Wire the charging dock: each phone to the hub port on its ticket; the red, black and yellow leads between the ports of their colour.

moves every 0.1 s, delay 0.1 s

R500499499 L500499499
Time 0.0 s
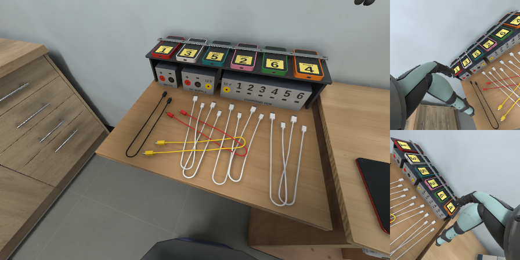C553 R562518313500600500512500599081t513490603i518589604m503590605e614495242 L475508318500600500488500401080t513510603i518411604m503410605e407498279 E508539

B502500494
B506498479
B512497462
R503500501 L503499501 B515496452
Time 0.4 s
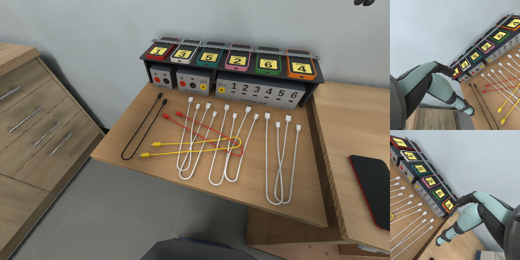C553 R563518313500600500512500599081t513490603i518589604m503590605e614496243 L475509319500600500488500401080t513510603i518411604m503410605e408498280 E508539

B515496452
B512497461
B507499478
hold
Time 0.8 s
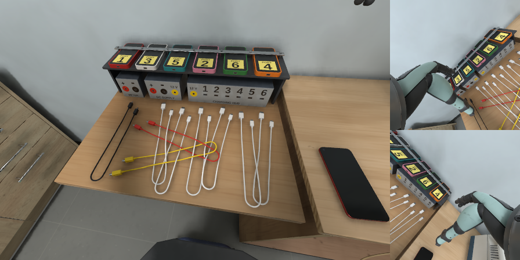C553 R562518313499600499512501599081t513490603i518589604m503590605e612495242 L475509318500600499488499401080t513510603i518411604m503410605e405498277 E508539

hold
hold
hold
hold
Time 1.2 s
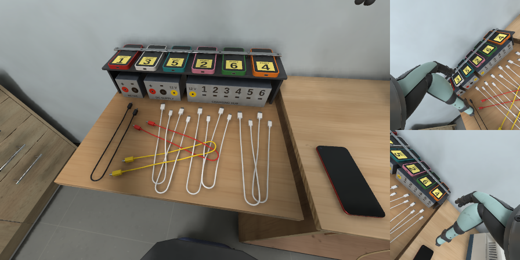C553 R562518313500600500512500599081t513490603i518589604m503590605e614496243 L475508319500600500488500401080t513510603i518411604m503410605e407498280 E508539

hold
hold
hold
R499497498 L499497497
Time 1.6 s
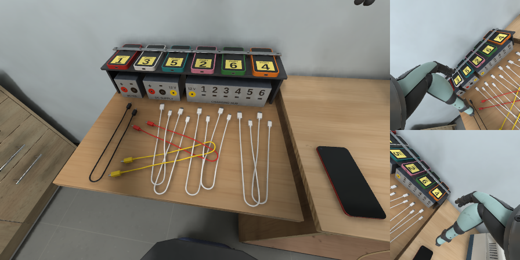C553 R562518313500600500512500599081t513490603i518589604m503590605e613495242 L475509318500600500488500401080t513510603i518411604m503410605e407498279 E508539

R499491497e501498504 L499491497e500490494
R500482497501500500500e501491504 L500482497501500500500e499478488
R500475496e500484502 L500475496e500471487
R499474496e498482503 L499474496e501471489
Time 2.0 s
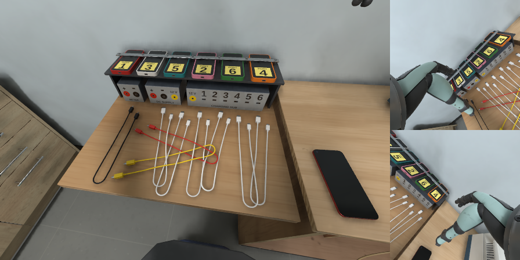C551 R563517315500600501512499599081t513490603i518589604m503590605e614499245 L475508320500600501488501401080t513510603i518411604m503410605e407498278 E508539

R499475499e497482504 L499475498e502474491
R500480502e497483503 L500480502e502477494
R501488503499500500500e499485502 L500487504499500500500e501480496
R501496503e501492503 L500496504e499488499
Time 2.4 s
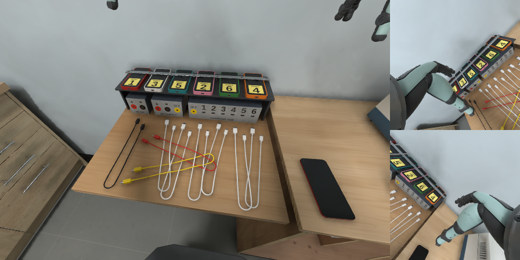C548 R564519322500600500512500599081t513490603i518589604m503590605e614502253 L476510327500600500488500401080t513510603i518411604m503410605e409497281 E508539

R500500501e501500504
hold
hold
hold
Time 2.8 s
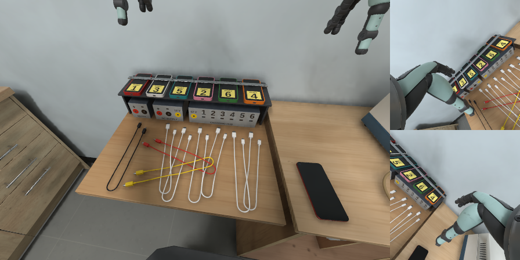C548 R564523324500600500512500599081t513490603i518589604m503590605e615504255 L476513330500600499488499401080t513510603i518411604m503410605e409497282 E508539

E499500
E488501
E473503
E464504
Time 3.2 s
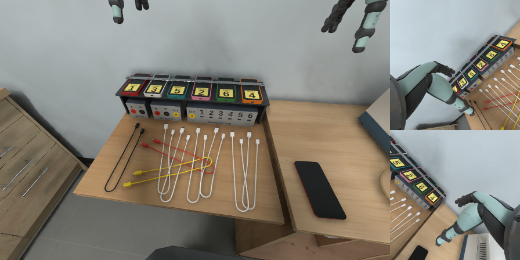C548 R562522325500600500510500600081t513490603i518589604m503590605e614503258 L474513329500600500490500400080t513510603i518411604m503410605e407497279 E507539

E471503
hold
hold
hold
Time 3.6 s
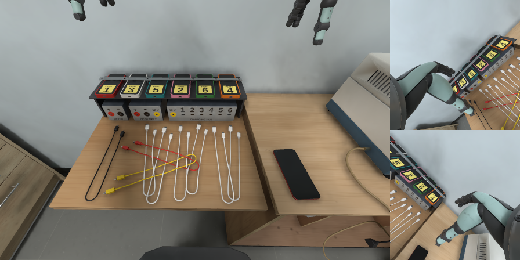C549 R550522332500600500499500600081t513490603i518589604m503590605e610503270 L463513325500600500502500400080t513510603i518411604m503410605e402497268 E500540

hold
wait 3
R499499499
R497501498499499502500
R494503496497498505500
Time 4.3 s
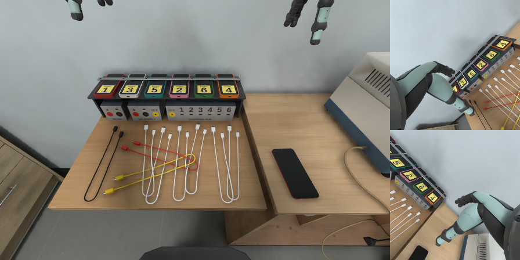C549 R549522332499600500498500600081t513490603i518589604m503590605e610503271 L462513325500600500502500400080t513510603i518411604m503410605e402497267 E500540

R492504494495497508500
R489505493494496511500e504505500
R485505491492496515500e505507500
R482504488491496518500e506509501
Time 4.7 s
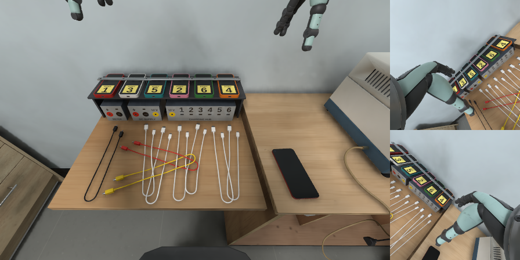C549 R545525329486599491492508599081t513490603i518589604m503590605e611505271 L462513325500600500502500400080t513510603i518411604m503410605e402497267 E500540

R481502486489496521500e508512501
R479499484487496524500e508513501
R478494483486497528500e509514500
R478487483484498531500e510515499
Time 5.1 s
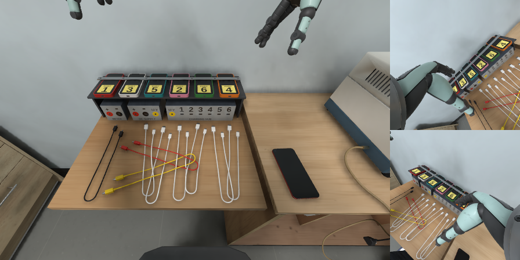C549 R535525322456585472481522596081t513490603i518589604m503590605e614509271 L462512325500600500502500400080t513510603i518411604m503410605e402497267 E500540

R480479484482500534500e511516498
R485471487479502537500e511516497
R490463490477504539500e512517495
R497456496474507541500e511517495
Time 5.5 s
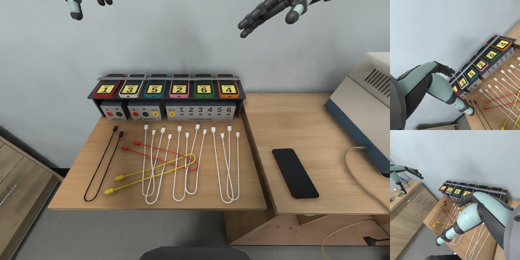C549 R526514316421540454467536587081t513490603i518589604m503590605e619516270 L462513325500600500502500400080t513510603i518411604m503410605e402497267 E500540

R505452503471509542500e511516493
R514450510468510542500e510514492
R523450517465511542500
R530454524462512542500
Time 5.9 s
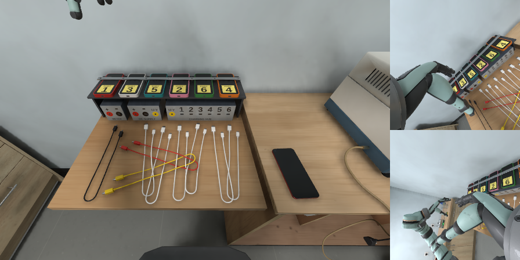C549 R529490319413466465452549573081t513490603i518589604m503590605e624522266 L462512325500600500502500400080t513510603i518411604m503410605e402497267 E500540

R535464529459512541500
R539476532455510540500
R540489533453509539500
R538504532451509537500
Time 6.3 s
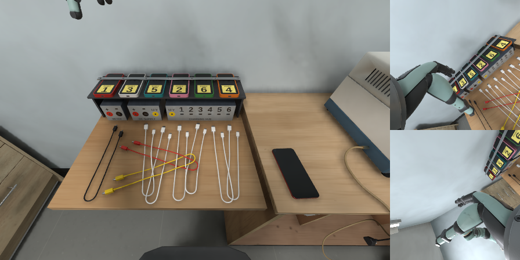C549 R546475335449416520430554547081t513490603i518589604m503590605e627526262 L462512325500600500502500400080t513510603i518411604m503410605e402497267 E500540

R535519529450507535500
R529533523450506532500e504504492
R522544515451506529500e504506494
R516553507451505525500e503504494
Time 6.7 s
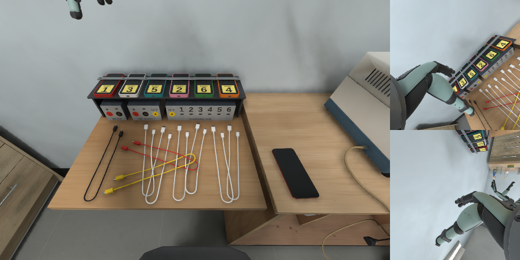C549 R562488349493443582409538518081t513490603i518589604m503590605e630528257 L462512325500600500502500400080t513510603i518411604m503410605e402497267 E500540

R512558499452505522500e503502493
R508564492453504518500e503503493
R507567486455504514500e503503493
R507569481457504511500e503505494
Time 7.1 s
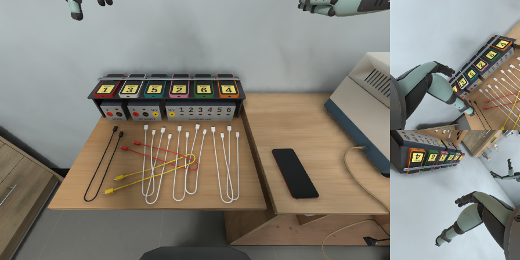C549 R568518349507512599402517505081t513490603i518589604m503590605e632529253 L462513325500600500502500400080t513510603i518411604m503410605e402497268 E500540

R507566477459503508500e503505495
R508562473462501506500e502504496
R508555471466500505500e502504496
R507547471470500505500
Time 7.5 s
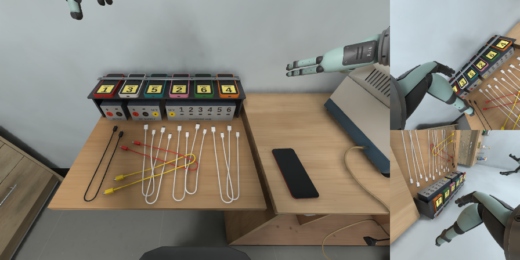C549 R572549338507567574400508501081t513490603i518589604m503590605e633530249 L462513325500600500502500400080t513510603i518411604m503410605e402497268 E500540

R506539473473500504500
R505531475478499504500
R503523479483499504500
R502516484487500502500
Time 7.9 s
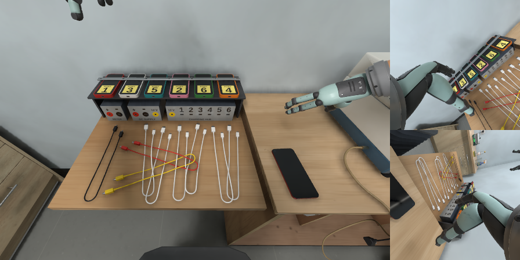C549 R574566327502588547400503499081t513490603i518589604m503590605e634531247 L462513325500600500502500400080t513510603i518411604m503410605e402497268 E500540

R501509489491500501500
R500503494
R500500497499500501500
hold
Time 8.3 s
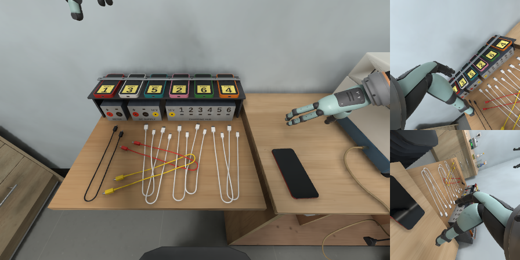C549 R575571322500594535400500498081t513490603i518589604m503590605e634531246 L462513325500600500502500400080t513510603i518411604m503410605e402497268 E500540

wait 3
R499498499
R499497498
R499497498
hold
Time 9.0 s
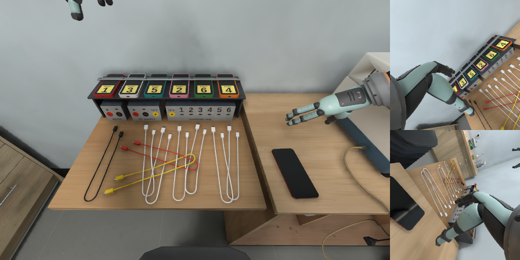C549 R575571321499594534400500499081t513490603i518589604m503590605e634531246 L462513325500600500502500400080t513510603i518411604m503410605e402497268 E500540

hold
L499499499
L498502499499502500500
L495508500497506501500
L492515502495512502500
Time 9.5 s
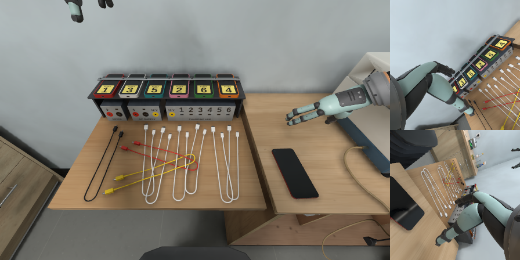C549 R575571321499594534400500498081t513490603i518589604m503590605e634531246 L462513325500600499501499400080t513510603i518411604m503410605e401497268 E500540

L489522503493517502500
L485527503492521501500
L482531502492525500500
L479535502493528500500
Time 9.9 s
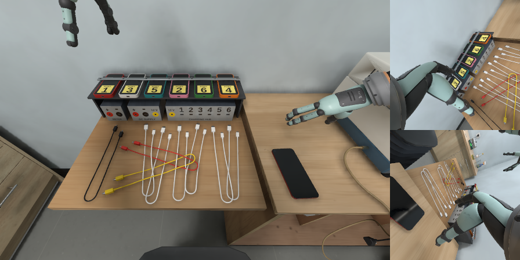C549 R575571321499594534400499498081t513490603i518589604m503590605e634531246 L456525326495599488472487405080t513510603i518411604m503410605e396505270 E500540

L477537501495530499500
L474538500498531497500
L472538500502532496500
L471537499506531496500
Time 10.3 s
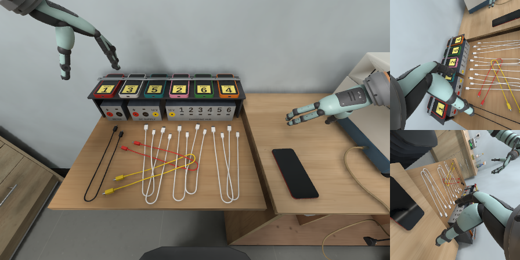C549 R575571321499594534400499498081t513490603i518589604m503590605e634531245 L446542327492599486432485429080t513510603i518411604m503410605e386519268 E500540

L471535498508529496500
L471533498511527497500
L473530497513524498500
L475526497514521499500
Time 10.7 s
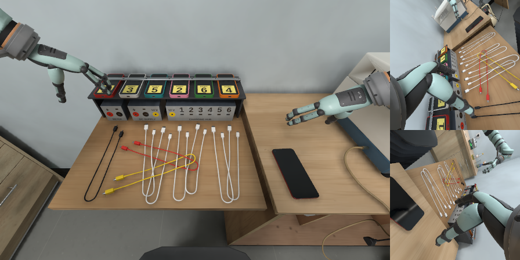C549 R575571321499594534400500498081t513490603i518589604m503590605e634531246 L433558327495600504407497463080t513510603i518411604m503410605e378529259 E500540

L477523497514519500500
L480519497513516501500e493507484
L483514497512513502500e495505487
L487510498510510502500e496504489
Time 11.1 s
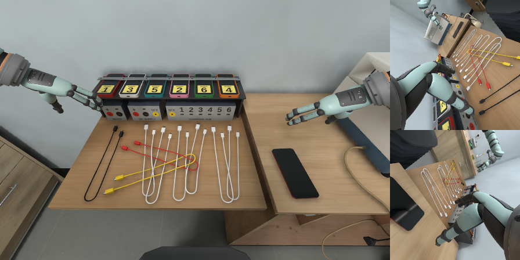C549 R575571321499594534400500498081t513490603i518589604m503590605e634531246 L424568326499597525401502489080t513510603i518411604m503410605e373533250 E500540

L491507498507507502500
L495504498504504501500
hold
hold
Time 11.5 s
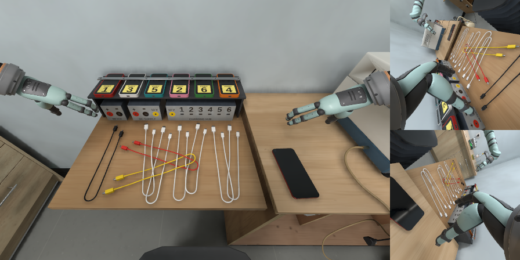C549 R575570321499594534400500498081t513490603i518589604m503590605e634531246 L420571326500594534400500498080t513510603i518411604m503410605e372533246 E500540

hold
hold
hold
L500497498
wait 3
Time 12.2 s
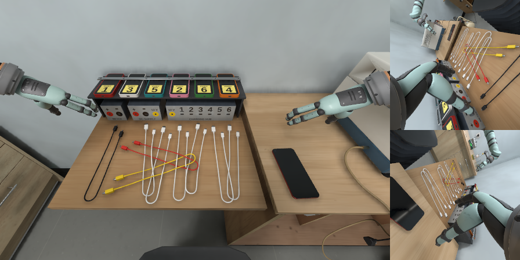C549 R575570321499594534400500498081t513490603i518589604m503590605e634531246 L420570326499594534400500498080t513510603i518411604m503410605e372533245 E500540

hold
Ri499500500m500489500
Ri497500500m500467492
Ri496500500m501452473
Ri496500500m502459461
Rm502479465
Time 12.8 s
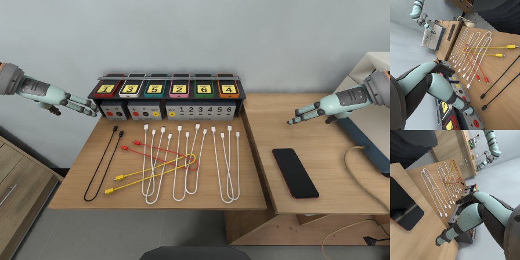C549 R575570321499594534400500498067t513490603i515589604m504549590e634531246 L420570326499594534400500498080t513510603i518411604m503410605e372533246 E500540

hold
hold
hold
R495503503t500504501i500495501
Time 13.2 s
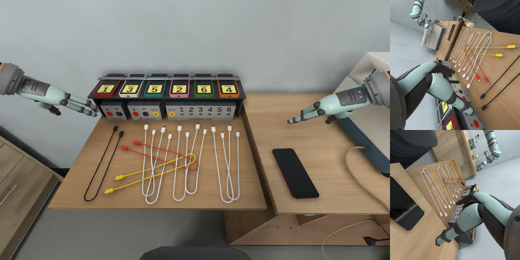C549 R575570321499594534400500498060t513490603i513588604m505537563e634531246 L420570326499594534400500498080t513510603i518411604m503410605e372533246 E500540

R489510509500501500500t500508500i500490497
R482518517501503500500t500511496i500488492 L500499499
R477524523501504499500t500513490i500491489
R473526525501505500500t500513487i500491488
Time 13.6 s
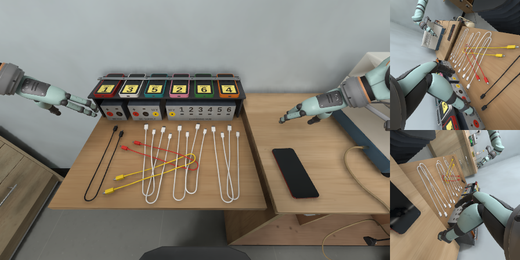C549 R569577327500594535400500501044t513499602i513574601m505537563e634537253 L420571326499594534400500498080t513510603i518411604m503410605e372533246 E500540

R472527525502505500500t500511490i500490493
R472527525502505500500t501511494i501490496
R472528525502505500500t501510498i501491499
R473528524502504500500t501509499i501495500
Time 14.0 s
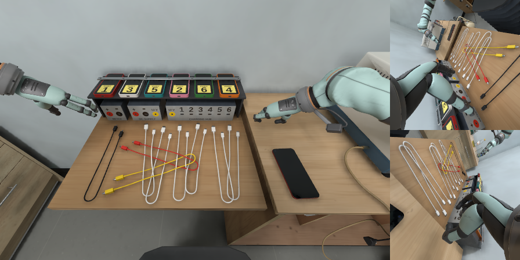C549 R559588337503593535400500508026t513512591i513565592m505537563e629549268 L420570326499594534400500498080t513510603i518411604m503410605e372533245 E500540

R475529523502504500500t500502500i501495500
R479530519t500504500i500496500
R484529514t499497500i500497499
R489522509t500508497i502489495m500500498
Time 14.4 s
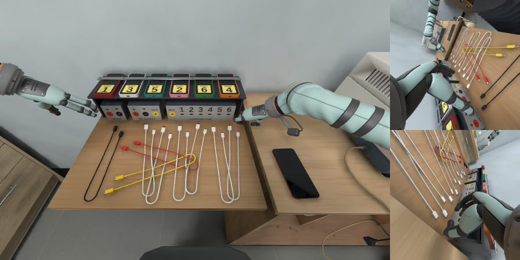C549 R547602347505593537401500513016t514519591i514558592m505537563e620559279 L420571326499594534400500498080t513510603i518411604m503410605e372533245 E500540

R494514505t500502500i500499500m500499500
R498507502t501505499i501496499m500500499
Rt501499501i499505503m500500501
hold
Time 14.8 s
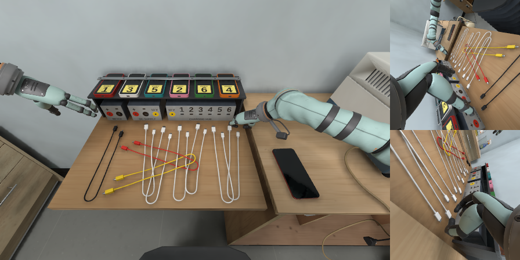C549 R544609351505593537401500513009t514523590i515553590m505536562e617565282 L420570326499594534400500498080t513510603i518411604m503410605e372533245 E500540

R500498499
hold
hold
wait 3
R502499499
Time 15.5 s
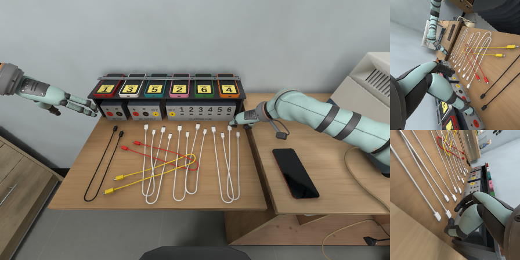C549 R544609351505593537401500513012t515522590i514556592m505537562e617565282 L420571326499594534400500498080t513510603i518411604m503410605e372533245 E500540

hold
hold
hold
R501507498500505500500
R502517498500510500500
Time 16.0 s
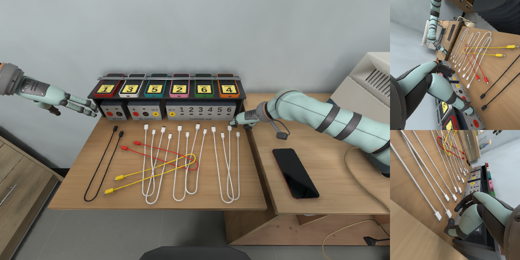C549 R544609351505593537401500513012t515522590i514556592m505537562e617565282 L420571326499594534400500498080t513510603i518411604m503410605e372533245 E500540

R502522499500512500500
R501524499500512500500
R500518498500508500500
R501510498
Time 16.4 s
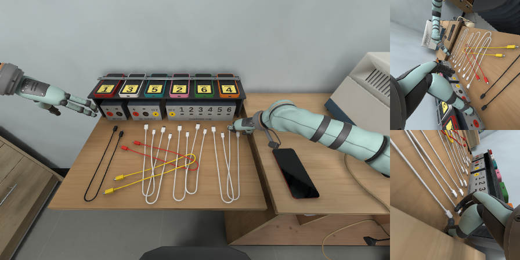C549 R545618351510593536404500527012t515522590i514556592m505537562e616569281 L420571326499594534400500498080t513510603i518411604m503410605e372533245 E500540

R501504499
R501504499
hold
Rt500500501
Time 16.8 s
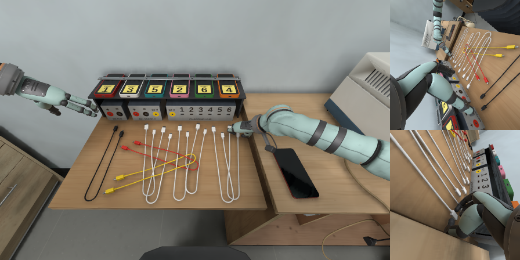C549 R545621351512593535405500532012t515522590i514556591m505537562e616571281 L420571326500594534400500498080t513510603i518411604m503410605e373533246 E500540

hold
R501505498
R501507499t500502501i500498501
Rt500505501i500496501
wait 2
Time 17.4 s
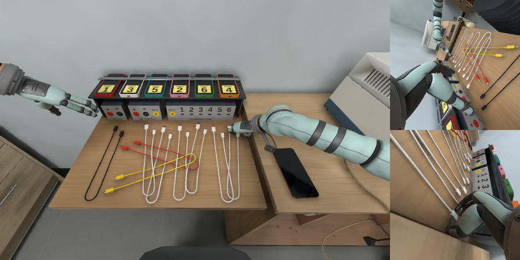C549 R545621352512593536405500532009t513525590i515555590m505537562e616571282 L420571326500594534400500498080t513510603i518411604m503410605e373533246 E500540

R502507498i500496501
hold
Rt501496500
Ri500497502
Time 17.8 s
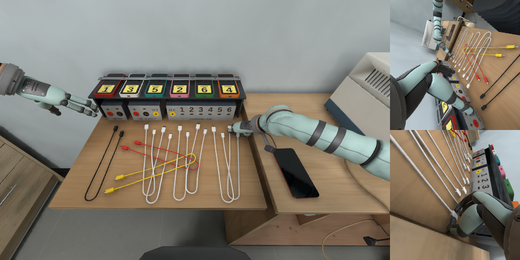C549 R545621351512593536405500532005t513527590i515552590m505537562e616571282 L420571326500594534400500498080t513510603i518411604m503410605e373533246 E500540

Ri500497502
Rt501498501i500497502
Rt501498501i500497502
hold
Ri500497502
hold
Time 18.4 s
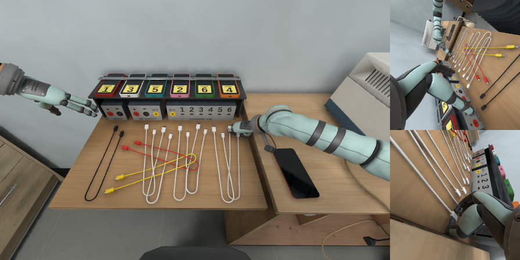C549 R545621351512593536405500532007t514524590i515550590m505537562e616571282 L421571326500594534400500498080t513510603i518411604m503410605e373533246 E500540

Ri500497502
hold
Ri500501501
Rt501504500i500498500m500500499
Rt501508498i501494498m500500497
Rt502510497i502491497
Rm500500497
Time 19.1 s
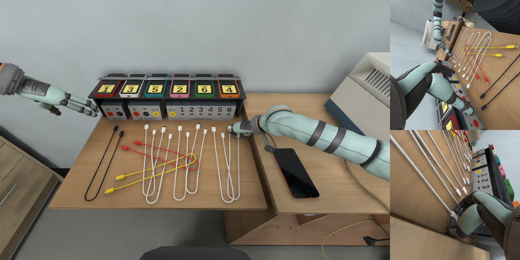C549 R545622351512593535405500532004t514526589i516549589m506537561e616571281 L421571326500594534400500498080t513510603i518411604m503410605e373533246 E500540

R502504499i501491497m500500497
R501501498t501508497i501491497
R498495498i501491497m500500497
R495487499501500499500t501509496i502490496
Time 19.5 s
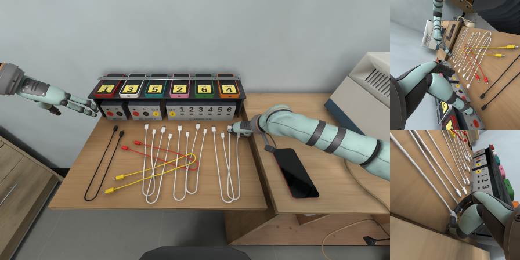C549 R545621351512593535405500532003t514527589i515549590m506537558e616571281 L420571326500594534400500498080t513510603i518411604m503410605e373533246 E500540

R497477498505502498500t501508497m500500497
R501471496508505497500t501505498i501494497
R508472494509509496500t500504499i499495498m500500498
R515476493510512495500t500504498m500501498
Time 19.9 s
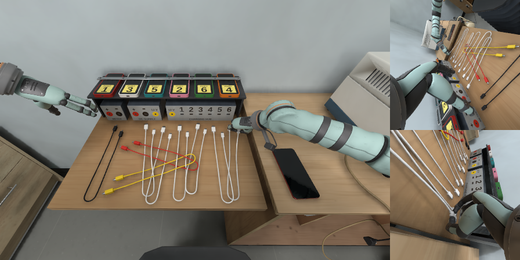C549 R544613350516590541407500536003t515527590i517548591m506537555e617568281 L420570326499594534400500498080t513510603i518411604m503410605e372533245 E500540

R521484492509514496500t500505498i500495497
R523491492506516497500t500506497i501494496
R525496492503517498500t500505498i501495497
R526498492501517499500t500506498i501494497
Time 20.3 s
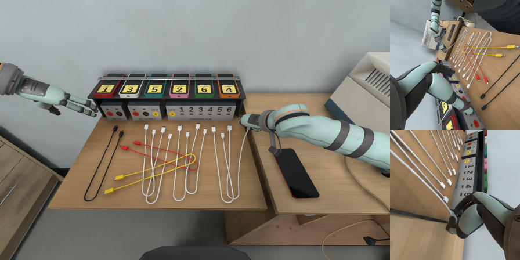C549 R551606348528584547415500552004t515526590i515548591m506538553e621566277 L420570326500594534400500498080t513510603i518411604m503410605e372533245 E500540

R527501491498517502500t500505498i501495497
R529503491496516504500
R529505491494515506500
R526506491493512508500
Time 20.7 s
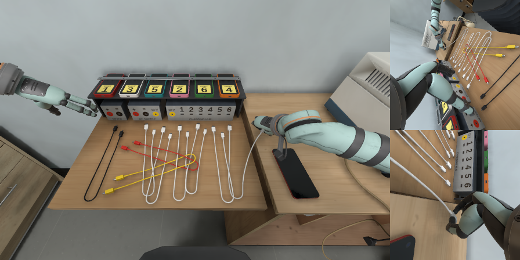C549 R565606344539585536433499574004t514526590i515548591m506538553e626564271 L420570326500594534400500498080t513510603i518411604m503410605e372533245 E500540

R520509493494508509500
R514510495495505508500
R508508497496502504500
R503506499
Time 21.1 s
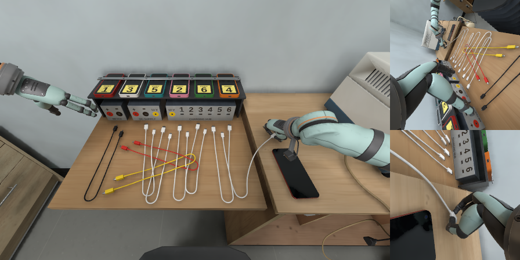C549 R574611341532592522444499583004t514526590i515548591m506538553e629561265 L420570326499594534400500498080t513510603i518411604m503410605e372533245 E500540

hold
Rt500506498i501494497
Rt501507498i502492497
R501504499500500500500t501508497i502492496
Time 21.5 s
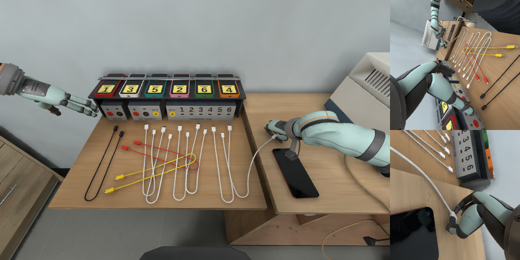C549 R575611341531593521444500583004t514526590i516548590m506538553e630561265 L420571326500594534400500498080t513510603i518411604m503410605e373533246 E500540

Rt501509497i502491496
Rt501510496i501490495
Rt500508497i500492496
Rt500503499i499497499
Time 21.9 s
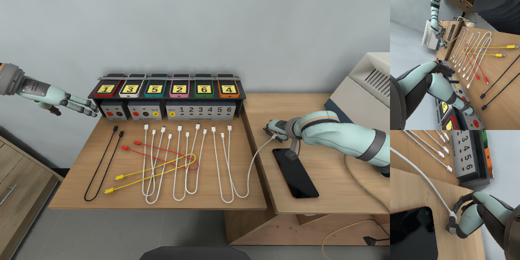C549 R575611342531593521445499583003t515526590i518547590m506538553e630561265 L420571326499594534400500498080t513510603i518411604m503410605e372533246 E500540

Rt500499500i499501501
Rt501498500i500502500
Rt501497500i500503500
Rt500497500i500503501
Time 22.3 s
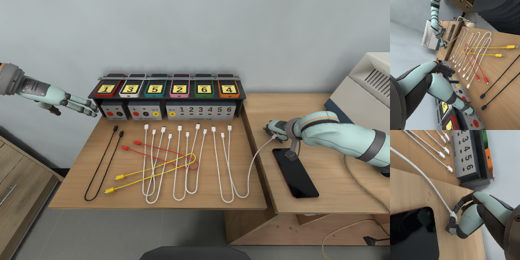C549 R575611341531593521444499583005t514526589i517548589m506538553e630561265 L420571326500594534400500498080t513510603i518411604m503410605e373533246 E500540

R500503499t500496501i500504502
Ri500505503
R500502499t501496502i500506503
R500499499
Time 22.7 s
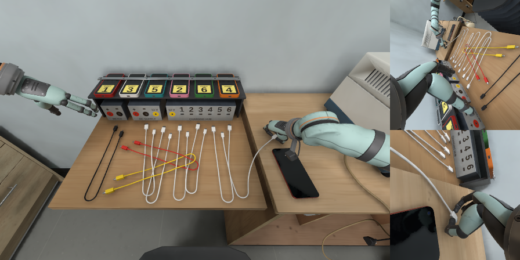C549 R575612341531593521444500583008t514523589i517549588m506538553e630561265 L420571326499594534400500498080t513510603i518411604m503410605e372533246 E500540

R500495499i500506504
R500487500i500505503
R500479499t500501500i499503501m500499502
R499475498t499503500i498500500m500499505
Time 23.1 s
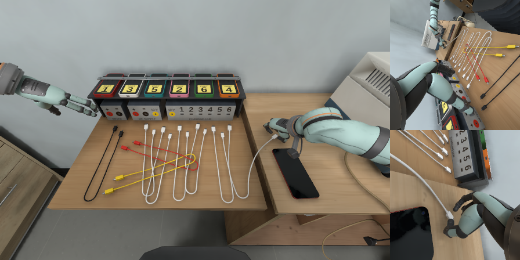C549 R575609341531593521444500583013t515520590i517555592m506538553e630560265 L420570326499594534400500498080t513510603i518411604m503410605e372533245 E500540

R498475499500498500500t499502500i498501499
R493482501500494500500m500500505
R487490502500491500500m500500505
R482497503500487500500i499500500
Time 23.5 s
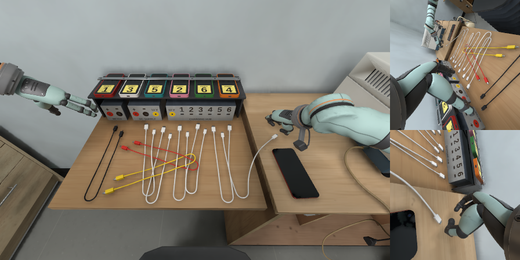C549 R572599342530593523439500580011t514522591i515556591m506537558e630555265 L420570326499594534400500498080t513510603i518411604m503410605e372533245 E500540

R478502504500483500500m500500503
R476503504500482500500
R477503503500483501500
R477503503500483501500
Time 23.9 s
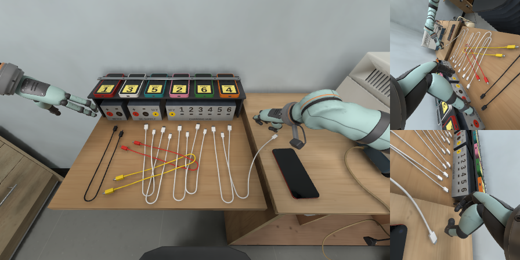C549 R562600343524593529422501562011t514523591i514556591m506537562e627558270 L420570326499594534400500498080t513510603i518411604m503410605e372533245 E500540

R477503503501482500500
R477503504501482500500
R477503504500482500500
R477503503500482500500
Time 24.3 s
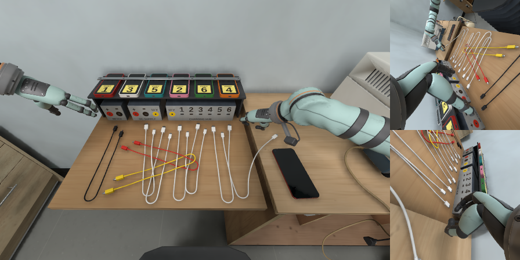C549 R553602345516593534409500542011t514523591i514556591m506537562e623562275 L420570326499594534400500498080t513510603i518411604m503410605e372533245 E500540

R477503504500483501500
R477504504500483501500
R477504503500483500500
R476506504500486500500
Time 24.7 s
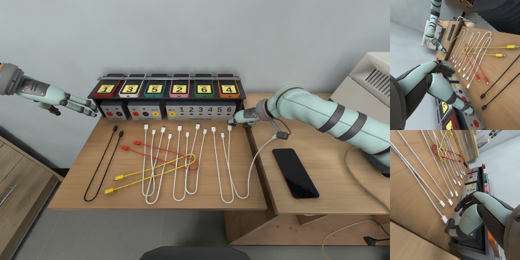C549 R540605347504593537401500512011t514523591i514556591m506537562e617566282 L420570326499594534400500498080t513510603i518411604m503410605e372533245 E500540

R475509504500490500500
R479508503501495500500
R486507501501498500500
R493503500
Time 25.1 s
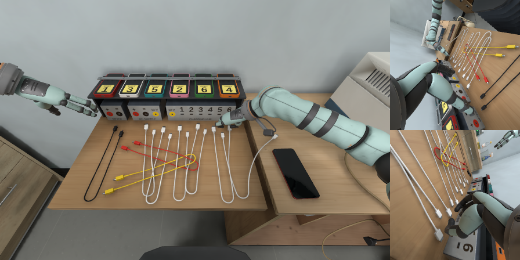C549 R531608349500593537400500500011t514523591i514556591m506537562e609570288 L420571326499594534400500498080t513510603i518411604m503410605e373533245 E500540

R499500499
hold
hold
hold
R500507499
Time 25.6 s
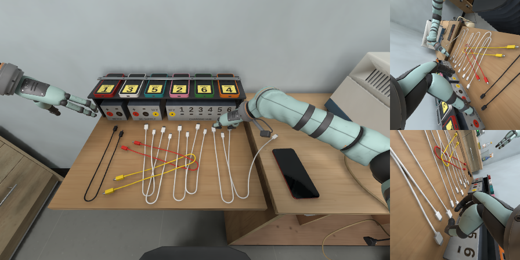C549 R529609349500593538400500499011t514523591i514556591m506537562e608571288 L420570326499594534400500498080t513510603i518411604m503410605e372533245 E500540

R500517499
R501523499500501500500
R501524499
R500518499
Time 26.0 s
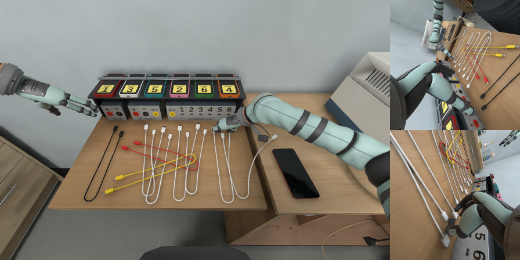C549 R529615349500593537400500499011t514523591i514556591m506537562e607575288 L420571326499594534400500498080t513510603i518411604m503410605e373533245 E500540

R500510499
R501504499
hold
Ri500501501
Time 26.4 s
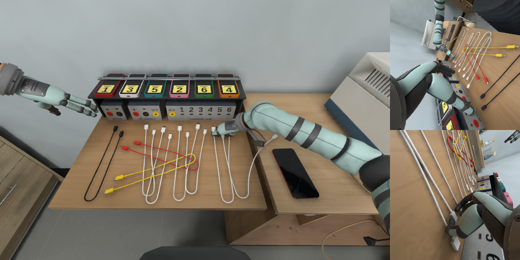C549 R529621350500593538400500500011t514523590i514556591m506537562e606578287 L420570326499594534400500498080t513510603i518411604m503410605e373533245 E500540

Rt501500501
hold
Ri500501502
R501504499t502502501i500499502
Rt501504500i500496501
hold
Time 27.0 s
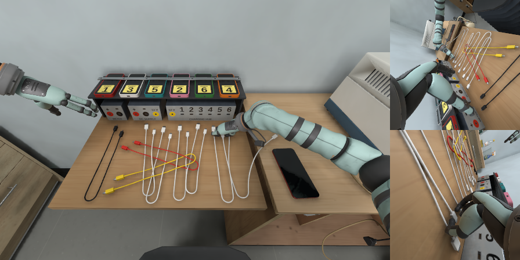C549 R529621350500593538400500500011t514523590i515556591m506537562e606578287 L420571326500594534400500498080t513510603i518411604m503410605e373533246 E500540

R502504499t501504500i500496501
hold
Ri500496501
Rt500497501
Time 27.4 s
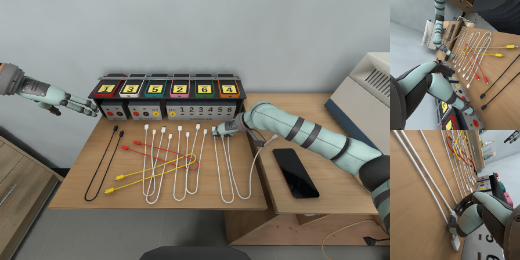C549 R529621350500593538400500500005t514527590i515553591m506537562e607578287 L421571326500594534400500498080t513510603i518411604m503410605e373533246 E500540

Ri500496501
Ri500496501
hold
Ri500496501
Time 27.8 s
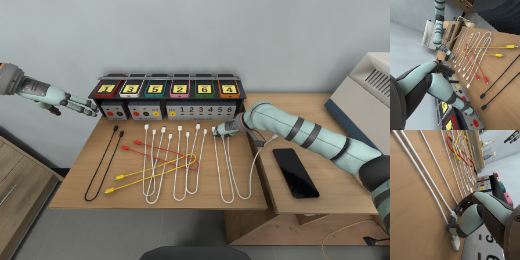C549 R529621350500593538400500500005t514526590i515550590m506537562e607578287 L421571326500594534400500498080t513510603i518411604m503410605e373533246 E500540

hold
Rt501499500i500501501
Rt501504499i500498499m500500499
Rt502508497i501494497m500500497
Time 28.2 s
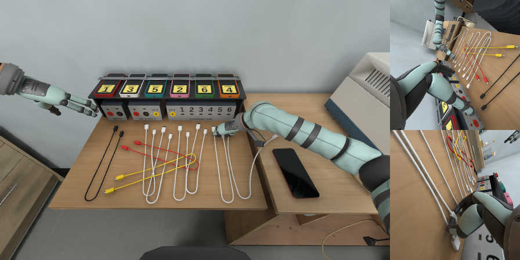C549 R529621350500593538400500500005t514525590i515549590m506537562e606578287 L421571326500594534400500498080t513510603i518411604m503410605e373533246 E500540

Rt502510496i502491496
Rm500500497
R502499499m500500497
R503494498t501509497
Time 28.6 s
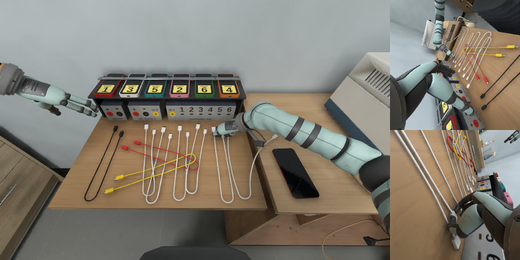C549 R529621350500593538400500500003t515527589i516549590m506537559e606578287 L421571326500594534400500498080t513510603i518411604m503410605e373533246 E500540

R505482499503503500500i500491496m500500497
R508469499507506500500t501508497i500492497
R512464498510509499500t501505498i500495498m500500498
R516466499511513498500m500500498
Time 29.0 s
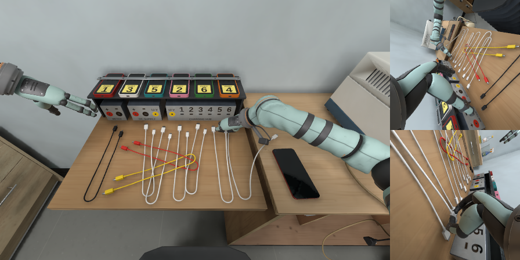C549 R531612349503590544400500506003t515527590i515548591m506537556e609574286 L420570326499594534400500498080t513510603i518411604m503410605e372533245 E500540

R519478499509515498500m500500498
R521489500507517499500t500504498i501496498m500501498
R522495501505518499500
R523498500504518498500
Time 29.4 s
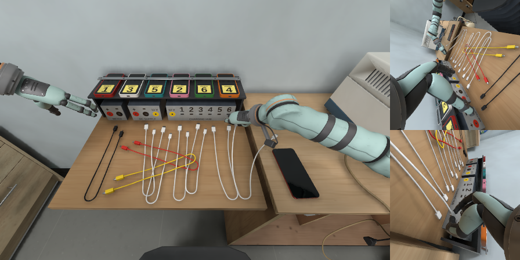C549 R539604350515584552404500527003t515527590i515548591m506537554e616570282 L420570326500594534400500498080t513510603i518411604m503410605e373533245 E500540

R525499500502518499500
R526499500499518501500
R527500500497518503500
R528500500495517504500
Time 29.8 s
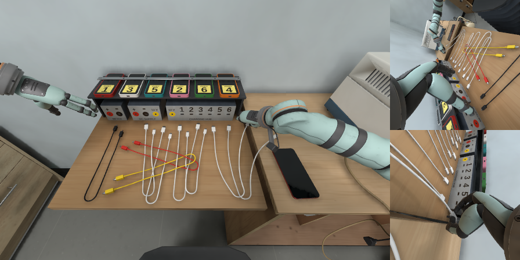C549 R552604351530583547417500555003t514527590i516548591m506538553e619570278 L420570326500594534400500498080t513510603i518411604m503410605e372533245 E500540

R528502500494516505500
R526504501493514506500
R522506501493510507500
R516509500493506507500
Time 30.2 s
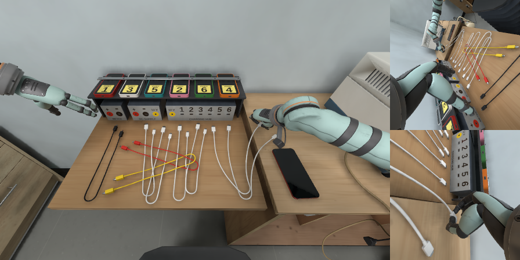C549 R563606351532590531431500573003t514527590i516548591m506538553e622568275 L420570326499594534400500498080t513510603i518411604m503410605e372533245 E500540

R509508499496503504500
R503505499499501501500
R501502499
hold
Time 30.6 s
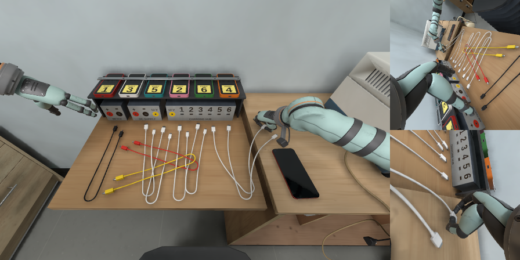C549 R567609351529593525435500576003t514527590i516548591m506538553e623568273 L420570326499594534400500498080t513510603i518411604m503410605e372533245 E500540

hold
Rt500503499i500497499
R500499499t500501500i500499500
Rt500499500i500501500
Rt500498500
Rt500498500i500502500
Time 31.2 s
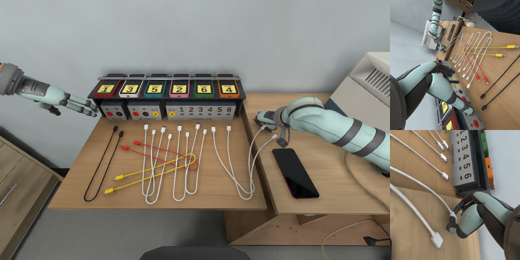C549 R567610351529593525435500576004t514527590i515549592m506538553e623569273 L420570326499594534400500498080t513510603i518411604m503410605e372533245 E500540

Rt500497500i500503500
Rt500497500i500504500
Rt500499500i499504500m500499503
R500498499i499503500m500500505
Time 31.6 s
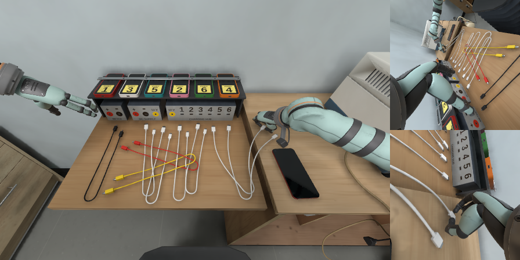C549 R567610351529593525435500576008t514524590i515551592m506538553e623569273 L420570326499594534400500498080t513510603i518411604m503410605e372533245 E500540

R500495499m500500505
R500490499m500500505
R500482499m500500504
R500476499m500499504
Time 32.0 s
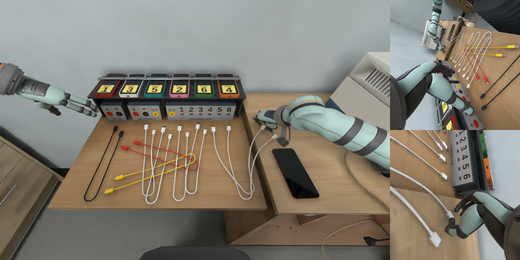C549 R567608351529593525435500576010t514524590i515555592m506537558e623568273 L420570326499594534400500498080t513510603i518411604m503410605e372533245 E500540

R498477499500498500500
R494481501500494501500t500497500i500503500
R488491502500489500500
R483499504500485500500
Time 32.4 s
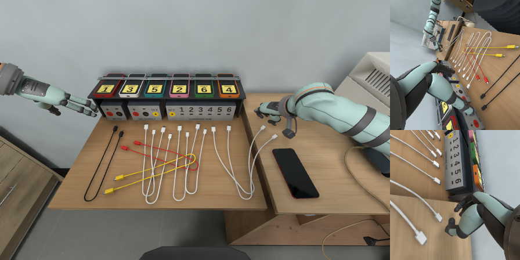C549 R566600351528593526432500574010t514524590i514555592m506536562e624563274 L420570326499594534400500498080t513510603i518411604m503410605e372533245 E500540

R480504504500482500500
R479505504500481500500
R479505504500481500500
R478505504500481501500
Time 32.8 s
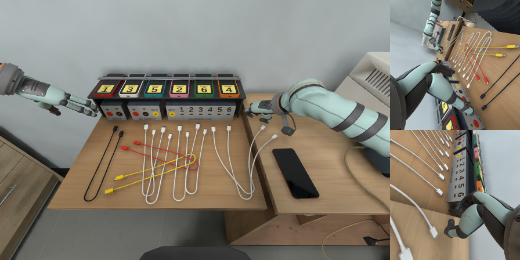C549 R556600354520593532415501552014t514521590i514558592m506536562e620566278 L420571326499594534400500498080t513510603i518411604m503410605e372533245 E500540

R478505504500481501500
R479506504501482500500
R477508505501484500500
R476510505500488500500
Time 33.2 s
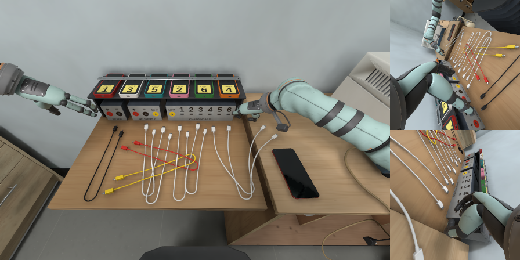C549 R546603356510593536403500526014t514521590i514558592m506536562e614569283 L420570326499594534400500498080t513510603i518411604m503410605e372533245 E500540

R480509504500493500500
R484507502
R492504500
hold
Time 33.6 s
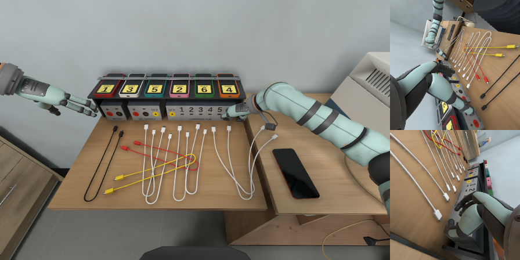C549 R537608358505593537401500514014t514521590i514558592m506536562e607573288 L420571326499594534400500498080t513510603i518411604m503410605e373533245 E500540

R501499499
hold
hold
R500507499500501500500
R501516499500502500500
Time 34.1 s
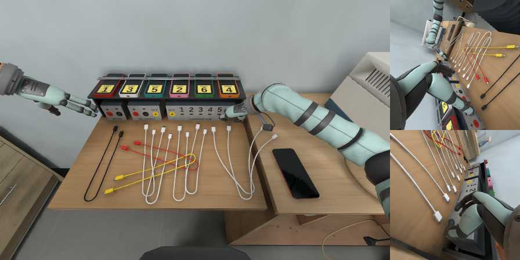C549 R536609358505593537401500514014t514521590i514558592m506536562e607574288 L420571326499594534400500498080t513510603i518411604m503410605e372533245 E500540

R501521499500502500500
R501523499500502500500
R501518499
R501511499
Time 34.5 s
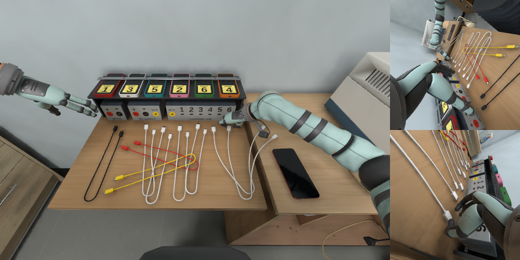C549 R536618358507593537401500517014t514521590i514558592m506536562e606578287 L420571326499594534400500498080t513510603i518411604m503410605e372533245 E500540

hold
R501500499
hold
hold
R501499499i499501500
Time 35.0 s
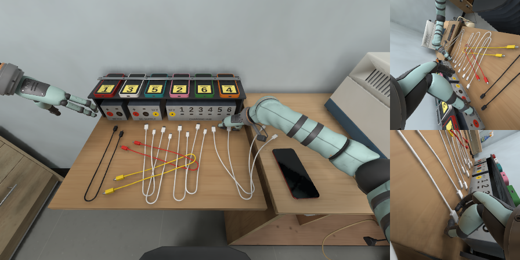C549 R536621358506593537401500517014t514521590i514558591m506536562e605580286 L420571326499594534400500498080t513510603i518411604m503410605e373533245 E500540

R501498499t500502500i500498500
Rt500505500i500496500
hold
Ri500496500
Ri500496500
Rt500501500i500496500
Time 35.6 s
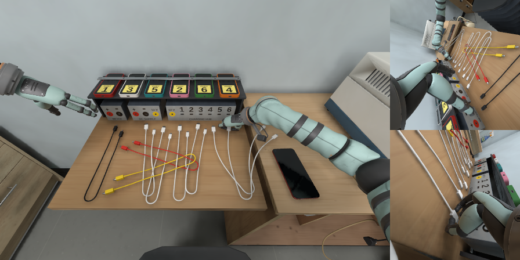C549 R536621358507593537401500517008t514525590i515554591m506536562e606580286 L420571326499594534400500498080t513510603i518411604m503410605e373533245 E500540

Rt500502500i500496500
Rt501502499i501497499
Rt502510495i502491495m500500498
Rt502517491i503485490m500500497
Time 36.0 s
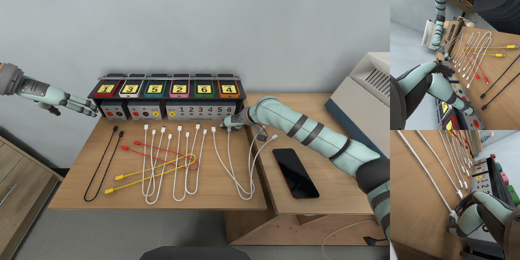C549 R536621358507593537401500517006t514526591i515551592m506536562e606580286 L420571326499594534400500498080t513510603i518411604m503410605e372533245 E500540

R501498499t502518490i503483489
R501496499t502519489i503481488m500500497
R500494499i503481488m500500497
R500490501500498501500
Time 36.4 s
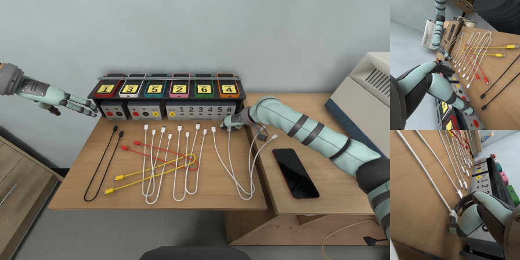C549 R537621358507593537401500517004t515527590i516551591m506536559e606580286 L420571326499594534400500498080t513510603i518411604m503410605e372533245 E500540

R500486503499495502500m500500497
R501484506498493502500
R501484507498492502500
R500487506499493502500t503519488i504481487m500500498
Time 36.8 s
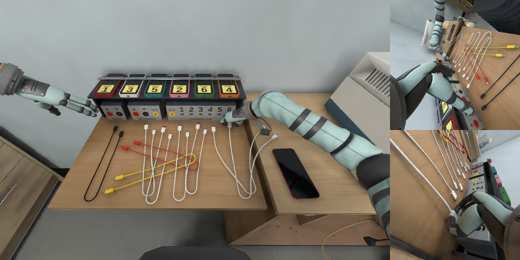C549 R536616360503593536401499512004t514527591i515551592m506536556e605577288 L420570326499594534400500498080t513510603i518411604m503410605e372533245 E500540

R500491504500495502500
R500495501
Rm500501499
hold
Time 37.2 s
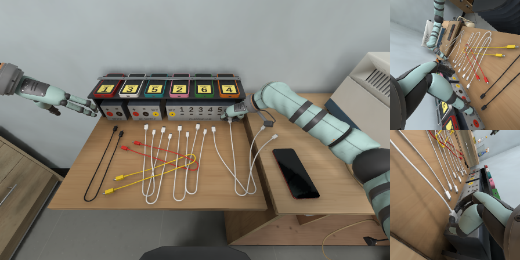C549 R536612362497594534400496503004t515527591i515551592m506537554e603576290 L420571326499594534400500498080t513510603i518411604m503410605e373533245 E500540

hold
hold
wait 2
R501498500501497500500
R501498502502495499500
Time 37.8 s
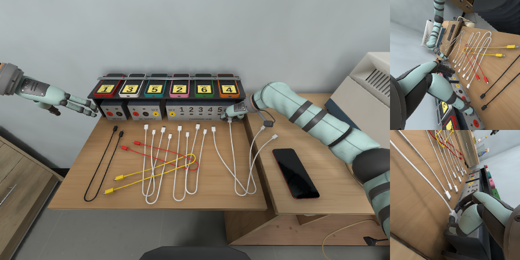C549 R536612362497594534400496503005t515527591i515551592m506537553e603576290 L420571326499594534400500498080t513510603i518411604m503410605e372533245 E500540

R501498503502494499500
R501498503502495499500
R501498503502497499500
R501498502
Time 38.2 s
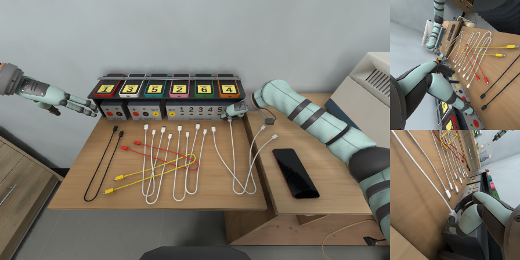C549 R536612364496593536400497495005t515527591i515551592m506537553e601576291 L420571326499594534400500498080t513510603i518411604m503410605e372533245 E500540

R500498502
R500499502
R501499503
R502499504
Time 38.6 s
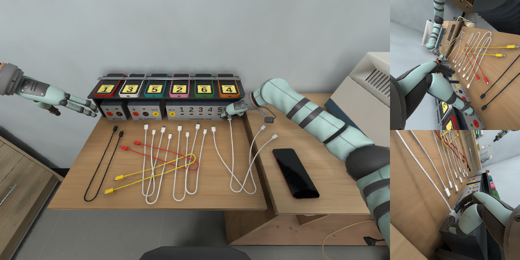C549 R536612365496593538400498494005t516527591i515551592m506537553e600576292 L420570326499594534400500498080t513510603i518411604m503410605e372533245 E500540

R502499503
hold
hold
hold
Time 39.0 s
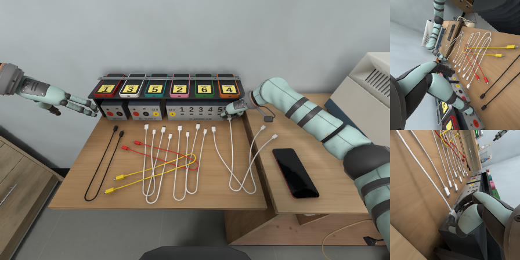C549 R536612367496593538400498494005t517527590i515551592m506537553e599576293 L420571326500594534400500498080t513510603i518411604m503410605e373533246 E500540

hold
Rt500519489i504481486
hold
hold
R503499502500495498500t500522486i505478483
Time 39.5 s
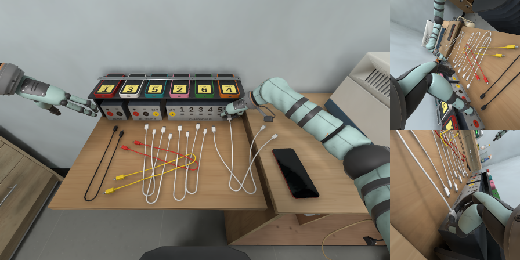C549 R536612367496593538400498494005t517527591i515551592m506537553e599576293 L420571326500594534400500498080t513510603i518411604m503410605e373533246 E500540

R504499502500491496500t500523485i505477482
R503499503500497501500
R502500503500505506500
R502500502500502503500
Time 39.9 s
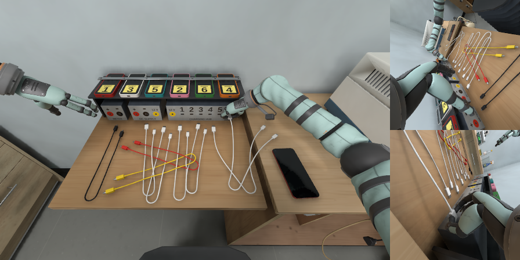C549 R536612367494593537401498488005t516527591i516551592m506537553e598575294 L421571326500594534400500498080t513510603i518411604m503410605e373533246 E500540

R502499502500496498500
R502499502500493495500
R502499502500494495500
R501499502500499499500
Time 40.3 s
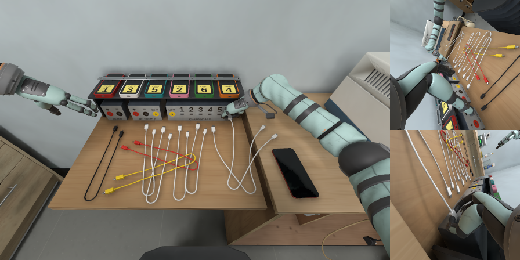C549 R537612367494593537402501482004t515527591i516551592m506537553e597575295 L420570326499594534400500498080t513510603i518411604m503410605e373533246 E500540

R501499502500505504500
R500499502500508506500
R500500502500507505500
R501499503500501501500
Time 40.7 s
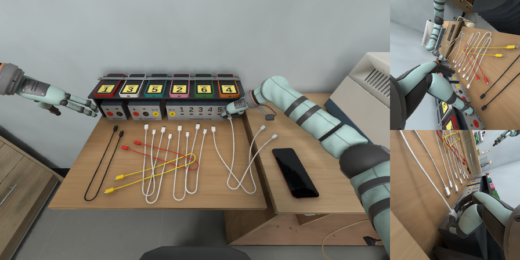C549 R536612368492592537401496489004t515527591i516551592m506537553e597576294 L420570326499594534400500498080t513510603i518411604m503410605e372533246 E500540

R502499503500496496500
R502500503500493494500
R502500503500493495500
R501499503500499500500
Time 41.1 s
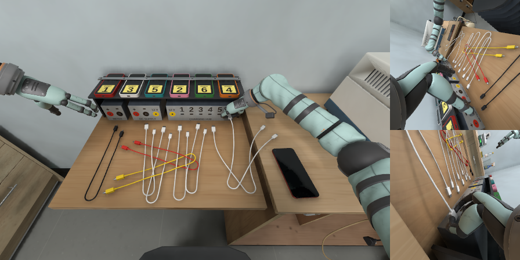C549 R537612368494593537401500484004t515527591i516551592m506537553e596575295 L420571326499594534400500498080t513510603i518411604m503410605e373533246 E500540

R501499502500505504500
R501499501500508505500
R501499501500507504500
R501499502500501501500
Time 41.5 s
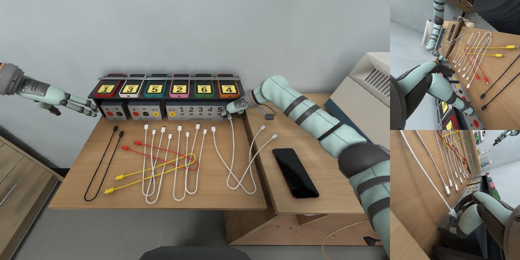C549 R536612368492593537401496489004t514527591i516551592m506537553e597576294 L420570326499594534400500498080t513510603i518411604m503410605e372533246 E500540

R501499502500496497500
R501499502500493495500
R502499502500493495500
R502499503500499499500
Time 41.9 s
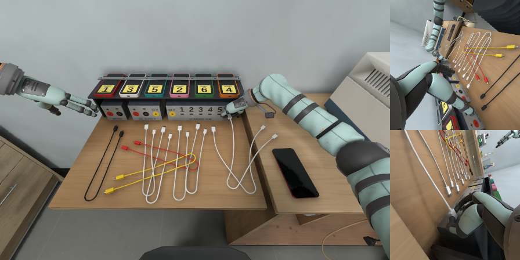C549 R536612368494593537402500482004t515527591i516551592m506537553e596575295 L420571326499594534400500498080t513510603i518411604m503410605e373533246 E500540

R501499503500505503500
hold
hold
hold
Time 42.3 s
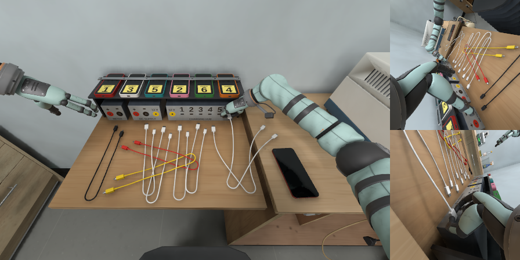C549 R536612369493593537401499485004t515527591i516551592m506537553e596576295 L420570326499594534400500498080t513510603i518411604m503410605e372533246 E500540

hold
hold
R502500503500499498500
R502500503500499497500
R501499503500503500500
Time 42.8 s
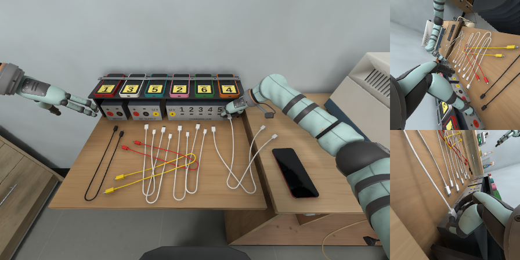C549 R536612369494593537401500484004t515527591i516551592m506537553e595575296 L420570326500594534400500498080t513510603i518411604m503410605e373533246 E500540

R501499503500508503500
R501500503500510505500
R501500503500510505500
R501499503500503502500
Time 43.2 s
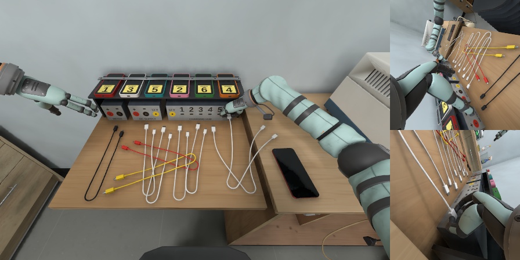C549 R536612369495593537400498492004t515527591i516551592m506537553e597576294 L420571326500594534400500498080t513510603i518411604m503410605e373533246 E500540

R502500503500496498500
R502500503500496497500
hold
hold
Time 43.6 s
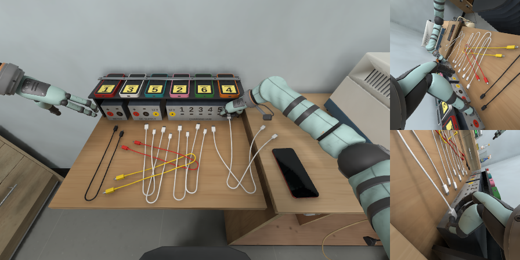C549 R536612369495593537400498493004t516527591i516551592m506537553e597576295 L420571326500594534400500498080t513510603i518411604m503410605e373533246 E500540

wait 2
Lm500501500
Li498500500m500513500
Li497500500m500540488
Li496500500m501547471
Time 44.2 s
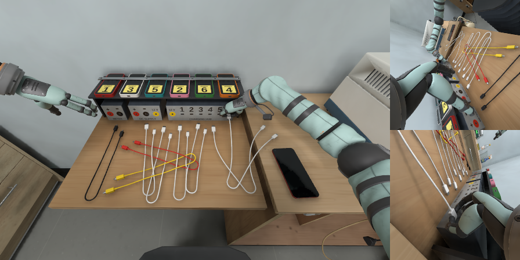C549 R536612369496593537400498493004t516527591i516551592m506537553e597576295 L420571326500594534400500498080t513510603i517411604m503418605e373533246 E500540

Li497500500m502537460
Ri505477481 Li498500500m502517468
hold
hold
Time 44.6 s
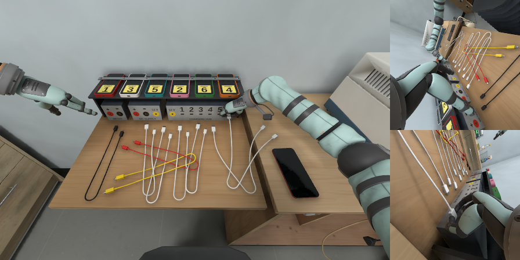C549 R536612369496593537400498493004t516527591i516551592m506537553e597576295 L420571326500594534400500498061t513510603i514411604m505462568e373533246 E500540

hold
R502499501t500512494i502486492 L511501503500502500500t500495501i500505501m500500499
R501499500t500501500i500499500 L522505506500503500500t500491500i499510498
R501498499t500499500i500501500 L534509510501504500500t500488496i500511496
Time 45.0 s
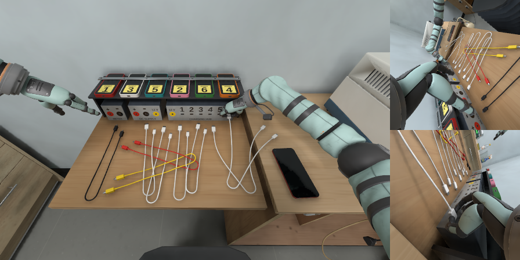C549 R536612369496593537400498493005t516527591i517551592m506537553e597576294 L424571327500594534400500500056t513508604i513414605m505464563e373534247 E500540

Rt499498500i499502500 L545510512501505500500t500487489i500512489
R501496498t499497500i499502500 L550511513501505500500t500488487i500511488
R502491495t499497500i499503500 L550512513501505500500t500490490i500510491
R504482489t500497500i499503500 L550512513501505500500t501489495i501510496
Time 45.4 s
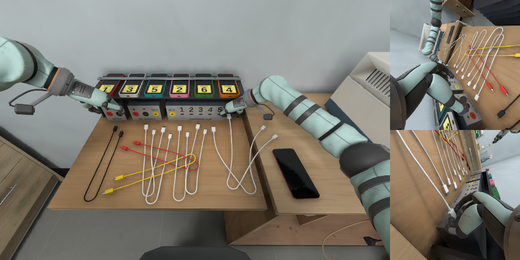C549 R536611368496593537400498493008t516525591i516553592m506537553e597575293 L443577333502594534400500507032t513492594i513431593m505463562e376542261 E500540

R508473482m500499502 L551512513501506500500t501490498i501506499e526515540
R514467474t499500500m500500505 L551512513501506500500t500495498i501508498m500500499
R520464469i500500499m500499506 L551512513501505499500t500501500i500502500m499500500
R524465466m500499506 L550513513502505499500t500501500i500502500m499500500
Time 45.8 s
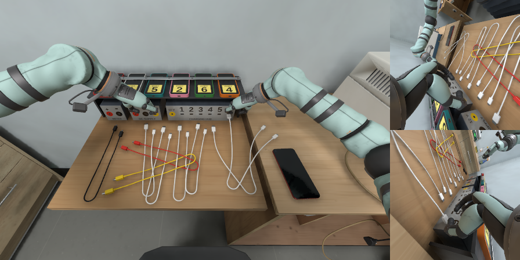C549 R541599359496592538400498493011t515523591i515556592m506537556e606571290 L465583340505594534401500516018t514482590i514440591m505463562e387548278 E500540

R527468465499500500500t499499500i499501500m500500505 L549513513502506500500t500500501i500500501m500500501
R530472464498501500500t500499500 L549513514501505500500t500497500
R533476463498501499500i500501500 L549513514501505499500t500492498i501508498m501500499
R535477463498501499500 L549513513501506499500t500498500i500501500m501500500
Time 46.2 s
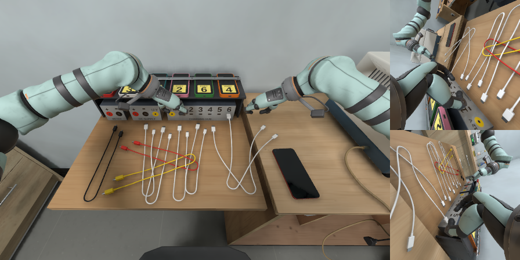C549 R553586344497593537400499495012t514522591i514557592m506537562e620562278 L487590347509593535403500524017t514482591i514441591m505464563e403555292 E500540

R535478463498502500500e525472460 L549513514502505500500t501495499i501505499m500500499
R534478463498502500500 L548514514502505500500t500502501i499496501m500500501
R533479464498501499500 L545516513501505499500
R526483472498501499500 L537522510501503499500
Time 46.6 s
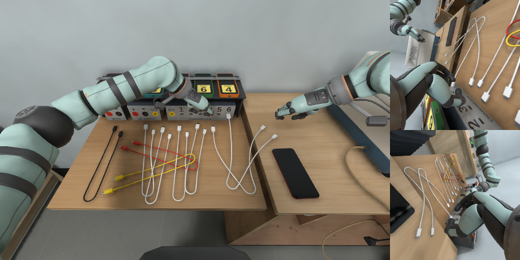C549 R569577329498593536400499497012t514522591i515557592m506537562e632549260 L509596354512593534405500532012t514479590i514443591m505464562e424559302 E500540

R516488481 L527526508e535511502
R507493490 L517524506501500500500
R502497496499500500500 L509517504
L503509501
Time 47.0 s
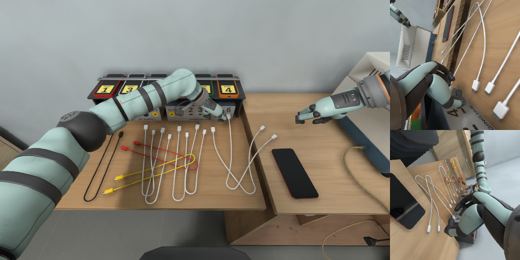C549 R575573323499594535400500498012t514522591i515557592m506537562e635539248 L520606358512593534406500534015t514480591i514441591m506464563e439564304 E500540

R499498499
hold
hold
hold
hold
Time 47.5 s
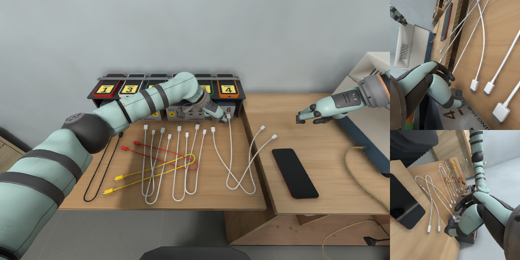C549 R575573322499594534400500498012t514522591i515557592m506537562e635539248 L521609358512593535406500534015t514480591i514441591m506464563e441566303 E500540

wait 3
R498498498 L498498499
hold
hold
R499499499
hold
L499503498
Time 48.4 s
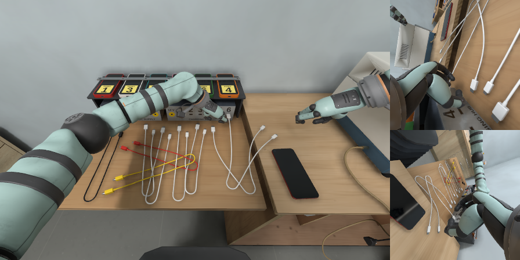C549 R575573322499594534400500498012t514522591i515557592m506537562e635539248 L520609358512593535406500534015t514480591i514441591m506464563e441566303 E500540

L499511498
L499518499
L499523499
L499521498
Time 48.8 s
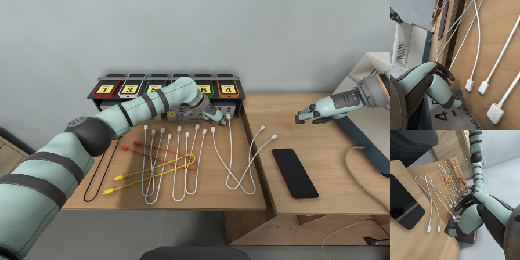C549 R575573322499594534400500498012t514522591i515557592m506537562e635539248 L520614358512593535406500534015t514480591i514441591m506464563e442569303 E500540

L499514498
L499507498
hold
hold
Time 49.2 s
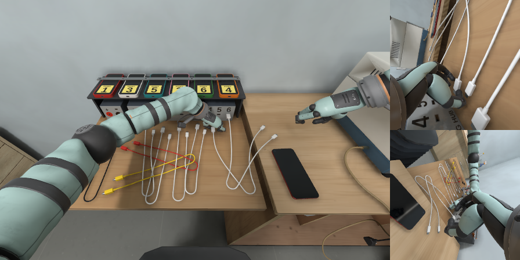C549 R575573322499594534400500498012t514522591i515557592m506537562e635539248 L521621358513593535406500534015t514480591i514441591m506464563e443573301 E500540

L498498499
Lt501497500i500502501
L499498499t501495500i501505501
Li501505500
Li501505500
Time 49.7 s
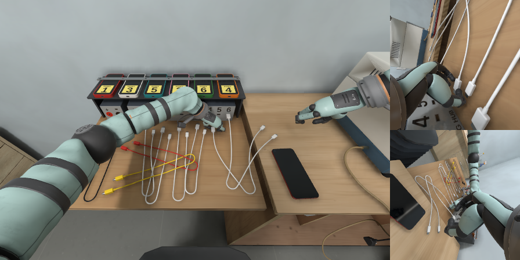C549 R575573322499594534400500498012t514522591i515557592m506537562e635539248 L520621358513593535406500534011t514478591i514443592m506464563e443573302 E500540

Lt500498500i500505500
Li500505500
Lt500498500i500505500
Lt500495497i501506497m500500498
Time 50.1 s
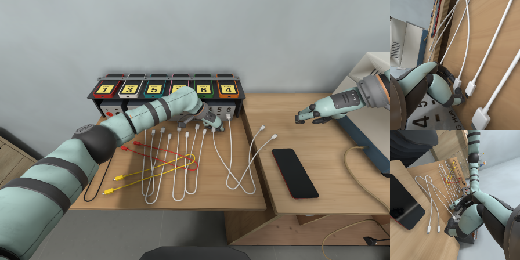C549 R575573322499594534400500498012t514522591i515557592m506537562e635539248 L520621358512593535406500534007t514476591i515448592m506464563e443573302 E500540

Lt502487493i503512492m500500497
Lt502484491i503514490
Lt502489494i501510494m500500497
L499496499t502490496i499509496m500500497
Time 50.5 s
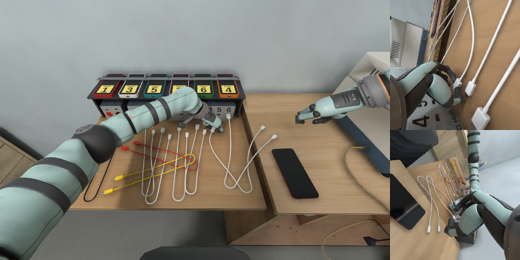C549 R575573322499594534400500498012t514522591i515557592m506537562e635539248 L520621358512593535406500534005t514474590i518450591m506463560e443573301 E500540

L499492499t502491496i500508497
L499485498m500500497
L499478498500499500500
L500476499500497499500
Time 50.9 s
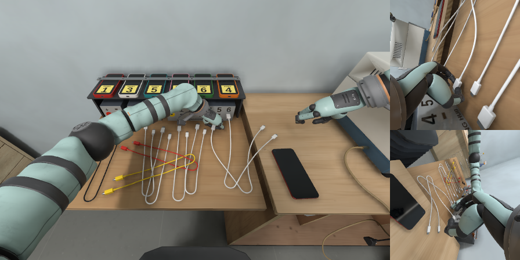C549 R575573322499594534400500498012t514522591i515557592m506537562e635539248 L520617358512593535406500534005t514475590i516450591m506463557e442571302 E500540

L501477501500495499500m500500498
L503484504500491499500
L505491505500487498500e502491502
L506495506500485498500m500499498e503492502
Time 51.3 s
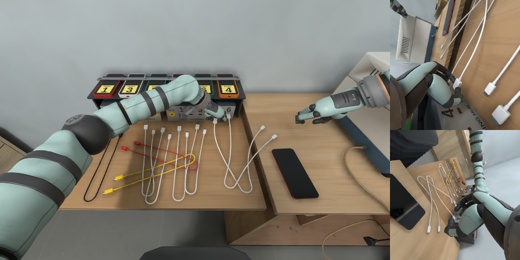C549 R575573322499594534400500498012t514522591i515557592m506537562e635539248 L521610359510593536403501526005t514475590i516450591m506463555e441567303 E500540

L506498506500485498500e505495502
L506502505500489499500
L506505504500492499500
L505506502
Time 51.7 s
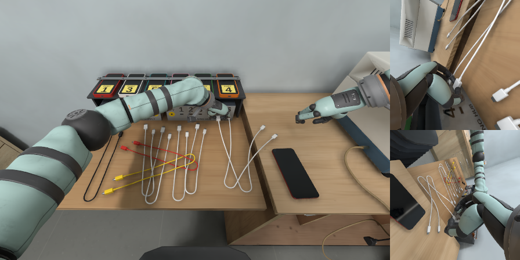C549 R575573322499594534400500498012t514522591i515557592m506537562e635539248 L525610363504593537400503504006t514475590i516450591m506462553e442564304 E500540

L503505501
L501502500
hold
hold
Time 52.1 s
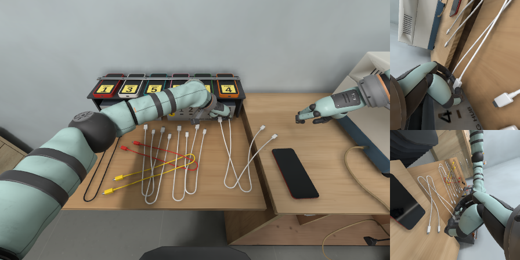C549 R575573322499594534400500498012t514522591i515557592m506537562e635539248 L526612364504593537400504501006t514475590i516450591m506462553e445565304 E500540

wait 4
L499499503501501502500
L499500506501503504500
L499499504
L499498503t502489495i501508496
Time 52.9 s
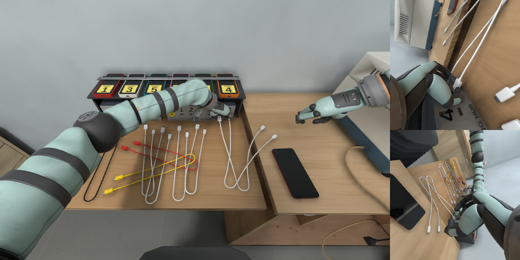C549 R575573322499594534400500498012t514522591i515557592m506537562e635539248 L526612365502593538400500504006t514475591i516450591m506462553e448565304 E500540

L499499504t503487494i502510495
L500499504t503485492i502512493
L500499503t503483491i502514492
L499499503t503481489i501515490
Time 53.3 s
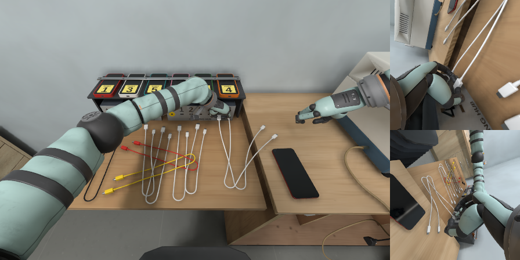C549 R575573322499594534400500498012t514522591i515557592m506537562e635539248 L526612367502593538400500504005t515475591i517451591m506462553e450565304 E500540

L499499503t503480488i502517489
hold
L499500501
hold
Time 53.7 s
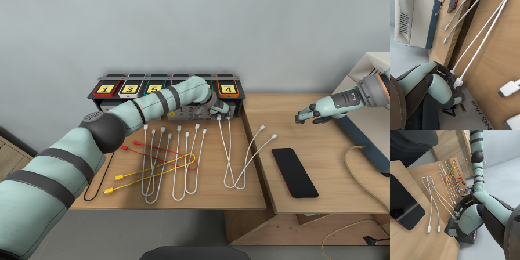C549 R575573323499594534400500498012t514522591i515557592m506537562e635539249 L526612368502593538400500505005t517474591i516451592m506462553e451565304 E500540

hold
hold
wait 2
L499499501500504503500t501477485i504520485
L498499502500508504500t502476484i505521484
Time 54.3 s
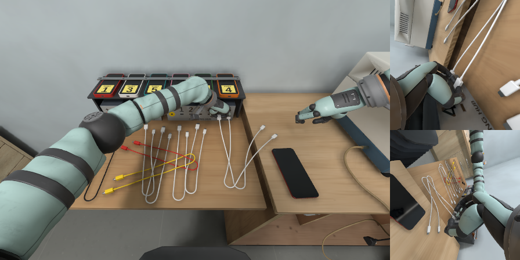C549 R575573323499594534400500498012t514522591i515557592m506537562e635539249 L526612368502592538400500505005t517474591i516450592m506462553e451565304 E500540

L499499502500501499500
L499499501500494494500i505521484
L498500501500497497500
L498500501500503502500
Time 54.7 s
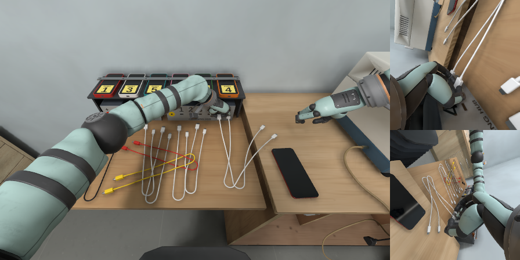C549 R575573323499594534400500498012t514522591i515557592m506537562e635539249 L526612369504592538400502507005t518474591i515450592m506462553e451565304 E500540

L498500502500507505500
L498500502500507505500
L498500502500501501500
L499500502500495497500
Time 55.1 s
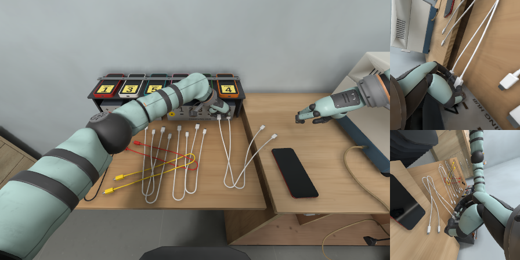C549 R575573323499594534400500498012t514522591i515557592m506537562e635539249 L526612369502593538401496514005t519474590i515450592m506462553e455564304 E500540

L499500502500492495500
L499500502500493495500
L498500502500499499500
L498500503500504503500t499477484i505521483
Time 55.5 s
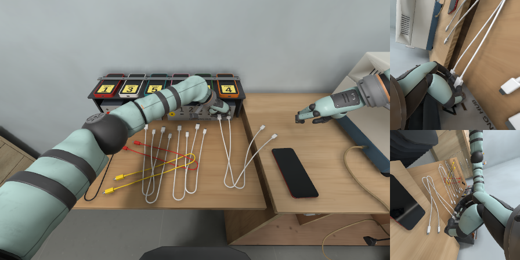C549 R575573323499594534400500498012t514522591i515557592m506537562e635540249 L526612369504592538400501507005t518474590i515450592m506462553e452566304 E500540

hold
hold
hold
hold
hold
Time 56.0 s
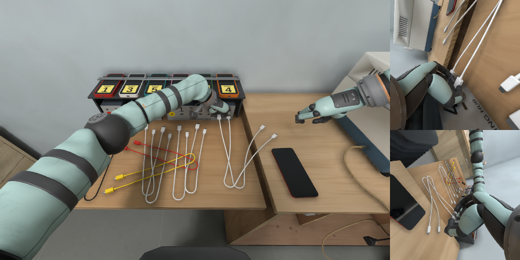C549 R575573323499594534400500498012t514522591i515557592m506537562e635540249 L526612369503593538400500510005t518474590i515450592m506462553e453565304 E500540

L498499501t497480488i504519486
L498499500t498486493i503514491
L498498500t499495498i501505498
Lt500501500i500499500
hold
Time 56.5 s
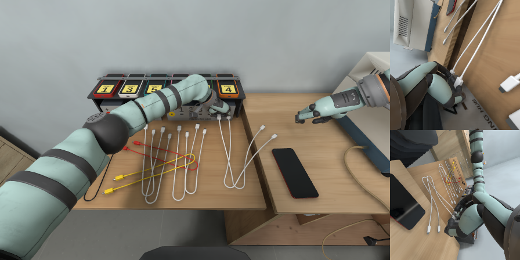C549 R575573323499594534400500498012t514522591i515557592m506537562e635539249 L526612369503593538400500509005t518474591i515450592m506462553e452565303 E500540

Lt501502500i500498500
Lt500503500i499497500
Lt499506501i499494500m500500501
Lt498503500i499493500m500501505
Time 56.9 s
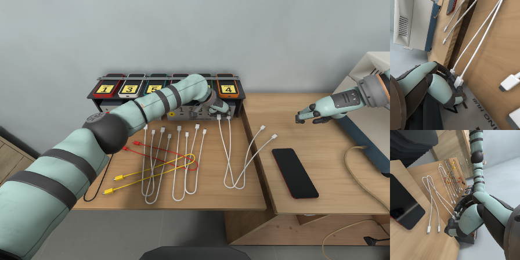C549 R575573322499594534400500498012t514522591i515557592m506537562e635539248 L526612369503593538400500509008t519476591i515448592m506462553e452565303 E500540

Lt497501500m500500505
Lt497498499i499494500m500500504
L501499497m500502505
L501499492499497500500t498499500i499495501m499501506
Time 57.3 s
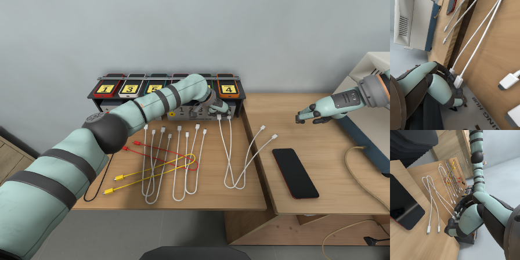C549 R575573322499594534400500498012t514522591i515557592m506537562e635539248 L525612369503593538400500509012t516479591i515445591m506463557e452565303 E500540

L501499487498494500500
L500499484497493500500i499496502m500499502e489494502
L499499485497493500500
L498499490i500500501
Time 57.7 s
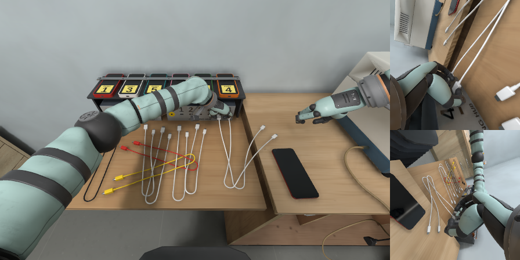C549 R575573322499594534400500498012t514522591i515557592m506537562e635539248 L526612365501593536400500503013t514478591i514441591m505464563e448564304 E500540

Li500503500
hold
Li500503499
Li500502499
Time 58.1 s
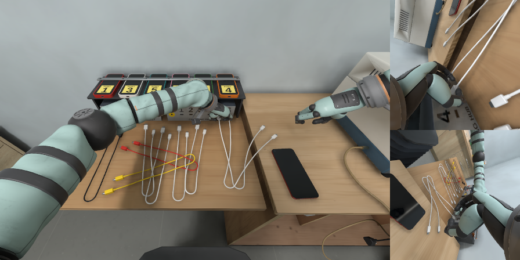C549 R575573322499594534400500498012t514522591i515557592m506537562e635539248 L525612362499594534400500499013t514478591i514442592m505464563e446563304 E500540

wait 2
L499500499
L498502499t500498500i500503500
L498501498t501496500i501505500
hold
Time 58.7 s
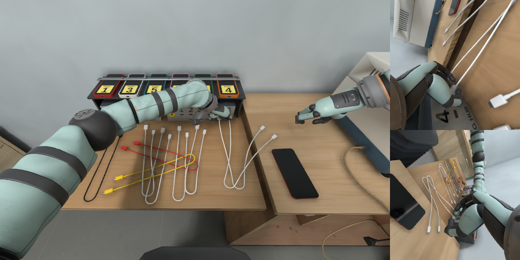C549 R575573322499594534400500498012t514522591i515557592m506537562e635539248 L525613363500594534400500499011t514478591i514444591m505464563e446564304 E500540

Lt500497500i500505500
Lt500498500i500505500
L499499499t500498500i501505500
Lt500498500i501505500
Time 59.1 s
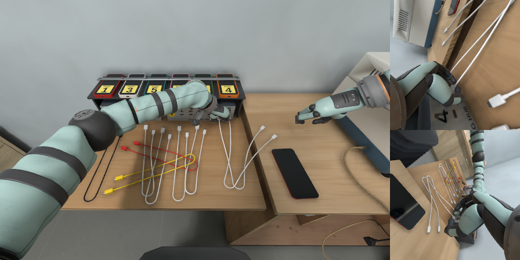C549 R575573322499594534400500498012t514522591i515557592m506537562e635539248 L525613362500594534400500499005t515474591i515449592m505464563e445564304 E500540

Lt500497500i501505500
Lt500496500i500505500
Lt500496500i500503500
L499498499t500496500i500499500
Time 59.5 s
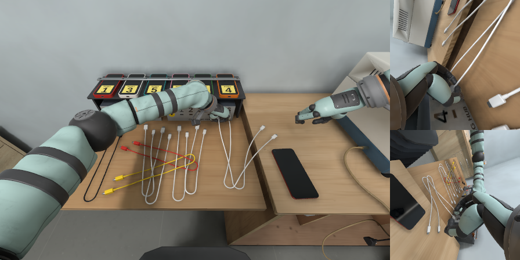C549 R575573322499594534400500498012t514522591i515557592m506537562e635539248 L525614362500594534400500499000t515471591i516455592m505464563e446564304 E500540

L499498501t500498498i501503498m500500499
L499497504t500494496i501507496m500500498
L498497506t501491495i502511494m500500497
L498498507t500491495
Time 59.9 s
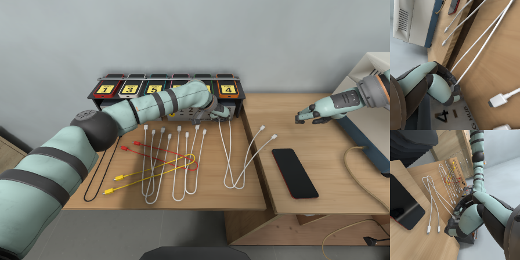C549 R575573322499594534400500498012t514522591i515557592m506537562e635539248 L525613363500594534400500499000t515469591i516455592m505464562e447564304 E500540

L498499509m500500497
L498500508500499500500m500500497
L496499507
L496499507m500500497
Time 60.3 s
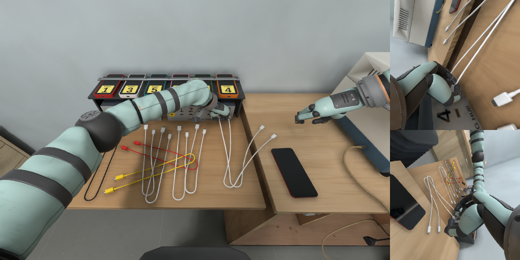C548 R575573323499594534400500498012t514522591i515557592m506537562e635540250 L526613366500594534400500499000t516469590i516457591m506463559e449564305 E500540

hold
hold
L497499503t500492497i502507496
L497499500500500500500t499497499i500500499m500500502
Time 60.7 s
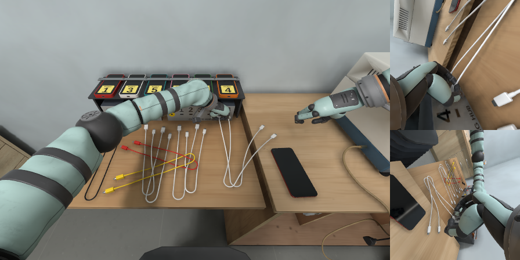C548 R575573323499594534400500498012t514522591i515557592m506537562e634540250 L526613366500594535400500499000t516469589i516457591m506463556e449564305 E500540

L498498499t499503500i499493500m500500504
L498497498t499505501i499490501
L498494498i499490501
L498491496t499505501i499492501m500500502
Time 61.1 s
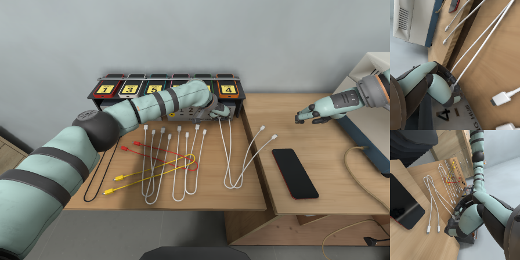C549 R575573323499594534400500498012t514522591i515557592m506537562e635540248 L526613364500594534400500499002t515472590i515451591m506464559e447564304 E500540

L493487491500501500500t499502501i499494501m500500503
L485485486501503500500t499503500
L474489482502504500500t499503500
L466496480502504500500
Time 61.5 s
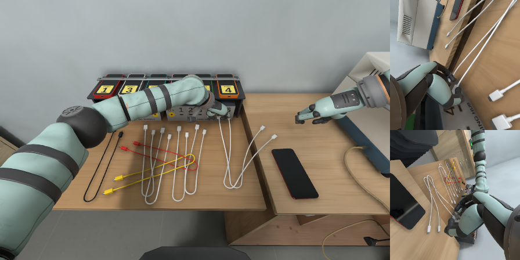C549 R575573322499594534400500498012t514522591i515557592m506537562e634539248 L521608360500593536400500502009t514476591i514444592m506464562e441561304 E500540

L471501483501503500500
L480503489
L490501494
hold
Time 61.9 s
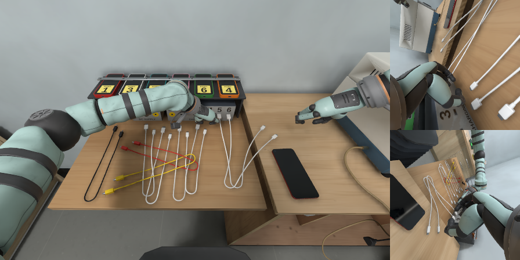C549 R575573323499594534400500498012t514522591i515557592m506537562e635539248 L511609354502593538400500505011t514478590i514443592m506464562e427562302 E500540

hold
hold
hold
L499505499
L499512499
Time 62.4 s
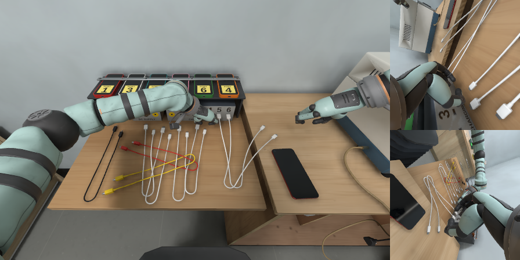C549 R575573322499594534400500498012t514522591i515557592m506537562e635539248 L511609354501593537400500505011t514478590i514443592m506464562e425562302 E500540

L500518499500499499500
L500522499500498499500e503511499
L499520498
L499514498
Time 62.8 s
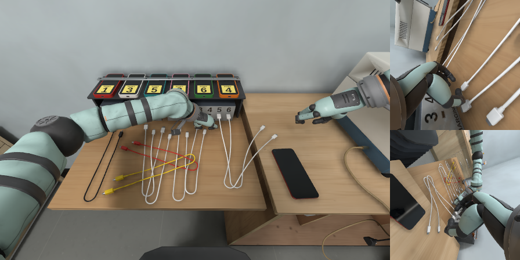C549 R575573322499594534400500498012t514522591i515557592m506537562e635539248 L511617354502593537400500503011t514478590i514443592m506464562e426566301 E500540

L499509499
L499506499
hold
L499504499500500501500t501495501i501504501
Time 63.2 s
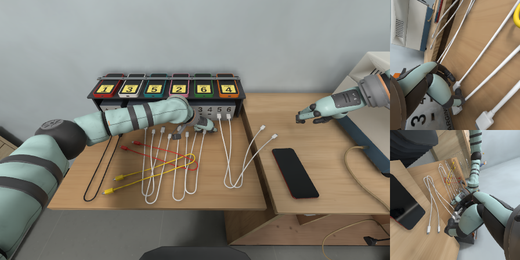C549 R575573322499594534400500498012t514522591i515557592m506537562e635539248 L511621354502593537400501503011t514478590i514444591m506464562e427569301 E500540

hold
L498504499t501496500
Li500504501
Li500504501
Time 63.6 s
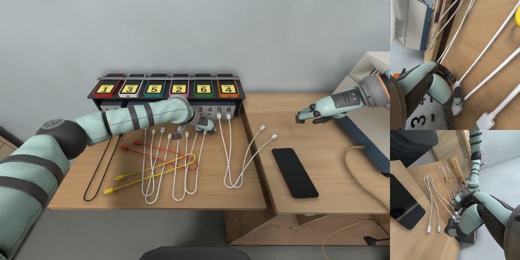C549 R575573323499594534400500498012t514522591i515557592m506537562e635539249 L511621354501593537400500503007t514474590i515446591m506464562e427568301 E500540

Lt501498500
Li500504501
Lt501498500i500504501
hold
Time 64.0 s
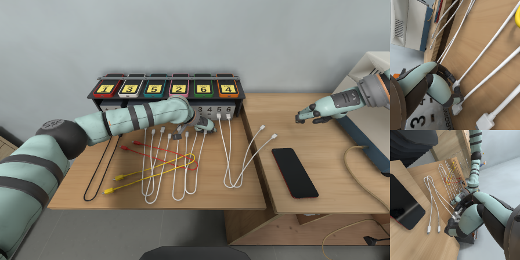C549 R575573323499594534400500498012t514522591i515557592m506537562e635539249 L511621354501593537400500503004t514473590i515448591m506464562e427569301 E500540

Lt501500500i500501500
Lt501496498i501505498m500500498
Lt502492496i502509496m500500497
L497501499t502491496
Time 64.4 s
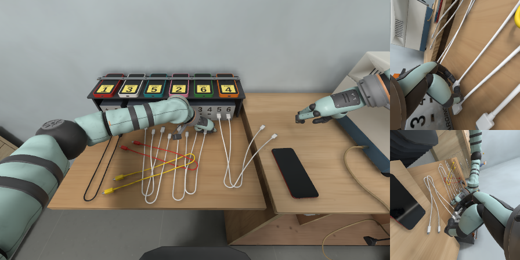C549 R575573323499594534400500498012t514522591i515557592m506537562e635539249 L511621354501593537400500503003t514472589i515449590m506463562e427569301 E500540

L497498499m500500497
L499492498502502500500i501509497m500500497
L502483496505505500500t501491496
L505476494507508499500t500494497i500506497m500500497
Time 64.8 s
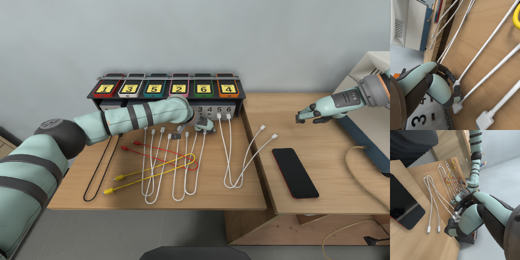C549 R575573322499594534400500498012t514522591i515557592m506537562e635539248 L511620353502593538400500504002t515471589i516450591m506463558e426568301 E500540

L508475491509511498500t500497499i500504499
L511479489509514498500m500500497
L512486489507517498500i501504498
L512491489506518498500t501495499i501505498
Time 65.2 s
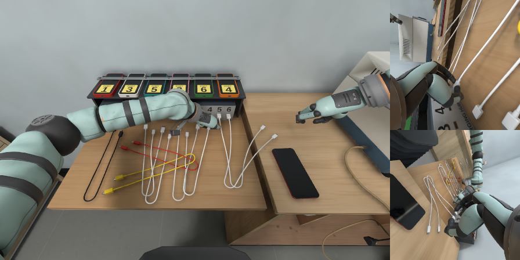C549 R575573322499594534400500498012t514522591i515557592m506537562e635539248 L514611351509588547402500518002t515472590i515450591m506463555e425565301 E500540

L513494489504518498500m500499499
L513496488503518498500
L513496487503518498500
L514496487503518499500
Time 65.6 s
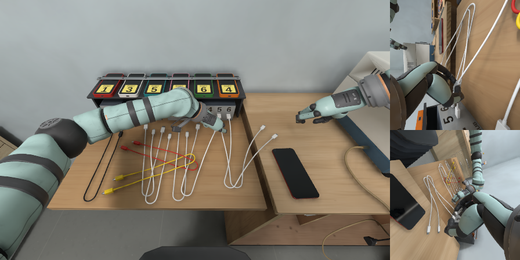C549 R575573322499594534400500498012t514522591i515557592m506537562e635539248 L522608346526583549412500547002t515471590i515450592m506463553e428568301 E500540

L515499487501518500500
L516502487499518501500
L516504486498517503500
L516505485497517504500
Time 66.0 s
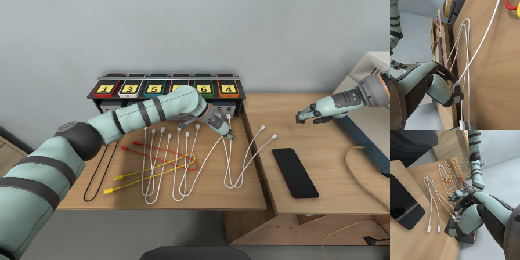C549 R575573322499594534400500498012t514522591i515557592m506537562e635539248 L530608341539582541428500570002t515471591i515450592m506462553e436571302 E500540

L517505485497518504500
L517506485497517505500
L517510486496515507500
L516515487496511508500
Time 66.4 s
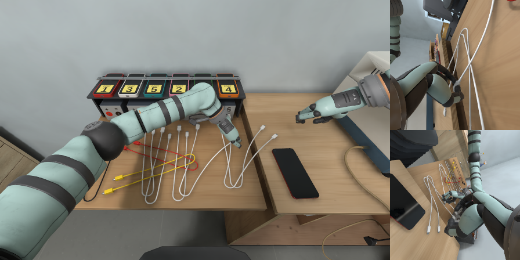C549 R575573322499594534400500498012t514522591i515557592m506537562e635539248 L538611334543587525450500586002t515471591i515450592m506462553e451570302 E500540

L513518488496507509500t500495497i501506497
L508516492497504507500
L503510495t500494497
L499504497m500500499
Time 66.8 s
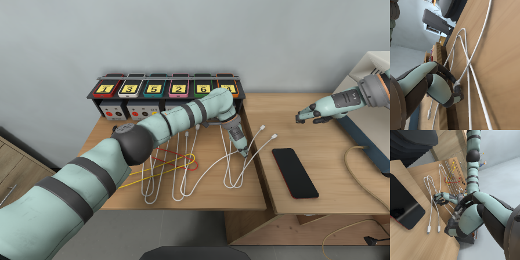C549 R575573322499594534400500498012t514522591i515557592m506537562e634539248 L543620330535593514461501592002t515472590i515451592m506462553e468569298 E500540

L498500499501500500500t500495498
L498499499t500494498
Lt500493497i501507497
Lt500494497i501506497
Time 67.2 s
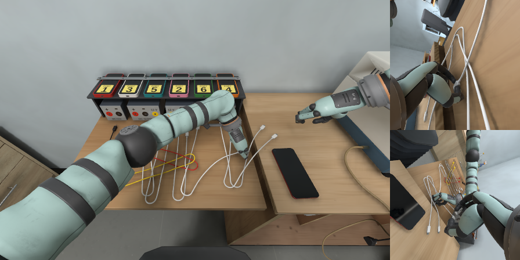C549 R575573322499594534400500498012t514522591i515557592m506537562e635539248 L544621330535593514462500592002t515472590i515451592m506462552e469570298 E500540

L499499499500500500500t501495498i501505498m500500501
Lt500499499i500500499m500501504
Lt500503500i500496500m500501507
Lt499505501i499494500m499500507
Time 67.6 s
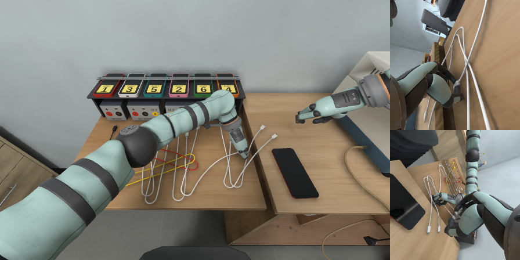C549 R575573322499594534400500498012t514522591i515557592m506537562e635539248 L544621330535593514462500592002t515472590i515450592m506463553e469570298 E500540

Lt500505501i499494501m499500505
Li499495501m500500504
Lt500503500m500500502
Li499497500m500500502
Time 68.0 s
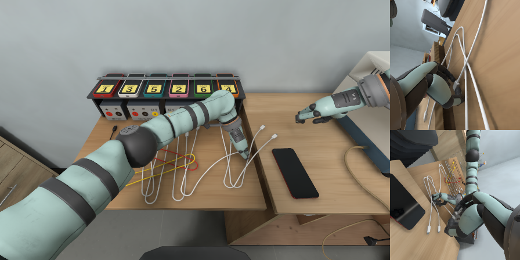C549 R575573322499594534400500498012t514522591i515557592m506537562e635539248 L544621330535593514462500592008t514476591i515445591m505463560e469570298 E500540

L498497498t500502500i500498500
L499493498t500499500
L499486499i500501500
L498479499i500502500
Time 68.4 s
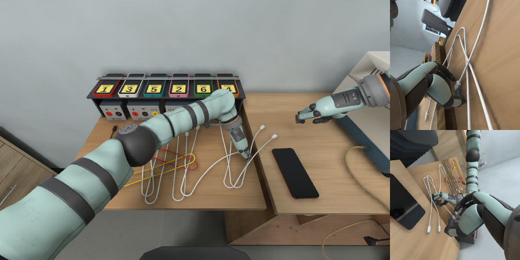C549 R575573322499594534400500498012t514522591i515557592m506537562e635539248 L544619329535593514462500592012t514478591i514442591m505464563e468569298 E500540

L497476499500499500500e495486505
L495477501500497500500
L490482506500492500500t500503500i500498500
L483490511500487500500
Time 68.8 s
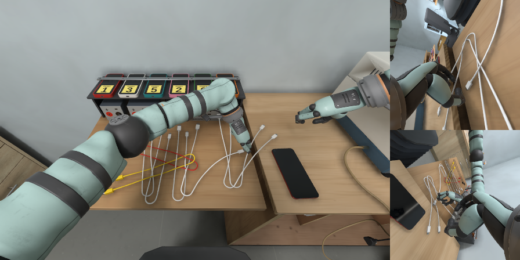C549 R575573322499594534400500498012t514522591i515557592m506537562e634539248 L542610331534593516458500591010t514477591i514444592m505464563e465564301 E500540

L478494514500484500500
L477496515500482499500
L477497515500481499500
L477498516500481500500
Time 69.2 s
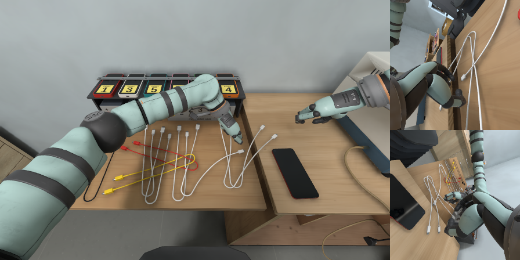C549 R575573322499594534400500498012t514522591i515557592m506537562e635539248 L533608337529593524436500577014t514479591i514442592m505464563e451564303 E500540

L477498516500482500500
L477497516500482500500
L477497515500482500500
L477497515500482500500e479493499
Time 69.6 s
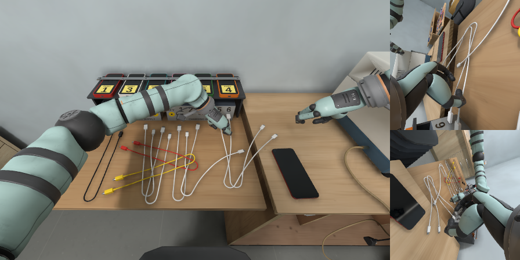C549 R575573322499594534400500498012t514522591i515557592m506537562e635539248 L523608345521593531417500556014t514479591i514442592m505464563e439564304 E500540

L477497516500481500500e481491499
L478497516500481500500e482493498
L477499516500483500500e484495498
L475500517500486500500
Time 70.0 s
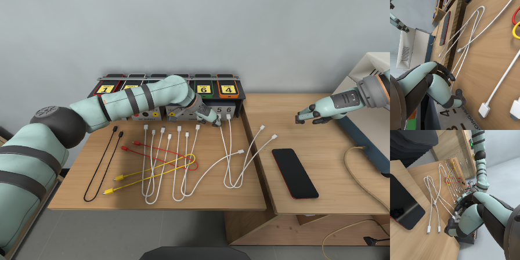C549 R575573322499594534400500498012t514522591i515557592m506537562e635539248 L514607352512593535405500533014t514479591i514442592m505464563e430561303 E500540

L477501516500490500500
L482503512500495500500
L488502507
L495500502
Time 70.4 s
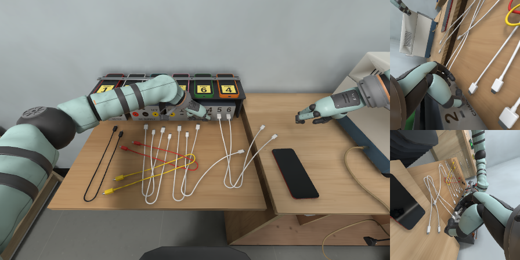C549 R575573322499594534400500498012t514522591i515557592m506537562e635539248 L505609359506593536402500517014t514479591i514442592m505464563e424560302 E500540

hold
hold
hold
hold
L499507499501498500500
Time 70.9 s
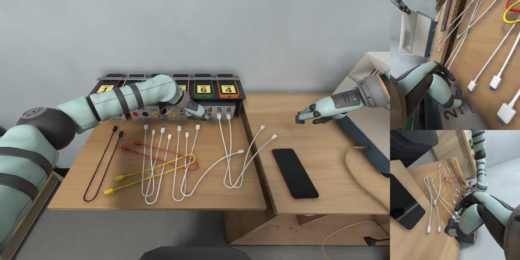C549 R575573322499594534400500498012t514522591i515557592m506537562e635539248 L503609360506593536402500517014t514479591i514442592m505464563e424561302 E500540

L500516498501497500500
L500521498500496499500
L500523499500496499500
L500518498500497500500
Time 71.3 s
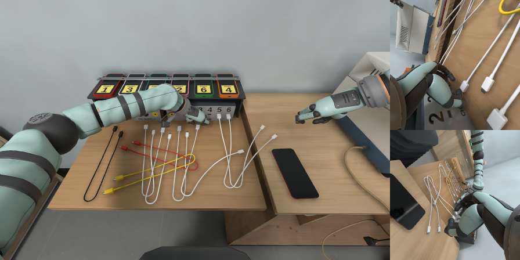C549 R575573322499594534400500498012t514522591i515557592m506537562e635539248 L504615360505593537401500513014t514479591i514442592m505464563e424564301 E500540

L500510498
hold
hold
hold
L498498499t500497500i500502500
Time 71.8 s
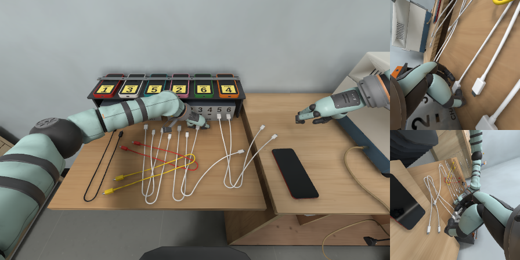C549 R575573322499594534400500498012t514522591i515557592m506537562e635539248 L504621359504593537401500511014t514479590i514442591m505464563e425567301 E500540

Lt500495500i500505500
L499498499
Li500505500
Lt500498500i500505500
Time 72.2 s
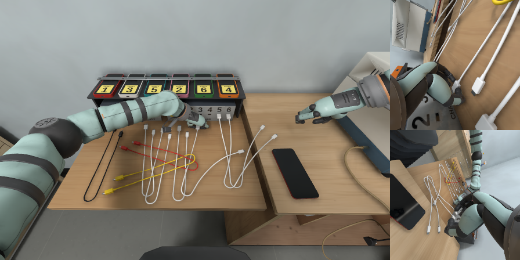C549 R575573322499594534400500498012t514522591i515557592m506537562e635539248 L504621359504593537401500511008t514475591i515446591m505464563e425567301 E500540

Li500505500
Lt500502500i500501500
Lt501495497i501506497m500500498
Lt502486493i503513492m500500497
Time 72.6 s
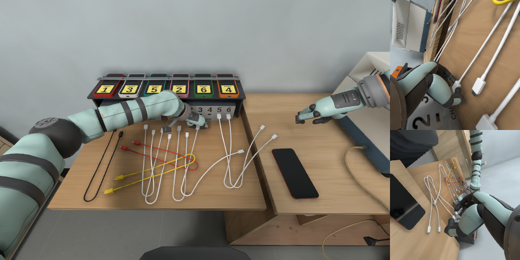C549 R575573322499594534400500498012t514522591i515557592m506537562e635539248 L504621359504593537401500511006t514475591i515449592m505464563e425567301 E500540

Lt503481489i504517488
L499498499t502482490m500500497
L499495499t502480489i504518488m500500497
L499491499
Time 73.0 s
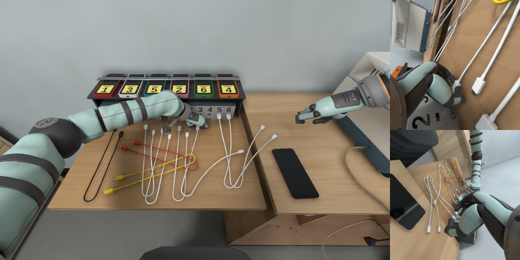C549 R575573322499594534400500498012t514522591i515557592m506537562e635539248 L504621359504593537401500511005t515474590i515449591m505463559e425567301 E500540

L500483499m500500497
L501475499e500484503
L509474500500497499500
L518479501500494498500m500500498
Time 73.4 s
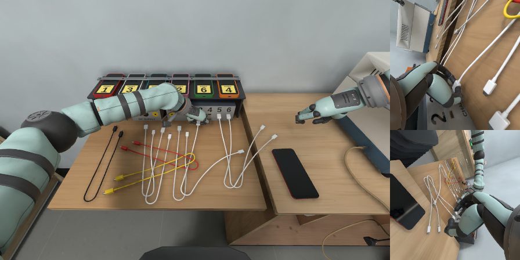C549 R575573322499594534400500498012t514522591i515557592m506537562e635539248 L504614360504593537401500511004t515473591i515449592m505463556e424563301 E500540

L523490502500494498500
L524501503500495498500
L517505502500497498500m500499498
L508505501
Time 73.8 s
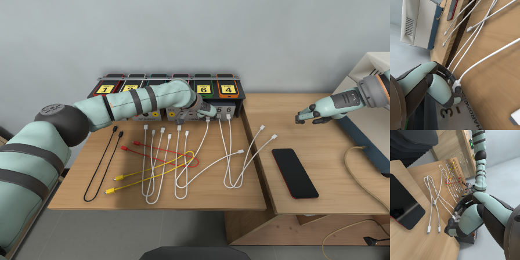C549 R575573322499594534400500498012t514522591i515557592m506537562e635539248 L514610361503593537400503502004t515473591i515449592m505463554e432560304 E500540

L502502500
hold
L499498498
hold
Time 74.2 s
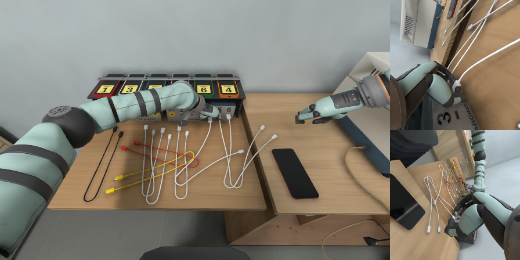C549 R575573322499594534400500498012t514522591i515557592m506537562e635539248 L516612362504593537400504501005t515473591i515449592m505462553e434561304 E500540

hold
hold
hold
L498498503501498502500
L498498506501497503500
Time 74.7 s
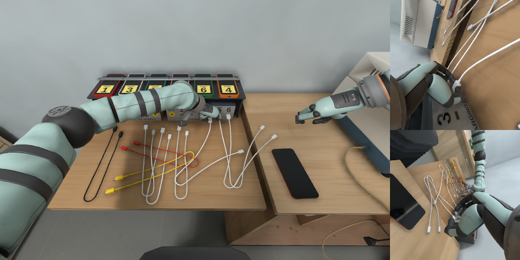C549 R575573322499594534400500498012t514522591i515557592m506537562e635539248 L516612362503593537400503501005t515473591i515449592m505462553e434561304 E500540

L499498504501498502500
L499499502
L499499502
L499498502
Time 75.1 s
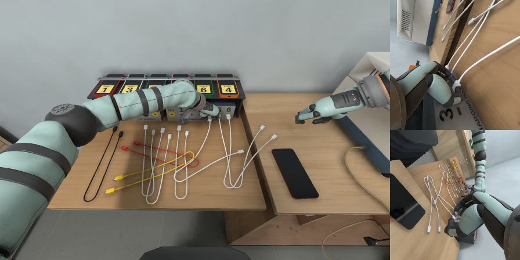C549 R575573322499594534400500498012t514522591i515557592m506537562e635539248 L516612365500592538400500498005t515473591i515449592m505462553e436560304 E500540

L499498503
L499499504
L498499504
hold
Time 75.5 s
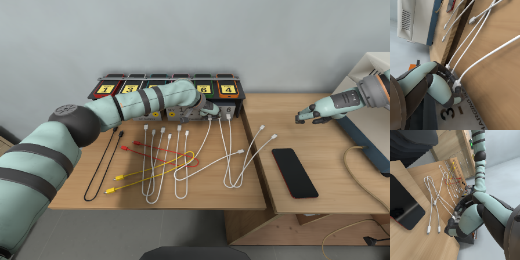C549 R575573323499594534400500498012t514522591i515557592m506537562e635539249 L516612366500592538400501499005t515474591i515450592m505462553e437561305 E500540

hold
hold
hold
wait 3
L497500502500505503500t501478485i504521484
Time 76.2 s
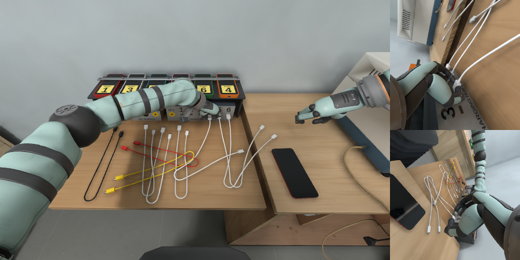C549 R575573323499594534400500498012t514522591i515557592m506537562e635540249 L516612366500592539400501499005t516474591i515449592m505462553e438561305 E500540

L497500502500509504500t502477484i505522483
L498500502500502499500t501477485
L499500502500494494500
L498500502500497497500t501477484
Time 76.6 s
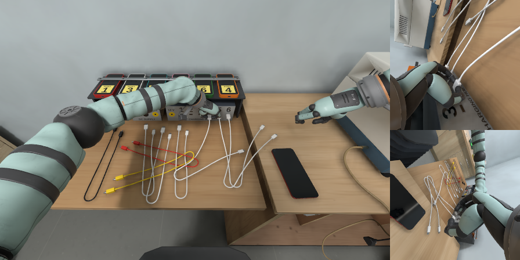C549 R575573323499594534400500498012t514522591i515557592m506537562e635540249 L516612367501592538400499505005t516473591i515449592m505462553e439562304 E500540

L497499502500504502500
L497499502500507505500
L497500502500507505500
L498499502500501501500
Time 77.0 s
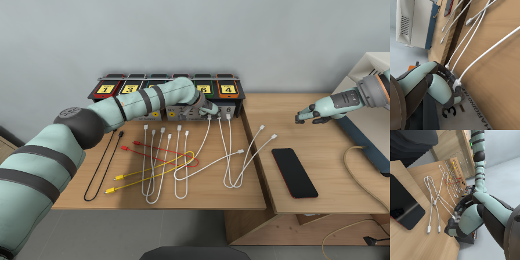C549 R575573323499594534400500498012t514522591i515557592m506537562e635540249 L515612367501592538400498508005t516473591i515449592m505462553e439562305 E500540

L498499502500495497500
L498500503500492495500
L498500503500493495500
L498500503500498499500
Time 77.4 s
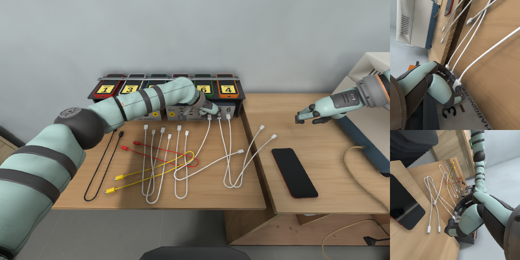C549 R575573323499594534400500498012t514522591i515557592m506537562e635540249 L516612367502592538400501504005t517473591i515449592m505462553e439563305 E500540

L497500503500504503500
L497500503500507505500
L497500504500506505500
L497500504500501501500
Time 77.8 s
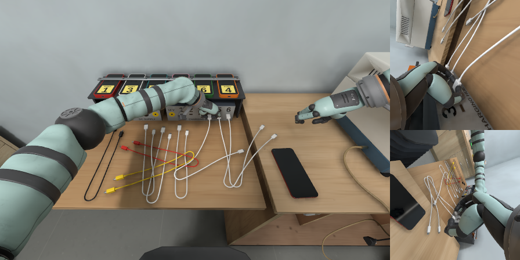C549 R575573323499594534400500498012t514522591i515557592m506537562e635540249 L516612367502592538400499508005t517473590i515449592m505462553e440563305 E500540

L498500503500495497500e497498500
L498499503500492495500
L498499503500493495500
L498500503500498499500
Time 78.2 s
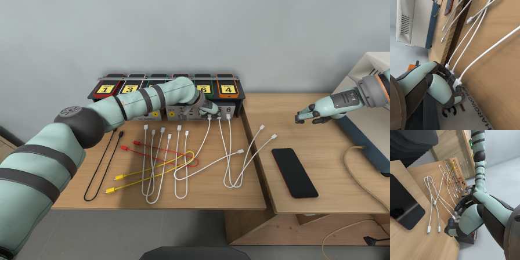C549 R575573323499594534400500498012t514522591i515557592m506537562e635540249 L516612368502592538400500506004t517473590i515449592m505462553e439562305 E500540

L497500503500504503500
L497500503500507505500
L497500503500506505500t498478485i505523482
L497500504500501501500
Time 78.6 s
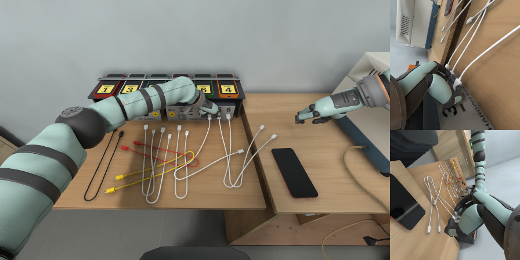C549 R575573323499594534400500498012t514522591i515557592m506537562e635540249 L516612368502592538400499508004t518473590i515449592m505462553e440562305 E500540

L498500504500496497500
hold
L498500504500498499500
hold
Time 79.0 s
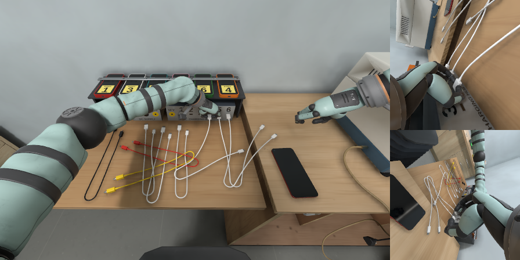C549 R575573323499594534400500498012t514522591i515557592m506537562e635540250 L516612368502592538400500507004t518473590i516449592m505462553e440562305 E500540

hold
hold
L497500504500502503500
L497500505500504505500
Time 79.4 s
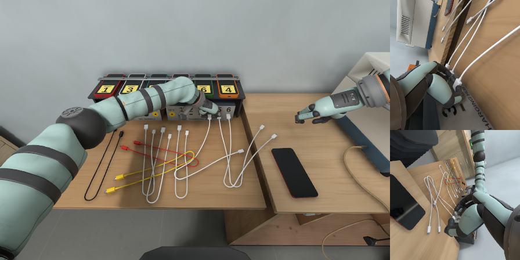C549 R575573323499594534400500498012t514522591i515557592m506537562e635540250 L516612368502592538400500506004t518473590i516449592m505462553e440562305 E500540

L498500505500499501500
L498500505500494497500t501477484i505522483
L499500504500492496500
L499500503500492496500
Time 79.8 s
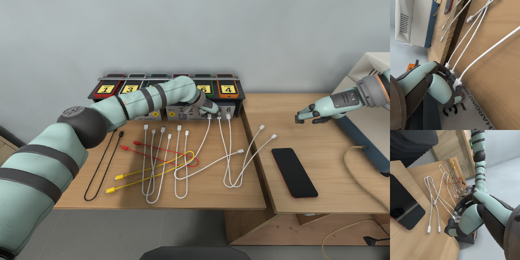C549 R575573323499594534400500498012t514522591i515557592m506537562e635540250 L516612369501592538400500504004t518473590i516449592m505462553e441562305 E500540

L498500503500497499500
L497500503500504503500
L497500504500507505500
L497500504500506505500
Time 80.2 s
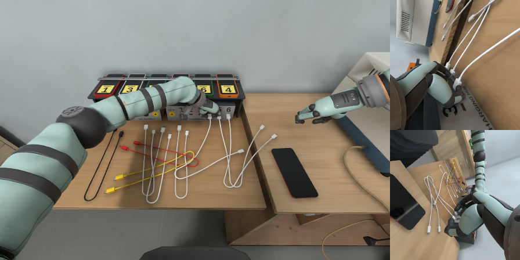C549 R575573323499594534400500498012t514522591i515557592m506537562e635540249 L516612369501592538400499504004t518473590i515449592m505462553e440562305 E500540

L497500503500500501500
L498500503500495497500
hold
hold
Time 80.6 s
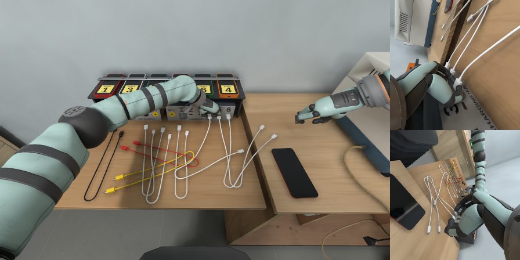C549 R575573323499594534400500498012t514522591i515557592m506537562e635540249 L516612369500592538400499504004t519473590i515449592m505462553e442562305 E500540

hold
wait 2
L498499501t499487493i503513493
L498499500500500500500t500501500i500501500
L499498500i500499500
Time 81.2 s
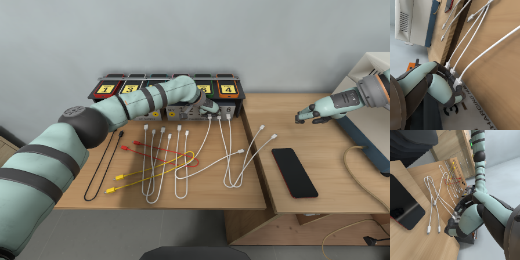C549 R575573323499594534400500498012t514522591i515557592m506537562e635540249 L516612369500592538400499504004t519473590i515449592m505462553e441562305 E500540

L498497499t500502500i500498500
L498496498t500502500i500497500
L498493496t500503500i500497500
L494488490i500497500
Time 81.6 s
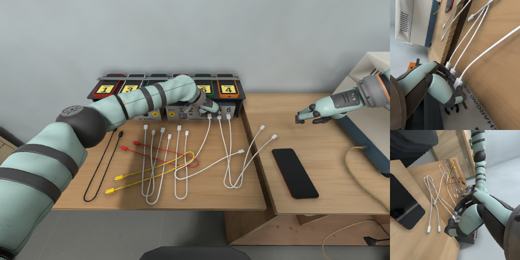C549 R575573322499594534400500498012t514522591i515557592m506537562e635539248 L516612368500592538400499504008t519475590i515447592m505462553e441561304 E500540

L487485485t498503500m500501504e479488500
L475489479499501499500t497501500m500500505e466490497
L463495475499502499500t496500500m500500505e456495493
L459500475499502499500m500500505
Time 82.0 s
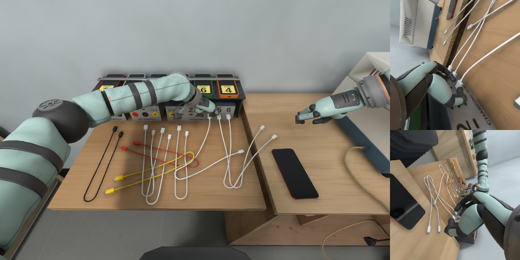C549 R575573322499594534400500498012t514522591i515557592m506537562e635539248 L512607364500592539400499504011t518478590i515444592m505463554e430557303 E500540

L461502476m500500505
L471503481499501500500t499500500
L482503488m500500502
L491501494
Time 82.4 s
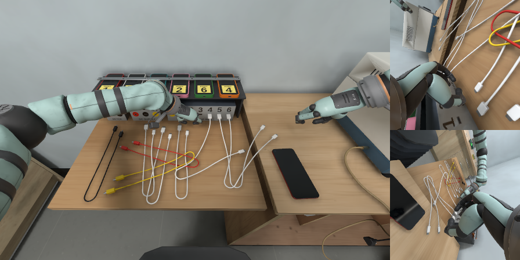C549 R575573322499594534400500498012t514522591i515557592m506537562e635539248 L495608353503592538400500507011t515477590i515444592m505463561e412556298 E500540

hold
hold
L499499499
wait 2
L499505499
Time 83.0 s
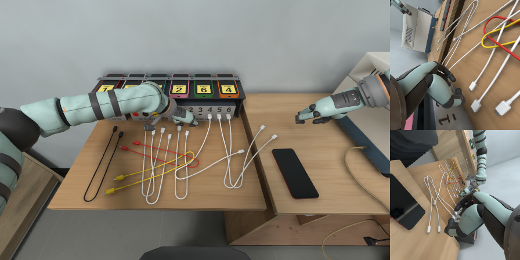C549 R575573322499594534400500498012t514522591i515557592m506537562e635539248 L493609351502593537400500507011t515477590i515444592m505463562e410556297 E500540

L499512499
L499518499
L499522499
L499520499500499500500
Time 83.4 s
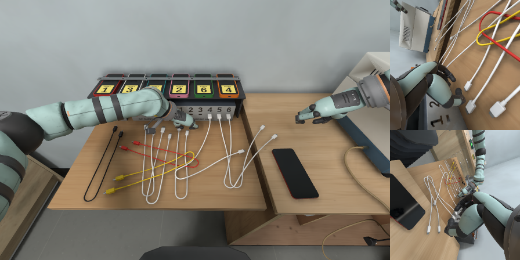C549 R575573322499594534400500498012t514522591i515557592m506537562e635539248 L493614351502593537400500507011t515477590i515444592m505463562e411560297 E500540

L499515499
L500509499
L500506499
hold
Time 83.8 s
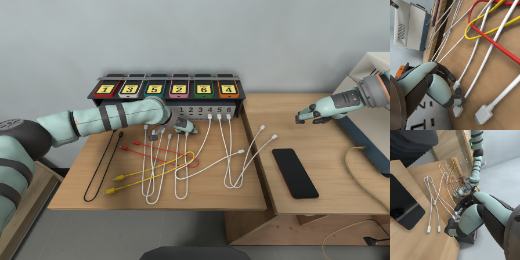C549 R575573322499594534400500498012t514522591i515557592m506537562e635539248 L493621352502593537400500506011t515477590i515445591m505463562e412564296 E500540

L498504498500500500500t500495500i500504501
hold
hold
Li500504501
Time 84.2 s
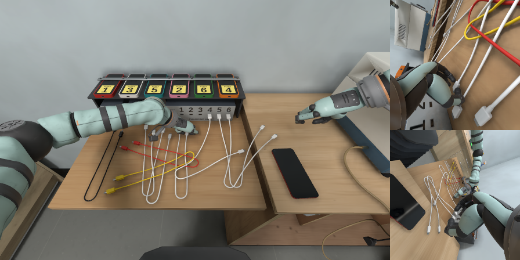C549 R575573323499594534400500498012t514522591i515557592m506537562e635540249 L493622352503593537400500506007t514475590i515446591m505463562e412565297 E500540

Li500504501
hold
Lt501498500i500504501
Lt501501500i500500501
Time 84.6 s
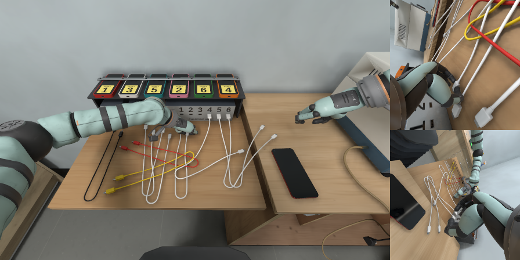C549 R575573323499594534400500498012t514522591i515557592m506537562e635540249 L493622352503593537400500506004t514473590i515449590m505463562e411565297 E500540

Lt502496499i501504499m500500499
Lt502492497i502508497m500500497
L498502500t502491496i502509496
L498498499m500500497
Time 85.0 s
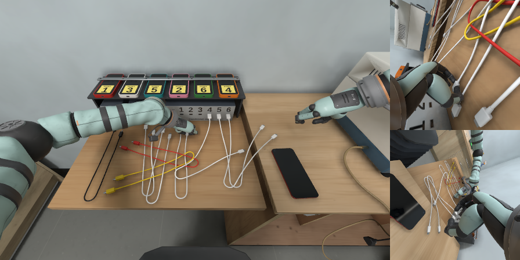C549 R575573323499594534400500498012t514522591i515557592m506537562e635540249 L493622352503593537400500506002t514472589i516450590m505463561e411565297 E500540

L499493498501502500500t501491496i501509496m500500497
L502485496503504500500
L506479493506507499500t501494498i500506498m500500497
L510477490509511498500t501497499i500504499
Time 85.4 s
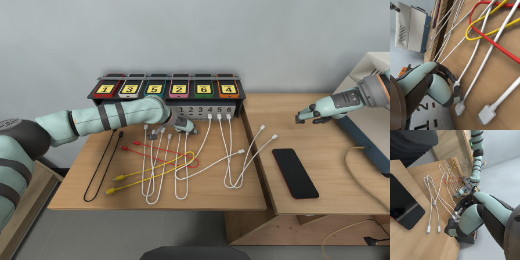C549 R575573322499594534400500498012t514522591i515557592m506537562e635539248 L493619351503592539400500509002t514472590i516450591m505463557e411563296 E500540

L512479489509514498500m500500498
L513484488507516498500m500500498e502499501
L515489487505516498500t500495498i500505498
L516493487504517498500
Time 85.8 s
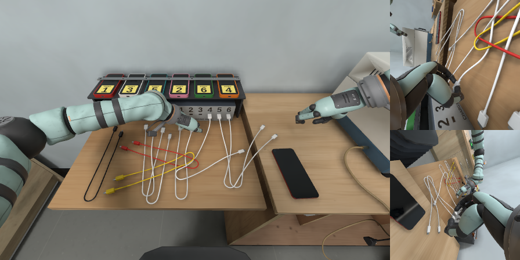C549 R575573322499594534400500498012t514522591i515557592m506537562e635539248 L499610347515586548404500529002t515472590i516451591m505463555e410562296 E500540

L516496487503518498500i501505498m500499499
L515496487503517498500
L515496487503517498500
L515496487502517498500
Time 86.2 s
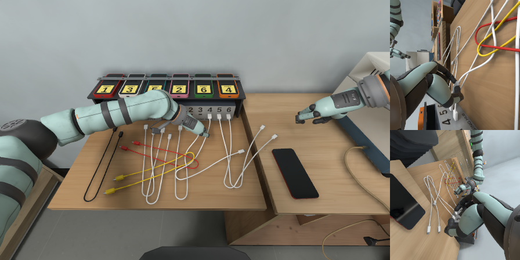C549 R575573322499594534400500498012t514522591i515557592m506537562e635539248 L507608342530583547415500553003t514472590i515451591m505462553e414565297 E500540

L516498486501517499500
L518500485501517500500
L519501485500517501500
L519502484499517503500
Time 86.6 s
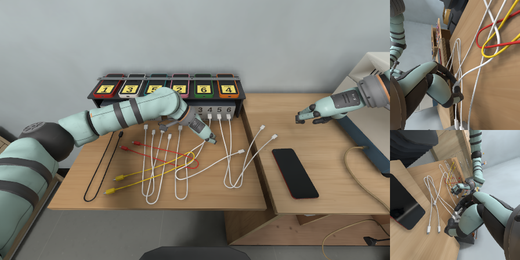C549 R575573322499594534400500498012t514522591i515557592m506537562e635539248 L514608337541582540430500571003t514472590i516451591m505462553e422569299 E500540

L520503484498517504500
L520504484498517504500
L520504483498517503500
L520504483498516504500
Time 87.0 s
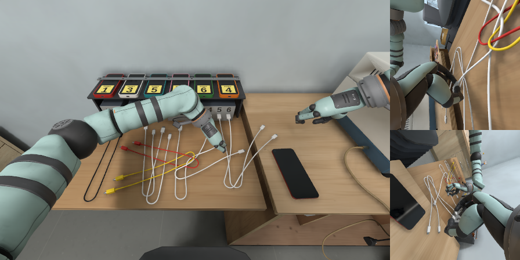C549 R575573322499594534400500498012t514522591i515557592m506537562e635539248 L525610329547585525455499589003t514472590i516451591m505462553e435569302 E500540

L520506484498515505500
L520511484498513507500
L518515485498509509500
L515516488499506508500t501495498e534497495
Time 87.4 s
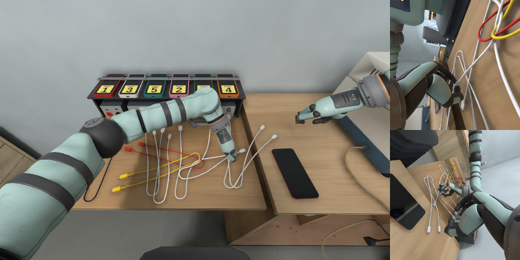C549 R575573322499594534400500498012t514522591i515557592m506537562e635539248 L534614322545589510477500597003t514472590i516451591m505462553e451568302 E500540

L509514492500503506500t501494498i501506497
L503508496500501503500t501495498i501505497
L499504498i501505498
hold
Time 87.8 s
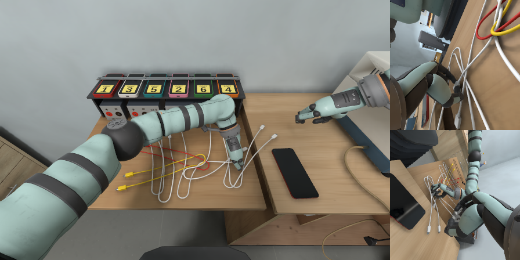C549 R575573322499594534400500498012t514522591i515557592m506537562e634539248 L539620319537593507483500598003t514472590i516451591m505462553e461568301 E500540

hold
Lt501494497i500506497
Lt501493497i501507497
Lt501494497i501506497
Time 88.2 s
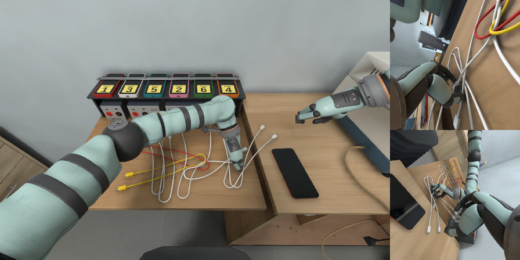C549 R575573322499594534400500498012t514522591i515557592m506537562e635539248 L539621319537593506483500598003t514472590i516451591m505462553e461568301 E500540

Lt500498499i500501499m500501504
Lt500503500i499496500m500501507
Lt500505500i499494500m500500507
Li499494501m500499504
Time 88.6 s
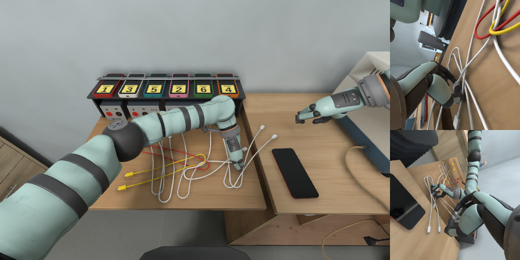C549 R575573322499594534400500498012t514522591i515557592m506537562e635539248 L539621319537593506483500598003t514473590i515450591m505463556e461568301 E500540

Li499495501m500500502
L499496499i499496501m500500502
L499493499
L499487498i500499500m500501502
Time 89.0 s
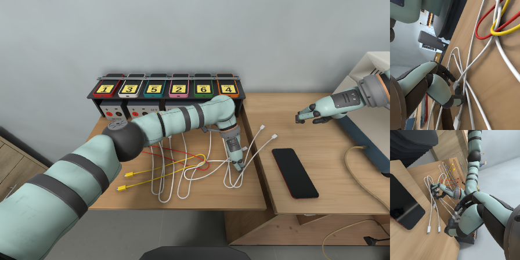C549 R575573322499594534400500498012t514522591i515557592m506537562e635539248 L539621319537593506483500598010t514477590i514445591m505463560e461568301 E500540

L499480498i500501500
L498477500500499500500i500502500
L496477501500497500500
L491481504500493499500t500503500i500498499
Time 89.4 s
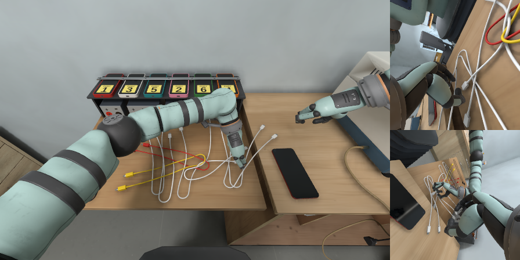C549 R575573322499594534400500498012t514522591i515557592m506537562e635539248 L539615318537593507483500598011t514477590i514443592m505464563e460564302 E500540

L484489510500488499500e478501504
L480495514499485500500i500498500e474506501
L478497515499483500500
L477497515500482500500
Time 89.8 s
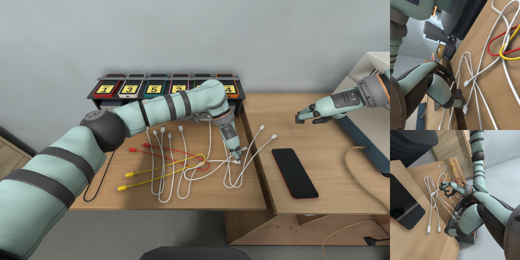C549 R575573322499594534400500498012t514522591i515557592m506537562e635539248 L533609323535593513466500594014t514479590i514442591m505464563e450564304 E500540

L477497515500482500500
L478498515500482500500
L478498515500482500500
L477498515500482500500
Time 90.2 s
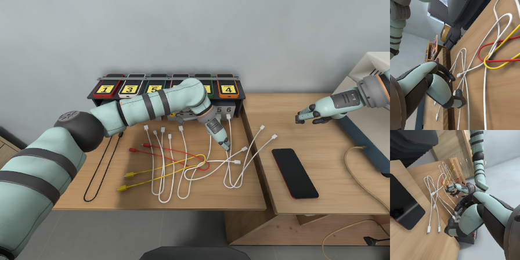C549 R575573322499594534400500498012t514522591i515557592m506537562e635539248 L524608330531593521444500583014t514480590i514442592m505464563e437564303 E500540

L477498515500482500500
L478497515500482500500
L478497515501482500500
L477498515501482500500
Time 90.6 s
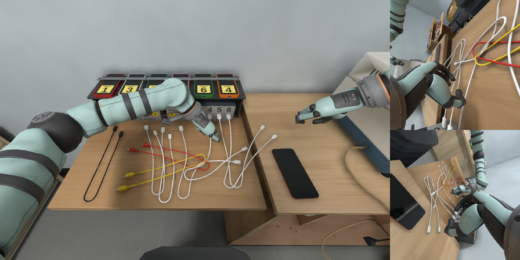C549 R575573322499594534400500498012t514522591i515557592m506537562e635539248 L513608338523593529421500561014t514480590i514442592m505464563e426563302 E500540

L477498516500482500500
L478498516500482500500e484492496
L478498515500482500500e484490496
L477497515500482500500
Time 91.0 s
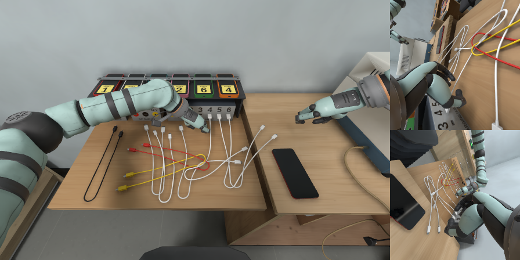C549 R575573322499594534400500498012t514522591i515557592m506537562e635539248 L503607346513593535407500536014t514480590i514442592m505464563e417561299 E500540

L477497515500482500500
L477498515500483500500
L476500516501486500500
L478502515501491500500
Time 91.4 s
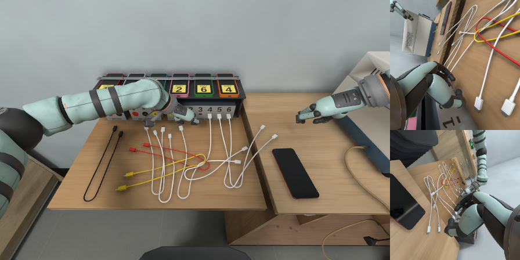C549 R575573322499594534400500498012t514522591i515557592m506537562e635539248 L492607352504593537400500510014t514480590i514442592m505464563e411557297 E500540

L482503512500495500500
L489502507
L495501502
hold
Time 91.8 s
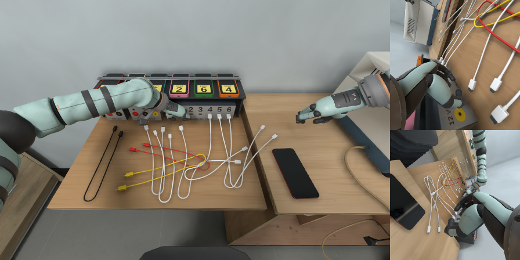C549 R575573322499594534400500498012t514522591i515557592m506537562e635539248 L485608358500593537400500500014t514480590i514442592m505464563e408557295 E500540

hold
hold
hold
L500499499500496500500
L502500498500491500500
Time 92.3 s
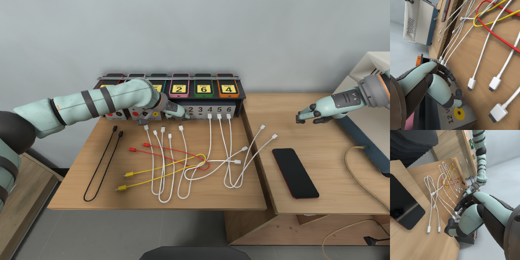C549 R575573322499594534400500498012t514522591i515557592m506537562e635539248 L485609358500593537400500501014t514480590i514442592m505464563e408557295 E500540

L503502497500487500500
L503503497500484500500
L503507497501486500500
L502513497501490499500
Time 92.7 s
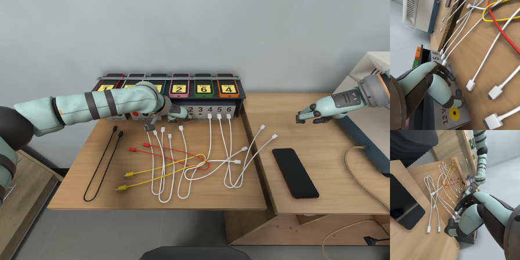C549 R575573322499594534400500498012t514522591i515557592m506537562e635539248 L486611358492593536402500479014t514480590i514442592m505464563e408555296 E500540

L500519498500494499500
L500521499500498500500e506511501
L500516499
L499509498
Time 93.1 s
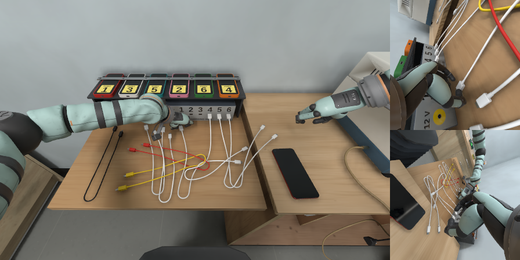C549 R575573322499594534400500498012t514522591i515557592m506537562e635539248 L486619358489593536404500472014t514480590i514442592m505464563e410559296 E500540

L499503498
L499500499
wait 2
L499499499
L499498499t500498500i500502500
Lt500495500i500505500
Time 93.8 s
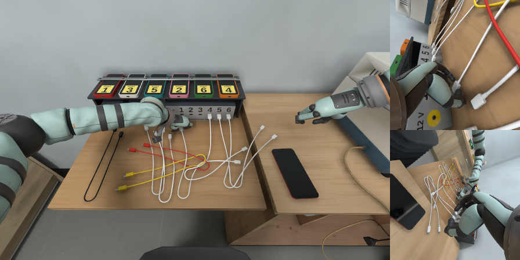C549 R575573323499594534400500498012t514522591i515557592m506537562e635539248 L486621358490593536404500472014t514480590i514442591m505464563e410560296 E500540

hold
Li500505500
Lt500498500i500505500
Lt500498500i500505500
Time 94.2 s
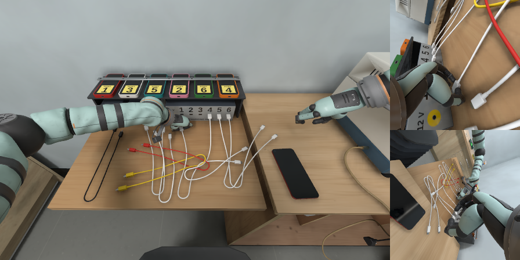C549 R575573323499594534400500498012t514522591i515557592m506537562e635539248 L486621358490593536404500472008t514476590i515446591m505464563e410560296 E500540

Lt500501500i500501500
Lt501495497i501506496m500500498
Lt502487493i503513492m500500497
Lt503481490i504517489
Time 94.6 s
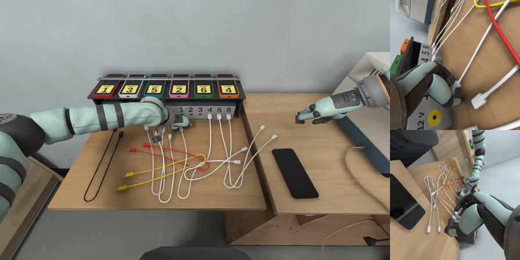C549 R575573323499594534400500498012t514522591i515557592m506537562e635539248 L486621358489593536404500472006t514475590i515449591m505464562e410560296 E500540

Lt502486493i503513492m500500497
L499495499t501489495i502511494m500500497
L499490499t501491496i502509496
L500481499m500500497
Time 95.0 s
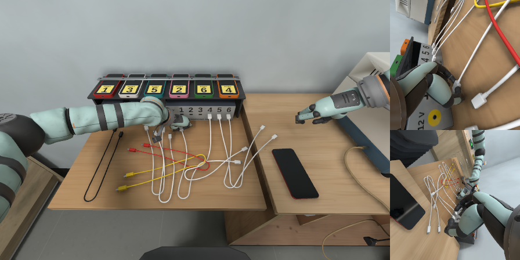C549 R575573322499594534400500498012t514522591i515557592m506537562e635539248 L486621358489593536404500472005t515474590i515450591m505464558e410560296 E500540

L501474499500501500500
L508475500500505499500
L517479501500509499500m500500498
L526487504500513498500
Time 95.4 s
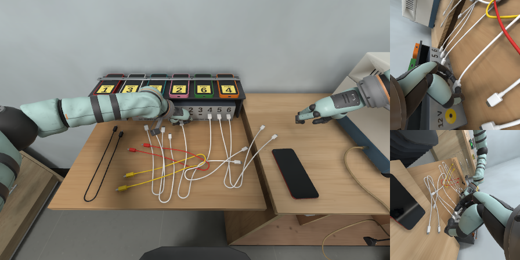C549 R575573323499594534400500498012t514522591i515557592m506537562e635539248 L488612358491593537403501476005t515474590i516450592m505464556e410555297 E500540

L532495505500516498500
L530502505500514498500t500489495i501511494m500499499
L525505504501510498500t501487494i502512493m500499499
L516507502501505499500t501485492i502514491
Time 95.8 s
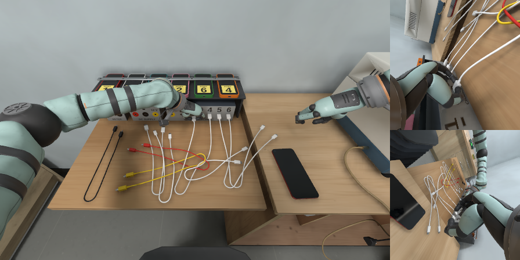C549 R575573322499594534400500498012t514522591i515557592m506537562e635539248 L501609361501593537400503496005t515474590i516450592m505464554e420558301 E500540

L508506500t502484491i503516490m500499499
Lt502485492i500515490
L499500499t502489495i500511493m500499499
Lt502492496i501509495
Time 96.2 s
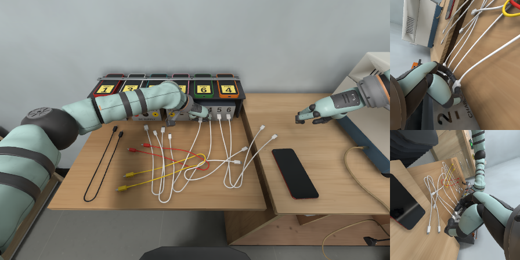C549 R575573322499594534400500498012t514522591i515557592m506537562e635539248 L506612362504593537400504501005t514474590i516450592m505462553e425561302 E500540

Lt501492496
L499498499
hold
hold
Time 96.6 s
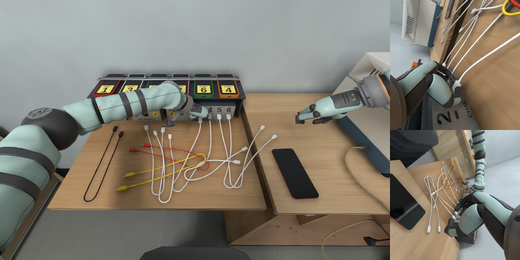C549 R575573322499594534400500498012t514522591i515557592m506537562e635539248 L506612362504593537400504501006t515474590i516450592m505462552e425561302 E500540

L500498503499500503500
L500499507499501505500
L500499505
L500498503
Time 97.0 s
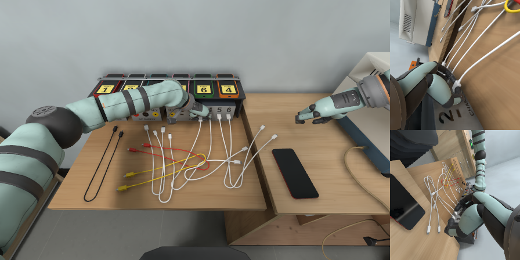C549 R575573322499594534400500498012t514522591i515557592m506537562e635539248 L506612363501593536400501501006t515474590i516450592m505462552e429560303 E500540

L499498502
L498498502
L499499504t501489495i501510494
L499499505t501490496
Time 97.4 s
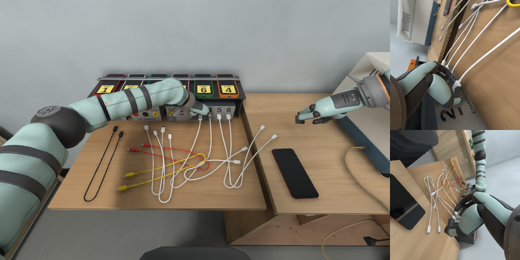C549 R575573322499594534400500498012t514522591i515557592m506537562e635539248 L506612365500593536400499502006t515474590i516450592m505462552e430561303 E500540

Lt501488494i502511493
Lt501486493i503513492
Lt500484492i503514491
Lt501482491i504516490
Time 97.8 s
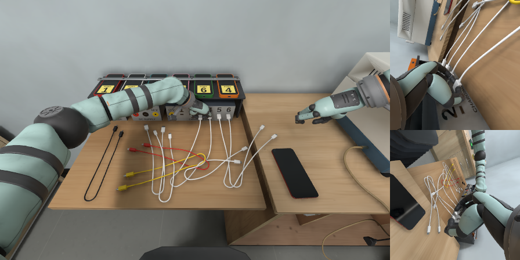C549 R575573323499594534400500498012t514522591i515557592m506537562e635540249 L506612367500593536400499502006t516474590i515450591m505462552e431561304 E500540

Lt501480489i504518488
hold
hold
hold
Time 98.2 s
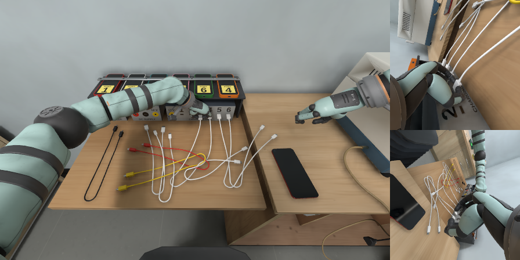C549 R575573323499594534400500498012t514522591i515557592m506537562e635540249 L506612367500593537400499502006t517474590i515450592m505462552e431561304 E500540

hold
hold
L498500501500506502500
L497500502500510504500t501477485i505521484
L497500502500503499500
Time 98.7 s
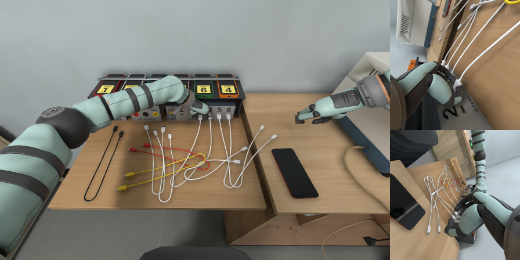C549 R575573323499594534400500498012t514522591i515557592m506537562e635540249 L506612367500593536400498506005t517474590i515450592m505462552e432561304 E500540

L498499503500496493500t500475484i505523483
L498500502500498496500
L497500502500504502500i505523482
L498500503500507505500
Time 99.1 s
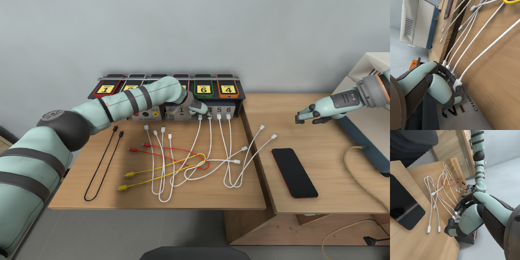C549 R575573323499594534400500498012t514522591i515557592m506537562e635540249 L506612367504593537400501508005t517473591i515450592m505462552e431563304 E500540

L498500503500507505500
L499499503500501501500
L499499502500495497500
L499499502500493495500
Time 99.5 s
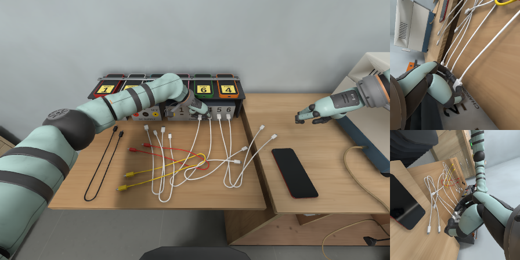C549 R575573323499594534400500498012t514522591i515557592m506537562e635540249 L506612367502593536401497515005t517473591i516450592m505462552e434563304 E500540

L499499502500493495500e495500500
L499499502500498499500
L498499503500504503500
L498499503500507505500
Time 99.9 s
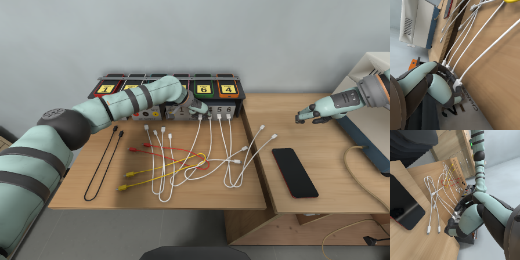C549 R575573323499594534400500498012t514522591i515557592m506537562e635540249 L506612367504593536400501508005t517473591i516450592m505462552e432562304 E500540

L498499503500507504500
L498499503500501501500
L499499504500495497500
L499500504500493495500
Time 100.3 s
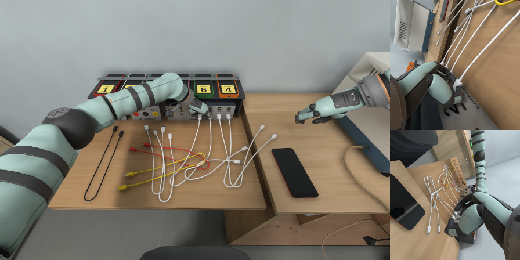C549 R575573323499594534400500498012t514522591i515557592m506537562e635540249 L506612368503593536401498513005t517473591i516450592m505462552e434562304 E500540

L499499504500493495500
L499499504500498499500
L498500504500504503500
L498500504500507505500
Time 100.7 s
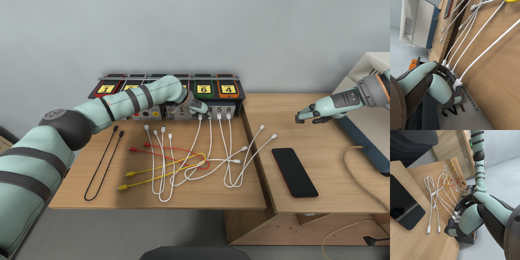C549 R575573323499594534400500498012t514522591i515557592m506537562e635540250 L506612368504593536400501509005t517473591i516450592m505462552e432563304 E500540

L498500505500507505500
L498499505500501501500
L499499505500495497500
L499500503500496497500
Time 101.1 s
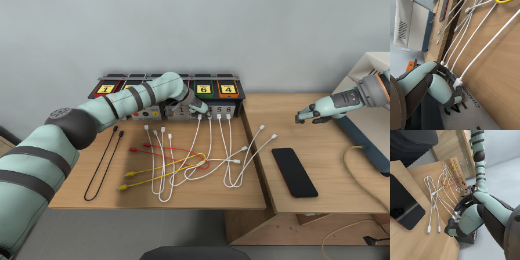C549 R575573323499594534400500498012t514522591i515557592m506537562e635540249 L506612368502593536401497514005t518474591i516450592m505462552e435562304 E500540

hold
hold
L499499502500499500500
hold
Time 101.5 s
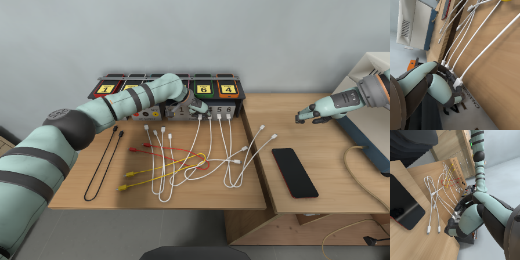C549 R575573323499594534400500498012t514522591i515557592m506537562e635540249 L506612368504593536401499512005t517474591i516450592m505462552e434563304 E500540

hold
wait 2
L498499503500502502500
L498499503500503503500
L499499503500499500500
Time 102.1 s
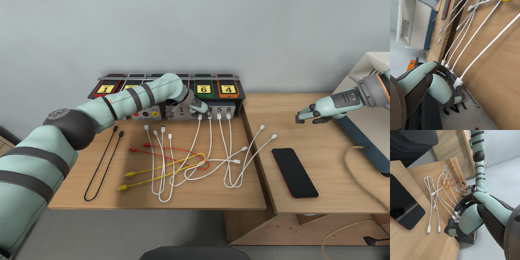C549 R575573323499594534400500498012t514522591i515557592m506537562e635540249 L506612368503593536401498513005t518474591i516450592m505462552e434563304 E500540

L499499504500494497500
L499499504500491495500
L499499504501491495500
L499499504501497499500
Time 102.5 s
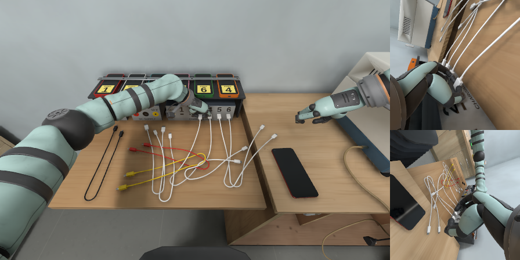C549 R575573323499594534400500498012t514522591i515557592m506537562e635540249 L506612369503593536400501506005t518474591i516450592m505462552e433563304 E500540

L498499504500504503500
hold
L499499504500501501500
hold
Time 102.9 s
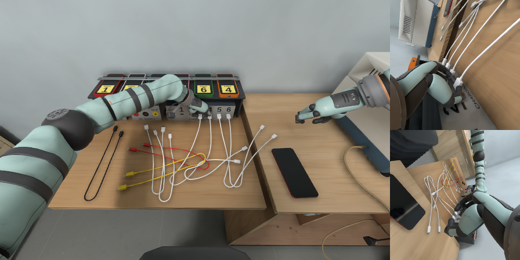C549 R575573323499594534400500498012t514522591i515557592m506537562e635540249 L506612369503593536400500507005t518474591i516450592m505462552e433563304 E500540

hold
hold
L498499501t500479486i504521485
L498498500t499485491i502515491
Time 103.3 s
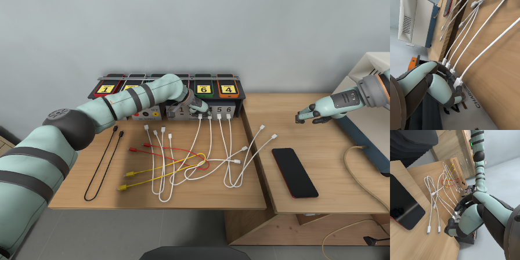C549 R575573323499594534400500498012t514522591i515557592m506537562e635540249 L506612369503593536400500507005t518474591i516450592m505462552e434563304 E500540

L498498500500500500500t500495498i501506498
Lt500501500i500499500
Lt500502500
Lt500502500i500498500
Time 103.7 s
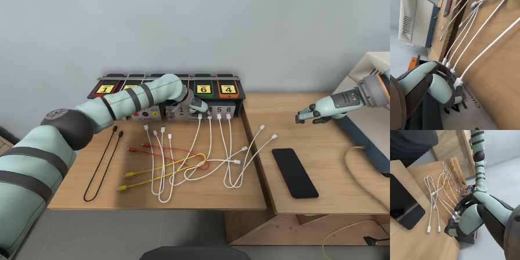C549 R575573323499594534400500498012t514522591i515557592m506537562e635539249 L506612369503593536400500507006t518474591i516449592m505462552e433563303 E500540

Lt500503500i500498500
Lt499505500i499494500m500500501
Lt498503500i499493500m500503504
Lt497501500i498493500m500501505
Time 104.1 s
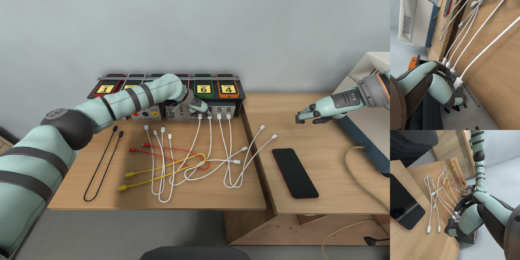C549 R575573322499594534400500498012t514522591i515557592m506537562e635539248 L506612369503593537400500507011t518478591i516447592m505462553e433563303 E500540

Li498494500m500500507
L501499498i498494500m500500507
L501499494499497500500i498495500m500500506e498495501
L501499489498495500500t499499500m500499507
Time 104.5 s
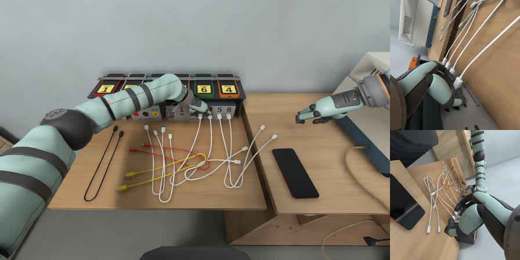C549 R575573322499594534400500498012t514522591i515557592m506537562e635539248 L506612368503593536400500507012t515478591i514443591m505463561e433563303 E500540

L500499486498494501500m500500503
L500499486499495501500i499499501m500500499
L499499490500497500500i499500501
Li500502501
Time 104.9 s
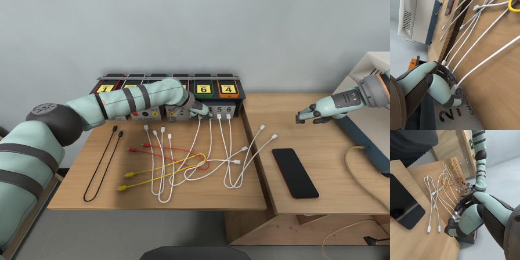C549 R575573322499594534400500498012t514522591i515557592m506537562e635539248 L506612364500594534400500499013t515478591i514440591m505463565e429559303 E500540

Li500503500
hold
Li500502500
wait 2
L499501499
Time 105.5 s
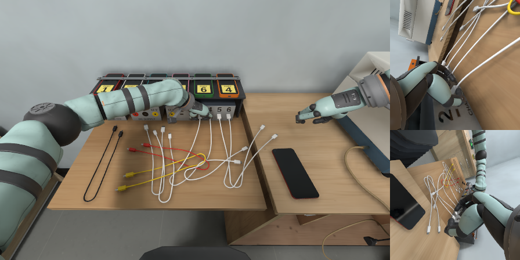C549 R575573322499594534400500498012t514522591i515557592m506537562e635539248 L506612363500594534400500498012t514477591i514443592m505463563e428559303 E500540

L499503499t500499500i500503500
Lt500496500i501506500
hold
Li501506500
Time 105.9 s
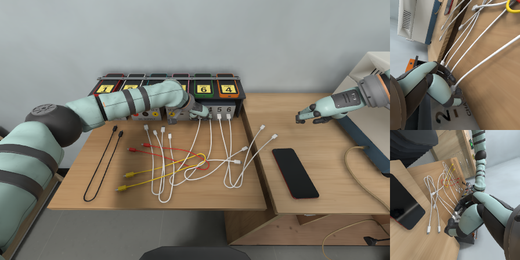C549 R575573322499594534400500498012t514522591i515557592m506537562e635539248 L506613363500594534400500498009t514476591i514445592m505463562e428559303 E500540

Lt500498500i500506500
Li500506500
Lt500498499i501506499
Lt500497499i501505499
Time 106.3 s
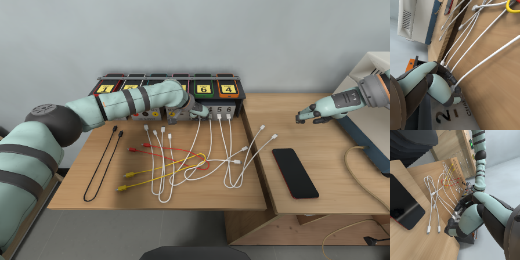C549 R575573322499594534400500498012t514522591i515557592m506537562e635539248 L506613363500594534400500498002t515473591i515452592m505463562e428559303 E500540

Lt500496499
Lt500496500i500501500
Lt500499500i500502499
Lt501496498i501506497m500500498
Lt501492496i502509495m500500497
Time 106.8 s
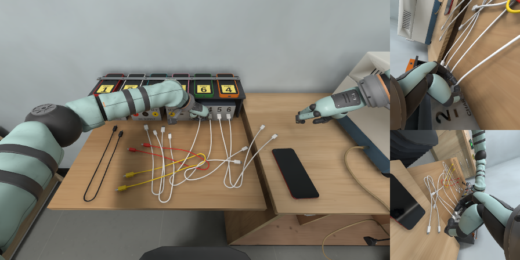C549 R575573322499594534400500498012t514522591i515557592m506537562e635539248 L506613363500594534400500498000t515470591i516456592m505463562e428559303 E500540

Lt501491495i502510494
Lt501491495m500500497
L498498500m500500497
L498498503
L498498504m500500497
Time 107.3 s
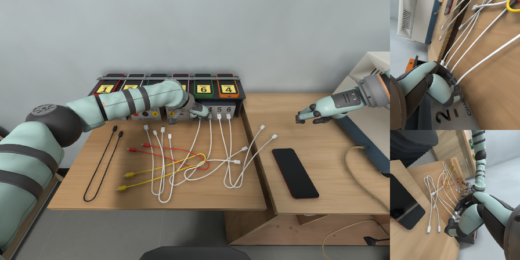C549 R575573322499594534400500498012t514522591i515557592m506537562e635539248 L506613363500594534400500498000t515469590i516457592m505463558e428559303 E500540

L498498506
L499498507m500500498
L498498508m500500498
L498499508m500500498
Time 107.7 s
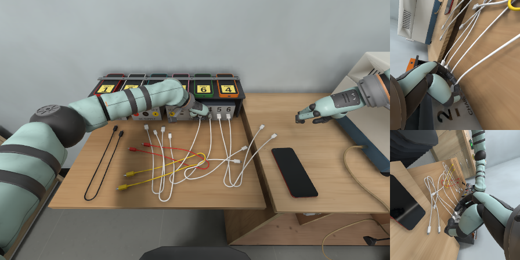C549 R575573323499594534400500498012t514522591i515557592m506537562e635539250 L506613365500594535400500499000t516470589i516458591m506463555e430560304 E500540

L497499508
hold
Lt500491497m500499499
hold
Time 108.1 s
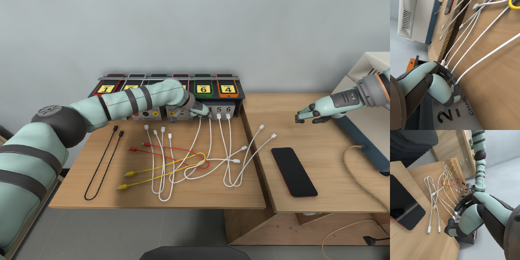C548 R575573323499594534400500498012t514522591i515557592m506537562e635540250 L506613366500594535400500499000t516469589i516458590m506463553e430561305 E500540

L497499507
L497499504t500494498i501504497m500500502
L497498500t499500500i499496500m500500505
L498498499t499504501i499491501m500501509
L499497499t498505502i498491501m500501507
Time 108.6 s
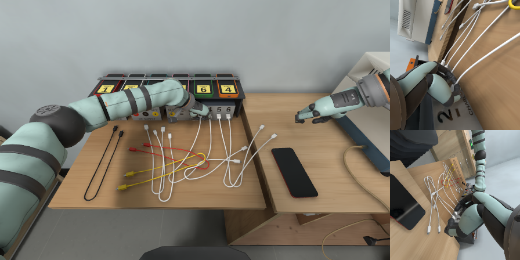C549 R575573323499594534400500498012t514522591i515557592m506537562e635540250 L506613365499594535400500498000t516469589i517456591m506463555e429560304 E500540

L499494498t498506502i498491501
L499491496500501500500t498505502i498492502m500500502
L493488494500502500500t500501500i498494501
L484486492500503500500t500502500
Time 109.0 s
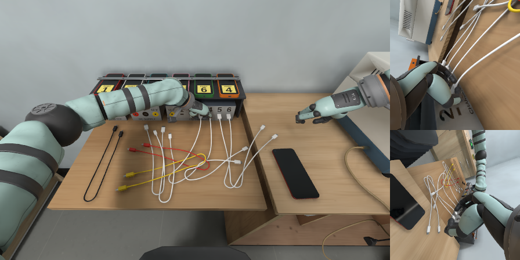C549 R575573322499594534400500498012t514522591i515557592m506537562e635539248 L506611363500594535400500499007t514475591i515446591m506464562e428559303 E500540

L470488491501507499500t500505500i500496500
L458493492501510499500e467502489
L451496493501512500500
L449498493501512500500t500502500
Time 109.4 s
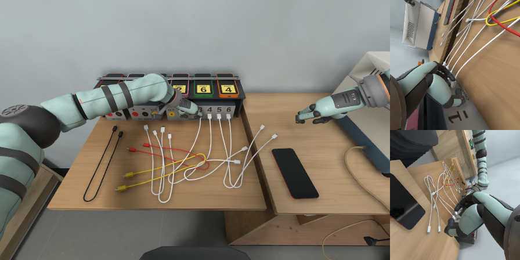C549 R575573322499594534400500498012t514522591i515557592m506537562e635539248 L494607360503593536400500509013t514479591i514442592m506463562e416558299 E500540

L451500493501510500500
L456502494500508500500
L466503495500505500500
L478503497
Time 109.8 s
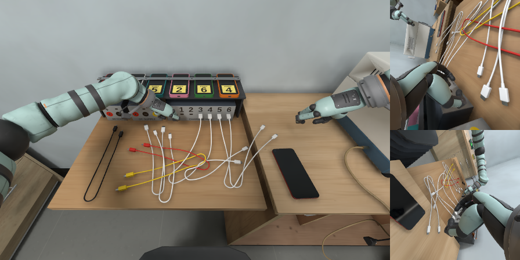C549 R575573322499594534400500498012t514522591i515557592m506537562e635539248 L474607357509593536403500524015t514480591i514441592m506463562e403560292 E500540

L490502498
L497500499
hold
hold
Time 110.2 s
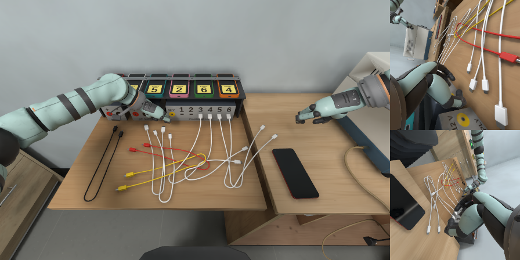C549 R575573322499594534400500498012t514522591i515557592m506537562e635539248 L468609357510593536403500526016t514480591i514441592m506463562e400561290 E500540

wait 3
L500499498
hold
L500499499
hold
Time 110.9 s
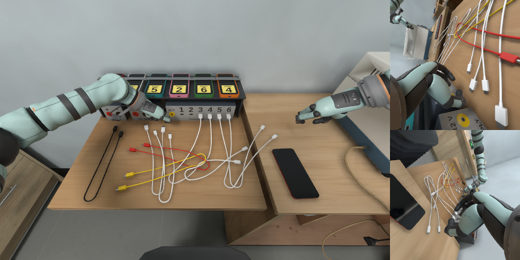C549 R575573322499594534400500498012t514522591i515557592m506537562e635539248 L468609357510593536403500525016t514480591i514441592m506463562e400561290 E500540

hold
L500506499500497500500t500499500i500501500
L500516499500492500500e500504499
L500522499500490500500
L500523499500490500500
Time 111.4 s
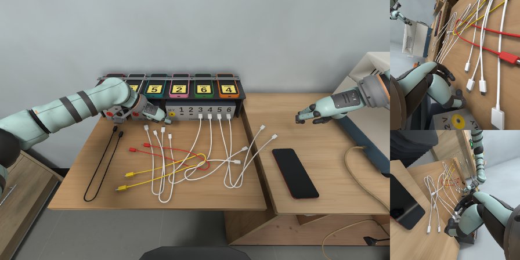C549 R575573322499594534400500498012t514522591i515557592m506537562e635539248 L468613357507593537402500520015t514480591i514441592m506463562e400562289 E500540

L500518498500494500500
L500510499
L500504499
hold
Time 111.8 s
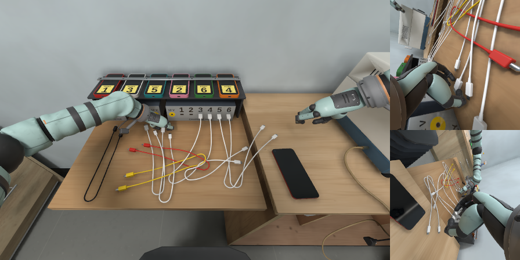C549 R575573322499594534400500498012t514522591i515557592m506537562e635539248 L468621357504593537401500511014t514479591i514442592m506463562e400566289 E500540

hold
L499499499
L499498499t500498500i500503500
Lt500496500i500505500
L499498499
Lt501496500i501505500
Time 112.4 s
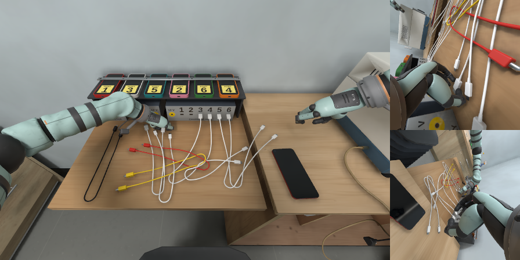C549 R575573323499594534400500498012t514522591i515557592m506537562e635539248 L468621357504593537401500511010t514477591i514445592m506463562e400566289 E500540

Li501505500
Lt500498500i500505500
Lt500499498i500503498
Lt501491495i502509494m500500498
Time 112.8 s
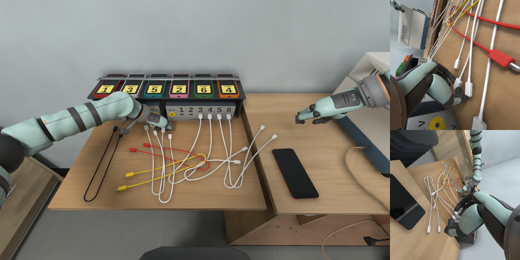C549 R575573322499594534400500498012t514522591i515557592m506537562e635539248 L468621357504593537401500511006t515475591i515449592m506463562e400566289 E500540

Lt502483491i504515490m500500497
Lt502481490i503516490
Lt502480489i504518490m500500497
L499496499i504518489m500500497
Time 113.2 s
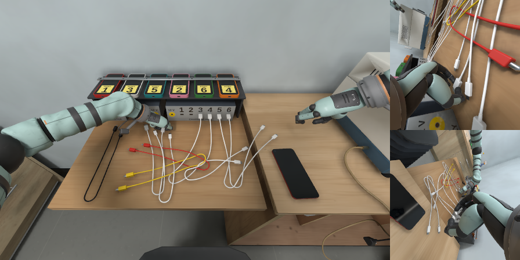C549 R575573322499594534400500498012t514522591i515557592m506537562e635539248 L468621357504593537401500511005t515475591i515450591m506463560e400566289 E500540

L499492499t503479488
L500485498m500500497
L501479499500499500500
L506476500
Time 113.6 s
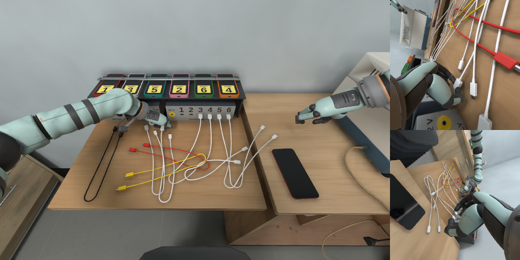C549 R575573322499594534400500498012t514522591i515557592m506537562e635539248 L468618357504593537401500511005t514475591i515451592m506463557e399564289 E500540

L514477501500499499500t503479487m500500498
L526483504500497499500
L537491507500496498500e525495517
L542496508500496498500m500499498
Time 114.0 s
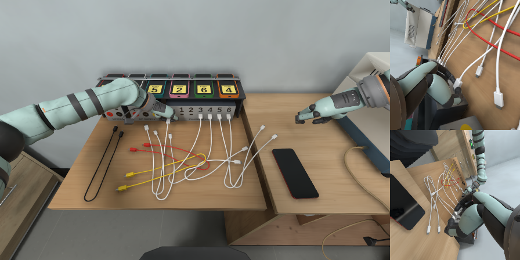C549 R575573323499594534400500498012t514522591i515557592m506537562e635539248 L477609359503593537400501507005t515475591i515450592m506463554e403560292 E500540

L542498507500496499500
L534502505501497499500
L524506504501498499500
L514506502
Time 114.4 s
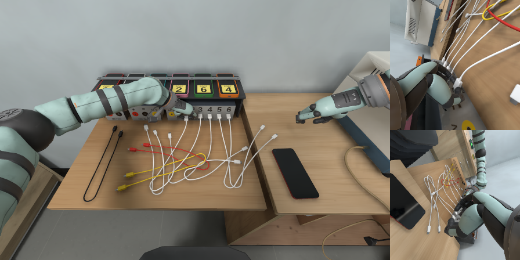C549 R575573322499594534400500498012t514522591i515557592m506537562e635539248 L494610362503593537400503502005t515474591i515450592m506462552e415559299 E500540

L507504500
L502502500
hold
hold
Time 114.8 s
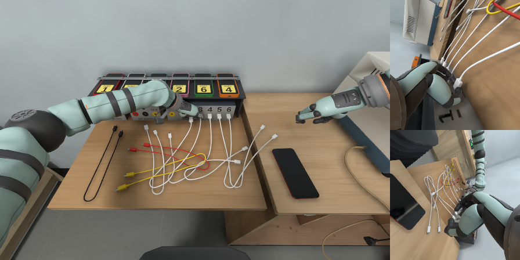C549 R575573322499594534400500498012t514522591i515557592m506537562e635539248 L497612363503593537400503501005t515474591i515450592m506462552e419561300 E500540

hold
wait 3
L500499503501501502500
L500499506501503504500
L500498505501503503500
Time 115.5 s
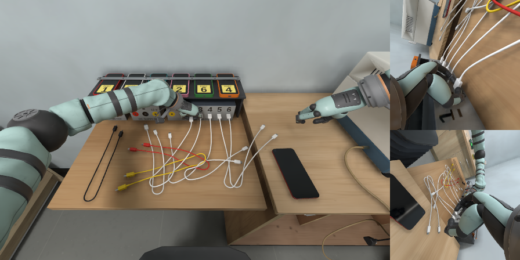C549 R575573322499594534400500498012t514522591i515557592m506537562e635539248 L497612364502593538400501503005t515475591i515451592m506462552e420561300 E500540

L500499503
L499499502
L499499503
L499499504
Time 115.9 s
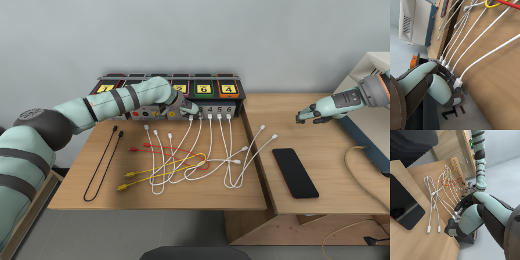C549 R575573322499594534400500498012t514522591i515557592m506537562e635539248 L497612366501592538400499505005t515474591i515451592m506462552e423561301 E500540

L499499504
hold
hold
hold
L499500501
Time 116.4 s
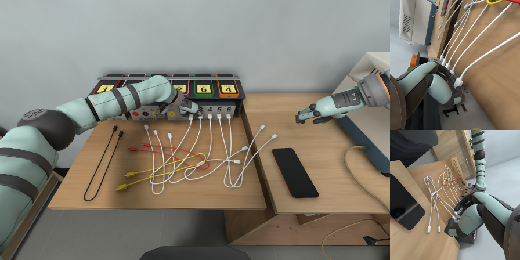C549 R575573323499594534400500498012t514522591i515557592m506537562e635539249 L497612368501592538400499505005t516474591i515450592m506462552e424561302 E500540

hold
hold
hold
hold
hold
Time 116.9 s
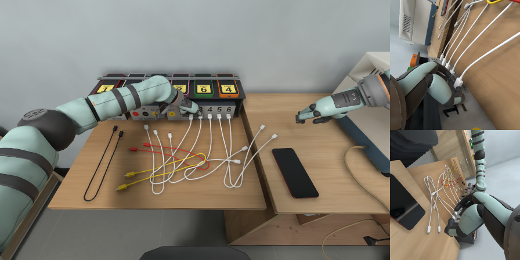C549 R575573323499594534400500498012t514522591i515557592m506537562e635539249 L497612368501592538400499505005t516474591i515450592m506462552e424561302 E500540

hold
L499500501500505502500t502476484i505521484
L498500501500509504500t502476483
L499500502500502500500i505522483
L500499502500495494500
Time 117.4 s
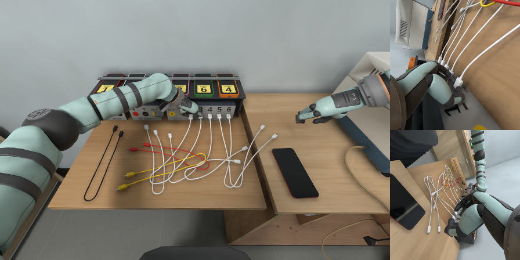C549 R575573323499594534400500498012t514522591i515557592m506537562e635539249 L497612368501592538401496512005t517474591i515450592m506462552e426562302 E500540

L499499502500498497500
L499500502500504502500
L499500502500507505500
L499500503500507505500
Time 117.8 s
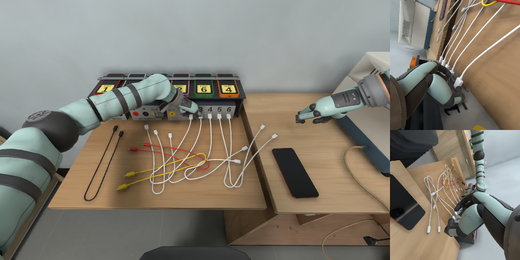C549 R575573323499594534400500498012t514522591i515557592m506537562e635539249 L497612368503592538401499511005t517474591i516450592m506462552e425563302 E500540

L499500503500501501500
L500500503500496497500
L499500503500496497500
hold
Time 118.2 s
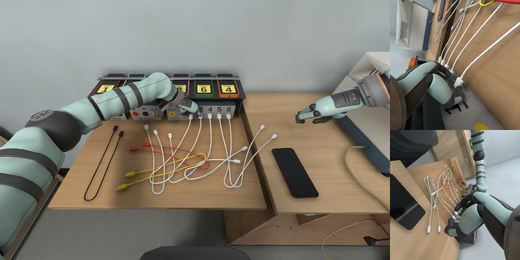C549 R575573323499594534400500498012t514522591i515557592m506537562e635539249 L497612369502592538401497514005t517474591i516450592m506462552e427563303 E500540

hold
hold
hold
L499499501500502502500
L499499501500502504500
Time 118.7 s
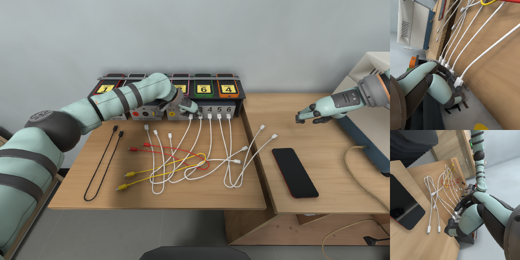C549 R575573323499594534400500498012t514522591i515557592m506537562e635539249 L497612369503592538401498513005t517474591i516450592m506462552e426563302 E500540

L500499502500498501500
L500499502500493497500e498497500
L500499502500491495500
L500500502500492495500
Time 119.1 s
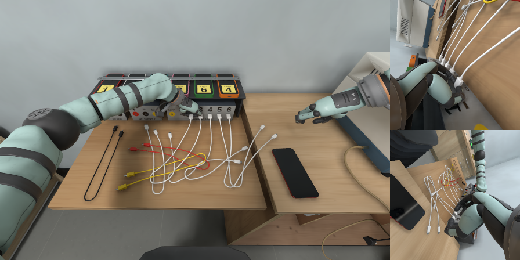C549 R575573323499594534400500498012t514522591i515557592m506537562e635539249 L497612369501592539400498508005t517474591i516450592m506462552e426562303 E500540

L500500502500497499500t500476483
L499500502499503503500
L499500502499503503500
hold
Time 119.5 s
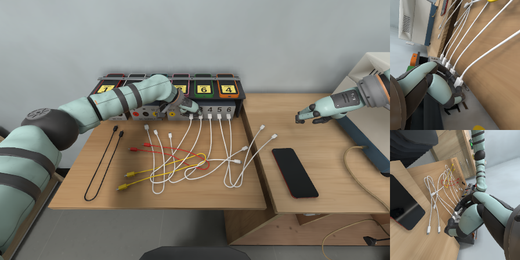C549 R575573323499594534400500498012t514522591i515557592m506537562e635540249 L497612369501592538400498507005t517474591i515450592m506462552e426561303 E500540

hold
L500500502500500500500
hold
hold
L499499501t498480487i504520486
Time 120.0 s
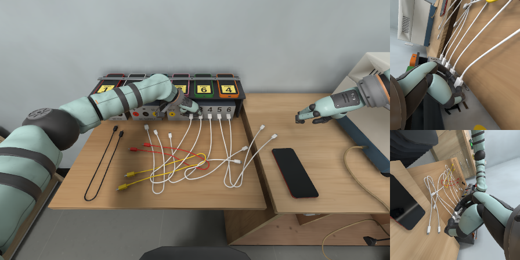C549 R575573323499594534400500498012t514522591i515557592m506537562e635540249 L497612369501592538400498507005t517474591i515450592m506462552e426561303 E500540

L499498500t498486492i502514491
Lt499495498i501505498
Lt501501500i499500500
Lt501501500i499499500
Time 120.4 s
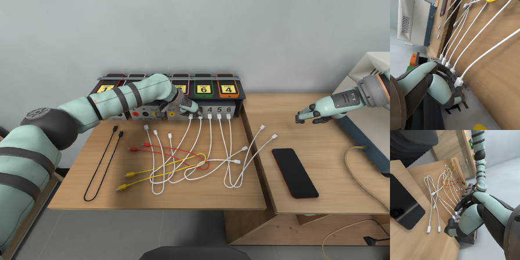C549 R575573323499594534400500498012t514522591i515557592m506537562e635539249 L497612369501592538400498507005t516474591i517450592m506462552e425561302 E500540

Lt501502500i499497500
Lt500503500i500497500
L499499500t499505500i499493500m500500502
Lt498504499i499492500
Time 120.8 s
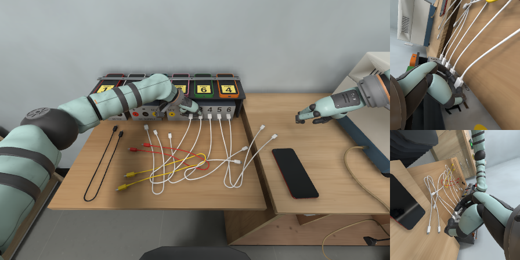C549 R575573323499594534400500498012t514522591i515557592m506537562e635539248 L497612369501592538400498507008t517477591i516449592m506462552e425561302 E500540

Lt498501499i498492500m500500506
Lt498499500i498492501m500501510
L501499499t498498500m500501510
L501499494499497499500t498498500i498493501m500499507
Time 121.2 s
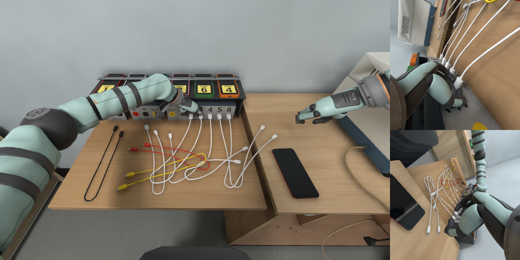C549 R575573323499594534400500498012t514522591i515557592m506537562e635539249 L496612369501592538400498507013t516480590i515446590m505463556e426561302 E500540

L501500488497495499500t498498500m500499506
L500500485497494499500t499499500i499497501m500500501
L499499485497494499500t501500500i499499501m500500498
L499499489t501500500
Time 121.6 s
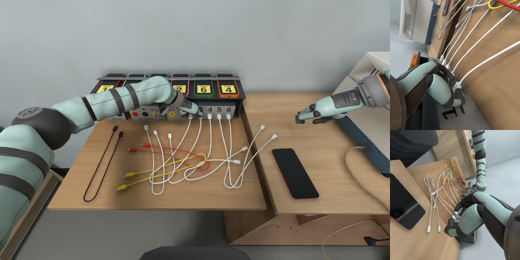C549 R575573322499594534400500498012t514522591i515557592m506537562e635539248 L497612365500593536400500501013t513478591i514440591m505463566e422560301 E500540

Li500503500
Li501504500
hold
hold
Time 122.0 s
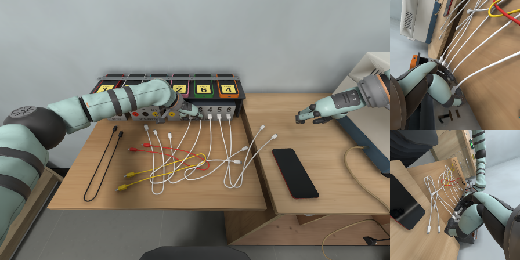C549 R575573322499594534400500498012t514522591i515557592m506537562e635539248 L497612362500594534400500498013t514478591i514440592m505463563e420559301 E500540

hold
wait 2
L498501499
L497503499t500499500i500503500
Lt500497500i500506500
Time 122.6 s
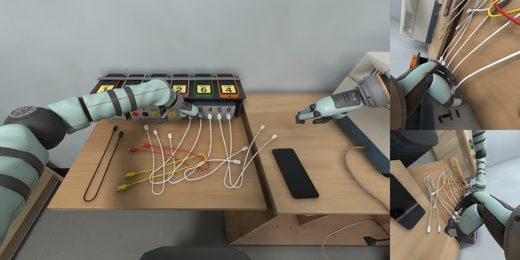C549 R575573322499594534400500498012t514522591i515557592m506537562e635539248 L497612362500594534400500498012t514478591i515443592m505463563e420559301 E500540

hold
Lt500497500i501506500
Lt500497500i501506500
L499499499i501506500
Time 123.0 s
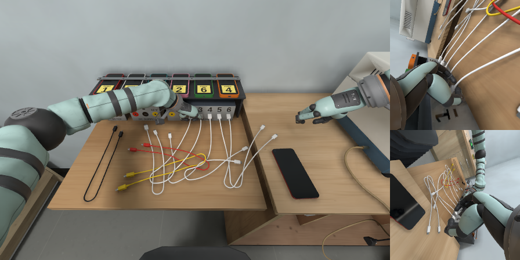C549 R575573322499594534400500498012t514522591i515557592m506537562e635539248 L496613362500594534400500498006t514475591i515449592m505463563e420560300 E500540

Lt500498500i500506500
Lt500497500i500505499
Lt500497500
Lt500496499i500501499
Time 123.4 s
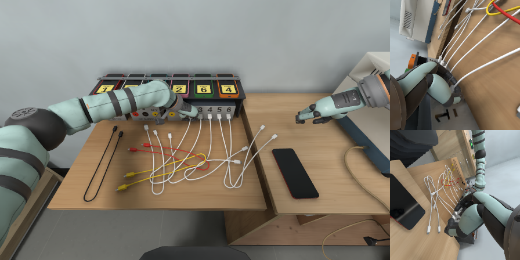C549 R575573322499594534400500498012t514522591i515557592m506537562e635539248 L496613362500594534400500498001t515472591i516455593m505463563e420560300 E500540

Lt500495500
L499498501t500498498i500503498m500500499
L500498503t500496497i501506496m500500497
L500498505t501494496i502509495
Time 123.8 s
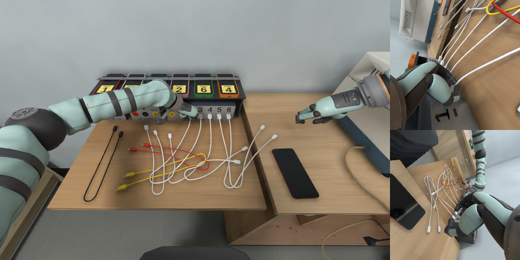C549 R575573322499594534400500498012t514522591i515557592m506537562e635539248 L496613363500594534400500498000t515469591i516455592m505463563e420560301 E500540

L499498506t501492496m500500497
L499498507i501508496m500500497
L498498508t500491496i502508495
Lm500500497
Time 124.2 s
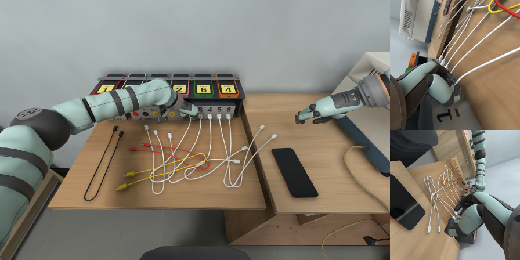C549 R575573323499594534400500498012t514522591i515557592m506537562e635539249 L497613365500594534400500499000t516469589i516457591m506463559e422561302 E500540

hold
Lm500500497
hold
L497498506t499492497
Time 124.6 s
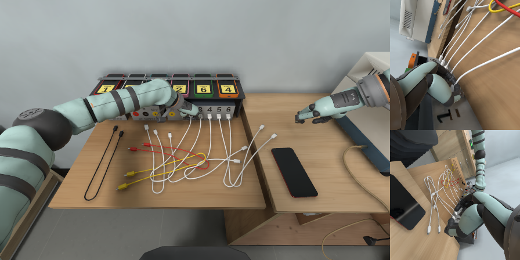C548 R575573323499594534400500498012t514522591i515557592m506537562e635540250 L497613365500594534400500499000t517469589i516457590m506463556e422561302 E500540

L498498503t499495498i501504498m500500501
L499498500500500500500t498500500i499496500m500501504
L499498499t498504501i499491501m500500503
L499497498t498505501i498490501m500500506
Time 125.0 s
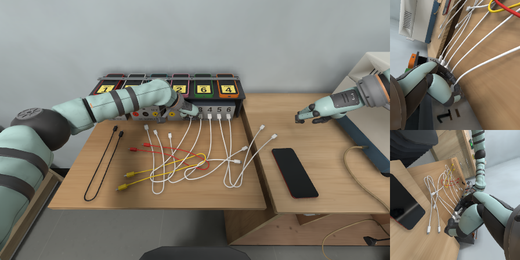C549 R575573323499594534400500498012t514522591i515557592m506537562e635540249 L497613364499594535400500499000t516470589i516456590m506463557e422561301 E500540

L499494497t498506502i498490502
L498491496i499493502m500501503
L492486491500498500500i500498500m500500502
L483482486500495500500t500503500i500498500e478482494
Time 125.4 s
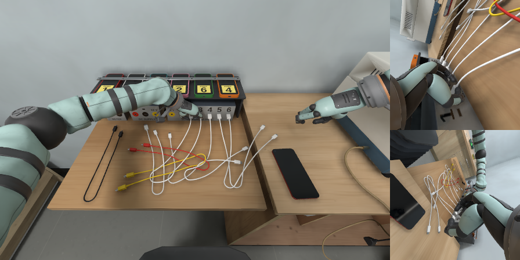C549 R575573322499594534400500498012t514522591i515557592m506537562e635539248 L496611362499594534400500498008t514475591i514445592m506464562e420559301 E500540

L470485483500491500500
L460491482501487500500
L457497486501484500500
L457502491500483500500
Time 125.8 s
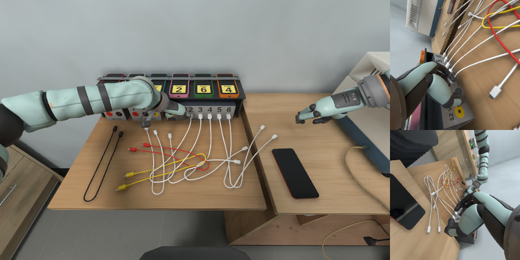C549 R575573322499594534400500498012t514522591i515557592m506537562e635539248 L482606356493593535402500482011t514477591i514444592m506463563e407551295 E500540

L458504493501482500500
L461505493501482501500
L469503494500486501500
L479502496500490500500
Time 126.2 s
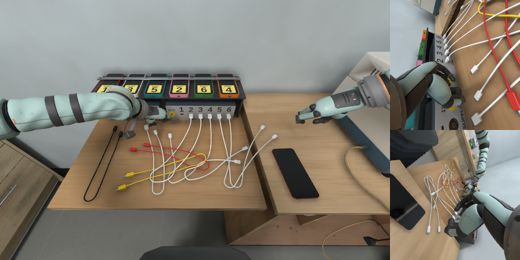C549 R575573322499594534400500498012t514522591i515557592m506537562e635539248 L466608353485593534409500459011t514478591i514444592m506463563e394549287 E500540

L489500498
hold
hold
hold
hold
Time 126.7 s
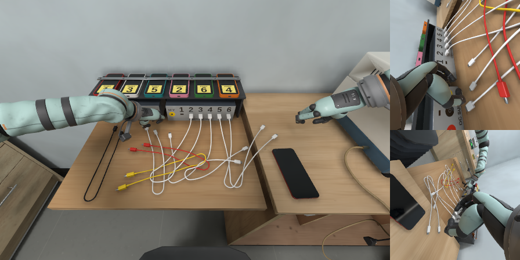C549 R575573322499594534400500498012t514522591i515557592m506537562e635539248 L460609352482593532413500451011t514478591i514444592m506463563e391549284 E500540

L499505498
L499512498499502500500
L500518499498503499500
L500521499498503499500
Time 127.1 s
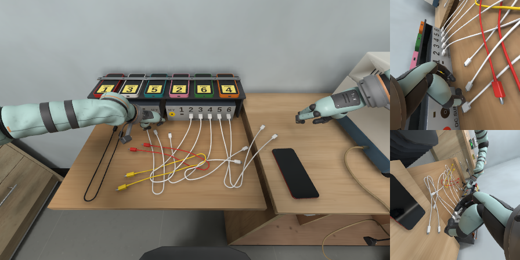C549 R575573322499594534400500498012t514522591i515557592m506537562e635539248 L460613352483593532412499453011t514478591i514444592m506463563e392550284 E500540

L499519498499502499500
L499514499500501499500
L500510499
L500506499
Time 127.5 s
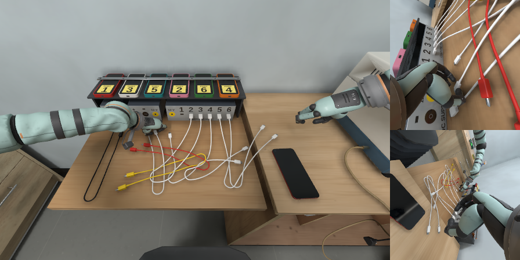C549 R575573322499594534400500498012t514522591i515557592m506537562e635539248 L460621352485594531411500455011t514478591i514444592m506463563e392555284 E500540

hold
hold
Lt500495500i500504500
hold
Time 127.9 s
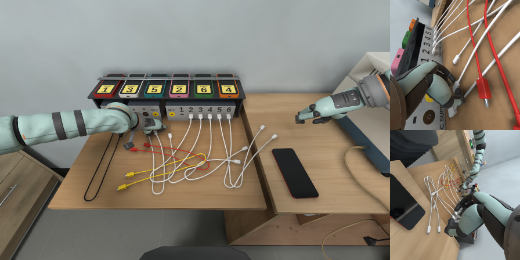C549 R575573323499594534400500498012t514522591i515557592m506537562e635539249 L460621352485594531411501455011t514478590i514444591m506463563e393556285 E500540

hold
Li501504501
Li500504501
L498502498
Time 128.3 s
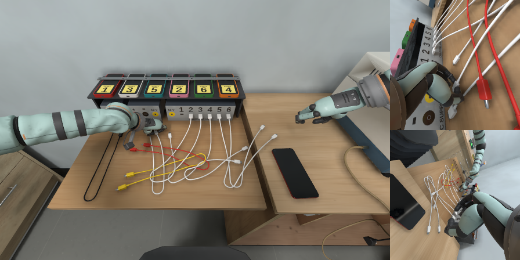C549 R575573323499594534400500498012t514522591i515557592m506537562e635539249 L461621352485594531411501455005t514473590i515448591m506463563e393556285 E500540

Lt501498500i500504501
Lt501502501i500499501
Lt501499499i500503499m500500499
Lt501494497i501506497m500500497
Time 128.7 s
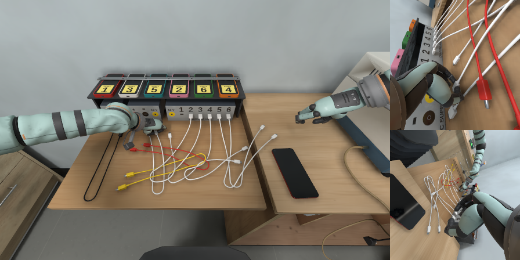C549 R575573323499594534400500498012t514522591i515557592m506537562e635539249 L461621352485594531411501455004t514473590i515449591m506463563e392556285 E500540

Lt502491496i502509496
Lt502491496i502509496m500500497
L499499498m500500497
L499496498
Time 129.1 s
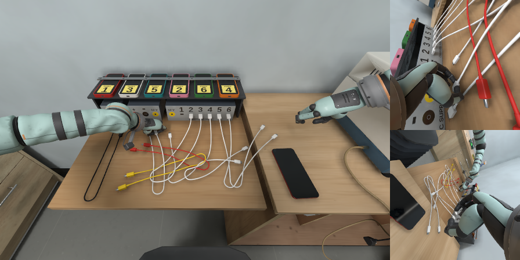C549 R575573323499594534400500498012t514522591i515557592m506537562e635539248 L460621352485594531411500455002t515472589i516450590m506463559e393556285 E500540

L501491498501502501500t501491496i501509496m500500497
L505484497503506501500t501494498i500506498
L509480495506510502500t500497499i499504499m500500497
L513480494508513502500
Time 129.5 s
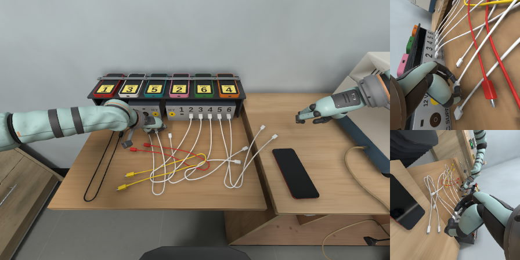C549 R575573322499594534400500498012t514522591i515557592m506537562e635539248 L462617351486593535408500461002t515472590i516451591m506463556e392554284 E500540

L515482494508516502500m500500498
L516485494507517501500m500499498
L517489493506517500500t501495498i501505498
L517493492504518500500
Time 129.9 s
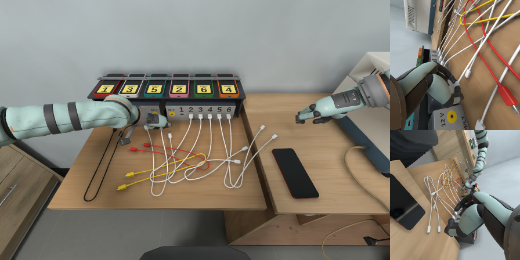C549 R575573322499594534400500498012t514522591i515557592m506537562e635539248 L469610349493588548401501484003t515472590i515451591m506463554e392551285 E500540

L517496492503519500500
L518497493503519499500
L518496493503518499500
L518497492503518499500t500494498
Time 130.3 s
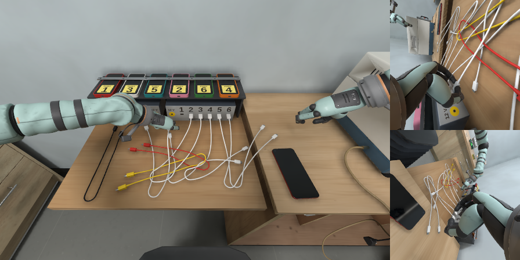C549 R575573322499594534400500498012t514522591i515557592m506537562e635539248 L477609347506585552400501510003t515472590i515451591m506462553e395551287 E500540

L518497492503519499500t500495498
L517496493504519499500t500494497i501506497
L518497493503519499500t501493497i501507496
L519499492501519500500t501492496i502508495e517511510
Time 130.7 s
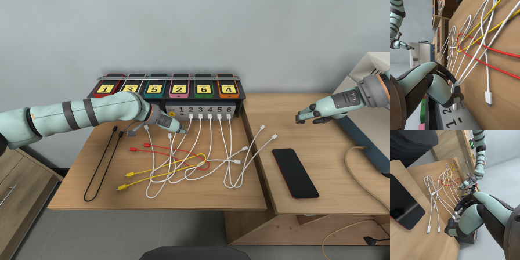C549 R575573322499594534400500498012t514522591i515557592m506537562e635539248 L487607344524582551409501541003t514472590i515451591m506462553e398557289 E500540

L521501492500518501500t501493497i502507496
L522502492500518502500t501495498i501505498
L522502491499518502500
L522503491498518502500
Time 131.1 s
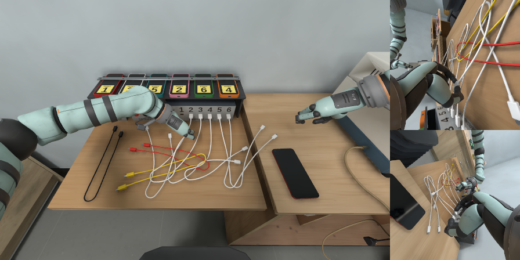C549 R575573322499594534400500498012t514522591i515557592m506537562e635539248 L497608341536583542424500565003t514472590i516451591m506462553e407561294 E500540

L523503491498518503500t500495498
L523502491499518503500
L522502491499518502500
L522503491499518502500
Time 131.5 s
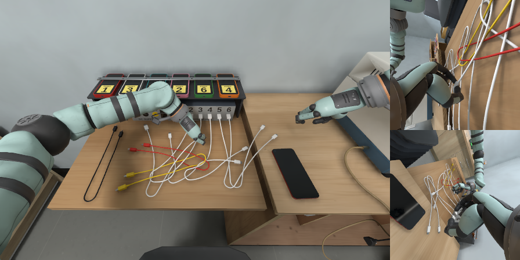C549 R575573322499594534400500498012t514522591i515557592m506537562e635539248 L508610337543586528446500584003t514472590i516451592m506462553e420564300 E500540

L523505491498517504500
L524510490497515507500e548510503
L524514491498511508500e548512500
L520517492498508508500t501494498i501506497e544509497
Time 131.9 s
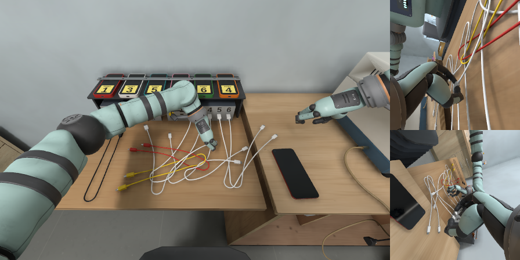C549 R575573322499594534400500498012t514522591i515557592m506537562e635539248 L517614334543589515466500594003t514472590i516451592m506462553e438566303 E500540

L513514494499505506500t501493497i501507496e533508496
L505509496t501494498i501506497e516507497
L500505498500500501500t501495498i501505497e507505498
Le504503499
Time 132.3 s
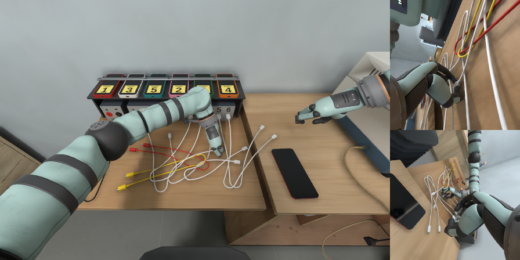C549 R575573322499594534400500498012t514522591i515557592m506537562e634539248 L523621331536593510474500597003t514472590i516451592m506462553e451570302 E500540

hold
Lt501494497i501506497
Lt500495498i500505498
Lt500498499i500503499
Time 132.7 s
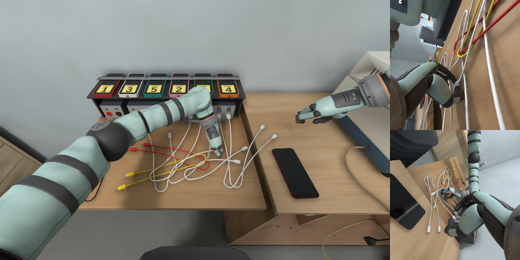C549 R575573322499594534400500498012t514522591i515557592m506537562e635539248 L524621331536593509474500597003t514472590i516451591m506462553e452570302 E500540

Lt500500501i500501500
Lt500501500i500499500
Lt500502500i500498500
Lt500502500i500497500
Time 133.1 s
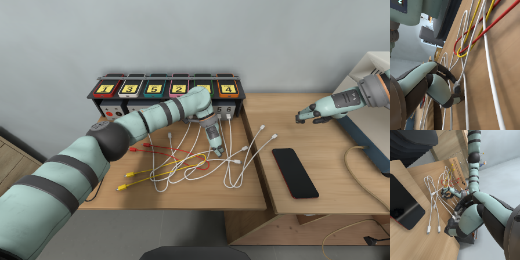C549 R575573322499594534400500498012t514522591i515557592m506537562e635539248 L523621331536593509474500597004t514473591i516451591m506462553e452570302 E500540

Lt500503500i500496500
Lt500503500i500495500
Lt500503500
Li500497500
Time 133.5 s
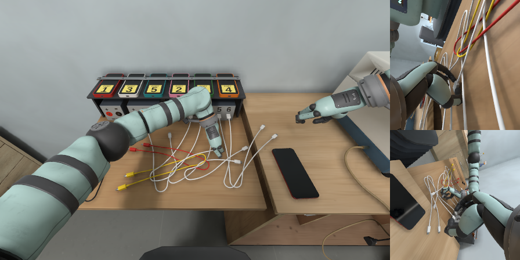C549 R575573322499594534400500498012t514522591i515557592m506537562e635539248 L523621331536593509474500597009t514476591i516446591m506462553e452570302 E500540

Lt501500500
L499496499t500499500
L499493499
L499487498m500501503
L499481498i499500501m500501506
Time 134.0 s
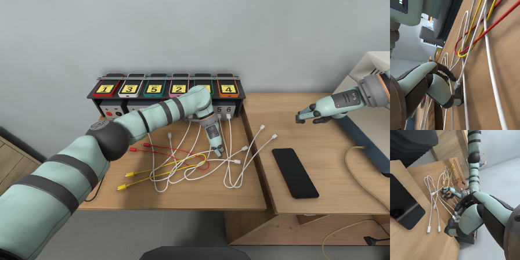C549 R575573322499594534400500498012t514522591i515557592m506537562e635539248 L524620331536593509474500597011t514477591i516444591m506462553e451570302 E500540

L498478499500499500500m500502506
L496477499500498500500m500500505
L493481501500494500500t500501500i499500500m500500504
L488489503500488499500
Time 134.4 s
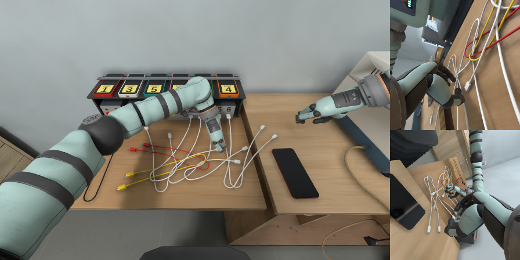C549 R575573322499594534400500498012t514522591i515557592m506537562e635539248 L523611331536593510472500596009t514476591i515444592m506464559e449566303 E500540

L484494504500485499500
L483496504500483500500
L483498504500482500500e473499498
L482498505500482500500
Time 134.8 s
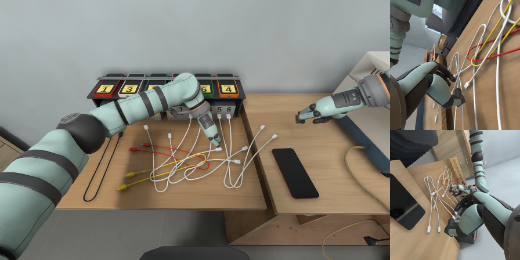C549 R575573322499594534400500498012t514522591i515557592m506537562e635539248 L517608333533593518452500588010t514477591i514444592m506464562e437566303 E500540

L482498505500482500500
L483498505500483499500
L483497505500483499500
L482498505500482500500
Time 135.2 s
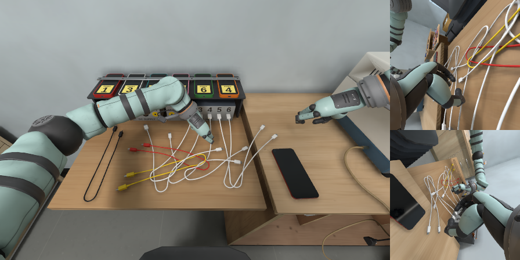C549 R575573322499594534400500498012t514522591i515557592m506537562e635539248 L510608336527593527430500571010t514477591i514444592m506464562e425566301 E500540

L482498505500482500500
L482498504500482500500
L483498504500482500500
L483498505500483500500
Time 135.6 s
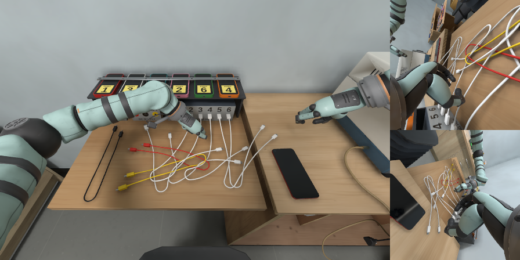C549 R575573322499594534400500498012t514522591i515557592m506537562e635539248 L502608339518593533413500549010t514477591i514444592m506464562e414564297 E500540

L483498505500483500500
L483498505500482500500e485490494
L482497505500482500500e486489494
L482497504500482500500e487491494
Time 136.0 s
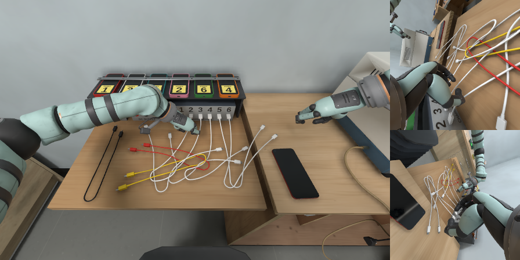C549 R575573322499594534400500498012t514522591i515557592m506537562e635539248 L495607341510593536404500527010t514477591i514444592m506464562e407561294 E500540

L483498504500482500500e488492494
L483498505500482500500
L481499506500484500500
L479501506500487500500
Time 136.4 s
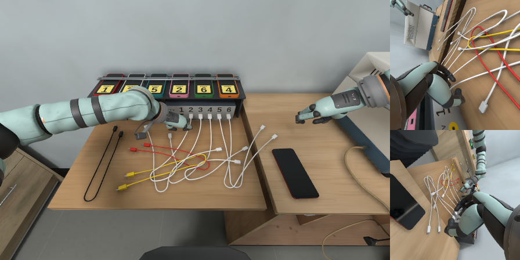C549 R575573322499594534400500498012t514522591i515557592m506537562e635539248 L486607344498593537400500495010t514477591i514444592m506464562e401557292 E500540

L479502506500491500500
L482503505500495500500
L487502503
hold
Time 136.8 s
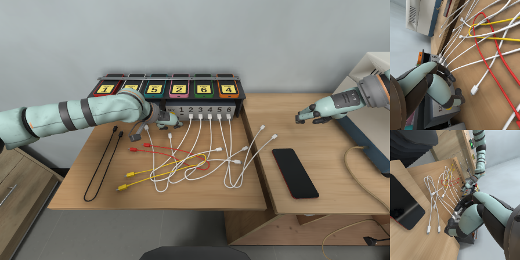C549 R575573322499594534400500498012t514522591i515557592m506537562e635539248 L477608347493593537402500481010t514477591i514444592m506464562e397556288 E500540

hold
hold
hold
hold
L499505499
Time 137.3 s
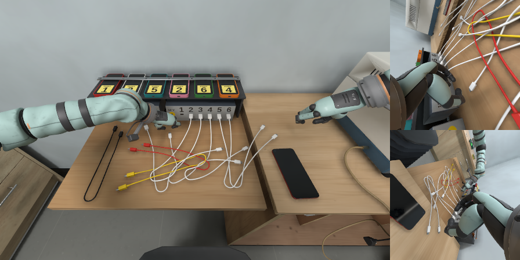C549 R575573322499594534400500498012t514522591i515557592m506537562e635539248 L476609348493593537402500480010t514477591i514444592m506464562e396556288 E500540

L500512499
L500519499500499500500
L500522500
L500519499
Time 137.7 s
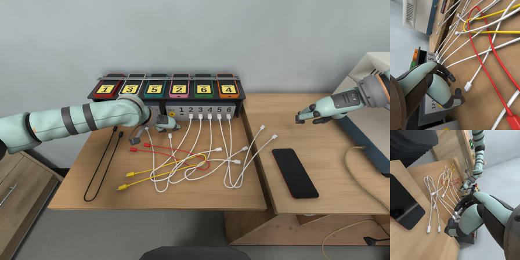C549 R575573322499594534400500498012t514522591i515557592m506537562e635539248 L476613348492593536402500480010t514477591i514444592m506464562e397560288 E500540

L499515499
L499510499
L500506498
Li500499500
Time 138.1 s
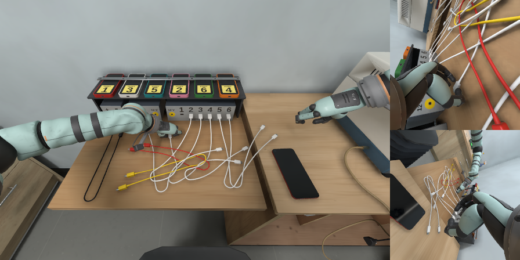C549 R575573322499594534400500498012t514522591i515557592m506537562e635539248 L476621348492593537402500480010t514477590i514444591m506464562e398564288 E500540

L499504498t501495500i500504501
hold
hold
Li500504501
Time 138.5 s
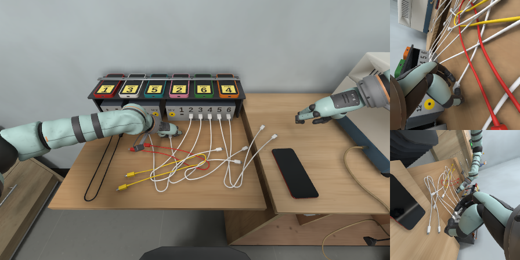C549 R575573323499594534400500498012t514522591i515557592m506537562e635540249 L476622348493593537402500480007t513474590i515446591m506464562e398565288 E500540

Li500504501
hold
Lt501498500i500504501
Lt501501500i500501500
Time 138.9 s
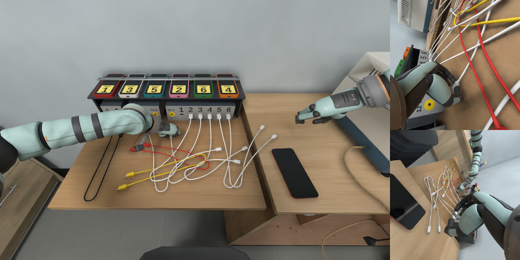C549 R575573323499594534400500498012t514522591i515557592m506537562e635540249 L476621348493593537402500480003t514472590i515449590m506464562e398565288 E500540

Lt502497498i501504499m500500499
Lt502493497i501507497m500500497
L497502499t502492497i502508497
L497498499t501492497i501509497m500500497
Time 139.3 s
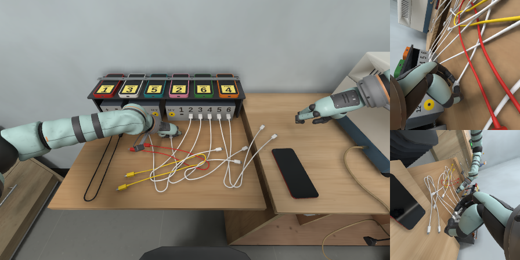C549 R575573323499594534400500498012t514522591i515557592m506537562e635540249 L476622348493593536402500480002t514471589i515450590m506464560e398565288 E500540

L497494499502499501500m500500497
L498488499504498501500t501491496i501509496
L497485499507497502500t501494497i501506497m500500497
L495486499511495503500t501497499i501504499
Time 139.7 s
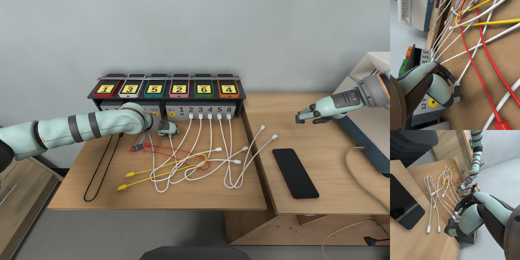C549 R575573322499594534400500498012t514522591i515557592m506537562e635539248 L476618348490591540403500477002t514472590i515450591m506464557e397563287 E500540

L492489499512492503500m500500497
L490492500510490502500t500497499
L488496502506488501500t500495498i501505498m500499498
L487500502500487499500
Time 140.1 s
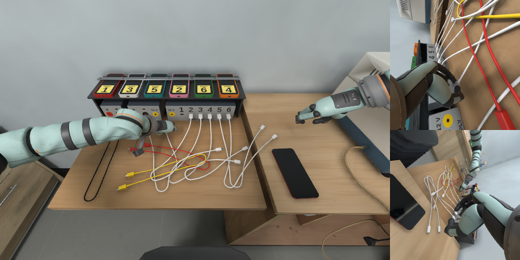C549 R575573323499594534400500498012t514522591i515557592m506537562e635539248 L472615349482584551406500467002t515472590i516451591m506463554e395565285 E500540

L488503501494489497500
L488505501490491496500
L490507502489494495500
L494509501491497495500
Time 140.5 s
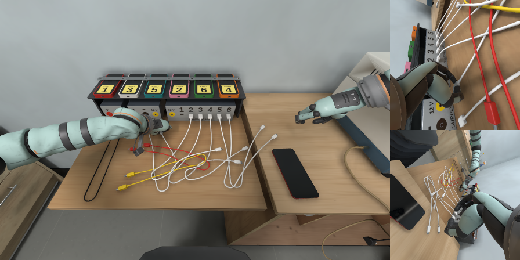C549 R575573323499594534400500498012t514522591i515557592m506537562e635539248 L467616349477588541413500451002t515472590i516451591m506463553e394566284 E500540

L496509500494498497500
L498507499
hold
L500500499
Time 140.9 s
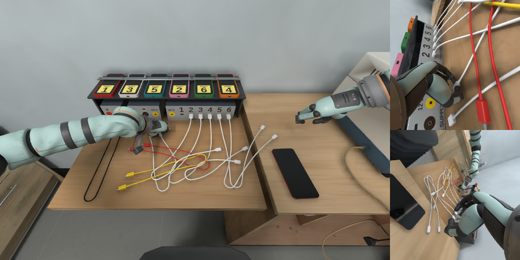C549 R575573322499594534400500498012t514522591i515557592m506537562e635539248 L465621349480593532414499448002t515472590i516451591m506463553e394567283 E500540

hold
hold
Lt500496499i500504498
Lt500499500i500501500
Lt500501500i500499500
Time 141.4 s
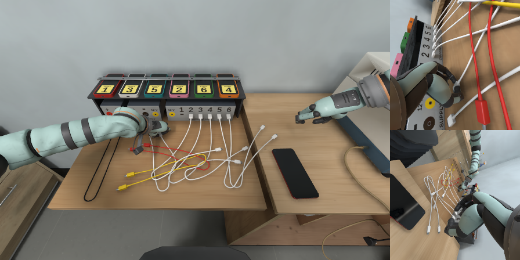C549 R575573323499594534400500498012t514522591i515557592m506537562e635539248 L465621350480593532414499448002t514472590i516451591m506463553e394567284 E500540

Lt500501500
Lt500502500i500498500
Lt500503500i500497500
Lt500504500i500496500
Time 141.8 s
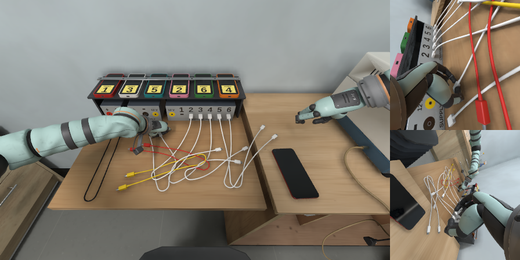C549 R575573323499594534400500498012t514522591i515557592m506537562e635539248 L465621350480593532414499448004t514473591i516450591m506463553e394567284 E500540

Lt500502500i500496500
Li500497500
Li500498500
L499498499
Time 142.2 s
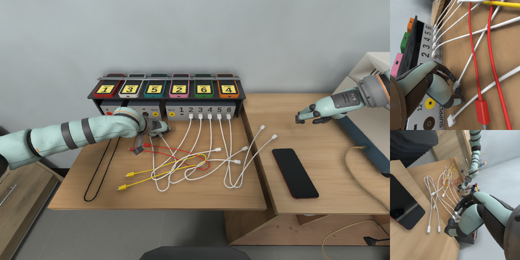C549 R575573323499594534400500498012t514522591i515557592m506537562e635539248 L465621350480593532414499448010t514476590i516445591m506463553e394567284 E500540

L499495499
L500490499m500501502
L500482498i499500500m500500505
L498477499500501499500m500501506
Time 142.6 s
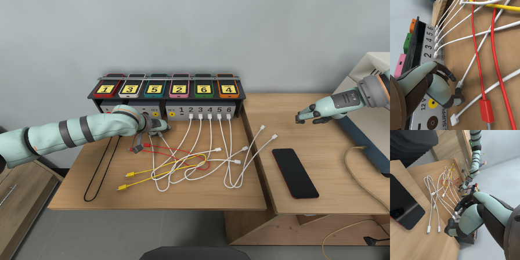C549 R575573322499594534400500498012t514522591i515557592m506537562e635539248 L465619350480593532414500448010t514476590i516444591m506463553e394566284 E500540

L494475502500503499500m500501506
L487477506500505500500t500503500i499497500m499500505
L475484512500508500500
L466493517500509500500
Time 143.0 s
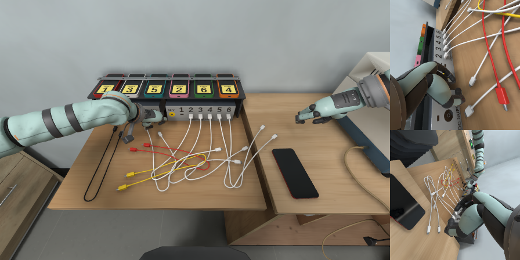C549 R575573323499594534400500498012t514522591i515557592m506537562e635539248 L461609352482593533411500454011t514477590i514443591m505464561e391559283 E500540

L470498515500506500500m500500501
L479501510500503500500
L490501504
L497500500
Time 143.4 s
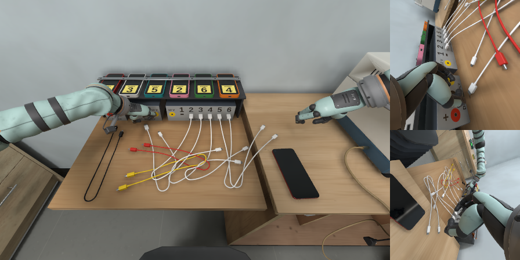C549 R575573322499594534400500498012t514522591i515557592m506537562e635539248 L450609357486593534408500461014t514479590i514442591m505464562e388557280 E500540

L500499499
hold
hold
hold
L500507499500498500500
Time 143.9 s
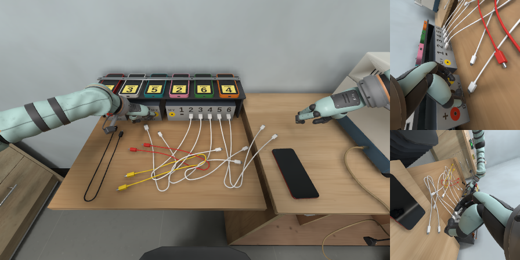C549 R575573322499594534400500498012t514522591i515557592m506537562e635539248 L450609358485593534408500461014t514479590i514442591m505464562e388557280 E500540

L500516499500496500500
L500522500501495500500
L499524500501495500500
L499518500500496500500
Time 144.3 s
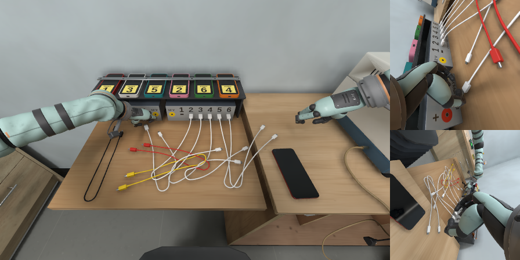C549 R575573323499594534400500498012t514522591i515557592m506537562e635539248 L450615358484593534410500456014t514479590i514442591m505464562e389561280 E500540

L500510499
L500503499
hold
L500499499
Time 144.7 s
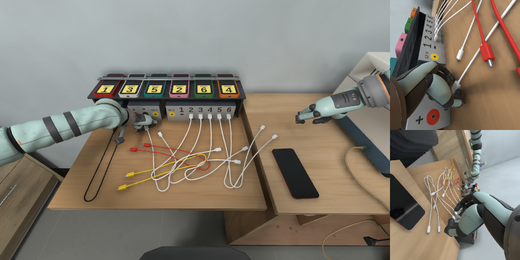C549 R575573322499594534400500498012t514522591i515557592m506537562e635539248 L450621358482593533412500453014t514479590i514442591m505464562e390564280 E500540

Li500500501
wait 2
L499498499t500497500i500502500
Lt500495500i500505500
Li501505500
L500498499i501505500
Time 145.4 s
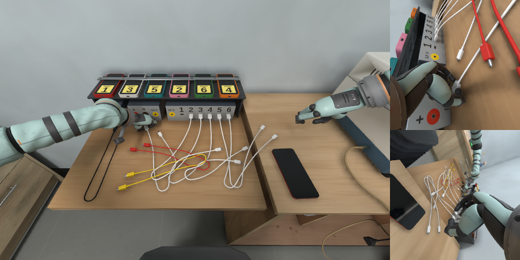C549 R575573323499594534400500498012t514522591i515557592m506537562e635539248 L450621358482593533412500453010t514476591i514445592m505464562e390564280 E500540

Li501505500
Lt500499500i500505500
Lt500502500i500501500
Lt501494497i501506496m500500499
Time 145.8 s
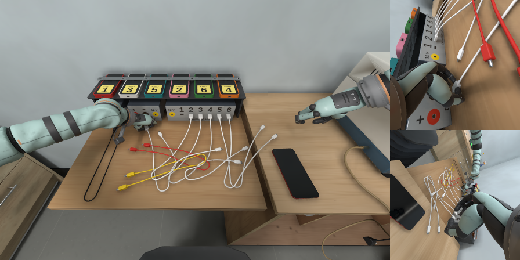C549 R575573322499594534400500498012t514522591i515557592m506537562e635539248 L450621358482593533412500453006t514475591i515449592m505464562e390564280 E500540

Lt502486493i503513492m500500497
Lt503481489i504517488
Lt502482490m500500497
L500496499t502480489i504518488m500500497
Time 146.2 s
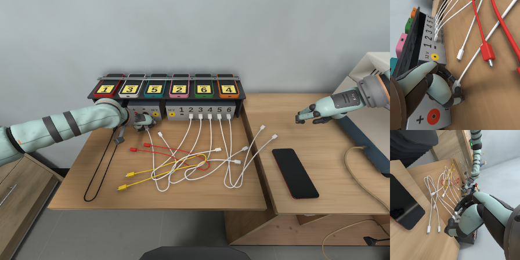C549 R575573322499594534400500498012t514522591i515557592m506537562e635539248 L450621358482593533412500453005t515474590i515450591m505464560e390564280 E500540

L500492499e500493502
L500484498m500500497
L501477498500501500500
L506475499500503500500
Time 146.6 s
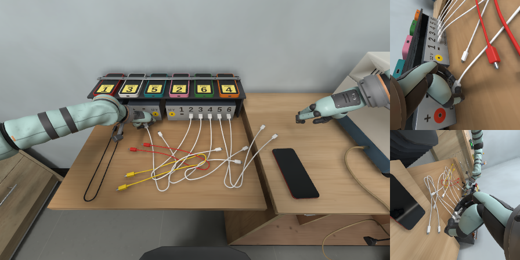C549 R575573322499594534400500498012t514522591i515557592m506537562e635539248 L450616358482593533412500453004t515474591i515449591m505463556e389561280 E500540

L514478500500506499500m500500498
L526485501500511499500
L535493501500515499500
L539497501500517499500m500499498
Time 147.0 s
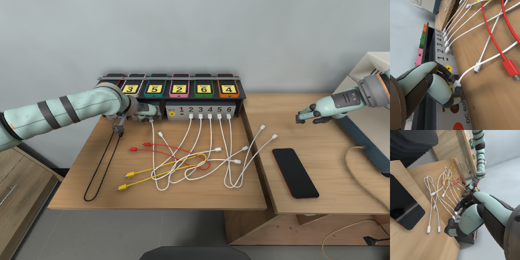C549 R575573322499594534400500498012t514522591i515557592m506537562e635539248 L459609359488593535406501465004t515473591i515449591m505463554e392557283 E500540

L540497501501518498500
L540497500501517498500
L538499500500515499500
L532503501500512499500
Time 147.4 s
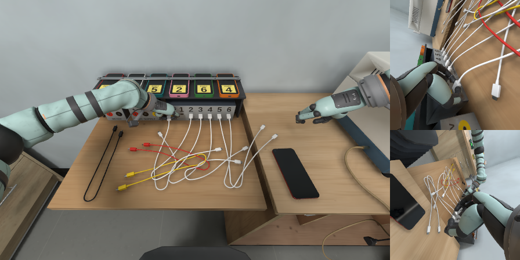C549 R575573322499594534400500498012t514522591i515557592m506537562e635539248 L477608360499593537400503491005t515473591i515449591m505462553e402561291 E500540

L524506502501508499500
L514507501
L507505501
L502502500
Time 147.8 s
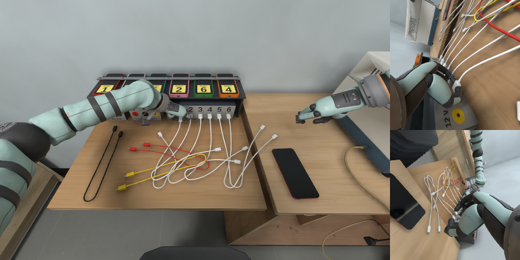C549 R575573322499594534400500498012t514522591i515557592m506537562e635539248 L487611361503593537400503501005t515473591i515449591m505462553e410565295 E500540

hold
hold
hold
hold
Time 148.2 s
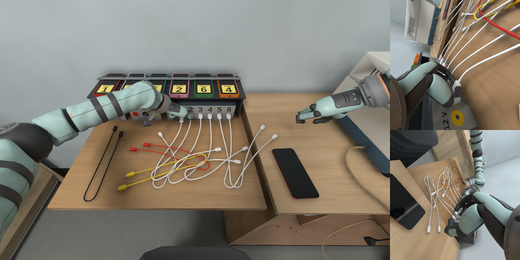C549 R575573322499594534400500498012t514522591i515557592m506537562e635539248 L487612361503593538400503501005t515473591i515449591m505462553e411566296 E500540

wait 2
L499498502501499502500
L499498506501499504500
L499498505501499503500
L499498503
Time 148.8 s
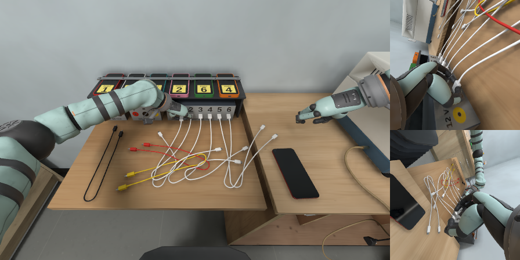C549 R575573322499594534400500498012t514522591i515557592m506537562e635539248 L487612363500592538400500500005t515473591i515449591m505462553e413565297 E500540

L499498502
L499499502
L499499503
L499499504
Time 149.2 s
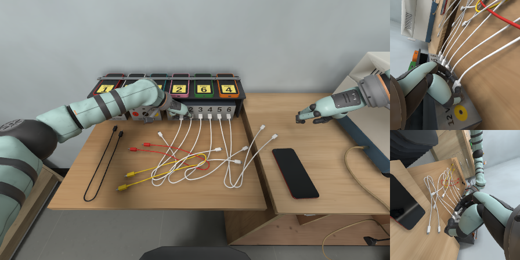C549 R575573322499594534400500498012t514522591i515557592m506537562e635539248 L487612365499592539400500499005t515474591i515449591m505462553e414565297 E500540

hold
L498499502
hold
hold
hold
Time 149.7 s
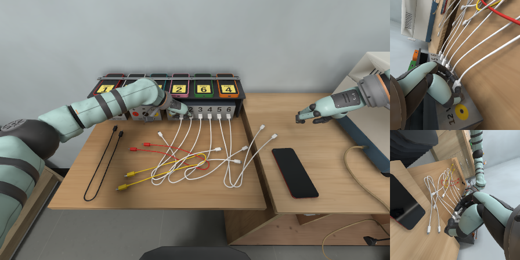C549 R575573323499594534400500498012t514522591i515557592m506537562e635539249 L487612366499592539400500500005t515473591i515449591m505462553e414565298 E500540

L498499502500505502500t502478485i505521484
L497499502500509504500t502477485i505522484
L498499502500503499500t502477484
L498499502500495494500
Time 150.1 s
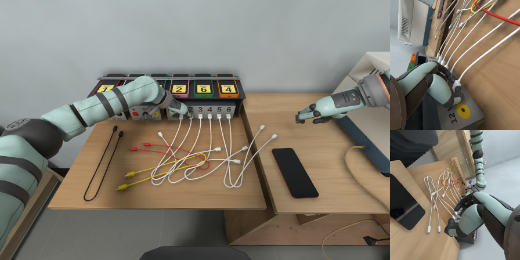C549 R575573323499594534400500498012t514522591i515557592m506537562e635539249 L486612366499592539400497507005t515473590i515449591m505462553e416565298 E500540

L498499502500497497500
L497499502500504502500
L497499502500507504500
L497499503500506505500
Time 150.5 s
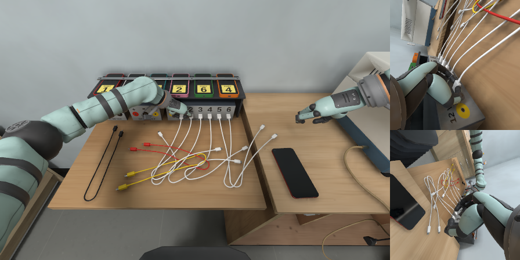C549 R575573323499594534400500498012t514522591i515557592m506537562e635539249 L486612366502592539400499508004t516473591i515449592m505462553e416566298 E500540

L498499503500501501500
L498500502500495497500
L499499501500492495500
L499499501500493495500
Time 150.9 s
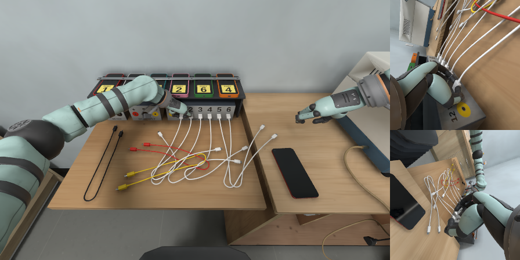C549 R575573323499594534400500498012t514522591i515557592m506537562e635539249 L486612367501592539400498508004t516473591i515449592m505462553e416566298 E500540

L498499501500499499500
L497499502500505503500
L497500502500507505500i505523482
L497499502500506504500
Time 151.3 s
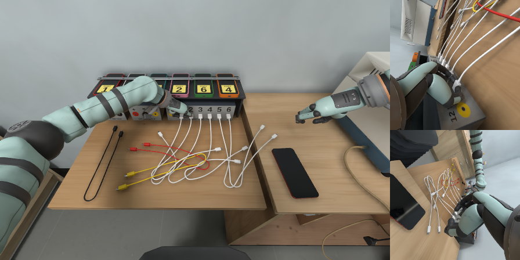C549 R575573323499594534400500498012t514522591i515557592m506537562e635539249 L486612367502592539400499507004t516473591i515449592m505462553e416566298 E500540

L498499502500501501500e504496502
L498500502500495497500
L499500502500493495500
L499500501500493495500
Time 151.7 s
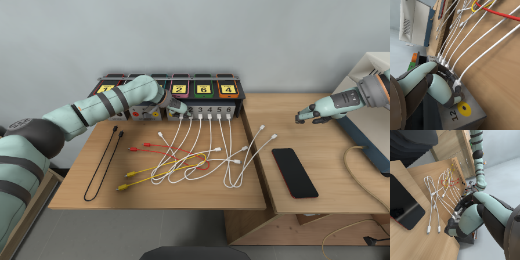C549 R575573323499594534400500498012t514522591i515557592m506537562e635540249 L486612367502592539400499507004t516473590i516449592m505462553e417565299 E500540

L498500502500498499500
L498500502500504503500
hold
hold
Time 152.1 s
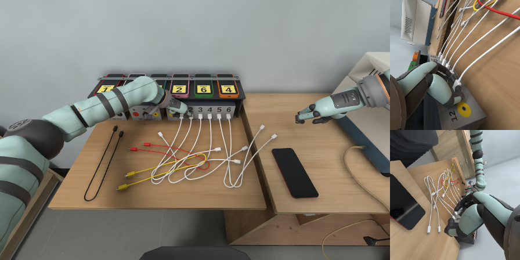C549 R575573323499594534400500498012t514522591i515557592m506537562e635540249 L486612368502592539400499507004t516473590i516449592m505462553e416566299 E500540

L498500502500501500500
hold
hold
L499499501t499482489i503519488
L499499500t499494497i501507497
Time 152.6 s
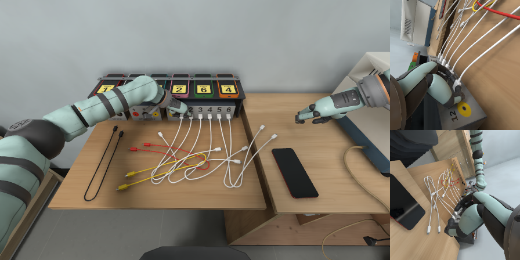C549 R575573323499594534400500498012t514522591i515557592m506537562e635540249 L487612368502592539400499507004t517473590i516449592m505462553e417566299 E500540

L500498499t500501500i500499500
hold
L499495498t500502500i500497500
L498492495t500502500i500497500
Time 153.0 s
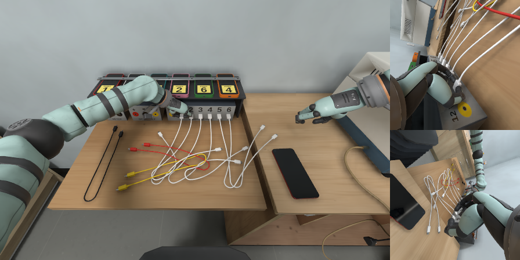C549 R575573323499594534400500498012t514522591i515557592m506537562e635539248 L487612367502592539400499507006t517474591i516449592m505462553e417565298 E500540

L495487488500497500500t500504500i500496500
L490483480500494500500t499503500i499497500m500501504
L483485475500489499500t498502500m500501506
L478491474499484499500m500502506
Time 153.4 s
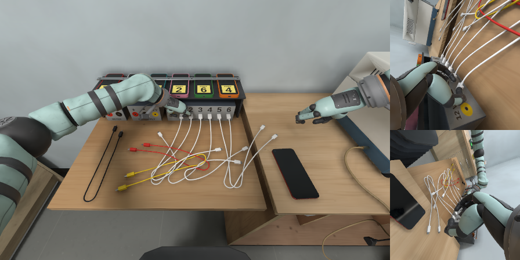C549 R575573322499594534400500498012t514522591i515557592m506537562e635539248 L485607362500592539400499503011t517477591i515444592m505463553e410562296 E500540

L478497480499482499500m500500505
L481502488499482500500t499500500m500500504
L483504492499481500500m500499503
L483504492499481500500
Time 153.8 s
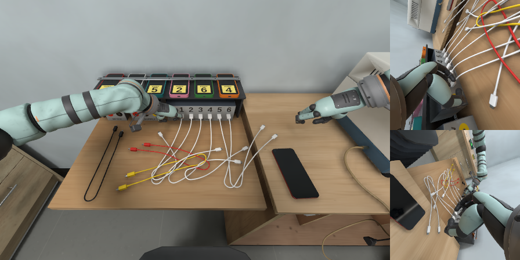C549 R575573322499594534400500498012t514522591i515557592m506537562e635539248 L476606354491592538403500477011t515478591i515444592m505464560e399557290 E500540

L482504492499481499500
L483503492500482499500
L487502493500486500500
L491501496500491500500
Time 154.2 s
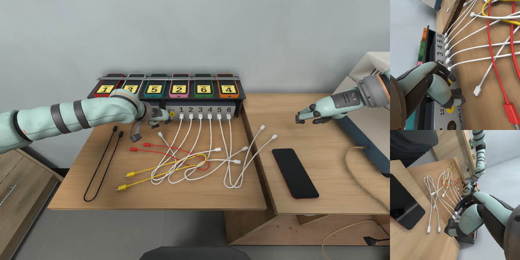C549 R575573322499594534400500498012t514522591i515557592m506537562e635539248 L469608351482593533412500453011t514478591i515444592m505463562e394557286 E500540

L496500498500495500500
hold
L500499499
hold
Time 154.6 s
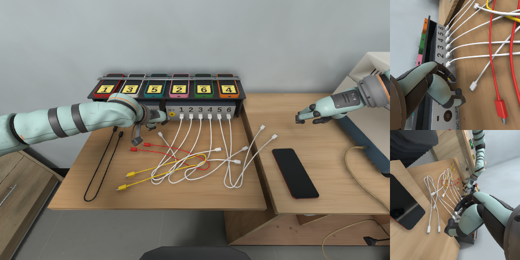C549 R575573322499594534400500498012t514522591i515557592m506537562e635539248 L466609350478593531418500442011t514478591i515444592m505463562e394557285 E500540

hold
L499505498
L499512498499499500500
L500519499500498500500
L500522499500498500500
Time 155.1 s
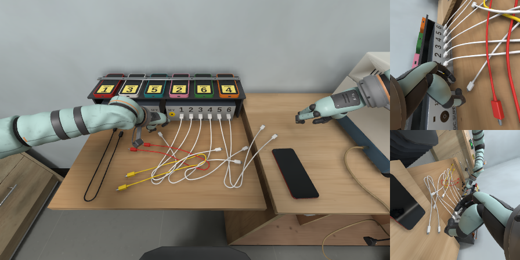C549 R575573322499594534400500498012t514522591i515557592m506537562e635539248 L466612349478593530419500442011t514478591i515444592m505463562e394559285 E500540

L499520499500498500500
L499515499
L499509499
L500506499
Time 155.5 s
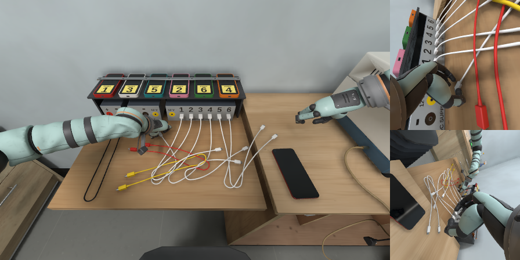C549 R575573322499594534400500498012t514522591i515557592m506537562e635539248 L466621349477593530420500440011t514478591i515444592m505463562e395565285 E500540

hold
L499504498t500495501i500504501
hold
Lt501496500
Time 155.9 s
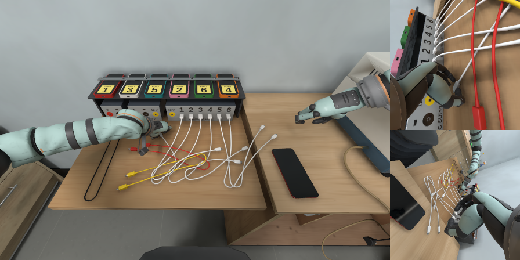C549 R575573323499594534400500498012t514522591i515557592m506537562e635540249 L466621350477593530420500440011t514477590i514444591m505463562e395566286 E500540

Lt501498500i500504501
Li500504501
Lt501499500
L498504498t501498500i500504501
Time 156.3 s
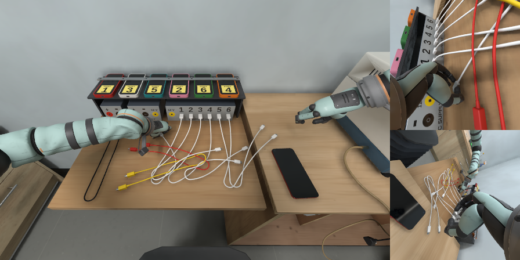C549 R575573323499594534400500498012t514522591i515557592m506537562e635540249 L466621350478593530420500440005t514473590i515447591m505463562e395566285 E500540

Li500504501
Lt501498501
Lt501500500i500501500
Lt501493497i501507497m500500498
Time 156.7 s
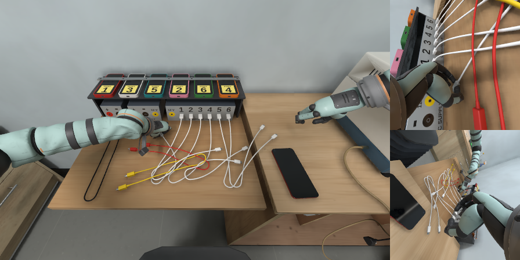C549 R575573323499594534400500498012t514522591i515557592m506537562e635540249 L466621350478593530420500440003t514472590i515449591m505463562e395566285 E500540

Lt502488493i502512493m500500497
L498502498t503487493i503513494
L498499499t503486493m500500497
L498493499
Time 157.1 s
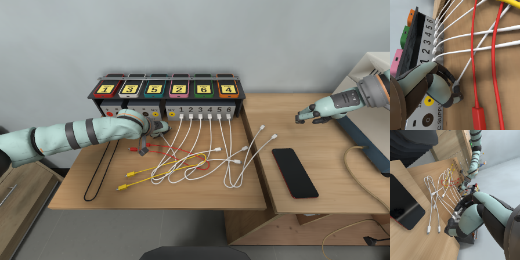C549 R575573323499594534400500498012t514522591i515557592m506537562e635540249 L466622350478593530420500440002t514471589i515449590m505463560e395566285 E500540

L498484499i503514493m500500497
L500475499t501490495i502510495
L501469499500502500500t501494497i501506497m500500497
L504469501500506500500i501505497
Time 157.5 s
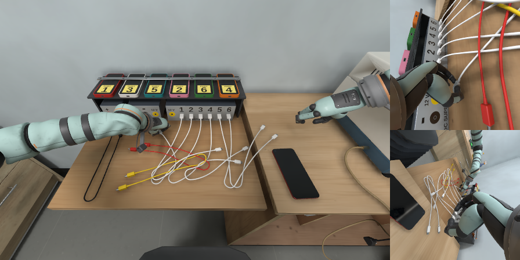C549 R575573322499594534400500498012t514522591i515557592m506537562e635539248 L466617349477593530420500440002t515471590i515450591m505463557e395562285 E500540

L509473504500510499500m500500498e503481505
L512476507500514499500t500494497m500499498
L514478508501517499500
L516479508500519499500i501506497
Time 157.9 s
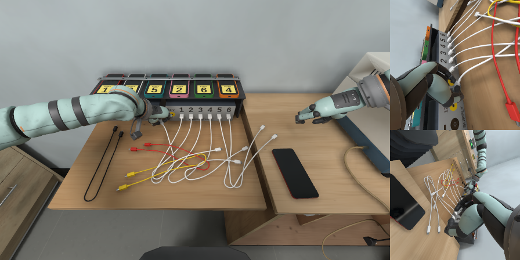C549 R575573323499594534400500498012t514522591i515557592m506537562e635539248 L469605351481593532414500449002t515471590i515450591m505463554e395554287 E500540

L516479508500519499500t501492496i502508496
L516479508501519498500t501490495i502509495
L515480509501519498500t501489494i502511494
L515482509500517499500t502487493i502512493
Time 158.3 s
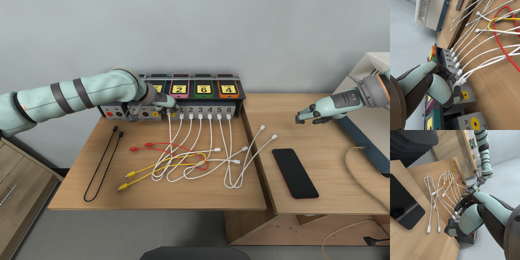C549 R575573323499594534400500498012t514522591i515557592m506537562e635539248 L477595356494593537402502479002t515471590i516450591m505462553e400551291 E500540

L516487509500513499500t502486492i502513492
L514492509501509499500
L509497507501504500500t502484491i503515491
L504499504
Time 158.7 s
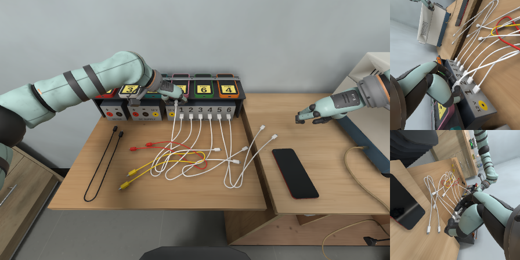C549 R575573322499594534400500498012t514522591i515557592m506537562e635539248 L484590360503593537400504499002t515471590i515450591m505462553e408552296 E500540

L501499501
Lt501488494i501511494
Lt500493497i500507497m500500499
hold
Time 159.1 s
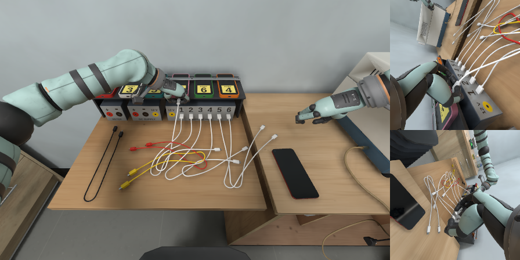C549 R575573322499594534400500498012t514522591i515557592m506537562e635539248 L486590362503593538400503501002t515471590i516450591m505462553e410553297 E500540

hold
hold
hold
hold
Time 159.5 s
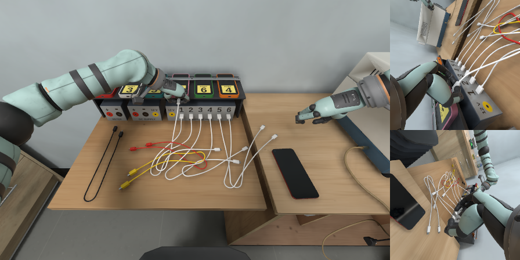C549 R575573322499594534400500498012t514522591i515557592m506537562e635539248 L486590362503593538400503501002t514471590i515450592m505462552e410553297 E500540

hold
hold
hold
L499497501495499502500
L499497503490497504500
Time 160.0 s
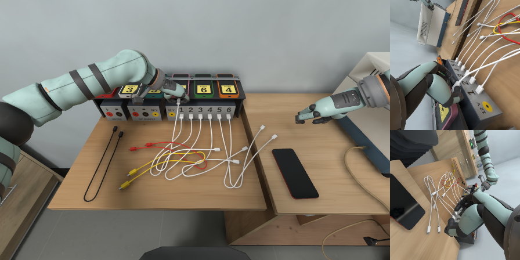C549 R575573322499594534400500498012t514522591i515557592m506537562e635539248 L486590362503593538400503501002t514471590i515450592m505462552e410553297 E500540

L499497503489496505500
L500496503490497505500
L499496501494498503500
hold
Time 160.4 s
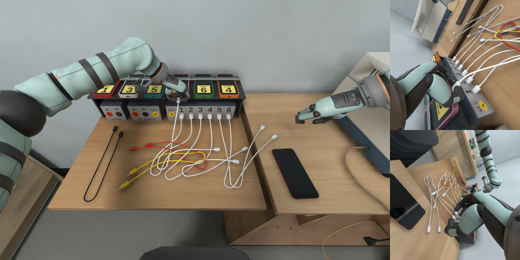C549 R575573322499594534400500498012t514522591i515557592m506537562e635539248 L485589364495598521400496496002t514471590i515450592m505462552e416549300 E500540

hold
hold
hold
hold
hold
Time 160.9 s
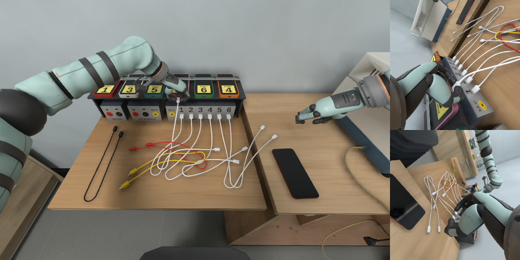C549 R575573322499594534400500498012t514522591i515557592m506537562e635539248 L485589364495598521400496495002t514471590i515450592m505462552e417548300 E500540

L499498500497500499500
L499498501495500498500
L500499501
L500500501499500500500
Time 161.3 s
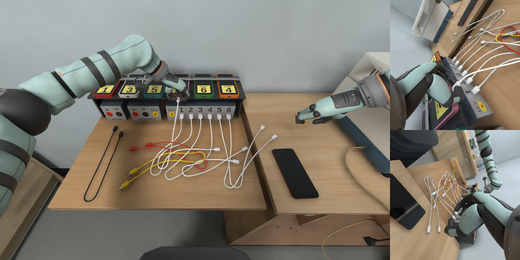C549 R575573322499594534400500498012t514522591i515557592m506537562e635539248 L485589364497599517400497496002t514471590i515450592m505462552e419549301 E500540

L500499501
hold
L499498499
L498498500
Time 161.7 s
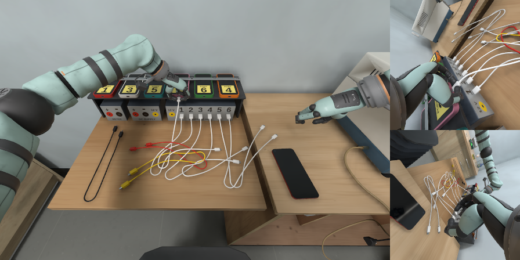C549 R575573322499594534400500498012t514522591i515557592m506537562e635539248 L486589365496599516400497496002t514471590i515450592m505462552e420549301 E500540

hold
L498498499
L497498499t501491496i502509495m500500501
Lt501492496i501508495
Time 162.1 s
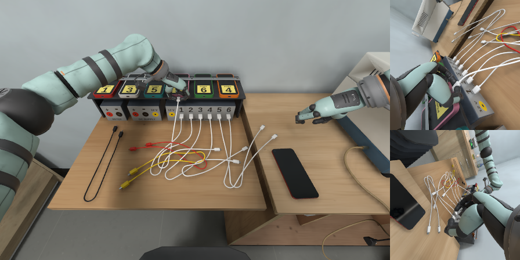C549 R575573322499594534400500498012t514522591i515557592m506537562e635539248 L485589365496599516400497496002t514471590i515450592m505462552e420549301 E500540

L499498500t501493497
L500499500500500501500
Lt502491496i502509495
Lt501492496i501508495m500500499
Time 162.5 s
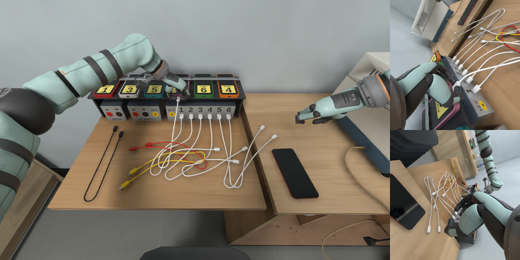C549 R575573322499594534400500498012t514522591i515557592m506537562e635539248 L485589365495599516400496496002t514472591i515451592m505462553e420549302 E500540

L499499500500503500500t501493497i502507496
L498498500500505500500
L498498500500499501500t501491496i502508495
L499499501500493501500t500489495i501510494
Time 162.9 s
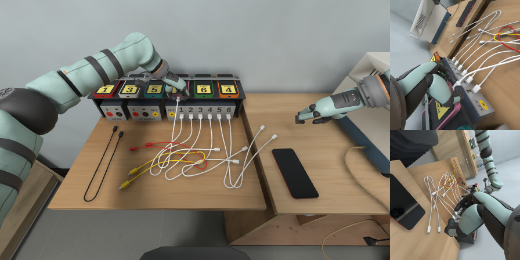C549 R575573322499594534400500498012t514522591i515557592m506537562e635539248 L485589366496599516400496499002t515471591i516451591m505462552e422549302 E500540

L499498501500496500500t501491496i501509495
L498498501500502500500t501490495i502510494
L498499500500503500500t501488493i503511493
Lt500486492i501513492
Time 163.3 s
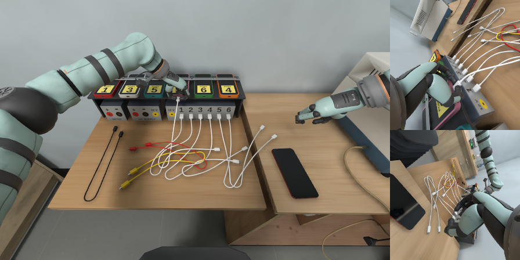C549 R575573323499594534400500498012t514522591i515557592m506537562e635539249 L485589366494599516400495497002t516471591i517451591m505462552e422549302 E500540

Lt501485491i499513491m500500501
Lt502483490
Lt503483490i499514491
hold
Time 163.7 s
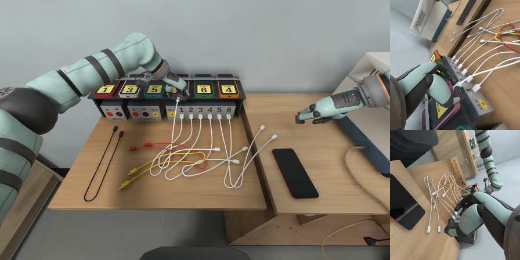C549 R575573323499594534400500498012t514522591i515557592m506537562e635539248 L485589366494599516400495497002t514472591i517451591m505462553e422549302 E500540

hold
hold
hold
L498497500498503501500t503480487i504517488
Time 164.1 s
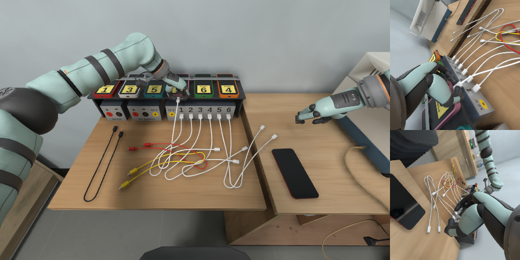C549 R575573322499594534400500498012t514522591i515557592m506537562e635539248 L485589366494599516400495497002t515472591i516451591m505462553e422549302 E500540

L498497501496505502500t504476483i505521484
L499498502496500499500t504475482i505521483
L499498502497494496500t504474481i505522483
L498498501497491495500
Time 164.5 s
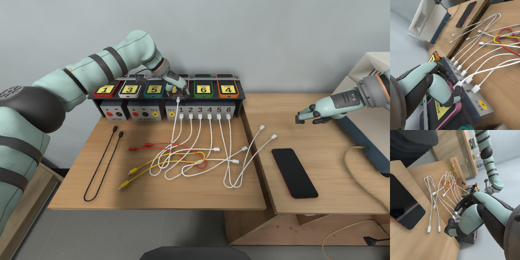C549 R575573323499594534400500498012t514522591i515557592m506537562e635539249 L485589367495599511400495499002t515471592i515451591m505462553e425549303 E500540

L498499501497492495500
L498499501499498498500
L498499501500504502500
L498499502500507505500
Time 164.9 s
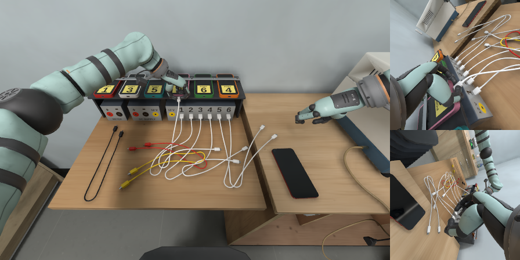C549 R575573323499594534400500498012t514522591i515557592m506537562e635540249 L485589367499600508400499493002t515471592i516451592m505462553e423550303 E500540

L498499502500507505500
L498500501500501501500
L498500501500495497500
L498499500500493495500
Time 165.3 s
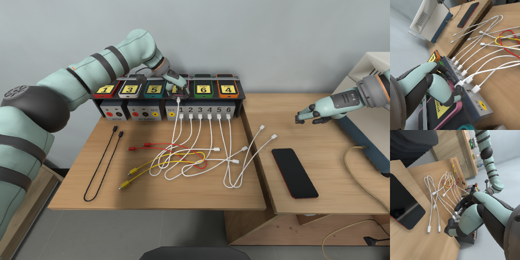C549 R575573323499594534400500498012t514522591i515557592m506537562e635540249 L485589367495600508400495498002t517471592i516451592m505462553e427549304 E500540

L498498500500493495500
L498498500500499499500
L498499500500505503500
L498499501500507504500
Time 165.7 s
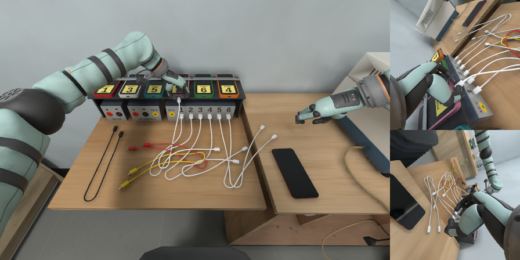C549 R575573323499594534400500498012t514522591i515557592m506537562e635539249 L485589367499600508400499492001t517471592i516451592m505462553e424550303 E500540

L498499501500507504500
L498499501500501501500
L498499502500495497500t501475479
hold
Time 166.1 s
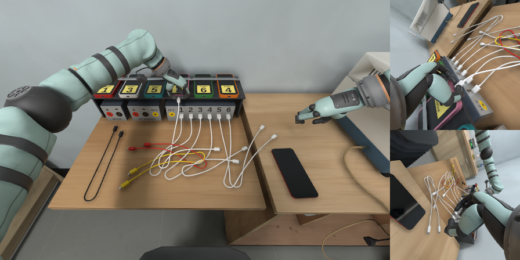C549 R575573323499594534400500498012t514522591i515557592m506537562e635540249 L485589368495600508400495499001t517471592i516451592m505462553e428549304 E500540

hold
hold
hold
hold
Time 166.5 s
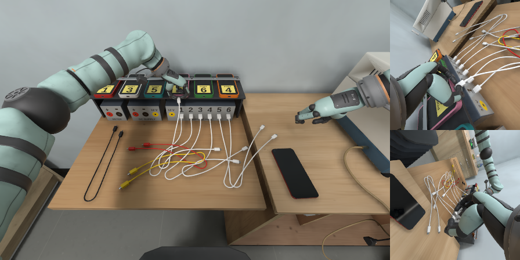C549 R575573323499594534400500498012t514522591i515557592m506537562e635540249 L485589368497600508400497496001t517471592i516451592m505462553e427550304 E500540

hold
R490499502501500500500
R480501506502500500500
R469503510503500500500
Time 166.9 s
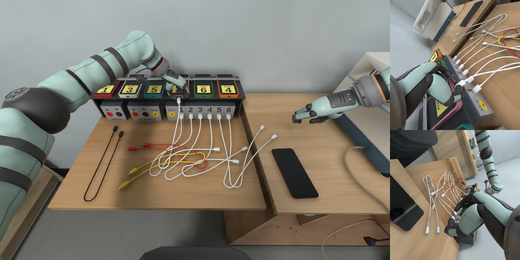C549 R572574324499594535400500498012t514522591i515557592m506537562e634541250 L485589368497600508400497496001t517471592i516451592m505462553e427550304 E500540

R459503514505500500500
R454504516506500500500
R452504516506500500500
R452504516506500500500
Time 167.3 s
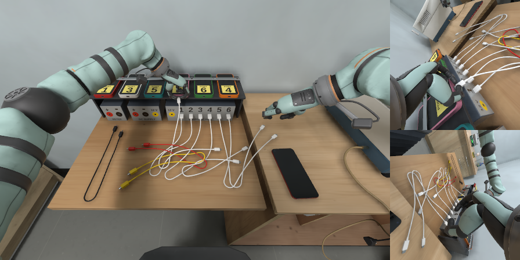C549 R554576330499591541400500498012t514522591i515557592m506537562e630550264 L485589368497600508400497496001t517471592i516451592m505462553e427550303 E500540

R452504516506500500500
R452504516506500500500 Lt500475478
R452504516506500500500
R452505517506500501500
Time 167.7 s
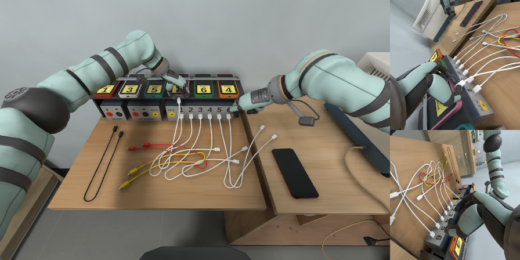C549 R536578336500588548400500498012t514522591i515557592m506537562e619557281 L485589368497600508400497496001t517471592i516451592m505462553e427550303 E500540

R453505517506500501500
R453504516506500500500
R453505516506500500500
R456506517506500500500
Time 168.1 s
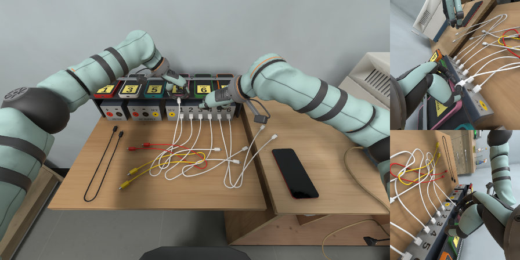C549 R513581345499583556400500498012t514522591i515557592m506537562e603561294 L485589368497600508400497496001t517471592i516451592m505462553e427550303 E500540

R460506517505500500500
R466506516
R471507516
R474508516
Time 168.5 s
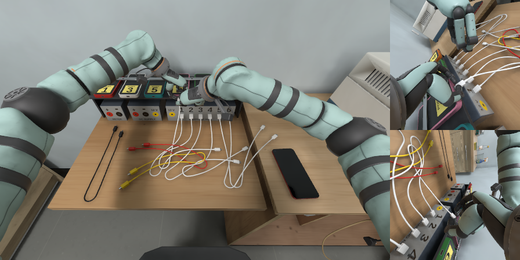C549 R496584352499580560400501498012t514522591i515557592m506537562e586564302 L485589368497600508400497496001t517470592i516451592m505462553e427550303 E500540

R476507516
R482505512
R489504508
R495502504
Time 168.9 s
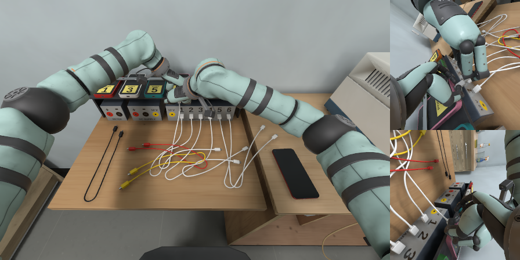C549 R487586358499580560400501498012t514522591i515557592m506537562e575565305 L485589368497600508400497496001t517470592i516451592m505462553e427549303 E500540

hold
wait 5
R500498500 Lt499475478
hold
R500499500
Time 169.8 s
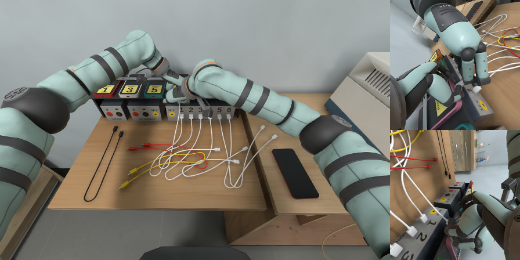C549 R486587359499580560400500498012t514522591i515557592m506537562e573566305 L485589368497600508400497496001t517470592i516451592m505462553e427550303 E500540

hold
R500499499
R500499499
R501503502503500500500
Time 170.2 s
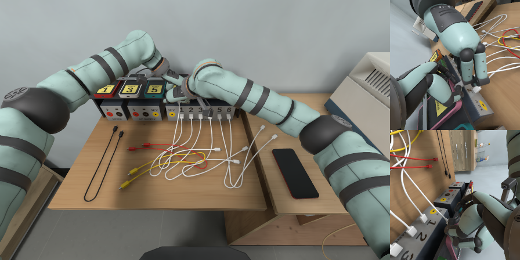C549 R486587359499580560400500498012t514522591i515557592m506537562e573566305 L485589368497600508400497496001t517470592i516451592m505462553e427550303 E500540

R501507505505500500500
R501510506505500500500
R501511507505500500500
R500509506504500500500
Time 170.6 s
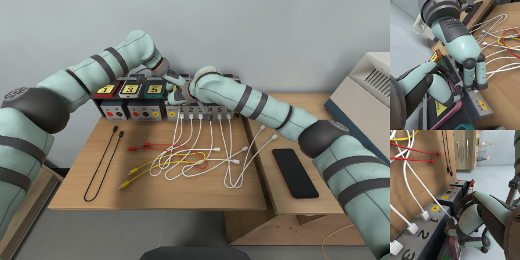C549 R486591362499576565400500498012t514522591i515557592m506537562e574569304 L485589368497600508400497496001t516470592i516451592m505462553e427550303 E500540

R500506504
R500502502
hold
Lt499475477
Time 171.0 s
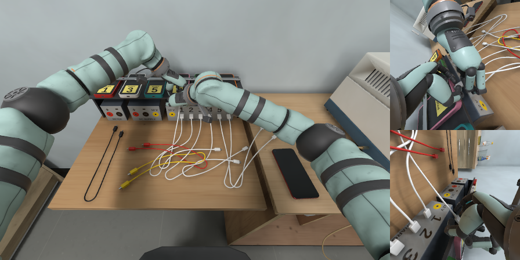C549 R486593364499574567400500498012t514522591i515557592m506537562e573571303 L485589368497600508400497496001t516470592i516451592m505462553e427550303 E500540

Rt500503500i500497500
Rt500505500i500495500
Ri500495500
Ri500495500
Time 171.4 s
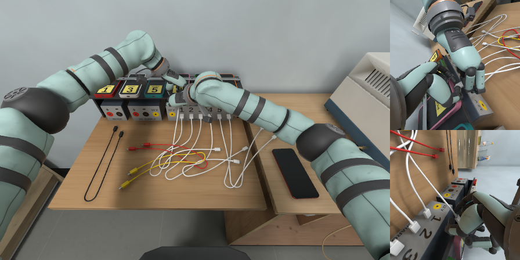C549 R486593364499574567400500498007t514525591i515553592m506537562e573571304 L485589368497600508400497496001t514471592i516451592m505462553e427550304 E500540

Ri501495500
Rt500501500i501495500
Rt500502500i500500499
Rt500503500
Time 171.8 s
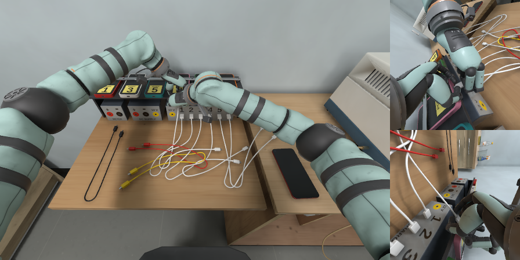C549 R486593364499574567400500498003t515528591i515549592m506537562e573571304 L485589368497600508400497496001t513471592i516451592m505462553e427550304 E500540

Rt500504499i500501499
Rt500504500
Rt500504500 Li504522484
Rt500504500
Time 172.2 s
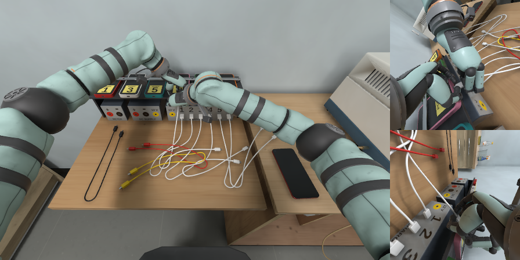C549 R486593364499574567400500498000t515531590i515551591m506537562e573571304 L485589368497600508400497496001t513471592i516451592m505462553e427550304 E500540

hold
Rt500504500
hold
Rt500504500
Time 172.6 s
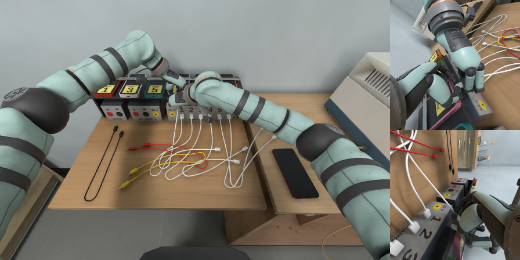C549 R486593364499574567400500498000t515535591i515551592m506537562e573571304 L485589368497600508400497496001t513470592i516451592m505462553e427550304 E500540

Rt500501499i500498499
Rt501504497i501494498m500500499
Rt501507495i501491496m500500497
Rt502508494i502490495
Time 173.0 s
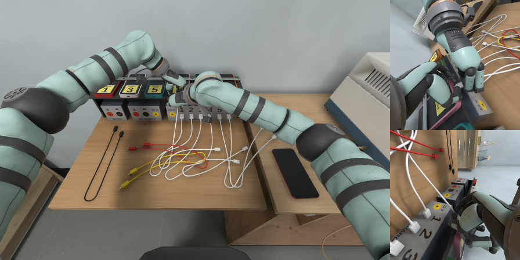C549 R486593364499574567400500498000t515537591i515551592m506537562e573571304 L485589368497600508400497496001t513470592i516451592m505462553e427550304 E500540

Rm500500497
Rm500500497
Rt501508495
Rm500500497
hold
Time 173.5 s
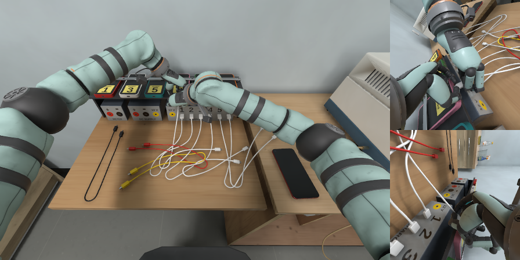C549 R486593364499574567400500498000t515537590i516550591m506537557e573571304 L485589368497600508400497496001t511470592i516451593m505462553e427550304 E500540

Rm500500498
Rm500500498
Rm500500498
L500499500t505476478
Rm500501499 Lt504480485i503518488
Lt501492496i501507497
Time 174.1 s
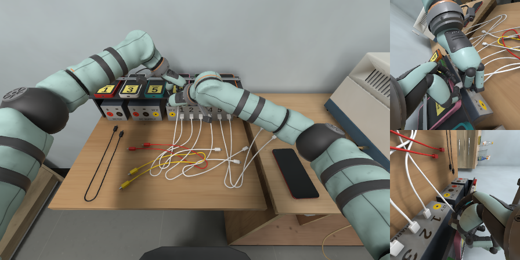C549 R486593364499574567400500498000t515537590i516550591m506537554e573571304 L485589368497600508400498496001t512470591i516450593m505462553e427550303 E500540

Rm500501499 Lt500501500i500499500
Lt500502500e503497500
Li500497500
Lt500503500i500497500
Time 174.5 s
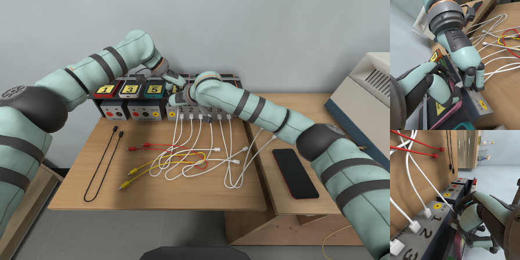C549 R486594364499574567400500498000t515537590i516550591m506538553e573571303 L485589368497600508400497496002t512471591i516450593m505462553e427549303 E500540

Lt500507500i499494500m500500501
Lt501507499i499496499m500501505
Lt502504499i499498499m500502506
Lt502500499m500501506
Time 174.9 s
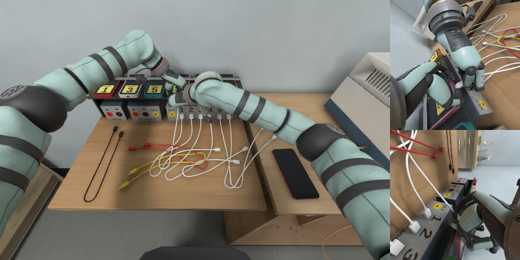C549 R486593364499574567400500498000t515537590i516549591m506538553e573571303 L485589367497600508400497496010t512476591i515445593m505463554e426548303 E500540

L500498498m500500505
L500496498t501499500
L500493499
L498488500m500500501
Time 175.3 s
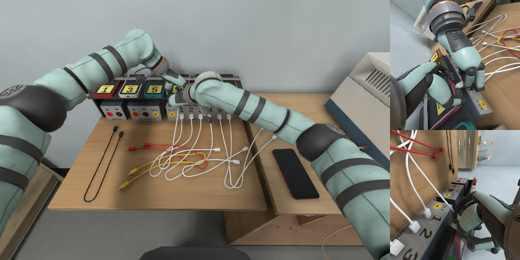C549 R486593364499574567400500498000t515537590i516549591m506538553e573571303 L485589367497600508400497496009t514476590i515445592m505464561e426548303 E500540

L494483500
L485482499502500500500
L475484497503500500500
L465489493506501499500
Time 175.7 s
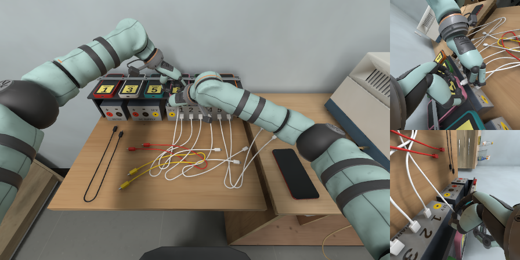C549 R486593364499574567400500498000t515537590i516549591m506538553e573571303 L480582368497599510400497496009t514476590i515445592m505464562e424545302 E500540

L460493490509501499500t500501500i499499500
L461498486511501499500
L467501483513502499500e457505476
L477501485511502499500
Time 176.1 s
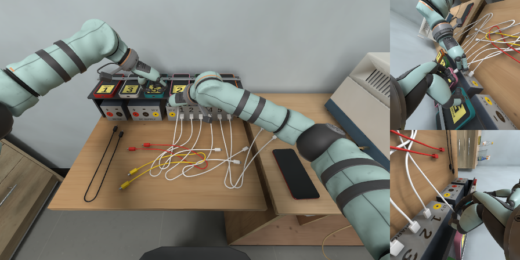C549 R486593364499574567400500498000t515537590i516549591m506538553e574571303 L464580363499597525400499497010t514477590i514444592m505464562e406546294 E500540

L486500489507501499500
L494499494504500500500
hold
hold
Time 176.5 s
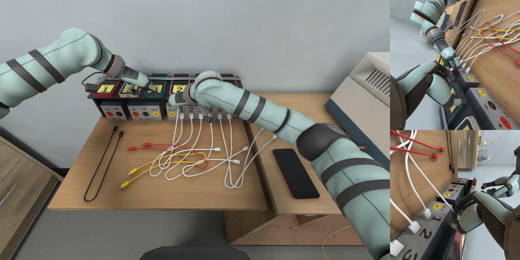C549 R486593364499574567400500498000t515537590i516549591m506538553e574571303 L458580360499594535400500498010t514477590i514444592m505464562e396547287 E500540

hold
hold
hold
hold
hold
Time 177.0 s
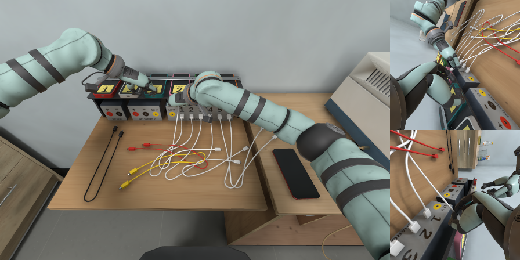C549 R486593364499574567400500498000t515537590i516549591m506538553e574571303 L458580360499594534400500498010t514477590i514444592m505464562e395547287 E500540

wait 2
R501497499497500500500
R501496499494500500500
R501495499492500500500
R502494499491500501500
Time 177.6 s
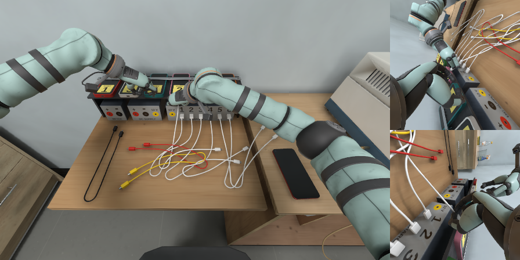C549 R486593363499578562400500498000t515537590i516549591m506538553e573569304 L458580360499594534400500498010t514477590i514444592m505464562e396547287 E500540

R502494499490500500500
R502494499490500500500
R502495500491500500500
R502495500491500500500
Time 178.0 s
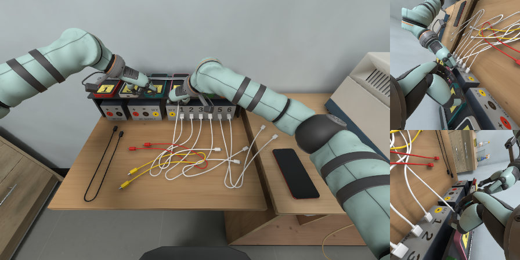C549 R487591363499587550400500498000t515537590i516549591m506538553e571565305 L458580360499594534400500498010t514477590i514444592m505464562e396547287 E500540

R502495500491501500500
R501495500492501500500
R501496500494500500500
R501497500495500500500
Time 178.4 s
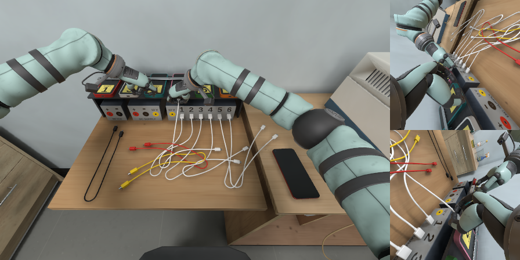C549 R487590363500592540400500498000t515537590i516549591m506538553e568562306 L458580360499594534400500498010t514477590i514444592m505464562e396547287 E500540

hold
hold
hold
hold
hold
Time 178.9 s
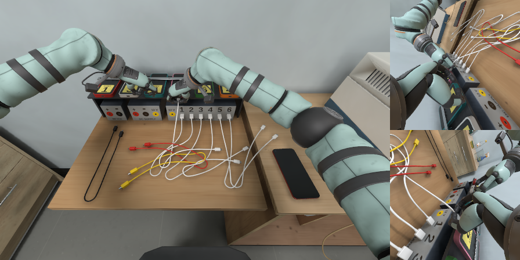C549 R487590362500593536400500498000t515537590i516549591m506538553e567562306 L458580360499594534400500498010t514477590i514444592m505464562e396547287 E500540

R503498500t501509494i501490495
R503498501
R503499502
R503499502
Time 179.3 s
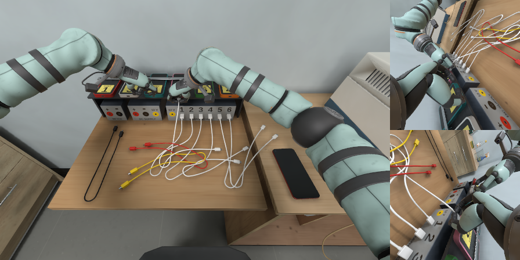C549 R487590363500593536400500498000t515537589i515549591m506538553e567561306 L458580360499594534400500498010t514477590i514444592m505464562e396547287 E500540

R502499503
hold
R502499504 L501499500
hold
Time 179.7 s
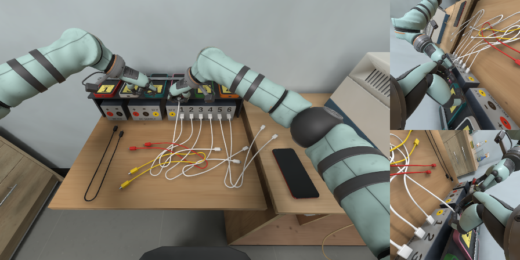C549 R487590363499593536400500498000t515537589i515549591m506538553e567561307 L458580360499594534400500498010t514477590i514444592m505464562e396547287 E500540

R502499504
R502500504
hold
hold
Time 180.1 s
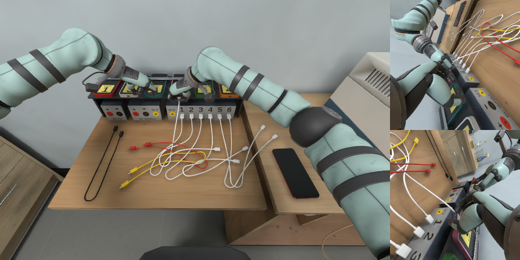C549 R487590364499593536400500498000t515537589i515549590m506538553e566561307 L458580361499594534400500498010t514477590i514444592m505464562e396547288 E500540

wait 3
R502499503
R501500504
R501500504
R502500504
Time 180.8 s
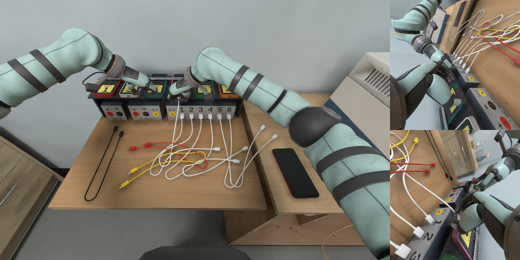C549 R487590365499593536400500498000t515537589i515549590m506538553e566561307 L458580361499594535400500498010t514477590i514444592m505464562e396547288 E500540

hold
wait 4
R500499502500500500500t501508496i502492497m500500501
R499499501t500501499i501497499m500499504
R499498500t499493501i499502501m499498508
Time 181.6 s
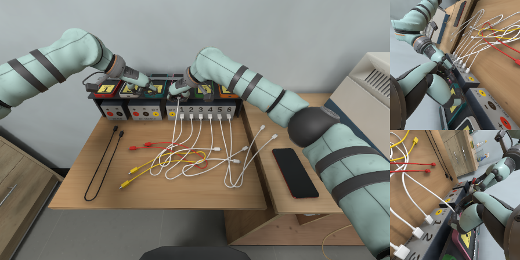C549 R486590365499593536400500498000t516536589i516549591m506538553e565561307 L458580361499594534400500498010t514477590i514444592m505464562e396547288 E500540

R500498498t499490501i499504501m499500507
R501496497t499490501i499505501m500500505
R502492496t499492501i499504501m500500502
R507487491t499497500i499502500m500500502
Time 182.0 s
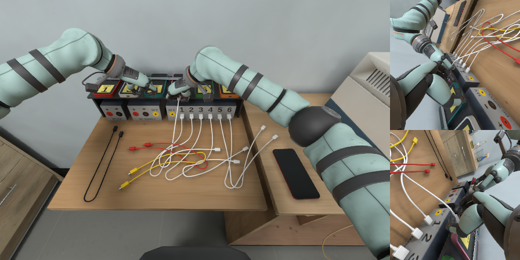C549 R486589363499593536400500498006t515527590i515552592m505537561e566561306 L458581360499594534400500498010t514477590i514444592m505464562e396547287 E500540

R514483486t499500500
R527483483t500501500i500499500m500500501 L502498498
R539486480i500499500
R545489477
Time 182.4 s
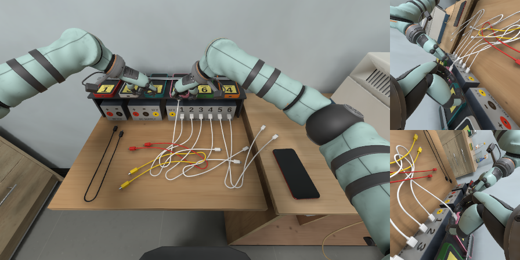C549 R495583358499593536400500498007t514525591i515553592m505537562e574559306 L458580360499594534400500498010t514477590i514444592m505464562e396547287 E500540

R546490477t500497500i500503500
R547491477
R547493478t500497500
R547494478
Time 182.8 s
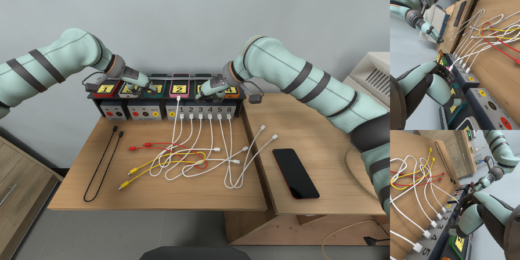C549 R515579348499593537400500498010t514523591i515556592m505537562e595558299 L458580360499594534400500498010t514477590i514444592m505464562e395547287 E500540

R547494478
R547494478498500500500
R547494478
R547495478
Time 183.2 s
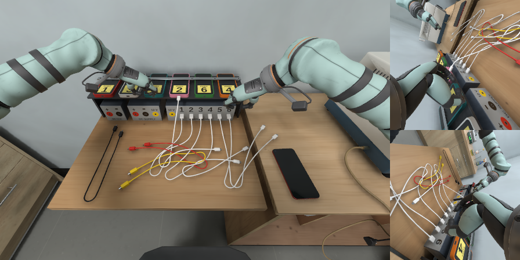C549 R536577339499593536400499498012t514522591i515556592m505537562e613557287 L458580360499594534400500498010t514477590i514444592m505464562e395547287 E500540

R547495478
R547494479 L499500495500497500500
R547494479 L498502491500493500500
R546494478 L498503485500488500500
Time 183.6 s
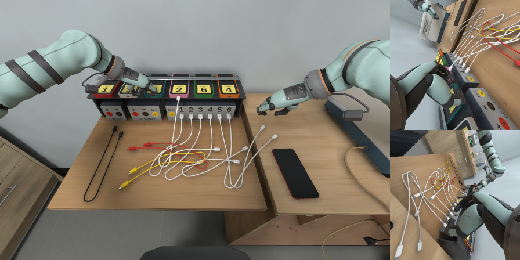C549 R554575332499593536400499498012t514522591i515556592m505537562e627552270 L458581360499594534400500496010t514477590i514444592m505464562e394547286 E500540

R544495479 L497505480500484500500
R535496484499500499500 L496506478500483500500
R523496489 L496507478500482500500
R512497495 L496507480500482500500
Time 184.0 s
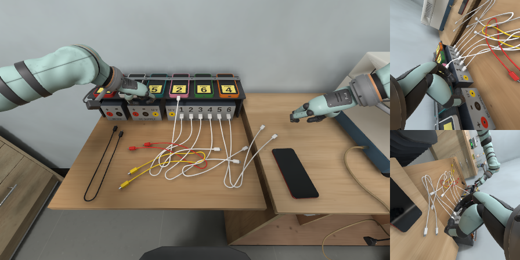C549 R572573324499594535400500498012t514522591i515556592m505537562e635544252 L457583352491594533403500474010t514477590i514444592m505464562e388544280 E500540

L497507482500482500500
R500499499 L498507484500482500500
L498506485500482500500
L497506486499482500500
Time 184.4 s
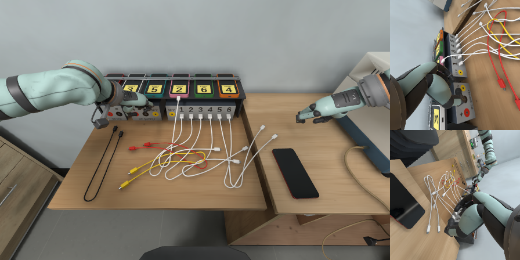C549 R575573323499594534400500498012t514522591i515556592m505537562e635541249 L455588343480594529416500446010t514477590i514444592m505464562e385542276 E500540

L498506487499482500500
L498507487500482501500
L498507487500481501500
L498506487500481500500
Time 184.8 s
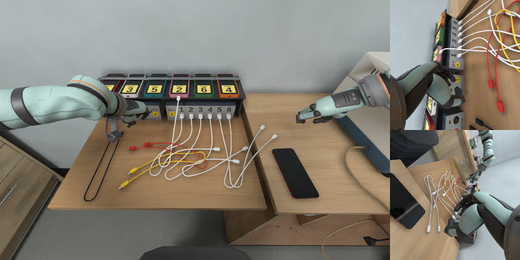C549 R575573323500594534400500498012t514522591i515556592m505537562e635541249 L454591338472593523435499424010t514477590i514444592m505464562e385541276 E500540

L498506487500482500500
L498507486500482500500
L498507486500482500500
L498506487500482500500
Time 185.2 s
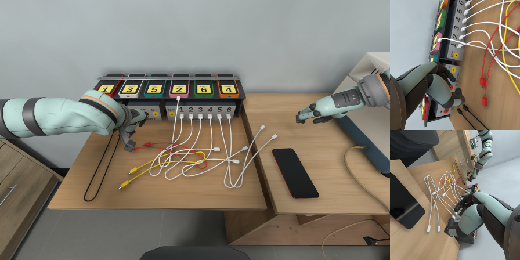C549 R575573323500594534400500498012t514522591i515556592m505537562e635541249 L453595332467593514458499409010t514477590i514444592m505464562e387542279 E500540

L498507487500482501500
L498507487500481501500
L498506487500481500500
L498506487500482500500
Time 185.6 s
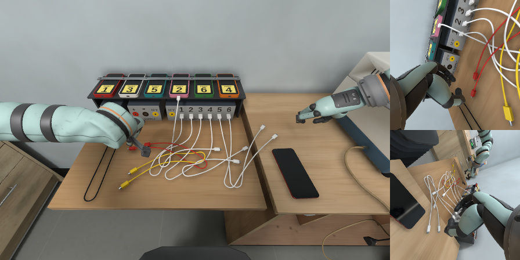C549 R575573323500594534400500498012t514522591i515556592m505537562e635541249 L452598326464593505485499401010t514477590i514444592m505464562e392542284 E500540

L498507487500482500500
L498507487500482500500
L497506487500482501500
L498506487500481501500
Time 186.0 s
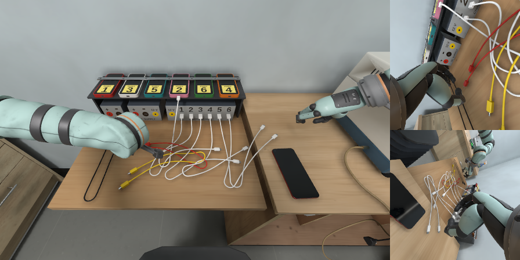C549 R575573323500594534400500498012t514522591i515556592m505537562e635541249 L452602320464593495513499401010t514477590i514444592m505464562e398541289 E500540

L498507487500481500500
L498507487500482500500
L498506486500482500500
L497506487500482500500
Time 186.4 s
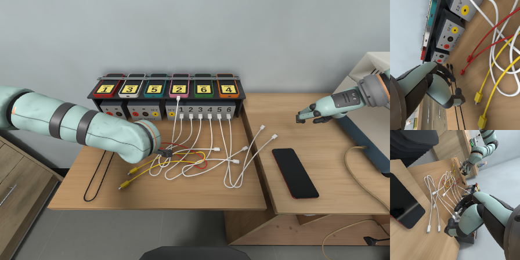C549 R575573323500594534400500498012t514522591i515556592m505537562e635541249 L451605314466593485540500408011t514477590i514444592m505464562e406536294 E500540

L498506488500483500500
L499504490500487500500e515491505
L498502493500491500500e513491503
L499501496500495500500e508494502
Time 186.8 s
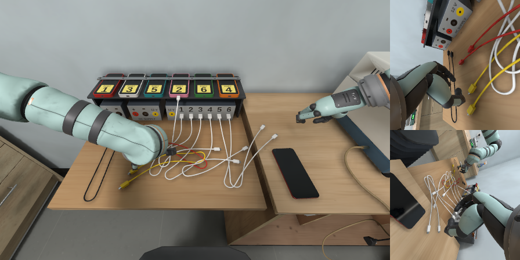C549 R575573323500594534400500498012t514522591i515556592m505537562e635541249 L451608309470593478560500420011t514477590i514444592m505464562e412531296 E500540

hold
hold
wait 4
R499499498 L498499499
L497499499
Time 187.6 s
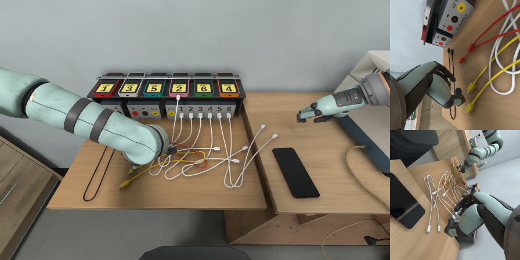C549 R575572322500594534400500498012t514522591i515556592m505537562e635541249 L451608309471593477562500422011t514477590i514444592m505464562e414529297 E500540

hold
hold
hold
L499508499
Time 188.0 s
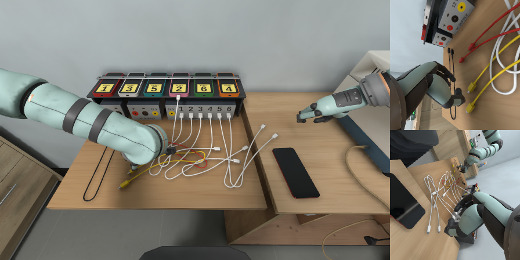C549 R575572322500594534400500498012t514522591i515556592m505537562e635541248 L450608309471593477562500422011t514477590i514444592m505464562e414529296 E500540

L499517498
L498522498e507513505
L498524498e508511505
L499519498e505511504
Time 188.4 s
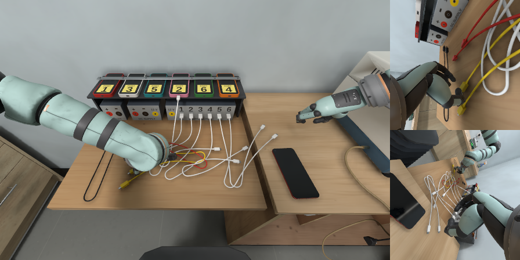C549 R575573323500594535400500498012t514522591i515556592m505537562e635541249 L450617309470593477562500422011t514477590i514444592m505464562e415534298 E500540

L499511499e504507503
L499504499e500504501
Le500503500
Lt500495500i500505500
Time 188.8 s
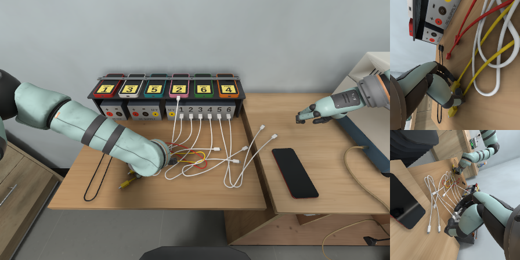C549 R575573323500594535400500498012t514522591i515556592m505537562e635541249 L450621309470593477562500422011t514477590i514444591m505464562e417537300 E500540

hold
hold
Li500504501
Li500504501
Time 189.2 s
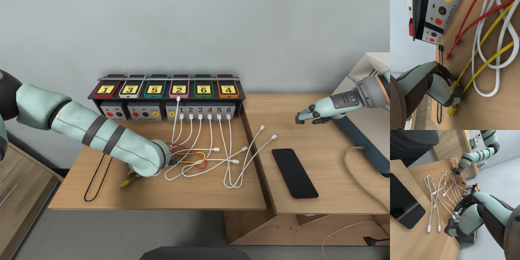C549 R575574323500594534400500498012t514522591i515556592m505537562e635542249 L450622309471593477562500422005t514473590i515447591m505464562e417537300 E500540

Li500504501
Lt501498500i501504500
Lt501499499i501502499
Lt501493496i501508496m500500498
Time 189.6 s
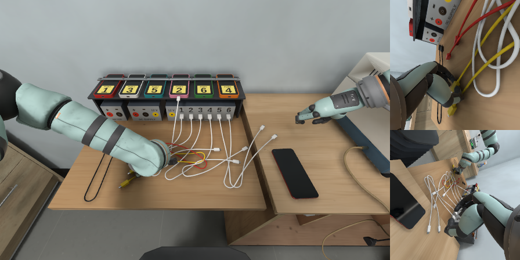C549 R575573323500594534400500498012t514522591i515556592m505537562e635542249 L450621309471593477562500422002t514472590i515450591m505464562e417537300 E500540

Lt502487493i502513493m500500497
L499499499t502485492i503514492
L499496499m500500497
L499490499i502514492m500500497
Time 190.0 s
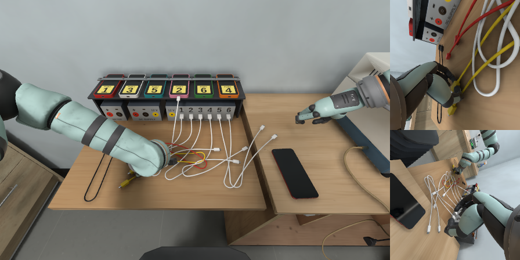C549 R575573323500594534400500498012t514522591i515556592m505537562e635542249 L450621309471593477562500422001t514471590i516451591m505464559e417537300 E500540

L499481499t502488494i502511494
R499498498 L499477500500502500500t501493497i501507497m500500497
L499477502500506500500
L499482504500511500500m500500498
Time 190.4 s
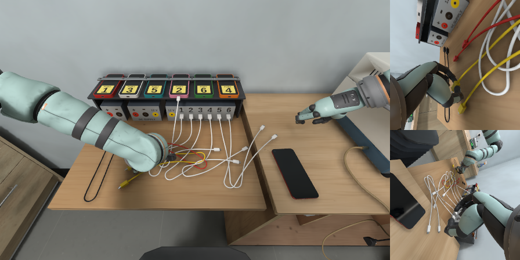C549 R575573323499594534400500498012t514522591i515556592m505537562e635541249 L450615309470593477561500421001t515471590i517452591m505464556e416531298 E500540

L499488507500515500500m500500498
L498492510500517500500
L498493511500518500500e479511492
L498494512500518500500m500499499
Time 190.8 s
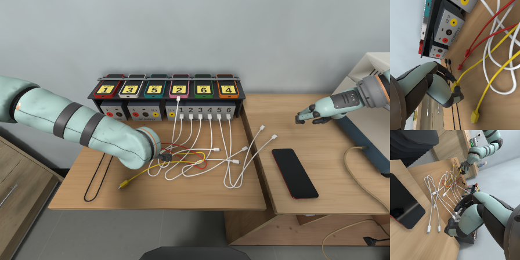C549 R575573323499594534400500498012t514522591i515556592m505537562e635541249 L449609314466593485540500408001t514472590i515451592m505463554e410530295 E500540

L499494513500518500500t501492496i502508496
L499493514500518500500t501493496i502507496
L499493514501518500500
L498493513501518500500t501492496
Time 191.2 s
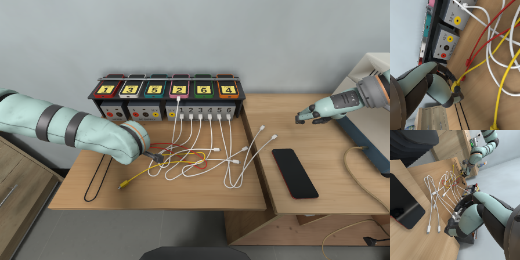C549 R575573323499594534400500498012t514522591i515556592m505537562e635542249 L449607320463593493516499401002t515471590i516452592m505463553e402534291 E500540

L498494512500518499500t501493497
L498493511500519499500
L499493509501519500500t501491496i500508495
L499493506501518500500t501490495i500510495
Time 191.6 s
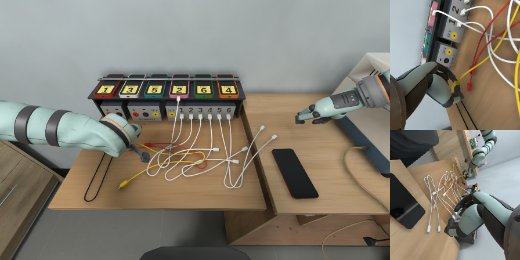C549 R575573323499594534400500498012t514522591i515556592m505537562e635542249 L449604327463593506484500401002t515471590i517452591m505463553e394536285 E500540

L499493505500518500500t501493497i500507497
L500494505500518500500
L501496505500518500500
L503498506500518499500
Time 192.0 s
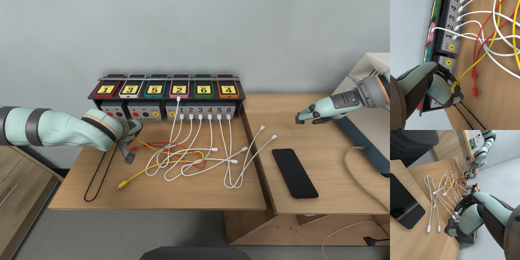C549 R575573323500594534400500498012t514522591i515556592m505537562e635542249 L449602329465593515461500408002t514472590i515452592m505463553e388536278 E500540

L505500507500518499500
L506501508500519500500t501492496i502508495
L506501510500518500500i502507496
L506501511500518500500i501507496
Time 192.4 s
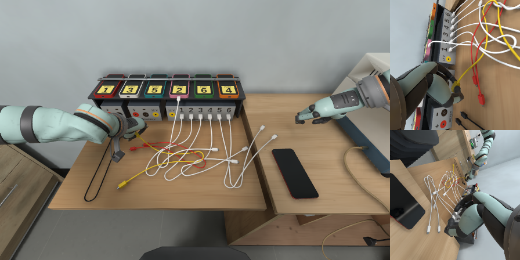C549 R575573323500594534400500498012t514522591i515556592m505537562e635542249 L451602334472593525434500425002t514472590i516452592m505463553e385537275 E500540

L506501512500518500500
L506501513500518500500
L506501512500518500500t501490495i502509494e507496507
L506501512500519499500t501489494i502510493
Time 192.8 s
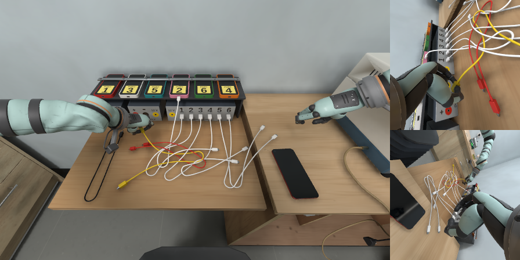C549 R575573323500594534400500498012t514522591i515556592m505537562e635542249 L455604340479593531416499446002t514472590i515452592m505463553e386537276 E500540

L506501513500519499500t501487493i502512492
L506501514501518500500t502486492i503513491
L507501513501518501500t502484491i503514490
L508501514501518500500i501514491
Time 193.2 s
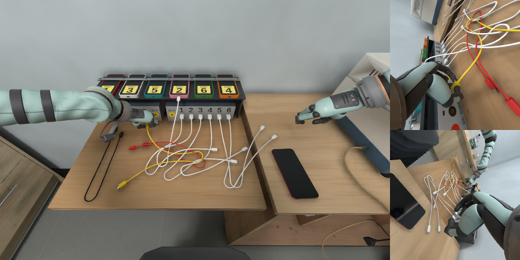C549 R575573323500594534400500498012t514522591i515556592m505537562e635542249 L458605347489593535404500471001t514471590i517452591m505463553e389535280 E500540

L510502515500517500500
L517506516500515500500i503515490
L526510519501511499500
L529511519501507500500
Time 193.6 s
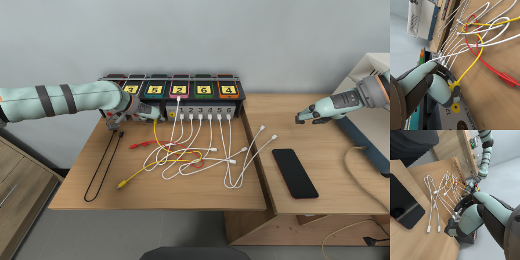C549 R575573323500594534400500498012t514522591i515556592m505537562e635542249 L465607355498593537400500495001t514471590i516451592m505463553e395543286 E500540

L527511514501504500500
L521509508501502500500
L513506503
L506503500t502486492i502513491
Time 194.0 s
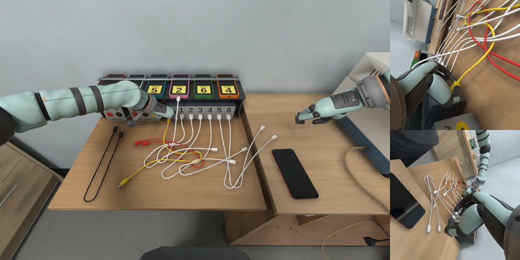C549 R575574323500594534400500498012t514522591i515556592m505537562e635541249 L474612360500593537400500501001t514471590i516451592m505463553e404550294 E500540

L502500499t502491495i502509494m500499499
Lt501493497i501507496
hold
hold
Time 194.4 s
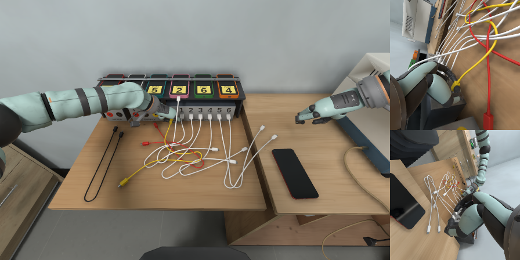C549 R575573323500594534400500498012t514522591i515556592m505537562e635541249 L476613361500593538400500501002t514471590i517452592m505462552e406551295 E500540

hold
hold
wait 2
L499498501500497500500e503496502
L499498503500494500500e504493503
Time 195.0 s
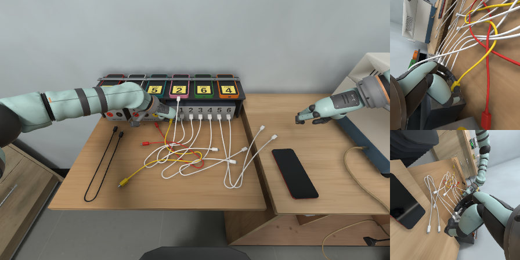C549 R575573323500594534400500498012t514522591i515556592m505537562e635541249 L476613361500593538400500500002t514471590i516452592m505462552e406551295 E500540

L500498503500493500500
L500498503500493499500
L499497503500495500500
L499498502
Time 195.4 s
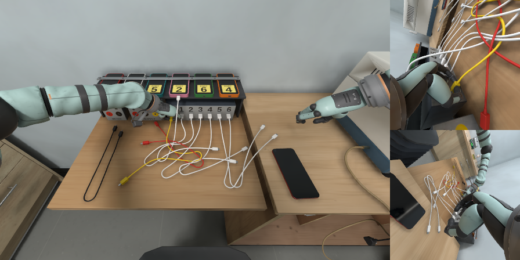C549 R575573322499594534400500498012t514522591i515556592m505537562e635541248 L476612363497593537401500490002t514471590i516452592m505462552e407547296 E500540

L499499502
L499499502
L499498503
L499498504
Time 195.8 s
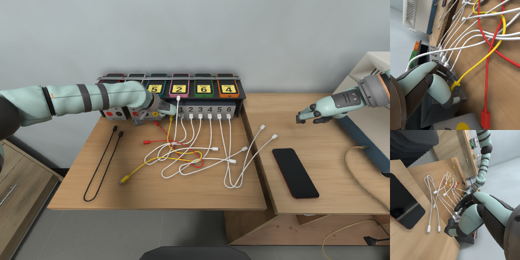C549 R575573322500594534400500498012t514522591i515556592m505537562e635541249 L476613364496593537401500489002t514471590i516452592m505462552e408547296 E500540

L499498504t502492496i501508495m500501501
L499499504t501490495i501510494
Lt501488494i501511493
L498499502t501487493i502513492
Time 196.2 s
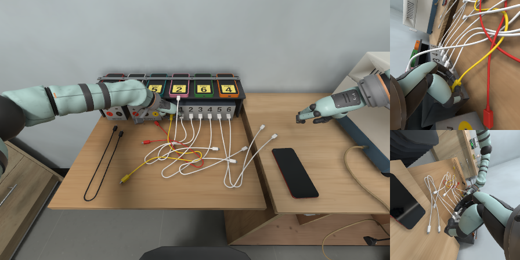C549 R575573323500594535400500498012t514522591i515556592m505537562e635541249 L476612366496593537401500489002t516471590i516452591m505462553e409548297 E500540

Lt501485492i502514491
hold
Lt501485491
Li503515490
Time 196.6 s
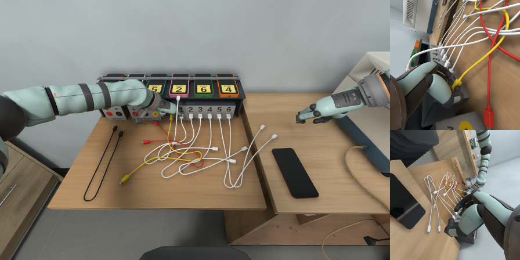C549 R575573323499594535400500498012t514522591i515556592m505537562e635541249 L476612366496593537401500489002t516471590i516452592m505463553e409548297 E500540

hold
hold
hold
L498499500
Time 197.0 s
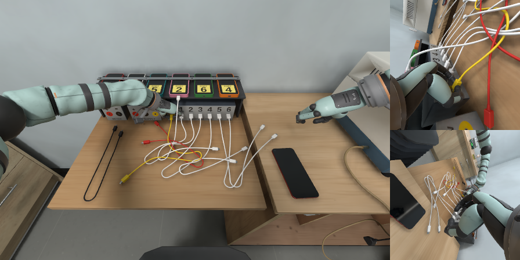C549 R575573323500594534400500498012t514522591i515556592m505537562e635541249 L476612366496593537401500489002t516471590i515451592m505463553e409548297 E500540

hold
hold
hold
L498499501500501500500
L497499501500505502500t501480487i505519485
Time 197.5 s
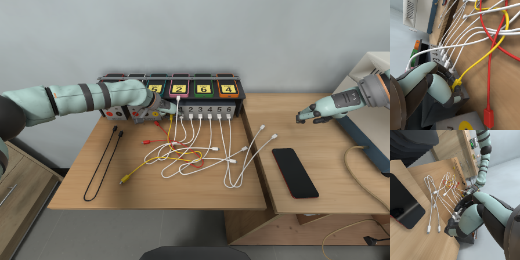C549 R575573323499594534400500498012t514522591i515556592m505537562e635541249 L476612366496593537401500489002t516471590i515451592m505463553e409548297 E500540

L497499501500508502500t501479486i505520484
L498499502500501497500
L498498503500494493500t501478486
L498498502500497496500
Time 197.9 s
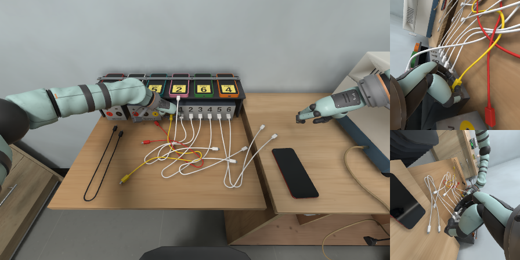C549 R575573323500594534400500498012t514522591i515556592m505537562e635541249 L476612366498593537400500495001t516471590i515451592m505463553e409550297 E500540

L497499502501504502500
L497499502501507505500
L497498502500506504500
L498498502500501500500
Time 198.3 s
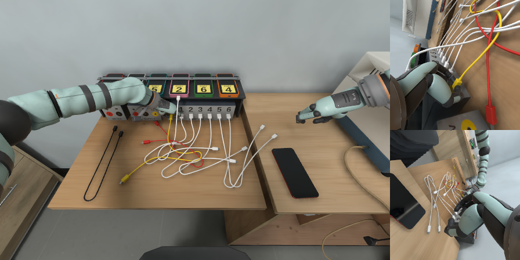C549 R575573323500594535400500498012t514522591i515556592m505537562e635541249 L476612367499593538400500498001t516471591i515451592m505463553e409552297 E500540

L498499502500495497500
L498499501500492495500
L498499501500493495500
L498499502500499499500e502499500
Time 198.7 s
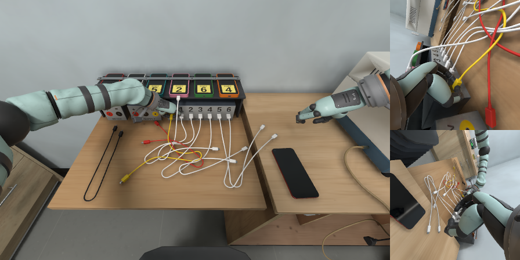C549 R575573323499594534400500498012t514522591i515556592m505537562e635541249 L476612367500593538400503492001t515471591i515451592m505463553e409552297 E500540

L498499502500505503500
L497498502500507505500
L497499502500506505500
L498499503500501501500
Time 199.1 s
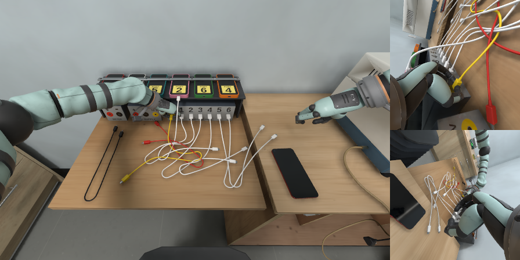C549 R575573323500594535400500498012t514522591i515556592m505537562e635542249 L476613368499593537400500498001t515471591i515451592m505463553e410552298 E500540

L498498503500495496500
L498498503500492494500
L498499503500493495500
L498499503500498499500
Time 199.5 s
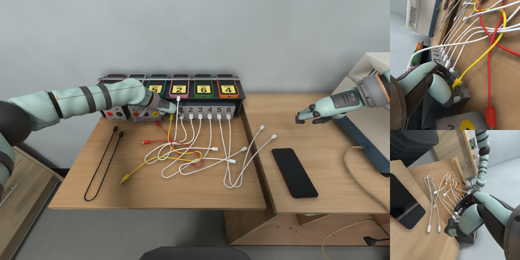C549 R575573323500594535400500498012t514522591i515556592m505537562e635542250 L476613368501593537400504492001t515471591i516451592m505463553e409552298 E500540

L497499503500504503500
L497499504501507505500
L497499504501506505500
L498498504500501501500
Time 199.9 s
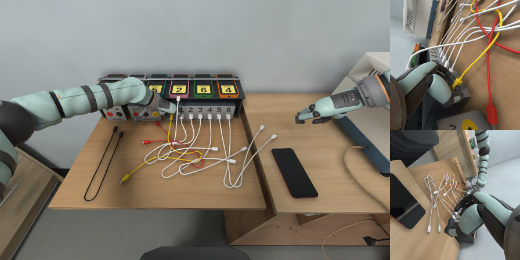C549 R575573323499594535400500498012t514522591i515556592m505537562e635542250 L476613368499593538400499499001t516471591i516451592m505463553e410552298 E500540

L498498505500496497500
L497499505500496497500
L497499503
L498499502500499499500t500479485i505521483
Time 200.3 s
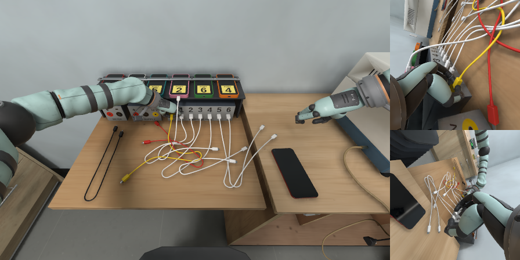C549 R575573323499594534400500498012t514522591i515556592m505537562e635542250 L476613369499593538400501496001t516471591i516451592m505463553e410553298 E500540

hold
hold
hold
hold
hold
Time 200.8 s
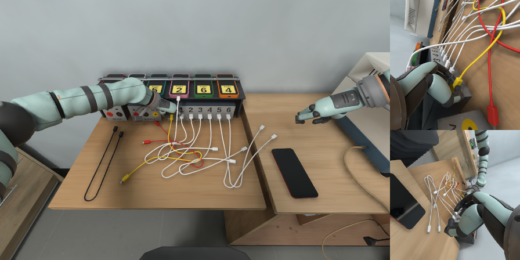C549 R575573323499594535400500498012t514522591i515556592m505537562e635542250 L476613368500593538400502496001t516471591i515451592m505463553e410553298 E500540

hold
L498499501t499482488i504518486
L499499501500500500500t499487492i503513491
L499499501t500495498i501505498
Lt501500500i500499500
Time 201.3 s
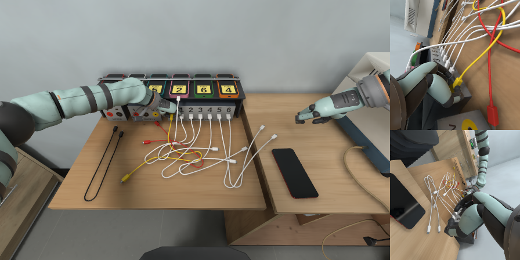C549 R575573323500594534400500498012t514522591i515556592m505537562e635542249 L476613368500593538400502496001t515471591i515452592m505463553e410553298 E500540

Lt501501500
Lt500502500i500498500
Lt500503500i500497500
Lt499505500i499495500m500500502
Lt499503500m500502504
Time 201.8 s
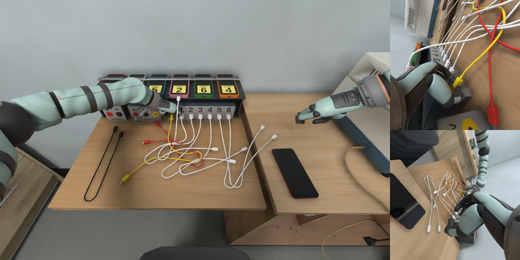C549 R575573323500594534400500498012t514522591i515556592m505537562e635541249 L476613368500593538400502496005t516473591i515449592m505463553e410553297 E500540

Lt499501500m500501507
hold
L500499499i500498500m500500506
L500499494499501501500m500499506
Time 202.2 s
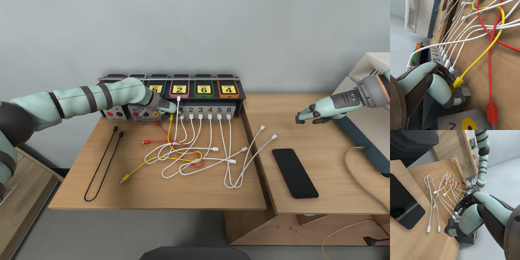C549 R575573323500594534400500498012t514522591i515556592m505537562e635541249 L476613368500592538400502496008t515476591i515446592m505465558e410553297 E500540

L500498488498501501500m500499507
L500498484497501501500m500498503
L500498484497501501500m500499500
L500499489498501501500m500500498
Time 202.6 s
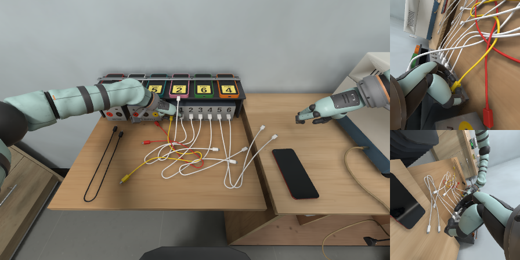C549 R575573323500594534400500498012t514522591i515556592m505537562e635541248 L476613365500593536400501497008t515476591i515445591m505464564e408551296 E500540

Li500501500
Lm500500499
hold
hold
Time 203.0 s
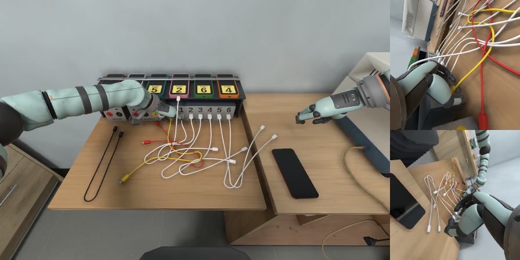C549 R575573323500594534400500498012t514522591i515556592m505537562e635541249 L476613361499594534400500498009t515476591i515445592m505464563e407550296 E500540

hold
hold
hold
L498499498e501499501
L497501498t500498500i500503500e500499500
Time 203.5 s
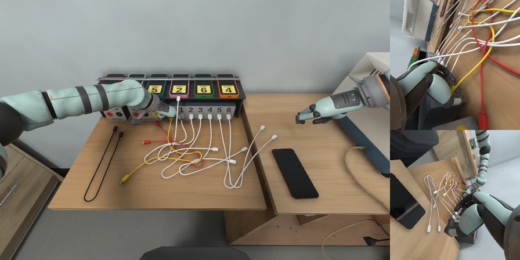C549 R575573323500594534400500498012t514522591i515556592m505537562e635541249 L476613361499594534400500498009t515476591i515445592m505463563e407550296 E500540

L498501498t499496500i500505500
Lt500496500
Li501505500
Lt500498500i501505500
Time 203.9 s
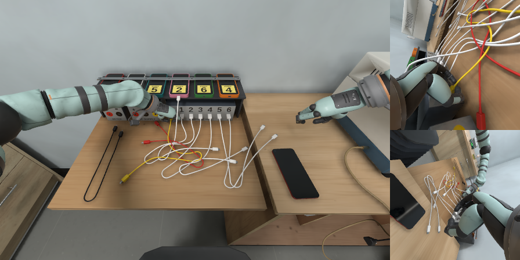C549 R575573322500594534400500498012t514522591i515556592m505537562e635541249 L476613361499594534400500498003t515472591i515450592m505463563e407550295 E500540

Li501505500
Lt500497500i501505500
Lt500496500i500505500
Lt500496500i500505499
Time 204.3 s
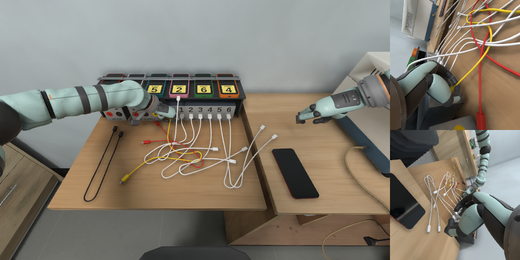C549 R575573323500594534400500498012t514522591i515556592m505537562e635541249 L476613361499594534400500498000t515470591i516455592m505463563e407550295 E500540

Lt500499499i500501499
Lt500495497i501505497m500500499
Lt501491495i502509495m500500497
Lt501489494i502510493
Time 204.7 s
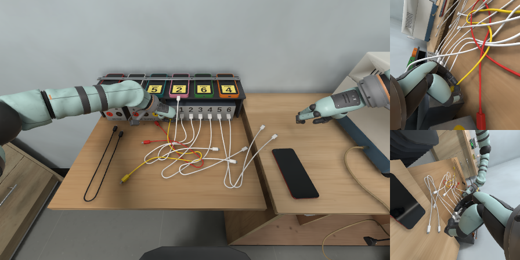C549 R575573323500594534400500498012t514522591i515556592m505537562e635541249 L476613361499594534400500498000t515469591i516456592m505463562e407550295 E500540

L500498502m500500497
L500497505i502509494m500500497
L499497506
L499498509m500500497
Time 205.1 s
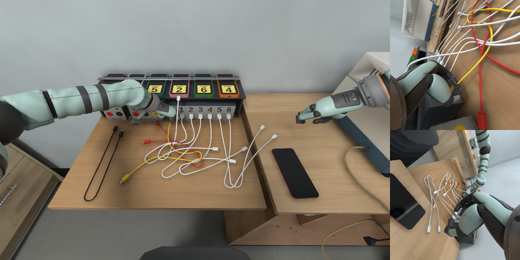C549 R575573323500594535400500498012t514522591i515556592m505537562e635541249 L476613362499594534400500499000t515469590i516457591m505463559e408550296 E500540

L499499511
L500499511m500500497
hold
L498499507
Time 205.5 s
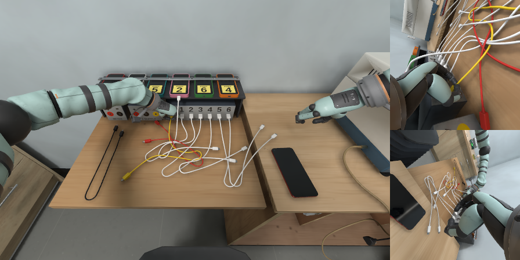C548 R575573323500594535400500498012t514522591i515556592m505537562e635542251 L476613365499594534400500499000t516469590i516457591m505463555e409552298 E500540

Lt500490496m500499498
hold
L497499506
L498499503t499494497i501505497m500501502
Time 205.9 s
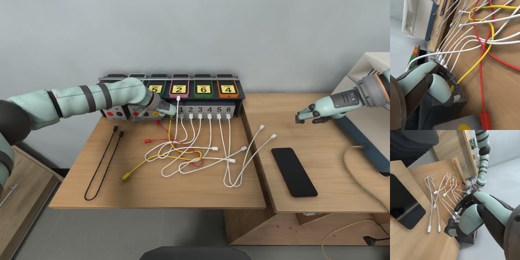C548 R575573323499594535400500498012t514522591i515556592m505537562e635542251 L476613365499594534400500499000t516469590i516457591m505462553e409552298 E500540

L498499500500500500500t499500500i500497500m500500505
L498499499t498505501i498491501m500502507
L499498499t498506501i498491501m500501507
L500496498t498506501i498492501m500500505
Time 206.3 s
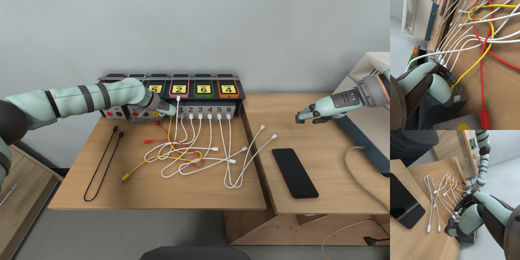C549 R575573323500594534400500498012t514522591i515556592m505537562e635542249 L476613363499594534400499499000t515470590i516452591m505464559e409551296 E500540

L499493497i499493501m500500502
L497491496501499500500t500501500i500498500m500499501
L494489497502496500500t500502500i500498500
L489491499505492501500t500504500i500497500
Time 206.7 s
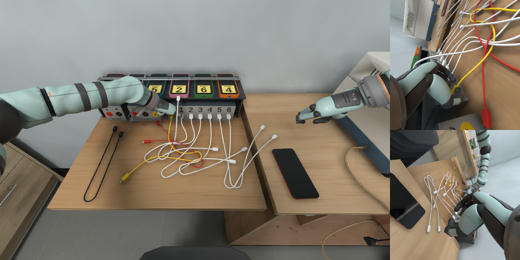C549 R575573322499594534400500498012t514522591i515556592m505537562e635541249 L475610363498594535400499497008t514475591i515445592m505464562e408549296 E500540

L486493500508490501500
L484493501509488501500e495475495
L484494501508487501500e498475496
L481497502507490501500e497485496
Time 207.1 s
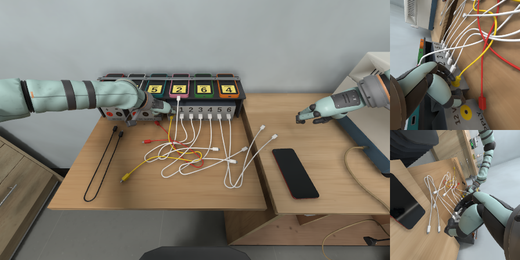C549 R575573323500594534400500498012t514522591i515556592m505537562e635541249 L469607364490589545402499480013t514478591i514442592m505463562e404540293 E500540

L480500502505493500500
L481501502503495500500
L485503502
L492501501
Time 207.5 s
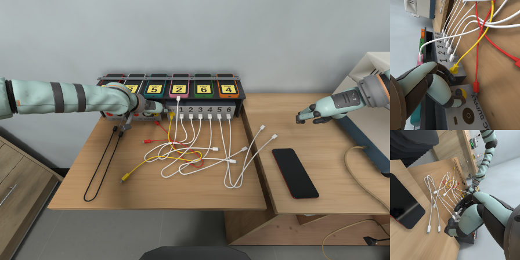C549 R575573323500594534400500498012t514522591i515556592m505537562e635541249 L461608365485586549404500471013t514479591i514442592m505463562e401536290 E500540

L498499499
hold
hold
hold
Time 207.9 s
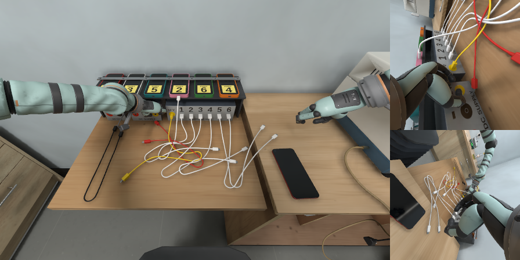C549 R575573323500594534400500498012t514522591i515556592m505537562e635541249 L460608365485586549404500471013t514479591i514442592m505463562e400537290 E500540

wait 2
L500508498
L500517498
L500523498500499500500
L500524499
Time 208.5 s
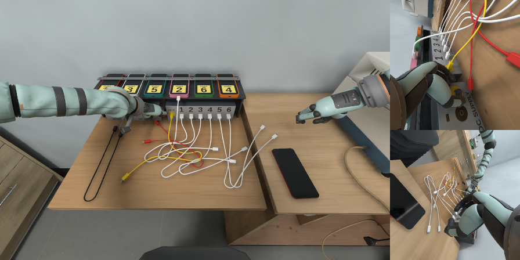C549 R575573323500594534400500498012t514522591i515556592m505537562e635541249 L460612365485586549404500471013t514479591i514442592m505463562e400539291 E500540

L500518498
L500510498
hold
L499501498
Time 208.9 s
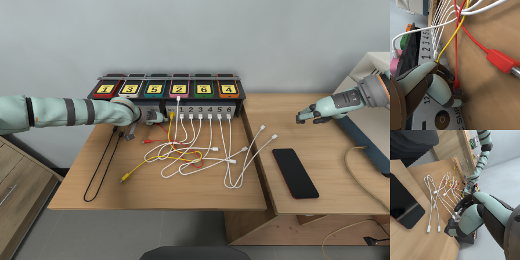C549 R575573322500594534400500498012t514522591i515556592m505537562e635541248 L460621365484586549405500470013t514479591i514442592m505463562e401546291 E500540

hold
Lt500495500i500505500
Lt501495500
hold
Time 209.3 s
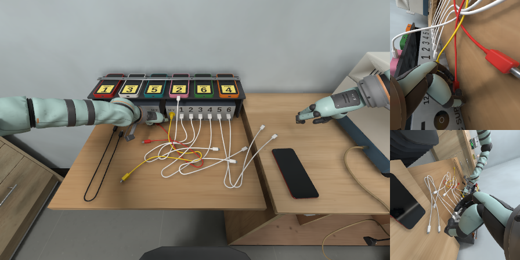C549 R575573323500594534400500498012t514522591i515556592m505537562e635541249 L460621365485586549405500470013t514479590i514442591m505463562e401546292 E500540

Li501505500
hold
Lt500499500i500504500
Lt500498500i500504500
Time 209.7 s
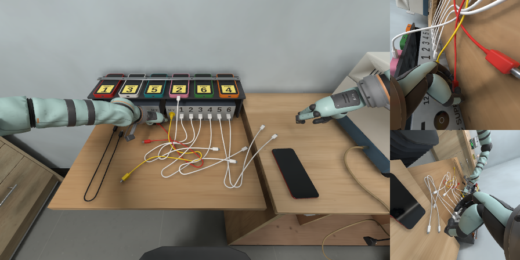C549 R575573323500594534400500498012t514522591i515556592m505537562e635541249 L460621365485586549405500470006t514474590i515448591m505463562e401546292 E500540

Li500504500
Lt500501500i500501500
Lt501497498i501504498m500500498
Lt501492496i501507496m500500497
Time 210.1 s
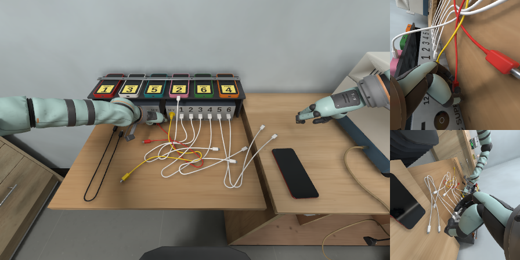C549 R575573323500594534400500498012t514522591i515556592m505537562e635541249 L460621365485586549405500470004t514473590i515450591m505463562e401546292 E500540

L499500499t502491496i502508496
L500498499t502490496i502508497m500500497
L500495499
L499490497501499500500t501491496m500500497
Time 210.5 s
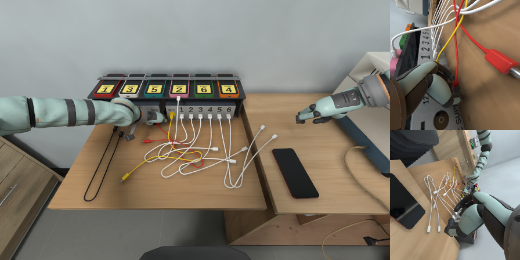C549 R575573323500594534400500498012t514522591i515556592m505537562e635541249 L460621365484586549405500470003t514473590i516452590m505463560e401546292 E500540

L498485496503496501500t501492497i499506498
L496483493505492502500t501496498i499503499m500500497
L495481490507488503500
L494481489508486504500m500500498
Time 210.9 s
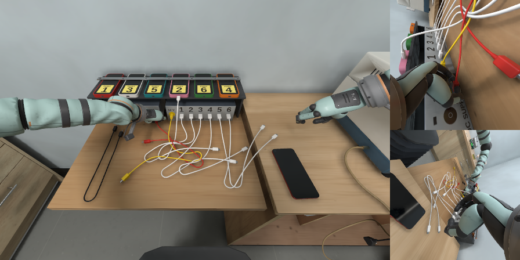C549 R575573322499594534400500498012t514522591i515556592m505537562e635541248 L459617364481584550406499466002t514472590i516452591m505463557e397547289 E500540

L493484489507484503500t501494497m500500498
L493489489506483503500t501493497i500505498
L492494489504483503500t502492496i501506497m500499498
L492496488502483502500t502491496i501507496
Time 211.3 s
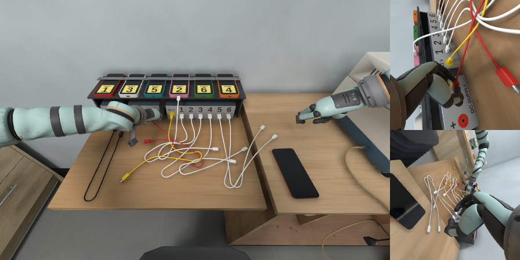C549 R575573323500594534400500498012t514522591i515556592m505537562e635541249 L456609359463576553418499443002t514472590i516452591m506463554e394551286 E500540

L493496487502483502500t502492496i501506497
L492496487502482502500t502493497i501505498e508502506
L492497487502482503500t501492496i501506497
L492497487502483503500t501491495i501507496
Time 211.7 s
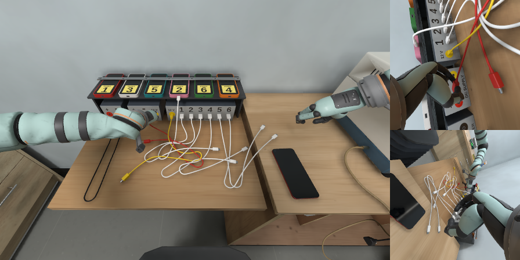C549 R575573323500594534400500498012t514522591i515556592m505537562e635541249 L452608354448574543436500423003t515472590i515452591m506462552e395553287 E500540

L492497487502482502500t501490495i501508496
L492498487501482501500i502508495
L490500486500483499500t502488494i502510495
L489502485500483498500t501492496i501507497
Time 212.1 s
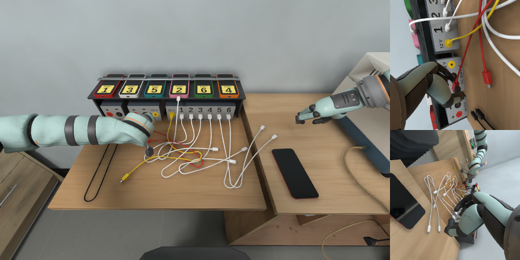C549 R575573323500594534400500498012t514522591i515556592m505537562e635541249 L448607348436571529459500409002t515472590i515452591m506462552e399556290 E500540

L489503485500482497500t501495498i500504499
L490503485500482497500e505501504
L490503485499483497500e504500503
L490503485499483496500t501494497i501505497
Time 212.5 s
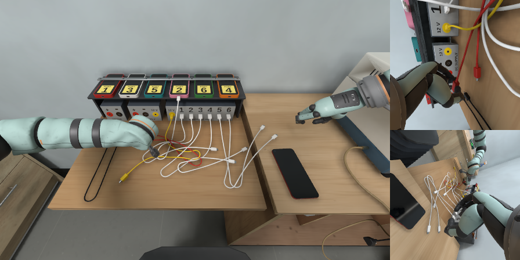C549 R575573323500594534400500498012t514522591i515556592m505537562e635541249 L445609342434574513482501402003t515472590i515452592m506462552e400557291 E500540

L490503484499482496500t501494498i501504498
L489506483500483495500
L488511483500485493500
L489515484501489492500
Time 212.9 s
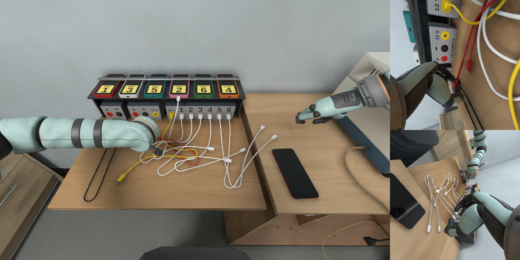C549 R575573323500594534400500498012t514522591i515556592m505537562e635541249 L440612334439579494511501401002t515472591i516452591m506462552e400557291 E500540

L490517487501492492500
L493516490501495493500
L497510495
L499504498
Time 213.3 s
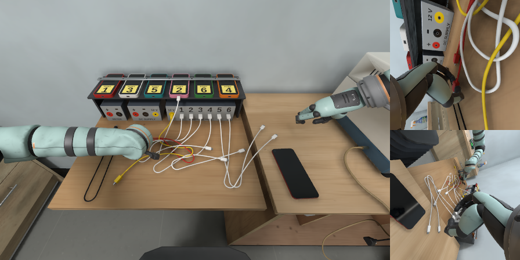C549 R575573323500594534400500498012t514522591i515556592m505537562e635541249 L437620328449585488524500403002t515472591i516452591m506462552e396560287 E500540

hold
Lt501494497i501505498
Lt501493497i501506497
Lt501492496i501507496
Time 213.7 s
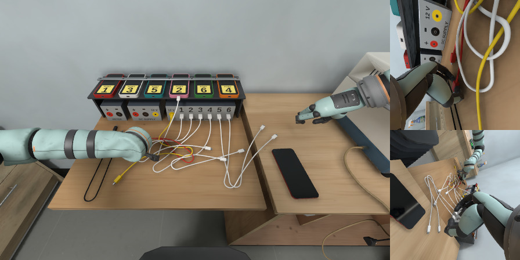C549 R575573323500594534400500498012t514522591i515556592m505537562e635541249 L436621328450586488524500403002t515472591i516452591m506462552e396561287 E500540

Lt500496498i500504498
Lt500500501i500500501
Lt500501500i500499500
Lt500502500i500498500
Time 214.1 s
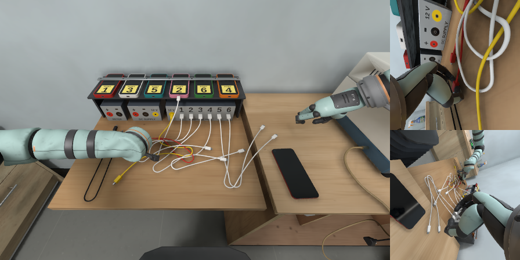C549 R575573323500594534400500498012t514522591i515556592m505537562e635541249 L436621328450586488524500403003t514472591i515452591m506462552e396561287 E500540

Lt500503500i500497500
Lt500503500i500497500
Lt500505500i500495500
hold
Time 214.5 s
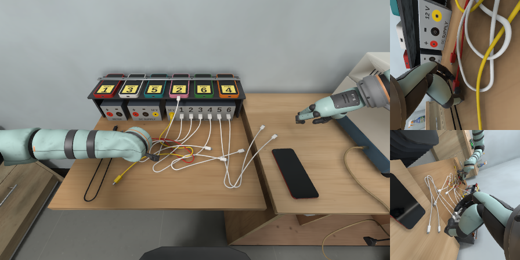C549 R575573323500594534400500498012t514522591i515556592m505537562e635541249 L436621328450586488524500403006t514474591i516449591m506462552e396561287 E500540

Lt501504500i500496500
Lt500501500
L499497499i499498501
L499494499t500499500i499500501m500501510
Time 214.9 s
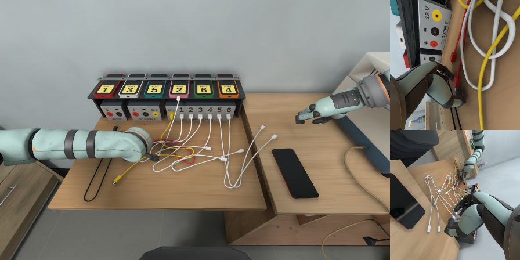C549 R575573323500594534400500498012t514522591i515556592m505537562e635541249 L436621328450586488524500403012t514479590i516445591m506462552e396561287 E500540

L499488499t500496499i499504499m500501509
L500481499t501493498i501508497m500501505
L500477499500499500500t500499500i500499500m500500503
L500477497500498499500
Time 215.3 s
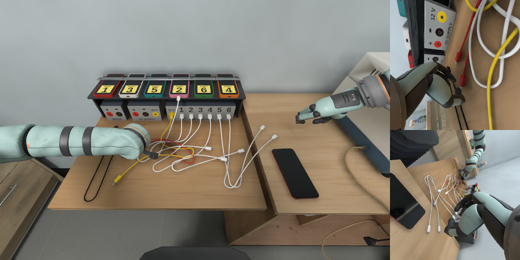C549 R575573323500594534400500498012t514522591i515556592m505537562e635541249 L436616328450586488524500403007t514475590i515448590m506463560e395558287 E500540

L500481494501494499500t500504501
L500488490501488499500
L500493487501485498500
L501496485502484497500e509478507
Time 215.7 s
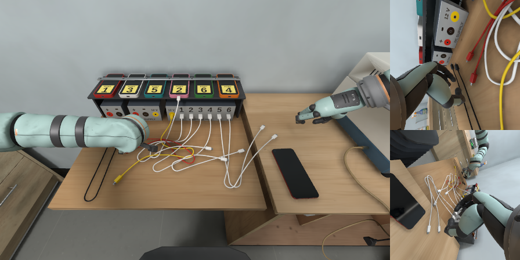C549 R575573323500594534400500498012t514522591i515556592m505537562e635541249 L437609326452586485531501405010t514476590i515445591m506463562e396551288 E500540

L501497484502483497500e513474508
L500496484502482497500e514474507
L500496485502482497500e512476505
L500497485502482497500e513477504
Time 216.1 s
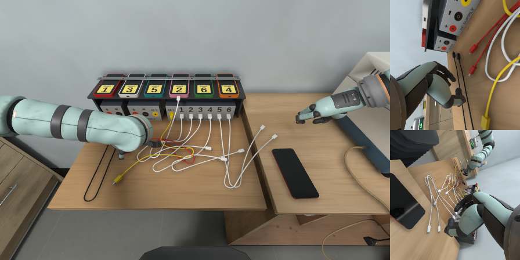C549 R575573323500594534400500498012t514522591i515556592m505537562e635541249 L437608318462589476557502418011t515477590i515444591m506463562e401539291 E500540

L501497484501482497500e512478503
L501497484501483497500e515471502
Re500502501 L501499482502484497500e524463502
L502500479501487498500e531460501
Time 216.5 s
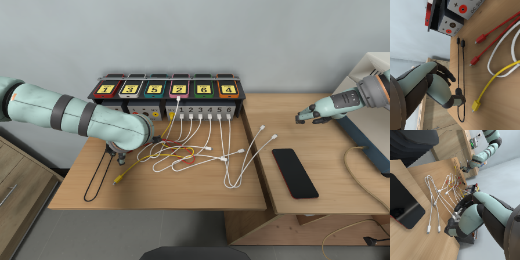C549 R575573323500594534400500498012t514522591i515556592m505537562e635541249 L438607312472591470575501434011t515477590i515444591m506463562e407528292 E500540

L501501479500491498500e531465499
L500502482500495499500e526476499
L500502488e517487500
L499500495500500500500e507494500
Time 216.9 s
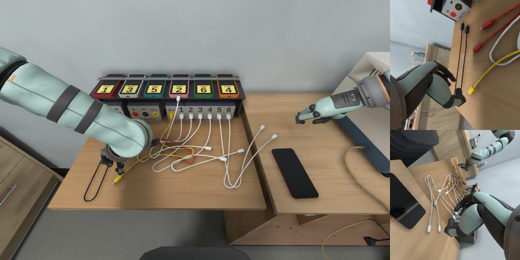C549 R575573323499594534400500498012t514522591i515556592m505537562e635541249 L439608303480593468586500448011t515477590i515444591m506463562e419513292 E500540

hold
L499499499
hold
L500499499
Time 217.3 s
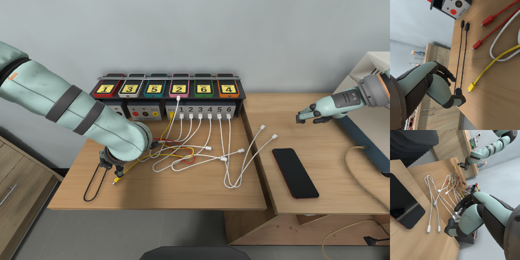C549 R575573323500594534400500498012t514522591i515556592m505537562e635541249 L439609302480593468586500448011t515477590i515444591m506463562e421511292 E500540

hold
hold
hold
L499508498500501500500e505506505
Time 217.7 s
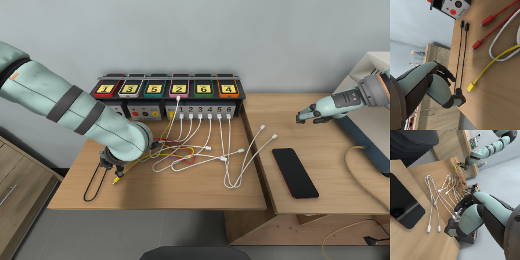C549 R575573323499594534400500498012t514522591i515556592m505537562e635541249 L440609302480593468586500448011t515477590i515444591m506463562e422511292 E500540

L499517498500502500500e511507508
L500522498500503499500e518510510
L500524498500503500500e521511511
L499518499e518508508
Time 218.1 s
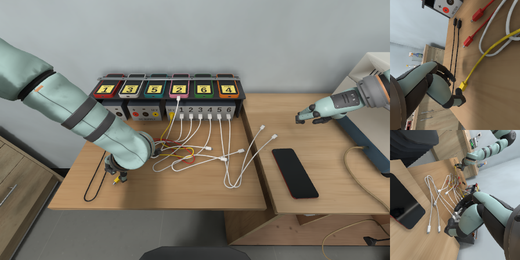C549 R575573323500594534400500498012t514522591i515556592m505537562e635541249 L440616301480593468584500446011t515477590i515444591m506463562e426514296 E500540

L499511498e510507505
Re500505504 L499503499e504501501
hold
Li500499501
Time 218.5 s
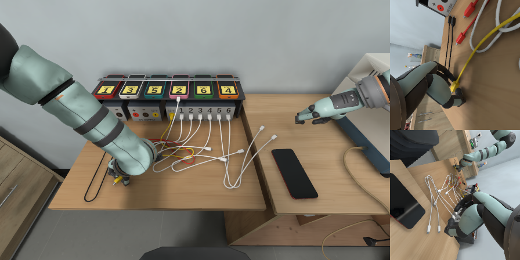C549 R575573323500594534400500498012t514522591i515556592m505537562e635542249 L440621301479593469583500445011t515477590i515445591m506463562e432517298 E500540

Lt500496501i500504501
hold
Li500504501
Lt500497500i500505500
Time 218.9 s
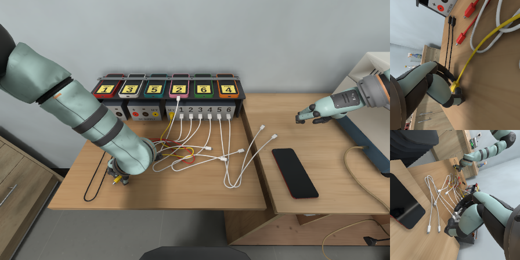C549 R575573323500594534400500498012t514522591i515556592m505537562e635542249 L440621301479593469583500445007t514475591i515447591m506463562e432516298 E500540

hold
Lt500498500i500505500
Lt500498500i500504501
Lt500500499i500502499
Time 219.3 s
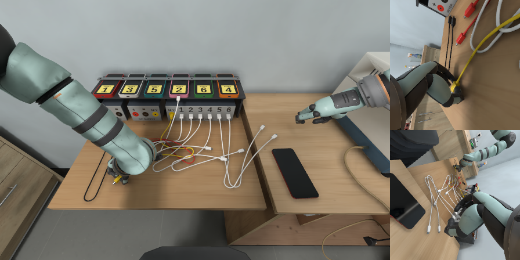C549 R575573323500594534400500498012t514522591i515556592m505537562e635542249 L440621301479593469583500445003t514473590i515450591m506463562e432516298 E500540

Lt501494496i501507496m500500498
Lt502488493i503512493m500500497
L499499499t502486493i502512493
L500496499t502485492i503514492m500500497
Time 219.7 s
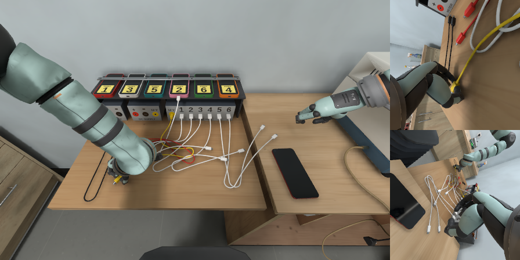C549 R575573323500594534400500498012t514522591i515556592m505537562e635542249 L440621301479593469583500445002t514472590i515452590m506463560e432516298 E500540

L500489499m500500497
L499481499t502489494i501511494
L499476500500503499500t501493497i501507497m500500497
L499476504500507500500
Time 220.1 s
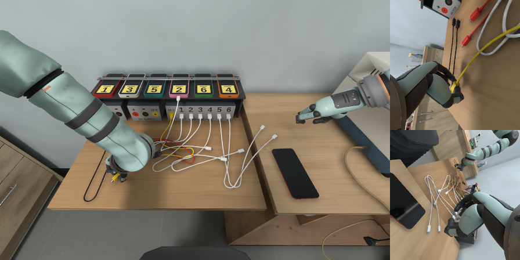C549 R575573323499594534400500498012t514522591i515556592m505537562e635542249 L440617301479593469583500445002t514472590i516452591m506463557e431513296 E500540

L498479508500511500500m500500498
L497482512500515500500m500500498
L497485514500517500500
L497487516500518500500e480500493
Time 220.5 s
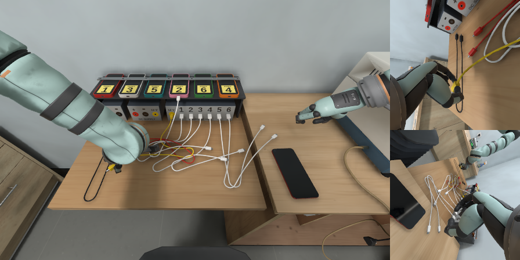C549 R575573323499594534400500498012t514522591i515556592m505537562e635542249 L439607306474593473571500429002t514472590i516452592m506463554e426506291 E500540

L498488517500518500500m500499499e471508494
L498490517501518500500t502492496i501508495e470511494
L498492516501518500500t502490495i501510494e469514494
L500494515500518500500t502488494i502511493e473515495
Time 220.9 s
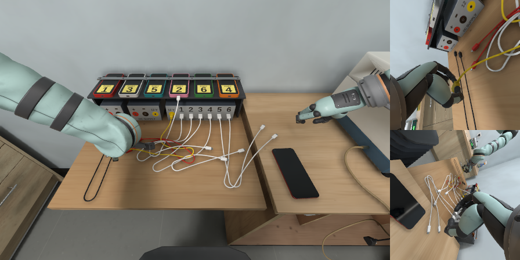C549 R575573323499594534400500498012t514522591i515556592m505537562e635542249 L438602314467593482548500412002t515472590i516452591m506462553e415507287 E500540

L500495514500518500500t502487493i502512492
L500496513501518500500t502485492i503513491
L500496512501518499500t502486493i503513492
L500496511500518499500t502485492
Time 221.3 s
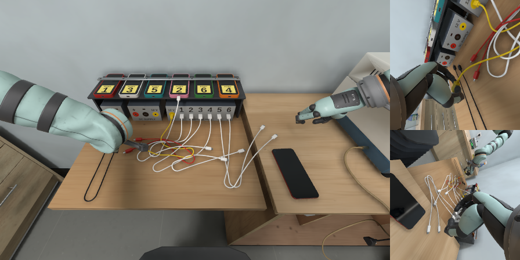C549 R575573323499594534400500498012t514522591i515556592m505537562e635542249 L438601322463593491522500403002t515472590i515452591m506462553e405512284 E500540

L500496510500518500500t501486492
L500496510501518500500t501491495i502509495m500500499
L501496510501518499500t500493497i501507497
L501497510500518500500
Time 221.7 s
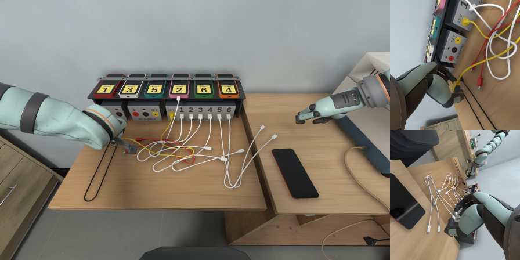C549 R575573323500594534400500498012t514522591i515556592m505537562e635542249 L439600327462593502494500400002t515472590i516452591m506462552e398515279 E500540

L502498511500518500500i501507496
L504500512500519499500
L504501512500519499500t501492496
L505501511501518500500t501490495i502509494m500500501e497503498
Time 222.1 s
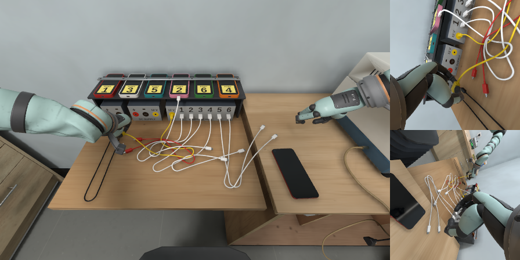C549 R575573323500594534400500498012t514522591i515556592m505537562e635542249 L440600333465593512466499406002t515472591i516452592m506462552e392518276 E500540

L505501512501518500500t501492496i501508495
L505500512500518500500t501493497i501507496
L505500512500518500500
L505501512500518499500
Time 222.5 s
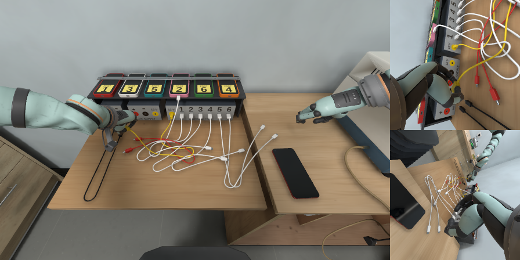C549 R575573323500594534400500498012t514522591i515556592m505537562e635542249 L443600339469593522442499419002t515472590i516452591m506462553e391519275 E500540

L505501512500518499500t501491496i501508495
L505502511500518500500t501490495i501509494
L507503511500518500500t502488494i502511493e516490511
L509504511500518500500t502486493i503512492e524485515
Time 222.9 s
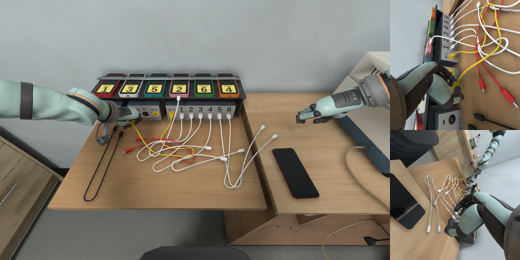C549 R575573323500594534400500498012t514522591i515556592m505537562e635542249 L445602345477593529421499438002t515472590i515452591m506462553e392519276 E500540

L511504511500518500500t502485492i503513491e533481518
L511505511501518499500t502486493i503513492e541482521
L510504512501518499500t501488494i502511493e535491519
L511504510500518500500t501492497i502507496m500500499e524502516
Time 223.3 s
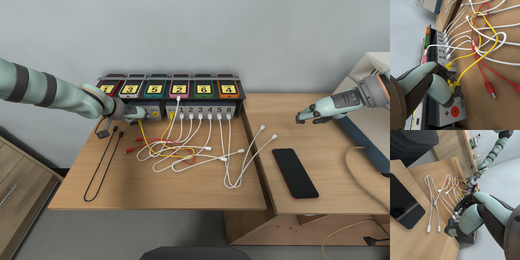C549 R575573323500594534400500498012t514522591i515556592m505537562e635542249 L450605351486592535407501462002t515472591i515453591m506462553e406511284 E500540

L510507508499518500500t501491496i501508495e518509515
L510507510500517500500t501490495i500510494e515515516
L511508511501515500500t501489494i501511493e510518514
L510510510501512500500t502487493i503512492e508520513
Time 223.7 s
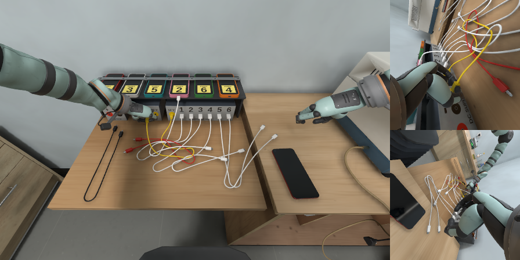C549 R575573323500594534400500498012t514522591i515556592m505537562e635542249 L455608356495593537401500489002t515472591i516452592m506462552e414514291 E500540

L509510509500509500500t502485492i503514491m500500501e506520511
L506507506500505499500t502485491i503514490
L503503503500502499500
L501501500t501486492i503513491
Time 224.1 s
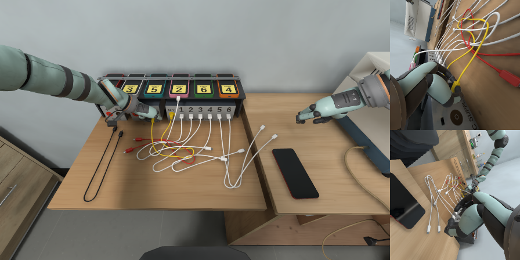C549 R575573322500594534400500498012t514522591i515556592m505537562e635542249 L459612360500593537400500500002t515472591i516452592m506462553e417522295 E500540

L500499499501500500500t500491496i501509495m500500499
Lt500494497i501507496
hold
hold
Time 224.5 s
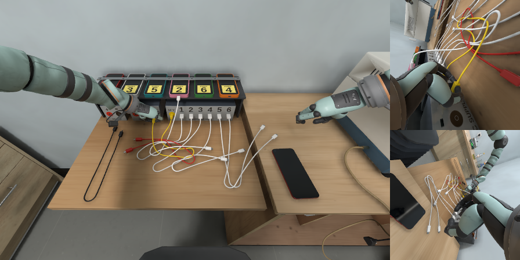C549 R575573322500594534400500498012t514522591i515556592m505537562e635542249 L459613360500593538400500501002t515472591i515452592m506462552e417522296 E500540

hold
hold
L499498503502499500500
L498498507503498500500
L499499506502498500500e497507502
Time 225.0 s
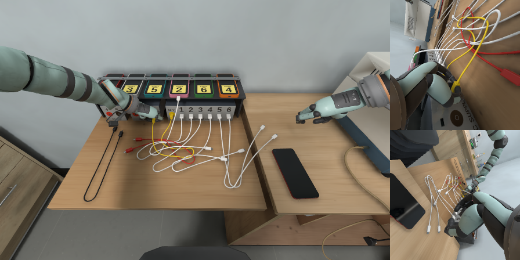C549 R575573322500594534400500498012t514522591i515556592m505537562e635542249 L459613361500592538400500500002t515472590i515452592m506462552e417523295 E500540

Re500503502 L500499503e496508501
L499499503501500500500
L499497503
L499499502
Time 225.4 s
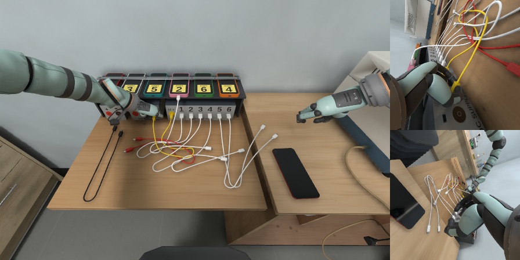C549 R575573322500594534400500498012t514522591i515556592m505537562e635542248 L459612364499591541400500498002t515472590i515452591m506462552e415524295 E500540

L499498503e500506502
L498499504t500491496i502508495m500500501e499506501
L498499505t500490495i502510494e501506502
Lt500488494i502511493e501506503
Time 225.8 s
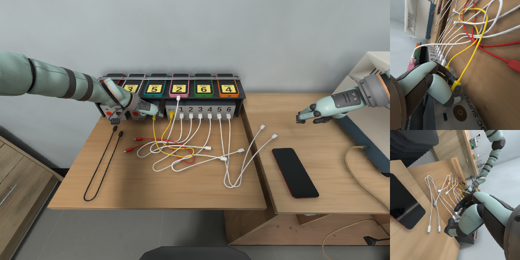C549 R575573323500594534400500498012t514522591i515556592m505537562e635542249 L459613365499591541400500498002t516472590i516452591m506462552e415526296 E500540

Lt500487493i501512492
L499499501t500485492i501513491
Li502514491
hold
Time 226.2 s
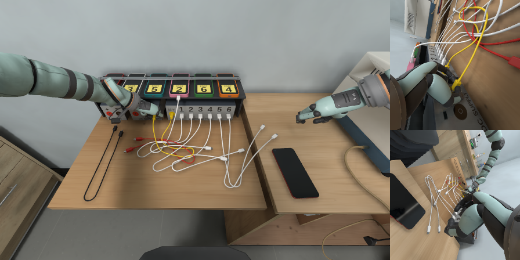C549 R575573323500594534400500498012t514522591i515556592m505537562e635542249 L459613366499591541400500499002t515472590i517453591m506462553e415527296 E500540

hold
hold
hold
hold
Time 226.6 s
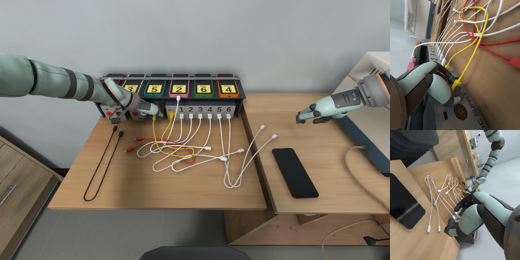C549 R575573323500594534400500498012t514522591i515556592m505537562e635542249 L459613366499591541400500499002t515472590i515452591m506462553e415527296 E500540

hold
hold
L498498501500504502500t502480488i505518486
L497498502500506503500t502478486i505519484e503505503
L498498502500499498500i505520484
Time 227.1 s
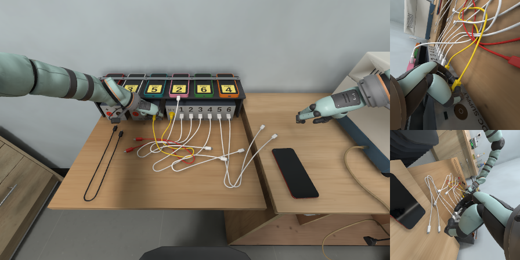C549 R575573323500594534400500498012t514522591i515556592m505537562e635542249 L459613366499591541400499500002t515472590i515452591m506462553e415527297 E500540

L499498502500491493500
L499498502500496496500
L497499502500503501500
L497499502500507504500
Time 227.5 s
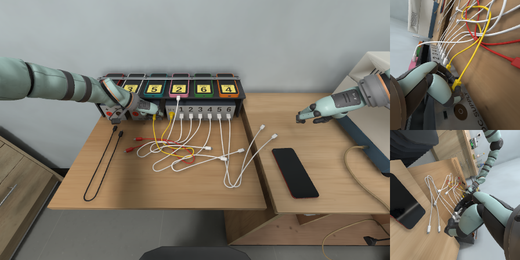C549 R575573323500594535400500498012t514522591i515556592m505537562e635542249 L459612366502591541400503497002t516472591i516452591m506462553e413529296 E500540

L498499502500507505500
L498499502501501501500e500504501
L499498502501495497500e492508499
L499498502500492495500
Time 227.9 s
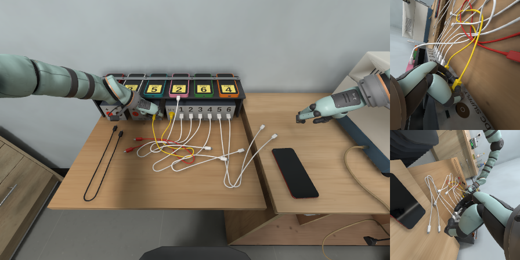C549 R575573323499594534400500498012t514522591i515556592m505537562e635542249 L458613366500591541400498504002t516472591i516452592m506462553e414529297 E500540

L498498502500493495500
L498499502500499499500
L498499502500505503500
L498498503500507505500
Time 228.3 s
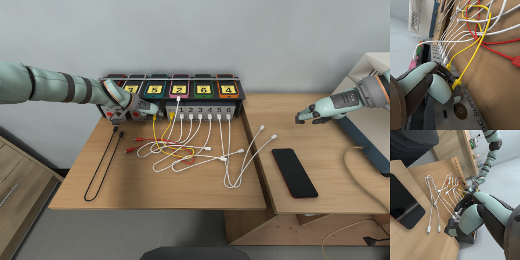C549 R575573323499594535400500498012t514522591i515556592m505537562e635542250 L459613367502591541400504496002t516472591i516452592m506462553e412531296 E500540

L497498503500506504500
L498498503500501501500
L498499503501495497500
L498499503501492495500
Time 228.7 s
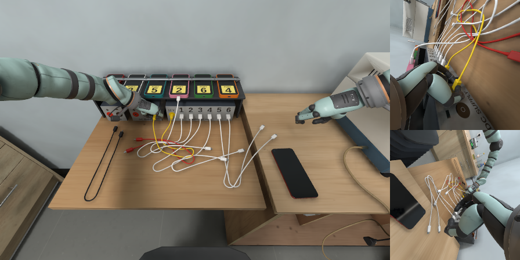C549 R575573323499594535400500498012t514522591i515556592m505537562e635542250 L459613367500592540400498505002t517472591i516452592m506462553e414530297 E500540

L498499503500493495500
L497498504500499499500
L497498504500505503500
L497498504500507505500
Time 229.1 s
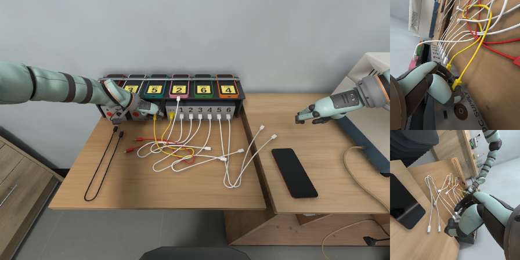C549 R575573323499594535400500498012t514522591i515556592m505537562e635542250 L459613367502591541400503497002t517472591i516452592m506462553e412531297 E500540

L497499504500506504500
L497499504501501501500
L498499503501496497500
L498498501500496497500
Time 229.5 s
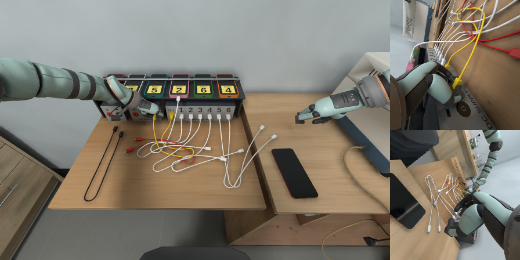C549 R575573323499594534400500498012t514522591i515556592m505537562e635542250 L459613368500591541400498504002t517472591i516452592m506462553e414531297 E500540

hold
hold
Lt499479486i505521483
hold
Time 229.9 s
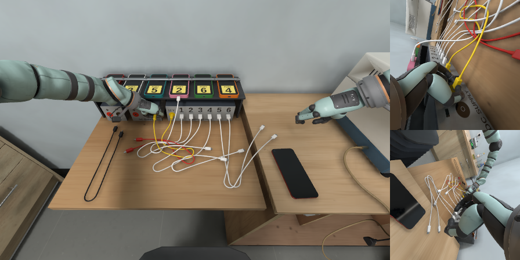C549 R575573323500594535400500498012t514522591i515556592m505537562e635542249 L459613368501591541400501501002t517472591i516452592m506462553e413531297 E500540

hold
hold
hold
hold
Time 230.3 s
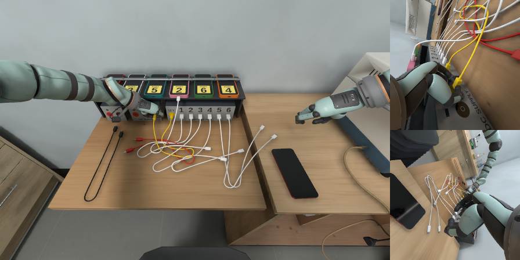C549 R575573323499594534400500498012t514522591i515556592m505537562e635542249 L459613368501591541400501501002t516472591i516452592m506462553e413531297 E500540

hold
hold
hold
Lt498483489i504518486
Lt499488493i503514491
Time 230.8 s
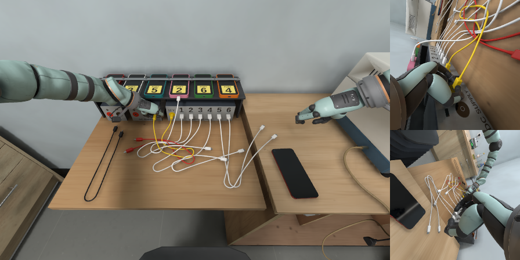C549 R575573323500594534400500498012t514522591i515556592m505537562e635542249 L459613368501591541400501501002t516472591i516452592m506462553e413531297 E500540

L499499500t500496498i501505497
Lt501500500i500499500
Lt501501500
Lt500502500i500498500
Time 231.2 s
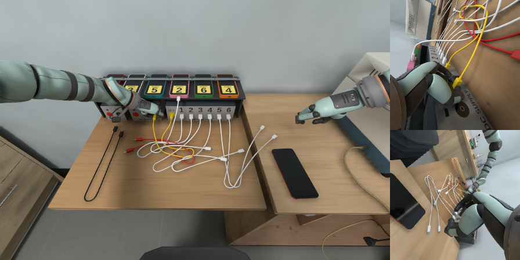C549 R575573323500594534400500498012t514522591i515556592m505537562e635542249 L459613368501591541400501501003t516472591i516452592m506462553e413531297 E500540

Lt500503500i500498500
Lt499505500i499495500m500500502
L499498499t499503500i499495500m500500504
Lt499501500m500501505
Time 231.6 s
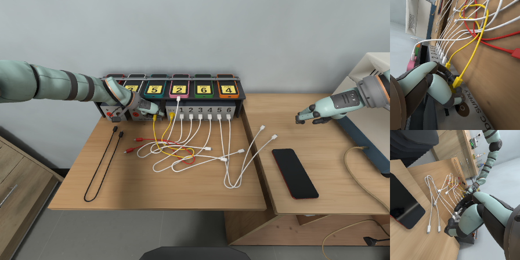C549 R575573323500594534400500498012t514522591i515556592m505537562e635542249 L459613368501591541400501501008t516476591i515448592m506462554e413531296 E500540

Lt499499500i500499500m499501509
L500498498
L500499493498499500500m499499507
L499499487496499501500m500499503
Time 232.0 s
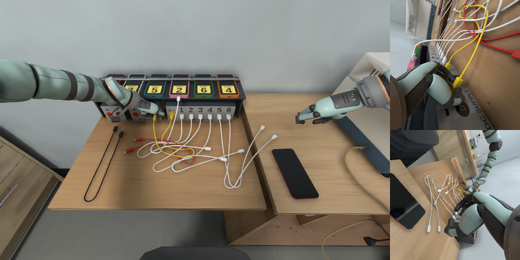C549 R575573323500594534400500498012t514522591i515556592m505537562e635542249 L459613367501591540400501501009t515476591i515445592m505464562e413531296 E500540

L499498484495499501500m501500500
L500497485496498500500
L499498490m500500498
L499499496499500500500
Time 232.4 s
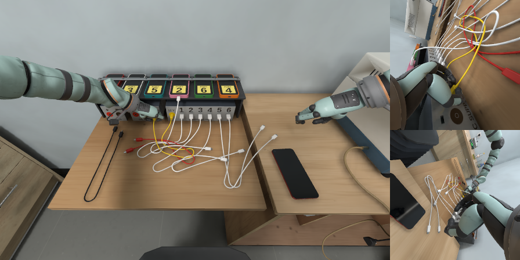C549 R575573323500594534400500498012t514522591i515556592m505537562e635542249 L459613361500594535400500498008t515476591i515446592m506464563e412527295 E500540

hold
hold
hold
hold
hold
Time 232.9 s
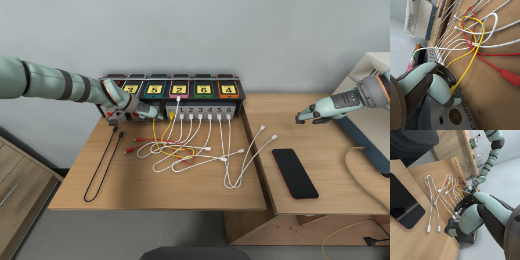C549 R575573323500594534400500498012t514522591i515556592m505537562e635542249 L459613361500594534400500498009t515476591i515446592m505463562e412527295 E500540

hold
L499499498
L499500497t500498500i500503500
L499500498t500495500i500505500
hold
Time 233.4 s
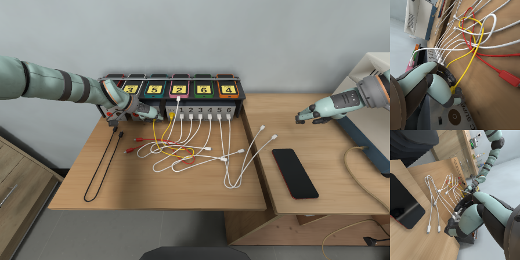C549 R575573323500594534400500498012t514522591i515556592m505537562e635542249 L459614361500594534400500498007t515475591i515447592m505463562e412527295 E500540

Li501505500
Li501505500
Li501505500
Lt499498500i500505500
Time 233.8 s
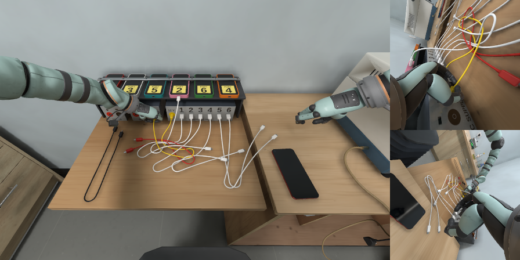C549 R575573323500594534400500498012t514522591i515556592m505537562e635542249 L459614361500594534400500498000t515471591i516453592m505463562e412527295 E500540

Lt500496500i501505499
Lt500496500i501505499
L499498502t500500499i500501499
L499498505t500497498i500505497m500500499
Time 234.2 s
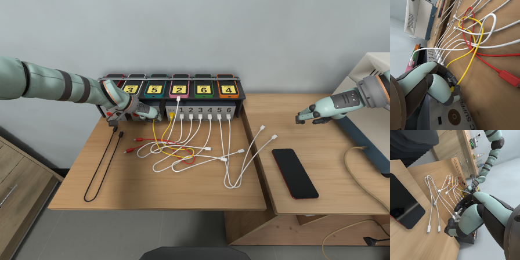C549 R575573323500594534400500498012t514522591i515556592m505537562e635542249 L459614361500594534400500498000t515469591i516456593m505463562e412527295 E500540

L499498506t500493496i501508495m500500497
L498498507t501489495i502510494
L498498509m500500497
L498498511m500500497
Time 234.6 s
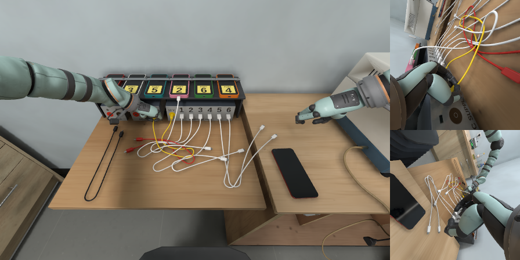C548 R575573323500594535400500498012t514522591i515556592m505537562e635542250 L459613363500594534400500499000t516469590i516456592m505463560e413528297 E500540

hold
Lm500500497
hold
hold
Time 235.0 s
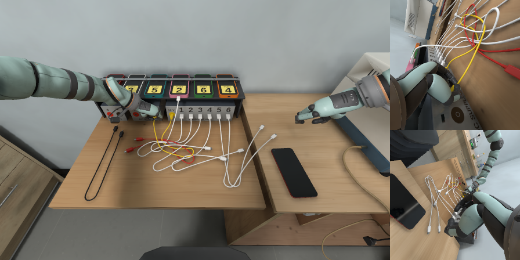C548 R575573323499594535400500498012t514522591i515556592m505537562e635543251 L459613365500594534400500499000t516468590i516456592m505463557e414529298 E500540

L498499503t500491495m500500498
L498499500500500500500t500494497i501506496m500500501
L498499499t499501499i500497498m500501503
L499498498t499505500i499492499m500500507
L499496498t499506501i499491500
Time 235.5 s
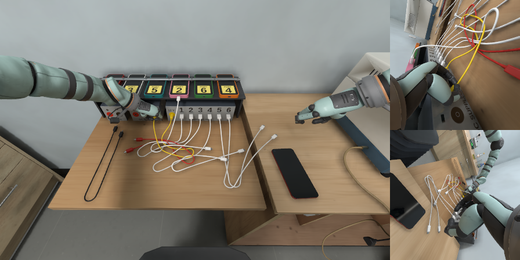C549 R575574323500594534400500498012t514522591i515556592m505537562e635542250 L459613363500594534400500499000t516468590i516456591m505463556e414528296 E500540

L498493497t499506501
L494489493t499503501m500500502
L488486489t500502500i500498500
L476488485501499500500t500503500i500497500
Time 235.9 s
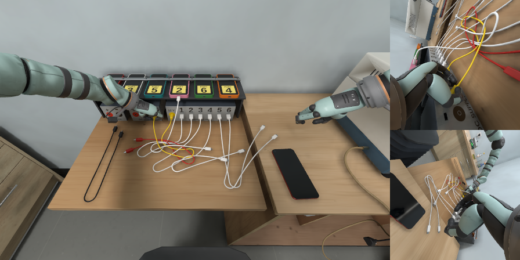C549 R575573323500594534400500498012t514522591i515556592m505537562e635542249 L458611362500594534400500499006t515474590i515447591m505463562e412526294 E500540

L465492484502499500500
L458496483e467503479
L455498482501499500500e465507476
L457500483e469508476
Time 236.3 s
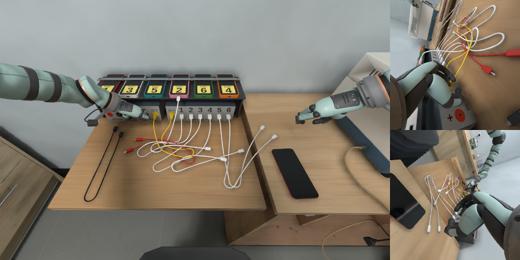C549 R575573323499594534400500498012t514522591i515556592m505537562e635542249 L444608355499593536400500498010t514477590i515444591m505464562e400523286 E500540

L462501485501499500500e475508479
L472502489
L483502493
L492502496
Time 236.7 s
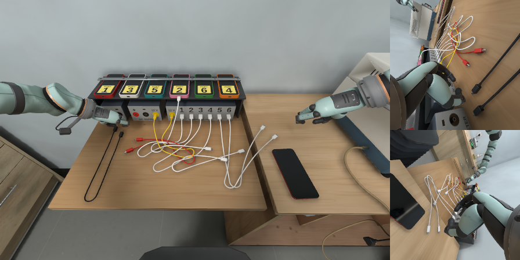C549 R575573323500594535400500498012t514522591i515556592m505537562e636542249 L428609349499593538400500496011t515477590i515444591m505464563e389526276 E500540

hold
hold
hold
hold
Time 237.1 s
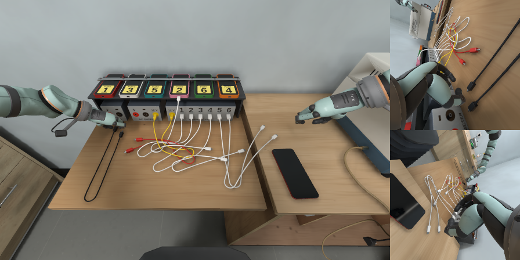C549 R575573323500594534400500498012t514522591i515556592m505537562e635542249 L426609348499593537400500496011t515477590i515444591m505464563e388526275 E500540

hold
L500498499
hold
L501498499
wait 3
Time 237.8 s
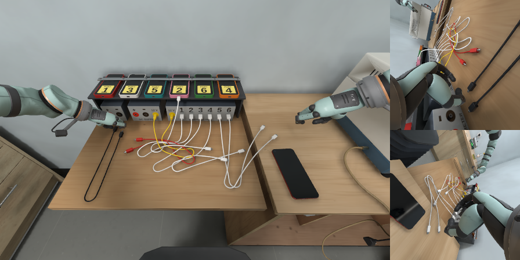C549 R575573323500594534400500498012t514522591i515556592m505537562e635542249 L426609348499593537400500496011t515477590i515444591m505464563e388526275 E500540

L500507499500501500500
L500517499
L500523499500501500500
L500523499501502500500
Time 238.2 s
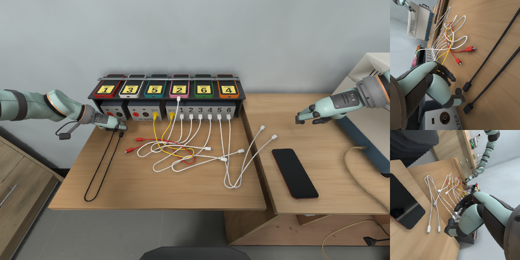C549 R575573323500594534400500498012t514522591i515556592m505537562e635542249 L426615348499593537400500498011t515477590i515444591m505464563e388529277 E500540

L500517499
L500510499500500500500
L500504499
L500500498
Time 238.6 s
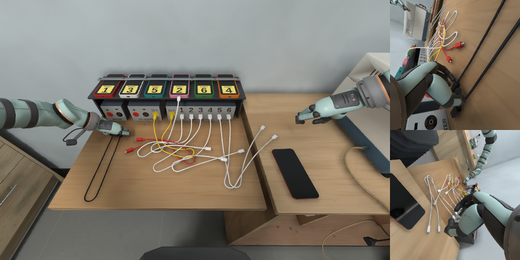C549 R575573323500594534400500498012t514522591i515556592m505537562e635542249 L426622348500593537400500499011t514477590i515444591m505464563e389535279 E500540

Li499500501
Lt501497500i500502501
Lt500495500i500504501
hold
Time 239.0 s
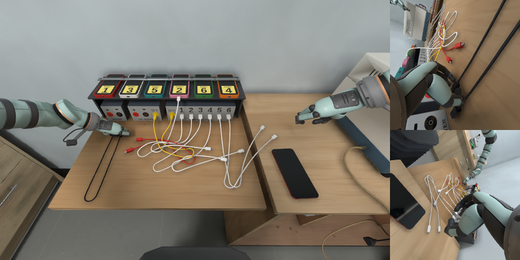C549 R575573323500594534400500498012t514522591i515556592m505537562e635542249 L427622348500593537400500499009t514476590i515445591m505464562e389535279 E500540

Li500505500
Lt500498500i500505500
hold
Lt500498500i500504500
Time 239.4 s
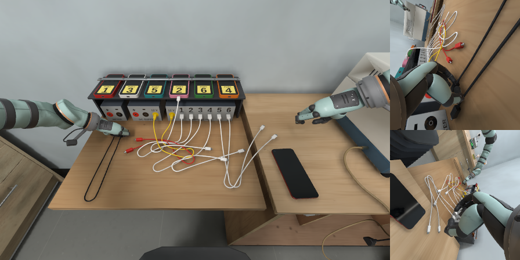C549 R575573323500594534400500498012t514522591i515556592m505537562e635542249 L427622348500593537400500499003t514472590i515450591m505464562e388535279 E500540

Lt500500499i500502499
Lt501493496i502509496m500500498
Lt502487492i503514492m500500497
Lt502485492i503514492
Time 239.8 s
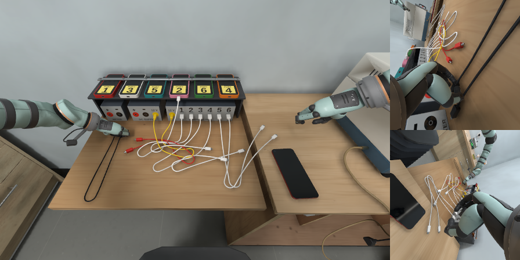C549 R575573323500594534400500498012t514522591i515556592m505537562e635542249 L427622348500593537400500499002t514472590i516451591m505464562e388535279 E500540

L499497499i503514492m500500497
L499494499m500500497
L499486499t502486493i503513492
L501478499t501490495i502510495m500500497
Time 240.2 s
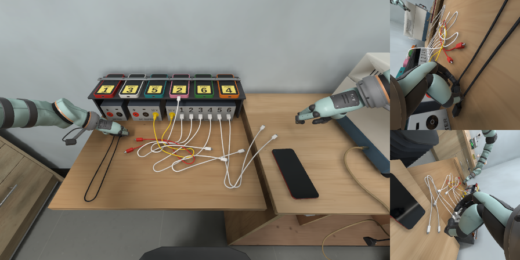C549 R575573323500594534400500498012t514522591i515556592m505537562e635542249 L426620348500593537400500499001t514472590i515452591m505463558e389534278 E500540

L505471500t501493497i501507497
L510468503m500500497
L520472508500501500500
L530481513m500500498
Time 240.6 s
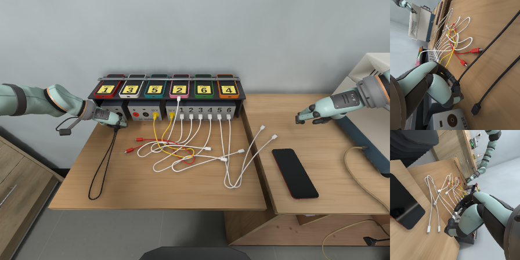C549 R575573323500594534400500498012t514522591i515556592m505537562e635542249 L430608350500593538400500499001t514472590i515452592m505463555e389527277 E500540

L536494517500501500500
L537505518500501500500
L529513515t501492496i502508495m500499499
L518516510t501490495i502510494
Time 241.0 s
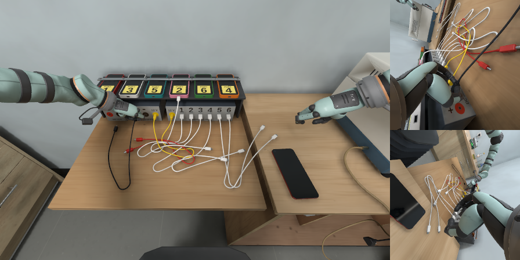C549 R575573323500594534400500498012t514522591i515556592m505537562e635542249 L445607357500593537400500501001t514472590i515452592m505463553e398526285 E500540

L509513506t501489494i502511493
L503508503t502490495i502510494
Lt501493497i501507496
L500500499
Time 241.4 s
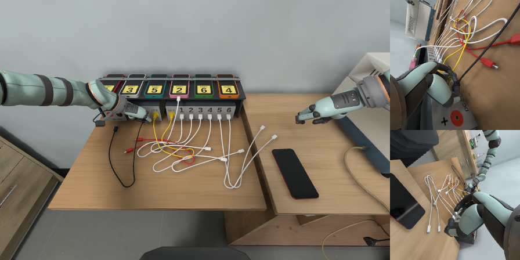C549 R575573323500594534400500498012t514522591i515556592m505537562e635542249 L449613360500593537400500501001t514472590i519452592m505462553e403531290 E500540

L500499499
hold
hold
hold
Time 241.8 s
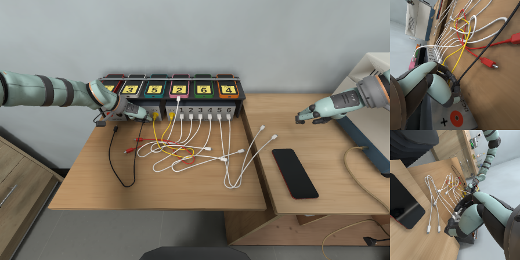C549 R575573323500594534400500498012t514522591i515556592m505537562e635542249 L449613361500593537400500500002t514472590i516452592m505462553e403531290 E500540

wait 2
L499498502502496500500
L499497505502491500500
L499497505501493500500
L499498503501498500500
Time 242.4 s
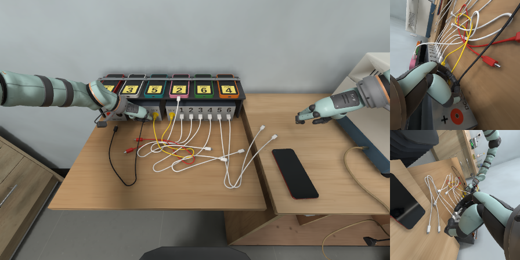C549 R575573323500594534400500498012t514522591i515556592m505537562e635542249 L449613362498592539400500494002t514472590i516452592m505462553e403530290 E500540

L499499502
L499499502
L499498503
L500498503
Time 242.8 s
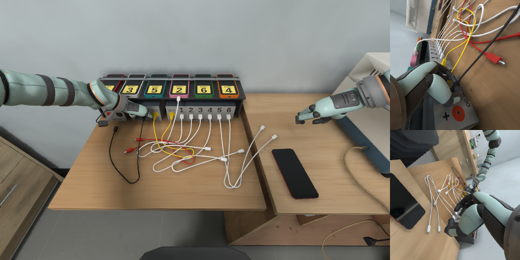C549 R575573323500594534400500498012t514522591i515556592m505537562e635542249 L448613363497592539400500492002t514472590i516452592m505462553e403531291 E500540

L500498503t502492496i501508496
L499498504t502490495i501509495
Lt502489495i501511494
L498499502t501487494i501512493
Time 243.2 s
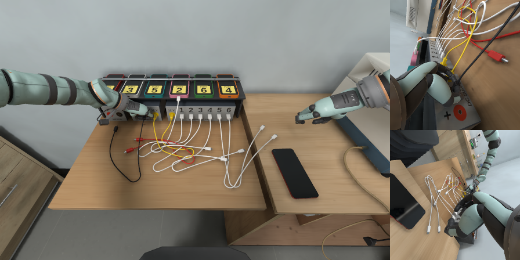C549 R575573323500594534400500498012t514522591i515556592m505537562e635542249 L448613365497592539400500492002t516472590i517452592m505462553e404531292 E500540

Lt501486492i501514491
Lt502484491i502515490
hold
hold
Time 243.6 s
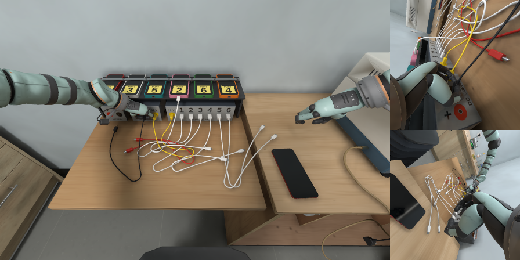C549 R575573323500594534400500498012t514522591i515556592m505537562e635542249 L448613366497592539400500492002t515471590i516452592m505462553e404532292 E500540

hold
hold
hold
L498498501t502482489i503517487
L497498502t503479486i505520484
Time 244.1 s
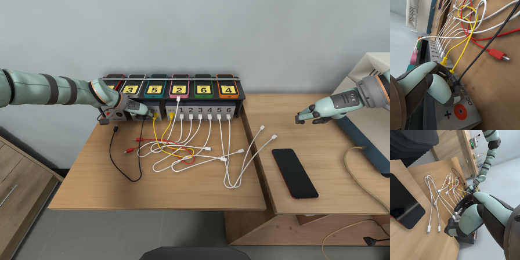C549 R575573323500594534400500498012t514522591i515556592m505537562e635542249 L448613366497592539400500492002t516471590i516452592m505462553e404532292 E500540

L497498502
L497498502i505521483
L497498503t503478486
L497499503
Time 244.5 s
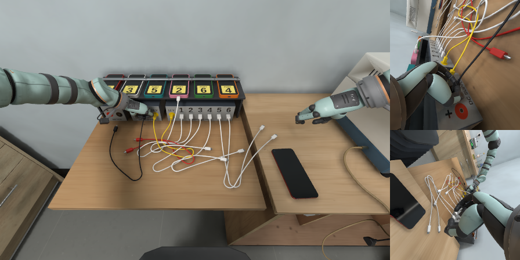C549 R575573323499594534400500498012t514522591i515556592m505537562e635542249 L448612366497592539400500493002t516471590i515452592m505462553e404532292 E500540

hold
hold
hold
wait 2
L496497502500506502500
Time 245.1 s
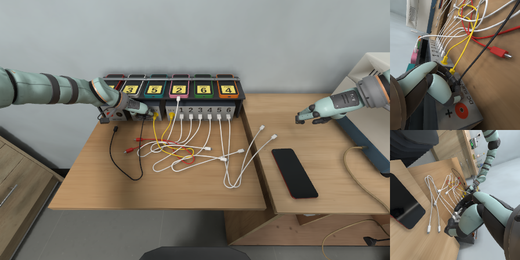C549 R575573323499594534400500498012t514522591i515556592m505537562e635542249 L448613367497592539400500493001t516471591i515452592m505462553e405532293 E500540

L496497502500511503500
L496497503500505498500
L496497503500497493500
L496497503501499496500
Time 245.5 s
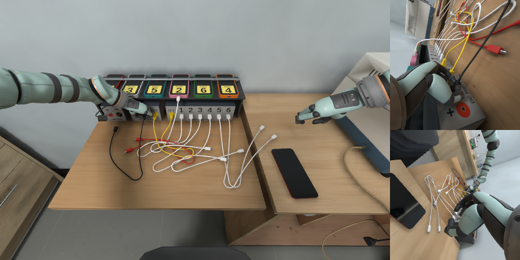C549 R575573323499594534400500498012t514522591i515556592m505537562e635542249 L448612367501592539400501501001t517471591i515451592m505462553e405534293 E500540

L496497503501504502500
L497497504501507504500
L497497504501506504500t500479485
L496497504500500501500
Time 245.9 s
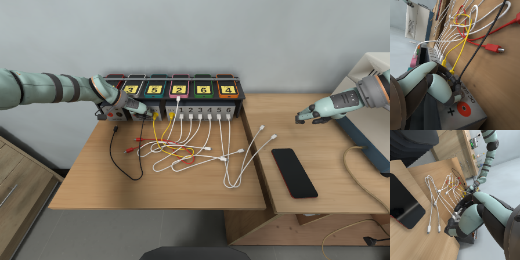C549 R575573323499594535400500498012t514522591i515556592m505537562e635542250 L448612367502592539400500507001t518471591i515451592m505462553e405535294 E500540

L497497504500495497500
hold
hold
hold
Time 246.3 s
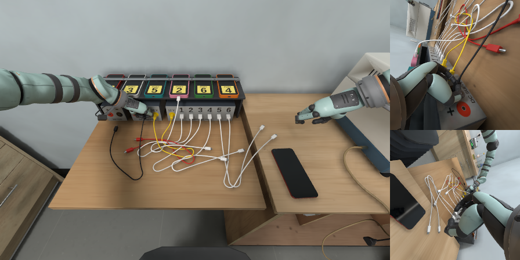C548 R575573323500594535400500498012t514522591i515556592m505537562e635542250 L448612367502592539400500505001t518470591i515451592m505462553e405535294 E500540

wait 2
L498498502t499489494i503513492
L499498500500500500500t499500500i500501500
L499498499t500501500i500499500
L499497499t500502500i500498500
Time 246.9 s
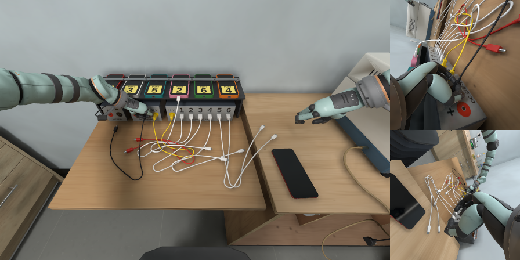C549 R575573323500594534400500498012t514522591i515556592m505537562e635542250 L448612367502592539400500505001t518471591i515451592m505462553e405535294 E500540

L499495498t500502500i500498500
L498492495t500503500i500497500
L492488491500499500500t500503500i499497500
L482485488500498500500t500502500
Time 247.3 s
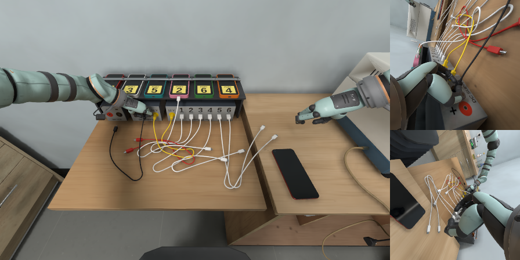C549 R575573323500594534400500498012t514522591i515556592m505537562e635542249 L448610365502592539400500505006t518474591i515448593m505462553e404533292 E500540

L467489485499497500500t498504500i499496499m500501504e483489485
L455495484499496500500i500497499m500500505
L451500485499495500500t497502500m500500506
L453502485499496500500m500500505
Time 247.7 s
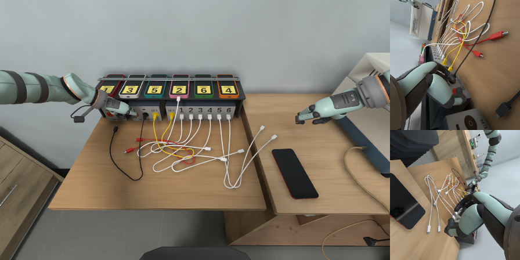C549 R575574323499594534400500498012t514522591i515556592m505537562e635542249 L432607359500592538400500499011t516477591i514444592m505463556e396529285 E500540

L465503489499498500500m500500504
L478503493m500500503
L489502496m500500502
hold
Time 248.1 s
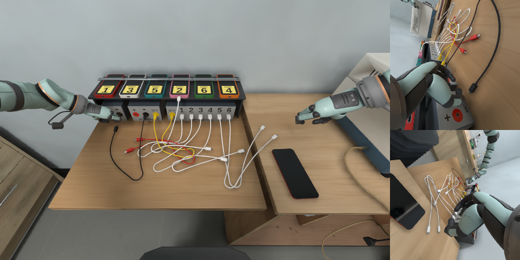C549 R575573323500594534400500498012t514522591i515556592m505537562e636542249 L419609355499593538400501496011t515477591i514444592m505463561e390530278 E500540

hold
hold
hold
L500507499500499500500
L500516500
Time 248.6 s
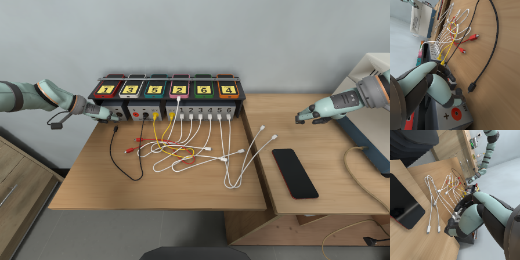C549 R575573323500594534400500498012t514522591i515556592m505537562e635542249 L418610355499593537400500496011t515477591i514444592m505463562e389530278 E500540

L499522500500498500500
L499524500
L500518499
L500510499
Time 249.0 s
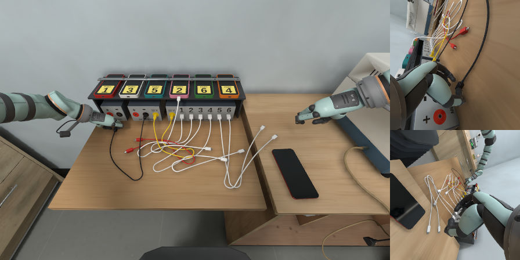C549 R575573323500594534400500498012t514522591i515556592m505537562e635542249 L418620355498593537400500494011t515477591i514444592m505463562e390536280 E500540

L500504498
hold
hold
L500500499t500497500i500503500
Lt500495500i500505500
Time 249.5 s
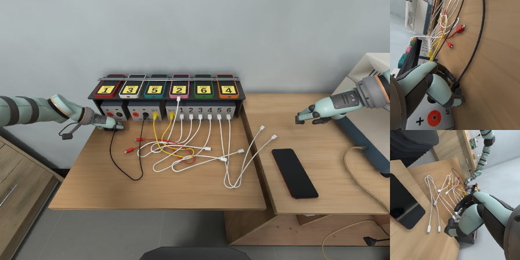C549 R575574323500594534400500498012t514522591i515556592m505537562e635542249 L418622356498593537400500494011t514477591i514444591m505463562e390538281 E500540

hold
Li501505500
Li501504501
Li501504501
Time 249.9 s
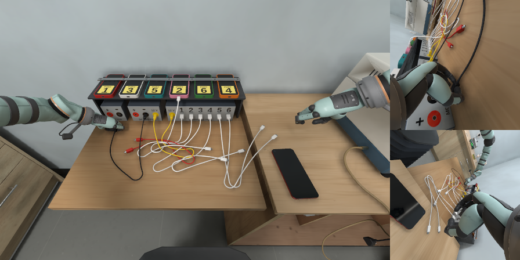C549 R575574323500594534400500498012t514522591i515556592m505537562e635542249 L418622356498593537400500494005t514473590i515448591m505463562e390538281 E500540

Lt500498500i500504501
Lt501500499i500502499
Lt501494496i501507496m500500498
Lt502488493i502511493m500500497
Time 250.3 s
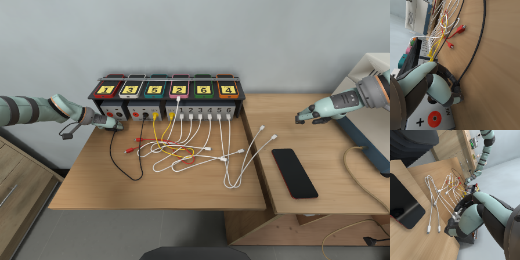C549 R575574323500594534400500498012t514522591i515556592m505537562e635542249 L418621356498593537400500494003t514473591i515451592m505463562e390538281 E500540

Lt502486492i503513492
L499497499t502485492i503514492m500500497
L500495499i502514492
L501490501t502487493i503513493m500500497
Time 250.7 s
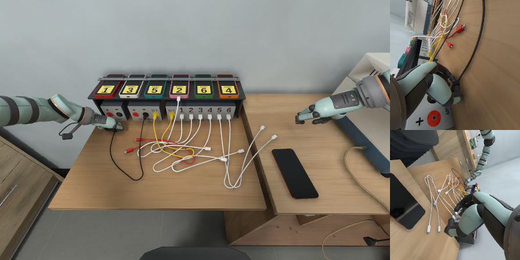C549 R575573323500594534400500498012t514522591i515556592m505537562e635542249 L418622355498593537400500494002t515472590i516452591m505463559e390538281 E500540

L502486503500502500500t501491496i502509496
L504484506500504501500t500494497i501506497m500500497
L506484508500504501500
L505487507500503500500m500500498
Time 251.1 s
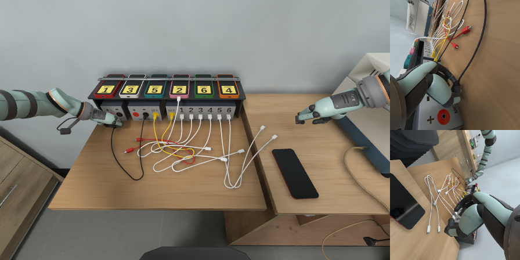C549 R575573323500594534400500498012t514522591i515556592m505537562e635542249 L419617357499593537400500497002t515472590i516452592m505463556e391536282 E500540

L503491505501503500500t501493497m500499498
L502495502
hold
hold
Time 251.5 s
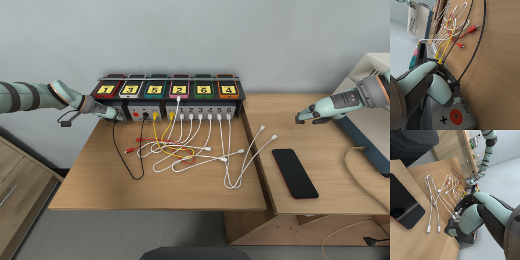C549 R575573323500594534400500498012t514522591i515556592m505537562e635542249 L421613360500593538400500501002t514472590i515452592m506463553e393535283 E500540

hold
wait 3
L500498502499499499500
L500498505499497499500
L500498505
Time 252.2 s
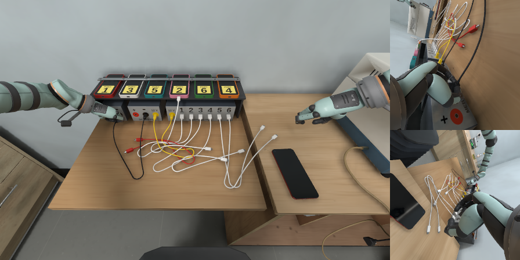C549 R575573323500594534400500498012t514522591i515556592m505537562e635542249 L421613361500593537400500500002t514472590i515452592m506462553e393535284 E500540

L500498503
L500499502
L499499502
L499498503
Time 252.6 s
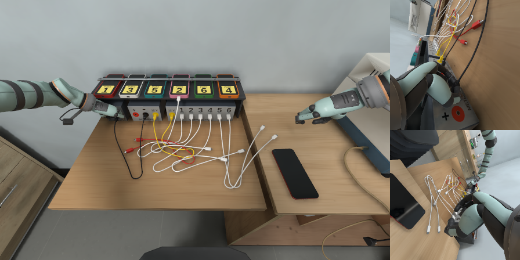C549 R575573323500594534400500498012t514522591i515556592m505537562e635542249 L421613363500593537400500499002t514472590i515452592m506462553e395536285 E500540

L500498503
L500498504
L499498504t500492496i502508495
L499499503t500491496i502510494
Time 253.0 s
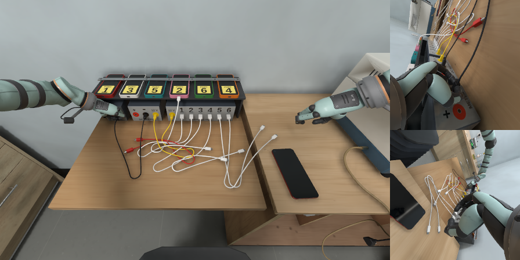C549 R575573323500594535400500498012t514522591i515556592m505537562e635542249 L420613365500593537400500498002t515472590i515452592m506462553e396537287 E500540

Lt500489495i502511493
Lt500487494i502512492
Lt500486493i502514491
Li502514490
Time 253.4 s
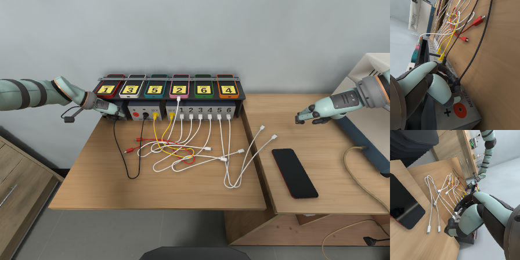C549 R575573323500594534400500498012t514522591i515556592m505537562e635542250 L420613365500593537400500498002t515472590i517452591m506462553e396538287 E500540

Lt501486492
hold
hold
L499499501500503502500t502483490i504517488
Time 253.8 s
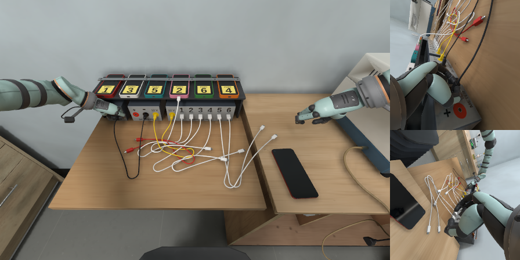C549 R575573323500594534400500498012t514522591i515556592m505537562e635542250 L420613365500593537400500499002t515472590i515452591m506462553e396538287 E500540

L499499502500504503500t502480487i505519485
L499499502500500500500t502479487i505520485
L500499502500494496500
L500499502500492494500
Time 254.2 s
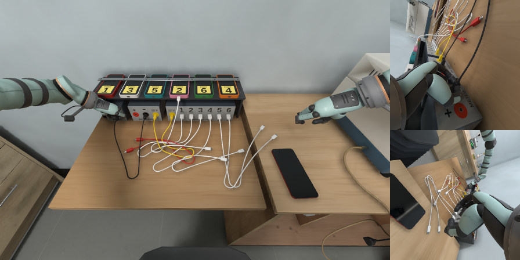C549 R575573323500594535400500498012t514522591i515556592m505537562e635542250 L420613365499593537400499501002t515472590i515452591m506462553e397538288 E500540

L499499502500493495500
L499499502500498499500
L498499502500504503500
L498499502500507505500
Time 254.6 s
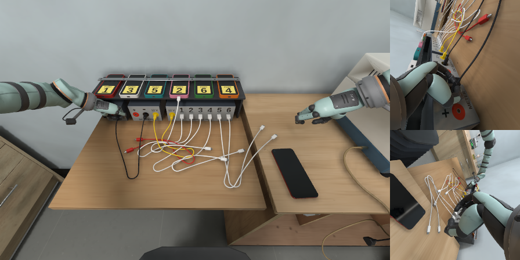C548 R575573323500594535400500498012t514522591i515556592m505537562e635542250 L421613366502593536400505493002t515472590i515452591m506462553e395539287 E500540

L498499502500507505500
L499499502500501501500
L500499502500495497500
L500499501501493495500
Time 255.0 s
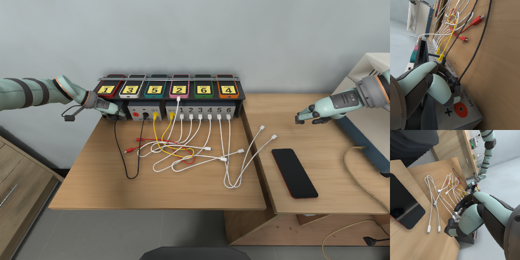C549 R575574323500594534400500498012t514522591i515556592m505537562e635542250 L420613366500593536400500500002t515472590i515452592m506462553e397538288 E500540

L499499501501493495500
L499499501500498499500
L499499502500505503500
L498499502500507505500i505520483e510500509
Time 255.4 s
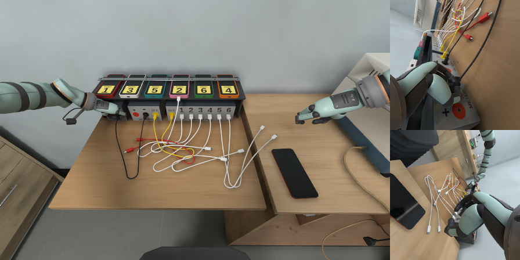C549 R575573323500594535400500498012t514522591i515556592m505537562e635542250 L421613366501593537400505493002t515472590i515452592m506462553e395539287 E500540

L498499502500506505500
L499499502500501501500
L500499502500496497500
L500499501500493495500
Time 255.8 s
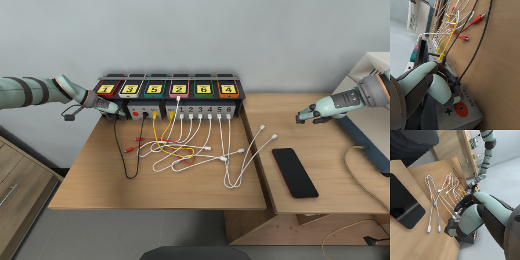C549 R575573323500594534400500498012t514522591i515556592m505537562e635542249 L420613366500593537400500500002t515472590i516452591m506462553e397538288 E500540

L499499501500493495500
L499499502500499499500
L499499502500505503500
L499499502500507505500
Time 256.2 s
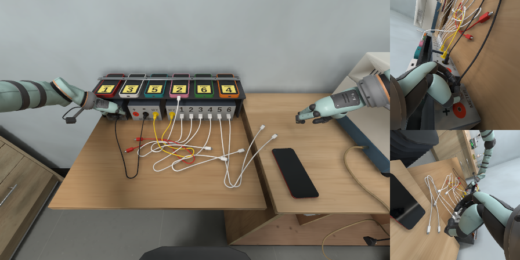C549 R575573323500594535400500498012t514522591i515556592m505537562e635542250 L421613366502593537400505493002t515472590i516452591m506462553e396538288 E500540

L499499502500506505500
L499499503500501501500
L499499503500496497500
L499499503501496497500
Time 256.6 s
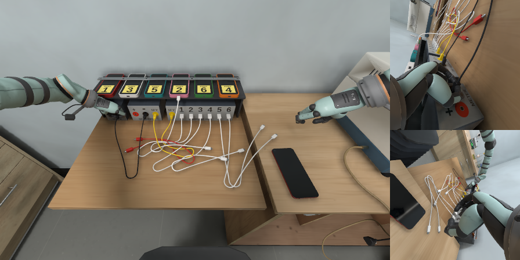C549 R575573323500594535400500498012t514522591i515556592m505537562e635542250 L420613367500593536400500500002t516472590i516452591m506462553e398538289 E500540

hold
L499499503500499500500
hold
hold
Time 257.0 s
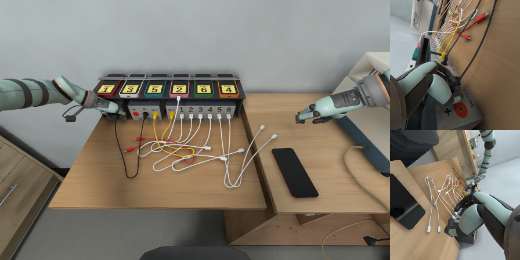C549 R575573323500594535400500498012t514522591i515556592m505537562e635542250 L420613367501593537400502496002t516472590i516452591m506462553e397538289 E500540

hold
L499499501t500489494i502512493
L499498500t500501500i500501500
L499498499i500499500
Lt500502500i500498500
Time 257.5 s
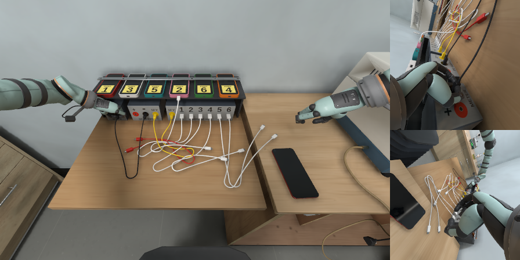C549 R575573323500594534400500498012t514522591i515556592m505537562e635542249 L421612366501593536400502496003t516472590i516452591m506462553e397538288 E500540

L499495498t500502500i500497500
L500492495t500503500i500497500
L503485488t500502500
L507480480t499500500i499498500m500501503
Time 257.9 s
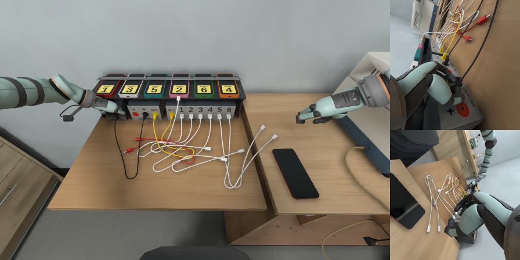C549 R575573322500594534400500498012t514522591i515556592m505537562e635542249 L421610365501593537400502496007t516475590i516449592m506462553e396536286 E500540

L514479471500502500500m500500505
L520481465500504500500m500500505
L524487466500509500500m500500505e495482487
L526494469501514499500m500501504
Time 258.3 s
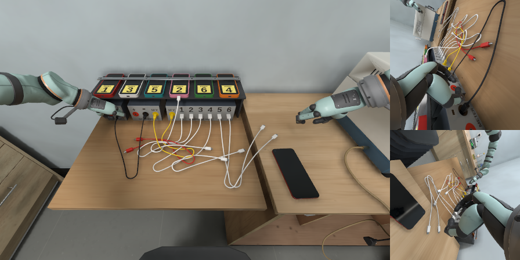C549 R575573323500594534400500498012t514522591i515556592m505537562e635542249 L427603354501593537400502499007t515475590i515447592m506463557e390526278 E500540

L527498472501517499500m500501504
L528498474501519500500
L527499474501519500500
L527499473501519499500
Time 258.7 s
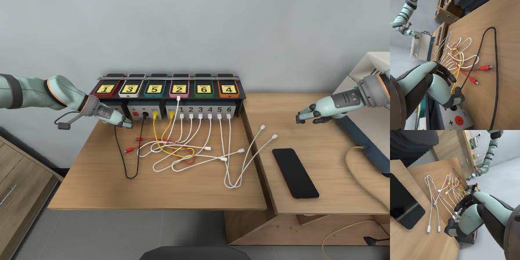C549 R575573323500594534400500498012t514522591i515556592m505537562e635542249 L441602341512592538404502526006t515475590i515447592m506464562e390523275 E500540

L528498473501519499500
L528498474501518499500
L528500475501518499500
L529502475501517500500
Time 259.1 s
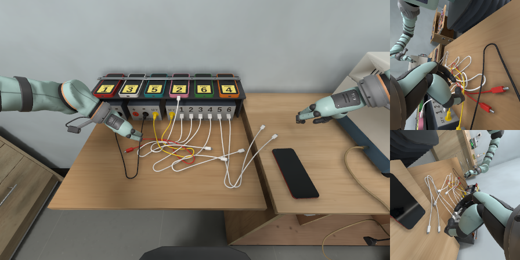C549 R575573323500594534400500498012t514522591i515556592m505537562e635542249 L454602329523591535415502552006t515475590i515447592m506464562e391522277 E500540

L531506476501515500500
L533508477501513499500
L533509478501512499500e518502517
L531510480501511500500
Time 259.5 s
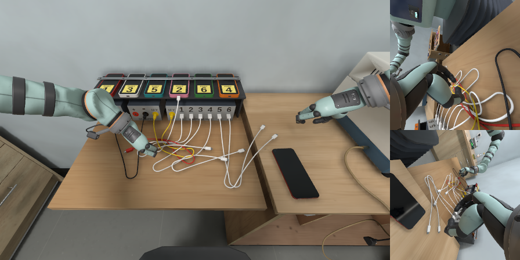C549 R575573323500594534400500498012t514522591i515556592m505537562e635542249 L467604320530590531427501568006t515475590i515447592m506464562e396523282 E500540

L525508483501508500500
L516505488501505499500
L507501494500503499500
L501499498
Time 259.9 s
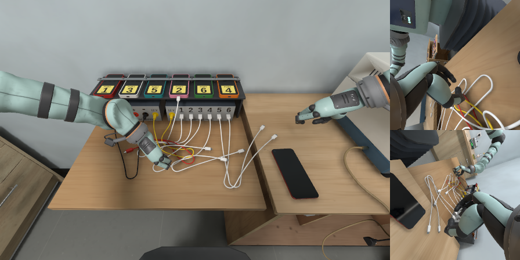C549 R575573323499594534400500498012t514522591i515556592m505537562e635542249 L478609314534590528437500578006t515475590i515447592m506464562e403524288 E500540

hold
hold
hold
L500507499
L500517499
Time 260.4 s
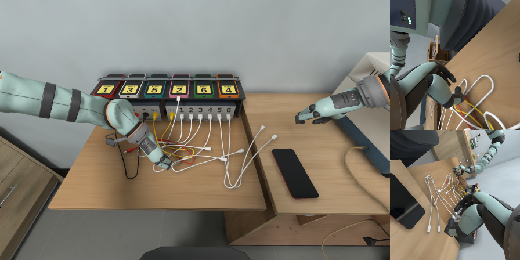C549 R575573323500594534400500498012t514522591i515556592m505537562e635542249 L479609314534590527437500578006t515475590i515447592m506464562e403524289 E500540

L499523500
L499524500
L500517499
L499509499
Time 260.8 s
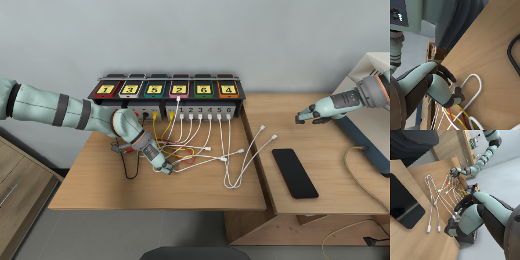C549 R575573323500594534400500498012t514522591i515556592m505537562e635542249 L479619314534590527437501578006t515475590i515447592m506464562e404531292 E500540

L499504498
hold
hold
Lt500498500i500502500
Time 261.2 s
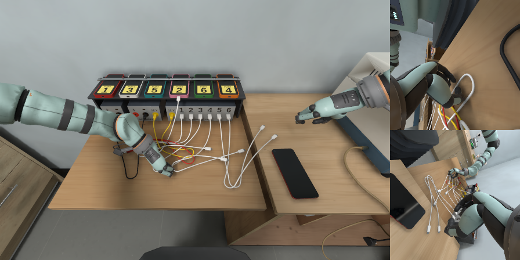C549 R575573323500594534400500498012t514522591i515556592m505537562e635542249 L479621314534590527437500578006t515474590i515447591m506464562e405533293 E500540

Lt500496500i500504500
hold
Li500504501
Lt500497501i500504501
Li500504501
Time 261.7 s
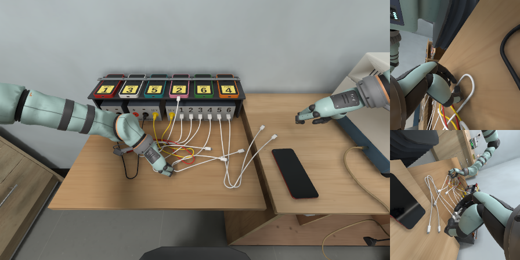C549 R575573323500594534400500498012t514522591i515556592m505537562e635542249 L479621314534590527437500578001t515471590i515451591m506464562e405533293 E500540

Lt500497500i501505500
Lt500497500i500505500
L499500500t500496500
Lt500496500i500504500
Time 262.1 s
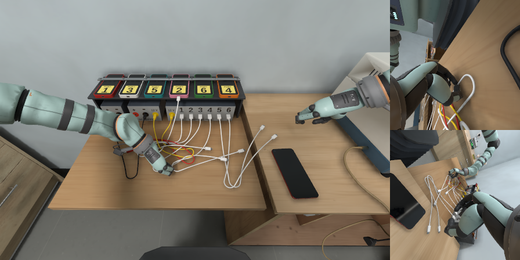C549 R575573323500594534400500498012t514522591i515556592m505537562e635542249 L479621314534590527437500578000t514468591i516456591m506464562e405533293 E500540

Lt500496500
Lt500495500i501505499
Lt501498498i501502498
Lt501495497i501505497m500500498
Lt501492495i501508495m500500497
hold
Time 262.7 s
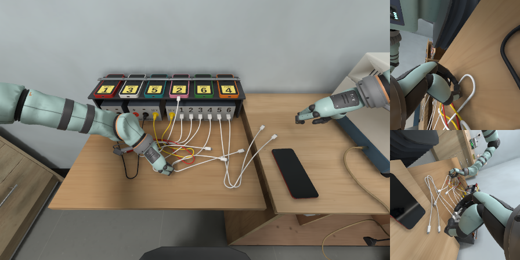C549 R575573323500594534400500498012t514522591i515556592m505537562e635542249 L479621314534590527437500578000t515467591i516456592m506464562e405533293 E500540

Lm500500497
L496499498m500500497
L493498497500501500500
L489496494500506500500m500500497
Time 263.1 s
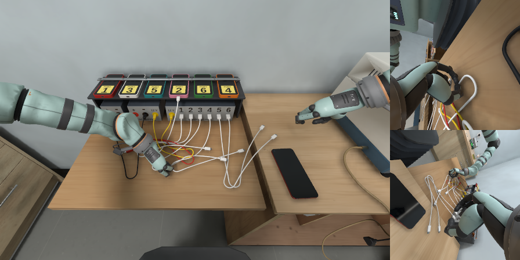C549 R575574323499594534400500498012t514522591i515556592m505537562e635542249 L479621314534590527437500578000t516467591i519457592m506464559e404533292 E500540

L485495492500511500500
L482496491501515500500t499493496i498506496m500500497
L481498490501518500500t498495497i497504497m500499498
L480499489500519500500m500499499
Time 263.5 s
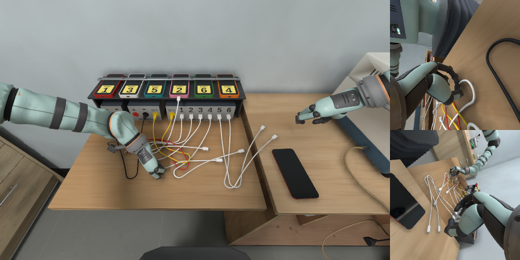C549 R575573323500594534400500498012t514522591i515556592m505537562e635542249 L473620310538590522450500586000t517467591i519457592m506463555e402532290 E500540

L480499490499520500500m500499501
L480499490500520500500m500500501
L482499490500518501500
L485499491500515501500
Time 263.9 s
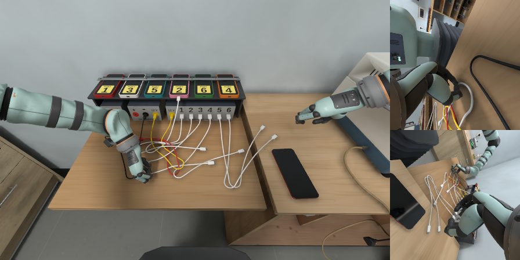C549 R575573323500594534400500498012t514522591i515556592m505537562e635542249 L465620306543589510478500598000t514467591i516457592m506463555e401531289 E500540

L489499494500511500500m500500501
L494499497500506500500
L498499498
hold
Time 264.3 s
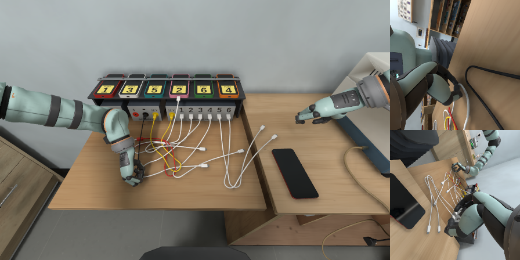C549 R575573323500594534400500498012t514522591i515556592m505537562e635542249 L460620303544590502495500600000t514467591i516457592m506463555e401531290 E500540

L499498499
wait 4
L499499499
hold
hold
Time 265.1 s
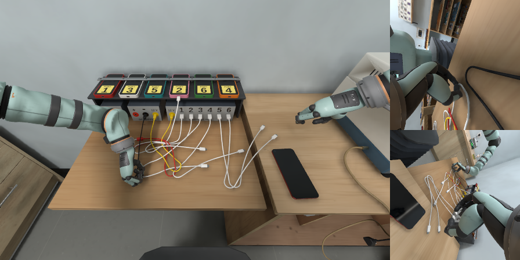C549 R575573323500594534400500498012t514522591i515556592m505537562e635542249 L460620303544590502495500600000t514467591i516457592m506463555e401531290 E500540

R497500499500503500500 L499499499
R495503500500507500500
R492506501500512500500
R490508501500515500500
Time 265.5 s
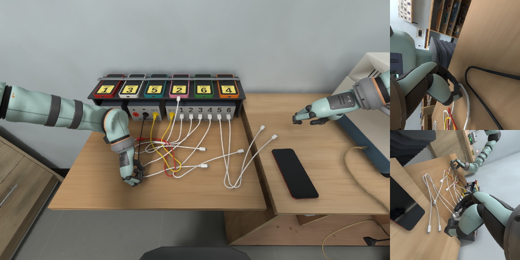C549 R574575323502594534400500506012t514522591i515556592m505537562e635542249 L460620303544590502495500600000t514467591i516457592m506463555e401531290 E500540

R489508502501516499500
R488509502501517499500
R488510503500518500500
R488509505500518500500
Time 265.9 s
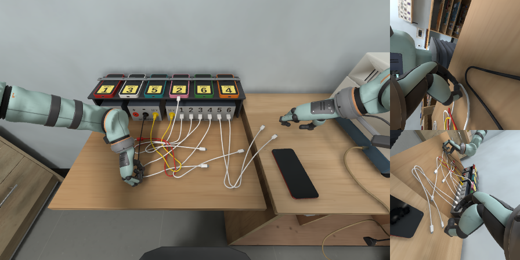C549 R569580325512594533405501531012t514522591i515556592m505537562e635541250 L460620303544590502495500600000t514467591i516457592m506463555e402531290 E500540

R488509507501517500500
R488509507501517500500
R488509507501518500500
R488509506501518500500
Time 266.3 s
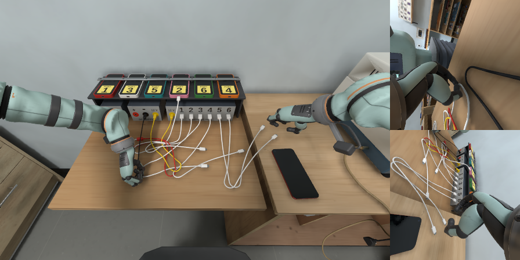C549 R565584328520594529417501555012t514522591i515556592m505537562e633546257 L460620303544590502495500600000t514467591i516457592m506463555e402531290 E500540

R488509505500517500500
R488509505500517500500
R488510505501518499500
R488510504501518499500
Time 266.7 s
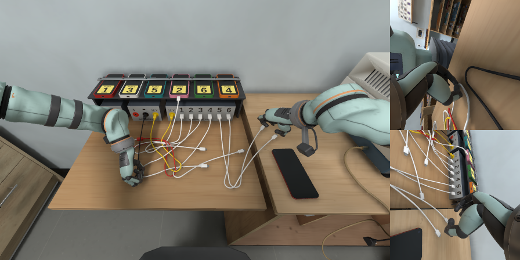C549 R560589331528593523435501576012t514522591i515556592m505537562e629553267 L460620303544590502495500600000t514467591i516457592m506463555e402531290 E500540

R488509502501518500500
R488509500500518500500
R488509497500517500500
R488509495501517500500
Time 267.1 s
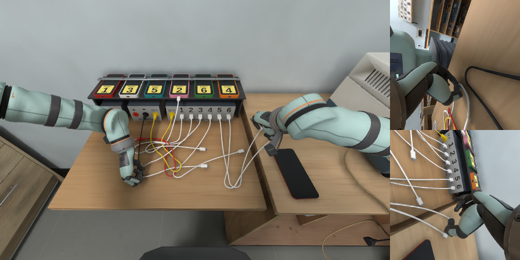C549 R555594331534593515458501591012t514522591i515556592m505537562e621558278 L460620303544590502495500600000t514467591i516457592m506463555e402531289 E500540

R488511495501516500500
R487513496500515499500
R485519499500510499500
R483523502500505500500
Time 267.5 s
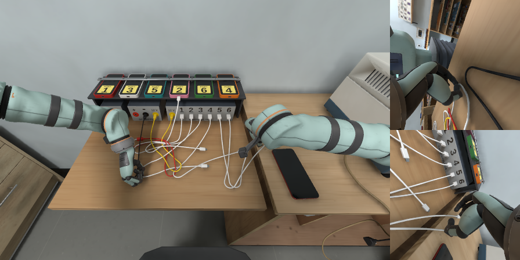C549 R549601330537593507480500598012t514522591i515556592m505537562e612561287 L460620303544590502495500600000t514467591i516457592m506463555e402531289 E500540

R486520502
R491514501
R496506499
hold
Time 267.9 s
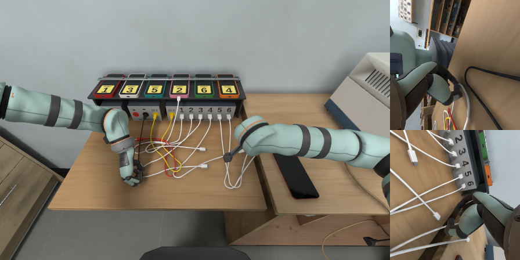C549 R544608331537593506482501598012t514522591i515556592m505537562e606567291 L460620303544590502495500600000t514467591i516457592m506463555e402531289 E500540

hold
R500499499
hold
hold
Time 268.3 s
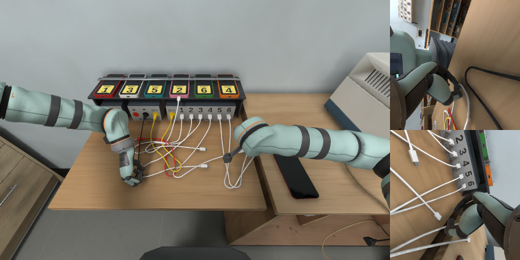C549 R544609331537593506482501598012t514522591i515556592m505537562e606568291 L460620303544590502495500600000t514467591i516457592m506463555e402531289 E500540

hold
R500504499
R500512499
R500518498500500501500
R500522498
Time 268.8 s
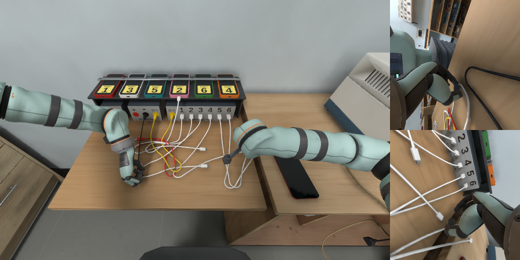C549 R544612331537593506482501598012t514522591i515556592m505537562e606570290 L460620303544590502495500600000t514467591i516457592m506463555e402531289 E500540

R500519499501501501500
R500514499
R500510499
R500506499
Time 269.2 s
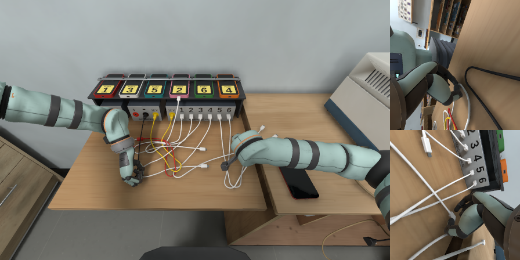C549 R544621331536593506483500599012t514522591i515556592m505537562e606575288 L460620303544590502495500600000t514467591i516457592m506463555e402531289 E500540

R500505498t500503500i500498500
Rt500505501i500496501
hold
Rt501503501
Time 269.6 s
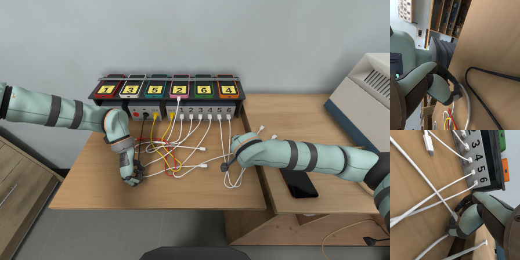C549 R544622331535593507483499599010t514524590i515555591m505537562e606576289 L460620303544590502495500600000t514467591i516457592m506463555e402531290 E500540

Ri500496501 L500499499
Rt501501500
Rt501497500i500496501
Ri500496501
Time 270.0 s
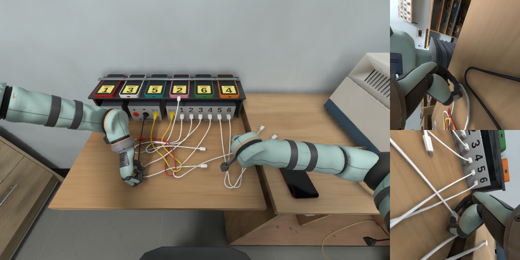C549 R544622331535593507483499599005t513527590i515553590m505537562e606576288 L460620303544590502495500600000t514467591i516457592m506463555e402531290 E500540

hold
hold
Rt501498501i500497502
Ri500497502
hold
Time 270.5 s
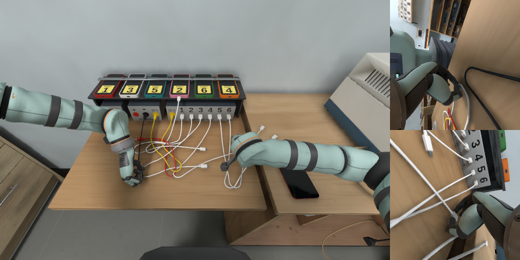C549 R544622331535593507483499599006t514525589i515550590m505537562e606576288 L460620303544590502495500600000t514467591i516457592m506463555e402531290 E500540

Ri500497501
Ri500496501
hold
Ri500500502
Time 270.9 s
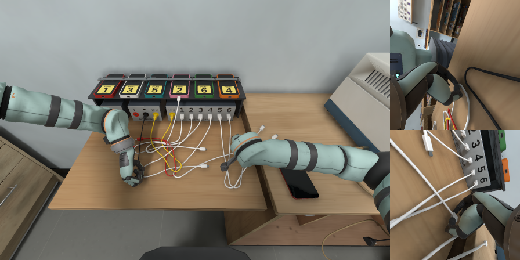C549 R544622331535593507483499599006t514524590i515548590m505537562e606576288 L460620303544590502495500600000t514467591i516457592m506463555e402531290 E500540

Rt501505499i501496499m500500499
Rt502511496i502491496m500500497
Rt502516494i502487493
Rt502514494i502487493m500500497
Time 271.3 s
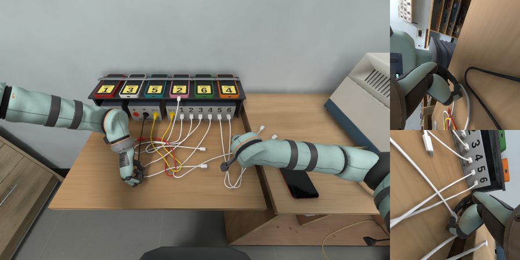C549 R544622331535593507483499599003t515526589i516548590m505537560e606576288 L460620303544590502495500600000t514467591i516457592m506463555e402531290 E500540

R500501497t501514493m500500497
R499497498i502486493
R499488498i502486492m500500497
R499478498t501513494i502487493
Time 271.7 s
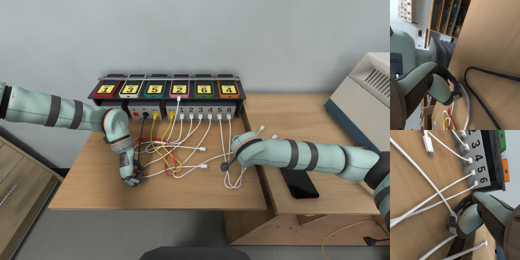C549 R544621331535593506483500599003t515527590i515548591m505537557e606576288 L460620303544590502495500600000t514467591i516457592m506463555e402531289 E500540

R502473499500499498500t501508496i502491495m500500498
R507473499500499495500t501506497i501493496m500500498
R513477499501500492500m500500498
R518482499502501490500
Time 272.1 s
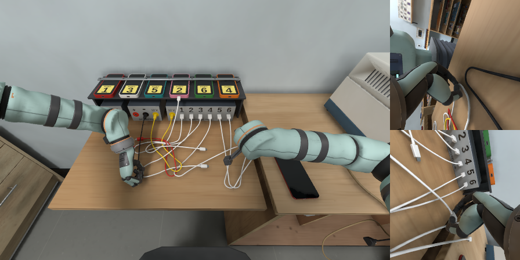C549 R545611331539592507482500598003t515527590i516548592m505537555e606570290 L460620303544590502495500600000t514467591i516457592m506463555e402531289 E500540

R520488499501501492500m500501499
R520492499500500496500
R520495499500500498500
R520496499
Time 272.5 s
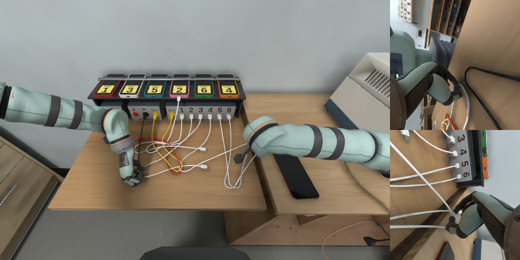C549 R555605331548587508483500598004t515527590i515548591m505538553e610565288 L460620303544590502495500600000t514467591i516457592m506463555e402531289 E500540

R516497499
R510498499
R504498499
hold
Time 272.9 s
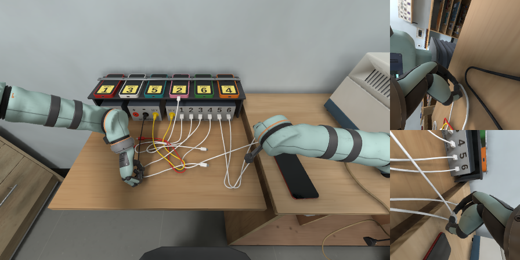C549 R561605331549587508483500598004t515527590i515548591m505538553e615563284 L460620303544590502495500600000t514467591i516457592m506463555e401531289 E500540

hold
hold
hold
hold
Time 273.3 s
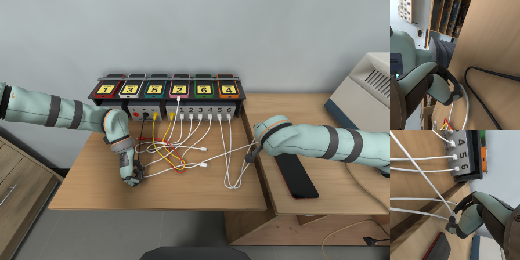C549 R561605331549587508483500599004t515527590i515548591m505538553e616563284 L460620303544590502495500600000t514467591i516457592m506463555e402531289 E500540

L500500499i501505497e503499502
L500502499t501495497m500500499
Lt500499498i500500498m500500501
Lt500507500i499491500m500501503
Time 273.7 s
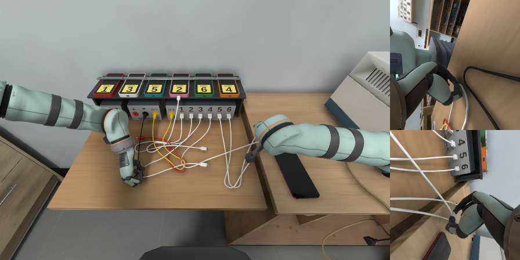C549 R561604331549587508483500599004t515527590i515548591m505538553e616562284 L460620302544590502495500600000t514467591i516457592m506463555e402530290 E500540

Lt500512501i498485500m500500503
Lt500513500m500502504
Lm500500505
Lt500505499
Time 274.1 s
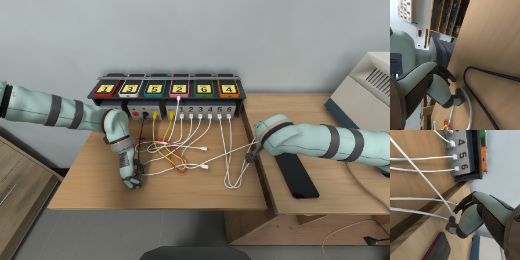C549 R561604331549587508483500599004t515527590i515548591m505538553e616562284 L460620303544590502495500600012t514478591i514443592m506464559e402530290 E500540

L500499499t500501500
hold
L500495499
L500491499
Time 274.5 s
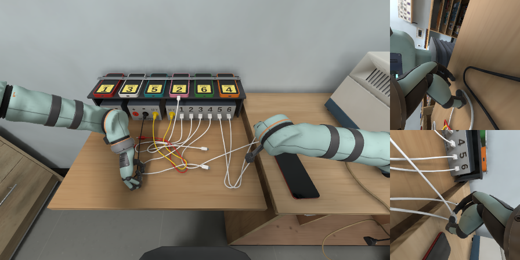C549 R561604331549587508483500599004t515527590i515548591m505538553e616562284 L460620302544590502495500600015t514480591i514442592m506463562e402530290 E500540

L500485499
L501481499500499500500t500497500i500503500
L506483500500494500500t500498499i500502499
L510487502500490500500t501495498i501505498m500500499
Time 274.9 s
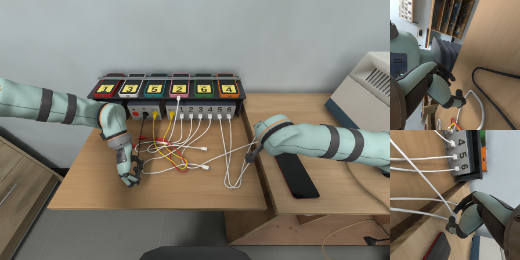C549 R561604331549587508483500599004t515527590i515548591m505538553e616562284 L460614303544590503493500600013t514479591i514443592m506463562e401527288 E500540

L513491504500487500500t500497500i500503500m499500500
L516493505500484500500t500498499i500503499m500500499
L517493505500482500500t500501501i500500501m500500501
L518493505500482500500t500501500i500501500
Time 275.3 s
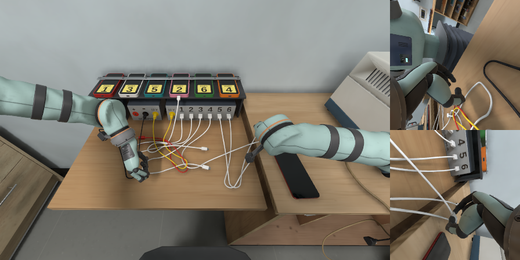C549 R561604331549587508483500599004t515527590i515548591m505538553e616562284 L467610305542590513471500596008t514476590i515446591m505463562e400525286 E500540

L519495504500486499500t501497499i501505499m500500499
L520497505500489499500t500499500i500501500m499500500
L517498504i500499501e510499507
L513499503500498500500m500500501
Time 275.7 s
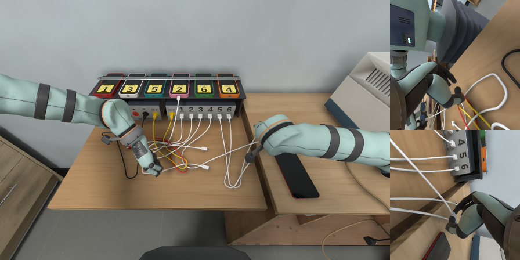C549 R561604331549587508483500599004t515527590i515548591m505538553e616562284 L475609309538590521452500588006t515475590i515449591m505464562e401525287 E500540

L507499501
Li500499500
hold
hold
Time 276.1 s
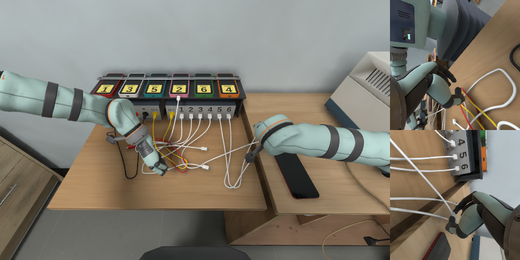C549 R561604331549587508483500599004t515527590i515548591m505538553e615562284 L477609309538590521452500588008t514475590i515446592m505464563e404524289 E500540

hold
hold
L503507501501503500500t500499500i500502499
L505515502501506500500t500496499i500504498m500500498
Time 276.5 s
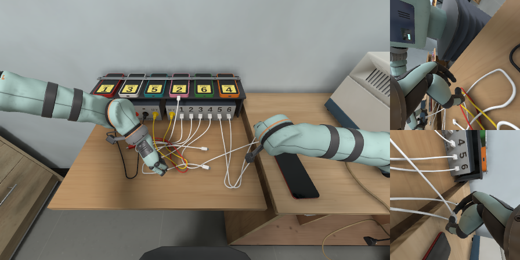C549 R561604331549587508483500599004t515527590i515548591m505538553e616562284 L477609309538590521452500588008t514475590i515446592m505464563e404525289 E500540

L506521503500508500500t500499500i500502500m500500499
L506523503500508500500t500496499i500503499m500500499
L504517501t500501501i500498501m500500501
L501509499
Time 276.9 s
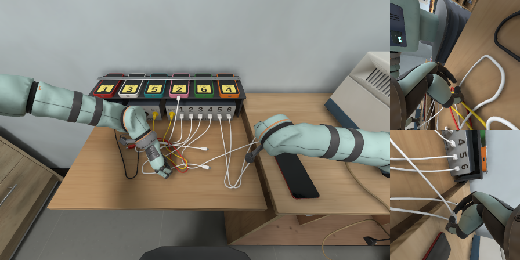C549 R561604331549587508483500599004t515527590i515548591m505538553e615562283 L480619311541590516462500593003t514473590i515449591m505464561e409532294 E500540

L499504499
hold
hold
L500500499t501498500i500502501
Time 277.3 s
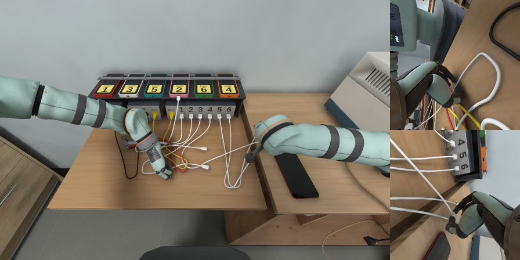C549 R561604331549587508483500599004t515527590i515548591m505538553e615562284 L480621311540590517462500593005t514473590i515448591m505464562e410534296 E500540

Lt500496500i500504501
hold
Lt500496500i500504500
Li500505500
L499500500t500497500
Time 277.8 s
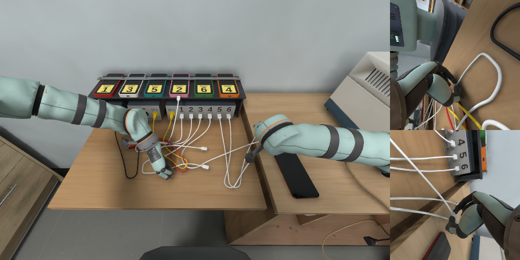C549 R561604331549587508483500599004t515527590i515548591m505538553e615562284 L480621311540590516462500593000t514470590i515451591m505464562e410534296 E500540

Li500504501
Lt500497500i500504500
Lt500497500
Lt500496500i500504500
Li501504500
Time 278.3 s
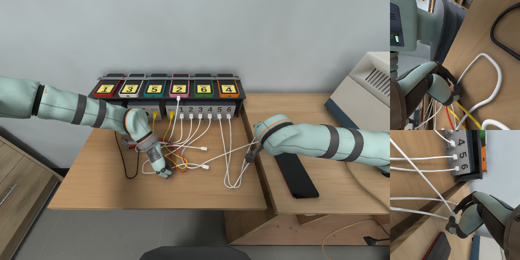C549 R561604331549587508483500599004t515527590i515548591m505538553e615562284 L480621311540590516462500593000t514467591i516455591m505464562e410534296 E500540

Lt500499499i500501500
Lt501496497i501505498m500500499
Lt501492496i501507496m500500497
Lt502491495i502508495
L497499499i502508496m500500497
L494497499500501500500m500500497
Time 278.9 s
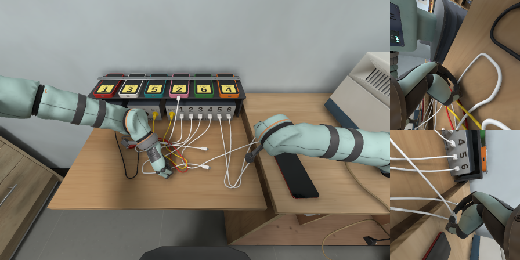C549 R561604331549587508483500599004t515527590i515548591m505538553e615562284 L480621311540590516462500593000t514467591i516455592m505463560e410534296 E500540

L489496499500502500500
L485495499500504500500t499491495m500500497
L481495499500506500500t499492496i495505497
Rt499506497i501494497 L479496499500507500500t499495497i495503498m500500497
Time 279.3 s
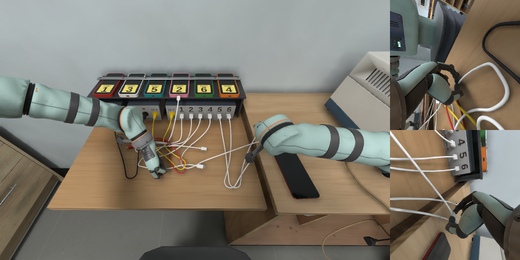C549 R561604331549587508483500599004t515527590i515548591m505538553e616562283 L475619311541590514467500594000t516467591i521457592m505463556e408532294 E500540

L481497498500506500500t499496498i496503498
L483498499500504500500m500499499
L485499499t502496498
L486499499
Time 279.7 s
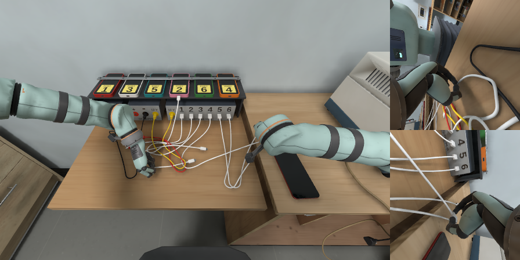C549 R561604331549587508483500599004t514527590i515548592m505538553e616562284 L467619310543590511474500597000t513467591i516455592m505463554e404532291 E500540

L487498499
L487498499
L487498499
L487499499e497497497
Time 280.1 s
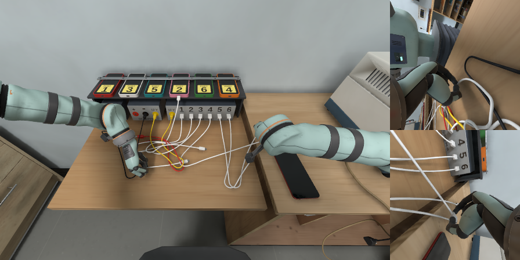C549 R561604331549587508483500599004t514527590i515548592m505538553e616562284 L461618310543590511474500597000t513467591i516455592m505463554e401531289 E500540

L489499499
L493498499
hold
hold
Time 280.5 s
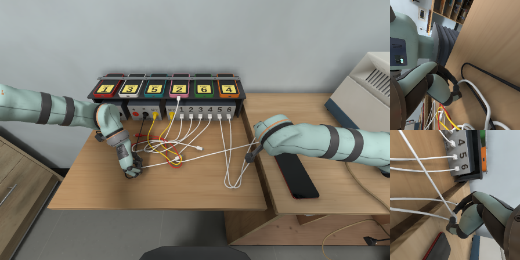C549 R561604331549587508483500599004t514527590i515548592m505538553e616562284 L457618310542590511474500597000t513467591i516455592m505463554e399530287 E500540

hold
hold
L499499499
L498499499
L496498499
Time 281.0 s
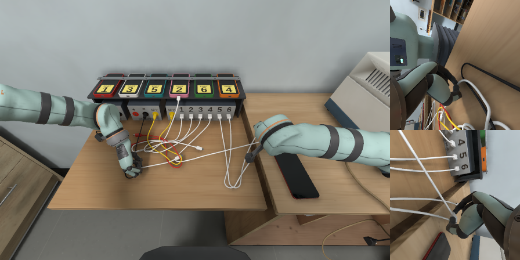C549 R561604331549587508483500599004t514527590i515548592m505538553e615562284 L457619310542590511474500597000t513467591i516455592m505463554e399530287 E500540

L492498498
L489498498
L488498497
L487498497
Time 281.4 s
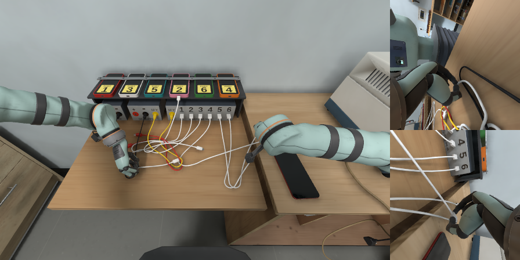C549 R561604331549587508483500599004t514527590i515548592m505538553e616562284 L455618310542590511474500597000t513467591i516455592m505463554e397530286 E500540

L487498498
L488499498
L487499498
L487498498
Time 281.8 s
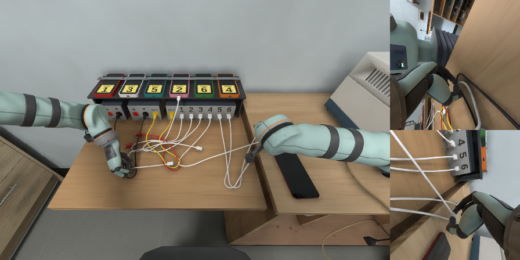C549 R561604331549587508483500599004t514527590i515548592m505538553e616562284 L448618309542590511474500597000t513467591i516455592m505463554e395530283 E500540

L488498497
L487498497
L489498498
L492499499
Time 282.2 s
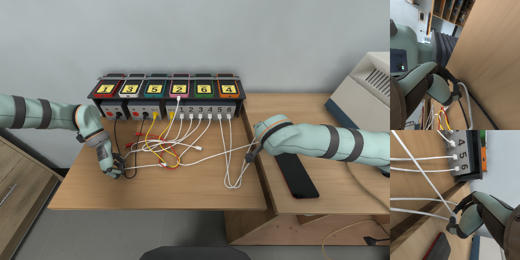C549 R561604331549587508483500599004t514527590i515548592m505538553e616562284 L443618309542590511474500597000t513467591i516455592m505463554e392530280 E500540

L495499499
Rt501506497
hold
hold
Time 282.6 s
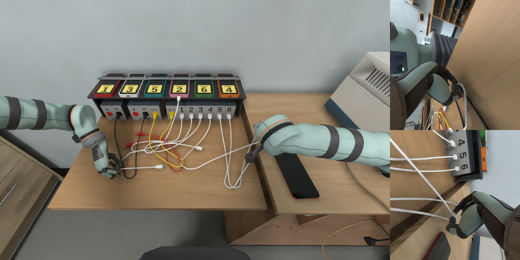C549 R561604331549587508483500599004t514527590i515548592m505538553e616562284 L440618308542590511474500597000t513467591i516455592m505463554e391530279 E500540

hold
hold
L501498499
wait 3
R501494504500497501500
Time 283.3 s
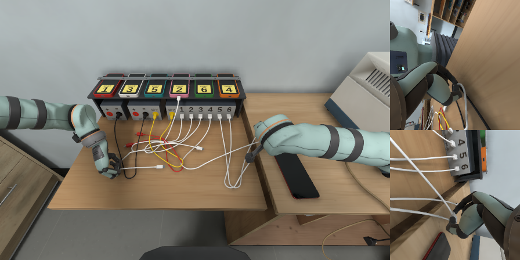C549 R561604331549587508483500599004t514527590i515548592m505538553e616562284 L440618308542590511474500597000t513467591i516455592m505463554e391530280 E500540

R501490509500493501500
R501485516499488501500
R501480522499484502500
R500478523499483502500t502507497i502493496
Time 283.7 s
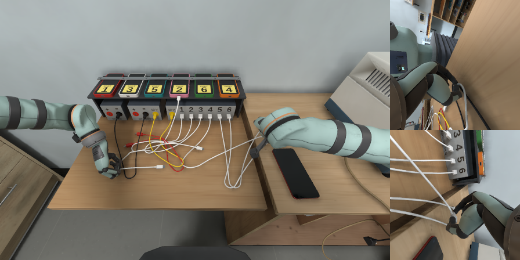C549 R561601335547587512472501596004t514527590i515548592m505538553e617560282 L440618308542590511474500597000t513467591i516455592m505463554e391530280 E500540

R498479522499482502500t502509496i502492495
R494483521499481503500t502510495i502490494
R491487518499481503500t501512494i501489493
R490489516499482502500t501513494i501488492
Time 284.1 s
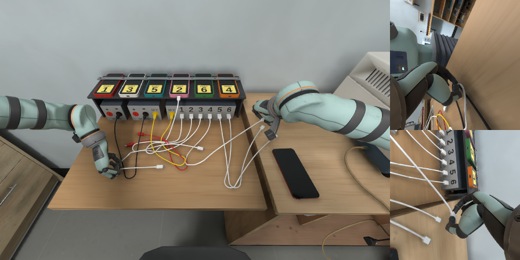C549 R559593346539589522447502585003t515527590i517547591m505538553e619557281 L440618308542590511474500597000t513467591i516455592m505463554e391530280 E500540

R489490515499482502500t501515493i501486491
R489491514499482502500
R489492513499482502500t502516491i502485490
R488494509499481502500
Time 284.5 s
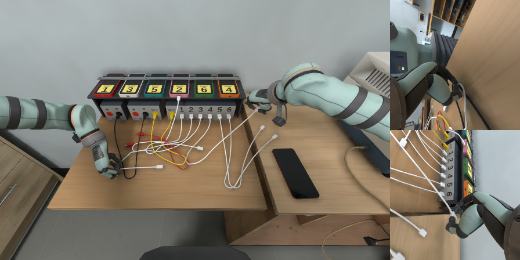C549 R554589354529591529426502567003t515527590i516548592m505538553e618557282 L440618308542590511474500597000t513467591i516455592m505463554e391530280 E500540

R487497506499481502500
R487498504499482502500
R486499503499482502500
R486500502499482502500t502515493i503486491m500500499
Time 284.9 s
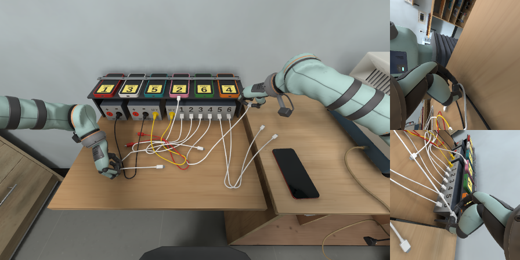C549 R549588357518592534411501546003t515527590i516548592m505538553e615559285 L440618308542590511474500597000t513467591i516455592m505463554e391530279 E500540

R486500502499482502500t502516492i503485490
R486500503499482503500t502515492i503486491
R486500503499483502500i503485490
R485500505499487501500t502516491
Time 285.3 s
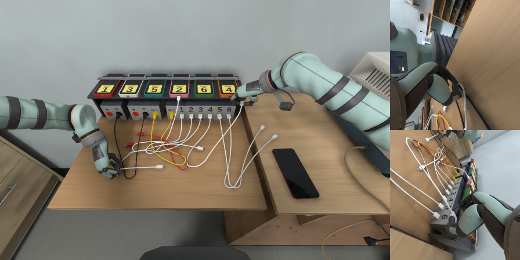C549 R542588359506593535402498520003t515527591i515548592m505538552e610562289 L440618308542590511474500597000t513467591i516455592m505463554e391530279 E500540

R485501507500492501500
R488501506500496500500
R492500504500499500500t501515492i503486491
R496499501t500510495i501490494
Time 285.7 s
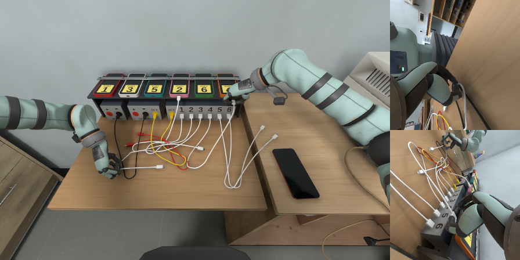C549 R535589362498594534400497503003t516527591i516547592m505538552e603563293 L440618308542590511474500597000t513467591i516455592m505463554e391530279 E500540

Rt500508496i501492496
hold
hold
hold
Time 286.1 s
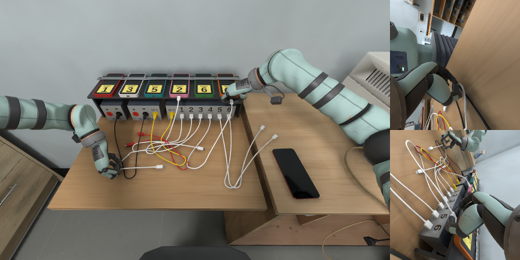C549 R533589363498594534400496503003t516527591i515547592m505538552e602564294 L440618308542590511474500597000t513467591i516455592m505463554e391530279 E500540

hold
hold
R500498499
hold
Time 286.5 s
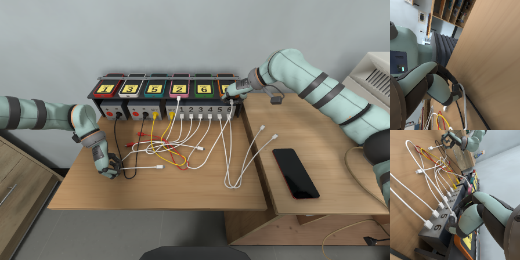C549 R533589363498594534400496503003t515527591i515547592m505538552e602564294 L440618308542590511474500597000t513467591i516455592m505463554e391530279 E500540

R501498499
hold
hold
hold
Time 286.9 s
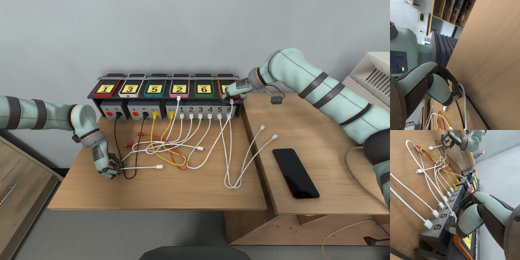C549 R534589363498594534400496503003t515527591i515547592m505538552e602563294 L440618308542590511474500597000t513467591i516455592m505463554e391530279 E500540

R500498501502497500500
R500498503504495500500
R500498504504495500500
R500497504504495500500
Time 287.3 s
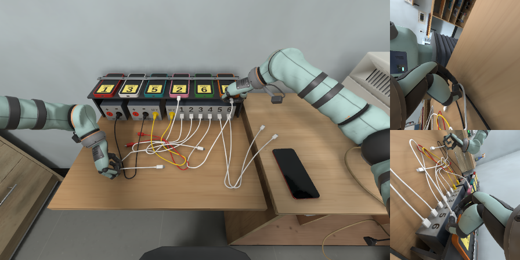C549 R533589364496593537400496499003t515527591i515547592m505538552e602564294 L440618308542590511474500597000t513467591i516455592m505463554e391530279 E500540

R499498503503497500500
R499499502
R499499501
R500499501
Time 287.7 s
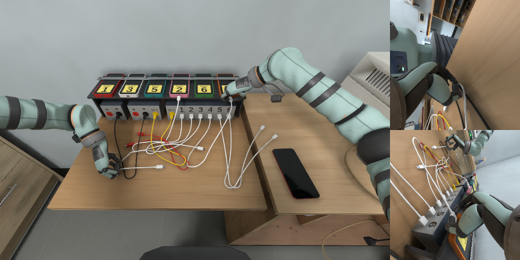C549 R533589366494592540400496494003t516527591i515547592m505538552e600565295 L440618308542590511474500597000t513467591i516455592m505463554e391530279 E500540

hold
R501498500t499509496i502491495
Rt499511495i502489493
R502498500t500513494i503488492
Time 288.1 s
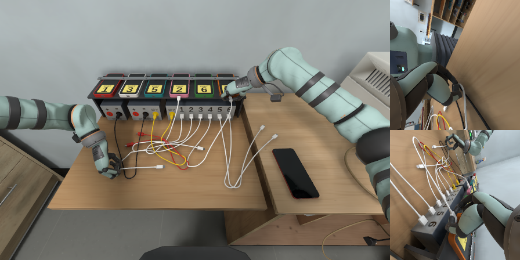C549 R533589366494591540400497494003t516527590i516547592m505538552e600565295 L440618308542590511474500597000t513467591i516455592m505463554e391530280 E500540

R502497500500500499500t501514493i502487491
Rt501516492i501485490
R500499500t502516491i504484489
hold
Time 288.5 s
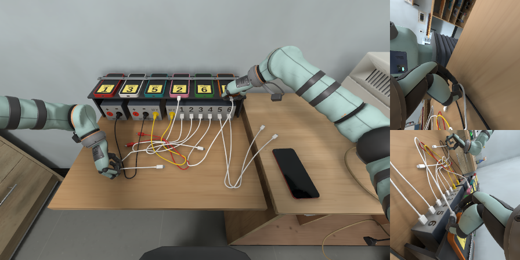C549 R533589366495592540400497494003t515527590i515548592m505538552e600564296 L440618308542590511474500597000t513467591i516455592m505463554e391530280 E500540

R500500500
R500500501500499499500
R501499501500496499500
R502499501500495500500
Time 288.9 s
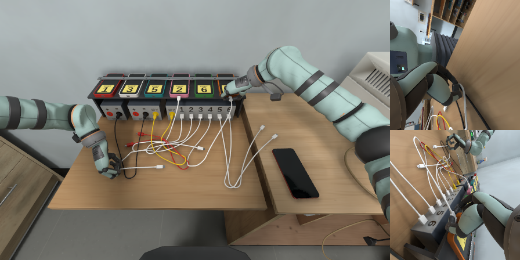C549 R533589367495592540400498492003t516527590i515547592m505538552e599564296 L440618309542590511474500597000t513467591i516455592m505463554e391530280 E500540

R501499502500501500500
R501500502500507500500
R501500502500504500500
R502500502500498500500
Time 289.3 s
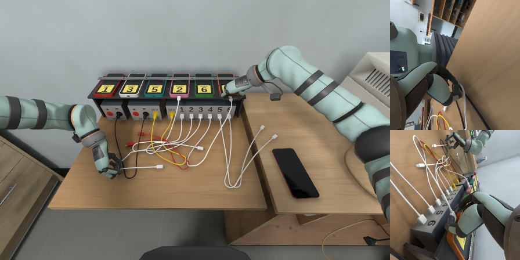C549 R533589367496591540400498495003t517527590i515547592m505538552e599564296 L440618309542590511474500597000t513467591i516455592m505463554e391530280 E500540

R502499501500497500500
hold
hold
hold
hold
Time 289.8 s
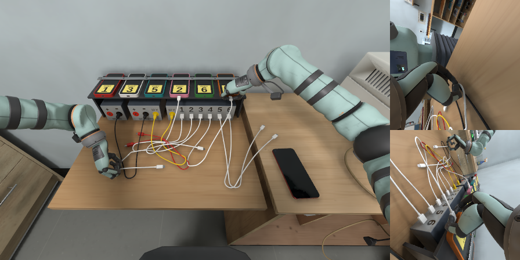C549 R533589367495591540400498492003t517527590i515547592m505538552e599564296 L440618309542590511474500597000t513467591i516455592m505463554e391530280 E500540

hold
Rt499516491
hold
R501500501t499518490i504483488
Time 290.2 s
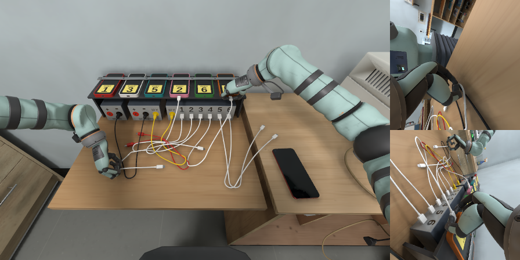C549 R533589367495591540400498492003t517527590i515547592m505538552e599564296 L440618309542590511474500597000t513467591i516455592m505463554e391530280 E500540

R501500502500502501500t499519489i504482487
R501500503500502502500
R501500504
R501500504
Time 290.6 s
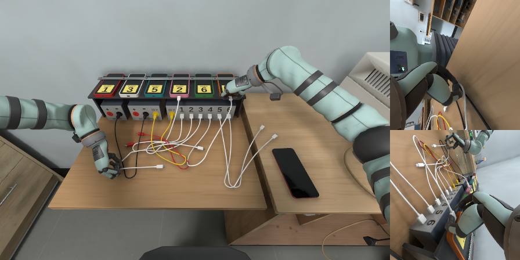C549 R533589368494591540400497494003t517527590i516547592m505538552e599565297 L440618309542590511474500597000t513467591i516455592m505463554e391530280 E500540

R501500505
R501500506
hold
hold
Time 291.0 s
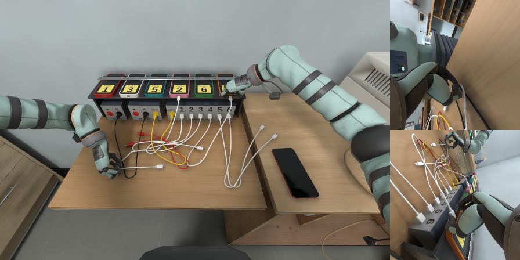C549 R533589369494591540400496494003t516527591i516547592m505538552e598565297 L440618309542590511474500597000t513467591i516455592m505463554e391530280 E500540

hold
hold
hold
R501500501500495497500t501523485i505479483
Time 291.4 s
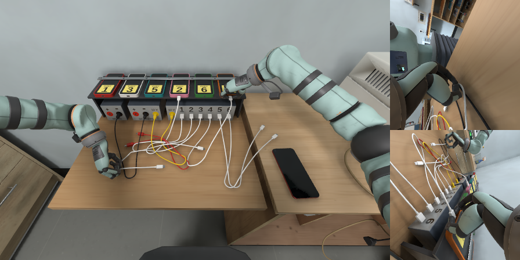C549 R533589369494591540400496494003t516527591i516547592m505538552e598565297 L440618309542590511474500597000t513467591i516455592m505463554e391530280 E500540

R501500501500491496500t501524483i505478481
R501500501500498501500t501525483i505477481
R501500502500505506500
R501500501500502503500
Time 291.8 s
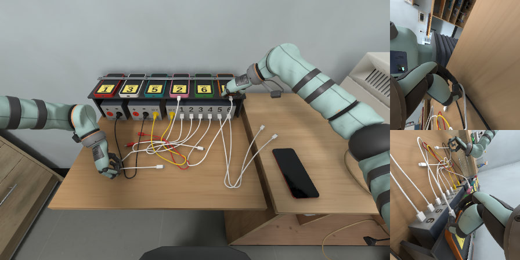C549 R533589369493591540401497489003t516527591i516547592m505538552e597564298 L440618309542590511474500597000t513467591i516455592m505463554e391530280 E500540

R501500501500496497500
R501500502499493495500
R501500502499493495500
R501500502500499499500
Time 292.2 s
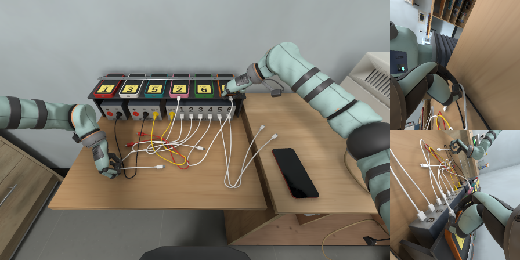C549 R533589369493591540401499485003t516527591i516548592m505538552e596564298 L440618309542590511474500597000t513467591i516455592m505463554e391530280 E500540

R500500502500505503500
R500500502500507505500
R500500502500507505500
R501500502500501501500
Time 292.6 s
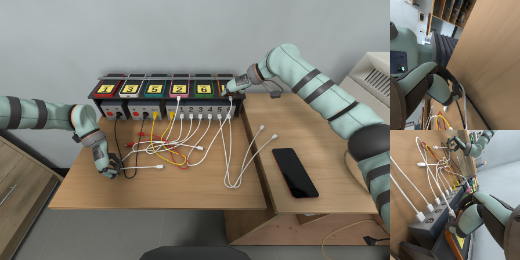C549 R533589370492591540401496490003t516527591i516547592m505538552e597565298 L440618309542590511474500597000t513467591i516455592m505463554e391530280 E500540

R501500502500495497500
R501500502500493495500
R501500502500494495500
R501500502499499499500
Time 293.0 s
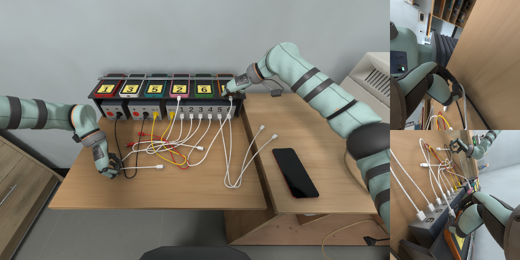C549 R533589370493591540401500484003t517527591i516548592m505538552e596564298 L440618309542590511474500597000t513467591i516455592m505463554e391530280 E500540

R501500503499504503500
hold
R501500503500501501500
hold
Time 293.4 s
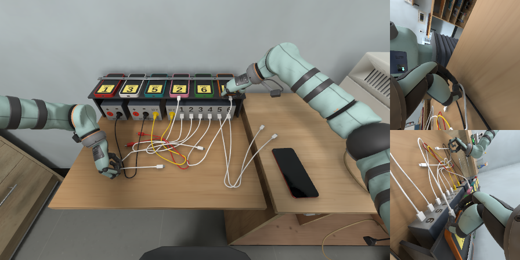C549 R533589370493591540401498487003t516527591i516547592m505538552e596564299 L440618309542590511474500597000t513467591i516455592m505463554e391530281 E500540

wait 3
R501500504
hold
Rt500520488i504481486
R501499502t499507497i501492496
R501498500t500499500i500501500
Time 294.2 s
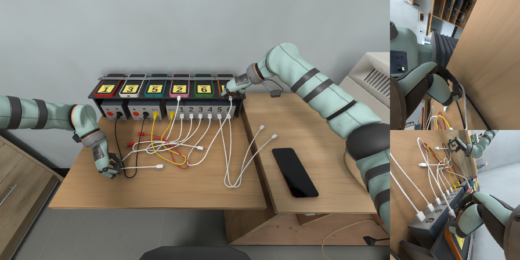C549 R533589370493591540401498487003t517527591i516548592m505538552e596565299 L440618309542590511474500597000t513467591i516455592m505463554e391530281 E500540

R502498499t500498500
Ri500502500
R501495497t500497500i500502500 L501498498
R500492495t500496500i500504500
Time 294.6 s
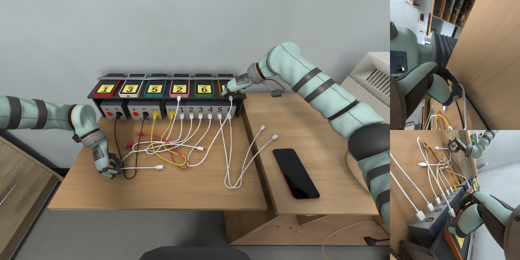C549 R533589369493591540401498487005t517526591i516549592m505538552e597564297 L440618309542590511474500597000t513467591i516455592m505463554e391530279 E500540

R499488491500502500500t500498500
R498485488500506500500t499499500i499504500m500499503
R497487486500511500500t498498500i499505500m500498506
R494491484500515500500i499504499m500499507
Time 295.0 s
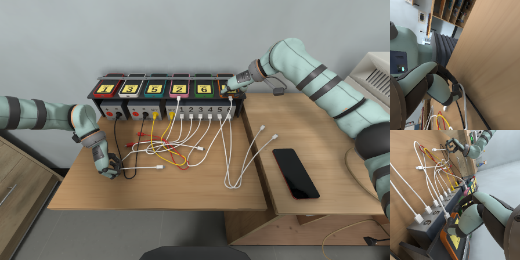C549 R533584366495591540400498491010t517523591i515553592m505537553e599562296 L440618308542590511474500597000t513467591i516455592m505463554e391530279 E500540

R493493483500517501500t498499500m500499506e511490494
R493494483499518501500m500501504
R493495483499518500500m500501503
R492495483499518500500
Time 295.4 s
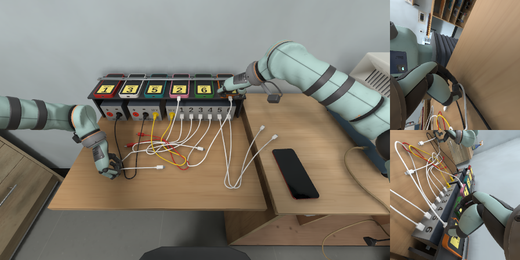C549 R530582360505592540401498517012t515522591i514557592m505536560e605558294 L440618308542590511474500597000t513467591i516455592m505463554e391530280 E500540

R492495484499519501500
R493497486500519501500
R493499489500518500500
R492501491499518500500
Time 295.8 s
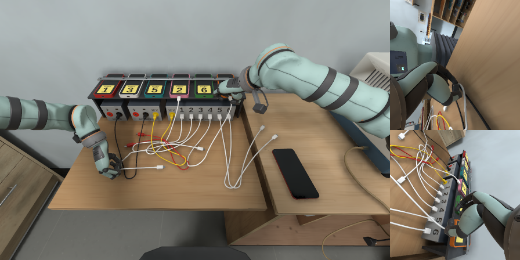C549 R527581353515592537410497544013t514522591i514557591m505537562e605554294 L440618309542590511474500597000t513467591i516455592m505463554e391530280 E500540

R492503492499519501500
R492503492499519501500
R492503492499518500500
R491502492500518500500
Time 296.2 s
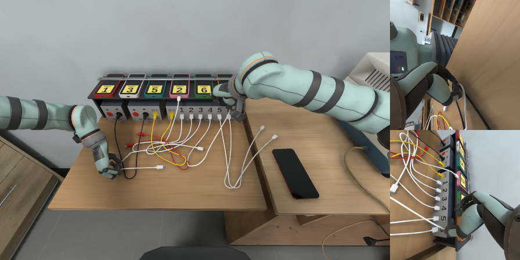C549 R524582349524592530427497568013t514522591i514557591m505537562e600551297 L440618309542590511474500597000t513467591i516455592m505463554e391530280 E500540

R492502492500519500500
R493503492500519500500
R492503492500518500500
R492503492499518500500
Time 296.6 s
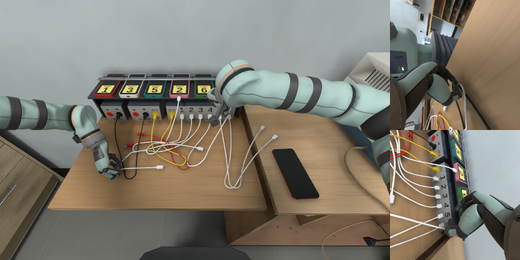C549 R521584346531592523446498584013t514522591i514557591m505537562e592548301 L440618309542590511474500597000t513467591i516455592m505463554e391530280 E500540

R492503492499519501500
R492502492500519501500
R492502492500518500500
R493502492500518500500
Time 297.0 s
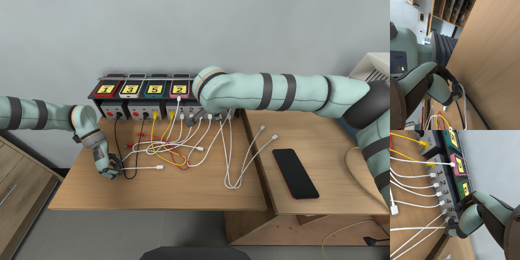C549 R518586343536593512472498596013t514522591i514557591m505537562e582544305 L440618309542590511474500597000t513467591i516455592m505463554e391530280 E500540

R493503492500519500500
R492503492499519501500
R492503492499518501500
R493504492500518500500
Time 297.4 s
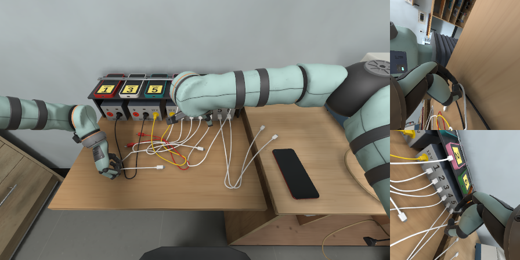C549 R514588340538592501500499600013t514522591i514557591m505537562e570537306 L441618309542590511474500597000t513467591i516455592m505463554e391530280 E500540

R493509492500519500500
R493514492499519501500
R493519492500518501500e475507501
R493522492500517500500
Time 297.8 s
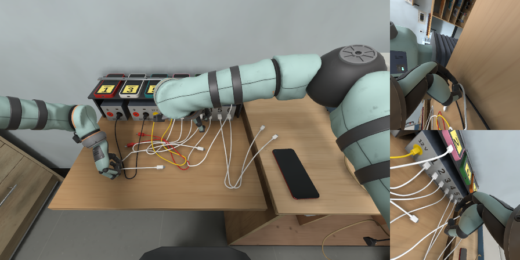C549 R511592336536593490529499596013t514522591i514557591m505537562e558532306 L441618309542590511474500597000t513467591i516455592m505463554e391530280 E500540

R494525493499515500500
R495525494500512501500
R498521496500507501500
R500515497
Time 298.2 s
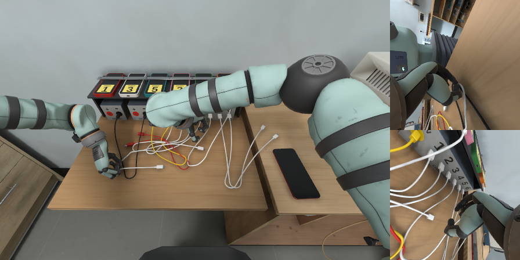C549 R507604333532593480553500585013t514522591i514557591m505537562e549536305 L441618308542590511474500597000t513467591i516455592m505463554e391529279 E500540

R501507498
R501502499
R501499499
hold
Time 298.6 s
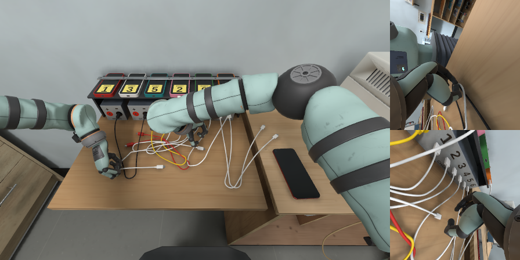C549 R507608332531593479555500583013t514522591i514557591m505537562e548539306 L441618308542590511474500597000t513467591i516455592m505463554e391530279 E500540

hold
hold
hold
hold
R502499499
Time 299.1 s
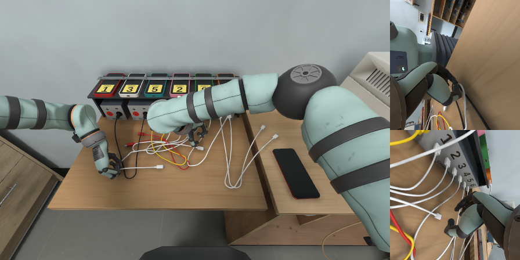C549 R507608332531593479555500584013t514522591i514557591m505537562e548539306 L441618308542590511474500597000t513467591i516455592m505463554e391530279 E500540

hold
hold
hold
R501504498501496502500i500499500
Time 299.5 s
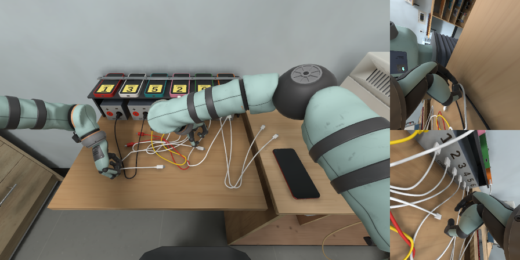C549 R507608332531593479555500584013t514522591i514557591m505537562e548539306 L441618308542590511474500597000t513467591i516455592m505463554e391530279 E500540

R502511498502492504500
R503516498503488505500e519522503
R503519498504486506500e522527503
R502518497503490505500e516524501
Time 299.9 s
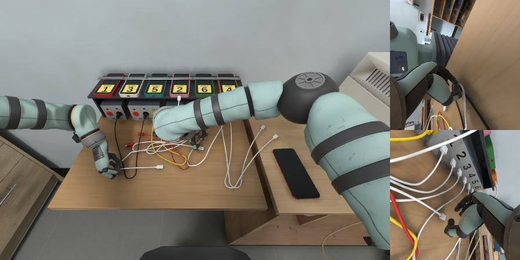C549 R507614332529594485545501589013t514522591i514557591m505537562e553544307 L441618308542590511474500597000t513467591i516455592m505463554e392530280 E500540

R501516497502494503500
R501511499
R501508499
hold
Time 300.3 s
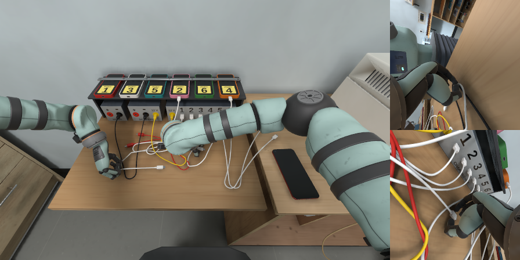C549 R507621332525596491535500594012t514522591i514556591m505537562e558552307 L441618309542590511474500597000t513467591i516455592m505463554e391530280 E500540

R501503499t501505500i500496501
hold
R501503499499500500500
Ri501496501
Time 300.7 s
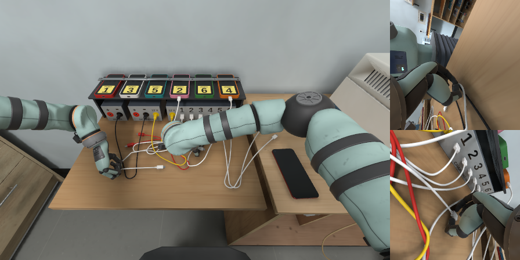C549 R507622333525596491535499594009t514524590i515555591m505537562e558553308 L441619309542590511474500597000t513467591i516455592m505463554e391530280 E500540

Ri500496501
Rt500501500
Rt500502500i500497501
Ri500496502
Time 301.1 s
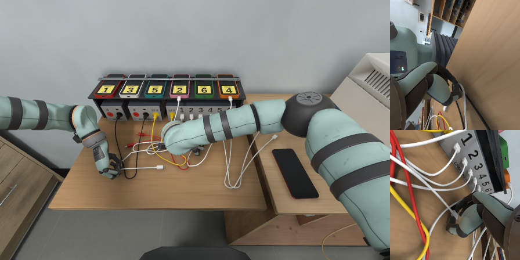C549 R507622333525596491535499594005t514527590i515552590m505537562e558553308 L441619309542590511474500597000t513467591i516455592m505463554e391530280 E500540

Rt501500500i500500501
Rt501504499i501495499m500500498
Rt502509496i502492496m500500497
Rt502510496i502490496
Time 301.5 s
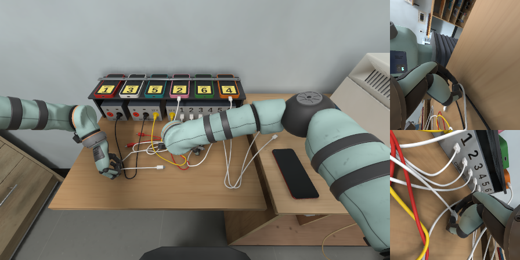C549 R507622333525596491535499594004t514527590i515551590m505537562e558553308 L441618309542590511474500597000t513467591i516455592m505463554e391530280 E500540

R501500497m500500497
R500497497
R498488496m500500497
R494477493500499499500t500507497i501492496
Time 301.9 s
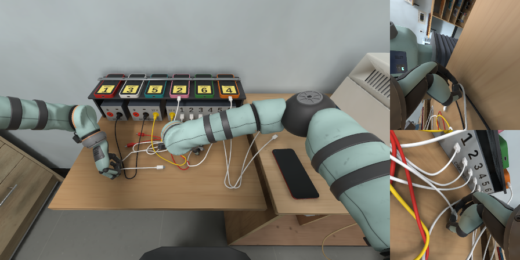C549 R507622332525596491535500594001t516530589i516550591m505537558e558552307 L441618309542590511474500597000t513467591i516455592m505463554e391530280 E500540

R490472484499498498500t500503499i500495498m500500497
R485474471499496497500t500502499i500496498
R482483460499495496500t500503499i500495498m500500498
R483493454498495495500t500505498i501494497m500500498e472487495
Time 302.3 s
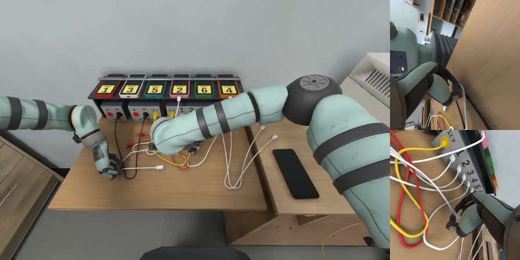C549 R504613327527596491532500595002t515529589i516550591m505537555e553542307 L441618308542590511474500597000t513467591i516455592m505463554e391530280 E500540

R485503454498495495500t500506498i501493497m500501498e467488492
R488512457498496496500t500507497i501492496e465490490
R492518465498497497500t501508496
R495521477t501509496i502491495
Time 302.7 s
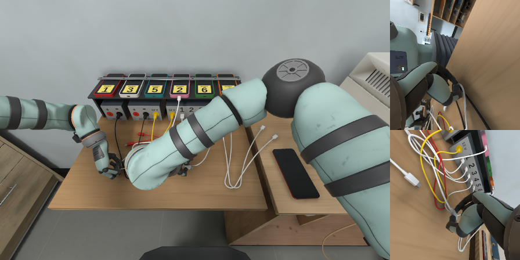C549 R496612306535593492524499597002t515529590i515549591m505538553e538535303 L441618309542590511474500597000t513467591i516455592m505463554e392530280 E500540

R498518488t500507497i501492496
R501512495i502493496
R501505498t499505498i501494497
Rt500503499i501496498
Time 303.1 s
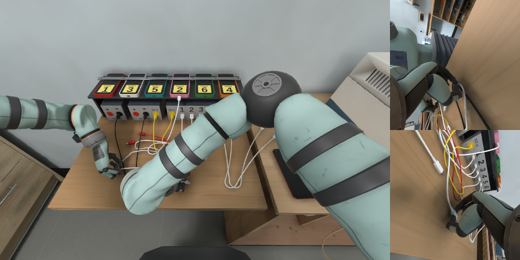C549 R495620299537593491523500597002t516530589i515549591m505538553e533540301 L441618309542590511474500597000t513467591i516455592m505463554e392530280 E500540

hold
Rt500503499
hold
Rt500502499i500498499 L501500499t502495498i501504498
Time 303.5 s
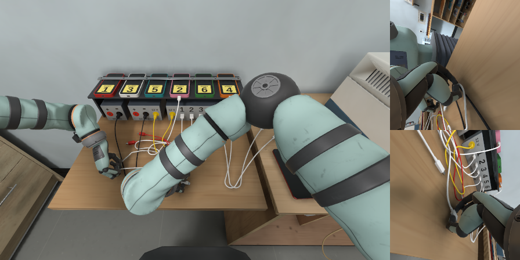C549 R495621299537593491523500597002t515529590i515550591m505538553e533540301 L441618308542590511474500597000t513467591i516455592m505463554e392530280 E500540

Rt500501500i499500500 L501502499
R501497500t500499500i500501500 L501502499t502497498i501503498m500500501
R502494500500499500500t500498500i500502500 Lt501504499i499496499m500501504
R506487502500496500500t500497500i500502500 L501497499t501511500i498488500m500501506
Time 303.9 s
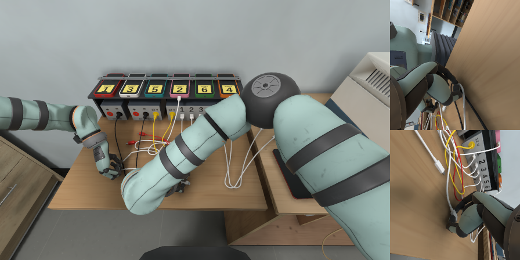C549 R495621299537593491523500597003t516529590i515551592m505538553e533540301 L441619308542590511474500597000t513467591i516455592m505463554e392530280 E500540

R511478506500492500500t500497500i500503499 L501493499t501514500i498485500m500501507
R517472510500488501500t500497500i500503500e533488508 L501487499m500501503
R522469514500485501500i500502500e544490509 L501481499t500506500m500500503
R525468516500483500500m500499503e549492507 L501480500500498500500t499500500i500501500
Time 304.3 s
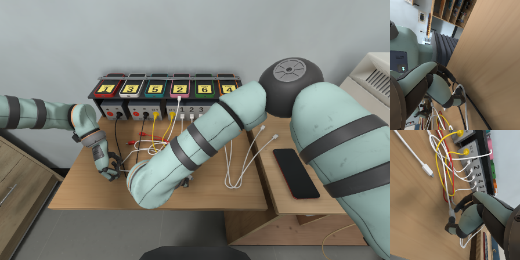C549 R499612303537593495511501599008t515525590i515554591m505538553e542535304 L441617309542590511474500597013t514479591i514442592m505464561e392529279 E500540

R525468516500482500500t499499500m500500505e552496504 L500483502499493500500t500499500i500502500
R524468516500482500500m500500505e553500500 L499486505498488500500
R524469516500483500500t499499501m500500505e556504497 L498489507498485499500
R525472517500483500500t499498501i499502500m500500504e556510493 L497491508498483499500
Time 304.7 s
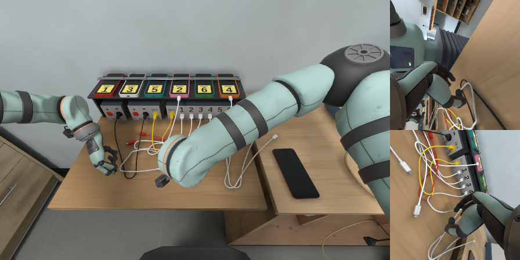C549 R509598311536593505484501599010t515524590i515555592m505538557e565532306 L440610310541590514464502593014t514479590i514442592m505464563e389526275 E500540

R528479518500482500500m500499504e557518489 L497492509498482499500
R530484519500482500500e557522484 L498491509498482500500
R531489520500483500500 L498491508498482500500
R531490519500482500500m500500501 L498491508498482499500
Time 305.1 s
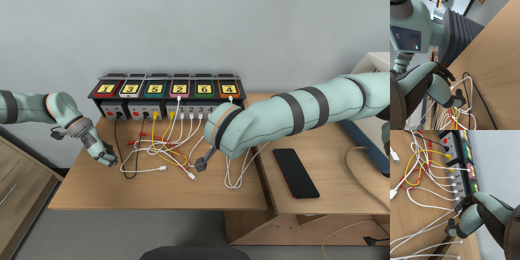C549 R521589320533593514457501590012t514522591i514557592m505537561e591538301 L438606315537590522440505580013t514479590i514443592m505464563e386525271 E500540

R531491514500482500500 L498492508498482499500
R531490509501482500500 L497491509498482499500
R531490505501482500500 L498492508498482499500
R531491500500482500500 L499494508498482500500
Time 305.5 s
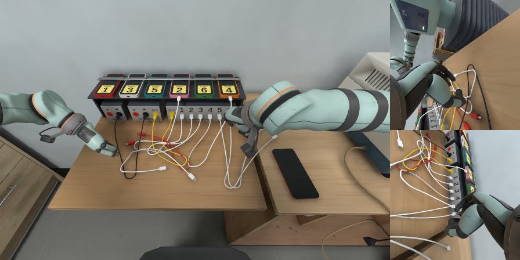C549 R534585327527594523435501576012t514522591i514557592m505537562e611544289 L437603319531591528421509560013t514479590i514443592m505464563e383525266 E500540

R531491497499482500500 L499496507498482500500
R531491493499482500500 L500497507498482499500
R530490489500482500500 L501498507498482499500
R530490486500482500500 L501498507498482500500
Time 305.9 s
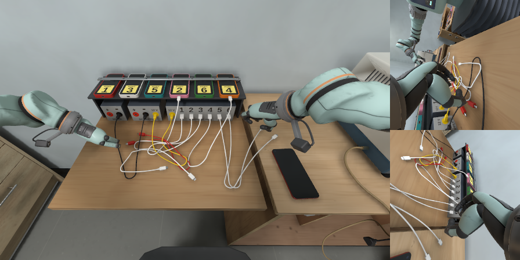C549 R547581327520594529416501555012t514522591i514557592m505537562e626541272 L436602323523592533407511535013t514479590i514443592m505464563e381525263 E500540

R530491485500482500500 L501498507498482499500e497503496
R530491488500482500500 L501498507499483499500e497503496
R530490494499482500500 L500499507499483500500
R530490498499482500500 L500499507498482500500
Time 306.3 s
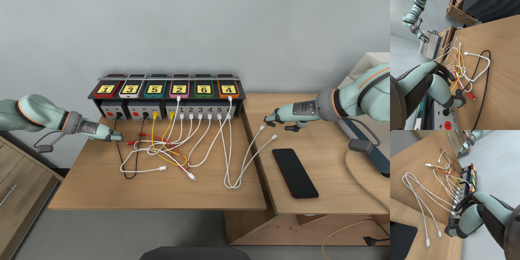C549 R561577322511594533405500530012t514522591i514557592m505537562e633534254 L436602327515593535401513508013t514479590i514443592m505464563e380525261 E500540

R530491501500482500500 L501498508498482499500
R525492501500484500500 L501499507498482499500
R518494500500489500500 L501499507498482499500
R511496499500493500500 L501498507498482499500
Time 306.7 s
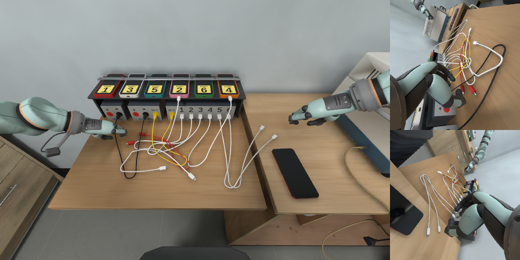C549 R573574322501594534400500504012t514522591i514557592m505537562e634531247 L435602331506594535403513480013t514479590i514443592m505464563e380523261 E500540

L500498507498482500500
L500498507498482500500
L501498507498482499500
L501498507498483499500e513489511
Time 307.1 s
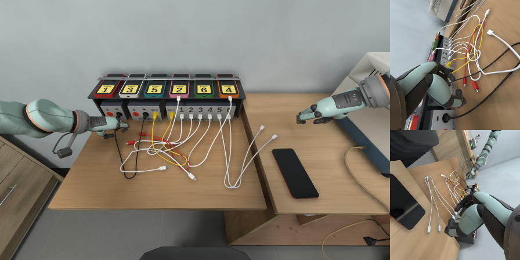C549 R576573322499594534400500498012t514522591i514557592m505537562e634531247 L435602335497595532412513453013t514479590i514443592m505464563e385517264 E500540

L501498506498483500500e511493510
L500499506498482500500
L501498507498482499500
L502499507498482499500e509499511
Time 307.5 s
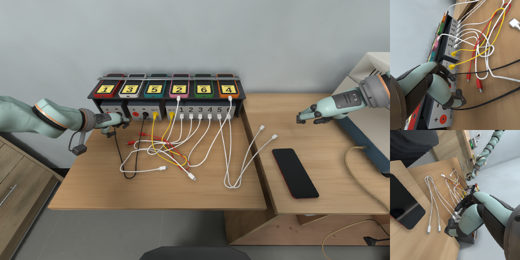C549 R576573322499594534400500498012t514522591i514557592m505537562e634531246 L435602338490596527428512431013t514479590i514443592m505464563e389513268 E500540

L503500506498482500500e505504510
L503501506498482499500e503507510
L503501506498482499500e505508512
L503501506498482500500e504510512
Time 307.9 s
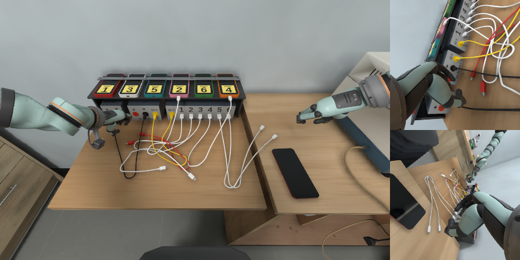C549 R576573322499594534400500498012t514522591i514557592m505537562e634531246 L436602341485597521447510416013t514479590i514443592m505464563e392513272 E500540

L504501506498482499500e505512513
L505501506498483499500e506513514
L504501506498483500500e510508515
L504501506498482500500
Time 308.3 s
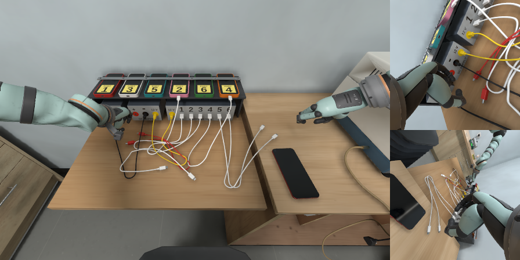C549 R576573322499594534400500498012t514522591i514557592m505537562e634531246 L438603344482598512473507404013t514479590i514443592m505464563e394518278 E500540

L504501506498482499500
L504501506498482499500
L504501506498482500500
L504502506498483500500
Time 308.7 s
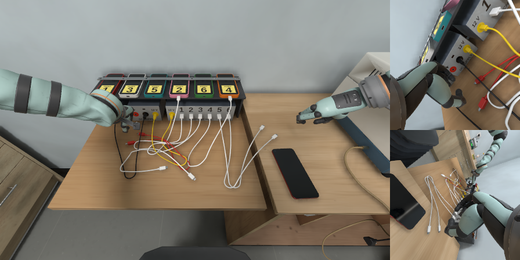C549 R576573322499594534400500498012t514522591i514557592m505537562e634531246 L440605347481598502504503400013t514479590i514443592m505464563e401518285 E500540

L504503505499484499500
L503505504499487500500
L501507502499492500500
L500506500
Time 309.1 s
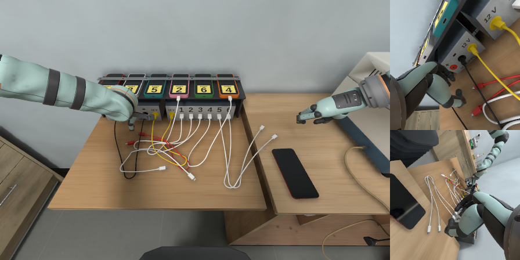C549 R575573322499594534400500498012t514522591i514557592m505537562e634531246 L442607349481598495528500404013t514479590i514443592m505464563e410519290 E500540

R499498499 L499502499500499500500
hold
hold
hold
hold
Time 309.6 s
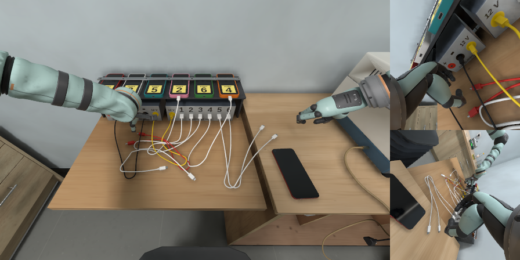C549 R576573322499594534400500498012t514522591i514557592m505537562e634531246 L442609350482598494531500405013t514479590i514443592m505464563e411520292 E500540

L499499499
hold
R498498498 L498499499
R497498498
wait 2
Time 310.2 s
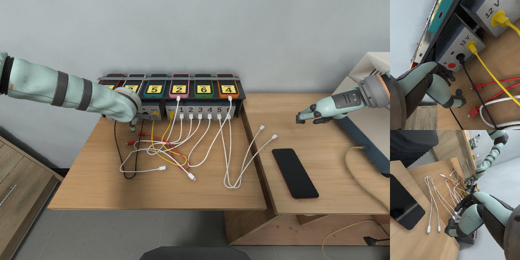C549 R575573322499594534400500498012t514522591i514557592m505537562e634531246 L441609350482598494531500405013t514479590i514443592m505464563e411520292 E500540

hold
L499506498500499502500
L499514497499498503500
L500518497499497503500
L501519497499498502500
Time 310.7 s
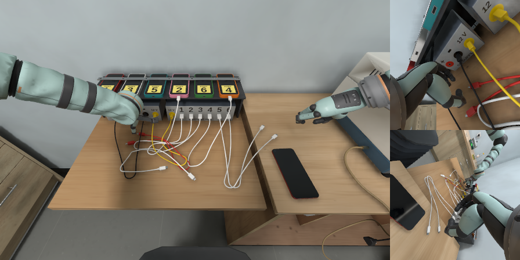C549 R575573322499594534400500498012t514522591i514557592m505537562e634531247 L441612349479598493533500405013t514479590i514443592m505464563e412522293 E500540

L502516498500499501500e504516507
L503512498e500516505
L505507497
L508503497
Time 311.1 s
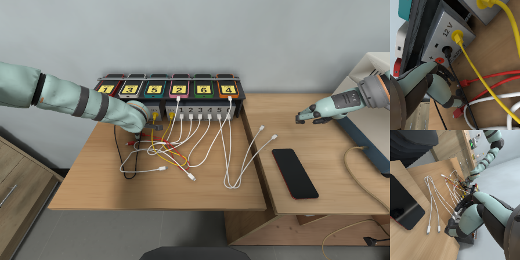C549 R575573322499594534400500498012t514522591i514557592m505537562e634531246 L442620349477597492535500406013t514479590i514443592m505464563e414528296 E500540

L508501497
R500499499 L504502498
L501501498
Lt500499500
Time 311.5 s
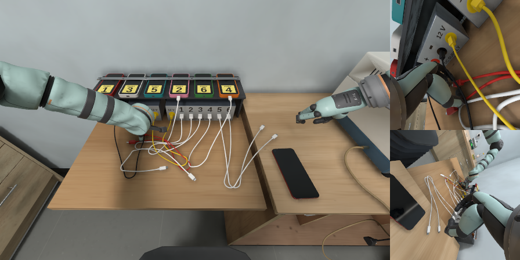C549 R575573322499594534400500498012t514522591i514557592m505537562e633531246 L445621348477597492535500406013t514479590i514443591m505464563e416529298 E500540

hold
Lt500498500i500502501
L500500499t500496500i500504501
hold
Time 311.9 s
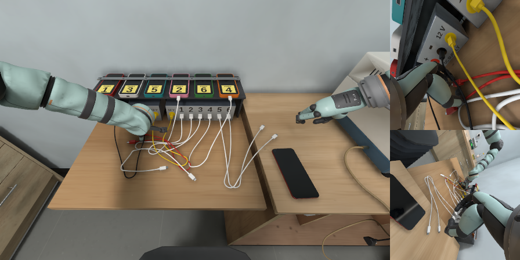C549 R575573322499594534400500498012t514522591i514557592m505537562e634531247 L445621348477597492535500406012t514478590i514442591m505464563e417529298 E500540

Lt501496500i501505500
Li501505500
Li500505500
Lt500498500i500504501
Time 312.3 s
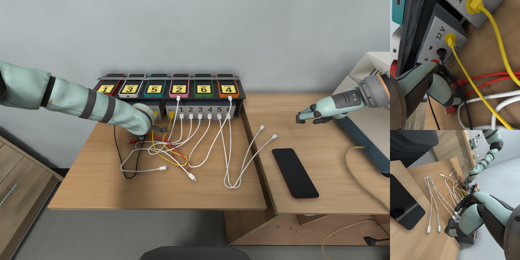C549 R575573322499594534400500498012t514522591i514557592m505537562e634531246 L446621348477597492535500406007t514475591i515446591m506464563e417529298 E500540

Lt500498500i500500501
Lt500496498i501505498m500500499
Lt501490494i502511494m500500497
Lt502485492i503516491
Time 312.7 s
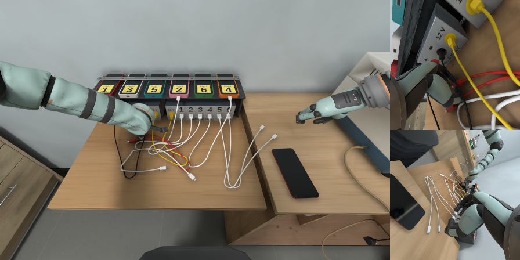C549 R575573322499594534400500498012t514522591i514557592m505537562e634531247 L446621348478597492535500406004t515473591i515449591m506464563e417529298 E500540

L498498499m500500497
L496496499m500500497
L492492499500502500500i503515491
L488489499500505500500i502514492m500500497
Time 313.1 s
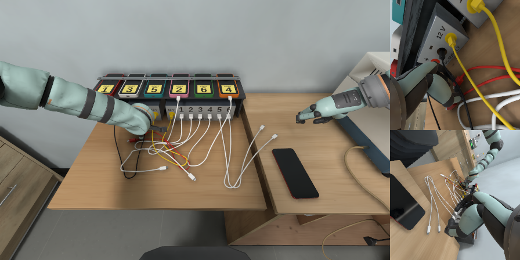C549 R575573322499594534400500498012t514522591i514557592m505537562e634531246 L445621348478597492535500406001t516471590i516451591m506464559e416529297 E500540

L485489498500507501500t500491496i502510495
L483490498500510501500t500493497i502508496m500500497
L486491500500513500500
L491493501500516500500m500500498
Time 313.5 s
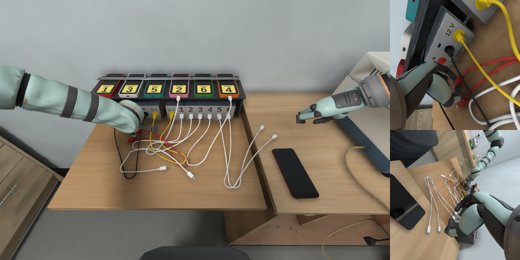C549 R575573322499594534400500498012t514522591i514557592m505537562e634531246 L439617348476597494524500403001t516471590i518452592m506464556e409526293 E500540

L494494501501518500500i499508496m500499498
L496495501501518500500
L496495501500518500500i500508495
L496494502500519500500m500499499e490497491
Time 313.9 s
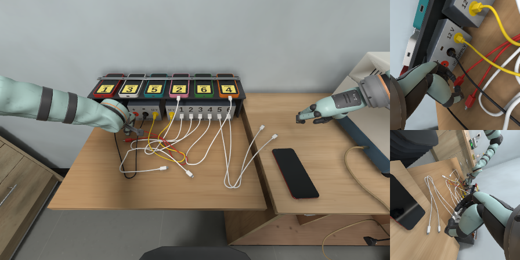C549 R575573322499594534400500498012t514522591i514557592m505537562e634531246 L437615349475597501498501400001t516471590i516452592m506463553e401526287 E500540

L496494502501519500500
L496495501501518500500
L497495501500518500500
L496494501500518501500
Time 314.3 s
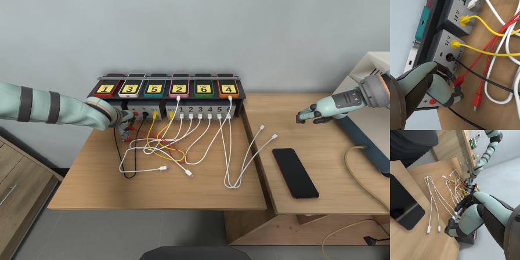C549 R575573322499594534400500498012t514522591i514557592m505537562e634531246 L435613350476597509469501405002t516471590i516452592m506462552e396525283 E500540

L496494502501519501500e494499494
L498495502501519500500e497500497
L499497502500518500500e500498499
L500498502500518500500e505496503
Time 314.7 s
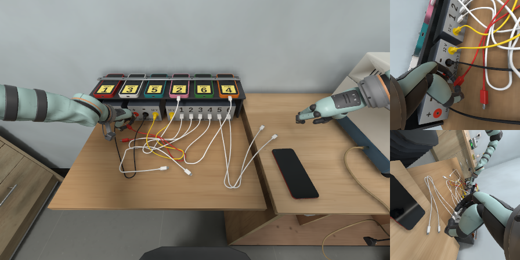C549 R575573322499594534400500498012t514522591i514557592m505537562e634531247 L434611352478596517443501418002t516471590i516452592m506462552e393524280 E500540

L501499501500517500500e513489507
Re500502501 L501499502500515501500e512492508
L502499504501515501500t499493497
L502498503501517501500
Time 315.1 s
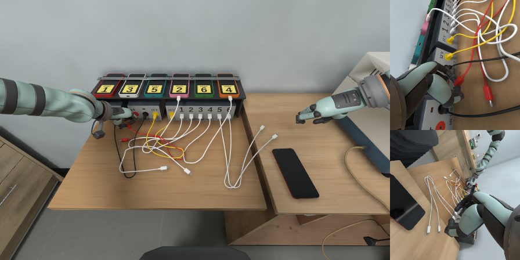C549 R575573322499594534400500498012t514522591i514557592m505537562e634531246 L434611353483596521424501434002t516471590i516452592m506462552e396521281 E500540

L499499501500518500500t499492496i501509495
L500498502501519500500t499490495i501511493
L501498502501520500500t500489494i501512492
L502499502500520500500t500492496i500509494
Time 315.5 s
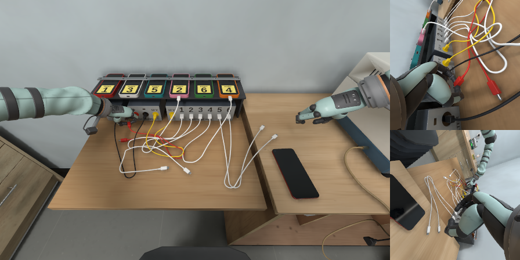C549 R575573322499594534400500498012t514522591i514557592m505537562e634531247 L435611355487596525412500453002t515471590i517452592m506462552e388536278 E500540

L502499503501519500500t500494497i499507496
L502498503501518500500
L502500503501518500500
L502502506501515500500e510519511
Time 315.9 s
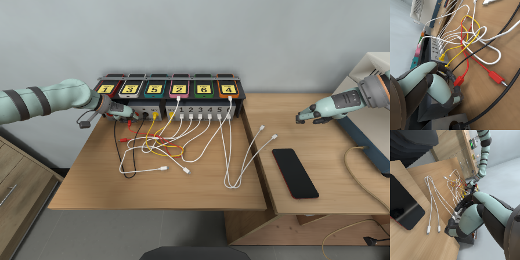C549 R575573322499594534400500498012t514522591i514557592m505537562e634531246 L436611357496596529401501485002t515471590i517452592m506462552e388544280 E500540

L503503507500510501500e511519511
L502504507e510515510
L501504505
hold
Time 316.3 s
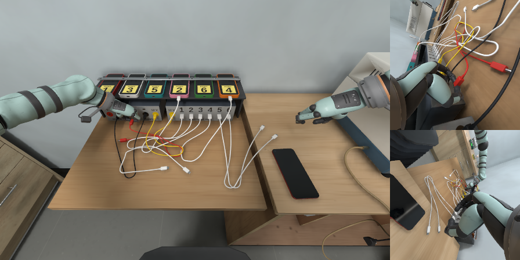C549 R575573322499594534400500498012t514522591i514557592m505537562e634531246 L437613361500596529400500501002t515471590i517452592m506462552e392552284 E500540

hold
L500498499
hold
hold
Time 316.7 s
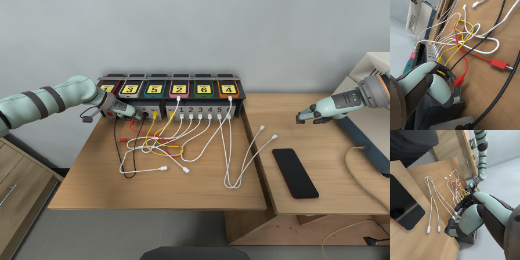C549 R575573322499594534400500498012t514522591i514557592m505537562e634531246 L438613362500596529400500501002t515471590i517452592m506462552e392552285 E500540

L500498499500501500500
hold
hold
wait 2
L498499497500496500500
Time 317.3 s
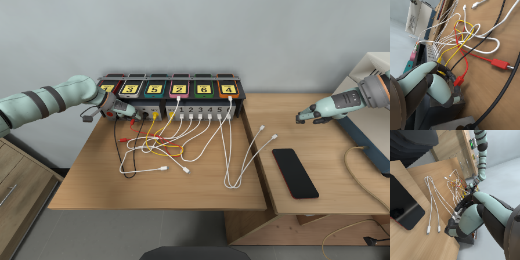C549 R575573322499594534400500498012t514522591i514557592m505537562e634531246 L438613361500596529400500501002t515471590i517452592m506462552e393552285 E500540

L497499496500492499500
L495499494499487499500t500493496i500508495
L493499493499484500500t500494497
L494500493499483500500t500492496i501509494
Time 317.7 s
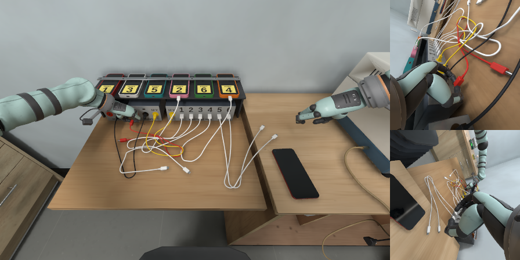C549 R575573322499594534400500498012t514522591i514557592m505537562e634531246 L436614360497596528401500489002t515471590i517452592m506462552e390551282 E500540

L495501493499482499500t500490495i502511493
L495502495499482499500t501488494i502512492
L495503496499482500500t501487493i501513491
L495503496499482500500t502485492i503515490e502485501
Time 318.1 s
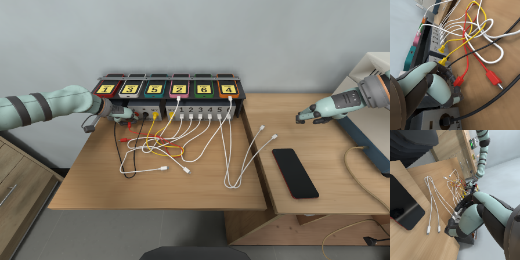C549 R575573322499594534400500498012t514522591i514557592m505537562e634531247 L434615358491596525407501462002t514471590i516452592m506462552e387546278 E500540

L495503496499482499500e505481503
L495503497499482500500e508480505
L496503497499483500500e509483506
L497505497499486500500e508492507
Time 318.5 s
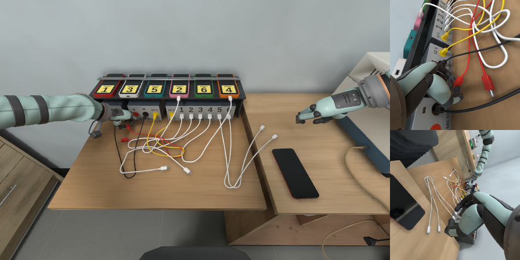C549 R575573322499594534400500498012t514522591i514557592m505537562e634531247 L431617357484597520421500438002t514471590i515452592m506462552e388538279 E500540

L498507497499490500500t502486493i503514491e505499505
L499507498t501491496i502510494e504500504
L499505498t500495498i501506497
L500502499t500498499i500502499
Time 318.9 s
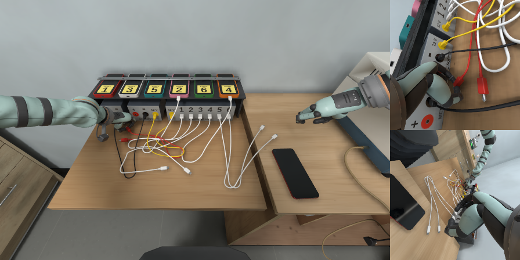C549 R575573322499594534400500498012t514522591i514557592m505537562e634531246 L430620356482597517431500427002t514471590i515452592m506462552e390535281 E500540

Lt500501500i500499500
hold
Lt500502500i500498500
Lt500503500i500498500
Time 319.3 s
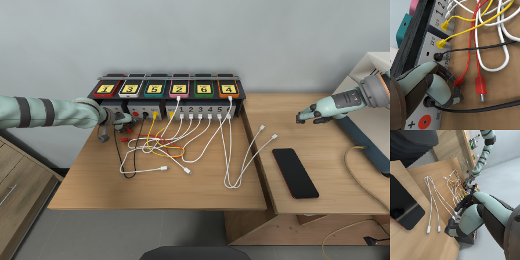C549 R575573322499594534400500498012t514522591i514557592m505537562e634531246 L430621356482597517431500427003t514472590i515451592m506462552e391535281 E500540

Lt500506500i499493499m500500502
Lm500501505
Lt500503500
Lt501501500m500500505
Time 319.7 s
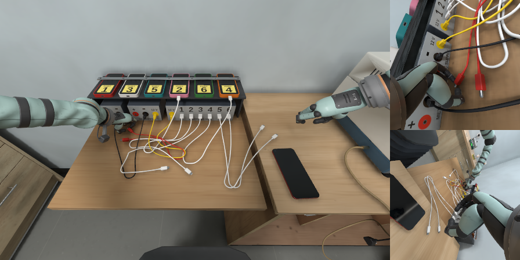C549 R575573322499594534400500498012t514522591i514557592m505537562e634531246 L430621356482597517431500427011t514477590i515445591m506462554e391535281 E500540

L500499498m500500505
L502499495502499502500
L504498493505498505500m500501503
L505497494507497507500
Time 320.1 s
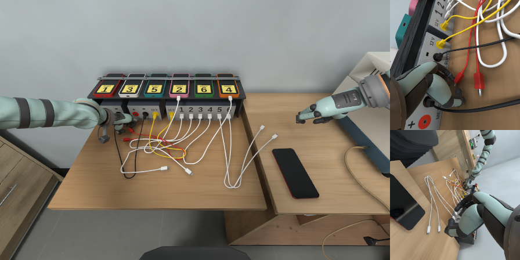C549 R575573322499594534400500498012t514522591i514557592m505537562e634531246 L431621355480597517432499427012t514478590i514443591m506463560e390536281 E500540

L505497494506497506500
L503498496504499503500m500500501
hold
L500498499
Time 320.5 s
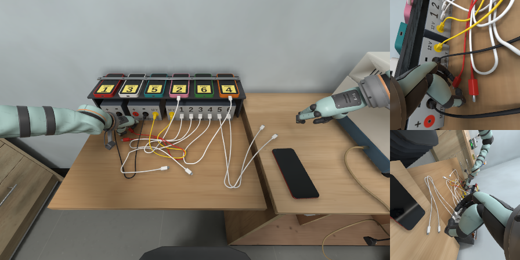C549 R575573322499594534400500498012t514522591i514557592m505537562e634531246 L432620353472593524434500425012t515478590i514443591m506464562e388540279 E500540

hold
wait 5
L501498499
hold
hold
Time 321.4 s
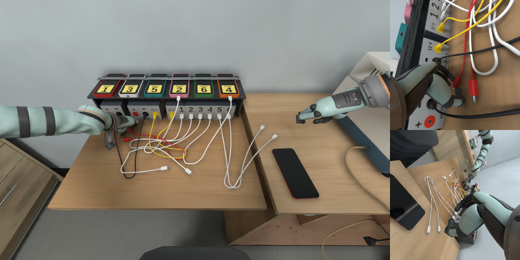C549 R575573322499594534400500498012t514522591i514557592m505537562e634531246 L432620353472593525434500425012t514478590i514443591m506464562e388540279 E500540

hold
L504499499500499500500
L507499498500498500500
L506501498
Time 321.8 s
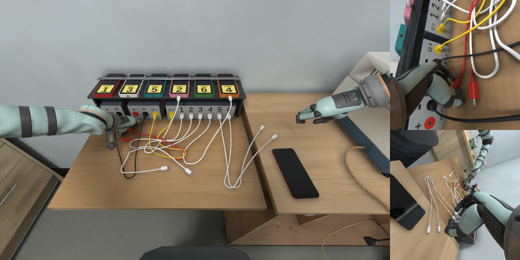C549 R575573322499594534400500498012t514522591i514557592m505537562e634531246 L433620353472593524435500424012t514478590i514443591m506464562e388540279 E500540

L504503498
L502502499
L500500499
hold
Lt500498501i500502501
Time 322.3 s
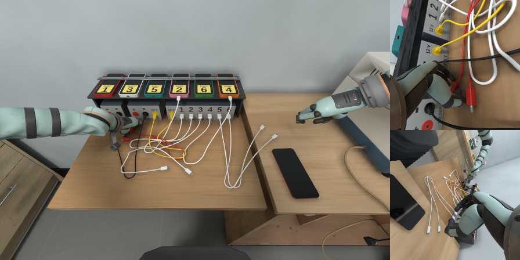C549 R575573322499594534400500498012t514522591i514557592m505537562e634531247 L435621353472593524436500424012t514478590i514444591m506464562e388541280 E500540

Lt500495501i500504501
hold
Lt500496500i500505500
Li501505500
Li501505500
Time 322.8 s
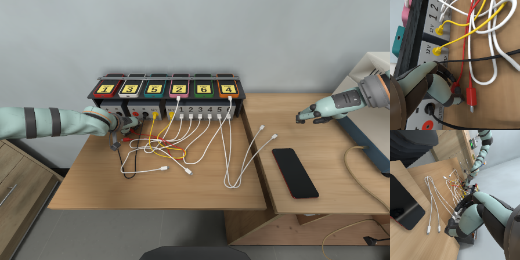C549 R575573322499594534400500498012t514522591i514557592m505537562e634531247 L435621353472593524436500424005t514474591i515448591m506464562e388541280 E500540

Lt500498500i500505501
Li500504501
Lt500499499i500502499
Lt501493495i501507495m500500498
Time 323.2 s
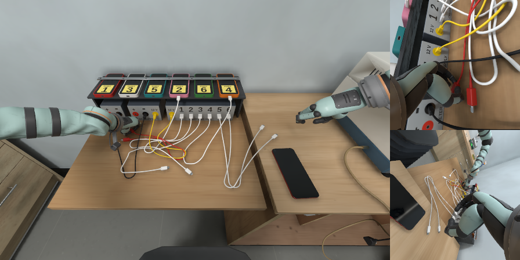C549 R575573322499594534400500498012t514522591i514557592m505537562e634531247 L435621353472593524436500424002t514473591i515451592m506464562e388541280 E500540

Lt502487492i503512492m500500497
Lt502486492i503512492
Lt502485492i503514492m500500497
L499497499m500500497
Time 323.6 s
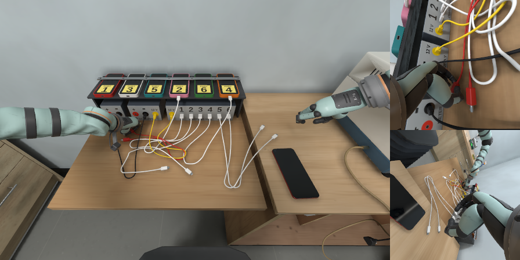C549 R575573322499594534400500498012t514522591i514557592m505537562e634531246 L435621353472593524436500424002t514472590i515452591m506463560e388541280 E500540

L499493499
L499486499t502486493i503513493m500500497
L500479499t502491495i502509495
L500475499500502500500t501493497i501506497m500500497
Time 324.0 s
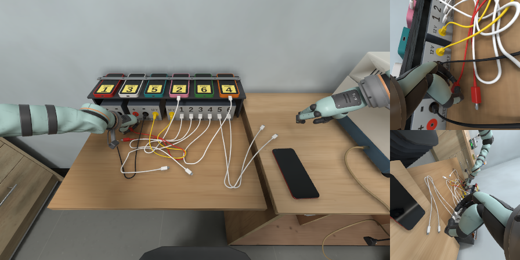C549 R575573322499594534400500498012t514522591i514557592m505537562e634531246 L435617353472593524435500424002t514472590i515452591m506463556e388539279 E500540

L500477500500504500500
L501485501500509500500m500500498
L501493502500514500500m500499498
L500499503500516500500e507488505
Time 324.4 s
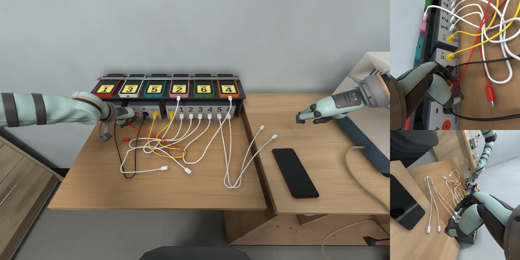C549 R575573322499594534400500498012t514522591i514557592m505537562e634531247 L436610354474593527428500431002t515473590i515452591m506463554e388533278 E500540

L501501503500517500500
L501501503500517500500t501492496i502507496
L501501504500517501500t500493497
L502501504501518501500t501493497
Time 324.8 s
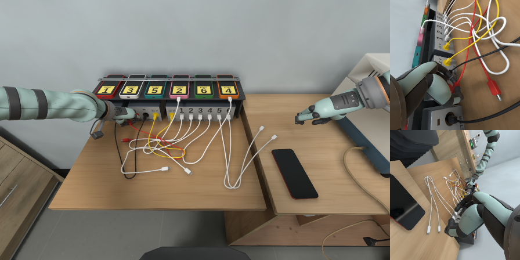C549 R575574323499594534400500498012t514522591i514557592m505537562e634531247 L436611356481593532414500449002t515473590i516452592m506462552e391530280 E500540

L501502503500519500500t501492496i500508495
L500501503500518499500t501490495i500509494
L501501503500518499500t501488494i501511493
L502501502500518500500t502487493i503512492
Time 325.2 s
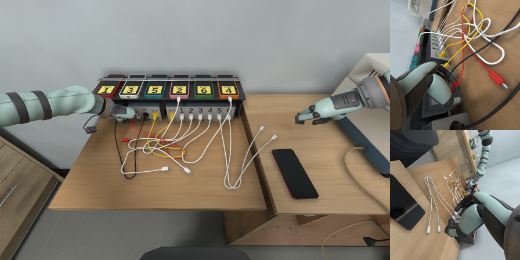C549 R575573322499594534400500498012t514522591i514557592m505537562e634531247 L437612359491593536403500477002t515472590i515452591m506462552e388542279 E500540

L502501502501516500500t502485492i503513491
L501501502501512500500t502486493i502513492
L500500501500508500500t501491496i502509495
L500499500500504499500t500493497i501506497
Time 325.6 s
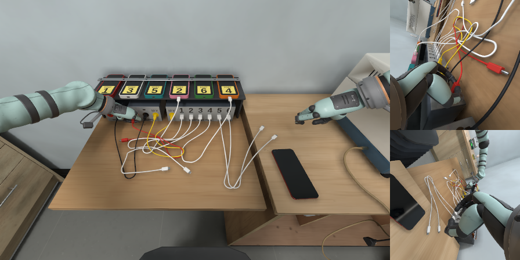C549 R575574322499594534400500498012t514522591i514557592m505537562e634531247 L438613360499593538400500497002t515472590i515452591m506462552e389549281 E500540

Li501506496
L500498498
Lt501493497
hold
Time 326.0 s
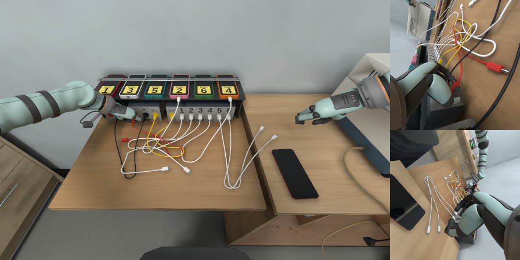C549 R575573322499594534400500498012t514522591i514557592m505537562e634531247 L438613360501593537400501501002t515472590i515452591m506462552e389550282 E500540

hold
hold
L500498503501501501500
L500498506
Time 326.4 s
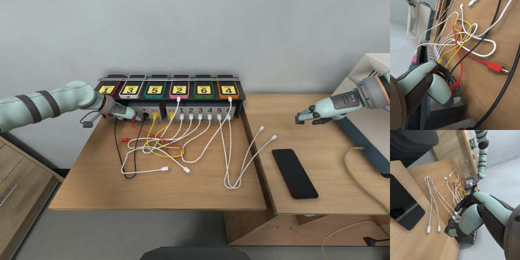C549 R575573322499594534400500498012t514522591i514557592m505537562e634531247 L438613360501593538400500501002t515472590i515452591m506462552e389550282 E500540

L499499505501500500500
L500499503
L500498502
L499498502
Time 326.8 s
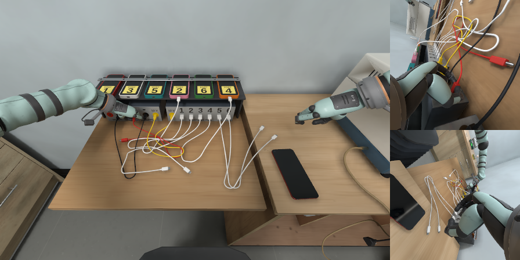C549 R575574322499594534400500498012t514522591i514557592m505537562e634531247 L438613363501592539400500501002t515472590i515452591m506462552e391551283 E500540

L499499503
L499499503
L499498504i502508496
L499498505t500491496i502509495
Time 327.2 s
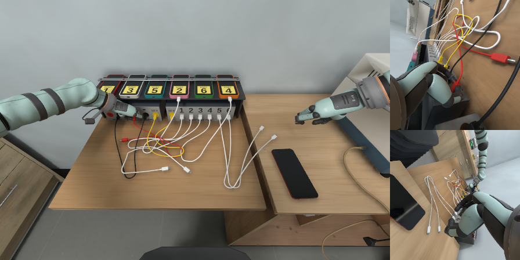C548 R575573323499594534400500498012t514522591i514557592m505537562e634531247 L438613365500592539400500502002t516472590i515452591m506462552e392552284 E500540

Lt499490495i502511494
Lt499488494i501512493
Lt500487493i502513492
Lt500485492i502515490
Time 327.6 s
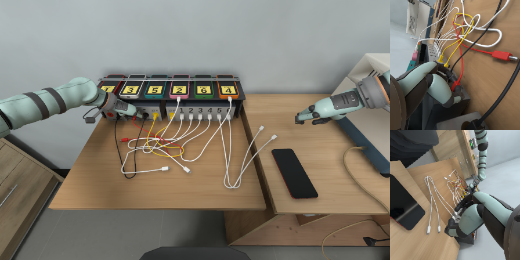C548 R575573323499594534400500498012t514522591i514557592m505537562e634531247 L438613365500592539400500502002t516472590i516452591m506462552e392552285 E500540

hold
hold
L499499501500504502500t500483490i503517488
L499499502500506503500t501480487i504519485
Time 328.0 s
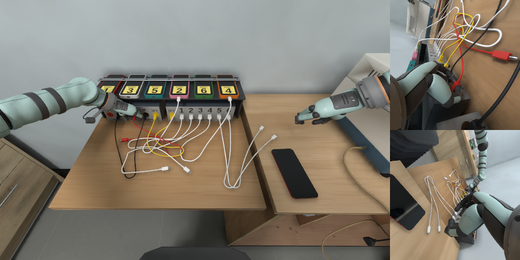C548 R575574323499594534400500498012t514522591i514557592m505537562e634531247 L438613366500592539400500502002t516472590i516452591m506462552e392552285 E500540

L500498502500498498500t501479486i504520484e500510501
L501498502500491494500t501478486i504521484e494513495
L499499502500495497500
L498498502501503502500
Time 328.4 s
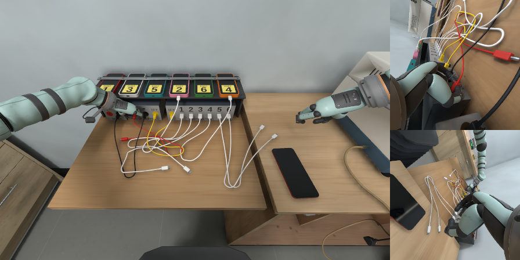C549 R575573322499594534400500498012t514522591i514557592m505537562e634531247 L438613365501592539400502500002t516472590i516452591m506462552e392554284 E500540

L498498502501507504500
L499499502500507504500
L499499502500501501500
L500498502500495497500
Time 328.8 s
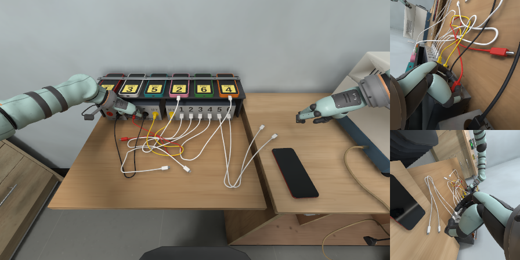C549 R575573322499594534400500498012t514522591i514557592m505537562e634531247 L438612366500592539400497507002t516472591i516452592m506462552e393555286 E500540

L500499502500492495500
L500499502500493495500
L499499502500499499500
L499499501500505503500
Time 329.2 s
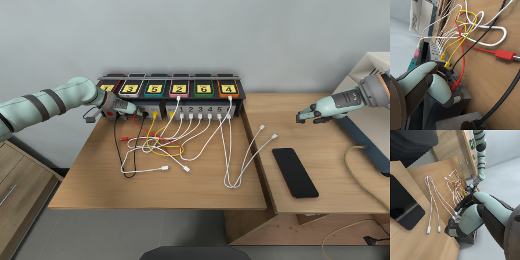C549 R575573322499594534400500498012t514522591i514557592m505537562e634531247 L438612366502592539400503499002t516472591i516452592m506462552e392555284 E500540

L499499501500507505500
L499499502500506505500
L499499502500501501500
L499499502500495496500
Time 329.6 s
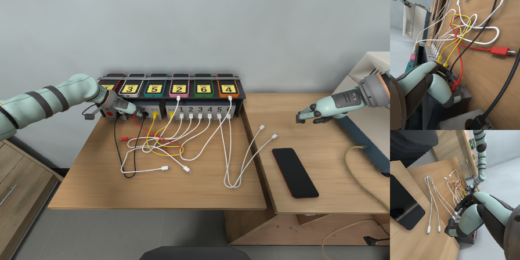C549 R575573322499594534400500498012t514522591i514557592m505537562e634531247 L438612366500592539400497507002t516471591i516452592m506462552e393555286 E500540

L499499502500493494500
L500499502500493495500
L499499503500498499500
L499499503500504503500
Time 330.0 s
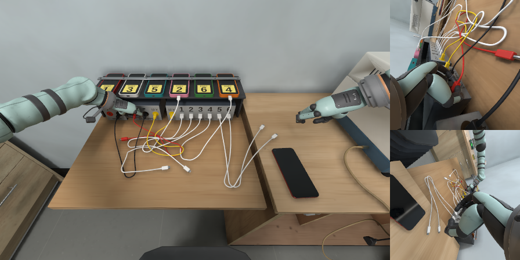C549 R575573322499594534400500498012t514522591i514557592m505537562e634531247 L438612366502592539400503498002t516471591i516452592m506462552e392556285 E500540

L499499503500504503500
hold
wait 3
L499499501t500488494i502512493
L499498500t500499500i500501500
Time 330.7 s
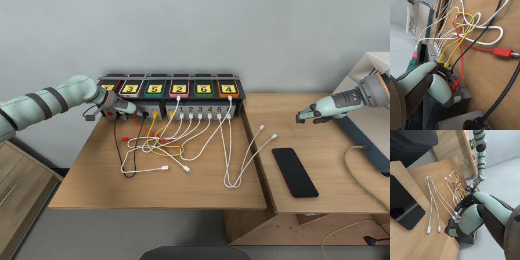C549 R575573322499594534400500498012t514522591i514557592m505537562e634531248 L438612367501592539400500503002t516471591i516452592m506462552e393555286 E500540

L499498500t500501500i500499500
L499498499t500502500i500498500
L499496498t500503500i500498500e501495501
L499492496t500503500i500497500
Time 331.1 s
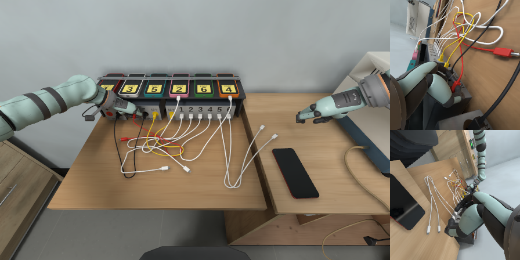C549 R575573322499594534400500498012t514522591i514557592m505537562e634531247 L438612366501592539400500503003t516472591i516451592m506462552e392555284 E500540

L499487491500498500500
L499485488500495500500i500498500
L499487486500489500500t499503500i499496500m500501504
L498490484500485500500m500502506
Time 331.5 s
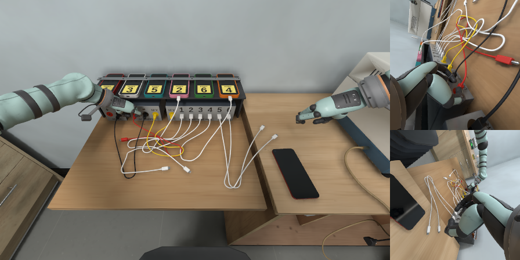C549 R575573322499594534400500498012t514522591i514557592m505537562e634531246 L438608363499592539400500499008t516475591i516448592m506462552e390551282 E500540

L497493484500483500500m500502506
L497495485500482499500t499500500m500500505
L498496487500482499500m500499504
L498498489499482500500
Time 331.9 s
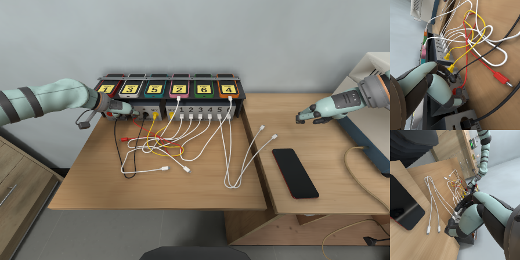C549 R575573322499594534400500498012t514522591i514557592m505537562e634531247 L436605357489592538404500473011t515478591i515444592m506464559e384542275 E500540

L498499492499482500500
L499500493500481500500m499500501
L498500493500481500500
L498500494500481499500
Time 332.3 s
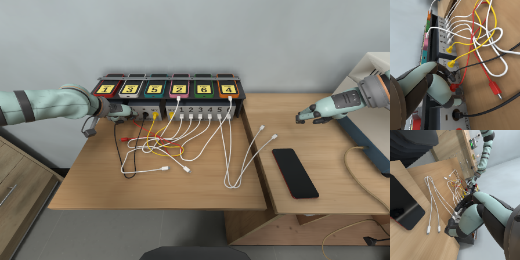C549 R575573322499594534400500498012t514522591i514557592m505537562e634531247 L435605353479592533415500447011t515477591i515444592m506463562e384536273 E500540

L498501494500481499500
L499500494500482500500
L499500495500482500500e503502505
L498500495500481500500e504502506
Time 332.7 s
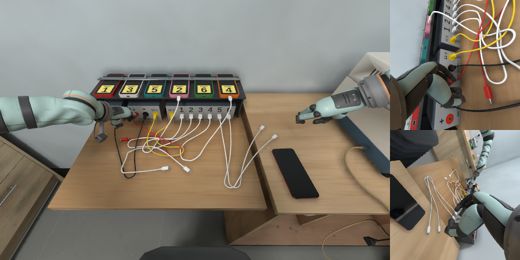C549 R575573322499594534400500498012t514522591i514557592m505537562e634531247 L434606350471592526433500426010t515477591i515444592m505464562e384537273 E500540

L498500494500481500500e505503507
L499500493500481499500e505501507
L499501493500482499500
L498500494500482500500
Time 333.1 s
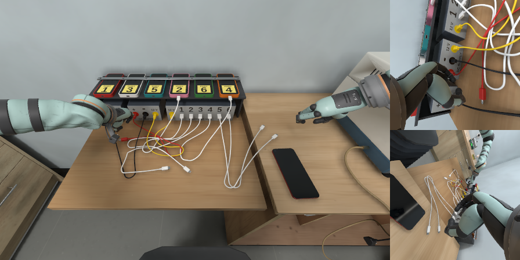C549 R575573322499594534400500498012t514522591i514557592m505537562e634531246 L434607348466592518454500411010t515477591i515444592m505464562e385537275 E500540

L498500494500481500500
L499501494500481500500
L499501494500482500500
L498500494499482500500
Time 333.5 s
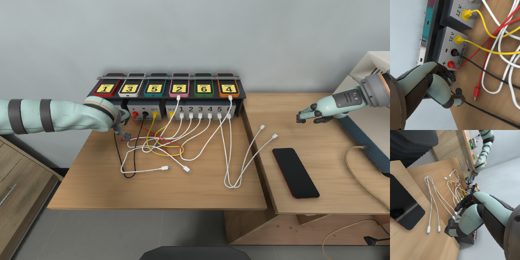C549 R575572322499594534400500498012t514522591i514557592m505537562e634531246 L433607345463593506485501401010t515477591i515444592m505464562e388538279 E500540

L498500494499482500500
L498500494500483500500
L499500495500486500500
L499500496500491500500
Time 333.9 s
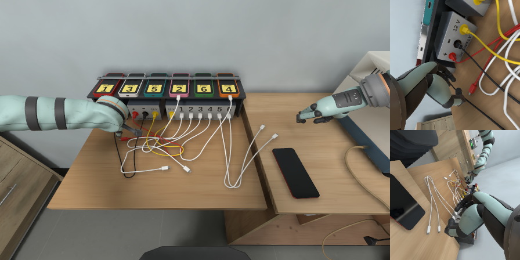C549 R575572322499594534400500498012t514522591i514557592m505537562e634531246 L432608343463593497509500400010t515477591i515444592m505464562e392538283 E500540

L499499498500496500500
hold
hold
hold
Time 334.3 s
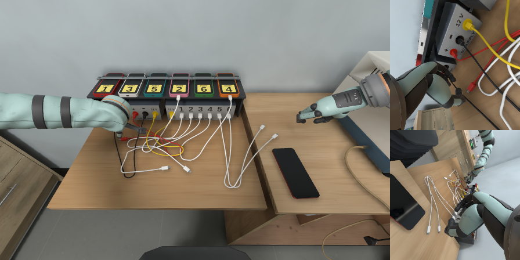C549 R575572322499594534400500498012t514522591i514557592m505537562e634531246 L432608341463593492520500402010t515477591i515444592m505464562e394538285 E500540

hold
L499508498
L499517498500501500500
L499522499500502500500e503511504
L498524499
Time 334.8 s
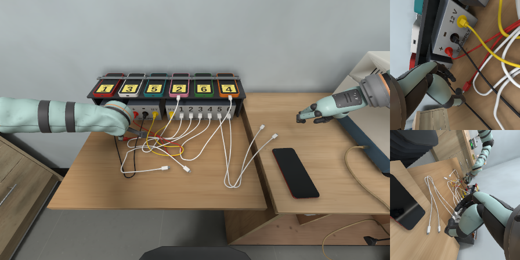C549 R575572322499594534400500498012t514522591i514557592m505537562e634531246 L432613341463593492519500402010t515477591i515444592m505464562e394540285 E500540

L498519499
L500511498
L500503499
hold
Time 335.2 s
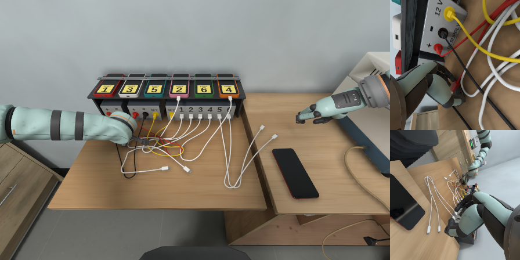C549 R575573322499594534400500498012t514522591i514557592m505537562e634531246 L432621342463593493519500402010t515477591i515444592m505464562e395545287 E500540

hold
Lt500497500i500503500
Lt500495500i500505500
hold
Li500505500
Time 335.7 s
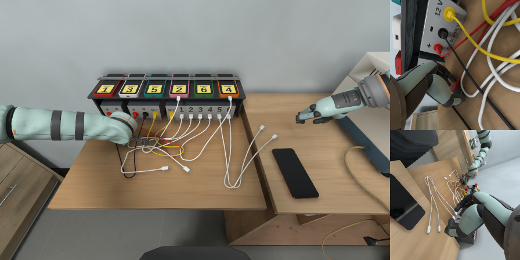C549 R575573322499594534400500498012t514522591i514557592m505537562e634531247 L432621342463593493519500402006t514474591i515447591m505464562e395545287 E500540

Li500505500
hold
Lt500499500i500505500
Lt501500499i501502499
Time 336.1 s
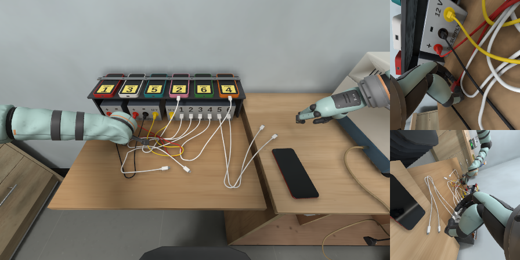C549 R575573322499594534400500498012t514522591i514557592m505537562e634531247 L432621342463593493519500402003t514472591i515450591m505464562e395545287 E500540

Lt501493496i501507496m500500498
Lt502487492i503512492m501500497
Lt502487492i503512492
L499497498t502485492i503514492m500500497
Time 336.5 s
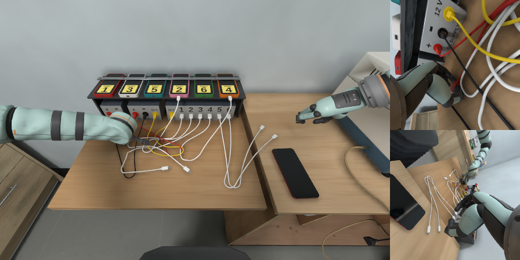C549 R575573322499594534400500498012t514522591i514557592m505537562e634531247 L432621342463593493519500402001t515472590i515451591m505464560e395545287 E500540

L499492498m500500497
L498484499t501487493i502513493
L496477499500501500500t501491496i502509496m500500497
L486478497500503500500t500494497i500506497
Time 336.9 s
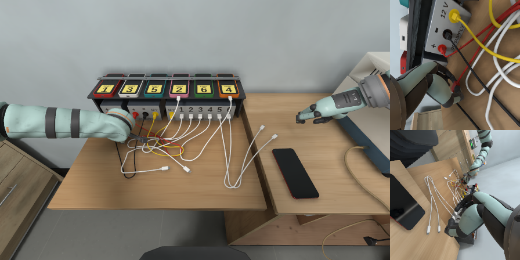C549 R575573322499594534400500498012t514522591i514557592m505537562e634531246 L431617341463593493518500402001t515472590i517452591m505464557e394543286 E500540

L473482495500504500500i499506497m500500498
L462488494500506500500t501494497m500499498
L457495494500509500500t501493496i501507496
L462498496500513500500
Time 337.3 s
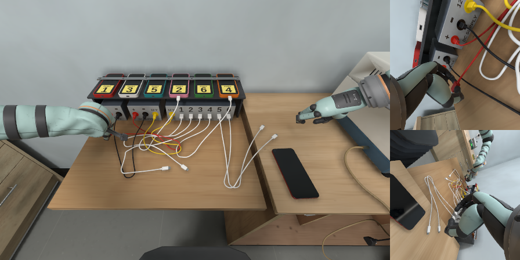C549 R575573322499594534400500498012t514522591i514557592m505537562e634531246 L418610340463593496510500401002t515472590i515452592m505463554e385538276 E500540

L472498499500516500500t501491496i502508495m500499499
L478498501501517500500t501489495i502510494
L480499502501518500500t501488494i502511493
L480499503500519500500t501486493i502513492
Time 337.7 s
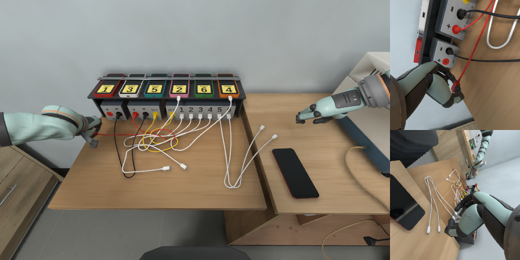C549 R575573322499594534400500498012t514522591i514557592m505537562e634531247 L407610340463593504489500401002t515472590i516452591m505462553e378537263 E500540

L481499502500519500500t501485492i502514491e496492487
L485499503500519500500e498494492
L491499504500519500500t502484492i501515490
L497499504500519500500
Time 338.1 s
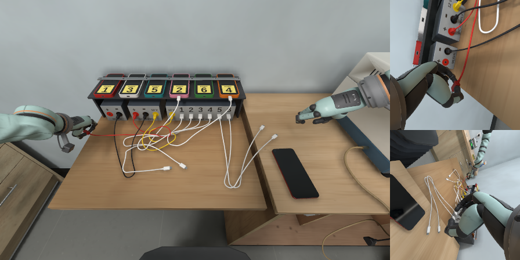C549 R575573322499594534400500498012t514522591i514557592m505537562e634531247 L400611342465593515461500408002t514471590i517452592m505462553e375534256 E500540

L502499505500519500500
L504499506500519500500
L504500506500519500500t502486492i502514491
L504500506500519500500t502488493i502513492
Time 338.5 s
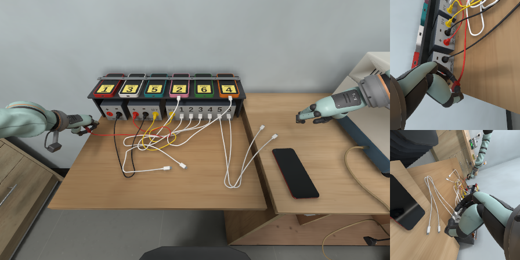C549 R575573322499594534400500498012t514522591i514557592m505537562e634531247 L400611345472593525433500425002t515471591i516452592m505462553e376533257 E500540

L505499506500519500500t501492496i501509495
L505499506500519500500t501493497i501508496
L505499506501519500500
L506499505501520500500t501491496i502510495
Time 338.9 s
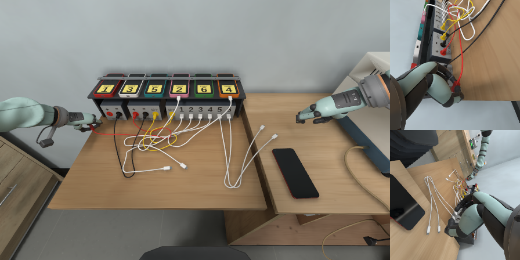C549 R575573322499594534400500498012t514522591i514557592m505537562e634531247 L402611348480593531415499447002t515472591i515452592m505462553e376537259 E500540

L505499505500520500500t501493496i502508495
L505499506500519500500
L505499506500518500500
L505500506500518500500e508519516
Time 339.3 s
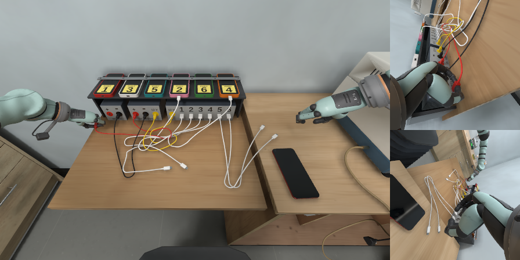C549 R575573322499594534400500498012t514522591i514557592m505537562e634531247 L405611352490593536403500475002t516472590i517452592m505462553e377544264 E500540

L506500508500517500500e510522517
L508500511500512500500t500492496i500508495e512521518
L511501513500508500500t501493497i500508496e514518520
L510501511501505500500e512513517
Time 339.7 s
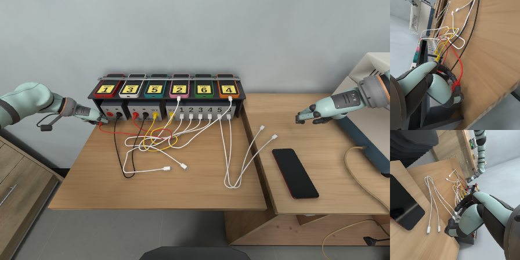C549 R575573322499594534400500498012t514522591i514557592m505537562e634531247 L408612356498593537400500495002t515472590i517452592m505462553e381553271 E500540

L507500508501503501500e509509511
hold
L501498500500500500500
hold
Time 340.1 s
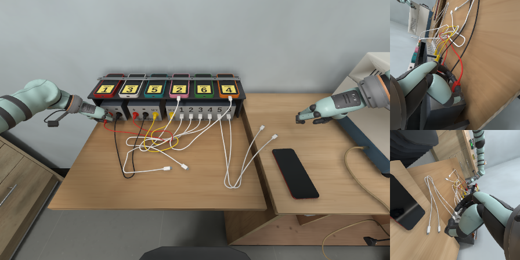C549 R575573322499594534400500498012t514522591i514557592m505537562e634531246 L410613359500593538400500501002t515472591i516452592m505462553e384556275 E500540

hold
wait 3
L500498501501500500500
L500497503
L500497504502500500500e504507505
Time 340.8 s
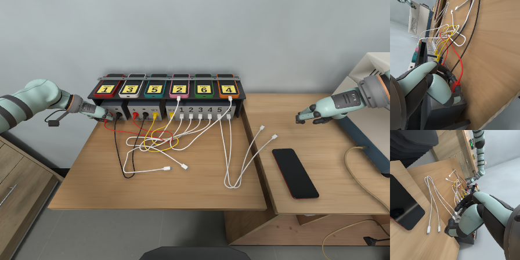C549 R575573322499594534400500498012t514522591i514557592m505537562e634531247 L411613360500593538400500501002t516472591i516452592m505462553e384557275 E500540

L500498504e504509504
L500499503e504507503
L500498502501500500500e503506503
L500498502e504506503
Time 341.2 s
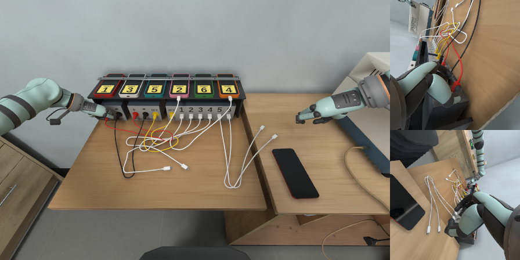C549 R575573322499594534400500498012t514522591i514557592m505537562e634531246 L411612362500592540400500501002t516472591i516452592m505462553e386559276 E500540

L499499502e505505505
L499499502e505504505
L500499503
L500498504t500492497i501508495
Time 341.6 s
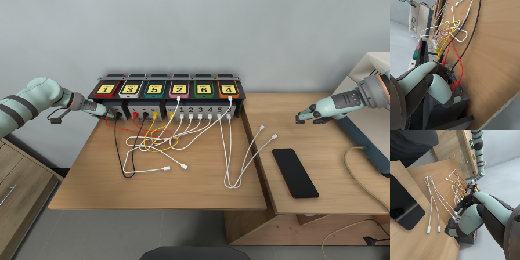C549 R575573322499594534400500498012t514522591i514557592m505537562e634531247 L410613364500592540400500501002t516472591i516452592m505462553e387561278 E500540

L499498504t500490496i501510494
L499499503t500488495i501511493
Lt500487494i501513492
Lt500486492i501514490
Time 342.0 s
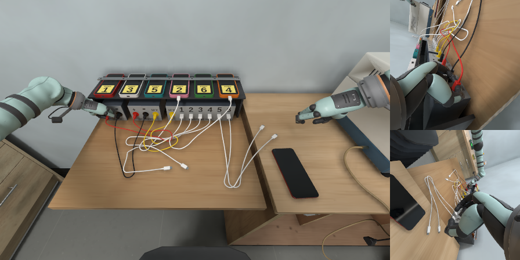C549 R575573322499594534400500498012t514522591i514557592m505537562e634531247 L410613365500592540400500501002t516472591i517452592m505462553e388561279 E500540

Lt500484491i502516489
hold
hold
L499498502500504502500t502479487i504520484
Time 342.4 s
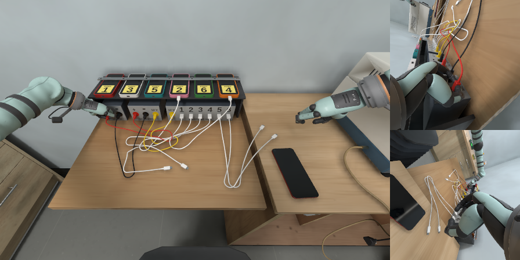C549 R575573322499594534400500498012t514522591i514557592m505537562e634531247 L410613365500592540400500501002t516471591i516452592m505462553e388561279 E500540

L498498503500506503500t502478486i504521483
L499498503500498498500
L500498503500491493500e498508496
L499499502500495496500
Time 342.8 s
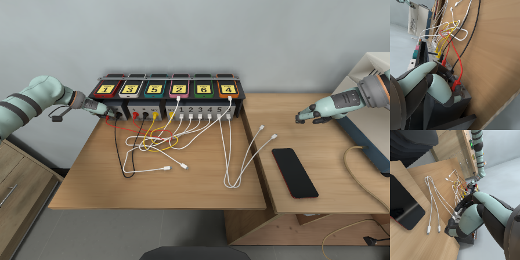C549 R575573323499594534400500498012t514522591i514557592m505537562e633531247 L410612366501592540400501501002t517471591i516452592m505462553e389562280 E500540

L498499502500503502500
L498498502500507505500
L498499502500506505500
L498499502500501501500
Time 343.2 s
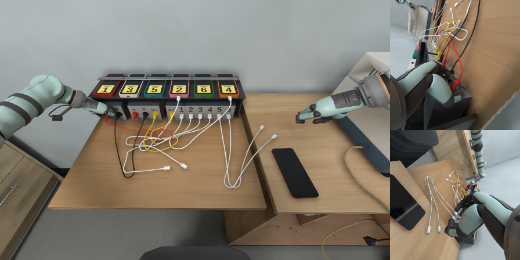C549 R575573322499594534400500498012t514522591i514557592m505537562e634531247 L410612366500592540400498506002t517471591i516452592m505462553e390563281 E500540

L499499501500495496500
L499499502500492494500
L499499502500493495500
L498499501500499499500
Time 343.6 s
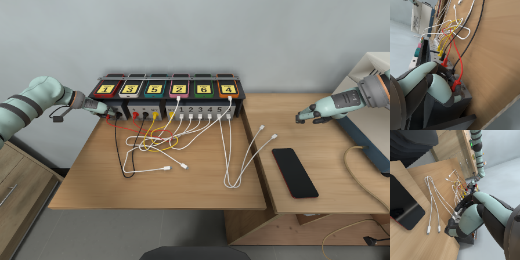C549 R575573322499594534400500498012t514522591i514557592m505537562e634531247 L411612366502592540400503499002t517471591i516452592m505462553e389563280 E500540

L498499502500505503500
L498499502500507505500
L498499502500506505500
L498499502500501501500
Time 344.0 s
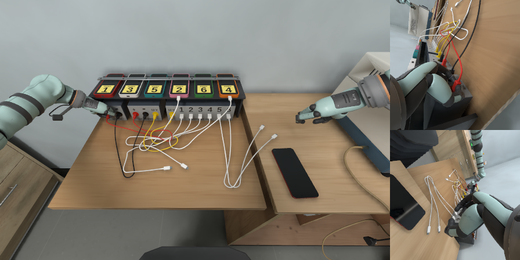C549 R575573322499594534400500498012t514522591i514557592m505537562e634531247 L410612367501592540400499506002t517471591i516452592m505462553e390563281 E500540

L498499502501496497500
L498499502501496497500
L498499502500498499500
hold
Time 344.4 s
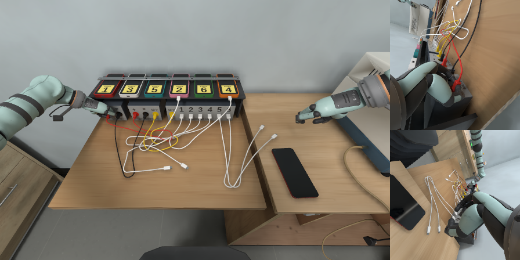C549 R575573323499594534400500498012t514522591i514557592m505537562e634531247 L410612367501592540400500503002t517471591i516452592m505462553e390563281 E500540

hold
hold
L499499501t499483490i503517488
L499498500500500500500t500494497i501507496
L499498499t500501500i500499500
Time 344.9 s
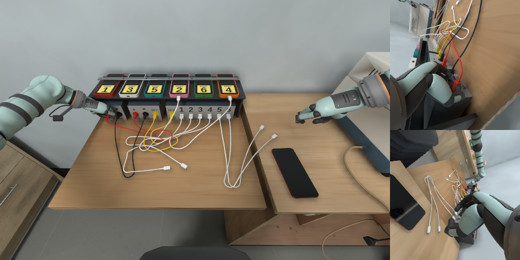C549 R575573323499594534400500498012t514522591i514557592m505537562e634531247 L410612367501592540400500503002t517471591i516452592m505462553e390563281 E500540

Lt500502500
L499496498t500503500i500498500
L501492496t500503500i500498500
L505488491500502500500i500497500
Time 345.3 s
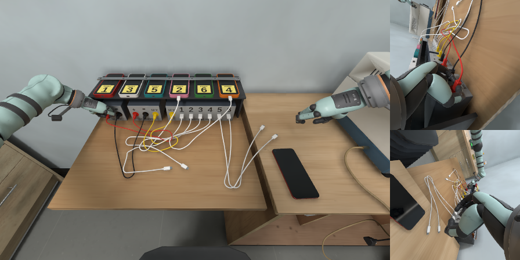C549 R575573322499594534400500498012t514522591i514557592m505537562e634531246 L410612366501592540400500503004t517473591i516450592m505462553e389563280 E500540

L512485485500505500500m500500501
L524486479500510500500t498504500i499494500m500501504
L535490475500515500500m500502506
L540493473500517500500t498503500m500501506
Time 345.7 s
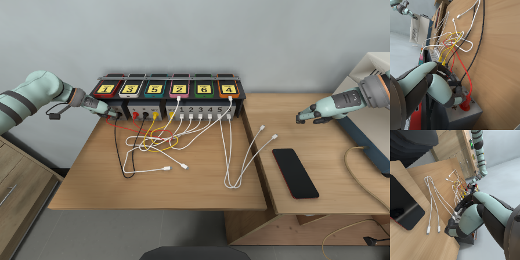C549 R575573322499594534400500498012t514522591i514557592m505537562e634531246 L419606359505592540401499514010t517476591i515445592m505463555e386560276 E500540

L541494474499518500500t498501500m500500505
L538496476499519499500m500500504e505499506
L534498478499519499500
L529500480499518500500
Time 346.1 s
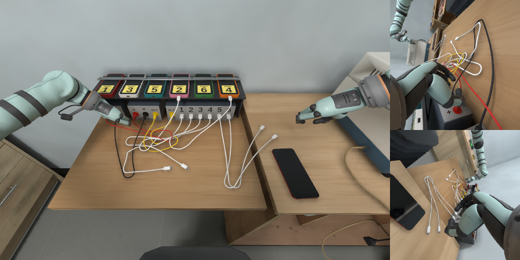C549 R575573322499594534400500498012t514522591i514557592m505537562e634531247 L434605350514592537407499537012t515478591i515443592m505463561e385560276 E500540

L526500483500518500500
L525500484500518500500
L525500483499518500500
L525501483499518500500
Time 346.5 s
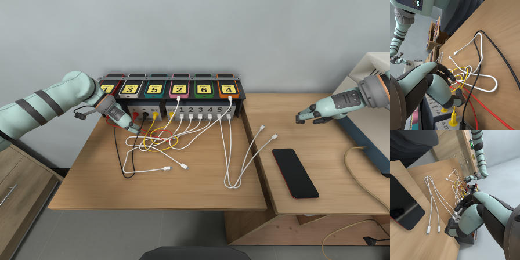C549 R575573322499594534400500498012t514522591i514557592m505537562e634531247 L447605342523592532421499561012t514478591i515443592m505464562e389561280 E500540

L525501483500518500500
L525500484500518500500
L525500484500518500500
L524501483500518500500
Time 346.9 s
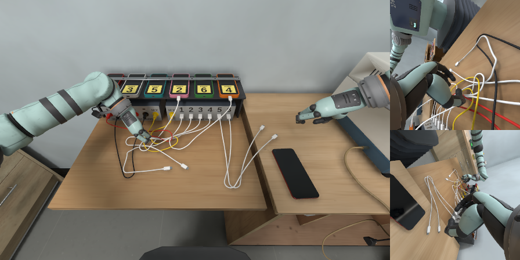C549 R575573322499594534400500498012t514522591i514557592m505537562e634531246 L460606334532592522444499583012t514478591i515443592m505464562e394563285 E500540

L524501483499518500500
L525500483499518500500
L525500484500517500500
L524500484500517500500e522498514
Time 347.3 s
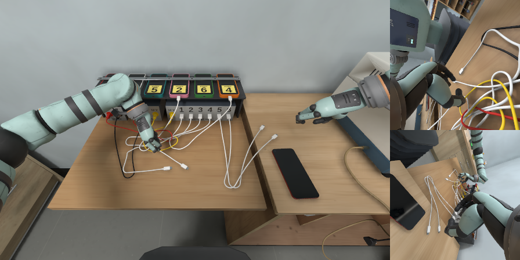C549 R575573322499594534400500498012t514522591i514557592m505537562e634531246 L472607327536592512469500595012t514478591i515443592m505464562e402564290 E500540

L524501483500518501500
L524500483500518500500
L524500483500518500500
L524501484500517500500
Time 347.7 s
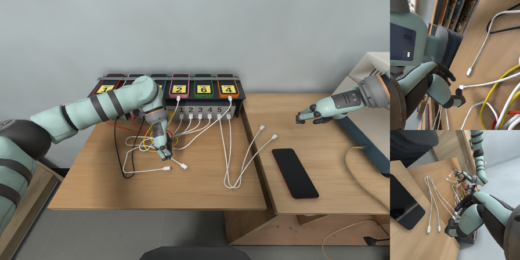C549 R575573322499594534400500498012t514522591i514557592m505537562e634531246 L483608320538593502496500600012t514478591i515443592m505464562e411564296 E500540

L523500485500516500500
L517500488500513500500
L510499491500509500500
L504499495
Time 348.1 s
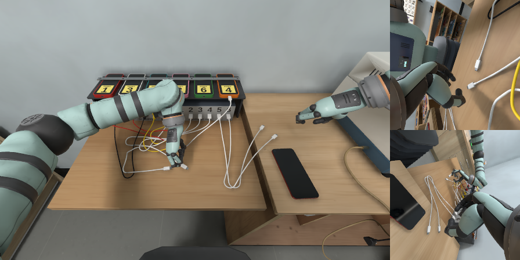C549 R575573322499594534400500498012t514522591i514557592m505537562e633531246 L492609314537593493518500598012t514478591i515443592m505464562e422564300 E500540

L501499498500501500500
hold
hold
hold
L499505499
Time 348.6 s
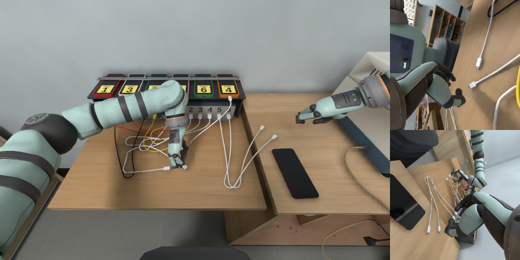C549 R575573322499594534400500498012t514522591i514557592m505537562e634531246 L493609314537593492521500598012t514478591i515443592m505464562e424564301 E500540

L499512499
L499518499
L500522499
L500519498
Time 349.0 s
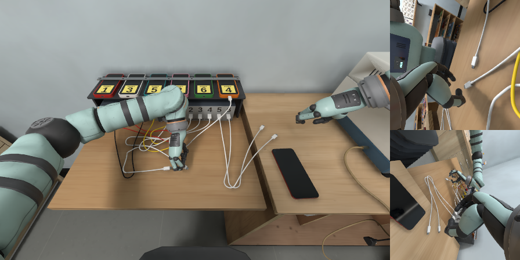C549 R575573322499594534400500498012t514522591i514557592m505537562e633531246 L493614314537593492520500598012t514478591i515443592m505464562e424568300 E500540

L499515499
L499510499
L499506498
Lt501497500i500502501
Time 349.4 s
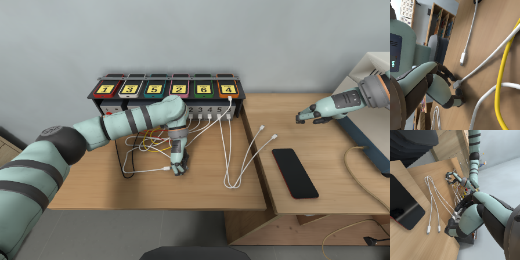C549 R575573322499594534400500498012t514522591i514557592m505537562e633531246 L493621314537593492520500598012t514478591i515443591m505464562e425572299 E500540

Lt501495500i500504501
L499504500
Li500504501
hold
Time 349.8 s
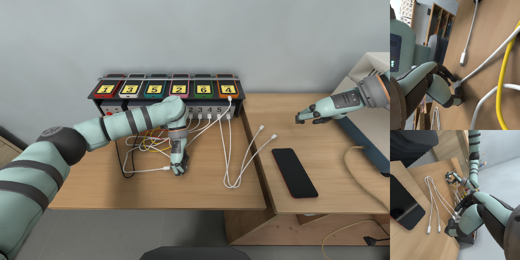C549 R575573322499594534400500498012t514522591i514557592m505537562e633531247 L493622314537593492520500598009t514476590i515445590m505464562e425573300 E500540

hold
Lt500504501i500503502
hold
Li500503502
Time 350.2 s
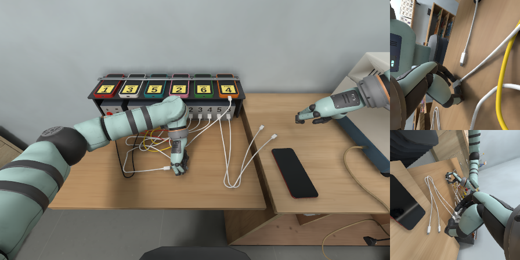C549 R575573323499594534400500498012t514522591i514557592m505537562e633531247 L493622314536593492520500598006t514474589i515447590m505464562e426573300 E500540

Li500503502
Li500503502
hold
Li500504502
hold
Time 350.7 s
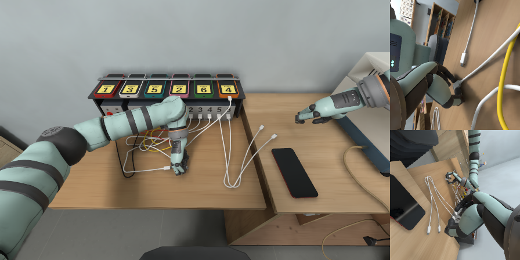C549 R575573323499594534400500498012t514522591i514557592m505537562e633531248 L493622314536593492520500598007t514476590i515449590m505464562e426573300 E500540

hold
Li500504501
hold
hold
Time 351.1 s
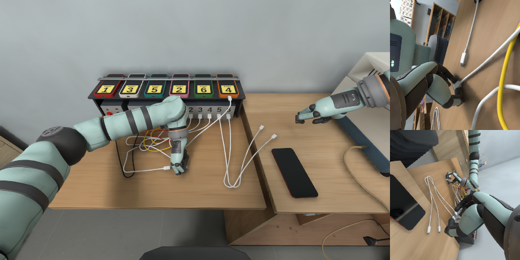C549 R575573323499594534400500498012t514522591i514557592m505537562e633531248 L493622314536593492520500598006t514476590i515451590m505464562e426573300 E500540

Lt501498500i500501500
Lt501492497i501506497m500500498
Lt502486494i502511494m500500497
Lt502486494i502513493
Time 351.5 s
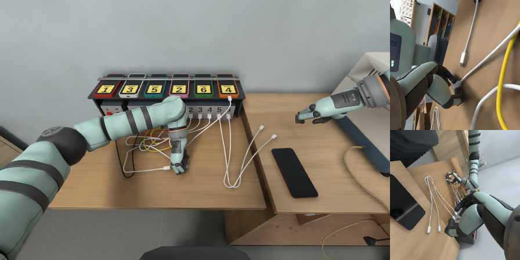C549 R575573323499594534400500498012t514522591i514557592m505537562e633531248 L493622314536593492520500598005t514476590i516452590m505464562e426573300 E500540

Lm500500497
L497501501i501513494m500500497
L497498501t502486494i501513494
L500492499t502486493i501514493m500500497
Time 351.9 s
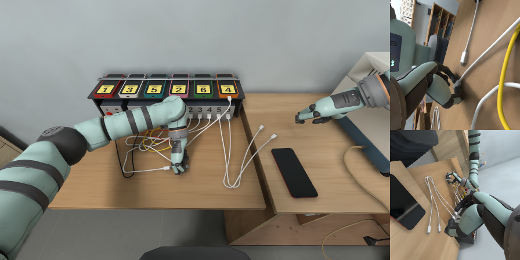C549 R575573323499594534400500498012t514522591i514557592m505537562e633531248 L493621314536593492520500598003t514473590i517452590m505464558e425572300 E500540

L505485495t502485492i502515491
L511483488t502488494i502512493m500500498
L517485482t501493497i501507496m500500498
L521489479
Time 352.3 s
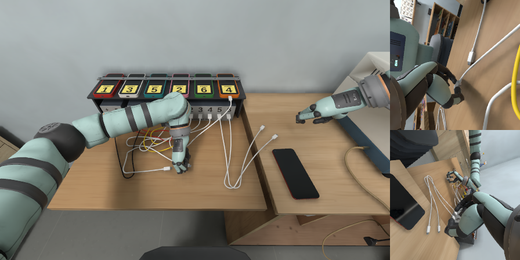C549 R575573322499594534400500498012t514522591i514557592m505537562e634531246 L496617311536593492520500598003t514474590i516453591m505463555e426570300 E500540

L523492477m500499498
L525494475
L524494475t501492497i500508496
L520491477500498499500i501508496
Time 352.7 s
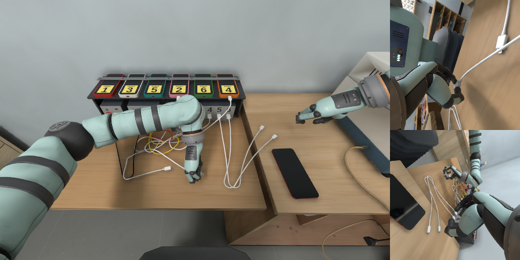C549 R575573322499594534400500498012t514522591i514557592m505537562e633531246 L507613302536593493520500598003t514474590i516453591m505463553e431570301 E500540

L514486481500497499500t502490496i502509495
L500476490500493500500t502489494i503511493
L486466498499489500500t502490495i501510494
L476459504499486499500t501489495i500511493
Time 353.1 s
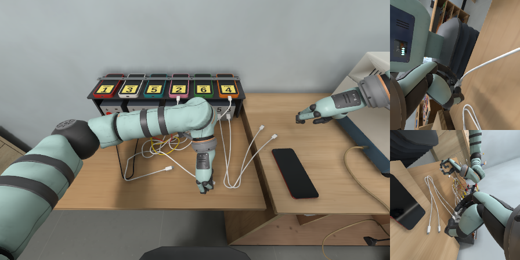C549 R575573322499594534400500498012t514522591i514557592m505537562e633531246 L512607295537593495514499599003t515473590i518453592m505462553e433568302 E500540

L471457507499485499500t502487493i503512492
L468462508499484500500t501485493i503513491
L466468509499484500500t502484492i503515490
L463475511499483500500
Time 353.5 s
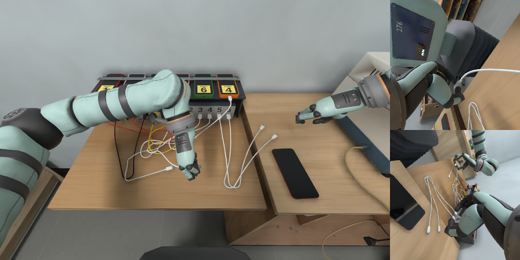C549 R575573322499594534400500498012t514522591i514557592m505537562e634531246 L501589298538593503491500600003t515474591i515453592m505463553e417558300 E500540

L460481513499482500500t502484491e459485479
L459484513499482500500e459486475
L459485513500482500500e463488473
L460484513500482500500e467488472
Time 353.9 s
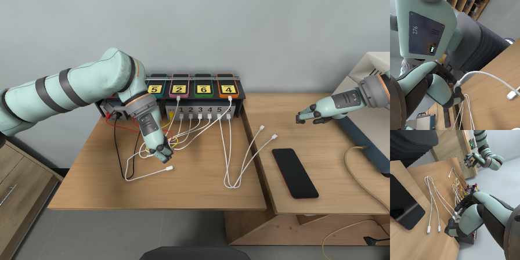C549 R575573322499594534400500498012t514522591i514557592m505537562e634531246 L484580303536592513464501593003t515474591i515453592m505463553e398551290 E500540

L460485514499482500500e470487471
L461489517499481500500
L463494522500481500500
L465501527500482500500
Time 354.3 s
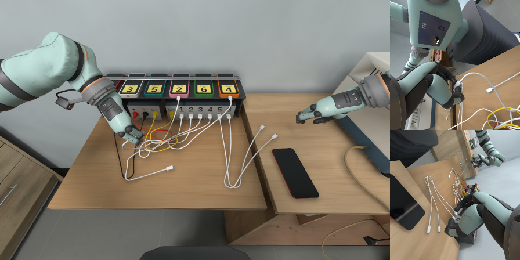C549 R575573322499594534400500498012t514522591i514557592m505537562e634531246 L466574310531592522439502579003t515474591i515453592m505463553e385546276 E500540

L466506530500482500500
L466508531500481500500
L467508532500481500500
L467507532500482501500
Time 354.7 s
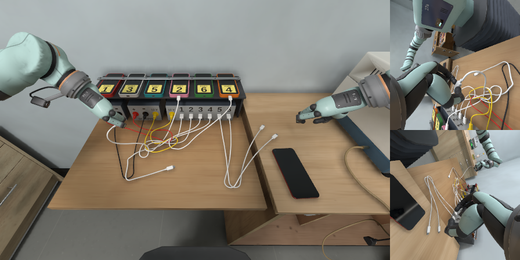C549 R575573322499594534400500498012t514522591i514557592m505537562e634531246 L450576324525592529419503558003t515474591i515453592m505463553e380545269 E500540

L467507532500481501500
L468508531500481500500
L467508532501481500500
L467508532501481500500e502502503
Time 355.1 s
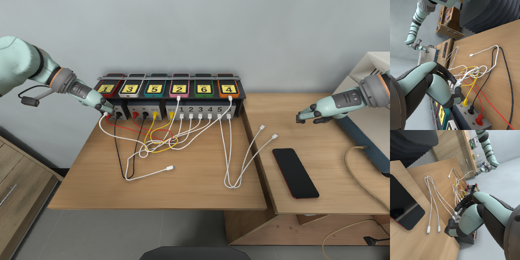C549 R575573322499594534400500498012t514522591i514557592m505537562e634531246 L436580336516593534407503536003t515474591i515453592m505463553e379547267 E500540

L469508531500482500500
L473508529500485501500
L478509527501489501500t500484492i503515489
L486509524501493500500
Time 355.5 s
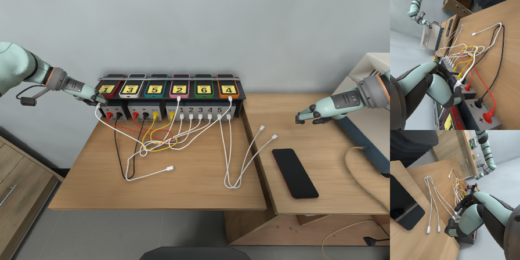C549 R575573322499594534400500498012t514522591i514557592m505537562e634531247 L421584351507593536401504509003t515474591i515453592m505463553e380549270 E500540

L491509519
L495507513
L498504509
L499501504t501489494i502512491
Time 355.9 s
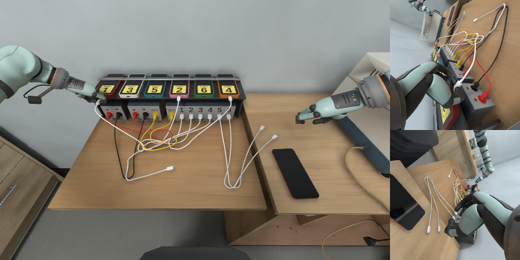C549 R575573322499594534400500498012t514522591i514557592m505537562e634531246 L414589361504593537400504501003t514474591i516453592m505463553e384552275 E500540

Lt500493497i501508494
hold
L501499498500500501500t500493497
Li502508495
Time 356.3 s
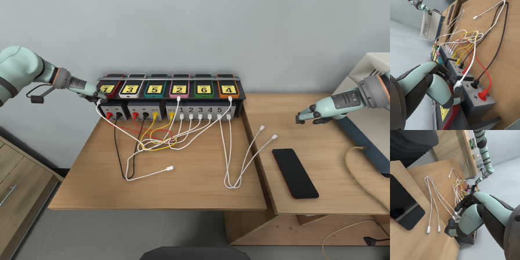C549 R575573322499594534400500498012t514522591i514557592m505537562e634531246 L414590362504593537400504501003t514474591i515453592m505463553e385553277 E500540

L500498499
L500498499
hold
hold
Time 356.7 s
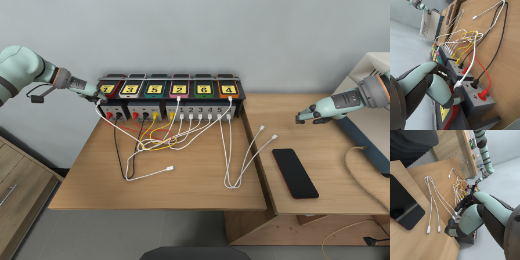C549 R575573322499594534400500498012t514522591i514557592m505537562e634531247 L414590362503593537400503501003t514474590i517453591m505463553e385553277 E500540

hold
hold
L500498501499497499500
L500497503497493499500
L501497503496492500500
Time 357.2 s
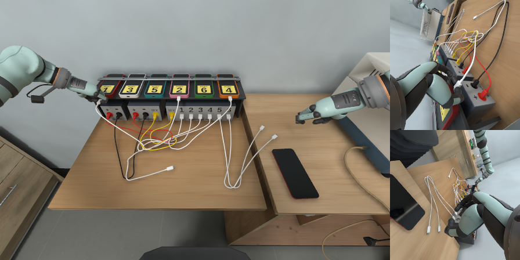C549 R575573322499594534400500498012t514522591i514557592m505537562e634531247 L414590363503593537400504499003t514474590i517453591m505463553e385553277 E500540

L501497502497492500500
L500497501
hold
hold
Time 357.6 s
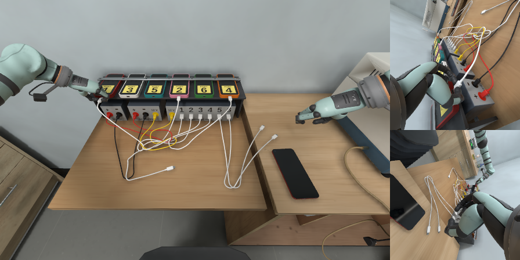C549 R575573322499594534400500498012t514522591i514557592m505537562e634531247 L414589364500595533401504488003t514474590i517453591m505463553e386552277 E500540

hold
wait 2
L500498499498501497500
L500498500497502495500
L501499501
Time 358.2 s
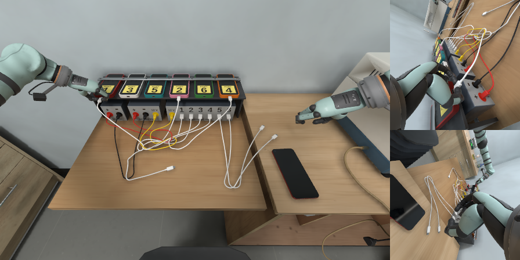C549 R575573322499594534400500498012t514522591i514557592m505537562e634531247 L414589364503595531401507489003t514474590i517453591m505463553e386552278 E500540

L502500502
L501499501
Lt502493498
L500498500
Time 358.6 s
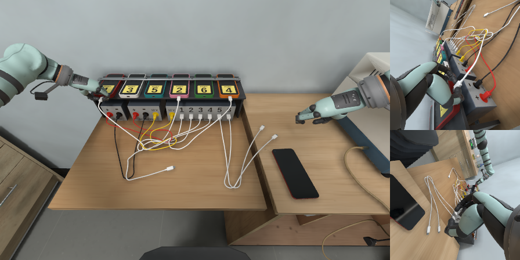C549 R575573322499594534400500498012t514522591i514557592m505537562e634531247 L414589365505595530401508490003t514474590i517454591m505463553e388553280 E500540

L499498500
hold
Lt500492496i500509494
L498498500t501490495i501510493
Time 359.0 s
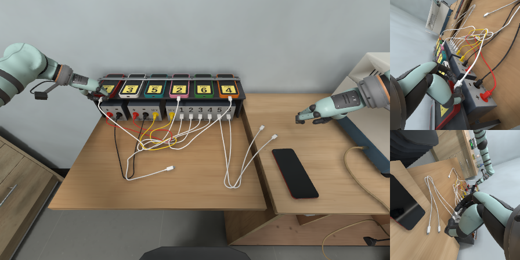C549 R575573322499594534400500498012t514522591i514557592m505537562e634531247 L414589366505595530401508490003t515474591i517453591m505463553e388553280 E500540

Lt501488495i501512492
Lt501487494i502513491
L501499500500500501500i503512492
L502500500t499490495i502510493
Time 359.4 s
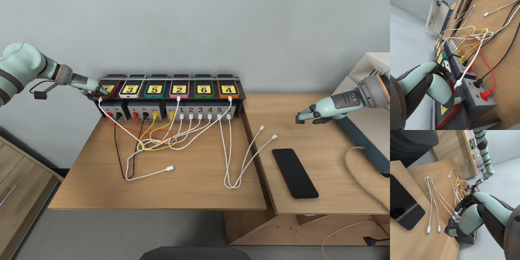C549 R575573322499594534400500498012t514522591i514557592m505537562e634531247 L414589366504595530401508490003t516474591i516453591m505463553e388553281 E500540

Lt500488494i503512492
L500499500500503500500t500486493i503513491
L499498500500505500500t500488494i502512492
L499498501500499501500t499486493i503513491
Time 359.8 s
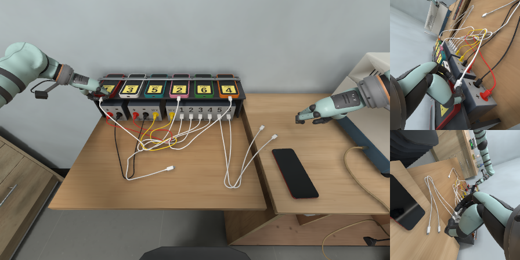C549 R575573322499594534400500498012t514522591i514557592m505537562e634531247 L414589366504595530401507492003t516474591i516453591m505463553e389553282 E500540

L500499501500493501500t499485492i503514490
L500499501500497500500t499484492
L499499501500503500500
hold
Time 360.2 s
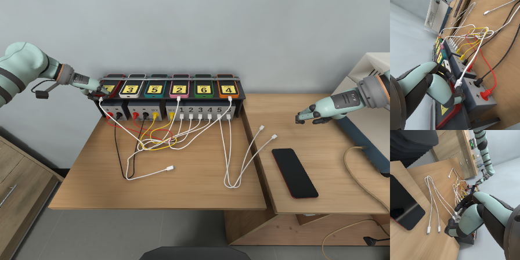C549 R575573322499594534400500498012t514522591i514557592m505537562e634531247 L414589367503595530401506490003t517474591i516453591m505463553e389553282 E500540

L500499501500501500500i503515489
hold
hold
hold
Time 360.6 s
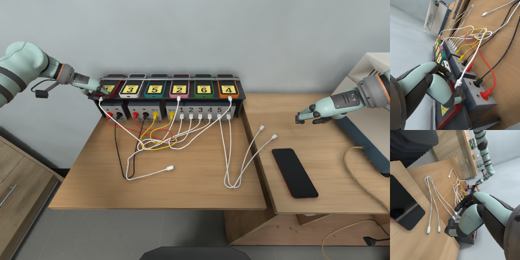C549 R575573323499594534400500498012t514522591i514557592m505537562e634531247 L414589367503595530401506491003t517474591i516453591m505463553e390553282 E500540

L500499499
L500499497t498486493i503514491
L500499494i503513491
L500498491t498488494i502512492
L500497490t498493497i502508495
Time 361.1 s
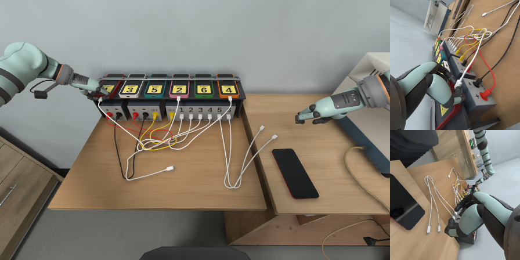C549 R575573322499594534400500498012t514522591i514557592m505537562e634531246 L414589365503595530401506491003t515474591i516453591m505463553e388552280 E500540

L499498491t498495498i501507496
L500498494t500495498
L500498498
hold
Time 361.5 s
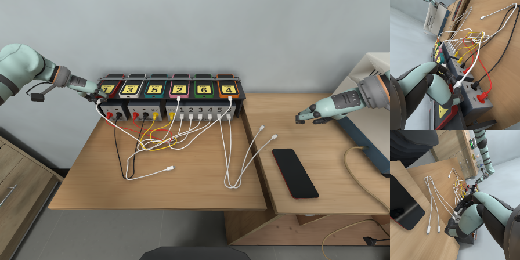C549 R575573322499594534400500498012t514522591i514557592m505537562e634531247 L414589362503595530401506491003t513474591i516453591m505463553e386552278 E500540

hold
hold
hold
hold
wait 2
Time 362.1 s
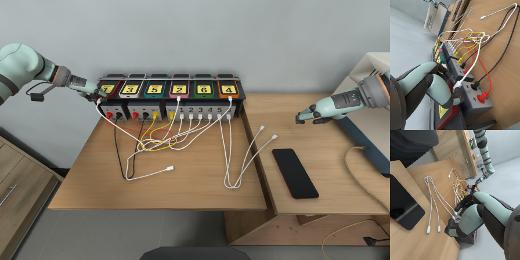C549 R575573322499594534400500498012t514522591i514557592m505537562e634531247 L414589362503595530401506492004t513474591i515453591m505463553e386552278 E500540

hold
L501499502498501503500t501493497i502508495
L502499506495501505500
L502499506496500504500
L502499503
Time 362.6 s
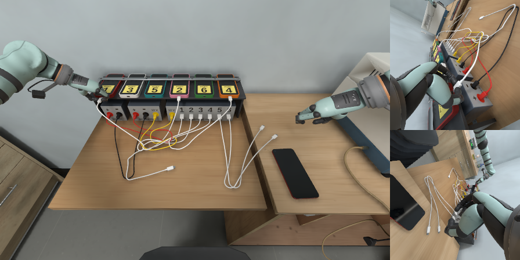C549 R575573322499594534400500498012t514522591i514557592m505537562e634531247 L414589364500596526400502492003t513474591i517454591m505463553e389552281 E500540

L501499501i500507495
hold
L499499499
L499499499
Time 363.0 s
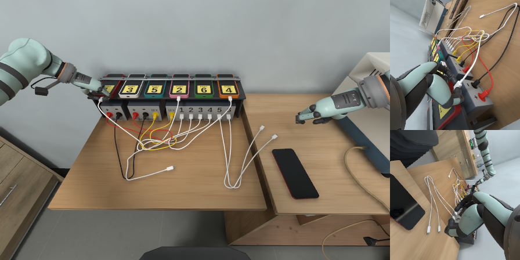C549 R575573322499594534400500498012t514522591i514557592m505537562e634531246 L415589365498597525400500492003t514474591i517454591m505463553e390551283 E500540

L499498499
L499498500
L499498500
Lt501492497i501508495
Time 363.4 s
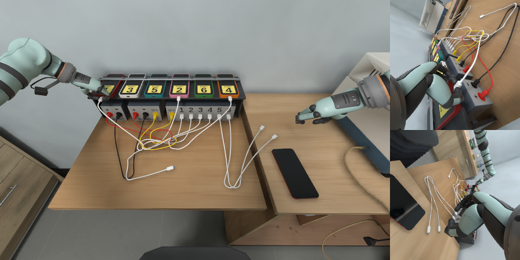C549 R575573322499594534400500498012t514522591i514557592m505537562e634531247 L414589365498597525400501492004t514474591i516453591m505463553e391551283 E500540

L499499499500500501500t501490496i501510494
L500499500t502489495i502511493
L501499500t502487494i502512492
L501500500500501500500t501489495i501511493
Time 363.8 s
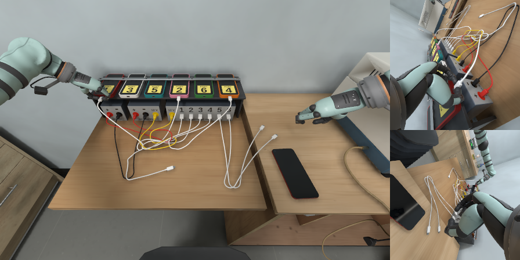C549 R575573322499594534400500498012t514522591i514557592m505537562e634531247 L414589366498597525400500492003t514474591i517454591m505463553e391551283 E500540

L500499500500504501500t501487494i503512492
L499499500501505501500t501485493i503513491
L499499501500499500500t501484491i504514489
L500499501500493500500
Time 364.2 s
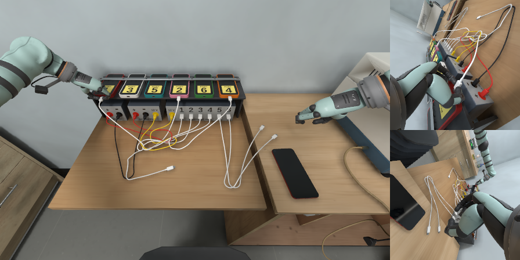C549 R575573322499594534400500498012t514522591i514557592m505537562e634531247 L414589366498597526400499496004t515474591i516454591m505463553e392551284 E500540

L500499501500496500500
L499499501500502500500
L499499501500503500500
hold
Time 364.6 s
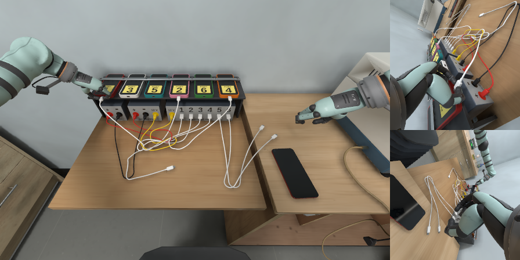C549 R575573322499594534400500498012t514522591i514557592m505537562e634531247 L414589366497597526400499493004t516474591i516454591m505463553e392551284 E500540

hold
hold
hold
L499499500500507503500t499480488i504518486
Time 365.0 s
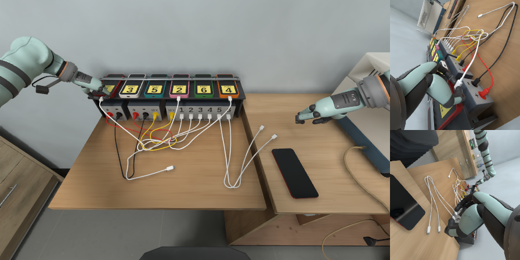C549 R575573322499594534400500498012t514522591i514557592m505537562e634531247 L414589366497597526400499494004t517474591i516454591m505463553e392551285 E500540

L498499500500512504500t499479487
L499499501500505499500t499478487
L499499502500498495500i504519485
L499499501500500497500e505507506
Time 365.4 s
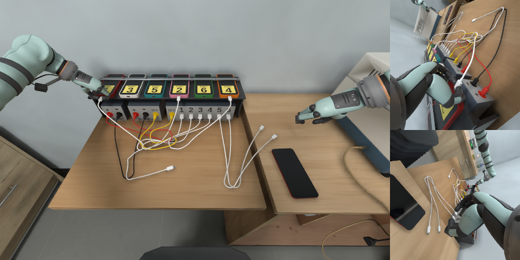C549 R575573323499594534400500498012t514522591i514557592m505537562e634531247 L414589367498597526400498502003t516474591i516454591m505463553e394551287 E500540

L499500501500505502500
L500500502500507505500
L500499501500506505500
L500500501500501501500
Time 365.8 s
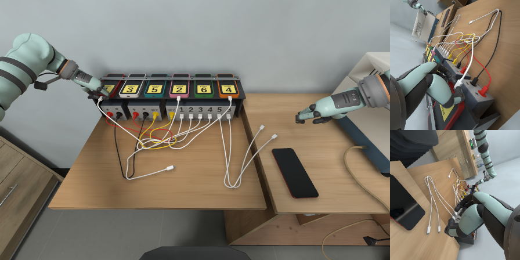C549 R575573323499594534400500498012t514522591i514557592m505537562e634531247 L414589367497596526401495509003t516474591i516453591m505463553e396552289 E500540

L500499501500496497500
L500499501500496497500
hold
hold
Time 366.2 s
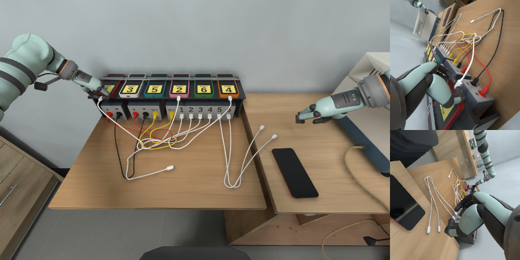C549 R575573322499594534400500498012t514522591i514557592m505537562e634531247 L414589367498596526400496506003t516474591i516453591m505463553e396553288 E500540

hold
hold
L500500502500503502500t500477484i504521482
L500500502500504503500t501476484
L500500502500500500500i505521481
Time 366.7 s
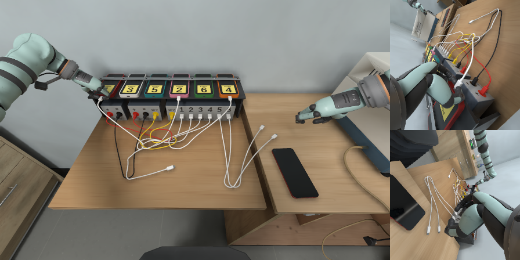C549 R575573323499594535400500498012t514522591i514557592m505537562e634531248 L414589367497596526400495508003t516474591i516453591m505463553e396552289 E500540

L500500502500495496500
L500500502500492494500
L500500502500492495500
L500500502500498499500
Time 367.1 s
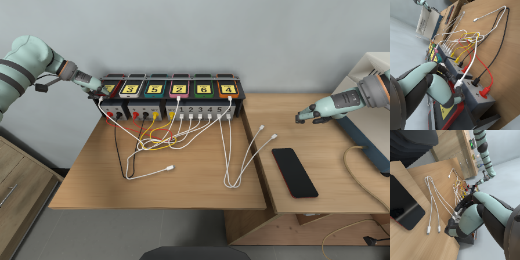C549 R575573323499594534400500498012t514522591i514557592m505537562e634531248 L414589367499596527400499502003t516474591i516453591m505463553e395553288 E500540

L499500502500505503500
L499500503500507505500
L499500503500507504500
L500500502500502500500
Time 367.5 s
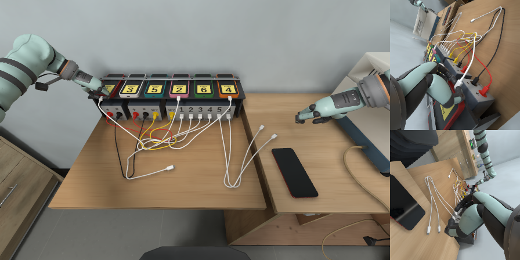C549 R575573323499594535400500498012t514522591i514557592m505537562e634531248 L414589368497596527400495506003t516474591i516453591m505463553e396553289 E500540

L500500501500495497500
L499499501500492495500t499476483
L499499501500493495500
L500499501500499499500
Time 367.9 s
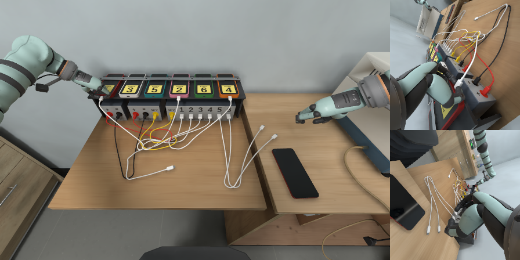C549 R575573322499594534400500498012t514522591i514557592m505537562e634531247 L414589368500596527400500500003t516474591i516453591m505463553e395553287 E500540

L500500501500505503500
L500500501500507505500
L500500501500507505500
L500500501500502501500
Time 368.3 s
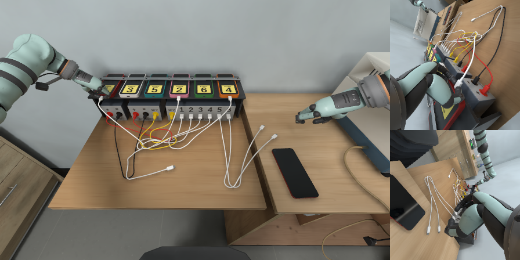C549 R575573322499594534400500498012t514522591i514557592m505537562e634531247 L414589368497596527400496506003t515474591i516453591m505463553e396553289 E500540

L500500502500496497500
L499500502500496497500
hold
L500500501
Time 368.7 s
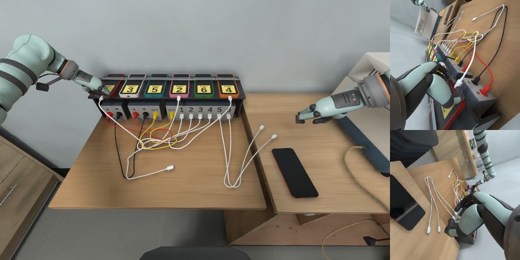C549 R575573323499594535400500498012t514522591i514557592m505537562e634531248 L414589368499596527400498504003t515474591i516453591m505463553e396553289 E500540

hold
hold
hold
L499499501t499487493i502513492
L498499500t501500500i500501500
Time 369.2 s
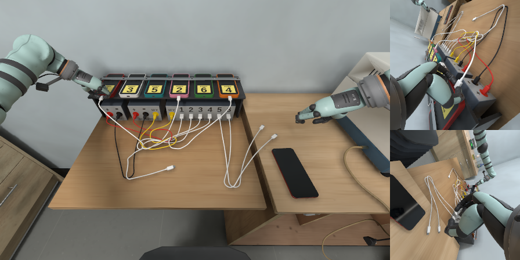C549 R575573323499594534400500498012t514522591i514557592m505537562e634531247 L414589368499596527400498503003t515474591i516453591m505463553e396553288 E500540

L498498499t500501500i500499500
Lt500502500i500498500
L499496497t499503500i499498500
L500492495t499503500i499498500
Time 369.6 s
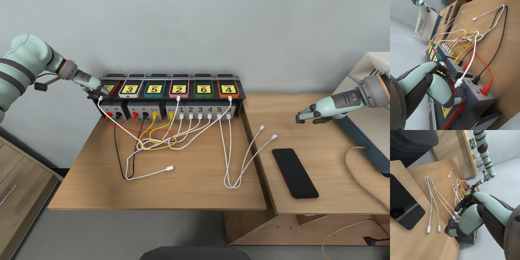C549 R575573322499594534400500498012t514522591i514557592m505537562e634531247 L413589367499596527400498503005t516475591i516451592m505463553e396553287 E500540

L504488489500503500500i499497499
L510485483501506500500t500502500i500495500m500501502
L520489478501511499500t499502500i499494500m500500505
L528495473501516498500t499501499m500500505
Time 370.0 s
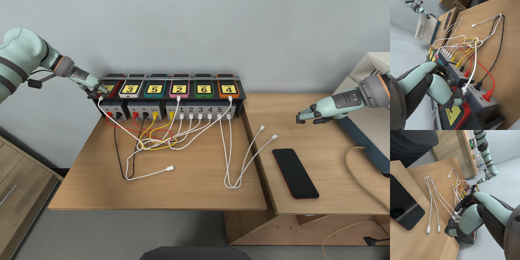C549 R575573322499594534400500498012t514522591i514557592m505537562e634531246 L417584362500596528401497510010t515478591i515447591m505463553e392552284 E500540

L532498471501518498500t499500499m500500505
L533500471500519498500t500499500m500500505e497502497
L533500471500519498500t500499500e498501497
L534499470501519498500m500500503
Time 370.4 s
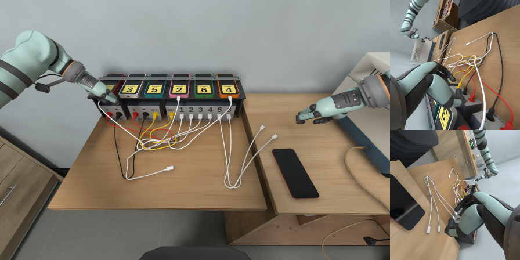C549 R575573322499594534400500498012t514522591i514557592m505537562e634531246 L432584350510595528407499537012t514478591i514444592m505463560e389553281 E500540

L534499470501519498500
L533499470501519498500
L534499470500519498500
L534499471500519498500
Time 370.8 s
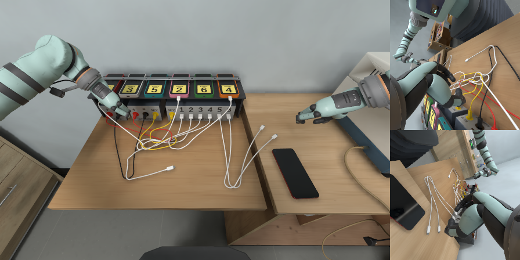C549 R575573322499594534400500498012t514522591i514557592m505537562e634531247 L447584338520594526421500561012t514478591i514444592m505463562e388554280 E500540

L533499471501519498500
L533499470501519498500
L533499470501519498500
L532500471500519498500
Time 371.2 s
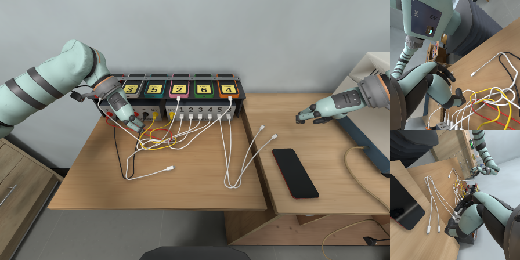C549 R575573322499594534400500498012t514522591i514557592m505537562e634531246 L462584325529594521442500581012t514478591i514444592m505463562e391556283 E500540

L529504474500517498500
L525511477501513499500
L518522483500508499500
L511532489500504499500
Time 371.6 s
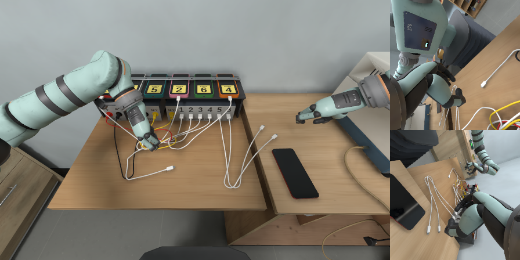C549 R575573322499594534400500498012t514522591i514557592m505537562e634531246 L475588315534593514462499593012t514478591i514444592m505463562e397560288 E500540

L506538493
L505538494
L504529495
L502519496
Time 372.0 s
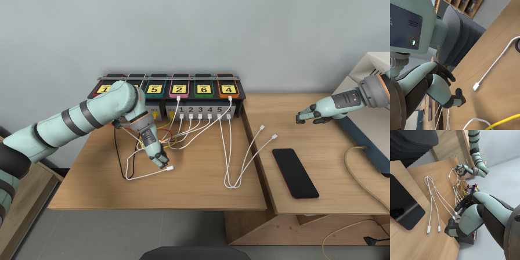C549 R575573322499594534400500498012t514522591i514557592m505537562e634531246 L479605312535593513464500593012t514478591i514444592m505463562e400572287 E500540

L501509497
hold
L499499499
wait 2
L500505500
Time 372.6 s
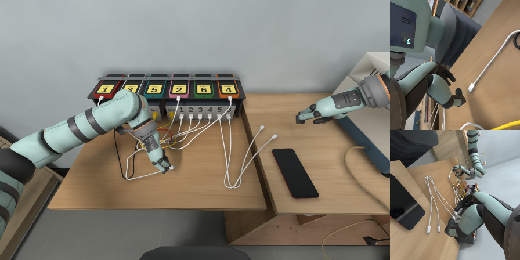C549 R575573322499594534400500498012t514522591i514557592m505537562e634531247 L479609311535593514464500593012t514478591i514443592m505463562e401575286 E500540

L500512500
L501518500500501500500
L502522500
L501520499
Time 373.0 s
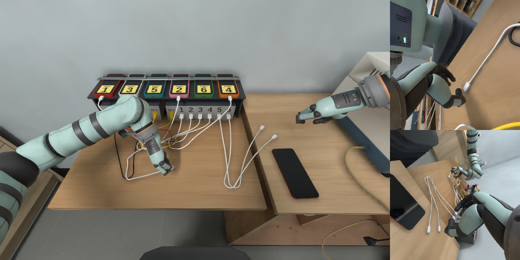C549 R575573322499594534400500498012t514522591i514557592m505537562e634531247 L480613312535593513464500593012t514478591i514444592m505463562e402578285 E500540

L500514499
L499510499
L499506499500500500500
L499504499t500497500i500502500
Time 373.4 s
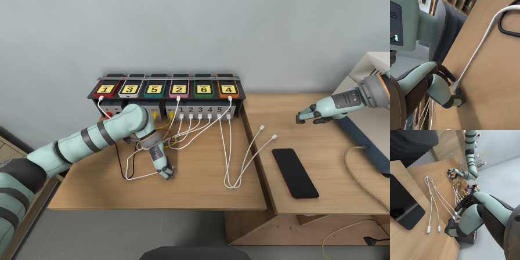C549 R575573322499594534400500498012t514522591i514557592m505537562e634531247 L480621312535593513465500594012t514478590i514444591m505463562e403583284 E500540

Lt500496501i500504501
hold
Lt501497501
Li500504501
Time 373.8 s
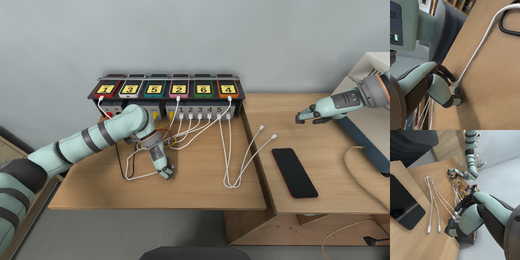C549 R575573322499594534400500498012t514522591i514557592m505537562e633531247 L480622312535593513465500594009t514476590i515445590m505463562e403583285 E500540

Lt501498500
Lt501503500i500504501
hold
Li500503502
Li500503502
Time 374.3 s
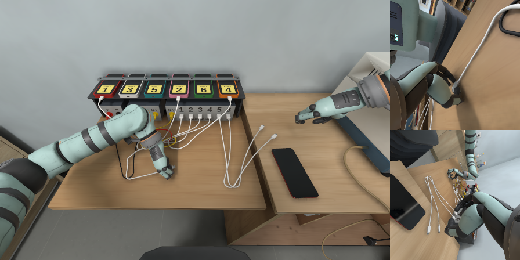C549 R575573323499594534400500498012t514522591i514557592m505537562e633531247 L480622312535593513465500594006t514475589i515449590m505463562e403583285 E500540

hold
Li500504502
hold
hold
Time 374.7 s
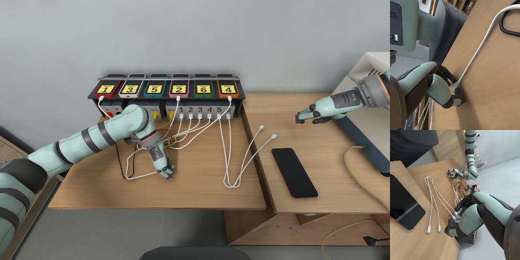C549 R575573323499594534400500498012t514522591i514557592m505537562e633531248 L480621312535593513465500594007t514476590i515451590m505463562e403583285 E500540

Lt500501501i500504501
hold
hold
Lt500498500i500501500
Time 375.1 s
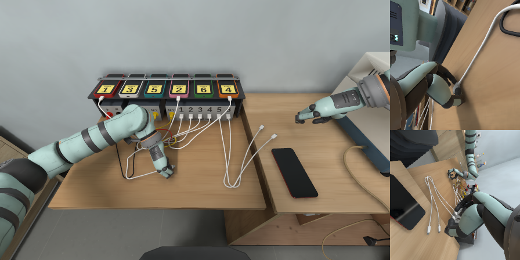C549 R575573323499594534400500498012t514522591i514557592m505537562e633531248 L480621312535593513465500594006t514477590i516453590m505463562e403583285 E500540

Lt501491497i501506497m500500498
Lt502486494i502511493m500500497
Lt502486494i503513493
L499501500t502486494m500500497
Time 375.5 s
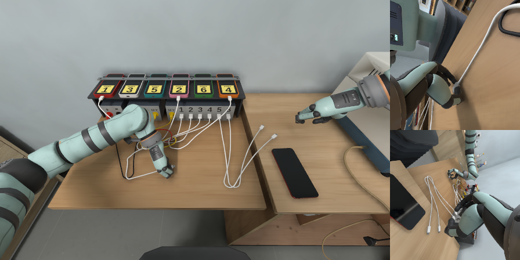C549 R575573323499594534400500498012t514522591i514557592m505537562e633531247 L480621312535593513465500594003t514474590i516453590m506463560e403583285 E500540

L498498500m500500497
L498491500t502486493i503514492
L498483500500499500500i503514491m500500497
L494475501500496500500t502490494i503511493
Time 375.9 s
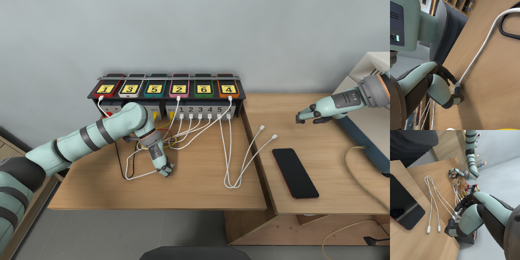C549 R575573322499594534400500498012t514522591i514557592m505537562e634531247 L480620312535593513465500594003t514474590i516453591m506463557e403582284 E500540

L490470503500493499500t501494497i501507496m500500498
L485469508500488499500m500500498
L480469512500485499500m500500498
L478469514500483499500m500499498
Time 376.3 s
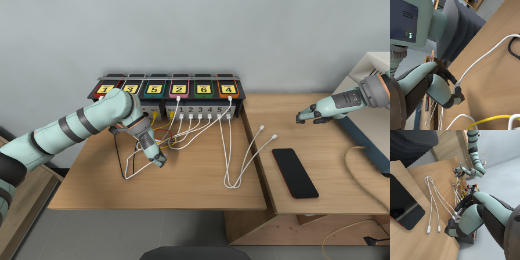C549 R575573322499594534400500498012t514522591i514557592m505537562e634531246 L476608314534593517455500589003t515474590i515453591m506463555e397575284 E500540

L479469515499482500500
L479470516499482500500
L479473516500482499500
L479479519500482499500
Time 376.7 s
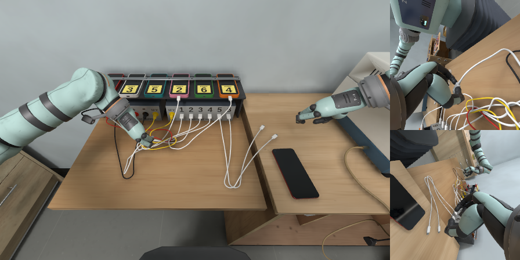C549 R575573322499594534400500498012t514522591i514557592m505537562e634531246 L465593322528593526430501571004t515474590i515453591m506462553e390566279 E500540

L480486523500482500500
L480492527500482500500
L481495528500482499500
L481496528500482499500t500492496i502509495
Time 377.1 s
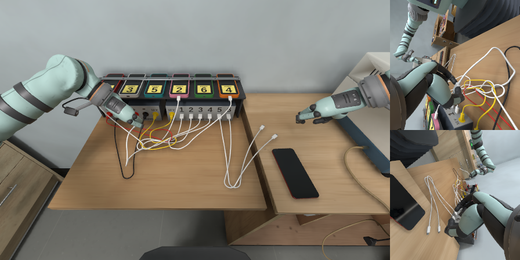C549 R575573322499594534400500498012t514522591i514557592m505537562e634531247 L456588334520593532413502549004t515474590i515453591m506462553e386562277 E500540

L481496528500482500500t500490495i502511493
L481496528500482500500t501489494i503512492
L481497529500482500500t502487493i502513491
L481497528501483500500t502486493i502514490
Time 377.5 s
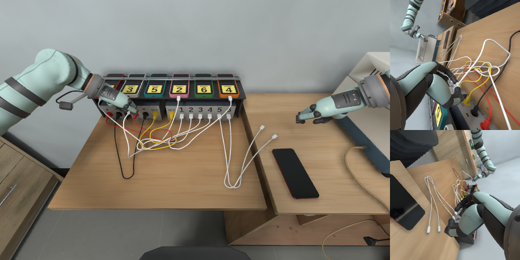C549 R575573322499594534400500498012t514522591i514557592m505537562e634531247 L447587347512593535403503523004t514474590i516453591m506462553e386561277 E500540

L483498527501485500500
L486502524500488500500t501486492
L489505520501493500500
L493505513501497501500
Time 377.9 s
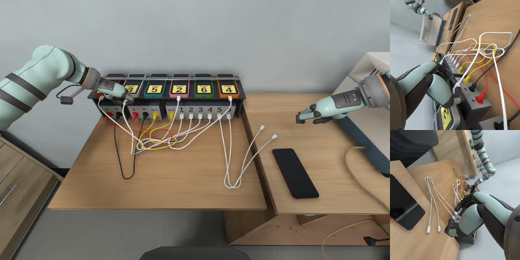C549 R575573322499594534400500498012t514522591i514557592m505537562e634531246 L439588359505593537400504503004t515474591i516453591m506462553e388560279 E500540

L497504507t501487493i503513491
L499502503t500492496i502509494
Lt500495497i502507496
hold
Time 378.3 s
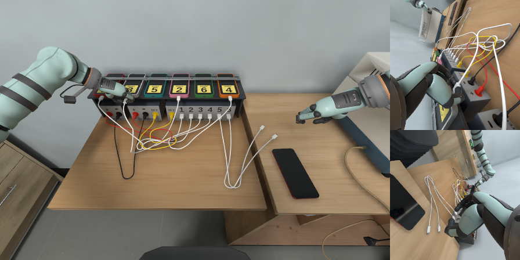C549 R575573322499594534400500498012t514522591i514557592m505537562e634531246 L438590362503593537400503501004t515474591i516453591m506462553e390561281 E500540

Li501507496
hold
hold
hold
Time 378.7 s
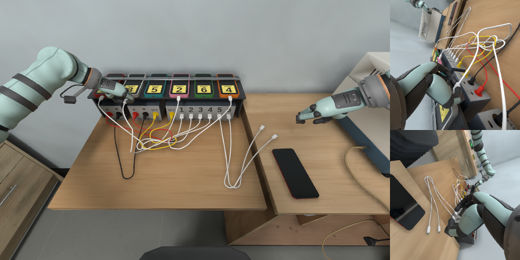C549 R575573322499594534400500498012t514522591i514557592m505537562e634531246 L438590362503593537400503501004t515474590i516453592m506462553e390561281 E500540

hold
L501497501498496499500e502495503
L502495504496494498500
L502496504497496498500
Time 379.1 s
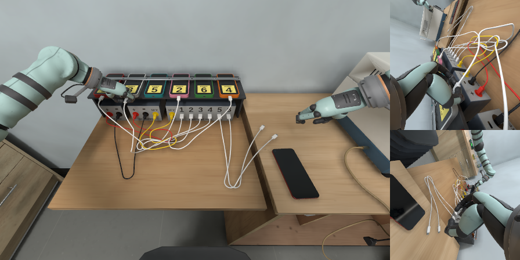C549 R575573322499594534400500498012t514522591i514557592m505537562e634531246 L438590362503593536400504499004t515474590i516453592m506462553e390560281 E500540

L501499503
L501499502
hold
L499498500
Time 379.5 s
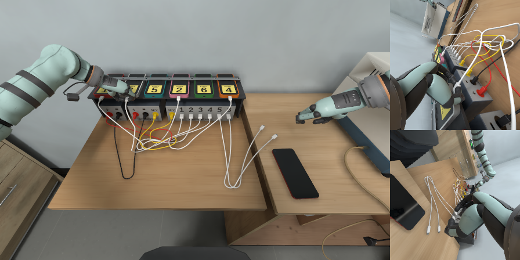C549 R575573322499594534400500498012t514522591i514557592m505537562e634531246 L439589364503594534400505495004t515474590i516453591m506462553e391560283 E500540

hold
L499498500t499494497i501508495
L498498500t499495497i501507495
L498498500500500501500t499494497i502508495
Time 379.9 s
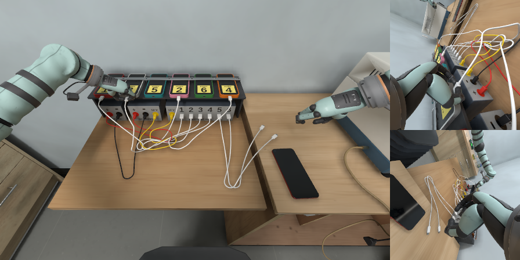C549 R575573322499594534400500498012t514522591i514557592m505537562e634531247 L438589365503594534400505495004t515474590i515453591m506462553e392560283 E500540

Lt499492496i502510494
Lt500491496i502511493
L501500499t500492496i501510494
Lt500494497i500507495
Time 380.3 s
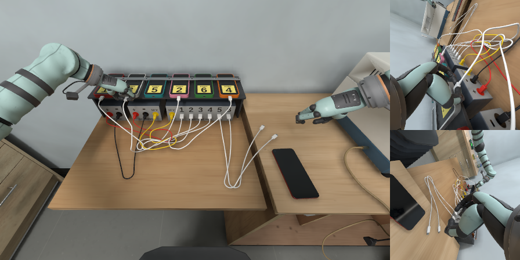C549 R575573322499594534400500498012t514522591i514557592m505537562e634531247 L438589365502594534400504495003t514474590i518454591m506462553e392559283 E500540

L501500500
L499499501500503501500t500492496i501509494
L499498500500505501500t500494497i500507495
L500498501500499500500t500492497i499509495
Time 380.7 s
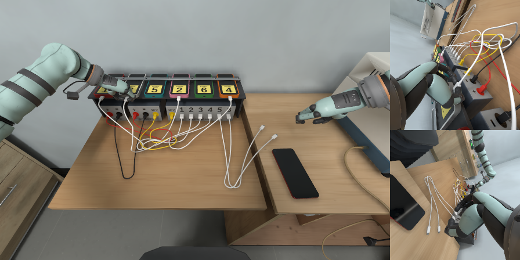C549 R575573322499594534400500498012t514522591i514557592m505537562e634531247 L438589365503594534400504498003t515474590i518454591m506462553e393560284 E500540

L502498501500493500500t500491496i499510494
L500499501500497500500t501489495i501512493
L499499501500503500500t500487494i501513491
Lt501486493i502514490
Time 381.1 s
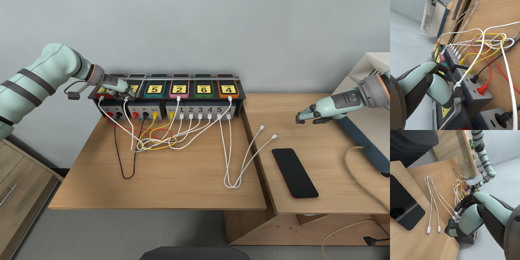C549 R575573322499594534400500498012t514522591i514557592m505537562e634531247 L438589366502594534400504495004t515474590i517454591m506462553e392559284 E500540

L499500501500501500500
hold
hold
hold
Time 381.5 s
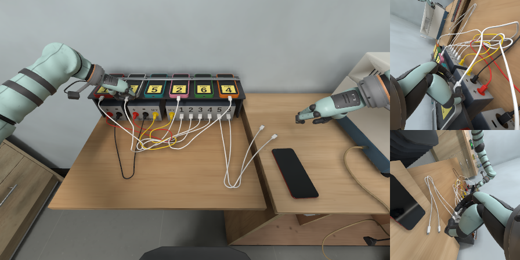C549 R575573322499594534400500498012t514522591i514557592m505537562e634531247 L438589366502594534400504497004t516474591i516454591m506462553e393560285 E500540

hold
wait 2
L498499501500506503500t501479488i505519484
L497499501499510504500t501478486i505521482
L498499502499504498500t502475485i506523481
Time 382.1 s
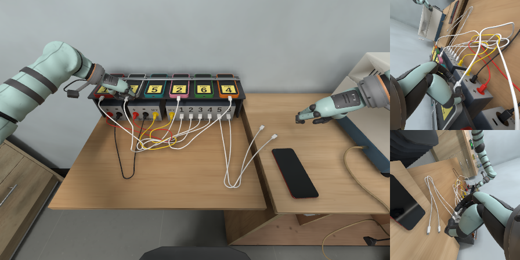C549 R575573322499594534400500498012t514522591i514557592m505537562e634531247 L438589366502594533400501503004t516474591i516454591m506462553e394559286 E500540

L499499503499496493500t502475484
L498499502499498497500t501475484
L497500502500504502500i506523480
L498500502500507505500
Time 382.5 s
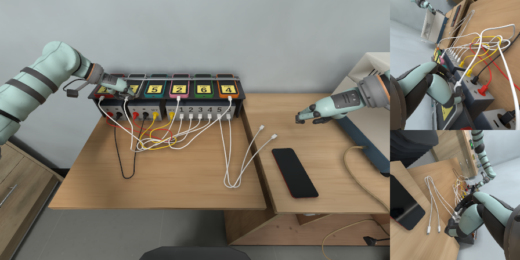C549 R575573323499594534400500498012t514522591i514557592m505537562e634531247 L438589366506594532400505504003t516474591i516454592m506462553e395560287 E500540

L498500502500507505500
L498500503500501501500
L499500503500495497500
L499500503500493495500
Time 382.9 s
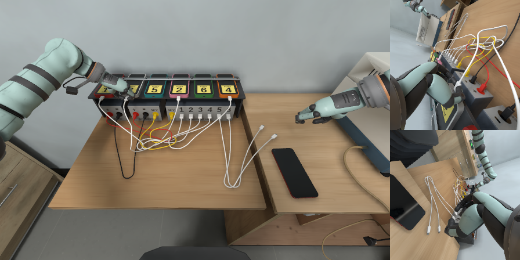C549 R575573323499594535400500498012t514522591i514557592m505537562e634531248 L438589366504595532400502508003t517474591i516454592m506462553e396559288 E500540

L498500503500493495500
L498500503500499499500
L498500503500505503500
L498500504500507505500
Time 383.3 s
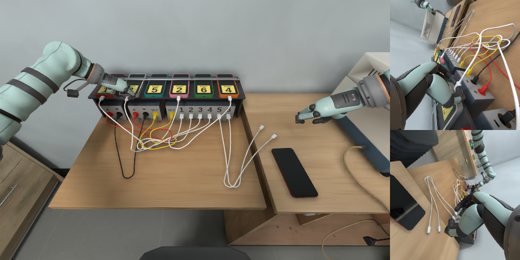C548 R575573323499594535400500498012t514522591i514557592m505537562e634531248 L438589367506594533400505504003t517474591i516454592m506462553e395560287 E500540

L498500504500506504500
L498500504500501501500
L499500503499496497500
L499500502499496497500
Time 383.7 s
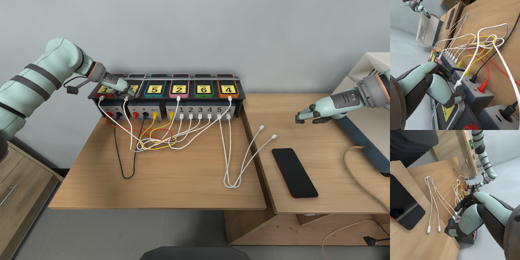C549 R575573323499594534400500498012t514522591i514557592m505537562e634531248 L438589367504595532400501509003t517474591i516454592m506462553e397559289 E500540

L498500501500498499500
Lt499476483i506523478
hold
hold
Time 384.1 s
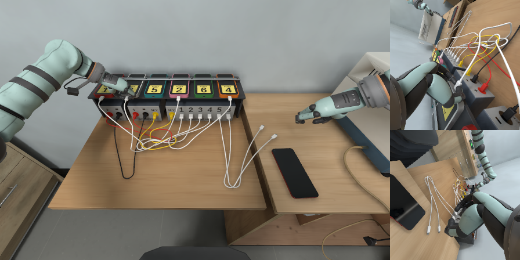C549 R575573323499594534400500498012t514522591i514557592m505537562e634531247 L438589367505595532400503506003t517474591i516454592m506462553e396560288 E500540

L498500501499504502500
L498500501499506503500
L499500502499499498500
L499499502499492494500
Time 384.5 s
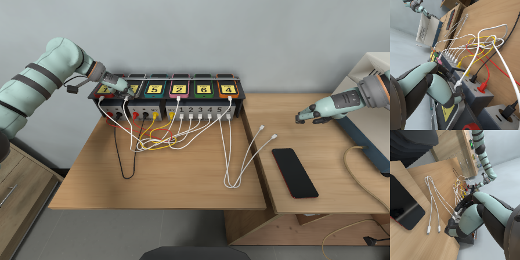C549 R575573322499594534400500498012t514522591i514557592m505537562e634531247 L438589367504595531401501511003t517474591i516454592m506462553e398559289 E500540

L498500502499496497500
L498500502499504502500
L498500502500507505500
L499500502500506504500
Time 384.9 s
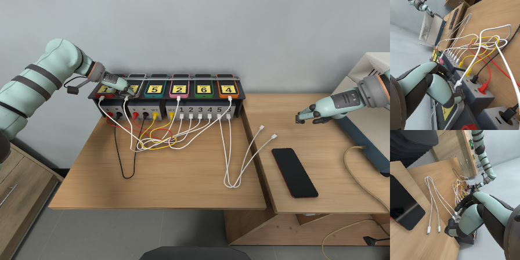C549 R575573323499594535400500498012t514522591i514557592m505537562e634531248 L438589368506595530400503509003t517474591i516453592m506462553e398559289 E500540

L499500502500501501500
L499500502500496497500
L499500502500493495500
L499500502500493495500
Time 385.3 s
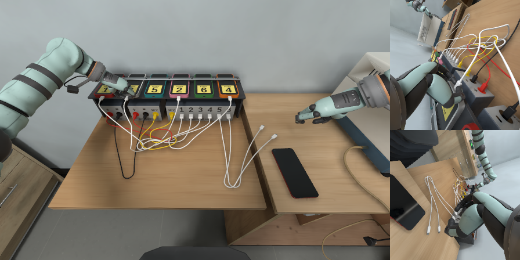C549 R575573323499594534400500498012t514522591i514557592m505537562e634531247 L438589368506595530400503509003t517474591i516454592m506462553e398559290 E500540

L499500502500498499500
L499500502500505503500
L498500502500507505500t498476484
L498500502499506504500
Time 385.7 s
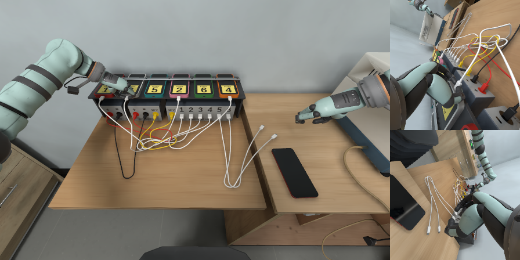C549 R575573323499594534400500498012t514522591i514557592m505537562e634531248 L438589368506595531400503509003t517474591i516454592m506462553e398560289 E500540

L499500502499501501500
L499500502500496497500
hold
L498500502500499499500
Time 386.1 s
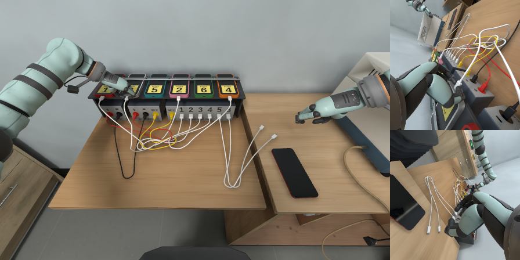C549 R575573323499594535400500498012t514522591i514557592m505537562e634531248 L438589368506595530400503509003t517474591i516453592m506462553e399559290 E500540

hold
hold
hold
R499501502500503500500 L499499501t499481489i504520484
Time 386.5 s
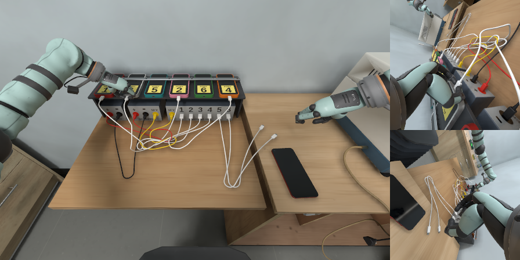C549 R575573323499594534400500498012t514522591i514557592m505537562e634531248 L438589368506595531400504508003t517474591i516454592m506462553e398560290 E500540

R499503503500507500500 L498499500t499493497i502508496
R499506504500512499500 L498498499t500501500i500499500
R498509505500516499500 Lt500502500
R498510506501517500500 L499496498t500502500i498498500
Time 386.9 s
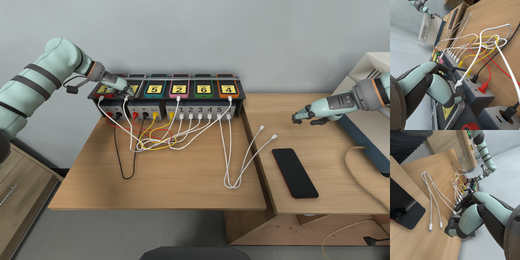C549 R575575324503594534400500509012t514522591i514557592m505537562e634531247 L438589367506595530400504508004t517474591i517453593m506462553e398559289 E500540

R498510506501518500500 L499492495t500503500i499498500
R498509505501518499500 L497486487t499504500i499494499m500500501e490493493
R498509505501517499500 L495481478t499500500i499495499m500501505e482490486
R498509505501518500500 L490480466t498498499e474490477
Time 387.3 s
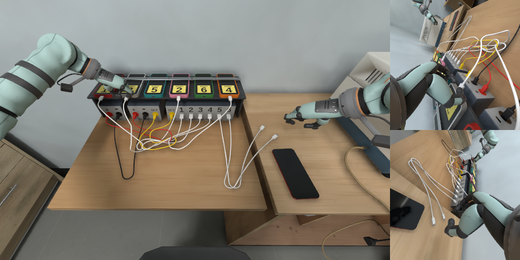C549 R575580326513594532407501536012t514522591i514557592m505537562e634532247 L437586364506595530400504508008t517477591i515450592m506462553e395557286 E500540

R498509505501518500500 L485482457500499500500t498500500i499496500m500500505
R498510506501518499500 L480484454501498501500m500500505
R499510507501518499500 L477486453501497501500t499502500m500500505
R499510507501518500500 L475488455501496501500
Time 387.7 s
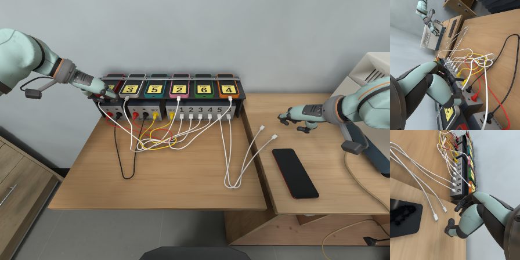C549 R574586330523593528422501562012t514522591i514557592m505537562e634535251 L430577345504594533400502505011t515477591i514444592m506463560e382553272 E500540

R499511507501517500500 L475488457501495501500
R498515511501513500500 L480490466500496501500
R498519515501508500500 L487493477500498501500
R498518515500504499500 L493497489
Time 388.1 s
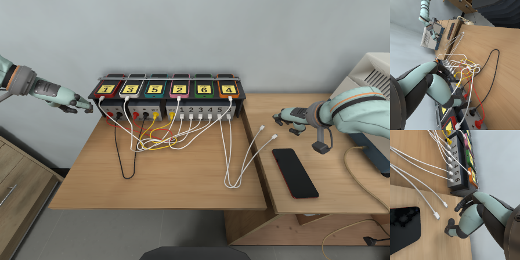C549 R574592335529593523437500578012t514522591i514557592m505537562e633542259 L421573329500594534400500499012t514478591i514443592m506463562e372543252 E500540

R498513511
R499506505501500500500
R500500500 L500498498
hold
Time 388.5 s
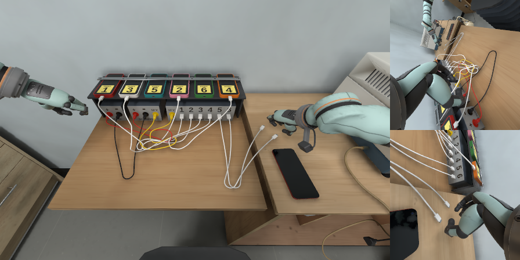C549 R573598339530593523439500579012t514522591i514557592m505537562e631547263 L420573327499594534400500499012t514478591i514443592m506463562e371541247 E500540

hold
hold
hold
hold
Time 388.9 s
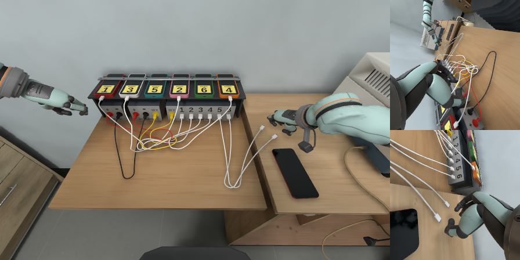C549 R573597339530593523439500579012t514522591i514557592m505537562e631547264 L420573327499594534400500499012t514478591i514443592m506463562e371541248 E500540

hold
hold
R501498499
hold
hold
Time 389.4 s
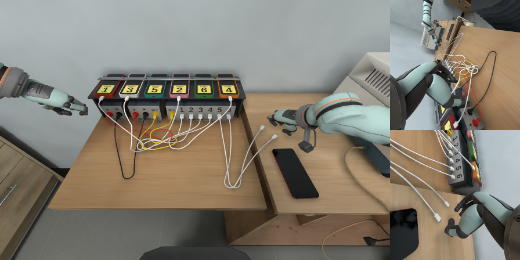C549 R573597339530593523439500579012t514522591i514557592m505537562e631547264 L420573327499594534400500499012t514478591i514443592m506463562e371541248 E500540

hold
R501505499500499500500
R502513499499497501500
R503519499499496501500
R503522500499495501500
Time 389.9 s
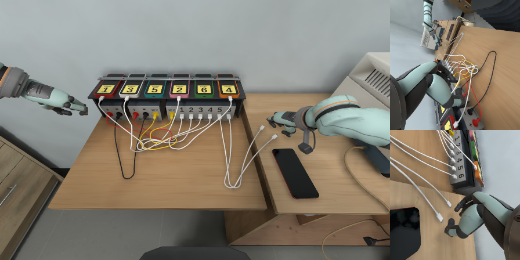C549 R573599339529593523438500578012t514522591i514557592m505537562e631548263 L420573327499594534400500499012t514478591i514443592m506463562e372541248 E500540

R503520500e500507501
R501515499500498501500
R500510499
R500506499
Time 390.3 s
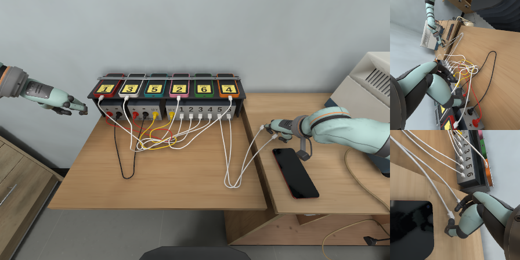C549 R574609339526594523433500575012t514522591i514557592m505537562e631551263 L420573327499594534400500499012t514478591i514443592m506463562e371540247 E500540

hold
R500500498
Rt501503500i501497500
Rt501505500i501495500
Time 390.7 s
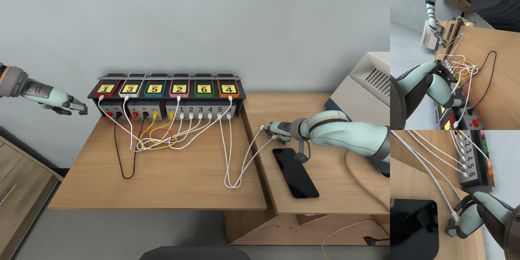C549 R574611339526594524433500574012t514522591i514557591m505537562e631552263 L420573327499594534400500499012t514478591i514443592m506463562e371541248 E500540

hold
Ri500496501
Ri500496501
Rt500501500i500496501
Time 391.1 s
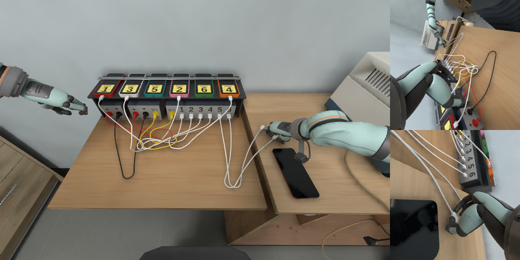C549 R574611339526594524433500574005t515527591i515552591m505537562e631552263 L420573327499594534400500499012t514478591i514443592m506463562e372541248 E500540

Rt500502500i500495500
Rt500498500i500499500
Rt501504497i501495497m500500499
Rt501511494i502490494m500500497
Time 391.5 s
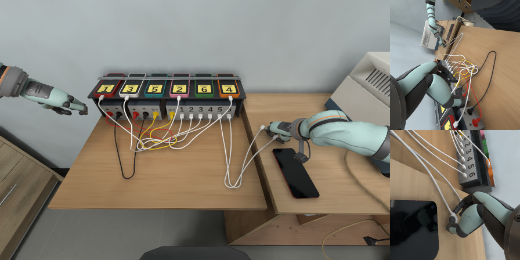C549 R574611339526594524433500574004t515527591i515550592m505537562e631552263 L420573327499594534400500499012t514478591i514443592m506463562e372541248 E500540

Rt502515492i503487492
R501497499m500500497
R501493499t502515492i503486492m500500497
R500486499t502513493i503487493
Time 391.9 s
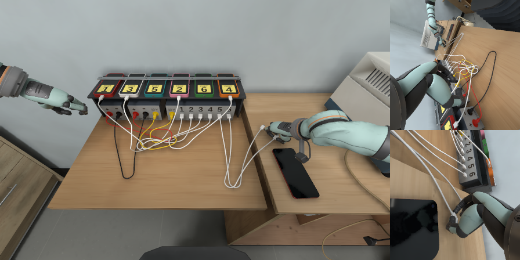C549 R574611339526594524433500574003t515528590i515549591m505537559e631552263 L420573327499594534400500499012t514478591i514443592m506463562e372541247 E500540

R498480498500499500500t501509496i502491496m500500497
R492475498500496500500t500507497i501494497
R486472500500493500500m500500497
R478472502500488501500
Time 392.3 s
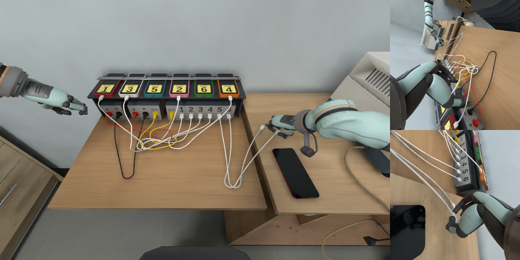C549 R572602339525594525430500571003t515528590i516549591m506537556e631548263 L420573327499594534400500499012t514478591i514443592m506463562e371540247 E500540

R471473503500483501500m500500498
R468474505500482501500
R467475506500482501500
R465479507500482501500m500501499
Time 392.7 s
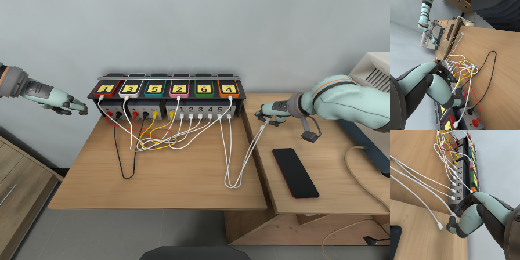C549 R559590341517594530415499552003t515528590i515549591m506537554e628546269 L420573327499594534400500499012t514478591i514443592m506463562e371541247 E500540

R462484510500483501500
R457491514501484501500i501493497
R453496518501485501500t501508496i502492496
R452499520500486501500t501510495i502490495
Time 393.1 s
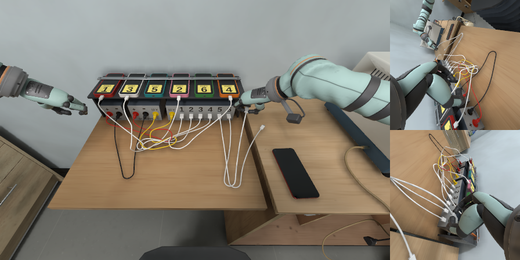C549 R540585347508594533404498528003t515528590i515549592m506538553e619549282 L420573327499594534400500499012t514478591i514443592m506463562e371540247 E500540

R452499520500487502500t501512494i502489493
R455500519501488501500t502513493i502488492
R459502519501489501500t502515492i502486491
R469506518501492501500
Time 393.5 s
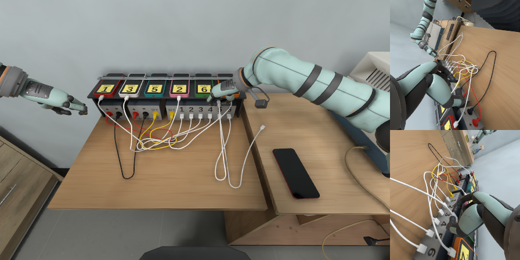C549 R519585355500594534400497508003t514528590i517548592m506538553e602554296 L420573327499594534400500499012t514478591i514443592m506463562e372540247 E500540

R480509516501496501500
R490507512i503486490
R497505507
R500502503t502514493i503487492
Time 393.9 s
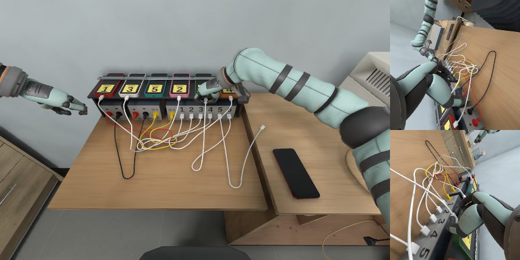C549 R510589362498594534400497502003t515528590i515548592m506538553e590557302 L420573327499594534400500499012t514478591i514443592m506463562e372540247 E500540

Rt501509496i501491495
Rt501507497i501493496
hold
hold
hold
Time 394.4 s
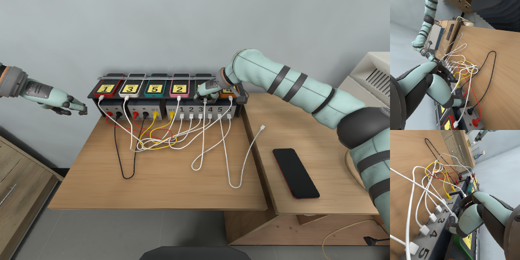C549 R510589363497594534400496502003t515528591i515548592m506538553e589558302 L420573327499594534400500499012t514478591i514443592m506463562e372540247 E500540

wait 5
R501497500497497498500
R501496501495494497500
R501496501494493497500
R501497501494494497500
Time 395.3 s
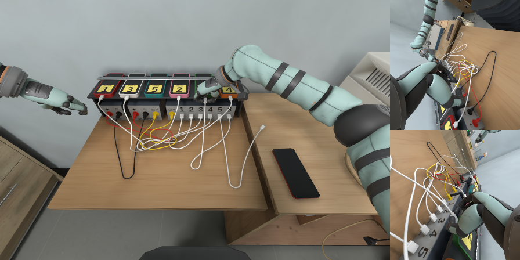C549 R510589363498595530400499498003t515528591i515548592m506538553e586557303 L420573327499594534400500499012t514478591i514443592m506463562e372540247 E500540

R501497500497496498500
hold
hold
hold
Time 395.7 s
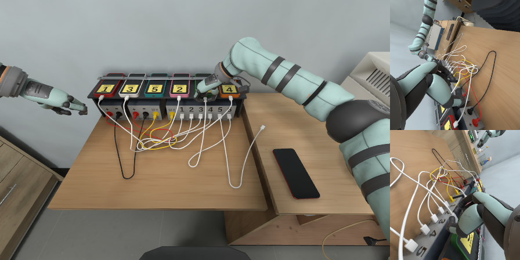C549 R510589363500597525400502492003t515528591i515548592m506538553e583555304 L420573327499594534400500499012t514478591i514443592m506463562e372540247 E500540

hold
R501499500499500501500
R501498501499499501500
R501499501499499501500
R500499501
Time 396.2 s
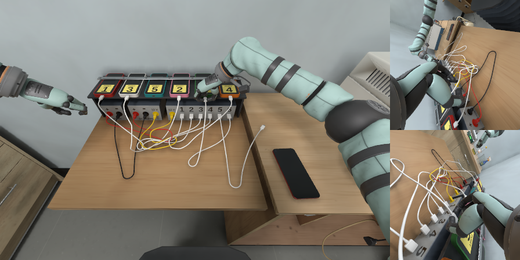C549 R510588364499597524400501491003t515528591i515548592m506538553e582555304 L420573327499594534400500499012t514478591i514443592m506463562e372540247 E500540

R500499500
R501499500
hold
R502498500
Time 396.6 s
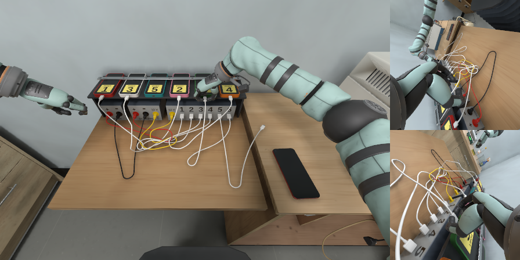C549 R510589364498597523400500491003t516527591i515548592m506538553e581556305 L420573327499594534400500499012t514478591i514443592m506463562e372540247 E500540

hold
R502498500t500508496i502492495
R502498500t500510495i502491494
R502498500500500499500t500512494i502489493
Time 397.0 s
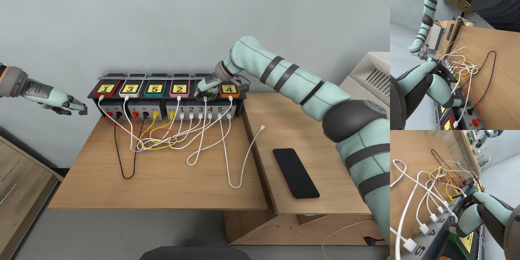C549 R510589365498597523400500491003t516527591i516548592m506538553e581555305 L420573327499594534400500499012t514478591i514443592m506463562e372540247 E500540

Rt500511495i501490494
R500499499t501512494i502489493
Rt501510495i501491494
R500499500t501512494i502489493
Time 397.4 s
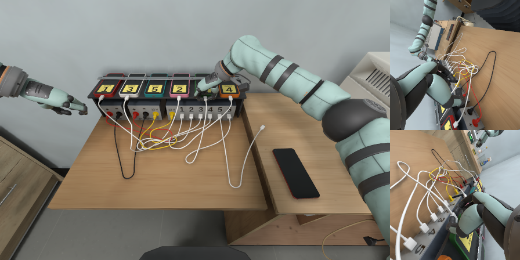C549 R510588365499597523400501491003t515528591i515548592m506538553e581555305 L420573327499594534400500499012t514478591i514443592m506463562e372540247 E500540

R501499501500497500500t500511495i502490494
R502499500500495499500t500512494i501489494
R502499500500501499500t501510495i498490494
R500498501500507500500t502511494i502489493
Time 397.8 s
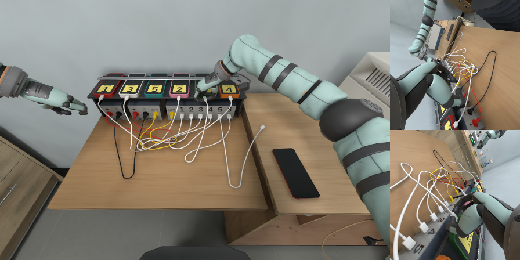C549 R510589365499597523401502487003t515528590i516549592m506538553e579555305 L420573327499594534400500499012t514478591i514443592m506463562e372540247 E500540

R501499501500503500500t502513493i503487491
R503500501500497500500t501514492i503486490
Rt501515492
hold
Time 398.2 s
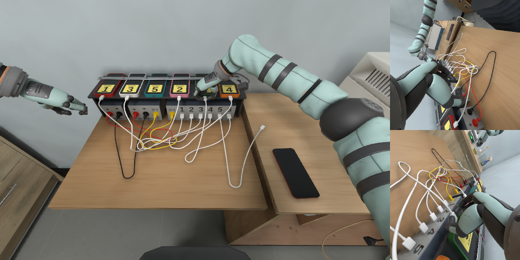C549 R510588366500597523401502489003t516528590i515548592m506538553e579555306 L420573327499594534400500499012t514478591i514443592m506463562e372540248 E500540

hold
hold
hold
R502499501501497499500t501519489i503482487
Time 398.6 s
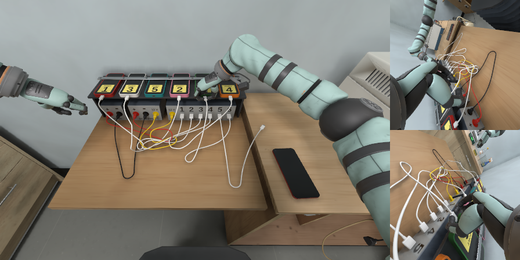C549 R510588366499597523401502489003t516528590i516548592m506538553e579555306 L420573327499594534400500499012t514478591i514443592m506463562e372540248 E500540

R502500501501495498500t502520488i504481486
R502500501501500501500t502521487i504480485
R501500501500505505500
R502500501500508506500
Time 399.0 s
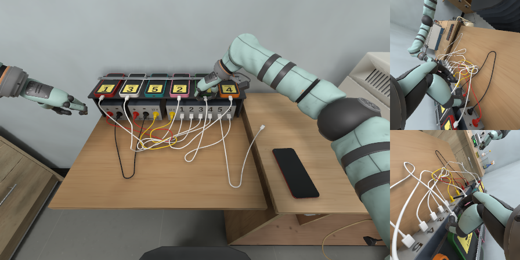C549 R510588366499597525401503486003t516528590i515548592m506538553e579555306 L420573327499594534400500499012t514478591i514443592m506463562e372541248 E500540

R502499501501507506500e508502498
R503500502500502502500
R503500502500496497500
R503500502500493495500
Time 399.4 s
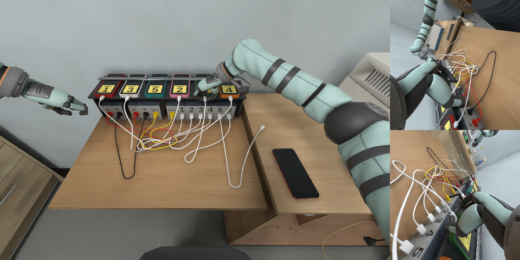C549 R510589366494597525400496493003t517528591i515549592m506538553e582556305 L420573327499594534400500499012t514478591i514443592m506463562e372541248 E500540

R503500502500494495500
R503500502500499499500
R503500502500504503500
R503500502500504503500
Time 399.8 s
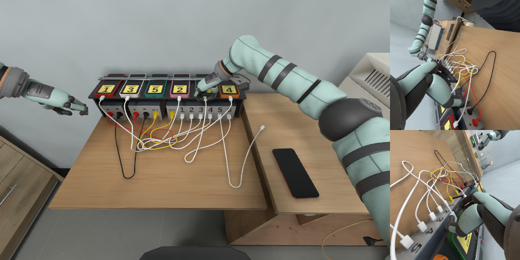C549 R510589366497597525401501486003t517528591i515548592m506538553e579555306 L420573328500594534400500499012t514478591i514443592m506463562e372541248 E500540

R503500502500502501500
hold
hold
hold
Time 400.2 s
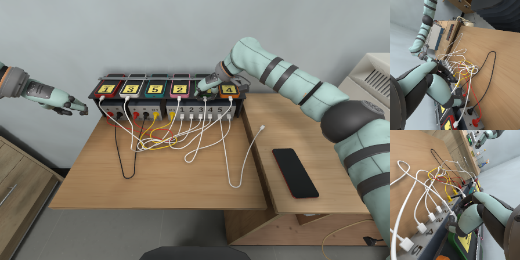C549 R510589366496597525401499489003t517528591i515548592m506538553e581556306 L420573328500594534400500499012t514478591i514443592m506463562e372541248 E500540

R503500502500497497500t500523484i505478483
R504500503500494496500t500524483i505478482
R503500503501501501500
R501500502501508506500t501524483
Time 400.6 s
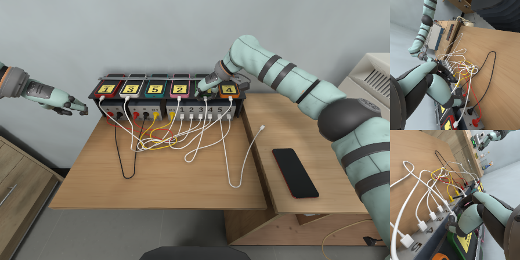C549 R510589367498597525401502484002t517528591i516549592m506538553e579555306 L420573328499594534400500499012t514478591i514443592m506463562e372541248 E500540

R502500502500504503500
R503500503500497498500
R503500503500493495500
R503500503500494495500
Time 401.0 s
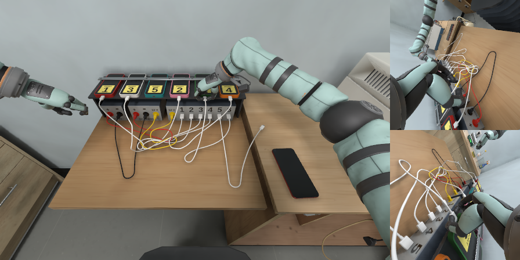C549 R510589367496596526401500486002t517528591i516549592m506538553e580556306 L420573328499594534400500499012t514478591i514443592m506463562e372541248 E500540

R502500503500499499500
R502500503500505503500
R502500503500508505500
R502500503500507505500
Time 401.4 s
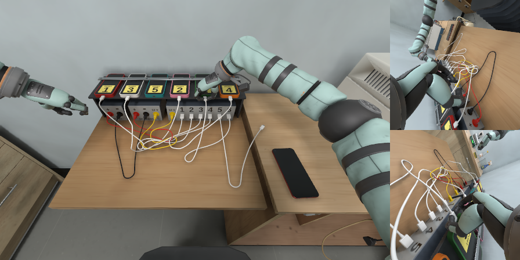C549 R510589367496596526401500487002t517528591i516549592m506538553e579556306 L420573328499594534400500499012t514478591i514443592m506463562e372541249 E500540

R502500503499501501500
R503500504500496497500
R503500504500494495500
R502500504500494495500
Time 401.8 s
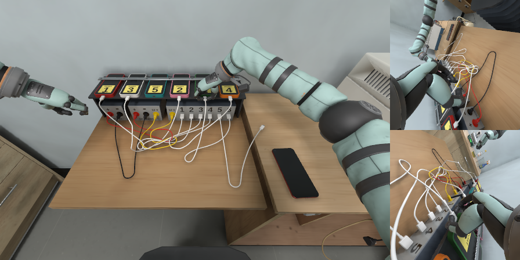C548 R510589367497596526401500486002t517528591i516549592m506538553e580556306 L420573328499594534400500499012t514478591i514443592m506463562e372541249 E500540

R502500504500499499500
R502501504500504503500
R502501503500504503500
hold
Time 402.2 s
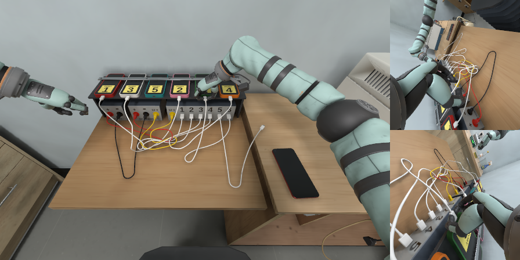C549 R510589368497596526401501485002t517528591i516549592m506538553e578556306 L420573328499594534400500499012t514478591i514443592m506463562e372541248 E500540

hold
hold
hold
R502499501498498498500
R503498501497496497500
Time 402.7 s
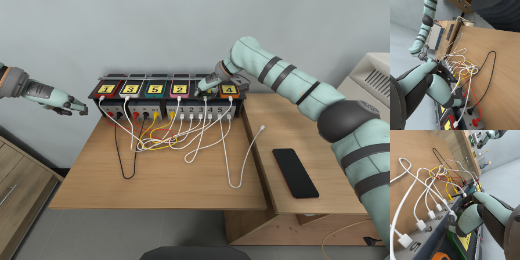C549 R510589368496596526401500487002t517528591i516549592m506538553e579556306 L420573327499594534400500499012t514478591i514443592m506463562e372541248 E500540

R502498501498500500500
R502499502498506504500t499523483i505477481
R502499502498508506500
R502499501499508505500
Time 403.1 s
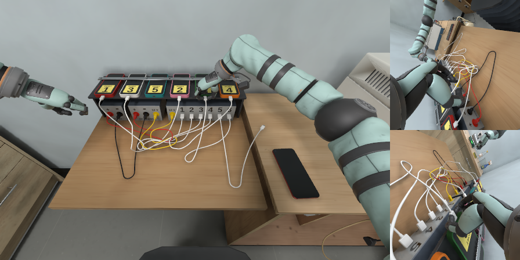C549 R510589368496597523401499487002t517529591i516549592m506538553e578556306 L420573327500594534400500499012t514478591i514443592m506463562e372541248 E500540

R502499501499502501500
R502499502500495497500
R502499502500493496500
R502499502500494496500
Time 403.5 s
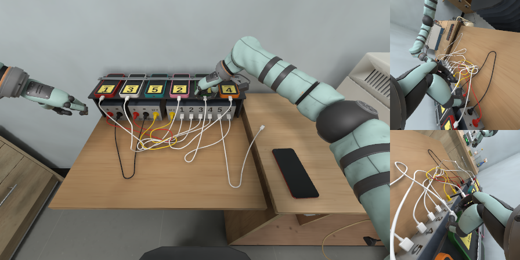C549 R510589368495598522401497490002t517529591i516549592m506538553e578556306 L420573327499594534400500499012t514478591i514443592m506463562e372541248 E500540

R502499502500499499500
R502499502500505503500
R502499502500508505500
R502499502500507504500
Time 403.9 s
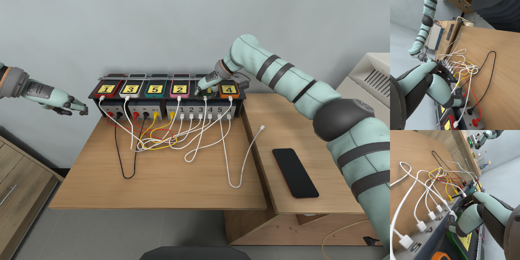C549 R510589368496598522401498488002t517529591i516549592m506538553e577556306 L420573328499594534400500499012t514478591i514443592m506463562e372541248 E500540

R502499502500501501500
R502499502500495497500
R502499502500493495500
R502499502500494496500
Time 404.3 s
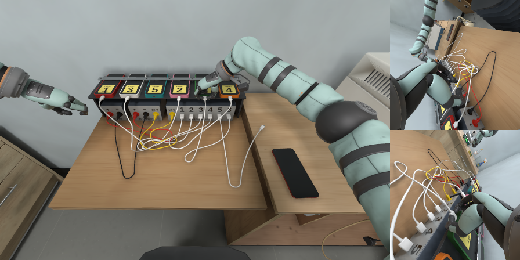C549 R510589368494597522400496491002t517529591i516549592m506538553e577556306 L420573328499594534400500499012t514478591i514443592m506463562e372541248 E500540

R502499502500499499500
R502499503500504503500
R502499503500504503500
hold
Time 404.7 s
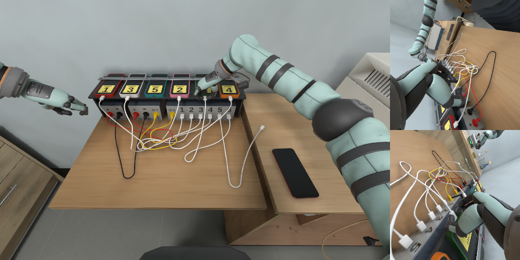C549 R510589368496597522401498487002t517529591i516549592m506538553e577556307 L420573328499594534400500499012t514478591i514443592m506463562e372541248 E500540

hold
hold
hold
R502499501t498513493i502486492e500496501
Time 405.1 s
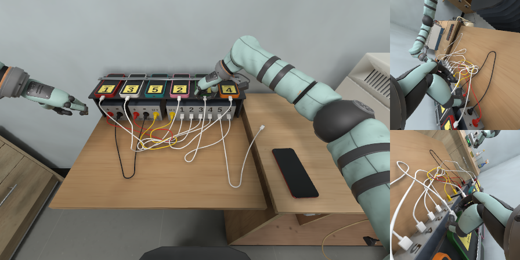C549 R510589369495597522401498489002t517529591i516549592m506538553e577556307 L420573328499594534400500499012t514478591i514443592m506463562e372541249 E500540

R502499500t500499500i500499500
R502498499i500501500
Rt500498500i499502500
R502496497t500498500i500502500
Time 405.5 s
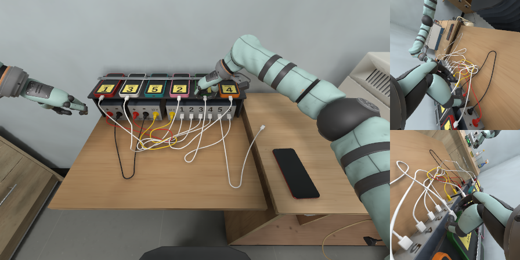C549 R510589368495597522401498489003t518528591i516549593m506538553e578555306 L420573327499594534400500499012t514478591i514443592m506463562e372541247 E500540

R502493495t500497500i500503500
R505489492500502500500t500497500i500503499
R511486490501505500500t499498500m500499503
R522489489502509499500t498497500i499504500m500500505
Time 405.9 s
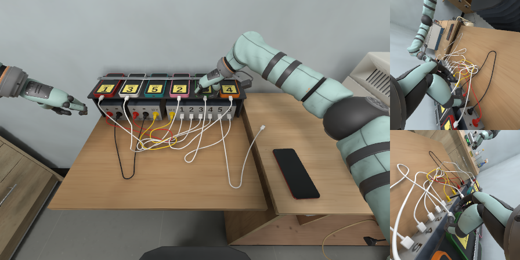C549 R511585366496597522400498491008t518525591i516553592m506538553e581554305 L420573327499594534400500499012t514478591i514443592m506463562e372540247 E500540

R531494488502513499500i499503500m500500505
R536498487503516499500t498498500m500500505
R538499488503517498500m500500504
R538499488503517499500m500499504
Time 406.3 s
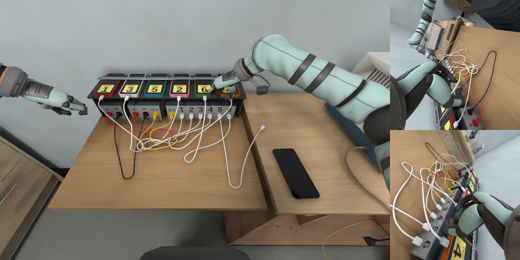C549 R523584362502596526400499509012t516522591i515556592m506537558e596552299 L420573327500594534400500499012t514478591i514443592m506463562e372540247 E500540

R537499488503517499500t499500500
R537499488502517498500
R538500488502517498500
R538499488503517498500
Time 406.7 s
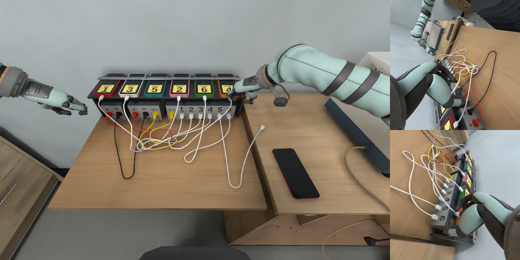C549 R542584357513595529408501538012t515522591i515556592m506536562e611548289 L420573327500594534400500499012t514478591i514443592m506463562e372540247 E500540

R537500488503517498500
R534504489502515499500
R530509490502512499500
R524519493501508499500
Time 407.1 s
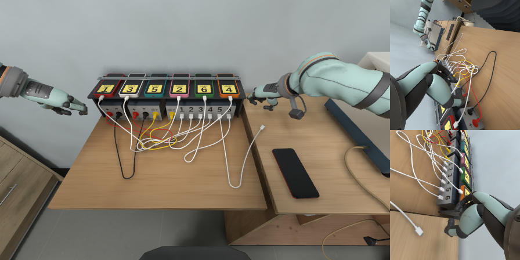C549 R558586352522593529420500560012t514522591i515556592m506536562e621545279 L420573327499594534400500499012t514478591i514443592m506463562e371540247 E500540

R518527495
R512524496500501500500
R507516497
R503507498
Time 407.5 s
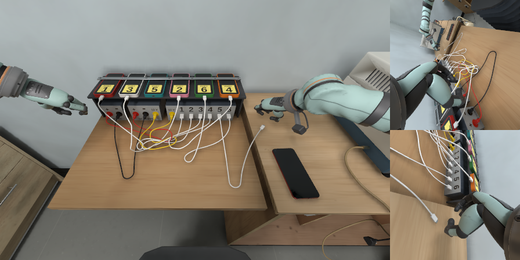C549 R565595351523593529423500564012t514522591i515556592m506536562e625548273 L420573327499594534400500499012t514478591i514443592m506463562e371541247 E500540

R501501498
hold
hold
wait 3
R499499499
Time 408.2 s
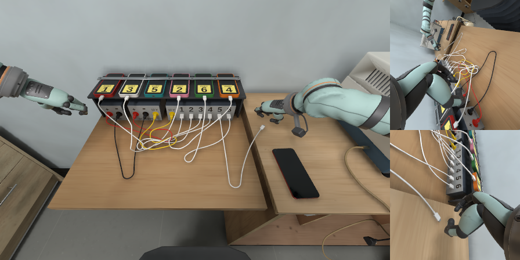C549 R566597350524593529423500564012t514522591i515556592m506536562e626549273 L420573327499594534400500499012t514478591i514443592m506463562e371540247 E500540

hold
hold
hold
R501505499500499500500
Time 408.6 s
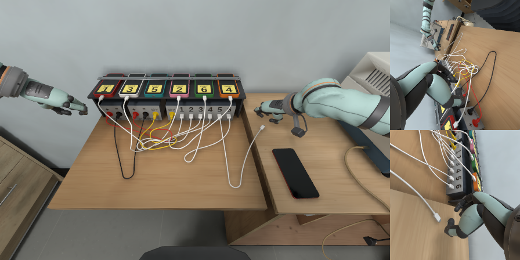C549 R565597350524593529423500564012t514522591i515556592m506536562e626549273 L420573327499594534400500499012t514478591i514443592m506463562e371540247 E500540

R501512499500498500500
R501518499500497500500
R502522499499497501500
R502519499499498501500e499507501
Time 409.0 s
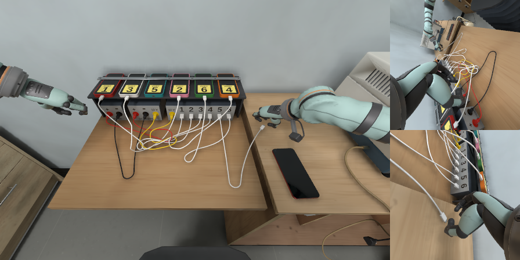C549 R566604350522593529421500561012t514522591i515556592m506536562e626552273 L420573327499594534400500499012t514478591i514443592m506463562e371540247 E500540

R501515498500499500500
R500510498
R500506499
hold
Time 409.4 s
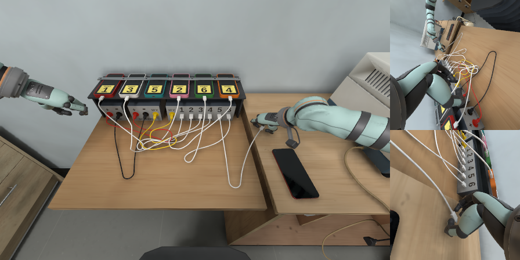C549 R566611350522593529420500560012t514522591i515556592m506536562e625555273 L420573327499594534400500499012t514478591i514443592m506463562e371541247 E500540

hold
Rt500503500i500497500
Rt500505500i500495500
hold
Ri501496501
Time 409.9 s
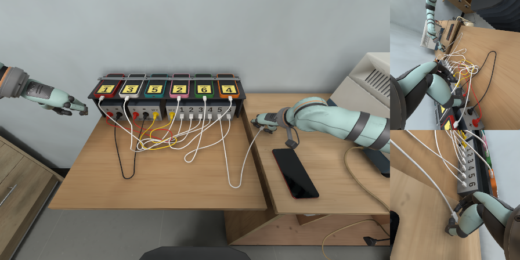C549 R566611351522593529420500560007t514525591i515553591m506536562e625555273 L420573327499594534400500499012t514478591i514443592m506463562e372541248 E500540

Ri501496501
Rt501501500i501496501
Rt500502500i500495500
Rt500501499i500498499
Rt501507496i501493496m500500498
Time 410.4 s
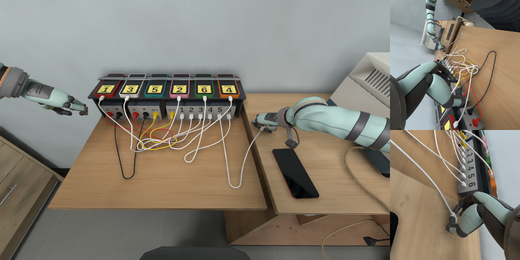C549 R566611351522593529420500560003t514527591i516549592m506536562e626555273 L420573327499594534400500499012t514478591i514443592m506463562e372541248 E500540

Rt502513492i503488492m500500497
Rt502514492i503487492
R501497499t502515492i503485492m500500497
R501494499m500500497
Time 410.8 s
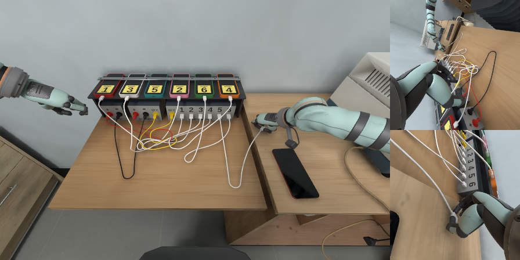C549 R566611351522593529420500560002t515528590i515549591m506536560e625555273 L420573327499594534400500499012t514478591i514443592m506463562e372541248 E500540

R500488498500499500500t502514493i503487493
R498481497t501509495i502491495m500500497
R492475494500497500500t500507496i501493496
R485472491500494501500m500500497
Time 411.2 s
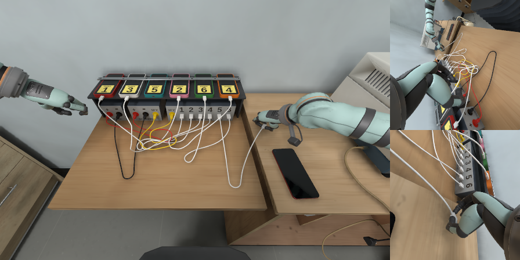C549 R565607350521593529419500559002t515528591i515548592m506536556e626553273 L420573327499594534400500499012t514478591i514443592m506463562e371541247 E500540

R476470487500490501500
R469470483500486501500t501507497m500501498
R465471482500484501500t501508496
R462473483499484501500t502510495i502491495
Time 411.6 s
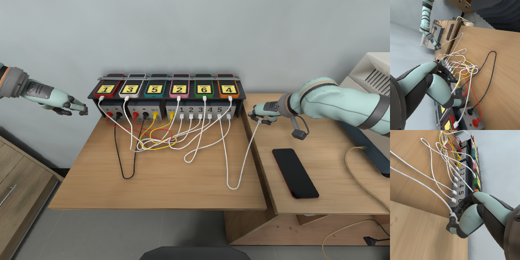C549 R557596346517593531413499549003t514527590i515548592m506536554e625548274 L420573327499594534400500499012t514478591i514443592m506463562e371541247 E500540

R458479486499485501500t502511495i502490494
R455486489500488502500t502513494i503488493
R452491493500490501500t501509496i501492495
R451494495500491501500t501507496i502494496
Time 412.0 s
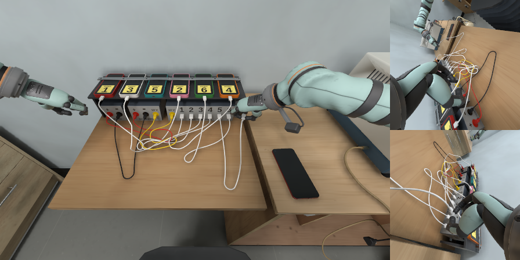C549 R536585339507594534403498526003t514527590i515548592m506537553e619546282 L420573327499594534400500499012t514478591i514443592m506463562e372541248 E500540

R450495495500492501500
R450494495500492501500t501509496i502492496
R451494495500492501500t501510495i501490494
R452495496500492501500t502512495i501489494
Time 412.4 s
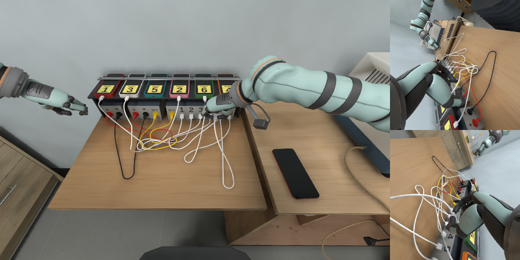C549 R517584337503594534401498515003t514528590i516548591m506537553e604548295 L420573327499594534400500499012t514478591i514443592m506463562e372541247 E500540

R453496502500493501500t502513493i502488492
R455499510500495501500t502515492i503486491
R458501519
R460502525
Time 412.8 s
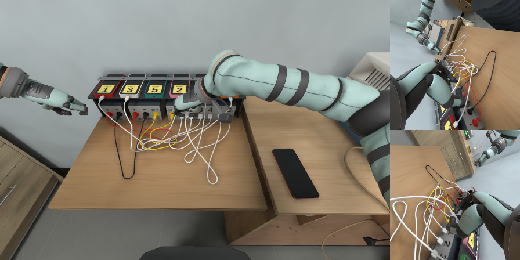C549 R492583338499594533400498503003t514528590i515548592m506537553e586549304 L420573327499594534400500499012t514478591i514443592m506463562e372541247 E500540

R461503528
R462504529
R465504528
R469505526
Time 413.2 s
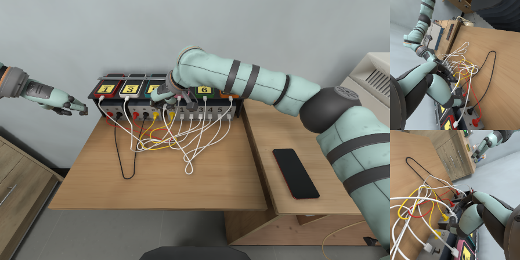C549 R474585349499594533400498502003t514528590i516548592m506537553e564550307 L420573327499594534400500499012t514478591i514443592m506463562e372540247 E500540

R479507523
R488508520
R495507514
R499504508
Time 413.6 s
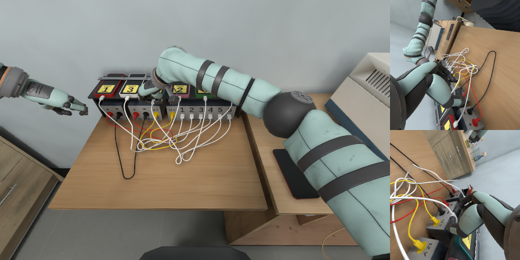C549 R463588360498594533400498502003t514528590i516548592m506537553e547552306 L420573327499594534400500499012t514478591i514443592m506463562e372540247 E500540

R501501504
Rt502511494i502489493
R501499499501500501500t501507497i501493496m500501499
hold
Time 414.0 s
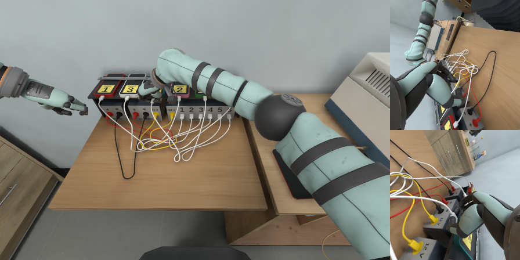C549 R462590362498594533400497503003t514528590i516548592m506537553e544553305 L420573327499594534400500499012t514478591i514443592m506463562e372540247 E500540

R502498498
R502498498
hold
hold
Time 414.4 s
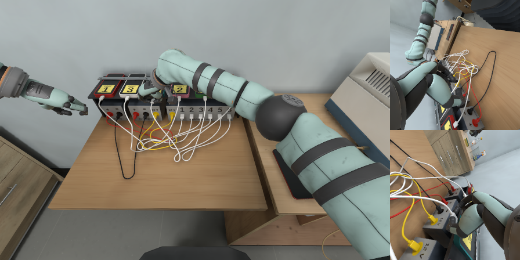C549 R462590362497594534400496502003t514527590i515548592m506538552e545554305 L420573327499594534400500499012t514478591i514443592m506463562e372540247 E500540

hold
hold
R502498498
hold
R502498498
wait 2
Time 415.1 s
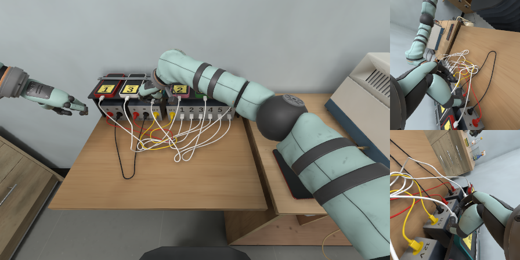C549 R462590362497594534400496503003t514527590i515548592m506538552e545554305 L420573327499594534400500499012t514478591i514443592m506463562e372540247 E500540

R502496501500498500500
R502495503500496501500
R500497503
R499499502
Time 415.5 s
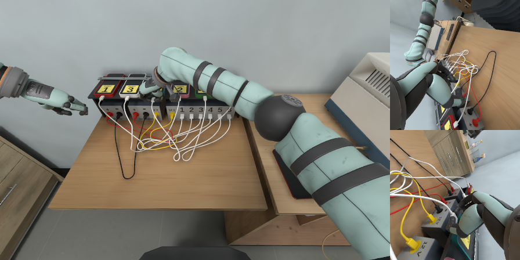C549 R462589363495594534400496499003t514527590i515548592m506538552e544554305 L420573327499594534400500499012t514478591i514443592m506463562e372540247 E500540

hold
R501498500
R502498500
R503498499
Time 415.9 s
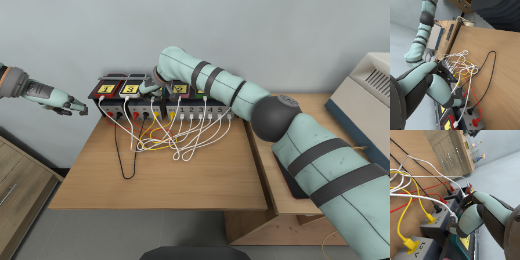C549 R461589364495594534400496499004t514527590i515548592m506538552e542553305 L420573327499594534400500499012t514478591i514443592m506463562e372540247 E500540

hold
R503498499
R503497499
hold
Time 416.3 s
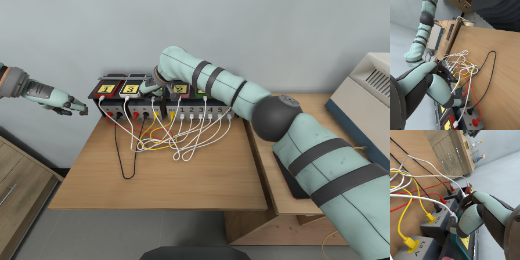C549 R462589364495594534400496499003t514527590i515548592m506538552e543554305 L420573327499594534400500499012t514478591i514443592m506463562e372541247 E500540

R502498499
R501499499500500499500
R500499500t502508496i502492495m500499501
Rt502510496i502490494
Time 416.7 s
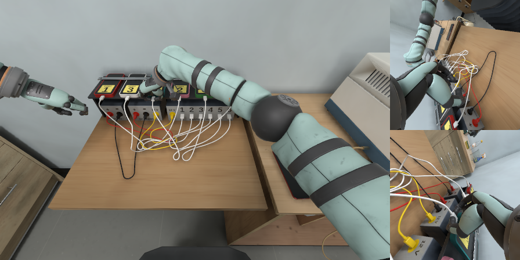C549 R462589365496594534400496499003t514527590i515548592m506538552e542553305 L420573327499594534400500499012t514478591i514443592m506463562e372541247 E500540

R502499500500497500500t501512495i502489493
R503499500500495500500t501513494i502488492
R502499500500501499500t502515492i503486491
R501499500500507500500
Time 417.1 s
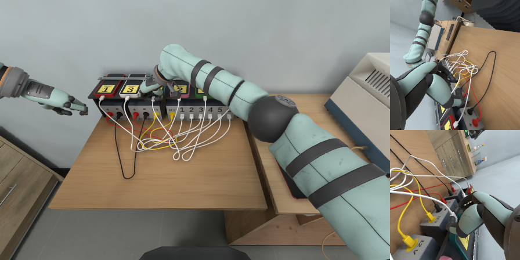C549 R462589365495594534400497495003t515527590i516548591m506537553e540553304 L420573327499594534400500499012t514478591i514443592m506463562e372541248 E500540

R502498501500503500500
R503499501500497500500
hold
R503499500
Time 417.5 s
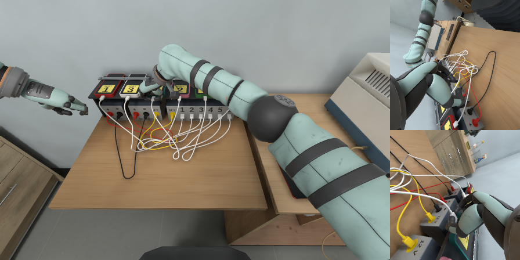C549 R462589365496594534400497497003t516527590i515548591m506537553e540553304 L420573327499594534400500499012t514478591i514443592m506463562e372541248 E500540

hold
hold
hold
R503499501500498498500t502522487i505481485
R503499501500497498500t502523485i505479483
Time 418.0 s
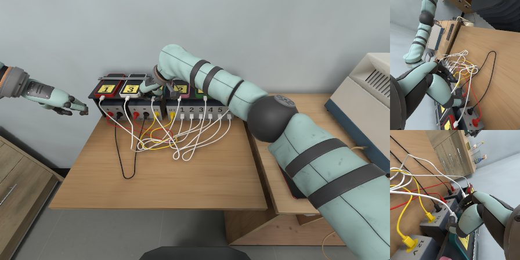C549 R462589365496594534400497497003t516527590i515548591m506537553e540553304 L420573327500594534400500499012t514478591i514443592m506463562e372541248 E500540

R502498500500502501500t502524484i506478482
R502498500500506504500
R503499501500501501500
R503499501500495497500t502524483
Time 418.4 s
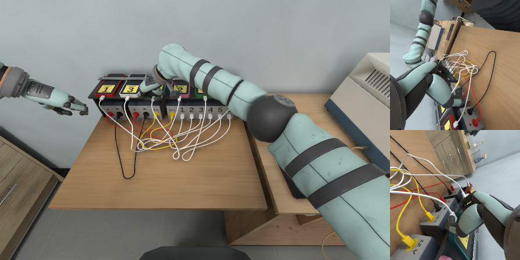C549 R462589366496594534400496499003t516528591i515548591m506537553e540553304 L420573327500594534400500499012t514478591i514443592m506463562e372541248 E500540

R503499501500499499500
R502500501500505503500
R503500502500501501500
R504499502500495497500
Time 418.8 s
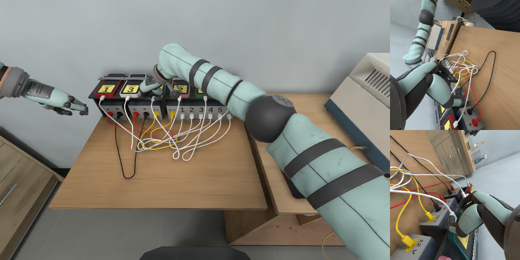C549 R462589366496594533400497497002t516528591i515548591m506537553e540553304 L420573327500594534400500499012t514478591i514443592m506463562e372541248 E500540

R503500502500498498500
R503500502500502501500
R503500502500503502500
hold
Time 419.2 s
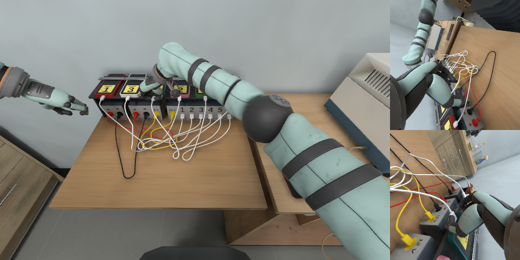C549 R462589367497594533400498496002t517528591i515548591m506537553e538553304 L420573328500594534400500499012t514478591i514443592m506463562e372541248 E500540

hold
R503500501500500500500
hold
hold
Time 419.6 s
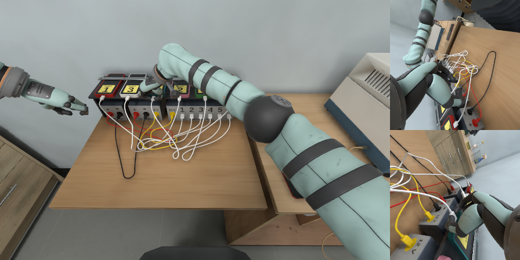C549 R462589367496594534400497497002t517528591i515548592m506537553e538553304 L420573328500594534400500499012t514478591i514443592m506463562e372541248 E500540

R504499502500498499500
R504500502500497498500
R503500502500502501500t500524483
R503500502500506504500
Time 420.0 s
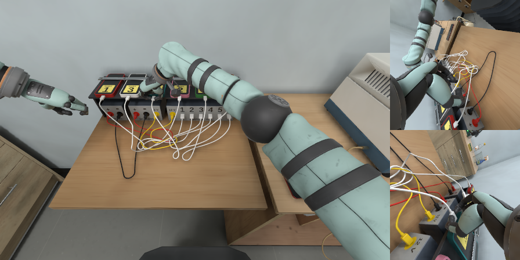C549 R462589367497594534400499495002t517528591i515548592m506537553e536552304 L420573328500594534400500499012t514478591i514443592m506463562e372541248 E500540

R503500503500501501500
R503500503500495496500
R503500503500498498500
R503500502500502501500
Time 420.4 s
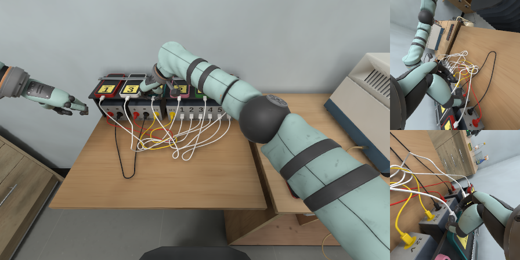C549 R461589367497594534400499495002t517528591i515548592m506537553e535552303 L420573328499594534400500499012t514478591i514443592m506463562e372541249 E500540

R503500502500502502500
hold
hold
Rt500524483i506477481
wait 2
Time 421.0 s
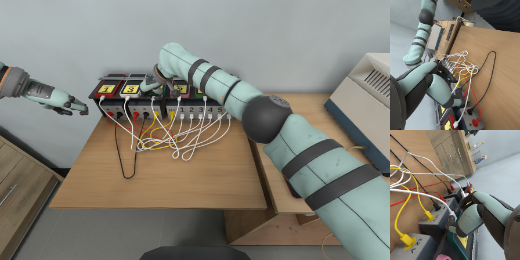C549 R462589367496594534400497496002t517528591i515548592m506537553e537553304 L420573328499594534400500499012t514478591i514443592m506463562e372541249 E500540

R503499501t499513493i503487492
R503499499t499500500i500499500
R503498499t500499500i500501500
Rt500498500i500502500e500496500
R502495497t500497500i500502500
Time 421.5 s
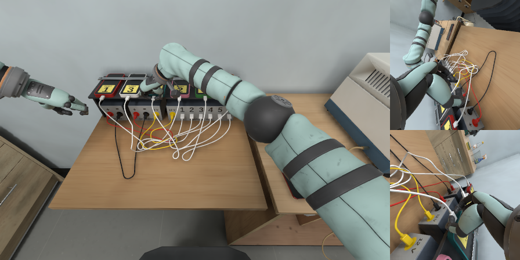C549 R462589367496594534400497496003t516528591i515549592m506537553e538553304 L420573328500594534400500499012t514478591i514443592m506463562e372541248 E500540

R502492494t500497500i500503500
R507487490
R515483486t499499500m500499504
R528484482t499501500m500500505
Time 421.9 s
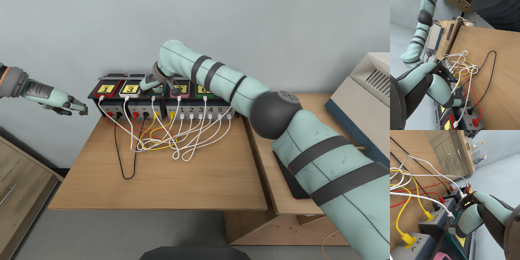C549 R463586365496594534400497497008t516524591i515552592m506537553e543551305 L420573327500594534400500499012t514478591i514443592m506463562e372540247 E500540

R540488478m500500505
R545490476t499501500m500500505
R547491476m500500504
R548492477m500500504e551496493
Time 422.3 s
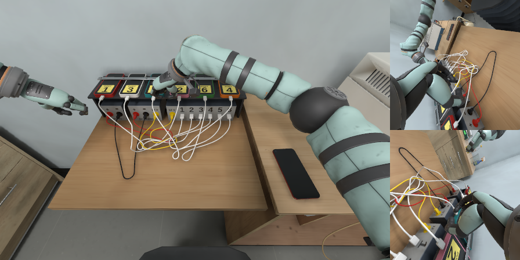C549 R478581357496594534400497497007t515525591i515553592m506537559e565550307 L420573327500594534400500499012t514478591i514443592m506463562e372540247 E500540

R548493478t499498500i499503500
R548493480t499497500i499504500
R549495481499500499500
R550496482
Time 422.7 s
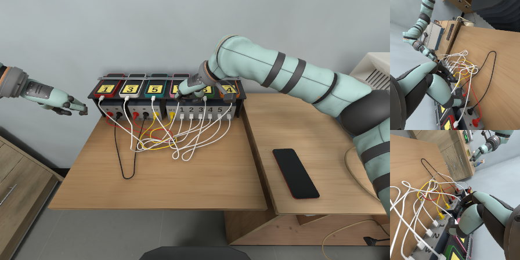C549 R496578349496594535400497497009t515524591i515554592m506537562e588549303 L420573327500594534400500499012t514478591i514443592m506463562e372540247 E500540

R551495482
R550496482499500499500
R550496482
R550495482
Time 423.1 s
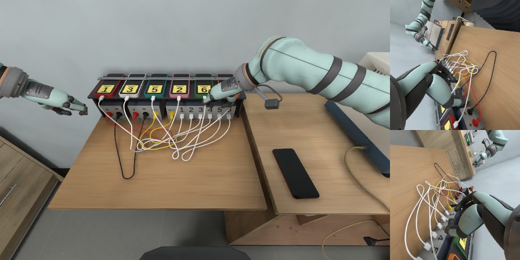C549 R521577340497594534400498497012t514522591i514557592m506537563e607548292 L420573327500594534400500499012t514478591i514443592m506463562e372541247 E500540

R550495482500500499500
R550496482
R549496482499500499500
R549496483
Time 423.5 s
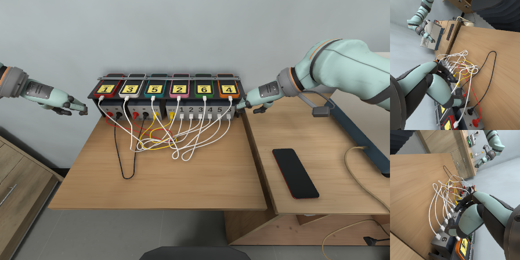C549 R543575333498594535400498497012t514522591i514557592m506537563e623545276 L420573327500594534400500499012t514478591i514443592m506463562e371541247 E500540

R550495483
R549495482500501499500
R546496483
R536496487
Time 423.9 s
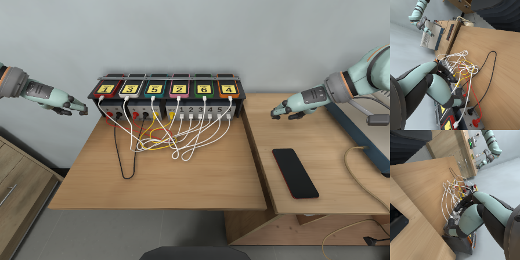C549 R562574327498594534400499498012t514522591i514557592m506537563e633539257 L420573327500594534400500499012t514478591i514443592m506463562e371541247 E500540

R525497491
R513498496
R504498499
hold
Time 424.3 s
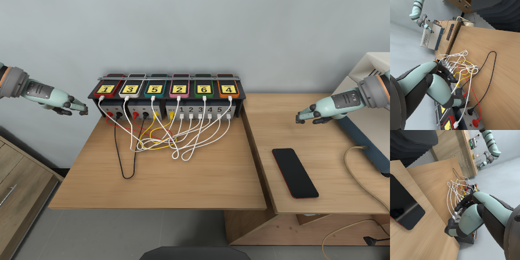C549 R575573323499594534400499498012t514522591i514557592m506537563e634533247 L420573327499594534400500499012t514478591i514443592m506463562e371541248 E500540

hold
hold
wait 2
R500499499
R499500499
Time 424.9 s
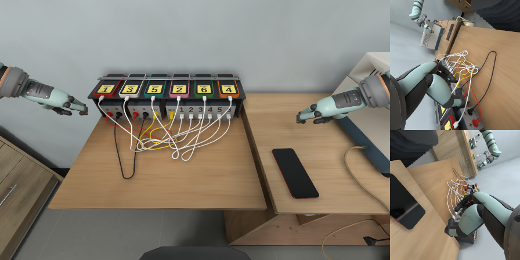C549 R576573323499594534400500498012t514522591i514557592m506537563e634533247 L420573327499594534400500499012t514478591i514443592m506463562e371541248 E500540

hold
hold
hold
hold
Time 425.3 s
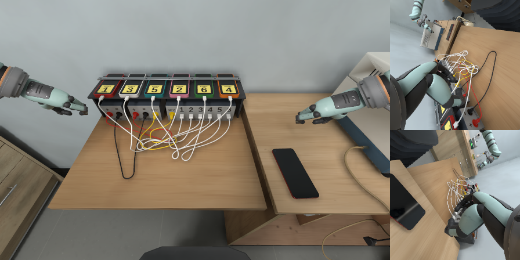C549 R575573323499594534400500498012t514522591i514557592m506537563e634533247 L420573327499594534400500499012t514478591i514443592m506463562e371541248 E500540

hold
hold
hold
hold
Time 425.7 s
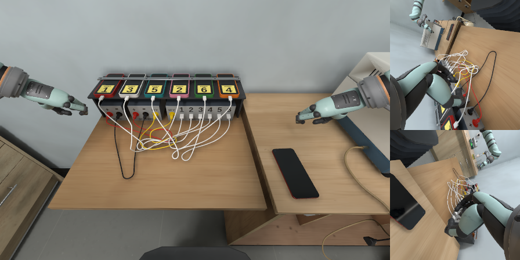C549 R575573323499594534400500498012t514522591i514557592m506537563e634533247 L420573327499594534400500499012t514478591i514443592m506463562e371541248 E500540

hold
hold
hold
hold
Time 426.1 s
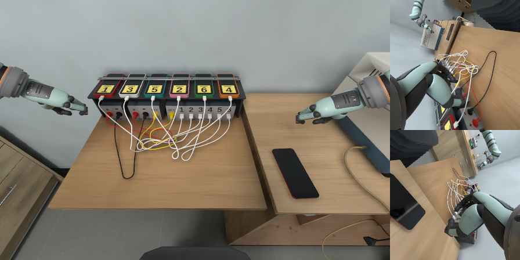C549 R575573323499594534400500498012t514522591i514557592m506537563e634533247 L420573327499594534400500499012t514478591i514443592m506463562e371541248 E500540

done
